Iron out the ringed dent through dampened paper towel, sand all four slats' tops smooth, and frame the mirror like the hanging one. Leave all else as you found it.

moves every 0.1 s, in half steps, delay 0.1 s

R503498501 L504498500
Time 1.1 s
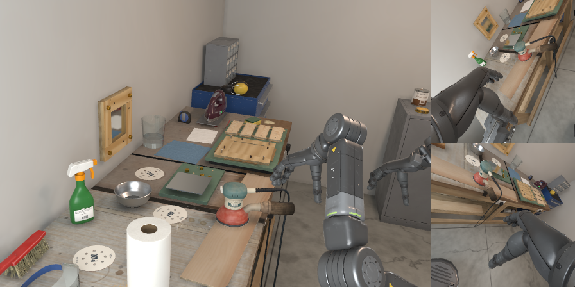C522 R642650533500600500435500576096t515488623i521606624m504606625r487607622l472604602e721617561 L561626488500600500565500424096t515512623i521394624m504394625r487393622l472396602e571628409

R504492498e493502505 L504492498e494502507
R506478498501500502500e485500511 L507476497501500502500e484502518
R507460495e480492513 L507458495e481492526
R507446495e479482511 L507444497e483480531
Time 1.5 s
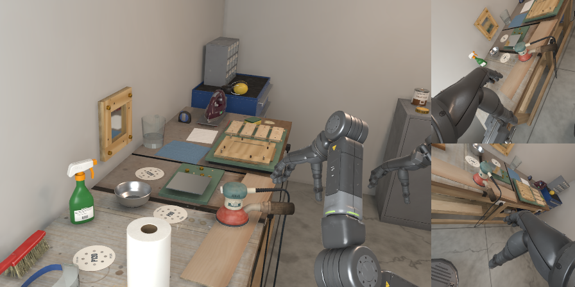C522 R642647533500600500435500576096t515488623i521606624m504606625r487607622l472604602e720617562 L562624487500600501565501424096t515512623i521394624m504394625r487393622l472396602e570628411

R506438498e476476506 L506436498e489470535
R503438501e482474504 L504436500e493466534
R502446504e486472502 L503444501e496466526
R503454501e487472501 L501454502e497468519
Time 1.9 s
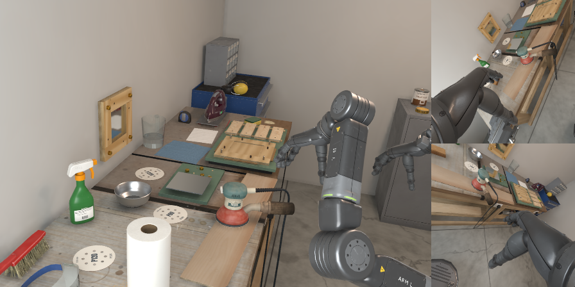C522 R643635532500600500435500576096t515488623i521606624m504606625r487607622l472604602e716612563 L562612487500600501565501424096t515512623i521394624m504394625r487393622l472396602e568623417

R501452502e487472501 L501452502e498468520
R501454502e484476503 L499454503e498470520
R501462502e483482505 L500462504e498470512
R501478502e482494508 L500478504e498476501
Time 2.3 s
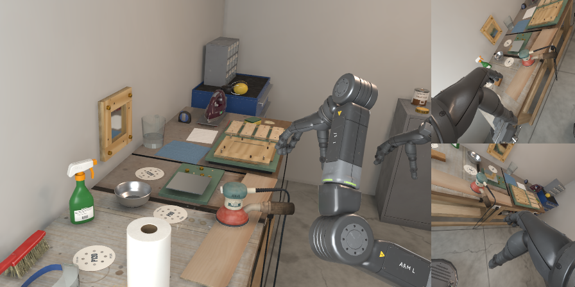C522 R642626533500600500435500576096t515488623i521606624m504606625r487607622l472604602e714607564 L562603487500600501565501424096t515512623i521394624m504394625r487393622l472396602e568617421

R501494502499500498500e486506508 L502492504499500498500
Re491508504
hold
hold
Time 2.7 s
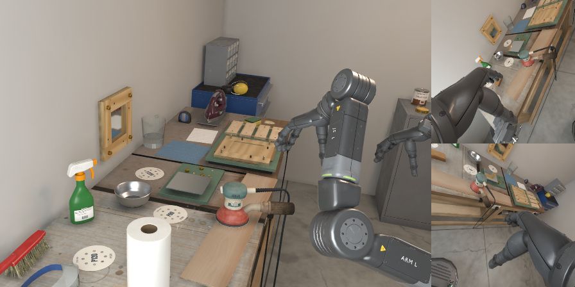C522 R642626533501600500435501576096t515488623i521606624m504606625r487607622l472604602e711607565 L561602488501600500565500424096t515512623i521394624m504394625r487393622l472396602e567614421

hold
hold
B502499504
B505498511
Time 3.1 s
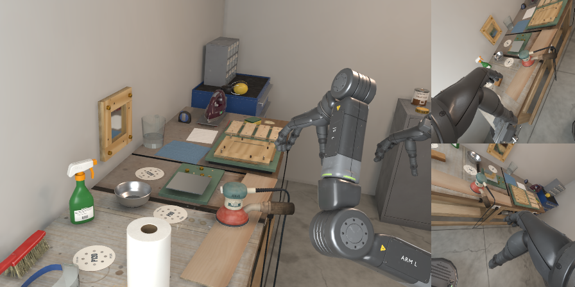C522 R642625533501600500435501576096t515488623i521606624m504606625r487607622l472604602e711607565 L561602488501600500565500424096t515512623i521394624m504394625r487393622l472396602e567614421

L503498501 B510497520
B514496528
B519494536
B522493543
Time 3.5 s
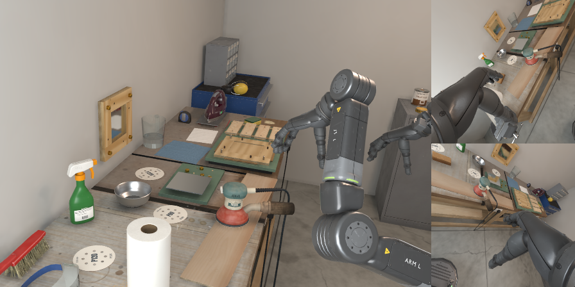C522 R637625533500600500431500573096t515488623i521606624m504606625r487607622l472604602e704607569 L559601484501600501569500427096t515512623i521394624m504394625r487393622l472396602e568614419

B526492551
R502498504 B529491558
B532491564
B535490569
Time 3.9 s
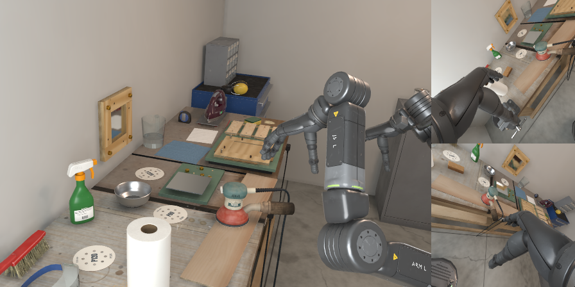C522 R619625535501600500420500561096t515488623i521606624m504606625r487607622l472604602e683607580 L550602474501600501580500439096t515512623i521394624m504394625r487393622l472396602e569614412

B537490574
B540489579
B541489581
B543488585
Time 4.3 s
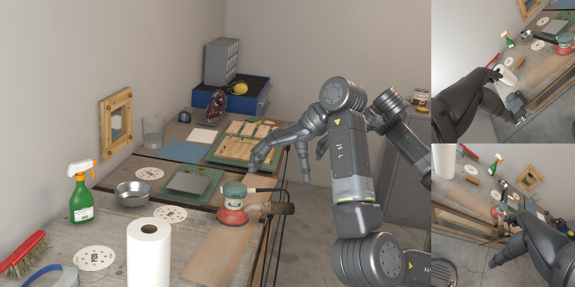C522 R596625533501600500409501542096t515488623i521606624m504606625r487607622l472604602e650607589 L541602458500600501591500458096t515512623i521394624m504394625r487393622l472396602e574614402

B543488586
B545488587
B545488588
B545488588
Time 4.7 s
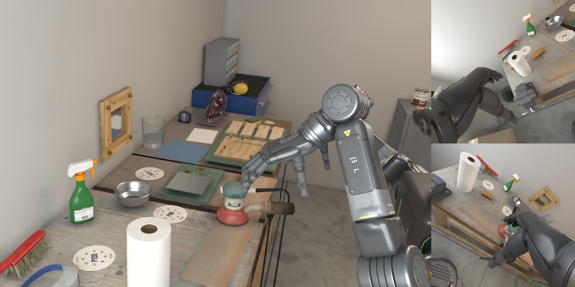C522 R571625524501600500402501519096t515488623i521606624m504606625r487607622l472604602e609607592 L536601438500600501598500481096t515512623i521394624m504394625r487393622l472396602e581614391

B543489586
B543489584
B541489580
B539489578
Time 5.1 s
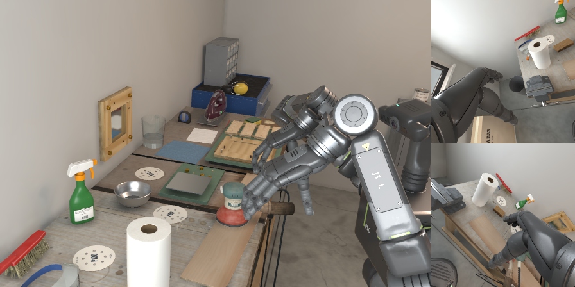C522 R548625510501600500400501494096t515488623i521606624m504606625r487607622l472604602e569607585 L535602418500600501600500506096t515512623i521394624m504394625r487393622l472396602e591614383

B537490574
B534490568
B531491561
B528491555
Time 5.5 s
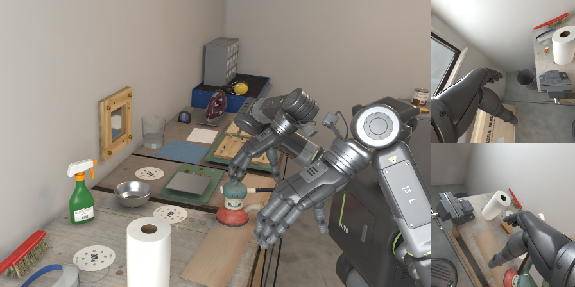C522 R533625493501600501404501474096t515488623i521606624m504606625r487607622l472604602e537607570 L539602401500600501597500526096t515512623i521394624m504394625r487393622l472396602e601614378

B525492549
B521493542
B517495534
B513496526
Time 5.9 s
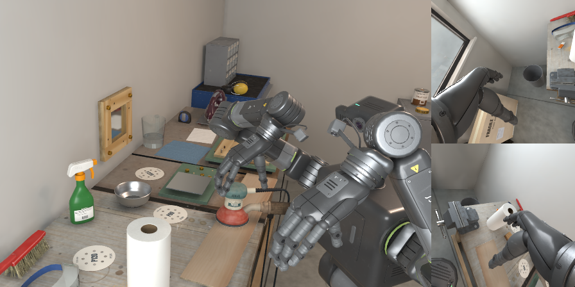C522 R524625481501600501408501461096t515488623i521606624m504606625r487607622l472604602e517607557 L543602390500600501592500539096t515512623i521394624m504394625r487393622l472396602e608614376

B509497517
B504499509
hold
hold
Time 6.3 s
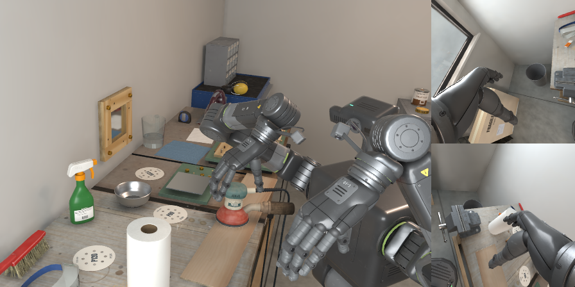C522 R522625477501600501410501457096t515488623i521606624m504606625r487607622l472604602e509607551 L545602387500600501590500543096t515512623i521394624m504394625r487393622l472396602e611614375

hold
hold
hold
hold
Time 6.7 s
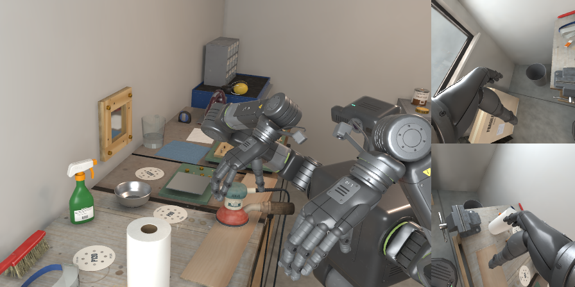C522 R523625477500600501410501457096t515488623i521606624m504606625r487607622l472604602e510607551 L545602387500600501590500543096t515512623i521394624m504394625r487393622l472396602e611614375

hold
hold
R481500521496506502500t500503501i500497501m500497500r500497500l500498501e504494535
R458504540494514502500t500508501i500492501m500491500r500491500l500494503e512486569
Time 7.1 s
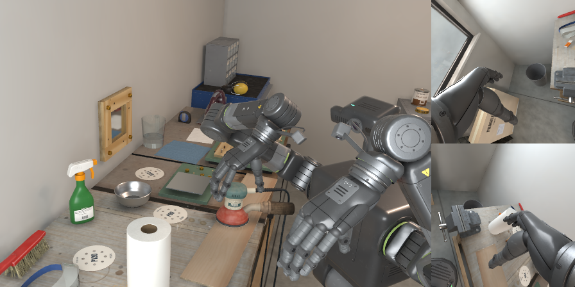C522 R522625477500600501410501457096t515488623i521606624m504606625r487607622l472604602e510607551 L545602387500600501590500543096t515512623i521394624m504394625r487393622l472396602e611614375

R433508562490524502500t500512501i500489501m500488500r500488500l500492504e520486602
R421510574488528503500t500512500i500488500m500488500r500488500e529488612
R411512582486532504500t500511500i500489500m500488500r500488500l500495502e527504608
R411510580486530504500t500504500i500499500m500497500r500494500l501494503e518522592
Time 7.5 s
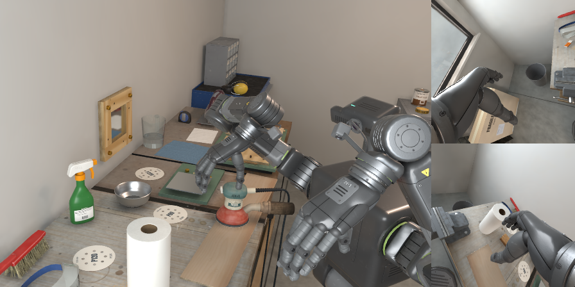C522 R511627486499600495405497470079t515500624i521593626m504594625r488594622l472597606e513605568 L545602387500600501590500543096t515512623i521394624m504394625r487393622l472396602e611614375

R412512578488530503500t500511500i500495500m500497500r500494500l501491503
R412510578488530503500t500503500i500498500m500498500r500498500l500492502
R412514578488532503500t500504500i500496500m500495500r500497500
R412512578486532504500i500500499m500499500r500498500
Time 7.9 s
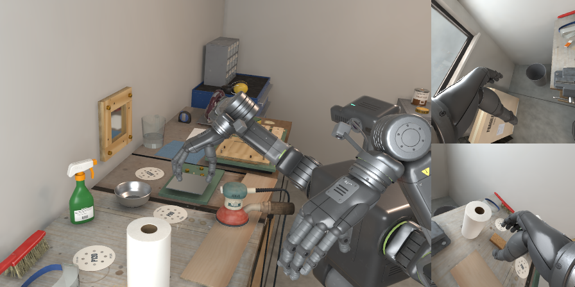C522 R492629503494599486400493493062t515510624i521587626m504587625r488586622l473586609e516611584 L545602387500600501590500543096t515512623i521394624m504394625r487393622l472396602e611614375

R412512578486532504500t500513499i500494500m500498500
R412512578489532505500t500501500i500498500m500498500e516534547
R412512578489532505500t500505500i500496500m500497500e516532541
R413510577489532505500t500494500i500501500e515526535
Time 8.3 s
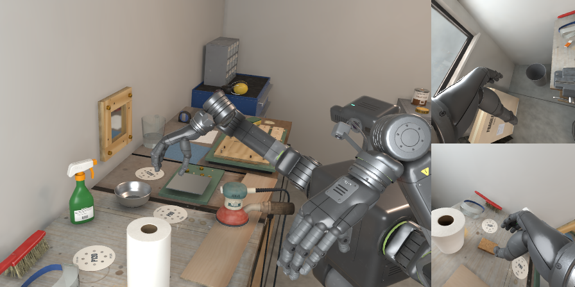C522 R474632518488597480401491515054t515515624i521583625m504585625r488584622l472586609e519619594 L545602387500600501590500543096t515512623i521394624m504394625r487393622l472396602e611614375

R413510577486530504500
R413512577486530504500i500501500
R413514575486530504500
R415512574489532505500
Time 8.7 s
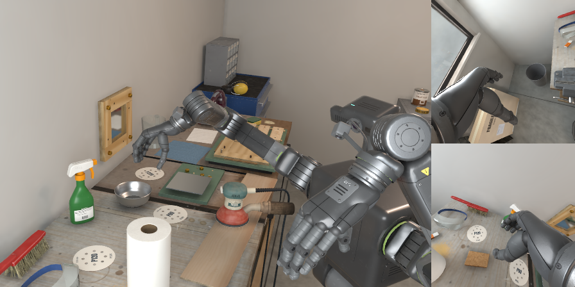C522 R459634531483595475406492533057t515511624i521583625m504583625r488584622l472586609e521625600 L545601387500600501590500543096t515512623i521394624m504394625r487393622l472396602e611614375

R415512574489532505500
R413512575489532505500
R413510575486532504500
R413510575486532504500
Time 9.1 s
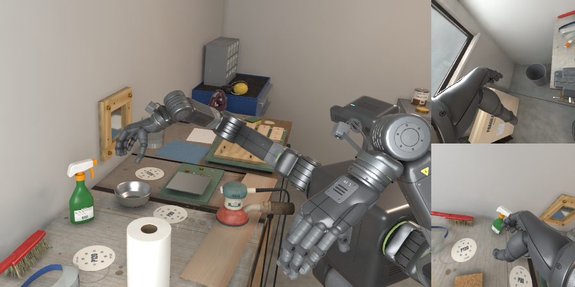C522 R439638548474592472417493555057t515511624i521583625m504583625r488584622l472586609e521628602 L545602387500600501590500543096t515512623i521394624m504394625r487393622l472396602e611614375

R414510572487532506500
R415512574489532505500e484498479
R414512572489530505500e478494470
R416514567489530505500e475494463
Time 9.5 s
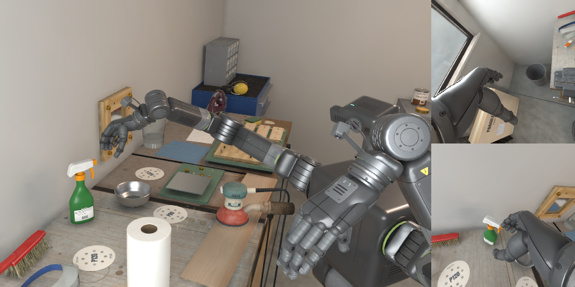C522 R424640561467589470428497570057t515511624i521583625m504583625r488584622l472586609e518629599 L545602387500600501590500543096t515512623i521394624m504394625r487393622l472396602e611614375

R428528545491524504500e474500461
R447538519494516502500
R467536499
R483526492499502503500
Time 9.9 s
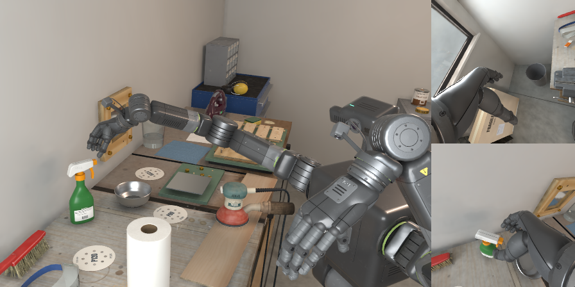C522 R408646571461587471441500581057t515511624i521583625m504583625r488584622l472586609e514629592 L545602387500600501590500543096t515512623i521394624m504394625r487393622l472396602e611614375

R495512493
hold
hold
hold
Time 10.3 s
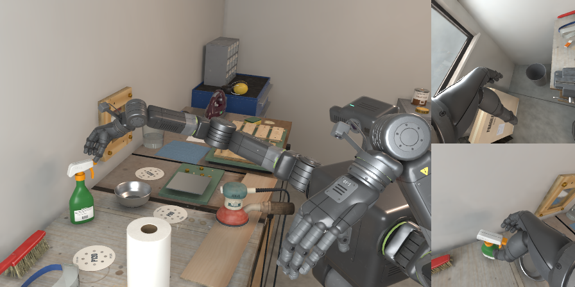C522 R406649570460587470441500581057t515511624i521583625m504583625r488584622l472586609e513631590 L545601387500600501590500543096t515512623i521394624m504394625r487393622l472396602e611614375

hold
R502498499
hold
R506494499
hold
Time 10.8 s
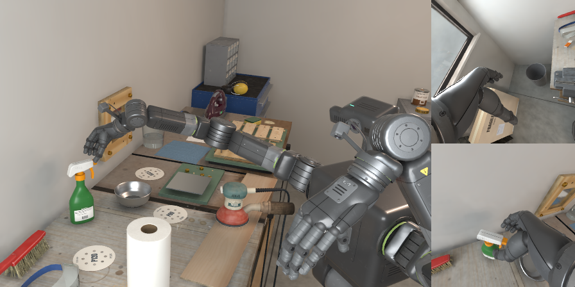C522 R406649570460587470441500581057t515511624i521583625m504583625r488584622l472586609e512631590 L545602387500600501590500543096t515512623i521394624m504394625r487393622l472396602e611614375

hold
hold
R477508488t500503500i500497500m500497500r500497500l500498500
R454520481500502500500t500505500i500495500m500495500r500495500l500495500
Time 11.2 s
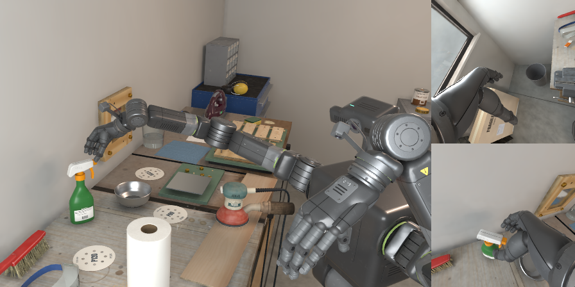C522 R407649570460587470441500581057t515511624i521583625m504583625r488584622l472586609e513631591 L545601387500600501590500543096t515512623i521394624m504394625r487393622l472396602e611614375

R452530475t500505500i500495500m500495500r500495500
R467534479t500505500i500495500m500495500r500495500l500496500
R483528486t500504500i500495500m500495500r500495500l500496500
R493518494t500504500i500495500m500495500r500495500l500496500
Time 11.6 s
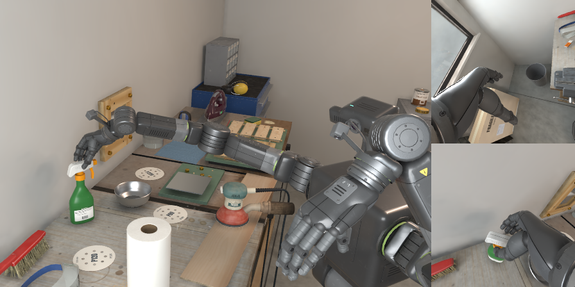C522 R398656566460587471442500581045t515517624i521577625m504577625r488578622l472580609e508632581 L544602387500600501590500543096t515512623i521394624m504394625r487393622l472396602e611614375

R499506498t500503500i500495500m500495500r500495500l500496500
Rt500504500i500495500m500495500r500495500l500495500
Ri500495500m500495500r500495500l500495500
Rt500504500i500495500m500495500r500495500l500495500
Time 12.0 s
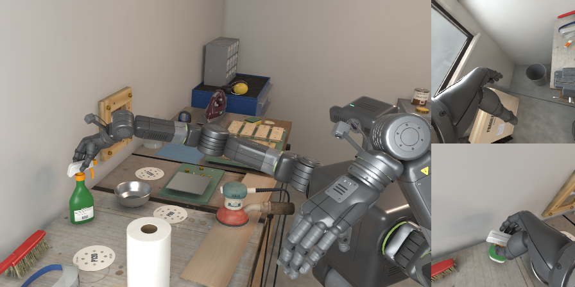C522 R397657566459587471442500581035t515521624i521570625m504570625r488571622l472574609e507633579 L545601387500600501590500543096t515512623i521394624m504394625r487393622l472396602e611614375

Rt500504500i500495500m500495500r500495500l500495500
Rt500504500i500495500m500495500r500495500l500495500
Rt500504500i500495500m500495500r500495500l501495500
Rt500504500i500495500m500495500r500495500l501494500
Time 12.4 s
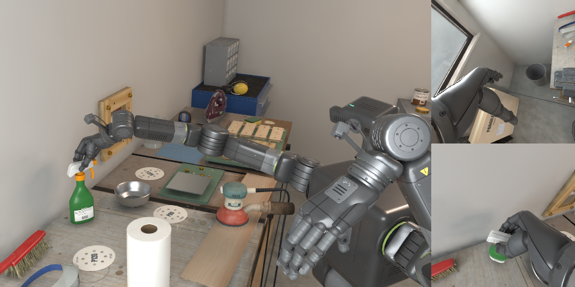C522 R397658566459587471442500581024t515525624i521564625m504564626r488565622l472568609e507633579 L545602387500600501590500543096t515512623i521394624m504394625r487393622l472396602e611614375

Rt500504500i500495500m500497500r500495500l500494500
Rt500506499i500497499m500498499r500494500l500494500
Rt501520494i500492497m500496498r500497499
Rt503532488i499486494m500493496r500495498
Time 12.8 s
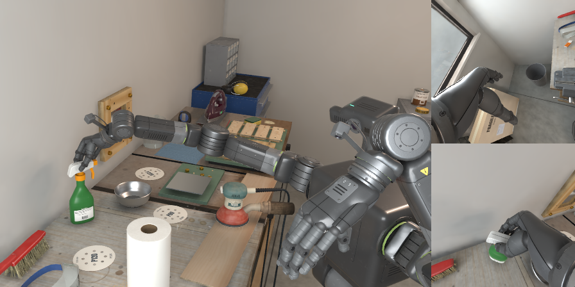C522 R397657566459587471442500581021t516526625i521562626m504562626r487560622l472560609e507633579 L545602387500600501590500543096t515512623i521394624m504394625r487393622l472396602e611614375

Rt503534486i499484493m500492496r501494498
R502494499t503533486i499481493m500490496r501495498l500498500
R504482498
R506464498
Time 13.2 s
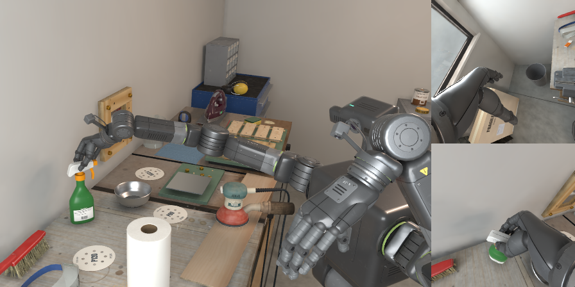C522 R397658566459587471442500581018t516529624i520562625m504561625r488560622l472559609e507633579 L545602387500600501590500543096t515512623i521394624m504394625r487393622l472396602e611614375

R515430495500498500500m501490496l501497499
R532406493500494500500
R560398487500486500500e526464539
R583412481500480500500t501532487l500499500e538474567
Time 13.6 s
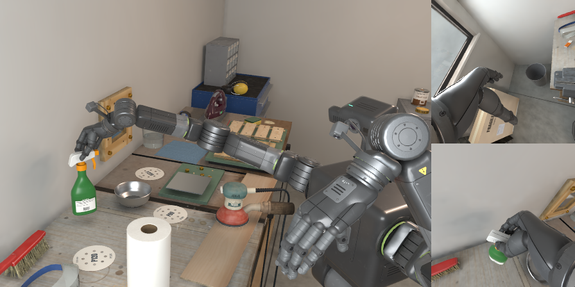C522 R400645565460587470440500580018t517529624i520562626m504561625r488560622l473557609e507629579 L544602387500600501590500543096t515512623i521394624m504394625r487393622l472396602e611614375

R596426480500478500500e543484575
R600434478500476500500
R597438477500476500500
R596438471499474498500
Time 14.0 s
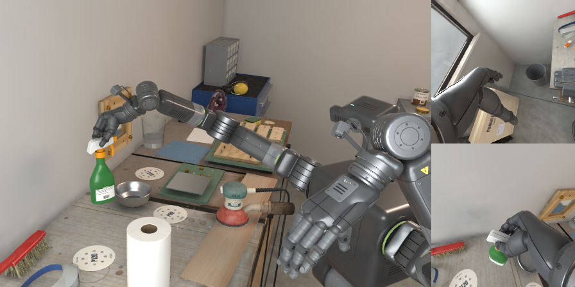C522 R418632561465587465429499570018t517529624i520562626m504561625r488559621l472557609e515625592 L545601388500600501590500543096t515512623i521394624m504394625r487393622l472396602e611614375

R595440463499470498500t500532486r500497499l501500500
R593446453499464498500
R583458444500462500500
R569468437500460500500
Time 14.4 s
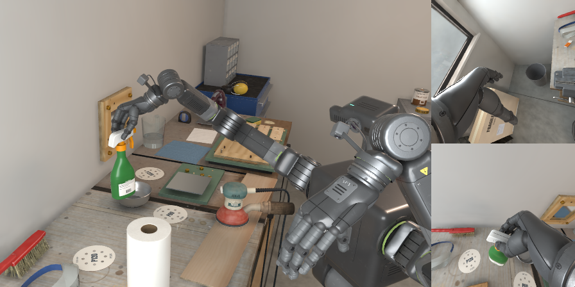C522 R435622553473587458416500554018t517529624i520562626m504561625r487560622l473558610e521625600 L545602387500600501590500543096t515512623i521394624m504394625r487393622l472396602e611614375

R563476433500460500500e507494506
R560478432497460499500
R561476434497460499500t499532487l500498499
R561476434499458498500
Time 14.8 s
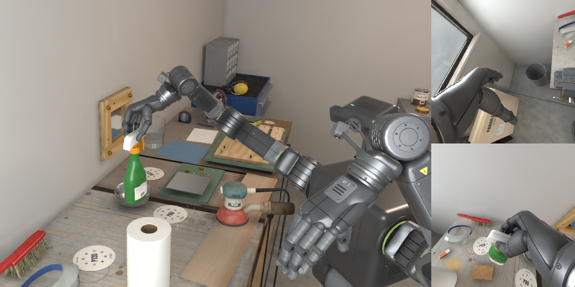C522 R447618540485587452405500530018t517529624i520562626m504561625r487560622l473558610e522624601 L545602387500600501590500543096t515512623i521394624m504394625r487393622l472396602e611614375

R560476432500458500500
R559478435500460500500
R553480442500466500500
R545480452500472500500e494488487
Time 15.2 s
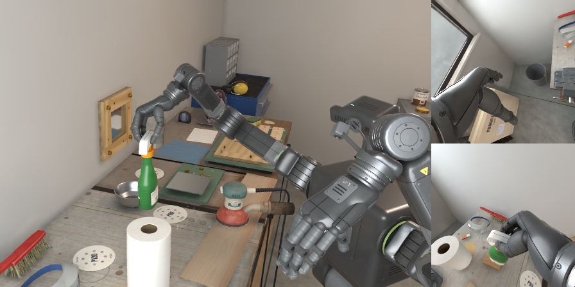C522 R459615527498587450400500504018t516529624i520562626m504561625r487560622l472557609e521624600 L545602387500600501590500543096t515512623i521394624m504394625r487393622l472396602e611614375

R533484466500480500500e499490494
R523486477500486500500
hold
hold
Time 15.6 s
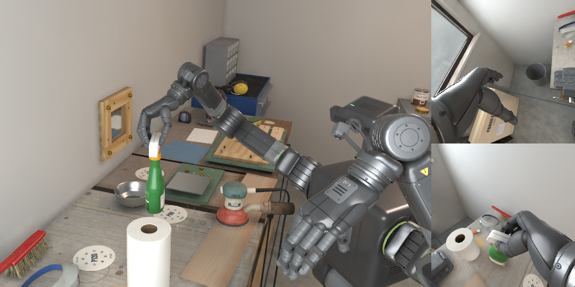C522 R464613520505587451400500491018t516529624i520562626m504561625r487560622l472557609e520622598 L545602387500600501590500543096t515512623i521394624m504394625r487393622l472396602e611614375

hold
hold
hold
hold
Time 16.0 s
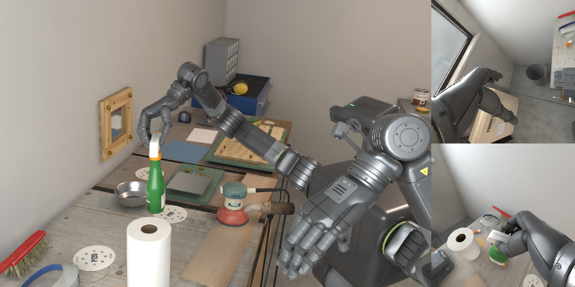C522 R464613520505587451400500490018t516529624i520562626m504561625r487560622l472557609e520622598 L545602387500600501590500543096t515512623i521394624m504394625r487393622l472396602e611614375

R505494502
hold
hold
hold
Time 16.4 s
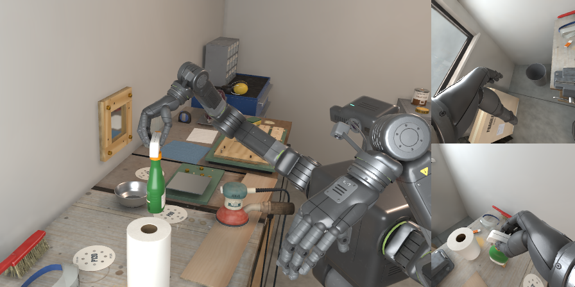C522 R464613520505587451400500491018t516529624i520562626m504561625r487560622l472557609e520622598 L545602387500600501590500543096t515512623i521394624m504394625r487393622l472396602e611614375

Rt498532486i500480492l502499500
B495497498
B488491495
B478483491
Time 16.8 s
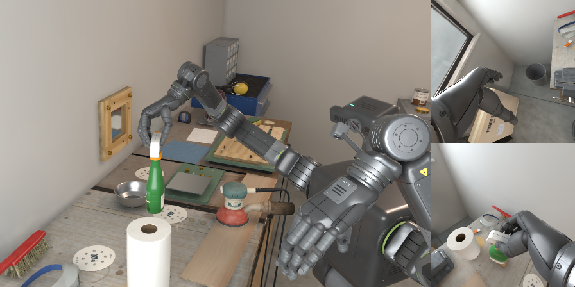C522 R465613521505587451400500491018t515528624i522561625m504561625r487560622l473559610e520622598 L544602387500600501590499543096t515512623i521394624m504394625r487393622l472396602e611614376

R508492514498500501500i498483493m501491497l501497499 B470476487
B461471483
B455466481
B450463479
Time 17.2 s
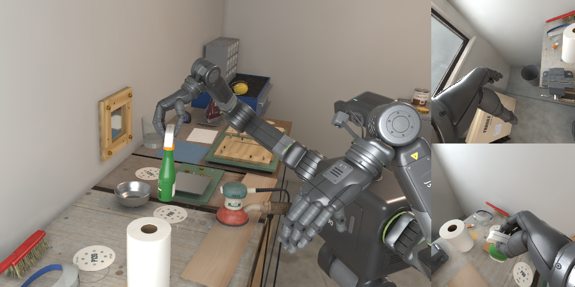C522 R474613543503587450400500495018t515527624i522560625m505561626r487561622l472559610e531622615 L549601406500600501592500539096t515512623i521394624m504394625r487393622l472396602e614614389

Rt500534486 B446460477
B444459476
B443457476
B444458476
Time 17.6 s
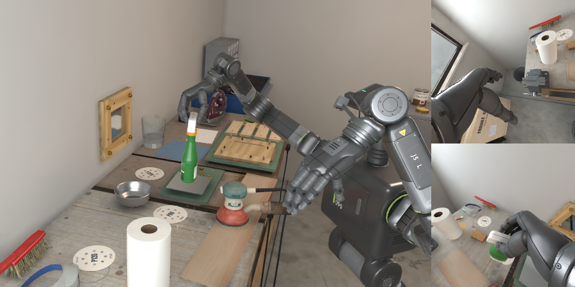C522 R490613575500587450400500501018t515528624i522561625m505561626r487561622l472559609e551622643 L556602434500600501594500533096t515512623i521394624m504394625r487393622l472396602e619614412

B447461477
B452464479
Rt501534486r501495498 B457467482
B464473485
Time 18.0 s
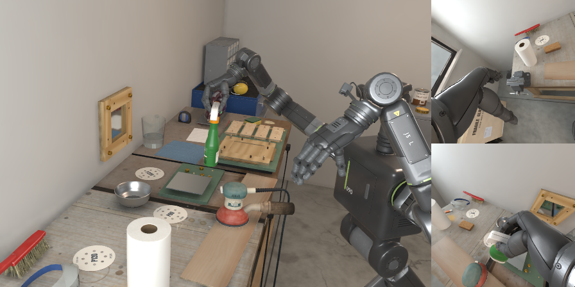C522 R508613607496586450400500508018t515528624i522561625m505561626r487560622l472558609e573622671 L565601463500600500596500527096t515512623i521394624m504394625r487393622l472396602e626614436

B472479488
B481485492
B490492496
B497496498
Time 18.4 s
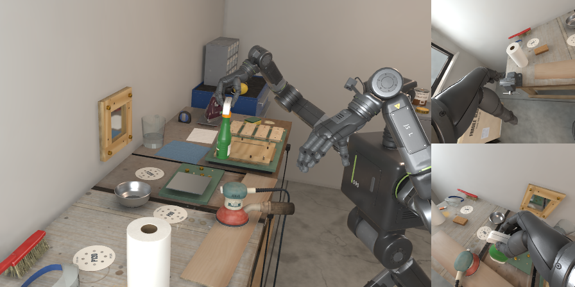C522 R518613621495587450401500511018t515528624i522561625m505561626r488560622l473558609e587622685 L570601475500600501597500524096t515512623i521394624m504394625r487393622l472396602e631614449

B500495498
B499489496
B498482494
B497475491
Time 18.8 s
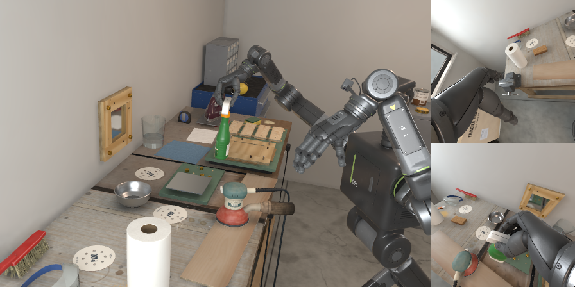C522 R517613624495587451401500511018t515527624i522561625m505561626r488560622l472558609e588622689 L567602477500600501597499523096t515512623i521394624m504394625r487393622l472396602e630614452

Rt502534486i498482493r500496499 B496469489
B495464487
B494459486
B494455485
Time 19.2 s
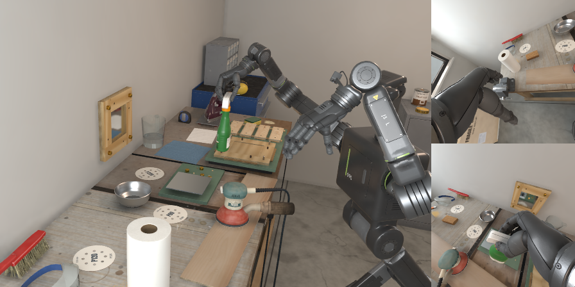C522 R518613644493587451401500515018t515528624i522561625m505561626r488560622l473558609e590622703 L564601495500600501598500520096t515512623i521394624m504394625r487393622l472396602e626614465

B493450483
B493447481
B492442479
B492439478
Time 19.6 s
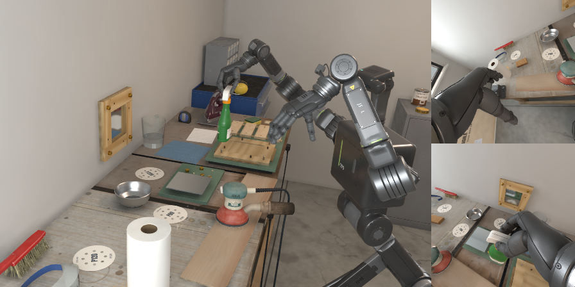C522 R519613671490587451402500520018t516528624i521561625m505561626r488560622l472558609e594622726 L558602520500600501599500515096t515512623i521394624m504394625r487393622l472396602e619614487

B491435477
B491433477
B490431476
B490430476
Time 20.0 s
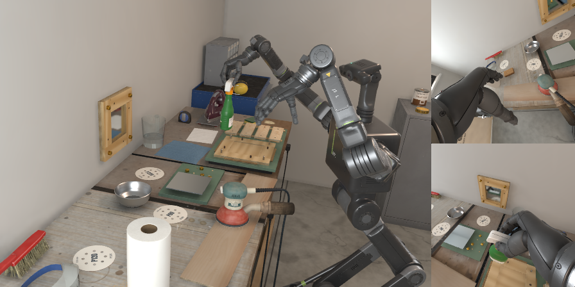C522 R523613707487587452403500526018t516528624i521561625m505561626r488560622l472558609e602622756 L552602554500600501600500508096t515512623i521394624m504394625r487393622l472396602e611614516

B490430475
B490429475
B490429475
B491431476
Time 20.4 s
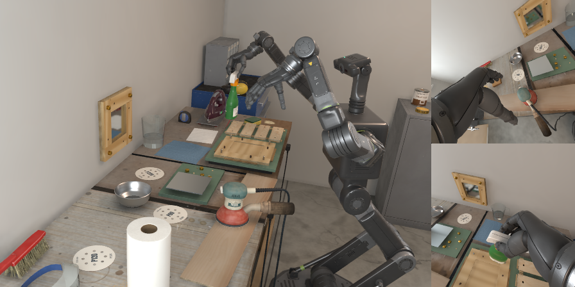C522 R531613746484587453406500533018t516528624i521561625m505561626r488560622l472558609e613622789 L548602591500600501600500501096t515512623i521394624m504394625r487393622l472396602e604614549

B491432476
B491433476
B491435477
B491438478
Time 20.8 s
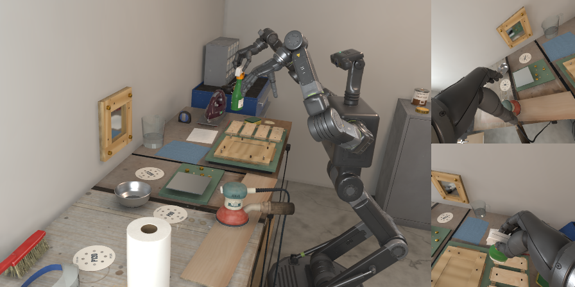C522 R539613778481587454408500539018t516528624i521561625m505561626r488560622l472558609e625622820 L547602622500600501600500495096t515512623i521394624m504394625r487393622l472396602e600614581

B491441479
B492445481
B494450482
B494454484
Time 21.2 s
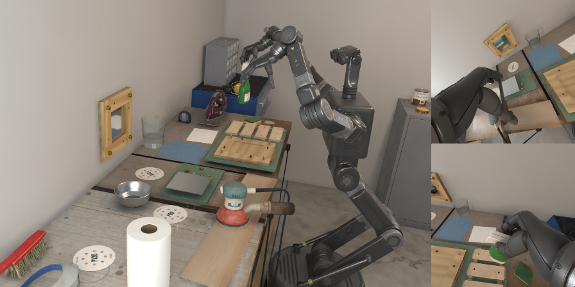C522 R551613813478587455411500545018t516528624i521561625m505561626r488560622l473558609e638622846 L549601657500600501599500489096t515512623i521394624m504394625r487393622l472396602e598614609

B495459486
B495464488
B496470489
B497475491
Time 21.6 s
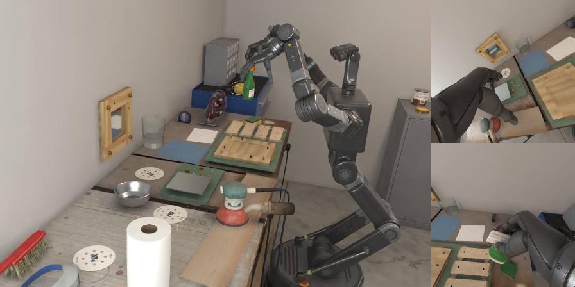C522 R558613833476587456412500548018t516528624i521561625m505561626r488560622l473558609e647622864 L550602678500600501599500485096t515512623i521394624m504394625r487393622l472396602e598614629

B498481493
B499487496
hold
hold
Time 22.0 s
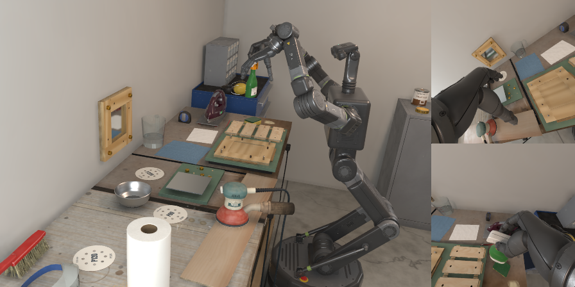C522 R562613842475587456413500550018t516528624i521561625m505561626r488560622l473558609e652622872 L551601687500600500599500483096t515512623i521394624m504394625r487393622l472396602e598614638

hold
hold
hold
hold
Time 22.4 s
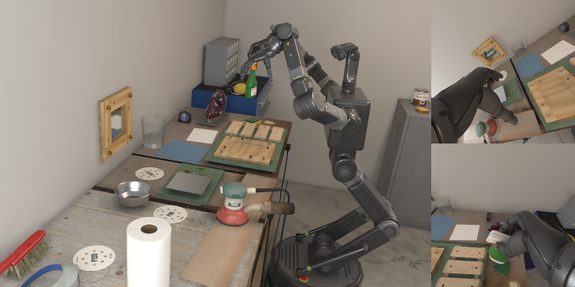C522 R562613841475587457413500550018t516528624i521561625m505561626r488560622l472558609e652622873 L551602686501600501599500483096t515512623i521394624m504394625r487393622l472396602e598614639

hold
hold
hold
R501494493 L503500497r500501500
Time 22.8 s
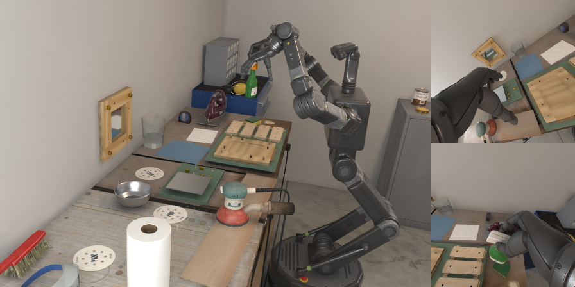C522 R562613842475587457413500550018t516528624i521561625m505561626r488560622l473558609e652622873 L551602687500600501599500483096t515512623i521394624m504394625r487393622l472396602e598614639

R497498477500494500500 L500512504509496500500t500496501i500505501m500505500r500505500l500503502e506508489
R490504456500488500500 L497526514519494503500r500505500e509522476
R481510432500482500500 L493544523529490502500t500496501i500505501m500505500r500505500l500503502
R474510415500478500500 L490554528535488505500t500494500i500505500m500505500r500505500l500504502
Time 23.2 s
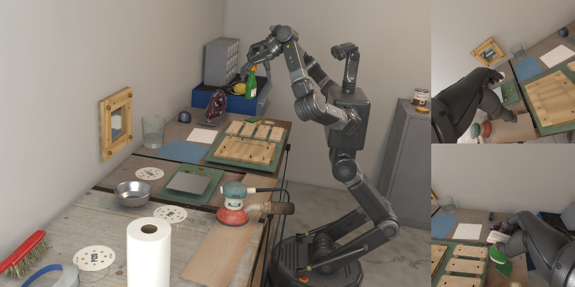C522 R560614837478587455411500545018t516528624i521561625m505561626r488560622l473558609e651622872 L550605689499600508599502486095t515508624i521399625m504398625r488398622l472398604e599615637

R470512406500476500500 L489560531539486505500t500497500i500501500m500501500r500505500l500504502
R470512406500476500500 L490560533539486505500t500491502i500504501m500502501r500503500
R473514407500476500500e457490475 L491560534541488504500t500499500i500501500m500502500l500499500
R474514409498474501500 L492562536539488505500t500493501i500504501l501500500
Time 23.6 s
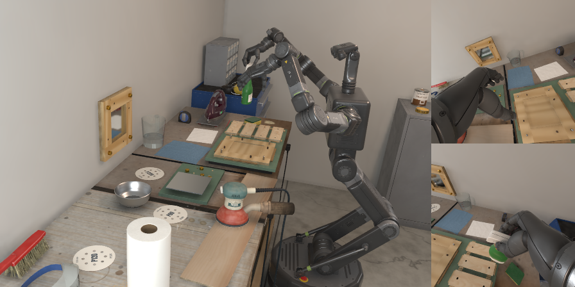C522 R555617821484587453406501533018t516528624i521561625m505561626r488560622l473558609e643621869 L548615695496595530600506495087t515503625i521402626m504401625r488403622l472402606e601626630

R472512410499474503500 L492560536539486505500t500488501i500506501m500503500
R472512410501476502500 L490560537538486503500t500482501i500508501m500504500
R472514410500476500500 L490562537538486503500t500504499i500496499m500501500
R472514410500476500500 L489562535539488505500t500512498i500494498
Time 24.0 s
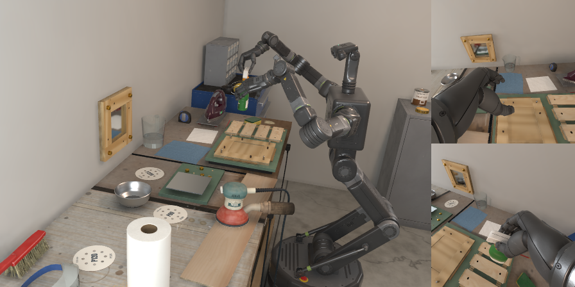C522 R548621801493587451401500514018t516528624i521561625m505561626r488560622l473558609e633620863 L545629705489583555599508507065t515488626i521410627m504405626r488403622l473402606e605637624

R472514410498476501500e449498457 L490562537539486505500m500498500
R472514410498476501500e449496452 L490562537539486505500
R472514410500476500500 L493562538539486505500
R472514412500476500500 L493562538539486505500
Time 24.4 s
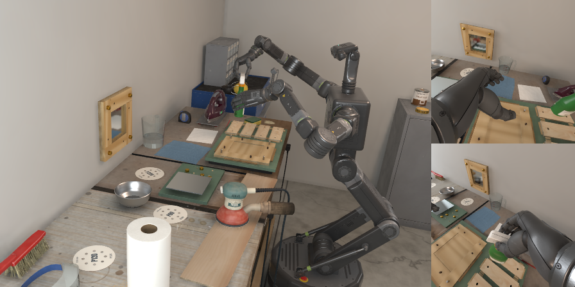C522 R542625784502586450400500497018t516528624i521561625m505561626r488560622l472558609e622620855 L542640713481565573598508518083t515502624i521404625m504404625r488403622l473402606e610645620

R472514410501476502500 L492564541541486504500
R472514410498476501500 L490564542541486504500e498542505
R472512410500476500500 L490566548539488505500
R473512413500476500500 L488564553537488504500
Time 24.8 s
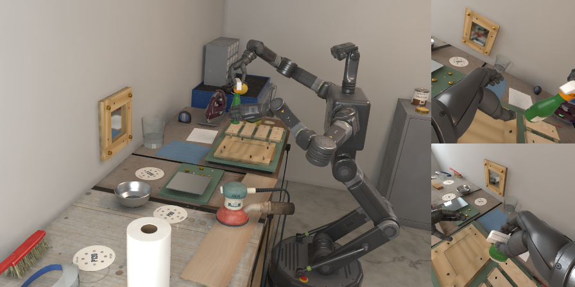C522 R536629766510586451402501481018t516528624i521561625m505561626r488560622l472558609e611621843 L540653721472543586596504529083t515502624i521403625m504404625r488403622l473402606e612653619

R477510423499480503500e464502433 L485552561528490503500
R482510438498484501500 L481536561518492501500
R488504457498488501500t503534486m500491495r501495498l501499500 L484520553507496501500
R493502475500492500500 L490510537
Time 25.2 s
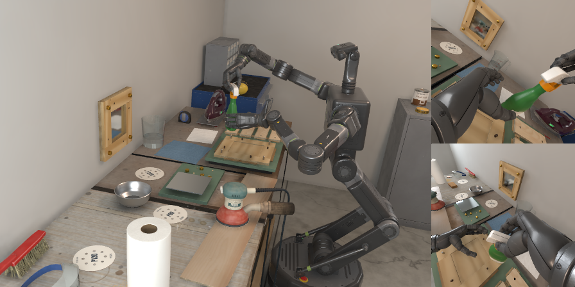C522 R531632752516587452405500469018t516528624i521561625m505561626r488560622l472558609e603622829 L536661731467528590594500534083t515502624i521403625m504404625r488403622l473402606e605665626

R499496487 L495502519
hold
hold
hold
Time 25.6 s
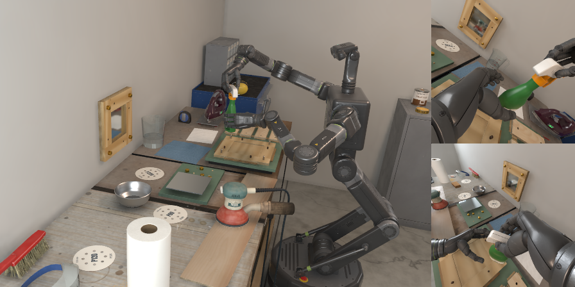C522 R530632748518587453406500466018t516528624i521561625m504560625r488559621l473558609e601622825 L535663736467528590594500535083t515502624i521403625m504404625r488403622l473402606e602669631

hold
Rt502534486i498481492m500492496r500497499
hold
R502496506 L505496502
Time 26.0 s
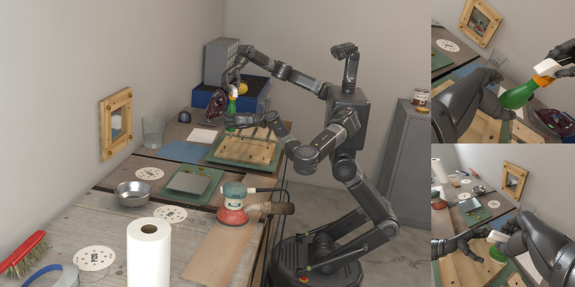C522 R530632748517587453406500466018t516528624i520561625m504560625r488559621l473558609e601622825 L535663736467528590594500535083t515502624i521403625m504404625r488403622l473402606e602669631

R503496507
hold
L503496503
hold
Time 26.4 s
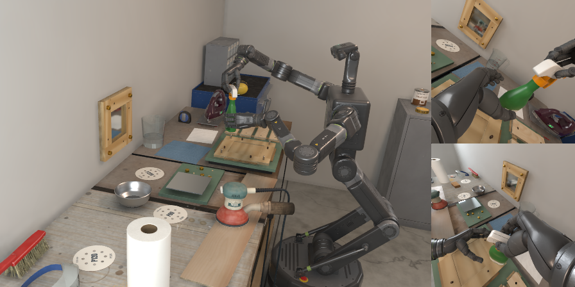C522 R530633749517587453406500466018t516528624i518561625m504560625r488559621l473557609e601622826 L535663736467528590594500535083t515502624i521403625m504404625r488403622l473402606e602669631

hold
L492504527500504500500t500494500i500507500m500505500r500505500l500504502
L484510553500508500500t500489500i500512500m500510500r500511500l500509503
Rt501533486m501492497r500497499l499499500 L480512563500510500500t500487500i500514500m500512500r500512500l500511503e461514545
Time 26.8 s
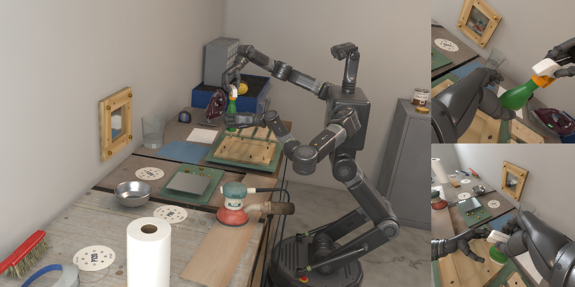C522 R530633749517587453406500466018t516528624i518561625m504560625r488559621l473557609e601622825 L535663737467528590594500534081t515501624i521405625m504405625r488404622l473403606e601669632

L484510553500510500500t500488500i500513500m500512500r500512500l500510502e469506535
L489506535t500489500i500513500m500512500r500512500l500511500
Rl500501500 L497502523500504500500t500490500i500512500m500512500r500512500l500512500
L500498511t500503500i500511500m500512500r500512500l500511500
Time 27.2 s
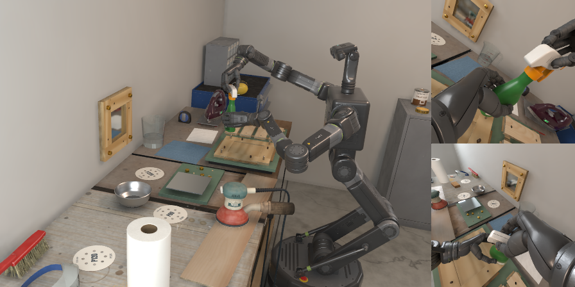C522 R530633749517587453406500466018t515528624i518561625m504561625r488559621l472557610e601623825 L531666748473528592596499528047t515485624i521424625m504422626r488422622l473420609e595671639

L502498506t500495499i500502499m500500499r500504500l500504500
Rl501499499 Lt500478496i500505498m500500498
Lt501463492i500510497m500501498r500498500
Lt502464491i499515497m500506498r500504499
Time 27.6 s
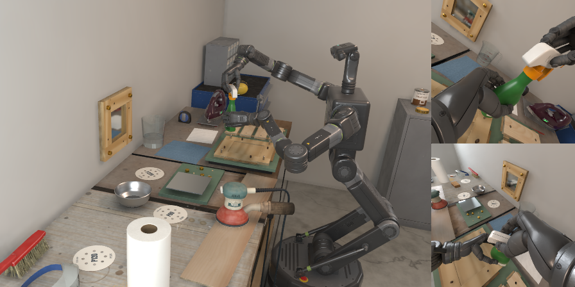C522 R530633749517587453406500466018t515528624i518561625m504561625r488559621l472557609e601623825 L531666749474528592596499527045t516485624i521425625m504424625r487426622l473426609e594672640

Lt502465490i499519496m500511498l500502500
Li499520496l500503500
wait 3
Ri502481492l499500500
hold
hold
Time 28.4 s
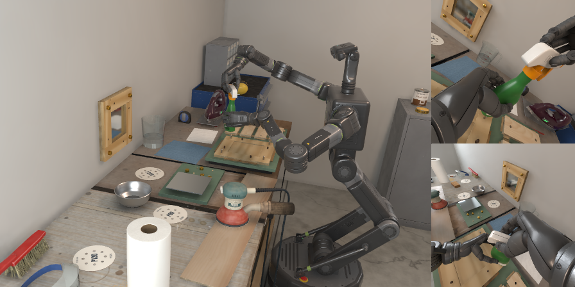C522 R530633749517587453406500466018t515528624i519561625m504561625r488559621l472558609e601623825 L531666749474528592596500527044t515484624i521425625m504424625r487425622l473429609e594672640

R504494500t500518495i499490497m500496499r500498499
Rt499500500i498500500m499500500r500499500l501500500
R504492500t500499500i499501500m500501500r500501500l501501500
Rt500499500i499501500m500502500r500502500l501502500
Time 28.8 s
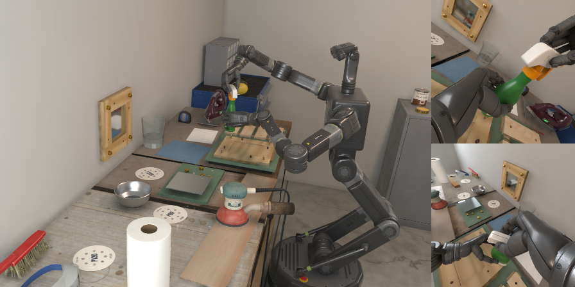C522 R530633749517587453406500466021t514526625i519562626m504562626r487560622l472558609e601623825 L531666749474528592596500528044t515484624i521425625m504424625r487425622l473429609e594672640

Rt501499499i500502499m501502499r500503500l500503500
R503496503t501498500i500502500m500503500r500503500l500503500
R503484503t500494500i501509500m500508500r500510500l499511500
R504468505t500490500i501513500m500513500r500510500l500518500
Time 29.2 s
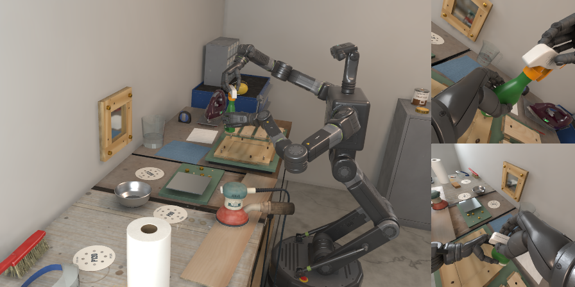C522 R530632749517586453406500466026t515524624i519565626m504565625r487564622l472561609e601622825 L531666749474528592596499527043t514483624i520425625m503424626r487425622l473429609e594672640

R508446518502504504500t500486500i501516500m500514500r500513500l499519501
R514436537502508506500t500484500i501517500m500516500r500517500l499520500
R522446565503516507500i501512500m500514500l501514499e532466547
R526472585506520508500m500509500r500511500e540482572
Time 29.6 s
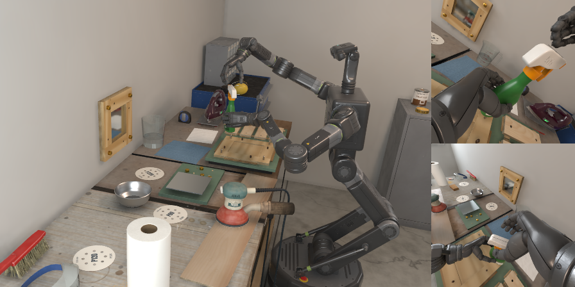C522 R531622753514587453405498469061t515508624i520585626m504583626r487582622l470587610e603618825 L531666749474528592596499527043t514483624i520425625m503424626r487425622l473429609e594672640

R526490585506520508500e538492573
R522498571506518508500
R517496549502512506500
R513498529502508504500
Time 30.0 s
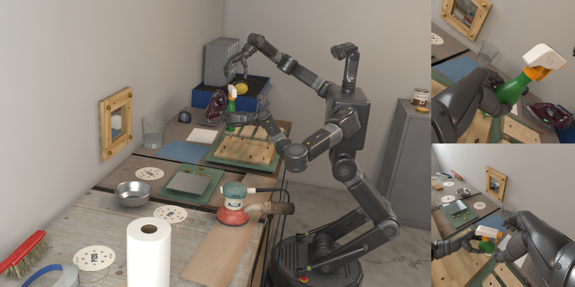C522 R535620768503590456402494482070t515504624i521589626m504589625r487589622l472591608e611615838 L531666749474528592596499527043t514483624i520425625m503424626r487425622l473429609e594672640

R508498514
hold
hold
hold
hold
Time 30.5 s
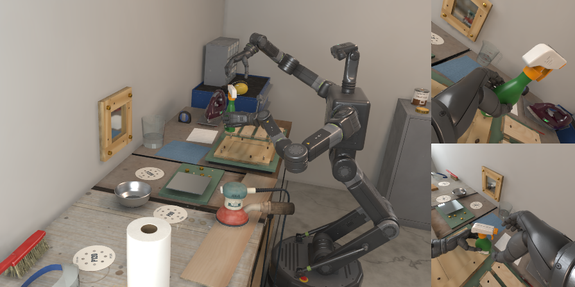C522 R536620771501590456402493484070t515504624i521589626m504589625r487589622l472591608e613616842 L531666749474528592596499527043t514483624i520425625m503424626r487425622l473429609e594672640

hold
hold
R504498498
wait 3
Ri500501500
Rt516509501i501510498m500504500r500501500
Rt545533494i502523494m500516500r499511499l499503499
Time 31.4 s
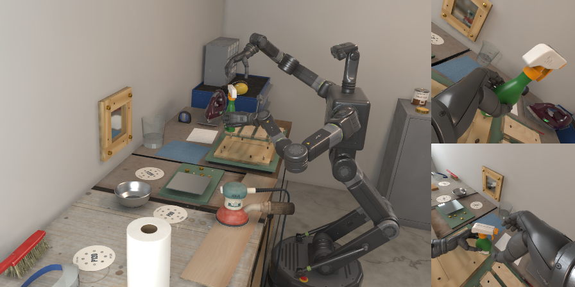C522 R536620770501590456402493484070t515504624i521590626m504589625r487589622l472591608e613616842 L531666749474528592596499527043t514483624i520425625m503424626r487425622l473429609e594672640

Rt555558478i504541482m500538495r498526496l495512494
Rt537574460i504537480m500555480r496545483l491524485
Rt498570455i504528480m500544478r496538482l490526480
Rt484544471r498521486
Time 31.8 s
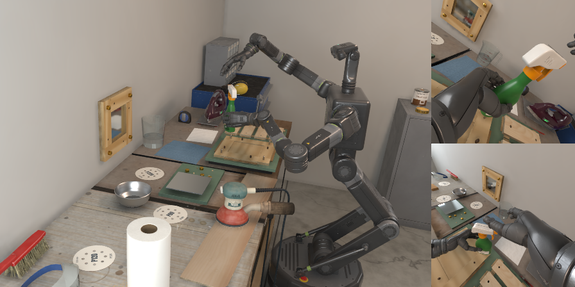C522 R536620770501590456402493484050t577571595i525633607m504639615r484627612l466607601e613616842 L531666749474528592596499527043t514483624i520425625m503424626r487425622l473429609e594672640

Rt486518488m500504496r499510491
Rt492504500i501497503m500493506r500504496
Rt494494509i501489510m501446522r501476515l499495504
Rt489487514i502476518m501401499r505421514l505457516
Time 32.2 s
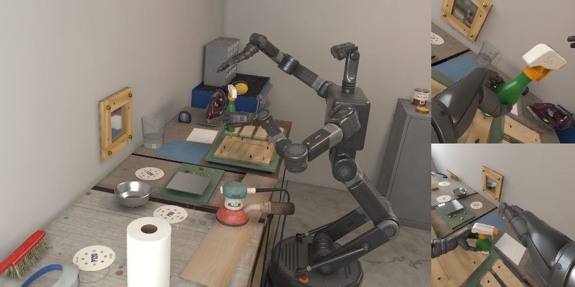C522 R536620770501590456402493484026t558601578i527639602m504645610r483641601l461619590e613616842 L531666749474528592596499527043t514483624i520425625m503424626r487425622l473429609e594672640

Rt482481515i502479515m501404457r507399474l514423494
Rt479484509i501481511m501446442r505429444l516429459
Rt486490503r503475446l517467450
Rt494497499
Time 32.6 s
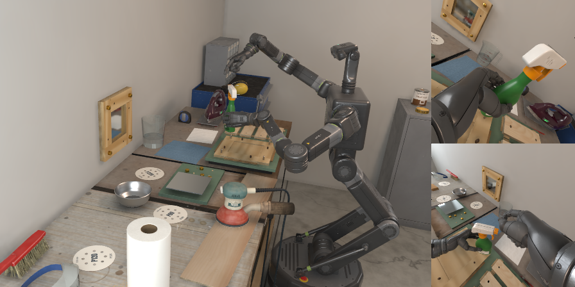C522 R536620770501590456402493484000t536582594i529614620m505539574r490537573l478538573e613616842 L531666749474528592596499527043t514483624i520425625m503424626r487425622l473429609e594672640

Rt499497501i500498501m500500494l500500492
R504500505501502502500m500501495r500500498l500500497
R507514521504508505500t500498501
R511532541506518508500
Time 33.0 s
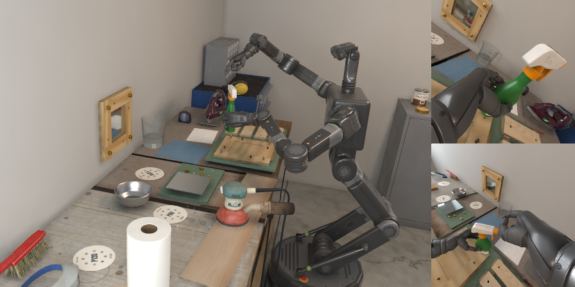C522 R536620771500590456401493485000t533579594i529610621m505540564r491537559l478537555e613616842 L531666749474528592596499527043t514483624i520425625m503424626r487425622l473429609e594672640

R515554565507528512500t499500500
R519566579509534516500 Lt504466490
R520574587510536518500e559526570
R520576587510538518500e558526562
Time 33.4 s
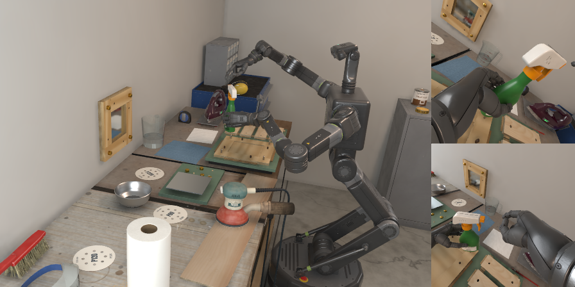C522 R538631783485591463401485503000t532578594i529610621m505540564r490537559l478537555e620619853 L531666749474528592596499527043t515483624i520425625m503424626r487425622l473429609e594672640

R520576585510538518500e554526553 L502496499
R518574582510538518500
R518576582512538517500
R517576584511538515500
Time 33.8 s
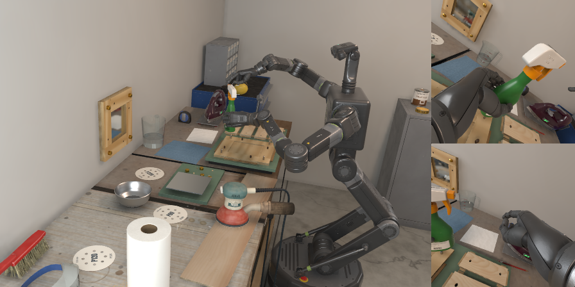C522 R541647800466590475408472526000t532578594i529610621m505540564r490537559l478537555e631625864 L531666749474528592596499527043t515483624i520425625m503424626r487425622l473429609e594672640

R517576584512538517500
R517576584510538518500
R516574582510538518500
R516574582512538517500e520540515
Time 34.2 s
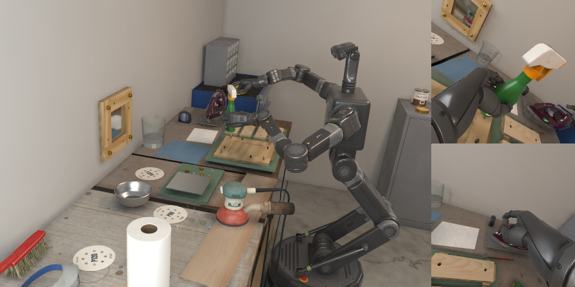C522 R543660815453588490419461544000t532578594i529610621m505540564r490537559l478537555e638634870 L531666749474528592596499527043t515483624i520425625m503424626r487425622l473429609e594672640

R516576582512538517500e512538508
R514578581512538517500e510538509
R503578582509536516500e501540502
R491580580510532513500e492540497
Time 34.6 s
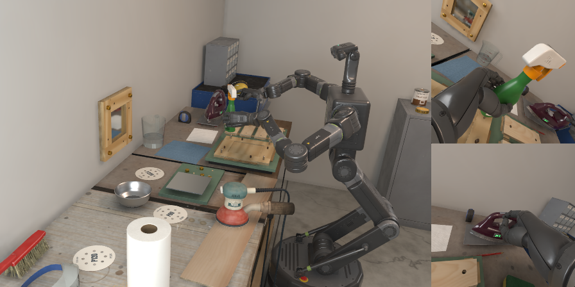C522 R546677835442581512439448561000t532578594i529610621m505540564r490537559l478537555e642642872 L531666749474528592596499527043t515483624i520425625m503424626r487425622l473429609e594672640

R474570566507522510500e483534492
R461552545505510507500
R462534528
R472518516
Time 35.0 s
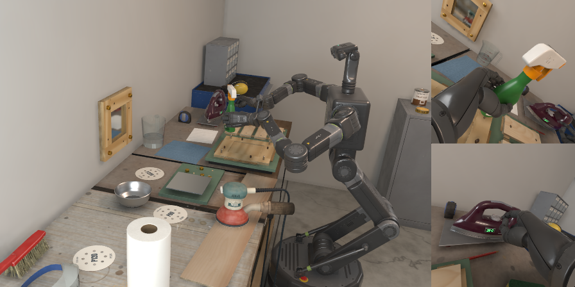C522 R540690847440577522451443565000t532578594i529610621m505540564r490537559l478537555e640648871 L531666749474528592596499527043t515483624i520425625m503424626r487425622l473429609e594672640

R488508507
hold
R502496499500502500500
hold
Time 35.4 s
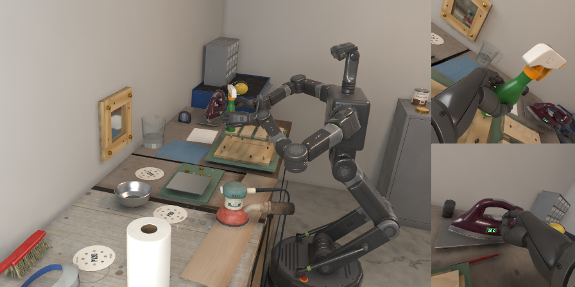C522 R537692849440577522451442565000t532578594i529610621m505540564r490537559l478537555e638650871 L531666749474528592596499527043t515483624i520425625m503424626r487425622l473429609e594672640

hold
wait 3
R503496497
hold
hold
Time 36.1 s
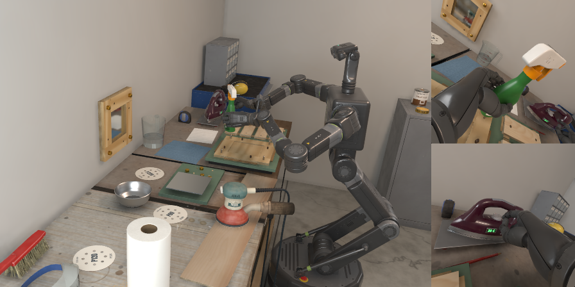C522 R537692849440577523451442566000t532578594i529610621m505540564r490537559l478537555e638650870 L531666749474528592596499527043t515483624i520425625m503424626r487425622l473429609e594672640

R501498497
hold
hold
R483510507
R467522514
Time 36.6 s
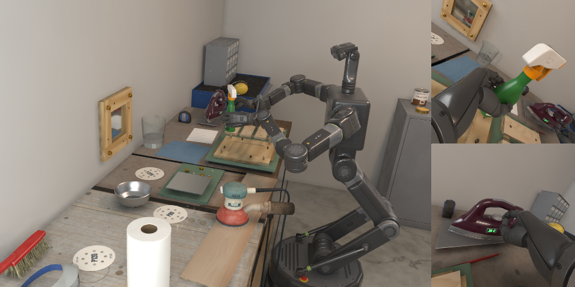C522 R537692848440577523451442566000t532578594i529610621m505540564r490537559l478537555e637650870 L531666749474528592596499527043t515483624i520425625m503424626r487425622l473429609e594672640

R463526514
R472516510
R476506506e485498491
R478498505
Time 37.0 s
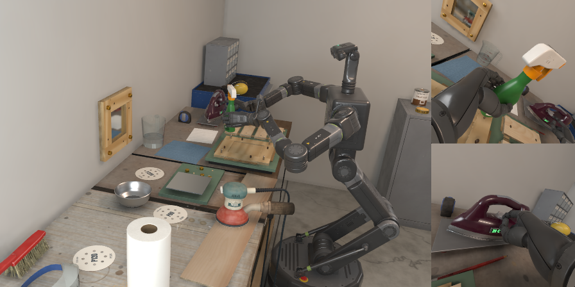C522 R531696851440577523451443566000t532578594i529610621m505540564r490537559l478537555e634652868 L531666749474528592596499527043t515483624i520425625m503424626r487425622l473429609e594672640

R476496506
R476498504
R479498502
R483498496
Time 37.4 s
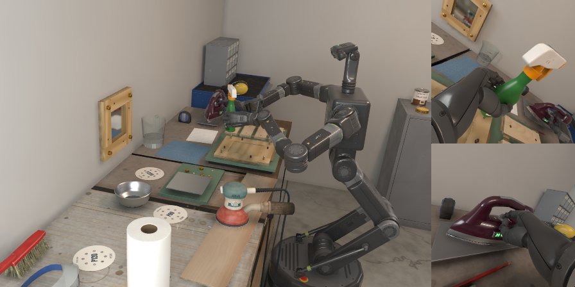C522 R526697852440577523451443566000t532578594i529610621m505540564r490537559l478537555e631652866 L531666749474528592596499527043t515483624i520425625m503424626r487425622l473429609e594672640

R486496497
R487496499 Lt502466490i500520495m501510498r501506498
R486496504
R488498503
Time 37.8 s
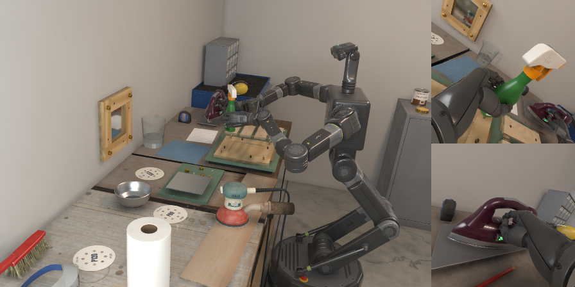C522 R522697852440577523451442566000t532578594i528609622m505540564r490537559l478537555e628652865 L531666749474528592596499527043t515483624i520425625m503424626r487425622l473429609e594672640

R493498503i501502499
R500498500
R513498494
R526498489i500503499
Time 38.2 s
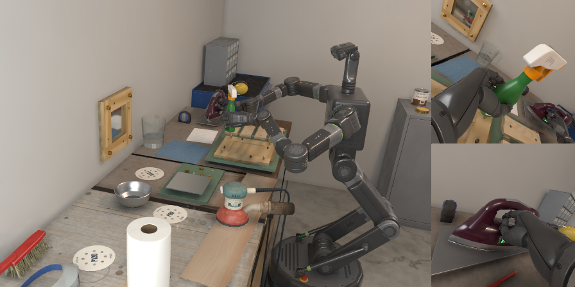C522 R521697852440577523451442566000t532578594i529609622m505540564r490537559l478537555e627652864 L531666749474528592596499527043t515483624i521425625m504424626r487425621l473429609e594672640

R534498487i500501500e513494510
R535496496
R532496499i500499500
R532496504
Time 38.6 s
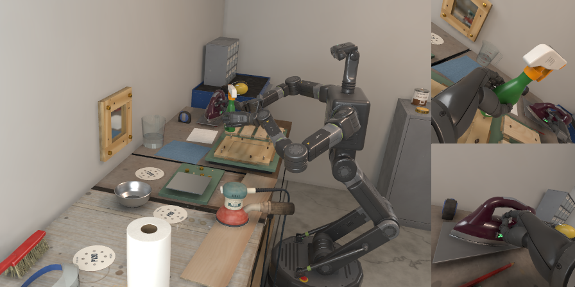C522 R526697851440577523451442566000t532578594i529611621m505540564r490537559l478537555e630652866 L531666749474528592596499527043t515483624i521425625m504424626r487425621l473429609e594672640

R524498511
R516498521 Lt503466490r501505499
R510498528
R508498529
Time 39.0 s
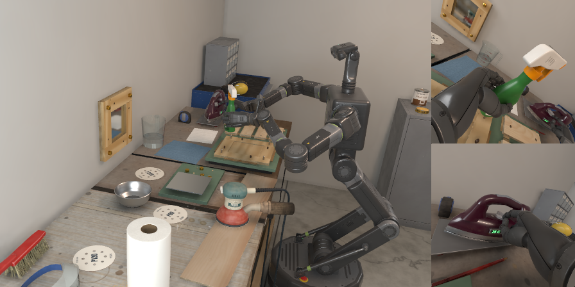C522 R530697852440577523451442566000t532578594i529610621m505540564r490537559l478537555e634652868 L531666749474528592596499527043t515483624i521425625m504424626r487425621l473429609e594672640

R509496531
R507496527
R501496522
R489498514e495494498
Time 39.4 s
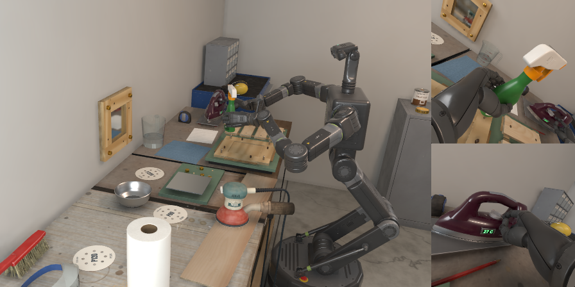C522 R532697859440577523451442566000t532578594i529610621m505540564r490537559l478537555e638652870 L531666749474528592596499527043t515483624i521425625m504424626r488425621l473429609e594672640

R483498512
R482496508
R481496497
R481496486
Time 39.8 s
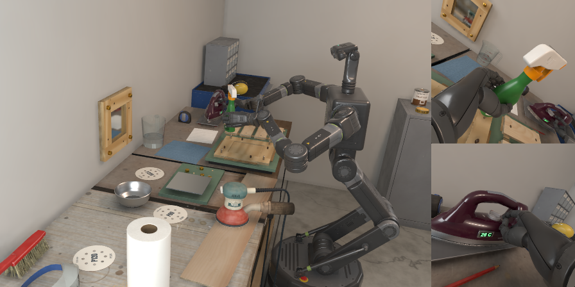C522 R529697862440577523451443566000t532578594i529610621m505540564r490537559l478537555e637651870 L531666749474528592596499527043t515483624i521425625m504424626r488425621l473429609e594672640

R489498481
R501498482
R507496482500498500500
R506496480i503497501
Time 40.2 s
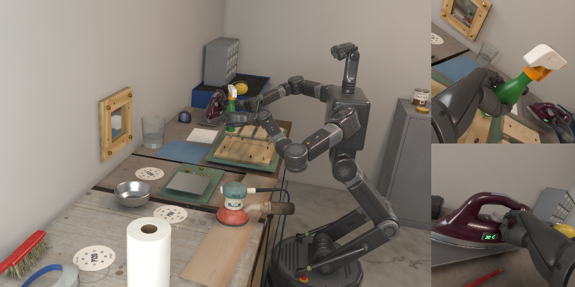C522 R527697860440577523452443566000t532578594i526612620m505540564r490537559l478537555e634651868 L531666749474528592596499527043t515483624i521425625m504424626r488425621l473429609e594672641

R506496480i503497502
R504496479i504496502
R502496480
R498496481i504497501
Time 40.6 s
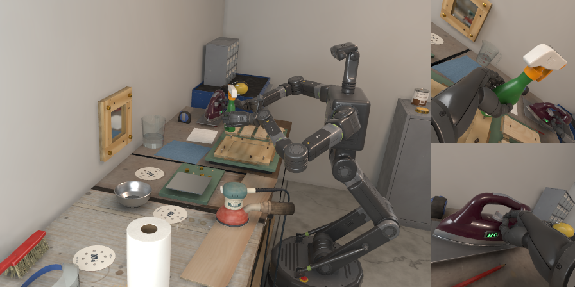C522 R528697858440577523452443566000t532578594i527611621m505540564r490537559l478537555e634652868 L531666749474528592596499527043t515483624i521425625m504424626r488425621l473429609e594672640

R496498482
R495498483
R495496483 Lt504466490i499520495
R493496483i502499500
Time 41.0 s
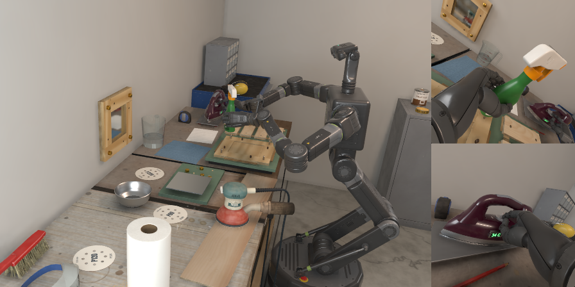C522 R527697855440577523452443566000t532578594i529610622m505540564r490537559l478537555e632652867 L531666749474528592596499527043t515483624i521425625m504424626r488425621l473429609e594672640

R491496489e488494492
R490498491i502500499
hold
hold
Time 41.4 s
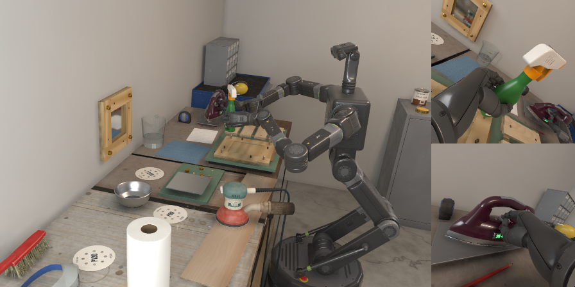C522 R525697853440577523451443566000t532578594i530608622m505540564r490537559l478537555e630652866 L531666749474528592596499527043t515483624i520425625m504424626r488425621l473429609e594672640

R510498502
R519496503i499500500
R526496500i498501500
R528496494
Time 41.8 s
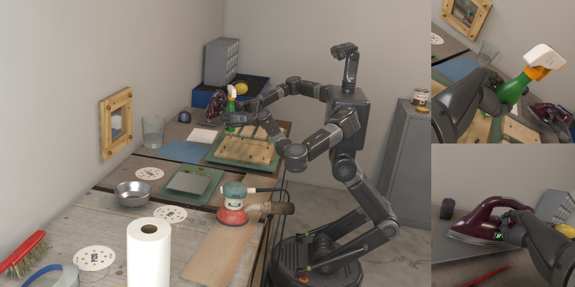C522 R525697852440577523451443566000t532578594i531608621m505540564r490537559l478537555e631652866 L531666749474528592596499527043t515483624i520425625m504424626r488425621l473429609e594672640

R527498493i499501500
R529496492
R535484485
R547468477e522484515
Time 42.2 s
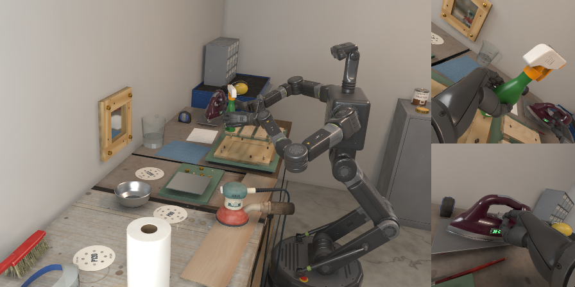C522 R531697851440577523451443566000t532578594i529610621m505540564r490537559l478537555e634652868 L531666749474528592596499527043t515483624i520425625m504424626r488425621l473429609e594672640

R561446469501496502500e536478522
R573432468502490504500e548470525
R580422469502484506500
R579422472504482505500
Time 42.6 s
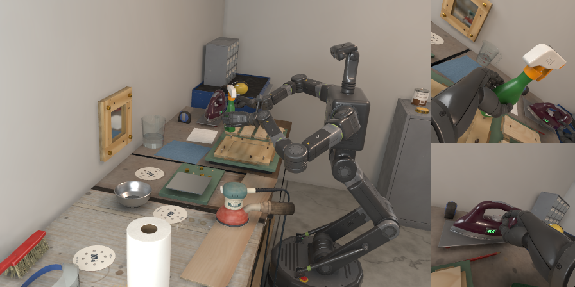C522 R541688846438576521450442564000t532578594i529610621m505540564r490537559l478537555e641648872 L531666749474528592596499527043t515483624i520425625m504424626r488425621l473429609e594672640

R578420475504480505500
R575420476502478506500
R565428478502480506500 Lm501510497r500504500
R556440482502482506500
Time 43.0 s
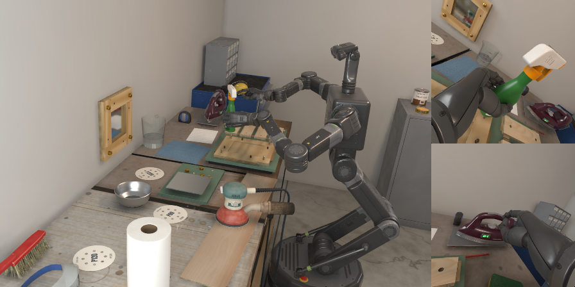C522 R556673841434573515444438556000t532578594i529610621m505540564r490537559l478537555e656644877 L531666749474528592596499527043t515483624i520425625m504424626r488425621l473429609e594672640

R539458485502488504500
R526470491502492504500
R515484494
hold
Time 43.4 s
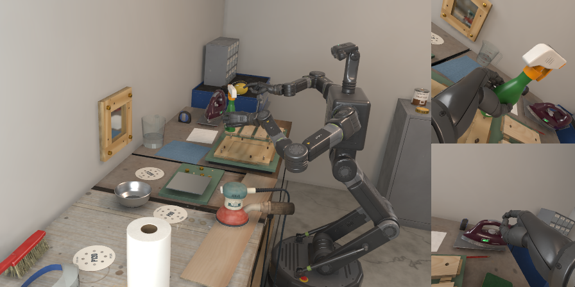C522 R564664838431571510441436550000t532578594i529610621m505540564r490537559l478537555e666643879 L531666749474528592596499527043t515483624i520425625m504424626r487425622l473429609e594672641

hold
hold
Rt500498502i499500500
Rt499484515i495499501m500500502
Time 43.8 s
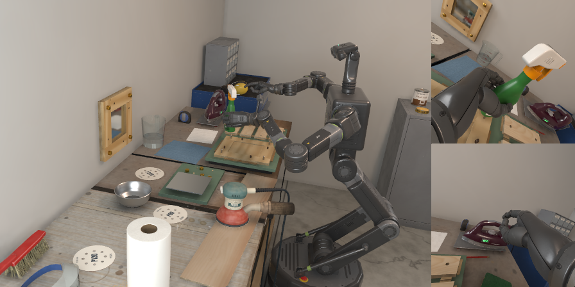C522 R565663838430571509441436549000t532578594i529610621m505540564r490537559l478537555e667643879 L531666749474528592596499527043t515483624i520425625m504424626r487425622l473429609e594672641

Rt494453531i491498502m500501505r500501501l500500501
Rt488426528i489497502m501502507r500501503l501500501
Rt486430513i492496501m501501506r500502506l501501504
Rt488453499i495497501m500502505
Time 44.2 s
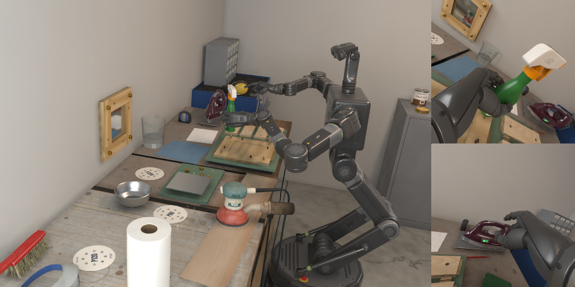C522 R565663838430571509441436549024t527536625i520608623m506541568r490538560l478537555e667643879 L531666749474528592596499527043t515483624i520425625m504424626r487425622l473429609e594672641

Rt493477495m500502504
hold
Rr500501501l500501501
R499496492497500497500t500508501i500495502 L503496497497500499500
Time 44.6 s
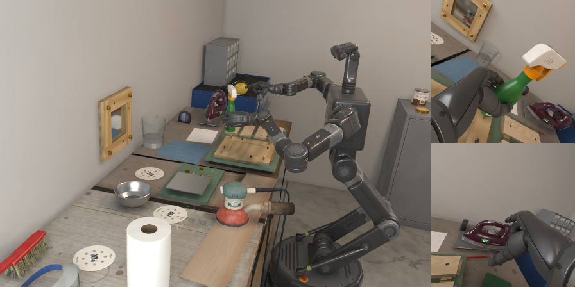C522 R565663838430571509441436549071t515489623i515606624m506543574r490540565l479538559e667643879 L531666749474528592596499527043t515483624i520425625m504424626r487425622l473429609e594672641

R494494481489502494500t500510502i500490502 L505498496494498496500
R485492465478502490500t500506501i500494501 L508498492489494494500
R480492454468504488500t500512501i500492502m500500499r500500499l500500499e442478488 L510500489483492492500
R477490447463504485500t500501500i500499500m499500500r499500500l501500500e436472484 L510500489481492491500
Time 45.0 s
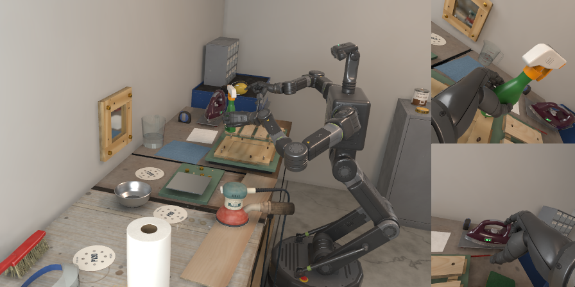C522 R563663834433574505440441554059t515496625i515597626m506544574r491540566l479539560e663642879 L531667749473532591596498529043t515483624i520425625m504424626r487425622l473429609e593670641

R476488445462504484500t500504501i500494501m500500499 L510500489480492489500
R476490445464504483500t500511501i500486501m500500497r500500498l500500498 L510502489480490489500
R476490445464504483500t500498499i500502499m500500501r500500501l500500501 L510500489480490489500
R479490446462504484500t500503500i500499500m500499500r501500500l500500499 L511500491481490491500
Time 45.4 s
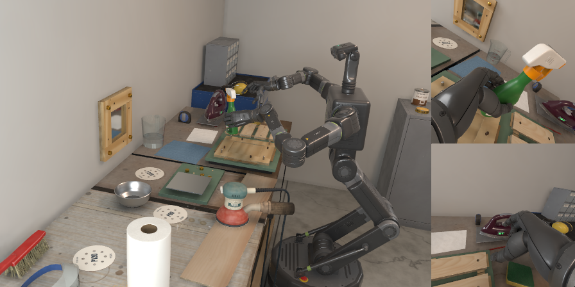C522 R559662825439579490437460566052t515501625i515592627m506544573r490540565l479539559e651638876 L532668747471544585594496534043t515483624i520425625m504424626r487425622l473429609e591666642

R477490447462504484500t500492499i500509498m500500502r500500502l500500501 L511500491481492491500
R477492447462504484500i500504499 L511500491480492489500
R476492445465504485500e455486476 L509500490480492489500e488486512
R478492444462504484500e457486477 L509500490480490489500e482474519
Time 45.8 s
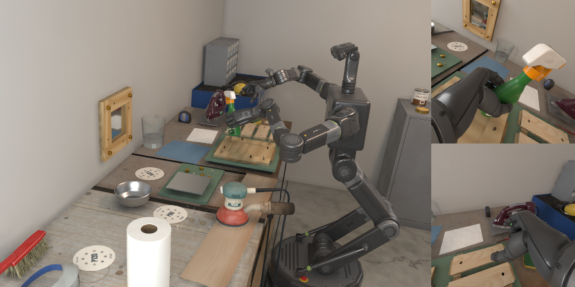C522 R554661814448580471436485575051t515502625i515593626m506543574r490540566l479539559e641635872 L534670745469557576591495541043t515483624i520425625m504424626r487425622l473429609e588662645

R478492444462506484500 L509502490480490489500r500505499e482472519
R479494446462506484500 L509502492480490489500
R477492447463504485500 L509500492481490491500
R477494447463504485500 L509500492481492491500
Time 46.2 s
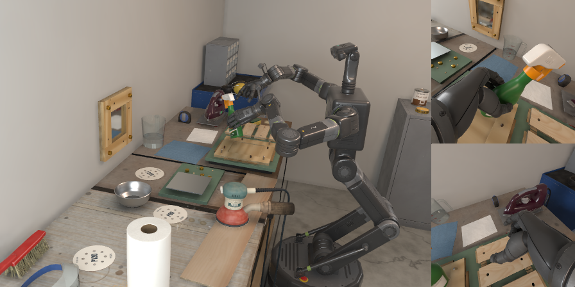C522 R549659801456575451439515578056t515499625i515595625m506544574r490540566l478539559e633633867 L535671742469571564588495548043t515483624i520425625m504424626r487425622l473429609e585658649

R477494447465504485500 L509502492480492489500
R477494447464504483500 L509502492480492489500
R479494446462504484500 L509502492480490489500
R479496446462504484500 L509500492480490489500
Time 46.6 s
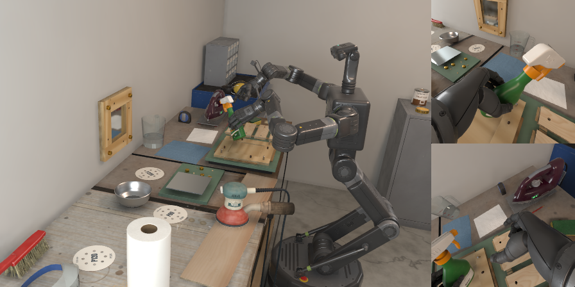C522 R544658790462565435444540573056t515499625i515595625m506544574r490540566l478539559e626635862 L537673740471581552584495554043t516483624i520425625m504424626r487425622l473429609e582654654

R478496444463504485500e469508474 L509500492480490489500
R478496444463504485500 L509502492480490489500t501466490
R476498439462506484500 L509502492480492489500e489474524
R476504434468504486500 L509502492483492490500e492466521
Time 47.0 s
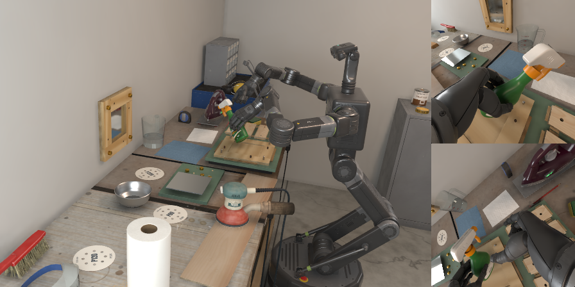C522 R539657779466550421451563561056t515499625i515595625m506544574r490540566l478539559e620637858 L538675738475589538580497560043t516483624i520425625m504425626r487425622l473429609e579651659

R475512432479502492500 L508500492486492493500e494466516
R481514441488502497500 L506498493489494494500e496472511
R487516455 L505498496491496495500e496476511
R493508475 L506494498495498498500
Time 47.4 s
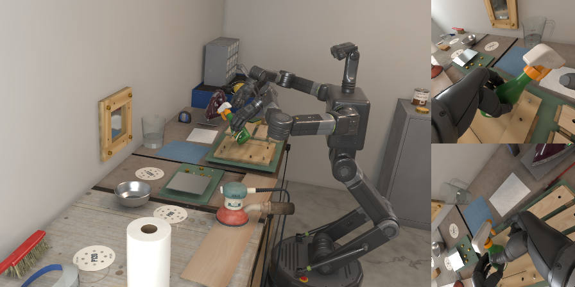C522 R534659767467539414458575550056t515499625i515595625m506544574r490540566l478539559e613640851 L539676736478594527577499564043t515483624i520425625m504424626r487425622l473429609e578645663

R500502489
hold
L502494499
R503498501
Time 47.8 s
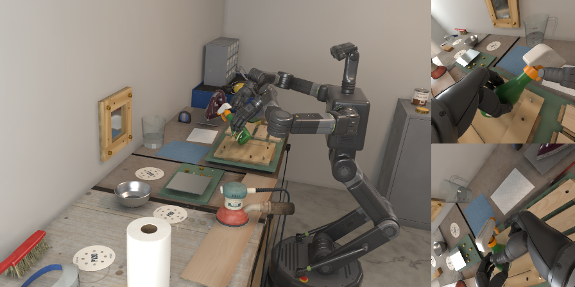C522 R532661763467538414458576550056t515499625i515595625m506544574r490540566l478539559e611640848 L540676736479595525576500565043t515483624i520425625m504424626r487425622l473429609e577643664

hold
hold
R503498501
R503498503 L504492498
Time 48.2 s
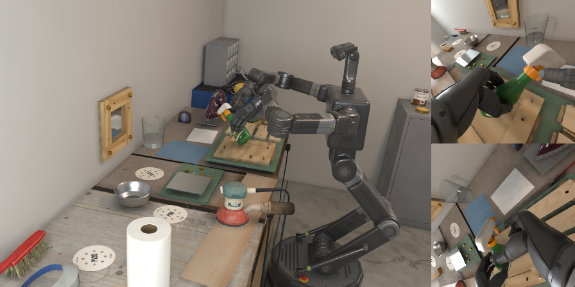C522 R532661763467538414458576550056t515499625i515595625m506544574r490540566l478539559e611640848 L539676736479595525576500565043t515483624i520425625m504424626r487425622l473429609e578644663

hold
R503498501
hold
hold
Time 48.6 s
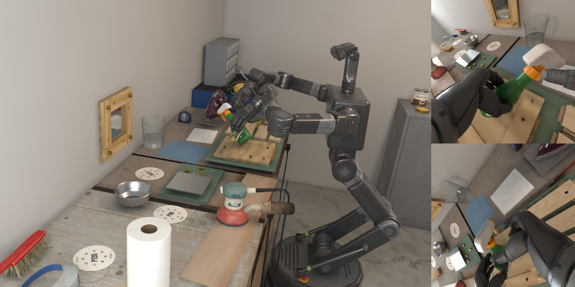C522 R532661764466538414458576550056t515499625i515595625m506544574r490540566l478539559e611641849 L540676736479595525576500565043t515483624i520425625m504424626r487425622l473429609e578643663

R499504492t500503500i500495500
R495510483
R493516473t500503500
R488518468t500503500i500496500 Lt500466490i501520495r501505499
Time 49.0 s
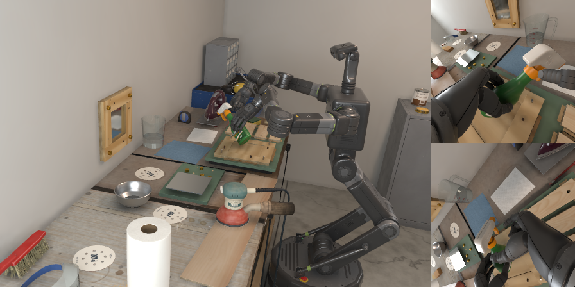C522 R532662762467538414458576550051t515501625i515591625m506544574r490540566l478539559e610641848 L540676736479595525576500565043t515483624i520425625m504424626r487425622l473429609e578643663

R487520464t500503500
R487520466t500503500
R491518469t500499500
R493514475t500504500i500494500m500500499r500500499
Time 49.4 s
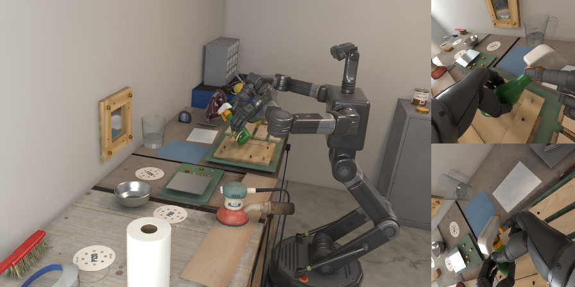C522 R529666756467538414458576550046t515504625i515587625m506544574r490540566l478539559e606643842 L539676736479595525576500565043t515483624i522425625m504424626r487425622l473429609e578643663

R495510483t500507500i500491500m500500497r500500497l501500498
R498504490t500509500i501491500l501500497
R500500496t500510499i501490499m500500497r500500497
Rm500500497r500500497l501500497
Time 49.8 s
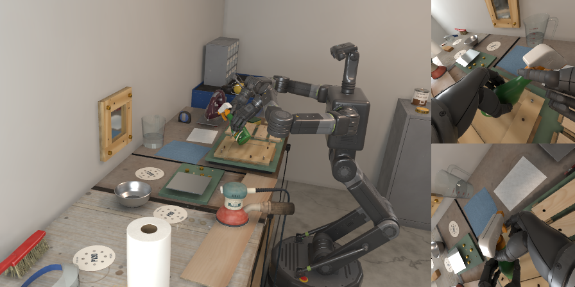C522 R527669752467539414458576550039t515508625i515582626m506544572r490540564l479539558e604644839 L539676736479595525576500565043t515483624i522425625m504424626r487425622l473429609e578643663

Rt500505500i500493500m500500497r500500497
Rt500503500i500496500m500500497r500500497l500500498
Rt500502500i500497500r500501498l500501499
Rt500502500i500498500r500501500
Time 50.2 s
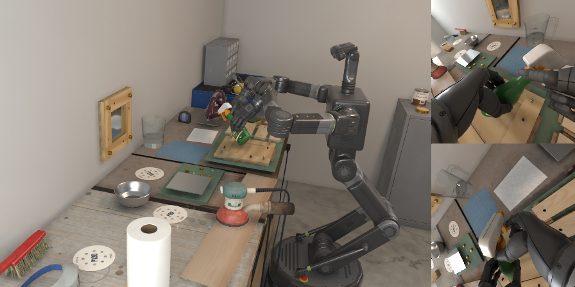C522 R527669752466539414458576550039t515509624i515582625m506544568r490540561l479539555e604644839 L539676736479595525576500565043t515483624i522425625m504424626r487425622l473429609e578643663

Rt500501500m500500501l500500501 Lt502466490r500505499
R504496498i500498500m500500503r500500502l500500502
Rt501500500i500499500r500500502
Rm500500503r500500502l500500502
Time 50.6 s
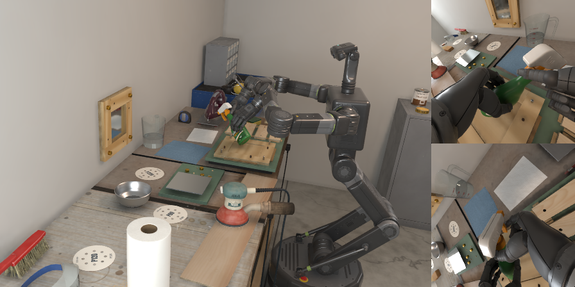C522 R527669752466538414458576550040t515508624i515582625m506544568r490541561l479540555e604644839 L539676736479595525576500565043t515483624i522425625m504424626r487425622l473429609e578643663

Rr500500502
Rt499500500m500500502l500499502
Rr500500502
Rt500508500i501491500r500500501
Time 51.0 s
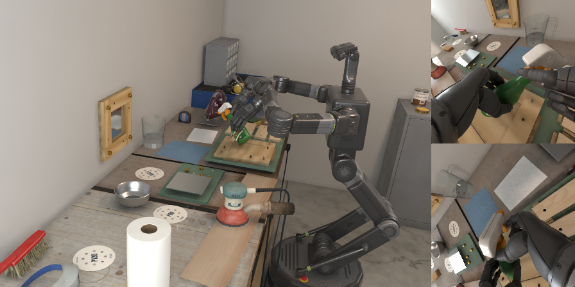C522 R527669752467538414458575550040t516508624i515583625m506544572r491541563l478540557e604644839 L540676736479594525576500565043t515483624i522425625m504424626r487425622l473429609e578643663

R504496498t501520498i502480497m500500498r499500498l501501499
Rt502528496i503472495m500500497l501501497
Rt502528495i503473494m500500497r500500497
Rt502531493i503471492m500500497r500500497l500500498
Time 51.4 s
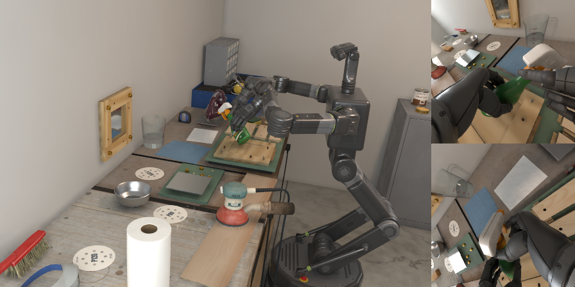C522 R527669751467538414458576550034t515512624i515578625m506544571r490541563l479540557e604644839 L539676736479594525576500565043t515483624i522425625m504424626r487425622l473429609e578643663

R502494504t501531492i503472491m500500497l500500498
R503494503m500500497r500501497l500500498
R503492501t502526494i504476493m500500497l500501498
R503494501t502522495i504480495m500500497r500501497l500501498
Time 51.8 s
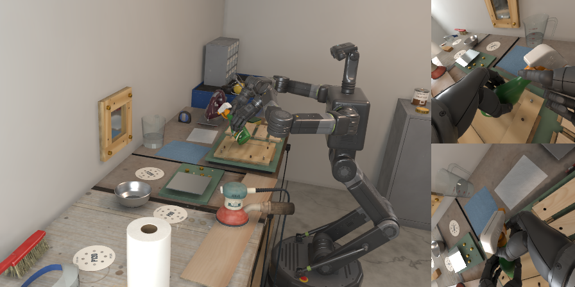C522 R527668751467538414458576550024t515518624i514571624m506544567r490541559l479540554e604644839 L539676736479594525577500564043t515483624i522425625m504424626r487425622l473429609e578643663

Rt501518497i503483497l500501498
Rt501514498i502487498m500501498r500501498
Rt501512499i501488498l500501499
Rt501509499i501490498r500501499 L504496498
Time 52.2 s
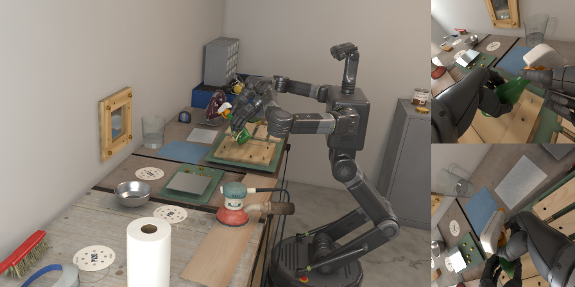C522 R528668751467538414458576550025t515518624i515573625m506544564r490542557l478541552e604644839 L539676736479594525576500565043t515483624i522425625m504424626r487425622l473429609e578643663

Rt501509499i501492499
Rt502509499i502492499
Rt502513498i502486497
Rt501508499i501491499
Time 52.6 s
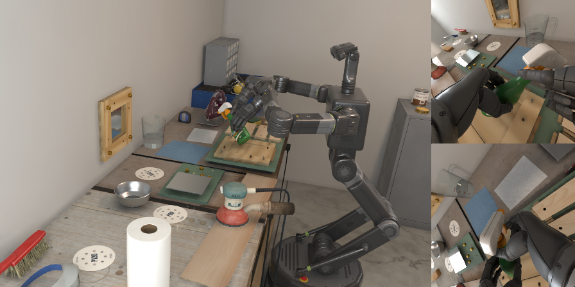C522 R527668751466539414458575550031t514515625i515577626m506545563r490543556l478542551e604644839 L539676736479594525576500565043t515483624i522425625m504424626r487425622l473429609e578643663

Rt500501500i500498500
R502498504t500499500i500501500
R500500504t501500500i500499500
R502502504t501500500i500497500
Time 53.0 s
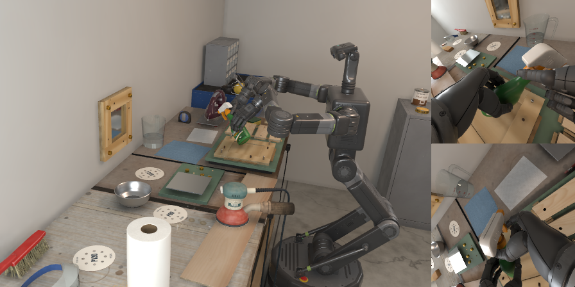C522 R527668751466539414458575551037t513512625i514582626m506545563r490543556l478542551e604644839 L540676736479594525576500565043t515484624i522425625m504424626r487425622l473429609e578643663

Rt501500500i500498500 Lt503466490i498520495r501505499
R503498501t502495500i501503500m500499504r500498502l500499501
Ri501504500m500500506r500498506l501498505
Rt502496500m500500506r500500505l500499503
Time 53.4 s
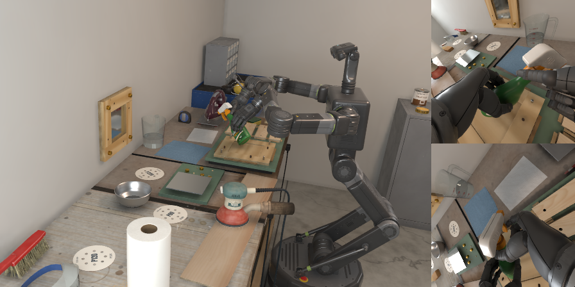C522 R527669752466539414458575550040t513509625i514583626m506544564r490542556l478542551e604644839 L540676736479594525576500565043t515483624i521425625m504424626r488425621l473429609e578643663

Rt501502500i501500499m500500508r500499508l501498507
Rt500509500i500493500m500499506
Rt500512500i500489500
Rt500511500i499500500
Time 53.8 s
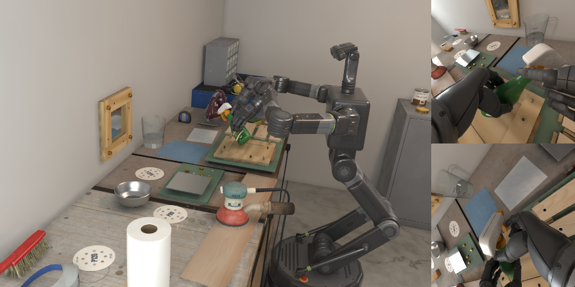C522 R527668751467538414458576550040t515509625i515585625m506544573r490540565l479539558e604644839 L540676736479595525576500565043t516483624i520425625m504424626r488425621l473429609e578644663

Rt501509499i501489499m500500499r500501499l500500499
Rt502521497i503475496m500500497r500500497l500500498
R504496500t502531493i504462491l501500497
Rt502531493i504467492m500500497r500500497
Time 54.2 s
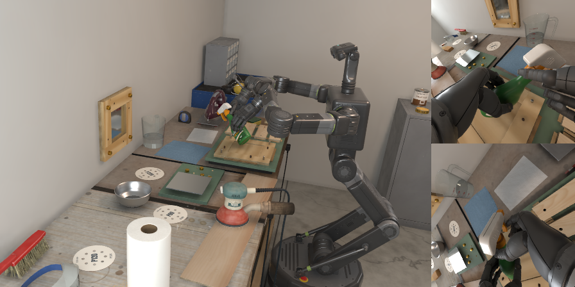C522 R527669751467538414458576550034t515514624i515581625m506543573r490540565l479539558e604644839 L540676736479594525576500564043t516484624i520425625m504425625r488425621l473429609e578643663

R503494501t502535489i504469490m500500497r500500497l501501497
R503492501t502531491i504473492m500500497r500500497
Rt501528493i503475494m500500497r500500497l500500498
Rt501523495i503478495m500500497r500500497l500500498 Lt501466490m500509498r500504500
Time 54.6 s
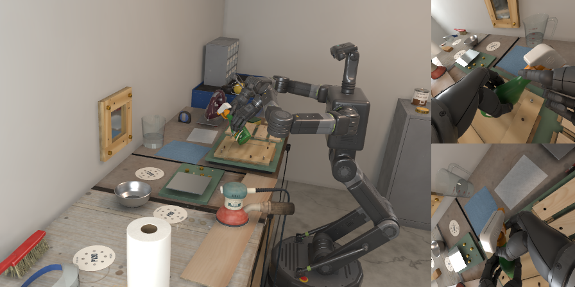C522 R527668751467538414458576550024t515519624i515573625m506543569r491540561l479540555e604644839 L539676736479594525577500564043t516484624i520425625m504425625r488425621l473429609e578643663

Rt501519496i502482496m500500497l500500498
R503496503t501514497i502487497m500500497r499501498l500501498
Rt501510499i502491499m500500497
Rt501508499i502493499m500501498r500501498l500501499
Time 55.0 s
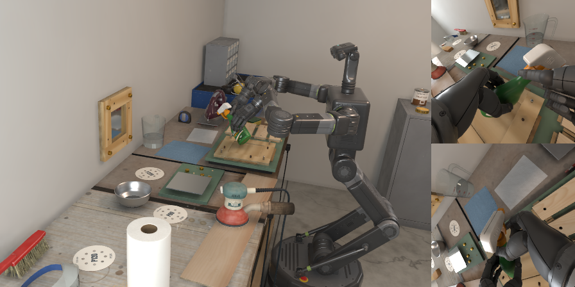C522 R527668751467538414458576550025t515519624i514574625m506543565r490540558l479540553e604644839 L539676736479594525577500564043t516484624i520425625m504424626r488425622l473429609e578643663

Rt501510499i501490499r500501499l500501499
Rt502517497i502483497
Rt502521496i502479496r500501500
Rt501509499i501490499
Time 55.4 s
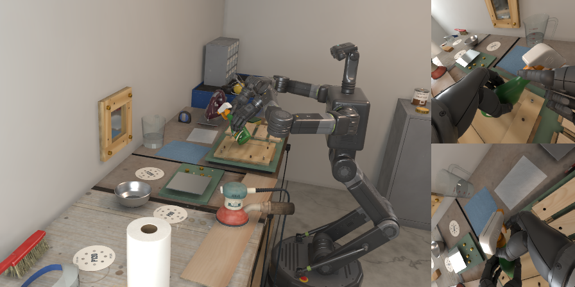C522 R528668751466539414458575550030t514516625i515578626m506544563r490541557l478541551e604644839 L540676736479594525576500564044t516484624i520425625m504424626r488425622l473429609e578643663

R501498502t500499500i500502500r500499500
R500500504t500498500i500504500r500499500
R500502504t501499500
Rt501500500i500498500
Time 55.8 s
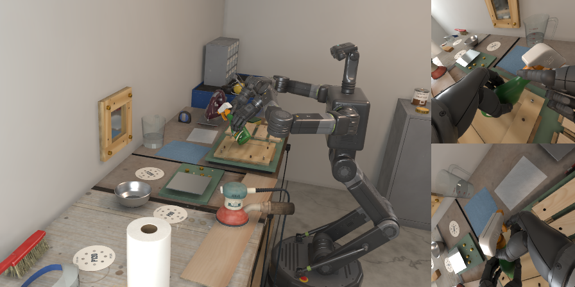C522 R527668751466539414458575551037t513512625i515583626m506544563r490541557l478541551e604644839 L540676736479595525576500565043t515483624i520425625m504424626r488425622l473429609e578643663

Rt501499500i501500500
Rt502496500i501503500m500499505r500500503l500499504
Ri501503500m500500506r500499504l500499503
Ri500503500m500500506r499501505l500498506
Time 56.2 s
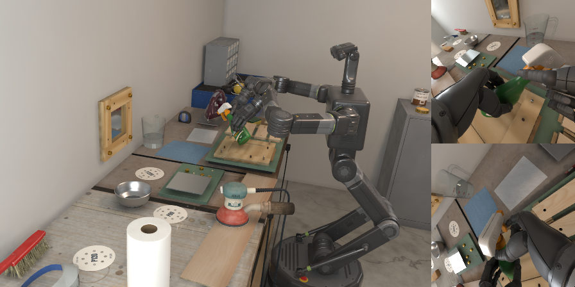C522 R527669752466539414458575550040t514510625i515584625m506544564r490541557l478541552e604644839 L540676736479595525576500565043t515483624i520425625m504424626r488425622l473429609e578643663

Rt501504500i500496500m500500507r500500507l501499506
Rt500510500i500489500
Rt500511500i500488500
Rt500506500i500493500
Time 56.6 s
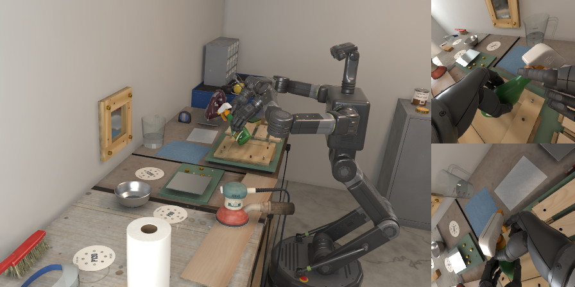C522 R527668752467538414458576550038t515510625i515584626m506544573r490540565l479539559e604644839 L540676736479595525576500565043t515483624i520425625m504424626r487425622l473429609e578643663

R504496498t501519497i502481497m500500497r500500497l500500498
Rt502532493i503468493 Lt501466490r501505499
Rt502534492i503467492m500500497l501500497
R503496501t502535490i504467490m500500497r500500497l501500497
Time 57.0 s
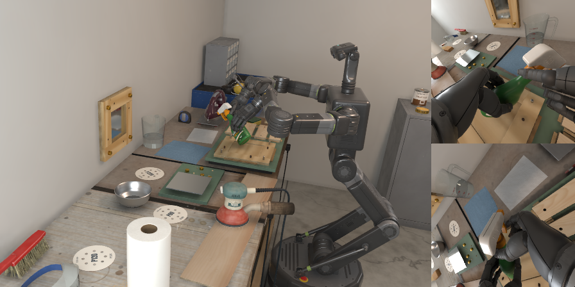C522 R527668751467538414458576550030t516515624i515577625m506544572r490540564l479539558e604644839 L539676736479594525576500564044t515483624i520425625m504424626r488425622l473429609e578643663

R503494503t503533491i505471491m500500497
Rt503529493i505473493m500500497r500500497l500500498
R503494503t502525494i504476494m500500497r499500497l500500498
Rt501522495i502480495m500500497l500500498
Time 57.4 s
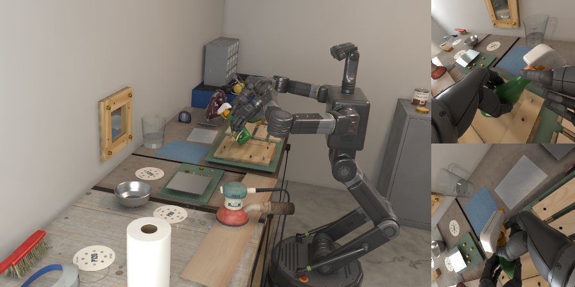C522 R528668751467538414458576550024t515519624i516573625m506544568r491540561l479539555e604644839 L539676736479594525576500564044t515483624i520425625m504424626r488425622l473429609e578643663

R501494502t501518497i501484497m500500497r500501497l500501498
Rt501514498i501487498m500500497l500501498
Rt501512498i501489498m500501498r500501498
Rt502511498i501490498r499501499l500501499
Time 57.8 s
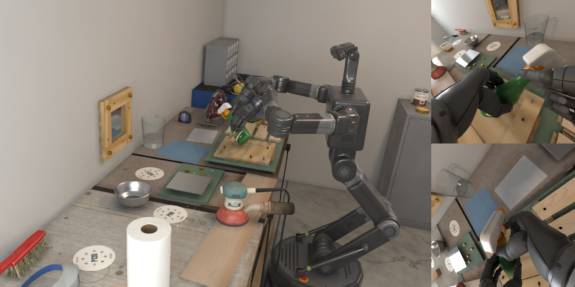C522 R527668751467538414458576550026t514518624i515575625m506544564r490541558l479540553e604644839 L539676736479594525576500565043t515483624i520425625m504424626r488425622l473429609e578643663

Rt502512498m500501499l500501499
Rt503516497i502484497r500502499
Rt502515498i502484498r500501499
R503498503t501505500i501495500r500499500
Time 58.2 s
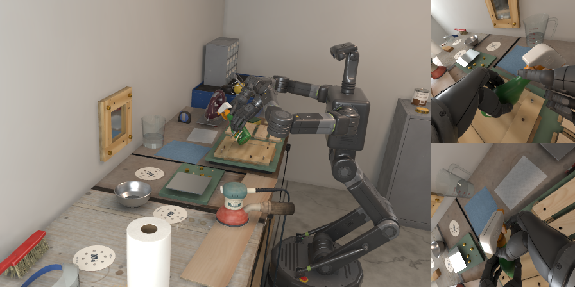C522 R527668751467539414458575550029t514517624i515577625m506545563r490542556l478541551e604644839 L539676736479594525576500565044t515483624i520425625m504424626r488425622l473429609e578643663

R502498504t500499500i500501500m500500501
R502500504t500499500i500501500l500500501
R501502502t501500500i500498500
R501502502t501501500i500498500
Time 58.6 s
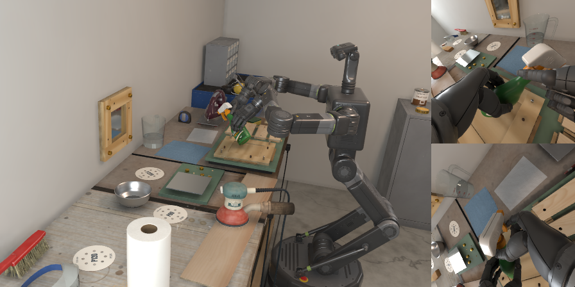C522 R527668751466539414458575550037t513512625i515584625m506545563r490541557l478541551e604644839 L540676736479595525576500565044t515483624i520425625m504424626r488425622l473429609e578643663

Rt501497500i500501500m500499501r500500502l500499501e500494500
Rt502496500i501502500m500499505r500500504l500500502
Ri501502500m500500506r500499503l501498503
Rm500500506r500499506l501498504
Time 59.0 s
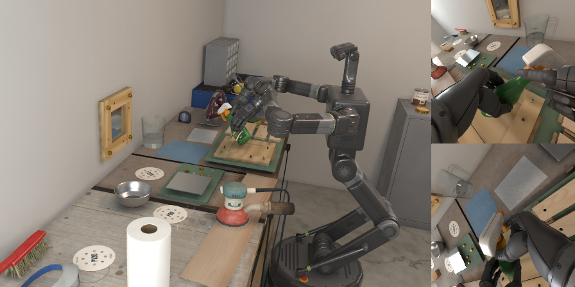C522 R527668751466538414458575550040t514509625i515585626m506544565r490541558l478541553e604643839 L539676736479595525576500565043t515483624i520425625m504424626r488425622l473429609e578643663

Rt500501500m500500506
Rr500500504l501499503
R503498503
Rm500500501r500500502l500500502
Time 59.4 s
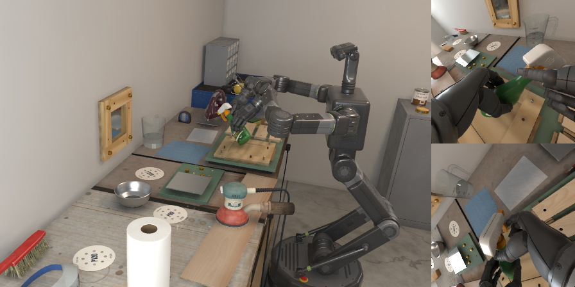C522 R527669751467538414458576550042t515508625i515586625m506544572r490540564l479539557e604643839 L540676736479595525576500565043t515483624i520425625m504424626r488425622l473429609e578644663

Ri500499500
hold
hold
Rt500504500i500495500
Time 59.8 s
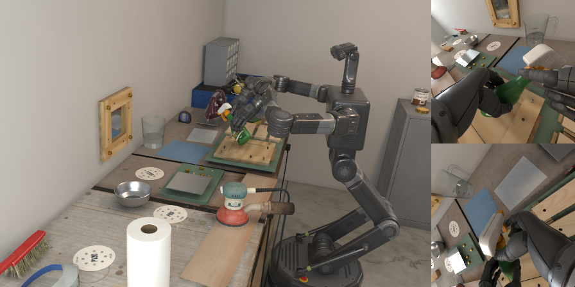C522 R527669752467538414458576550041t515509625i515586625m506544574r490540566l478538559e604643839 L540676736479595525576500565043t515483624i520425625m504424626r488425622l473429609e578643663

Rt500510500i500490500
R504496498t500505500i500497500
Rt501511499i501489499m500500499r500501499
Rt502523496i502476496m500500497r500500497l501501498
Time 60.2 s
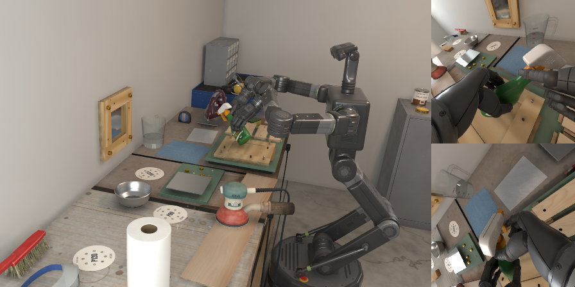C522 R527669752467538414458576550038t515511625i515584626m506544574r490540566l478539559e604643839 L540676736479595525576500565043t515483624i520425625m504424626r488425622l473429609e578643663

Rt503533493i503465492l501501497
Rm500500497r500500497
Rt503535490i504468490m500500497r500500497l501500498
R503494503i504472492m500500497r500500497l500500498 Lt501466490i500521494r499505499
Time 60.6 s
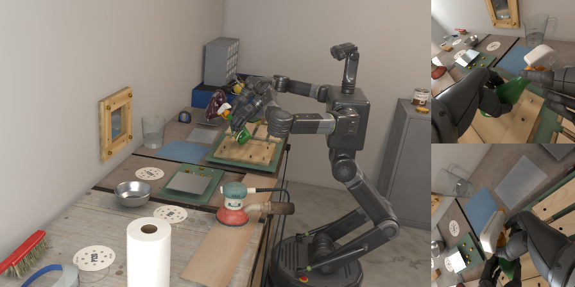C522 R527669751467538414458576550025t515518624i515573625m506544571r490540563l479539556e604643839 L539676736479594525576500564044t515483624i520425625m504424626r488425622l473429609e578643663

R503494501t502529492i504475493m500500497r500500497l500500498
R503494501t502525494i504477494m500500497r500500497l500500498
Rt502521496i503480496m500500497r500501497l500501498
Rt501517497i502484497m500500497l500501498
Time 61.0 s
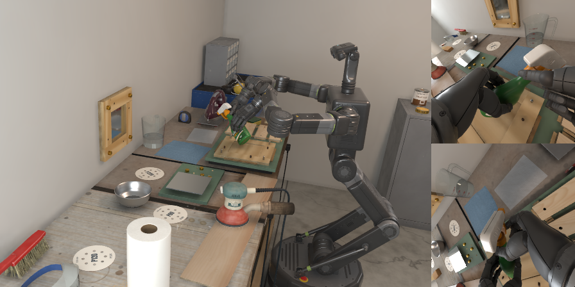C522 R528668751467538414458576550025t515519624i515574625m506544567r490540560l479540554e604643839 L539676736479594525576500564043t515483624i521425625m504424626r487425622l473429609e578643663

Rt501514498i501486498m500500497r500501498l500501498
Rt501512498i501489498m500501498r500501498
Rt501512498i501489498l500501499
Rr499501499
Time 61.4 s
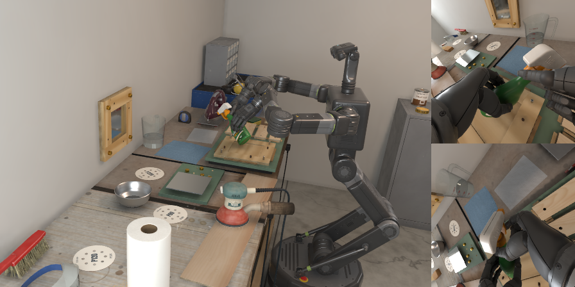C522 R527668751467538414458576550028t514517624i515575625m506544563r490541557l478541551e604643839 L539676736479595525576500565043t515483624i521425625m504424626r487425622l473429609e578643663

Rt502517497i502483497r499502500
Rt503522496i503478496
Rt501512498i501488498r500501500
R503496503t500501500i500501500r500499500
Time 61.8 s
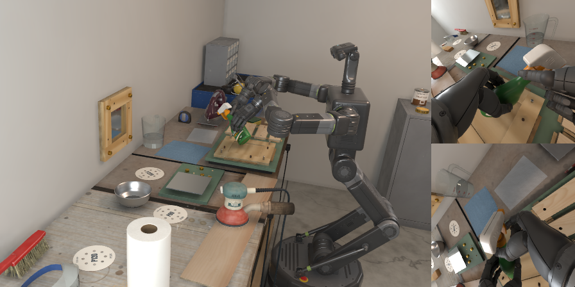C522 R527668751467539414458575550028t514517624i515576625m506545563r490543556l478542551e604643839 L539676736479594525576500565043t515484624i521425625m504424626r487425622l473429609e578643663

Rt500498500i500503500
Rt500499500i501500500r500499500
Rt501500500i500497500
Rt501500500i500498500
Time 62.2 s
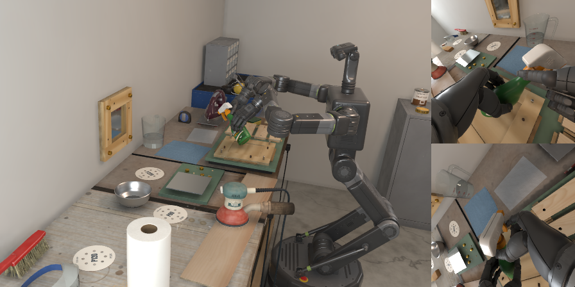C522 R527668751466539414458575550037t513512624i515584626m506545563r490542556l478542551e604643839 L540676736479595525576500565043t514484624i521426625m504424626r487425622l473429609e578643663

Rt502495500i500503500m500499504r500500502l500499501
Rt503489500i500509500m500498507r500499504l500499503
Rt503488500i501511500m500498507r500499503
Rt501494500i501507500m500500506r500499506l501499505
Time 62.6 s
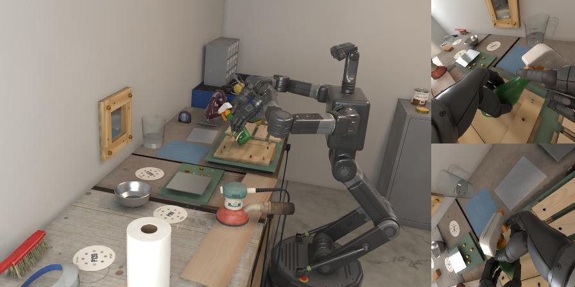C522 R527668751466538414458575550044t514507624i515588626m506544567r490541558l478541552e604643839 L540676736479594525576500565043t514484624i521426625m504424626r487425622l473429609e578643663

Rt500499500i500501500m500501504
Rt500502500i500498500m500501503r500500504l500500503
Rm500500502r500500502l500500502
Rt500501500r500500502
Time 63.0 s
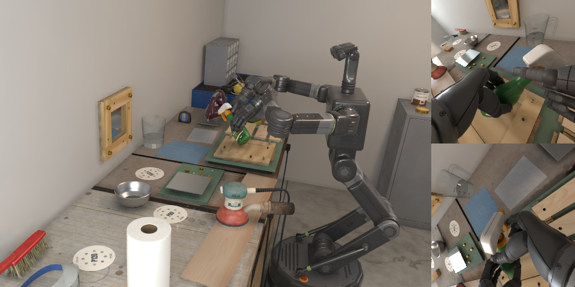C522 R528668751467538414458576550053t515501624i515593626m506544573r490540564l478540557e604643839 L540676736479595525576500565043t514484624i521426625m504424626r487425622l473429609e578644663

Ri500499500
Rl501500501
hold
hold
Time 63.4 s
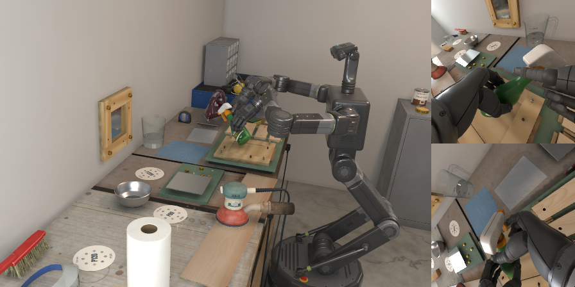C522 R527668751467538414458576550051t515502624i515592626m506543574r490540566l478540559e604643839 L540676736479595525576500565043t514484624i521426625m504424626r487425622l473429609e578643663

R506494508l500499501
R511486521
R518478540
R524472555
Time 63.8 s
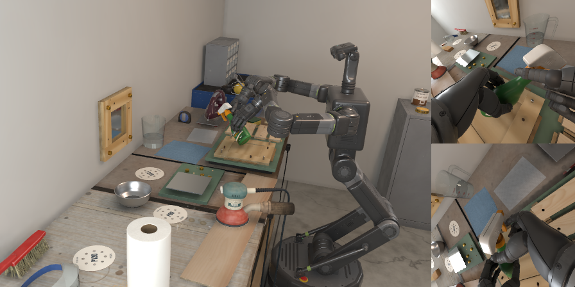C522 R528667753467539414458576550051t515502624i515592626m506543574r490540566l479539560e605643841 L539676736479595525576500565043t514484624i521426625m504424626r487425622l473429609e578643663

R524472559
R521476548
R514484527
R507492510
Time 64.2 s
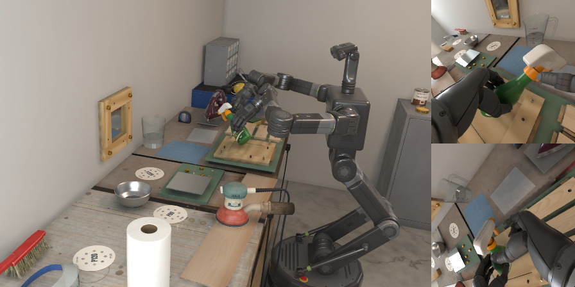C522 R532663763466538414458576550051t515502624i515592626m506543574r490540566l479539560e611642848 L540676736479595525576500565043t514484624i521426625m504424626r487425622l473429609e578643663

R503496501
R502498499
hold
hold
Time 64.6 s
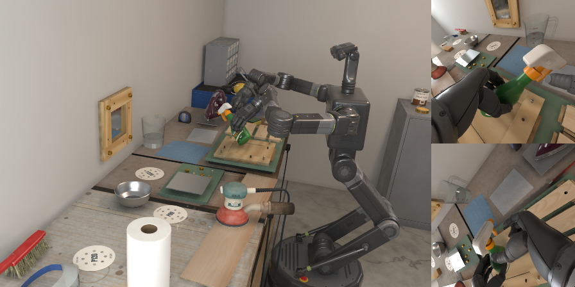C522 R533662765467538414458576550051t515502624i515592626m506543574r490540566l479539560e612642849 L539676736479595525576500565043t514484624i521426625m504424626r487425622l473429609e578644663

Rt500499500i500502500m500500503
Rt500495500i502506500m499501518r500496509l500500502
Rt500490499i504511499m498519540r498509538l501500523
Rt500488499i505508500m498550545r497538553l498521545
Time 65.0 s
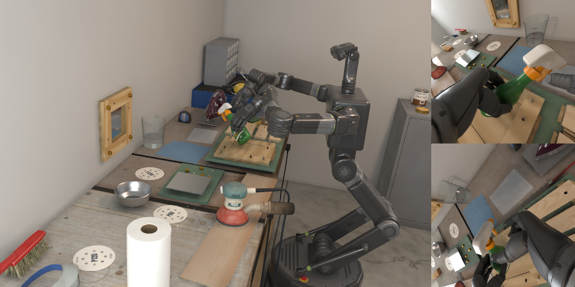C522 R533662765467538414458576550054t515500624i516594626m506543580r490539568l479539560e612642849 L540676736479595525576500565043t514484624i521426625m504424626r487425622l473429609e578643663

Ri504507499m499559531r497566542l492556541
Ri502504499m500544510r498557517l492560519
Rm500520500r501526502l495543497
Rr501511498l500516495
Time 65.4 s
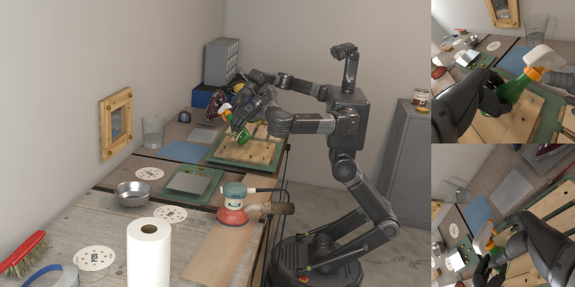C522 R533662765467538414458576550096t515488623i521605624m504600626r487596623l472586609e612642849 L540676736479595525576500565043t514484624i521426625m504424626r487425622l473429609e578643663

hold
Rl501503498
hold
hold
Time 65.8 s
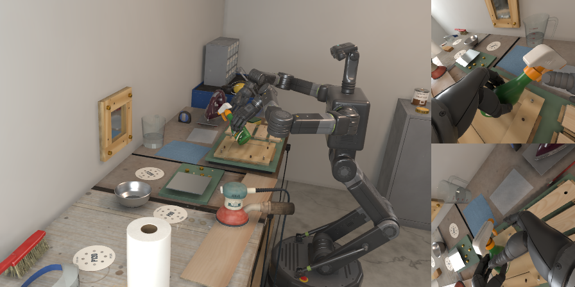C522 R533662765467538414458576550096t515488623i521604625m504606625r488607622l472602604e612642849 L540676736479595525576500565043t514484624i521426625m504424626r487425622l473429609e578643663

hold
hold
hold
hold
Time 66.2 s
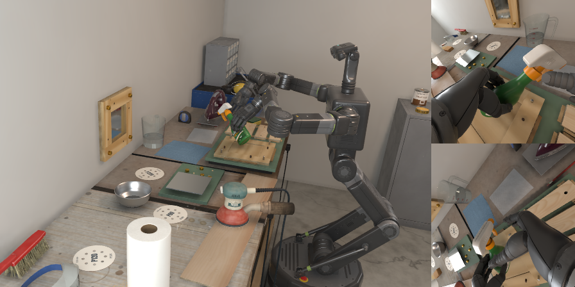C522 R533662765467538414458576550096t515488623i521604625m504606625r488607622l473601604e612642849 L540676736479595525576500565043t514484624i521426625m504424626r487425622l473429609e578643663

hold
R506494508506492504500t500509501i500495501m500495500r500495500l499495503 L501492497503502503500e504490489
R508488518511484506500t500515501i500489501m500489500r500489500l499490505 L498490496507502506500e506488484
R508484529517476510500t500515501i500490500m500488500r500488500l500489505 L498488494512504508500e510492474
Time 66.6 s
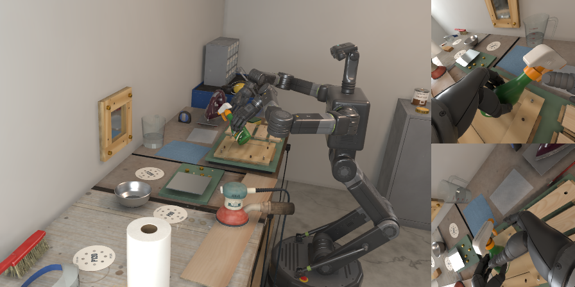C522 R533662765468539414457575550096t515490624i521602625m504605625r488606622l473600605e612642850 L539676736479594526577500564043t514484624i521426625m504424626r487425622l473429609e578643663

R505486533521472513500t500512500i500494499m500488500r500488500l500489503 L497488493515506509500
R498492531523468514500t500513500i500493499m500488500r500488500l500490501 L497486493517506508500
R491498530523468514500t500506500i500490500m500488500r500488500l500496500 L494486492517506508500t503466490r501505499
R485504526523468514500t500505500i500489500m500494500r500495500l500497499 L495486493516506511500
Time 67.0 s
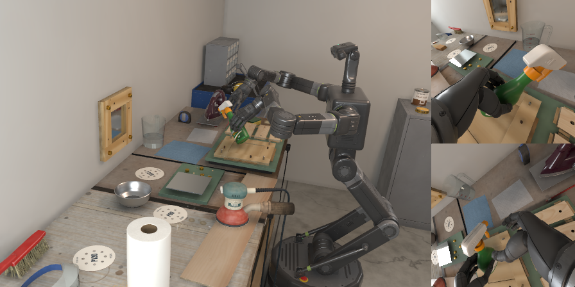C522 R534660771480549415442564550066t515508624i521590626m504589625r488589622l472584610e614640852 L538674735475590535579498562043t514484624i521426625m504424626r487425622l473429609e580643657

R480510524523468514500t500503500i500496500m500495500r500495500 L495486493516506511500
R479512522523468514500t500499500i500501500m500499500l500499500 L497486493516506511500
R479512522524468516500t500505500i500498500m500497500 L496488491517506508500
R478512520524468516500t500501500 L496488491517506510500
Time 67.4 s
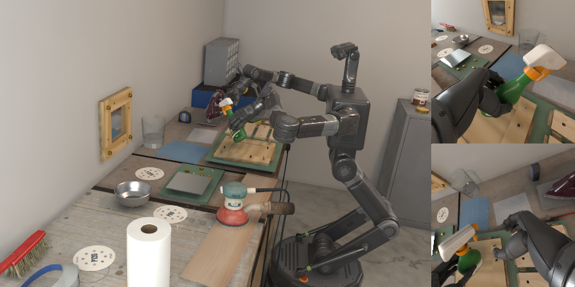C522 R531662776493561421427551545054t515513624i521582626m504581625r488581622l472582609e613640851 L536672734471585545581497558043t515484624i521426625m504424626r487425622l473429609e583645651

R478512520524468516500t500505500 L495486493517506510500
R478512520523468514500t500499500 L495486493516506511500
R479512522523468514500e489496485 L496488495515506509500
R479514522523468514500e489494485 L495488493516506511500
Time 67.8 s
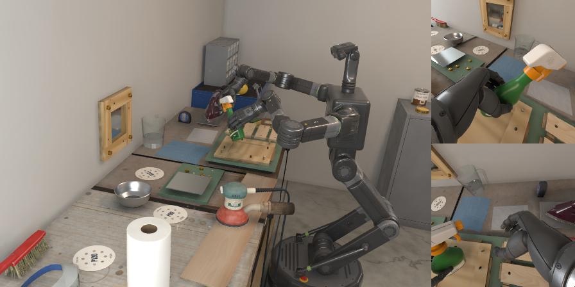C522 R527665780502571430415538536049t515516625i521579626m504580625r488581622l472582609e611641849 L535671734469578554584496555043t515484624i521426625m504424626r487425622l473429609e586648645

R479512522524468516500 L495488493517506510500
R478512520523468514500 L497486493517506510500
R478510520523468514500 L497486493516506511500
R481514521523470514500 L495488493516506511500
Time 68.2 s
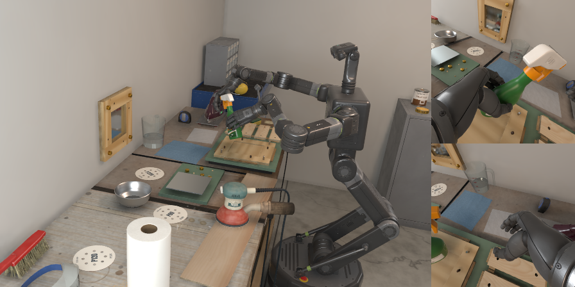C522 R522669785510583445405524519050t515515624i521579626m504580625r488581622l472582609e609640846 L533669733466569564586495550043t515484624i521426625m504424626r487425622l473429609e590651639

R483514521522470516500 L495488493516506511500
R481514521522468516500 L496488495517506508500
R481512521523468514500 L496488495515506509500
R481514521523468514500 L493488494516506511500
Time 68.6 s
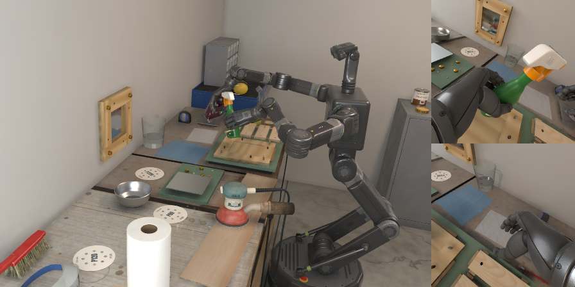C522 R518672789511590459401514504050t515514624i521579626m504580625r488581622l472582609e607641843 L532667732465560572588496547043t514484624i521426625m504424626r487425622l473429609e594653635

R483514521523468514500 L495488493516506511500
R483514521524468516500 L495488493517506510500
R483512521524468516500 L496488495517506510500e519506483
R482514523524468516500 L496488495517506510500
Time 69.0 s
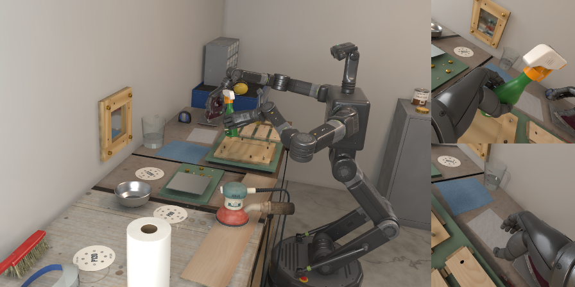C522 R513676795510597479402506481050t515514624i521579626m504580625r488581622l472582609e604642839 L530665731465549580591497542043t514484624i521426625m504424626r487425622l473429609e597656631

R483520521523468514500 L496488495515506509500
R485546520521472513500 L496488495515506509500
R487570516517476510500 L493486494516506511500
R494584511509484507500 L496488495515504509500
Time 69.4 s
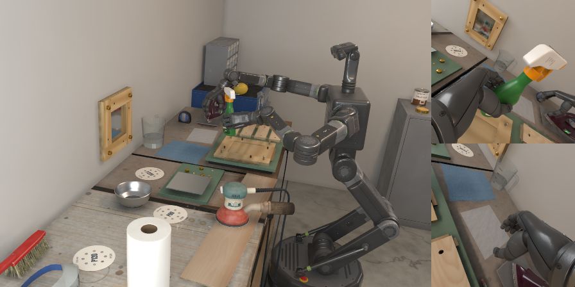C522 R509681799503600496408502462050t515514624i521579626m504580625r488581622l472582609e603643836 L529663730466538586593498538043t514484624i521426625m504424626r487425622l473429609e601657628

R498578505e502536499 L497490497512504508500
R503560503501500502500 L499492498509502505500
R503538503 L500494500506502504500t504466490
R504516500
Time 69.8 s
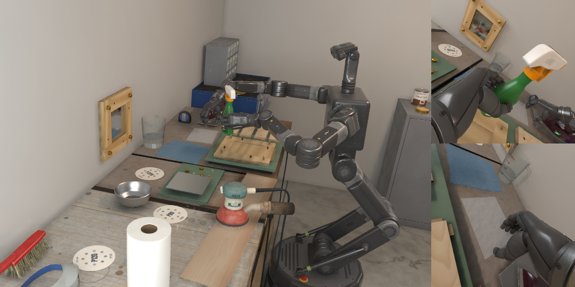C522 R508697801501600500411501455050t515514624i521579626m504580625r488580622l472582609e603651836 L527662729466529590594500535043t514484624i521426625m504424626r487425622l473429609e603660627

hold
hold
hold
hold
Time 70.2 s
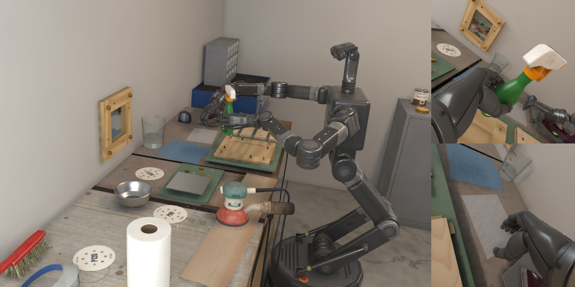C522 R508699801501600501410501456050t515514624i521579626m504580625r488580622l472582609e603652836 L527662729467527590594500535043t514484624i521426625m504424626r487425622l473429609e603660627

hold
L503496503
R503496501
hold
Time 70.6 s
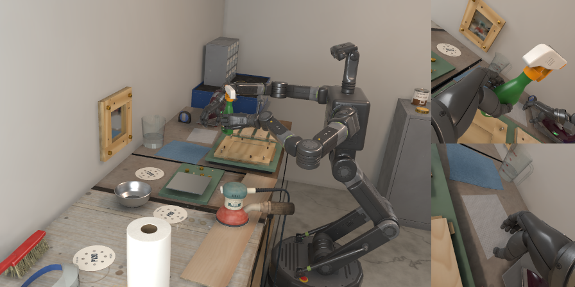C522 R508699801501600501410501456050t515514624i521579626m504580625r488580622l472582609e603652836 L527662729467527590594500535043t514484624i521426625m504424626r487425622l473429609e603660627

hold
R503510501
R503524501
R503536501
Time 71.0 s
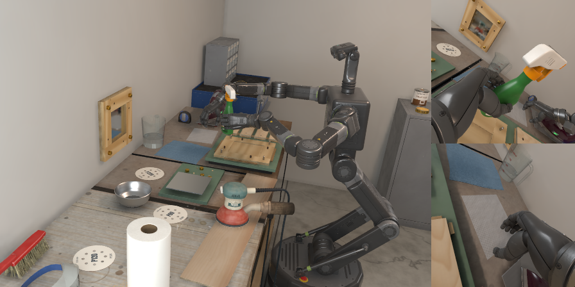C522 R508699801501600501410501456050t515514624i521579626m504580625r488580622l472582609e603652836 L527662730467527590594500535043t514484624i521426625m504424626r487425622l473429609e603661627

R501534502 L503496503
R501526502 Lt505465490
R503516501
R504508500
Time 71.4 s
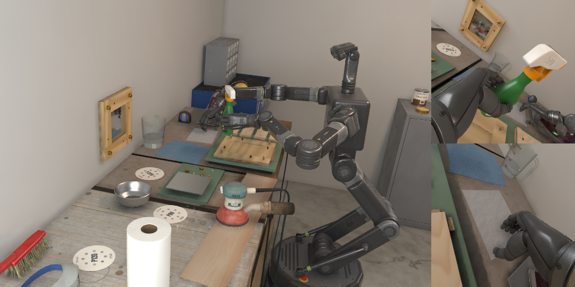C522 R508706801501600501410501456050t515514624i521579626m504580625r488580622l472582609e603656835 L527662730467527590594500535043t515484624i521426625m504424626r487425622l473429609e603661627

hold
hold
Ri501500500
R503504501
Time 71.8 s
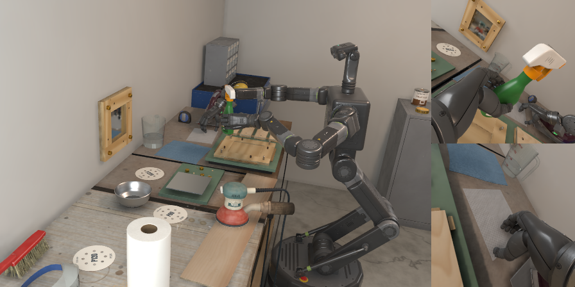C522 R508707801500600501410501456050t515514624i521579626m504580625r488580622l472582609e603656835 L527662730467527590594500535043t515484624i521426625m504425626r487425622l473429609e603661627

hold
hold
Rt500503500i500497500m500497500r500497500l500498500
R503506503t500505500i500495500m500495500r500495500l500495500
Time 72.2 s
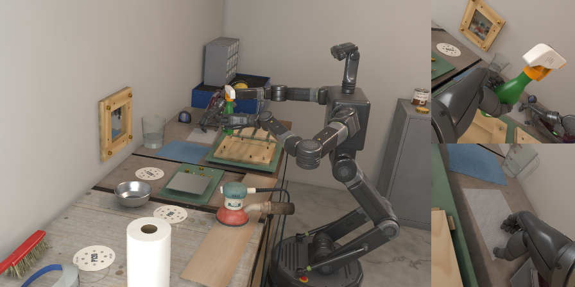C522 R508707801500600500410500456050t515514624i521579625m504579625r488580622l472582609e603656835 L527662730467527590594500535043t515484624i521426625m504425626r487425622l473429609e603661627

Rr500495500
Rt500505500i500495500m500495500r500495500l500495500
Ri500495500m500495500r500495500l500495500
R503508503t500504500i500494500m500495500r500495500l500495500 L503496501
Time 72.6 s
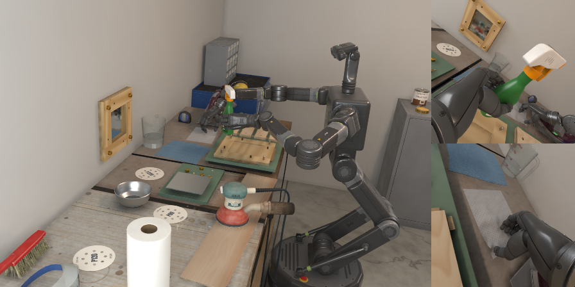C522 R507707801500600500410500456043t515518625i521576626m504574625r488575622l472577609e603656835 L527662730467527590594500535043t515484624i521426625m504425626r487425622l473429609e603661627

Rt500505500m500495500r500495500l500495500
R505508502t500505500i500494500m500495500r500495500l500495500
Rt500505499i500493499m500495500r500495500l500495500
Rt500506499i500493499m500495500r500495500l500495500
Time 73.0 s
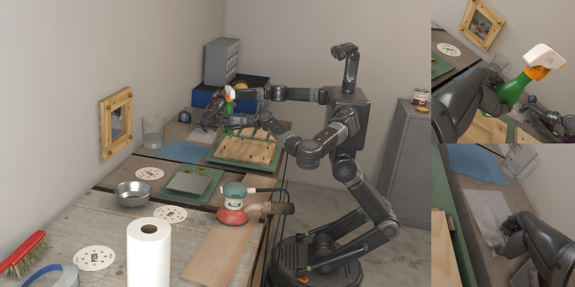C522 R507707800500600500410500456034t515521625i521573626m504568625r488568622l472570609e603656835 L527662730467527590594500535043t515484624i521426625m504425626r487425622l473429609e603661627

Rt500505500m500495500r500495500l500495500
Ri500495500m500495500r500495500l501494500
Rt500503500i500496500m500495500r500495500l501494500
Rt500504500i500496500m500495500r500495500l500494500
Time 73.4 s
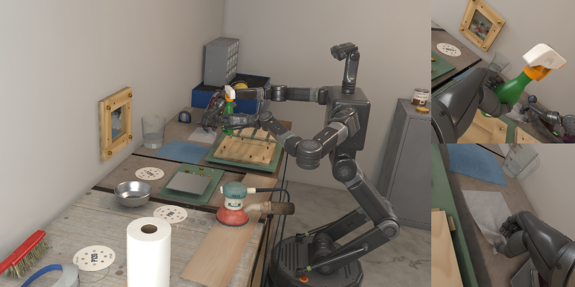C522 R508707800500600500410500456022t515527624i521567625m504561625r488562622l472564609e603656835 L527662730467527590594500535043t515484624i521426625m504425626r487425622l473429609e603661627

Rt500505500i500495500m500495500r500495500l500495500
Rt500505500i500495500m500495500r500495500l500495500
Rt500505500i500495500m500495500r500495500l500494500
Rt500505500i500494500m500495500r500495500l500494500
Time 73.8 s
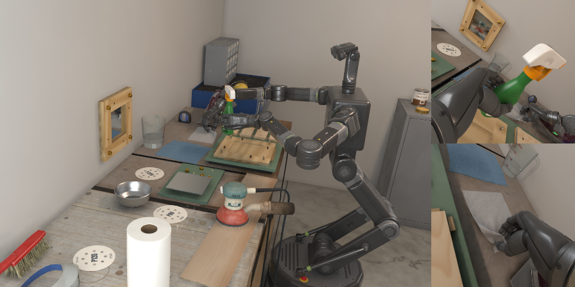C522 R507707800500600500410500456015t515530624i521565626m504556625r488557622l472558609e603656835 L527662730467527590594500535043t515484624i521426625m504425626r487425622l473429609e603661627

Rt500505500i500493500m500495500r500495500l500494500
Rt500505500i500492499m500495500r500495500
R507508506t500505500i500491499m500496500r500496500
Rt500505500i500492499
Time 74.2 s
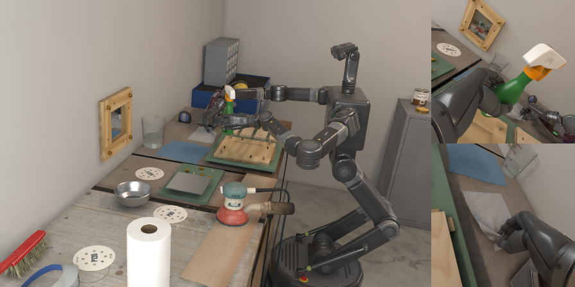C522 R507707800500600500410500456003t515537624i521559626m504549626r488550622l472550610e603656835 L527662730467527590594500535043t515484624i521426625m504425626r487425622l473429609e603661627

Rt500506500i500494500
Ri500494499
Rt500501499i500493498
Rt501515494i499490496m500494497 Lt503466490r501504500
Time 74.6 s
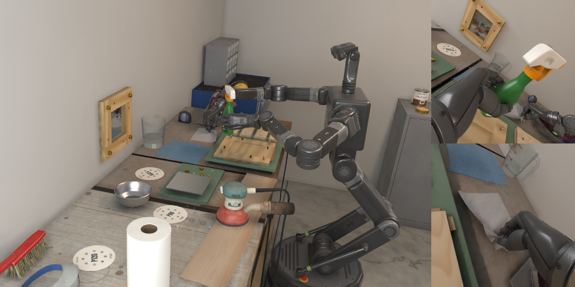C522 R508707800500600500410500456000t515539625i521554627m504549626r488547622l472549609e603656835 L527662730467527590594500535043t515484624i521426625m504425626r487425622l473429609e603661627

Rt502528488i498484493m501491495
Rt504537482i498480491m501489494
hold
hold
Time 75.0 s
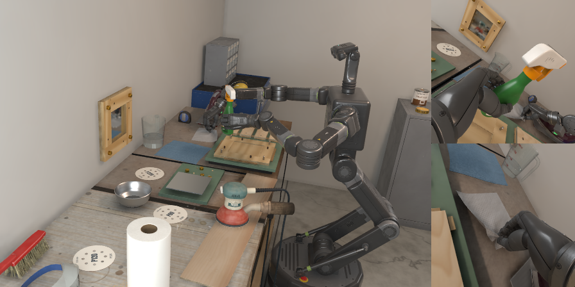C522 R508707801500600500410501456000t515540625i521552626m505548626r488547622l472549609e603656835 L527662730467527590594500535043t515484624i521426625m504424626r488425622l473429609e603661627

hold
hold
R503486503
R505464502
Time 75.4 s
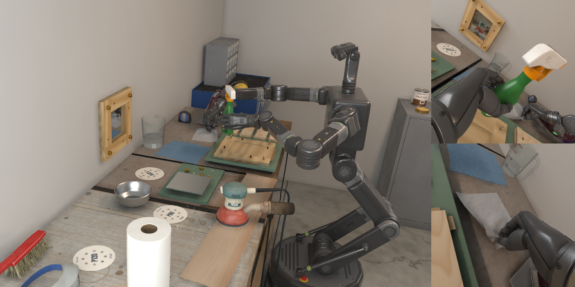C522 R508707801500600501410501456000t515540625i520552626m506548626r488547622l472549609e603656835 L527662730467527590594500535043t515484624i521426625m504424626r488425622l473429609e603661627

R517434504t504536481 Lr500505499
R534418503
R551414506498498501500
R561422506
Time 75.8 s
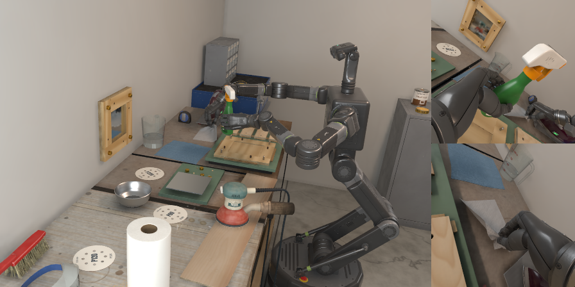C522 R510697801501600501410501456000t515540625i520552626m506548626r488547622l472549609e605652839 L527662730467527590594500535043t515484624i521426625m504424626r487425622l473429609e603661627

R570434506e537468556
R579446505501498497500e538470553
R587464504502498495500e542476552
R590478502502498495500
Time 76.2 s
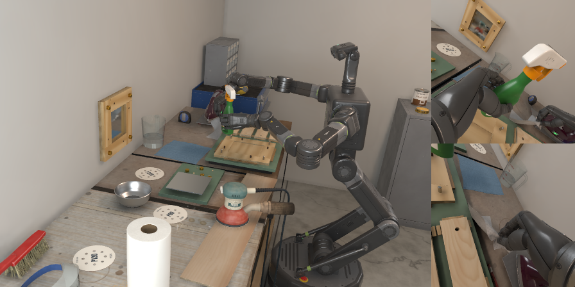C522 R523684802500600501411501455000t515540625i520552626m506548626r488547622l472549609e612646850 L527662730467527590594500535043t515484624i521426625m504424626r487425622l473429609e603661627

R594492501503500492500
R594500501503500492500
R595506498504500489500
R595508498504500489500i499479490
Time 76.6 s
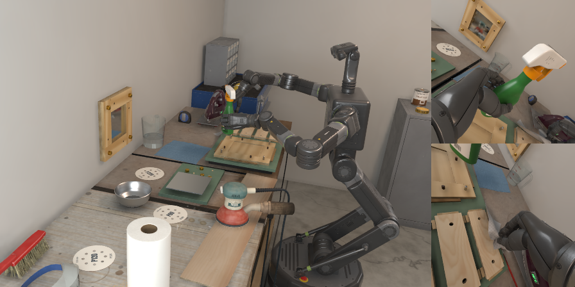C522 R538682802504600503411505455000t515540625i520553626m506548626r488547622l472549609e621644859 L527662730467527590594500535043t515484624i521426625m504424626r487425622l473429609e603661627

R593510494505500487500e533492525
R593512492505500487500
R593514488507498486500
R593516483507498486500
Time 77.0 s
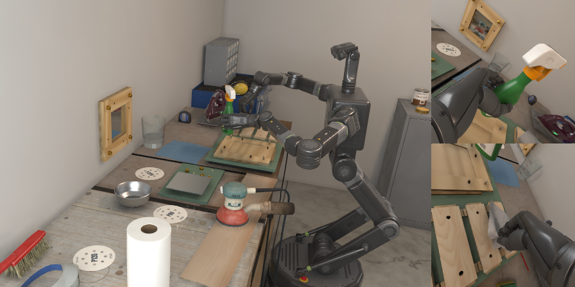C522 R559684801512599506412513455000t516541625i522553626m506549626r488547622l472549609e629643865 L527662730467527590594500535043t515484624i521426625m504424626r487425622l473429609e603661627

R591516484507500486500
R591516484507500486500i497479490
R591518484506500484500e511496506
R591518484508500483500e509492507
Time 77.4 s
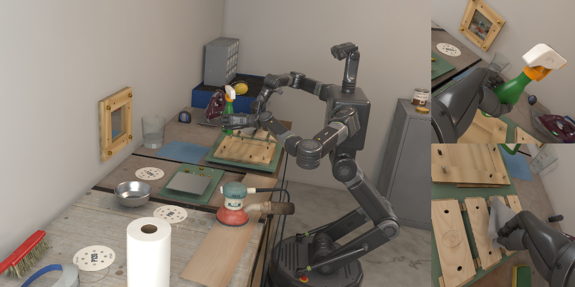C522 R577688798520597511413523456000t516541625i522553626m506549626r488547622l472549609e633644868 L527662730467528590594500535043t515484624i521426625m504424626r487425622l473429609e603661627

R590520487508500483500
R588518486507500486500
R580518487507500486500
R566514491506500489500
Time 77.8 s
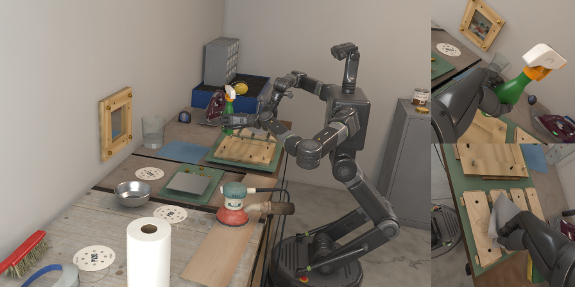C522 R592691795529595515416533457000t516541625i522553626m506549626r488547622l472549609e635643869 L527662730467527590594500535043t515484624i521426625m504424626r487425622l473429609e603661627

R548510494505500491500t503535482
R531506495502500495500
R516502497
hold
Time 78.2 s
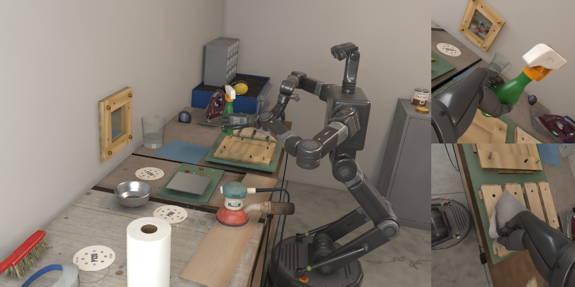C522 R605694793536592518418540458000t516541625i522553626m506549626r488547622l472549609e635643869 L527662730467528590594500535043t515484624i521426625m504424626r487425622l473429609e603661627

hold
R503498501
hold
hold
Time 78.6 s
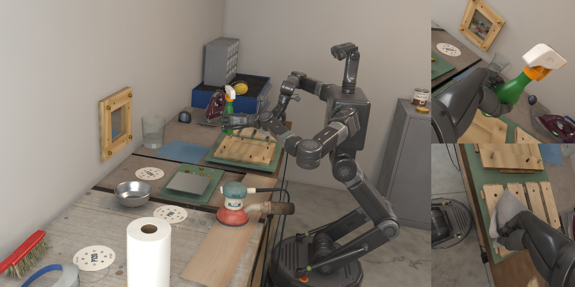C522 R605694793536591518419541458000t516541625i522553626m506549626r488547622l472549609e635644869 L527662730467528590594500535043t515484624i521426625m504424626r487425622l473429609e603661627

hold
R502500499
hold
hold
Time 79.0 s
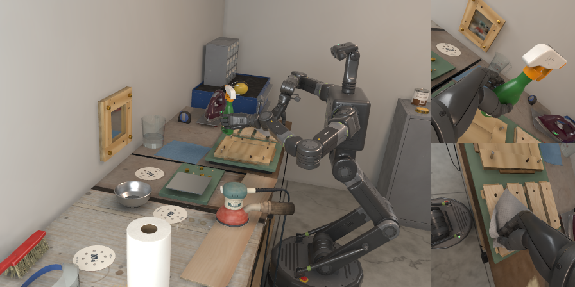C522 R605694793536591518419540458000t516541625i522553626m506549626r488547622l472549609e635644869 L527662730467528590594500535043t515484624i521426625m504424626r487425622l473429609e603661627

hold
hold
hold
R503496501t503531485i498482492m499491495r499502500l500502500
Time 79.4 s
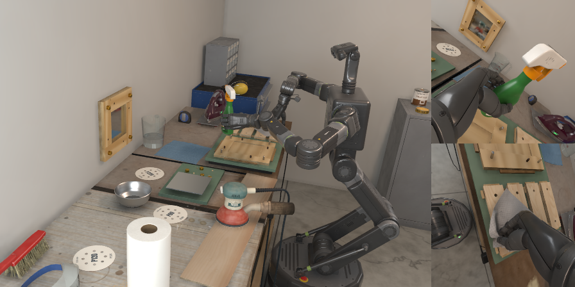C522 R605694793536591518419541458000t516541625i522553626m506549626r488547622l472549609e635644869 L527662730467528590594500535043t515484624i521426625m504424626r487425622l473429609e603661627

Rt500509495i499499498m499508500r499511501l497511502
Rt500481500i501517500m498524500r499529502l498529501
R502496499t500469500i503529500m500531501r498535501l500531500
Rt499467501i501525500m500523500r501523499l503523498
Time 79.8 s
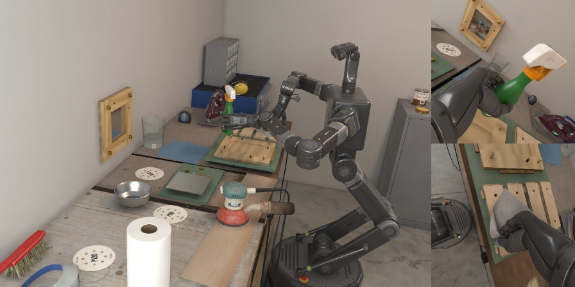C522 R605694793536591518419540458012t516535624i520561626m504562626r486566624l469568612e635644869 L527662730467528590594500535043t515484624i521426625m504424626r487425622l473429609e603661627

R503496501t500482500i501522499m500517499r501514498l502511498
R503488501i501518498m500516498r502509498l502505499
R502466499t500499500i501517499m500514499r501507498
R497432497i500512499r500501500
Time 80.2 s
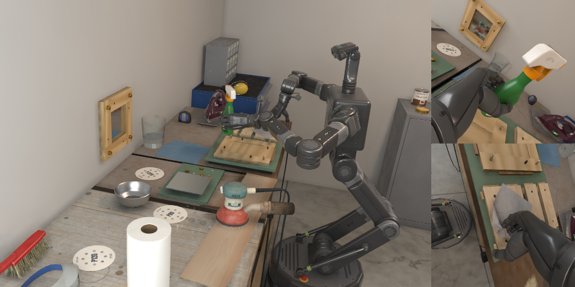C522 R605692793536592518418540458061t515510625i521585625m504585624r488586621l472586609e635643869 L527662730467528590594500535043t515484624i521426625m504424626r487425622l473429609e603661627

R488402492497500499500i500498501m500498501r500498500e488450488
R470396480492502501500i500493501m500494501e482448484
R452404469486504504500i500492501r500498500
R436416458483506505500
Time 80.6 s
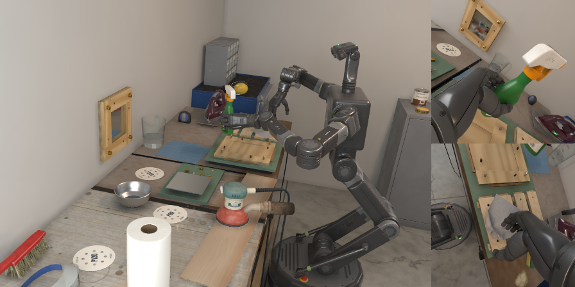C522 R601674790535592515418538458061t515510625i521586625m504585625r488585621l473586609e633635867 L527662730467527590594500535043t515484624i521426625m504424626r487425622l473429609e603661627

R428422455482506504500 Lt505465490r500505499
R425426454482508504500
R425428454480508504500
R426428456481508506500
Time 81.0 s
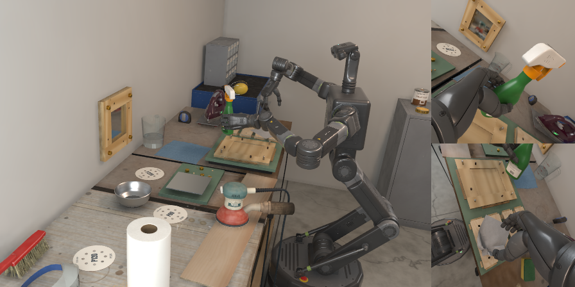C522 R586660781534594502415531457059t515510625i521583625m504584625r488584621l473586609e625630860 L527662730467528590594500535043t516484624i520426625m504425626r487426622l473429609e603661627

R426426456481506506500
R426426456481506506500
R425428454481506506500
R425428454481508506500e465472445
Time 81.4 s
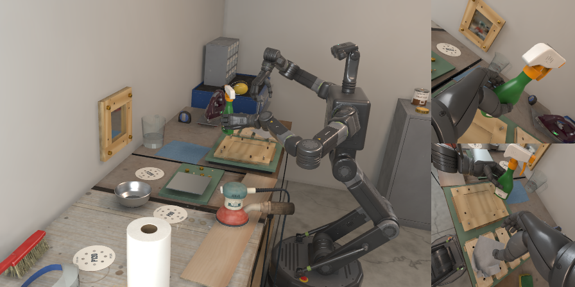C522 R573647773531595491413524457059t515510625i521583625m504584625r488584621l473586609e617626852 L527662730467527590594500535043t516484624i520426625m504425626r487426622l473429609e603660627

R425428454481508506500e469470444
R428428455481508506500
R428426455481506506500 Lt503466490i500520495
R428426455481506506500
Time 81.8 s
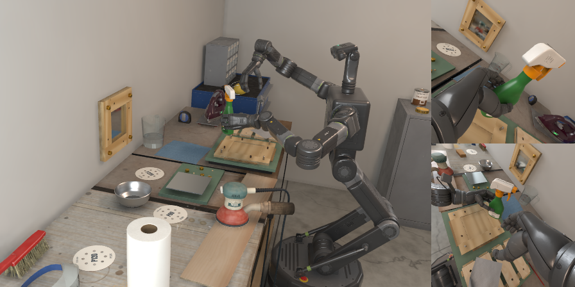C522 R556632762526593476410515459059t515510625i521583625m504584625r488584621l473586609e610620841 L527662730467527590594500535043t516484624i520426625m504425626r487426622l473429609e603661627

R426426456481508506500
R426430456481508506500
R426430456481508506500
R423446453481508506500
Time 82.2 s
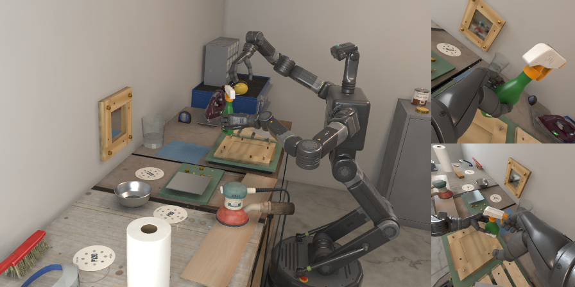C522 R540618753522590463408507462059t515510625i521583625m504584625r488584621l473586609e604615826 L527662730467527590594500535043t515484624i521426625m504425626r487426622l473429609e603661627

R423468453483506505500
R439508459486504504500
R459538472
R477548486
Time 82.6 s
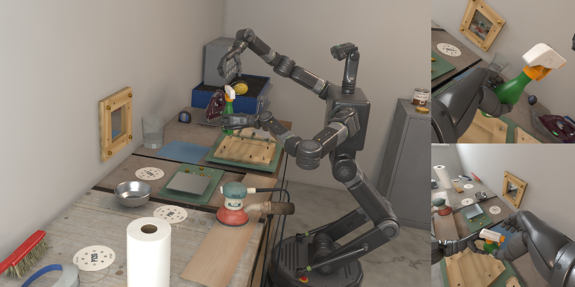C522 R526615743519587454407501464059t515510625i521583625m504584625r488584621l473586609e601612807 L527662729467527590594500535043t515484624i521426625m504425626r487426622l473429609e603661627

R489532494
R499516498
R504504498
hold
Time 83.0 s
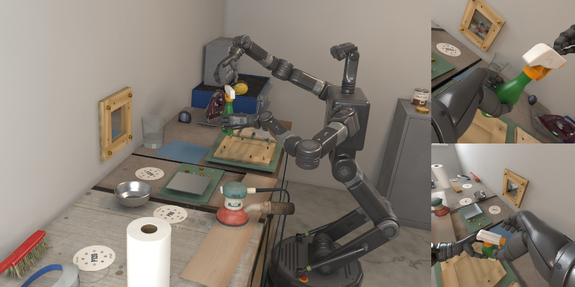C522 R524621742518586453406500465059t515510625i521583625m504584625r488584621l473586609e599616806 L527662730467528590594500535043t515484624i521426625m504425626r487426622l473429609e603661627

hold
hold
Lt502466491r501505499
hold
R505496507
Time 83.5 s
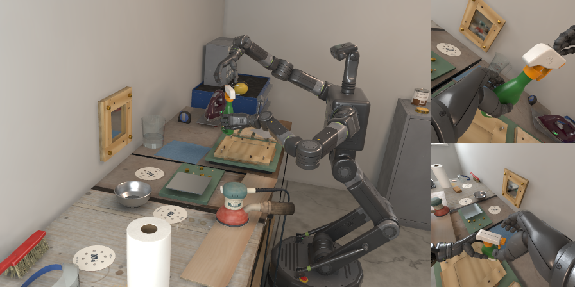C522 R523621742518587453406500465059t515510625i521583625m504584625r488584621l473586609e599617806 L527662730467527590594500535043t515484624i521426625m504425626r487426622l473429609e603661627

hold
hold
hold
R510508474500502500500t500502500i500497500m500497500r500497500l500498500e500498496
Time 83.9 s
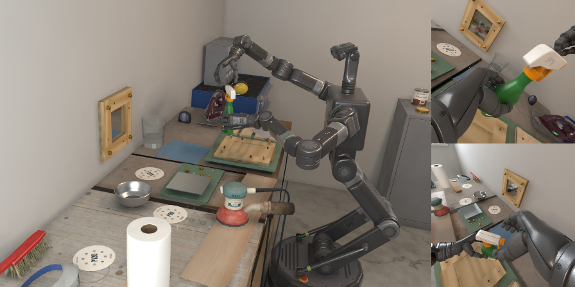C522 R524621742518586453406500465059t515510625i521583625m504584625r488584621l473586609e599617807 L527662730467527590594500535044t514484625i521426625m504425626r487425622l473429609e603661627

R517518449t500504500i500495500m500495500r500495500l500496500
R521528443i500495500m500495500r500495500l500496500
R517534460t500504500i500495500m500495500r500495500l500496500
R511530480t500504500i500495500m500495500r500495500l500496500
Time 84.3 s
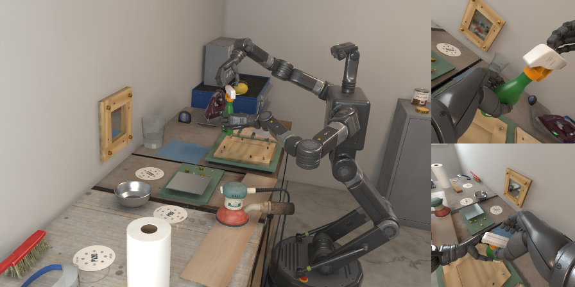C522 R526624735518587453406501466051t515513625i521579625m504579625r488580621l473582609e598617806 L527662730467527590594500535044t514484625i521426625m504425626r487425622l473429609e603661627

R508520492t500504500i500495500m500495500r500496500l500496500
R506508498t500504500i500495500m500495500r500496500l500496500 Lt504465490
Rt500504500i500495500m500495500r500496500l500496500
Rt500505500i500495500m500495500r500496500l500496500
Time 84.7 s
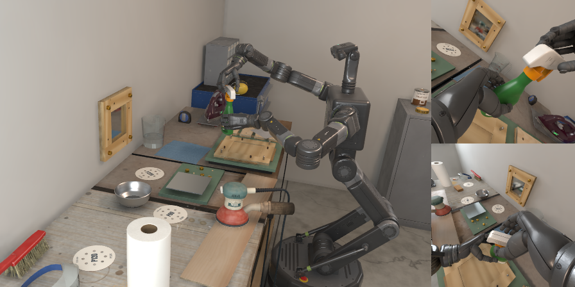C522 R527629731518587453406501466042t515517625i521574625m504574625r488575621l473578609e598620807 L527662730467528590594500535044t514484625i521426625m504425626r487425622l473429609e603661627

Rt500505500i500495500m500495500r500496500l500496500
Rt500505500i500495500m500495500r500496500l500496500
Rt500505500i500495500m500495500r500496500l500496500
Rt500505500i500495500m500495500r500496500l500495500
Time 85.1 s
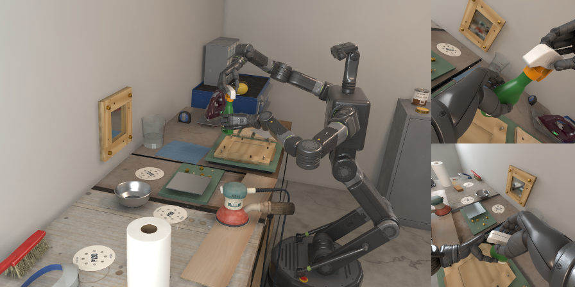C522 R527629731518587453406501466029t515523625i521567625m504567625r488569621l473572609e598620807 L527662730467527590594500535044t515484624i521426625m504425626r487425622l473429609e603661627

Rt500505500i500495500m500495500r500496500l500495500
Rt500506500m500495500r500496500l500495500
Rt500508498i500496499m500499499r500492500l500492500
Rt502521493i499490496m500496497
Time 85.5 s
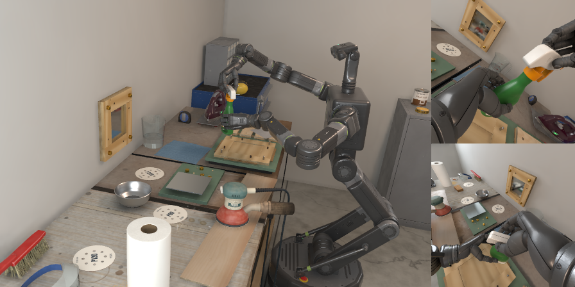C522 R527629731518587453406500466021t515526625i521563626m504563626r488565621l473567609e598620807 L527662730467527590594500535044t514484624i521426625m504425626r487425622l473429609e603661627

Rt503532487i499484494m500492496r500497499
Rt504534486i499483493r500495498l500498499
Ri499481493m500490497l501497499
Rt503533486r500496499
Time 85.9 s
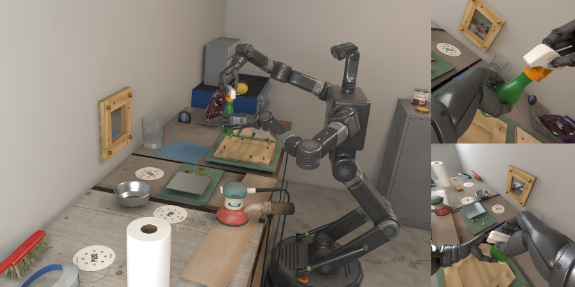C522 R527629731518587453406500465018t515529624i521562625m504562625r488562622l472561609e598620807 L527662730467527590594500535044t514484624i521426625m504425626r487425622l473429609e603661627

Rr501496499l501498500
Rm501491496
L503496501t503482497i499510498m500505499r500503500
Lt499500500i500501500m500501500r500500501
Lt500501500i500499500m500499500r500499500l500499500
Lt500501500i501498500m500498500r500498500l500498500
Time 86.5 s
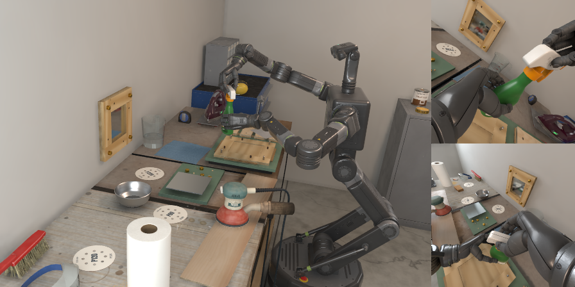C522 R527629731518587453406500465018t515529624i521562625m504562625r488562622l472560609e598620807 L527662730467527590594500534045t514485625i520425625m503424626r487425622l473429609e603661627

Lt501501500i500497500m500497500r500497499l500497500
Lt501502500i500497500m500497500r500497500l500496500
Lt502507499i500492500m500493499r500492500l500487500
Lt502512499i500487500m500488499r500488500l500485500
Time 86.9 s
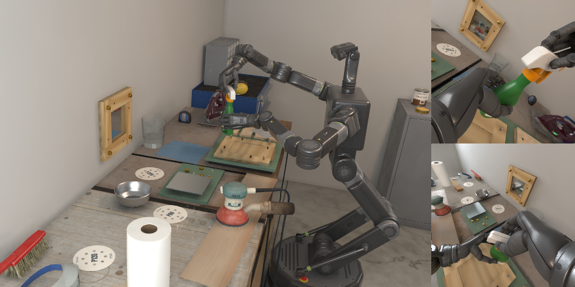C522 R527629731518587453406500466018t516529624i521562626m504562625r488561622l472560609e597621807 L527662730467527590594500535050t513488625i521423625m504422626r487422622l473427609e603660627

Lt501513500i500484500m500485500r500484499l500484498
Ll500491498
Rt502533486r500495498l500498499 Ll500493497
hold
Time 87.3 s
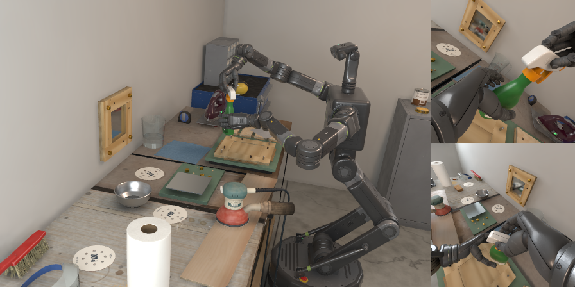C522 R527629731518586453406500466018t516529624i521562626m504562625r488561622l472560609e597621807 L527662730467527590594500535080t515502624i521406625m503406626r487406621l472407608e603661627

Lt500499500
Lt500499500
Ll499497499
hold
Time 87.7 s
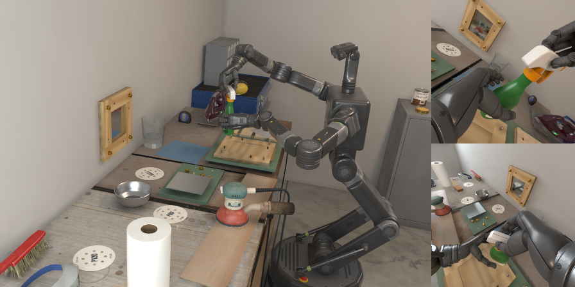C522 R527629731518586453406500466018t516529624i521562626m504562625r487560621l472559609e598620807 L527662730467527590594500535082t515502624i521405625m503405626r487404621l473407608e603661627

L506494493
L512490477
L520480452498500501500
L532470427496502500500
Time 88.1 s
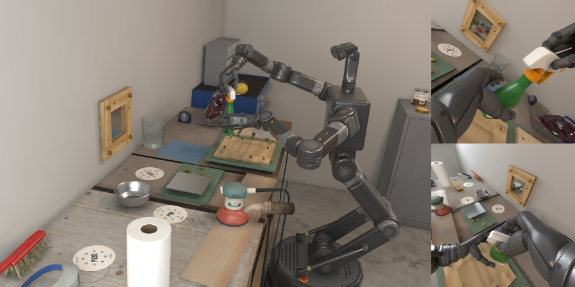C522 R526629731518586453406500466018t516529624i521562626m504562625r487560621l472559609e598620807 L528662728466527590594500535082t515502624i521405625m503405626r487404621l472404606e604660626

L532458412489502500500
L524448415478506501500
R504482509t501533486l501500500 L512444432469508503500
R506458519 L502444449462508503500
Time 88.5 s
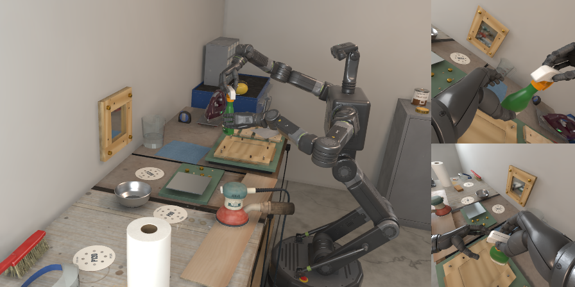C522 R527629731518587453406500466018t516529624i521562626m504562625r487560621l472559609e597620807 L533655712468534588594502534082t515502624i521405625m503405626r487404621l472404606e617651616

R512436543501504502500 L500448459460508504500
R521428569501510502500 L504450463460508504500
R531440596500518500500e527470578 L513458464460510502500
R540462611500522500500 L521468469460510502500
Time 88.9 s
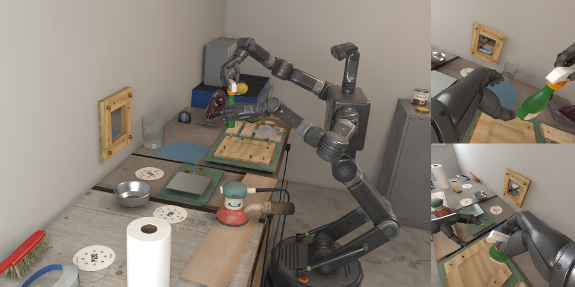C522 R528622736516587453406500467018t516529624i521562626m504562625r487561621l473560609e600616811 L532647703471552580595511528082t515502624i521405625m503405626r487404621l472404606e620645614

R540482618500524500500 L528478468460510502500
R540490618500526500500 L530484469462508503500
R539492616499526498500 L532486469462508503500
R541494613501526497500e552504589 L533488470462508503500
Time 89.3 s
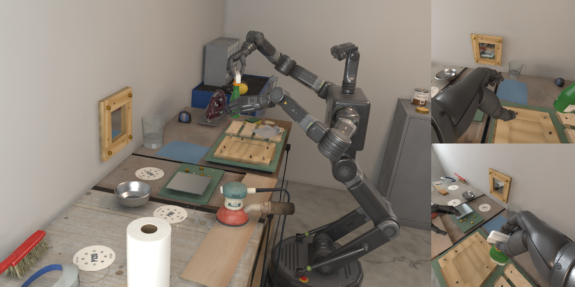C522 R534616756509587451402500482018t516529624i521562626m504562625r487561621l473560609e607615832 L536642696474571566597519517082t515502624i521405625m503405626r487404621l472404606e622643613

R539492616502526499500e558502584 L533488470460508502500
R539492616500526500500t500533486l499500500e560504578 L533488470460508502500
R540490618500526500500e562506571 L534488472461508502500
R539492616502526499500e560508563 L534488472462508503500
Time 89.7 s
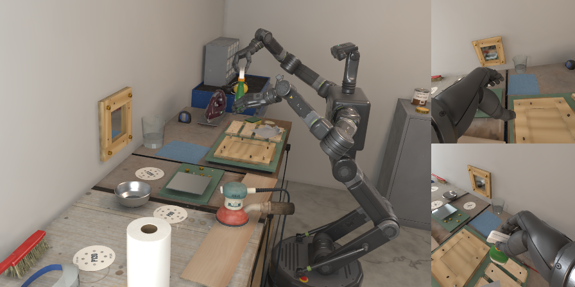C522 R541615779500587450400500500018t516529624i521562626m504562625r487561621l473560609e618616849 L542641688475585547597524507082t515502624i521405625m503405626r487404621l472404606e623641613

R538490617502526499500e562510558 L533488470462510503500
R539492616500526500500e563512555 L535490470460510502500e506488499
R539492616500526500500e564516551 L532490473463508501500
R539492614500528500500e563514545 L529490476469506503500
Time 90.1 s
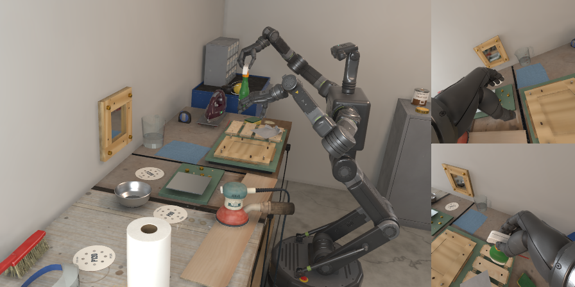C522 R549614804490587451402500520018t515529624i521562626m504562625r487561621l472560609e631619861 L549639681476594522596527492082t515502624i521405625m503405626r487404621l472404606e624640612

R539492616500528500500e561514539 L522494481477504501500
R539492614502526499500e561512535 L516494487483504501500
R537492604502524499500 L510496493489502500500
R531494591501522497500
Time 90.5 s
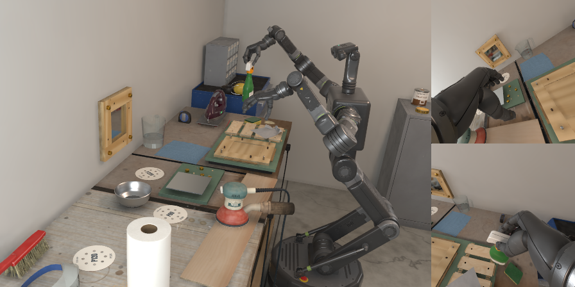C522 R556614823482586453407500536018t515529624i521562626m504562625r487561621l472560609e643622869 L553638676475596507595526485082t515502624i521405625m503405626r487404621l472404606e625638612

R523492568500516500500 L502498499
R516492547500512500500
R512494528
hold
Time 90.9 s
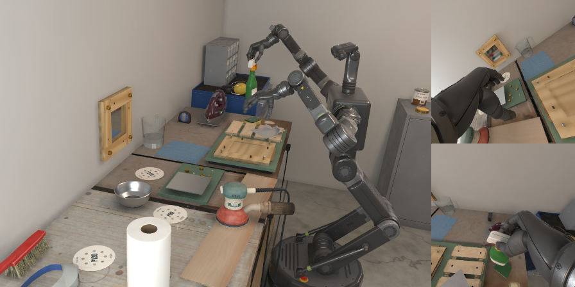C522 R561613841476587456413500549018t515529624i521562626m504562625r487561621l472560609e650624873 L553638676475597504595526483082t515502624i521405625m503405626r487404621l472404606e625638612

hold
hold
hold
hold
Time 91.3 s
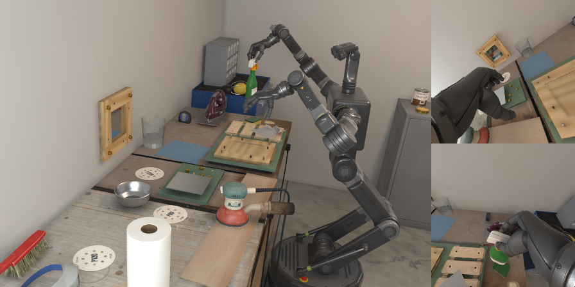C522 R562613842475587457413500549018t515529624i521562626m504562625r487561621l472560609e651624873 L553638676475597504595526484082t515502624i521405625m503405626r487404621l472404606e625638612

R499496498 L501500497
R498496496
L500500496
hold
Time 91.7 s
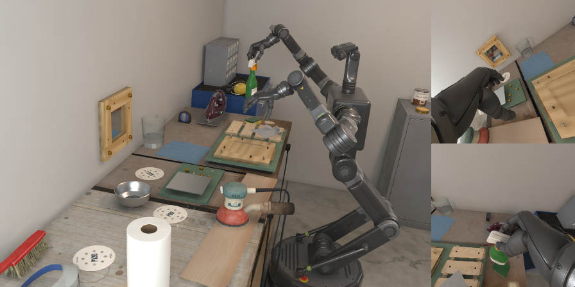C522 R561613842475587457413500549018t515529624i521562626m504562625r487561621l472560609e650624873 L553638676475597504595526483082t515502624i521405625m503405626r487404621l472404606e625638612

hold
hold
Rt500532486l501499500
B500504501
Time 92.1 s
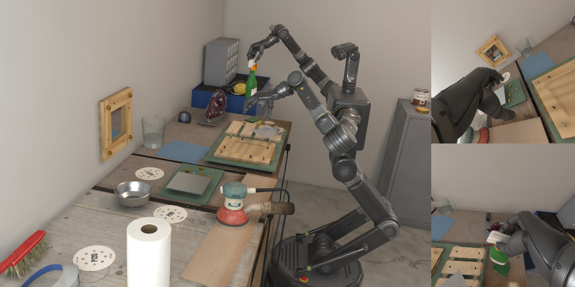C522 R561614842475587457413500549018t515529624i521562626m504562625r487561621l472560609e650624873 L553638675475597504595526483082t515502624i521405625m503405626r487404621l472404606e625638612

B501510503
B502516506
B502522508
B503529510
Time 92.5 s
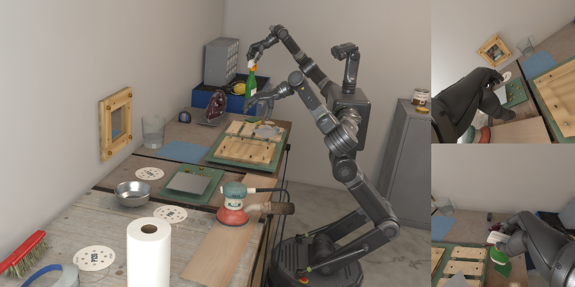C522 R561614840475587456413500549018t515529624i521562626m504562625r487561621l472560609e648624869 L553638673475597504595526484082t515502624i521405625m503405626r487404621l472404606e625638608

B503535512
B504540514
B504545515
B505549517
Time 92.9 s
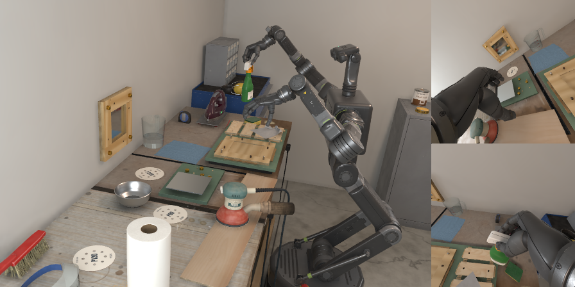C522 R553614821477587456411500546018t515529624i521562626m504562625r487561621l472560609e640624855 L552638654475597503596526488082t515502624i521405625m503405626r487404621l472404606e626639594

B505554519
B505558521
B505562521
B505565522
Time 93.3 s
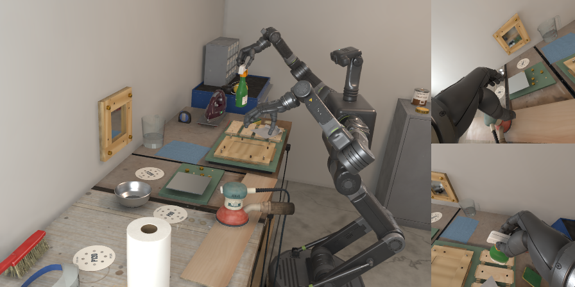C522 R543614794480587454409500541018t515529624i521562626m504562625r487561621l472560609e629624832 L551638627474597501596526492082t515502624i521405625m503405626r487404621l472404606e629638570

B506568523
B506570524
R504494498 B506571525
B506572525
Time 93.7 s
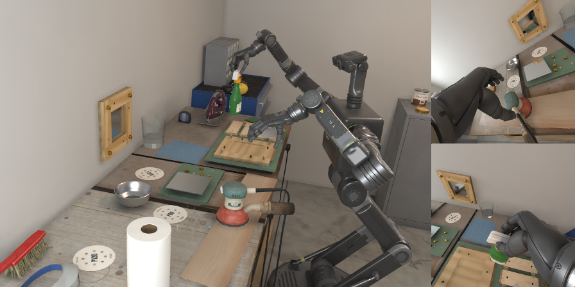C522 R534614758483587453406500535018t515529624i521562626m504562625r487561621l472560609e616624803 L552638592474597500597526499082t515502624i521405625m503405626r487404621l472404606e633638541

B506574526
B506574525
B505572525
B505570524
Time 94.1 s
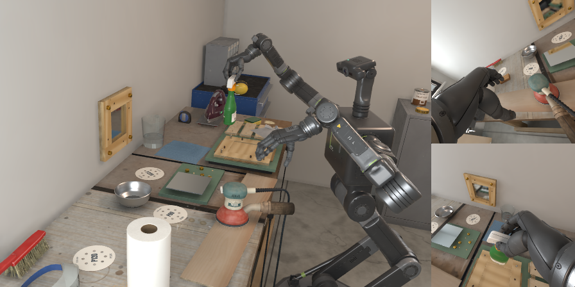C522 R525614719486587452404500528018t515529624i521562626m504562625r487561621l472560609e605624769 L556638555474597498596526506082t515502624i521405625m503405626r487404621l472404606e641638509

Rr501494498l499499500 B506569524
B506566523
B506564523
Rl500498500 B505562521
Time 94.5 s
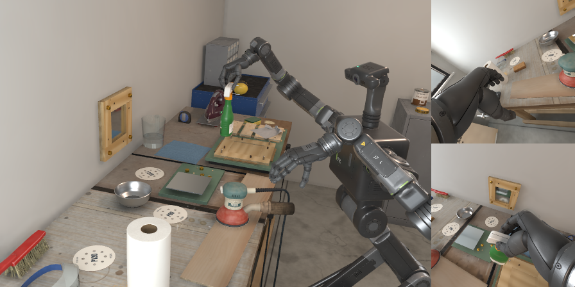C522 R521613681489587451402500521018t515529624i521562626m504562625r488561621l471560609e596624737 L562638519475597497596526513082t515502624i521405625m503405626r487404621l472404606e650638480

B505558520
B504553518
B504548517
B504543515
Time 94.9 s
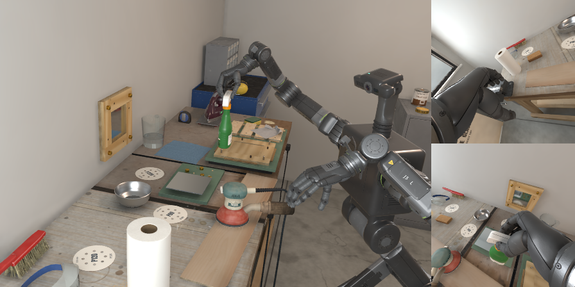C522 R519613648492587451401500516018t515529624i521562626m504562625r488561621l471560610e591624709 L569639489475597495595526518082t515502624i521405625m503405626r487404621l472404606e659638456

B504538513
B503532511
Rl502498499 B503527509
B502521508
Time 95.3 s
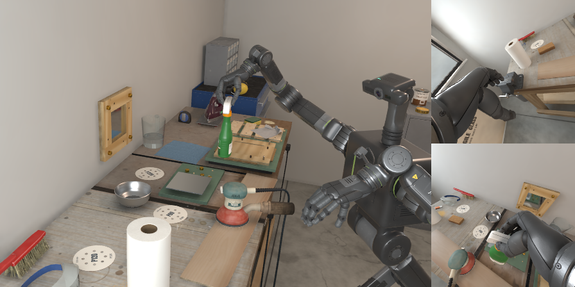C522 R518613627494587451401500512018t515529624i521562626m504562625r488561621l471560610e588624690 L575639470475597494594526522082t515502624i521405625m503405626r487404621l472404606e666638440

B501515505
B500508503
B502504501
B508505503
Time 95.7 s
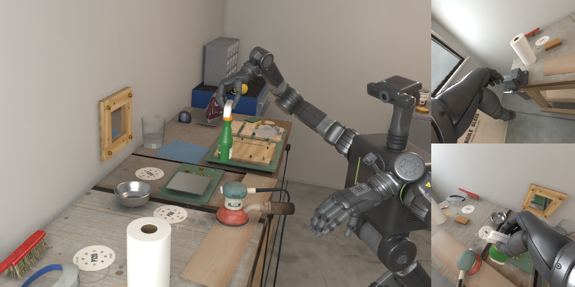C522 R519613618495587451401500510018t515529624i521562626m504562625r488561621l472559609e587624682 L578639462475597494594526523082t515502624i521405625m503405626r487404621l472404606e669638434

B516511507
Rm500491496l500499500 B526518511
B534525515
B542531518
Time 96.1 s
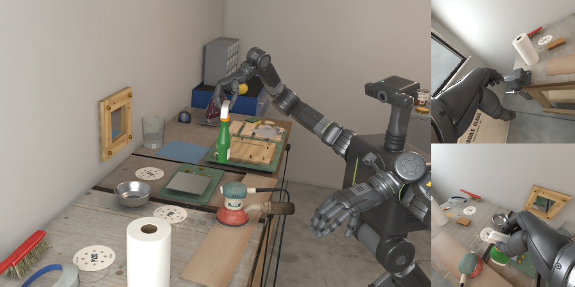C522 R514613613495586450400500509018t515529624i520562626m504562625r488560621l472559609e581624676 L576637458475596492593526525082t515502624i521405625m503405626r487404621l472404606e667638429

B547536521
B552539522
B555541523
B556542524
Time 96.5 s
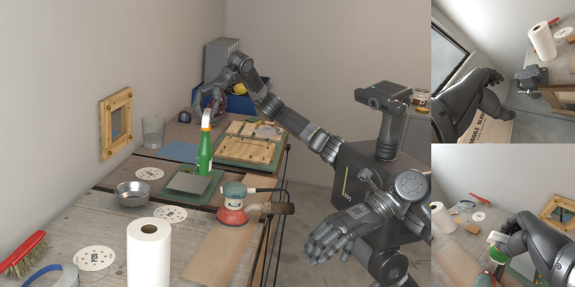C522 R499613588498587450400500504018t515529624i520562626m504562625r488561621l472560609e560624653 L568638436476597492592526530082t515502624i521405625m503405626r487404621l472404606e661639411

B557543525
B555541524
B552538522
B546535520
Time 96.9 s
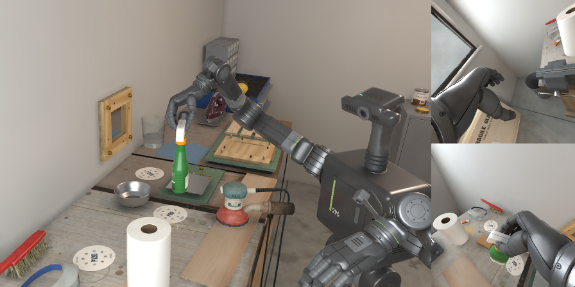C522 R480613554502587450400500497018t515529624i520562626m504562625r488561621l472560609e537624623 L560638408476597490590526536082t515502624i521405625m503405626r487404621l472404606e654638389

B541531518
B533525514
B526519511
B517512507
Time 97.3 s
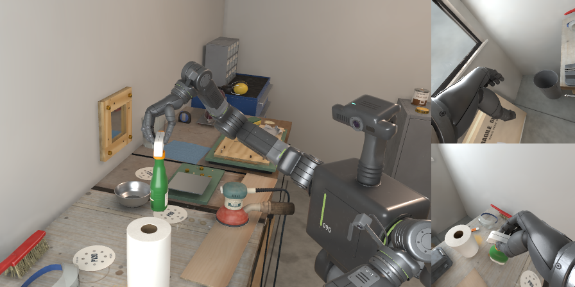C522 R466613523505587451400500491018t515529624i520562626m504562625r488561621l472560609e521624600 L554639382477597489588526541082t515502624i521405625m503405626r487404621l472404606e650638372

B508505504
hold
hold
hold
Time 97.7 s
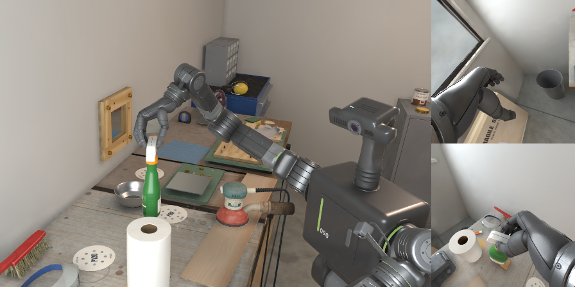C522 R462613516505587451401500489018t515529624i520562626m504562625r488561621l472560609e517624594 L553639376477597489587526542082t515502624i521405625m503405626r487404621l472404606e649638367

hold
hold
hold
hold
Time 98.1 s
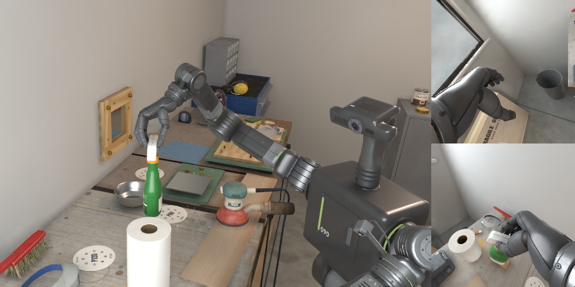C522 R463613517505587450401500489018t515529624i520562626m504562625r488561621l472560609e517624594 L553638377477597488587526542082t515502624i521405625m503405626r487404621l472404606e649638368

hold
R489498520500510500500
R474504540500520500500
R455510561500530500500
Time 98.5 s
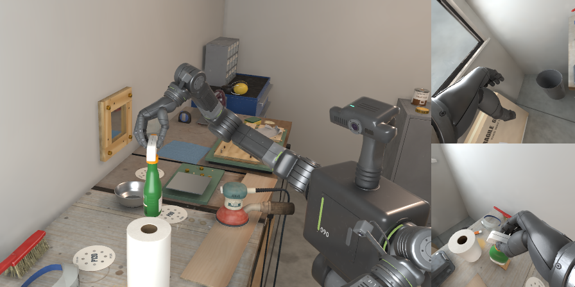C522 R462614517504587450400500491018t515529624i520562626m504562625r488561621l472560609e517624594 L553638377477597489587526542082t515502624i521405625m503405626r487404621l472404606e649638368

R447514573500536500500
R443514579500540500500
R443514579500542500500
R442514578501542502500
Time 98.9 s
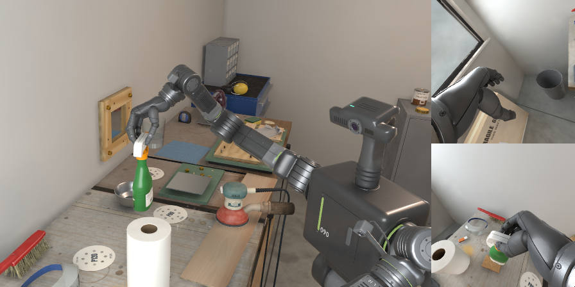C522 R452617531494587450401500514018t515529624i520562626m504562625r488561621l472560609e519627597 L553638377477597489587526542082t515502624i521405625m503405626r487404621l472404606e649638368

R442514578501542502500e506504508
R438516577500540500500e504500505
R434520574500540500500e499498498
R426530565500538500500
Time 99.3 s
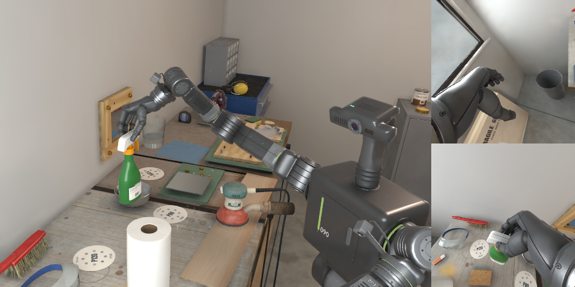C522 R439621546480587454409500540018t515529624i520562626m504562625r488561621l472560609e520628599 L553638377477597489587526542082t515502624i521405625m503405626r487404621l472404606e649638368

R416540552501536502500
R407548538501532502500
R405554528502528499500
R405556522502524499500t500532487r501494497l501498499
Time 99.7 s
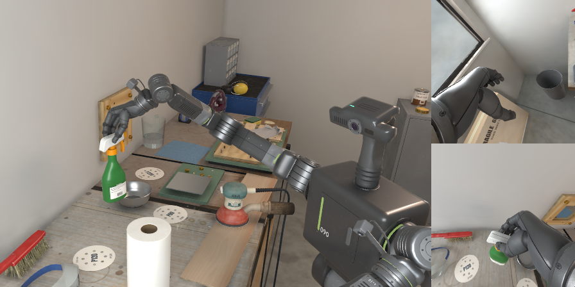C522 R425627557471587459419500559018t515529624i520562626m504562625r488561621l472560609e517629596 L553638377477597488587526542082t515502624i521405625m503405626r487404621l472404606e649638368

R406556519501522502500
R412562519501522502500
R420568517501520502500
R448570510501514502500
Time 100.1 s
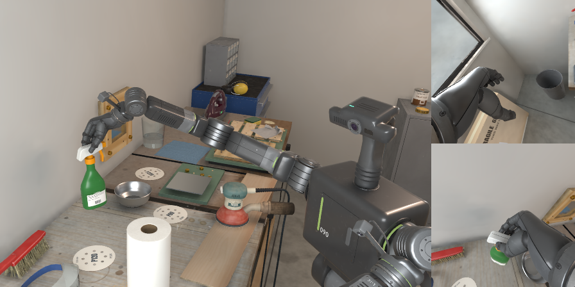C522 R404641563464587466431500573018t515529624i520562626m504561625r488560621l472559609e509630584 L553638377477597488587526542082t515502624i521405625m503405626r487404621l472404606e649638368

R474564505e488522488
R496548502m501492497r500495498l501500500e500518509
R503528501
R506514499
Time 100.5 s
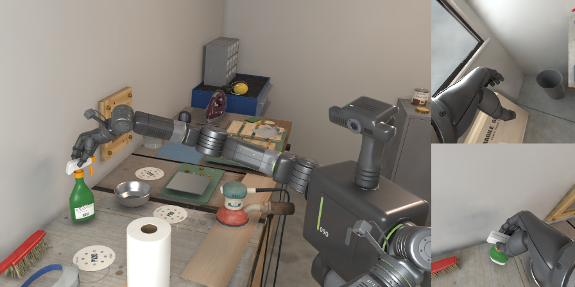C522 R396655565462587468436500577018t515529624i520562626m504561625r488560621l472559609e506634579 L553638377477597488587526542082t515502624i521405625m503405626r487404621l472404606e649638368

R503504497
hold
hold
hold
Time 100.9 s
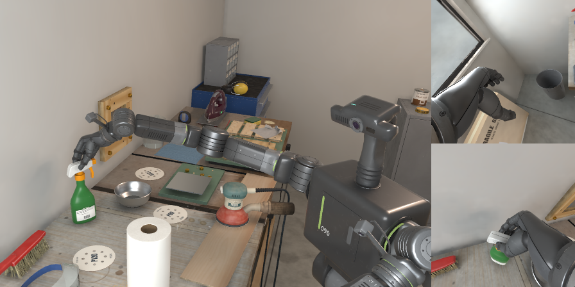C522 R396656565461586468436499577018t515529624i520562626m504562625r488561621l473560609e506635580 L553638377477597489587526542082t515502624i521405625m503405626r487404621l472404606e649638368

hold
R502504499t500517495i500490497m500496498r500498499
R502502499t499500500i500499500m500499500r500500501l499500500
Rt500499500i500501500m500501500r500501500l500501500
Rt500499500i500502500m500502500r500502500l500502500
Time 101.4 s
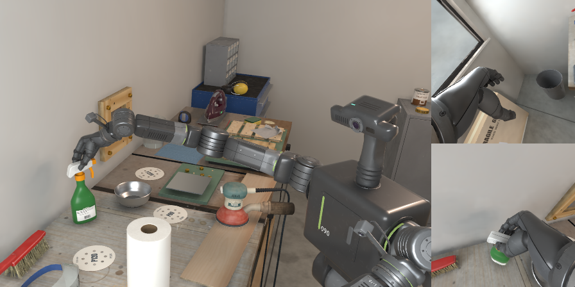C522 R396656565461586468436499577020t515527625i521562626m504562625r487561621l473560609e506635580 L553638377477597489587526542082t515502624i521405625m503405626r487404621l472404606e649638368

Rt500499500i500503500m500503500r500503500l500503500
R503498501t500498500i500503500m500503500r500503500l500504500
R506480504t500494499i500508499m500508500r500509500l500510500
R511458506t500490499i500512499m500513500r500511500l500513501
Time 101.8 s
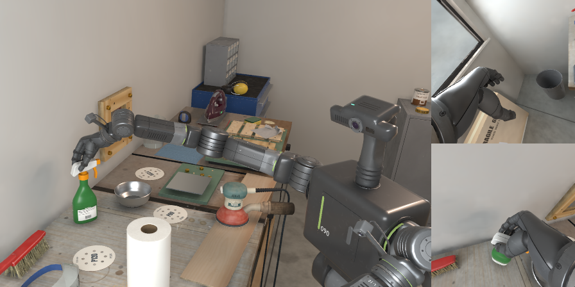C522 R396657565462587468436500577025t515525625i521565626m504565625r487564621l472563609e506635580 L553638377477597489587526542082t515502624i521405625m503405626r487404621l472404606e649638368

R525430507500498500500t500487500i500516500m500515500r500516501l500515500
R543412503500494500500t500488500i500514500m500514500r500513501l500516500
R570418491500486500500r500511500
R592440480500478500500e544492577
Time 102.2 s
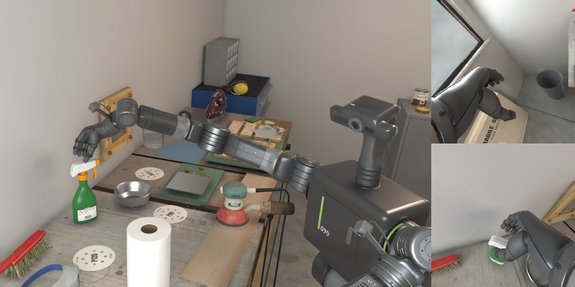C522 R400646566462587468435500576054t515512624i521582625m504581625r487580622l472581610e508631582 L553638377477597489587526542082t515502624i521405625m503405626r487404621l472404606e649638368

R605460472500474500500l500502500
R607468466499472498500
R608470462502470499500
R605476461504466500500
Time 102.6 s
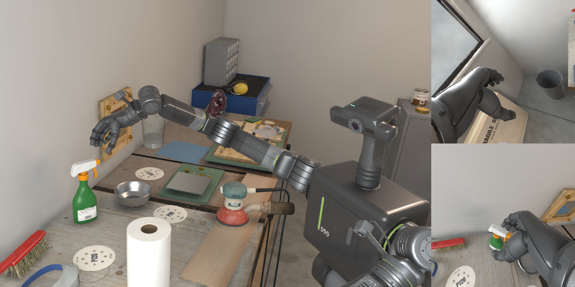C522 R419636560467587463424499565062t515508624i521585625m504585625r487586621l472588610e516631596 L553638377477597489587526542082t515502624i521405625m503405626r487404621l472404606e649638368

R594486461510464502500
R580496463515464504500
R568502462518464505500
R561504465518464507500
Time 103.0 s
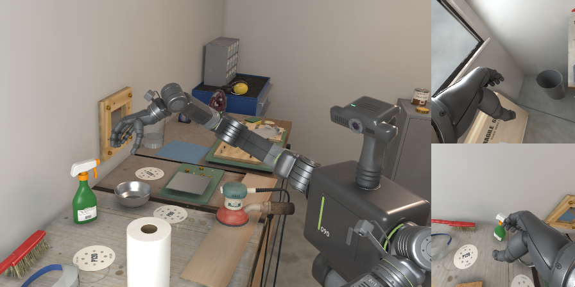C522 R438633553474588462412494546062t515508624i521585625m504585625r487586621l472588610e523634605 L553638377477597489587526542082t515502624i521405625m503405626r487404621l472404606e649638368

R559506466518464507500
R560506467521466508500
R559506466521466508500
R559504466521466508500
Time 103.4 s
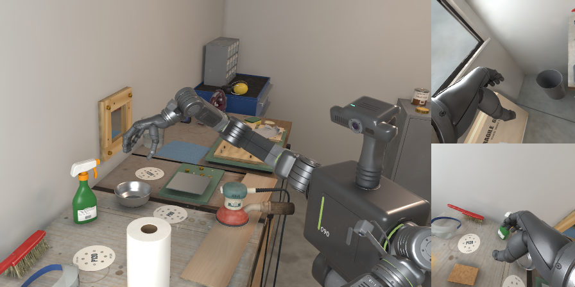C522 R450635546477592468404484523062t515508624i521585625m504585625r487586621l472588610e527636609 L553638377477597489587526542082t515502624i521405625m503405626r487404621l472404606e649638368

R559504466518466507500
R560506467518466507500
R560506467518466507500
R560506467520466506500
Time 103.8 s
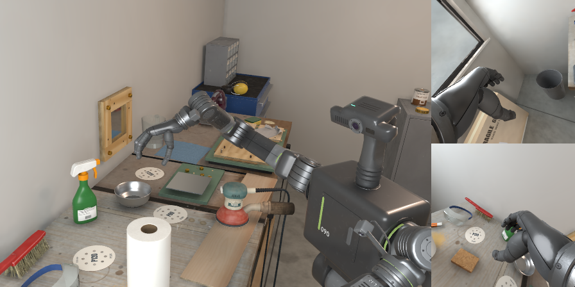C522 R461636540478595476403477498062t515508624i521585625m504585625r487586621l472588610e530637611 L553638377477597489587526542082t515502624i521405625m503405626r487404621l472404606e649638368

R560506467521466508500
R558506468520466506500
R551504471516470506500
R542504475513474505500
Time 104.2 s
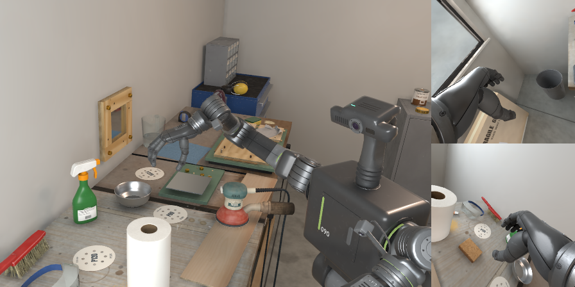C522 R473637534478596484407474473062t515508624i521585625m504585625r487586621l472588610e531637612 L553638377477597489587526542082t515502624i521405625m503405626r487404621l472404606e649638368

R530502483511482504500
R519502489508488503500
R510500493
hold
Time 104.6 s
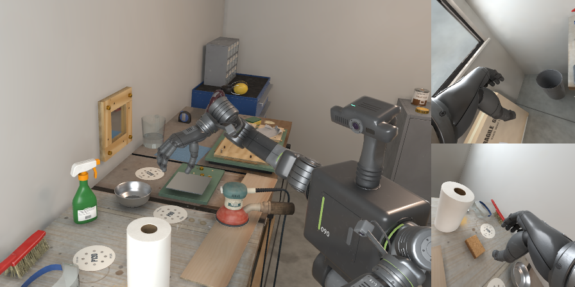C522 R480638530477597489413474458062t515508624i521585625m504585625r487586621l472588610e531637612 L553638377477597489587526542082t515502624i521405625m503405626r487404621l472404606e649638368

hold
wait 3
R497500499
R496500500
hold
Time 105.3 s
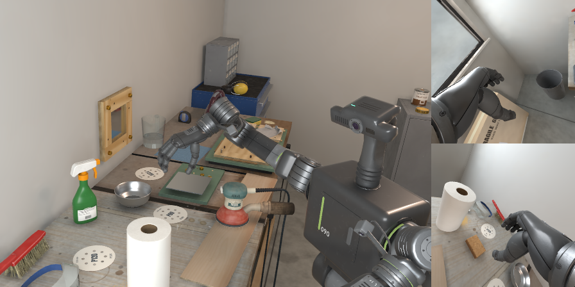C522 R480638530476597489413474458062t515508624i521585625m504585625r487586621l472588610e531637612 L553638377477597489587526542082t515502624i521405625m503405626r487404621l472404606e649638368

hold
hold
hold
B496496493
B490489482
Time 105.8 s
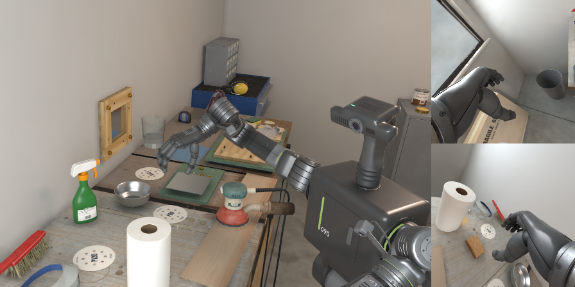C522 R480638530476597489413474458062t515508624i521585625m504585625r487586621l472588610e531637612 L553638377477597489587526542082t515502624i521405625m503405626r487404621l472404606e649638368

B481481467
B473473455
B466467443
B461462434
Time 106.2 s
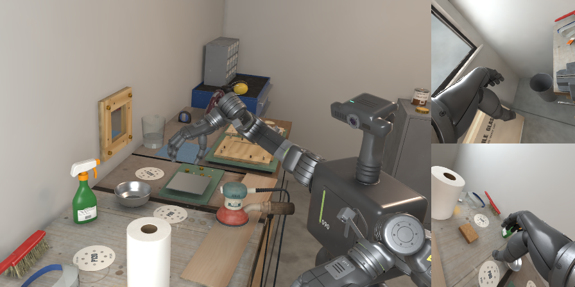C522 R487639554476597492409474467062t515508624i521585625m504585625r487586621l472588610e544637627 L545639394476597491591526533082t515502624i521405625m503405626r487404621l472404606e641638374

B456459427
B453456422
B452455419
B452456420
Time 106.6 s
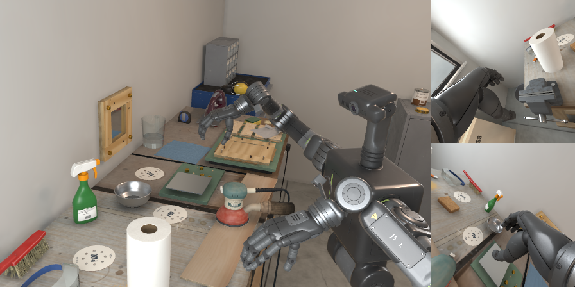C522 R511638602474597497404474486062t515508624i521585625m504585625r487586621l472588610e580637660 L534638434475597496596526513082t515502624i521405625m503405626r487404621l472404606e625638393

B454457423
B458461429
B463465437
B468470446
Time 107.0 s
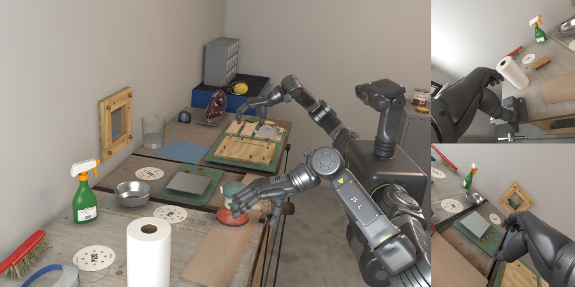C522 R546639645474597502404474507062t515508624i521585625m504585625r487586621l472588610e626637687 L532638476474597501596526492082t515502624i521405625m503405626r487404621l472404606e611638416

B475475457
B483483470
R495500498 B492491485
hold
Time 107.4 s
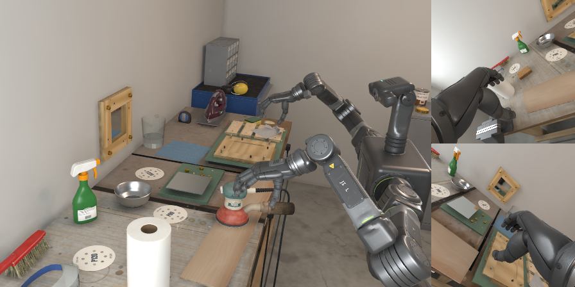C522 R568638663474596505405474518062t515508624i521585625m504585625r487586621l472588610e655637697 L535638497474597504595526482082t515502624i521405625m503405626r487404621l472404606e605638431

hold
hold
hold
hold
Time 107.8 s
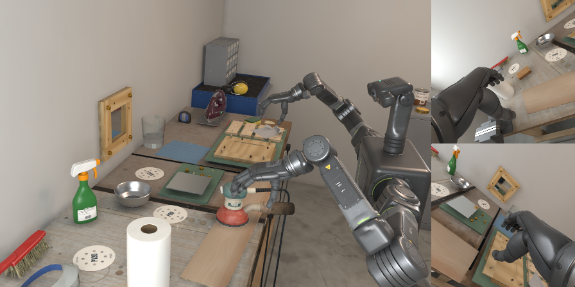C522 R566638663475597505405474518062t515508624i521585625m504585625r487586621l472588610e657637698 L533639496475597505595526482082t515502624i521405625m503405626r487404621l472404606e605638431

hold
hold
hold
L494502501
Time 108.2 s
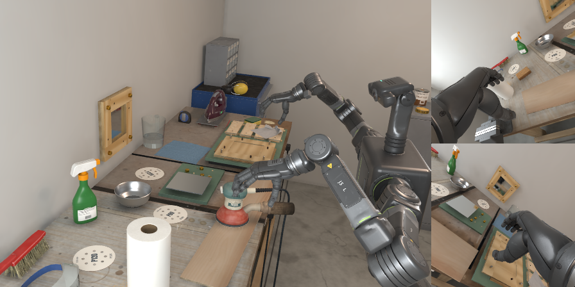C522 R567638663474597505405474518062t515508624i521585625m504585625r487586621l472588610e657637698 L534638496475597505595526482082t515502624i521405625m503405626r487404621l472404606e605638432

L475512509499500498500
L451524517500498496500
L421540528499498494500
L401550534499496494500
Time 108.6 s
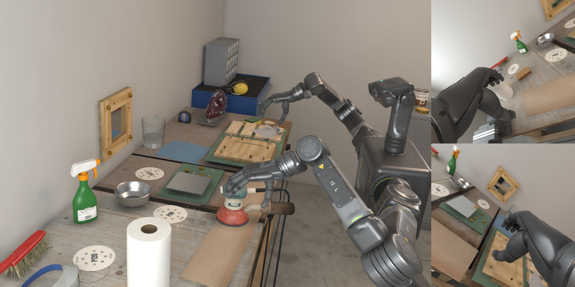C522 R567638663474597505405474518062t515508624i521585625m504585625r487586621l472588610e657637698 L528641498476597505595524482082t515502624i521405625m503405626r487404621l472404606e602638433

L392556538499496494500
L390556537499496494500
L391554536499496494500e429500553
L391554536499496494500
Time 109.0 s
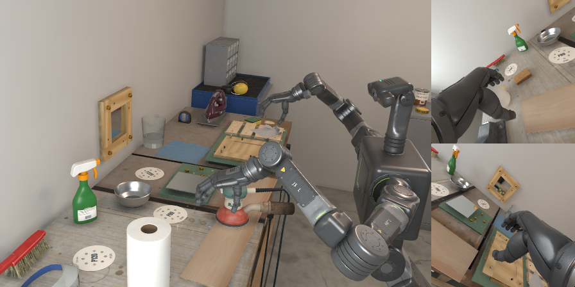C522 R567638663474597505405474518062t515508624i521585625m504585625r487586621l472588610e657637698 L511651505481598504597520484082t515502624i521405625m503405626r487404621l472404606e588639441

L394554537498496494500
L394556537498498494500
L393554535499496494500
L391554536499496494500
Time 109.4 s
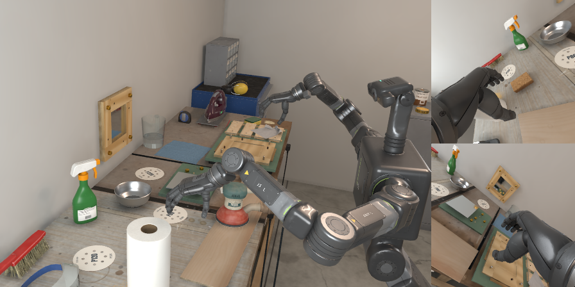C522 R567638663474597505405474518062t515508624i521585625m504585625r487586621l472588610e657637698 L490662512486599502598514486082t515502624i521405625m503405626r487404621l472404606e574640454

L391554536499496494500
L395556535498496494500
L407568532498496496500e454512605
L424580526499498498500
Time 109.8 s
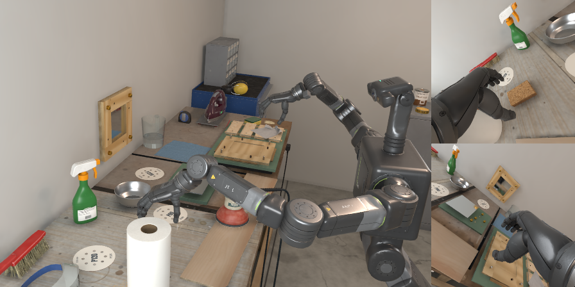C522 R567639663475597505405474518062t515508624i521585625m504585625r487586621l472588610e657637698 L467675521492600501599508488082t515502624i521405625m503405626r487404621l472404606e562643474

L452584514
L478578505
L497560497
L500540496
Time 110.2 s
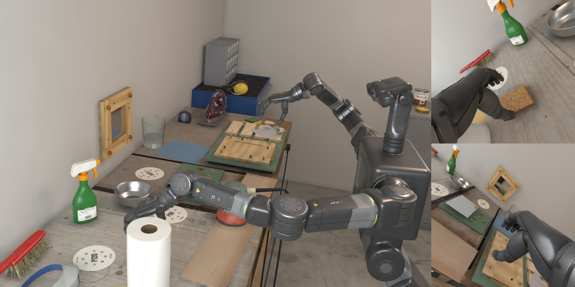C522 R567639664475597505405474518062t515508624i521585625m504585625r487586621l472588610e657637698 L458691524493600501599507489082t515502624i521405625m503405626r487404621l472404606e557648487

L501518497
hold
hold
hold
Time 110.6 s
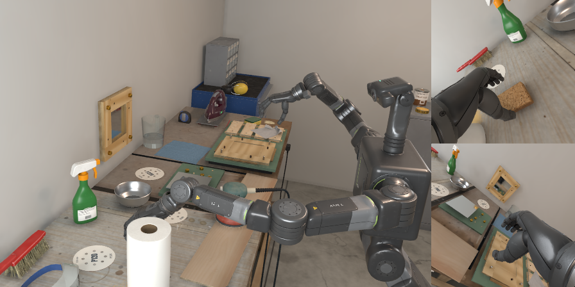C522 R567639663475597505405474518062t515508624i521585625m504585625r487586621l472588610e657637698 L458695524493600501599507489082t515502624i521405625m503405626r487404621l472404606e557651487

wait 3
L503496497
hold
hold
L501496497
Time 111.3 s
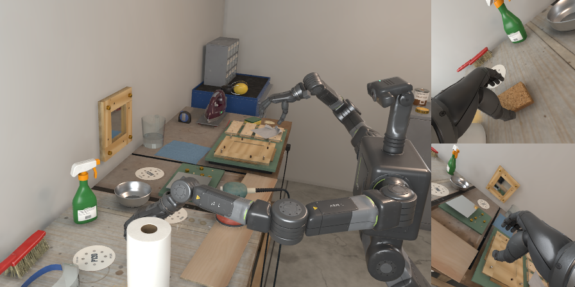C522 R567639663475597505405474518062t515508624i521585625m504585625r487586621l472588610e657637698 L458694524493600501599507489082t515502624i521405625m503405626r487404621l472404606e558651487

hold
hold
L501522497t500494500i500506500m501505500r500507500l500505502
L500544496t500489500i500511500m501510500r500512500l500510503
L501554493t500488500i500512500m500511500r500513500l500510502
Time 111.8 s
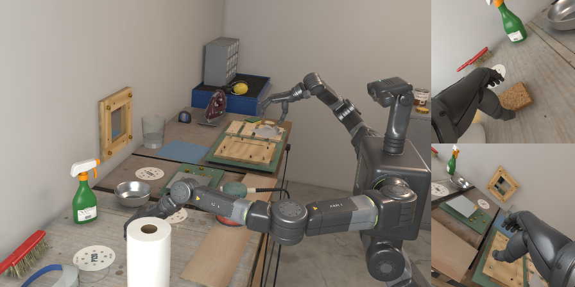C522 R567639663475597505405474518062t515508624i521585625m504585625r487586621l472588610e657637698 L458695523492600501599508489079t515500624i521406625m504406626r487406621l472405607e558651487

L502542495t500488500i500512500m500512500r500513500l500511501
L500528496t500501500i500512500m500512500r500512500l500512500
L503520497t500499500i500501500m500500499r500500501l500504500
L505520496t501484499i500504500m500500499r500501500
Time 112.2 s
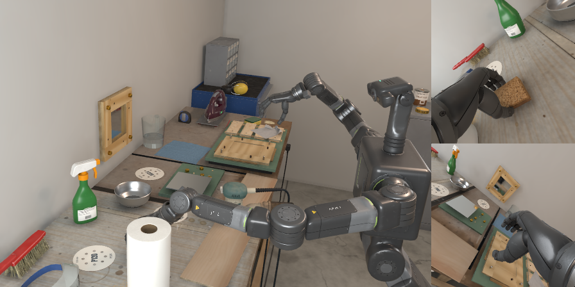C522 R567638663474597505405474518062t515508624i521585625m504585625r487586621l472588610e657637698 L458703523492600501599508489059t515494624i521420626m504420626r487421621l472422609e558655488

Lt502467496i500508499m500501499r501502500
L501502497t503462492i500515497m500508498
Li499517497m500510498
Lt501465492i499520497m500512498r500505499l500502500
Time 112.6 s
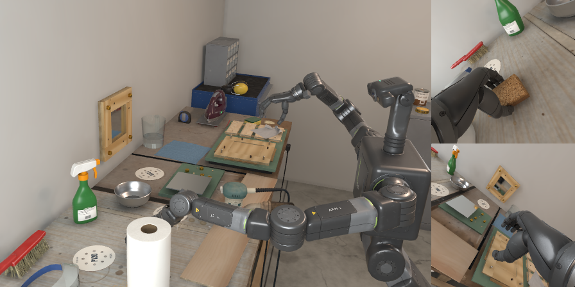C522 R567639663475597505405474518062t515508624i521585625m504585625r487586621l472588610e657637698 L458705523493600501599507489056t516489624i521417625m504417625r487418622l472420609e558656488

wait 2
Ll501502500
hold
L502500499
L502488499
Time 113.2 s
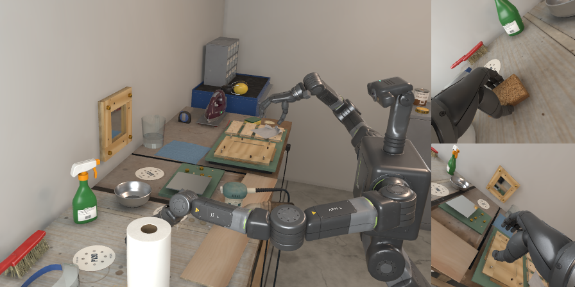C522 R567639663475597505405474518062t515508624i521585625m504585625r487586621l472588610e657637698 L458705523493600501599507489056t516489624i520417625m504418625r487418621l473421609e558656488

L502470499
L501434497
L501402497t500465492i500520497l500501500e497450497
L504384498500500500500e494442502
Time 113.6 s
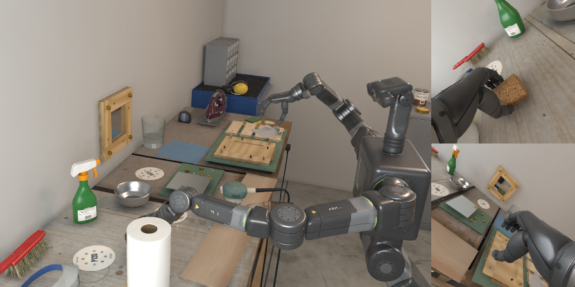C522 R566639663475597505405474518062t515508624i521585625m504585625r487586621l472588610e657637698 L458700523493600501599507489056t516489625i520417625m504418625r487418621l473422609e558654487

L508384499e498440501
L525392493
L546402486500502500500
L576422480t499465492l499502500
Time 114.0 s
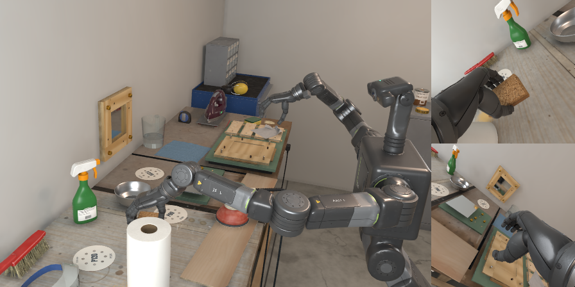C522 R567639664475597505405474518062t515508624i521585625m504585625r487586621l472588610e658637698 L460679522493600500599507489056t516489625i521418625m504418625r487418621l473422609e558643486

L594442475502504499500
L604454472
L606460473501504497500m501512498l500499500e551488412
L607460475499504498500
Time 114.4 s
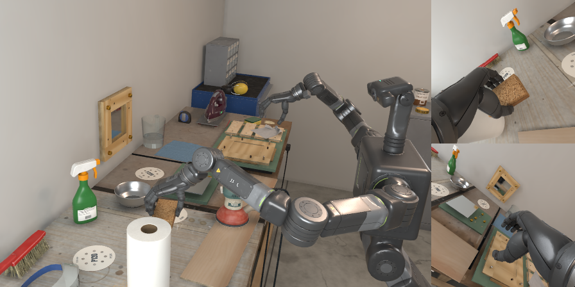C522 R567638663475597505405474518062t515508624i521585625m504585625r487586621l472588610e658637698 L476666518492600501599508487056t515489625i521418625m504418625r487418621l472423609e565640468

L607460475499504498500
L607458475499504498500
L604458474502504499500
L606460473502504499500
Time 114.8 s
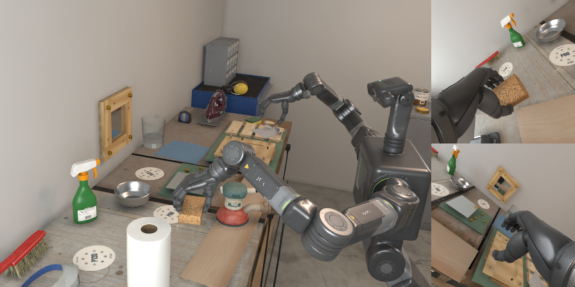C522 R567639663475597505405474518062t515508624i521585625m504585625r487586621l472588610e657637698 L496658513492600501599508485056t515489624i521418625m504418625r487418621l472422609e574638454

L604460474501504497500
L593464479499504498500e546490460
L576470484e543488468
L554478488
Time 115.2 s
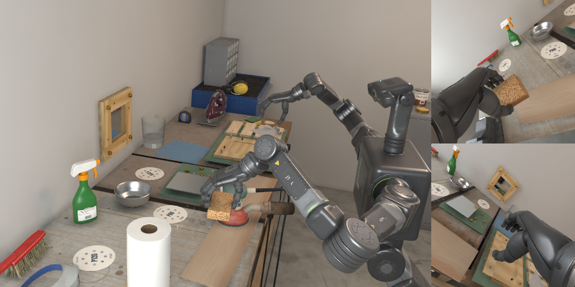C522 R567638663474597505405474518062t515508624i521585625m504585625r487586621l472588610e657637698 L515651508493600501598508483056t515489624i521418625m504418625r487418621l472422609e585637444

L535488491501502497500
L516492497
hold
L500498500
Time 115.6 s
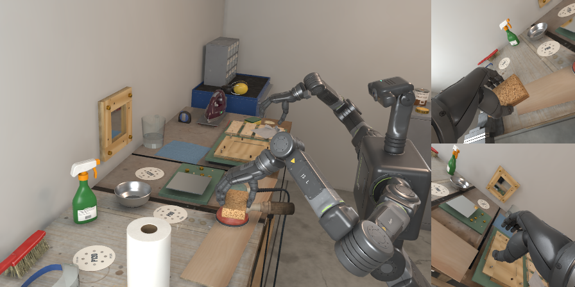C522 R567638663474597505405474518062t515508624i521585625m504585625r487586621l472588610e657637698 L524648506493600501598507481056t515489624i521418625m504418625r487418621l472422609e589636441

hold
Lt499465492l500501500
hold
hold
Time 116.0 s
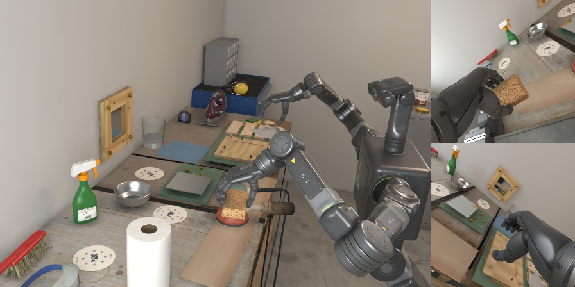C522 R567638663474597505405474518062t515508624i521585625m504585625r487586621l472588610e657637698 L523648506493600501598507481056t515489624i521418625m504418625r487418621l472422609e589636441

L498500501
hold
hold
hold
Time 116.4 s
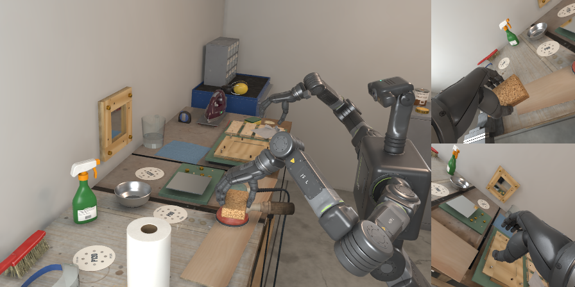C522 R567638663474597505405474518062t515508624i521585625m504585625r487586621l472588610e657637698 L523648506493600501598507481056t514489624i521418625m504418625r487418621l472422609e589636441

hold
B500498500
B500493500
B499488501
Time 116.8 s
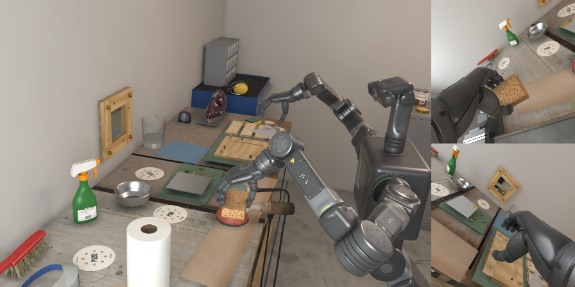C522 R567638663474597505405474518062t515508624i521585625m504585625r487586621l472588610e658637698 L523648506493600502598507481056t514489624i521418625m504418625r487418621l472422609e589636441

Lt501465492r501506499 B499483502
B499478502
B499472502
B498468502
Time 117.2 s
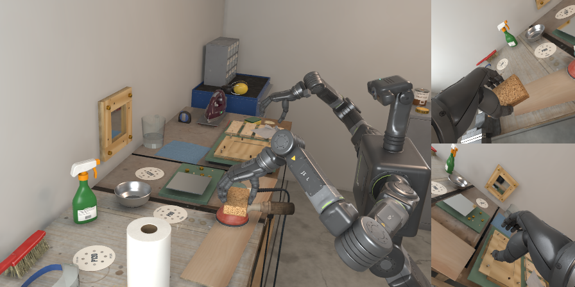C522 R568638669474597505405474518062t515508624i521585625m504585625r487586621l472588610e659637704 L525648512493600502598507482056t514489624i521418625m504418625r487418621l472422609e591636447

B498463503
B498459503
B497455504
B497452504
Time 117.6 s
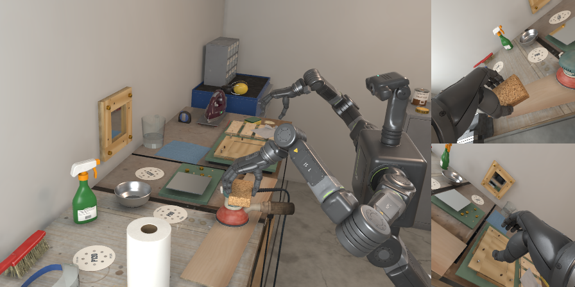C522 R571638682474597505405474517062t515508624i521585625m504585625r487586621l472588610e661637719 L529648525493600502598507482056t514489624i521418625m504418625r487418621l472422609e595636461

B497447504
B497444504
B497440505
B497438505
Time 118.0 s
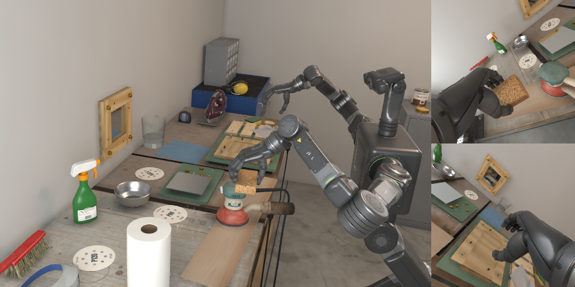C522 R575638702474597505405474516062t515508624i521585625m504585625r487586621l472588610e664637739 L534648544493600502598507484056t514489624i521418625m504418625r487418621l472422609e602636481

B497435505
B496433505
B496430506
Lt502464492 B496429506
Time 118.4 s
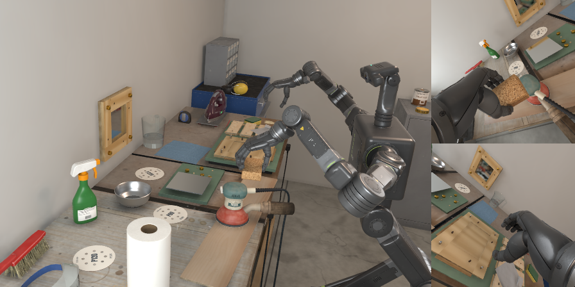C522 R579638727474597504405474515062t515508624i521585625m504585625r487586621l472588610e668637765 L541648568493600501599507485056t514489624i521418625m504418625r487418621l472422609e609636506

B496427505
B496426505
B496426506
B496426506
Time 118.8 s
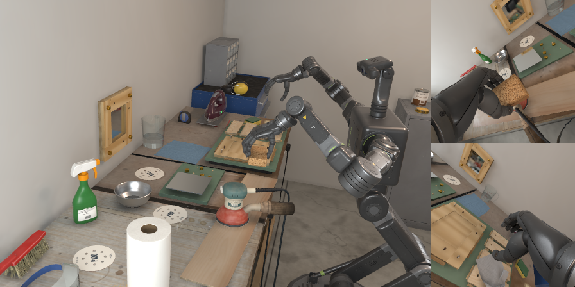C522 R583638751474597504404474513062t515508624i521585625m504585625r487586621l472588610e672637794 L547648592493600501599507486056t515489625i521418625m504418625r487418621l472422609e617636534

B496426506
B496427505
B496427506
B497428506
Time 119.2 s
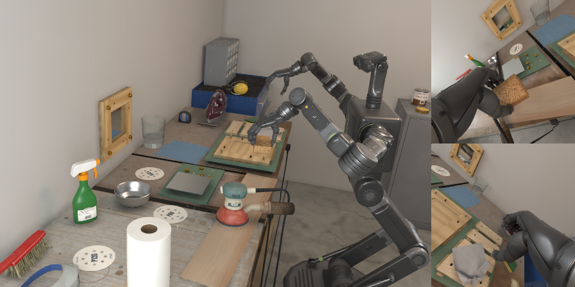C522 R588638783474597503404474512062t515508624i521585625m504585625r487586621l472588610e675637824 L555648624493600501599507488056t515489625i521418625m504418625r487418621l472422609e625636563

B497430506
B496432505
B496434505
B497437505
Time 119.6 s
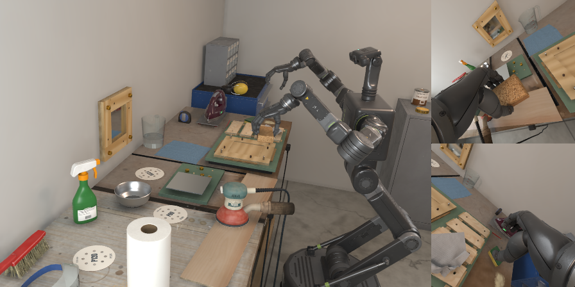C522 R591639811474597503404474510062t515508624i521585625m504585625r487586621l472588610e678637853 L561648651493600501599507490056t515489625i521418625m504418625r487418621l472422609e632636591

B497439505
B497442504
B497445504
B497450504
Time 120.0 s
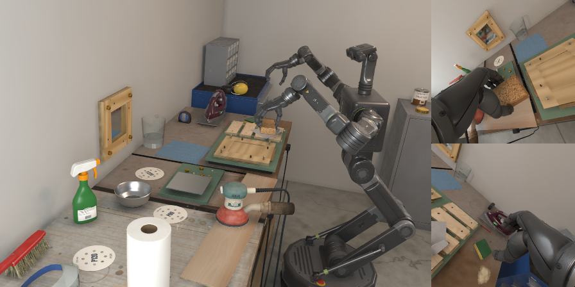C522 R594638835474597502404474509062t515508624i521585625m504585625r487586621l472588610e680637878 L566648674493600501599507491056t515489625i521418625m504418625r487418621l472422609e638636615

B497453504
B498457503
B498461503
B498466503
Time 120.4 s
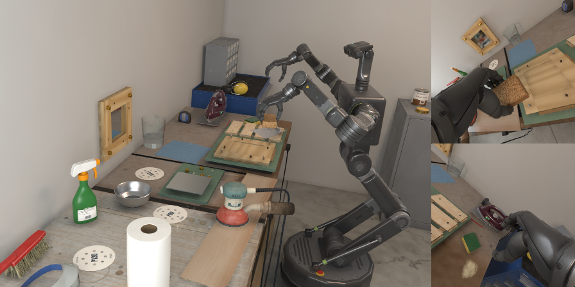C522 R595639851474597502404474508062t515508624i521585625m504585625r487586621l472588610e682637897 L569648691493600501599507492056t515489625i521418625m504418625r487418621l472422609e642636634

B498471503
B499476502
B499480501
B499485501
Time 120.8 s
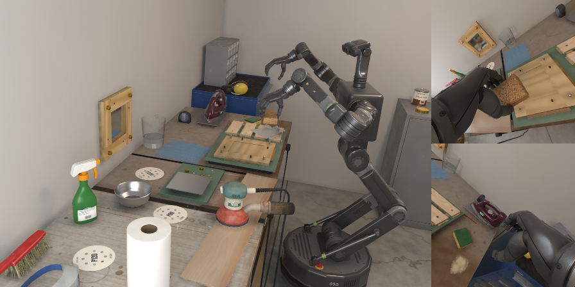C522 R597639865474597502404474507062t515508624i521585625m504585625r487586621l472588610e682637910 L572648704493600500599507493056t515489625i521418625m504418625r487418621l472422609e645636646

B499490501
hold
hold
hold
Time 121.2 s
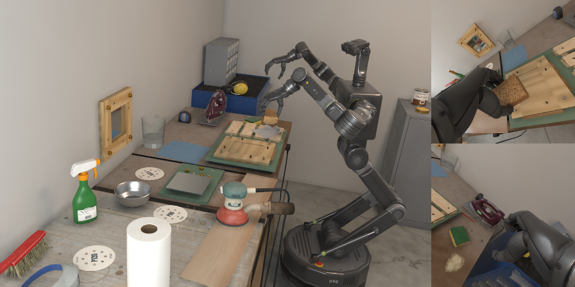C522 R597639869474597502404474507062t515508624i521585625m504585625r487586621l472588610e682637914 L573648709493600500600507493056t515489625i521418625m504418625r487418621l472422609e646636651

hold
hold
hold
R478508490499500498500
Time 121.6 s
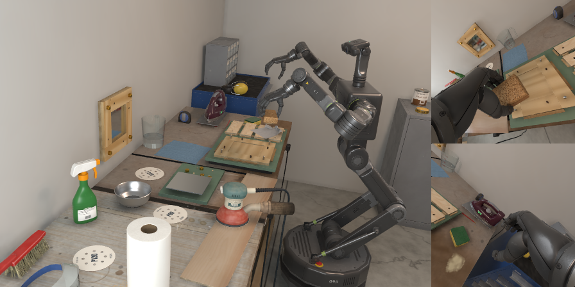C522 R597638868474597502404474507062t515508624i521585625m504585625r487586621l472588610e683637914 L572648708493600501600507493056t515489625i521418625m504418625r487418621l472422609e646636651

R451518473500502496500
R420530456499502494500
R405534447499504492500
R397538444499504492500
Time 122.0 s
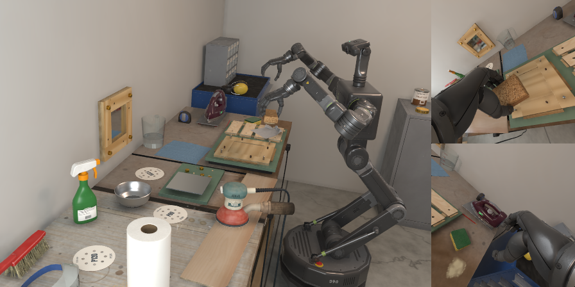C522 R589642865476597502403476508062t515508624i521585625m504585625r487586621l472588610e674635912 L573648708493600501600507493056t515489625i521418625m504418625r487418621l472422609e646636651

R397538444500504491500e399482454
R399536448500504491500
R398532455499502494500
R393528479498502496500
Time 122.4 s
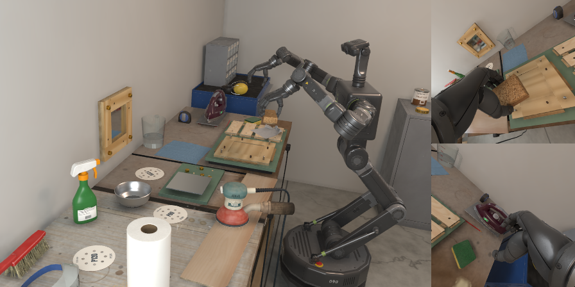C522 R569649854483599502402483510062t515508624i521585625m504585625r487586621l472588610e654632904 L572648708493600501600507493056t515489625i521418625m504418625r487418621l472422609e645636651

R388522507500500500500
R388514533
R392508547500498504500e457502462
R392504553501498506500
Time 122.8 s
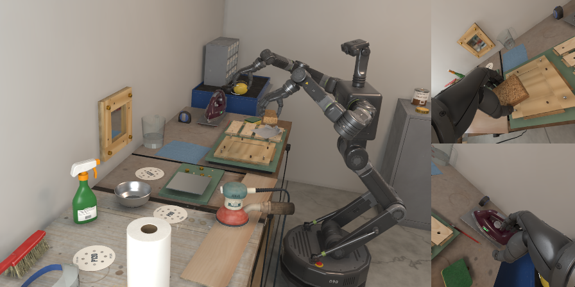C522 R550654853486599502402486511062t515508624i521585625m504585625r487586621l472588610e640633895 L572648708493600501600507493056t515489625i521418625m504418625r487418621l472422609e645636651

R393504555501498508500
R396508552501498506500
R396510552501498506500
R419522540
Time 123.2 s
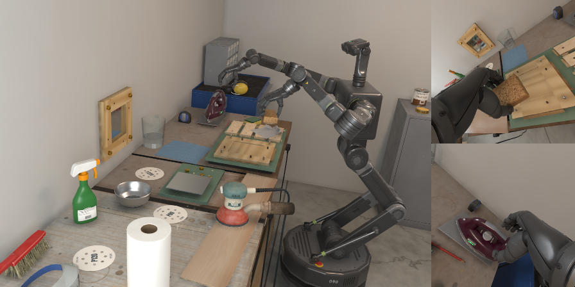C522 R526656864484599502402484509062t515508624i521585625m504585625r487586621l472588610e630634885 L572648708493600501600507493056t515489625i521418625m504418625r487418621l472422609e646635651

R444538531500498504500
R473538518
R491532510
R502516504
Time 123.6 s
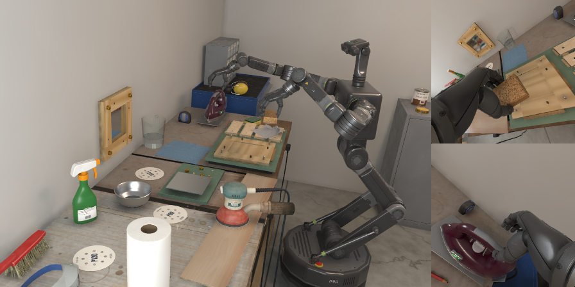C522 R513663870482598501402482508062t515508624i521585625m504585625r487586621l472588610e622636874 L572649708493600501600507493056t515489625i521418625m504418625r487418621l472422609e646635651

hold
hold
hold
hold
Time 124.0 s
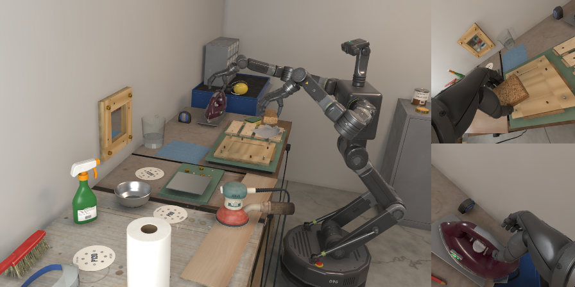C522 R513666870481598501402481508062t515508624i521585625m504585625r487586621l472588610e623638874 L572648708493600501600507493056t515489625i521418625m504418625r487418621l472422609e646635651

hold
R505496502
hold
R505496502
hold
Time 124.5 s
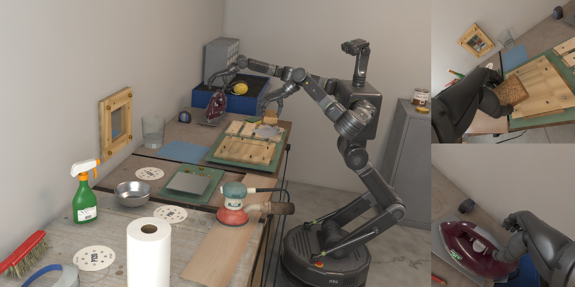C522 R513665870481598501402481508062t515508624i521585625m504585625r487586621l472588610e623638875 L572648708493600501600507493056t515489625i521418625m504418625r487418621l472422609e646635651

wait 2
R505522502t500506500i500494500m500495500r500495500l500497500
R506544504
R508556508t500506500i500494500m500495500r500495500l500497499
R505544507t500504500i500495500m500495500r500495500l500497499e507520512
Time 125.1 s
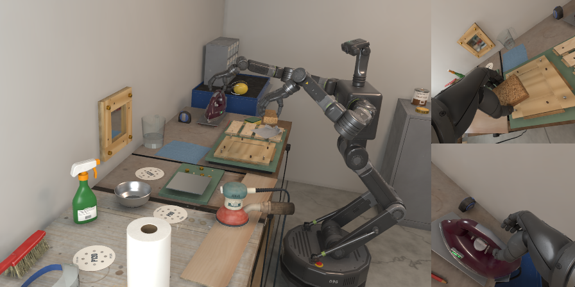C522 R514669870481598501402481508054t515512624i521581625m504582625r487582621l472585610e624640876 L572648708493600501600507493056t515489625i521418625m504418625r487418621l472422609e646635651

R504530505t500504500i500495500m500495500r500495500l500496500e506510508
R505520502t500504500i500495500m500495500r500495500l500495500
Rt500504500i500496500m500495500r500495500l500494500
Rt500503500i500496500m500495500r500495500
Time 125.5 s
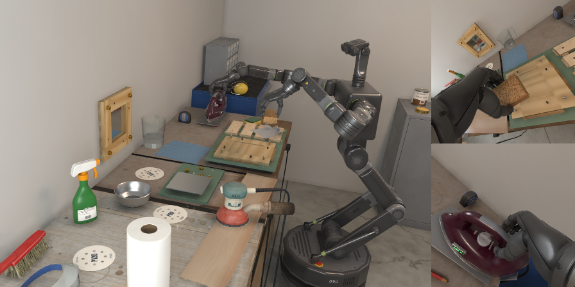C522 R514676871481598501402481508045t515516624i521576625m504576625r487577621l472581609e625643878 L572648708493600501600507493056t515489625i521418625m504418625r487418621l472422609e646636651

R503498501t500503500i500496500m500495500r500495500l500495500
Rt500503500i500496500m500495500r500495500l500495500
Rt500504500i500496500m500495500r500495500l500495500
Rt500504500i500496500m500495500r500495500l500495500
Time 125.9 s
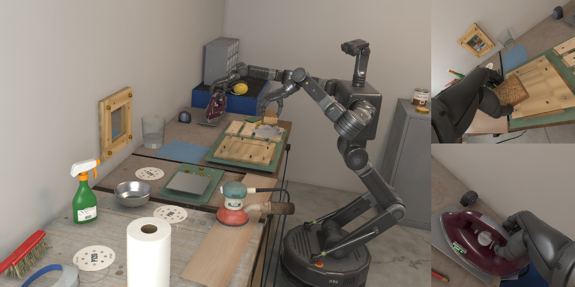C522 R515677871481598501402481508034t515521624i521570625m504569625r487570622l472574609e625643879 L572648708493600501600507493056t515489625i521418625m504418625r487418621l472422609e646636651

Rt500504500i500496500m500495500r500495500l500495500
Rt500504500i500501500m500495500r500495500l500495500
Rt500504500m500500499r500495500l500495500
Rt500504500m500501499r500498500l500495500
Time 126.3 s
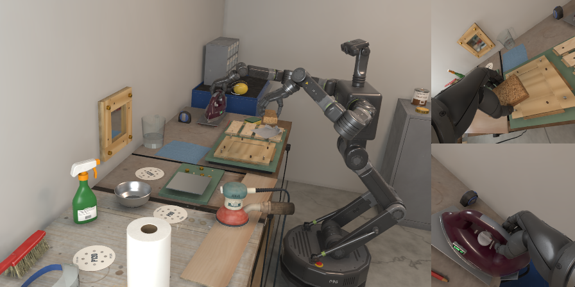C522 R514677871481598501402481508027t515525624i521568625m504565626r488565622l472568609e625643879 L572648708493600501600507493056t515489625i521418625m504418625r487418621l472422609e646636651

Rt500504500r500500499l501500500
Rt500504500l500501500
Rt500510497i500494499m500496499r500498499l500499500
Rt502522493i500487497m500492498r501497499
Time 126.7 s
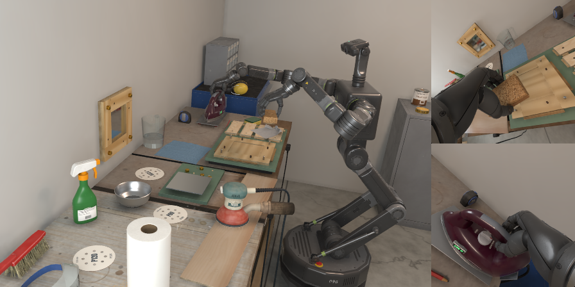C522 R514677871481598501402481508024t516529624i521570625m504567625r487565621l473567609e625643879 L572648708493600501600507493056t515489625i521418625m504418625r487418621l472422609e646636651

Rt503530487i500481494m500489496r501495499l500497499
Rl500497499
Rt502529487m501489496r500495499
R503492501i499483495
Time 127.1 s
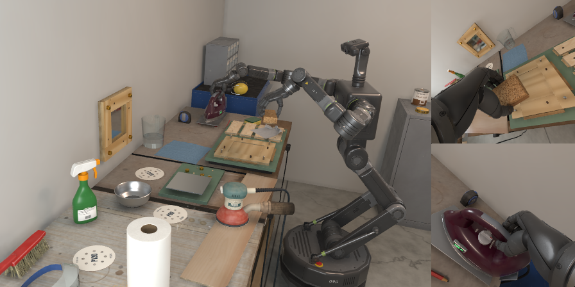C522 R514678871481598501402481507019t516532624i521567625m503564625r488563621l473565609e625643879 L572648708493600501600507493056t515489625i521418625m504418625r487418621l472422609e646636651

R503480501r500495498
R504462500l499498500
R507424497
R514390487
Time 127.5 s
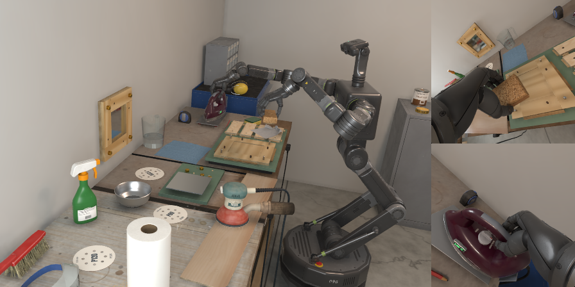C522 R514677872482598501402482508019t517531624i521567625m504564625r487562621l473564609e625643878 L572649708493600501600507493056t515489625i521418625m504418625r487418621l472422609e646636651

R541384465
R568414442501500502500
R587452429e539478550
R590478426t500530487m500491496r500497500l499498500e537490545 Le496496502
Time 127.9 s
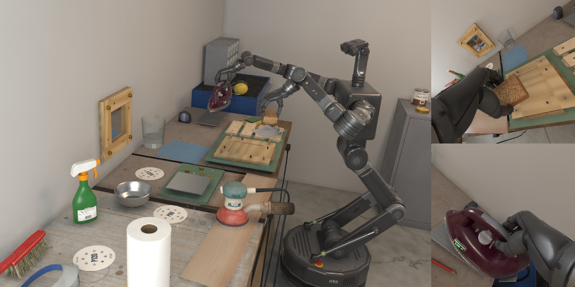C522 R522658864481598502402481508019t517531624i521567625m504564625r487562621l473564609e628636882 L572648708493600501600507493056t515489625i521418625m504418625r487418621l472422609e646636651

R591488423e530494535
R592490421e528496529
R592486421r501496499l500498500e522490521
R592484421e514488511
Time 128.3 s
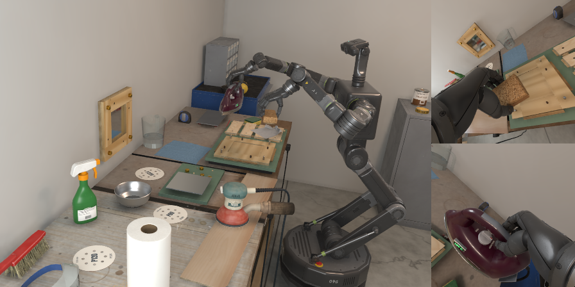C522 R539658849481598502402480508019t517531624i521567625m504564625r487562622l472563609e635634890 L572648708493600501600507493056t515489625i521418625m504418625r487418621l472422609e646635651

R594486420e506490504
R592486421e502488499
R592488421t499530487e498486494
R590486422e493480490
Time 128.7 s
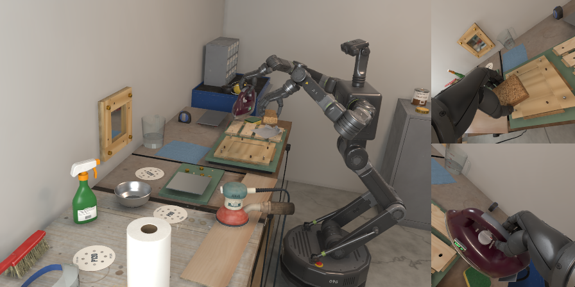C522 R557657834481598502402480508019t517531624i521567625m504563625r488562622l473563609e638633893 L572648708493600501600507493056t515489625i521418625m504418625r487418621l472422609e646635651

R592488421e485482480
R592486421e480478474
R592486421e474476465
R590486422e470472456
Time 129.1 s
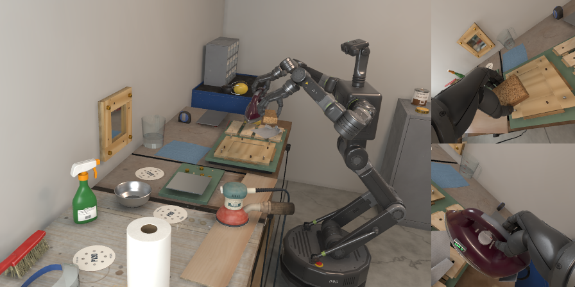C522 R574656818480598502402480508019t517531624i521567625m504564625r488562622l473563609e636630890 L572648708493600501600507493056t515489625i521418625m504418625r487418621l472422609e646635651

R590488422e468468451
R590490422t498530487m501491496e465468443
R589496424e465464435
R584512428e471456434
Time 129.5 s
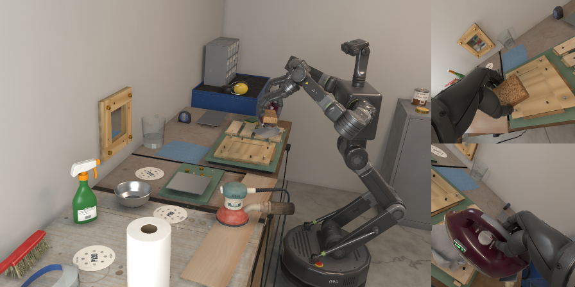C522 R591655803480598502402480508019t516531624i521567625m504564625r488562622l473564609e630624881 L572648708493600501600507493056t515489625i521418625m504418625r487418621l472422609e646635651

R558536453e480472450
R532550478e485496471
R510548498e488520492
R503532503e491520495
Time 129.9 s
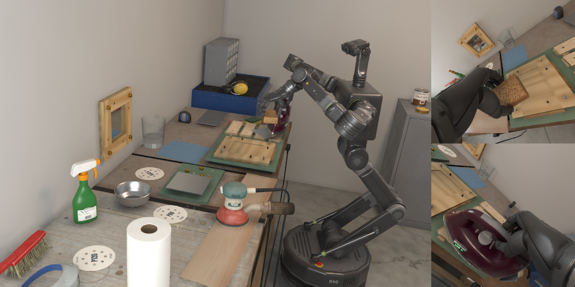C522 R601664794481598502402481508019t516531624i521567625m504563625r488562622l473564609e625619870 L572648707493600501600507493056t515489625i521418625m504418625r487418621l472422609e646635651

R502512504e497508499
Re499504498 Lt500465491i501520497m500512497r500505499l501500500
Re501500502
hold
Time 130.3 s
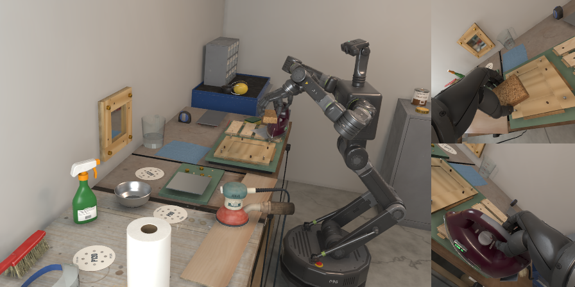C522 R601668794481598502402481508019t516531624i521567625m504563625r488562622l473564609e623622870 L572649708493600501600507493056t515489624i522418625m504418625r487418621l473422609e646635651

R503490501
Lt501464492i499519498l500502500
Rl498497500
hold
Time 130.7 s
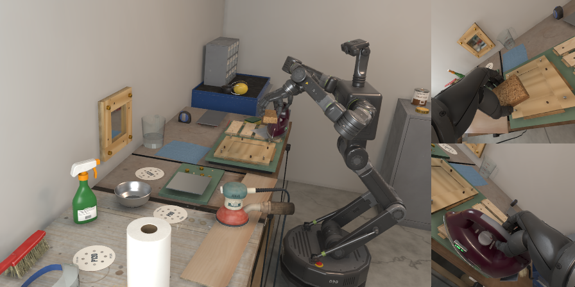C522 R601668794481598502402481508019t516531624i521567625m504563625r488562622l473564609e623623870 L572648708493600501600507493056t514489624i522418625m504418625r487418621l473422609e646635651

Ll500500501
hold
hold
hold
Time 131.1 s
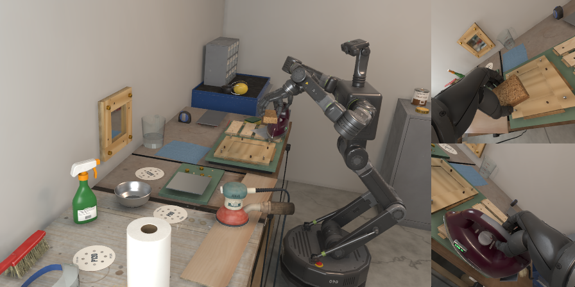C522 R601668794481598502402481508019t516531624i520567625m504563625r488562622l473564609e623623870 L572648708493600501600507493056t514489624i522418626m504418625r487418621l473422610e646635651

Lt502464492l500499500
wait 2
R503494503
R503498503
R503500503
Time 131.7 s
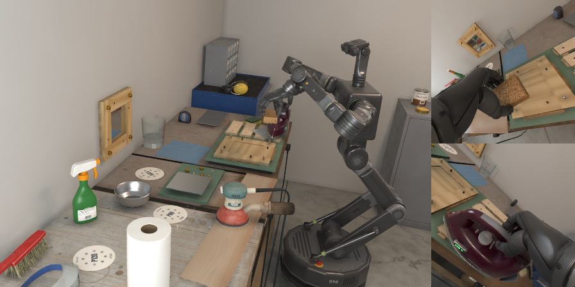C522 R600668794481598502402481508019t516531624i520567625m504563625r488562622l473564609e623623870 L572648708493600501600507493056t515489624i522418626m504418625r487418621l473422610e646635651

R503500501t498531487l497498500
R503500501
R504500500
hold
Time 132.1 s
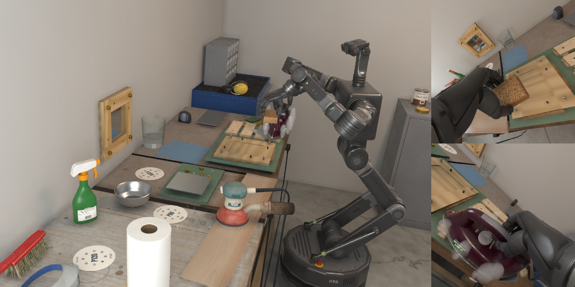C522 R600669794481598502402481508019t516531624i520567625m504563625r488562622l472564610e623623870 L572648708493600501600507493056t515489624i522418626m504418625r487418621l473422610e646635651

R504500500
R503500501 Lt503464492l499499500
hold
R503500501
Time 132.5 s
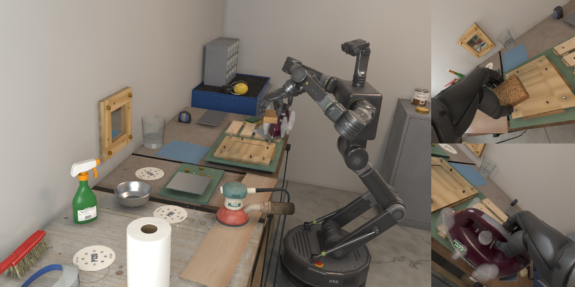C522 R601669794481598502402481508019t515531624i520566625m504563625r488562622l472564610e623624870 L572648708493600501600507493056t515489624i522418626m504418625r487418621l473422610e646635651

hold
hold
Rt500529488l499497499
hold
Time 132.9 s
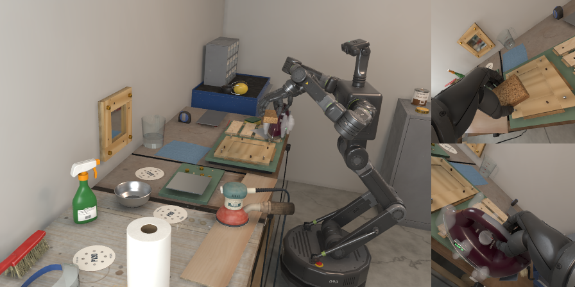C522 R601670794481598502402481508018t515532624i520566625m504563625r488562622l471565610e623624870 L572648708493600501600507493056t515489624i522418626m504418625r487418621l472421610e646635651

hold
hold
hold
Rl500496499
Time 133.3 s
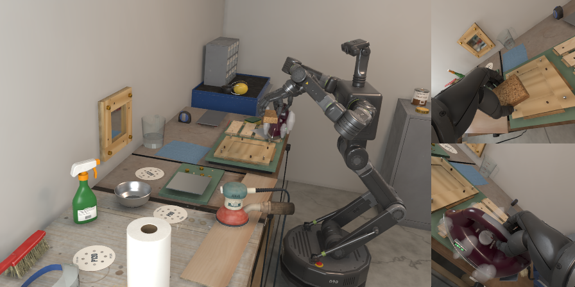C522 R601670794481598502402481508017t515532624i520566625m504563625r488562622l471564609e623624870 L572648708493600501600507493056t516489624i522418626m504418625r487418621l472421610e646635651

hold
hold
R503498501
hold
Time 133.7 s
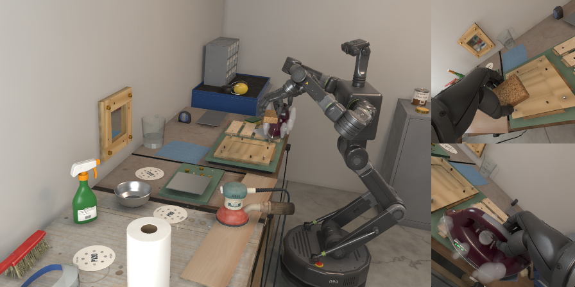C522 R601670794481598502402481508017t515532624i520566625m504563625r488561622l472564609e623624870 L572648708493600501600507493056t516489624i522418626m504418625r487418621l472421610e646635651

hold
hold
hold
R501498502
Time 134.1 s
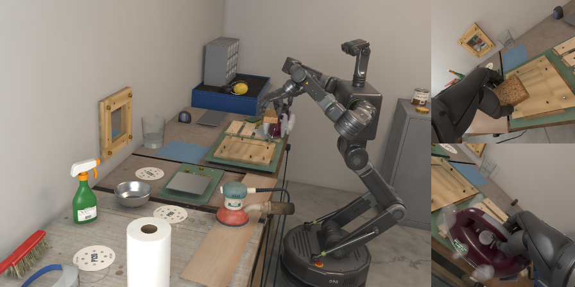C522 R601670794481598502402481508017t514532623i520565625m504563625r488561622l472564609e623624870 L572648708493600501600507493056t516489624i522418626m504418625r487418621l472421610e646635651

hold
hold
R503498503
hold
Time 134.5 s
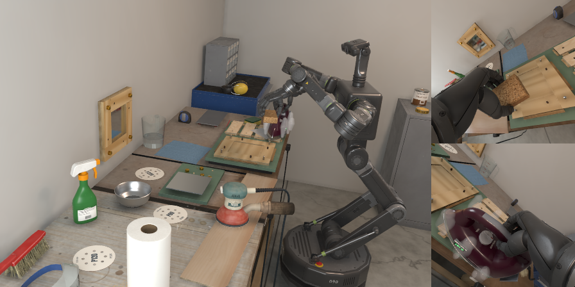C522 R601670794481598502402481508016t514532623i520565625m504562624r488561622l472564609e623624870 L572648708493600501600507493056t516489624i522418626m504418625r487418621l472421610e646635651

hold
R503500501
hold
R503498501t502528488r500496499
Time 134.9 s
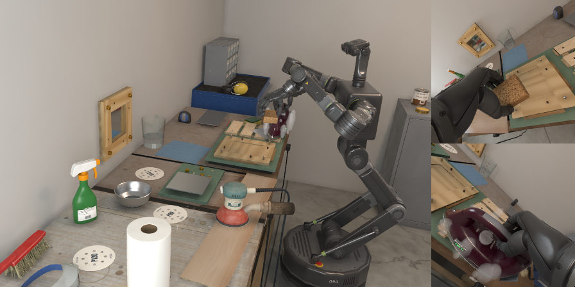C522 R601670794481598502402481508016t514533623i520565625m504562624r488561622l472564609e623624870 L572648708493600501600507493056t516489624i522418626m504418625r487418621l472421610e646635651

hold
Lt501464492i499519497m500511498l501500500
hold
R503498501
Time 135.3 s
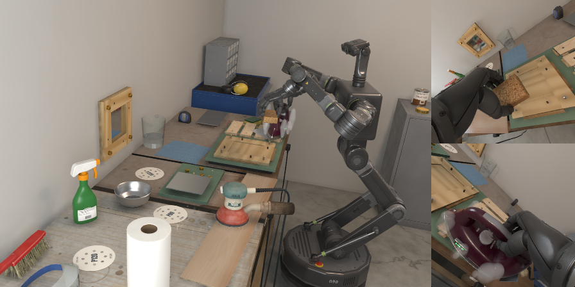C522 R601670794481598502402481508015t515533623i520565625m504562624r487561622l472564609e623624870 L572648708493600501600507493056t515489624i521418626m504418625r487418621l472421610e646635651

hold
hold
hold
R503500503
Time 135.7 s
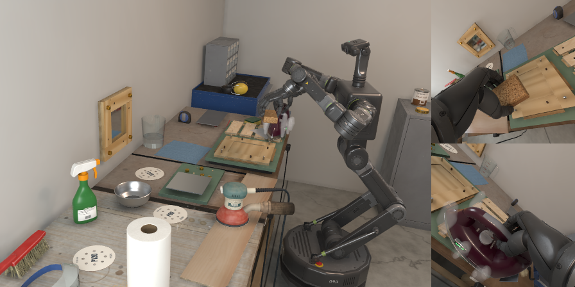C522 R601670794481598502402481508015t515533623i520565625m504562624r487561622l472564609e623624870 L572648708493600501600507493056t515489624i521418626m504418625r487418621l473421610e646635651

hold
hold
R501498502
hold
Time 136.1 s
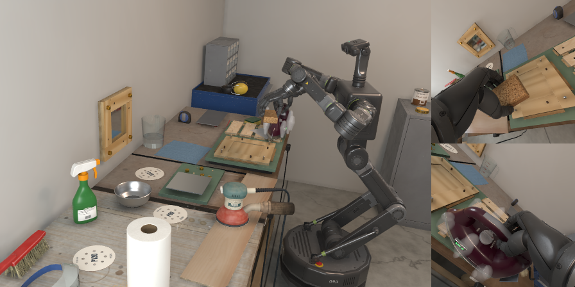C522 R601670794481598502402481507014t515534623i520565625m504562624r487561622l472564609e623624870 L572648708493600501600507493056t515489624i521418626m504418625r487418621l473421610e646635651

hold
hold
R503498501
Lt500464492m501511498r501505500l499500500
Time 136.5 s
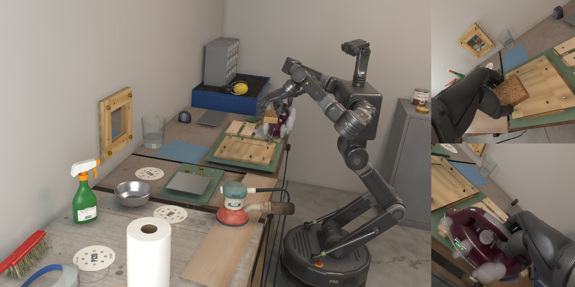C522 R601670794481598502402481507014t515534623i520565624m504561624r487560622l472564609e623624870 L572648708493600501600507493056t515489624i521418626m504418625r487418621l473421610e646635651

hold
hold
hold
R503500501t502526489l500496500
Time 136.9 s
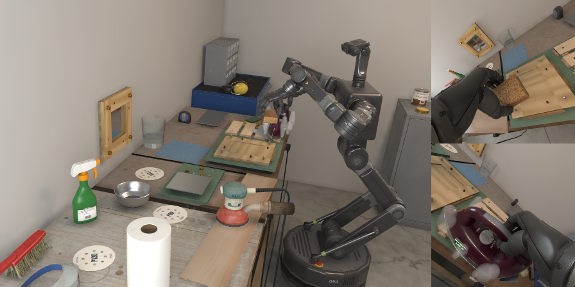C522 R601670794481598502402481507014t515534623i520565624m504561624r487560622l472564609e623624870 L572648708493600501600507493056t515489624i521418626m504418625r488418621l472420610e646635651

hold
R503498503
hold
hold
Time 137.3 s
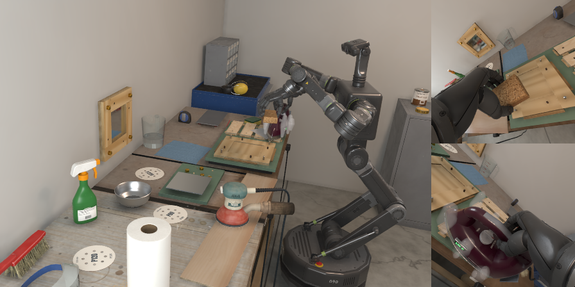C522 R601671794481598502402481507013t515534623i520564624m504561624r487560622l473564609e623624869 L572648708493600501600507493056t515489624i521418626m504418625r488418621l472420610e646635651

Rm500494498r500498499l499496499
hold
R503498501
hold
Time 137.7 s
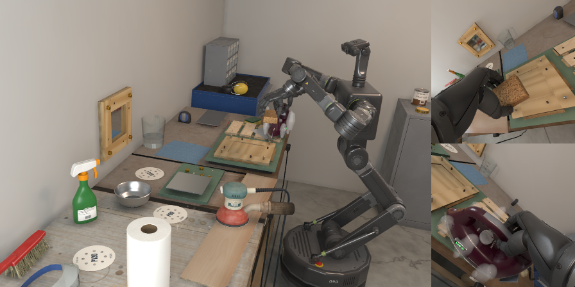C522 R601671794481598502402481507013t515534623i520564624m504561624r487560621l472563609e623624870 L572648708493600501600507493056t515489624i521418626m504418625r488418621l472420610e646635651

hold
hold
Lt502464492
R503500501
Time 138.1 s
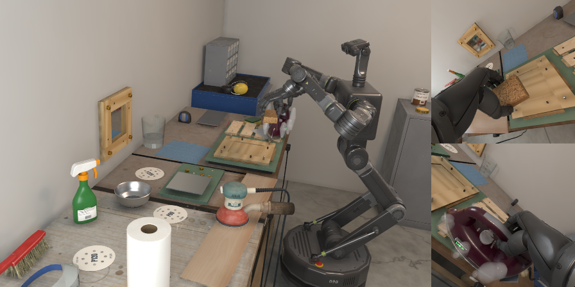C522 R601671794481598502402481507013t515534623i520564624m504561624r487560621l472563609e623624870 L572648708493600501600507493056t515489624i521418626m504418625r488418621l472420610e646635651

Rt503525490r500497499l498496500
R503498503
hold
hold
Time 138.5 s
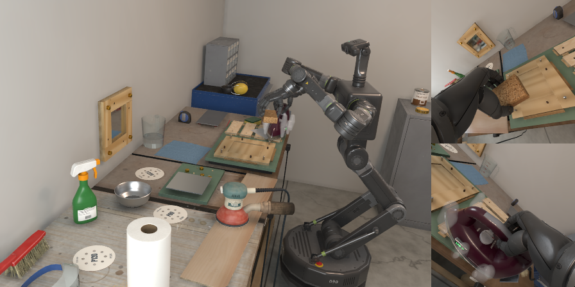C522 R601671794481598502402481507012t515535623i520564624m504560624r487560621l472564609e623624869 L572648708493600501600507493056t515489624i521418626m504418625r488418621l472420610e646635651

Rl499497500
hold
hold
R502498499
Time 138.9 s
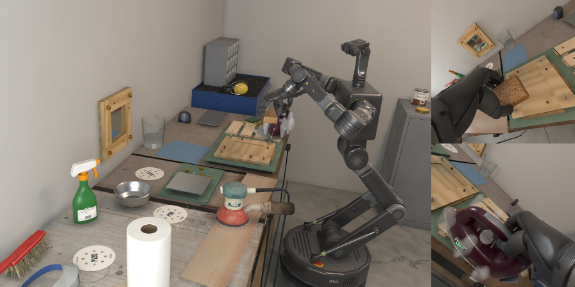C522 R601671794481598503402481507012t516535623i520564624m504560624r487560621l473564609e623624870 L572648708493600501600507493056t515489624i521418626m504418625r488418621l472420610e646635651

R500500496
R498502490t502526489i500484495m501493497r501496499l498494499
R499500487
R500500489t502524490m500496499l498493499
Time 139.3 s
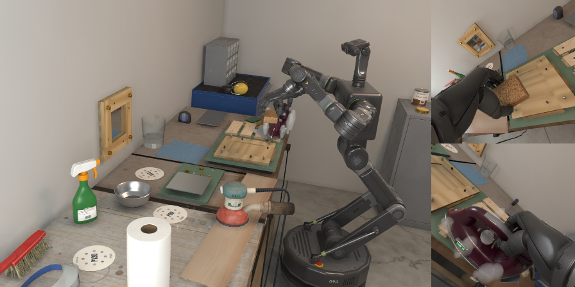C522 R600671793481598502402481507009t516537622i520563624m504558623r487558621l473564610e622625869 L572648708493600501600507493056t515489624i521418626m504418625r488418621l472420610e646635651

R500500491
R502502495 Lt503464492m500511498r500505499l501500500
R502502499
R504502505
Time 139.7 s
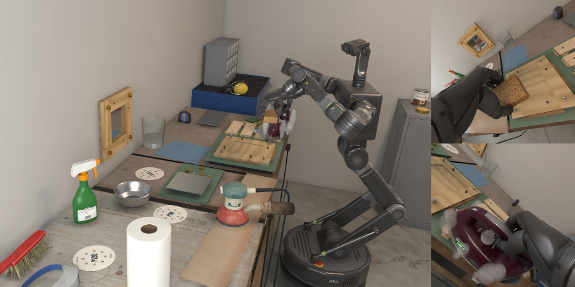C522 R600672791481598502402481508007t516537622i520561624m504556623r488557621l472562609e621625867 L572648708493600501600507493056t515489624i521418626m504418625r488418621l472420610e646635651

R504502509
R505502511
R505502515
R506502519
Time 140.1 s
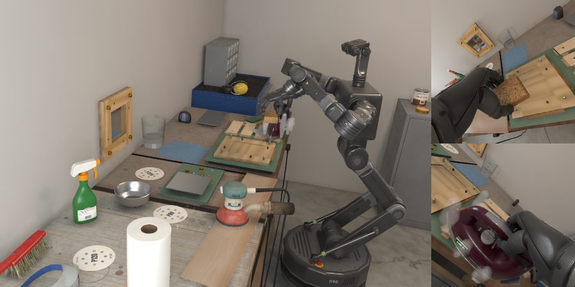C522 R600672792481598502402480507006t517538622i520561624m504556623r488556620l472562609e621625868 L572648707493600501600507493056t516489624i521418626m504418625r487419621l473420610e646635651

R507504521t499523490m500499500r500498500
R507504521
R506502519
R505502517r500501500 Lt500464491l499500500
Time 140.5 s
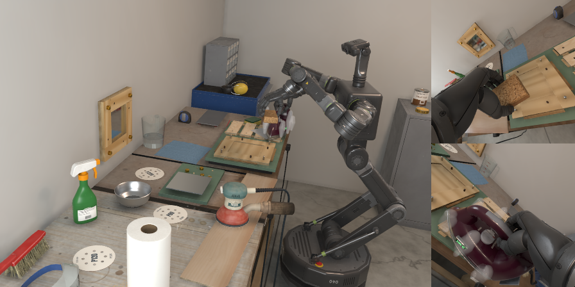C522 R601672795480598502402480508005t517538622i520561624m504555623r488555621l472561609e623626871 L572648707493600501600507493056t516489624i521418626m504418625r487419621l473420610e646635651

R506504513
hold
Rt498522491m500501500r500499500
R502502504
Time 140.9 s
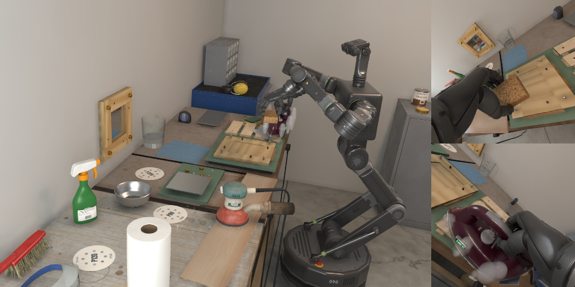C522 R601672796480598502402480508005t517538622i520562624m504555623r488556621l473561609e624626872 L572648707493600501600507493056t515489624i521418625m504418625r487418621l472420610e646635651

R500502500t497521491i500487496m500498498
R500504496r500501500l499496499
R499504492
R497502488
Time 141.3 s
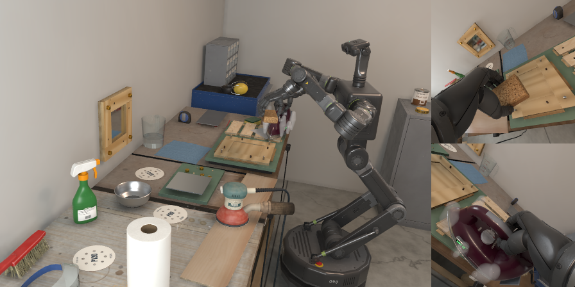C522 R601672796481598502402481508005t516538622i520561624m504555622r488555621l472561609e623626871 L572648708493600501600507493056t515489624i521418625m504418625r487418621l472420610e646635651

R496502486r500499500l498494499
R498502486t502521492i500487496m500498500r500498499l497493498
R499502487
R500500489
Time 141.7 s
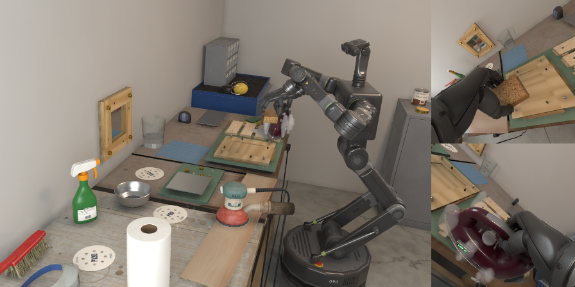C522 R600673794481598502402481508003t512540622i520560623m504554622r488556621l474561609e622626869 L572648708493600501600507493056t515489624i521418626m504418625r487418621l472420610e646635651

R501502493
Rt504521491m500499499l496495499
hold
R502502504
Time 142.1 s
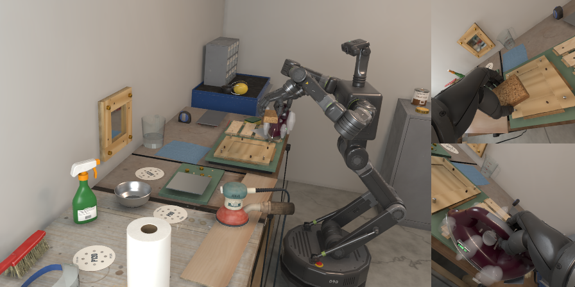C522 R600673792481598502402480508001t513540622i520560623m504553622r488554620l474559608e621626867 L572648708493600501600507493056t515489624i521418626m504418625r487418621l472420610e646635651

R503504507t504520492l495496500
R505504511
R506502515l494497500
R505502517
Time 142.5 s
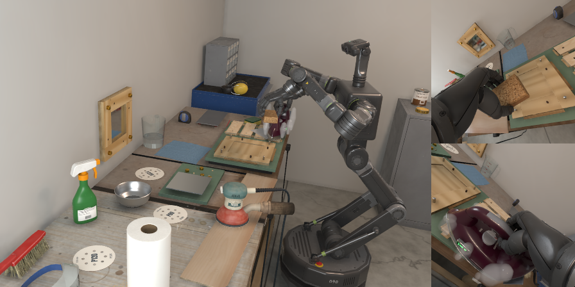C522 R600673792480598502402480507001t515540622i521560623m504552621r488554620l474559609e621627868 L572648707493600501600507493056t515489624i521418626m504418625r487418621l472420610e646635651

R507504521i500487496m500499500l492498499
R507504521
R507504521
R505504517
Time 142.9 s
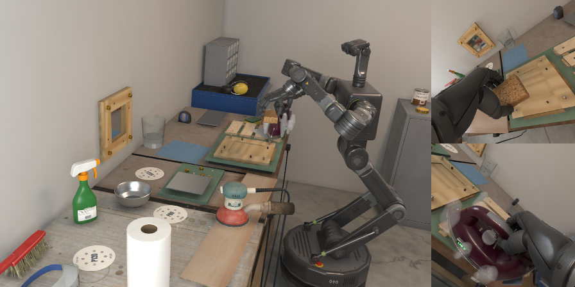C522 R601673794480598501402480508000t516541622i521560624m504552621r488554620l475559608e622627871 L572648707493600501600507493056t515489624i521418625m504418625r487418621l472420610e646635651

R504502514t502519492l491498500
hold
R503504507
R503504503l490499500
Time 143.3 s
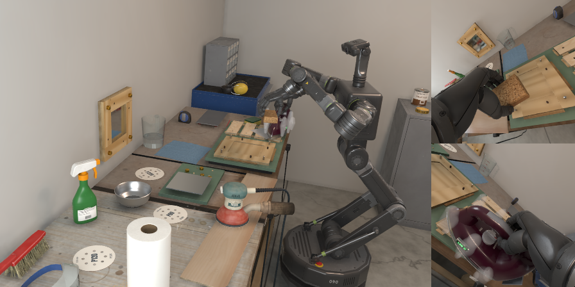C522 R601673796480598501402480508000t516541622i521560624m504551621r488554620l475559608e623627872 L572648708493600501600507493056t515489624i521418625m504418625r487418621l472420610e646635651

R502504499
R500504496
R499504492
R499504487499500498500
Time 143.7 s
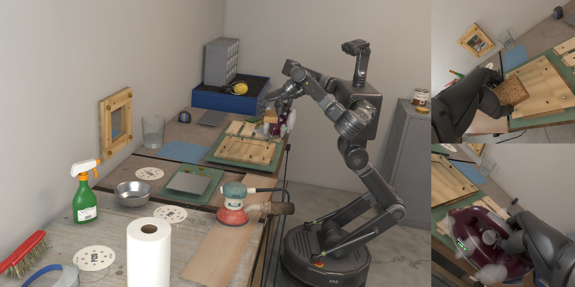C522 R601673796480598502402480508000t516541622i521560624m504551621r488554620l474559608e623627871 L572648708493600501600507493056t515489624i521418625m504418625r487418621l472420610e646635651

R498504486t503518493l490498500 Lt500464492l500501500
R498502486
R498500486
R499502487
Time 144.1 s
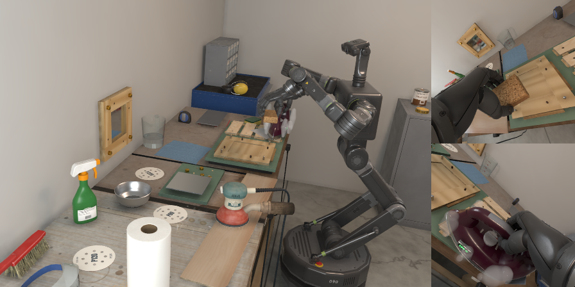C522 R601674794481598502402481508000t515542622i521558623m504551621r488554620l472559609e621628869 L572648708493600501600507493056t515489624i521418625m504418625r487418621l472420609e646635651

R500502491
hold
R503500501l494497500
R502502504
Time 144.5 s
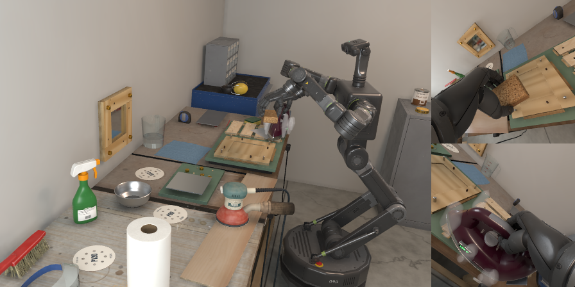C522 R600674791481598502402481508000t516543621i521557623m504551621r488554620l471558609e620628867 L572648708493600501600507493056t515489624i521418626m504418625r487418621l472420609e646635651

R503502507
R505502511
R506502515
R506502519
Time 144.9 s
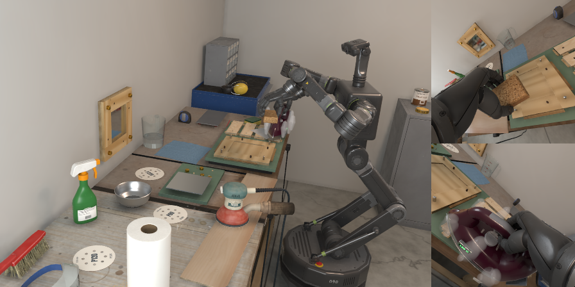C522 R600674792481598501402481508000t517543621i521557623m504551621r488554620l472557609e621628868 L572648707493600501600507493056t515489624i521418626m504418625r487418621l472420609e646635651

R508502523
R508502523t500515494m500499500l494498499
R506502519
R505504515
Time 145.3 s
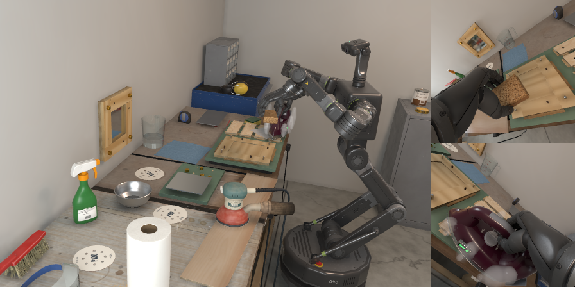C522 R601674795481598501402481508000t517543621i521557623m504551621r488554620l472557609e622628871 L572648707493600501600507493056t515489624i521418626m504418625r487418621l472420609e646635651

R504502514
Rt499515494l495498500
R503504507
R502504504
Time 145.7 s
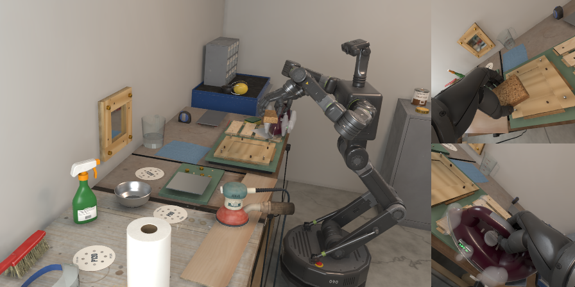C522 R601674796481598501402481508000t517544621i521557623m504550621r488554620l472556608e623629872 L572648707493600501600507493056t515489624i521418626m504418625r487418621l472420609e646635651

R502502499
R500502496
R498502490l496498499
R497502488
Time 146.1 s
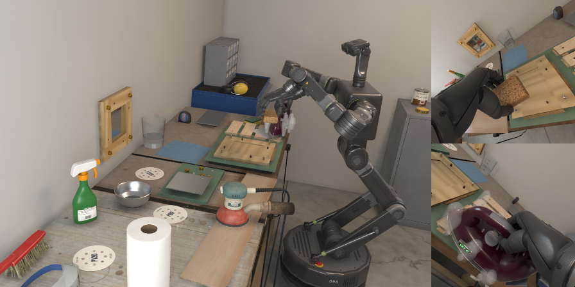C522 R601675796481598502402481508000t516544621i521557623m504550621r488554620l472556608e623629871 L572648708493600501600507493056t515489624i521418626m504418625r487418621l472420609e646635651

Ri500491498m500499500l497498499
Rl497497500
hold
Ri499490496m501498499l497496499
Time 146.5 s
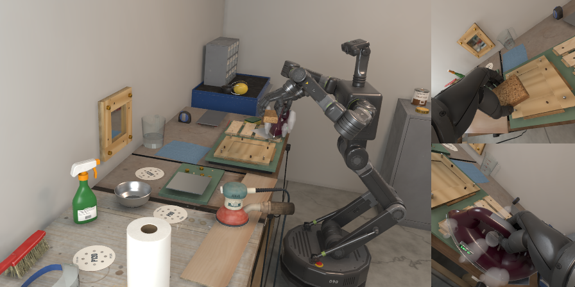C522 R601675794481598501402481508000t515545621i521556623m504551622r488554620l472555608e622629870 L572648708493600501600507493056t515489624i521418626m504418625r487418621l472420609e646635651

Rt502515494l497497499
hold
hold
R502500499
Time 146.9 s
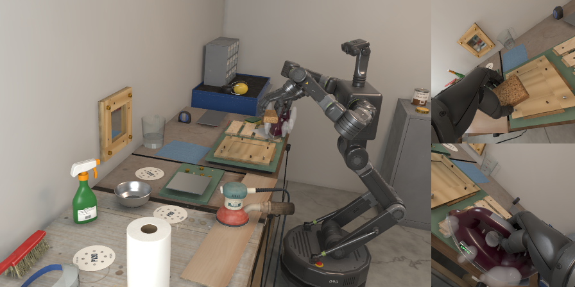C522 R601675794481598501402481508000t515545621i521556623m505550622r488554620l472554608e622629870 L572648708493600501600507493056t515489624i521418626m504418625r487418621l472420609e646635651

R499500494
R500498489
R499498487
R499498487
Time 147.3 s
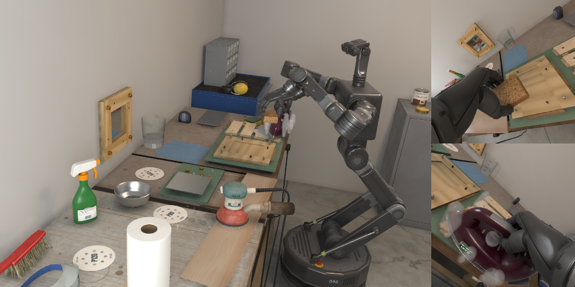C522 R601675793481598501402481508000t515545621i521556623m505550622r488554620l472554608e621629869 L572648708493600501600507493056t515489624i521418626m504418625r487418621l472420609e646635651

R498498490
hold
hold
R503498503
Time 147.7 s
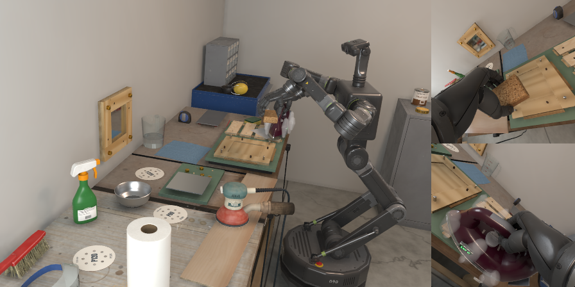C522 R600675792481598501402481508000t515545621i521556623m505550622r488554620l472554608e620629867 L572648708493600501600507493056t515489624i521418626m504418625r487418621l472420609e646635651

R503498507
R505498511
R505498515
R505498517
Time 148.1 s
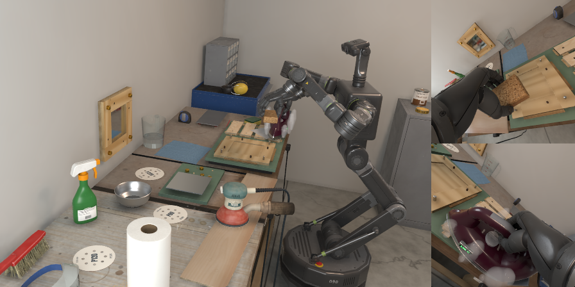C522 R600675792481598501402481508000t516545621i521556623m505550622r488554620l473553608e621629868 L572648707493600501600507493056t515489624i521418626m504418625r487418621l472420609e646635651

R506498519
R506498519
R505498517
R506498515
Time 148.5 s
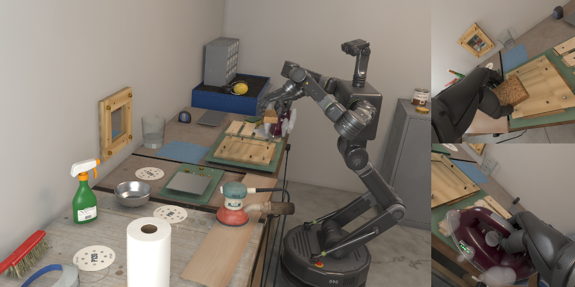C522 R601675795481598501402481508000t516545621i521556623m505550622r488554620l473553608e622630871 L572648708493600501600507493056t515489624i521418626m504418625r487418621l472420609e646635651

R505498511
hold
hold
R503500501
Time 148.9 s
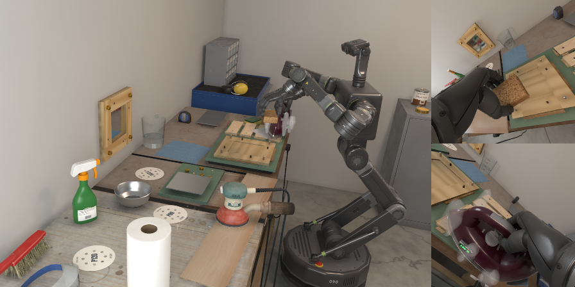C522 R601675797481598501402481508000t516545621i521556623m505550622r488554620l473553608e623630873 L572648708493600501600507493056t515489624i521418626m504418625r487418621l472420609e646635651

R501500497
R499498494
R498498490
R498498486
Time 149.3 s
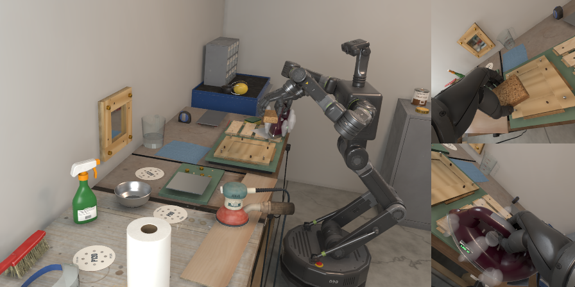C522 R601675796481598501402481508000t516545621i521556623m505550622r488554620l473553608e623630872 L572648708493600501600507493056t515489624i521418626m504418625r487418621l472420609e646635651

R496498482
R496498482
R497498484
R499498487
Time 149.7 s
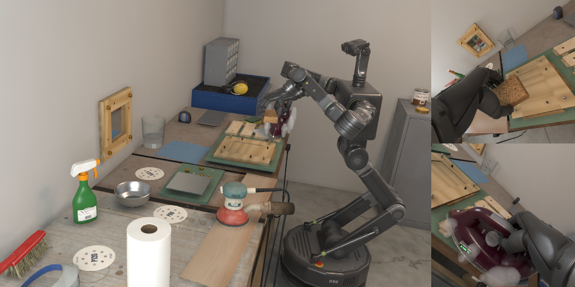C522 R600675794481598502402481508000t516545621i521556623m505550622r488554620l473554608e621630869 L572648708493600501600507493056t515489624i521418626m504418625r487418621l472420609e646635651

R500498491
R501498493
R501498497
R503498501
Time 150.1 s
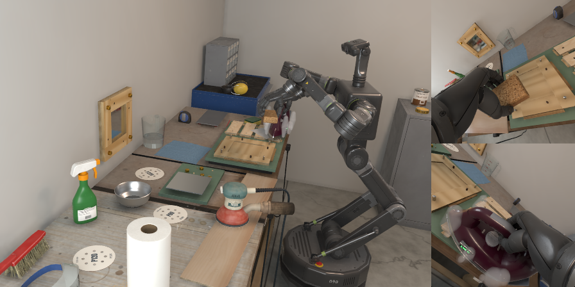C522 R600675792481598502402481508000t516545621i521556623m505550622r488554620l473554608e620630867 L572648708493600501600507493056t515489624i521418626m504418625r487418621l472420609e646635651

R502498506
R504498509
R506498513
R505498517
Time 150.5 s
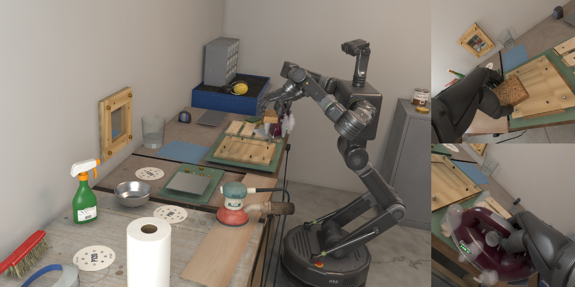C522 R600675792481598501402481508000t516545621i521556623m505550622r488554620l473553608e620630868 L572648707493600501600507493056t515489624i521418626m504418625r487418621l472420609e646635651

R506498519
R506498519
R505498517
R506498515
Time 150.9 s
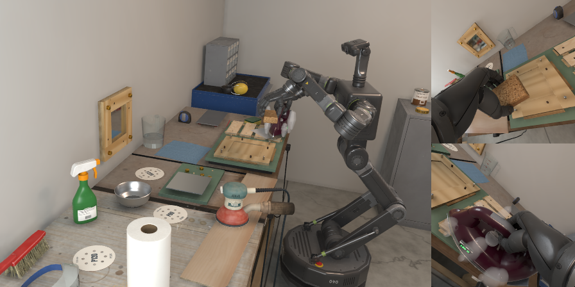C522 R601675795481598501402481508000t516545621i521556623m505550622r488554620l473553608e622630871 L572648707493600501600507493056t515489624i521418626m504418625r487418621l472420609e646635651

R505498511
R504498509
R502498506i499489496
R503498501
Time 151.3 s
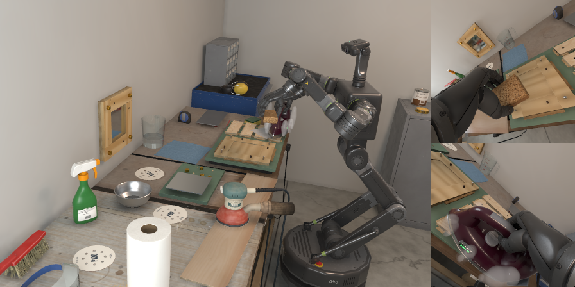C522 R601675797481598501402481508000t516545621i521556623m505550622r488554620l473553608e623630873 L572648708493600501600507493056t515489624i521418626m504418625r487418621l472420609e646635651

R500498496
R499500492
R497498488
R498498486
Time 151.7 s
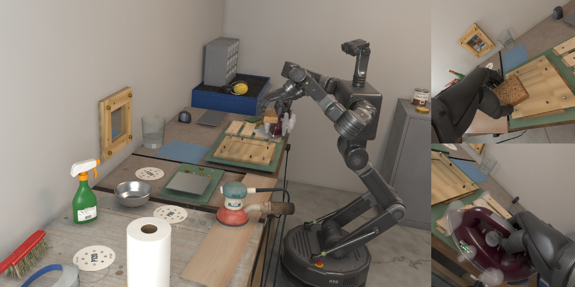C522 R601675796481598501402481508000t516545621i521556623m505550622r488554620l472553608e622630872 L572648708493600501600507493056t515489624i521418626m504418625r487418621l472420609e646635651

R497498484
R498498481
R497498484
R498498486
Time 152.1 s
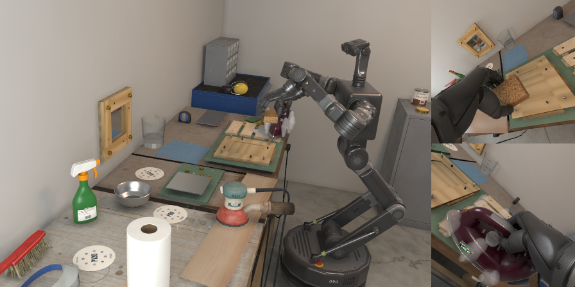C522 R601675794481598502402481508000t515545621i521556623m505550622r488554620l472553608e621630869 L572648708493600501600507493056t515489624i521418626m504418625r487418621l472420609e646635651

R500498489
hold
hold
R503498501
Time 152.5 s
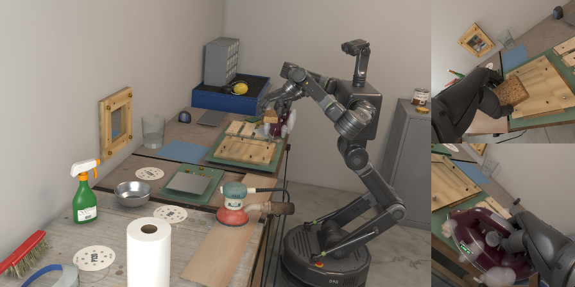C522 R600675792481598502402481508000t515545621i521556623m505550622r488554620l472553608e620630867 L572648708493600501600507493056t515489624i521418626m504418625r487418621l472420609e646635651

R502498506
R504498509
R506498513
R505498517
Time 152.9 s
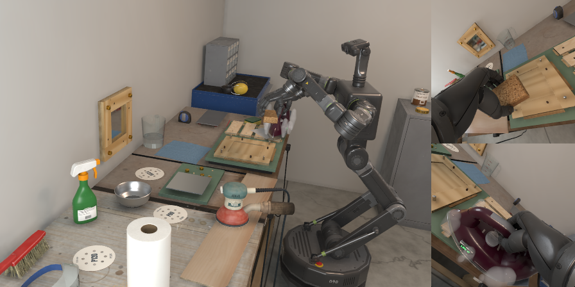C522 R600675792481598501402481508000t516545621i521556623m505550622r488554620l473553608e620630868 L572648707493600501600507493056t515489624i521418626m504418625r487418621l472420609e646635651

R506498519
R506498519
R505498517
R506498515
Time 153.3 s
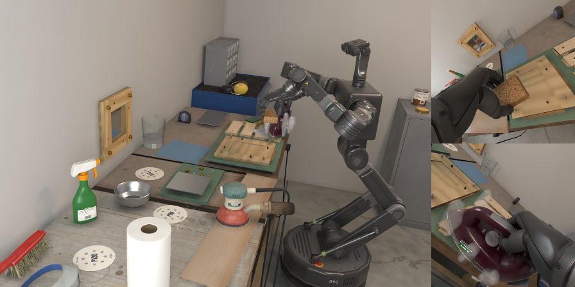C522 R601675794481598501402481508000t516545621i521556623m505550622r488554620l473553608e622631871 L572648707493600501600507493056t515489624i521418626m504418625r487418621l472420609e646635651

R505500511
hold
hold
R503498501
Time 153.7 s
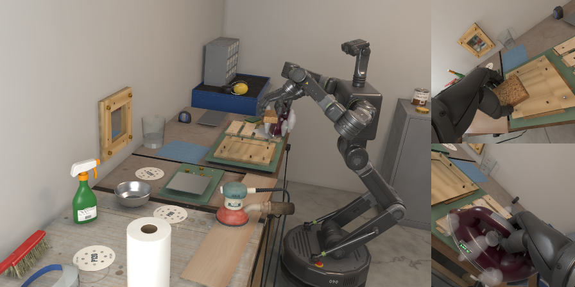C522 R601675796481598501402481508000t516545621i521556623m505550622r488554620l473553608e623631873 L572648708493600501600507493056t515489624i521418626m504418625r487418621l472420609e646635651

R501498497
R499498494
R500500489
R499498487
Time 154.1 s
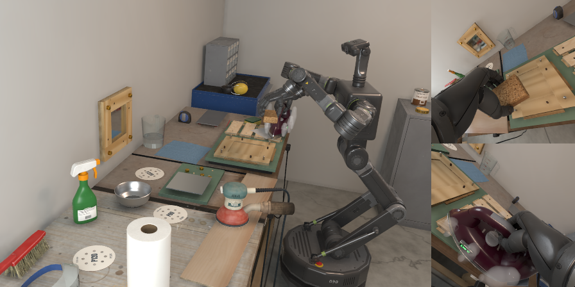C522 R601675796481598501402481508000t516545621i521556623m505550622r488554620l473553608e622631872 L572648708493600501600507493056t515489624i521418626m504418625r487418621l472420609e646635651

hold
R499498494
hold
hold
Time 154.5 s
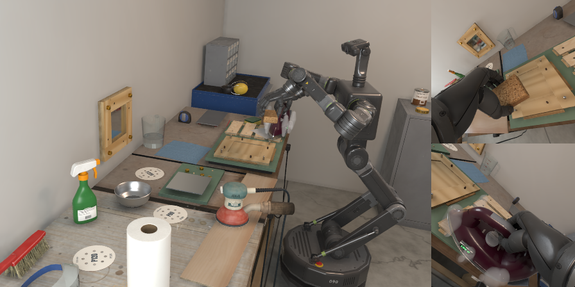C522 R601675794481598501402481508000t516545621i521556623m505550622r488554620l472553608e621631870 L572648708493600501600507493056t515489624i521418626m504418625r487418621l472420609e646635651

Lr501505500l499500500
hold
hold
R502472499e509462500
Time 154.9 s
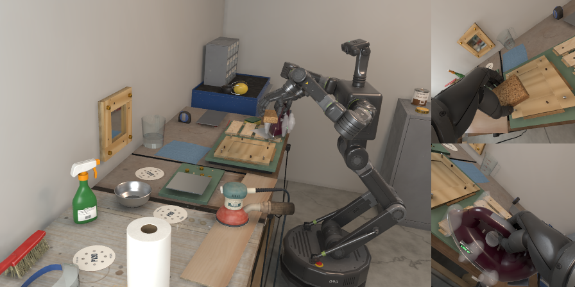C522 R601675794481598501402481508000t516545621i521556623m505550622r488554620l472553608e621631870 L572648708493600501600507493056t515489624i521418626m504418625r488418621l472420609e646635651

R499444503e517442504
R485414515e528440518
R468406531e534460538
R445430554e539486555
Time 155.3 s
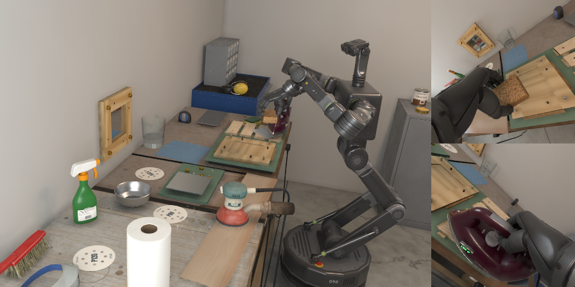C522 R600668795481598502402481508000t516544621i521556623m505550622r488554620l473553608e624624871 L572648707493600501600507493056t515489624i521418626m504418625r488418621l472420609e646635651

R424462570e540510568
R412486578e536528563
R410494578e529540553
R413494577e528532544
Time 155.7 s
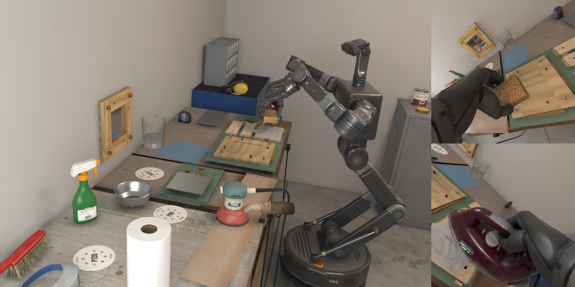C522 R588660805482598501402482508000t516544621i521556623m505550622r488554620l473553608e631625883 L572648708493600501600507493056t515489624i521418626m504418625r488418621l472420609e646635651

R415492576e527522536
R415490576e524514529
R413494575e513518520
R413492575e510512513
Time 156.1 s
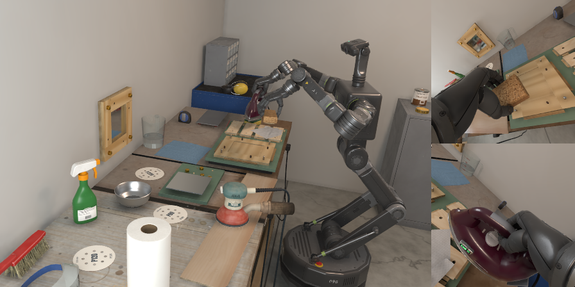C522 R569661822482598501402482508000t516544622i521556623m505550622r488554620l473553608e637631891 L572648708493600501600507493056t515489624i521418626m504418625r488418621l472420609e646635651

R413492575e506512508 Ll501501500
R415492574e498512501
R415492574e490506491
R414490572e485506487
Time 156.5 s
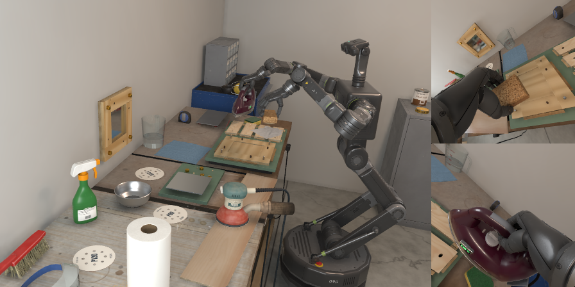C522 R551662838482598501402482508000t516544622i521556623m505550622r488554620l473553608e638634892 L572649708493600501600507493056t515489624i521418626m504418625r488418621l472420609e646635651

R414490572e480504480
R415492570e472502471
R413488571e469502463
R415490570e460502452
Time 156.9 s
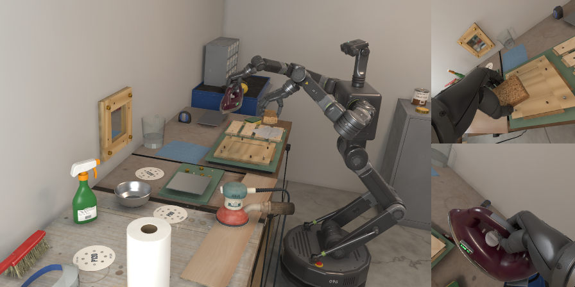C522 R536663851482598501402482508000t516544622i521556623m505550621r488554620l473553608e634635889 L572649708493600501600507493056t515489624i521418626m504418625r488418621l473420609e646635651

R417502569e455508441
R432528554e459516446
R452558536e469526459
R478574514e482534479
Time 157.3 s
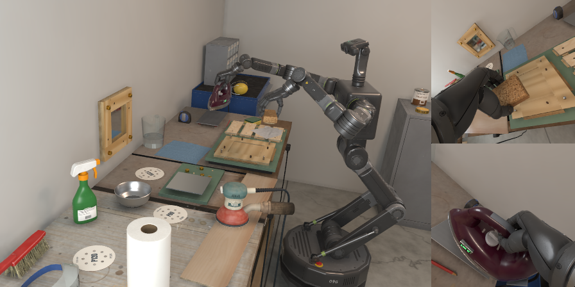C522 R517665867482598501402482508000t516544622i521556623m505550621r488554620l472553608e626637880 L572648708493600501600507493056t515489624i521418626m504418625r488418621l473420609e646635651

R494562501e495532493
R503540492e497522499
R507524495e497514499
R505506496e496508495
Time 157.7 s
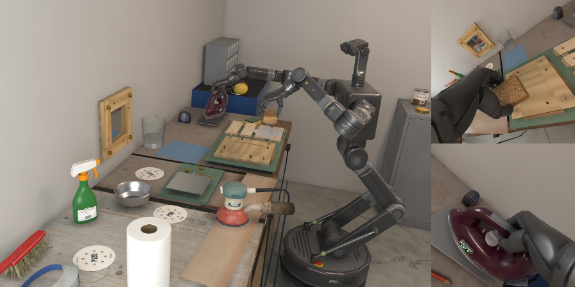C522 R514680870482598501402482508000t516544622i521556623m505550621r488554620l473553608e625644879 L572648708493600501600507493056t515489624i521418626m504418625r488418621l473420609e646635650

R503496497e498502494
Re497500493
hold
Rt500516493l498499500
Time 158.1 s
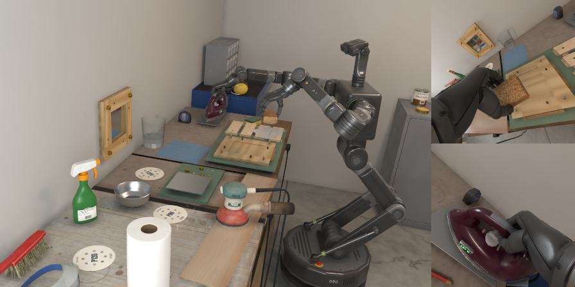C522 R514683869481598501402481508000t516544622i521556623m505550621r488554620l473553608e625645879 L572648708493600501600507493056t515489624i521418626m504418625r488418621l473420609e646635651

hold
hold
hold
hold
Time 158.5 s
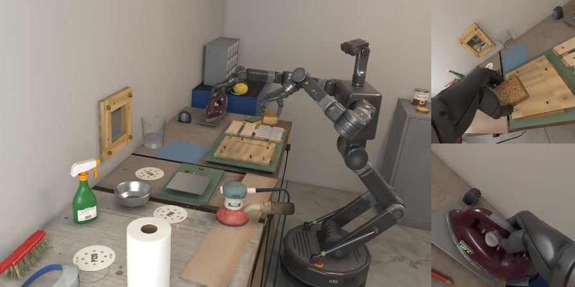C522 R514683869481598501402481508000t516544622i521556623m505550621r488554620l473553608e625645878 L572648708493600501600507493056t515489624i521418626m504418625r488418621l473420609e646635651

hold
hold
hold
hold
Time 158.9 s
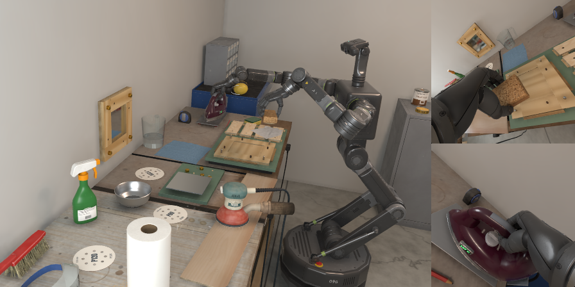C522 R514683869481598501402481508000t516544622i521556623m505550621r488554620l473554608e625645878 L572648708493600501600507493056t515489624i521418626m504418625r488418621l473420609e646635651

hold
hold
Lt502464492m501510499r500505499l500501500
hold
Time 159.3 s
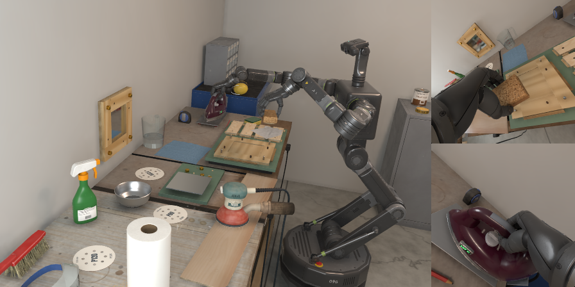C522 R514683869481598501402481508000t516544622i521556623m505550621r488554620l473554608e625645878 L572648708493600501600507493056t515489624i521418626m504418625r488418621l473420609e646635651

R504492500
R504496500
R504498500
R504500498
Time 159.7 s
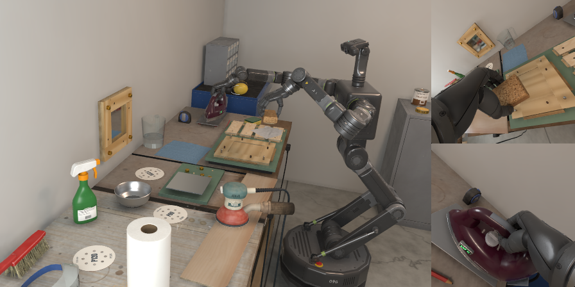C522 R514683869481598501402481508000t516544622i521556623m505550621r488554620l473553608e625645878 L572648708493600501600507493056t515489624i521418626m505418626r487418621l473420609e646635651

R504502498
R506504499
R504490500
hold
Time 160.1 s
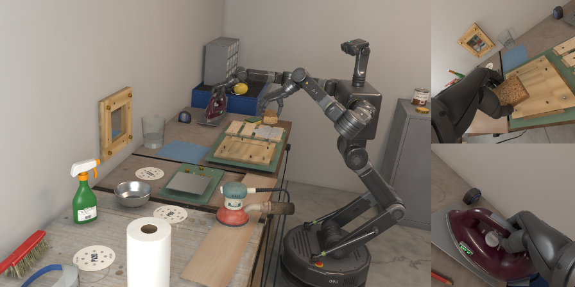C522 R514683869481598501402481508000t516545621i521556623m505550622r488554620l473554608e625645878 L572648708493600501600507493056t515489624i521418626m505418626r487418621l473420609e646635651

hold
R504490500501500502500
hold
hold
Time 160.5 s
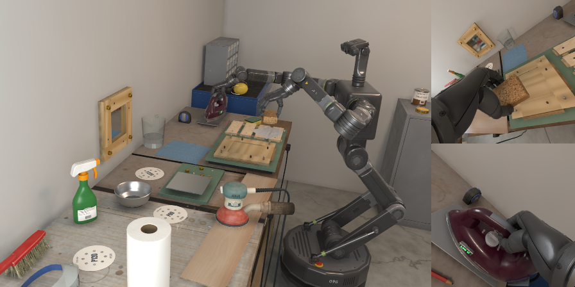C522 R514683869481598501402481508000t516545621i521556623m505550622r488554620l473554608e625645878 L572648708493600501600507493056t515489624i521418626m505418626r487418621l473420609e646635651

R504488500
hold
hold
R504488498
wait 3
R504488500
R504496500t500514495i500490497m500499500l499498499
Rt500506498i500496499l499499500
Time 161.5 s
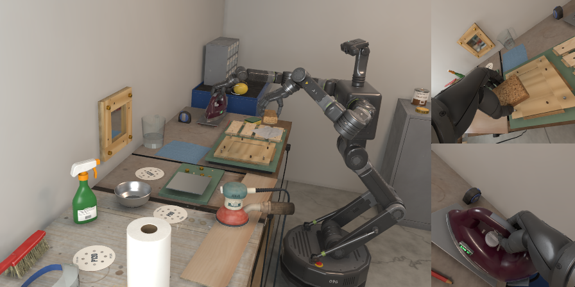C522 R514683869481598501402481508000t516545621i521556623m505550622r488554620l473554608e625645879 L572648708493600501600507493056t515489624i521418626m505418626r487418621l473420609e646635651

Rt500499500i499500500m500501500l500501500
Ri499500500r500501500
Rt500498500i500501500m500502500r500502500l499502500
Rt500498500i500501499m500503500r500503500l500502500
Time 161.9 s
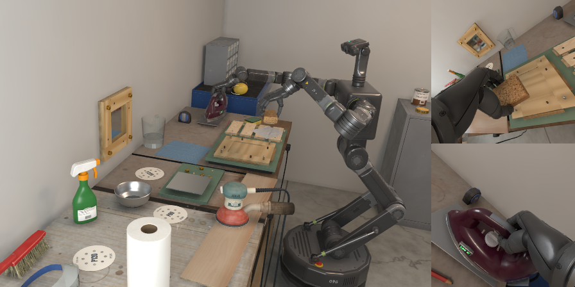C522 R514683869481598501402481508000t516542622i520558624m505551622r488555620l473555608e625645878 L572648708493600501600507493056t515489624i521418626m505418626r487418621l473420609e646635651

Rt500497500i500503499m500504500r500505500
Rt499486502i500512501m500513502r500510501l499513500
Rt499478502i501522501m500520503r500516502l499519501
Rt499476502i500522502m499524503r500519502l499523501
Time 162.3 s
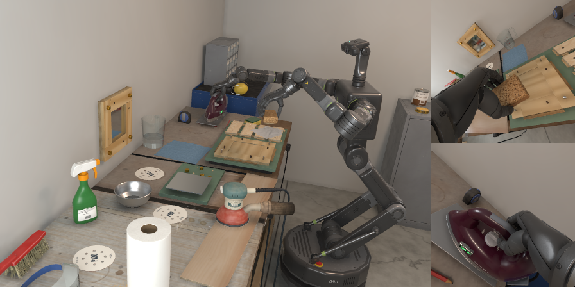C522 R514682869481598502402481508015t516534623i521567624m505560623r488563620l472564609e625645878 L572648708493600501600507493056t515489624i521418626m505418626r487418621l473420609e646635651

Rt500480501i500517501r500514501l499520500
Rt500487500i500508500m499513500r500512500l501512500
Ri500501500m500507500r500508500
Rl501501500
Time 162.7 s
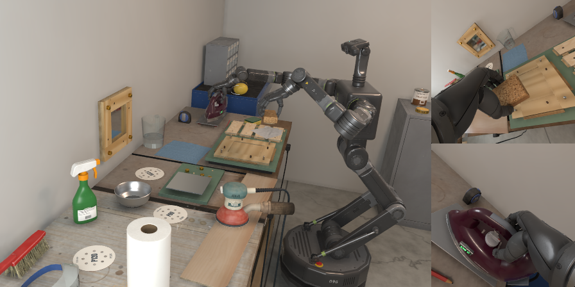C522 R514683869481598502402481508058t515511624i521587625m504581625r488580622l471587609e625645878 L572648708493600501600507493056t515489624i521418626m505418626r487418621l473420609e646635651

hold
Rm500501500
Lm500511498r500505500
hold
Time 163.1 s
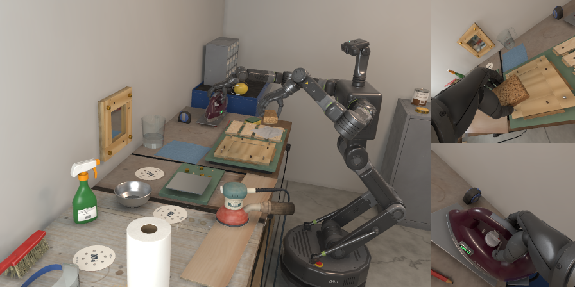C522 R514683869481598502402481508062t515508624i521585626m504585625r488585622l472588609e625645878 L572648708493600501600507493056t515489624i521418626m505418626r487418621l473420609e646635651

hold
hold
R502496499
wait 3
R502496499
R504484500
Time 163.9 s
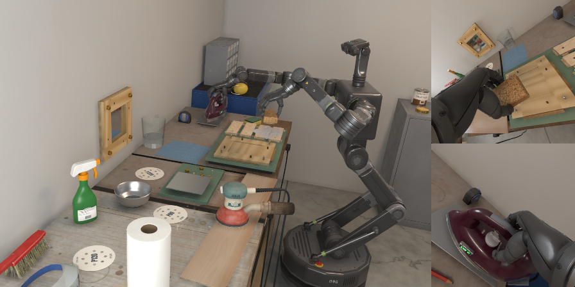C522 R514683869481598502402481508062t515508624i521585626m504585625r488585622l472588609e625645878 L572648708493600501600507493056t515489624i521418626m504418626r487418622l473420609e646635651

R509468500
R513436501
R522410499
R533402495500506504500
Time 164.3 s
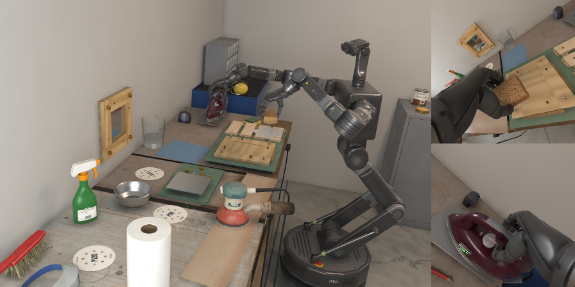C522 R515675869481598502402481508062t515508624i521585626m504585625r488585622l472588609e625643879 L572648708493600501600507493056t515489624i521418626m504418626r487418622l473420609e646635651

R546418485498514510500
R555458476496522517500e543484553
R557498471495526519500
R558528468494530522500
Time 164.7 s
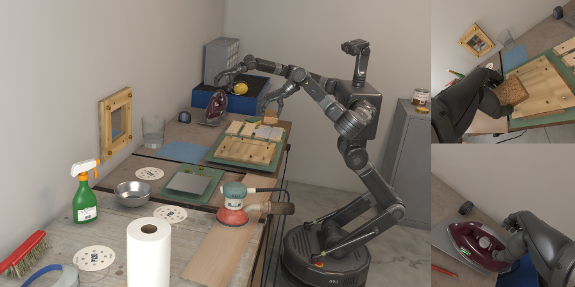C522 R524662865473596503405473518062t515508624i521585626m504585625r488585622l472588609e631637886 L572648708493600501600507493056t515489624i521418626m504418626r487418622l473420609e646635651

R557536465495530524500
R557536465495530524500
R557536465495530524500
R557536465494532522500
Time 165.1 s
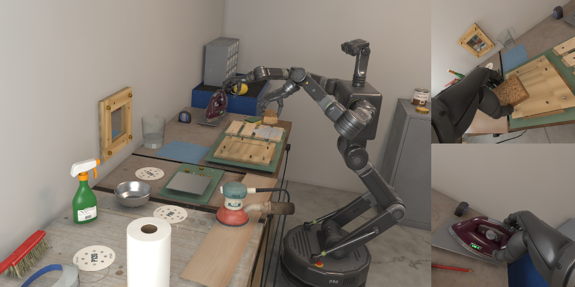C522 R534669859459591508416460537062t515508624i521585626m504585625r488585622l472588609e638642893 L572648708493600501600507493056t515489624i521418626m504418626r487418622l473420609e646635651

R557536465495532524500
R557536465495530524500
R557536465495530524500e483530481
R551532467495528519500
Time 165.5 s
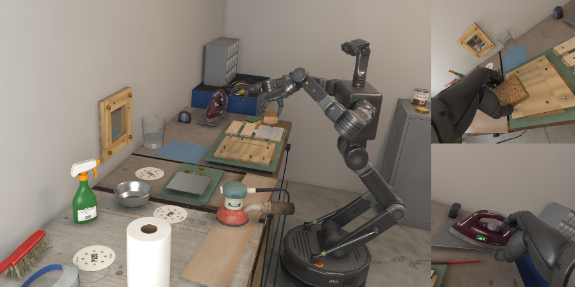C522 R544675852447583515434448554062t515508624i521585626m504585625r488585622l472588609e638649893 L572648708493600501600507493056t515489624i521418626m504418626r487418622l473420609e646635651

R543526473496524517500
R531520480497518512500
R522514486498514510500
R512508493
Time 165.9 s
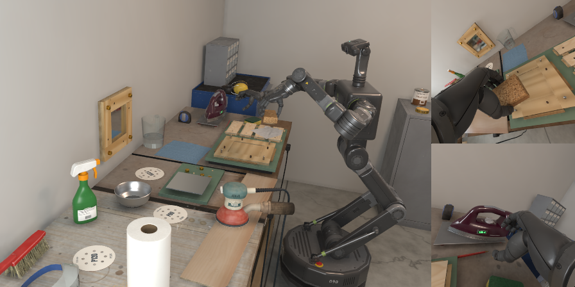C522 R551680847440577521449443564062t515508624i521585626m504585625r488585622l472588609e634654889 L572648708493600501600507493056t515489624i521418626m504418626r487418622l473420609e646635651

hold
hold
R503498501
hold
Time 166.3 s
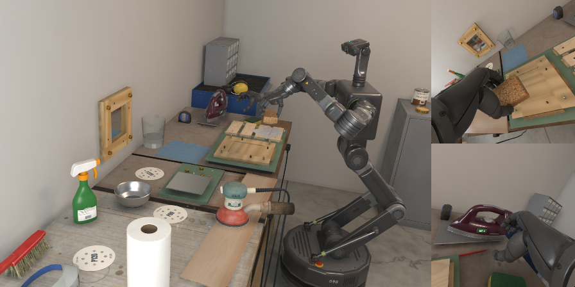C522 R552681847440577522451443565062t515508624i521585626m504585625r488585622l472588609e633655888 L572648708493600501600507493056t515489624i521418626m504418626r487418622l473420609e646635651

Rt501501501i500501500
Rt522513501i501513498m500507501r500502500
Rt547536491i503532492m500522502r499514500l498505498
Rt553559473i504543483m500544494r498530496l494516493
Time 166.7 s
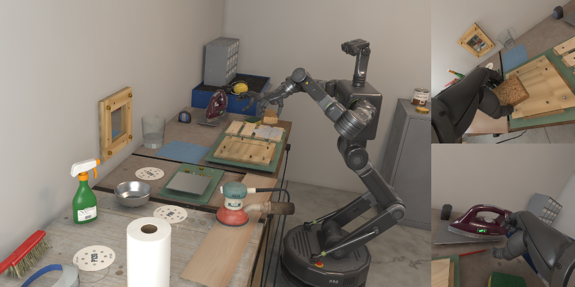C522 R552681847440577522451443565062t521511625i521589625m504587625r488586622l472588609e633655888 L572648708493600501600507493056t515489624i521418626m504418626r487418622l473420609e646635651

Rt529571457i505542475m500557477r496546484l491524487
Rt495563458i503525481m500538481r496539480l491527481
Rt484538474
Rt487515490i500502498m501506494r499510491
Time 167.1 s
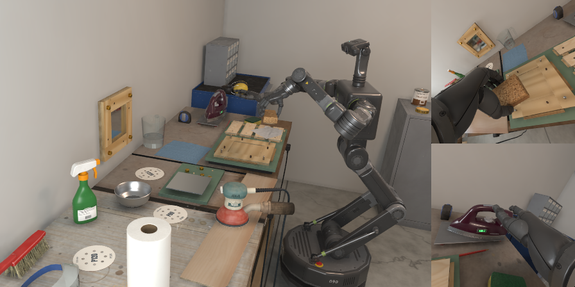C522 R552681847440577522451443565034t568594579i526640601m504647608r483636606l462616593e633655888 L572648708493600501600507493056t515489624i521418626m504418626r487418622l473420609e646635651

Rt495500503i501495505m501490508r499503498
Rt494492511i502484514m501438519r501472516l500488508
Rt488485516i502479516m501397491r505417511l507447515
Rt479481514i501477515m501410449r507400469l515420487
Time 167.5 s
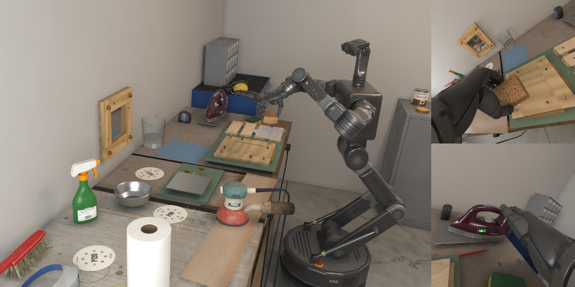C522 R552681847440577522451443565008t556597583i528631609m505608626r483623614l462612595e633655888 L572648708493600501600507493056t515489624i521418626m504418626r487418622l473420609e646635651

Rt479487509m502455444r506432442l515435457
Rt487493503i500491504l512472454
Rt495497501i500496502l504497478
Rt499497500m500501494r500500494l501500494
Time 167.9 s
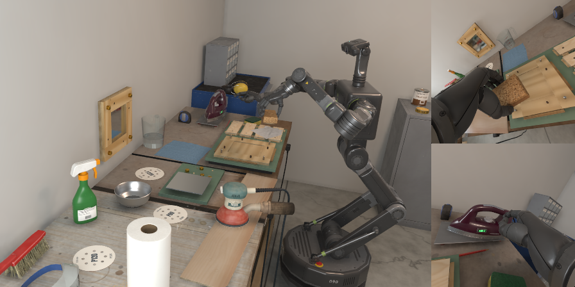C522 R552681847440577522451443565000t533581595i528611621m506539569r490537564l478537559e633655888 L572648708493600501600507493056t515489624i521418626m504418626r487418622l473420609e646635651

R500500504t500497501r500501496l500501497
R491510515t500498500l500501497
R479520527
R462532534
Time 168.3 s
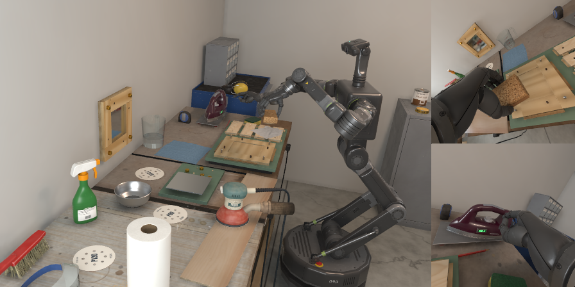C522 R550683848440577522451443565000t533579595i528610621m506540564r490537559l478538555e633655888 L572648708493600501600507493056t515489624i521418626m504418626r487418622l473420609e646635651

R454536535e499508498
R456536530e495504493
R465528524e495506493
R476516515
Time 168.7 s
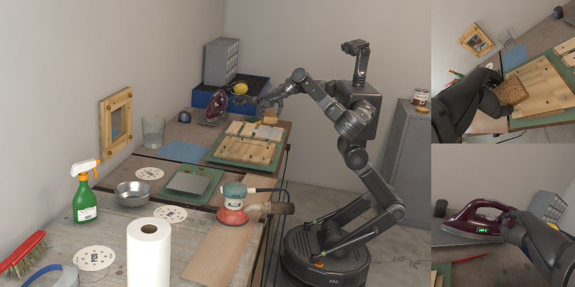C522 R542690854440577522451443565000t533578594i528610622m506540564r490537559l478538555e634657888 L572648708493600501600507493056t515489624i521418626m504418626r487418622l473420609e646635651

R487510510
R495502504
hold
hold
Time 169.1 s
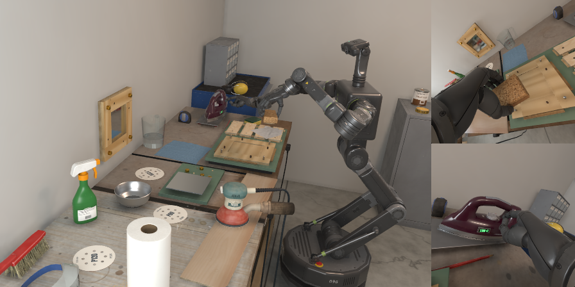C522 R539692856440577522451443565000t533578594i528610622m506540564r490537559l478538555e633658887 L572648708493600501600507493056t515489624i521418626m504418626r487418622l473420609e646635651

R483512512
R467524519
R464528522
R474516516
R479506511
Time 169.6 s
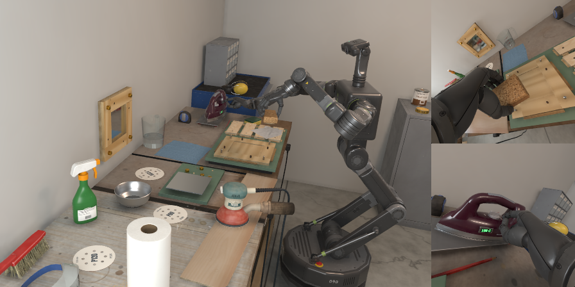C522 R534696859440577522451443565000t533578594i528610622m506540564r490537559l478538555e632660886 L572648708493600501600507493056t515489624i521418626m504418626r487418622l473420609e646635651

R477500508
R475498509
R475498509
R481498511e492494491
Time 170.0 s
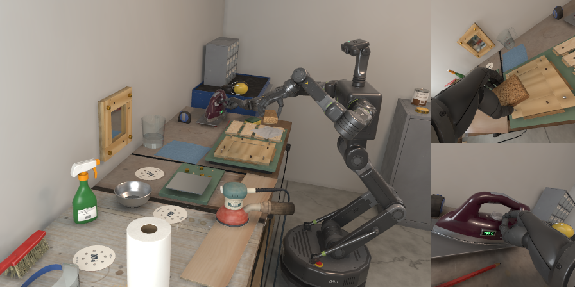C522 R529697860440577522451443565000t533578594i528610622m506540564r490537559l478538555e631661884 L572648708493600501600507493056t515489624i521418626m504418626r487418622l473420609e646635651

R487496510
R490496511
R486498508i501501499
R485498506
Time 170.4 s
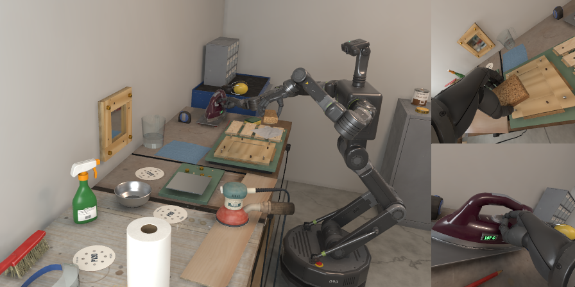C522 R526697862440577522451443565000t533578594i528609622m506540564r490537559l478538555e629660882 L572648708493600501600507493056t515489624i521418626m504418626r487418622l473420609e646635651

R488498503
R494498501i502501499
R500498500
R514498503i502501500
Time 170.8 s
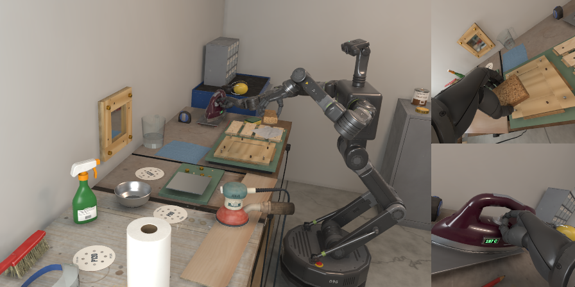C522 R523697863440577522451443566000t533578594i528609621m506540564r490537559l478538555e629660881 L572648708493600501600507493056t515489624i521418626m504418626r487418622l473420609e646635651

R527498501i501500500
R534498498i501501500
R533498490i499500500
R529498487
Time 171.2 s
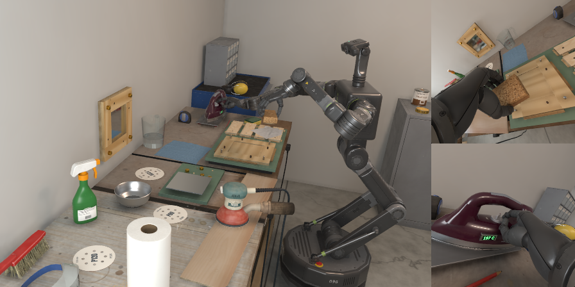C522 R526697863440577522451443565000t533578594i530610621m506540564r490537559l478538555e630660884 L572648708493600501600507493056t515489624i521418626m504418626r487418622l473420609e646635651

R526498484
R515498480e496496495
R504498474e487496486
R496498471e481498478
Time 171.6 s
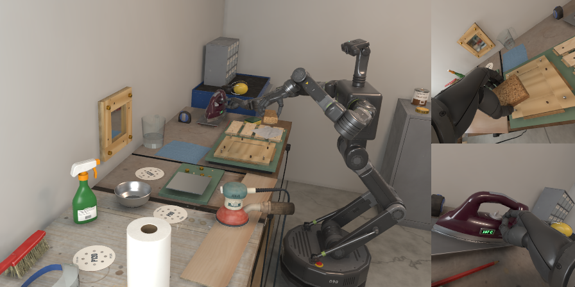C522 R531697860440577522451443565000t533578594i529610621m506540564r490537559l478538555e631661885 L572648708493600501600507493056t515489624i521418626m504418626r487418622l473420609e646635651

R494500470
R494496470
R494498472
R490498482
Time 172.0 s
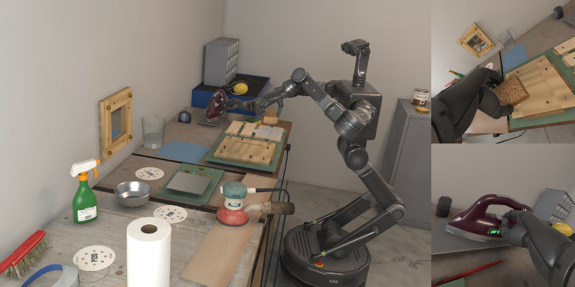C522 R530697853440577522451443565000t533578594i529610621m506540564r490537559l478538555e628661881 L572648708493600501600507493056t515489624i521418626m504418626r487418622l473420609e646635651

R482498495
R478498501
R479498502
R483498512
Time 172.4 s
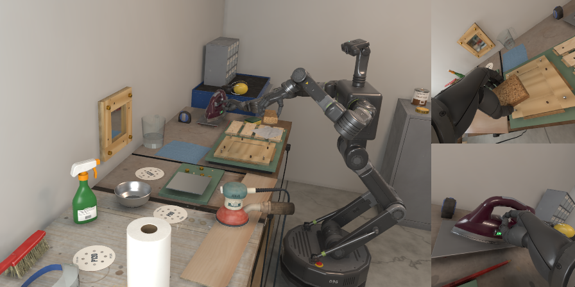C522 R527697851440577522451443565000t533578594i529610621m506540564r490537559l478538555e626661877 L572648708493600501600507493056t515489624i521418626m504418626r487418622l473420609e646635651

R491498524 Lt501464492m499511497r501506499l500501500
R501498523
R511498515
R514498511
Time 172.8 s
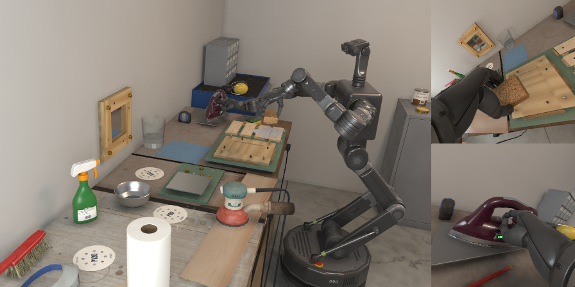C522 R524697854440577522450443565000t533578594i530609621m506540564r490537559l478538555e626661877 L572648708493600501600507493056t515489624i521418625m503418625r488419621l472421609e646635651

R514498511i498501500
R513498514
R513498516e505490511
R511498515e507492512
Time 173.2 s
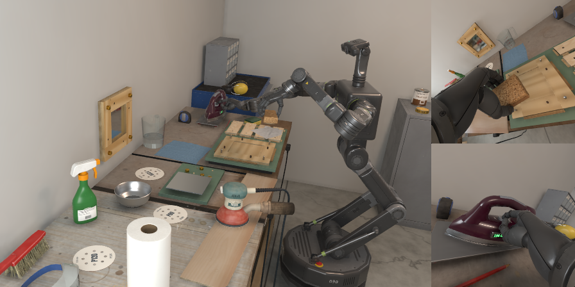C522 R526697855440577522450443565000t533578594i530609621m506540564r490537559l478538555e628661879 L572648707493600501600507493056t515489624i521418625m503419625r488419621l472421609e646635651

R507498517i497501500
R505498517i497502500
R504498520i496502499
R502498519i497503499
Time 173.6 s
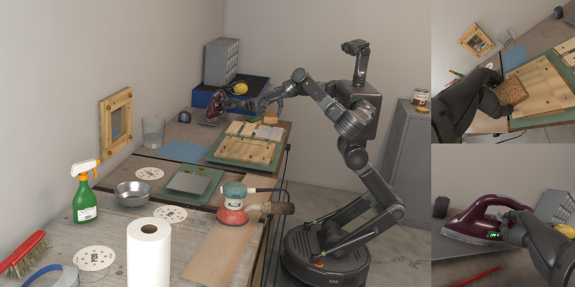C522 R528697857440577522450442565000t533578594i530608622m506540564r490537559l478538555e629660881 L572648707493600501600507493056t515489624i521418625m503419625r488419621l472421609e646635651

R497498519
R494498516
R493498514i500503499
hold
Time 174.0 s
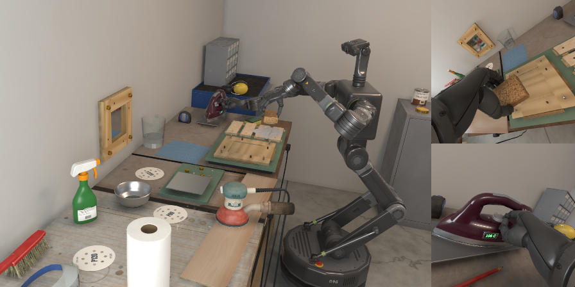C522 R527697860440577522451442565000t533578594i527609622m506540564r490537559l478538555e630660883 L572648708493600501600507493056t515489624i521418625m503419625r488419621l472421609e646635651

hold
R507498497i501504498
R515498494
R522498490i501501499
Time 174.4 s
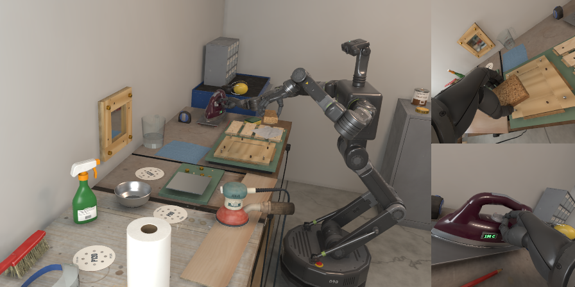C522 R527697861440577522451442565000t533578594i527611621m506540564r490537559l478538555e630660883 L572648708493600501600507493056t515489624i521418625m503419625r488419621l472421609e646635651

R527498493i501498501
R527498493
R529496492i501498501
R537482486e507488512
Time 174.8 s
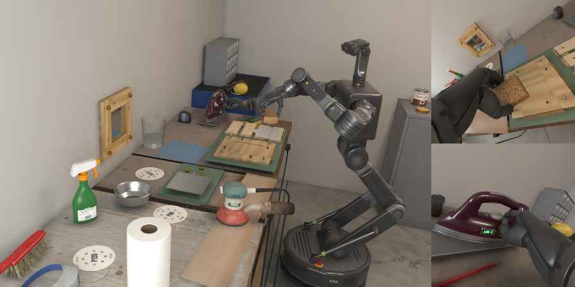C522 R531697860440577522451443565000t533578594i528611621m506540564r490537559l478538555e631661885 L572648708493600501600507493056t515489624i521418625m503419625r488419621l472421609e646635651

R551466476499500498500e509480516
R564444461498496490500e511470519
R572436451496490482500e508462518
R570428446493484473500e507456517
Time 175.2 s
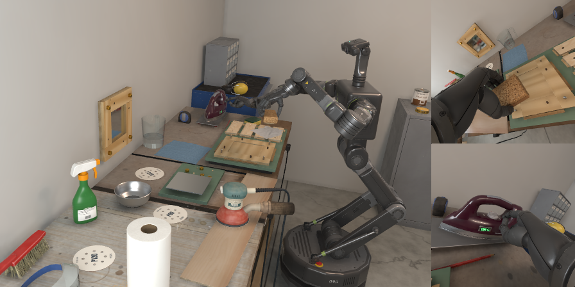C522 R540691855441578521449444565000t533578594i529610621m506540564r490537559l478538555e633658887 L572648708493600501600507493056t515489624i521418625m503419625r488419621l472421609e646635651

R566432445492482466500e502454510
R559432446490480463500 Lt500464492m501511498l499501500
R557438447490480463500
R557434445490480461500
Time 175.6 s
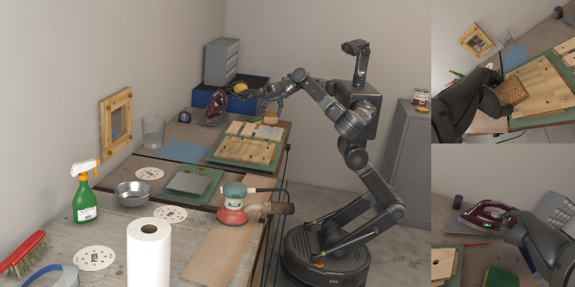C522 R552680845454588513435457562000t533578594i529610621m506540564r490537559l478538555e634649890 L572648708493600501600507493056t515489624i521418625m503419625r488419621l472421609e646635651

R556438447490480463500
R550444454491482469500
R542454462493486473500
R532468473496490480500 Ll501502500
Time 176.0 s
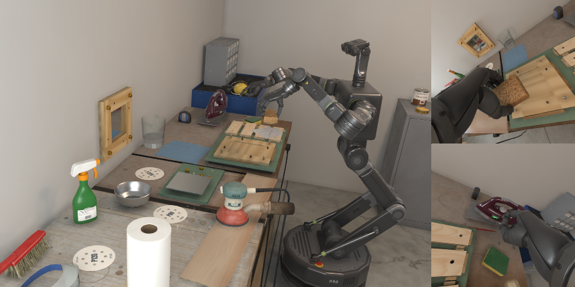C522 R564668833478598500418481553000t533578594i529610621m506540564r490537559l478538555e632642888 L572648708493600501600507493056t515489624i521418625m504419625r488419621l472421609e646635651

R521476482496492486500e493480490
R512488493e498488496
Re500494500
hold
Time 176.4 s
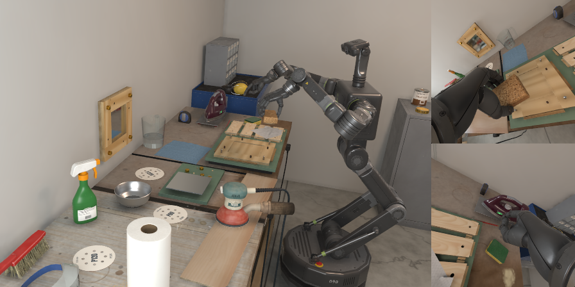C522 R569663828488599497413491549000t533578594i529610621m506540564r490537559l478538555e631638886 L572649708493600501600507493056t515489624i521418625m504419625r488419621l472421609e646636651

hold
hold
Rt500498502i499500500
Rt499484516i497499501m499498511r500498504l500499501
Rt494457529i495498502m499510540r499499529l502496514
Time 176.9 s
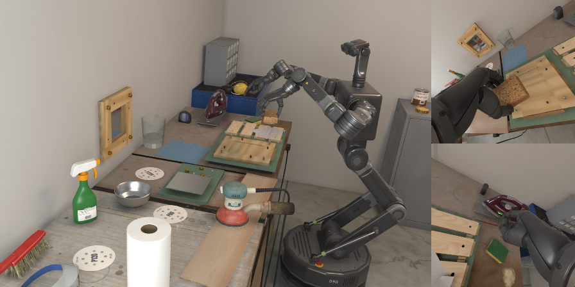C522 R569663828488599497413491549000t533578594i529610621m506540564r490537559l478538555e631638886 L572648708493600501600507493056t515489624i521418625m504419625r488419621l472422609e646636651

Rt489432528i494496502m499541557r497526557l500505539
Rt486427513i495496502m499565546r497561556l495539551
Rt487450501m499555521r498570531l494570531
Rt492474496l495560507
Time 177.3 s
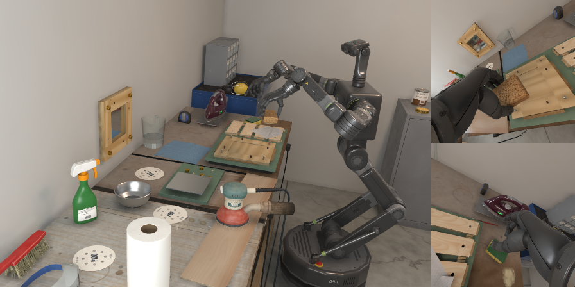C522 R569663828488599497413491549062t523514627i522607624m504575623r488560616l477543596e631638886 L572648708493600501600507493056t515489624i521418625m504419625r488419621l472422609e646636651

Rm500511499r500518498l497528495
Rm500504499r500505499l500507497
R505500496500496500500t500508501i500495501m500495499r500494500l500495503
R512502488502486499500t500514501i500489501m500488500r500488500
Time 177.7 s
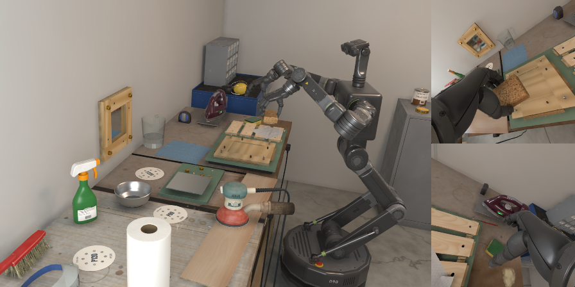C522 R569663828488599497413491549096t515489623i521606624m504605626r487606622l473601604e631638886 L572648708493600501600507493056t515489624i521418625m504419625r488419621l472422609e646636651

R518506477502474499500t500514501i500487501m500488500r500489500l500494503
R524510470502466499500t500511500i500488500m500488500r500489500l500492503
R528512464502460499500t500512500i500489500m500488500r500489500l500490503
R529512461504458498500t500505500i500489500m500488500r500489500l500490502
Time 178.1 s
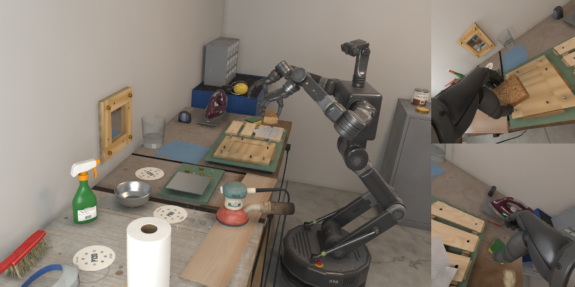C522 R571664825489599496408491539076t515503625i521593626m504594625r488595622l473595607e632639887 L572648708493600501600507493056t515489624i521418625m504419625r488419621l472422609e646636651

R529512461504458498500t500505500i500496500m500495500r500495500
R529512461503458497500t500503500i500496500m500495500r500495500l500496500e505506507
R529512461501458497500i500497500e508502508
R529512461502458499500t500499500i500499500m500499500r500497500e503506503
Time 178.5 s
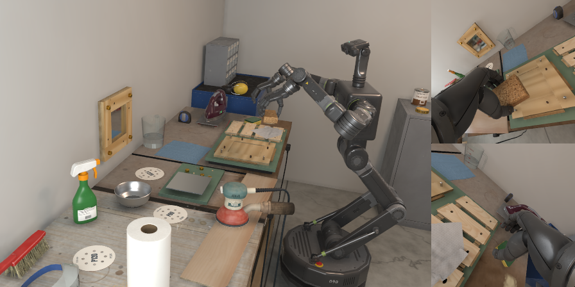C522 R577667816492600496401492508055t515511625i521582626m504582625r488583622l473583610e633641888 L572648708493600501600507493056t515489624i521418625m504419625r488419621l472422609e646636651

R530512463502458499500t500506500i500497500m500498500e503508501
R530514463504458498500t500501500i500499500m499500500
R527510462504458498500t500504500i500497500m500499500
R527514462503460497500t500499500i500501500
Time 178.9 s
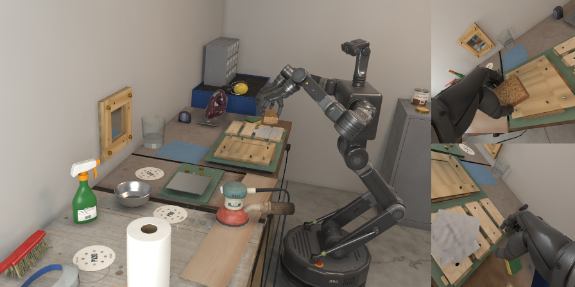C522 R582670808494600496402493480049t515515625i521579626m504579625r488580622l473582610e633642889 L572648708493600501600507493056t515489624i521418625m504419625r488419621l472422609e646635651

R527512462501458497500i500501500
R529510461502458499500
R529512461502458499500m500501500
R529512461504458498500
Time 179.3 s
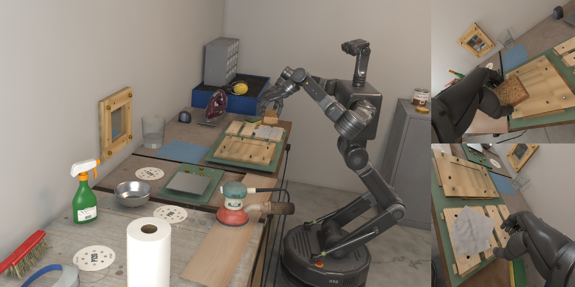C522 R587673801496600497412495453050t515515625i521579626m504579625r488580622l473582610e632645888 L572648708493600501600507493056t515489624i521418625m504419625r488419621l472422609e646635651

R527512462503458497500
R529512461503460497500
R529514461502460499500
R529516461502458499500
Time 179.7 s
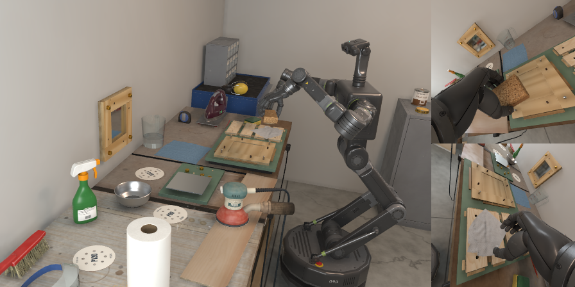C522 R592675793499600498428498430050t515514625i521579626m504580625r488580622l473582610e629647885 L572648708493600501600507493056t515489624i521418625m504419625r488419621l472422609e646635651

R524524465502462499500
R519540474502472499500
R513546485502484499500e497520493
R509542496
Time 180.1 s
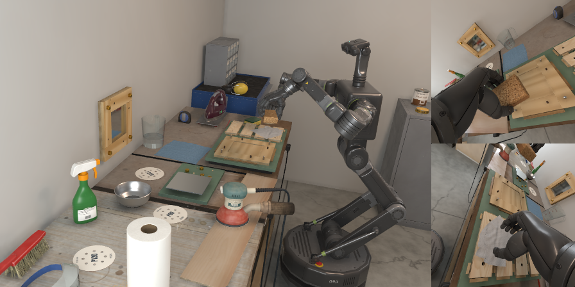C522 R596679786500600500446500416050t515514625i521579626m504580625r488580622l473582610e627650881 L572648708493600501600507493056t515489624i521418625m504419625r488419621l472422609e646635651

R503526501500498500500
hold
hold
R503498503
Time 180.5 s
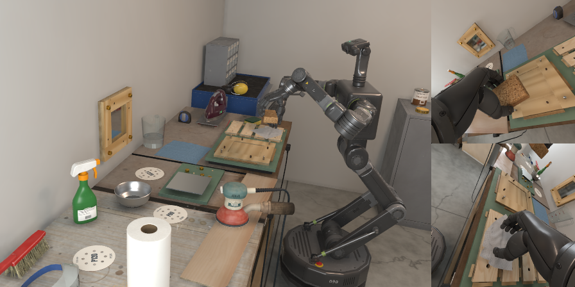C522 R597687785500600501451500413050t515514625i521579626m504580625r488580622l473582610e627653881 L572648708493600501600507493056t515489624i521418625m504419625r488419621l472422609e646635651

hold
R503500503
R501512502
R501524502
R501534502
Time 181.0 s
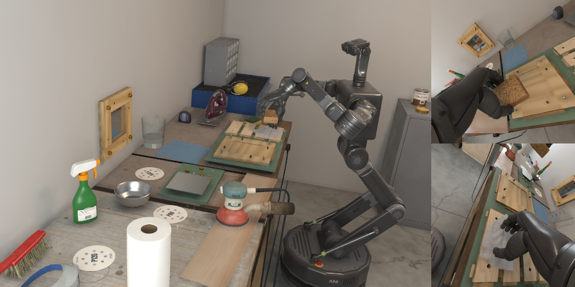C522 R597689785500600500450500413050t515514625i521579626m504580625r488580622l473582610e627653881 L572648708493600501600507493056t515489624i521418625m504419625r488419621l472422609e646635651

R503534503
R503528503
R503516503
R501508502
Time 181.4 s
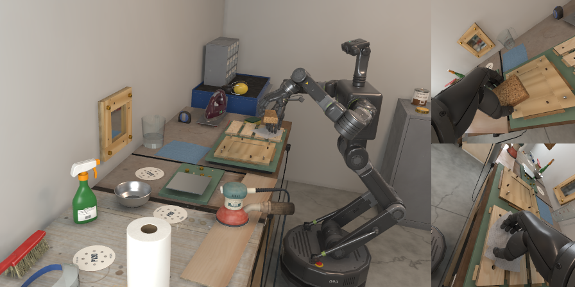C522 R597694785500600500450500413050t515514625i521579626m504580625r488580622l473582610e628657881 L572648708493600501600507493056t515489624i521418625m504419625r488419621l472422609e646635651

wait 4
R503504503t499500500
hold
hold
R501504502
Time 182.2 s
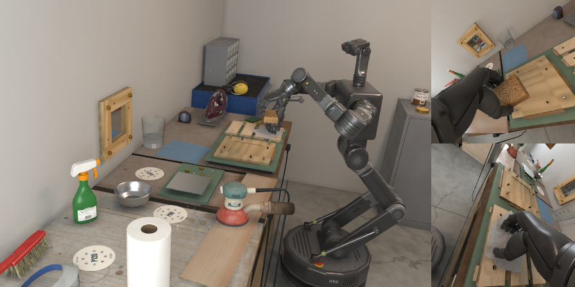C522 R597695785500600500450500413050t515514625i521579626m504579625r488580622l473582610e628658881 L572648708493600501600507493056t515489624i521418625m504419625r488419621l472422609e646635651

Rt500500499m500499500
hold
Rt500503500i500497500m500497500r500497500l500499500
Rt500505500i500495500m500495500r500495500l500496500
R503506503r500495500
Rt500504500i500495500m500495500r500495500l500496500
Rt500504500i500495500m500495500r500494500l500496500
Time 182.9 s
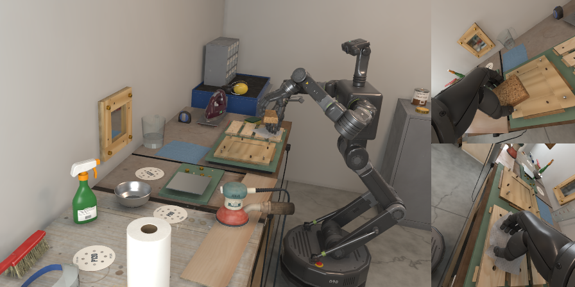C522 R597695784500600500450500413045t515517624i521577626m504576625r488577622l473580610e628658881 L572648708493600501600507493056t515489624i521418625m504419625r488419621l472422609e646635651

Ri500494500m500495500r500494500
R502508504t500504500m500495500r500494500l500496500 Lm501511498r499505499l499502500
Rt500504500i500494500m500495500r500494500l500496500
Rt500504500i500494500m500495500r500494500l500496500
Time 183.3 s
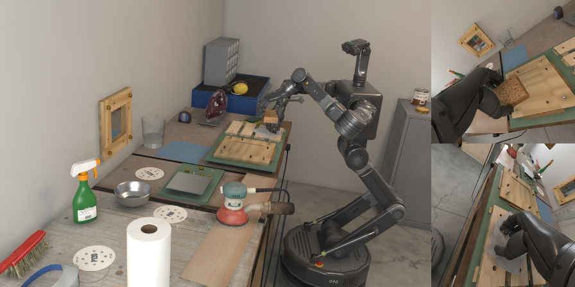C522 R597695784499600500450499413036t515521624i521574626m504569625r488569622l472575609e628658881 L572648708493600501600507493056t515489624i521418625m504419625r487419621l472422609e646635651

R502506506t500504500i500493499m500495500r500494500l500496500 Lt499463492i500519497l500499500
Rt500504500i500493499m500495500r500494500l500495500
Rt500504500i500493499m500495500r500494500l500495500
R503508503t500504500i500496500m500495500r500494500l500494500 Lt501463492i500518497l500502500
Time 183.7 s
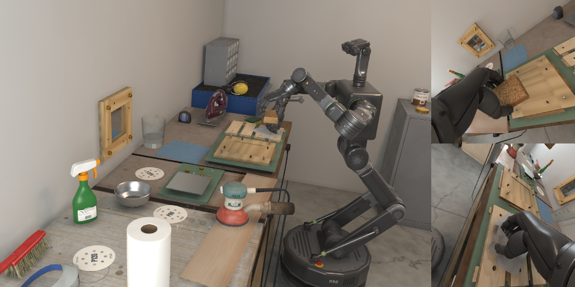C522 R597695784500600500450499413027t515524624i521570625m504563625r488562622l472570610e628658881 L572648708493600501600507493056t514490624i521419625m504418625r487418621l472422609e646635651

Rt500504500i500496500m500495500r500494500l500494500
R501506502t500505500i500496500m500495500r500494500l500494500
R501506502t500505500i500496500m500495500r500494499l500494500
Rt500506500i500496500m500495500r500494499l500494500
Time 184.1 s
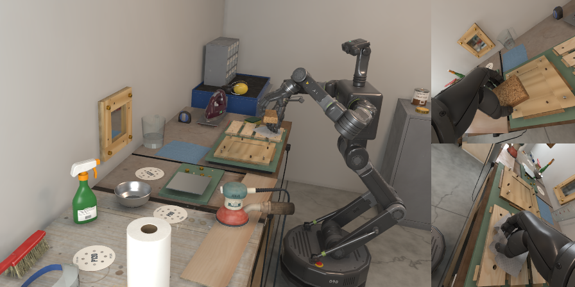C522 R597695785500600500450500413019t515526624i521564625m504557625r488555622l472562610e628658881 L572648708493600501600507493056t513490624i522419625m505418625r487418621l472422609e646635651

Rt500507500i500496500m500495500r500495500l501494500 Lt503463492l501500500
Rt500508500i500496500m500495500l501494500
Rt500509499i500496500m500495500l500494500
Rt500510499i500496500m500496500l500495499
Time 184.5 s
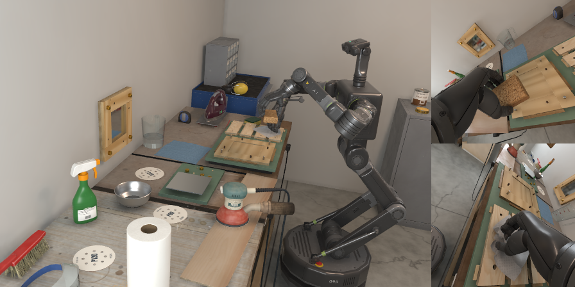C522 R597695785500600501450501413009t515530625i521558625m504550625r487547622l472554610e628658881 L572648708493600501600507493056t514490624i522419625m505418625r487418621l473422609e646635651

R501506502t500509499i500495500 Lr501505499l499501500
Rt501508499i500495500
Rt501509499i500495500
Rt501504499i500495499
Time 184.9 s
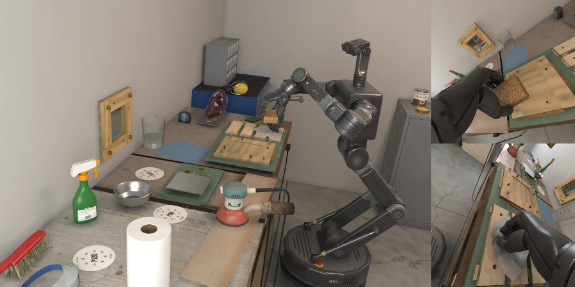C522 R597695785500600501450501413000t514536625i521553626m504547626r488547622l472549609e628658881 L572648708493600501600507493056t514490624i522419625m505419625r487418621l472422609e646635651

Rt501506498i500498499
Rt502519494i499492497m500495497
Rt503531487i498487494m501492495
Rt505538481i498482491m501490494
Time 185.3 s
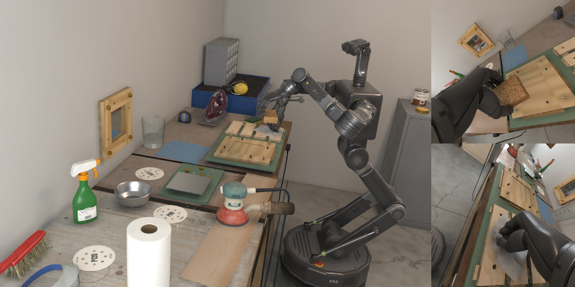C522 R597695785500600501450500413000t515536625i521550625m504548626r488547622l472549609e628658881 L572648708493600501600507493056t514490624i522419625m505419625r487418621l472422609e646635651

hold
Lt503463492i499518497l501500500
hold
hold
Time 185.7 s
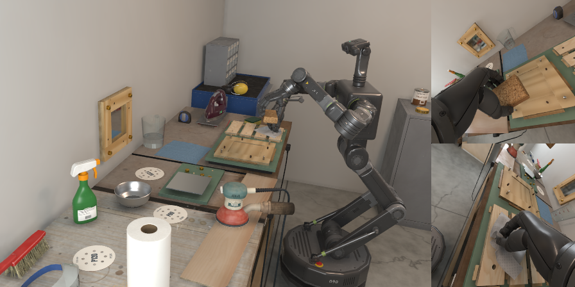C522 R597695785499600501450500413000t516538625i521550625m507549626r488547622l472549609e628658881 L572648708493600501600507493056t515490624i522419625m505419625r487418621l472422609e646635651

hold
R504478500
R500448500
R482416504496506502500
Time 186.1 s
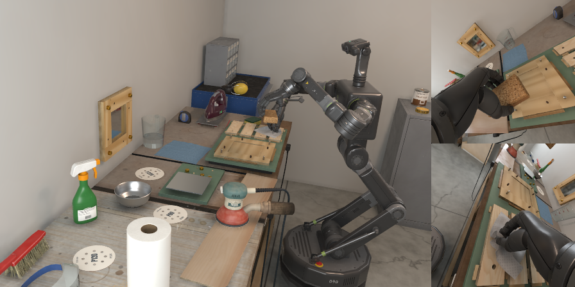C522 R597695785500600501450501413000t517538625i521550625m507549626r488547622l472549609e628657881 L572648708493600501600507493056t515490624i521418625m505418625r487419621l473422609e646635651

R461408510494516507500
R436432519491526510500
R416462523490534513500
R406486524490538513500
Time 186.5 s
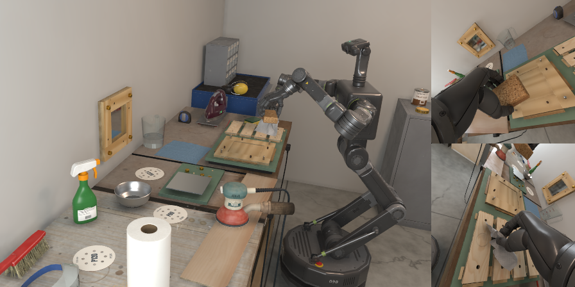C522 R590679786496600498443496418000t517538625i521550625m507549626r488547622l472549609e627651881 L572648707493600501600507493056t515490624i521418625m505418625r487419621l473422609e646635651

R403492523489540516500e497502497
R405494522489538516500
R404494524489538516500
R406492524489538516500
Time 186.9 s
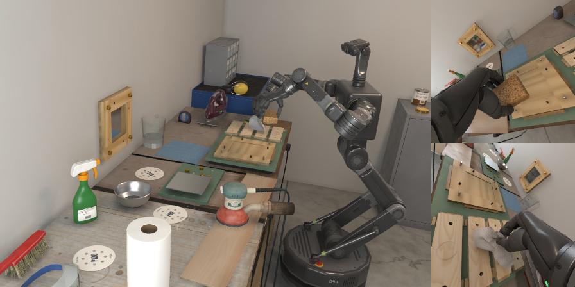C522 R571678791486599493425485436000t517538625i521550625m507549626r488547622l472549609e626651880 L572649708493600501600507493056t515490624i521418625m505418625r487419621l473422609e646636651

R406494524489540516500
R405494522489540516500
R404496520489538516500e484512468
R399502513490536517500e480512459
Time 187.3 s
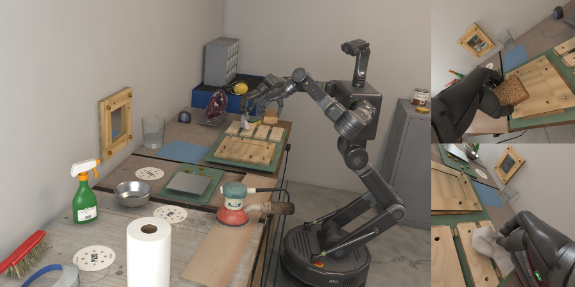C522 R551677795475596492413474459000t517538625i521550625m507549626r488547622l472549609e624654876 L572648708493600501600507493056t515490624i521418625m505418625r487419621l473422609e646635651

R394512507490534517500e473514444
R393528490492524517500
R396542476494514516500
R402556464497506514500
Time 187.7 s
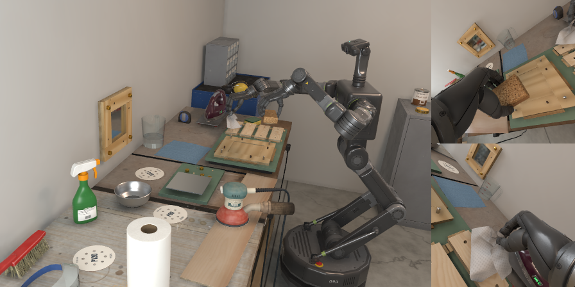C522 R533678797465593492409464479000t517538625i521550625m507549626r488547622l472549609e619656866 L572648708493600501600507493056t515490624i521418625m505418625r487419621l473422609e646635651

R406560460497502514500
R413558459497500512500
R418558462497500512500
R433560466498500512500
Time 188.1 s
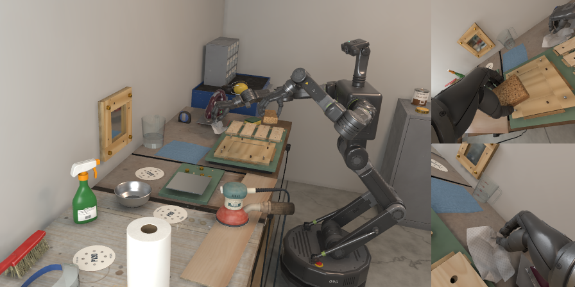C522 R513688790457590492412456484000t517538625i521550625m507549626r488547622l472549609e614662848 L572648708493600501600507493056t515490624i521418625m505418625r487419621l473422609e646635651

R451564473e497498388
R472552486500500504500e502496414
R488534497500500504500e505500446
R501522502e504508474
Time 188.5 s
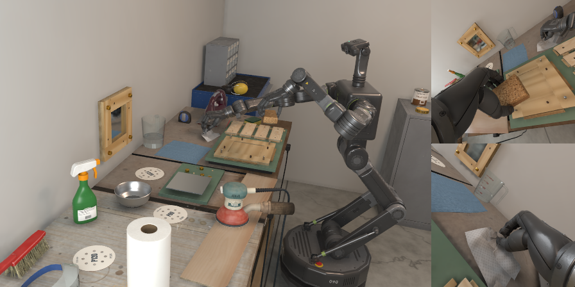C522 R499701784452587491414451484000t517538625i521550625m507549626r488547622l472549609e613662828 L572648707493600501600507493056t515490624i521418625m505418625r487419621l473422609e646635651

Re502504488
R504500500
hold
hold
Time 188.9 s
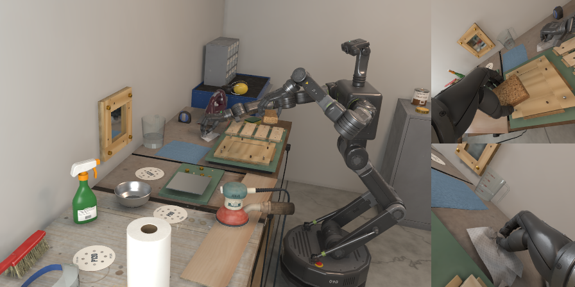C522 R499705784451587491415450484000t517538625i521550625m507549626r488547622l472549609e614663826 L572648708493600501600507493056t515490624i521418625m505418625r487419621l473422609e646635651

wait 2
R503496503
Rt502527488i499490495m497494496r499506501l498505502
R503494503t499502497i500509500m497510500r499516501l497518503
Rt499480500i500520501m498529502r500525501l499526501
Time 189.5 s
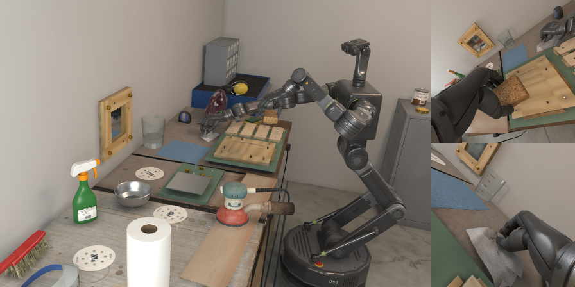C522 R499705784451587491415450484000t517539625i521551625m506549626r487548622l472550609e614663826 L572648708493600501600507493056t515490624i521418625m505418625r487419621l473422609e646635651

Rt499472500i499522500m500530501r501523500l502524499
R503494501i499518500m500518499r501514499
R508480503t499489499i500512499m500506497r500509499l502508498
R517462504t500493500l501504499
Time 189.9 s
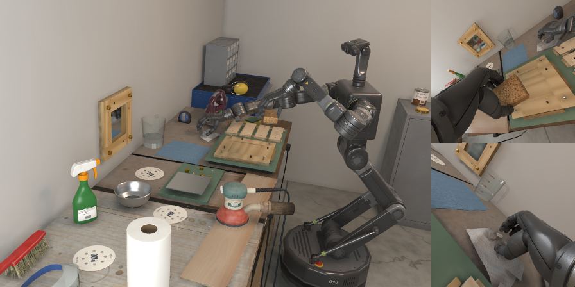C522 R499704784451587491415450484042t515519624i521573626m504578627r488574623l472578610e614663826 L572648708493600501600507493056t515490624i521418625m505418625r487419621l473422609e646635651

R527426508t500497501i500503500r500504499
R538400512t500500501
R553390521499502498500e497458589
R566402530500504496500
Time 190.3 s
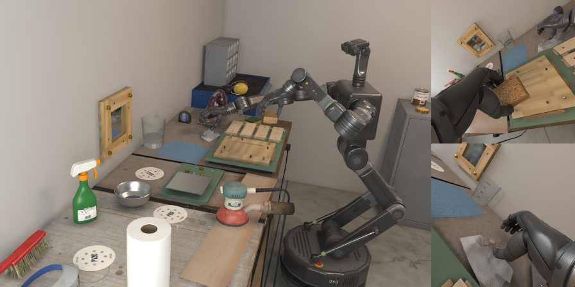C522 R503692785451587491415450484052t515513625i521580625m504579625r487580621l473582609e613660838 L572648708493600501600507493056t515490624i521418625m505418625r487419621l473422609e646635651

R577420543500508491500
R586436552502508488500
R593446558501510487500
R594448561501510487500e524468581
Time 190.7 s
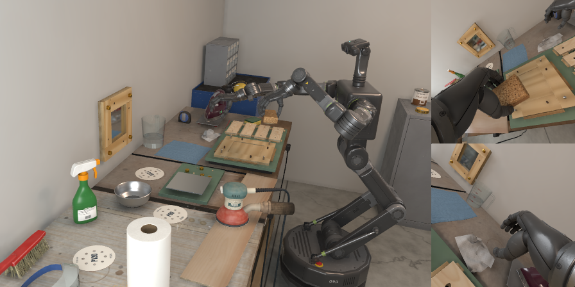C522 R515677791453588493413453488051t515514625i521580625m504579625r487580621l473582609e615653856 L572648708493600501600507493056t515490624i521418625m505418625r487419621l473422609e646635651

R594448561501510487500e529466577
R594448561501510487500e530464570
R594448560500510485500e531466561
R594448560502510484500
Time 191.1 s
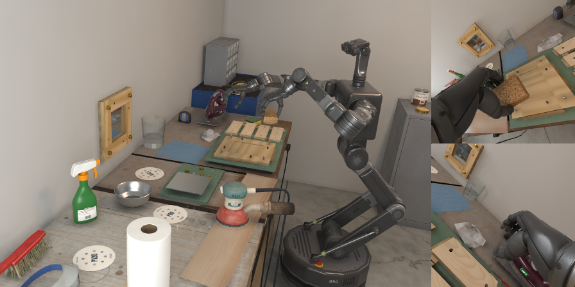C522 R535666803460592497408460494051t515514625i521580625m504579625r487580621l473582609e621648871 L572648708493600501600507493056t515490624i521418625m505418625r487419621l473422609e646635651

R594448560502510484500
R594448561503510486500
R591452565501510487500
R588454571500508489500
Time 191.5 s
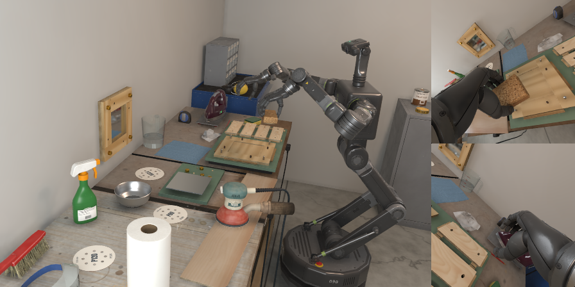C522 R554657815469595500405469500051t515514625i521580625m504579625r487580621l473582609e628642882 L572648708493600501600507493056t515490624i521418625m505418625r487419621l473422609e646635651

R582458582500506491500e561474565
R576464589
R570470596500502496500
R569474599499502498500
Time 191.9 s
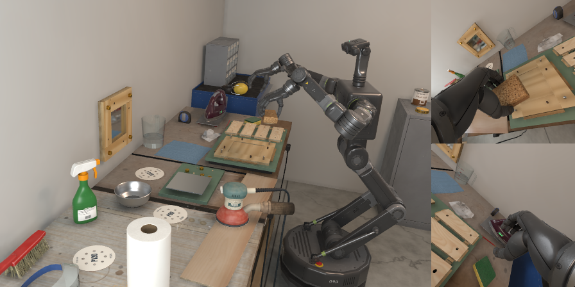C522 R570649829473596501404473505051t515514625i521580625m504579625r487580621l473582609e639637894 L572648708493600501600507493056t515490624i521418625m505418625r487419621l473422609e646635651

R567472599
R567472599500502500500
R567472599
R564474597501502497500
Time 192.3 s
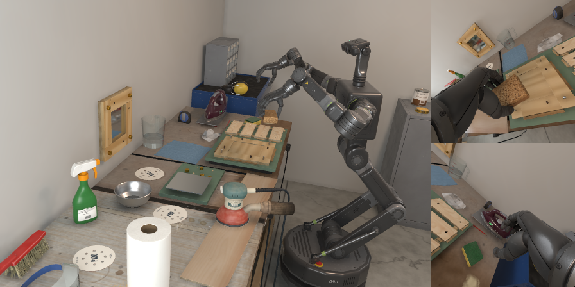C522 R583644848473596501404473506051t515514625i521580625m504579625r487580621l473582609e658638907 L572648708493600501600507493056t515490624i521418625m505418625r487419621l473422609e646635651

R557476586
R547480569500502500500
R532486549
R521492532
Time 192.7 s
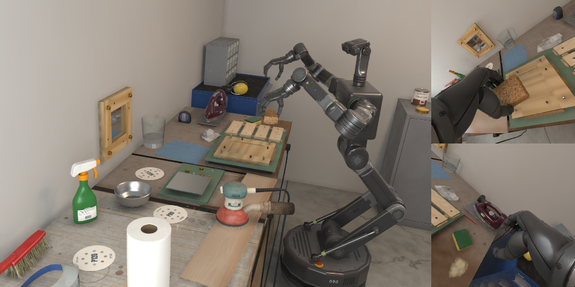C522 R594640864474597502404474507051t515514625i521580625m504579625r487580621l473582609e676639913 L572648708493600501600507493056t515490624i521418625m505418625r487419621l473422609e646635651

R511494515
R504496505
R500498500
hold
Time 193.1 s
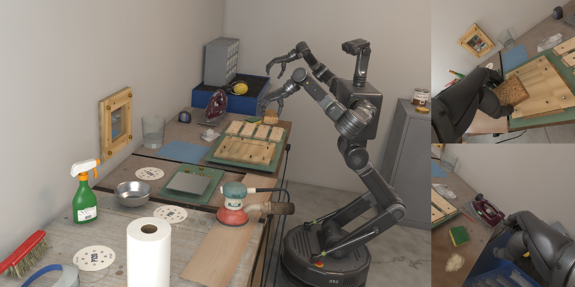C522 R598638869474596502404474507051t515514625i521580625m504579625r487580621l473582609e681640914 L572648708493600501600507493056t515490624i521418625m505418625r487419621l473422609e646635651

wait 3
R499500498
hold
hold
R500500500
hold
hold
B500502497
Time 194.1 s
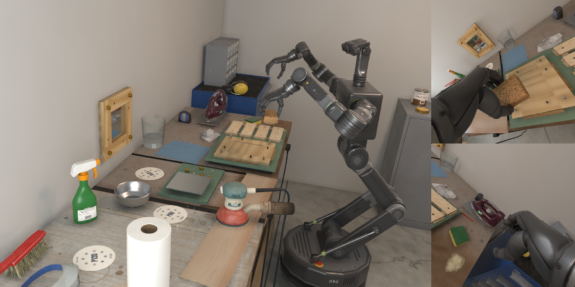C522 R597638869474596502404474507051t515514625i521580625m504579625r487580621l473582609e681640914 L572648708493600501600507493056t515490624i521418625m505418625r487419621l473422609e646635651

B499507490
B498515479
B496523467
B496532456
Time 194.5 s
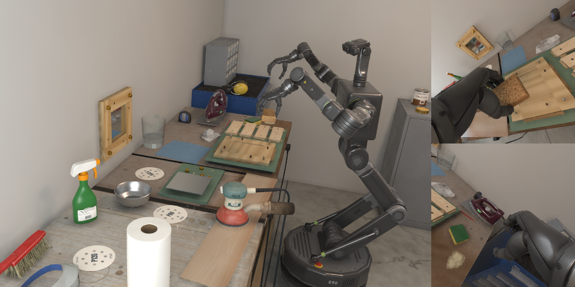C522 R601639870474597502404474511051t515514625i521580625m504579625r487580621l473582609e685640912 L570648710493600501599507489056t515490624i521418625m505418625r487419621l473422609e643635649

Lm499511498r501505500l499501500 B495539447
B495545438
B495549431
Ll500499500 B495554424
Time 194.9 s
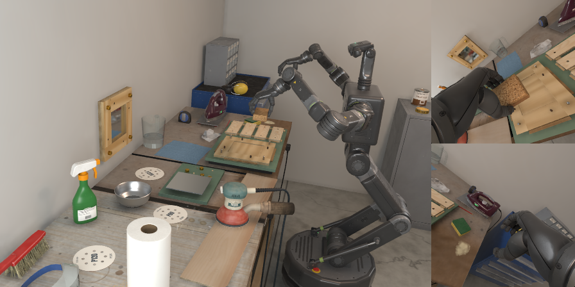C522 R617638866475596507407474526051t515514625i521580625m504579625r487580621l473582609e705640897 L561648713493600502596507474056t516489624i521418625m504419625r488419621l472423609e626635643

B495557420
B494559417
B494561415
B494559418
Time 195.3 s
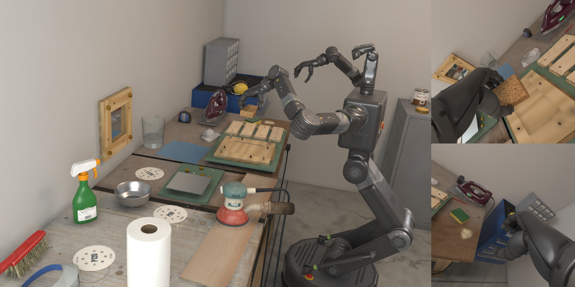C522 R640639858477596513416474547051t515514625i521580625m504579625r487580621l473582609e731640868 L550648722494600503588507452056t516489624i521418625m504419625r488419621l472422609e596635639

Lt501463492l501501500 B495558420
B495555422
B495551429
B495545436
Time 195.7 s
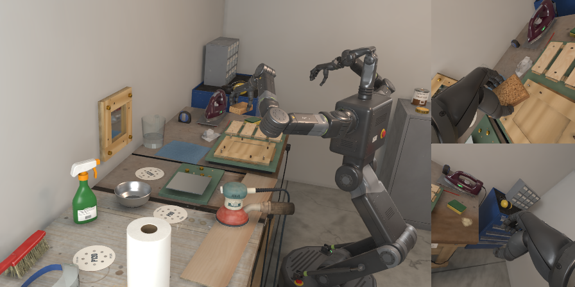C522 R659638845480596518428474564051t515514625i521580625m504579625r487580621l473582609e751640833 L540648732495600505575507434056t515489624i521418625m504419625r488419621l472422609e567635642

B496540444
B496532454
B497526464
B498517476
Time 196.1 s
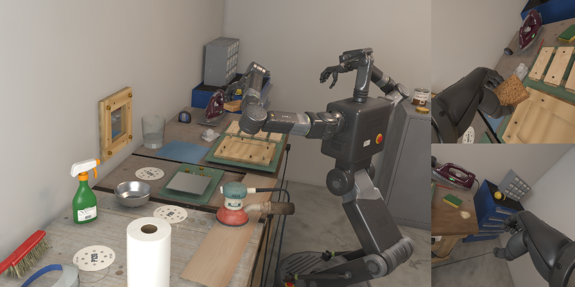C522 R669638835483596520438474574051t515514625i521580625m504579625r487580621l473582609e760640806 L536648740496600506565507424056t515489625i521418625m504419625r488419621l473422609e546635648

B499509487
hold
hold
hold
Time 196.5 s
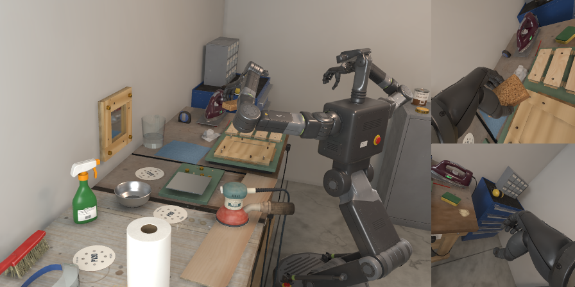C522 R672638832484596521441474577051t515514625i521580625m504579625r487580621l473582609e761640798 L535648743496600506561507421056t515489625i521418625m504419625r488419621l473422609e541635650

hold
hold
L499518518500492500500
L503536542500482500500
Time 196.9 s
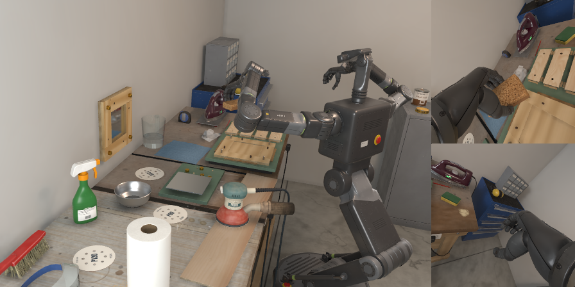C522 R672638832484596521441474577051t515514625i521580625m504579625r487580621l473582609e761640799 L535648743496600506561507421056t515489625i521418625m504419625r488419621l473422609e541635650

L507558571500472500500
L506568585500466500500
L506578593500462500500
L505578592500462500500
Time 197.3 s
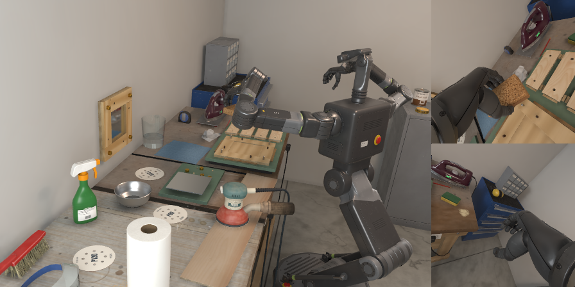C522 R672638832484596521441474577051t515514625i521580625m504579625r487580621l473582609e761640799 L536658755495600505573507432056t515489625i521418625m504419625r488419621l473422609e539636662

L507578591501462502500t500464491i500519497r500505499e506514615
L506578589501462502500e514516612
L507580586501462502500
L506584578500466500500
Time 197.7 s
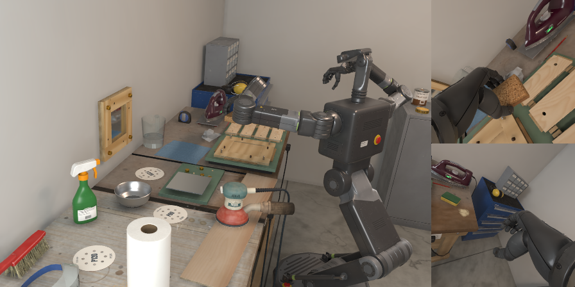C522 R672638832484596521441474577051t515514625i521580625m504579625r487580621l473582609e761640799 L537676775494600503590507456056t515489624i521418625m504418625r487419621l473422609e540639684

L503582553500476500500
L501576528
L499556507503496501500
L499536498
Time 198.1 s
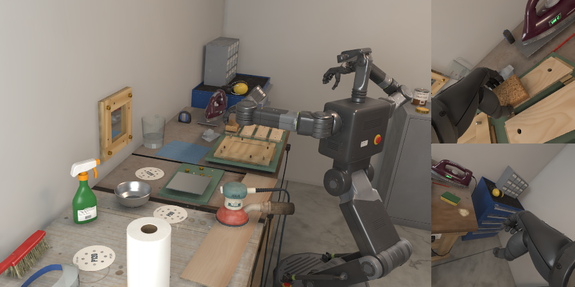C522 R672639832484597521441474577051t515514625i521580625m504579625r487580621l473582609e761640799 L538692785494600502595507469056t515489624i521418625m504418625r487419621l473422609e544646699

L500516496
hold
hold
hold
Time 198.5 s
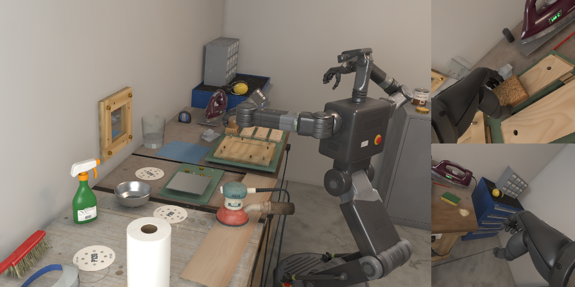C522 R672639832484596521441474577051t515514625i521580625m504579625r487580621l473582609e761640799 L538694785493600503595508470056t515489624i521418625m504418625r487418621l473422609e545648699

hold
L510514537e516502537
L520516576e535500576
L528516605e552502600
L527516608t504464492m501511497l499502501e560504598
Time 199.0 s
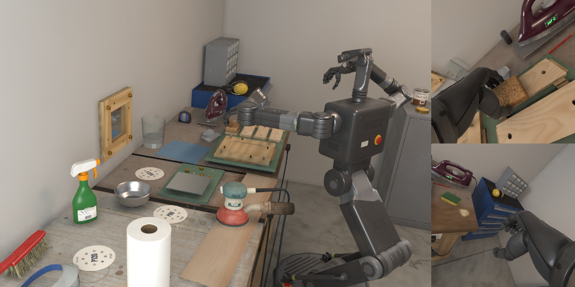C522 R672638831484596521441474577051t515514625i521580625m504579625r487580621l473582609e761640799 L539694791493600503595507470056t513490624i521419625m503418625r487418621l472421609e548648705

L526516611e571506602
L526516609e582504598
L526516604
L524516596
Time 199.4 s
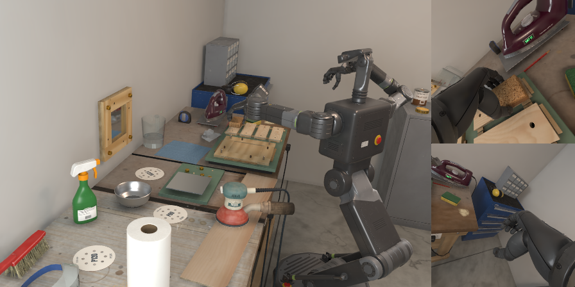C522 R672639832484596521441474577051t515514625i521580625m504579625r487580621l473582609e761640799 L545694812493600502595507470056t513490624i521419625m504418625r487418621l472421609e561647725

L511516541
L495516469t505463492
L477516412
L468516387
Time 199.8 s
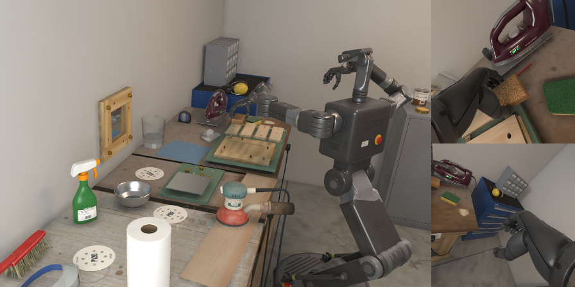C522 R673639832484596521442474577051t515514625i521580625m504579625r487580621l473582609e761640799 L548694823493600502595508469056t514489624i521418625m504418625r487418621l472422609e570647733

L469516383t499464492m500511498e413506400
L471516384e426502401
L475516387
L472516386
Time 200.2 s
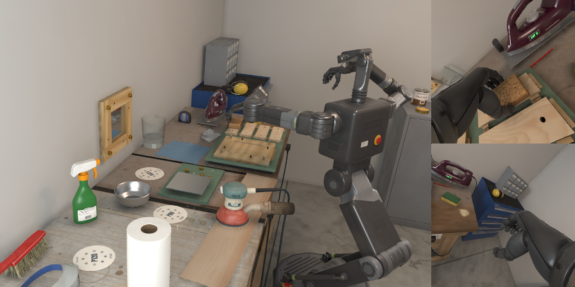C522 R672639832484596521441474577051t515514625i521580625m504579625r487580621l473582609e761640799 L542694801493600503595508469056t518489624i521418625m504419625r488419621l472422609e553648714

L472516386t497464492i499520497l500501500
L471516384
L484516433
L502516510e505500517
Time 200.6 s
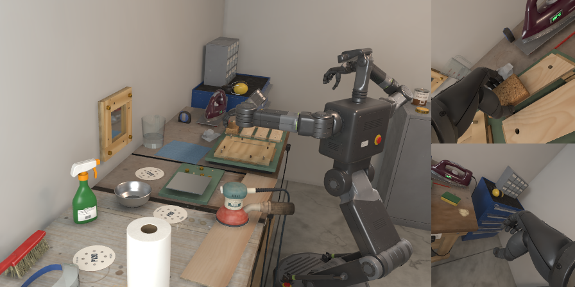C522 R672639832484596521441474577051t515514625i521580625m504579625r487580621l473582609e761640799 L537694781493600504595508469056t518489624i521418625m504419625r488420621l472422609e543648695

L518516577t496464492
L527516606
L529516612
L528516610
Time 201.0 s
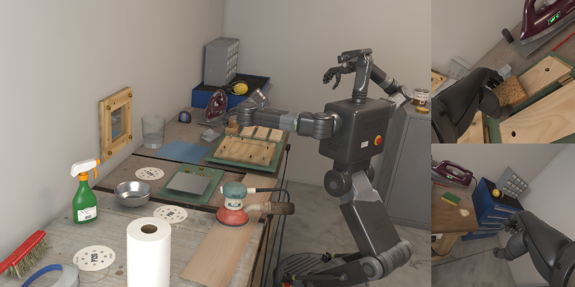C522 R672638831484596521441474577051t515514625i521580625m504579625r487580621l473582609e761640799 L538694786493600503595507470056t513489624i521419625m504418625r487418621l472420609e546648703

L527516608t504464492i500518497m501511498l502503500
L525516607e577500597
L526516604
L525516603
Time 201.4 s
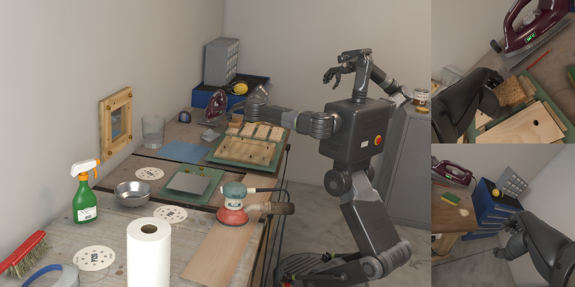C522 R672638832484596521441474577051t515514625i521580625m504579625r487580621l473582609e761640799 L544694810493600502595507470056t512490624i521419625m504419625r487418621l472420609e559648723

L518516566
L501516497
L482516434t505463493l500503500
L472516396
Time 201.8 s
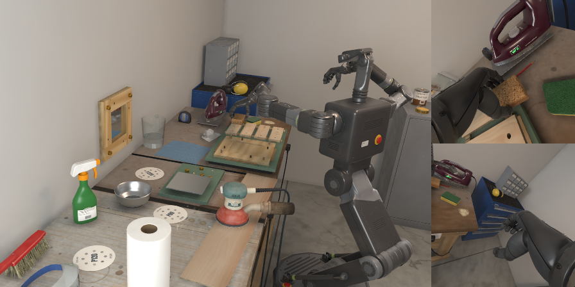C522 R673639832484596521442474577051t515514625i521580625m504579625r487580621l473582609e761640799 L548694822493600502595507469056t514490624i521419625m504418625r487418621l473420609e571647734

L469516383e409506400
L470516382t497464492i500520497r500505500
L472516386
L472516386
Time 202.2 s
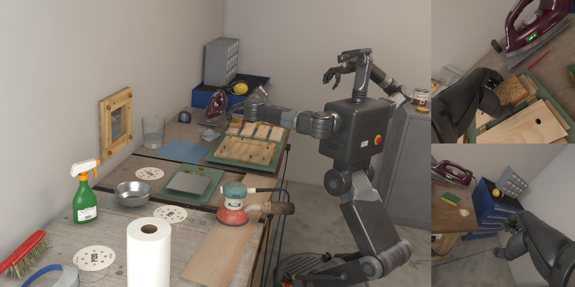C522 R672638832484596521441474577051t515514625i521580625m504579625r487580621l473582609e761640799 L543694806493600504595508469056t519489624i521417625m504419625r488420621l472422609e554648716

L472516386t495464492
L471516384e458502398
L477516407
L493516479t494464492
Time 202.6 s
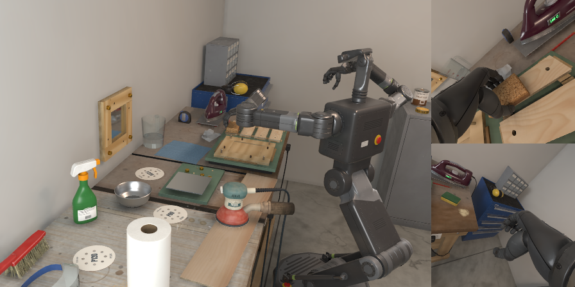C522 R672639832484596521441474577051t515514625i521580625m504579625r487580621l473582609e761640799 L538694783493600504595508470056t518489624i521418625m504419625r487420621l472422609e544648696

L512516554
L525516598
L528516610t502463492i500518498r501505499l501504501
L528516610t505463492i500517498e555500602
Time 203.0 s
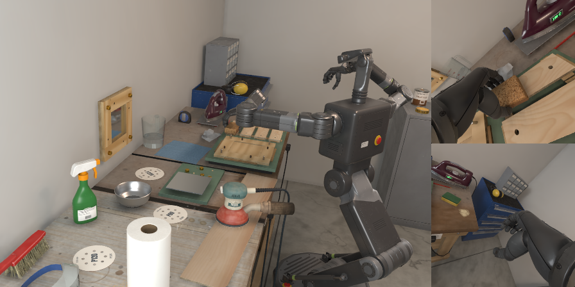C522 R672638831484596521441473577051t515514625i521580625m504579625r487580621l473582609e761640799 L538694784493600503595507470056t511490624i521419625m504419625r487418621l472419609e546648701

L527516608
L527516608t506463492l501503500
L527516606
L525516603
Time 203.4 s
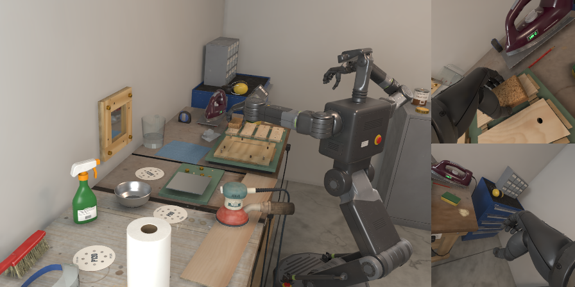C522 R672638832484596521441474577051t515514625i521580625m504579625r487580621l473582609e761640799 L544694808493600502595507470056t511490624i521419625m504418625r488418621l472419609e558648721

L521516589
L508516529t506463492i499517498r500505500l500504501
L491516458
L474516405e403506411
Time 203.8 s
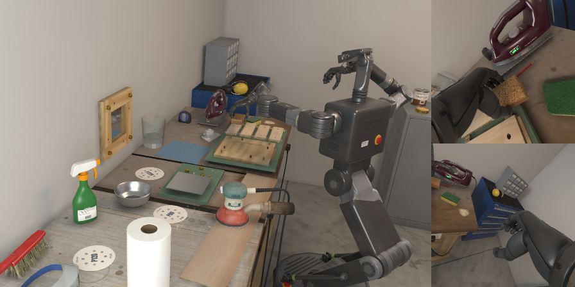C522 R673639832484596521442474577051t515514625i521580625m504579625r487580621l473582609e761640799 L548694823493600502595507469056t513489624i521419625m504418625r488418621l473419609e573647735

L468516385i499520497r500505499l499501500
L469516383
L472516386t497464492r500505499
L474516385
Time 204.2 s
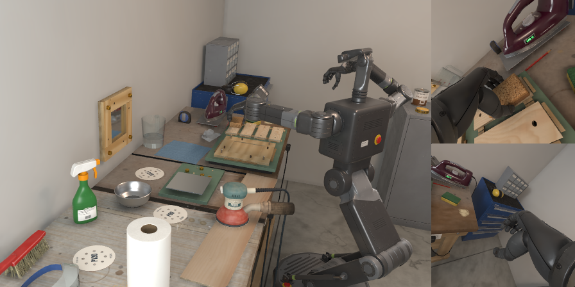C522 R672638832484596521441474577051t515514625i521580625m504579625r487580621l473582609e761640799 L543694805493600504595508469056t519489624i520418625m504419625r487420621l472421610e555648718

L472516386l501501500e447504399
L471516384e454502394
L471516388t496464492i500520497r500504500e463500400
L488516446
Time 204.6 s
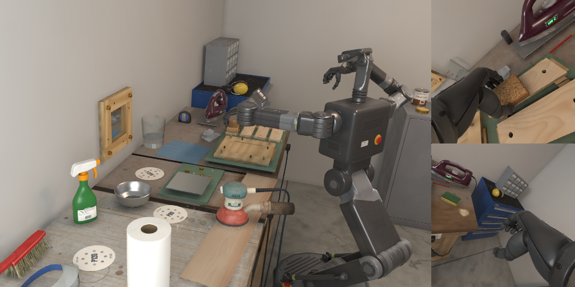C522 R672639832484596521441474577051t515514625i521580625m504579625r487580621l473582609e761640799 L538694785493600504595508469056t519489624i520418625m504419625r487420621l472421609e544648698

L507516525t495464492
L522516586
L528516610
L527516613
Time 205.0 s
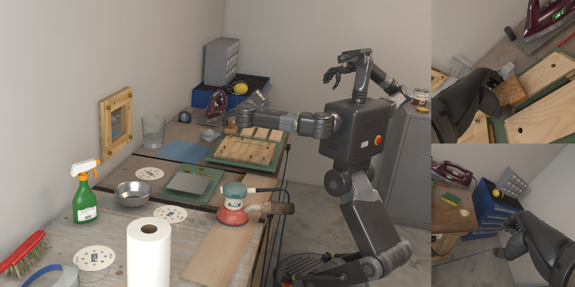C522 R672638831484596521441473577051t515514625i521580625m504579625r487580621l473582609e761640799 L537694782493600503595507470056t513489624i520418625m504418625r487418621l472419609e545648699

L527516608t504464492i500518497e560500603
L527516606
L527514608
L526516604
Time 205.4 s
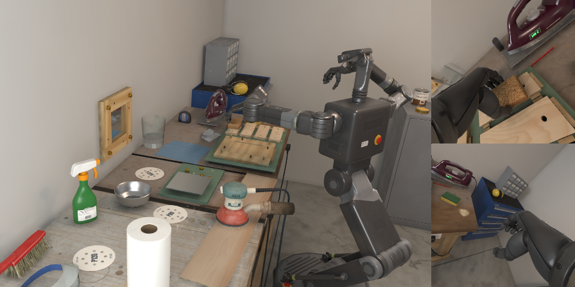C522 R672638832484596521441474577051t515514625i521580625m504579625r487580621l473582609e761640799 L542694803493600502595507470056t512490624i520419625m504418625r487418621l472419609e556647719

L525516603t505463492i500517498m500510499
L514514553
L497514484
L484516439
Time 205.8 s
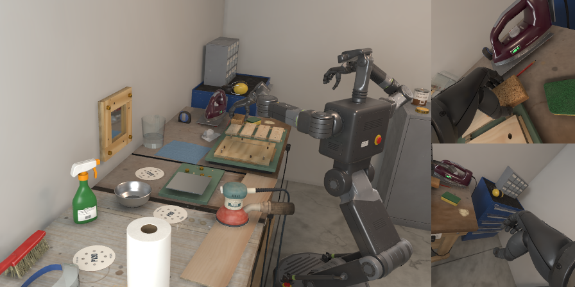C522 R673639832484596521442474577051t515514625i521580625m504579625r487580621l473582609e761640799 L548694823493600502595507469056t513489624i521418625m504418625r487418621l472419609e573647735

L483516446i500519497m501511498
hold
hold
Lt498464492i500520497
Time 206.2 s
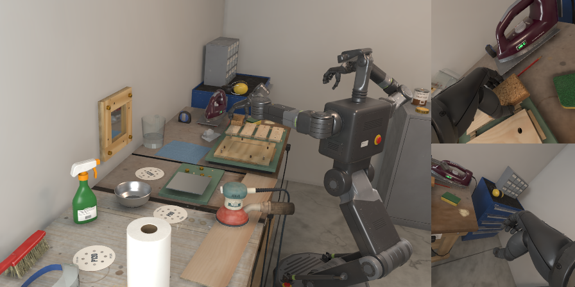C522 R672638831484596521441474577051t515514625i521580625m504579625r487580621l473582609e761640799 L546694816493600503595508469056t518489624i521418625m504419625r487419621l473421609e564648727

hold
L496516480e485500487
L486516443
L476516406
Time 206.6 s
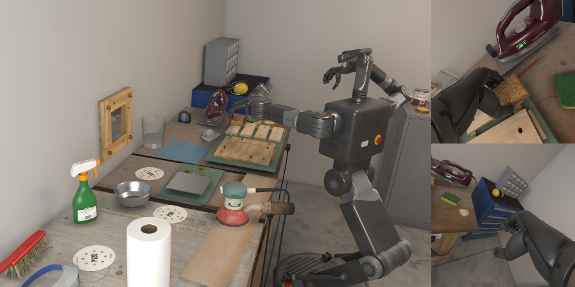C522 R672639832484596521441474577051t515514625i521580625m504579625r487580621l473582609e761640799 L546694816493600503595508469056t517489624i521418625m504419625r487419621l473421609e563648727

L469516385t497464492
L469516383
L469516385e444504402
L472516386e452500399
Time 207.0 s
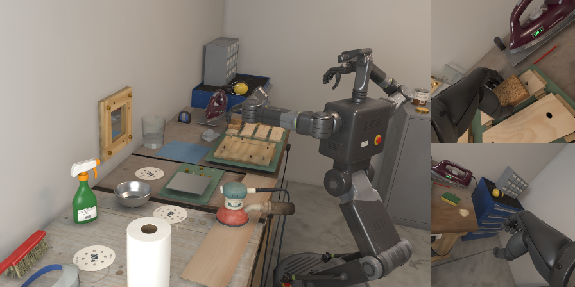C522 R672638832484596521441474577051t515514625i521580625m504579625r487580621l473582609e761640799 L541694798493600504595508470056t517489624i521418625m504419625r487419621l473421609e550648710

L473516383
L480516413t496464492
L496516486
L513516560
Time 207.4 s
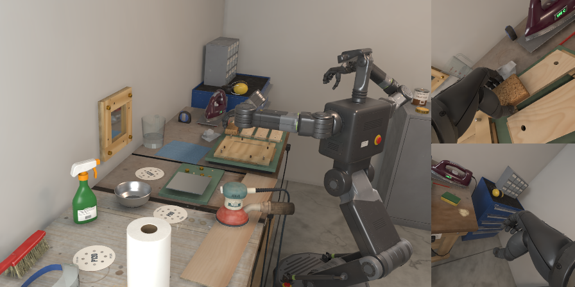C522 R672639832484596521441474577051t515514625i521580625m504579625r487580621l473582609e761640799 L537694780493600504595508469056t517489624i521418625m504419625r487419621l473421609e542648692

L524516601
L529516612e548502606
L528516610t503463492i500517497e555500602
L527516608e564502603
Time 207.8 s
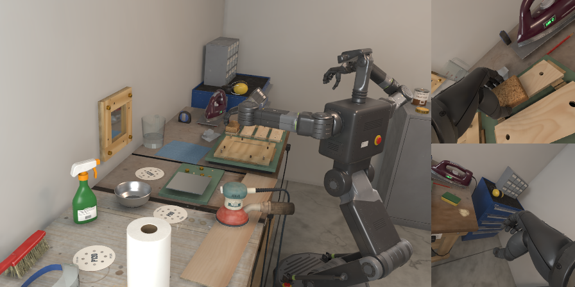C522 R672638831484596521441474577051t515514625i521580625m504579625r487580621l473582609e761640799 L539694790493600503595507470056t511490624i521419625m504418625r487418621l472419609e548648707

L527516606t505463492e574506601
L527516606e586506602
L526516604e599504597
L521516584
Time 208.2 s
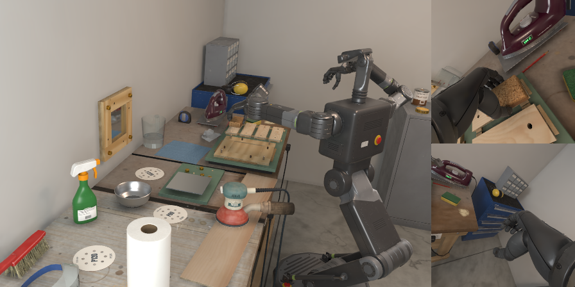C522 R672638832484596521441474577051t515514625i521580625m504579625r487580621l473582609e761640799 L545694813493600502595507470056t512490624i521419625m504418625r487418621l472419609e562647726

L506516519t505463492i500517498l500503500
L489516450
L473516403
L468516387i499519497l499503500
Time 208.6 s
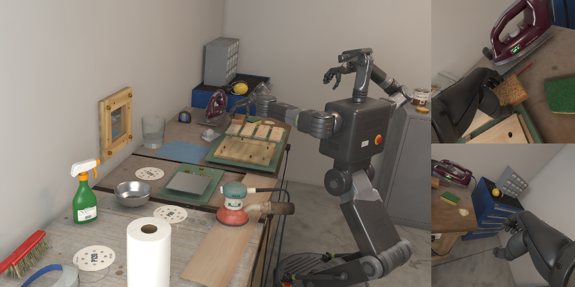C522 R673639832484596521442474577051t515514625i521580625m504579625r487580621l473582609e761640799 L548694822493600502595507469056t515489624i521418625m505418625r487418621l473420609e568647731

L469516383e419506404
L473516383e429506398
L475516387t498464492i500520497r501505499e439504400
L473516387e449508398
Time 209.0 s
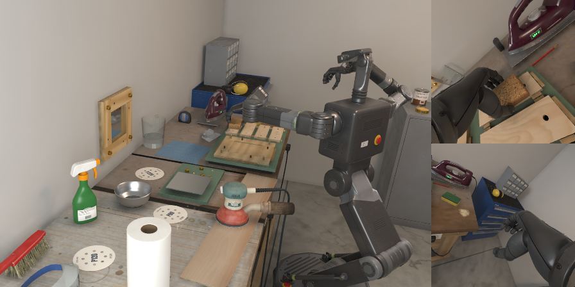C522 R672638832484596521441474577051t515514625i521580625m504579625r487580621l473582609e761640799 L542694802493600504595508470056t518489624i521418625m504419625r487419621l472421609e551648712

L469516385e455504397
L473516392t496464492l500501500
L489516455
L507516532
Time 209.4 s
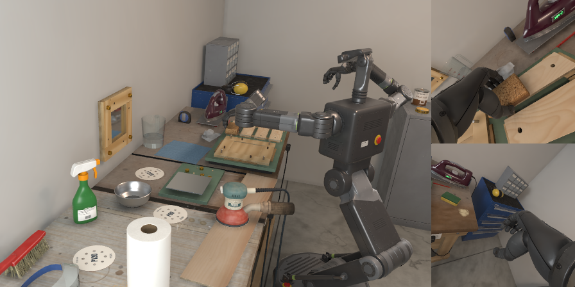C522 R672639832484596521441474577051t515514625i521580625m504579625r487580621l473582609e761640799 L537694780493600504595508469056t518489624i521418625m504419625r488420621l472421609e542648693

L521516589
L528516610i500518497r500505500l501504501
L529516612e554504603
L528516610e563500604
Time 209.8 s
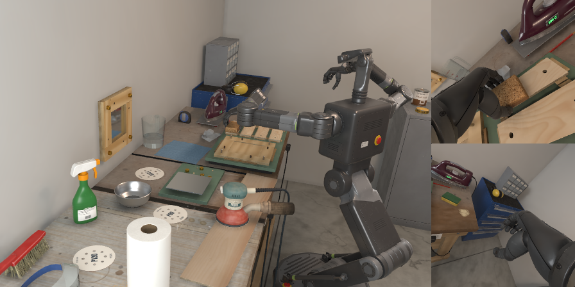C522 R672638831484596521441474577051t515514625i521580625m504579625r487580621l473582609e761640799 L539694790493600503595507470056t512490624i521419625m504419625r488418621l472419609e547649704

L527516606t504463493i500517498l501503500e570500600
L527516606e581504600
L526516604e591504594
L524516601t505463492l500503500
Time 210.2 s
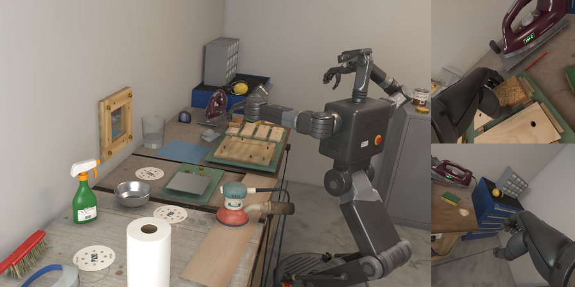C522 R672639832484596521441474577051t515514625i521580625m504579625r487580621l473582609e761640799 L544694809493600502595507470056t512490624i521419625m504419625r487418621l472419609e560647724

L512516547
L496516476
L479516417t505463492l500504501
L469516389
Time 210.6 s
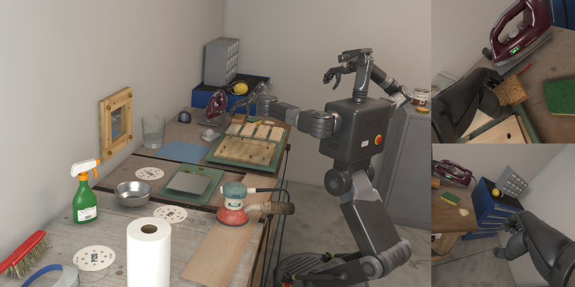C522 R673639832484597521442474577051t515514625i521580625m504579625r487580621l473582609e761640799 L548694822493600502595507469056t516489624i521418625m505418625r487419621l473420609e570647733

L469516383t499464492i499520497m500510498r500505499
L470516382t497464492l500501500e425504404
L475516387
L473516387
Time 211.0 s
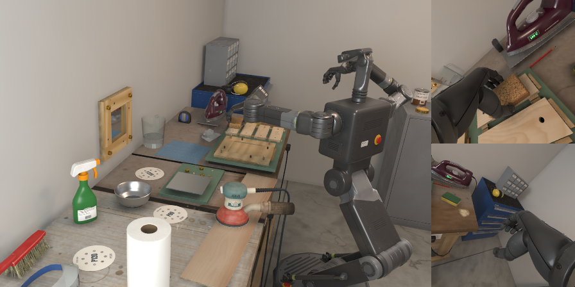C522 R672638832484596521441474577051t515514625i521580625m504579625r487580621l473582609e761640799 L542694802493600504595508469056t519489624i521418625m504419625r487420621l472422610e553648714

L471516384t495464492i500520497
L469516385
L481516426
L499516503e504502509
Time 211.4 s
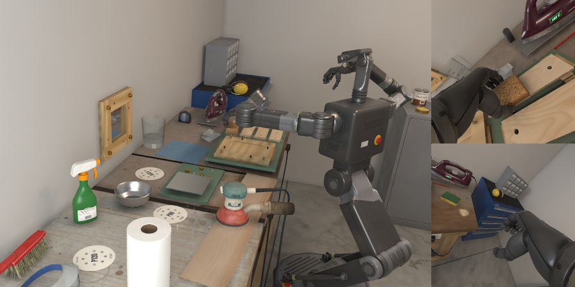C522 R672639832484596521441474577051t515514625i521580625m504579625r487580621l473582609e761640799 L537694781493600504595508469056t518489624i521418625m504419625r487420621l472421609e543649695

L518516571e527498578
L528516605
L529516612
L528516610
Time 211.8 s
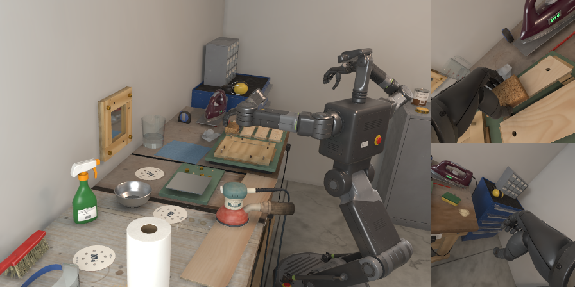C522 R672638831484596521441474577051t515514625i521580625m504579625r487580621l473582609e761640799 L539694788493600503595507470056t512490624i521419625m504418625r487418621l472419609e546648703

L527516606t503464493i500518498r501505500l501503500
L527516606
L527516606t504464493
L526516604
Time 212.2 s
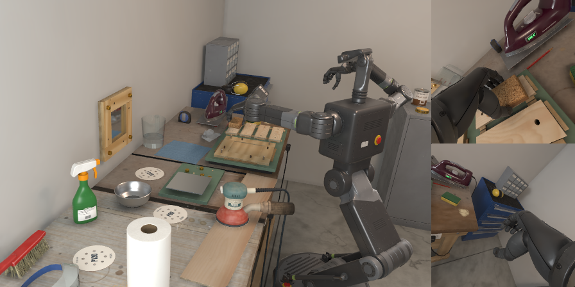C522 R672638832484596521441474577051t515514625i521580625m504579625r487580621l473582609e761640799 L544694809493600502595507470056t512490624i521419625m504418625r487418621l472419609e559648722

L519516574t505463492
L502516506e505500507
L484516437
L472516396
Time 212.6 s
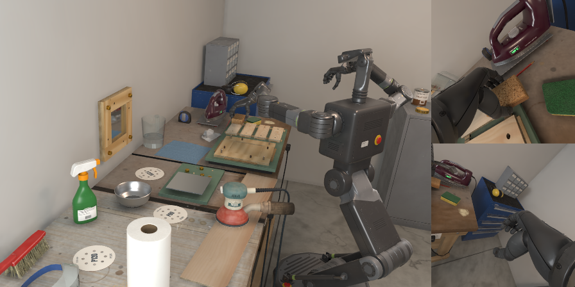C522 R673639832484596521442474577051t515514625i521580625m504579625r487580621l473582609e761640799 L548694823493600502595507469056t514489624i521418625m504418625r488418621l473419609e572648734

L469516383
L470516382
L473516387e434504404
L473516387t498464492i500520497r500505499l500503500
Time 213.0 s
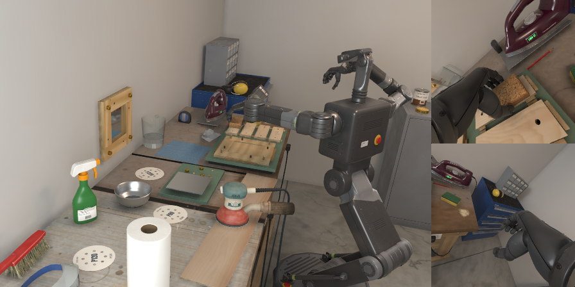C522 R672638832484596521441474577051t515514625i521580625m504579625r487580621l473582609e761640799 L543694806493600504595508469056t517489624i521418625m504418625r488419621l473420609e554648716

L472516386
L471516384
L475516402
L492516471
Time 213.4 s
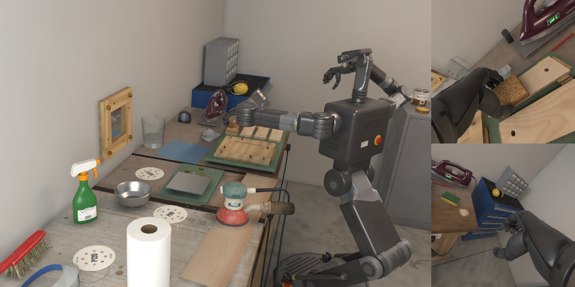C522 R672639832484596521441474577051t515514625i521580625m504579625r487580621l473582609e761640799 L538694784493600504595508469056t518489624i521418625m504419625r488419621l473421609e544648697

L510516537e515500546
L514516553t497464492m500510499
hold
hold
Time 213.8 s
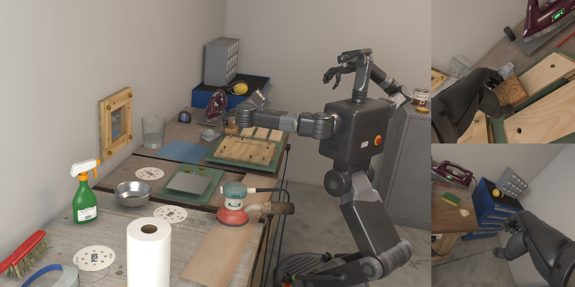C522 R672638831484596521441474577051t515514625i521580625m504579625r487580621l473582609e761640799 L538694784493600503595507470056t514489624i521418625m504418625r487418621l472420609e544648698

Lt502464492i500518497r500505500
hold
L501516502
L509516535
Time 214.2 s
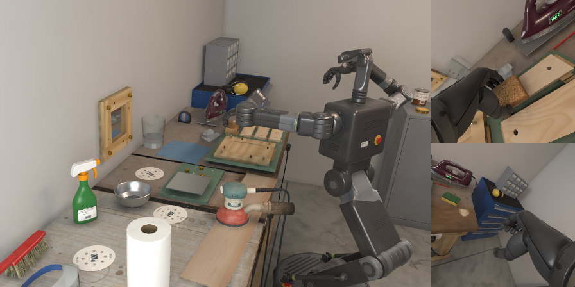C522 R672638832484596521441474577051t515514625i521580625m504579625r487580621l473582609e761640799 L538694785493600503595508470056t513489624i521419625m504418625r487418621l472420609e544648699

L519516573t503464492
L525516603
L528516610
L528516610t504464492
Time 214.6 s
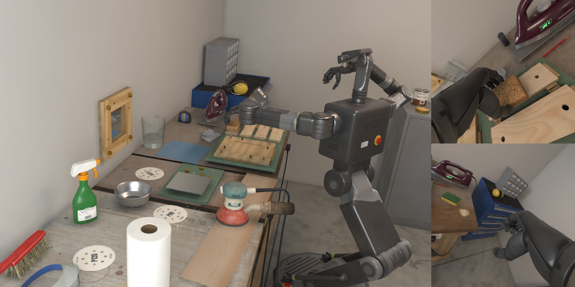C522 R672638831484596521441474577051t515514625i521580625m504579625r487580621l473582609e761640799 L540694793493600503595507470056t513490624i521419625m504418625r487418621l472420609e550648710

L527516606e581500600
L526516604e592498597
L524516601
L512516547
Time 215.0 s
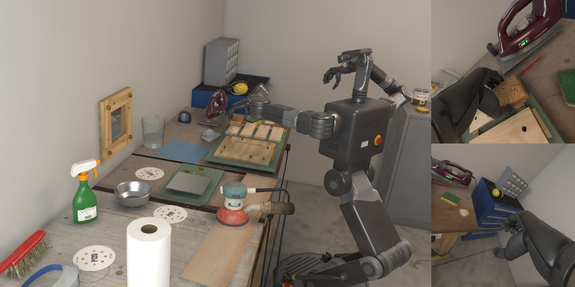C522 R672638832484596521441474577051t515514625i521580625m504579625r487580621l473582609e761640799 L545694814493600502595507470056t514490624i521419625m504418625r487418621l472420609e565647728

L496516476t505463492l500504501
L479516416
L469516389t500464492i499520497r500505499
L469516383r500505499l499501500e415506400
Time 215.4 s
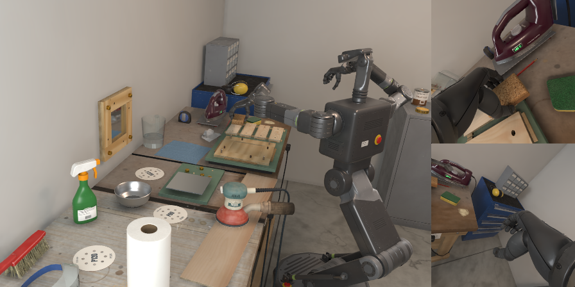C522 R673639832484597521442474577051t515514625i521580625m504579625r487580621l473582609e761640799 L547694818493600503595508469056t519489624i521417625m504419625r487420621l473422609e565648728

L471516384e426504401
L474516385t496464492e436506399
L473516387e446508401
L472516386t495464492l501502500e453506396
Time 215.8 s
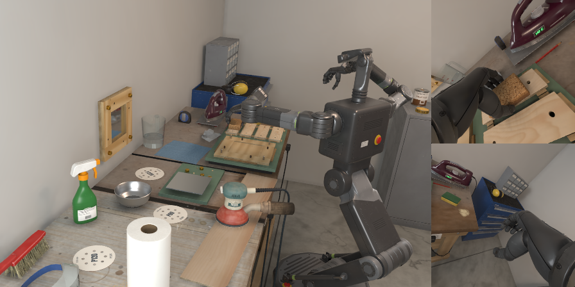C522 R672639832484596521441474577051t515514625i521580625m504579625r487580621l473582609e761640799 L541694797493600504595508469056t519489624i520417625m504419625r487420621l472422609e550648709

L471516384e459504396
L481516426t494464492
L498516501
L518516571
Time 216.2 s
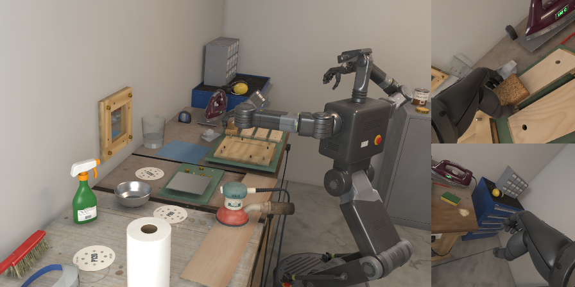C522 R672639832484596521441474577051t515514625i521580625m504579625r487580621l473582609e761640799 L536694778493600504595508470056t518489624i520418625m504419625r487420621l472422609e542648692

L526516604
L528516610t501463492i501518498r501505500l501503500
L528516610e558502603
L528516610e567500599
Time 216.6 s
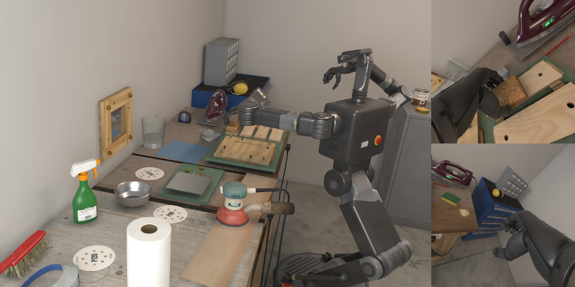C522 R672638832484596521441474577051t515514625i521580625m504579625r487580621l473582609e761640799 L540694794493600502595507470056t512490624i521419625m504419625r487418621l472419609e549648707

L527516608t504463492e578500604
L526516604
L525516603
L519516573
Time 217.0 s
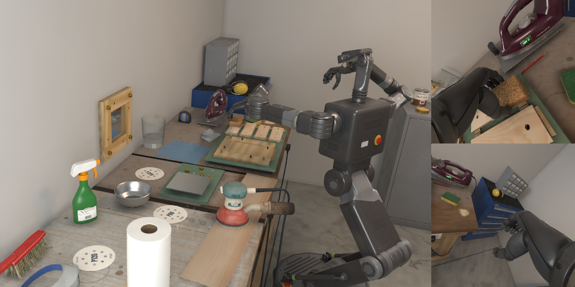C522 R672639832484596521441474577051t515514625i521580625m504579625r487580621l473582609e761640799 L545694814493600502595507470056t512490624i521419625m504418625r487418621l472419609e563647727

L502516506t505463492l500504501
L484516439
L472516396
L469516383t500464492i499519497l499501500e409506402
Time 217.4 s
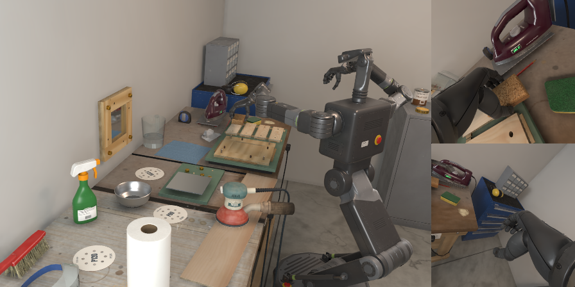C522 R673639832484596521442474577051t515514625i521580625m504579625r487580621l473582609e761640799 L547694820493600503595508469056t517489624i522418625m504419625r488419621l473420609e567648730

L470516382e422504401
L472516386e433504401
L473516387t498464492r500505499l500502500e442508401
L472516386e449506398
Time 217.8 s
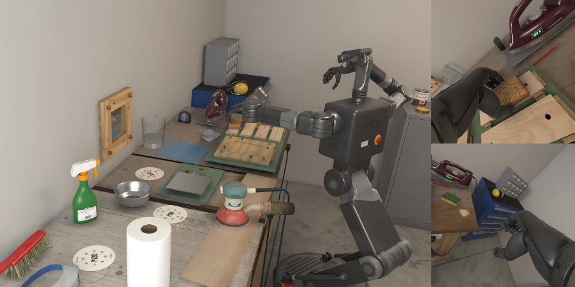C522 R672638832484596521441474577051t515514625i521580625m504579625r487580621l473582609e761640799 L542694799493600504595508469056t518489624i521418625m504419625r488419621l472421609e551648712

L471516384e456504395
L475516402t496464492i500520497
L491516469
L511516545
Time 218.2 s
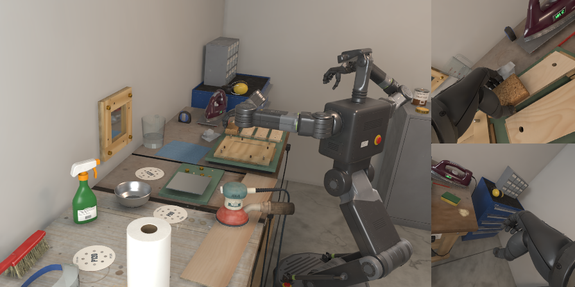C522 R672638832484596521441474577051t515514625i521580625m504579625r487580621l473582609e761640799 L536694779493600504595508469056t518489624i521418625m504419625r487420621l472421609e542648693

L524516596
L528516610
L528516610t503464492i500518497r501505500l501504500e554502605
L527516608e563500599
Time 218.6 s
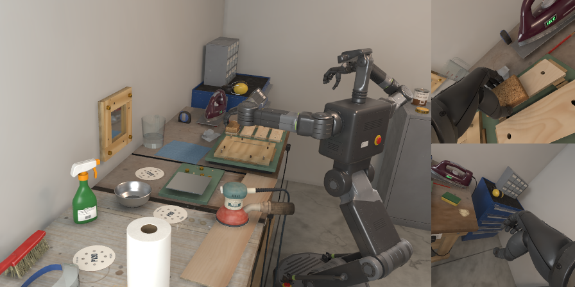C522 R672638832484596521441474577051t515514625i521580625m504579625r487580621l473582609e761640799 L539694792493600503595507470056t512490624i521419625m504418625r487418621l472419609e548648706

L527516608e572502602
L527516606e583504597
L525516603t504463493r500505499
L523516593
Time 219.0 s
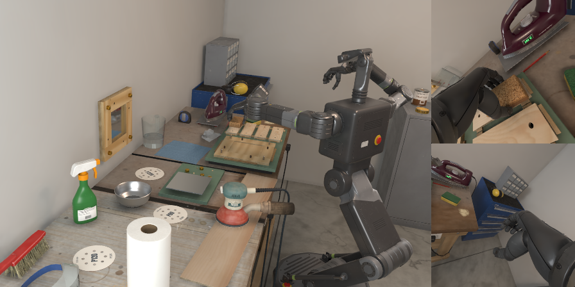C522 R672639832484596521441474577051t515514625i521580625m504579625r487580621l473582609e761640799 L545694812493600502595507470056t512490624i521419625m504419625r488418621l472419609e561647725

L510516533
L493516464t505463492i500517498
L475516408
L468516385t500464492i500519497r500505500e403508403
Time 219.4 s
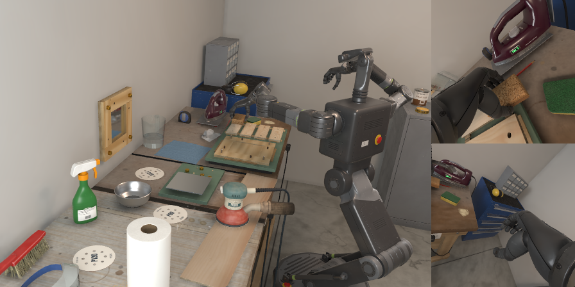C522 R673639832484597521442474577051t515514625i521580625m504579625r487580621l473582609e761640799 L548694823493600502595507469056t515489624i521418625m504419625r487419621l472420609e569647732

L468516381e415506400
L471516384t497465492i500521497m500511498e429504402
L476516389
L473516387t496464492i500520497
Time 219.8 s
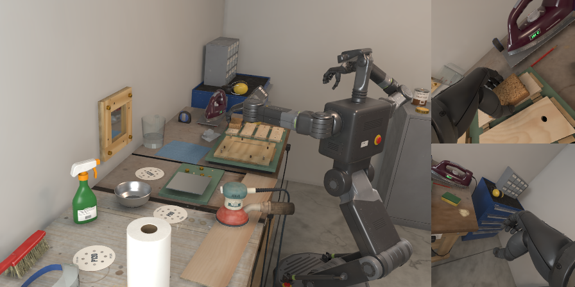C522 R672638832484596521441474577051t515514625i521580625m504579625r487580621l473582609e761640799 L542694800493600504595508470056t519489624i521417625m504419625r487420621l473421609e552648713

L471516384
L470516386
L484516439t495464492
L504516518e509502525
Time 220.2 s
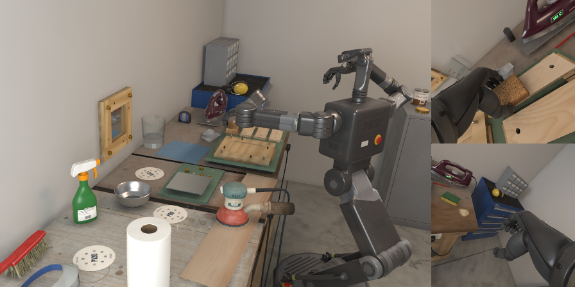C522 R672639832484597521441474577051t515514625i521580625m504579625r487580621l473582609e761640799 L537694781493600504595508469056t518489624i521417625m504419625r487420621l473421609e543649694

L522516582e530500585
L529516607e543500604
L528516610t502463492i500518498
L526516609
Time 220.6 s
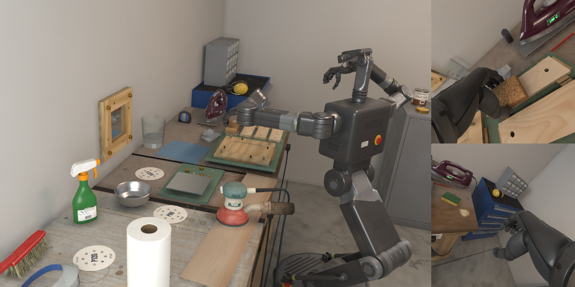C522 R672638831484596521441474577051t515514625i521580625m504579625r487580621l473582609e761640799 L539694789493600503595507470056t511490624i521419625m504419625r487418621l472419609e547648704

L527516608t504463492m501510498
L527516608
L527516606
L526516604t505463492
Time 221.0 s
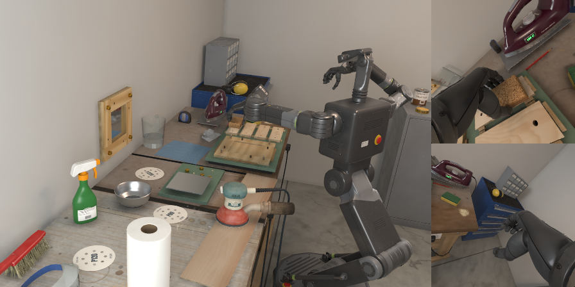C522 R672638832484596521441474577051t515514625i521580625m504579625r487580621l473582609e761640799 L544694810493600502595507470056t512490624i521419625m504419625r487418621l472419609e560648723

L516516561
L500516489e485502487
L484516439
L484516444
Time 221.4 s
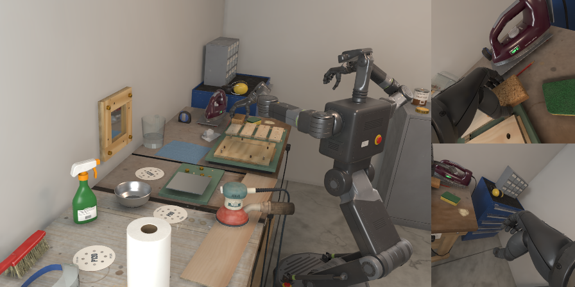C522 R673639832484596521442474577051t515514625i521580625m504579625r487580621l473582609e761640799 L548694822493600502595507469056t515489624i521418625m504418625r487418621l473420609e571648733

L490516472t499464492m500511498l499503501
hold
hold
Lt498464492i499520497l500501500
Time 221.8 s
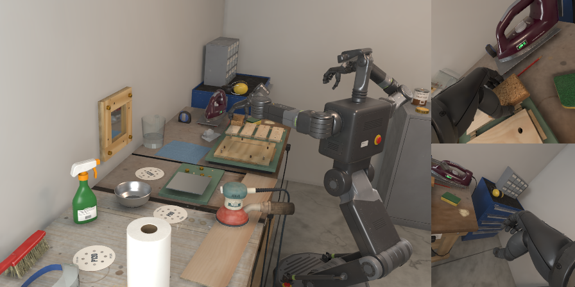C522 R672638832484596521441474577051t515514625i521580625m504579625r487580621l473582609e761640799 L546694816493600503595508469056t517489624i521418625m504419625r487420621l472421609e564647727

L500512496
L504492494
L517472493
L553466486
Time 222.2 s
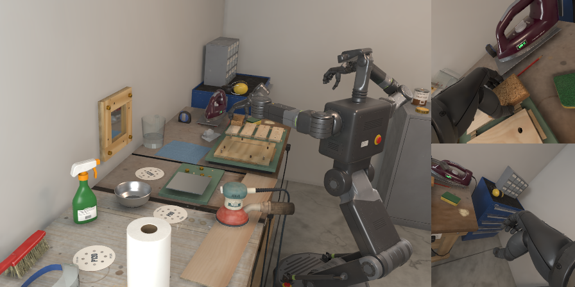C522 R672639832484597521441474577051t515514625i521580625m504579625r487580621l473582609e761640799 L546694816493600502595507469056t517489624i521418625m504419625r487419621l472421609e564647727

L588474477
L595498472
L574514474e501506502
L539524485
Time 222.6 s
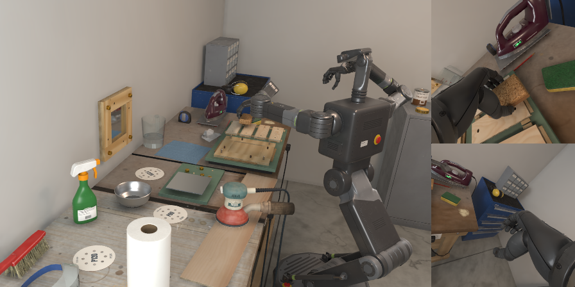C522 R672639832484597521441474577051t515514625i521580625m504579625r487580621l473582609e761640799 L557690813493600503595507469056t516489624i521418625m504419625r487419621l472421609e563646727

L515526494
L501516497t498464492i500519497
hold
hold
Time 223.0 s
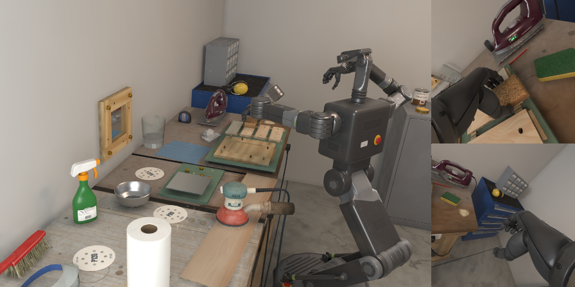C522 R672638832484597521441474577051t515514625i521580625m504579625r487580621l473582609e761640799 L565694811493600503595507469056t516489624i521418625m504419625r487419621l472421609e564648727

hold
hold
L490512456
L481516417
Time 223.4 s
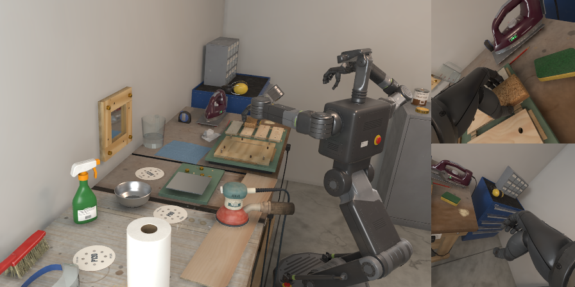C522 R672639832484597521441474577051t515514625i521580625m504579625r487580621l473582609e761640799 L565694811493600503595507469056t515489624i521418625m504419625r487419621l472421609e564648727

L471518388
L469518385e438506412
L469518385
L471516384
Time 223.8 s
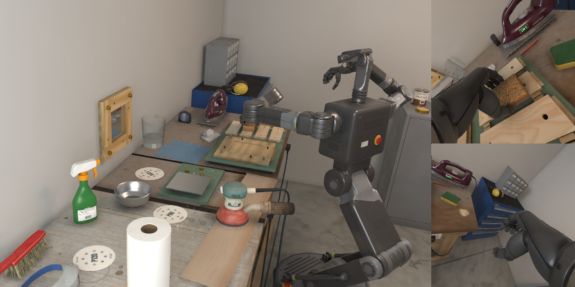C522 R672638832484596521441474577051t515514625i521580625m504579625r487580621l473582609e761640799 L561694794493600504595508469056t516489624i521418625m504419625r487419621l472420609e552649714

L472518386
L475518397
L491518465
L509516540e517502545
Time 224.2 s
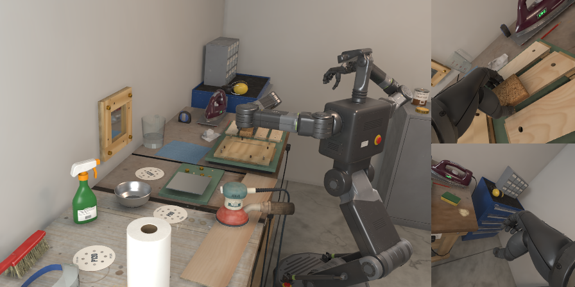C522 R672639832484596521441474577051t515514625i521580625m504579625r487580621l473582609e761640799 L556694775493600504595508469056t516489624i521418625m504419625r487419621l472420609e543649696

L521516593e536500589
L526516611t505463492m500510498r501505500e547502597
L526516611e555506596
L527516608e560504592
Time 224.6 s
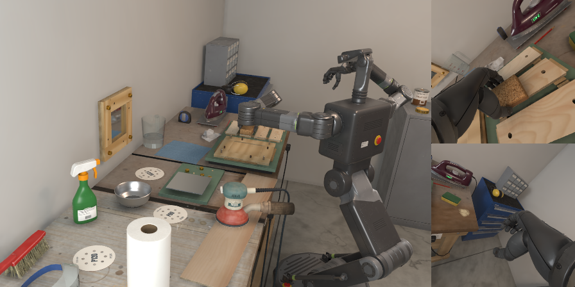C522 R672638831484596521441474577051t515514625i521580625m504579625r487580621l473582609e761640799 L558694786493600502595507470056t512490624i521419625m504419625r487418621l472419609e549649707

L527516606
L526516609
L526516609
L524516594
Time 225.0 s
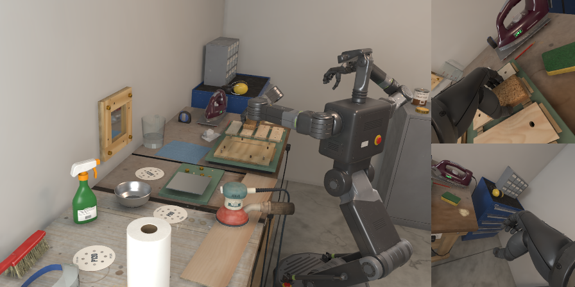C522 R672638832484596521441474577051t515514625i521580625m504579625r487580621l473582609e761640799 L564694807493600502595507470056t514490624i521419625m504419625r487419621l472420609e561648725

L508516529
L488516453e458506464
L472516401e419506424
L467516384e419508413
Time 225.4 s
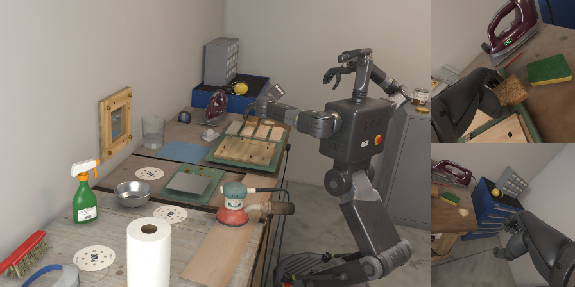C522 R673639832484597521442474577051t515514625i521580625m504579625r487580621l473582609e761640799 L566694815493600503595507469056t517489624i521418625m504419625r488419621l472421609e567648730

L469516383t498464492i500520497e429510413
L472516386e438510412
L474516389e446510412
L473516387t496464492l501501500e451508408
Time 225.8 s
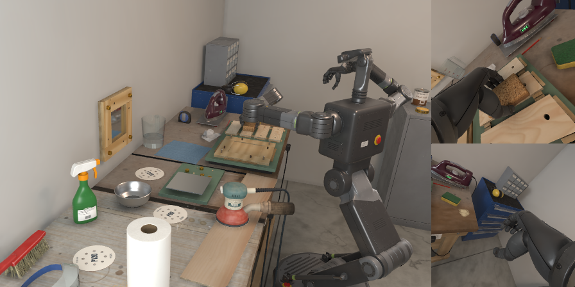C522 R672638832484596521441474577051t515514625i521580625m504579625r487580621l473582609e761640799 L560694794493600504595508469056t518489624i521418625m504419625r488420621l472421609e552648713

L472516386e456506404
L475516397e464504413
L490516463
L509516540
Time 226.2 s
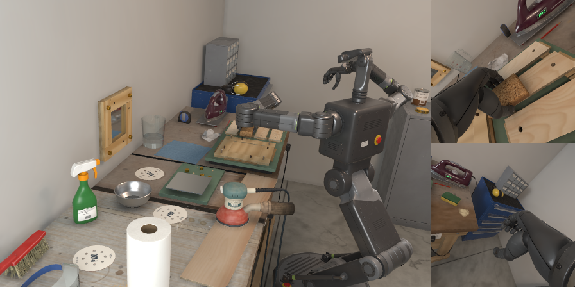C522 R672639832484596521441474577051t515514625i521580625m504579625r487580621l473582609e761640799 L556694774493600504595508469056t517489624i521418625m504419625r488420621l473421609e543649696

L521516593t496464492m501510498
L526516611
L527516613
L527516608t503464492e560502594
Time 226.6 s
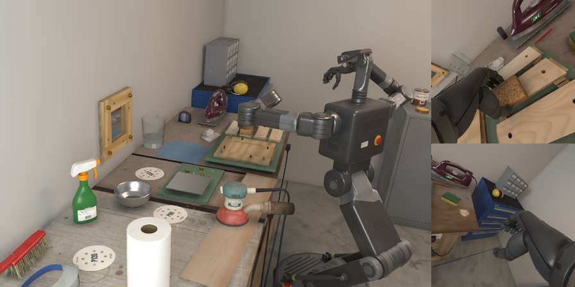C522 R672638831484596521441474577051t515514625i521580625m504579625r487580621l473582609e761640799 L558694783493600503595507470056t512490624i521419625m504418625r488418622l473419609e548649707

L526516609e568500591
L526516609t505463493i500518498l500503500e576500589
L526516609e585504585
L524516594e581504576
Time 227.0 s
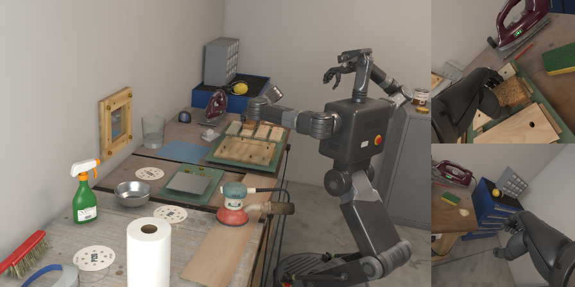C522 R672638832484596521441474577051t515514625i521580625m504579625r487580621l473582609e761640799 L564694807493600502595507470056t511490624i521419625m504418625r488418622l473418609e561648724

L507516527t506463492l500504501
L488516453
L474516400
L467516384
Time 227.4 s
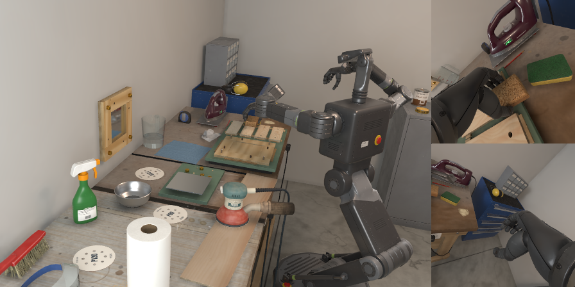C522 R673639832484597521442474577051t515514625i521580625m504579625r487580621l473582609e761640799 L566694815493600503595507469056t516489624i522418625m505419625r488419622l473420609e567648730

L469516383t498464492i499520497r499504499l499500500e429508413
L472516386e438504412
L475516387
L472516386
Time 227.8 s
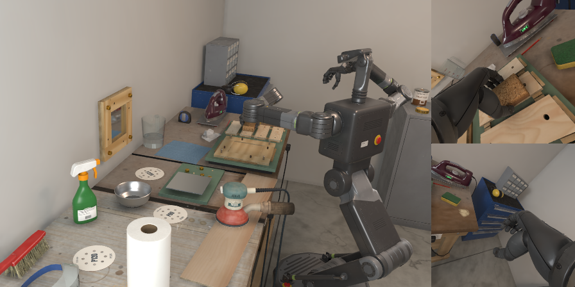C522 R672638832484596521441474577051t515514625i521580625m504579625r487580621l473582609e761640799 L561694794493600504595508469056t517489624i521418625m505418625r487419621l472420609e552648714

L470516386
L473516398t497464492r501504500l501501500
L491516465
L509516540e518500547
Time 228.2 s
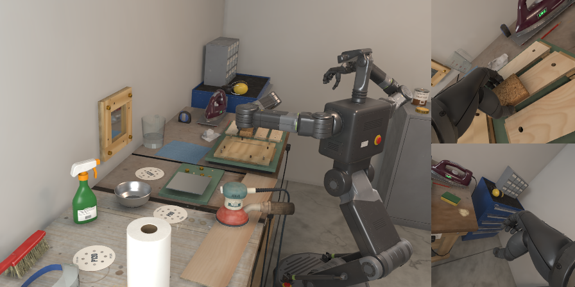C522 R672639832484596521441474577051t515514625i521580625m504579625r487580621l473582609e761640799 L555694774493600504595508469056t517489624i521418625m505418625r487419621l472420609e543649696

L523516593e536498589
L526516611
L527516613
L526516609
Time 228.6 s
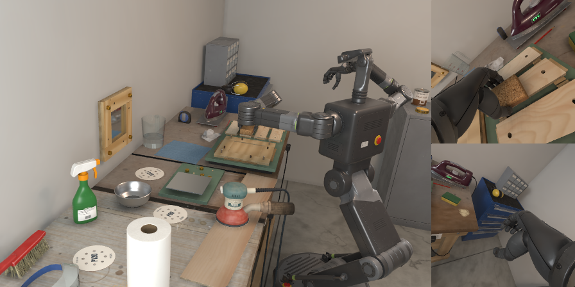C522 R672638831484596521441474577051t515514625i521580625m504579625r487580621l473582609e761640799 L558694786493600503595507470056t512489624i521419625m504418625r488418621l473418609e548648707

L527516606
L527516606t504464492i500519497
L527516608e586500587
L524516594e581498576
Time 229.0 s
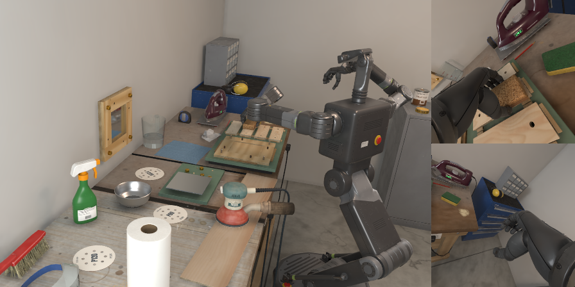C522 R672638832484596521441474577051t515514625i521580625m504579625r487580621l473582609e761640799 L564694807493600502595507470056t511489624i521419625m504418625r488418621l473418609e561649724

L506516530
L486516454t505464492l500503500
L472516401
L469516383
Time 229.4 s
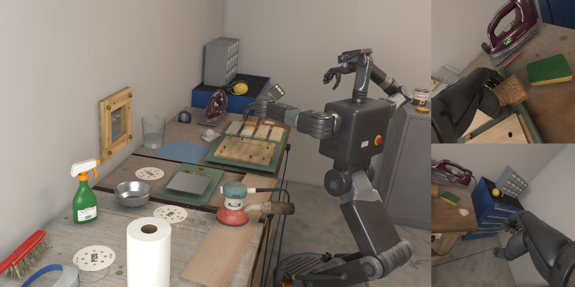C522 R673639832484597521442474577051t515514625i521580625m504579625r487580621l473582609e761640799 L567694817493600502595507469056t514489624i521418625m505418625r488418621l473418609e567648730

L470516382t499464492m500510499r499505500l499502500e429508413
L472516386e438502412
L474516389
L471516388t497464492r500505499l500503500
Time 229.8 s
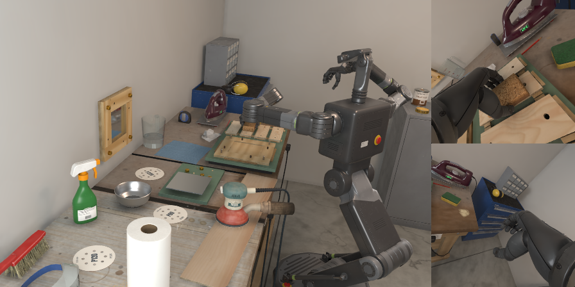C522 R672638832484596521441474577051t515514625i521580625m504579625r487580621l473582609e761640799 L561694794493600504595508469056t517489624i521418625m504418625r487419622l472420609e552648713

L470516386
L472516396
L491516465
L508516534
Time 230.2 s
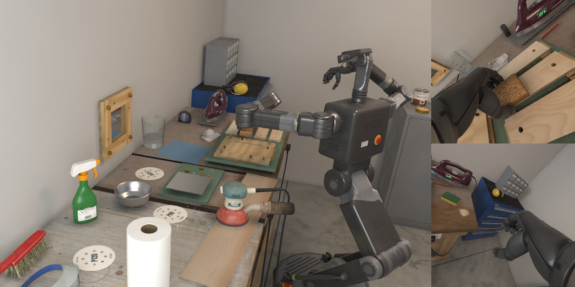C522 R672639832484597521441474577051t515514625i521580625m504579625r487580621l473582609e761640799 L556694777493600504595508469056t517489624i521418625m504419625r487420621l472421609e543649696

L515516555t496464492l501503500
hold
hold
Lt502464492r501505500
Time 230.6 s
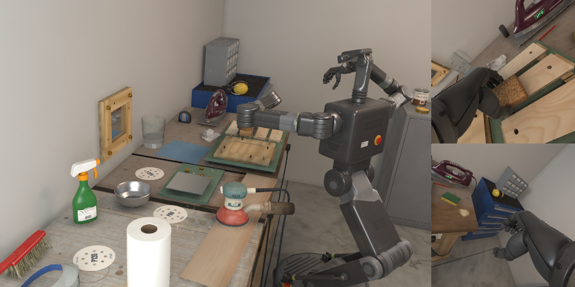C522 R672639832484596521441474577051t515514625i521580625m504579625r487580621l473582609e761640799 L557694780493600503595507470056t512490624i521419625m504418625r487418621l472419609e546650701

hold
L502516521e509498520
L513516560
L522516595
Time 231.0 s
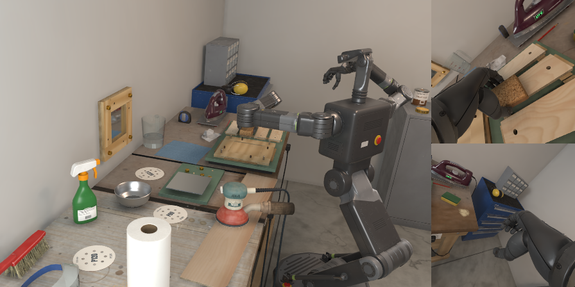C522 R672638831484596521441474577051t515514625i521580625m504579625r487580621l473582609e761640799 L557694780493600503595507470056t512490624i521419625m504419625r487418621l472419609e546649702

L527516608t503463492l500504501
L526516609
L526516609
L526516609t504463492l500503500e580500588
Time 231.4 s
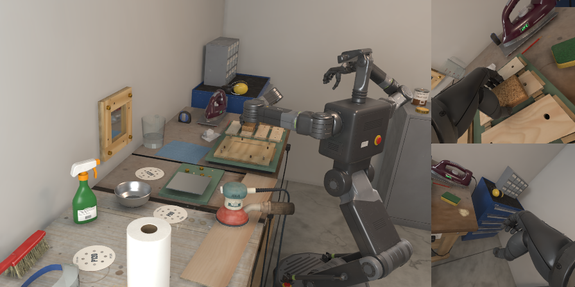C522 R673638832484596521441474577051t515514625i521580625m504579625r487580621l473582609e761640799 L562694799493600502595507470056t512490624i521419625m504418625r487418622l472419609e556649718

L527516608e589498585
L517516565
L498516490t505463492l500504501
L479516422
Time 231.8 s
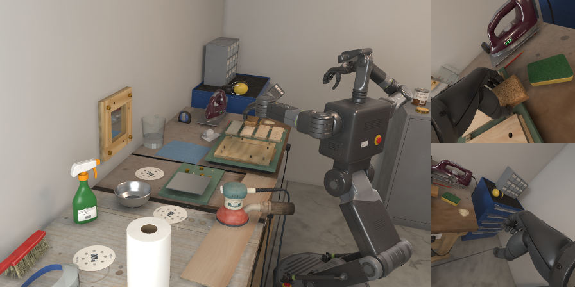C522 R673638832484596521441474577051t515514625i521580625m504579625r487580621l473582609e761640799 L567694818493600502595507469056t512490624i521419625m504418625r487418622l472419609e571648733

L469516389
L468516381
L469516385t498464492r500505499l500501500e433506411
L473516387e443504414
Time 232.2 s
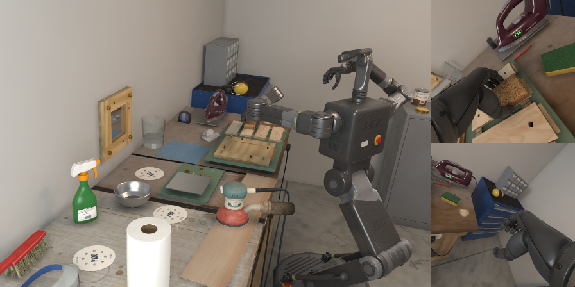C522 R672639832484596521441474577051t515514625i521580625m504579625r487580621l473582609e761640799 L563694805493600503595508469056t518489624i521418625m505419625r488420622l472421610e557649720

L474516389e448504409
L472516386e452508405
L469516385t496464492e460508402
L481516426e479506442
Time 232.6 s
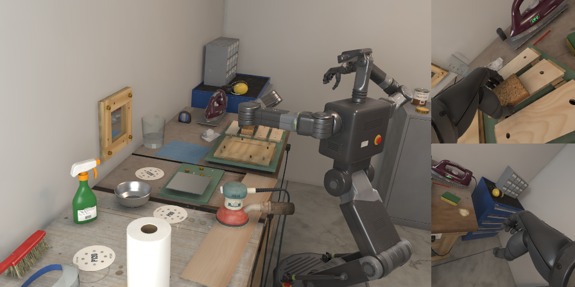C522 R673639832484597521441474577051t515514625i521580625m504579625r487580621l473582609e761640799 L558694782493600504595508469056t518489624i521418625m505419625r488420621l473421609e546649702

L500516504e505504511
L519516573e530506574
L527516606e541504595
L527516613
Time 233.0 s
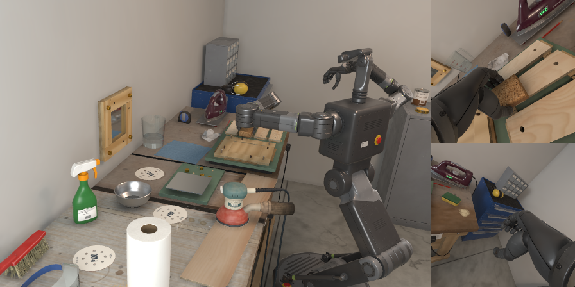C522 R672638831484596521441474577051t515514625i521580625m504579625r487580621l473582609e761640799 L556694778493600503595507470056t512490624i521419625m504419625r487418621l472419609e545649700

L526516609
L527516608
L527516606t504463492r501505500l501503500
L526516609
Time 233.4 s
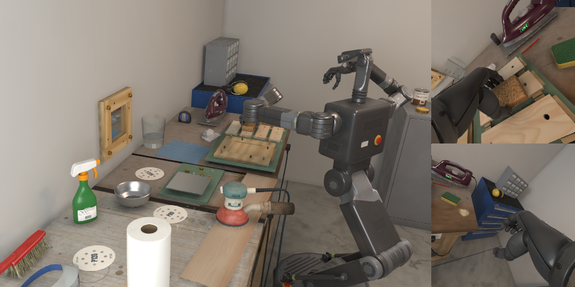C522 R672638832484596521441474577051t515514625i521580625m504579625r487580621l473582609e761640799 L562694799493600502595507470056t511490624i521419625m504419625r487418621l472418609e556649718

L526516609e589500585
L516516567
L499516487
L479516422t505464492m500510498r500505499
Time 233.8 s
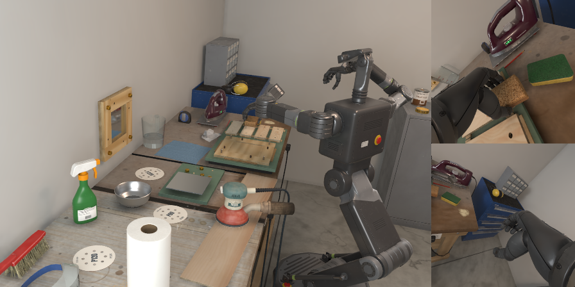C522 R673638832484596521441474577051t515514625i521580625m504579625r487580621l473582609e761640799 L567694818493600502595507469056t512490624i521419625m504418625r488418621l472418609e571648733

L469516389
L467516384e423506413
L470516382t498464492r500505500l500502500
L472516386
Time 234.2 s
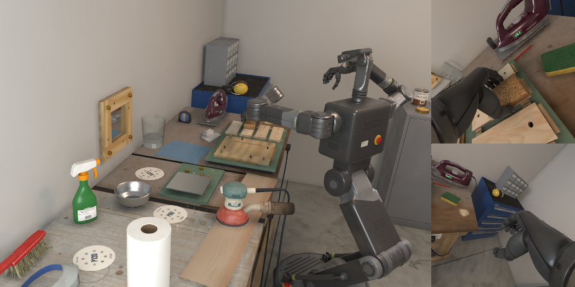C522 R672639832484596521441474577051t515514625i521580625m504579625r487580621l473582609e761640799 L563694805493600504595508469056t517489624i521418625m504419625r488419621l473420609e557649720

L473516387
L471516388
L472516386
L481516427t496464492l500503500
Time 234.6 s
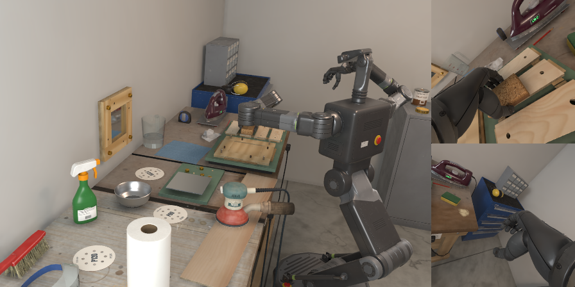C522 R672639832484596521441474577051t515514625i521580625m504579625r487580621l473582609e761640799 L557694782493600504595508469056t517489624i521418625m504419625r488420621l473420609e546649702

L500516504e506500513
L516516572e529498572
L526516604e545502598
L529516612e551506598
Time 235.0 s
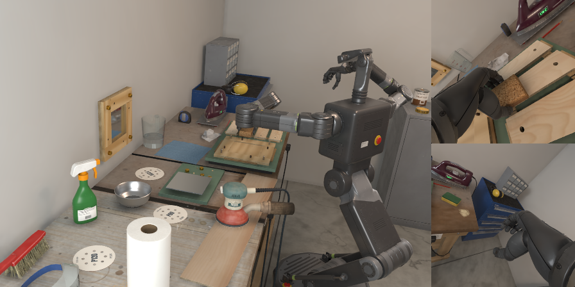C522 R672638831484596521441473577051t515514625i521580625m504579625r487580621l473582609e761640799 L556694778493600503595507470056t512490624i521419625m504419625r487419622l472419609e545649700

L528516610e557506595
L526516609t503463492e565506594
L525516607e570504590
L525516607e579502586
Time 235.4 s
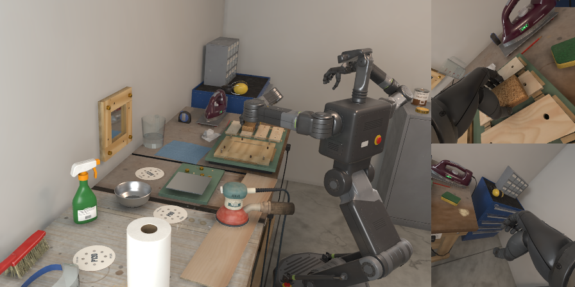C522 R672639832484596521441474577051t515514625i521580625m504579625r487580621l473582609e761640799 L561694797493600502595507470056t511490624i521419625m504419625r487418622l472419609e556648718

L527516608
L518516566t504463492
L497516488
L478516420
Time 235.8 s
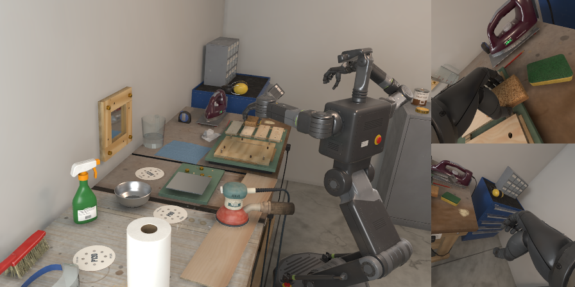C522 R673638832484596521441474577051t515514625i521580625m504579625r487580621l473582609e761640799 L567694818493600502595507469056t512490624i521419625m504419625r487419622l472419609e571648733

L469516389
L469516383e423506413
L469516385
L472516386
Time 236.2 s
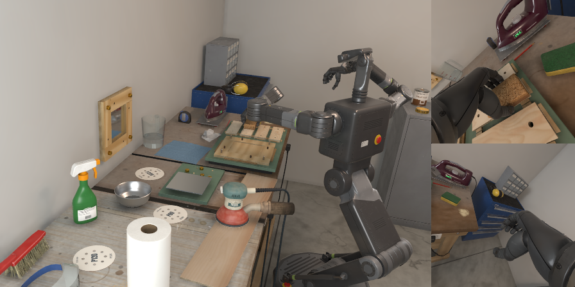C522 R672638832484596521441474577051t515514625i521580625m504579625r487580621l473582609e761640799 L563694802493600504595507469056t517490624i521418625m504419625r487420622l473421609e557649720

L472516386t498463492r500505499
L473516387
L469516385
L481516427t497464492
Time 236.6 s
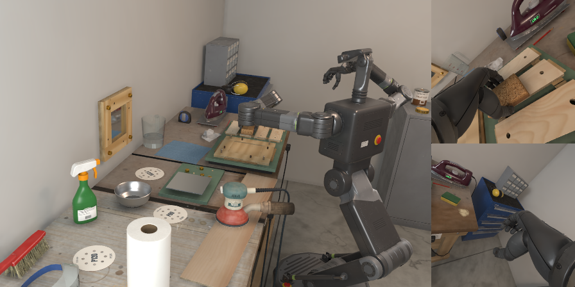C522 R672639832484596521441474577051t515514625i521580625m504579625r487580621l473582609e761640799 L557694782493600504595508469056t517490624i521418625m504419625r487420621l473421609e546649702

L499516503e505500511
L519516573e531500576
L527516606e542498597
L527516613
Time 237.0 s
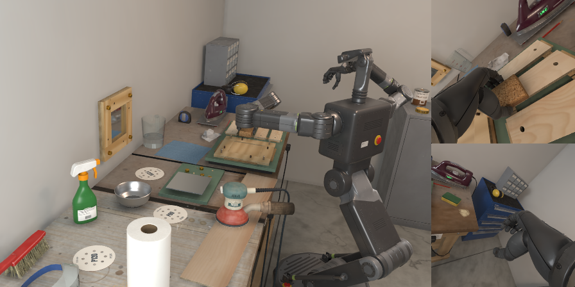C522 R672638831484596521441473577051t515514625i521580625m504579625r487580621l473582609e761640799 L556694778493600503595507470056t513490624i521419625m504419625r487419621l472420609e545649700

L526516611
L526516609
L525516607
L527516606
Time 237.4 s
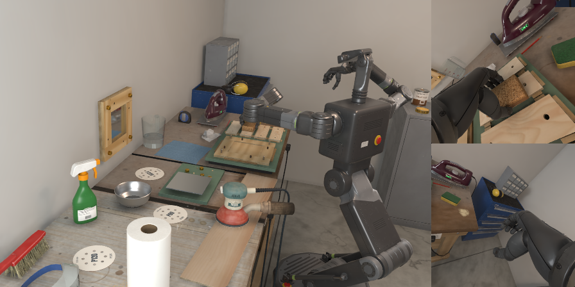C522 R672638832484596521441474577051t515514625i521580625m504579625r487580621l473582609e761640799 L562694799493600502595507470056t512490624i521419625m504419625r487419621l472419609e556649718

L527516608t503463493i500518498r501505499
hold
L498516490e492502491
L484516444e451502458
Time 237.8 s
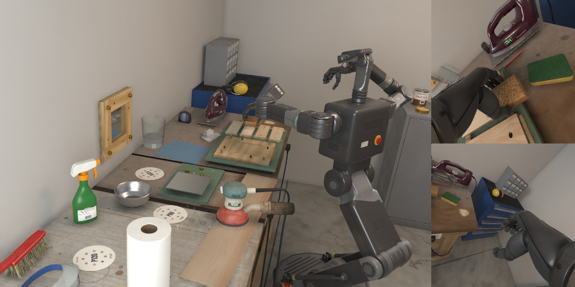C522 R673638832484596521441474577051t515514625i521580625m504579625r487580621l473582609e761640799 L567694818493600502595507469056t512490624i521419625m504419625r487419621l472419609e570649733

L484516448
hold
hold
hold
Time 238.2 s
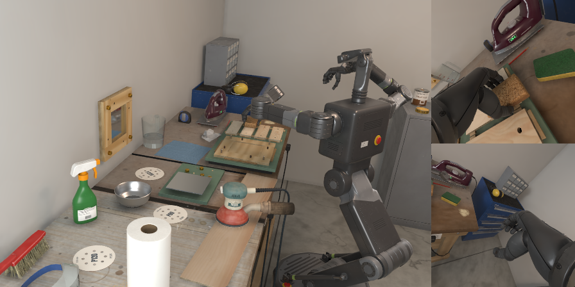C522 R672638832484596521441474577051t515514625i521580625m504579625r487580621l473582609e761640799 L565694811494600503595507469056t516490624i521418625m504419625r488419621l473420609e564648727

hold
L487518455
L479518416
L469518385
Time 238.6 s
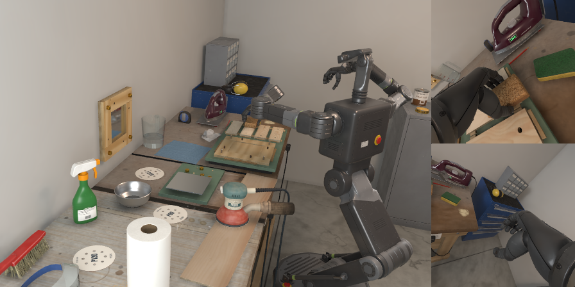C522 R673639832484596521441474577051t515514625i521580625m504579625r487580621l473582609e761640799 L565694810494600503595507469056t516490624i521418626m504419625r488419621l473421609e562648726

L469518383t497464492l499503501
L469518385e446508410
L472518386e451502408
L472518386l500502500
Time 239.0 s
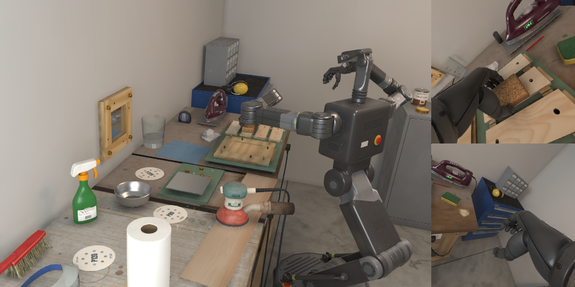C522 R672638832484596521441474577051t515514625i521580625m504579625r487580621l473582609e761640799 L559694789493600504595508469056t516490624i521418626m504419625r488419621l472421609e550649709

L475518397
L490518463
L509518540
L521518593
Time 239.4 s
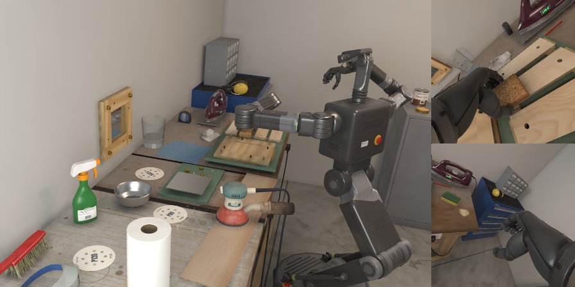C522 R672638832484596521441474577051t515514625i521580625m504579625r487580621l473582609e761640799 L555694773493600504595508470056t515490624i521418626m504419625r488419621l472420609e543649695

L526518611e548502599
L527518613e553498597
L528518610
L527518608
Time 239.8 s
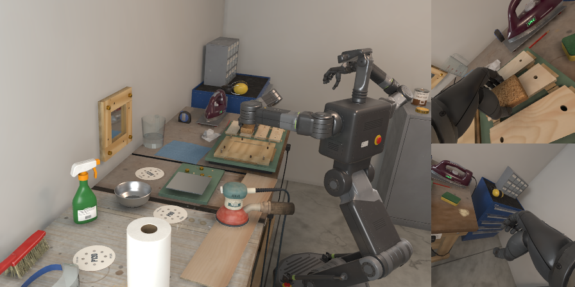C522 R672638832484596521441474577051t515514625i521580625m504579625r487580621l473582609e761640799 L559694789493600503595507470056t511490624i521419625m504419625r487418621l472418609e551648712

L527518606t506463492r500504500l501504500
L526518609
L522516595
L506518530
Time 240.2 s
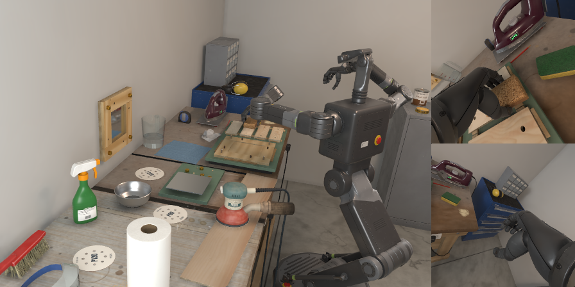C522 R672638832484596521441474577051t515514625i521580625m504579625r487580621l473582609e761640799 L564694809493600502595507470056t512490624i521419625m504418625r487418621l472418609e565648728

L488518453e460506463
L474518400e422508425
L469518383t498464492i499521496r500504500l499503501e422510416
L469518383e430512415
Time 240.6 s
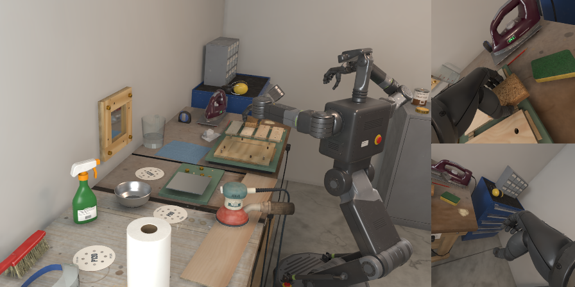C522 R673639832484596521442474577051t515514625i521580625m504579625r487580621l473582609e761640799 L565694810493600503595508469056t517489624i521418626m504419625r487419621l473420609e563648726

L471518384t496464492r501504500l500502500e438510413
L473518387e443508409
L473518387t495464492i500521497l501501500e451508408
L469518385e455506402
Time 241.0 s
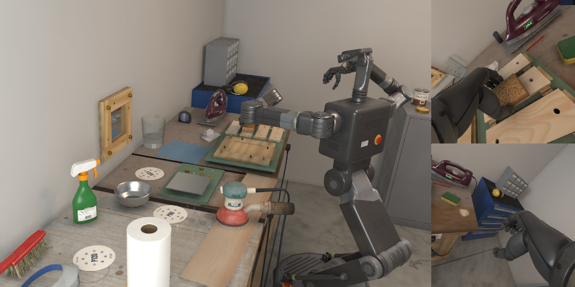C522 R672638832484596521441474577051t515514625i521580625m504579625r487580621l473582609e761640799 L560694792493600504595508469056t516489624i520418625m504419625r488419621l472420609e550649709

L472518396
L490518463t495464492
L509518540
L524518594
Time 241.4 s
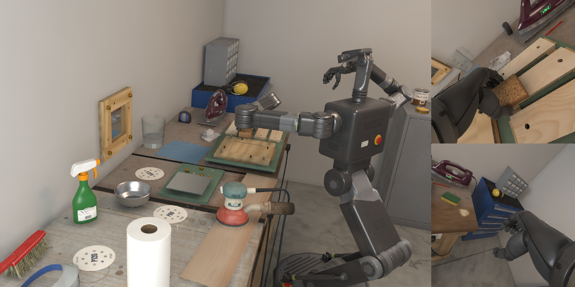C522 R672638831484596521441474577051t515514625i521580625m504579625r487580621l473582609e761640799 L555694773493600504595508470056t514489624i521418625m504418625r488419621l473419609e543649694

L527518613t502464492i500517497
L527516613t505463493r500505499e553502597
L526516611e560500594
L527516606t507463493i500516498l500505501e565500589
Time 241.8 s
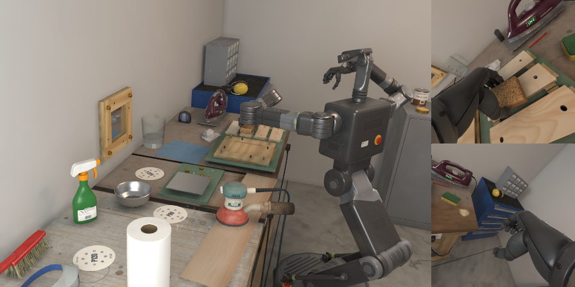C522 R672638832484596521441474577051t515514625i521580625m504579625r487580621l473582609e761640799 L560694791493600502595507470056t506490623i521421625m504419625r488417621l472416609e551649712

L527516606e575506587
L526516609e583504586
L524516594t508463493l500504501
L508516529
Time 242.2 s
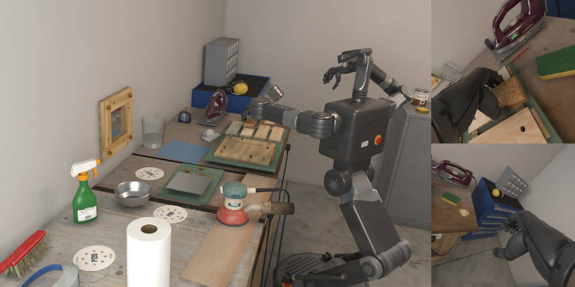C522 R672638832484596521441474577051t515514625i521580625m504579625r487580621l473582609e761640799 L565694812493600502595507470056t507490623i521420625m504419625r487417621l472417609e565648729

L488516453
L472516401l500502500
L467518384
L469518383t499464492i500520497r500504500e429508413
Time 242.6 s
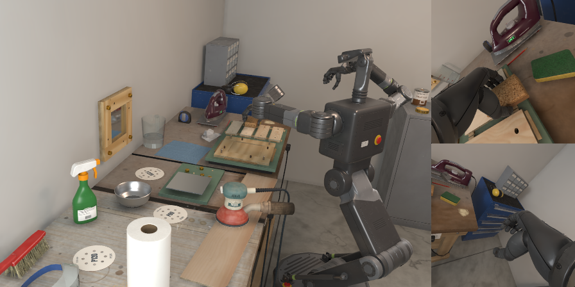C522 R673639832484597521442474577051t515514625i521580625m504579625r487580621l473582609e761640799 L566694813493600503595507469056t514490624i521419625m504419625r488418621l472418610e563649726

L471518384e438504412
L473516387e446506412
L472518386t498464492l499502500e450508406
L469518385e456506404
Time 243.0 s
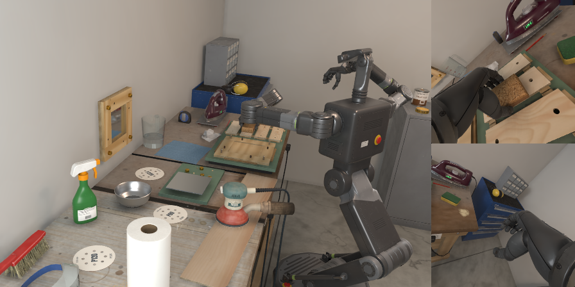C522 R672638832484596521441474577051t515514625i521580625m504579625r487580621l473582609e761640799 L559694789493600504595508469056t514489624i521418625m504418625r488418621l472418609e550649709

L472518396
L490516463t498464492l500503500
L509516542
L524516594
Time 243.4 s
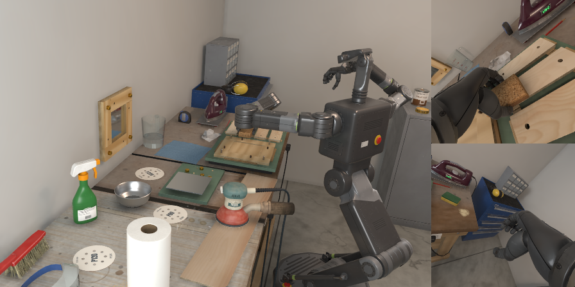C522 R672638831484596521441474577051t515514625i521580625m504579625r487580621l473582609e761640799 L555694773493600504595508470056t513489624i521418625m504418625r488418621l472418609e543649694

L528516610
L528516610i500518497l501505501e556504598
L526516611e560500594
L526516609e568502591
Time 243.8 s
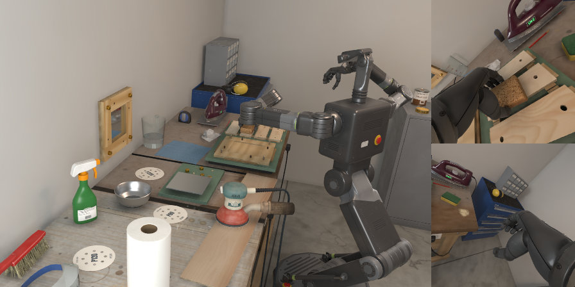C522 R672638832484596521441474577051t515514625i521580625m504579625r487580621l473582609e761640799 L559694789493600502595507470056t508490623i521420625m504418625r487417621l472417609e551649712

L525516607t505463493l501504501e573504588
L527516608e584502588
L524516594
L507516527t506463493i499517498l500503500
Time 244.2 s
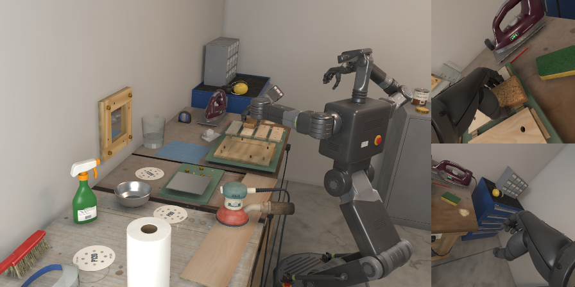C522 R672639832484596521441474577051t515514625i521580625m504579625r487580621l473582609e761640799 L565694812493600502595507470056t508490623i521420625m504419625r487417621l472416609e565648729

L488516453
L472516401
L467516384
L469518383e429508413
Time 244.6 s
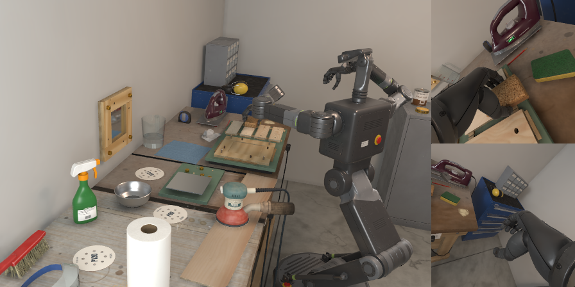C522 R673639832484597521442474577051t515514625i521580625m504579625r487580621l473582609e761640799 L565694810493600503595507469056t513490624i521418626m504418625r488418621l472418609e563648726

L472518386t500464492i500520497l500503500e438504413
L472518386
L472518386
L469518385
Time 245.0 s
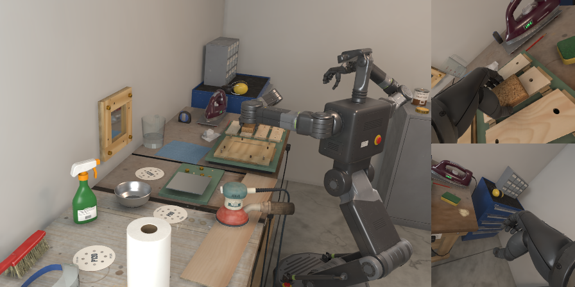C522 R672639832484596521441474577051t515514625i521580625m504579625r487580621l473582609e761640799 L559694789493600504595508469056t514489624i521418626m504418625r488418621l472419609e550649709

L472518396t498464492r501505499l501503500
L491518465
L508516534e515500539
L515516555
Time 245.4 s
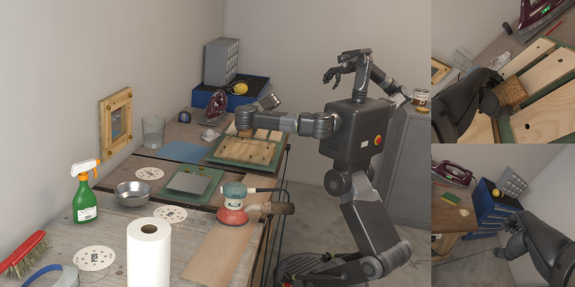C522 R672638831484596521441474577051t515514625i521580625m504579625r487580621l473582609e761640799 L555694773493600504595507470056t513489624i521419626m504418625r488418621l472419609e543650694

L508516534
Li500517497r500505500
hold
Lt505463492
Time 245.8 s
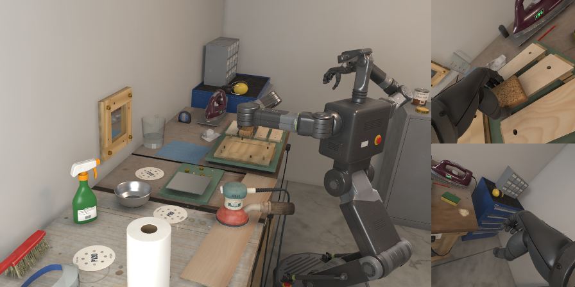C522 R673639832484596521441474577051t515514625i521580625m504579625r487580621l473582609e761640799 L557694780493600503595507470056t508490624i521420625m504418625r488417621l472417608e546649701

L501504497
L507480497
L534468492e506480513
L573468481e511460526
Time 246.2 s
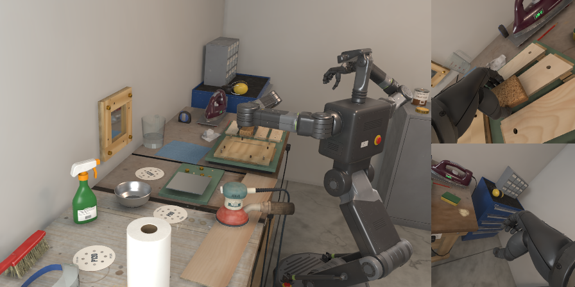C522 R672639832484596521441474577051t515514625i521580625m504579625r487580621l473582609e761640799 L558693780494600502595507469056t510490624i521419625m504418625r488418621l473418609e546648702

L594488475e517450534
L585508476e520450535
L556520482t503463492l499504501e516464526
L526528489e508482514
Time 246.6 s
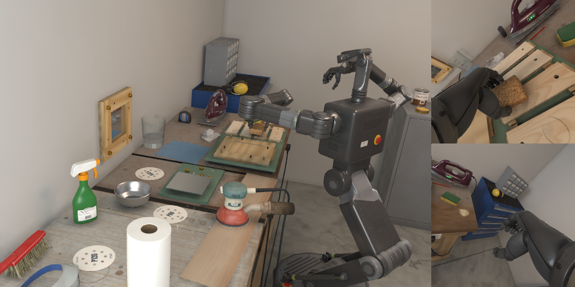C522 R672638832484596521441474577051t515514625i521580625m504579625r487580621l473582609e761640799 L572690776493600503595508469056t511490624i521419625m504419625r488418621l473418609e548640707

L507524495e506490508
Le501498502
hold
hold
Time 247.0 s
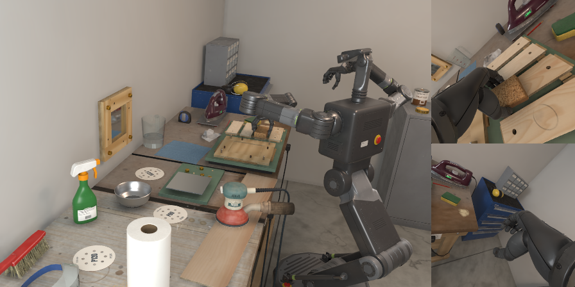C522 R672638832484596521441474577051t515514625i521580625m504579625r487580621l473582609e761640799 L576694775493600503595507469056t511490624i521419625m504419625r488418621l472418609e550637709

hold
L508510538l501503500
L516514578
L527516606e555510581
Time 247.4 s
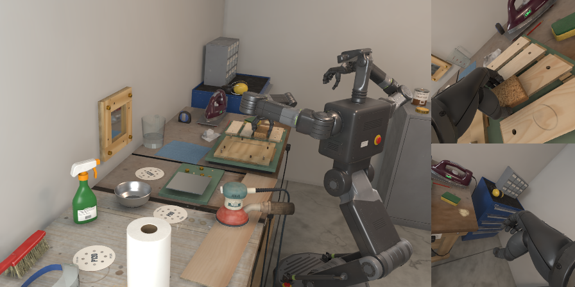C522 R672638832484596521441474577051t515514625i521580625m504579625r487580621l473582609e761640799 L576694777493600502595507470056t511490624i521419625m504419625r488418621l472418609e550637710

L526514609e560508578
L526514609e566508576
L526514609
L526514609t506463493i499517498l500504501
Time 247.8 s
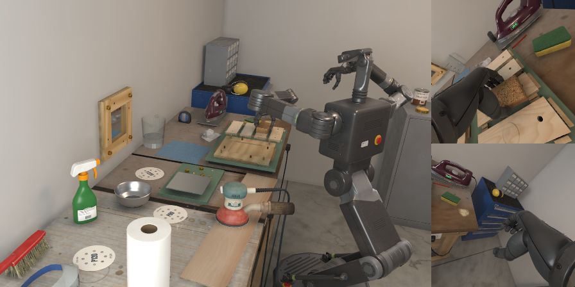C522 R673639832484596521441474577051t515514625i521580625m504579625r487580621l473582609e761640799 L581694797493600502595507469056t509490624i521420625m504419625r488418621l472417609e562638725

L522514595
L506514528
L488514453
L475514402i500519497l500502500
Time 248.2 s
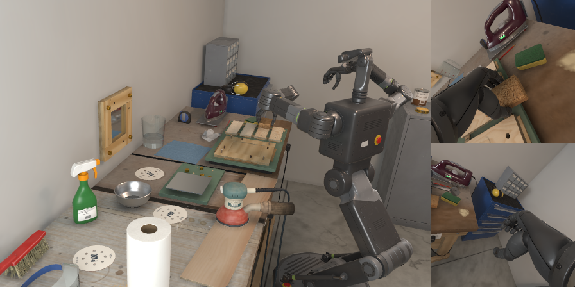C522 R672638832484596521441474577051t515514625i521580625m504579625r487580621l473582609e761640799 L586694813493600502595507469056t510490624i521419625m504419625r488418621l472418609e574640735

L468516385t500464492r500505499
L469516383
L471516384t498464492l500502500
L472514386
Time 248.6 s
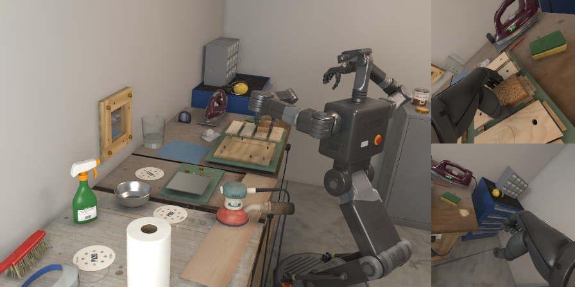C522 R672638832484596521441474577051t515514625i521580625m504579625r487580621l473582609e761640799 L581694795493600504595507469056t515489624i521418625m504418625r488419621l472419609e559640723

L471514388t497464492e449494422
L470514386e454490420
L475516397t496464492l501502500e461490425
L490516463e489506479
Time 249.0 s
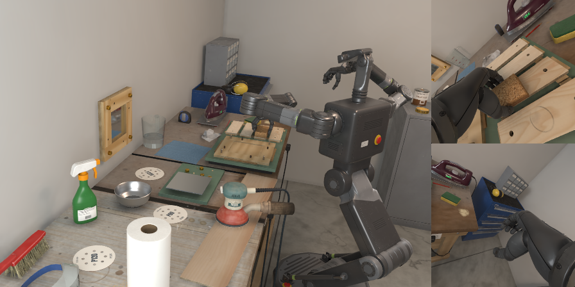C522 R672639832484596521441474577051t515514625i521580625m504579625r487580621l473582609e761640799 L576694774493600504595507469056t515489624i521418625m504418625r488419621l472419609e549638707

L509514540e520508541
L521514593e545508583
L527514613
L526514611
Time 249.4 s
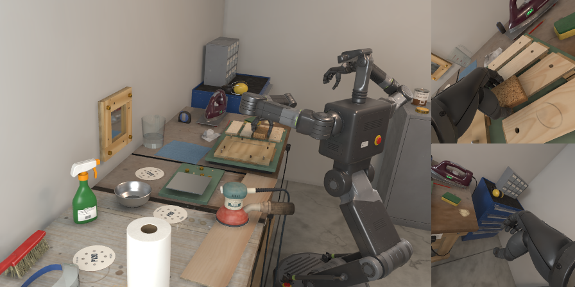C522 R672638831484596521441474577051t515514625i521580625m504579625r487580621l473582609e761640799 L576694776494600503595507470056t508490624i521420625m504418625r488417621l472417609e550638710

L526514609t504463493i500517498r501505500
L525514607
L526514609t506463493l500505501e576510578
L526514609
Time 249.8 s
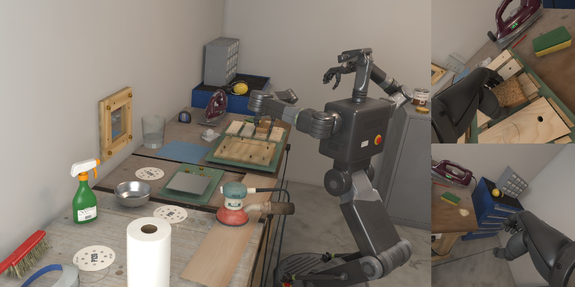C522 R672638832484596521441474577051t515514625i521580625m504579625r487580621l473582609e761640799 L581694797493600502595507470056t507490624i521420625m504418625r488417621l472417609e562639725

L523514597
L506514530e521524517
L487514451t507463492r500505499l500504501e461516471
L473514398e425508439
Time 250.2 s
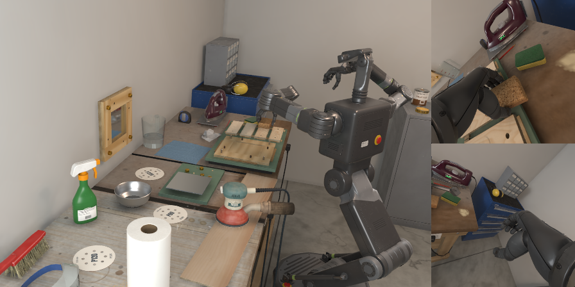C522 R673639832484596521442474577051t515514625i521580625m504579625r487580621l473582609e761640799 L586694813493600502595507469056t509490624i521420625m504418625r488417621l472417609e574640735

L467514384
L469514385t499464492i499520497r500505500l500501500
L472514386
L473514387e443498424
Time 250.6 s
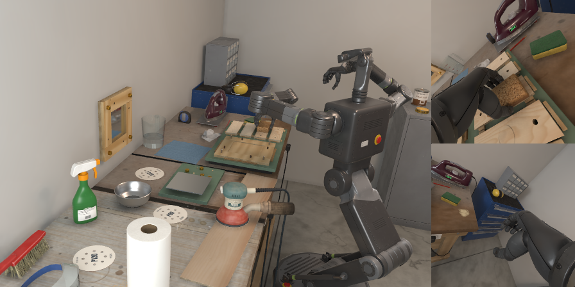C522 R672638832484596521441474577051t515514625i521580625m504579625r487580621l473582609e761640799 L581694794493600504595507469056t515489624i521418626m504418625r488418621l472419610e559640723

L471514388e449488422
L470514386t497464492e454484420
L475514397e464474428
L490514463e495478485
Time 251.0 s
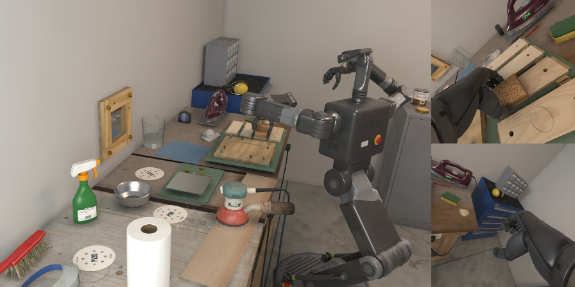C522 R672639832484597521441474577051t515514625i521580625m504579625r487580621l473582609e761640799 L576694777493600504595508469056t515489624i521418626m504418625r488419621l472418609e549638707

L509514540t497465492i500520497e523492542
L521514593e544506581
L526514611e554512590
L526514611t504464493i500517498r500505499e556512583
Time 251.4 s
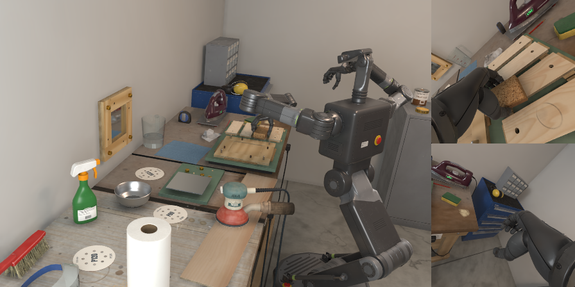C522 R672638831484596521441473577051t515514625i521580625m504579625r487580621l473582609e761640799 L576694776493600503595507470056t508490623i521420625m504418625r488417621l472416609e551634710

L526514609e561514580
L525514607t506464493
L525514607
L526514609
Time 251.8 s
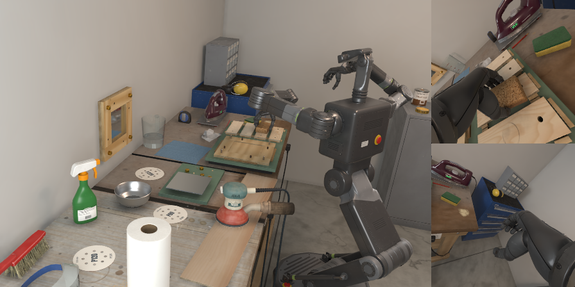C522 R672638832484596521441474577051t515514625i521580625m504579625r487580621l473582609e761640799 L581694797493600502595507470056t507490623i521420625m504418625r487417621l472416609e562636725

L524514596t507464493
L508514529
L488514453e464498472
L474514400e429490442
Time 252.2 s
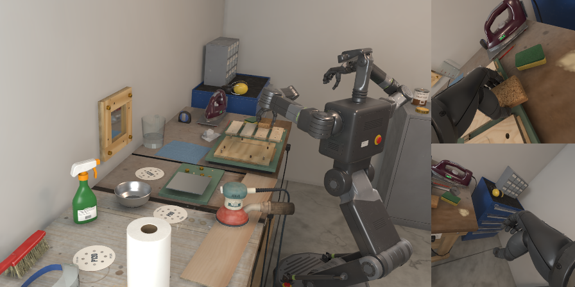C522 R673639832484596521442474577051t515514625i521580625m504579625r487580621l473582609e761640799 L586694813493600502595507469056t510490624i521419626m504418625r488417621l472416609e574638735

L467514384t501464492i499519497r500505500l499502500
L469514383
L472514386
L473514387t500464492l500503500e443496424
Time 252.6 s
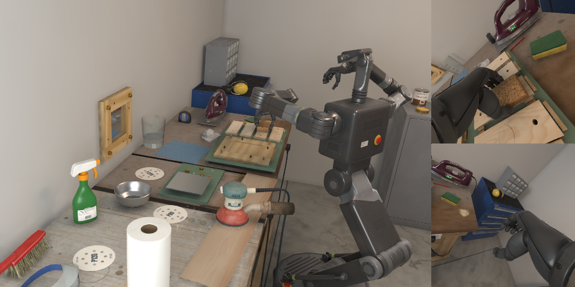C522 R672638832484596521441474577051t515514625i521580625m504579625r487580621l473582609e761640799 L581694797493600504595507469056t513490624i521418626m504418625r488418621l472418609e560636723

L473514387
L469514385
L473514398t498464492i500520497
L489514465
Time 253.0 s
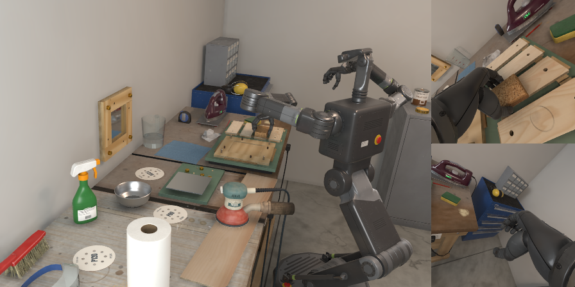C522 R672639832484596521441474577051t515514625i521580625m504579625r487580621l473582609e761640799 L576694774493600504595508469056t514489624i521418626m504418625r488418621l472419609e549634707

L509514542
L524514594e545506583
L528514610e554506590
L526514611e556510583
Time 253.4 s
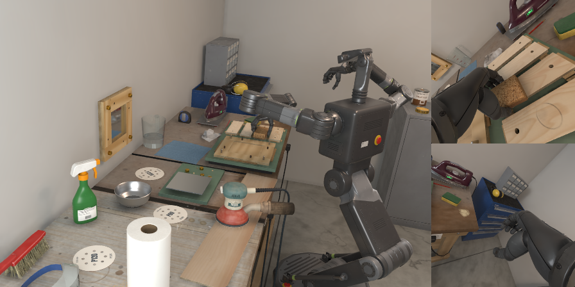C522 R672638831484596521441473577051t515514625i521580625m504579625r487580621l473582609e761640799 L575694773493600503595507470056t509490623i521419625m504418625r487418621l472417609e551635710

L526514609e562518582
L525514607t505464493i500517498l501505501e567516578
L525514607e571516574
L526514609e579518572
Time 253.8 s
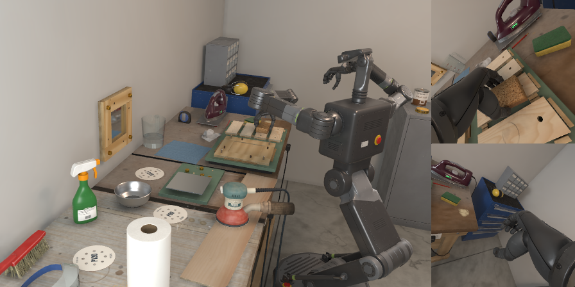C522 R672638832484596521441474577051t515514625i521580625m504579625r487580621l473582609e761640799 L581694797493600502595507470056t508490623i521419625m504418625r487417621l472417609e562636725

L524514594
L508514529i500518497l501503500
L489514459
L483514440
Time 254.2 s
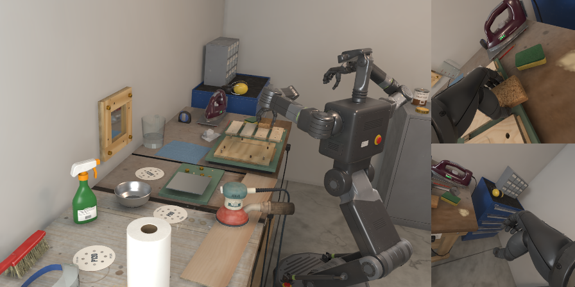C522 R673639832484596521442474577051t515514625i521580625m504579625r487580621l473582609e761640799 L586694813493600502595507469056t510490624i521419625m504418625r487417621l472417609e574637735

hold
Ll500503501
hold
hold
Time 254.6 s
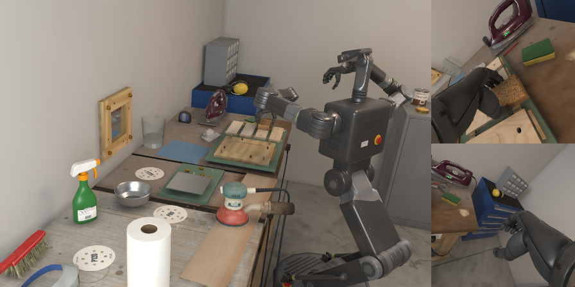C522 R672638832484596521441474577051t515514625i521580625m504579625r487580621l473582609e761640799 L584694806494600503595507469056t512490624i521419625m504419625r488418621l473418609e568637731

L490516456l500501500
L479516416e447494449
L470516386
L469516383
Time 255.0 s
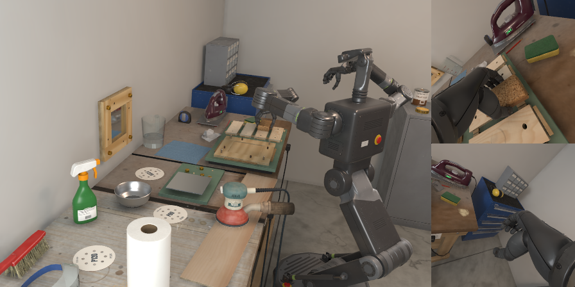C522 R673639832484597521441474577051t515514625i521580625m504579625r487580621l473582609e761640799 L582694800493600503595507469056t513490624i521419625m504418625r488418621l472418609e564636726

L469516385
L472516386t499464492l500502500
L472516386e452500419
L476516399
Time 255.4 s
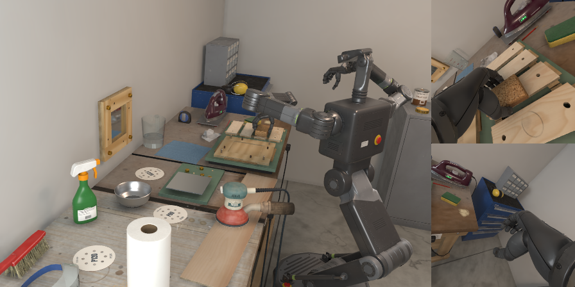C522 R672638832484596521441474577051t515514625i521580625m504579625r487580621l473582609e761640799 L577694779493600504595507469056t512490624i521419625m504418625r488418621l472418609e552635712

L489516464
L509516540
L521516593
L526516611
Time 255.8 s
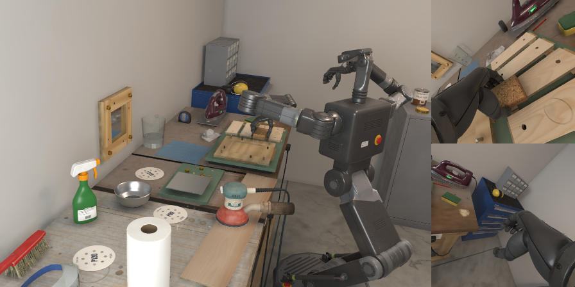C522 R672638831484596521441474577051t515514625i521580625m504579625r487580621l473582609e761640799 L574694769493600503595507470056t510490623i521419625m504418625r487418621l472417609e548635706

L526516611t505464493i500517498l500505501e559508586
L526516611
L526514609t507464493
L525516607
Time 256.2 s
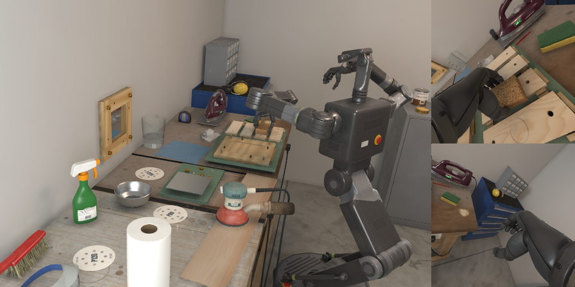C522 R672638832484596521441474577051t515514625i521580625m504579625r487580621l473582609e761640799 L579694789493600502595507470056t508490623i521420625m504418625r487417621l472416609e559635722

L525516607
L524514594t506463493l500503500
L508516529
L489516455
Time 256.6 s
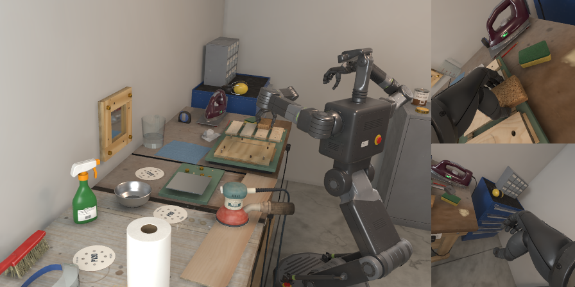C522 R672638832484596521441474577051t515514625i521580625m504579625r487580621l473582609e761640799 L585694812493600502595507470056t509490623i521419625m504418625r487418621l472417609e573638735

L472516401
L467516384t500464492i499519497l500503500
L469516383
L472516386
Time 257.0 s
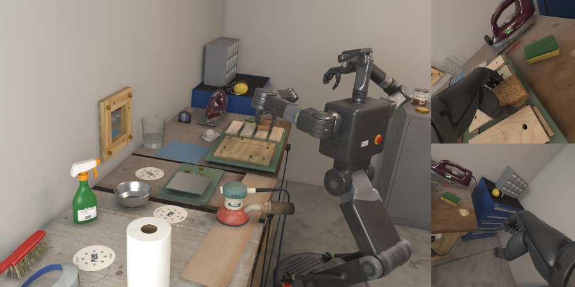C522 R672639832484596521441474577051t515514625i521580625m504579625r487580621l473582609e761640799 L582694800493600504595507469056t514489624i521418626m504418625r488419621l472419609e563638726

L473516387t498464492i500520497r501505499l500503500e444500426
L472516386
L471516384
L473516398
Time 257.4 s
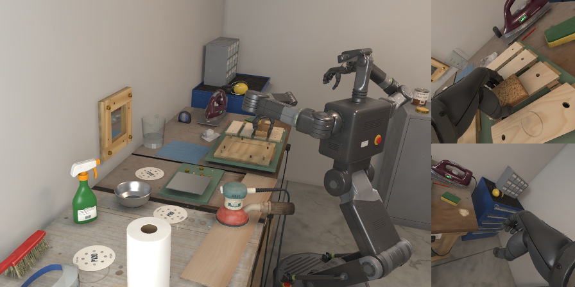C522 R672639832484596521441474577051t515514625i521580625m504579625r487580621l473582609e761640799 L577694779493600504595507469056t514489624i521418626m504418625r488419621l472419609e551637712

L489516464t497464492l500504501
L509516540e520506541
L523516593e545504583
L527516613i500518498l501504500
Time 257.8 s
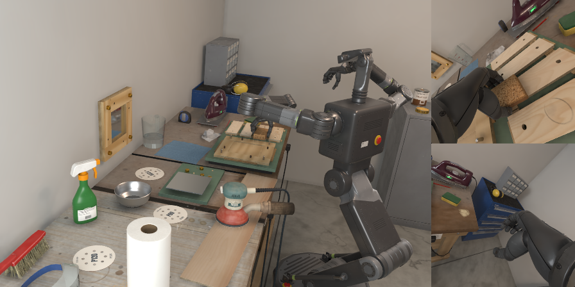C522 R672638831484596521441473577051t515514625i521580625m504579625r487580621l473582609e761640799 L575694771494600503595507470056t510490624i521419625m504418625r488418621l472418609e548637706

L525516613
L526516609
L525516607t505463493r500505499
L525516607e575510577
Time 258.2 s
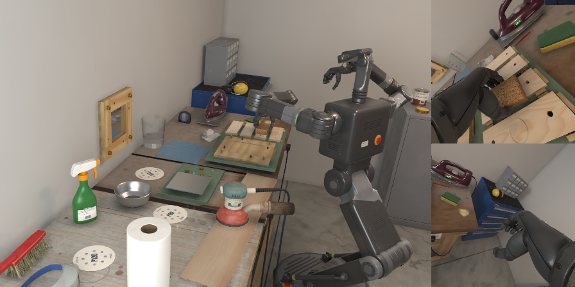C522 R673639832484596521441474577051t515514625i521580625m504579625r487580621l473582609e761640799 L580694792493600502595507470056t507490623i521420626m504419625r488417621l472417609e559638721

L526516609
L523514597t507463493
L508516529
L488516453
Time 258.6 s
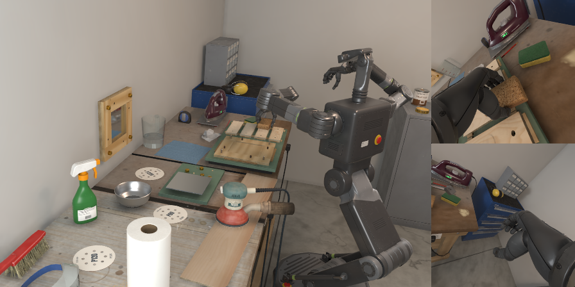C522 R672638832484596521441474577051t515514625i521580625m504579625r487580621l473582609e761640799 L585694812493600502595507469056t508490623i521420626m504419625r488417621l472417609e573639735

L474516400
L467516384t501463492i499519497r500505500l499504501e424498431
L469516383e432496429
L469516385t499464492
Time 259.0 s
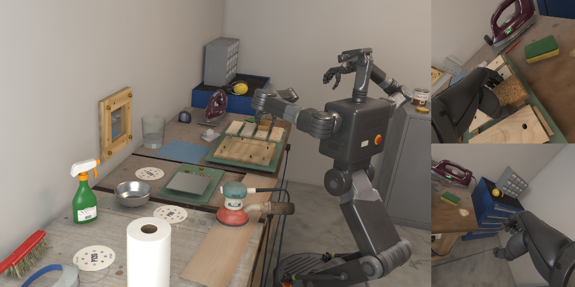C522 R672639832484597521442474577051t515514625i521580625m504579625r487580621l473582609e761640799 L583694803494600503595507469056t514490624i521419626m504419625r488419620l473419609e563638726

L473516387t498464492l500502500
L472516386
L472516386
L472516396e461500425
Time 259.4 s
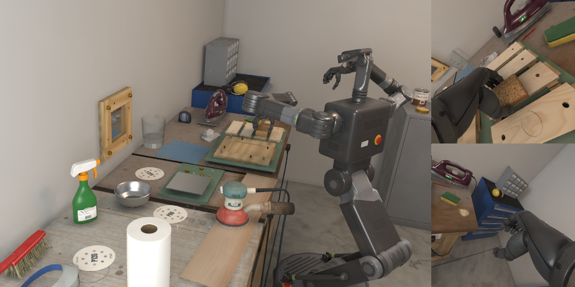C522 R672639832484596521441474577051t515514625i521580625m504579625r487580621l473582609e761640799 L577694779494600504595507469056t514490624i521418626m504419625r488419621l472419609e551637712

L489516465t496464492l501503500
L509516540
L524516594
L526516611
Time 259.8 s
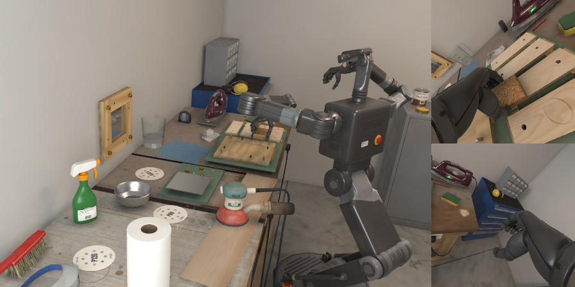C522 R672638831484596521441473577051t515514625i521580625m504579625r487580621l473582609e761640799 L575694771493600503595507470056t509490623i521420626m504419625r488418621l472417609e548637706

L525516613t505463493i500517498e560508587
L524516610
L525514607
L525514607t507463493m501509499r500505499l500505501
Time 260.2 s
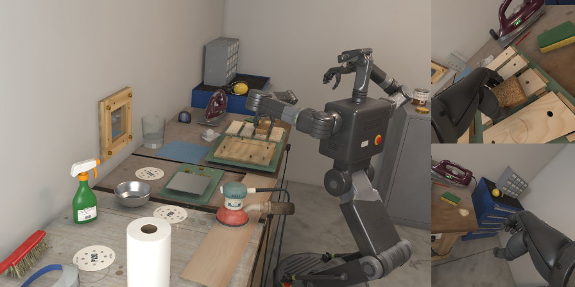C522 R673639832484596521441474577051t515514625i521580625m504579625r487580621l473582609e761640799 L580694792493600502595507470056t507490623i521420626m504419625r488417621l472417609e559637721

L526516609
L524516594
L507516527e524506520
L488516453
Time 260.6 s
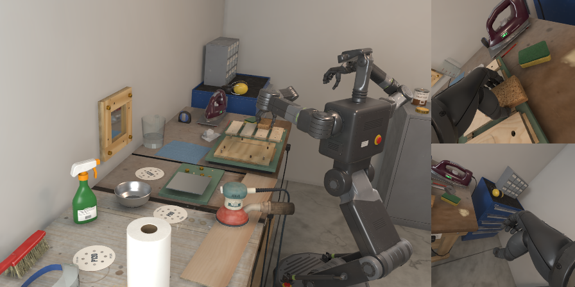C522 R672638832484596521441474577051t515514625i521580625m504579625r487580621l473582609e761640799 L585694812493600502595507470056t508490624i521420626m504419625r487418621l472417609e573640735

L472516401
L468516385
L469516383
L472516386i500519496r500505500l500502500e438498427
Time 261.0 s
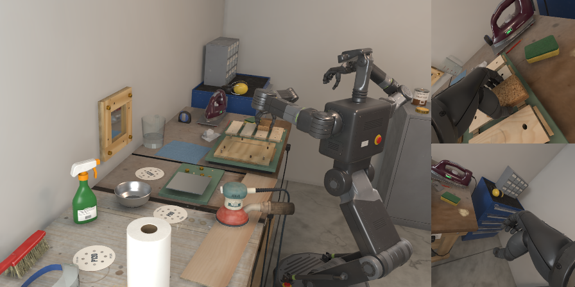C522 R672638832484596521441474577051t515514625i521580625m504579625r487580621l473582609e761640799 L582694800493600504595507469056t513490624i521419626m505419625r488418620l472419609e563638726

L472516386e443498424
L472516386t499464492m500510498e449500424
L469516385e451502417
L473516398
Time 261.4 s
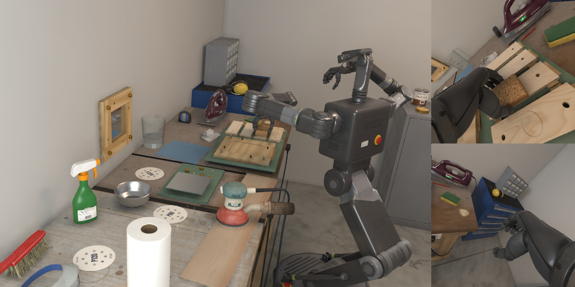C522 R672639832484596521441474577051t515514625i521580625m504579625r487580621l473582609e761640799 L577694779494600504595507469056t514490624i521418625m505419625r488419621l473419609e551637712

L489516464t497464492i500520497l500503500
L508516534
L512516554
L508514534i500517498
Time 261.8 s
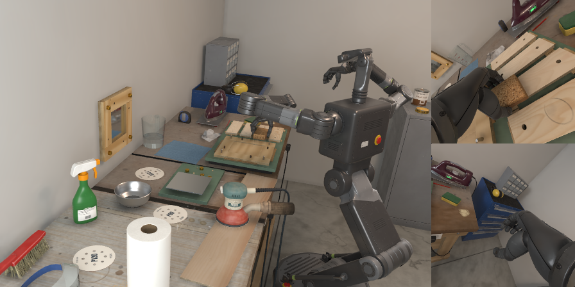C522 R672638831484596521441473577051t515514625i521580625m504579625r487580621l473582609e761640799 L574694770494600503595507470056t509490624i521420625m504419625r487418621l472418609e548637705

Lt505463493
L498514501
hold
L499514503
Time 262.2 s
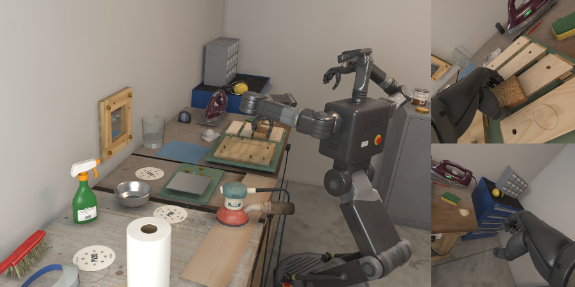C522 R672639832484596521441474577051t515514625i521580625m504579625r487580621l473582609e761640799 L576694775493600502595507469056t508490623i522420625m504419625r487418621l472417609e550637709

L505514533t506463493i499516498m500509499
L516514572
L524514601e555508581
L526516609e562508582
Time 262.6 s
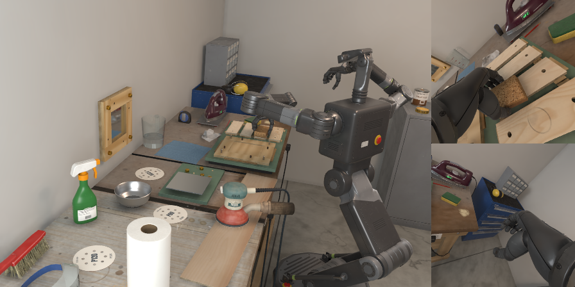C522 R672638831484596521441474577051t515514625i521580625m504579625r487580621l473582609e761640799 L577694780494600503595507469056t509490624i521420625m504419625r487418621l472417609e552637713

L526514609t507463493l500505501e568512582
L525514607e569516574
L525516607e578518573
L523514603e583522571
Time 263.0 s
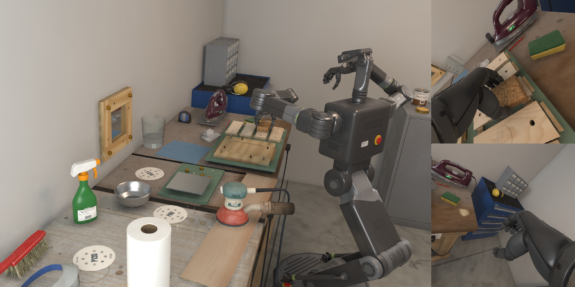C522 R673639832484596521441474577051t515514625i521580625m504579625r487580621l473582609e761640799 L582694798493600502595507469056t510490624i521420625m504419625r487418621l472418609e565638728

L510514544i500517497l500503500e534524529
L492516466e475514483
L475516408
L468516385t500464492i500520497l500503500
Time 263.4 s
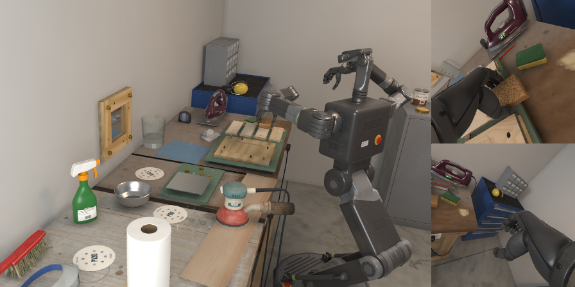C522 R673639832484597521442474577051t515514625i521580625m504579625r487580621l473582609e761640799 L585694811493600502595507469056t515489624i521418625m504419625r487419621l472419609e571640734

L469516383t497464492m500510498r500505499
L471516384
L473516387
L473516387t495464492r501505500l500503500e450498426
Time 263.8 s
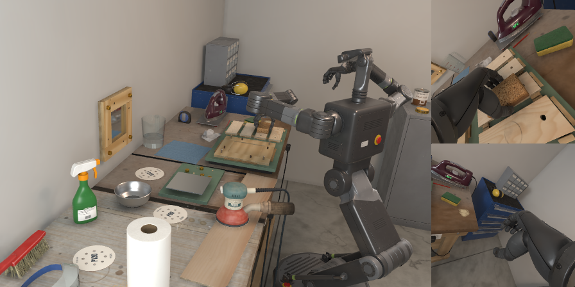C522 R672638832484596521441474577051t515514625i521580625m504579625r487580621l473582609e761640799 L580694790494600504595507469056t516489624i521418625m504419625r487420621l472420609e557640720

L471516388e456486423
L472516390e459488422
L487516449
L505516526t494464491
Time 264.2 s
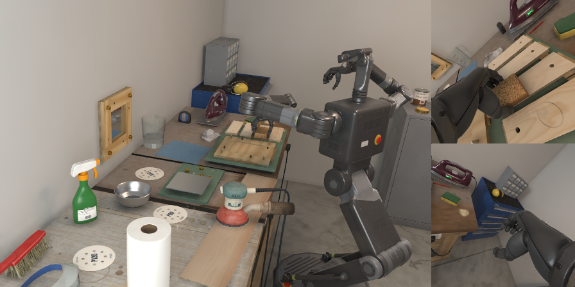C522 R672639832484596521441474577051t515514625i521580625m504579625r487580621l473582609e761640799 L575694770494600504595507470056t515489624i521418625m504419625r488419621l472420609e547637704

L520516587
L526514609
L527514613t504463493i500515498m501508499r500505499l501506501e557508586
L526514609e562506582
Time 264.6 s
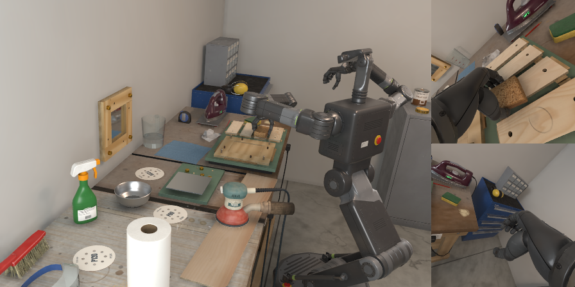C522 R672638831484596521441474577051t515514625i521580625m504579625r487580621l473582609e761640799 L576694777494600503595507470056t506491623i521421625m504419625r488418621l472417608e552638713

L525514607t507462493e567508580
L524514605
L525514607t508462493l500505501
L526514604
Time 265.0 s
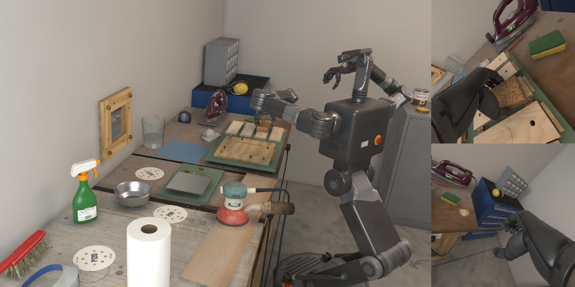C522 R672638832484596521441474577051t515514625i521580625m504579625r487580621l473582609e761640799 L582694801493600502595507470056t507491623i521421625m505419625r488418621l472417609e565638728

L511514545
L492514466
L475514408
L468514385i499518497m500509498l500502500
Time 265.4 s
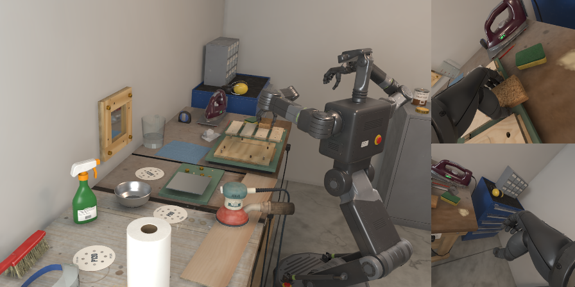C522 R673639832484597521442474577051t515514625i521580625m504579625r487580621l473582609e761640799 L586694811493600502595507469056t512490624i522419625m505419625r488418621l472418609e571640734

L469514383
L469514385
L473516387
L473514387t499464492i500520497l500503500
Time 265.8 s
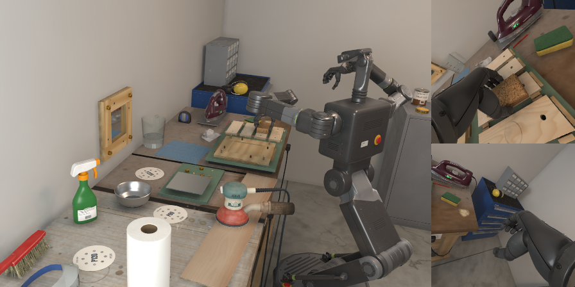C522 R672638832484596521441474577051t515514625i521580625m504579625r487580621l473582609e761640799 L580694790494600504595507469056t514490624i521418625m505419625r488419621l472419609e557640720

L472514386e452490419
L470514391e459486420
L485514450t498464492m500510499e484494468
L506514528e516506532
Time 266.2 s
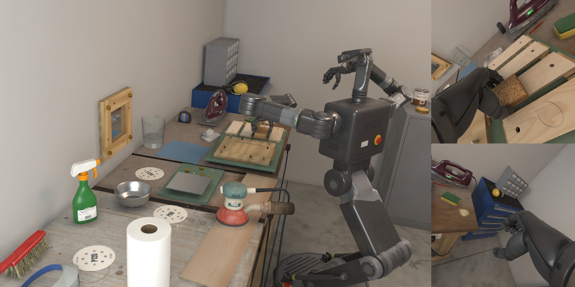C522 R672639832484596521441474577051t515514625i521580625m504579625r487580621l473582609e761640799 L575694773494600504595507469056t514490624i521418625m505419625r488419621l472419609e547638704

L520514587e541508578
L526514609e551506587
L526514611i500518498l501505501
L526514609
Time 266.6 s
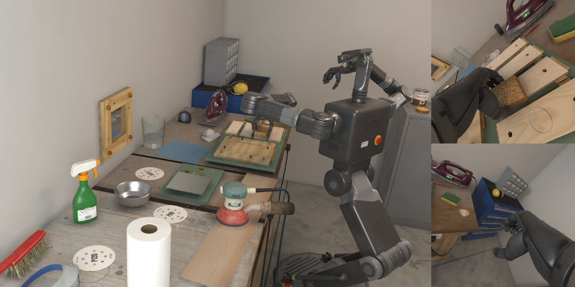C522 R672638831484596521441474577051t515514625i521580625m504579625r487580621l473582609e761640799 L577694780494600502595507470056t509490623i521420625m504419625r488418621l472417609e552637713

L525514607
L525514607t505463493l500504501
L526514609
L526514604
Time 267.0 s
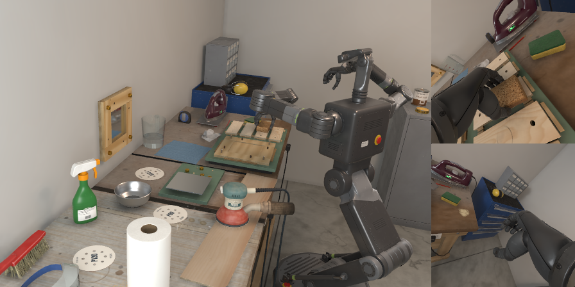C522 R672638832484596521441474577051t515514625i521580625m504579625r487580621l473582609e761640799 L582694801493600502595507470056t508490623i521420626m504419625r488418621l472417609e564639728

L510514544t506463492i499517497l501503500
L492514466
L475514406
L467514384
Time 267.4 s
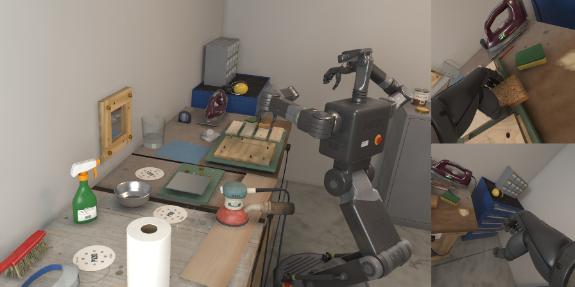C522 R673639832484597521442474577051t515514625i521580625m504579625r487580621l473582609e761640799 L585694811493600502595507469056t512490624i521419625m504418625r488418621l473418609e571640734

L469514383t500464493i500520497l499502500
L472514386e438500429
L473514387
L472514386t498464492l500503500e446496421
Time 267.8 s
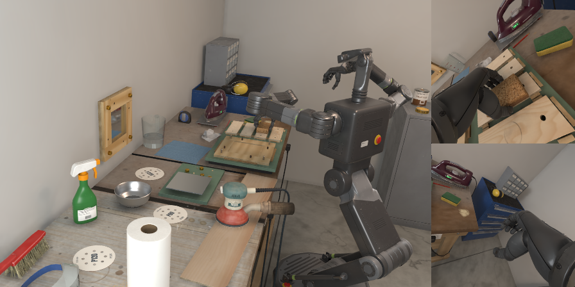C522 R672638832484596521441474577051t515514625i521580625m504579625r487580621l473582609e761640799 L580694790493600504595507469056t514489624i521418625m504418625r488418621l472419609e557640720

L470514386e452490419
L472514390
L487514449
L505514526t498464492l501504501
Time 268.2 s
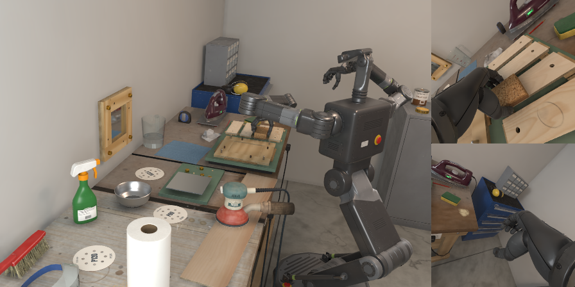C522 R672638832484596521441474577051t515514625i521580625m504579625r487580621l473582609e761640799 L575694770494600504595507469056t513489624i521418625m504418625r488418621l472419609e547638704

L520514587
L526514609
L527514613t504464493i500518498l501504500e557506586
L526514611e563508584
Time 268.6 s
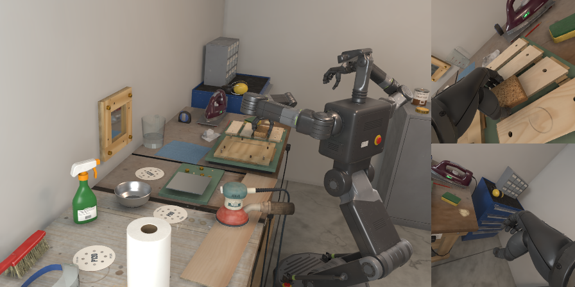C522 R672638831484596521441474577051t515514625i521580625m504579625r487580621l473582609e761640799 L577694780493600502595507470056t508490623i521420625m504418625r488418621l472417609e552639713

L525514607e567506580
L525514607
L525514607
L525514603t506463493i499517497l500505501
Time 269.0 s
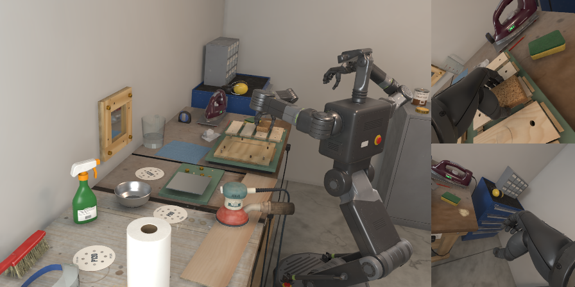C522 R672638832484596521441474577051t515514625i521580625m504579625r487580621l473582609e761640799 L582694801493600502595507470056t508490623i521420626m504419625r488418621l472417609e565638728

L510514544
L493514468
L483514440
L485514456i500519497m500510498l500502500
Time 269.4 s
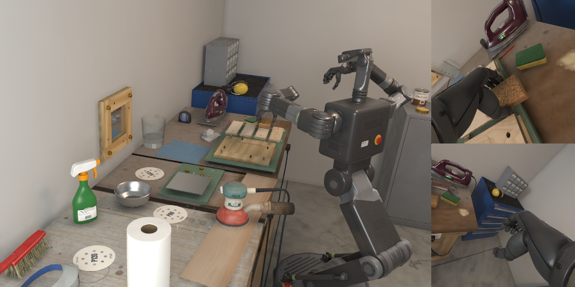C522 R673639832484597521442474577051t515514625i521580625m504579625r487580621l473582609e761640799 L585694811493600503595507469056t513490624i521419625m504419625r488418621l472419609e571640734

hold
Lt499464492
hold
L502506495
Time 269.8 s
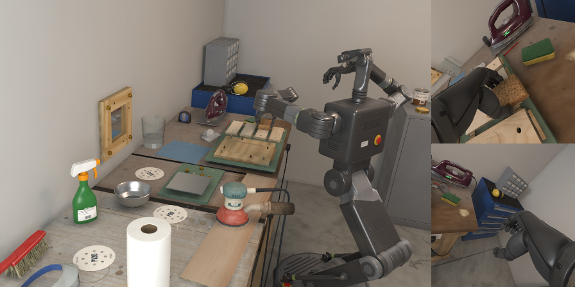C522 R672638832484596521441474577051t515514625i521580625m504579625r487580621l473582609e761640799 L584694806494600503595507470056t514490624i521418625m504419625r488419621l472419609e568640731

L507484495t498464492l501502500
L526468491
L565466483
L592484475
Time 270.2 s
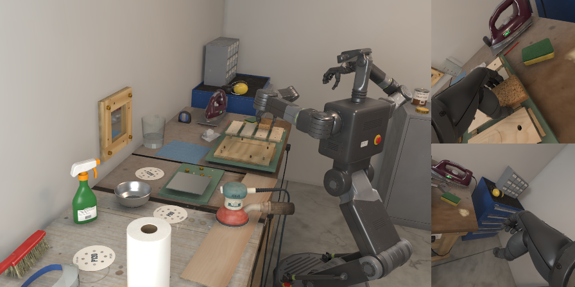C522 R672639832484597521441474577051t515514625i521580625m504579625r487580621l473582609e761640799 L585693806494600502595507470056t512490624i521419625m504419625r488419621l472419609e568639731

L589506474e539490529
L564520481e531488521
L530526489
L508524494
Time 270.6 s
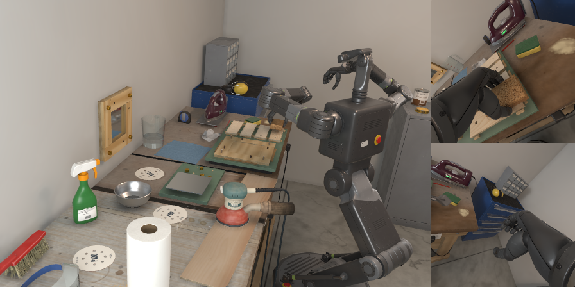C522 R672639832484596521441474577051t515514625i521580625m504579625r487580621l473582609e761640799 L601692801493600502595508469056t511490624i521419625m504419625r488418621l473418609e574637735

L498514496
hold
hold
L489510459
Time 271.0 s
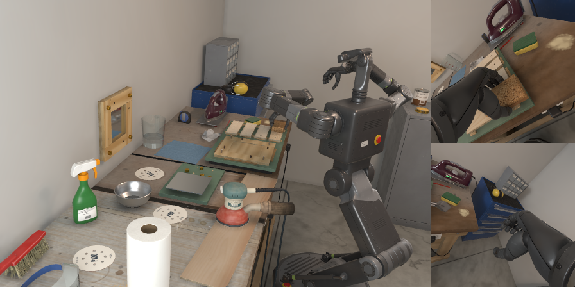C522 R672638832484596521441474577051t515514625i521580625m504579625r487580621l473582609e761640799 L603694801493600503595507469056t511490624i521419625m504419625r488418621l472418609e575638736

L479514417e456480465
L471516388e440472448
L469514383e446462445
L469514385e455464447
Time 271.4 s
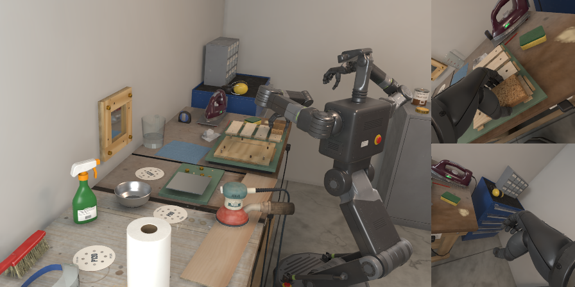C522 R672639832484597521441474577051t515514625i521580625m504579625r487580621l473582609e761640799 L600694790494600504595507469056t512490624i521419625m504419625r488418621l473418609e568634730

Re505500496 L470514386e462450447
L470514386e465456443
L473514398e477456451
L491514465e506472493
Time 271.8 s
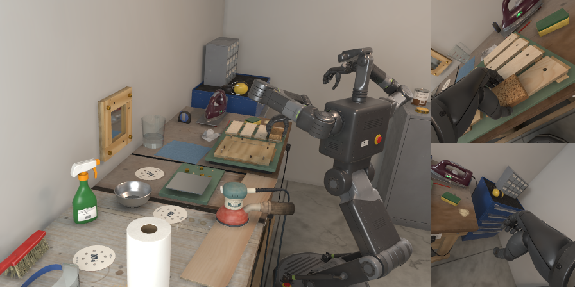C522 R672639832484596521441474577051t515514625i521580625m504579625r487580621l473582609e761640799 L594694769494600504595507469056t512490624i521419625m504419625r488418621l473418609e559625718

L509514540t505463492r500504501e534492538
L523514593e550512565
L526514611t509463492r500505500e554522568
L526514611e557522565
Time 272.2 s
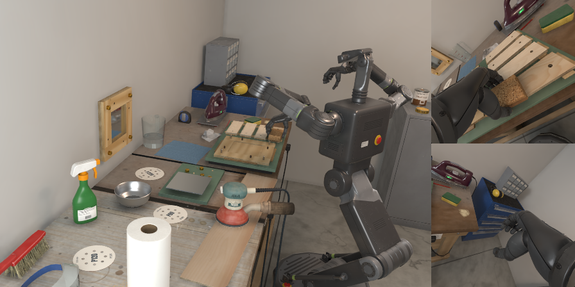C522 R672638831484596521441474577051t515514625i521580625m504579625r487580621l473582609e761640799 L595694771494600503595507470056t511490624i521419625m504418625r487418622l472417609e562621720

Re502498499 L524514610e559524561
L523514608e559532560
L525514607e559556560
L526514609e557576556
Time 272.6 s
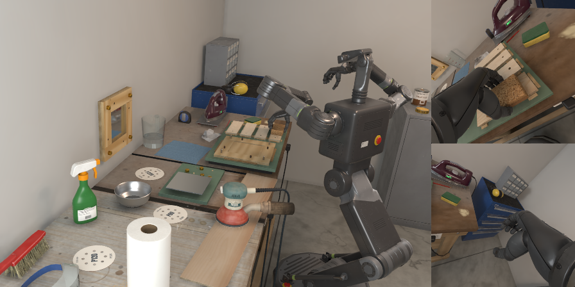C522 R672638832484596521441474577051t515514625i521580625m504579625r487580621l473582609e761640799 L600694792494600502595507469056t513490624i521419625m504419625r487418621l473418609e573624732

L522514595t504463492e554582549
L506514528e511554515
L487514451e460524478
L474514400e430502454
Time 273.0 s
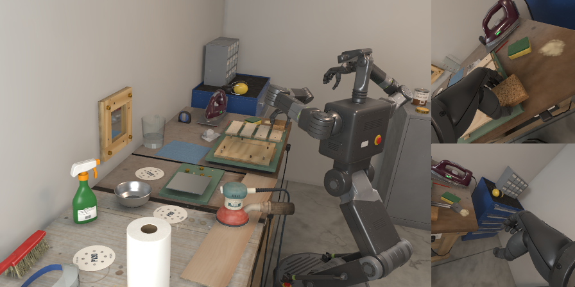C522 R673639832484596521442474577051t515514625i521580625m504579625r487580621l473582609e761640799 L605694808494600502595507469056t513489624i521418625m504418625r487418621l473419609e581636739

L468514387e430502450
L469514385t499464492i499521497r500504500l500502500e437482446
L470514386e446472447
L472514386e452458445
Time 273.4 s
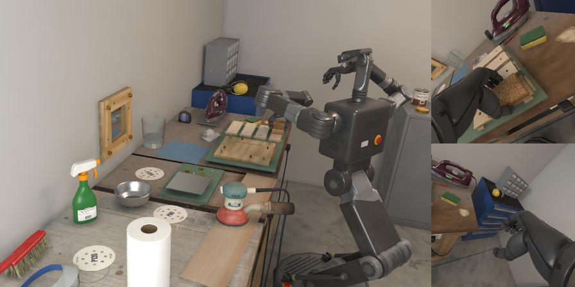C522 R672639832484596521441474577051t515514625i521580625m504579625r487580621l473582609e761640799 L600694792494600504595507469056t517489624i521418625m504419625r487419621l473420609e567634730

L471514388t497464492i500521497l500502500e463442444
L470514386e470446446
L473514398e472466451
L490514463e496494491
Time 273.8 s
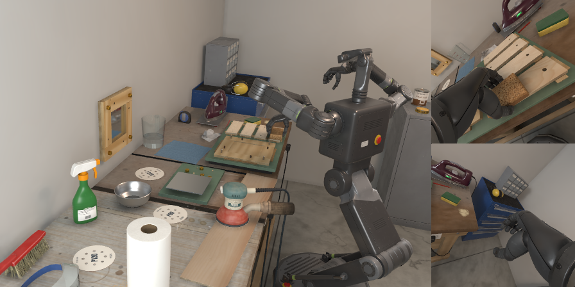C522 R672638832484596521441474577051t515514625i521580625m504579625r487580621l473582609e761640799 L594694769494600504595507469056t517489624i521418625m504419625r487420621l473421609e559623719

L509514540t495464492r501504500e523506533
L521514593e548516564
L526514609e553518566
L526514611t504463492i500518497l501505501e557520565
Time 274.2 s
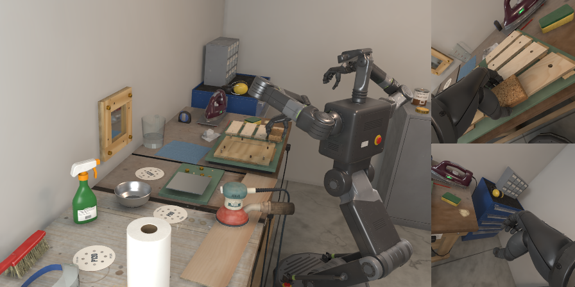C522 R672638831484596521441473577051t515514625i521580625m504579625r487580621l473582609e761640799 L595694771494600503595507470056t509490624i521419625m504419625r488418622l472418609e561622720

L526514609e560524563
L526514609t507463493i500517498r500505499l501505501
L525514607e560550559
L526514609t508463492i500518497l500503500e560574557
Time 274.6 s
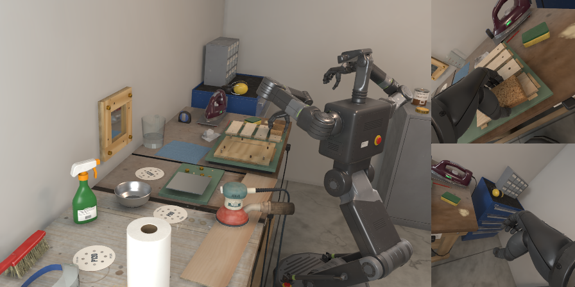C522 R672638832484596521441474577051t515514625i521580625m504579625r487580621l473582609e761640799 L600694790493600502595507469056t508490623i521420625m504419625r488418622l472417609e572625732

L522514595e554588549
L506514528e508570514
L486514452e460528478
L472514401t503464492l500503501e430502454
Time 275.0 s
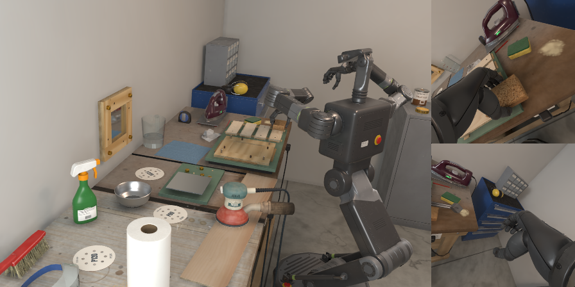C522 R673638832484596521441474577051t515514625i521580625m504579625r487580621l473582609e761640799 L605694808494600502595507469056t512490624i521419625m504419625r487418621l472418609e581638740

L468514385t498464492i499521497l500503500e435478450
L469514385e440472448
L472514386t496464492l501501500e446470447
L472514386t495464492l501502500e452458445
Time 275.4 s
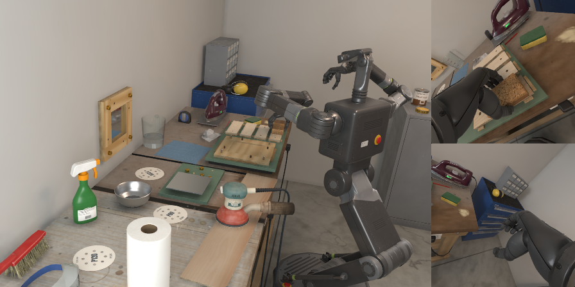C522 R672638832484596521441474577051t515514625i521580625m504579625r487580621l473582609e761640799 L600694792494600504595507469056t516489624i521418625m504419625r488419621l473420609e568634730

L472514386e463442444
L469514385t495465492i500521497r501504500l501502500e467452444
L473514398e470476452
L489514464t494464492
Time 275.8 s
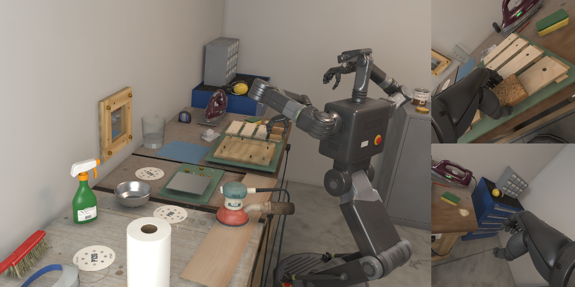C522 R672638832484596521441474577051t515514625i521580625m504579625r487580621l473582609e761640799 L595694769494600504595507469056t514489624i520418625m504418625r488419621l473419609e559624718

L509514540
L523514593
L527514613t503464493i500517498r501505500
L527514613e559516566
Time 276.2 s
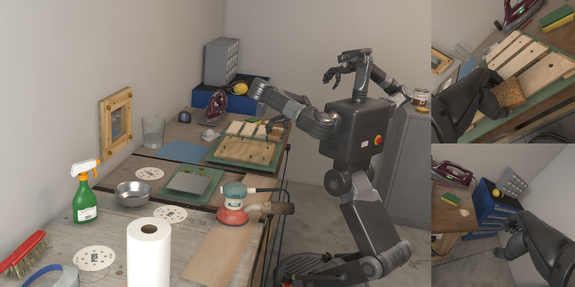C522 R672638831484596521441474577051t515514625i521580625m504579625r487580621l473582609e761640799 L595695771494600503595507470055t503491623i521421625m504419625r488417621l473415608e561624720

L526514609t508463494i500515498r500505500l500506501e562514562
L525512607e562524558
L523512608t509463493e560552559
L526512609e559576555
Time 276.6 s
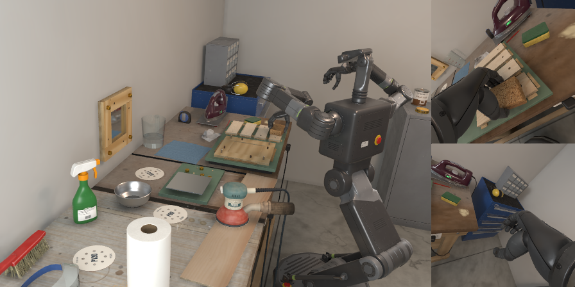C522 R673638832484596521441474577051t515514625i521580625m504579625r487580621l473582609e761640799 L600695792493600502595507470055t504491623i521421625m504419625r488417622l473416608e572626732

L522514595t509462493l500505501e556586548
L505514526e511568515
L486514452e459524476
L472514401e429494452
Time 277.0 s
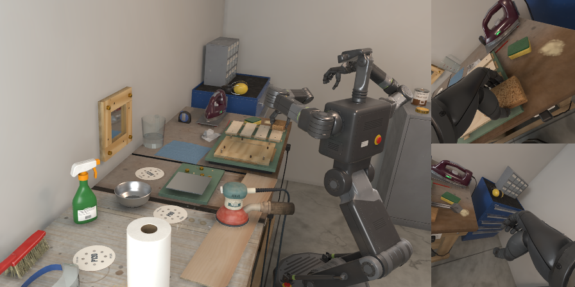C522 R673639832484596521441474577051t515514625i521580625m504579625r487580621l473582609e761640799 L605695808493600502595507469056t507491623i521420625m504419625r488417622l473416609e581639739

L468514385t506463492i499518497r500505499l500502500e434468448
L469514385e440470448
L471514384e452460449
L473514387t499464492i500521496l500502500e458452448
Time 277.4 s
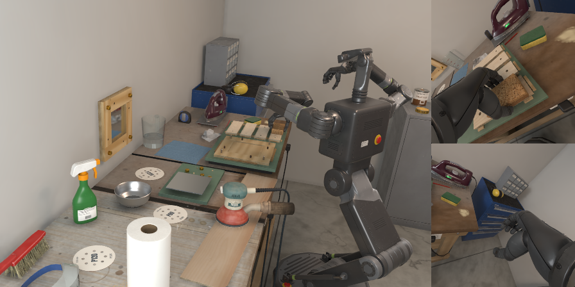C522 R672638832484596521441474577051t515514625i521580625m504579625r487580621l473582609e761640799 L600694792494600504595507469056t515490624i521418625m504419625r488419621l473419609e568634730

L472514386e463450446
L469514385t496465492e464452442
L473514398e471460449
L489514464t495465492i500521497l500502500e500478489
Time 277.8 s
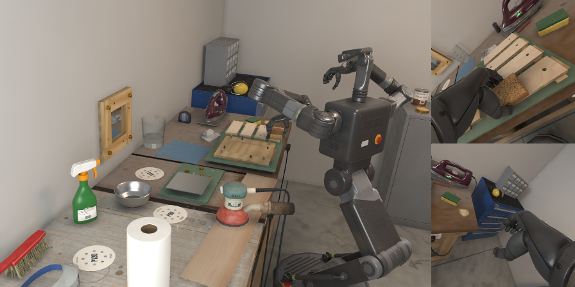C522 R672639832484596521441474577051t515514625i521580625m504579625r487580621l473582609e761639799 L595695769494600504595507469056t517489624i521418625m504419625r488420621l473420609e559624719

L507514532t502464492i500520497r500504500l499502500e527496532
L512514554e529510542
Lt508463493i500518498l500504501
hold
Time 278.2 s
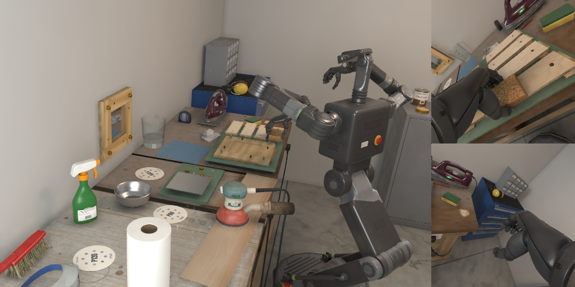C522 R672638831484596521441473577051t515514625i521580625m504579625r487580621l473582609e761640799 L594695768494600503595507470056t512489624i521418625m504418625r488418621l472419609e561621719

hold
Lt503464492i500520497l500502500
L502514521
L513512560
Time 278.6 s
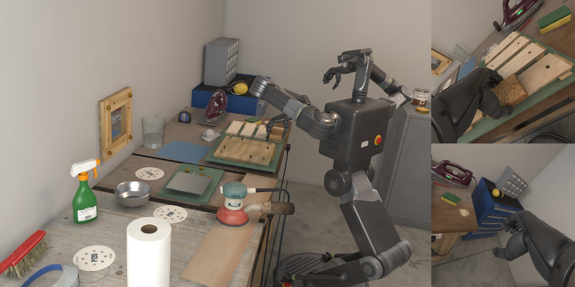C522 R672638832484596521441474577051t515514625i521580625m504579625r487580621l473582609e761640799 L595695770494600503595507469056t515489624i521418625m504419625r488419622l473419609e561621719

L522512595
L526512609
L526512609e564520562
L525512607e565524559
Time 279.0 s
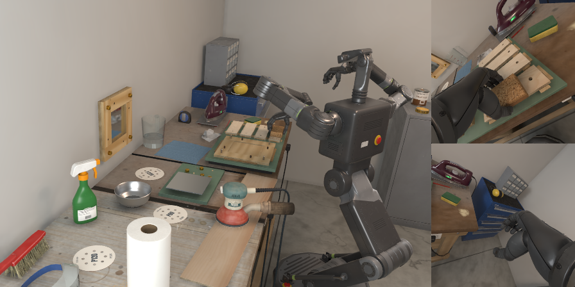C522 R672638832484596521441474577051t515514625i521580625m504579625r487580621l473582609e761640799 L598695784494600502595507469056t514489624i521418625m504418625r488419622l472419609e568623728

L525510607e561550556
L526510609e561578556
L513512566e531574532
L494512487e482536495
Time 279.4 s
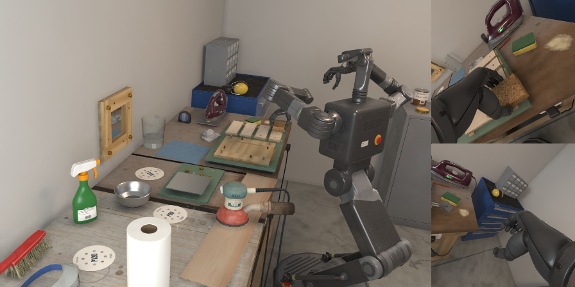C522 R672638832484596521441474577051t515514625i521580625m504579625r487580621l473582609e761640799 L604694805494600502595506469056t514489624i521418625m504418625r488419622l472419609e580631738

L478512420e440504463
L469512389
L469512385
L470512386e437496446
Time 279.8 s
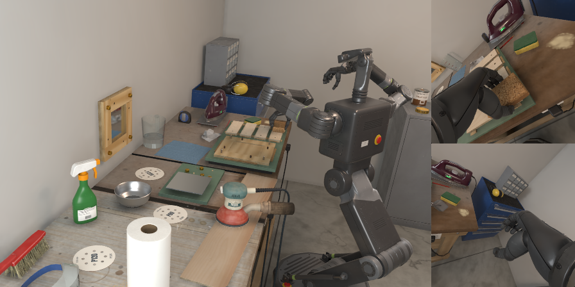C522 R672639832484597521441474577051t515514625i521580625m504579625r487580621l473582609e761640799 L602695797494600503595507469056t518489624i521418625m504419625r488420622l473420609e573634734

L473512387t498464492l500502500e448472446
L471512388e460452448
L472512386e462448442
L469512385
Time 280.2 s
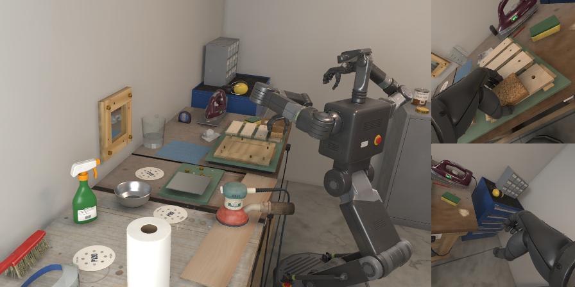C522 R672638832484596521441474577051t515514625i521580625m504579625r487580621l473582609e761640799 L597695777494600504595507469056t518489624i521417625m504419625r488420622l473421609e562628723

L481512427t497464492r500504500e469504463
L500512504
L517512573
L524512605t503464492
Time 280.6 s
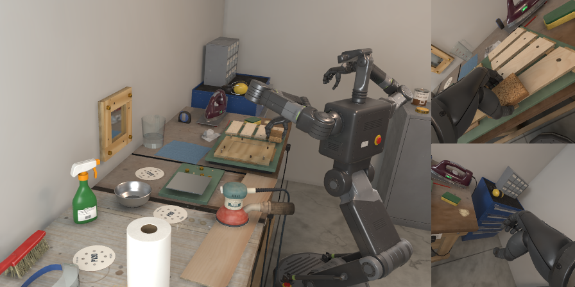C522 R672638831484596521441474577051t515514625i521580625m504579625r487580621l473582609e761640799 L593695764494600503595507470056t515489624i521418625m504419625r488419622l472420609e556626716

L526512611
L526512611e560512563
L526512609
L523512608
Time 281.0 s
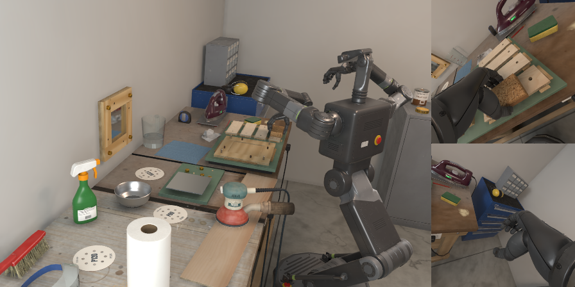C522 R673638832484596521441474577051t515514625i521580625m504579625r487580621l473582609e761640799 L598695782494600502595507469056t514489624i521418625m504419625r488419622l472419609e567628728

L526512609t505464492i499519497r500505499e568552560
L526510609e569572557
L515512563e536578532
L494512487e484542494
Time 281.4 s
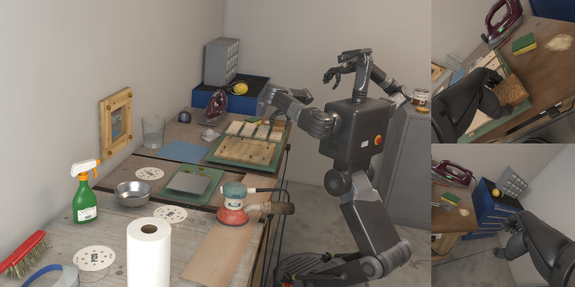C522 R672639832484596521441474577051t515514625i521580625m504579625r487580621l473582609e761640799 L604695805494600502595506469056t515489624i520418625m504419625r488419622l472420609e579635738

L477512423e443506464
L470512391e433472451
L469512383t498465492i500521497r500504500l500502500e436470447
L470510386e444462446
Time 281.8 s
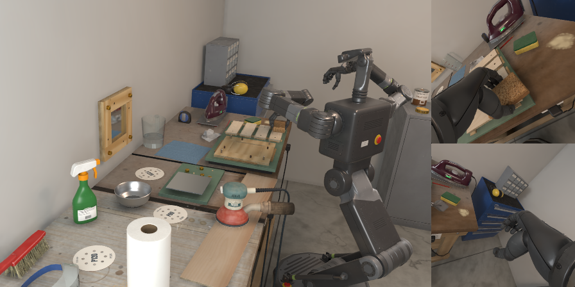C522 R672639832484597521441474577051t515514625i521580625m504579625r487580621l473582609e761640799 L602695798494600503595507469056t520489624i520417625m504419625r488421621l473422609e572637734

L471512388e450460445
Re504502498 L471512388t496465492e459448446
L472512386e465450445
L471512384t494465492i501521497e464460442
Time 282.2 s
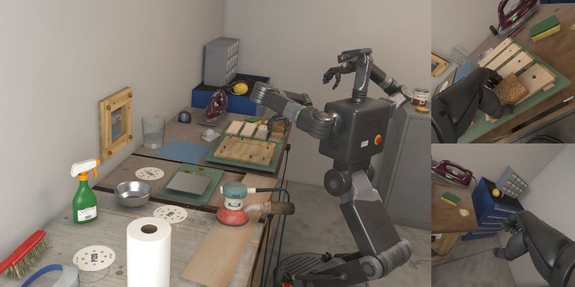C522 R672639832484597521441474577051t515514625i521580625m504579625r487580621l473582609e761640799 L596695777494600504595507469056t520489624i520417625m504419625r487421622l473422609e562628723

L481512427
L499512503
L516512572
L526512604
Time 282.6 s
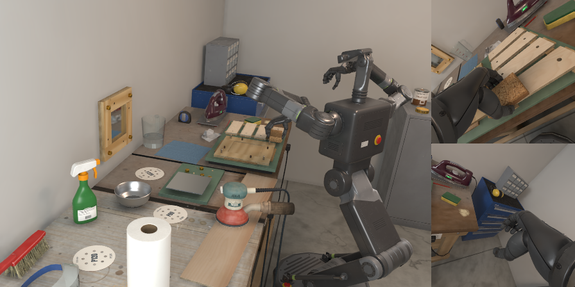C522 R672638832484596521441474577051t515514625i521580625m504579625r487580621l473582609e761640799 L593695763494600504595507470056t518489624i521417625m504419625r487420622l472422609e558623716

L527512613
L526512609t502464493i500518498r501505499l502504500e561518565
L524510610e567516565
L523510608t504463493e567522558
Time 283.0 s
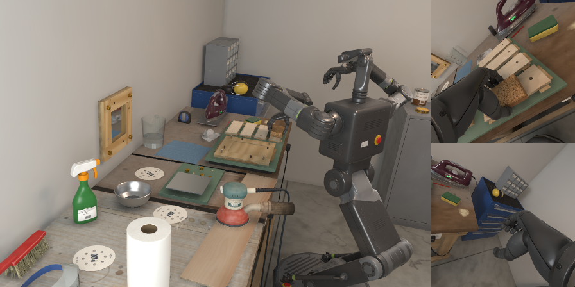C522 R673639832484596521441474577051t515514625i521580625m504579625r487580621l473582609e761640799 L599695784494600502595507469056t512490624i521419625m504419625r487419622l472419609e568625728

L526510609e565552559
L526510609e563574555
L515512563t505463493m500509499r500504500l500504501e537570534
L494512487e485536496
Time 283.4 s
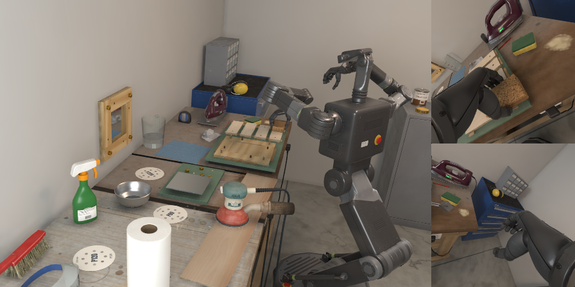C522 R672638832484596521441474577051t515514625i521580625m504579625r487580621l473582609e761640799 L604695805494600502595506469056t512490624i521419625m504419625r488419622l473419609e579633738

L478512420t506463492e444510466
L469512389e428498450
L469512385t499464492i499520497m500510498r500505499l500501500e433484446
L470512386e445472448
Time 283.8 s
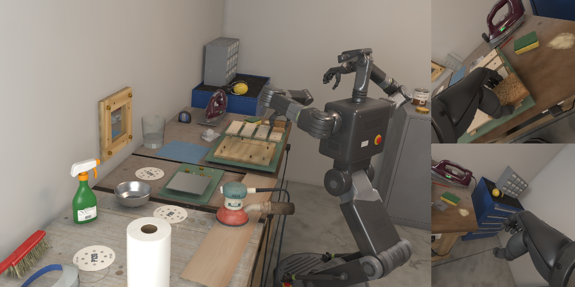C522 R672639832484596521441474577051t515514625i521580625m504579625r487580621l473582609e761640799 L602695797494600503595507469056t519489624i521417625m504419625r488420622l473421610e572636734

L473512387e448472446
L473512387e457458447
L470512386t496465492e462450442
L469512385e468446442
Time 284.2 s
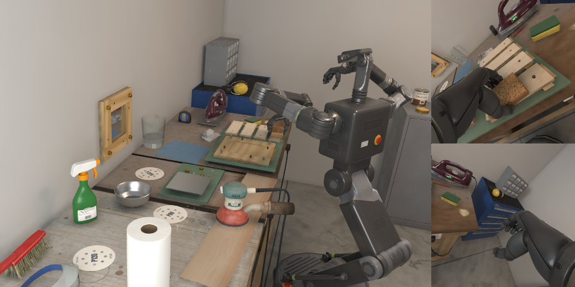C522 R672639832484596521441474577051t515514625i521580625m504579625r487580621l473582609e761640799 L597695779494600504595507469056t519489624i520417625m504419625r488420621l473421609e561629723

L481512427e486460467
L500512504t495465492i501521497e520480515
L516512572
L526512604
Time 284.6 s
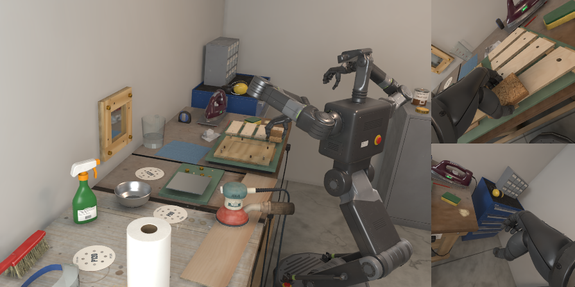C522 R672638831484596521441474577051t515514625i521580625m504579625r487580621l473582609e761640799 L593695764494600503595507470056t515489624i520418625m504419625r488420621l472420609e559620716

L527512613
L526512611t504464492i500518497r500505500l501503500
L524510610
L525510607t506463493i500517498e561536561
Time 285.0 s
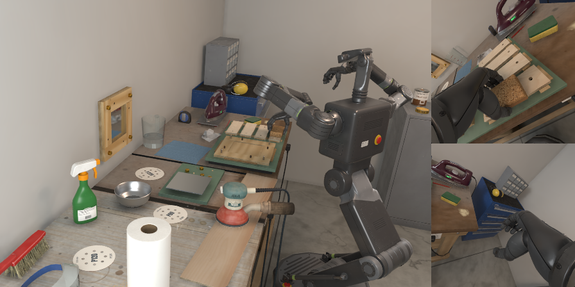C522 R673639832484596521441474577051t515514625i521580625m504579625r487580621l473582609e761640799 L598695785494600502595507470056t510490624i521419625m504419625r488418622l472418609e568623728

Re502500499 L525510607e560558557
L526510609e561580556
L515510563t506463492l500504500e536560532
L494512487e488526497
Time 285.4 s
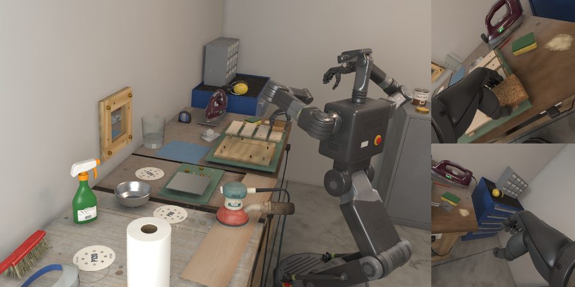C522 R672638832484596521441474577051t515514625i521580625m504579625r487580621l473582609e761640799 L604694805494600502595506469056t512490624i521419625m504419625r487419622l473419609e580632738

L483510442e458500474
L485512450t503464492i499519497l499504501
hold
hold
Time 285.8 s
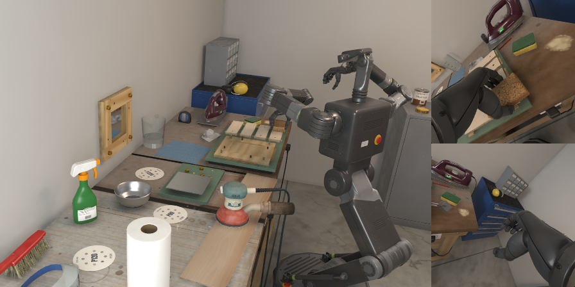C522 R672638832484596521441474577051t515514625i521580625m504579625r487580621l473582609e761640799 L603695802494600503595507469056t518489624i521417625m504419625r488420622l473421609e576634736

Lt498464492i500521497r500504499l500501500
L498512490
L487512455
L479514417
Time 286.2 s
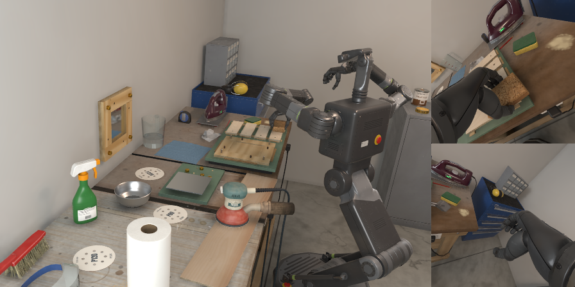C522 R672639832484596521441474577051t515514625i521580625m504579625r487580621l473582609e761640799 L603695801494600503595507469056t518489624i520417625m504419625r487420621l472421610e576634736

L470514391t497464492l501501500
L469514385e442492447
L470514386e453466446
Re503502497 L473514387e466440447
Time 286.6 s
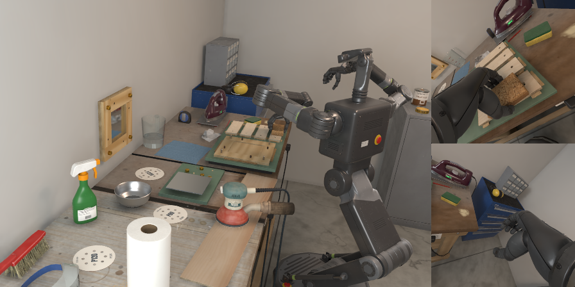C522 R672638832484596521441474577051t515514625i521580625m504579625r487580621l473582609e761640799 L598695785494600504595507469056t518489624i520417625m504419625r487420621l473421609e565633727

L472514386t496464492r501504500l500501500e467450444
L474514396e467478449
L489514465e491502489
L507514541e523506533
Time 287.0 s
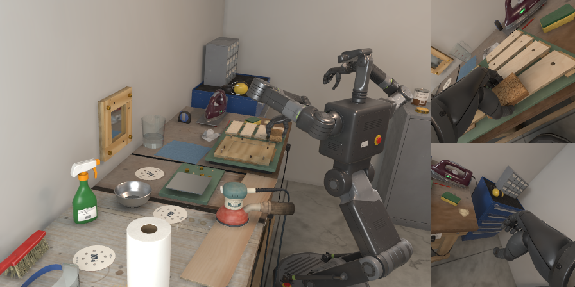C522 R673639832484597521441474577051t515514625i521580625m504579625r487580621l473582609e761640799 L593695765494600504595507469056t517489624i520417625m504419625r488420622l473421609e557624716

L521514593
L526514611t506464492i500519497r500505499
L526514611
L526512609
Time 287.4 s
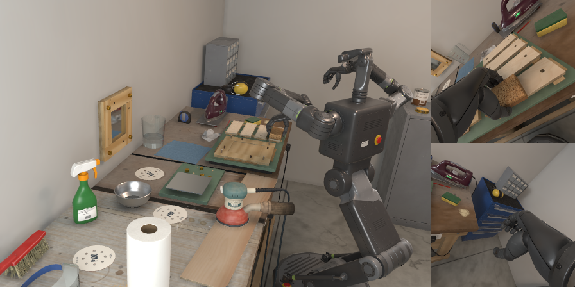C522 R672638831484596521441474577051t515514625i521580625m504579625r487580621l473582609e761640799 L596695777494600502595507469056t511490624i520419625m504419625r488419622l472419609e563624723

L525512607
L525512607e562544558
L526512609e565572559
L522512595e556584548
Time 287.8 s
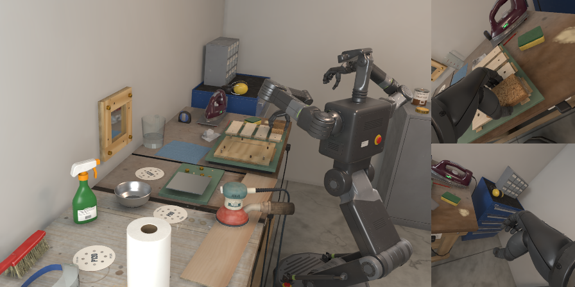C522 R672638832484596521441474577051t515514625i521580625m504579625r487580621l473582609e761640799 L602695797494600502595507469056t514490624i520418625m504419625r488419621l473420609e575629734

L506514528e510566513
L486514452e459532476
L472512401e432490453
L468512385t498465492i500521497l499501500e435476450
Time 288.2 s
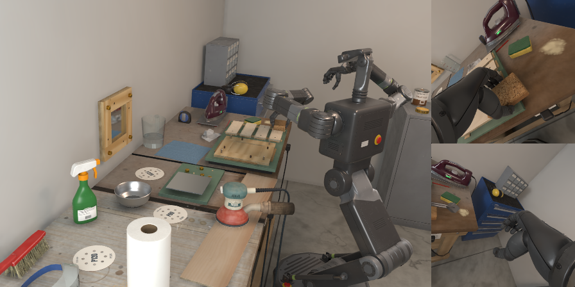C522 R673639832484596521442474577051t515514625i521580625m504579625r487580621l473582609e761640799 L604695805494600503595507469056t518489624i520417625m504419625r488420621l473421609e577640738

L469512385e440468448
L472512386t496465492l500501500e452458449
L473512387e457444447
L472512386e463444444
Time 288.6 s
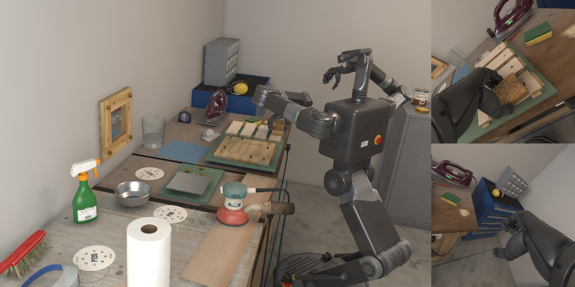C522 R672638832484596521441474577051t515514625i521580625m504579625r487580621l473582609e761640799 L598695785494600504595507469056t519489624i520417625m504419625r488420621l472421609e565633727

L470512386t495465492e469444444
L472512396e474460450
L489514465e498482490
L509514540e526504535
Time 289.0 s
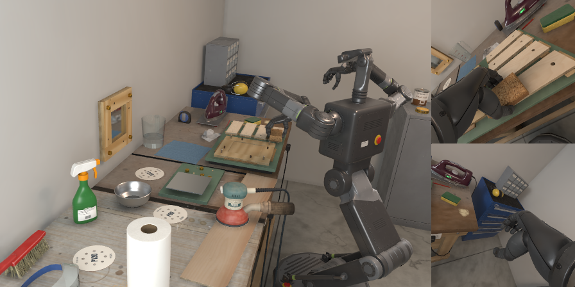C522 R672639832484596521441474577051t515514625i521580625m504579625r487580621l473582609e761640799 L594695767494600504595507469056t518489624i520417625m504419625r488420621l473421609e558621716

L523512593t496465492l501502500e550514565
L526512609e553518566
L524512611t503464493i500518498r501505500l502503500e557520565
L524512610e560524563
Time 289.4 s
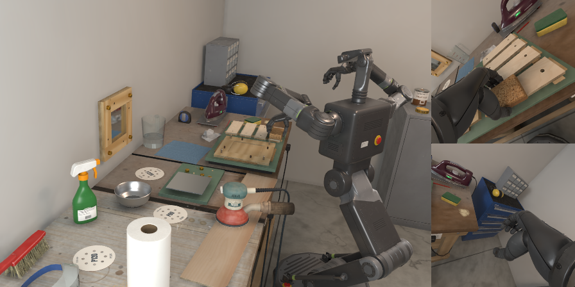C522 R672638832484596521441474577051t515514625i521580625m504579625r487580621l473582609e761640799 L596695776494600502595507470056t510490623i520419625m503419625r487418621l472418609e564622723

L525512607e560536563
L526512609t506463493l500504501e558554558
L526512609e560574557
L524512594e553582547
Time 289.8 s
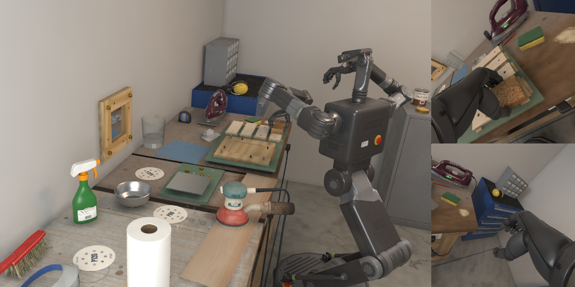C522 R672638832484596521441474577051t515514625i521580625m504579625r487580621l473582609e761640799 L602695797494600502595507469056t510490623i520419625m504419625r488418622l473418609e575627734

L506512528t506463492l501502500e508564514
L487514451e457536477
L472512401e431510456
L468512385e432486449
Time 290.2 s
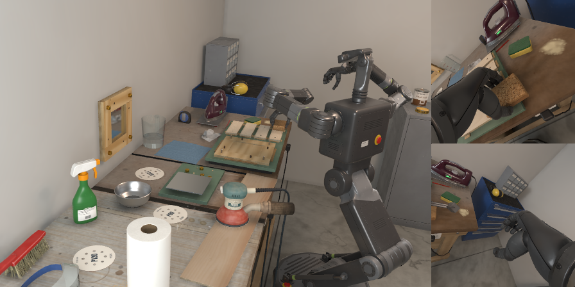C522 R673639832484597521442474577051t515514625i521580625m504579625r487580621l473582609e761640799 L604695805494600503595507469056t515489624i521418625m504419625r488419622l473419609e578638738

L469512385t499464493i500520497l499502500e443466449
L472512386e446464445
L473512387e455464447
L471514388e463450444
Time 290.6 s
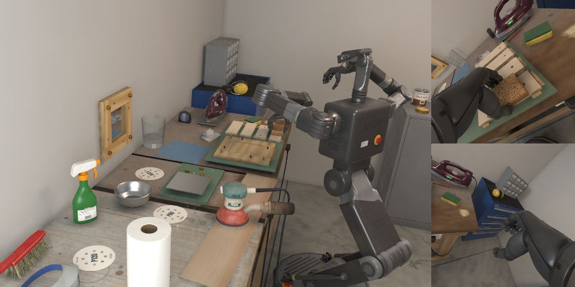C522 R672638832484596521441474577051t515514625i521580625m504579625r487580621l473582609e761640799 L598695784494600504595507469056t516489624i521417625m504419625r488419622l473420609e565632727

L470514386e470446446
L473514398t498464492l500502500e472466451
L491514465e496490491
L509514540
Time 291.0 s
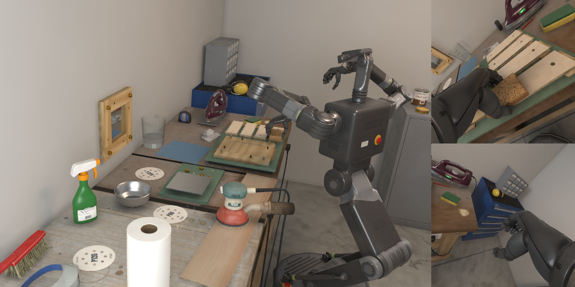C522 R672639832484596521441474577051t515514625i521580625m504579625r487580621l473582609e761640799 L593695765494600504595507470056t516489624i521417625m504419625r488419622l473420609e557623716

L521514593t497464492l501502500
L526512611t505464492r500505499l500504500
L526512611
L526512609e563520564
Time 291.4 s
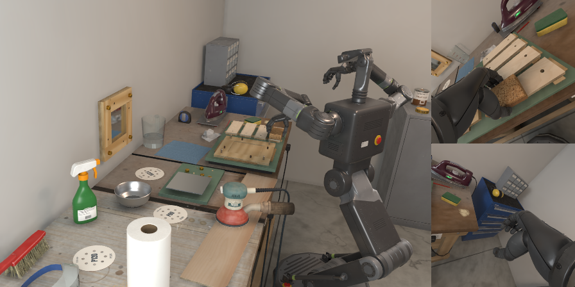C522 R672638831484596521441474577051t515514625i521580625m504579625r487580621l473582609e761640799 L596695774494600503595507470056t511490624i520419625m504418625r488418622l473418609e564624723

L523512608
L524512610e563548560
L526512611e562574558
L524512594e556586550
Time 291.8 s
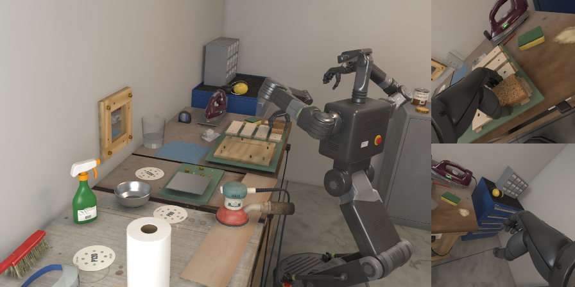C522 R672638832484596521441474577051t515514625i521580625m504579625r487580621l473582609e761640799 L602695797494600502595506469056t514490624i520418625m504419625r488419621l472420609e575628734

L505514526e511566515
L486512452e460536478
L472512401e430504454
L468512385e435476450
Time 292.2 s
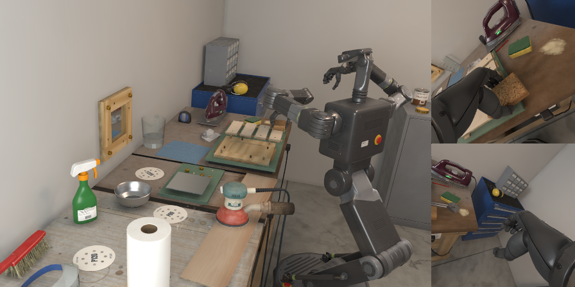C522 R673639832484597521442474577051t515514625i521580625m504579625r487580621l473582609e761640799 L604695805494600502595507469056t518489624i521417625m504419625r488420621l473421609e577639738

L469512383e439462446
L472512386t497464492i500521497e448454446
L473512387e458456448
L473512387t496465492e463450446
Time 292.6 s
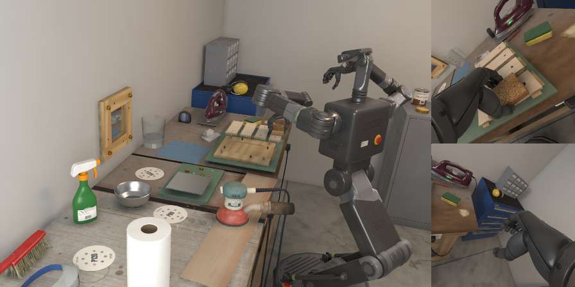C522 R672638832484596521441474577051t515514625i521580625m504579625r487580621l473582609e761640799 L598695784494600504595507469056t519489624i521417625m504419625r488420621l473422609e565632727

L470512386e462460442
L473512398t495464492r500504500l501501500e467476449
L489512464
L507512532t494464492
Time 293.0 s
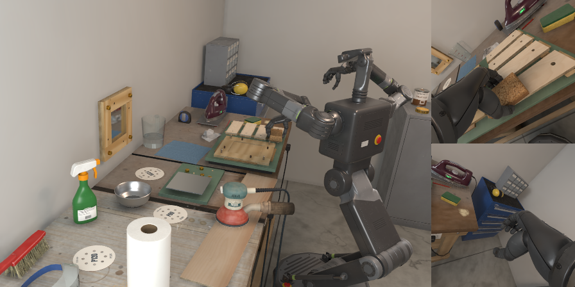C522 R672639832484597521441474577051t515514625i521580625m504579625r487580621l473582609e761640799 L593695765494600504595507470056t518489624i521417625m504419625r488420621l473422609e557624716

L512512554
L508512534
Lt504464492i500518497r501505499l501505501
hold
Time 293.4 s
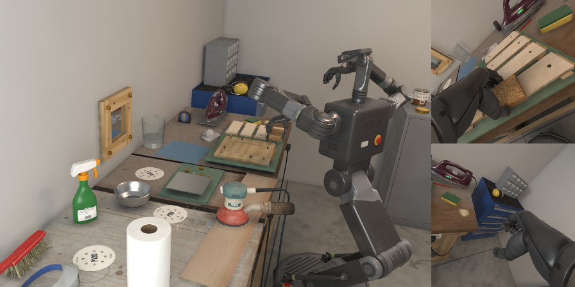C522 R672639832484596521441474577051t515514625i521580625m504579625r487580621l473582609e761640799 L595695770494600502595507469056t509490624i520419625m504419625r488418622l473418608e560624719

hold
L499486498t506463493i500517498l500503500e507484501
L497458499e511450491
L488422498501502502500e508428473
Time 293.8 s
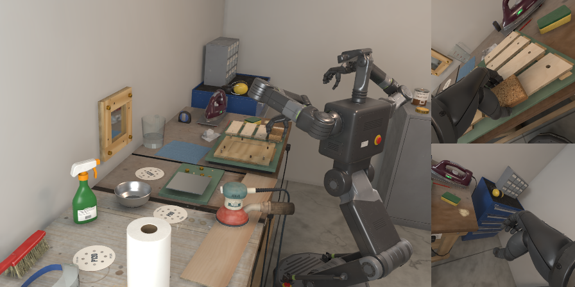C522 R672639832484596521441474577051t515514625i521580625m504579625r487580621l473582609e761640799 L595694770494600502595506469056t512490624i521419625m504419625r488419621l473419609e560624719

L476402495500506500500i500519497r500504500l499503500e494430450
L450406489500514500500e472450425
L421424484500520500500
L401444482500526500500
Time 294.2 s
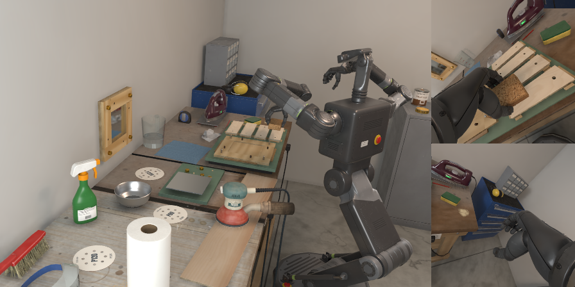C522 R672639832484597521441474577051t515514625i521580625m504579625r487580621l473582609e761640799 L591678770494600502594507465056t514490624i521418625m504419625r488419622l473420609e559611711

L394456483500528500500
L393462483500530500500
L390462482501530502500
L390462482501530502500
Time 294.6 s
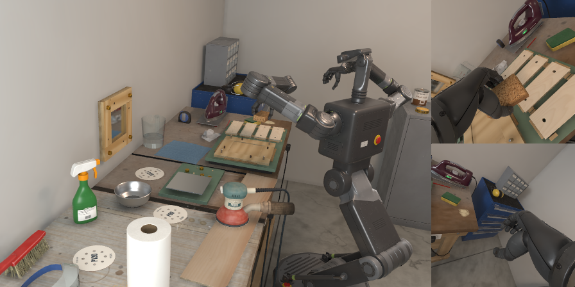C522 R672638832484596521441474577051t515514625i521580625m504579625r487580621l473582609e761640799 L571669767495600503586506449056t514490624i521418625m504419625r488419622l472420609e548612689

L392462482501530502500
L392462482500530500500
L394464481500528500500
L406468484500526500500
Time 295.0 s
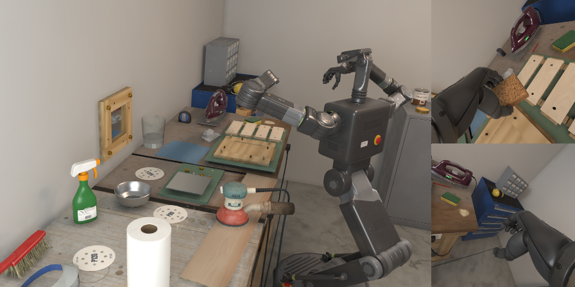C522 R672638832484596521441474577051t515514625i521580625m504579625r487580621l473582609e761640799 L549662764495600504573507433056t514490624i521418625m504419625r488419622l472420609e543618670

L423474488501522502500
L446482491501516502500t501463491l500503501
L465486494501510502500
L483492496
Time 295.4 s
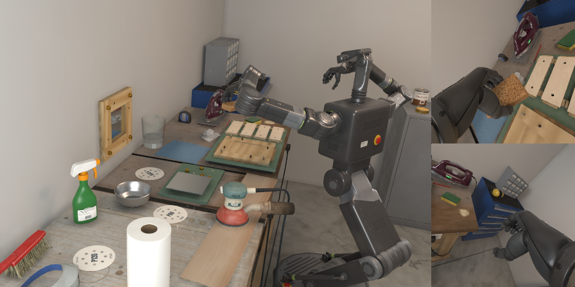C522 R672638832484596521441474577051t515514625i521580625m504579625r487580621l473582609e761640799 L533657762496600505562507422056t514490624i521418625m504419625r488419622l472420609e542622662

L495496498l500501500
hold
hold
hold
hold
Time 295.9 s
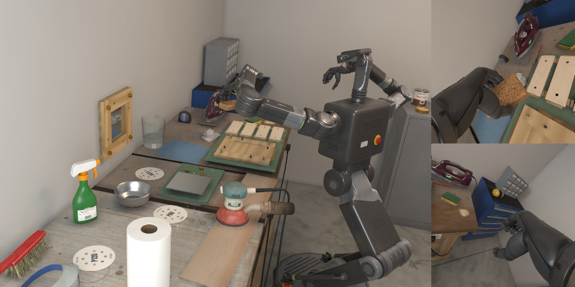C522 R672639832484597521441474577051t515514625i521580625m504579625r487580621l473582609e761640799 L531656762495600506561507421056t514489624i521418625m504419625r488419622l473420609e542623662

L502498499
Le503490501
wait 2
L501500497
hold
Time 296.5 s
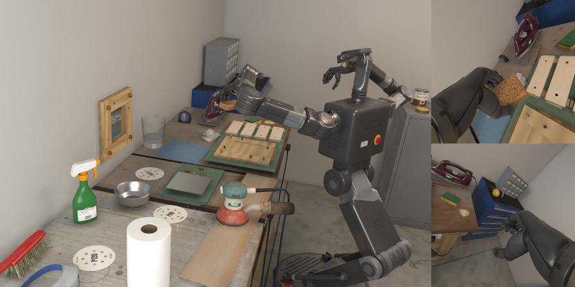C522 R672639832484597521441474577051t515514625i521580625m504579625r487580621l473582609e761640799 L531656762495600506561507421056t514489624i521418625m504419625r488419622l473420609e542621661

B498502502
B492509509
B482519519
B472529529
B464536536
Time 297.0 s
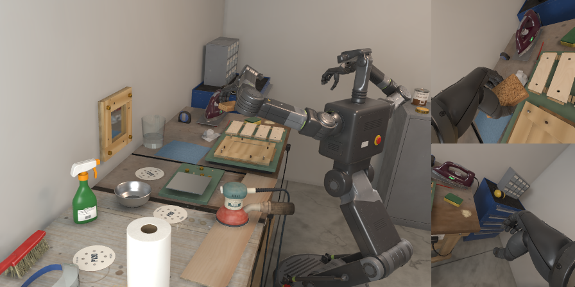C522 R668640829483597520440474576051t515514625i521580625m504579625r487580621l473582609e758640797 L530656756495600505563507422056t514489624i521418625m504419625r488419622l473420609e542622654

L499496487502500499500 B458542542
Lt500464491 B454546546
B453547547
B454545546
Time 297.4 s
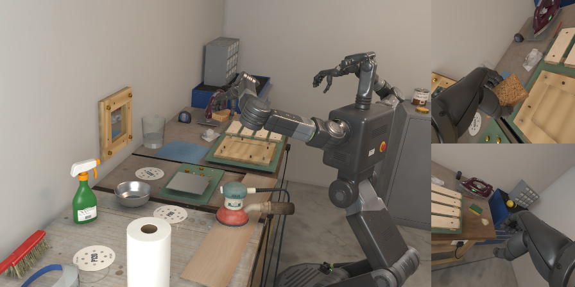C522 R650638803481596519431474568051t515514625i521580625m504579625r487580621l473582609e743640783 L521656714495600505571507430056t514489624i521418625m504419625r488419622l473420609e545622616

L501498502 B458541543
B463537538
B472529530
B480520520
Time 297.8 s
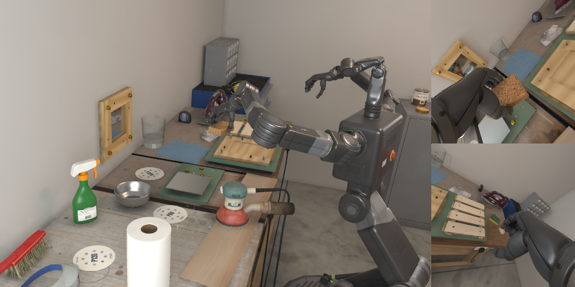C522 R635638775479596516423474559051t515514625i521580625m504579625r487580621l473582609e729640767 L517656671494600505579507440056t514490624i521418625m504419625r488419622l473420609e554622577

B490510510
B496507506
B497514510
B493527520
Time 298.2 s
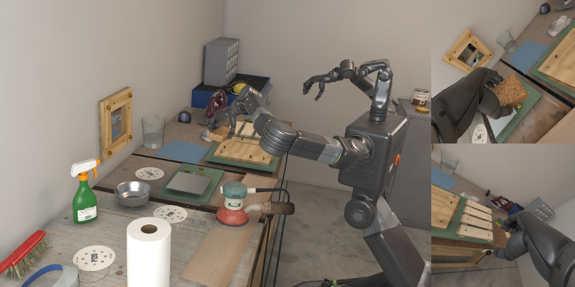C522 R631638766478596515421474556051t515514625i521580625m504579625r487580621l473582609e725640761 L518656657494600504582508443056t514490624i521418625m504419625r488419622l473420609e557621565

B488540530
B484550538
B481558543
B479563547
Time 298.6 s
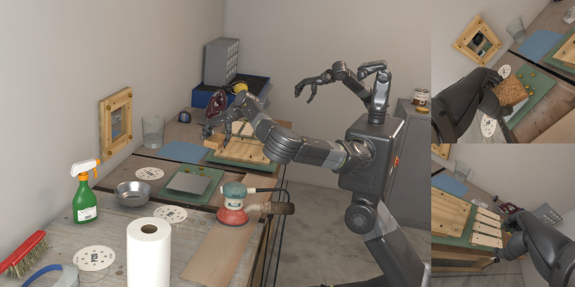C522 R619639754478597513418474551051t515514625i521580625m504579625r487580621l473582609e710640752 L512656638494600503585507448056t514490624i521418625m504419625r488419622l473420609e559622542

B479562547
B480560546
B482554542
B485547536
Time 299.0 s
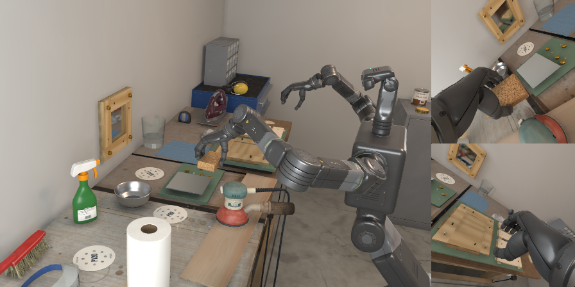C522 R596638719476597511412474539051t515514625i521580625m504579625r487580621l473582609e688640730 L507656590493600503591507460056t514490624i521418625m504419625r488419622l473420609e565622503

B488538529
B492525519
B496512510
Lt502464492
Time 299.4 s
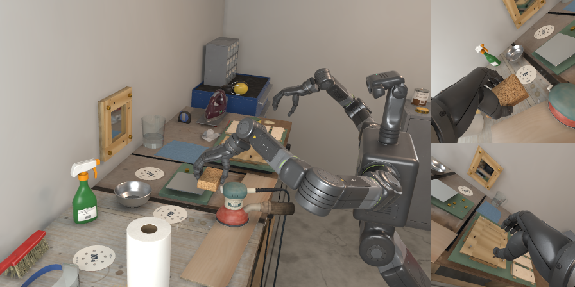C522 R583638691475596509408474530051t515514625i521580625m504579625r487580621l473582609e675640715 L507656553493600503595507470056t514490624i521418625m504419625r488419622l473420609e572621478

hold
hold
hold
hold
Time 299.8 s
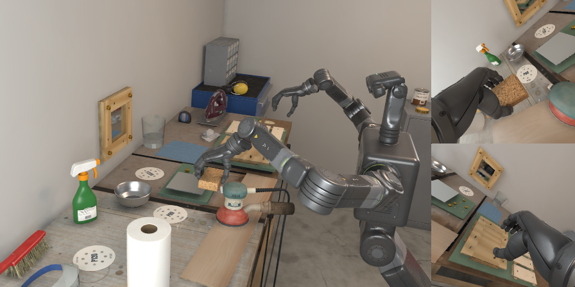C522 R583639692475597508408474530051t515514625i521580625m504579625r487580621l473582609e675640715 L507656555493600502595507470056t514490624i521418625m504419625r488419622l473420609e573621477

hold
hold
hold
L482508488500498500500
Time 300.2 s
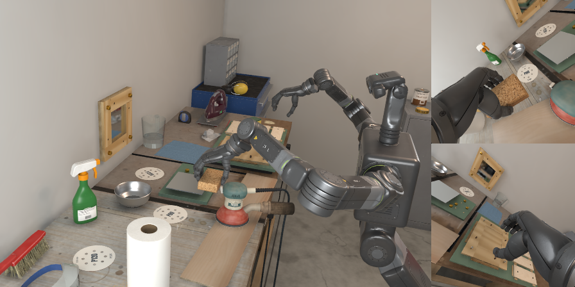C522 R582638691475596508408474530051t515514625i521580625m504579625r487580621l473582609e674640715 L507656553493600502595507470056t514490624i521418625m504419625r488419622l473420609e573622477

L459520472500496500500
L434536453500494500500
L421542443500494500500
L415546439500494500500
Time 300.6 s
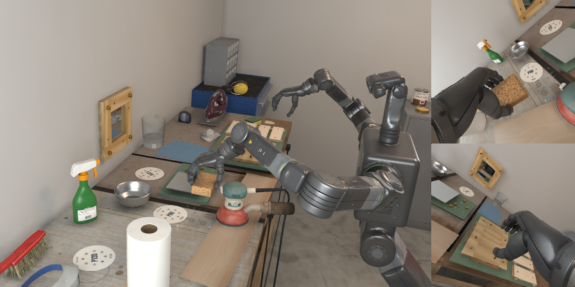C522 R583639691475596508408474530051t515514625i521580625m504579625r487580621l473582609e674640715 L500659549493600502596507472056t514490624i521418625m504419625r488419622l473420609e572624477

L413546440500494500500
L414544442501494502500e480514520
L413544440501492502500
L413544440499492503500
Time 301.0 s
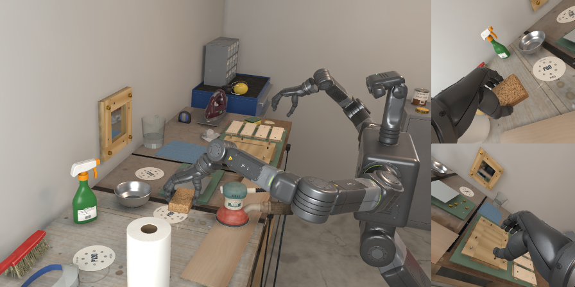C522 R582639691475597508408474530051t515514625i521580625m504579625r487580621l473582609e674640715 L483669537494600502597506476056t514490624i521418625m504419625r488419622l473420609e569628479

L415548441
L422558447501494502500
L434574454501494502500
L454592470
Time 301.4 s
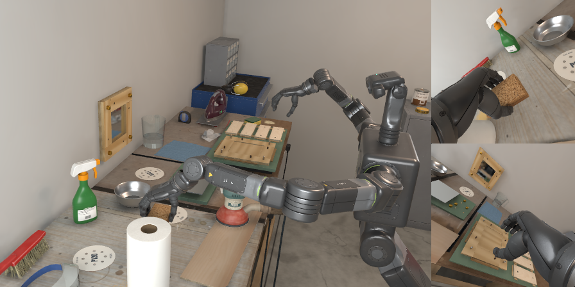C522 R582639691475596508408474530051t515514625i521580625m504579625r487580621l473582609e674640715 L468677528494600501598506479056t514490624i521418625m504419625r488419622l473420609e563633486

L476600484
L491594493e489536516
L498576496e495528509
L502550499
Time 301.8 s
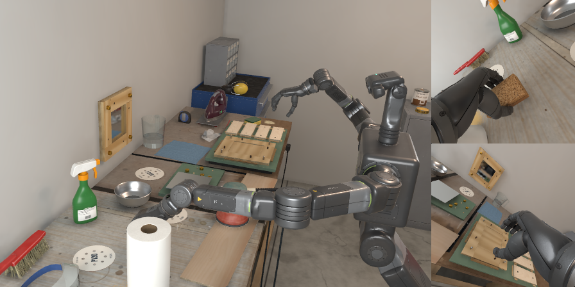C522 R582639691475597508408474530051t515514625i521580625m504579625r487580621l473582609e674640715 L459698522494600501598507482056t514490624i521418625m504419625r488419622l473420609e560642491

L504534500
L503516501
L501506502
hold
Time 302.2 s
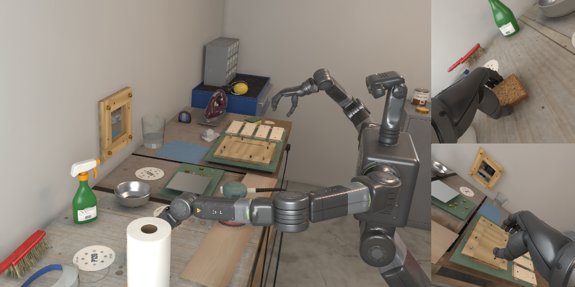C522 R582639691475597508408474530051t515514625i521580625m504579625r487580621l473582609e674640715 L459706522493600501598507482056t514490624i521418625m504419625r488419622l473420609e560646492

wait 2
Lt502472495i499514498m500507499r500503500l499501500
L502498499t500490500i500505500m500503500r500501500l500501500
Lt500501500i500499500m500499500r500499500l500499500
Lt500501500m500499500r500499500
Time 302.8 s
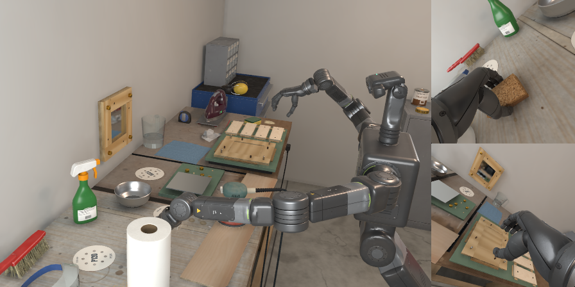C522 R582639691475597508408474530051t515514625i521580625m504579625r487580621l473582609e674640715 L459706522493600501598507482058t514491624i520418625m504418625r488419622l472419609e559646492

Lt500501500i500498500m500498500r500498500l500498500
L502494499t500501500i500498500m500498500r500497500l500497500
L502478499t500506500i500494500m500495500r500494500l500493500
L502456499t501509500i500490500m500490500r500489500l500491499
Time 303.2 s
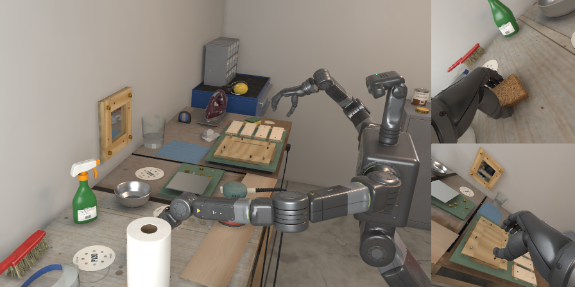C522 R582639691475597508408474530051t515514625i521580625m504579625r487580621l473582609e674640715 L459706522493600501598507482062t514493624i521416625m504416625r488417622l472417609e559646492

L502424499t501506500i500493500m500492500r500492500
L503402507t501502500i500497500m500496500
L511398530502500499500l500497499
L519412555503502497500t500499500e498454510
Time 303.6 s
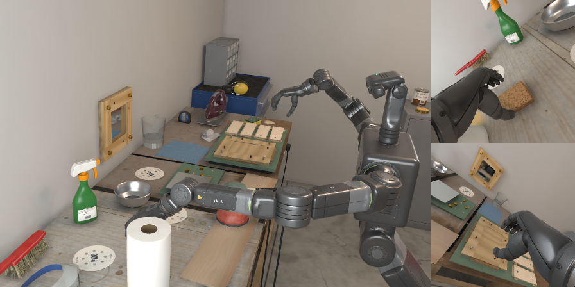C522 R582639691475597508408474530051t515514625i521580625m504579625r487580621l473582609e674640715 L460691523493600501598507482077t515500624i521407625m504408625r488407622l472408608e560641491

L527440582505502496500e497462514
L532462598507504495500e494472520
L534478607506504493500e492482527
L534476607507504495500e489482531
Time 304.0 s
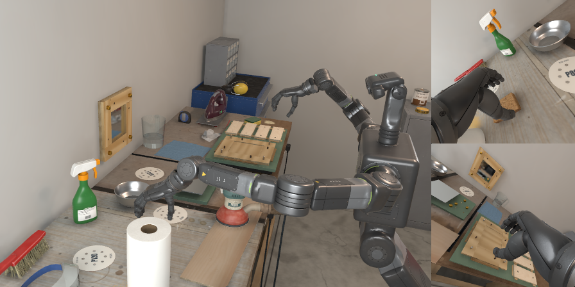C522 R582639691475597508408474530051t515514625i521580625m504579625r487580621l473582609e674641715 L465681539496600505598505480077t515499624i521407625m504408625r488407622l472406607e560634493

L534480607507504495500e487484536
L535480607507504495500e487484541
L535478607507504495500e485484546
L534478603507504495500e486486548
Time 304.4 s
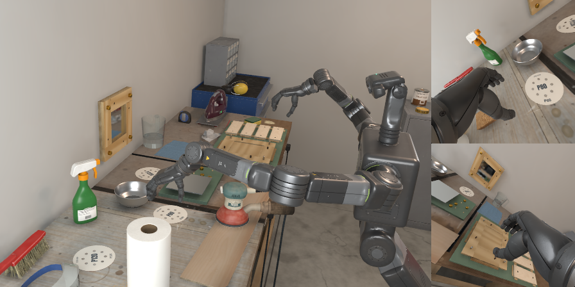C522 R582639691475597508408474530051t515514625i521580625m504579625r487580621l473582609e674640715 L471678558499600508598503478077t515499624i521407625m504408625r488407622l472406607e557630500

L528482590507504495500e491488543
L525484577507502495500
L519488553
L513490534504502498500
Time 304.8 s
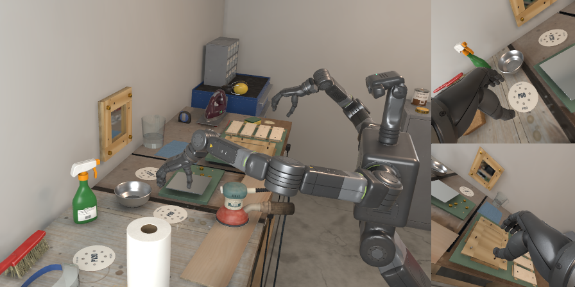C522 R582639691475597508408474530051t515514625i521580625m504579625r487580621l473582609e674640715 L477674578503599512597500476077t515499624i521407625m504408625r488407622l472406607e555628508

L506494515
L503498503
hold
hold
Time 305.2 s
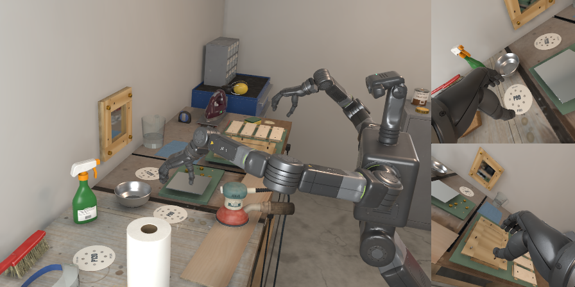C522 R582639691475597508408474530051t515514625i521580625m504579625r487580621l473582609e674640715 L478673581504599513597500475077t515499624i521407625m504408625r488407622l472406607e555627511

hold
hold
L500496496
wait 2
L503498497
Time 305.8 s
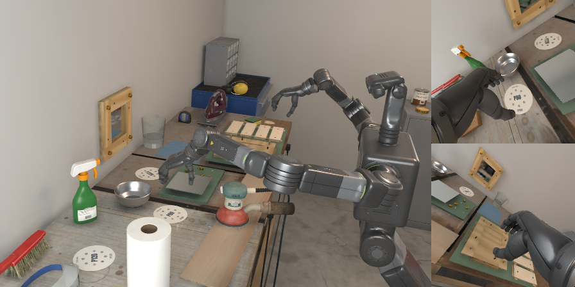C522 R582639691475597508408474530051t515514625i521580625m504579625r487580621l473582609e674640715 L478673581504599514597500475077t515499624i521407625m504408625r488407622l472406607e555628511

hold
hold
Lm500501500
Lt500503500i499496500m500514497r500507499l500502501
Lt500508500i497492500m501532484r500530491l502519503
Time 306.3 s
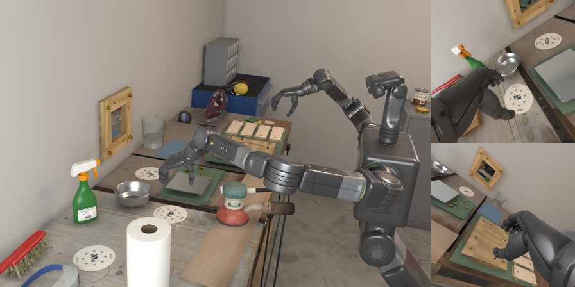C522 R582639691475597508408474530051t515514625i521580625m504579625r487580621l473582609e674640715 L478673581504599514597500475077t515499624i521407625m504408625r488407622l472406607e555628510

Lt500511499i495490499m502544461r501548469l506546492
Lt501510499i496492498m502531458r502542454l507553466
Lt500505499m501515472r501521457l503531453
Lr501505475l501508463
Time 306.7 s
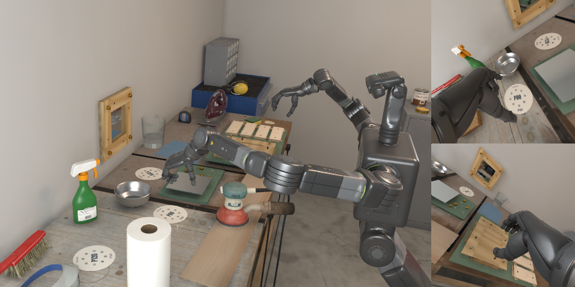C522 R582639691475597508408474530051t515514625i521580625m504579625r487580621l473582609e674640715 L478673581504599514597500475070t515509624i517397625m505449597r489449601l477442606e555628510

Lm501501493l500499485
Lr501500497l501500495
Ri500501500m500499500
Rt500494500i499508501m500490497r500494499l500499500
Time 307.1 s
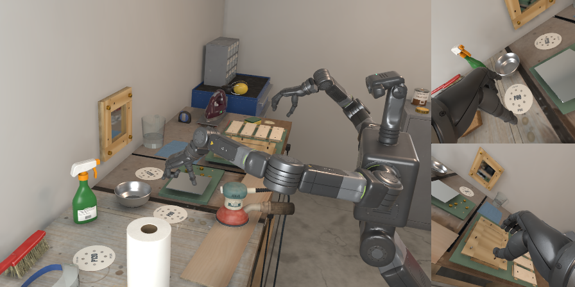C522 R582639691475597508408474530051t515514625i521580625m504579625r487580621l473582609e674640715 L478673581504599514597500475070t515512623i516397625m506456576r490460567l479462562e555628510

Rt500485501i497516501m501472479r501475488l502483498
Rt500478499i495522499m502467460r502463468l506463483 Ll500499499
Rt500480497i495516497m501479461r502469453l506460461
Rt500488497i497510497m501492475r501487461l503476458
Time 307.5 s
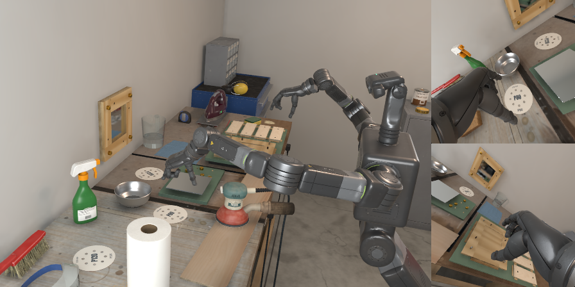C522 R582639691475597508408474530059t515500626i518596626m505551603r488554607l476562605e674640715 L478673581504599514597500475070t515512623i516397625m507456574r490460566l479461560e555628510

Ri499504499m501497490r501498478l501494470
Rt500498500m500499494l500500490
Rm500500496l501500498
Rr500500499l501500498
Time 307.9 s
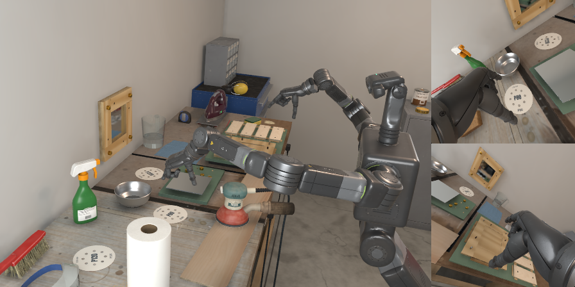C522 R582639691475597508408474530072t515488623i515606624m506543577r490541568l478538562e674640715 L478673581504599514597500475070t515512623i516397625m507456574r490460566l479461560e555628510

R500498496t500507502i500498501r500500499l500501497 Lt500499501i499502501
R482506488497500499500t500512502i500493502 L502500504t500493501i499508501
R458514479497500497500t500512501i500489502l500501499 L502502510502498499500t500488501i500512501
R427526468494498496500t500511500i500488501 L502508521t500486501i500512500
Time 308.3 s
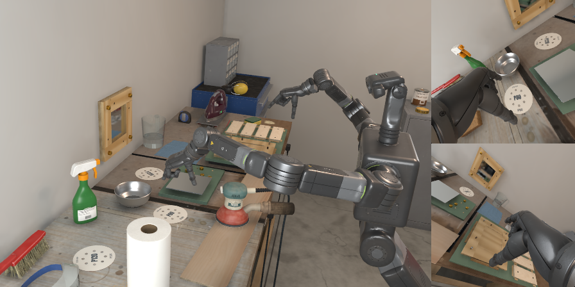C522 R581639691475597507408474530065t515494625i515603625m506543575r490540566l478539560e673640715 L478673581504599514597500475067t515510624i515400625m507456574r490460566l479461560e555628511

R409534461491498495500t500509500i500489500 L500510526504498498500i500510500
R400540456489498494500t500504500i500490500 L502512530504500500500i500503500
R402538455489498494500t500505500i500497500 L504510529506500499500t500497498i500504500
R402536455491498495500i500497500 L506508528t500502500
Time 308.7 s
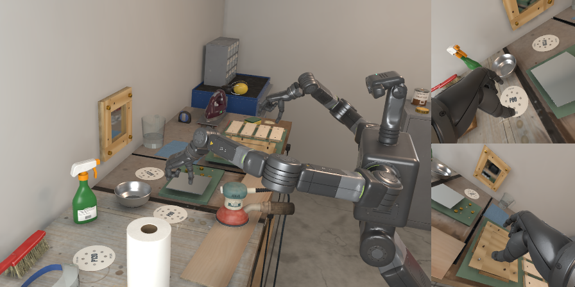C522 R565646684479598501407479530045t515506625i515588626m506543575r490540566l479539560e656641714 L478676586504599516597499476046t515496625i515413626m507456574r490460566l479461560e554629514

R403536457491498495500t500507500i500495500m500500499r500500499l500500499e410506474 L506508528504498498500t500490500i501514499m500500498r500499498l500500499
R403538457489500496500t500499500i500501500r500499500l501500500 L505508531504498498500t500497500i500501500m499500500r499500500l500501500
R403538457489500496500t500502500i500497500r500499500l501500500 L504510529506498498500i500497500
R400538456489498496500t500499500i500501500r500500501 L505510531t500501499m500500501r500500501l500500501
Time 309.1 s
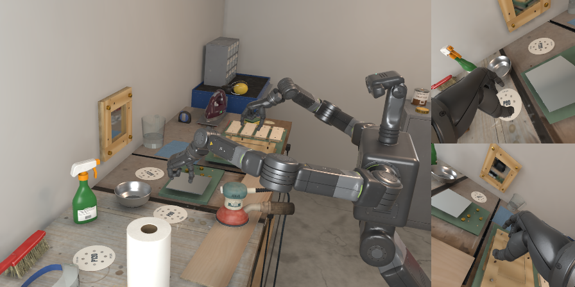C522 R546653676483598494406486530038t515510625i515583626m506543574r490540566l479539559e638643710 L479678592505598518597499477036t515490625i515422625m506456573r490460565l479461559e553630518

R400536456489498496500r500501500 L504510529504500500500
R401538458489498496500 L504510529504498500500
R403538457491498495500 L504512529504498500500
R401538458491498495500 L504514529504498498500
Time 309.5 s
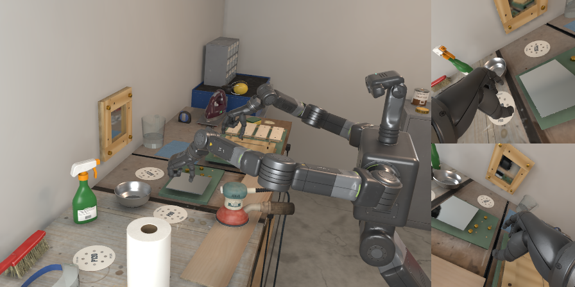C522 R526661668487598487405492530039t515510625i515584626m506543574r490540566l479539560e621646701 L479680598506598521597499478040t515491624i515416625m506456574r490460566l478461560e553632522

R401536458489500496500 L505516526504500498500e498506525
R401540458489500496500e426500421 L504518524504500498500
R404542461489500496500 L504520520504500500500
R417556464492498497500 L505524515
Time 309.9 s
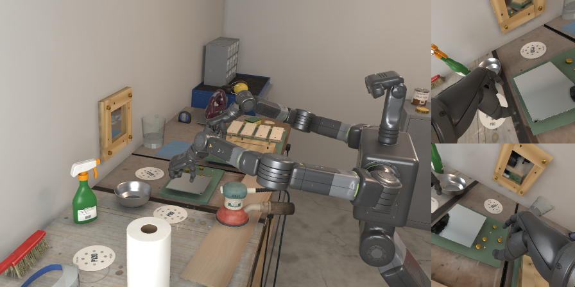C522 R506670660492598480404498529039t515510625i515584626m506543574r490540566l479539560e606647687 L480684604507597524598499478040t515491624i515416625m506456574r490460566l478461560e552633526

R433574472493500499500 L504528509
R462582484 L502526504
R485576496 L503522501
R501556502501500502500 L504516500
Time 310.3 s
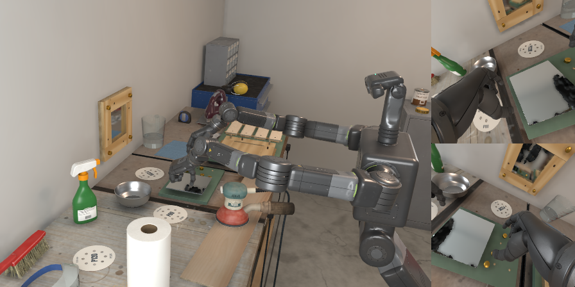C522 R493683654494597475404502529039t515510625i515584626m506543574r490540566l479539560e596650673 L480689606507597525598499478040t515491624i515416625m506456574r490460566l478461560e552636528

R505538502 L504510500
R503518501
hold
hold
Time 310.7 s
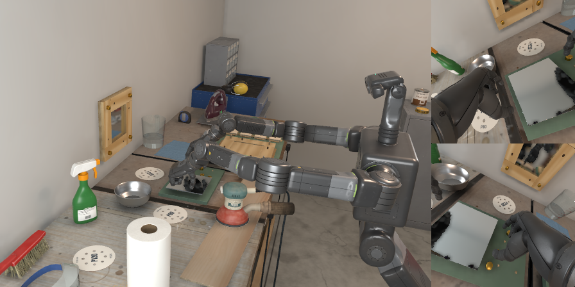C522 R492692654494597475404501529039t515510625i515584626m506543574r490540566l479539560e597655673 L480692606507597525598499478040t515491624i515416625m506456574r490460566l478461560e552638528

hold
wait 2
R504496500 L504496500
R506496499 L505496502
hold
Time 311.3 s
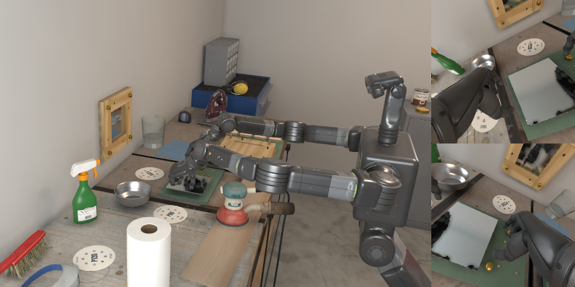C522 R492692654494597475404501529039t515510625i515584626m506543574r490540566l479539560e596655673 L480692606507597525598499478040t515491624i515416625m506456574r490460566l478461560e552637528

hold
hold
R501506497500498500500 L503506503
R499516494501496502500 L502516506501502502500
R500528491501496502500 L504528509502504504500
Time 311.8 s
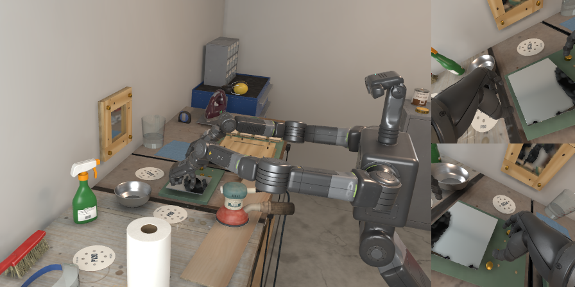C522 R492692654494597475404501528039t515510625i515584626m506543574r490540566l479539560e597655673 L480692607507597525598499478040t515491624i515416625m506456574r490460566l478461560e552637528

R500532489501496502500 L504534509502504506500
R500530489499496503500 L507532510
R500526489 L505526507
R501518493 L504518505
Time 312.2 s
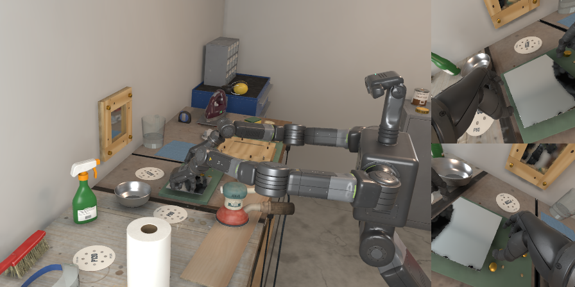C522 R492698653494597475403500526039t515510625i515584626m506543574r490540566l479539560e597659672 L481698608505597526597501476040t515491624i515416625m506456574r490460566l478461560e552641528

R502510495 L503512503
hold
hold
hold
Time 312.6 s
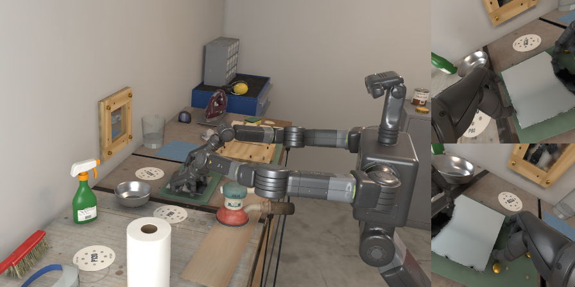C522 R492702651493596475403500525039t515510625i515584626m506543574r490540566l479539560e597661671 L481701609505596526597502476040t515491624i515416625m506456574r490460566l478461560e551643529

L503498501
R502498495 L504498505
R500498491 L504498509
R499498487 L505496511
R499496487 L506496513t501500501
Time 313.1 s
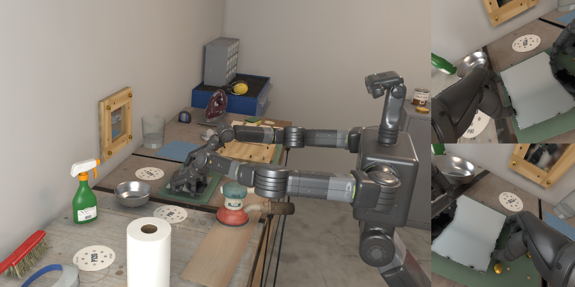C522 R491702650493597475403500525039t514510625i515584626m506543574r490540566l479539560e596661671 L481701610505597526597502476040t514491624i515416625m506456574r490460566l478461560e552643530

R500496485t501502500i500498500 L508496514
R500496485t502507500i501493500m500500498r500500498l500500498 L508496514t503499501
R500496485t503509499i502491499m500500497r500500497l500500497 L508498514
Rm500500497 Lt504500500i501501500
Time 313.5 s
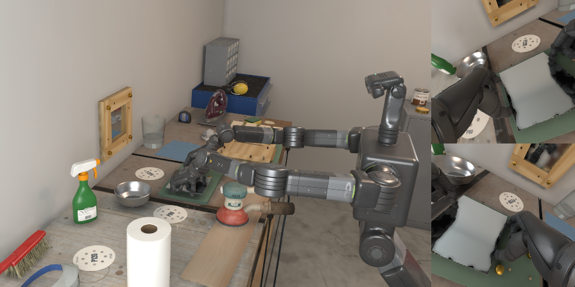C522 R491702650493597475403500526038t512511624i513584626m506543573r490540566l479539559e596660670 L481701611504597525597502477040t512491624i514415625m506456574r490460566l478461560e552643531

Rt504504500i502495500m500500497r500500497l500500497 Lt504496500i502506500m500500499r500500499l500500499
Rt504500500i502498500m500500497r500500497 Lt504491500i502510500m500500497r500500497l501500497
Rt504499500i502499500m500500497
R503496486t504498500i502500500r499501499l500501499 Lt504494500i502505500m500500497r500500497l501499497
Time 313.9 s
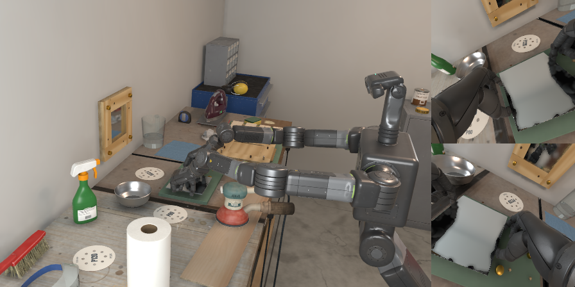C522 R491702650493597475404500526034t511514624i513581625m506543569r490540561l479539555e596660670 L481701612504597525597502477036t511489624i513419625m506456572r490460564l479461558e552643532

Rm500500501l500501500 L509496511t504498500i502501500m500500497r500500497l500500497
R503494486t504498501i502501501m500500502r500500501l500500501 Lt504500500i502499500m500500497l500500498
R501492487m500500503r500500502l500499502 L509492511t504501500m500500499r500499499l500500499
R500488485m500500503r500500502l500499502 L509490511i502500500m500500501l500500501
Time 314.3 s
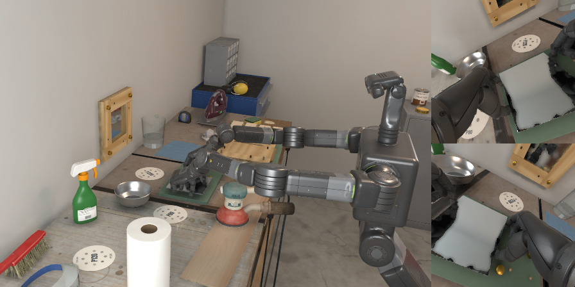C522 R491702649493597475404500526036t511512624i513583625m506543569r490541561l478540555e596660670 L481702612504597525597502477035t511487624i513418625m506456568r490460561l479461555e552643532

R502484484t504498500r500500502l501500502 L510484513t504501500i502500500r500500501
R502476484 L510476513m500500502r500500502l500500502
R502466484i502501500m500500501r500500501 L510466513t505502501i502499501m500500502
R502458484r500500501l500500501 L510460513r500500502
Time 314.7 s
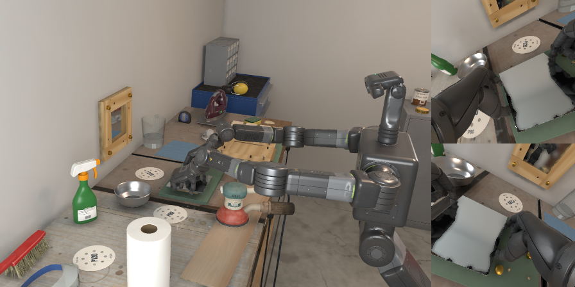C522 R491700649493597475404500527036t511512624i513583625m506543572r490541564l479539558e596660670 L481700612504597525597502477036t510488624i513418625m506456570r490459562l479461556e552642532

R502452484m500500501 L510456513m500500502l500500501
R502452484 L510454513
R501450482 L508452514
R501454482 L508454514
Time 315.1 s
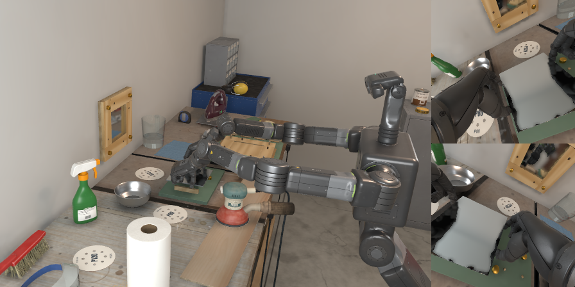C522 R491693650493597475404500527036t511512624i513583625m506543573r490541565l479539558e595656670 L481693612504597525597502477037t510488624i513417626m506456572r490459564l478461558e552639531

R502460484 L510460513r500500501l501500501
R502468484 L510468513
R501474482 L510476513
R501482482 L510482513
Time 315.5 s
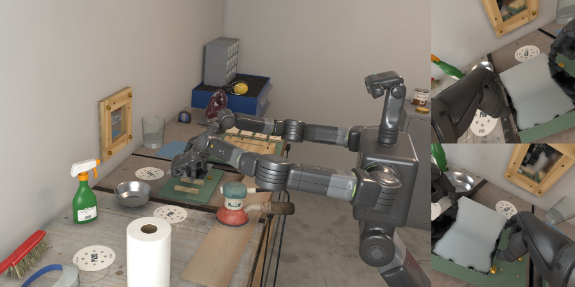C522 R491686649493597475404500527036t511512624i513583625m506543573r490541565l479539558e595653670 L481686612504597525597502477037t510488624i513417626m506456572r491459565l479461559e552636531

hold
R502492484
Lm500500501
hold
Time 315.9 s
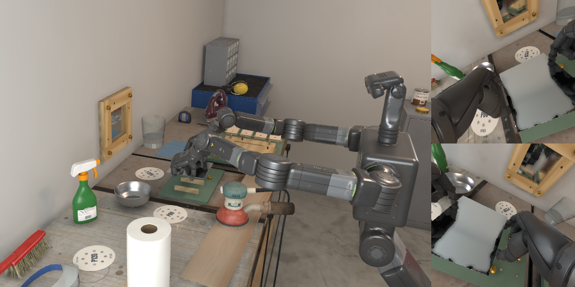C522 R491685649493597475404500527036t510512624i513583625m506543573r490541565l479539558e595652670 L481684612504597525597502477037t510488624i513417626m506456573r491459565l479461559e552636531

hold
B501495500
B503486499
B506476497
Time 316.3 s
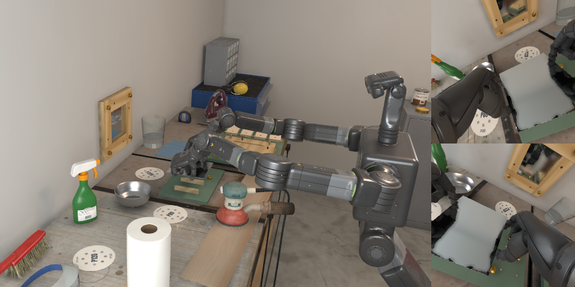C522 R491685650493597476404500527036t510512624i513583625m506543573r490541565l479539558e595652670 L481684612504597526597502477037t510488624i513417626m506456573r491459565l479461559e552636532

B509466496
B511457495
B512448494
B513442493
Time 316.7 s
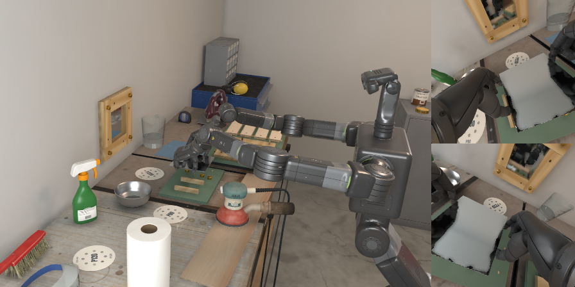C522 R492685664493597476404500528036t510512624i513583625m506543573r490541565l479539558e596652684 L482684627504597525597502476037t510488624i513417626m506456573r491459565l479461559e552636546

B515437493
B516434493
B516431492
B516432492
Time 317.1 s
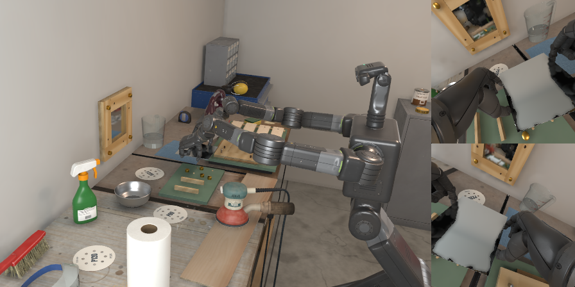C522 R496685693492597476404500529036t510512624i513583625m506543573r490541565l479539558e601652711 L485684656505597525597502475037t510488624i513417626m506456573r491459565l479461559e554636574

B516433492
B516435493
B514439493
B513445494
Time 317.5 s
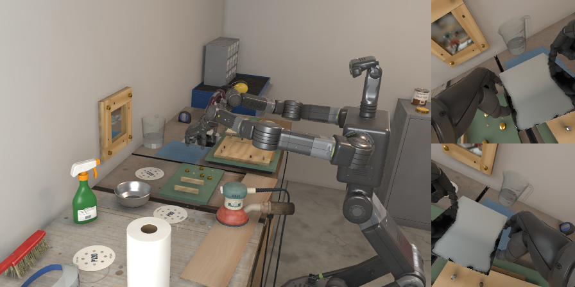C522 R501685726492597476405500532036t510512624i513583625m506543573r490541565l479539558e606652741 L489684689506597525596502472037t510488624i513417626m506456573r491459565l479461559e556636604

B512452495
B510461496
B507470497
B505480497
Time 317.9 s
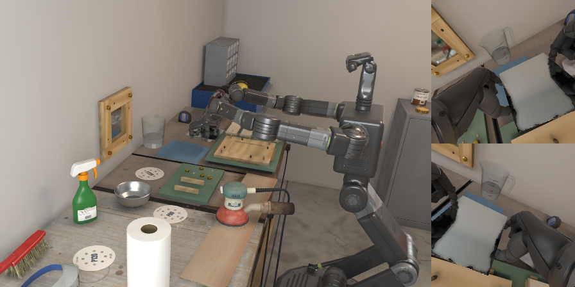C522 R505685752491597476406500533036t510512624i513583625m506543573r490541565l479539558e610652763 L493684715506597524596502471037t510488624i513417626m506456573r490459565l479461559e558635627

B503490499
hold
hold
hold
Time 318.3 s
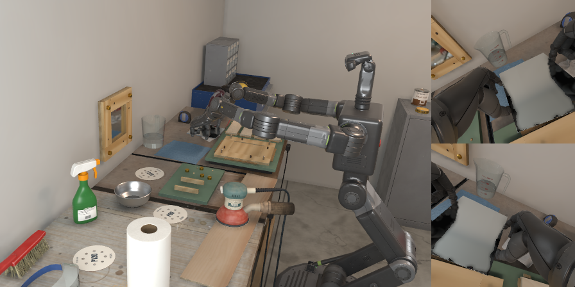C522 R506685755491597476406500533036t510512624i513583625m506543573r490541565l479539558e611652768 L494684719506597525596502470037t510488624i513417626m506456573r491459565l479461559e559635633

hold
hold
R507494486 L517496514
R512494482 L524496509
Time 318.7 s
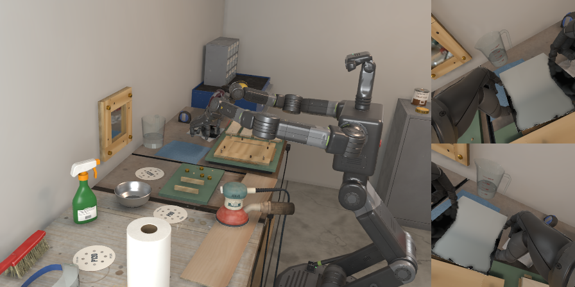C522 R506685755491597476406500533036t510512624i513583625m506543573r490541565l479539558e611652768 L494684718506597525596502470037t510488624i513417626m506456573r491459565l479461559e559636633

R523494477 L535496505
R532496473500496500500 L542496501
R542496471500494500500 L552496499
R546496471 L558496499500502500500
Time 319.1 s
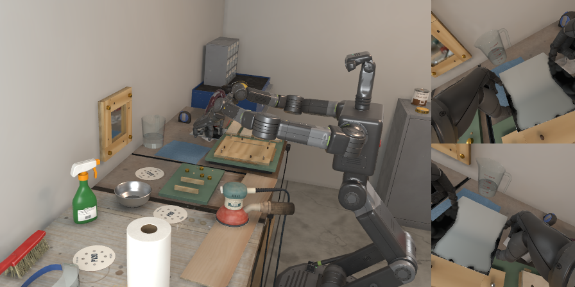C522 R511685754492597477406500533036t510512624i513583625m506543573r490541565l479539558e614654772 L498685717506597525596502471037t510488624i513417626m506456573r491459565l479461559e558635629

R548496470 L560496498500500500500
R548498470 L560498498
R546498471498494501500 L558496499e503486477
R546498471 L558496499e504484479
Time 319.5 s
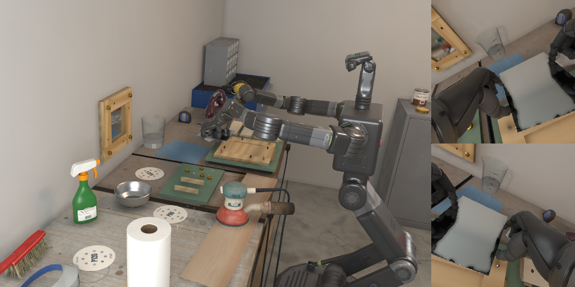C522 R519685751492597477405500532036t510512624i513583625m506543573r490541565l479539558e619657779 L507685714505597524596502472037t510488624i513417626m506456573r490459565l479461559e559633622

R546496471 L558496499504502498500
R548496470 L560498498
R548498470498494501500 L559498496502502499500
R550498470 L559496496
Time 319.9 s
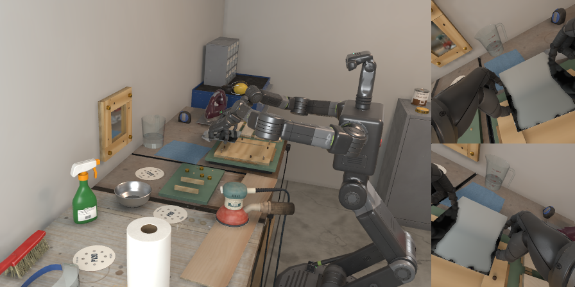C522 R527685749492597477405499532036t510512624i513583625m506543573r490541565l479539558e625659784 L516685712505597525596502473037t510488624i513417626m506456573r491459565l479461559e559631617

R548496470 L559496496502502499500
R546496471 L558496499502500499500
R546498471498494501500e519502518 L558496499e502490490
R548498470 L558496499e504486494
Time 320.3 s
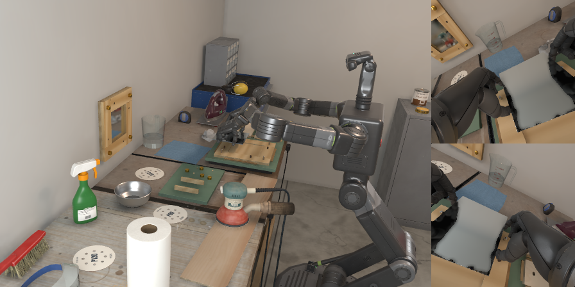C522 R537686746492597477405499531036t510512624i513583625m506543573r490541565l479539558e630661788 L526686709505597525597502474037t510488624i513417626m506456573r491459565l479461559e560630612

R548498470 L559496496e504488489
R550496470497494499500 L559494496502502499500e502498490
R548498470 L559496496e502498495
R546500471498494501500 L557500497502502499500
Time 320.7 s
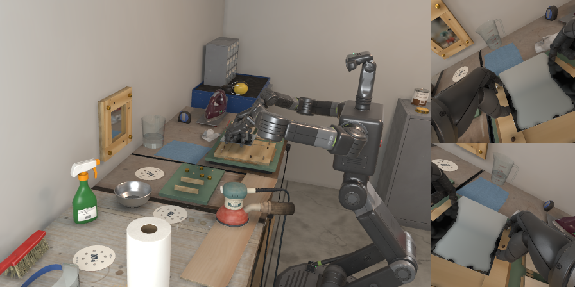C522 R547686743492597476404500529036t510512624i513583625m506543573r490541565l479539558e635661792 L536686706504597525597502475037t510488624i513417625m506456573r491459565l479461559e561628609

R546504469 L555504496
R544508472498494501500 L552508499
R533518475 L540516502
R517524479 L527522506
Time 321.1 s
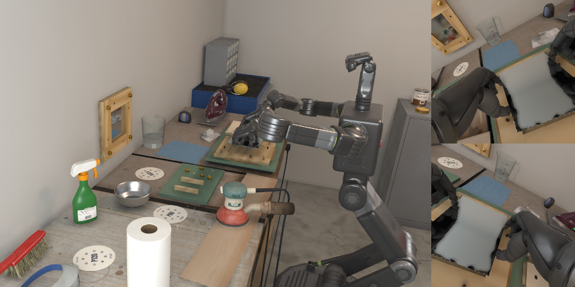C522 R555688740492597476404499529036t510512624i513584625m506543573r490541565l479539558e640663795 L545688703504597525597502476037t510488624i513416625m506456573r491459565l479461559e561628607

R507522482 L515520509
R501512482 L509512511
hold
hold
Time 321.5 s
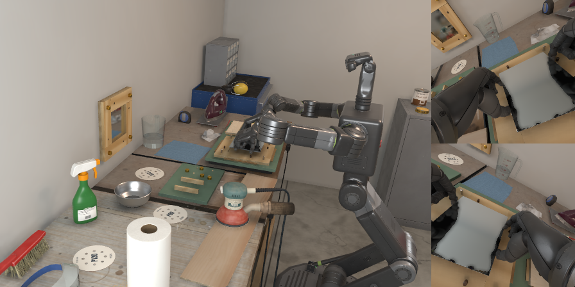C522 R556692740493597476404500528036t510512624i513584625m506543573r490541565l479539558e642665795 L546692703505597525597502476037t510488624i513416625m506456573r491459565l479461559e560631607

hold
R499500487 L505498511503502501500
R493504490 L501502513
R493508490 L503508512502502499500
R497510488 L505508511
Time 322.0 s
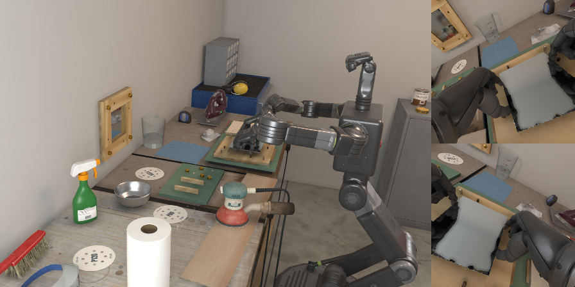C522 R555693741493597476404500528036t510512624i513584625m506543573r490541565l479539558e642666795 L545693703504597525597502477037t510488624i513417626m506456573r491459565l479461559e560631607

R501508487 L508508508
R501506487 L508504508503502501500
R502500488498504501500 L507500506503494501500e498494512
R500498491498512501500 L506498504502486499500
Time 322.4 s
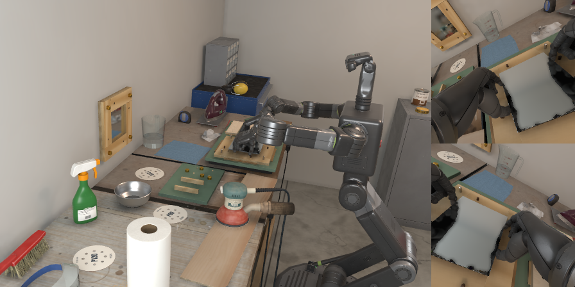C522 R555695741493597476404500528036t510512624i513583625m506543573r490541565l479539558e642667795 L545695703504597525597502477037t510488624i513417626m506456573r491459565l479461559e560633608

R501496493498516501500 L503498503500482500500
R502498495500516500500 L503498501500484500500
hold
hold
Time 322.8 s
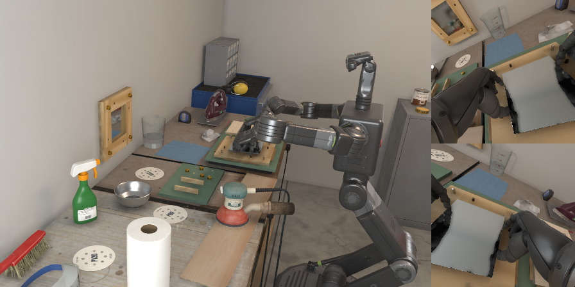C522 R555695741490597477407500538036t508512623i515583625m506543573r490541565l479539558e641667794 L545695703502597525599502487037t508489624i515417626m506456573r491459565l479461559e560632610

R501496497499496503500t508497501i500501500m500500502r500500502l500500501 L502498499502504499500t509502500i500499499m500500501r500500501l500500501
R502496504501492502500t510497501 L501498497500508500500t510503500
R501496508500490500500t511497501m500500501r500500501 L500498496500510500500t511503500i500499500
R503496507500490500500t510498501 L502498495500510500500t510502500
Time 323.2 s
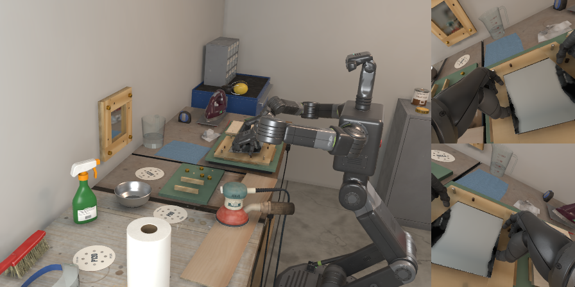C522 R555695742491597477406499534039t511510624i515584625m506543574r490541566l478539559e642667795 L545695702503597525599501484039t511491624i515416625m506456574r491459566l479461560e560632609

R503496507500490500500t509499501 L499498494500510500500t509501500
R502496506500490500500 L499498494500510500500
R502494504 L500496496t505499501
R501492502 L501492497
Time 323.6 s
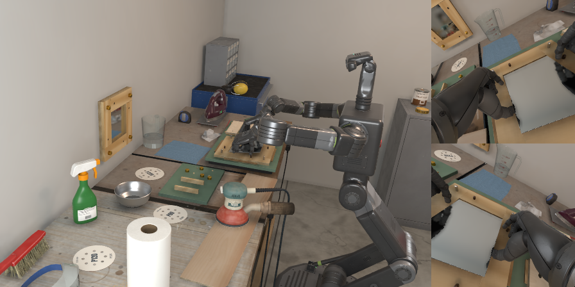C522 R555695743493597476404500528041t518508625i515584625m506543574r490541566l478539559e644667796 L544695701504597525597501477041t519492624i515416626m506456574r491459566l479461560e560632607

R502480499 L502480499500500500500t501499501
R502468499t501500499 L502468499t500499500
R501456497t500501499 L502458499t499499500
R502454499t499500499e490474502 L504456498
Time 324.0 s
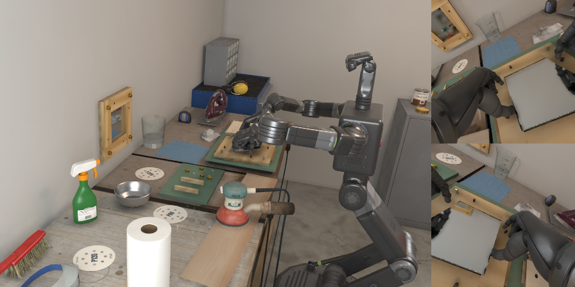C522 R555691744492597476404499528040t519509625i515584625m506543574r490541566l478539559e643665796 L544691701504597524597501477040t519491625i515416626m506456574r491459566l479461560e561631606

R502460499t499500500 L502460499t499499500e506476498
R502472499t497500500 L502472499t498500500
R502486499 Lt497500500
L502494499
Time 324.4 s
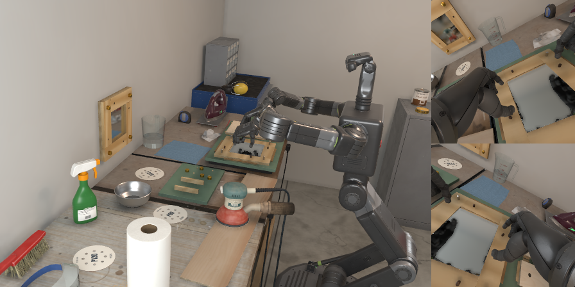C522 R555684743493597476404499528040t517509624i515584625m506543574r490541566l478539559e642661797 L544685701505597525597501477040t517491625i515416626m506456574r491459566l479461560e562627605

Rt499500500
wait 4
R501500497 L501498497
hold
L501498497
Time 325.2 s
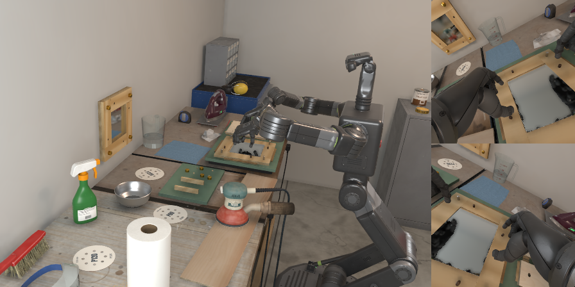C522 R555684743493597476404500528040t515509624i515584625m506543574r490541566l478539559e642661797 L544684701505597524597501477040t515491625i515416626m506456574r491459566l479461560e562627605

hold
hold
R509498476502496506500
R519498448505490511500
R530500417507484517500
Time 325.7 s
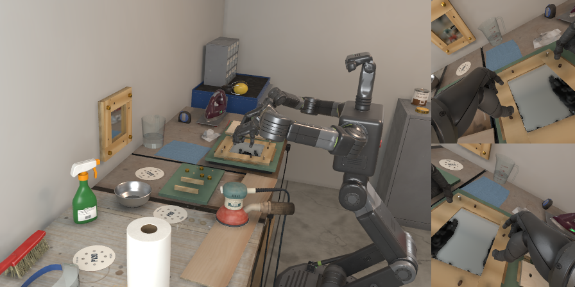C522 R556685741491597477404498526040t515509624i515584625m506543574r490541566l478539559e641661796 L544684701505597524597501477040t515491625i515416626m506456574r491459566l479461560e562627605

R535500404507482521500
R537502394508480523500
R535506400508480523500
R527522421505484517500e481524478
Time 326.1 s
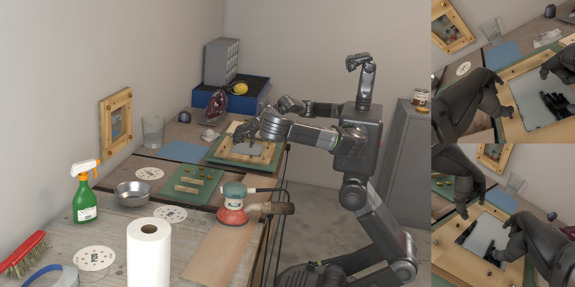C522 R562685723480596480402483514040t515509624i515584625m506543574r490541566l478539559e638665793 L544684701505597524597501477040t515491625i515416626m506456574r491459566l479461560e562627605

R519538453503492512500
R508540479
R504532494501498502500
R496516502
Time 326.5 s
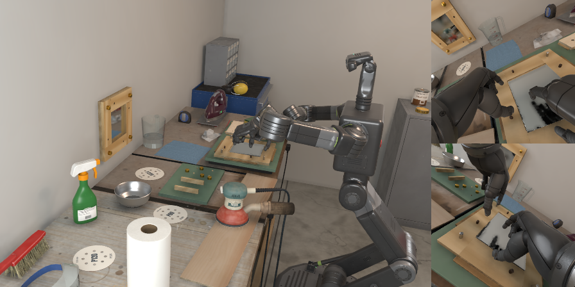C522 R564692714475595481403476508040t515509624i515584625m506543574r490541566l478539559e636670790 L544684701505597525597501477040t515491625i515416626m506456574r491459566l479461560e562626605

R491506504
R486500504
R485500505
R486500504t499502500
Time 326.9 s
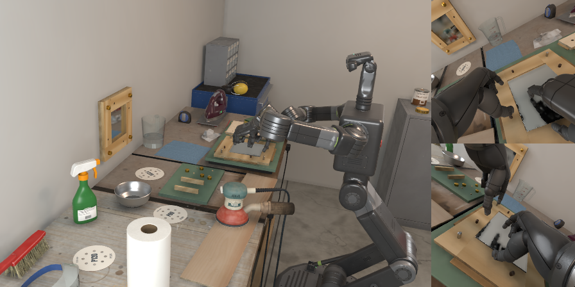C522 R563693714475595481403476508041t516508624i515584625m506543574r490541566l478539559e636671790 L544684701504597525597501477040t515491625i515416626m506456574r491459566l479461560e562626605

R490500502
R491500504
R493500503t498503501
R493500503
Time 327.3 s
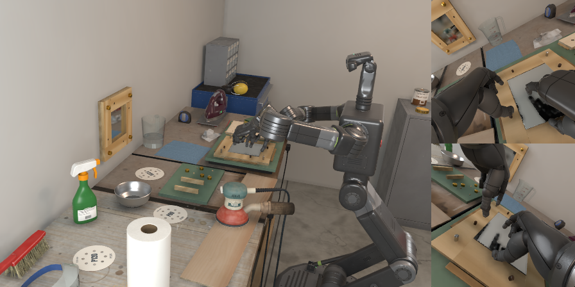C522 R560693715475595481403476508040t516508624i515584625m506543574r490541566l478539559e635671789 L544684701505597525597501477040t515491625i515416626m506456574r491459566l479461560e562626605

R494500502
hold
R499498503
R503480507500502500500
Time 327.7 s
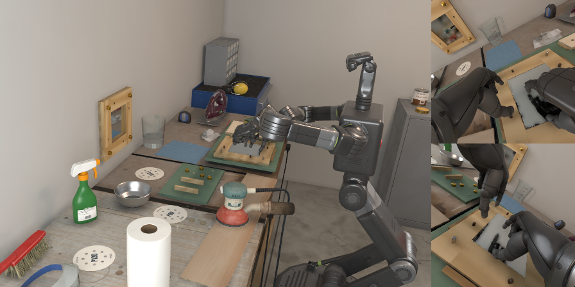C522 R559693715475595481403476508039t515510625i515584625m506543574r490541566l478539559e635671789 L544684701505597524597501477040t515491625i515416626m506456574r491459566l479461560e562626605

R509460520500504496500t499500499
R513454551500508489500t500499499 L502498499
R518468582501512482500t501499500e534458538
R518478601499516478500t501499500e544456540
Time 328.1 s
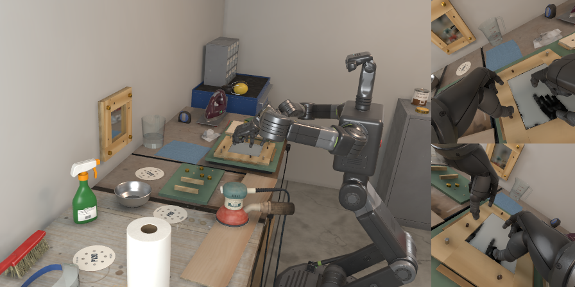C522 R560687721479596482402481511039t514510624i515584625m506543574r490541566l478539559e636668791 L544684701505597525597501477040t515491625i515416626m506456574r491459566l479461560e562626605

R519482603499516477500
R516484591499516478500
R514486572501512482500
R509490551502510488500
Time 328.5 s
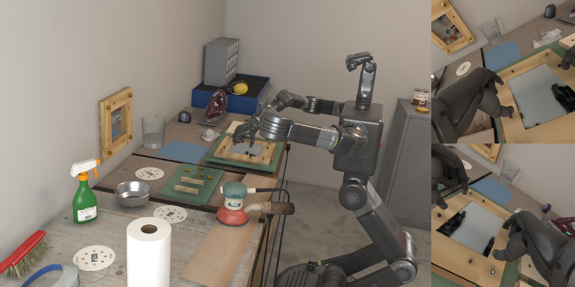C522 R564684740491598483402495522039t515510624i515584625m506543574r490541566l478539559e645660798 L544685701504597524597501477040t515491625i515416626m506456574r491459566l479461560e562626605

R508492534501506493500
R505496515
R502496506
R502498499500500500500
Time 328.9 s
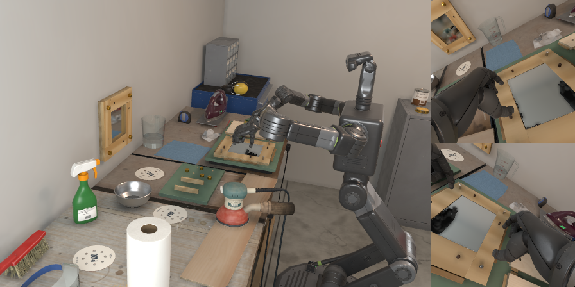C522 R566683747495598483403500525039t515510624i515584625m506543574r490541566l478539559e648658800 L544685701505597524597501477040t515491625i515416626m506456574r491459566l479461560e562626605

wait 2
Rt500499500i500501500m500500501
Rt500495501i502507501m500501512
Rt500487501i505514501m499511532
Rt500482499i506515500m499539546
Rt500484498i506513498m501559536
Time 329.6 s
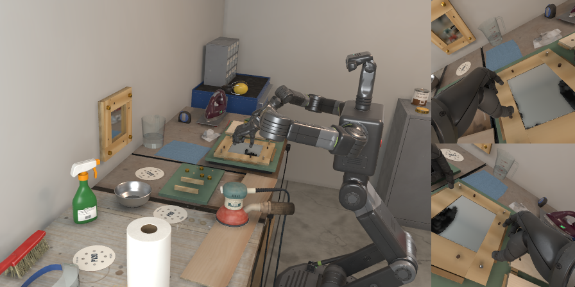C522 R566683747495598483403500525050t515504625i517592627m506544589r490541566l478539559e648658800 L544685701505597524597501477040t515491625i515416626m506456574r491459566l479461560e562626605

Rm501544517
Ri502504499m501525502
Rm500511500
hold
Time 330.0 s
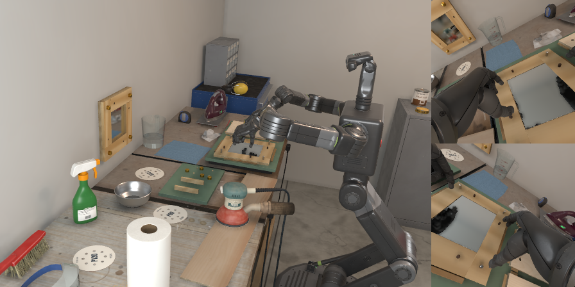C522 R566683747495598483403500525096t515488623i523605625m506599625r490541566l478539559e648658800 L544685701505597524597501477040t515491625i515416626m506456574r491459566l479461560e562626605

hold
R515498513502500499500t500505501i501499500m500500499 L485492480499504503500t500501500
R528498529504500498500t500511502i500493501m500493500 L465486459495506504500t500495500i500506500
R542498547506500498500t500515501i500488501m500488500 L443478435493508505500t500490500i500511500
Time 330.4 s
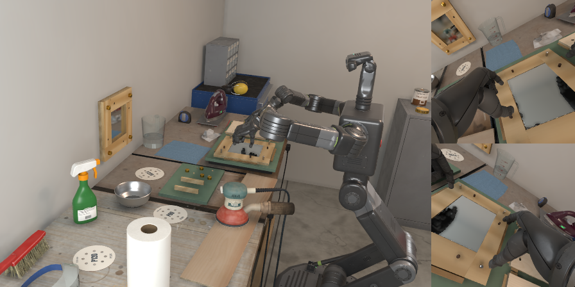C522 R566683747496599483403500525096t515489623i523604625m506606626r490541566l478539559e649658800 L544684700504597524597502476040t515491625i515416626m506456574r491459566l479461560e562626604

R551498556508500499500t500512500m500488500 L434472424492510506500t500490500i500511500
R556500563510500498500t500503500m500489500 L429470417490512507500t500491500i500505500e527496436
R558500562510500498500t500502500m500495500 L428472416490512507500t500497500i500506500e529494437
R557500565507500497500i500498499m500496500 L426472415490512507500t500497500
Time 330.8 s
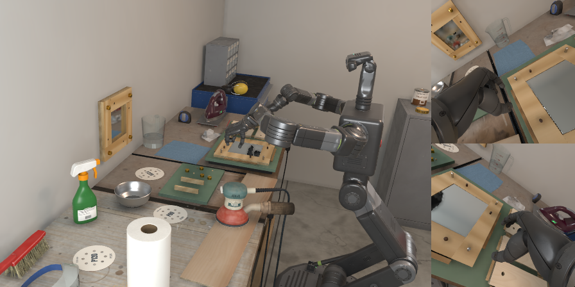C522 R575683758497599488403500525073t515504624i523592626m506592625r490541566l478539559e661657805 L531680687502598519595504470024t515481625i515426626m506456574r491459566l479461560e566627592

R556500563507500497500 L426474415490512507500t500498499
R556500563507500497500t500499500i500501500m501500500 L427472418490512507500t500490498i501509498m500500498r500500499l500500499
R555500561510500498500t500505500i500499500m500497500r500500499 L429472417490512507500t500498499i500502499m500501500r499500500l500501500
R556504563510500498500t500501500i500498500m500499500r500499500 L428472416490512507500i500498500m500500501e518498472
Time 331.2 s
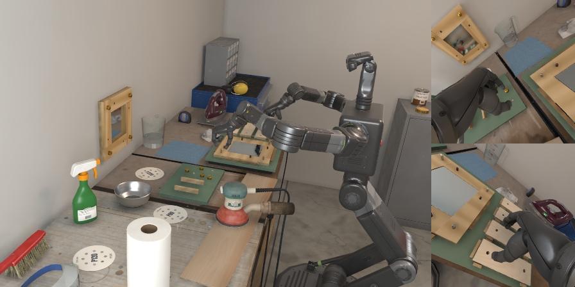C522 R586684770498600493403500525070t515504625i523591625m506589625r490541566l478539559e677654808 L516675670499599512592505462016t515476624i515432625m506456574r491459566l479461560e571627582

R554510559508500499500t500503500i500497500m500498500 L429472417490512507500t500503501m500500501
R542524547506500498500t500499500m500501500 L436474428492512506500
R525532528504500498500 L448480440492510506500l500499500
R512534512r500501500 L462486458
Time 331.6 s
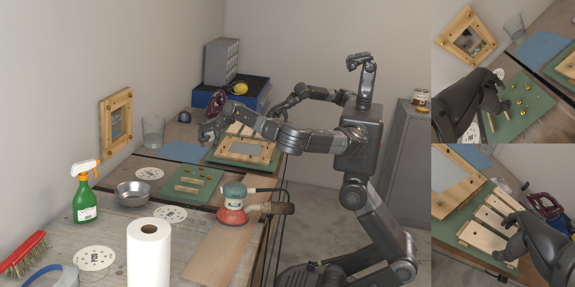C522 R596686782499600499403500525066t515507625i523589625m506587625r490540566l478539559e692650808 L502670655496600506589506454017t515476624i515431625m506456574r490460566l479462560e573627578

R504524505t500499500 L475490472497504503500
R500512500 L489494485
hold
L502498499498500501500
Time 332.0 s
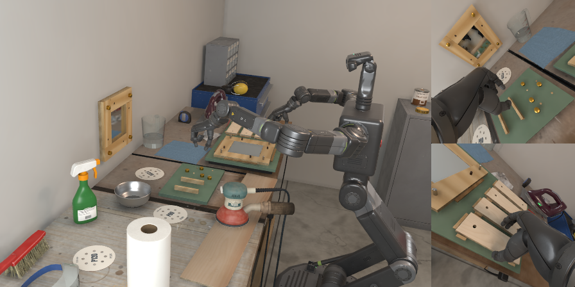C522 R598691783500600500403500525067t515506625i523588625m506588625r490540566l478539559e695650807 L496668649494600504587507451018t515476624i515431625m506456574r490459566l478461560e573628577

R502498499
hold
R502502499m500499500
R502508499t500506500i500497500m500497500r500500499l501500499
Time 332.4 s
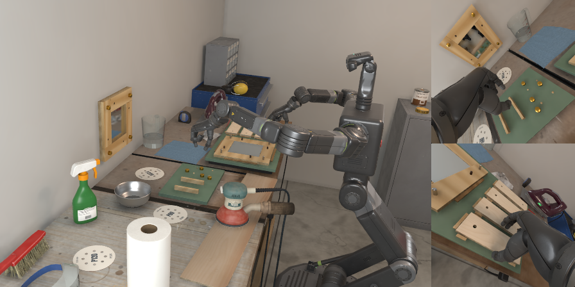C522 R598692783500600500403500525068t515506625i523588625m506588625r490540566l478539559e695650807 L496668648494600503587507451018t515476624i515431625m506456574r490459566l478461560e573628578

R501518497t500501500i500498500m500498500r500499500l501500500
R501524497t500504500i500497500m500497500r500500499
R501526497t500499500i500499500m500499500r500500501l500500501
R502522499m500501500
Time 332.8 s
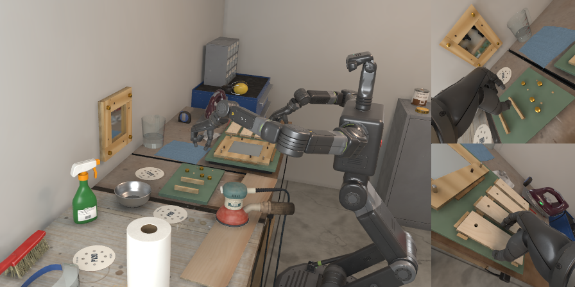C522 R598694783500600500403500525063t515508625i523586625m506586625r490540566l479539559e695651807 L496668648494600503587507451018t515476624i515431625m506456574r490459566l478461560e573628578

R502518499m500501500
R500510500
R500506500
hold
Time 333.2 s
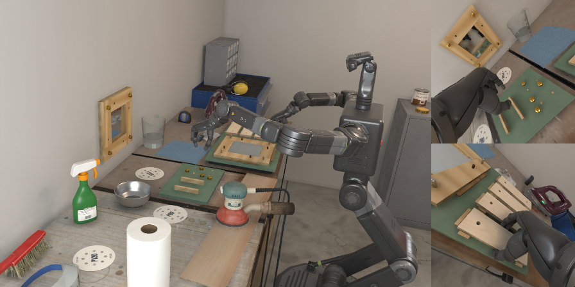C522 R598698783500600500403500525062t515508625i523586625m506585625r490540567l479539560e695651807 L496668648494600503587507451018t515476624i515431625m506456574r490459566l478461560e573628578

Rm500502500
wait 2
Rt500504500i500495500m500495501
Rt500510500i500489500m500489501
Rt500510500i500488500m500488501
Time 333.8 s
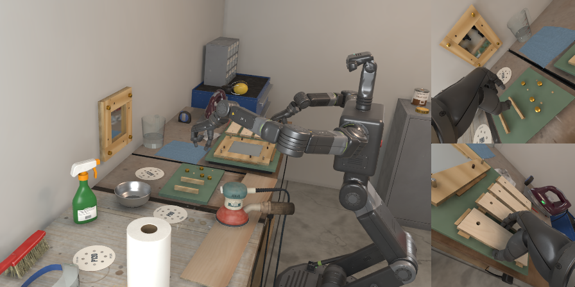C522 R598698783499600500403499525059t515509625i523583625m506582625r490540567l479539560e695651807 L496668648494600503587507451018t515476624i515431625m506456574r490459566l478461560e573628578

Rt500500499i501500500m500499500
Rt501514499i500496499m500495498r500500498l500500498
Rt502528495i499490498m500489496r500500497
Rt503537492i498484497m500484495l501500497
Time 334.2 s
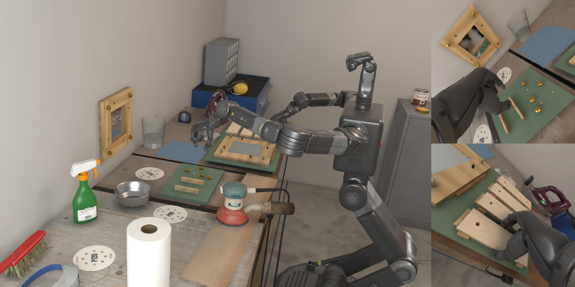C522 R597699783499600500403499525056t515510624i524580625m506580625r490540566l479539559e695652807 L496668648494600503587507451018t515476624i515431625m506456574r490459566l478461560e573628578

Rt502535493r500500497
R502502499t503536492i499481497m499481495r500500497l501500497
Ri499481497r500500497
Rr500500497l500500498
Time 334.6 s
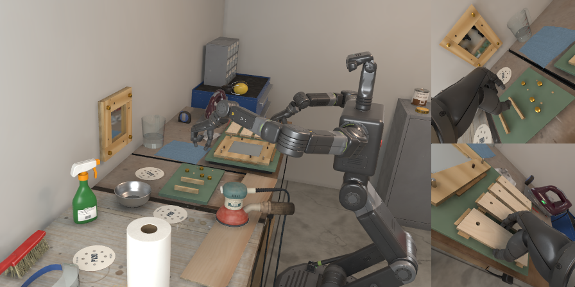C522 R597699783500600500403500525054t515511624i524580625m506580625r490540562l479539556e695652807 L496668648494600503587507451018t515476624i515431625m506456574r490459566l478461560e573628578

Rr500500497l500500498
hold
Rr500501497l500501498
hold
hold
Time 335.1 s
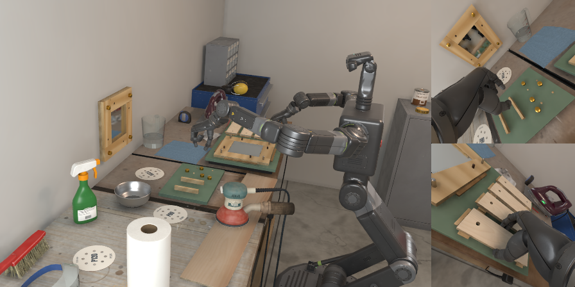C522 R597699783500600500403500525054t515511624i524580625m506580625r491540558l479540553e695652807 L496668648494600503587507451018t515476624i515431625m506456574r490459566l478461560e573628578

R502496499r499501499l500501499
R502482499
R499458492
R495426478r500502499
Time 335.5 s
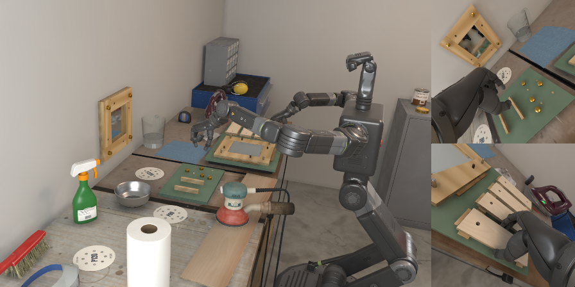C522 R597698783500600500403500525054t515511624i524580625m506580625r490541557l479541552e695651807 L496668648494600503587507451018t515476624i515431625m506456574r490459566l478461560e573628578

R487426451e452496506
R478450420e424506505
R471480397e398518501
R467494390e387526495
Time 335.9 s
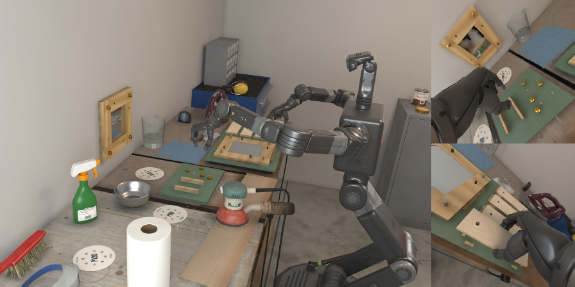C522 R595686775500600500403500525054t515511624i524580625m506580625r490543556l478541551e687651808 L496668648494600503587507451018t515476624i515431625m506456574r490459566l478461560e573628578

R468498392
R468498392
R469498389
R469500389
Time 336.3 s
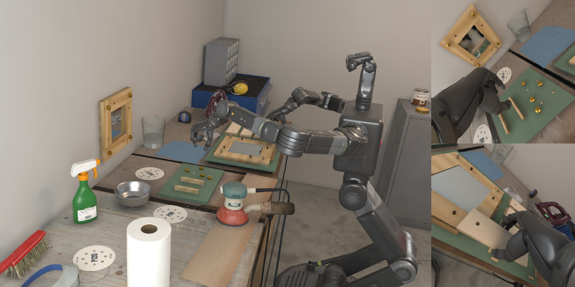C522 R588686754500600500403500525054t515511624i524580625m506580625r490543556l478541551e663656806 L496668648494600503587507451018t515476624i515431625m506456574r490459566l478461560e573628578

R470500391
R470500391e382502434
R470498391
R468498392e397482423
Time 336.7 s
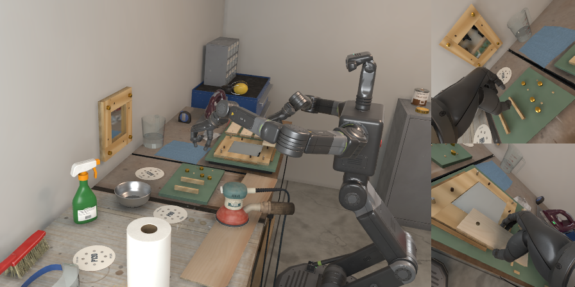C522 R581686732500600500403500525054t515511624i524580625m506580625r490543556l478541551e639659795 L496668648494600503587507451018t515476624i515431625m506456574r490459566l478461560e573628578

R471500399e413474426
R476502415e432470434
R484508439e455476452
R493514468e477482473
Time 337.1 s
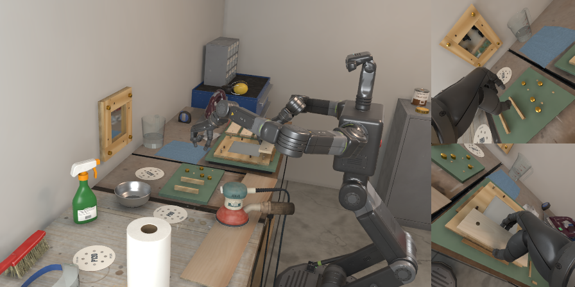C522 R576686715500600500403500525054t515511624i524580625m506580625r490543556l478541551e621655781 L496668648494600503587507451018t515476624i515431625m506456574r490459566l478461560e573628577

R500514489e492490492
R502506499
hold
hold
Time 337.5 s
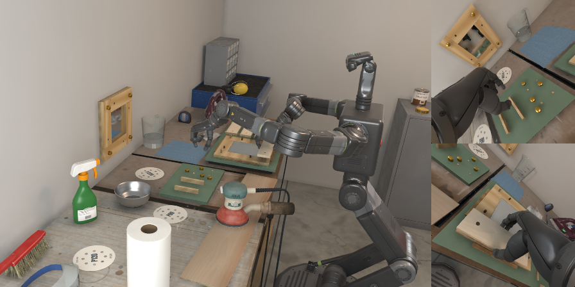C522 R574689708500600500403500525054t515511624i524580625m506580625r490543556l478541551e618652778 L496668648494600503587507451018t515476624i515431625m506456574r490459566l478461560e573628578

hold
R503498501
hold
hold
R502498504
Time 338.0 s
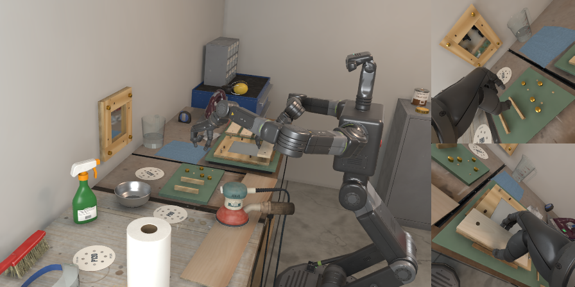C522 R574689708500600500403500525054t515511624i524580625m506580625r490543556l478541551e618652778 L496668648494600503587507451018t515476624i515431625m506456574r490459566l478461560e573628577

hold
R503498503
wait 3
R498500501
R494502501
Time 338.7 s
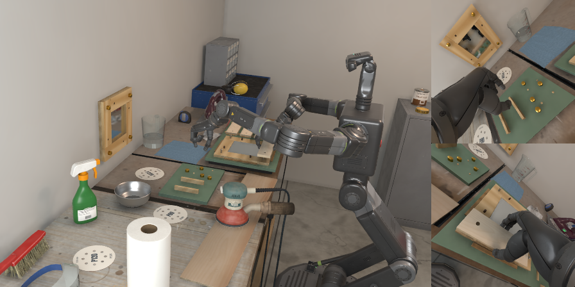C522 R574689708500600500403500525054t515511624i524580625m506580625r490543556l478541551e618652778 L496668648494600503587507451018t515476624i515431625m506456574r490459566l478461560e573628577

R494504501
R498504501
R502506499
R503508501
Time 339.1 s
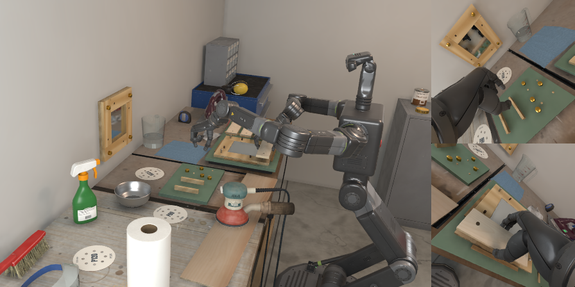C522 R572690708500600500403500525054t515511624i524580625m506580625r490543556l478541551e618653778 L496668648494600503587507451018t515476624i515431625m506456574r490459566l478461560e573628577

R503508501
R503508501
R503508501
R503510501
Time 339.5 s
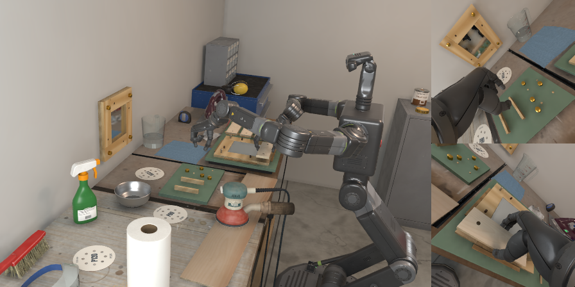C522 R572692708500600500403500525054t515511624i524579625m506579625r490543556l478541551e618654778 L496668648494600503587507451018t515476624i515431625m506456574r490459566l478461560e573628577

R501512502
R501510502
R501510502t502537491i498482497m500483496
R501512502
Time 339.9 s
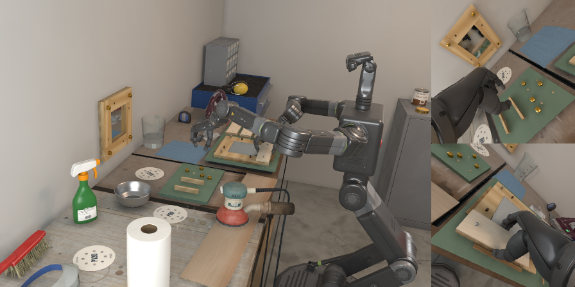C522 R572694708500600500403500525054t515510624i524579625m506579625r490543556l478541551e618655778 L496668648494600503587507451018t515476624i515431625m506456574r490459566l478461560e573628578

R501508502
hold
hold
hold
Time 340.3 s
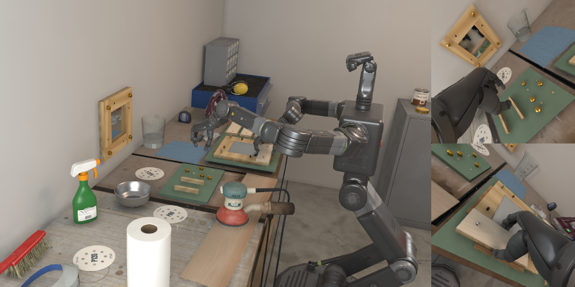C522 R572695708500600500403500525054t515510624i523579625m507579625r490543556l478541551e619656778 L496668648494600503587507451018t515476624i515431625m506456574r490459566l478461560e573628578

Rt501521497i499490499m500491498
Rt500502500i500499500m500499500
R503500501t500499500i500501500m500501500
Rt500499500i500502500m500502500
Rt500499500i500503500m500503500
R503496501t500499500i500503500m500503500
R503482501t500495500i500509500m500509500r500499502l500499502
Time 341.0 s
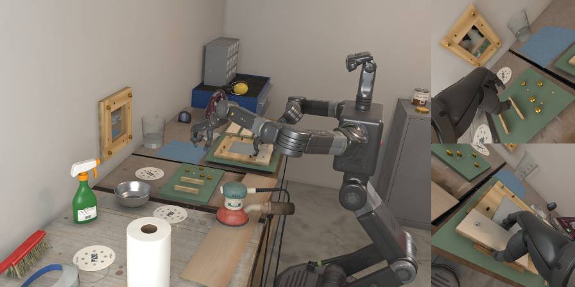C522 R572695708500600500403500525060t515506624i523581625m507581625r490543556l478541551e619656778 L496668648494600503587507451018t515476624i515431625m506456574r490459566l478461560e573628578

R503464507t500497500i500509500m500509500r500498506l500499503
R505446531t500499500i500504500m500505500r500499505
R507442560r500499503l501499505e536462548
R509458590t500501500m500499500r500500502
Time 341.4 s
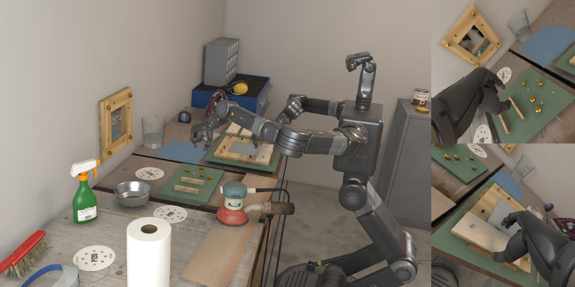C522 R572689711500600500403500525071t515504624i523589625m507589625r490541561l478540554e619653779 L496668648494600503587507451018t515476624i515431625m506456574r490459566l478461560e573628578

R510480609t500501500r500500502l500499504
R511496615r500500502l500500502
R509500616r500500502
R508500614r500500502l501500501
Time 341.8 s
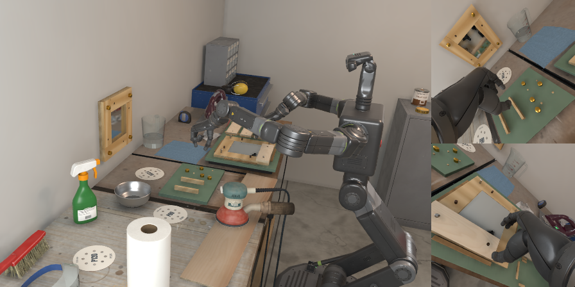C522 R574685732500600500403500525069t515505624i523589625m507589625r490541563l478539559e634650793 L496668648494600503587507451018t515476624i515431625m506456574r490459566l478461560e573628578

R508500614e599496553
R509498616r500499501
R509498616r500499501
R511500615
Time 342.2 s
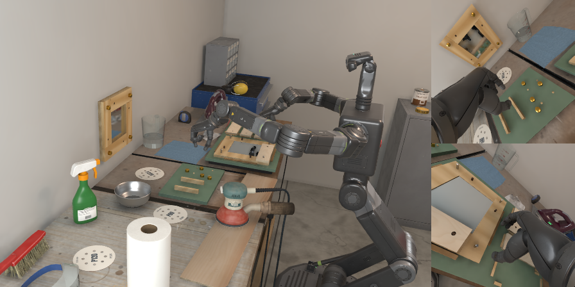C522 R576685754500600500403500525069t515505624i523589625m507589625r490541565l479539560e653650803 L496668648494600503587507451018t515476624i515431625m506456574r490459566l478461560e573628577

R509500616
R508500614
R508502610
R508512593
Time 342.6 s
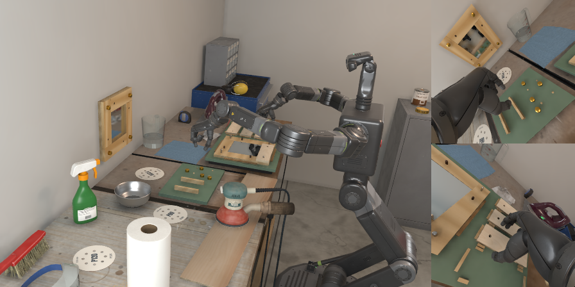C522 R577685774500600500403500525069t515505624i523589625m507589625r490540566l479539560e669650807 L496668648494600503587507451018t515476624i515431625m506456574r490459566l478461560e573628577

R507522571
R505530537
R504528514e509498500
R502516499e504500500
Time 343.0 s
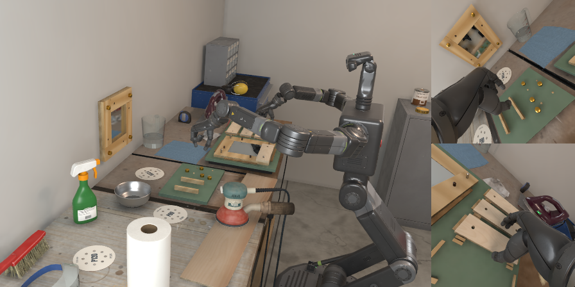C522 R578690789500600499403500525069t515505624i523589625m507589625r490540566l479539560e676651808 L496668648494600503587507451018t515476624i515431625m506456574r490459566l478461560e573628578

Re500498500
hold
hold
hold
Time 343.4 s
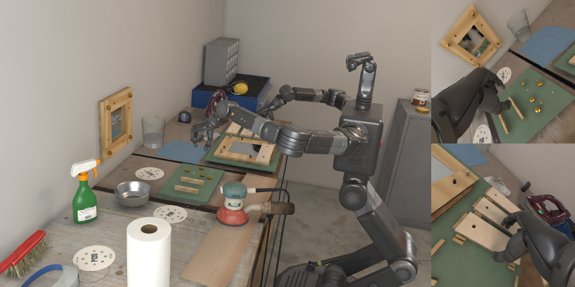C522 R578692789500600500403500525069t515505624i523589625m507589625r490540566l479539560e677651808 L496668648494600503587507451018t515476624i515431625m506456574r490459566l478461560e573628578

hold
hold
R501496497
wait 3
R501504497t500503500i500497500m500497500
R500512496t500505500m500498500
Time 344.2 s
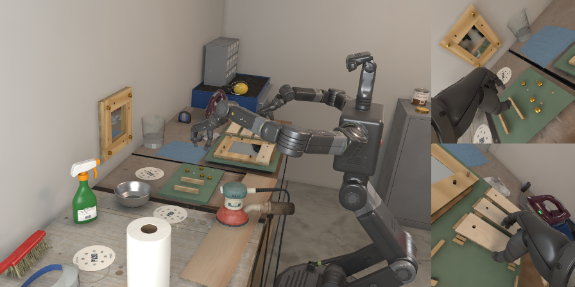C522 R578692788500600500403500525069t515505624i523589625m507589625r490540566l479539560e677651808 L496668648494600503587507451018t515476624i515431625m506456574r490459566l478461560e573628578

R500522496t500502500m500498500
R501526497t500501500
R502526499
R502520499
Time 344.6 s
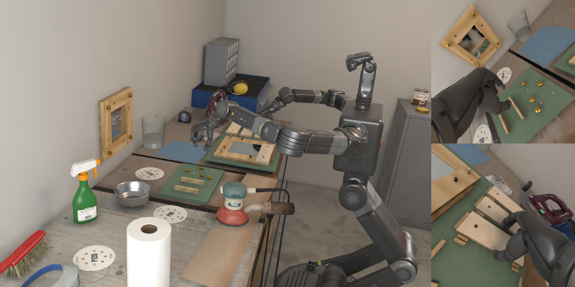C522 R578695788500600500403500525063t515508624i523586625m507586625r490540566l479539560e676652808 L496668648494600503587507451018t515476624i515431625m506456574r490459566l478461560e573628578

R502514499
R503514501m500501501
R501508502m500502501
Rm500503501
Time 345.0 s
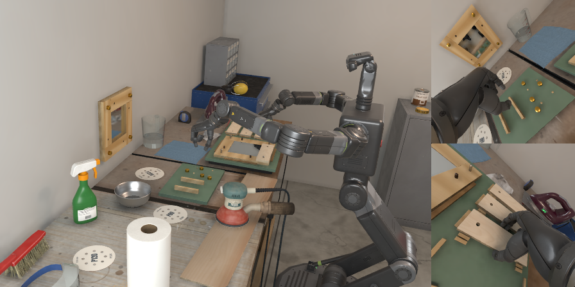C522 R578698788499600500403499525062t515508624i523585625m506583624r490540566l479539560e677653808 L496668648494600503587507451018t515476624i515431625m506456574r490459566l478461560e573628578

Rm500504501
Rm500505501
Rm500506502
Rt500506500i500494500m500496501
Rt500512500i500489500m500490500
Rt500507500i500488500m500492500
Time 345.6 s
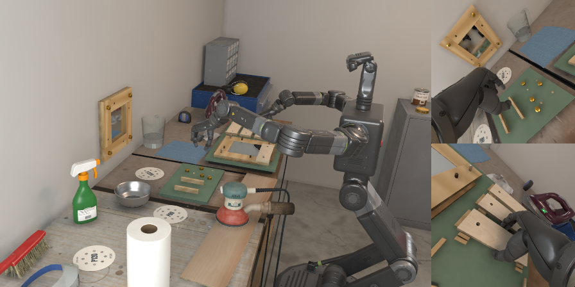C522 R578698788499600500403499525061t515508624i523585625m507583625r490540566l479539560e677653808 L496668648494600503587507451018t515476624i515431625m506456574r490459566l478461560e573628578

Rt500507500i500499500m500498500
R502504499t501522497i499495499m499493498r500500498l500500498
Rt503536493i499489498m499488496r500500497
Rt503538492i499485498m499485496l501500497
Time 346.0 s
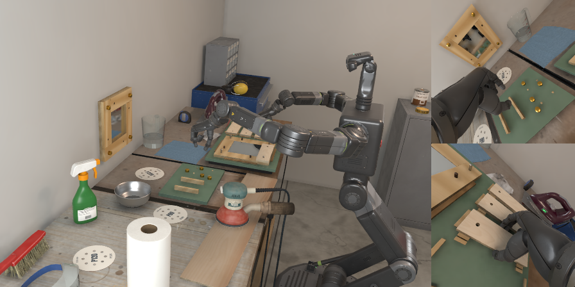C522 R578698788499600500403499525056t515509624i523580625m507580625r490540565l479539559e677653808 L496668648494600503587507451018t515476624i515431625m506456574r490459566l478461560e573628578

Rt503538491i499483497m500482495r500500497
Rr500500497l501500497
Rr500500497
Rt503537491r500500497l500500498
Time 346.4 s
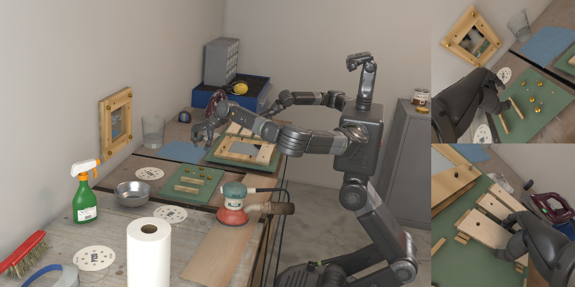C522 R578698788499600500403499525054t515511624i524580625m507580625r490540561l480539555e677653808 L496668648494600503587507451018t515476624i515431625m506456574r490459566l478461560e573628578

Rr500501497l500500498
R502496499
R502482499l500501498
R498456496500496500500r499501498
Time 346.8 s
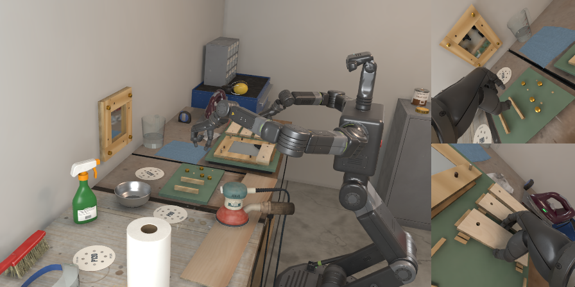C522 R578698788500600500403500525054t515511624i524580625m507580625r491541558l479539553e677653808 L496668648494600503587507451018t515476624i515431625m506456574r490459566l478461560e573628578

R498424490500488500500
R497424477500478500500
R495450467500468500500r500502499l500501499
R490480461500462500500
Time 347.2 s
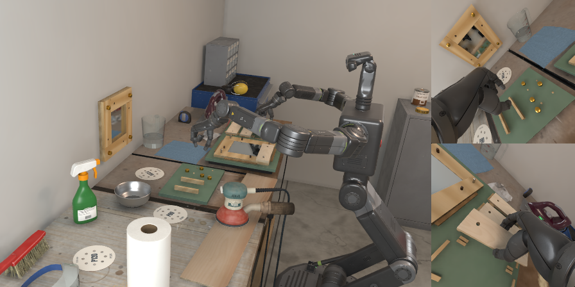C522 R577687786500600500402500518054t515511624i524580625m507580625r490541556l479540552e675650808 L496668648494600503587507451018t515476624i515431625m506456574r490459566l478461560e573628578

R489496459500460500500
R489498459500458500500
R491500460500458500500e484498498
R491498460500458500500
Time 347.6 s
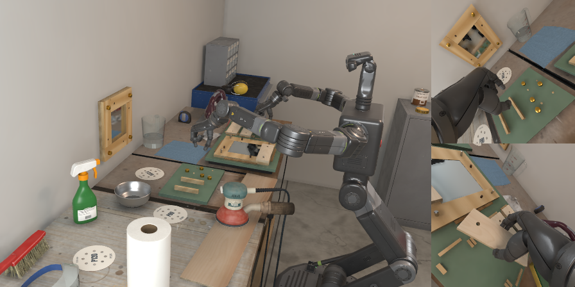C522 R575685777500600500401500488054t515511624i524580625m507580625r490543556l478541551e672650808 L496668648494600503587507451018t515476624i515431625m506456574r490459566l478461560e573628578

R491498460498460501500
R491498458498460501500
R489498459500460500500
R489498459500458500500
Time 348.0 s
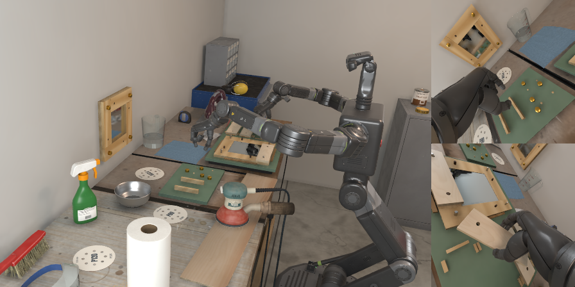C522 R572686770500600500408500461054t515511624i524580625m507580625r490543556l478541551e667651807 L496668648494600503587507451018t515476624i515431625m506456574r490459566l478461560e573628577

R490498461500458500500
R491498460501460502500
R491498460501460502500
R491500460500460500500
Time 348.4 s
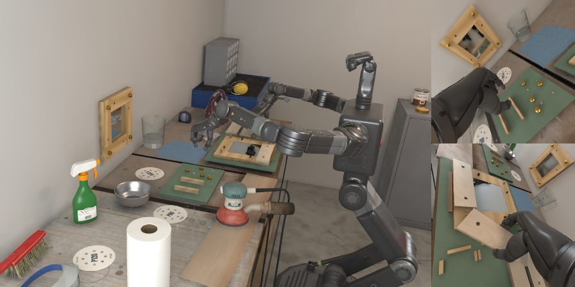C522 R570686762500600500422500437054t515511624i524580625m507580625r490543556l478541551e659652805 L496668648494600503587507451018t515476624i515431625m506456574r490459566l478461560e573628577

R490500461500460500500
R491500460500458500500
R491498460500458500500e452502480
R491498460500458500500e451498478
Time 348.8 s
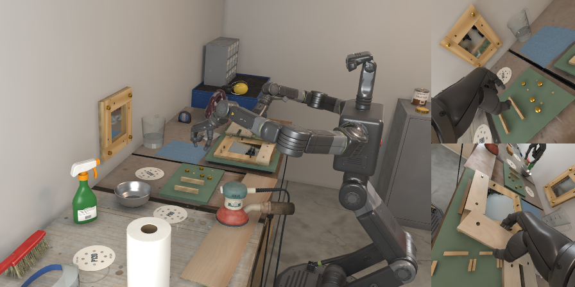C522 R568686754500600500443500418054t515511624i524580625m507580625r490543556l478541551e651654802 L496668648494600503587507451018t515476624i515431625m506456574r490459566l478461560e573628577

R490496461500460500500
R490500463500464500500
R492502466500468500500
R497508477500476500500
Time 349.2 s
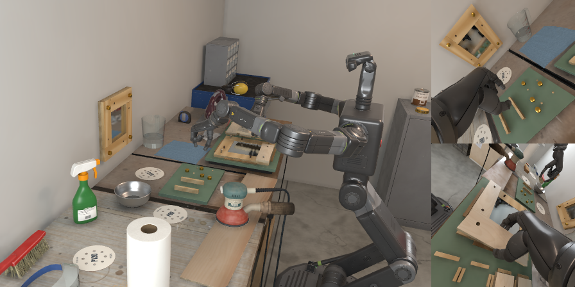C522 R565686747500600500463500407054t515511624i524580625m507580625r490543556l478541551e642654798 L496668648494600503587507451018t515476624i515431625m506456574r490459566l478461560e573628577

R499514487500486500500
R500514496500494500500
R502508499
hold
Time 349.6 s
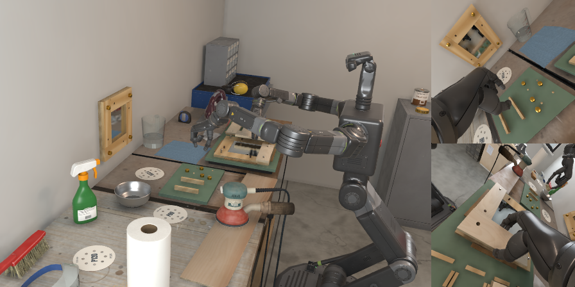C522 R564689744500600500475500403054t515511624i524580625m507580625r490543556l478541551e638656795 L496668648494600503587507451018t515476624i515431625m506456574r490459566l478461560e573628577

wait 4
R503498503
hold
hold
hold
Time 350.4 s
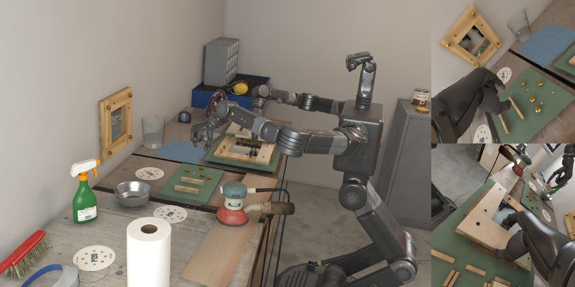C522 R564689744500600500475500403054t515511624i524580625m507580625r490543556l478541551e638656795 L496668648494600503587507451018t515476624i515431625m506456574r490459566l478461560e573628577

hold
R504502498
R505504496
R505506496
R504504498
R503506501500498500500
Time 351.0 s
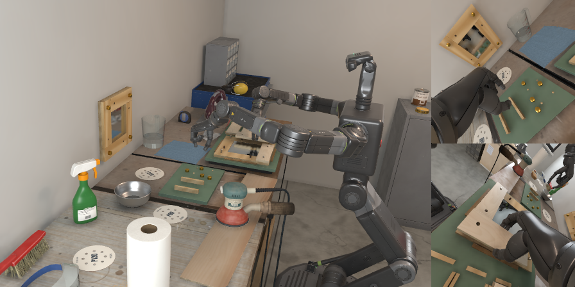C522 R565690744500600500475500403054t515511624i524580625m507580625r490543556l478541551e638656795 L496668648494600503587507451018t515476624i515431625m506456574r490459566l478461560e574628577

R503508501
R503508501
R503508501
R503506501
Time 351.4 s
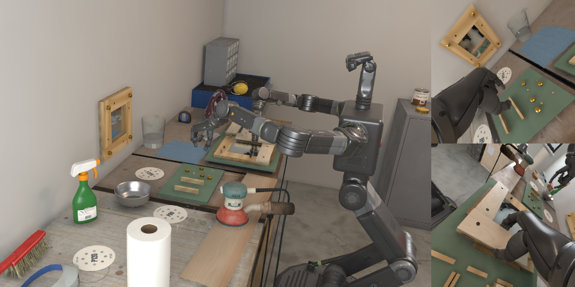C522 R565692744500600500476500403054t515511624i524580625m507580625r490543556l478541551e638657795 L496668648494600503587507451018t515476624i515431625m506456574r490459566l478461560e573628577

R503508501
R503508501
R503510501
R502510499
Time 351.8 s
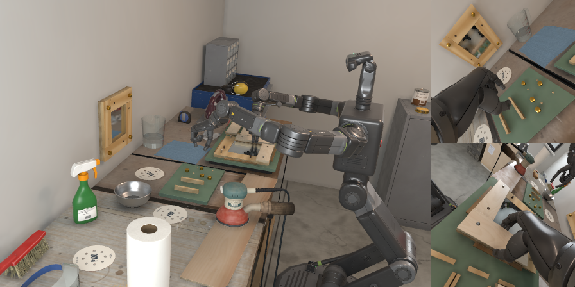C522 R565694744500600500476500403054t515511624i524580625m507580625r490543556l478541551e638658795 L496668648494600503587507451018t515476624i515431625m506456574r490459566l478461560e573628577

R502510499t504537491m499483496l500501500
R502506499
hold
hold
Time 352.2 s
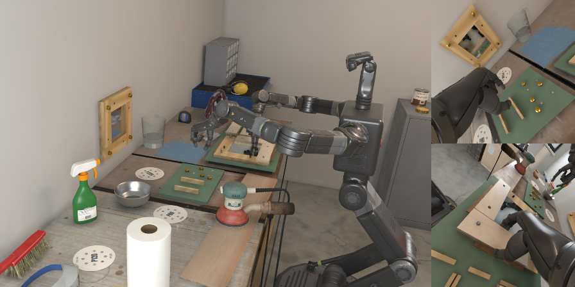C522 R565695744500600500476500403054t515511624i524580625m507580625r490543556l478542551e638659795 L496668648494600503587507451018t515476624i515431625m506456574r490459566l478461560e573628577

R503504501t503530494i499486498m499486497
Rt501512499i500495499m500495499
R503502501t500499500i500501500m500501500
R503502501500500500500t500499500i500501500m500501500
Rt500499500i500502500m500502500
R503498501t500499500i500502500m500502500
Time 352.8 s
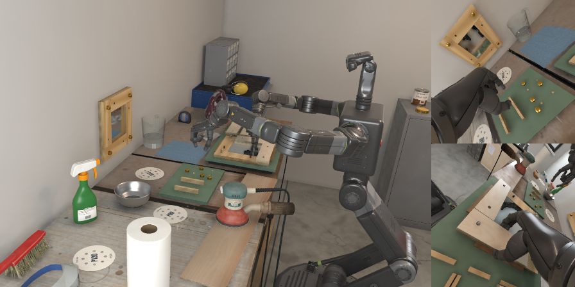C522 R565695744500600500476500403057t515509624i524581625m507581625r490543556l478542551e638659795 L496668648494600503587507451018t515476624i515431625m506456574r490459566l478461560e573628577

R503482501t500495499i500505500m500505500r500499501l500499501
R503462501500502500500t500493499i500507500m500509500r500498504l501498503
R501444513500512500500t500496500i500504500m500506500l501497504e504470509
R500442526500522500500t500500501m500502500r500499507l501499505e515466515
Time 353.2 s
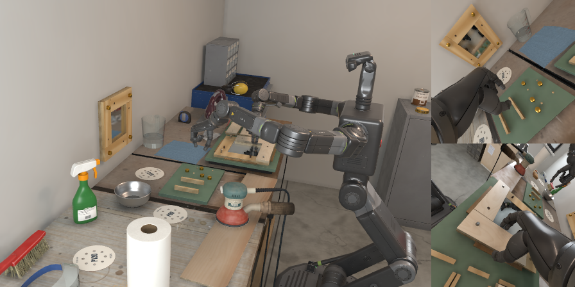C522 R565693744500600500475500403067t515505624i524587625m507587625r490542557l478541552e638658795 L496668648494600503587507451018t515476624i515431625m506456574r490459566l478461560e573628577

R500460539500534500500r500499505l500499503
R497480543500538500500t500502500r500499504
R497498547500542500500r500500502l500500502
R496500545500542500500r500500502
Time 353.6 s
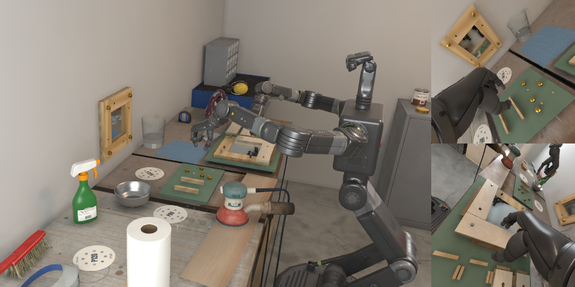C522 R564685749500600500460500408070t515504625i524588625m507589625r490540563l478539557e643653798 L496668648494600503587507451018t515476624i515431625m506456574r490459566l478461560e573628577

R498498545500542500500
R498498545501540502500l501500502
R498498545501540502500
R496498545500540500500
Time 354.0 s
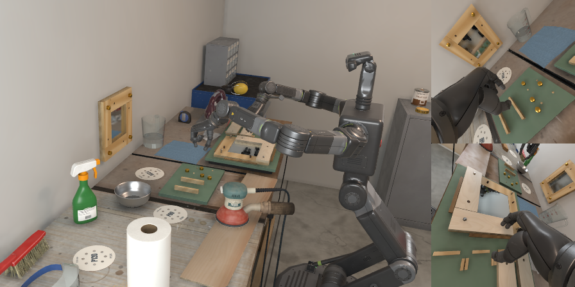C522 R563685759500600500434500425069t515505624i524588625m507589625r490540566l479539559e649653801 L496668648494600503587507451018t515476624i515431625m506456574r490459566l478461560e573628577

R498498545500540500500
R496498545501542502500
R498498545501542502500e524490509
R497498543500540500500e521488508
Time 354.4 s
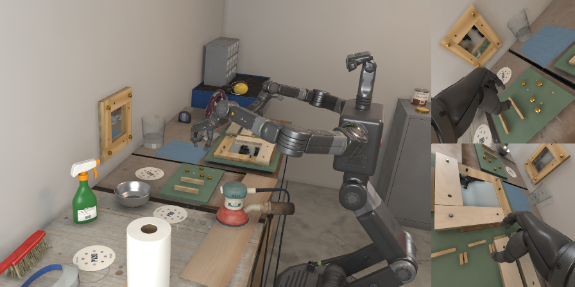C522 R562685768500600500416500446069t515505624i524588625m507589625r490540566l479539560e654652804 L496668648494600503587507451018t515476624i515431625m506456574r490459566l478461560e573628577

R498498545500540500500
R496498545500540500500
R496498545500542500500
R498498545500542500500
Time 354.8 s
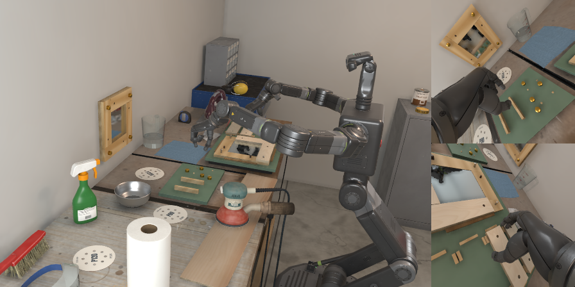C522 R562685775500600500405500468069t515505624i524588625m507589625r490540566l479539560e658650805 L496668648494600503587507451018t515476624i515431625m506456574r490459566l478461560e573628577

R498500545500542500500
R498498545501540502500
R497498543502540499500
R497500543502540499500
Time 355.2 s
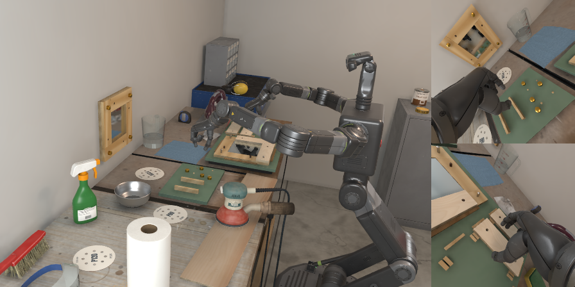C522 R561685784500600499400500496069t515505624i524588625m507589625r490540566l479539560e660650805 L496668648494600503587507451018t515476624i515431625m506456574r490459566l478461560e573628577

R496512537500534500500
R499524529500526500500
R500530515500514500500
R502526506
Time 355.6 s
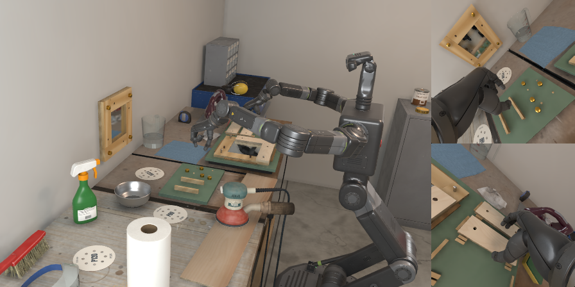C522 R560688793500600499403500522069t515505624i524588625m507589625r490540566l479539560e660650805 L496668648494600503587507451018t515476624i515431625m506456574r490459566l478461560e573628577

R502516499
Re503496501
hold
hold
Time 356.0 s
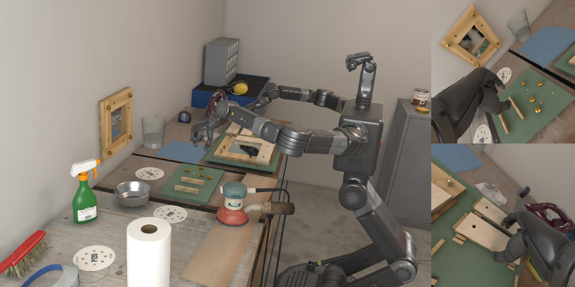C522 R560692793500600500403500525069t515505624i524588625m507589625r490540566l479539560e660651805 L496668648494600503587507451018t515476624i515431625m506456574r490459566l478461560e573628577

hold
R502504499t500503500i500498500m500499500
R500512500t500508500i500496500m500497500r500500499l500500499
R501522497t500503500i500498500m500499500r499500500l500499500
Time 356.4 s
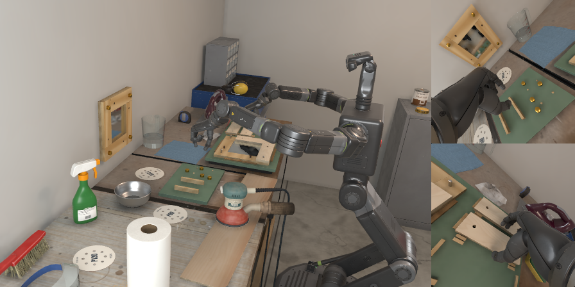C522 R560692793500600500403500525066t515506624i524587625m507588625r490540566l479539560e660651806 L496668648494600503587507451018t515476624i515431625m506456574r490459566l478461560e573628577

R501526497m500498500l500499500
R502524499t500498500r500500501l500500501
R502520499
R502514499
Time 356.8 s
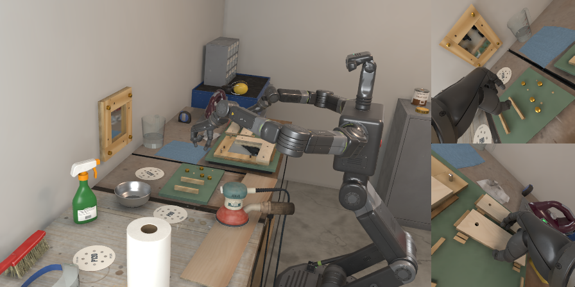C522 R559697793500600500403500525062t515509624i524586625m507586625r490540566l479539560e660653805 L496668648494600503587507451018t515476624i515431625m506456574r490459566l478461560e573628577

R502510499
Rm500502501l500500499
hold
hold
R503506501t500506500i500493500m500495501
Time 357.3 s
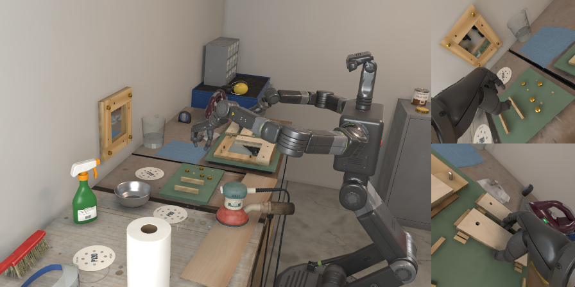C522 R559698793499600500403499525061t515508624i524586625m507584625r490540566l478539560e660653805 L496668648494600503587507451018t515476624i515431625m506456574r490459566l478461560e573628578

Rt500512500i500488500m500490500
Rt500503500i500488500m500496500
Rt500507500i499499500
Rt501522497i499494499m499493498r500500497l501500498
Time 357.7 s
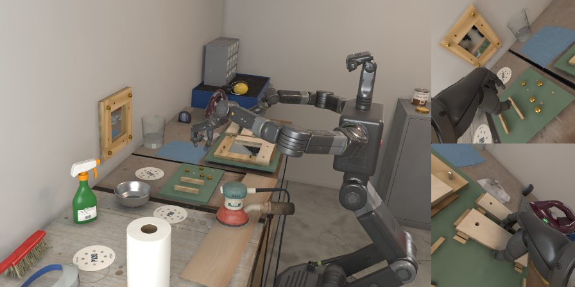C522 R559698793500600500403500525056t515508624i524579625m507580625r490540566l478539559e660653805 L496668648494600503587507451018t515476624i515431625m506456574r490459566l478461560e573628578

Rt502536493i498488498m499487497
Rt503538492i499485498m499485496r500500497l501501497
Rt503537491i499482497m500482495r500500497
Rr500500497l501500498
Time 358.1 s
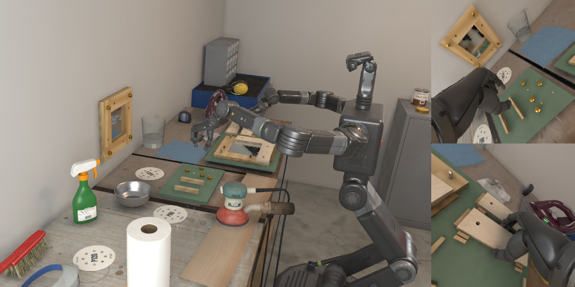C522 R559698793500600500403500525054t515511624i524580625m506580625r490540563l479540557e660653805 L496668648494600503587507451018t515476624i515431625m506456574r490459566l478461560e573628578

Rr500500497l500500498
Rr500500497l500500498
hold
R502496499r500501497l500501498
R502484499
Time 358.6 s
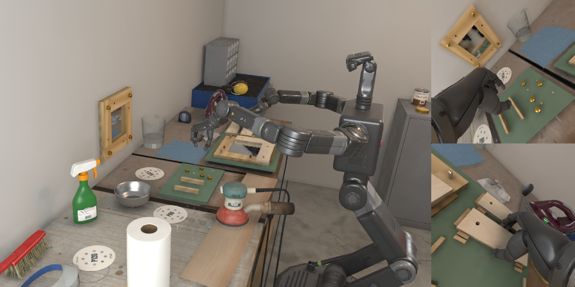C522 R559698793500600500403500525054t515512624i524580625m507580625r490540559l479540554e660653805 L496668648494600503587507451018t515476624i515431625m506456574r490459566l478461560e573628578

R497458493
R492426482r499501499l500501498
R481424456
R467448429e444478483
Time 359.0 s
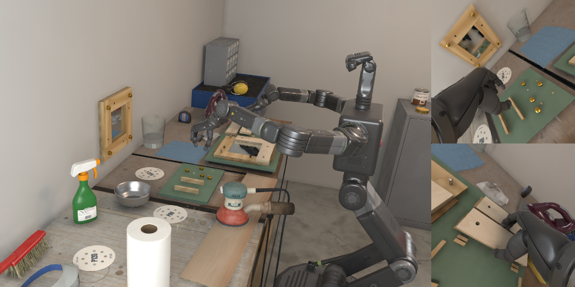C522 R559692792500600500403500525054t515512624i524580625m507580625r490541557l478541552e659651805 L496668649494600503587507451018t515476624i515431625m506456574r490459566l478461560e573628577

R456478408r500501499e430488474
R451492402e425494467
R450498400e422500460
R451498403e422498456
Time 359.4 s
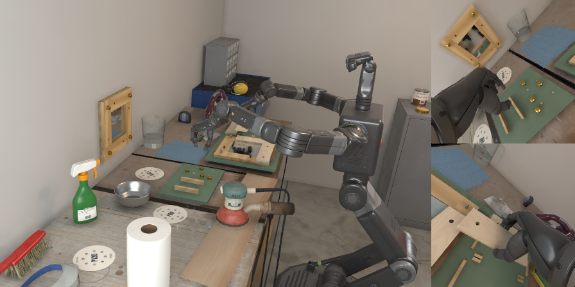C522 R551685776500600500403501524054t515512624i524580625m507580625r490542556l478542551e647649801 L496668648494600503587507451018t515476624i515431625m506456574r490459566l478461560e573628577

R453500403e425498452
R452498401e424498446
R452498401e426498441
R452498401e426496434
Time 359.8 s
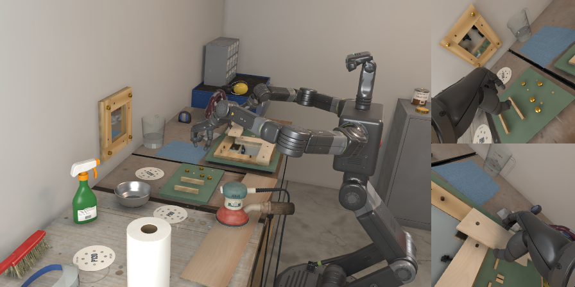C522 R540686758501600500403501525054t515512624i524580625m507580625r490542556l478542551e632648792 L496668648494600503587507451018t515476624i515431625m506456574r490459566l478461560e573628577

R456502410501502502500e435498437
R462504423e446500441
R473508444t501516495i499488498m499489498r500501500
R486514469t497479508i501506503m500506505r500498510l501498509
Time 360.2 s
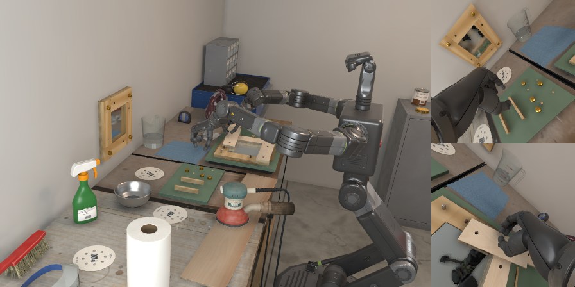C522 R532686741500600500403500525007t517542618i523565623m506564621r490542556l478542551e619648780 L496668648494600503587507451018t515476624i515431625m506456574r490459566l478461560e573628577

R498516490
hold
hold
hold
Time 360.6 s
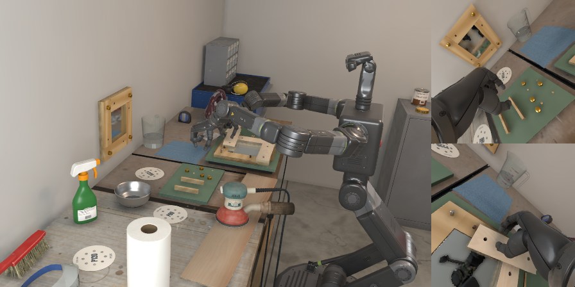C522 R529689736500600500403500526027t515526624i524569625m506569625r490540566l479539559e617649777 L496668648494600503587507451018t515476624i515431625m506456574r490459566l478461560e573628577

R504492505t500498500i500502500m500502500
R505488511t500493500i500507500m500508500
R507482517503500501500t500488500i500512500m500513500
R511482519t500484500i500516500m500516500
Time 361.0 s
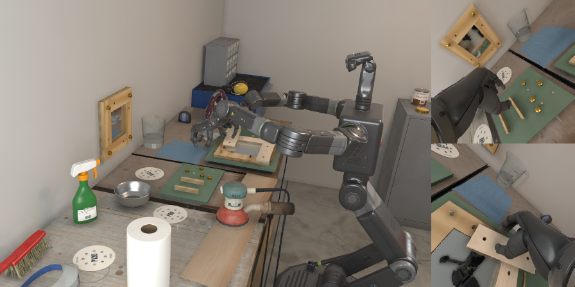C522 R529688736500600500403500525032t515523624i524570625m506570625r490540566l479540560e617649777 L496668648494600503587507451018t515476624i515431625m506456574r490459566l478461560e574628577

R513486516505498502500t500487500i500512500m500512500
R515492513508496503500
R515498509510496502500
R515498509510496502500
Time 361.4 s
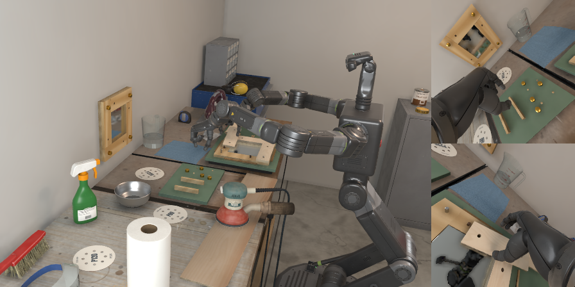C522 R531686739499600504403498524066t514506624i524587626m506588625r490540566l479540560e619648780 L496668648494600503587507451018t515476624i515431625m506456574r490459566l478461560e573628577

R515498509510496502500
R515498509510496502500
R514498507508498503500
R511500504508498503500
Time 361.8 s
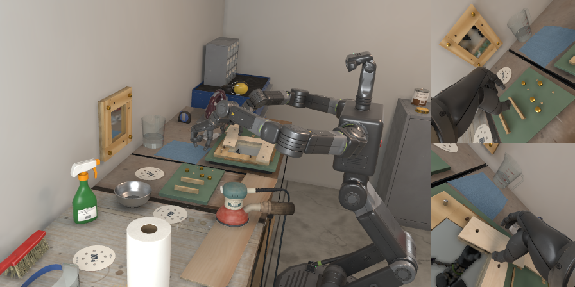C522 R533686741497600509402495522068t514505624i524588626m506588625r490540566l479540560e620647781 L496668648494600503587507451018t515476624i515431625m506456574r490459566l478461560e573628577

R508498503
R506498504
R504498505502500499500
R503498503
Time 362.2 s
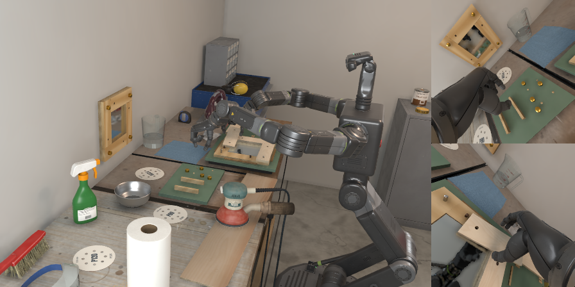C522 R534686742496599514402493520068t514505624i524588626m506588625r490540566l479540560e621647782 L496668648494600503587507451018t515476624i515431625m506456574r490459566l478461560e573628577

hold
hold
R503508503t501502500m500499500
R502518506t501508500i500497500m500496500r500500499l500500499
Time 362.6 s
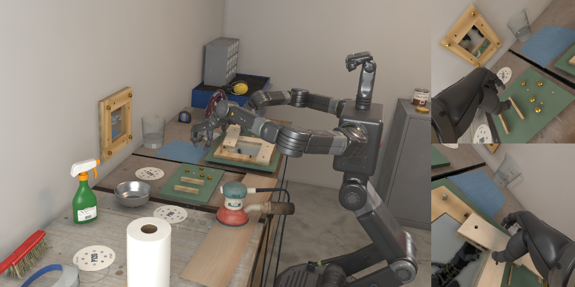C522 R534686742496599515402493520068t514505624i524588626m506588625r490540566l479540560e621647782 L496668648494600503587507451018t515476624i515431625m506456574r490459566l478461560e574628577

R501526508t500502500i500499500m500499500r501500500l500499500
R501524506t500508500i500496500m500496500r500500499l500500499
R502518504t500498500i500499500m501500500r500500501l500500501
R503512503m501500500
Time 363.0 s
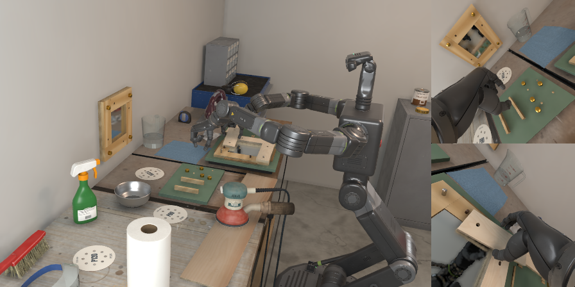C522 R534691743496599515402493520059t515511624i524585626m506585625r490540565l479539559e621649782 L496668648494600503587507451018t515476624i515431625m506456574r490459566l478461560e573628577

R503506501t500496500i500501500m500501500
hold
hold
hold
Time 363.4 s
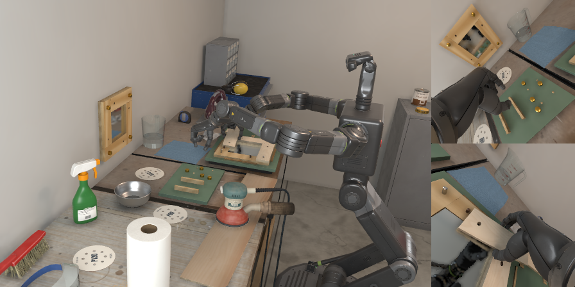C522 R534692743496599515402493520062t515509624i524586626m506586625r490540566l479539560e621650782 L496668648494600503587507451018t515476624i515431625m506456574r490459566l478461560e574628577

Rt500505500i500495500m500494500
Rt500511500i500489500m500489500
Rt500512500i500488500m500488500
Rt501506500i500499500m500498499r500500499l500500499
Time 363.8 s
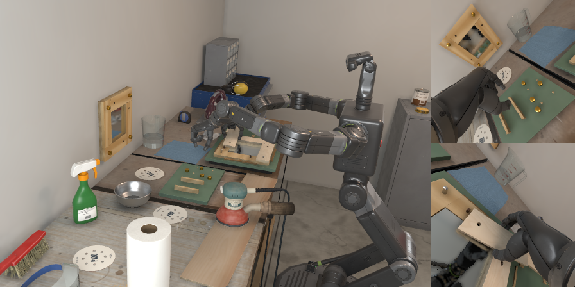C522 R534692743496599514402493520056t514510625i524581626m507581626r490540566l479539560e621650782 L496668648494600503587507451018t515476624i515431625m506456574r490459566l478461560e573628577

Rt502520498i499494499m500493498r500500497l500500498
Rt503533493i498488498m499487496l501500497
Rt503537492i498484498m499484496r500500497
R502500504t503537491i499482497m499482495r500500497l501501497
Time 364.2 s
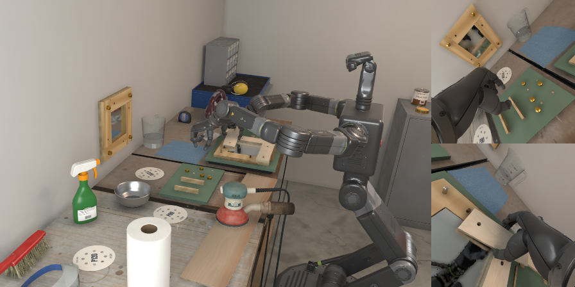C522 R534692743496599514402493520055t515511624i524581626m507581626r490540564l479539558e621650782 L496668648494600503587507451018t515476624i515431625m506456574r490459566l478461560e573628577

Rm500481495r500500497
Rr500500497l500500498
Rr500500497l500500498
hold
R502496504498500501500r500501497l500501498
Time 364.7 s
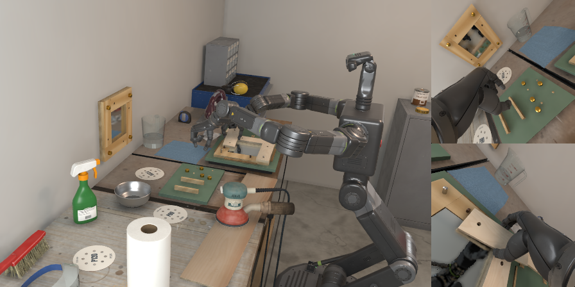C522 R534692743496599514402494520054t515512625i524581625m507581625r490540559l479540554e621650782 L496668648494600503587507451018t515476624i515431625m506456574r490459566l478461560e573628577

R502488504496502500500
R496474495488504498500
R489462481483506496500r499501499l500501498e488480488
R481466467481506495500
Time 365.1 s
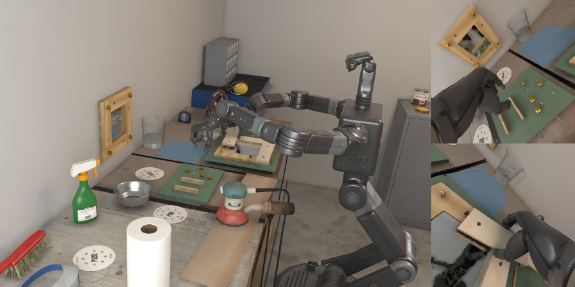C522 R533689742498600510403495522054t515512625i524581625m507581625r490541557l479541552e621650782 L496668648494600503587507451018t515476624i515431625m506456574r490459566l478461560e573628577

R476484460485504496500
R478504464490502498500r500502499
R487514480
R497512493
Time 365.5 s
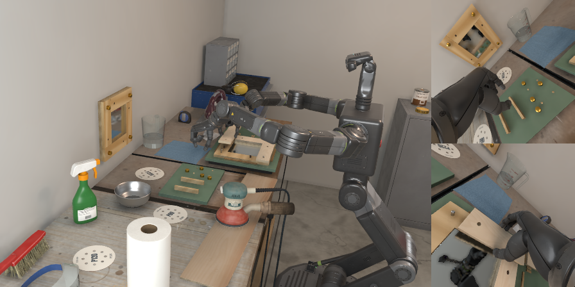C522 R529687735500600501403500525054t515512625i524581625m507581625r490542556l478542551e617648777 L496668648494600503587507451018t515476624i515431625m506456574r490459566l478461560e574628577

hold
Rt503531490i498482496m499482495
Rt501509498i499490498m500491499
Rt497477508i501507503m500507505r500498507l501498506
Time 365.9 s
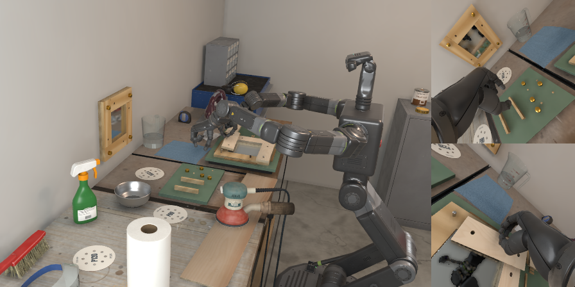C522 R529689734500600500403500525000t518547616i522562622m506562621r490543556l478542551e616649776 L496668648494600503587507451018t515476624i515431625m506456574r490459566l478461560e574628577

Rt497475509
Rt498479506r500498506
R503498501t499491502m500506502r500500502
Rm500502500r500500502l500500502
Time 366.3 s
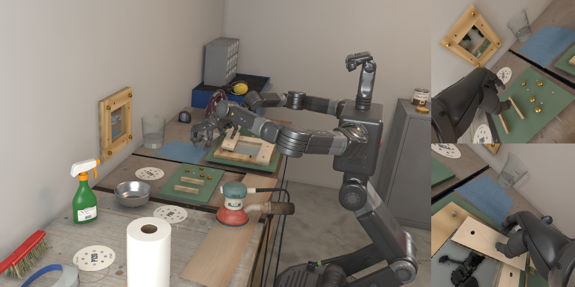C522 R528689734500600501403500525028t515526624i523569625m506568625r490541563l479540556e616649776 L496668648494600503587507451018t515476624i515431625m506456574r490459566l478461560e574628577

R503496501t500498500i500501500m500501500r500500502
R503490501t500494500i500506500m500506500r500500502l500500502
R504484500t500488500i500512500m500512500
R511478500503498503500t500484500i500516500m500516500r500499501
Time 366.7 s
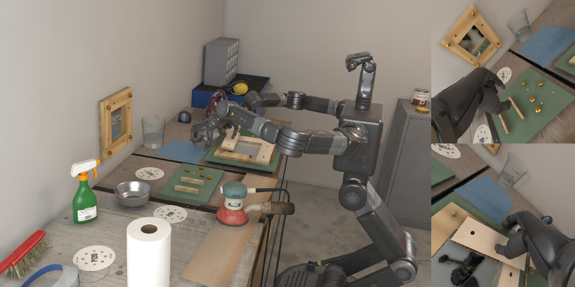C522 R528688734500600500403500525037t515521624i523573625m506573626r490541565l479540559e616649776 L496668648494600503587507451018t515476624i515431625m506456574r490459566l478461560e573628577

R516480497507496506500t500484500i500516500m500515500l500499501
R519484498509496507500i500510500
R521492498507496506500
R516496497506496504500
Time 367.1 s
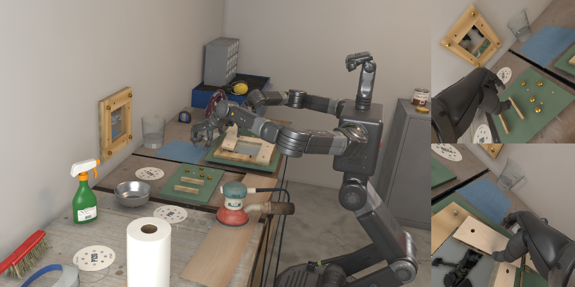C522 R531685734497600505403496523071t515504625i523590626m506590626r490540566l478539560e617647777 L496668648494600503587507451018t515476624i515431625m506456574r490459566l478461560e574628577

R513498499503496503500
R507498501503498501500
hold
hold
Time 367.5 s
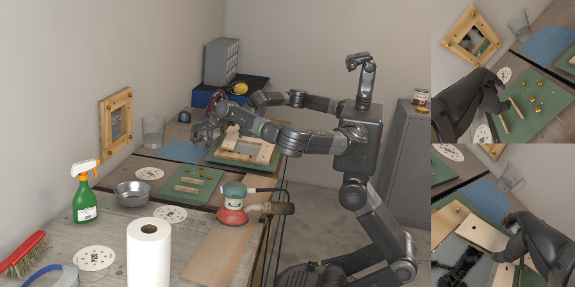C522 R532685734495600507402494521073t515503625i523591625m506590626r490540566l478539560e618647779 L496668648494600503587507451018t515476624i515431625m506456574r490459566l478461560e573628577

hold
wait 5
R504506500502500506500t500503500i500497500m500497500
R506514499502500510500t501504500i500499500m500498499
R509522500502498510500t501512500i500495500m500494499r500501498l501501498
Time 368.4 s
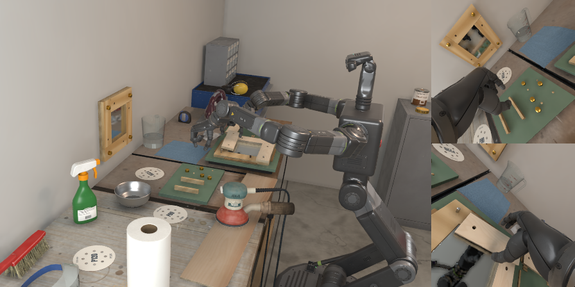C522 R532685734494600508402493521072t515503625i523590625m506590626r490540566l478539560e618647779 L496668648494600503587507451018t515476624i515431625m506456574r490459566l478461560e573628577

R507524501501498508500t500501500i500499500m500499500r500501500l501500500
R503524503r500500501
R501522502l500500501
R499514503m500501500
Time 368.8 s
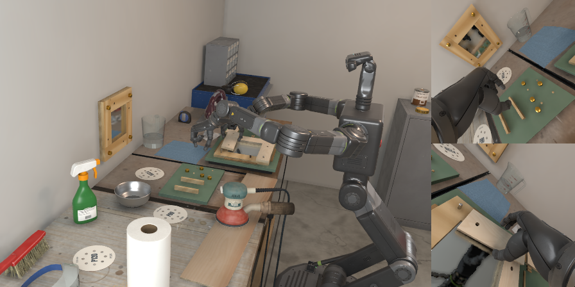C522 R533690734489599509403487520064t515508625i523587626m506587625r490541566l479539559e620651780 L496668648494600503587507451018t515476624i515431625m506456574r490459566l478461560e573628577

R501510502
hold
hold
hold
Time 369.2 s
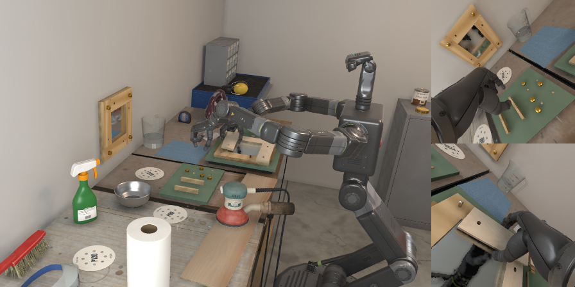C522 R533693734489599509403487520067t515506625i523588625m506588625r490540566l479539560e620652780 L496668648494600503587507451018t515476624i515431625m506456574r490459566l478461560e573628577

hold
hold
R503498503
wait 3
R503496501t500502500i500498500m500497500
R503494501t500508500i500492500m500492500
Rt500501500i501500500m500499500
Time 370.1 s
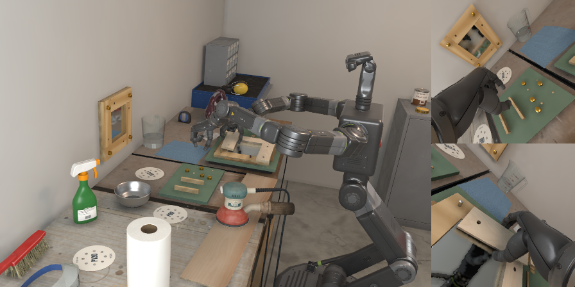C522 R533693734489599509403487520066t515506625i523587625m506587625r490540566l479539560e620652780 L496668648494600503587507451018t515476624i515431625m506456574r490459566l478461560e573628577

Rt500507500i500497500m500497500r500500499l500500499
Rt501516498i499493499m500493498r500500497l500500497
Rt502526496i499487499m500488498l501500497
Rr500500497
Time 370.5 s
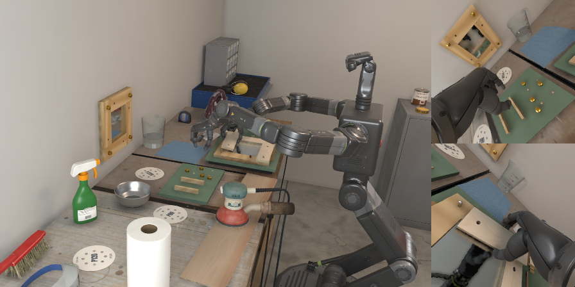C522 R533692734489599509403487520056t515512625i524583625m506583625r490540565l479539559e620652780 L496668648494600503587507451018t515476624i515431625m506456574r490459566l478461560e573628577

Rt501525496i499486499m500486498r500500497l501501498
Rr500500497l500500498
Rr500500497l500500498
Rr500500497l500500498
hold
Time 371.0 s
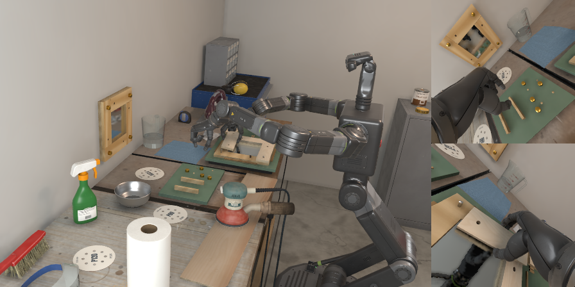C522 R533692734489599509403487520054t515513625i524582625m506582625r490540561l479539555e620652780 L496668648494600503587507451018t515476624i515431625m506456574r490459566l478461560e573628577

Rr500501497l500501498
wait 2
R503494501r499501499l500501499
R503490501499502498500
R501482502496502495500
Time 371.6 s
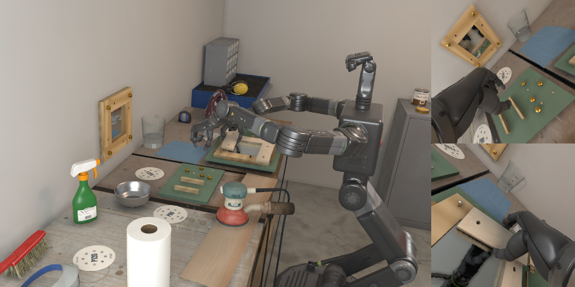C522 R533692734489599509403487520054t515513625i524582625m506582625r490541557l479541552e620652780 L496668648494600503587507451018t515476624i515431625m506456574r490459566l478461560e573628577

R499476503495502493500r500502499
R493478505492504492500e492482492
R485484506491506489500
R483492507491504489500
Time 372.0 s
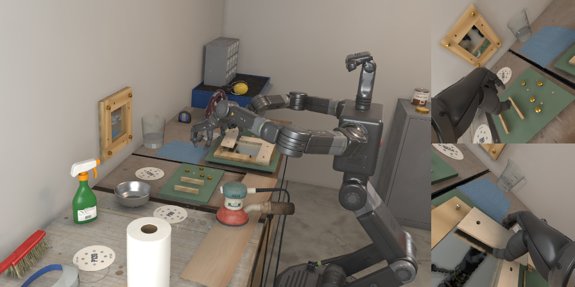C522 R532689734493600506403492522054t515513625i524582625m506582625r490543556l478541551e619650779 L496668648494600503587507451018t515476624i515431625m506456574r490459566l478461560e574628577

R485496506492504491500
R492498506
R495498504497502497500
hold
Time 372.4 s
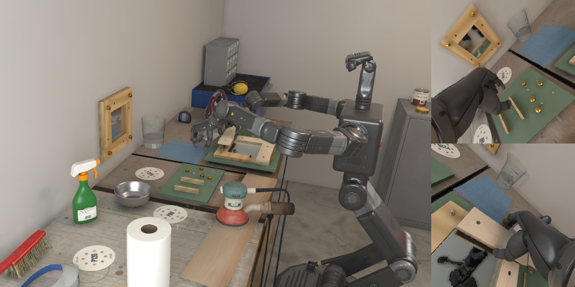C522 R529688735500600501403499525054t515513625i524582625m506582625r490543556l478541551e617649777 L496668648494600503587507451018t515476624i515431625m506456574r490459566l478461560e574628577

R501498502
hold
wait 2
R502502504
R502504504
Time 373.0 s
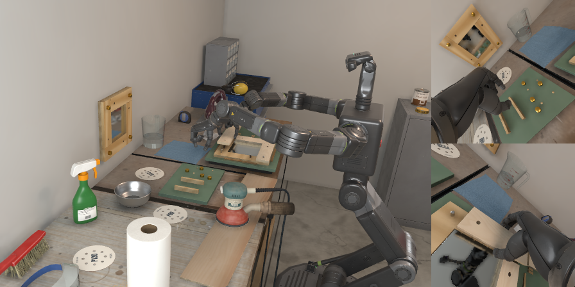C522 R529688735500600500403500525054t515513625i524582625m506582625r490543556l478541551e616649777 L496668648494600503587507451018t515476624i515431625m506456574r490459566l478461560e574628577

R502508504
R503508501
R503510501
R503510501
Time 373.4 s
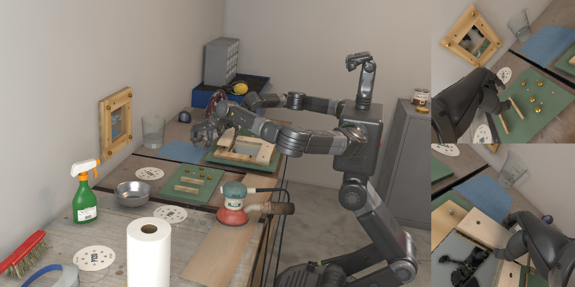C522 R528690736500600500403500525054t515513625i524582625m506582625r490543556l478541551e617650777 L496668648494600503587507451018t515476624i515431625m506456574r490459566l478461560e574628577

R503508501500498500500
R503506501
R503506501
R503510503
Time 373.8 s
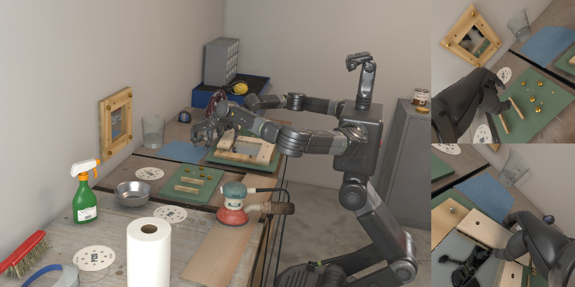C522 R528692736500600500403500524054t515512625i523582626m506582625r490543556l478541551e617651777 L496668648494600503587507451018t515476624i515431625m506456574r490459566l478461560e573628577

R501512502
R502512504
R503510501
R503508501t501526495i500488498m499488497
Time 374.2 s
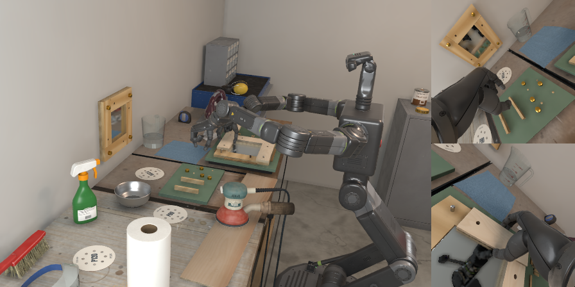C522 R528694736500600500403500524054t515512625i523581626m506581625r490543556l478541551e617652777 L496668648494600503587507451018t515476624i515431625m506456574r490459566l478461560e573628577

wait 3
R503498501
hold
hold
R503500503
hold
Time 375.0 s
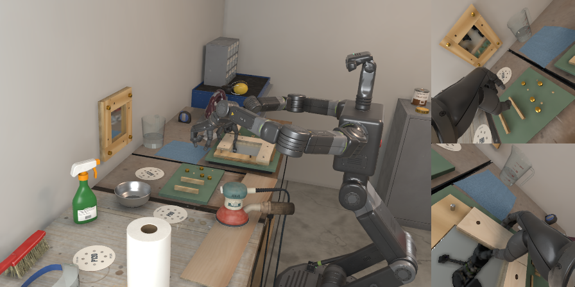C522 R528695736500600500403500524054t515512624i524581625m506581625r490543556l478541551e617653777 L496668648494600503587507451018t515476624i515431625m506456574r490459566l478461560e573628577

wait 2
R501498502t500515499i500494500m500493499
Rt500501500i500499500m500499500
Rt500499500i500501500m500501500
R503496501t500499500i500502500m500502500
Rt500499500i500502500m500502500
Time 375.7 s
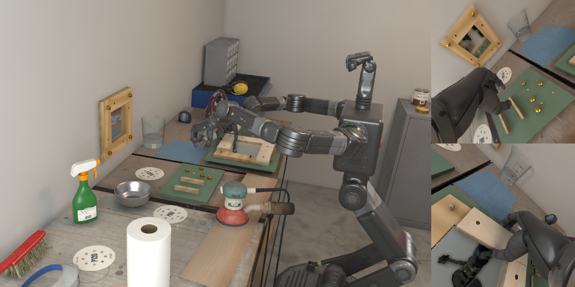C522 R528695736501600500403500524058t515510624i524583625m506583625r490543556l478541551e617653777 L496668648494600503587507451018t515476624i515431625m506456574r490459566l478461560e573628577

R503492501t500498500i500503500m500503500
R503478501t500494500i500505500m500505500r500499502l500499502
R505460507t500496500r500500504l500499503
R508446534r500499503
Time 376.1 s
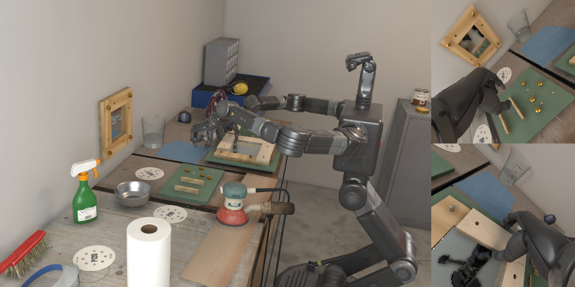C522 R528694736500600500403500524064t515507625i524586625m506586625r490543556l478541552e617652777 L496668648494600503587507451018t515476624i515431625m506456574r490459566l478461560e573628577

R514442568r500498506l501499505e527468536
R520458602r500498505
R525480618r500500503l501499504
R526496624r500500502l500500502
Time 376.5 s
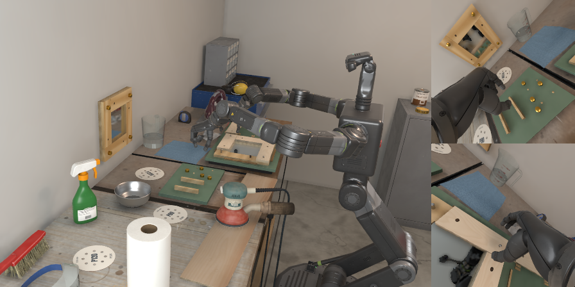C522 R531684750500600501403500524069t515505625i524589625m506588625r490541563l479539558e622647783 L496668648494600503587507451018t515476624i515431625m506456574r490459566l478461560e573628577

R525498622r500500502
R525498622500502500500l500500501e553500542
R525498622t500501500e549494538
R525498622
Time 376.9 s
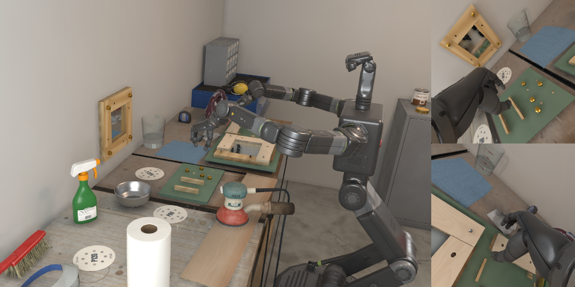C522 R536684773500600500403500525069t515505625i524589625m506588625r490541565l478539559e632648792 L496668648494600503587507451018t515476624i515431625m506456574r490459566l478461560e574628577

R524500620
R520510600
R516522576
R510530544
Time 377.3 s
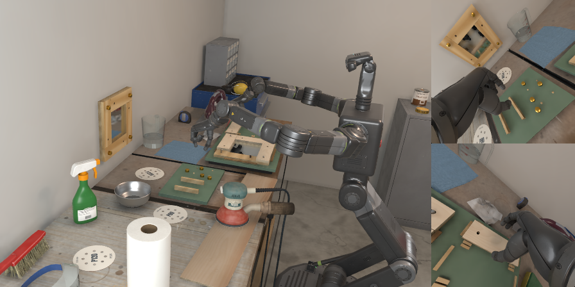C522 R540686795500600500403500525068t515505624i524589625m506588625r490541566l478539560e641648798 L496668648494600503587507451018t515476624i515431625m506456574r490459566l478461560e574628577

R505526517
R502516499
R503506497
hold
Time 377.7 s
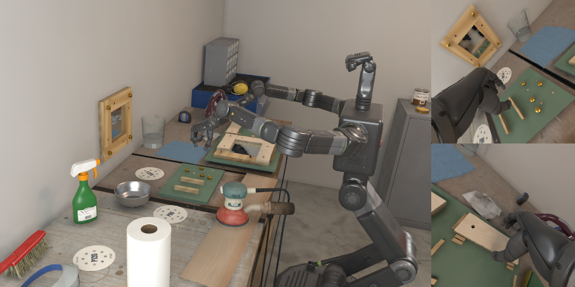C522 R541690799500600500403500525068t515505625i524589625m506588625r490541566l478539560e642651799 L496668648494600503587507451018t515476624i515431625m506456574r490459566l478461560e573628577

hold
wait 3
R499498498
hold
hold
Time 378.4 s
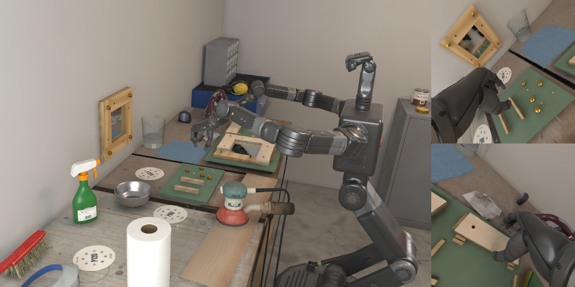C522 R541691798500600500403500525068t515505624i524589625m506588625r490541566l478539560e643651799 L496668648494600503587507451018t515476624i515431625m506456574r490459566l478461560e573628577

hold
R504504498t500502500i500497500m500498500
R503512497t500504500i499497500
R503524497t500502500
R501528497t500505500i500497500m500497500
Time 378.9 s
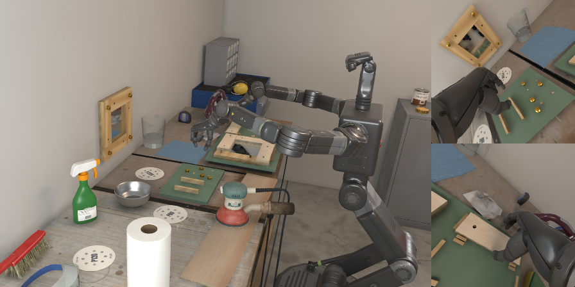C522 R541692798500600500403500525065t515507625i524586625m506587625r490541566l478539560e642652798 L496668648494600503587507451018t515476624i515431625m506456574r490459566l478461560e573628577

R502528499t499500500i501500500m500499500
R502522499t500499500i500501500
R502516499t500498500i500501500
R502510499
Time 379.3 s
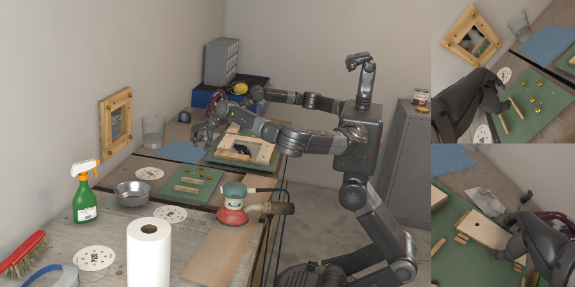C522 R540698798500600500403500525062t515508625i524586625m506585625r490541566l478539560e643654798 L496668648494600503587507451018t515476624i515431625m506456574r490459566l478461560e573628577

hold
hold
R503498501500502500500t500502500i500497500m500497500
Rt500505500i500495500m500495500
Ri500495500
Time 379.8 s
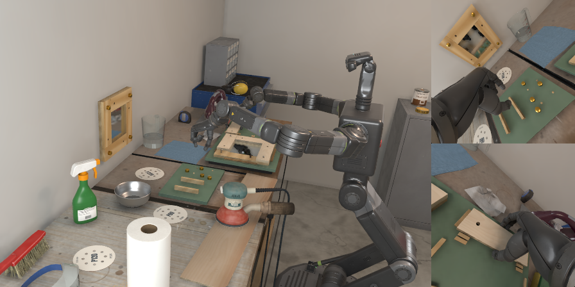C522 R540698798500600500403500526061t515508625i524584625m506584625r490541566l478539560e643655798 L496668648494600503587507451018t515476624i515431625m506456574r490459566l478461560e573628577

Rt500499500i500495500m500495500
Rt500504500i500498500m500498500
Rt501514499i499494500m500494499r500500498l500500498
Rt501526497i499490499m500491498r500500497l501500497
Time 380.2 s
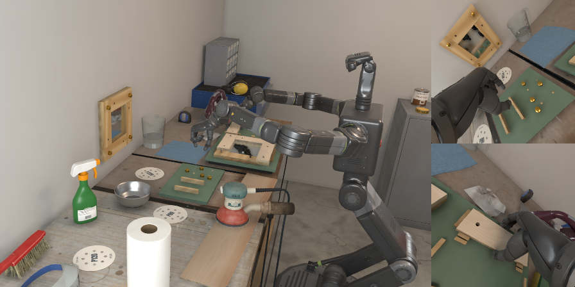C522 R540698798500600500403500526057t515509625i524581625m506581625r490541566l478539560e643655798 L496668648494600503587507451018t515476624i515431625m506456574r490459566l478461560e573628577

Rt502528495i499488498m500488497
Rt502528495i499486498m500487497r500500497l501501497
Rm500486497r500500497
R502498499l500500498
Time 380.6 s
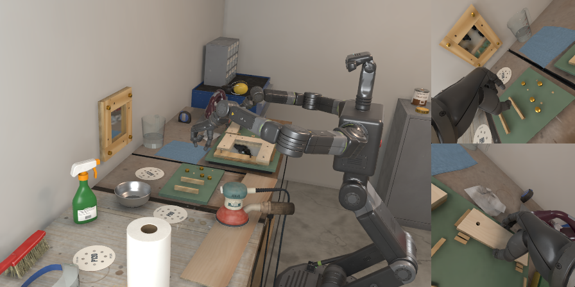C522 R540699798500600500403500526054t515511624i524581625m506581625r490541562l479540556e643655798 L496668648494600503587507451018t515476624i515431625m506456574r490459566l478461560e573628577

Rr500500497l500500498
hold
Rr500501497l500501498
R502496499
R502484499
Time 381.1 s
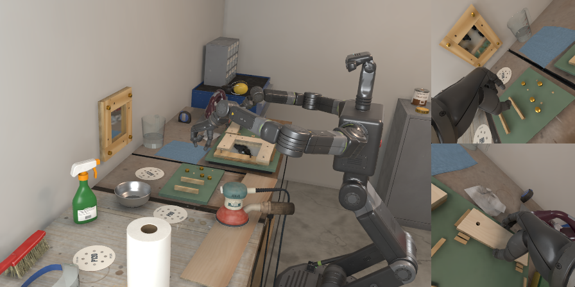C522 R540699798500600500403500526054t515511625i524581625m506581625r490541558l479540553e643655798 L496668648494600503587507451018t515476624i515431625m506456574r490459566l478461560e573628577

R503468497500498500500r499501499l500501498
R503436486500494500500e496470500
R502416471498486501500e491460500
R500428445500474500500
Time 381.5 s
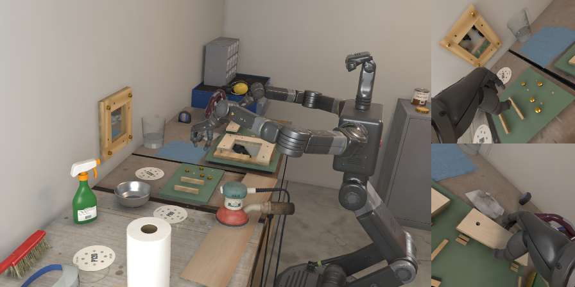C522 R540691796500600500403500523054t515511625i524581625m506581625r490542557l478542551e642652798 L496668648494600503587507451018t515476624i515431625m506456574r490459566l478461560e573628577

R501466423500464500500
R500490409500460500500
R500498410498458501500
R500500409500458500500
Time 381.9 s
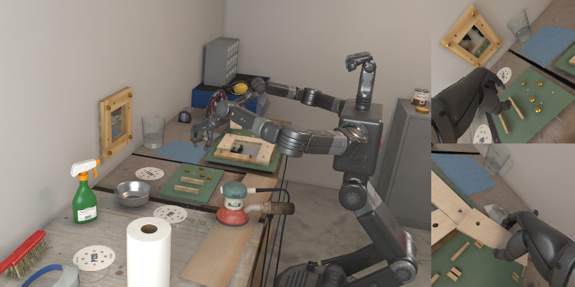C522 R540684784500600500400500504054t515511625i524581625m506581625r490542556l478542551e640649798 L496668648494600503587507451018t515476624i515431625m506456574r490459566l478461560e573628577

R500500410500458500500
R502498410500458500500
R502498410498458501500e472500482
R502500410498458501500
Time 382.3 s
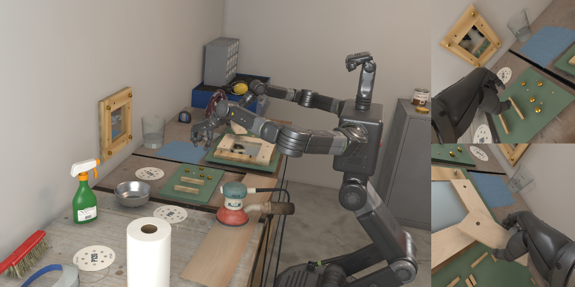C522 R539685764500600500404500472054t515511625i524581625m506581625r490542556l478542551e636651795 L496668648494600503587507451018t515476624i515431625m506456574r490459566l478461560e573628577

R500498410500458500500
R500500410500458500500
R500498410500460500500
R501500412500460500500
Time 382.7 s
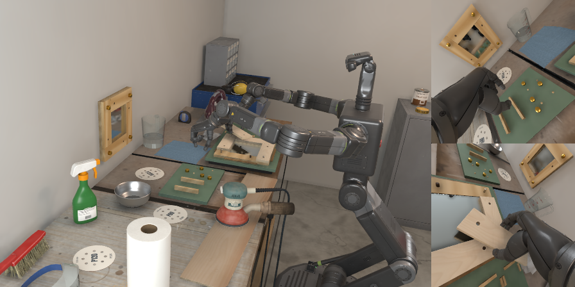C522 R539685746500600500416500446054t515511625i524581625m506581625r490542556l478542551e630651790 L496668648494600503587507451018t515476624i515431625m506456574r490459566l478461560e573628577

R501498412500460500500
R501498412498458501500
R501498412498458501500
R501500412498458501500e458498448
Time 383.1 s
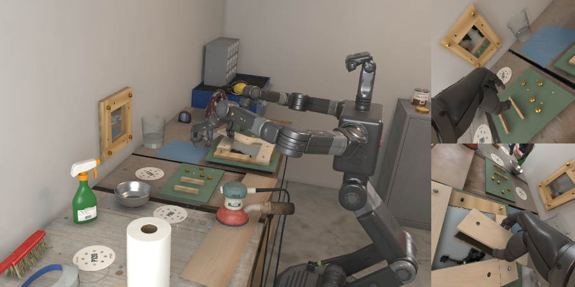C522 R538685729500600500434500425054t515511625i524581625m506581625r490542556l478542551e622653782 L496668648494600503587507451018t515476624i515431625m506456574r490459566l478461560e573628577

R502500410500460500500
R502498410500460500500
R501498412500460500500
R501500423500464500500
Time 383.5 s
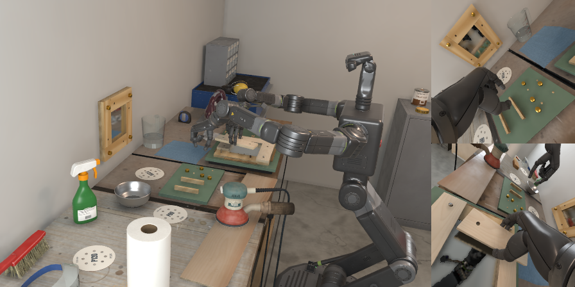C522 R538685711500600500457500410054t515511625i524581625m506581625r490542556l478542551e613653772 L496668648494600503587507451018t515476624i515431625m506456574r490459566l478461560e574628577

R502504438500470500500
R503510462500480500500
R503516481
R503512497
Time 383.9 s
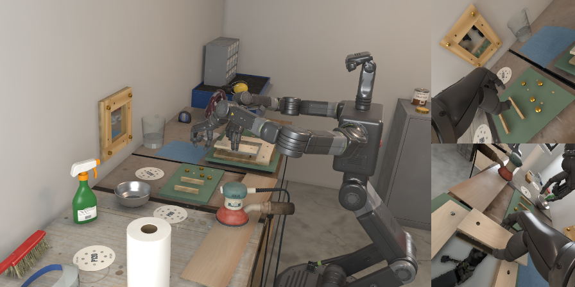C522 R537687700500600500474500403054t515511625i524581625m506581625r490542556l478542551e607653761 L496668648494600503587507451018t515476624i515431625m506456574r490459566l478461560e573628577

R503506501498500501500
hold
hold
hold
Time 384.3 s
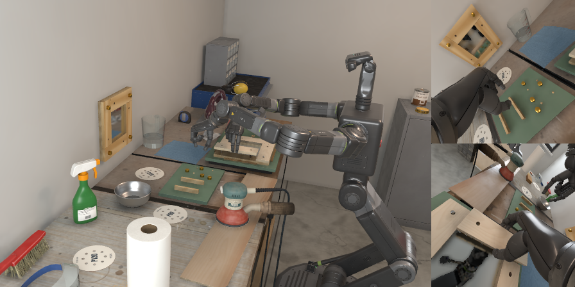C522 R537689700500600500475500403054t515511625i524581625m506581625r490542556l478542551e607654760 L496668648494600503587507451018t515476624i515431625m506456574r490459566l478461560e573628577

R503496501
hold
R503496503
hold
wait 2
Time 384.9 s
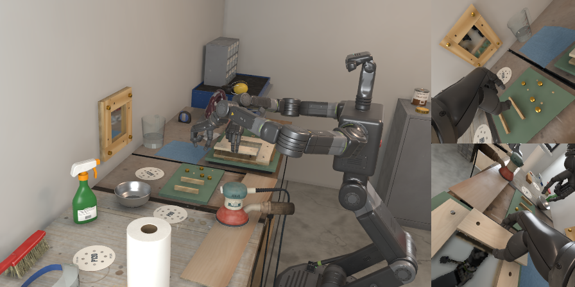C522 R537689700500600500475500403054t515511625i524581625m506581625r490542556l478542551e607654760 L496668648494600503587507451018t515476624i515431625m506456574r490459566l478461560e573628577

R504498500
R504500498
R506504498
R504506498
R504506500500498500500
R503506501
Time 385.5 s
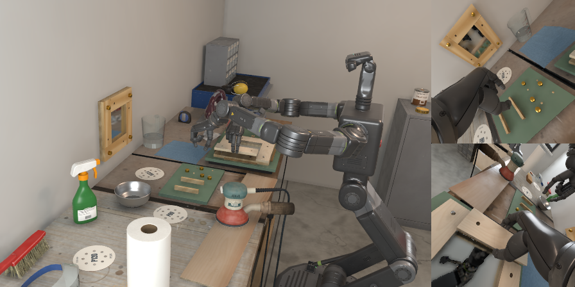C522 R538690699500600500475500403054t515511625i524581625m506581625r490542556l478542551e607655760 L496668648494600503587507451018t515476624i515431625m506456574r490459566l478461560e573628577

R503508501
R500508500
R500506500500498500500
R503506501
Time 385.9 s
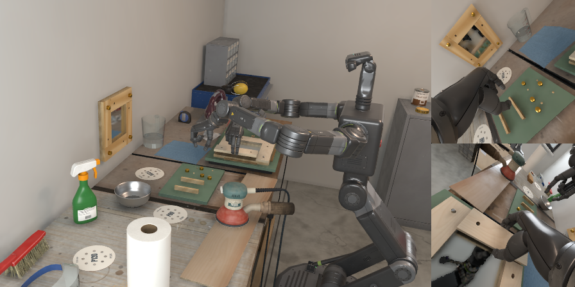C522 R537691699500600500475500403054t515511625i524581625m506581625r490542556l478542551e607656760 L496668648494600503587507451018t515476624i515431625m506456574r490459566l478461560e573628577

R504508500
R503510501
R503510501
R503510501
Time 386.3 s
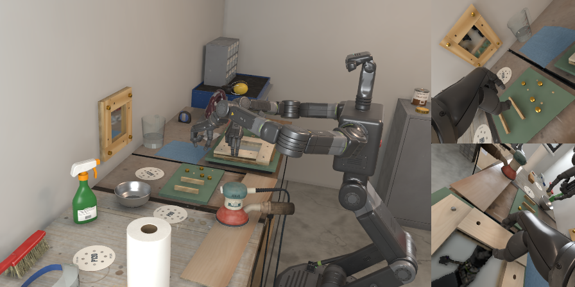C522 R537693699500600500476500403054t516511625i524581625m506581625r490542556l478542551e607657759 L496668648494600503587507451018t515476624i515431625m506456574r490459566l478461560e573628577

R503508501
hold
hold
R503498501t500522497i499489499m499489498r500501499
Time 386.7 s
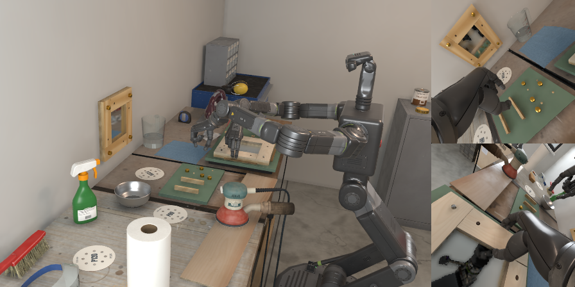C522 R537695699500600500476500403054t516511625i524581625m506581625r490542556l478542551e607658759 L496668648494600503587507451018t515476624i515431625m506456574r490459566l478461560e573628577

R503496501t500508500i500496500m500496500
Rt500499500i500501500m500501500r500499500
Rt500499500i500501500r500499501
Rt500499500i500502500m500502500
R503494501t500498500i500502500m500502500
R503478501t500496500i500505500m500505500r500500501l500500501
R506458504501502502500t500496500i500505500m500505500r500500502l501497503
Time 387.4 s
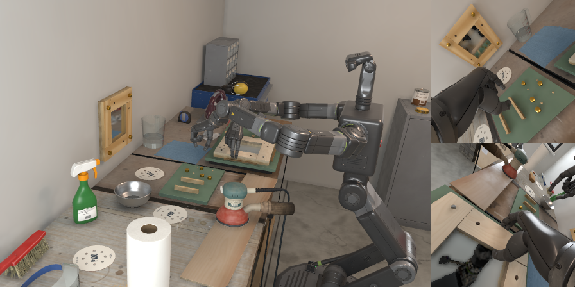C522 R537695699500600500476500403060t516508625i524583625m506583625r490542557l478542551e607658759 L496668648494600503587507451018t515476624i515431625m506456574r490459566l478461560e573628577

R514432518501510502500t499497500r500499506l501498505e507464527
R527418536499518503500t499499500r500500504l500499503e521460554
R541424559498528505500r500500503l500500505
R551442572496536506500r500500502
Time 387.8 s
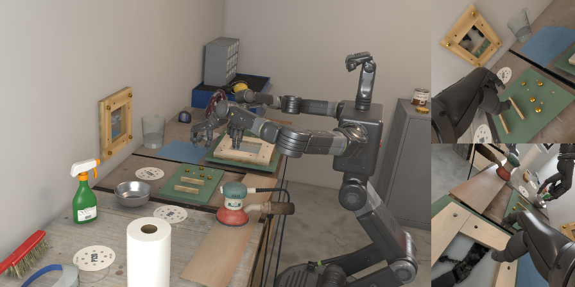C522 R540682703499600500469499405068t515505625i524588625m506588625r490541562l478540555e609652765 L496668648494600503587507451018t515476624i515431625m506456574r490459566l478461560e573628577

R553458577496540506500t500501500r500500502l501500504
R553460577496540506500r500500502
R553460577496540506500r500500502
R555460576496540506500e575482572
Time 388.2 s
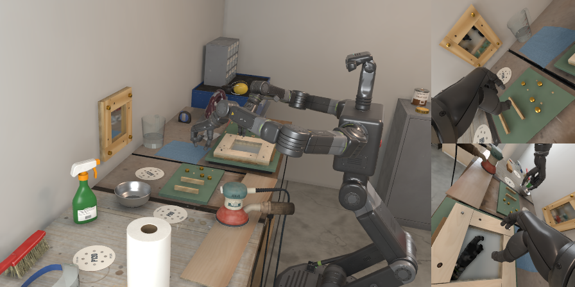C522 R549675716494600499448496415068t515505625i524588625m506588625r490541564l479539559e621650782 L496668648494600503587507451018t515476624i515431625m506456574r490459566l478461560e573628577

R555460576495540504500r500499501e579480566
R556460578495540504500r500499501e580480559
R553460577496540506500e579482551
R553462577498540505500
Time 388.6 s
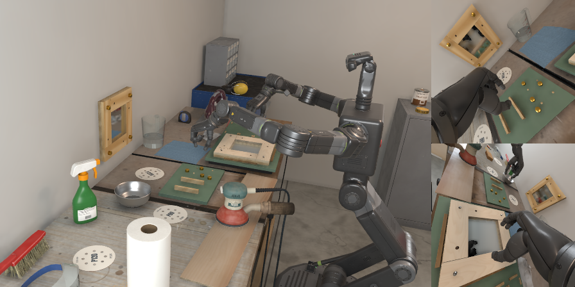C522 R560666733489599498425491435068t515505625i524588625m506588625r490540566l479539560e637647796 L496668648494600503587507451018t515476624i515431625m506456574r490459566l478461560e574628577

R553462577498540505500
R553460577498540505500
R555460576496540506500
R554460575496540506500 L501498502500502500500
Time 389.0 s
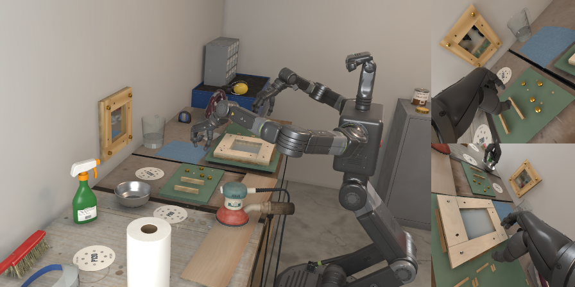C522 R570659747485599500410486458068t515505625i524588625m506588625r490540566l479539560e653644804 L496668648494600503587507451018t515476624i515431625m506456574r490459566l478461560e573628577

R553460577496540506500 L497508508500508500500
R552462575498538505500 L491522515497516499500
R552462575498540505500 L484538522497526497500
R552462574498540505500 L477544527496532495500
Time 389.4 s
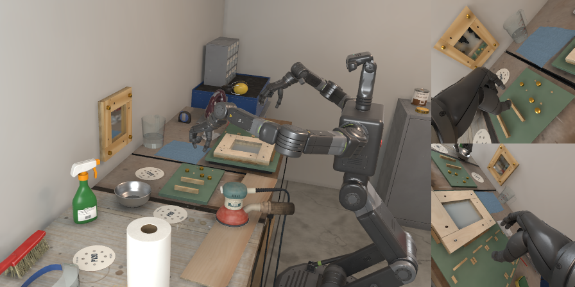C522 R579652760481598502404482480068t515505625i524588625m506588625r490540566l479539560e669642808 L495670650495600503584506446018t515476624i515431625m506456574r490459566l478461560e572629579

R552460575498540505500e570488505 L474548531498534494500
R552460575495540504500e569486503 L474552531497536497500
R554460575496540506500 L472558536497534497500
R553462571498538505500 L469566540497532497500
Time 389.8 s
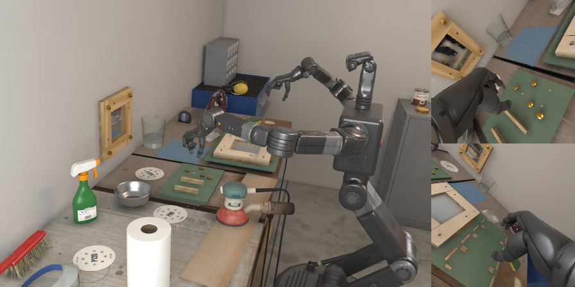C522 R589645775478597505403478507068t515505625i524588625m506588625r490540566l479539560e683640808 L490680655498600501570502429018t515476624i515431625m506456574r490459566l478461560e567634587

R546466565498534505500 L469564540499522498500
R537472554497528503500 L473556533500512500500
R527480536499522503500 L482540523
R520484522501514502500 L489526516
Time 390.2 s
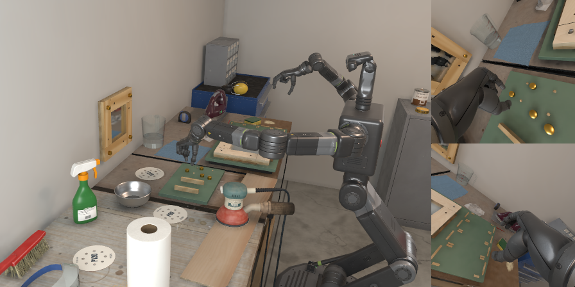C522 R599638789476597508409475532068t515505625i524588625m506588625r490540566l479539560e692639808 L484693664500600500558500418018t515476624i515431625m506456574r490459566l478461560e561641600

R511490510 L495510504
R505494502500502500500
hold
hold
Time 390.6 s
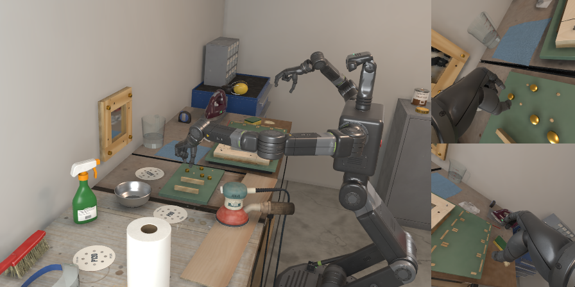C522 R600637792476597509410474536068t515505625i524588625m506588625r490540566l479539560e694639807 L483696665500600500558500418018t515476624i515431625m506456574r490459566l478461560e560644603

hold
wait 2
R502498495
hold
hold
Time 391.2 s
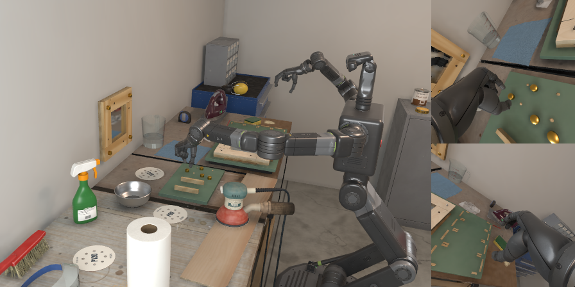C522 R600637791476597509410474536068t515505625i524588625m506588625r490540566l479539560e694639807 L483696665500600500558500418018t515476624i515431625m506456574r490459566l478461560e560644603

hold
L502520499t500497500i500502500e499502503
L502538499t500494500i500504500
L501542497i500504500
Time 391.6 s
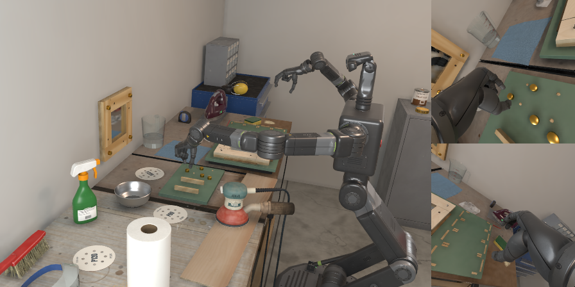C522 R600637791476597509410474536068t515505625i524588625m506588625r490540566l479539560e694639807 L483697665500600500558500418017t515476624i515431625m506456574r490459566l478461560e560644603

L499526498t500495500i500505500
L499512498t500496500i500505500
Lt500496500i500505500
Lt500495500i500505500
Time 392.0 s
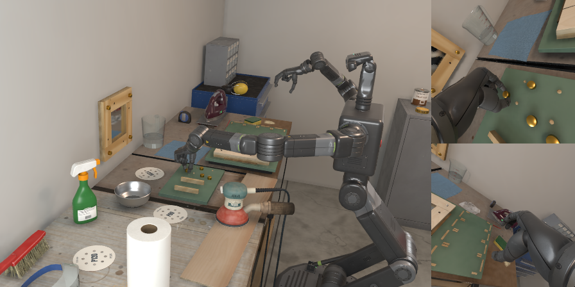C522 R600637791476597509410474536068t515505625i524588625m506588625r490540566l479539560e694639807 L482703665500600500558500418008t515469625i515437626m506456574r490459566l478461560e560646604

Lt500497500i501506500
Lt500496499i501505499
Lt500492497i501508497m500500498r500500498l501500498
Lt501487495i502512495m500500497r500500497
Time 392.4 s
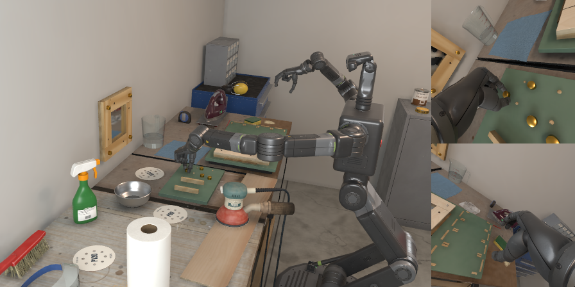C522 R600637791476597509410474536068t515505625i524588625m506588625r490540566l479539560e694639807 L482703665500600500558500418005t515468625i516438626m506456574r490459566l478461560e560646604

R501498497 L503498497t501488496m500500497l501500497
L504486498i502513496m500500497r500500497
L505466502m500500497r500500497l501500498
L514434522t501492498i501509498m500500497l500500498
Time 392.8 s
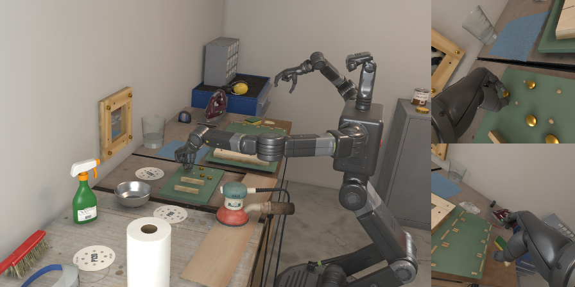C522 R600637791476597509410474536068t515505625i524588625m506588625r490540566l479539560e693639807 L482703665500600500558500418004t515467624i516439625m507456571r490460563l479461557e560646604

L526412545t501495499i501506499m500500497r500500497l500500498
L540412572m500500497l500499498
L550432590500502500500i501506498r500499498e498454525
L555462601e494464537
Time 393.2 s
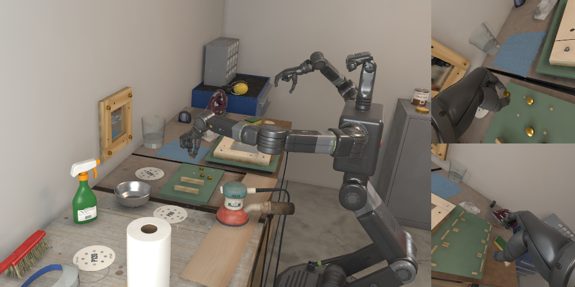C522 R600637791476597509410474536068t515505625i524588625m506588625r490540566l479539560e693639807 L487689673500600500558500418005t515468624i516439626m507456567r490460560l479460554e560639604

L557480606500504500500e495470544
L560494607
L561496606500504500500
L562494608
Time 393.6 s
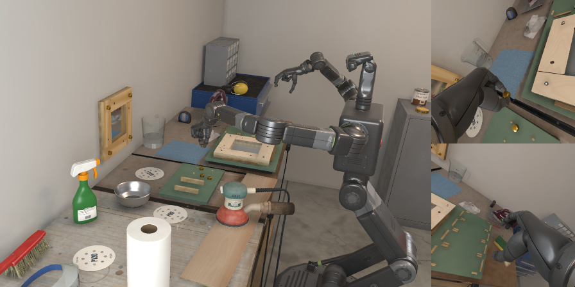C522 R600637791476597509410474536068t515505625i524588625m506588625r490540566l479539560e693639807 L499684696500600500556500417005t515468625i516439626m507456566r490459559l478459553e559633612

L560494607500504500500e499484568
L560494607502504499500e501482574
L560494607502504499500
L559492605501504502500
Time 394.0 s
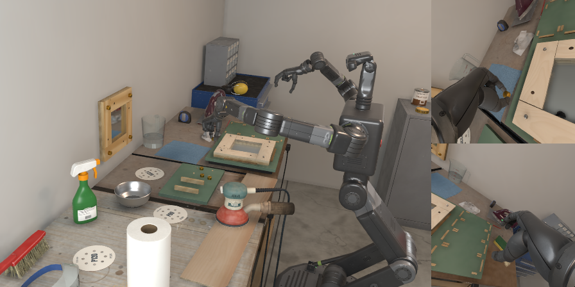C522 R600637791476597509410474536068t515505625i524588625m506588625r490540566l479539560e694639807 L511683717500600500554500416005t515468625i516439626m507456566r490459559l478459553e559630625

L560494607501504502500
L560494607e517494593
L558496603502504499500e522498591
L552502589e522502582
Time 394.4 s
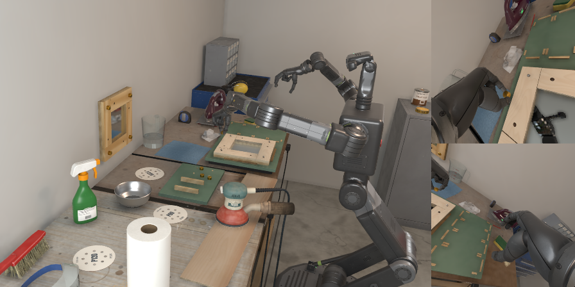C522 R600637791476597509410474536068t515505625i524588625m506588625r490540566l479539560e694639807 L523683738500600500552500415005t515468625i516439626m507456566r490459559l478459553e561629641

L540514568e519510568
L523524538
L509526511
L501514497
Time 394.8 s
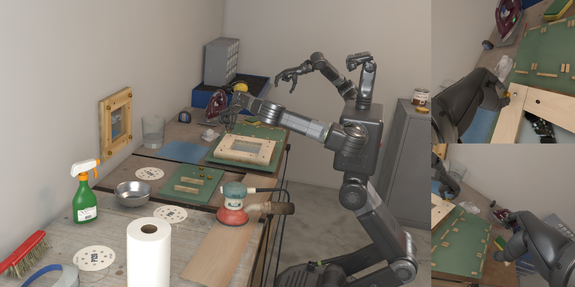C522 R600637791476597509410474536068t515505625i524588625m506588625r490540566l479539560e693639807 L530686751500600500551500414005t515468625i516439626m507456566r490459559l478459553e565630654

L500506496
hold
hold
hold
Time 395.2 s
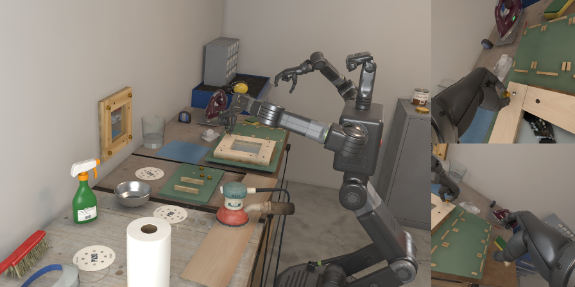C522 R600637791476597509410474536068t515505625i524588625m506588625r490540566l479539560e693639807 L530688751500600500551500414005t515468625i516439626m507456566r490459559l478459553e565631654

L513500505
L524502509
L523504507
L510506502
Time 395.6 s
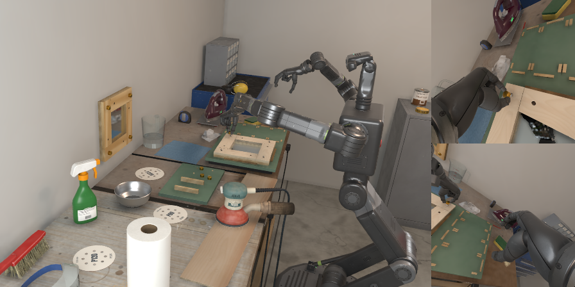C522 R600637791476597509410474536068t515505625i524588625m506588625r490540566l479539560e693639807 L532688752500600500551500414005t515468625i516439626m507456566r490459559l478459553e565631655

L503510497
L501512497
L500508496
L501506497
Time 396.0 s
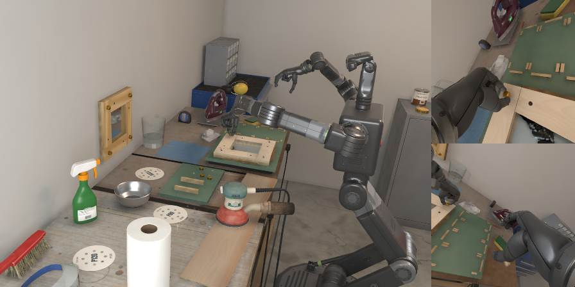C522 R600637791476597509410474536068t515505625i524588625m506588625r490540566l479539560e693639807 L533691752500600500551500414005t515468625i516439626m507456566r490459559l478459553e565632655

hold
hold
hold
L501496497t500495499i500504499m500500501r500500501
L501494497t500498500i500501500m500500501r500499500
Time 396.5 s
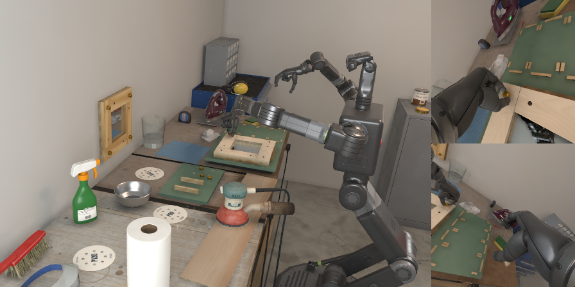C522 R600637791476597509410474536068t515505625i524588625m506588625r490540566l479539560e693639807 L533692752500600500551500414005t515468625i516439626m507456566r490459559l478459553e565633655

Lt500501500i500499500m500500499r500500499
L501492497497500499500t500501500i500499500m500500499r500500499
L498488501491500495500t500502500i500498500
L497482503483500492500t500503500i500498500
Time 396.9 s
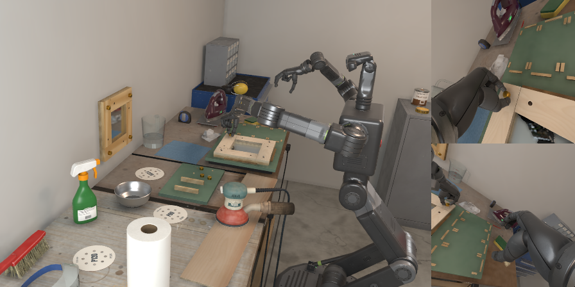C522 R600637791476597509410474536068t515505625i524588625m506588625r490540566l479539560e693639807 L533691752500600500551500414007t515469625i515437626m507456566r490459559l479459553e565632656

L497484503480500489500i500497500m500500502r500500502l500500502
L501488502483500490500m500502504r500501504
L502494499491500493500m500502504r500501504e515514535
L503496497497500497500m500501504r500500504l500500502
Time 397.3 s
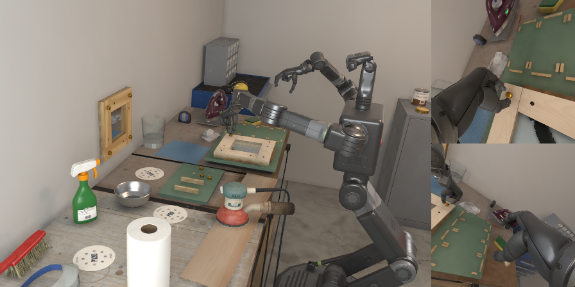C522 R600637791476597509410474536068t515505625i524588625m506588625r490540566l479539560e693639807 L532688753507599488551487415011t515472625i515435626m507457568r490459561l478460555e570634664

hold
Lm499500502r500500502l500500502
Lm499499502r500500502
Lt500494500i500506500m500499503l501501503
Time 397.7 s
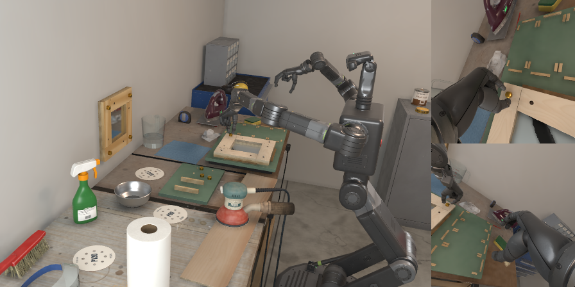C522 R600637791476597509410474536068t515505625i524588625m506588625r490540566l479539560e693639807 L532688753508599487550484415011t515472625i515434626m507458572r490460564l478460557e570635666

Lm500499502
L501496497499500498500t500494500i500507500
Lt500494500i501507500
L501498497497500499500t500494500i501507500
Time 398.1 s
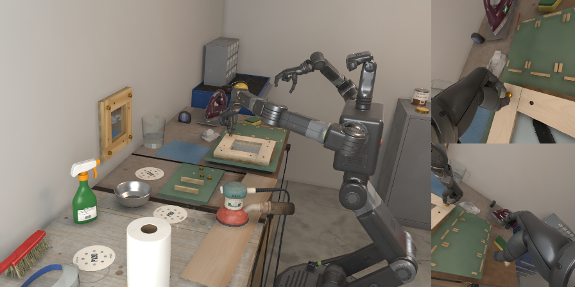C522 R600637791476597509410474536068t515505625i524588625m506588625r490540566l479539560e693639807 L532688753508599486550484415003t515466625i516440626m506457574r490460566l479461560e571635666

Lt500494499i501507499
L501502497t500494499i501505499
L501508497497500499500t500495498i501506498l500500499
L501512497t501491497i502510497m500500497r500500497l500500498
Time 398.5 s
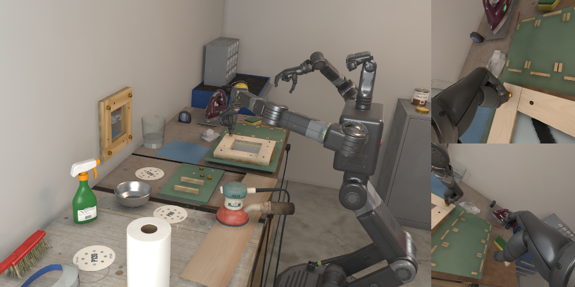C522 R600637791476597509410474536068t515505625i524588625m506588625r490540566l479539560e693639807 L532688753509599485550483415000t515460625i517447626m506457574r490460566l479461560e571635667

L503516497t500496499i500505499l500500497
L502522495497500497500m500500497r500500497
L502526495i500505499m500500497r500500497l500500498
L502530495494500496500t501490497i501508497r500499498l500499498
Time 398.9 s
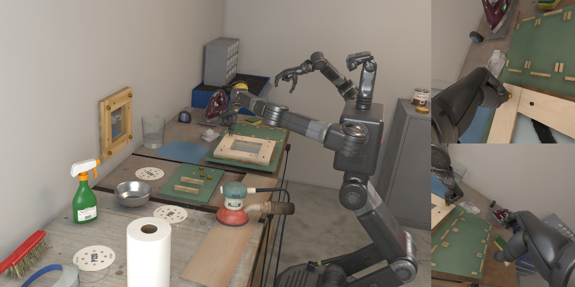C522 R600637791476597509410474536068t515505625i524588625m506588625r490540566l479539560e693639807 L532689753509598485550482415000t515460625i517449625m506457571r490460563l479460557e572636669

L503534492491502495500t502487496i502511496m500500497r500499498l500499498
L503536492t501485495i502512495m500500497r500499498l500499498
L503538492491500493500t501488497i501509497r500499498l500500498
L503540492491500493500t501490497i501507498m500499499
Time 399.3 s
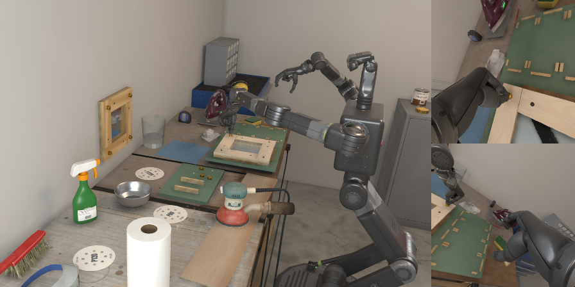C522 R601637791476597509410474536068t515505625i524588625m506588625r490540566l479539560e693639807 L532690754510598482550480416000t515461625i517451625m506457568r490459560l478459555e575637673

L505540491488500492500l501500500
L503538492m500500501r499500501
hold
Lm500500501l500500501
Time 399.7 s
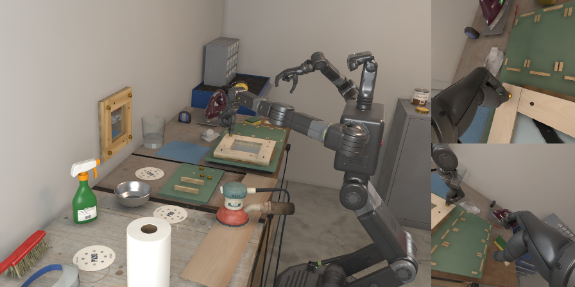C522 R601637791476597509410474536068t515505625i524588625m506588625r490540566l479539560e693639807 L532690754513597479550475417000t514461625i517450625m506456567r490458559l479459554e580639679

hold
hold
L504510494
L500484491497502499500t501496498i500500499m500500502r500501501l501501501
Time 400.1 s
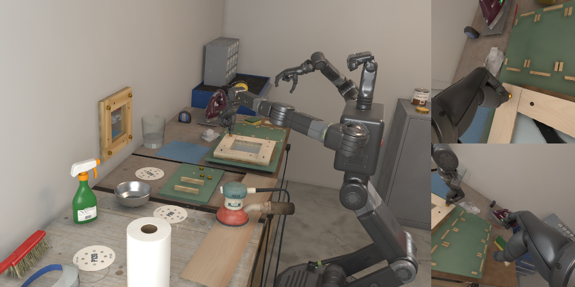C522 R601637791476597509410474536068t515505625i524588625m506588625r490540566l479539560e693639807 L532690754513597478550475417000t514461625i517451625m506456568r490458560l478459555e580639679

L494470476500504500500t501507499i499489501m500500505r500500502l500500502
L483462457505506502500t501515500i498482500m500500506r500499503l500500503
L482462443508508503500i498482500r500499503
L476470430510510502500r500500502
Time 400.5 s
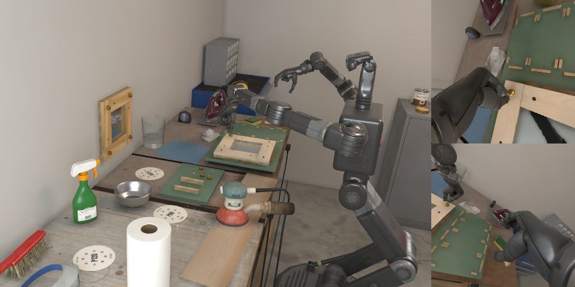C522 R600637792476597509410474536068t515505625i524588625m506588625r490540566l479539560e693639807 L531687751513597477548474416000t515463624i516446626m506456571r490459562l478460556e575636673

L470484411510514502500t500504500l500500501e443488385
L460496393510518502500i500499500r500501501e449494374
L459502385510520502500
L458504383510520502500r500501501l501501501
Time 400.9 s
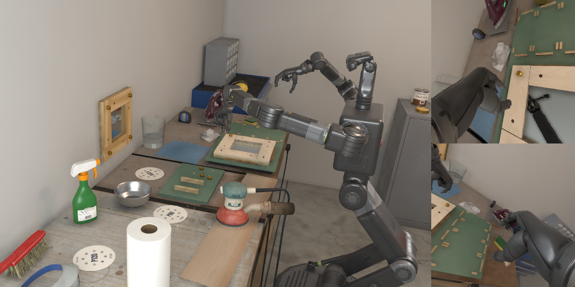C522 R600637791476597509410474536068t515505625i524588625m506588625r490540566l479539560e693639807 L525682737509598482542480411017t515475625i515431626m506456574r490458564l478460558e563633651

L458506383512518502500r500501501
L457506386512518503500e487520394
L456506384511520504500
L456506384511520504500
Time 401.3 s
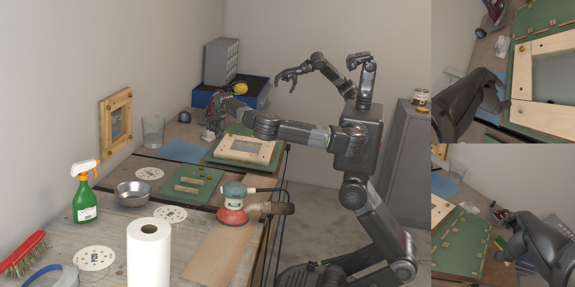C522 R600637791476597509410474536068t515505625i524588625m506588625r490540566l479539560e694639807 L515684713505599490529489405017t515476625i515431626m506456574r490460566l479461559e558636628

L458506383510520502500
L457512386510518502500
L458518388510516502500e506524443
L462530399507514501500
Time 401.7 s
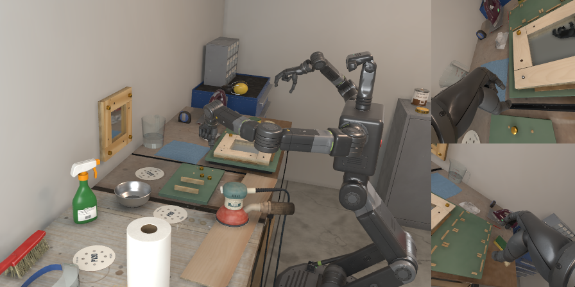C522 R600637791476597509410474536068t515505625i524588625m506588625r490540566l479539560e694639807 L506685691501600496516496401017t515476625i515431626m506456574r490460566l479461559e558642612

L472542421
L481544445501504502500
L488534468
L495520483
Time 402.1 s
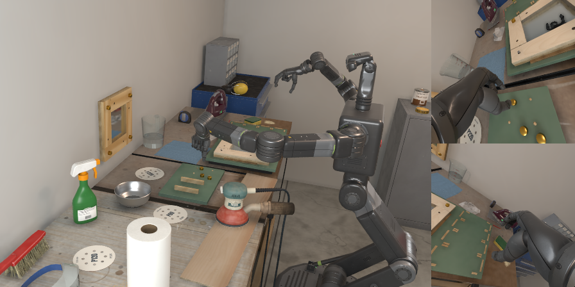C522 R600637791476597509410474536068t515505625i524588625m506588625r490540566l479539560e693639807 L499693675500600500510500400017t515476625i515431626m506456574r490460566l479461559e560647605

L499508492500500500500
hold
hold
hold
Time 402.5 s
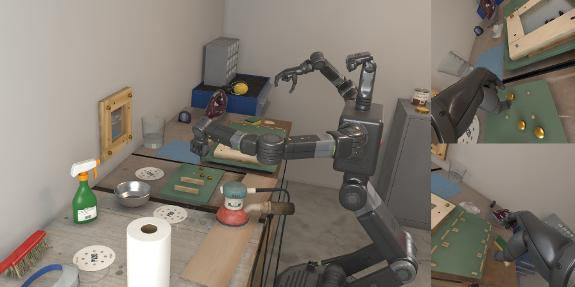C522 R600637791476597509410474536068t515505625i524588625m506588625r490540566l479539560e693639807 L498696673500600500510500400017t515476625i515431626m506456574r490460566l479461559e560648604

L503518497t500494500i500506500
L503538497
L502542495t500494500i500506500
L501526497t500495500i501506500
L503512497t500495500i501506500
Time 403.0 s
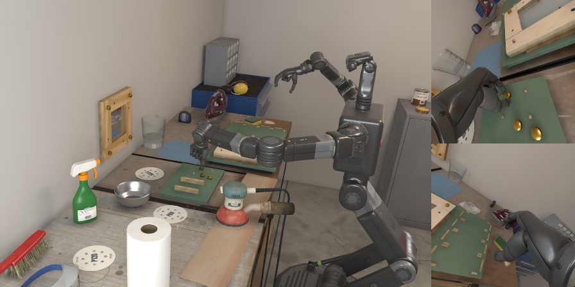C522 R600637791476597509410474536068t515505625i524588625m506588625r490540566l479539560e693639807 L498702672500600500510500400009t515470625i515437626m506456574r490460566l479461559e560651604

Lt500495500
Lt500496498i500505498
Lt501492497i501509496m500500498r500500498l500500498
Lt502489496i502513495m500500497r500500497
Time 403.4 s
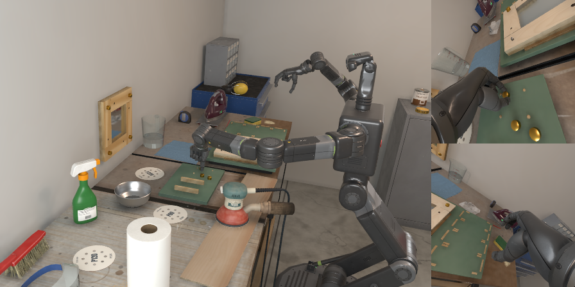C522 R600637791476597509410474536068t515505625i524588625m506588625r490540566l479539560e693639807 L498703672500600500510500400005t515468625i516439626m506456574r490460566l479461559e560652603

L501498497m500500497l501500497
L502486499i502511497m500500497r500500497
L505468502m500500497r500500497l501499498
L518436516t501491497i501509497m500500497l501499498e502464490
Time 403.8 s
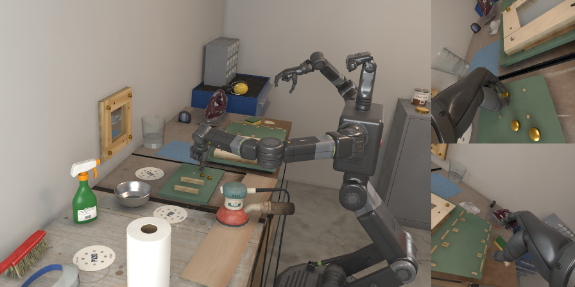C522 R600637791476597509410474536068t515505625i524588625m506588625r490540566l479539560e693639807 L499703672500600500510500400004t515468624i516440625m506456571r490460562l479461556e560652603

L537414530t500494498i500506498m500500497r500500497l500500498
L558414549t500495499i500505499m500500497r500499498l500500498
L574434559l500499499
L582460569
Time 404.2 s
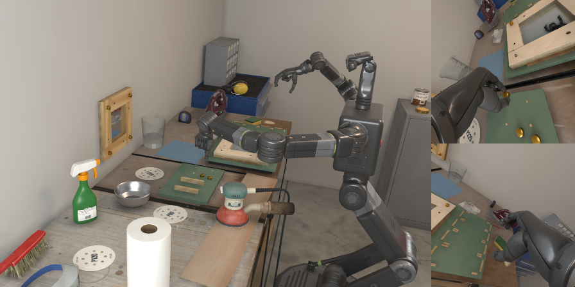C522 R600637791476597509410474536068t515505625i524588625m506588625r490540566l479539560e694639807 L505689677500600500510500400005t515468624i515440626m506456567r490460559l479460554e561645601

L587480575t501495499r500499500e501480502
L591492578e497482512
L593494578e496482517
L592496576e494484527
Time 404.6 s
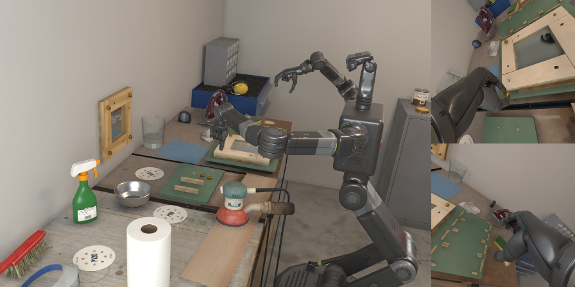C522 R600637791476597509410474536068t515505625i524588625m506588625r490540566l479539560e694639807 L519684690500600500510500400006t515468624i515440626m506456566r490459559l479459553e561641602

L590494576
L589494575
L592496576
L592494576502500499500e492480558
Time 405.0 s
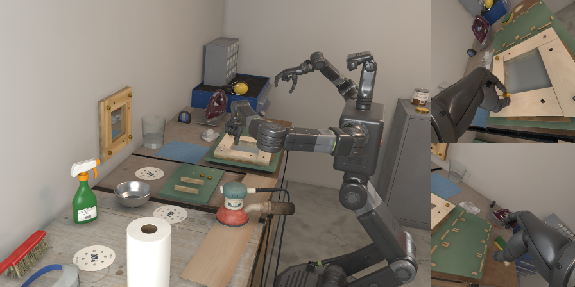C522 R600637791476597509410474536068t515505625i524588625m506588625r490540566l479539560e694639807 L539683707500600499510499400006t516468624i515440626m506456566r490458559l479459553e559638608

L590494576e494480561
L590494576e497474569
L592494576
L591494574
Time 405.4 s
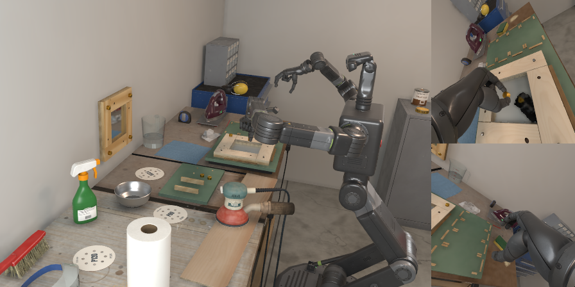C522 R600637791476597509410474536068t515505625i524588625m506588625r490540566l479539560e693639807 L554683720500600500510500400006t516468624i515440626m506456566r490458559l479459553e558634620

L588498571
L575504563
L558514549
L533524527
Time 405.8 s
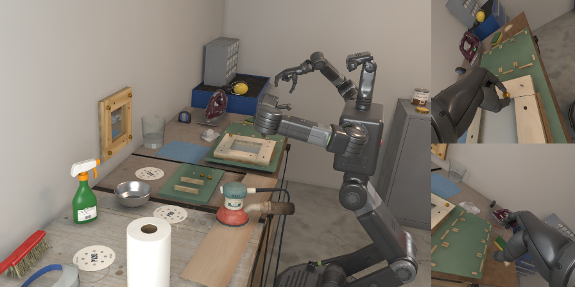C522 R600637791476597509410474536068t515505625i524588625m506588625r490540566l479539560e693639807 L573683736500600500510500400006t516468624i515440626m506456566r490458559l479459553e560631635

L515526509
L501516497e501504506
hold
hold
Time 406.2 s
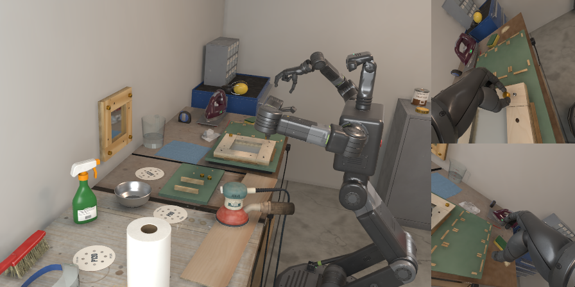C522 R600637791476597509410474536068t515505625i524588625m506588625r490540566l479539560e693639807 L578687740500600500510500400006t516468624i515440626m506456566r490458559l479459553e560633639

hold
L516500497
L529504496
L529506496
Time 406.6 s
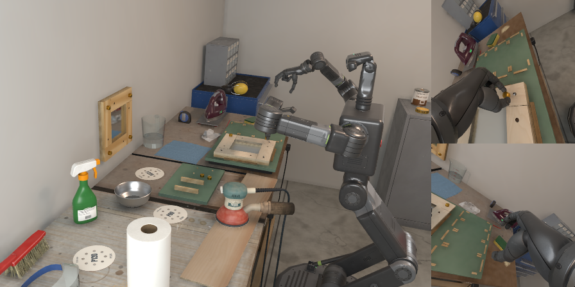C522 R600637791476597509410474536068t515505625i524588625m506588625r490540566l479539560e693639807 L578688740500600500510500400006t516468624i515440626m506456566r490458559l479459553e560632639

L512506497
L503510497
L501512497
L501510497
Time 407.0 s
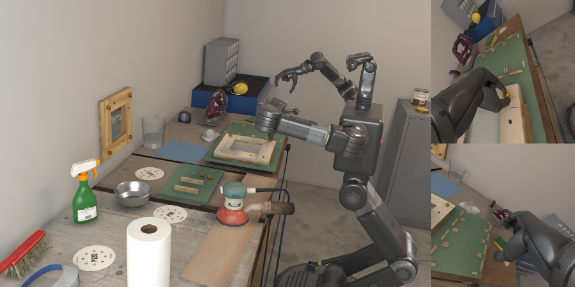C522 R600637791476597509410474536068t515505625i524588625m506588625r490540566l479539560e693639807 L582689740500600500510500400006t516468624i515440626m506456566r490458559l479459553e560633640

L501506497
L501504497
hold
Lt500494498i501506498m500500501
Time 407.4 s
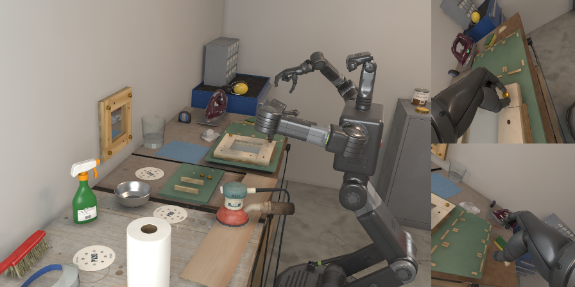C522 R600637791476597509410474536068t515505625i524588625m506588625r490540566l479539560e693639807 L582691740500600500510500400005t516468624i515440626m506456566r490458559l479459553e560634640

Li501505498
Lt499495499i501506498
Lt500498499i501503499
Lt501500500i500500501m500500499
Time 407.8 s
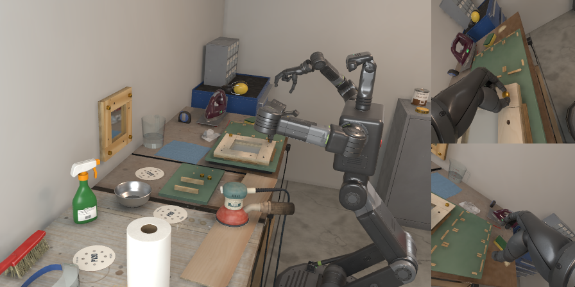C522 R600637791476597509410474536068t515505625i524588625m506588625r490540566l479539560e693639807 L582691740500600500510500400005t515468624i516440626m507456567r490458559l479459553e560634640

L501494497t501501500i500499500
Lt500502500i499499500
L499490498496500500500t500503500i499498499
L498486501487500499500t500503500i499497500
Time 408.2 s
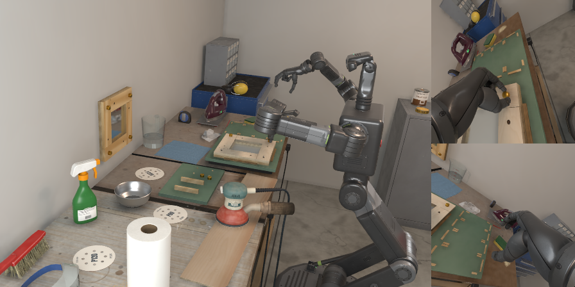C522 R600637791476597509410474536068t515505625i524588625m506588625r490540566l479539560e693639807 L582691740500600500510500400008t516470624i516438626m507455566r490458559l479459553e560634640

L497482503480500498500i500497500
L499486503477500497500t500501500i500497500m500500502r500500502l500500502
L500490500481500497500
Li500500499m500500502
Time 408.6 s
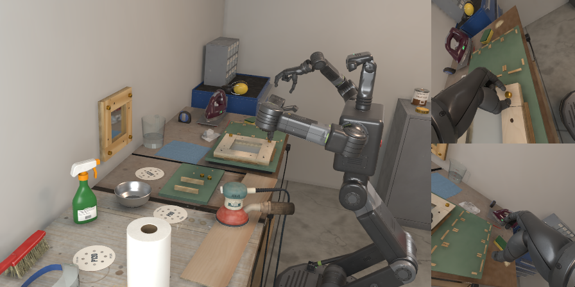C522 R600637791476597509410474536068t515505625i524588625m506588625r490540566l479539560e693639807 L581689740501599488510488401012t515472624i515435626m507456567r490458559l479459554e562631645

Lm500500502r500500502l500500502
Lm500500502
Lm500500502r500500502
Lt500498500i500501500m500501505r500501504l501502503
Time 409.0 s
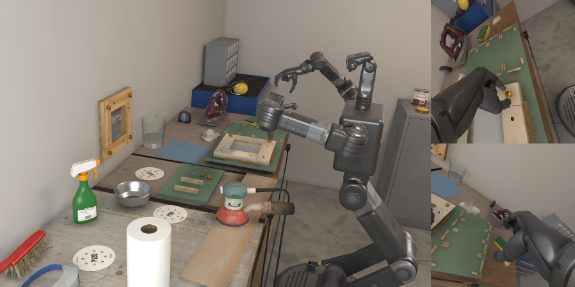C522 R600637791476597509410474536068t515505625i524588625m506588625r490540566l479539560e693639807 L581688740502599484510484402012t515472624i515435625m507456569r490458562l478459556e563630647

Lt500496500i500504500
Lt500496500
Lt499496500i500504500
L501498497498500501500t499496500i500504500
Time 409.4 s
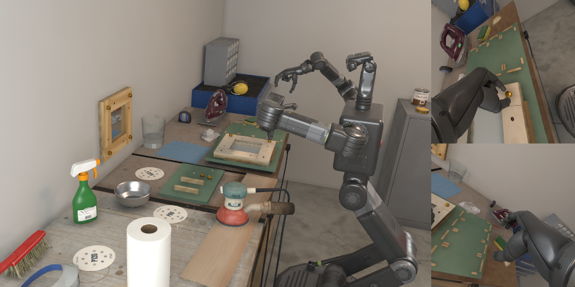C522 R600637791476597509410474536068t515505625i524588625m506588625r490540566l479539560e693639807 L581688740502599484510484402007t516469624i515437625m507457574r490460566l479461559e563630647

Lt500496500i501504500
L502496499497500499500t500496500i500504500
L500498500497500499500t500496500i500504500
Lt500496500i500504500
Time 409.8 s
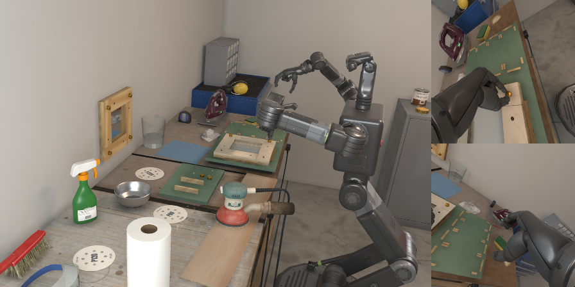C522 R600637791476597509410474536068t515505625i524588625m506588625r490540566l479539560e693639807 L581688740502599483510483402001t515465624i516441625m507457574r490460566l479461559e563630648

L501498497498500501500t500496500i501504500
L501500497498500501500t500496500i501505500
L501504497496500500500t500496500
L501510497496500500500t500496499i500504499
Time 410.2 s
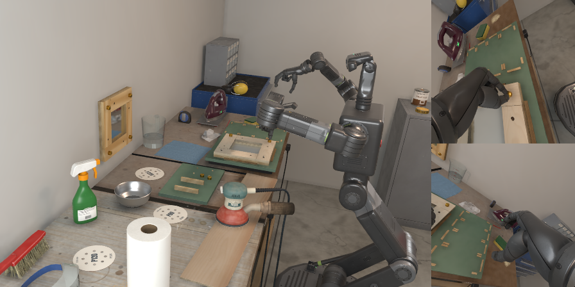C522 R600637791476597509410474536068t515505625i524588625m506588625r490540566l479539560e693639807 L581688740502598482510481402000t515460624i517446626m507457574r490460566l479461559e563630649

L501514497496500500500t501490497i501510497m500500498r500500498l500499498
L500520496493500499500t501494498i501505498m500500497r500500497l500500497
L499524494491500500500m500500497
L501528493491500500500i501504499m500500497r500500497l500500498
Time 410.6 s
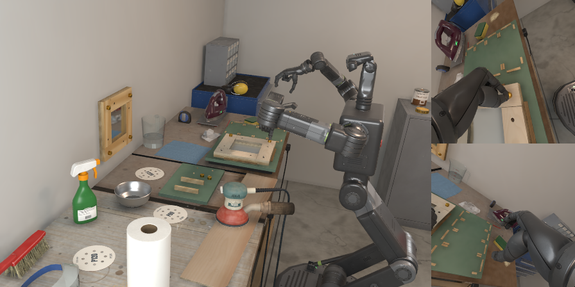C522 R600637791476597509410474536068t515505625i524588625m506588625r490540566l479539560e693639807 L581689741502598479510479403000t515460625i517449625m507457572r490459564l479461558e564630650

L500530491491500500500t500495499i500499500m500500499r499500500l500499500
L502534488488500498500t500494499m500500501r500500501l500500502
Lm500500503r500500502
Lt500494499r500500502
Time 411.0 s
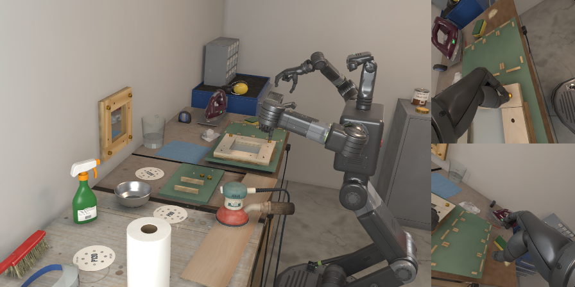C522 R601637791476597509410474536068t515505625i524588625m506588625r490540566l479539560e693639807 L581690741502597476510476403000t515463626i517453624m507457570r490460563l479460556e565630653

Lr500500502l500500501
Lm499500501
hold
L501518487t500495499i499494502m500500501l501500501
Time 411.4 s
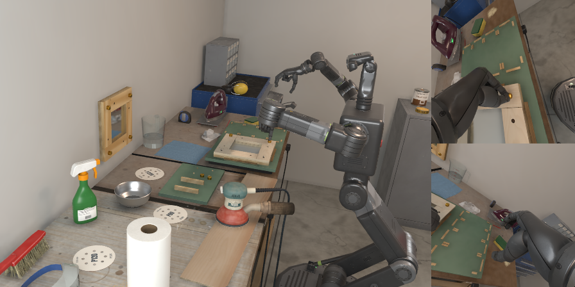C522 R601637791476597509410474536068t515505625i524588625m506588625r490540566l479539560e693639808 L581690741502597475510475404000t515464626i518454624m506457573r490460565l478461559e565630653

L502492490497500499500t500502499i498487503
L487470480500498500500t501510499i498481502
L462452458505496502500t501513498i498481501
L437454436508492503500t500510499i498484500e482478423
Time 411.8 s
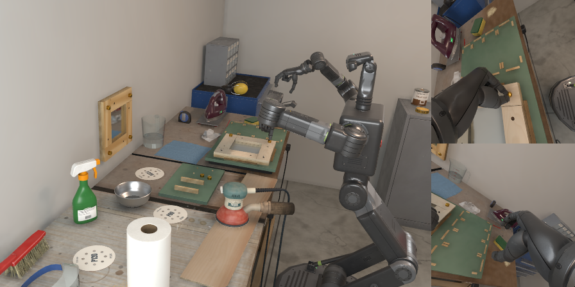C522 R600637791476597509410474536068t515505625i524588625m506588625r490540566l479539560e693639807 L581688740503596474510474404000t515465625i516443627m506457574r490460566l479461560e565629652

L426472421510490502500i500493499e480488408
L423492413507490501500
L422500412507490501500i500501499
L422502412507490501500
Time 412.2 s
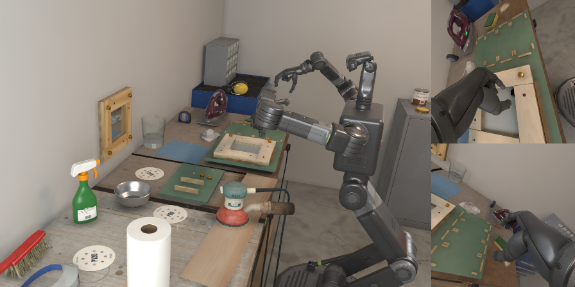C522 R600637791476597509410474536068t515505625i524588625m506588625r490540566l479539560e693639807 L567682727502598480516479403017t515475624i515430626m507457574r490460566l479461560e560627635

L420502412508490503500e497516403
L422504412508490503500e503512407
L422504412507490501500
L422504412507490501500
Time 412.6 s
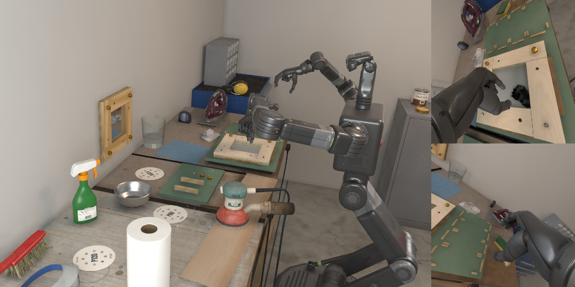C522 R600637791476597509410474536068t515505625i524588625m506588625r490540566l479539560e693639807 L551683710502599485523485404017t515476624i515431626m507457574r490460566l479461560e559630616

L420502411507490501500
L420502412506490504500
L422504412506488504500e520512435
L422504412507488501500
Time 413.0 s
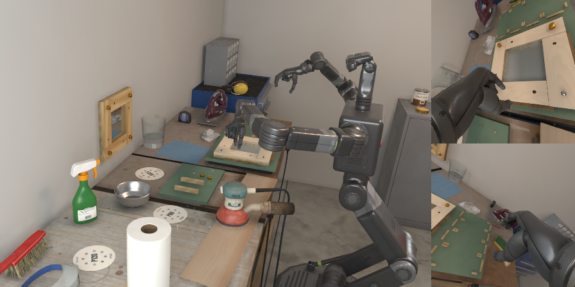C522 R600637791476597509410474536068t515505625i524588625m506588625r490540566l479539560e693639807 L536684694502599490530490405017t515476624i515431626m507457574r490460566l479461560e561635600

L422504410507490501500
L422506412507490501500
L423506413508490503500
L423510413508490503500
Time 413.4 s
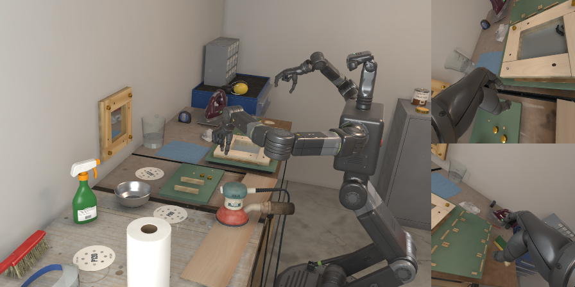C522 R600637791476597509410474536068t515505625i524588625m506588625r490540566l479539560e694639807 L522685679502600494536494407017t515476624i515431626m507457574r490460566l479461560e565638590

L423518413506492504500e514516472
L432528425505492502500e508514483
L446540441
L465542459
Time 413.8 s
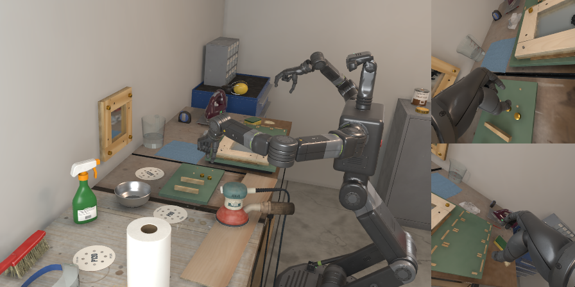C522 R600637791476597509410474536068t515505625i524588625m506588625r490540566l479539560e694639807 L505688662500600500542500409017t515476624i515431626m507457574r490460566l479461560e567642584

L479534476
L490520487
hold
hold
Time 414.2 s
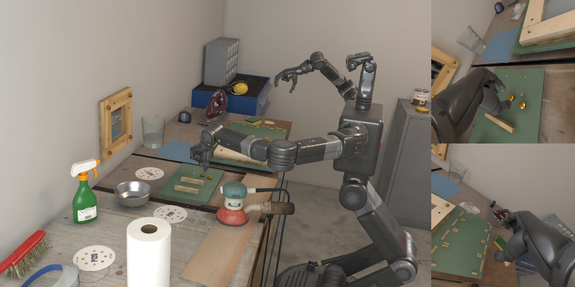C522 R600637791476597509410474536068t515505625i524588625m506588625r490540566l479539560e693639807 L499695656500600500543500410017t515476624i515431626m507457574r490460566l479461560e567645584

hold
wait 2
L500498500
hold
L501498502
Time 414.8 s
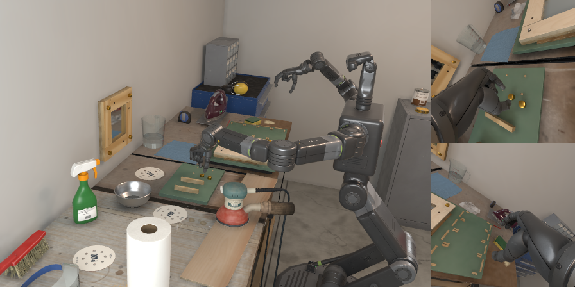C522 R600637791476597509410474536068t515505625i524588625m506588625r490540566l479539560e693639807 L499696656500600500543500410017t515476624i515431626m507457574r490460566l479461560e567645584

hold
hold
hold
L502520499t500497500i500503500
L502538499t500495500i500506500
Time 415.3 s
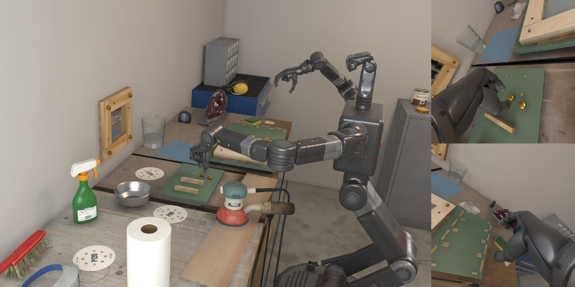C522 R600637791476597509410474536068t515505625i524588625m506588625r490540566l479539560e693639807 L499696656500600500543500410017t515476624i515431626m507457574r490460566l479461560e567645584

L504542498t500495500
L502526499t500495500i500506500
L502512499t500496500i501506500
Lt500496500i501506500
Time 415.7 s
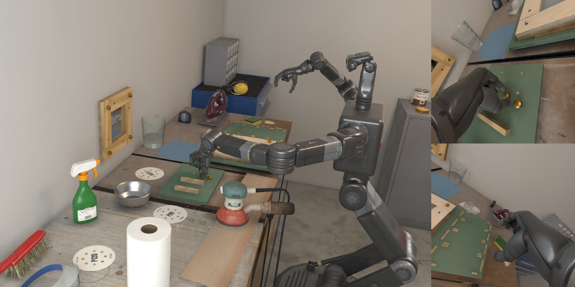C522 R600637791476597509410474536068t515505625i524588625m506588625r490540566l479539560e693639807 L499703656500600500543500410007t515470624i515438626m507457574r490460566l479461560e567648585

Lt500499500i500502500
Lt501495498i501505498m500500499l500500499
Lt501490497i501509496m500500497r500500497l500500497
L501498497t501488496i502511496
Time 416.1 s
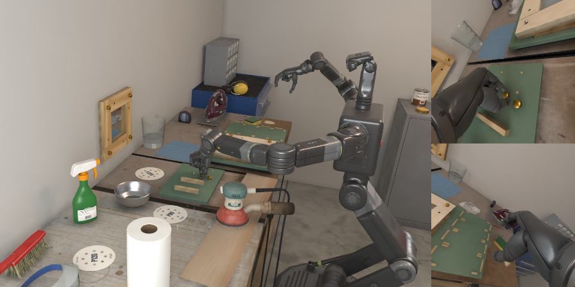C522 R600637791476597509410474536068t515505625i524588625m506588625r490540566l479539560e693639807 L499703656500600500543500410005t515469624i516440626m507456574r490460566l479461559e567649585

L502488499m500500497r500500497l501500497
L503472501m500500497r500500497l501499498
L508442518m500500497l501499498
L514422537i501511496m500500497r500500497l500500498e494462511
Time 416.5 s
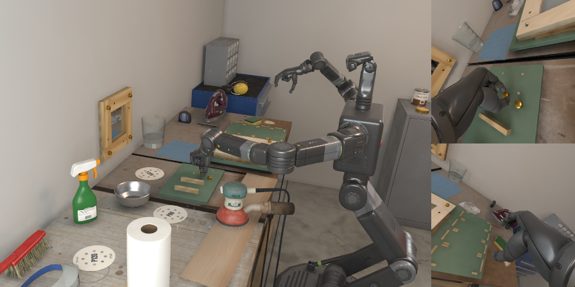C522 R600637791476597509410474536068t515505625i524588625m506588625r490540566l479539560e693639807 L500700656500600500543500410004t515467624i516440625m507456570r490460561l479460555e567648584

L522416560
L529430572500498500500t501492498i501509497m500500497r500500497l500500498
L533454586500496500500t501495499i501506499m500500497l500499498
L536470593500494500500t501496499i501504499m500499498r499499499l500499499
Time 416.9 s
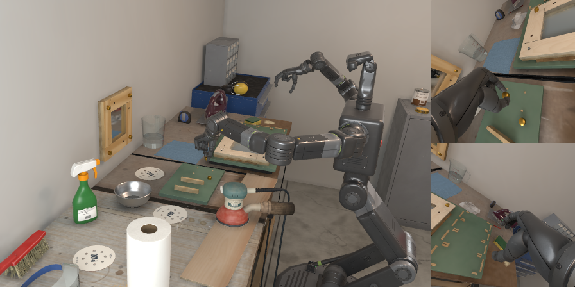C522 R600637791476597509410474536068t515505625i524588625m506588625r490540566l479539560e694639807 L504686668500600500544500410004t515468624i516440625m507456566r491460559l479460553e566641588

L537484595500494500500r499498500e480478550
L538488597500494500500m500500501l500500501
L538492597500494500500r500499501
L538496597500494500500
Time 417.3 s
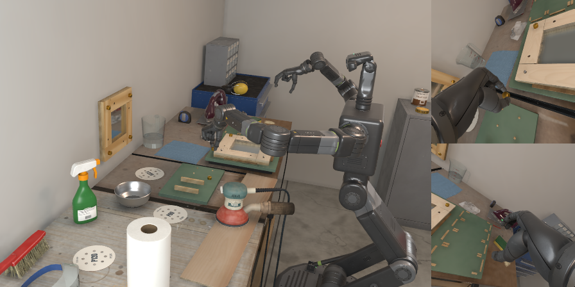C522 R600637791476597509410474536068t515505625i524588625m506588625r490540566l479539560e694639807 L511683687500600500547500412005t516468624i516440625m507456565r490458558l478459553e562637597

L531506580501494502500
L524514559e491492543
L514522531502498499500e495500524
L507520512502498499500
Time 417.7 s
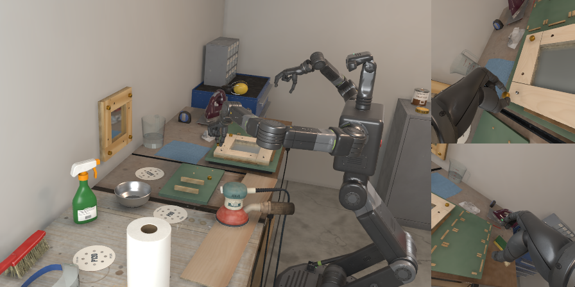C522 R600637791476597509410474536068t515505625i524588625m506588625r490540566l479539560e693639807 L517685702500600500550500413005t516468624i516440625m507456566r490458559l478460553e560636608

L501514497
hold
L500500496
hold
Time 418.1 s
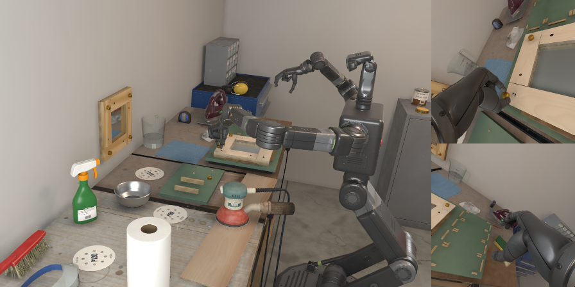C522 R600637791476597509410474536068t515505625i524588625m506588625r490540566l479539560e694639807 L517687702500600500551500414005t516468624i516440625m507456566r490458559l478460553e559636609

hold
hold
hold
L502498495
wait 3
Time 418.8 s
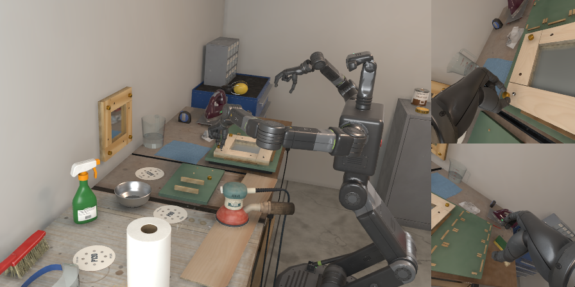C522 R600637791476597509410474536068t515505625i524588625m506588625r490540566l479539560e694639807 L517688702500600500551500414005t516468624i516440625m507456566r490458559l478460553e559637609

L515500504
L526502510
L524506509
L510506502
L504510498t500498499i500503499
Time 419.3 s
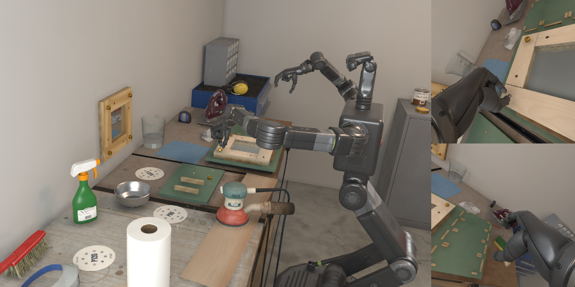C522 R600637791476597509410474536068t515505625i524588625m506588625r490540566l479539560e694639807 L520688704500600500551500414000t516465623i517444624m507456566r490458559l478460553e559636609

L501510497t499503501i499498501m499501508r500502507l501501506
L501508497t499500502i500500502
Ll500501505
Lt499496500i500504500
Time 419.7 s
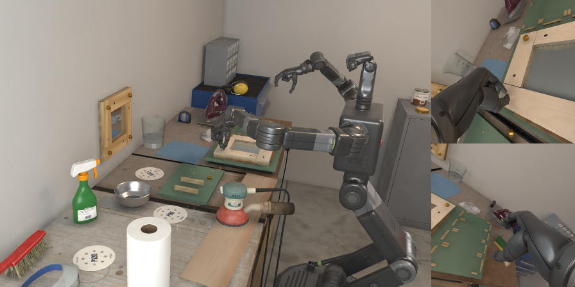C522 R600637791476597509410474536068t515505625i524588625m506588625r490540566l479539560e694639807 L521690704500600500551500414000t516465623i516444625m506457570r490460563l479460557e559637609

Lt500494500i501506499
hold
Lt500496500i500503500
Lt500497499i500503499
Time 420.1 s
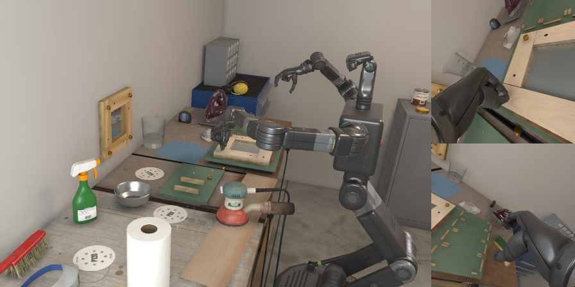C522 R600637791476597509410474536068t515505625i524588625m506588625r490540566l479539560e694639807 L521691704500600500551500414000t515461625i517448626m506457574r490460566l478461560e559638609

Lt501492497i501508497m500500499r500500499l501500499
L501494497t501490497i502510497m500500498r500500498l501500498
L499472494t501497498i501503499
L498448486t500508500i499491500m500500501r500499500l500500501
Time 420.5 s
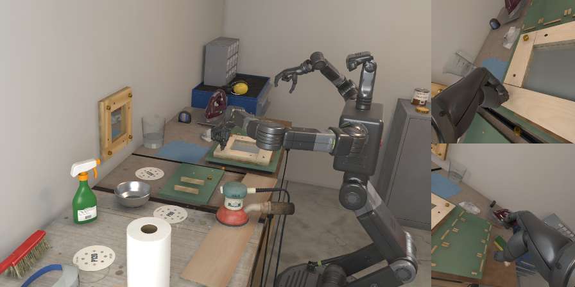C522 R600637791476597509410474536068t515505625i524588625m506588625r490540566l479539560e694639807 L521690704500600500551500414000t515459624i517449626m506457572r490460565l479461558e559637609

L486434458t500516500i498483500r500500502
L476438430i498482500
L470450415r500500501
L473464422e516490452
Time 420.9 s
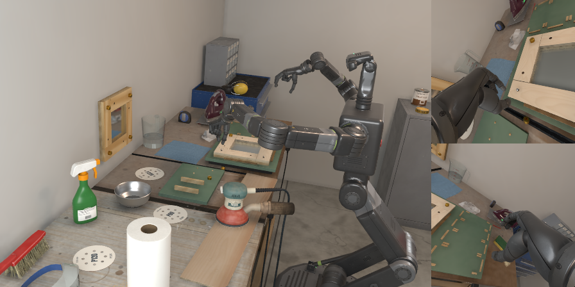C522 R600637791476597509410474536068t515505625i524588625m506588625r490540566l479539560e694639807 L517679695500600500551500414013t515474624i516433626m506457574r490460566l479461560e561634604

L481478445
L487484466
L495494483
hold
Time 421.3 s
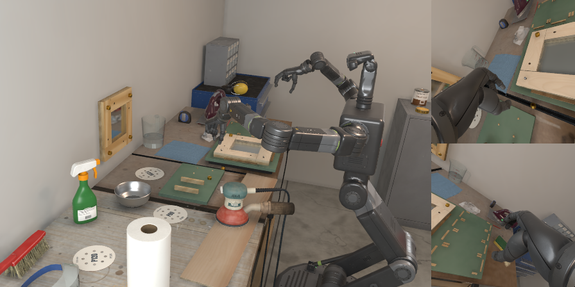C522 R600637791476597509410474536068t515505625i524588625m506588625r490540566l479539560e694638807 L513675685500600500551500414017t515476624i515431626m506457574r490460566l479461560e563633597

hold
hold
L504502494504492498500
L506508489507484495500
L508516483511476491500
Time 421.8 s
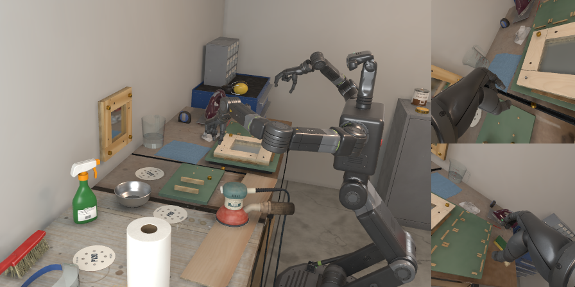C522 R600637791476597509410474536068t515505625i524588625m506588625r490540566l479539560e694638807 L513675685501600502553501415017t515476624i515431626m506457574r490460566l479461560e563633596

L512522482515472489500
L513524479517468488500
L513524479515466489500
L511524480515466489500
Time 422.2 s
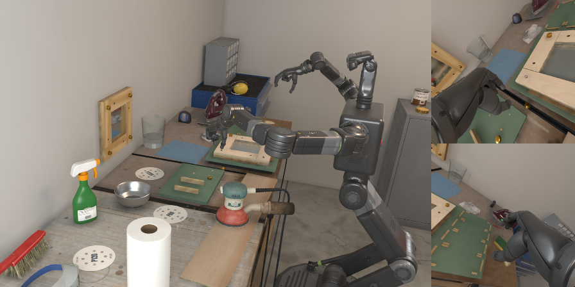C522 R600637791476597509410474536068t515505625i524588625m506588625r490540566l479539560e694638807 L515679682507599512569504428017t515476624i515431626m506457574r490460566l479461560e565636590

L512524482515466489500
L514524481517468488500e514508472
L513524479517468488500
L512524477515466489500
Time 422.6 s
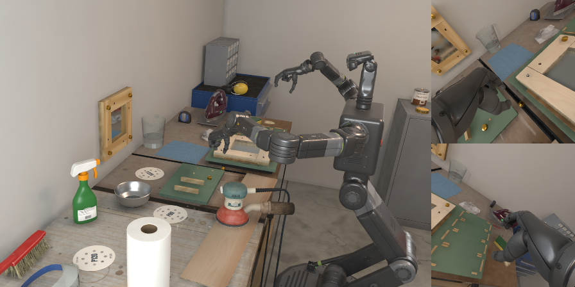C522 R600637791476597509410474536068t515505625i524588625m506588625r490540566l479539560e694638807 L518684679510597524584504445017t515476624i515431626m506457574r490460566l479461560e568638584

L513524479515466489500
L513528484515468489500
L514534487515468489500
L513546499511476491500
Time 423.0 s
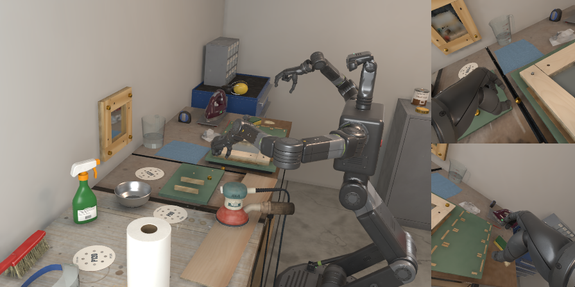C522 R600637791476597509410474536068t515505625i524588625m506588625r490540566l479539560e694639807 L520690676511593536594502465017t515476624i515431626m506457574r490460566l479461560e571641578

L511554510508484494500
L507548517
L506534513
L503516507
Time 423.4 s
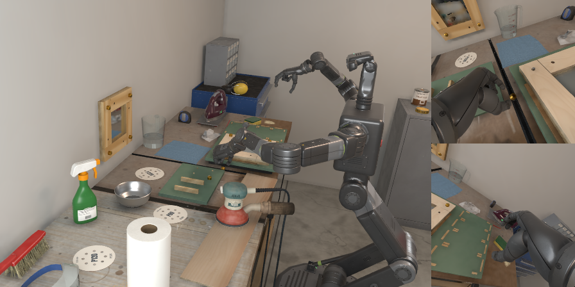C522 R600637791476597509410474536068t515505625i524588625m506588625r490540566l479539560e694639807 L522699678510591541597500475017t515476624i515431626m506457574r490460566l479461560e571645579

Le497494503
hold
hold
hold
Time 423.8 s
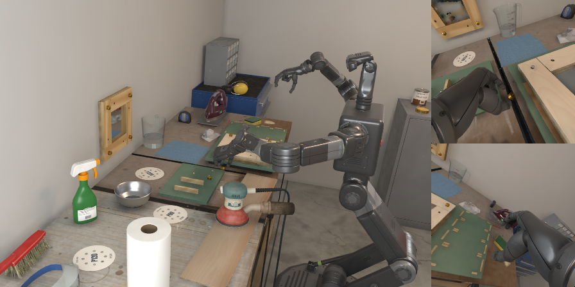C522 R600637791476597509410474536068t515505625i524588625m506588625r490540566l479539560e694639807 L522701678510591541597500475017t515476624i515431626m506457574r490460566l479461560e570645579

hold
hold
hold
L500498500
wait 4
L501502502
L500506504
L501510506
L500510504
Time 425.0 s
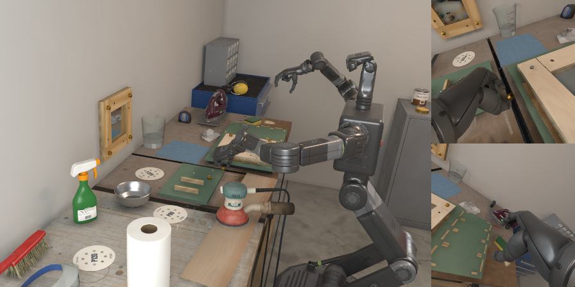C522 R600637791476597509410474536068t515505625i524588625m506588625r490540566l479539560e694639807 L522701679510591541597500475017t515476624i515431626m506457574r490460566l479461560e570646580

L502510504
L502510504
L502510506
L502510504
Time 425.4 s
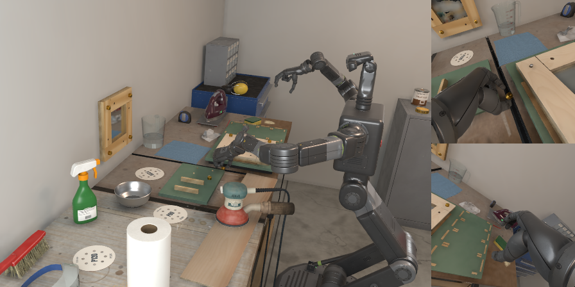C522 R600637791476597509410474536068t515505625i524588625m506588625r490540566l479539560e694639807 L522703680510591541597500475017t515476624i515431626m506457574r490460566l479461560e569647581

L502510504
L502508504
L502508504
L501506502
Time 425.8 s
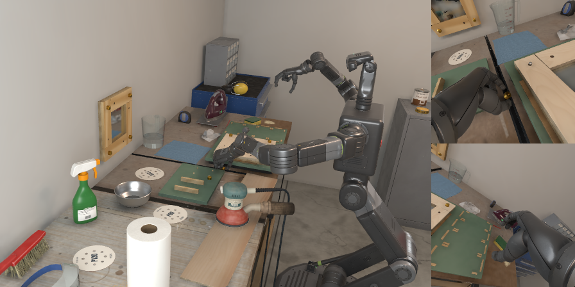C522 R600637791476597509410474536068t515505625i524588625m506588625r490540566l479539560e694639807 L522706681510591541597500475017t515476624i515431626m506457574r490460566l479461560e569648582

L503506501
L503504501
L503502501
L501502502
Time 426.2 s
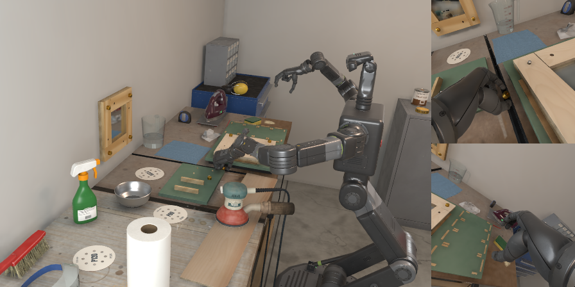C522 R600637791476597509410474536068t515505625i524588625m506588625r490540566l479539560e694639807 L522707682510591541597500475017t515476624i515431626m506457574r490460566l479461560e568649583

hold
hold
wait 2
Lt500495500i500506500
Lt500489500i500511500
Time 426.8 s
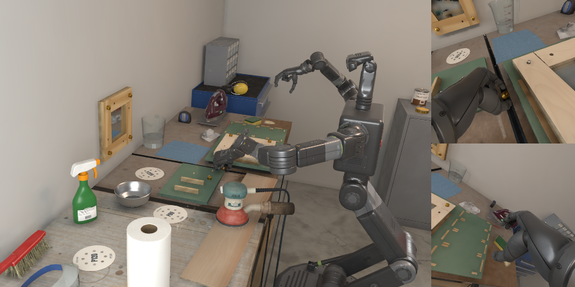C522 R600637791476597509410474536068t515505625i524588625m506588625r490540566l479539560e694639807 L522707682510591541597500475017t515476624i515431626m506457574r490460566l479461560e568649583

Lt500497499i500504499
Lt501492498i501508497m500500498r500500498l500500498
Lt501491498i502510497m500500497r500500497l501500497
Li501509498r500500497
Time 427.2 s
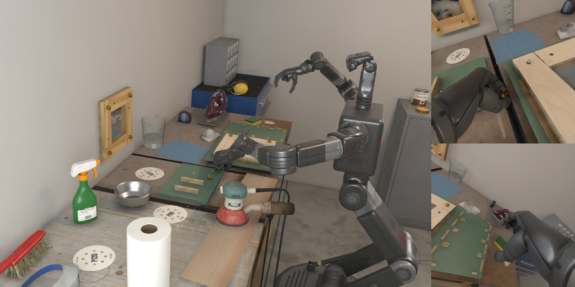C522 R600637791476597509410474536068t515505625i524588625m506588625r490540566l479539560e694639807 L522708682510591541597500475005t515468624i516439624m506457573r490460565l479461559e568649583

Lm500500497r500500497l501499497
Lm500500497r500500497
Lm500500497r500500497l500500498
Lm500500497r500500497l500500498
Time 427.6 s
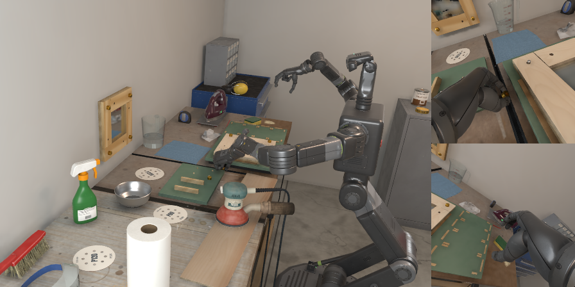C522 R600637791476597509410474536068t515505625i524588625m506588625r490540566l479539560e694639807 L522708682510591541597500475004t515467624i516440625m506457569r490460561l479460555e568649583

hold
Lt500492498m500500497r500499497l500499498
hold
Lm500500497l500499498
hold
Lm500499498r499499499l500499499
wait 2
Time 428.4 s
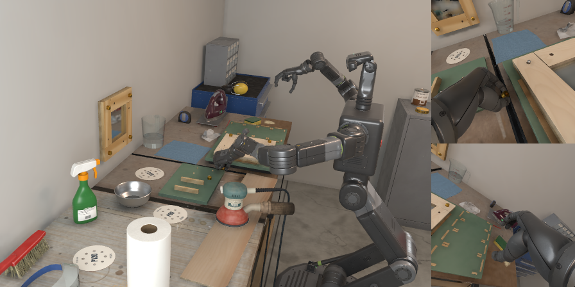C522 R600637791476597509410474536068t515505625i524588625m506588625r490540566l479539560e694639807 L522707682510591541597500475004t515467624i516440625m506456563r490459557l478459551e568649583

L501494497497500499500r500498499
L501486497496500500500
L500472500492500501500
L498460501489500505500
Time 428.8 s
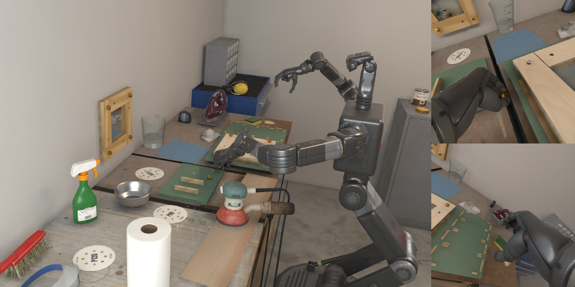C522 R600637791476597509410474536068t515505625i524588625m506588625r490540566l479539560e694639807 L522706682511591539597500475004t515467624i516440625m506455563r490457556l478458551e568648583

L492456497483500505500
L487462490476500506500
L478472485472500506500
L475480483470500506500
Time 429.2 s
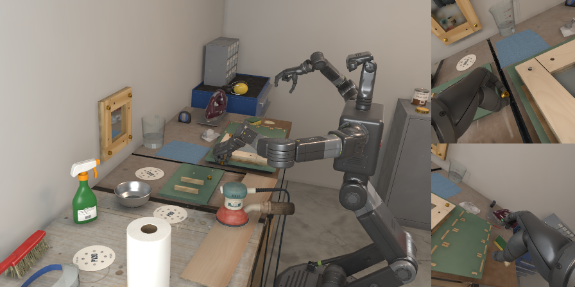C522 R600637791476597509410474536068t515505625i524588625m506588625r490540566l479539560e694639807 L520699681507596528597500475004t515467624i516440625m506455563r490457556l478458551e567644586

L470486482470500506500e487472530
L472488482471500508500e488474532
L470490482469500509500e488474533
L472488482469500509500
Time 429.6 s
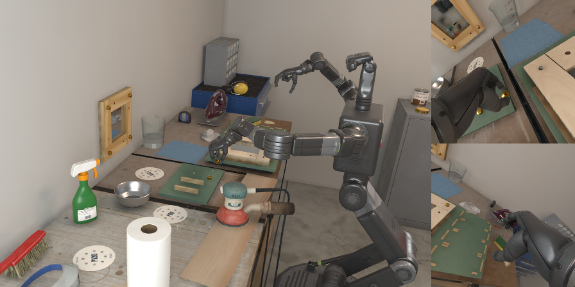C522 R600637791476597509410474536068t515505625i524588625m506588625r490540566l479539560e693639807 L515697677502600508597500475004t515467624i516440625m506455563r490457556l478458551e564639591

L472494482470500506500
L472496482470500506500
L470500480471500508500t502491497i501507498
L470504482471500508500
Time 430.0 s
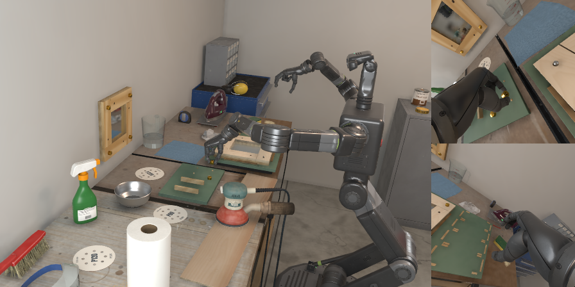C522 R600637791476597509410474536068t515505625i524588625m506588625r490540566l479539560e694638807 L509696673497599487597499475004t515467624i516440625m506455563r490457556l478458551e562635598

L470510480471500508500
L470514482471500508500
L476518484476500506500t500493498i501508498
L484520489485500505500
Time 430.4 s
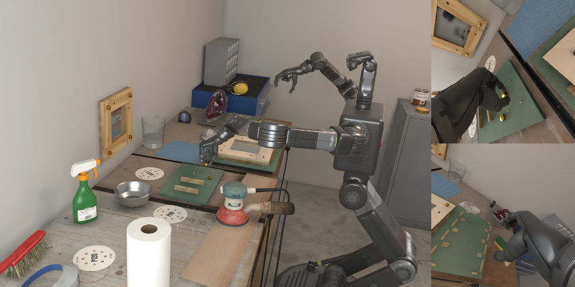C522 R600637791476597509410474536068t515505625i524588625m506588625r490540566l479539560e694638807 L502698669492595469597500475004t516467624i516440625m506455563r490457556l478458551e560635605

L492518492493500503500
L498512496
hold
L501500497500500500500
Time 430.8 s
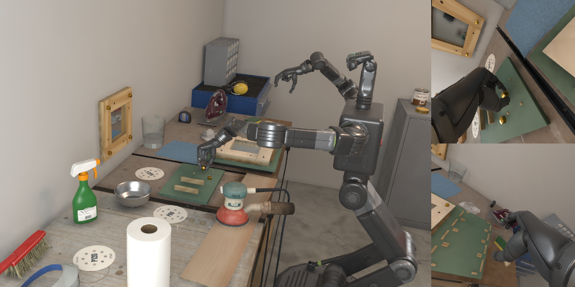C522 R600637791476597509410474536068t515505625i524588625m506588625r490540566l479539560e694638807 L501701668491593464597500475004t515467624i515439625m506455563r490457556l478458551e560636608

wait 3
L501502497
L501504497
L501506497
hold
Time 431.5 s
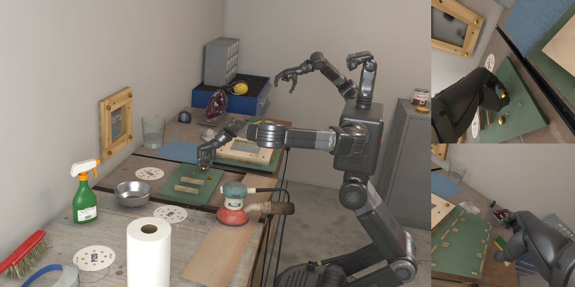C522 R600637791476597509410474536068t515505625i524588625m506588625r490540566l479539560e694638807 L501702668491593464597500475004t515467624i515439625m506455563r490457556l478458551e559637608

L504502498
hold
hold
hold
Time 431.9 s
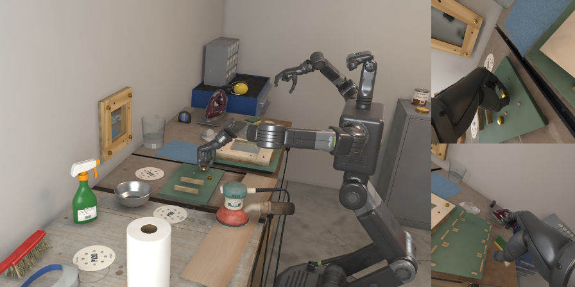C522 R600637791476597509410474536068t515505625i524588625m506588625r490540566l479539560e694638807 L501703668491593464597500475004t515467624i515439625m506455563r490457556l478458551e559637608

hold
Lt500497499i501504499
L499498498t499500500i500501500
Lt500501500i500499500
Lt500501500i499498500
Lt501502500i500498500
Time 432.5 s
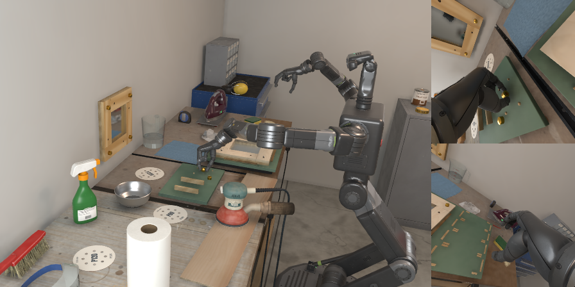C522 R600637791476597509410474536068t515505625i524588625m506588625r490540566l479539560e694638807 L500703668491593464597500475006t515468624i515438626m506455563r490457556l478458551e559637608

Lt501503500i500497500
Lt500505500i500494500m500500503r500502504l501502502
Lm500501504r500501503l501503503
Lt500503500m500501508r500502507l500502505
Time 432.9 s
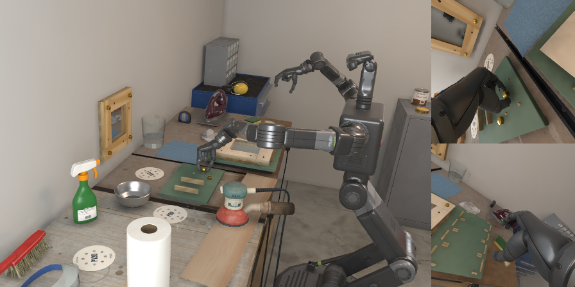C522 R600637791476597509410474536068t515505625i524588625m506588625r490540566l479539560e694638807 L501703668491593464597500475011t515471624i515435626m506455563r490457557l478459551e559637608

Lr500500504
Lr500500504l500500503
L501496497506500499500t500502500i500499499m500500502r500500502e500496496
L499494494514500496500m500500502r500500502l501500502e505494481
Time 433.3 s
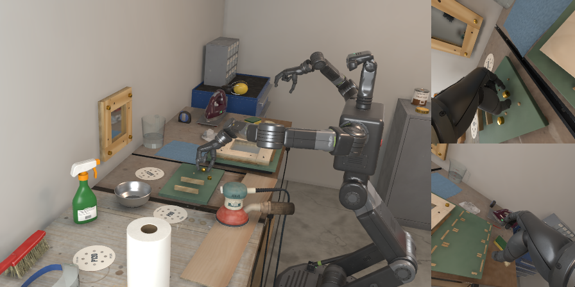C522 R600637791476597509410474536068t515505625i524588625m506588625r490540566l479539560e694638807 L501703668491593464597500475015t515474624i515431626m506457571r490459563l478461556e559637608

L498494490524500494500i500499500m500500502r500500502
L498494490534500492500m500500502l501500502
L500498489539500490500r500501501
L500498489541500489500r500501501l500500501
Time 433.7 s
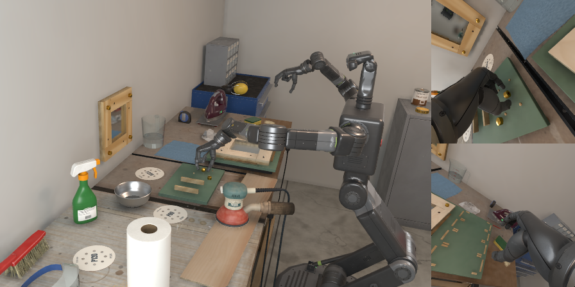C522 R600637791476597509410474536068t515505625i524588625m506588625r490540566l479539560e694638807 L500702668493596474597500475017t515475624i515430625m506457573r490459565l479461558e561637602

L500498489542500491500
L500498489540500491500
L500498491540500491500
L499498492542500491500
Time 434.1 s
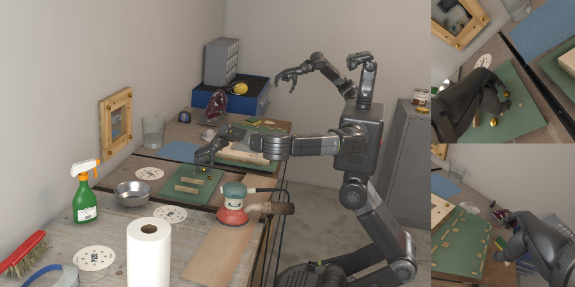C522 R600637791476597509410474536068t515505625i524588625m506588625r490540566l479539560e694638807 L500703667501600504597500475017t515476624i515429626m506457574r490460566l479461560e564641591

L499500492539500490500
L498500490537500490500e518514466
L499500494534500492500
L501500493532500493500
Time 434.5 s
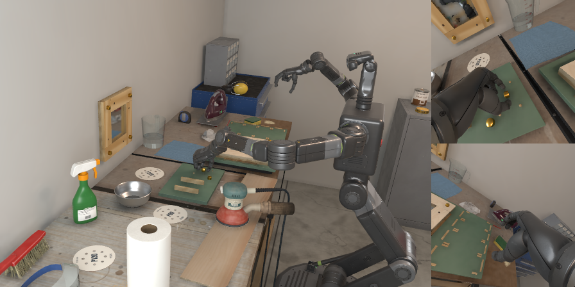C522 R600637791476597509410474536068t515505625i524588625m506588625r490540566l479539560e694639807 L500703667508595529597500474017t515476624i515429626m506457574r490460566l479461560e568645584

L502500495525500493500
L499500494520500496500
L499500498512500497500
hold
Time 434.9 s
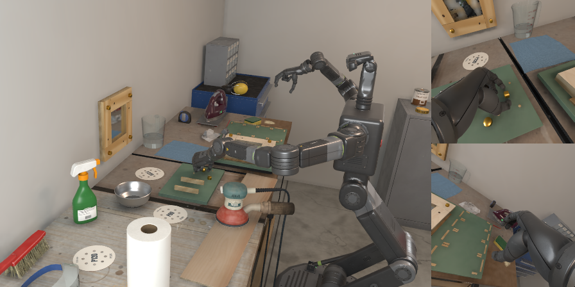C522 R600637791476597509410474536068t515505625i524588625m506588625r490540566l479539560e694639807 L500703666512588546597500475017t515476624i515429626m506457574r490460566l479461560e570648580

hold
L502498499
hold
hold
L500500500502506499500t500496501i500506500
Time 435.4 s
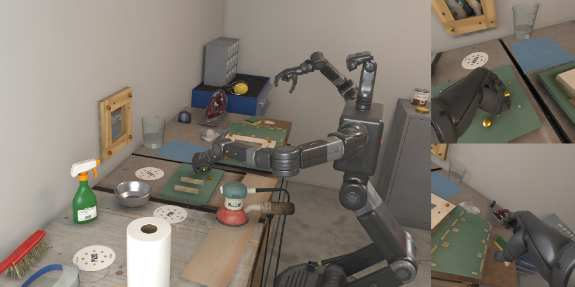C522 R600637791476597509410474536068t515505625i524588625m506588625r490540566l479539560e694639807 L500703666513587548597500475017t515476624i515429626m506457574r490460566l479461560e570649580

L499502503502510499500t500490500i500511500
L500502504501514502500t500489500i501512500
L500500504501514502500t500496499i500505499
Lt500493498i501507497m500500497r500500497l500500498
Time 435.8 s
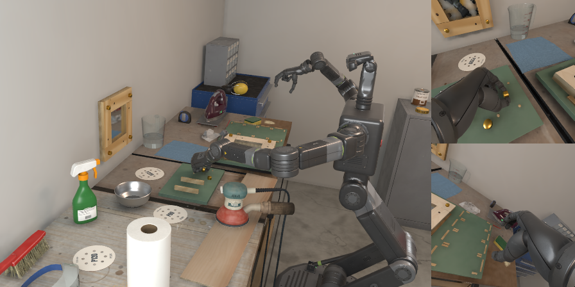C522 R600637791476597509410474536068t515505625i524588625m506588625r490540566l479539560e694639807 L500703667516587547595500468005t515468625i516439626m506457574r490460566l479461560e570650580

L500500500500504500500l501500497
Lt501491498i501506498m500500497r500500497
Lm500500497r500500497l501499497
Lm500500497r500500497
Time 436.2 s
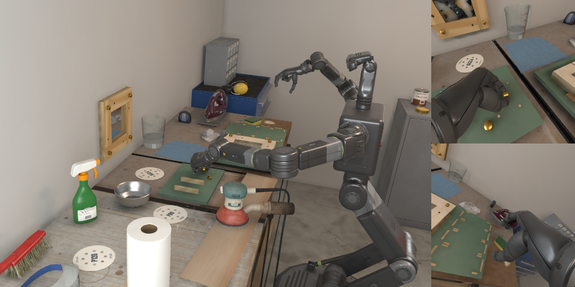C522 R600637791476597509410474536068t515505625i524588625m506588625r490540566l479539560e694639807 L500703667517587547594500465004t515468624i516440625m506457571r490460563l479461557e570650581

Lm500500497r500500497l500500498
Lm500500497r500500497l500500498
hold
Lm500500497r500499498l500499498
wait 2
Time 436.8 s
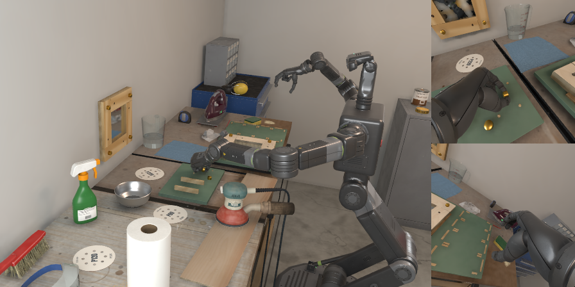C522 R600637791476597509410474536068t515505625i524588625m506588625r490540566l479539560e694639807 L500703667517587547594500465004t516468624i516440625m507456565r490459558l479460553e570650581

L502494499496502502500m500499498r499499499l500499499
L501488502491504504500
L502480504483506507500
L502478504477510512500t500495498i500503499m500500501r500499500
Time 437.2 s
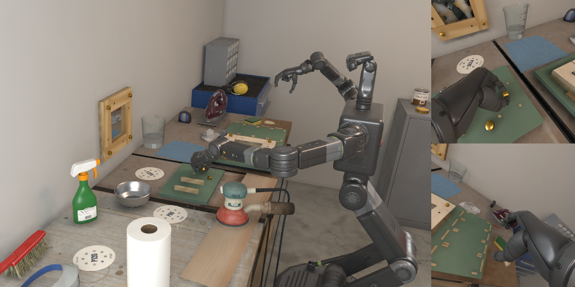C522 R600637791476597509410474536068t515505625i524588625m506588625r490540566l479539560e694639807 L500702667517589543593500464005t515467624i516439625m507455563r490458557l478459552e569650581

L503482503472512516500t500497499i500502500m500500502r500500501l501500501
L503488503473514518500m500501503r500500502l501501502
L504492505473516518500i500504499m500500503e494474511
L506496504472516521500i501505499r500500502l500501502
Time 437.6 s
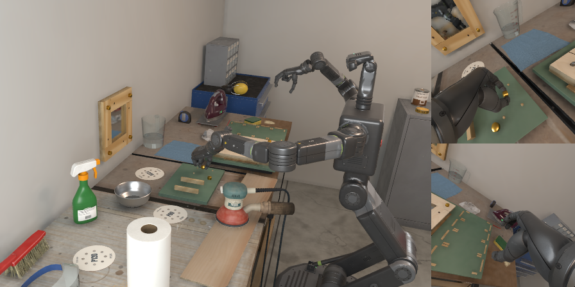C522 R600637791476597509410474536068t515505625i524588625m506588625r490540566l479539560e694639807 L500700667509596526590503456005t515467624i515438626m507456565r490458559l479459553e568646583

L505496502472516521500
L505498502474514520500
L503496503474514520500
L506498504474516520500
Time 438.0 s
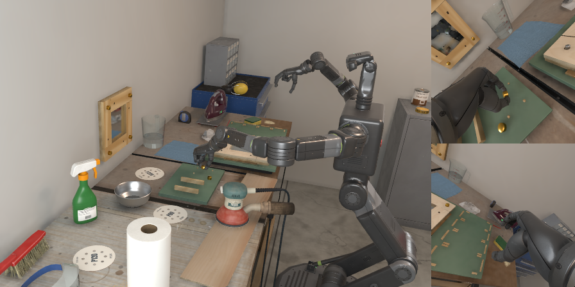C522 R600637791476597509410474536068t515505625i524588625m506588625r490540566l479539560e694639807 L500700667497600508584507446005t515467624i516439626m507456567r490458560l478460554e567642586

L505498502472516521500
L505498502474516520500
L505498502474514520500
L505498502474514520500
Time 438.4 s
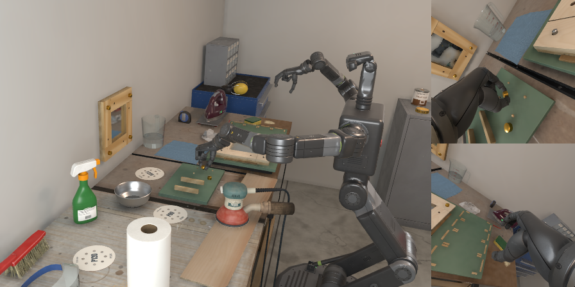C522 R600637791476597509410474536068t515505625i524588625m506588625r490540566l479539560e694639807 L500700667483598491577507436005t515467624i516439626m507456567r490458560l478460554e566640588

L505498502472514521500
L505500502472516521500
L505500502473516518500e494488516
L505500502474516520500
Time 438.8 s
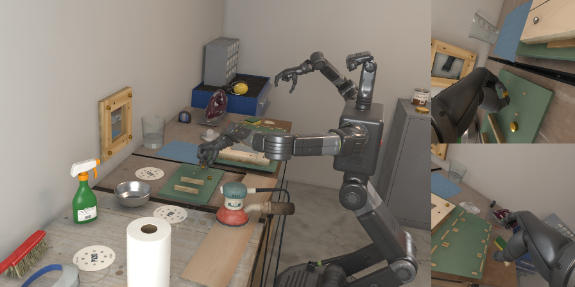C522 R600637791476597509410474536068t515505625i524588625m506588625r490540566l479539560e694639807 L501700667468592476569505428005t515467624i516439626m507456567r490458560l478460554e565639590

L504500500474514520500
L506504499475514522500
L506508499477516523500
L506512499480518524500
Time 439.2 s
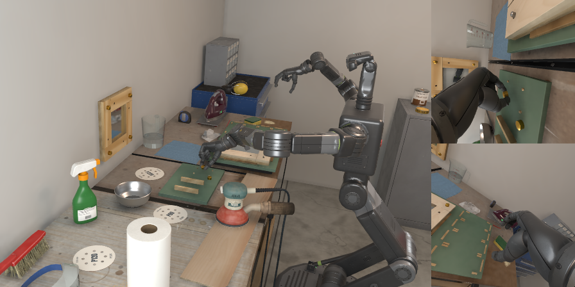C522 R600637791476597509410474536068t515505625i524588625m506588625r490540566l479539560e694639807 L501700667453581465561501421005t515467624i516439626m507456567r490458560l478460554e564638593

L506514499483516521500
L506510498486512519500
L504508498490510513500
L503506497495506509500
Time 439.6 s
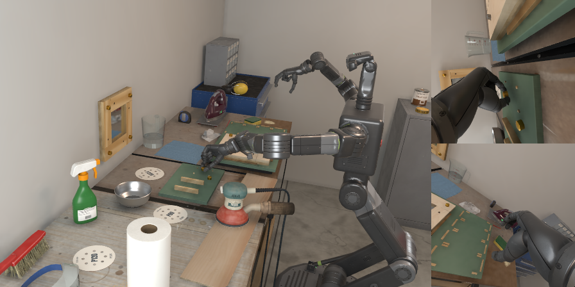C522 R600637791476597509410474536068t515505625i524588625m506588625r490540566l479539560e694639807 L501702667439569462553500415005t515467624i516439626m507456567r490458560l478460554e563640593

L501502497
L501500497499500503500
hold
hold
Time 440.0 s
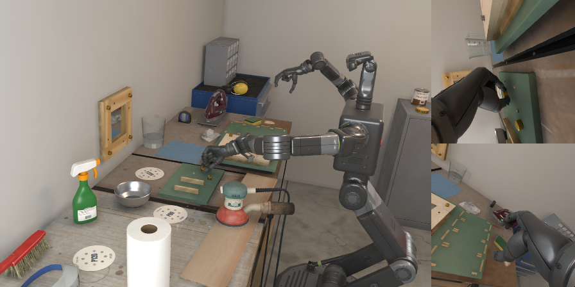C522 R600637791476597509410474536068t515505625i524588625m506588625r490540566l479539560e694639807 L501702667436567462551500414005t515467624i516439626m507456567r490458560l478460554e563641593

hold
L502500499
hold
L502502499
L499502498
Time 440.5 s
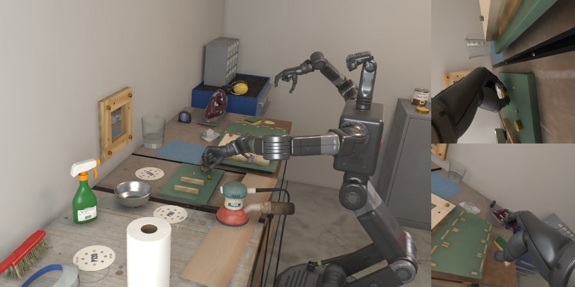C522 R600637791476597509410474536068t515505625i524588625m506588625r490540566l479539560e694639807 L501703667436567462551500414005t515467624i516439626m507456567r490458560l478460554e563642593

L499504498
Lt501496499m500501501
L502502499
hold
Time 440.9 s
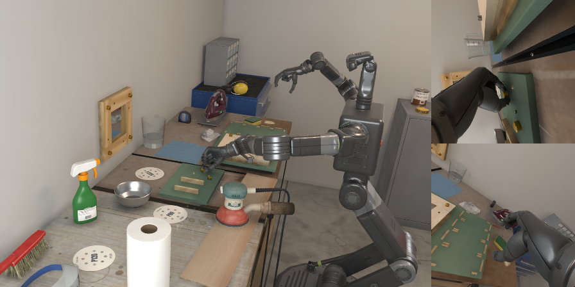C522 R600637791476597509410474536068t515505625i524588625m506588625r490540566l479539560e694639807 L501704667436567462551500414005t515467624i516439626m507456567r490458560l478460554e563642593

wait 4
Lt501497499i500503499
L499498498t500499500i500501500
Lt500501500i500499500
Lt500502500
Lt500502500i500498500
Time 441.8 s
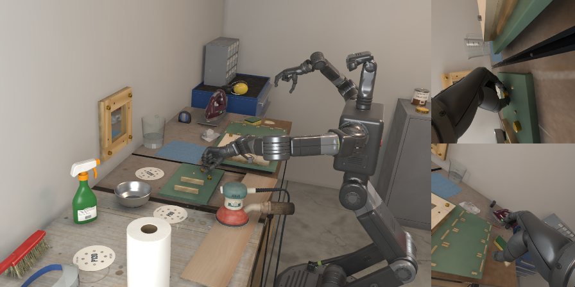C522 R600637791476597509410474536068t515505625i524588625m506588625r490540566l479539560e694639807 L501704667436567462551500414006t515468624i516438626m507457568r490458560l478460554e563642593

Lt500502500i500497500
L501496497502500495500t500505500i500492500m500500501r500500501l500500501e501490497
L501494497508500488500t500505500i499491500m500500502r500500502l500501502e502482495
L498490496515500478500t500504500l501501503
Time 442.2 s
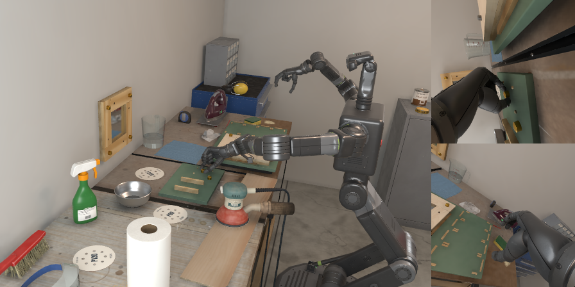C522 R600637791476597509410474536068t515505625i524588625m506588625r490540566l479539560e694639807 L501704667437567462551500414010t515471624i516435625m507457568r490458560l478460555e563642593

L496490495518500470500i500499500m500500505r500500502l501501503
L496486495521500467500i500501500r500500502
L496488495522500464500t500501500i500502500m499500502r500500502l500500502
L496490495523500464500m499500501r500500502
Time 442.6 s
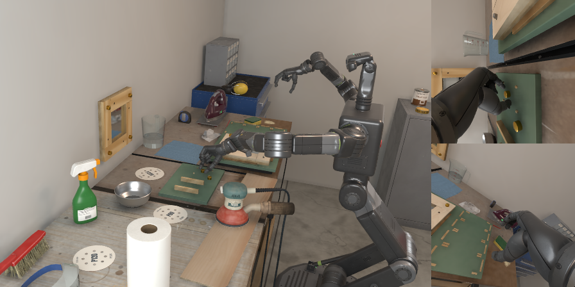C522 R600637791476597509410474536068t515505625i524588625m506588625r490540566l479539560e693639807 L501703667450581470551500414017t515475624i515430626m507457573r490459563l479461558e564638591

L493492494522500464500
L493492494522500464500r500501501
L496492495522500464500
L496494495522500464500r500501501
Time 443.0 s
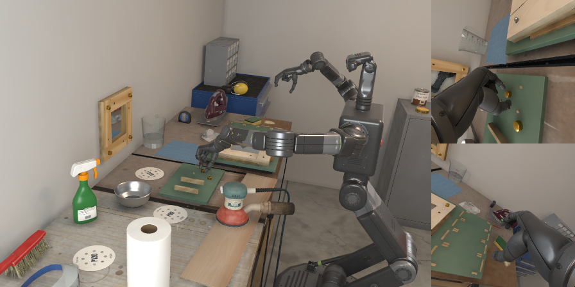C522 R600637791476597509410474536068t515505625i524588625m506588625r490540566l479539560e693639807 L500702667471594482551500414017t515476624i515430626m506457574r490459565l478461559e565636589

L496496495521500467500
L497496497517500473500
L499496498515500478500
L502496499509500485500
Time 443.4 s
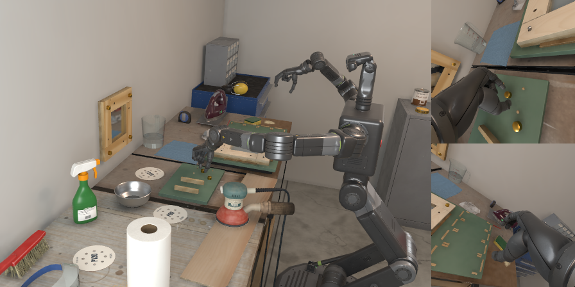C522 R600637791476597509410474536068t515505625i524588625m506588625r490540566l479539560e693639807 L500701666492600495551500414017t515476624i515430626m506457574r490460566l478461559e565639590

L501498497507500491500
hold
hold
hold
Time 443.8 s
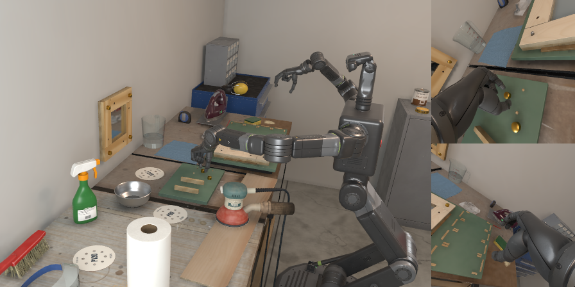C522 R600637791476597509410474536068t515505625i524588625m506588625r490540566l479539560e693639807 L500701667500600500551500414017t515476624i515430626m506457574r490460566l478461559e564641590

L500508500t500498500i500503500
L498516501t500492500i500509500
L500516500t500489500i501512500
L499506498t500497500i500504499e501494502
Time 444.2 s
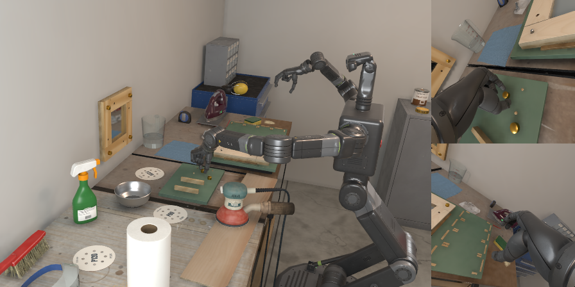C522 R600637791476597509410474536068t515505625i524588625m506588625r490540566l479539560e693639807 L500703667500600500551500414013t515473624i515433626m506457574r490460566l478461559e564642591

Lt500493498i501509497m500500498r500500498l501500498e499494503
Lt500492498i501511497m500500497r500500497
Lt501492498i501509498l501499497
Lt501492498m500500497r500500497
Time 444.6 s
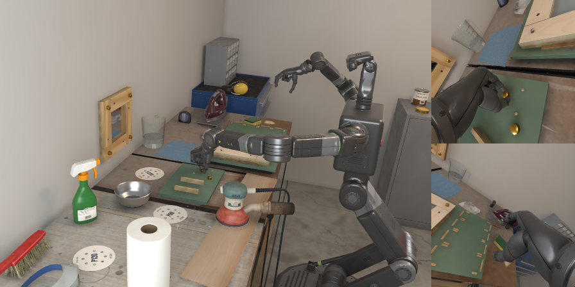C522 R600637791476597509410474536068t515505625i524588625m506588625r490540566l479539560e694639807 L500703667499600500551501414004t515468624i515439625m506457572r490460564l479461558e564642591

Lm500500497r500500497l501500498
Lm500500497r500500497l500500498
hold
Lm500500497r500500497l500500498
hold
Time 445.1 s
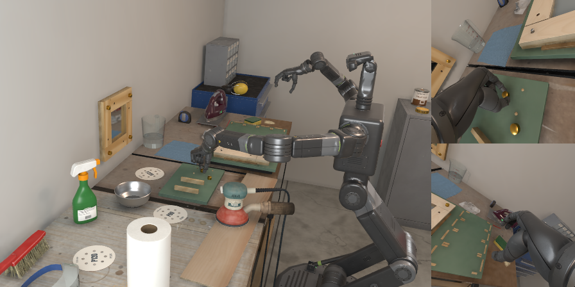C522 R600637791476597509410474536068t515505625i524588625m506588625r490540566l479539560e694639807 L500703667499600500551501414004t515467624i515439625m506456568r490460560l479460554e564642591

L503502497m500500497r500499497l500499498
L503492497
L504476500m500499498l500499499
L509444516
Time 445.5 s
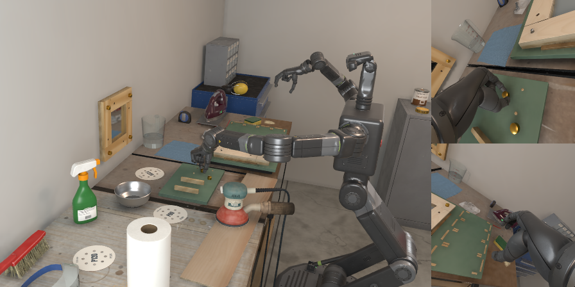C522 R600637791476597509410474536068t515505625i524588625m506588625r490540566l479539560e694639807 L500703667500600500551500414004t515467624i515439625m506456565r490459557l479460552e564641591

L518420536m500499498r499499499l500499499
L527416556
L535430570e492456532
L540450583t500494498i501506498r500498499
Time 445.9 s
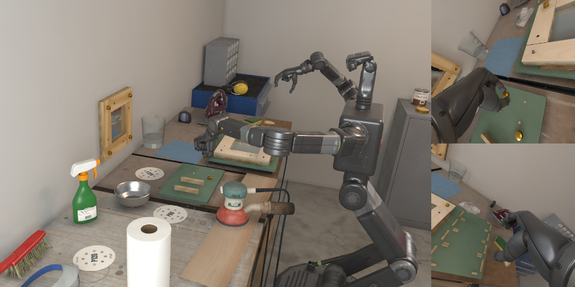C522 R600637791476597509410474536068t515505625i524588625m506588625r490540566l479539560e694639807 L503689674500600500551500414005t515467624i515439625m506455563r490458556l478458551e564636593

L544468590t500496499i500504499m500500502r500499501l501500501
L546484591t500497499m500501503r500500502l501501502
L546490591i501503499m500501504r500501503e488480558
L538502577l500501502e490484552
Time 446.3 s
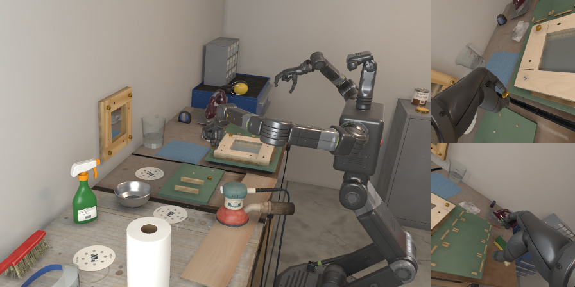C522 R600637791476597509410474536068t515505625i524588625m506588625r490540566l479539560e694639807 L512684692500600500551500414005t515468624i515439626m506456565r490458558l479459553e562630602

L530514559e492492543
L518522531
L507522510
L501516497i500504499m500500501r500500501l501500501
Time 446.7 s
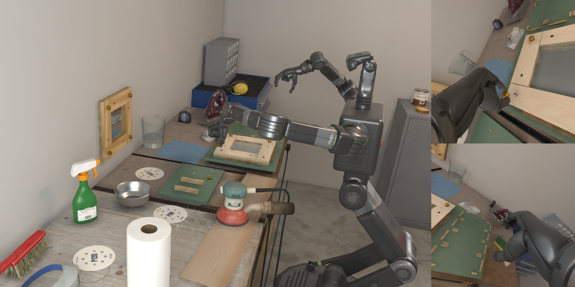C522 R600637791476597509410474536068t515505625i524588625m506588625r490540566l479539560e694639807 L517687703500600500551500414005t515468624i516439625m506456567r490458559l478460554e560628610

hold
hold
hold
hold
hold
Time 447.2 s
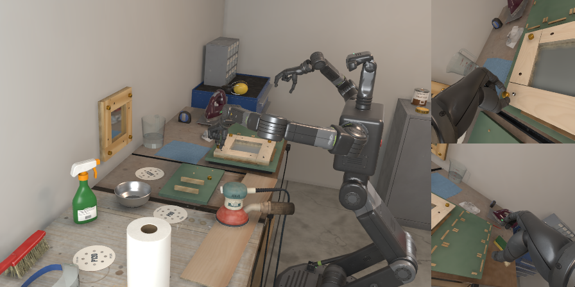C522 R600637791476597509410474536068t515505625i524588625m506588625r490540566l479539560e694639807 L517688702500600500551500414005t515468624i516439625m506456567r490458560l479460555e560629610

hold
L502496495
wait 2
L501498497
hold
L502498499
L515500504
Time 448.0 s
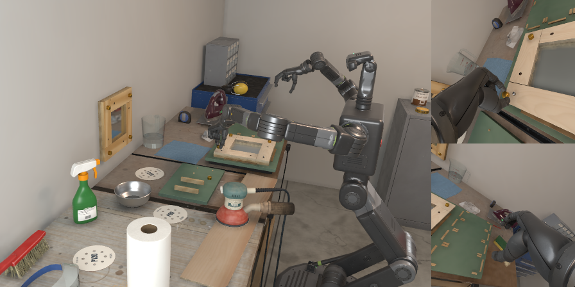C522 R600637791476597509410474536068t515505625i524588625m506588625r490540566l479539560e694639807 L517688702500600500551500414005t515468624i516439625m506456567r490458560l479460555e560629610

L526504510
L524506509
L511508504
L502508499t501496499
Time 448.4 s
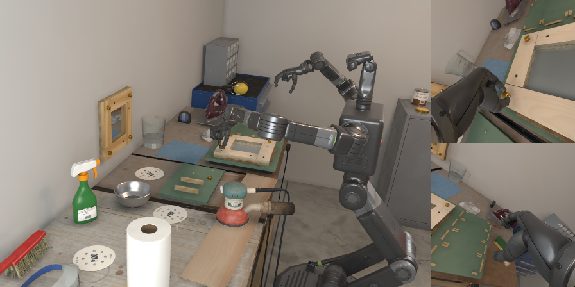C522 R600637791476597509410474536068t515505625i524588625m506588625r490540566l479539560e694639807 L520689704500600500551500414005t515468624i516439625m506456567r490458560l479460555e560629610

L501510497
L501510497
L501508497
hold
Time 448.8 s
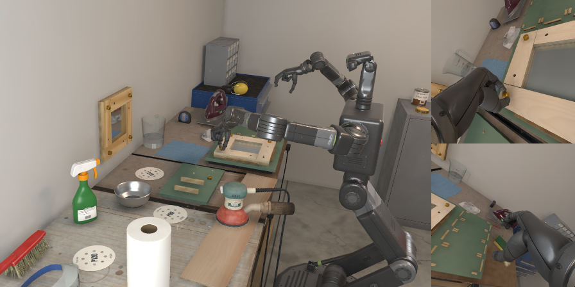C522 R600637791476597509410474536068t515505625i524588625m506588625r490540566l479539560e694639807 L520691704500600500551500414005t515468624i516439625m506456567r490458560l479460555e560630611

hold
L501498497
hold
hold
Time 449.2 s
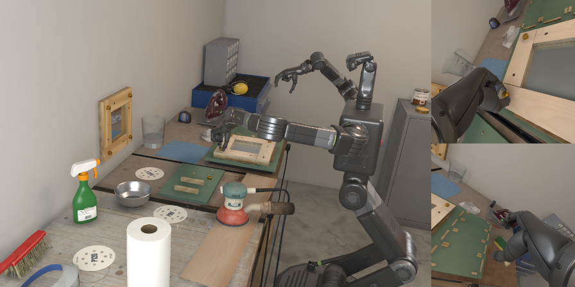C522 R600637791476597509410474536068t515505625i524588625m506588625r490540566l479539560e694639807 L520692704500600500551500414005t515468624i516439625m506456567r490458560l479460555e560630611

L501496497t500498500i500502500
Lt500501500i500501500
L501494497i500499500
L499492498499500498500t500502500i500498500
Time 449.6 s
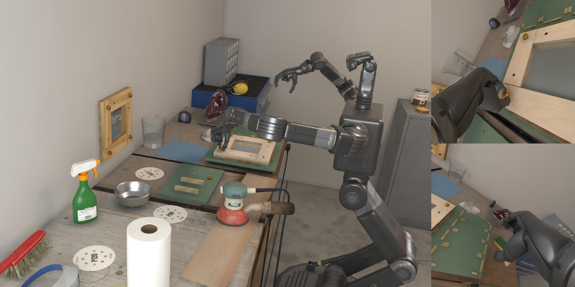C522 R600637791476597509410474536068t515505625i524588625m506588625r490540566l479539560e694639807 L520692704500600500551500414006t515468624i516438626m506456567r490458560l479460555e560630611

L497486499491500495500t500502500
L494482501485500491500i500498500
L494482502480500489500m500500502r500500502l500500502
L496486502482500488500i499498500m500500505l500502503
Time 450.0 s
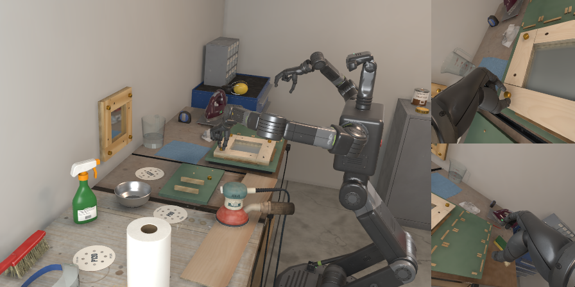C522 R600637791476597509410474536068t515505625i524588625m506588625r490540566l479539560e694639807 L520690704503600495551494414009t515471624i516436626m506456568r490458560l479460555e560629614

Lm500500505
Lt500501500m500501503r500500502l500501502
Lm500500502r500500502l501500502
Lr500500502
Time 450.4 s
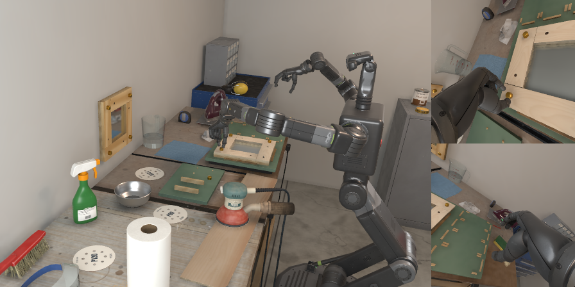C522 R600637791476597509410474536068t515505625i524588625m506588625r490540566l479539560e694639807 L520688705508599487550484415010t515471624i515434626m506457573r490458563l478461558e559628619

hold
Lt500496500i501506500m500500501r500501502
hold
L501498497497500499500t500496500i501507499
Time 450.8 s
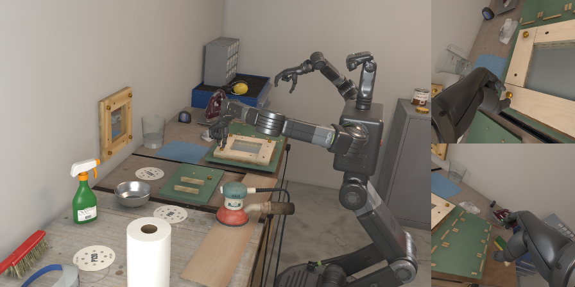C522 R600637791476597509410474536068t515505625i524588625m506588625r490540566l479539560e694639807 L519688704508599487550485415010t515471624i515435626m506457574r490459565l479461559e559628619

Lt500496500i501506499
Li500505500
Lt500496500
L502498499499500498500t500496500i500504500
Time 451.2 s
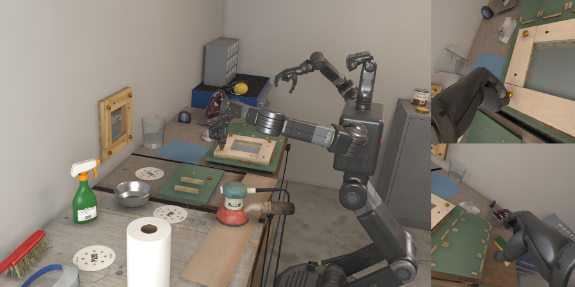C522 R600637791476597509410474536068t515505625i524588625m506588625r490540566l479539560e694639807 L519688704508599486550483415000t515465624i516444626m506457574r490459566l479461559e559628620

L502498499497500499500t500496500i501505500
L502500499497500499500t500496500
L501506497497500499500t500496500
L500512496t500496500
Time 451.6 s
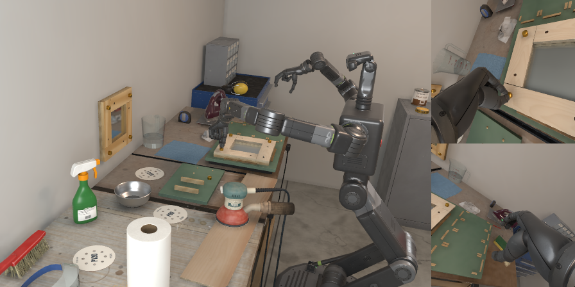C522 R600637791476597509410474536068t515505625i524588625m506588625r490540566l479539560e694639807 L520688705509598484550482415000t515461624i517448626m506457574r490459566l479461559e559628621

L500514496497500497500t500498499i500504499
L502518495t500493497i501508497m500500499r500500499l500499499
L502522495494500496500t501487495i502514495m500500497r500500497l500500497
L502526495494500496500t502484494i503515494
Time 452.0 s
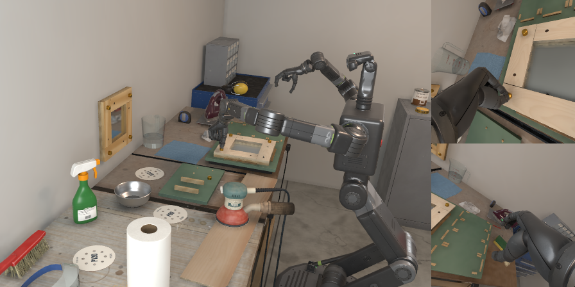C522 R600637791476597509410474536068t515505625i524588625m506588625r490540566l479539560e694639807 L519689705510598483550480416000t515462625i517450625m506457574r490459566l479461559e559629622

L503532492491500495500t501485495i502512495m500500497r500500497l501500497
L503536492491500495500t501491497i501506498m500500497r500500497
L503540492491500493500m500500497l500499498
Lm500500497r500499498
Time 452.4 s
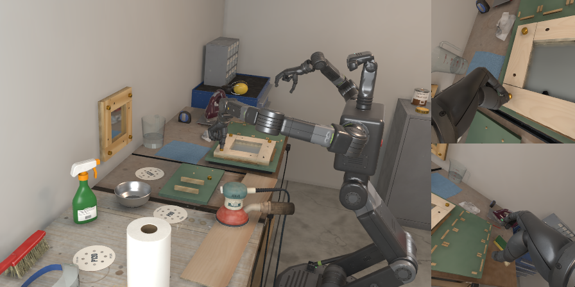C522 R601637791476597509410474536068t515505625i524588625m506588625r490540566l479539560e694639807 L519690706512597480550476416000t515463625i517453624m506457569r490459561l479461555e559629625

L505538487494502496500
L505538487
hold
hold
L504514489t501491498i501503499m500500501r500500501l500500501
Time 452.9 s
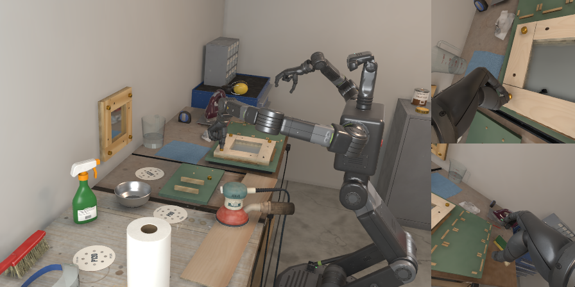C522 R601637791476597509410474536068t515505625i524588625m506588625r490540566l479539560e693639807 L519690706512597478549475417000t515463625i517453624m506457567r490459560l479460554e559630627

L501488487499500498500t501500499i499493501m500500504r500500502l500500502
L496466465503496503500t500510500i498483501m500500506r500501505l500501504
L488450438509490507500t500513500i498481501m500500506r500501505l501501504
L485458411513486510500t500511500i498481500r500501503e513476400
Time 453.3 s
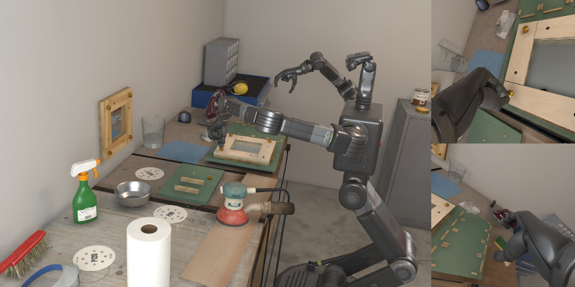C522 R600637791476597509410474536068t515505625i524588625m506588625r490540566l479539560e693639807 L518687702512597479550475417002t515467624i516443626m507457572r490459564l478461557e559628624

L483480396514484511500i499492499e519486389
L481500391514482511500r500500501
L479508391513482510500
L481512391512484508500
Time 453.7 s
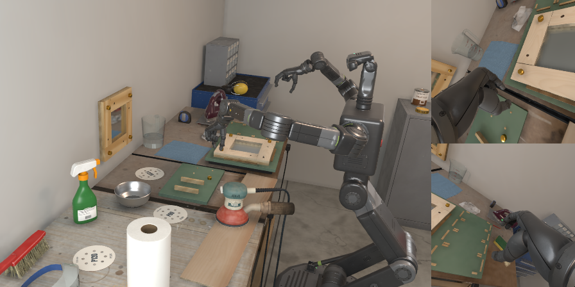C522 R600637791476597509410474536068t515505625i524588625m506588625r490540566l479539560e694639807 L515683685507599488559486421016t515475624i515431625m507457574r490460566l479461559e562626603

L481516391512486508500
L481522391511486510500e542520410
L481528397510486509500
L487538416507490506500
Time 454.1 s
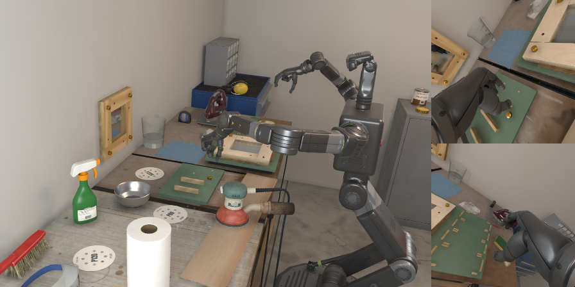C522 R600637791476597509410474536068t515505625i524588625m506588625r490540566l479539560e694639807 L510687662501600497569497428016t515475624i515431625m507457575r490460566l479461559e569630584

L491544439
L493540464
L495528478
L498514490
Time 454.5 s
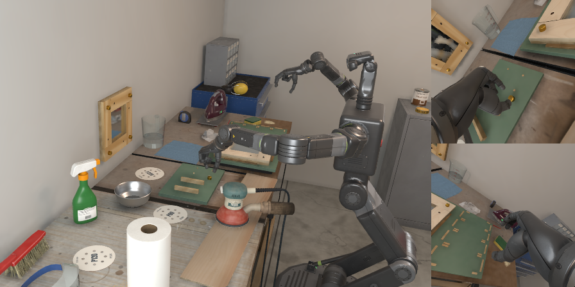C522 R600637791476597510410474536068t515505625i524588625m506588625r490540566l479539560e694639807 L507695652500600500571500430016t515475624i515431625m507457575r490460566l479461559e574635575

hold
hold
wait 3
L501498502
hold
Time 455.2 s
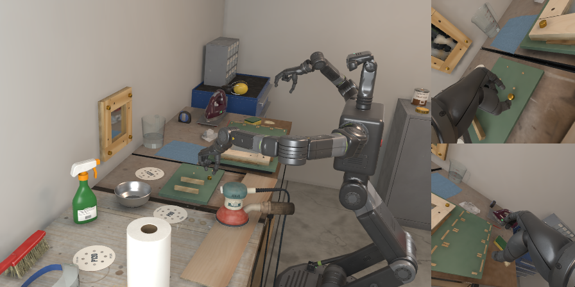C522 R600637791476597509410474536068t515505625i524588625m506588625r490540566l479539560e694639807 L507696651500600500571500430016t515475624i515431625m507457575r490460566l479461559e574636575

hold
hold
L500520500t500498500i500502500
L500540500t500492500i501507500
L500544500t500489500i501511500
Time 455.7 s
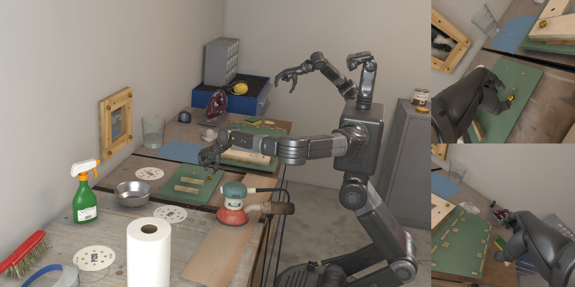C522 R600637791476597509410474536068t515505625i524588625m506588625r490540566l479539560e694639807 L507697651500600500571500430016t515475624i515432625m507457574r490460566l479461559e574636575

L499528498t500496499i500503499m500500499r500500499
L500512500t500502500i499500500m499500500r499500500
Lt500499499i500503499
Lt500493499i501507499m500500498r500500498l500499498
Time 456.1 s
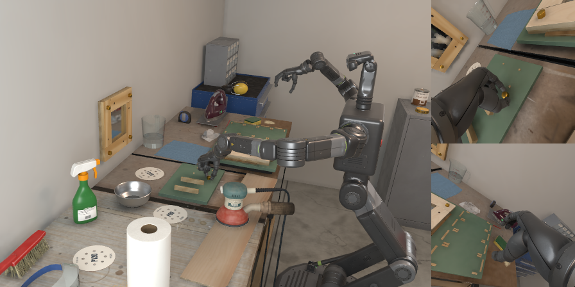C522 R600637791476597509410474536068t515505625i524588625m506588625r490540566l479539560e694639807 L507703651500600500571500430006t515469624i515438625m506457574r490460566l479461559e573638576

Lt501491498i502509498m500500497r500500497l500500497
Li501508498m500500497l501500497
Lm500500497r500500497l501500498
Lm500500497r500500497l501499498
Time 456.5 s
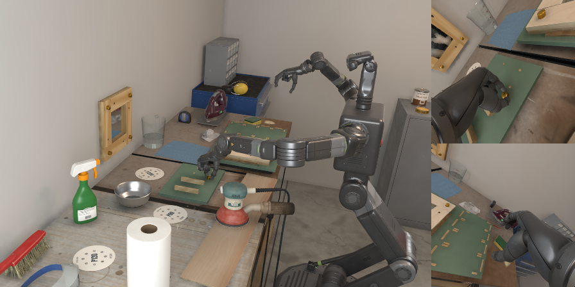C522 R600637791476597509410474536068t515505625i524588625m506588625r490540566l479539560e694639807 L507703651500600500571500430004t515468624i516440625m506457572r490460563l479461557e573638576

L501502497m500500497l500500498
Lm500500497r500500497l500500498
L501500497
L501490497m500500497r500499497l500499498
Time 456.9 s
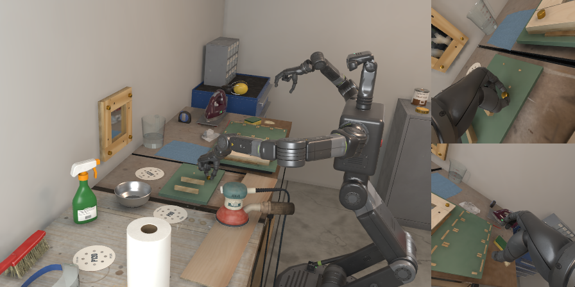C522 R600637791476597509410474536068t515505625i524588625m506588625r490540566l479539560e694639807 L507703651500600500571500430004t515468624i516440625m506456568r490460560l479460554e573638576

L504472500
L518442512m500500497r500499498l500499498e506476493
L535418526e510466493
L557416541500506500500e510466493
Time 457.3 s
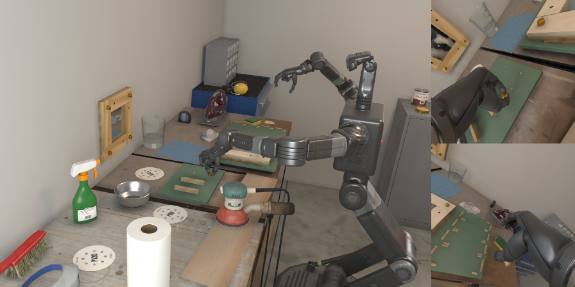C522 R600637791476597510410474536068t515505625i524588625m506588625r490540566l479539560e694639807 L509697652500600500571500430004t515468624i516440625m506456565r490459557l478459552e574637575

L570430550500516500500m500499499r500499499l500499499e507472497
L579456555500526500500
L583476560499534498500
L585490561499538498500m500499499r499498499
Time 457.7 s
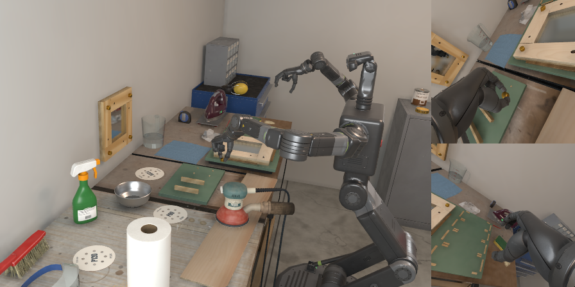C522 R600637791476597509410474536068t515505625i524588625m506588625r490540566l479539560e694639807 L523685662499600500563500422005t515468624i516440625m506455563r490458556l478458551e575631574

L583494560500538500500
L585496559502538499500e488494518
L585496559502538499500e486490523
L585494559501538497500e482490530
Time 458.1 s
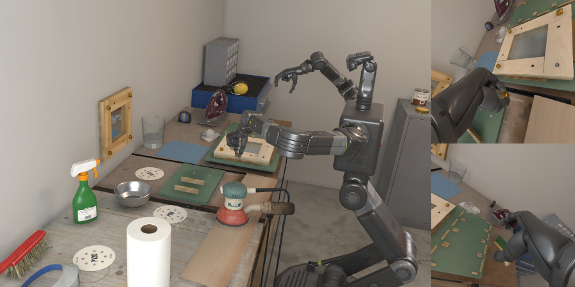C522 R600637791476597509410474536068t515505625i524588625m506588625r490540566l479539560e694639807 L537684672499600500544500410005t515468624i516440625m506455562r490457556l478458551e573630577

L585494559500538500500e479492537
L582494558500538500500e478492540
L581498556500538500500e477494543
L570506550501532497500e478498540
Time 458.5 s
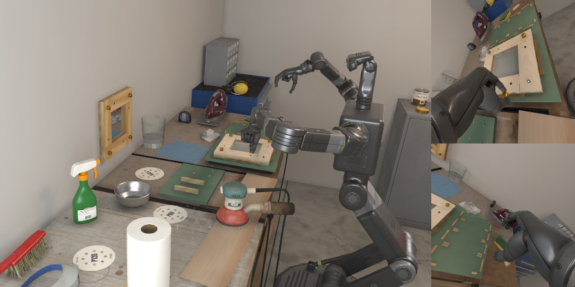C522 R600637791476597509410474536068t515505625i524588625m506588625r490540566l479539560e694639807 L556683685499600500516500401005t515467624i516440625m506455562r490457556l478458551e570628583

L554514540502526499500e481504537
L531524521e488506523
L513526505500506500500
L501516497
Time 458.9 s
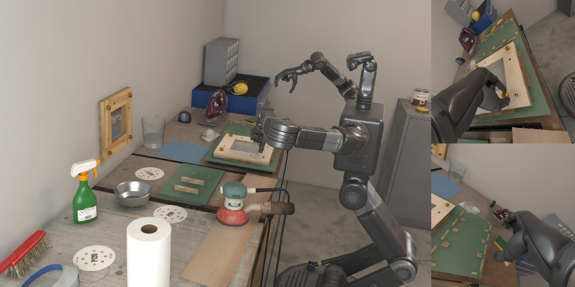C522 R600637791476597509410474536068t515505625i524588625m506588625r490540566l479539560e694639807 L565686692500600500501500400005t515467624i516440625m506455562r490457556l478458551e566628590

hold
hold
hold
hold
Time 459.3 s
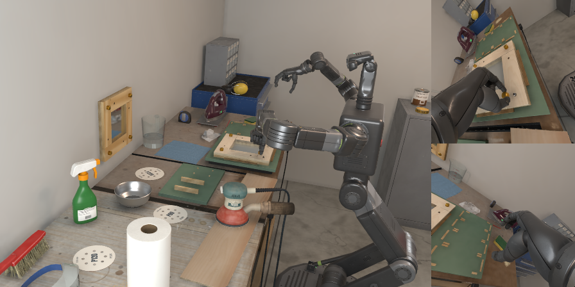C522 R600637791476597509410474536068t515505625i524588625m506588625r490540566l479539560e694639807 L565688692500600500501500400005t515467624i516440625m506455562r490457556l478458551e566629591

hold
L498500496
hold
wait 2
L518500496
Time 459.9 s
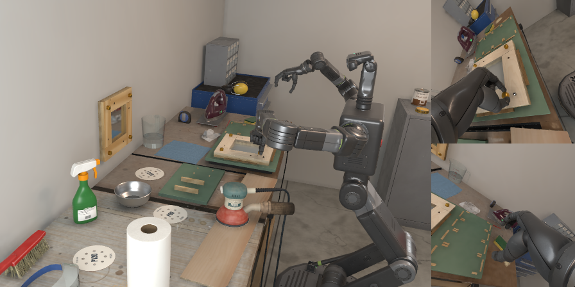C522 R600637791476597509410474536068t515505625i524588625m506588625r490540566l479539560e694639807 L565688692500600500501500400005t515467624i516440625m506455562r490457556l478458551e566629591

L533504495
L528506494
L514508496
L503510497
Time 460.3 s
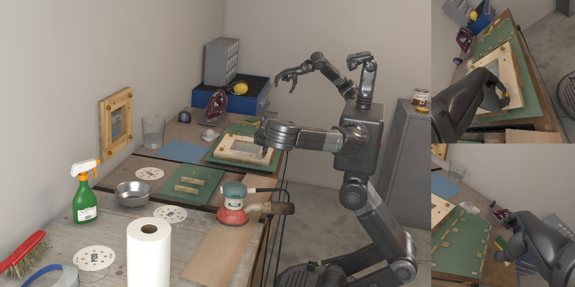C522 R600637791476597509410474536068t515505625i524588625m506588625r490540566l479539560e694639807 L569689691500600500501500400005t515467624i516440625m506455562r490457556l478458551e566629590

L501512497
L499510498
L499508498
hold
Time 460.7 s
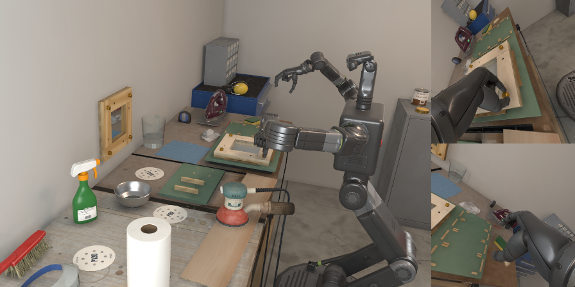C522 R600637791476597509410474536068t515505625i524588625m506588625r490540566l479539560e694639807 L569691691500600500501500400005t516467624i516440625m506455562r490457556l478458551e566630590

L499500498
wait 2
L499498498t500497499i501504499
Lt499500500i500500501
L499496498t500501500i500499500
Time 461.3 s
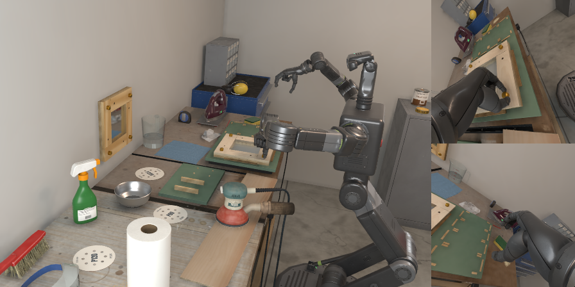C522 R600637791476597509410474536068t515505625i524588625m506588625r490540566l479539560e694639807 L569692691500600500501500400006t516468624i516440625m506455562r490457556l478458551e566630590

L499494498t500502500i499498500
L496486500491500500500t500502500
L493480503482500499500
L493482505478500499500i500498500m500500501r500501501l500500501
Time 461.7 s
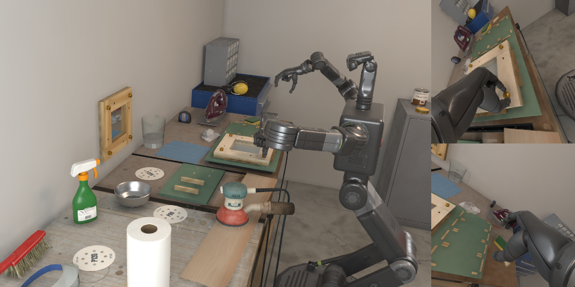C522 R600637791476597509410474536068t515505625i524588625m506588625r490540566l479539560e694639807 L569691691500600498501498400009t515470624i515438626m506455562r490457556l478458551e566630591

L500490504478500501500m500501505r500502504l500502504
L501494502t500501500i500498500m500502507r500501503l501503504
L501496497494500501500m500501508r500502506l501501504
L500498496m500500504r500501504l501500502
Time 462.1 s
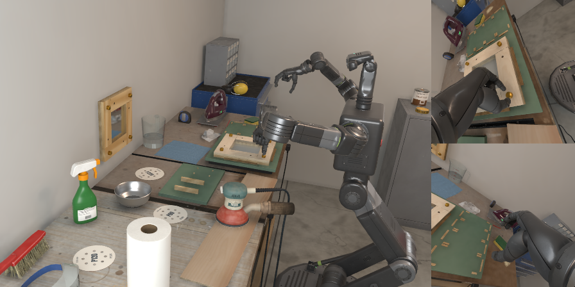C522 R600637791476597509410474536068t515505625i524588625m506588625r490540566l479539560e694639807 L568688692500599485501485401010t515471624i515435626m506456568r490458559l478461554e564625598

Lm500499503r500500504l500500502
Lm500500502r500500502l500500502
Lt500496501i501506500m500500503r500501503l501501504
Lr500501503
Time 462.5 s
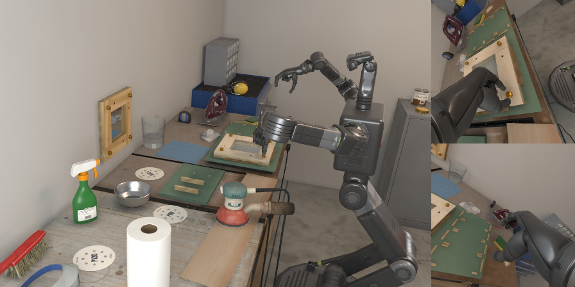C522 R600637791476597509410474536068t515505625i524588625m506588625r490540566l479539560e694639807 L568688691500599484501484401010t515471624i515435626m507456572r490459564l478460557e564625598

Lt500496500i501506500
Lt500494500i500506500
L499498498497500499500t500494500i500506500
Li500506500
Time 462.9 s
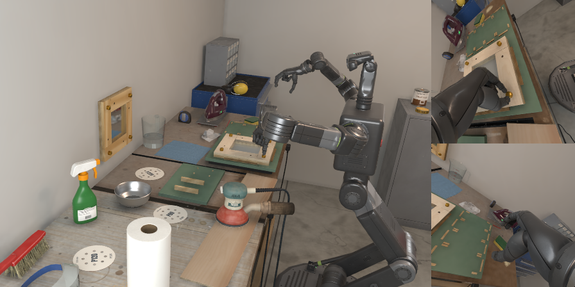C522 R600637791476597509410474536068t515505625i524588625m506588625r490540566l479539560e694639807 L568688692500599484501484401001t515465625i516443626m507456574r490460566l479461560e564625598

L500500500t500494499i501506499
L500506500498500501500t500494499
L501512497t500495498i501506498r500500499l500500499
L501514497498500501500m500500497r500500497l500500498
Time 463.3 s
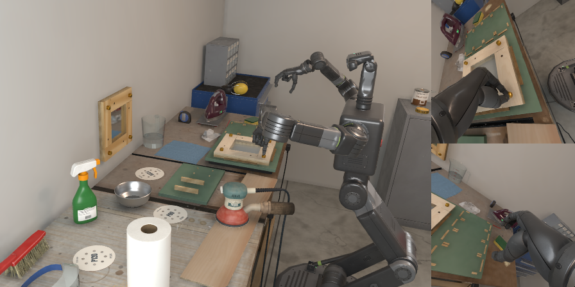C522 R600637791476597509410474536068t515505625i524588625m506588625r490540566l479539560e694639807 L568689692500598482501482402000t515460625i517448626m507456574r490460566l479461560e564625599

L500518496496500500500l500500497
L499524494493500499500t500495499m500500497r500500497
L499528492493500499500t501490497i502508497m500500497l501499498
L500530491493500499500t501484495i502513495m500500497r500500497l501499498
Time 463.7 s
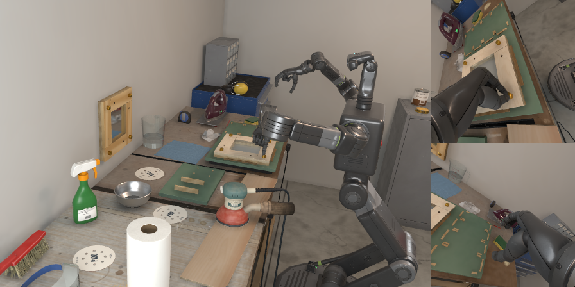C522 R601637791476597509410474536068t515505625i524588625m506588625r490540566l479539560e694639807 L568689693499598481501481402000t515462625i517451625m507456571r490460563l479461557e563625601

L502534488490500498500t501490497i501506498m500500497l501499498
L500536489488500498500t501490497i501504498r500499498l500499498
L500536489488500497500
L501536487488500497500
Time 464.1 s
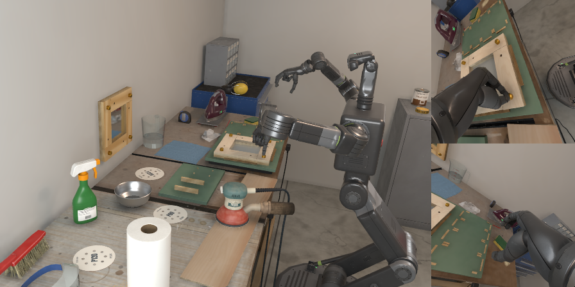C522 R601637791476597509410474536068t515505625i524588625m506588625r490540566l479539560e694639807 L568690693499597478501478403000t515464625i517453624m507456567r490460560l479460554e563624603

L500536485m500500501r500499500
L502536484493500499500l500500501
hold
L501536482
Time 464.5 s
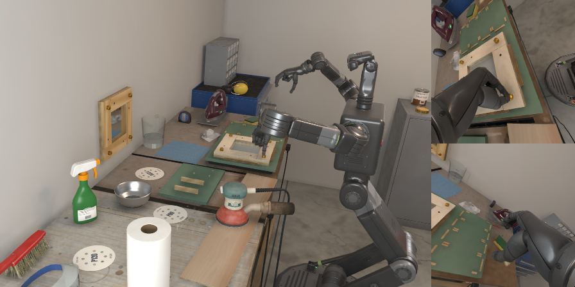C522 R601637791476597509410474536068t515505625i524588625m506588625r490540566l479539560e694639807 L568690694499597475501475403000t515464625i518454623m507456568r490459560l478460554e562624605

hold
hold
L501536482492500497500
L500536485488500497500
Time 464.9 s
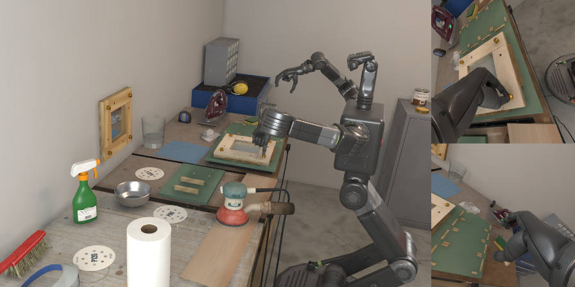C522 R601637791476597509410474536068t515505625i524588625m506588625r490540566l479539560e693639807 L568690694499597474501474403000t515464625i518454623m507456568r490459560l478460555e562624606

L500538485486500497500
L500538485484500498500
L502538484484500498500
L501536482486500497500
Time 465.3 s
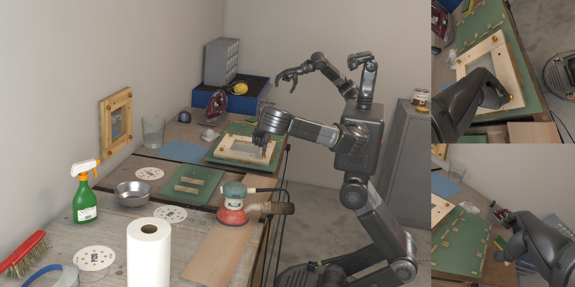C522 R601637791476597509410474536068t515505625i524588625m506588625r490540566l479539560e693639807 L568690694499595469501469405000t515465625i518455623m507456568r490459560l478460555e562623609

L500536480490500498500
hold
L502536480495500498500
hold
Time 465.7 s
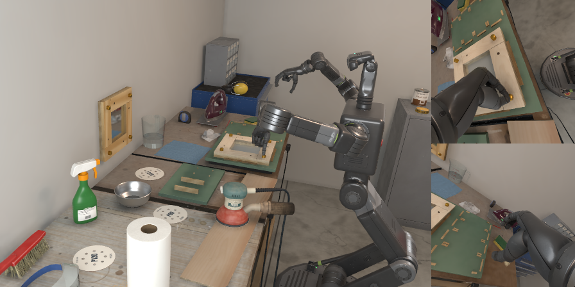C522 R601637791476597509410474536068t515505625i524588625m506588625r490540566l479539560e693639807 L568690694499594465501465406000t515466626i518455623m507456568r490459560l478460555e562622612

hold
L501536478499500498500
L500536476508500499500
L501536473514500498500
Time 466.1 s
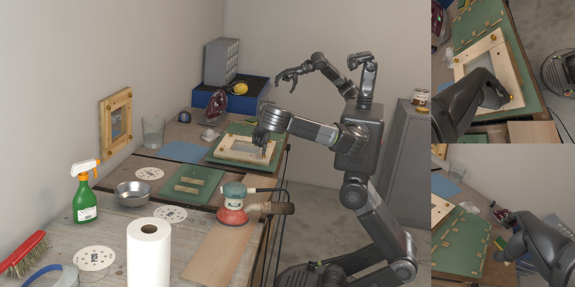C522 R601637791476597509410474536068t515505625i524588625m506588625r490540566l479539560e693639807 L568690694500594466501466406000t515466626i518455623m507456568r490459560l478460555e562622612

L500534476517500499500
L502538480514502503500
L504540483506504508500
L504540485499506513500
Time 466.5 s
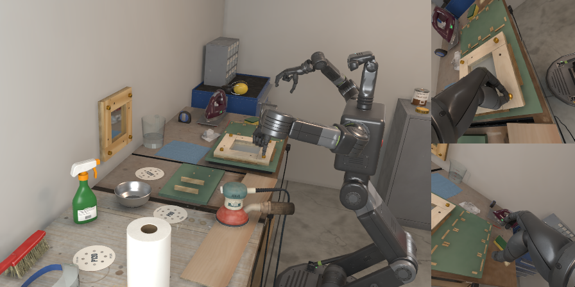C522 R601637791476597510410474536068t515505625i524588625m506588625r490540566l479539560e693639807 L568690693497597476501476403000t514463625i517451624m507456568r490459560l478460555e562624605

L504540485498506516500
L503540486499506513500
hold
hold
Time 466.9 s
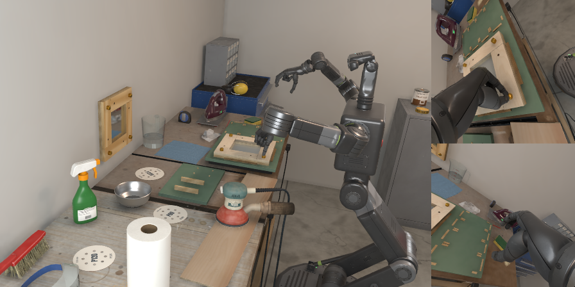C522 R601637791476597509410474536068t515505625i524588625m506588625r490540566l479539560e694639807 L569690693485596477500477403000t514464625i517452624m507456568r490459560l478460555e563623605

Lt502487496i501506498m500500499l501500499
hold
Lt503485495i502508497m500500498r500499498
Lt503484495i502509497m500500498l500500498
L498532486
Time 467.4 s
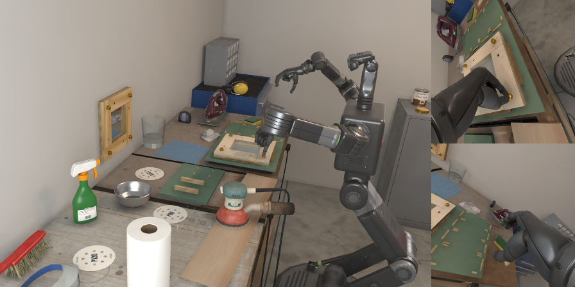C522 R601637791476597509410474536068t515505625i524588625m506588625r490540566l479539560e693639807 L569690693485596477500477403000t513464625i517452624m507456567r490459560l479460554e563623605

L500512485t502492497i500499499m500500501r500501501l500500501
L498484481498498496500t501509500i498481502m500501505r500502504
L491450469502490499500t501521500i497474502m500501508r500500504l500501506
L481424456508480503500t500523500i497473500m500500506r500500504
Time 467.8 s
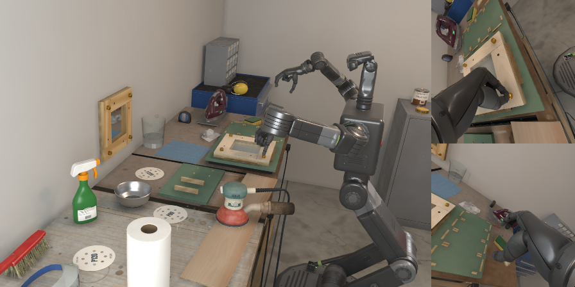C522 R600637791476597509410474536068t515505625i524588625m506588625r490540566l479539560e693639807 L569689692486596476500476403000t514463624i518448626m507456568r490459560l479460554e563622604

L473422444513472505500t500515500i498481499m500499504r500500503
L471436438516466506500i499491499e540486417
L468446436516464506500r500500502l501500501
L468450436516464506500r500501501
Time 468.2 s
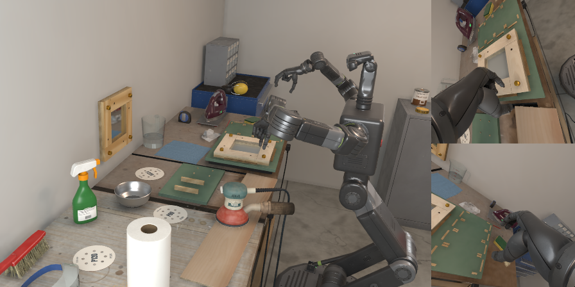C522 R600637791476597509410474536068t515505625i524588625m506588625r490540566l479539560e694639807 L565677684487597480514482403031t515485625i515422626m507456574r490459564l478461559e569619590

L467452434515466504500r500501501
L467452434515464504500
L467452434515464504500
L468452436516464506500
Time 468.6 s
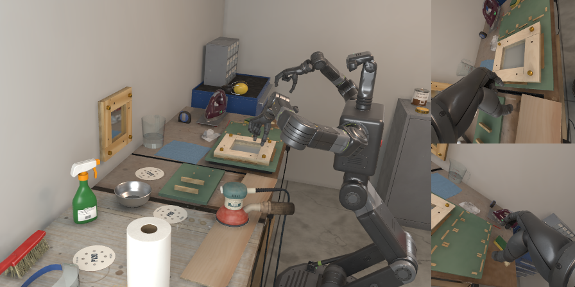C522 R600637791476597509410474536068t515505625i524588625m506588625r490540566l479539560e694639807 L557666671488599489540495409033t515486625i515420625m507456575r490460566l479461560e577621575

L466452436516466506500
L468450436516464506500
L468452436516464506500e543516457
L467452434516464506500e542514462
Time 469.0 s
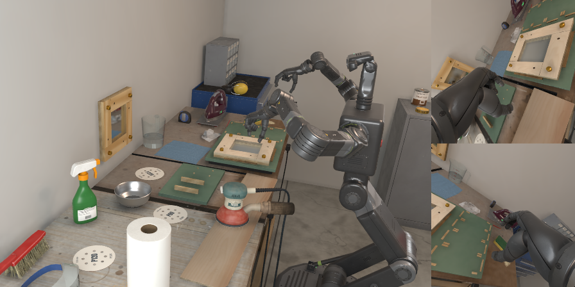C522 R600637791476597509410474536068t515505625i524588625m506588625r490540566l479539560e694639807 L552658660486599496558505419033t515486625i515420625m507456575r490460566l479461560e586625564

L466452436515466504500
L466452436515464504500
L467452438514464507500
L468452437514464507500
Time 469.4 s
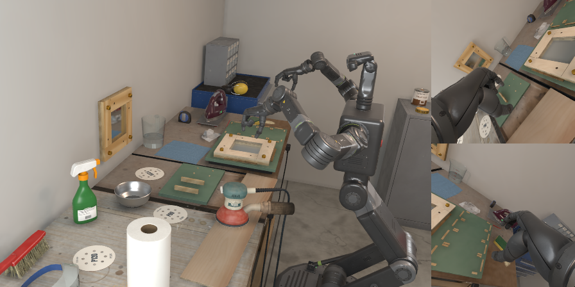C522 R600637791476597509410474536068t515505625i524588625m506588625r490540566l479539560e694639807 L544648646482598504577516439033t515486625i515420625m507456575r490460566l479461560e593628558

L472458445513470505500
L476466456511476504500
L484476468508482503500
L489484479505488502500
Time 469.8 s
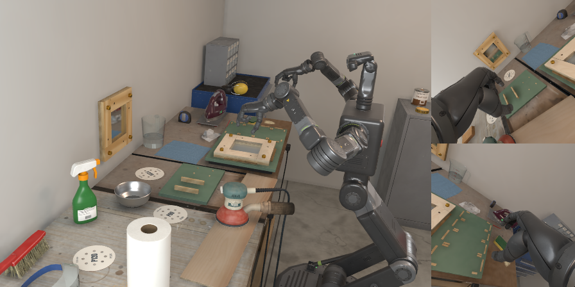C522 R600637791476597510410474536068t515505625i524588625m506588625r490540566l479539560e694639807 L539640637478597508587524457033t515486625i515420625m507456575r490460566l479461560e597631554

L493492490503494501500
hold
hold
hold
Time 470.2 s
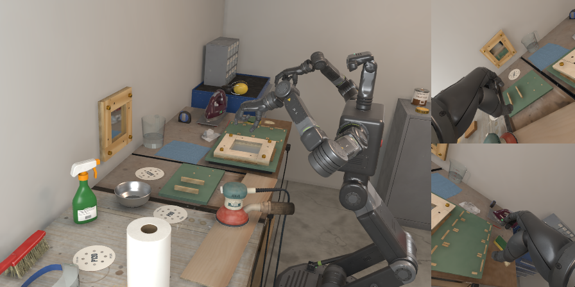C522 R600637791476597510410474536068t515505625i524588625m506588625r490540566l479539560e694639807 L537637633476597510590526464033t515486625i515420625m507456575r490460566l479461560e597632554

hold
hold
L499502503
hold
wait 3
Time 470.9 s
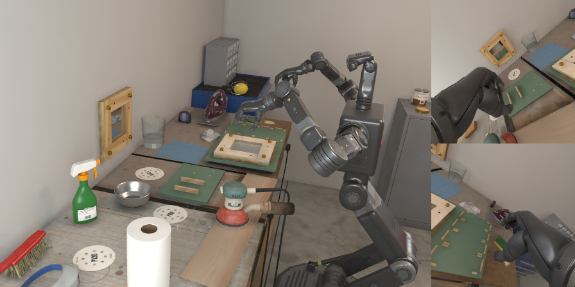C522 R600637791476597510410474536068t515505625i524588625m506588625r490540566l479539560e694639807 L537638633476597510590526464033t515486625i515420625m507456575r490460566l479461560e597632554

hold
hold
hold
hold
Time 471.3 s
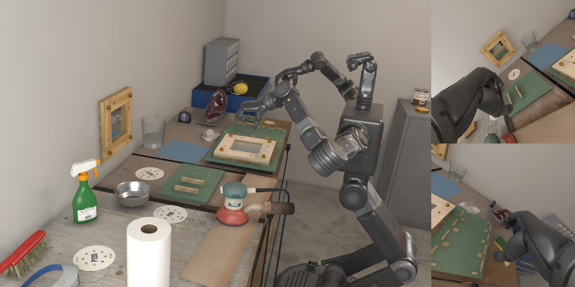C522 R600637791476597510410474536068t515505625i524588625m506588625r490540566l479539560e694639807 L537638633476597510589526464033t515486625i515420625m507456575r490460566l479461560e597632554

hold
hold
hold
hold
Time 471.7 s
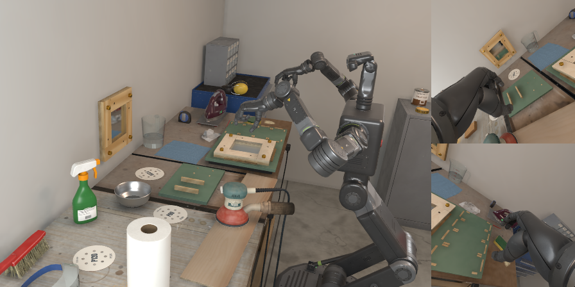C522 R600637791476597510410474536068t515505625i524588625m506588625r490540566l479539560e694639807 L537638633476597510589526464033t515486625i515420625m507456575r490460566l479461560e597632554

done
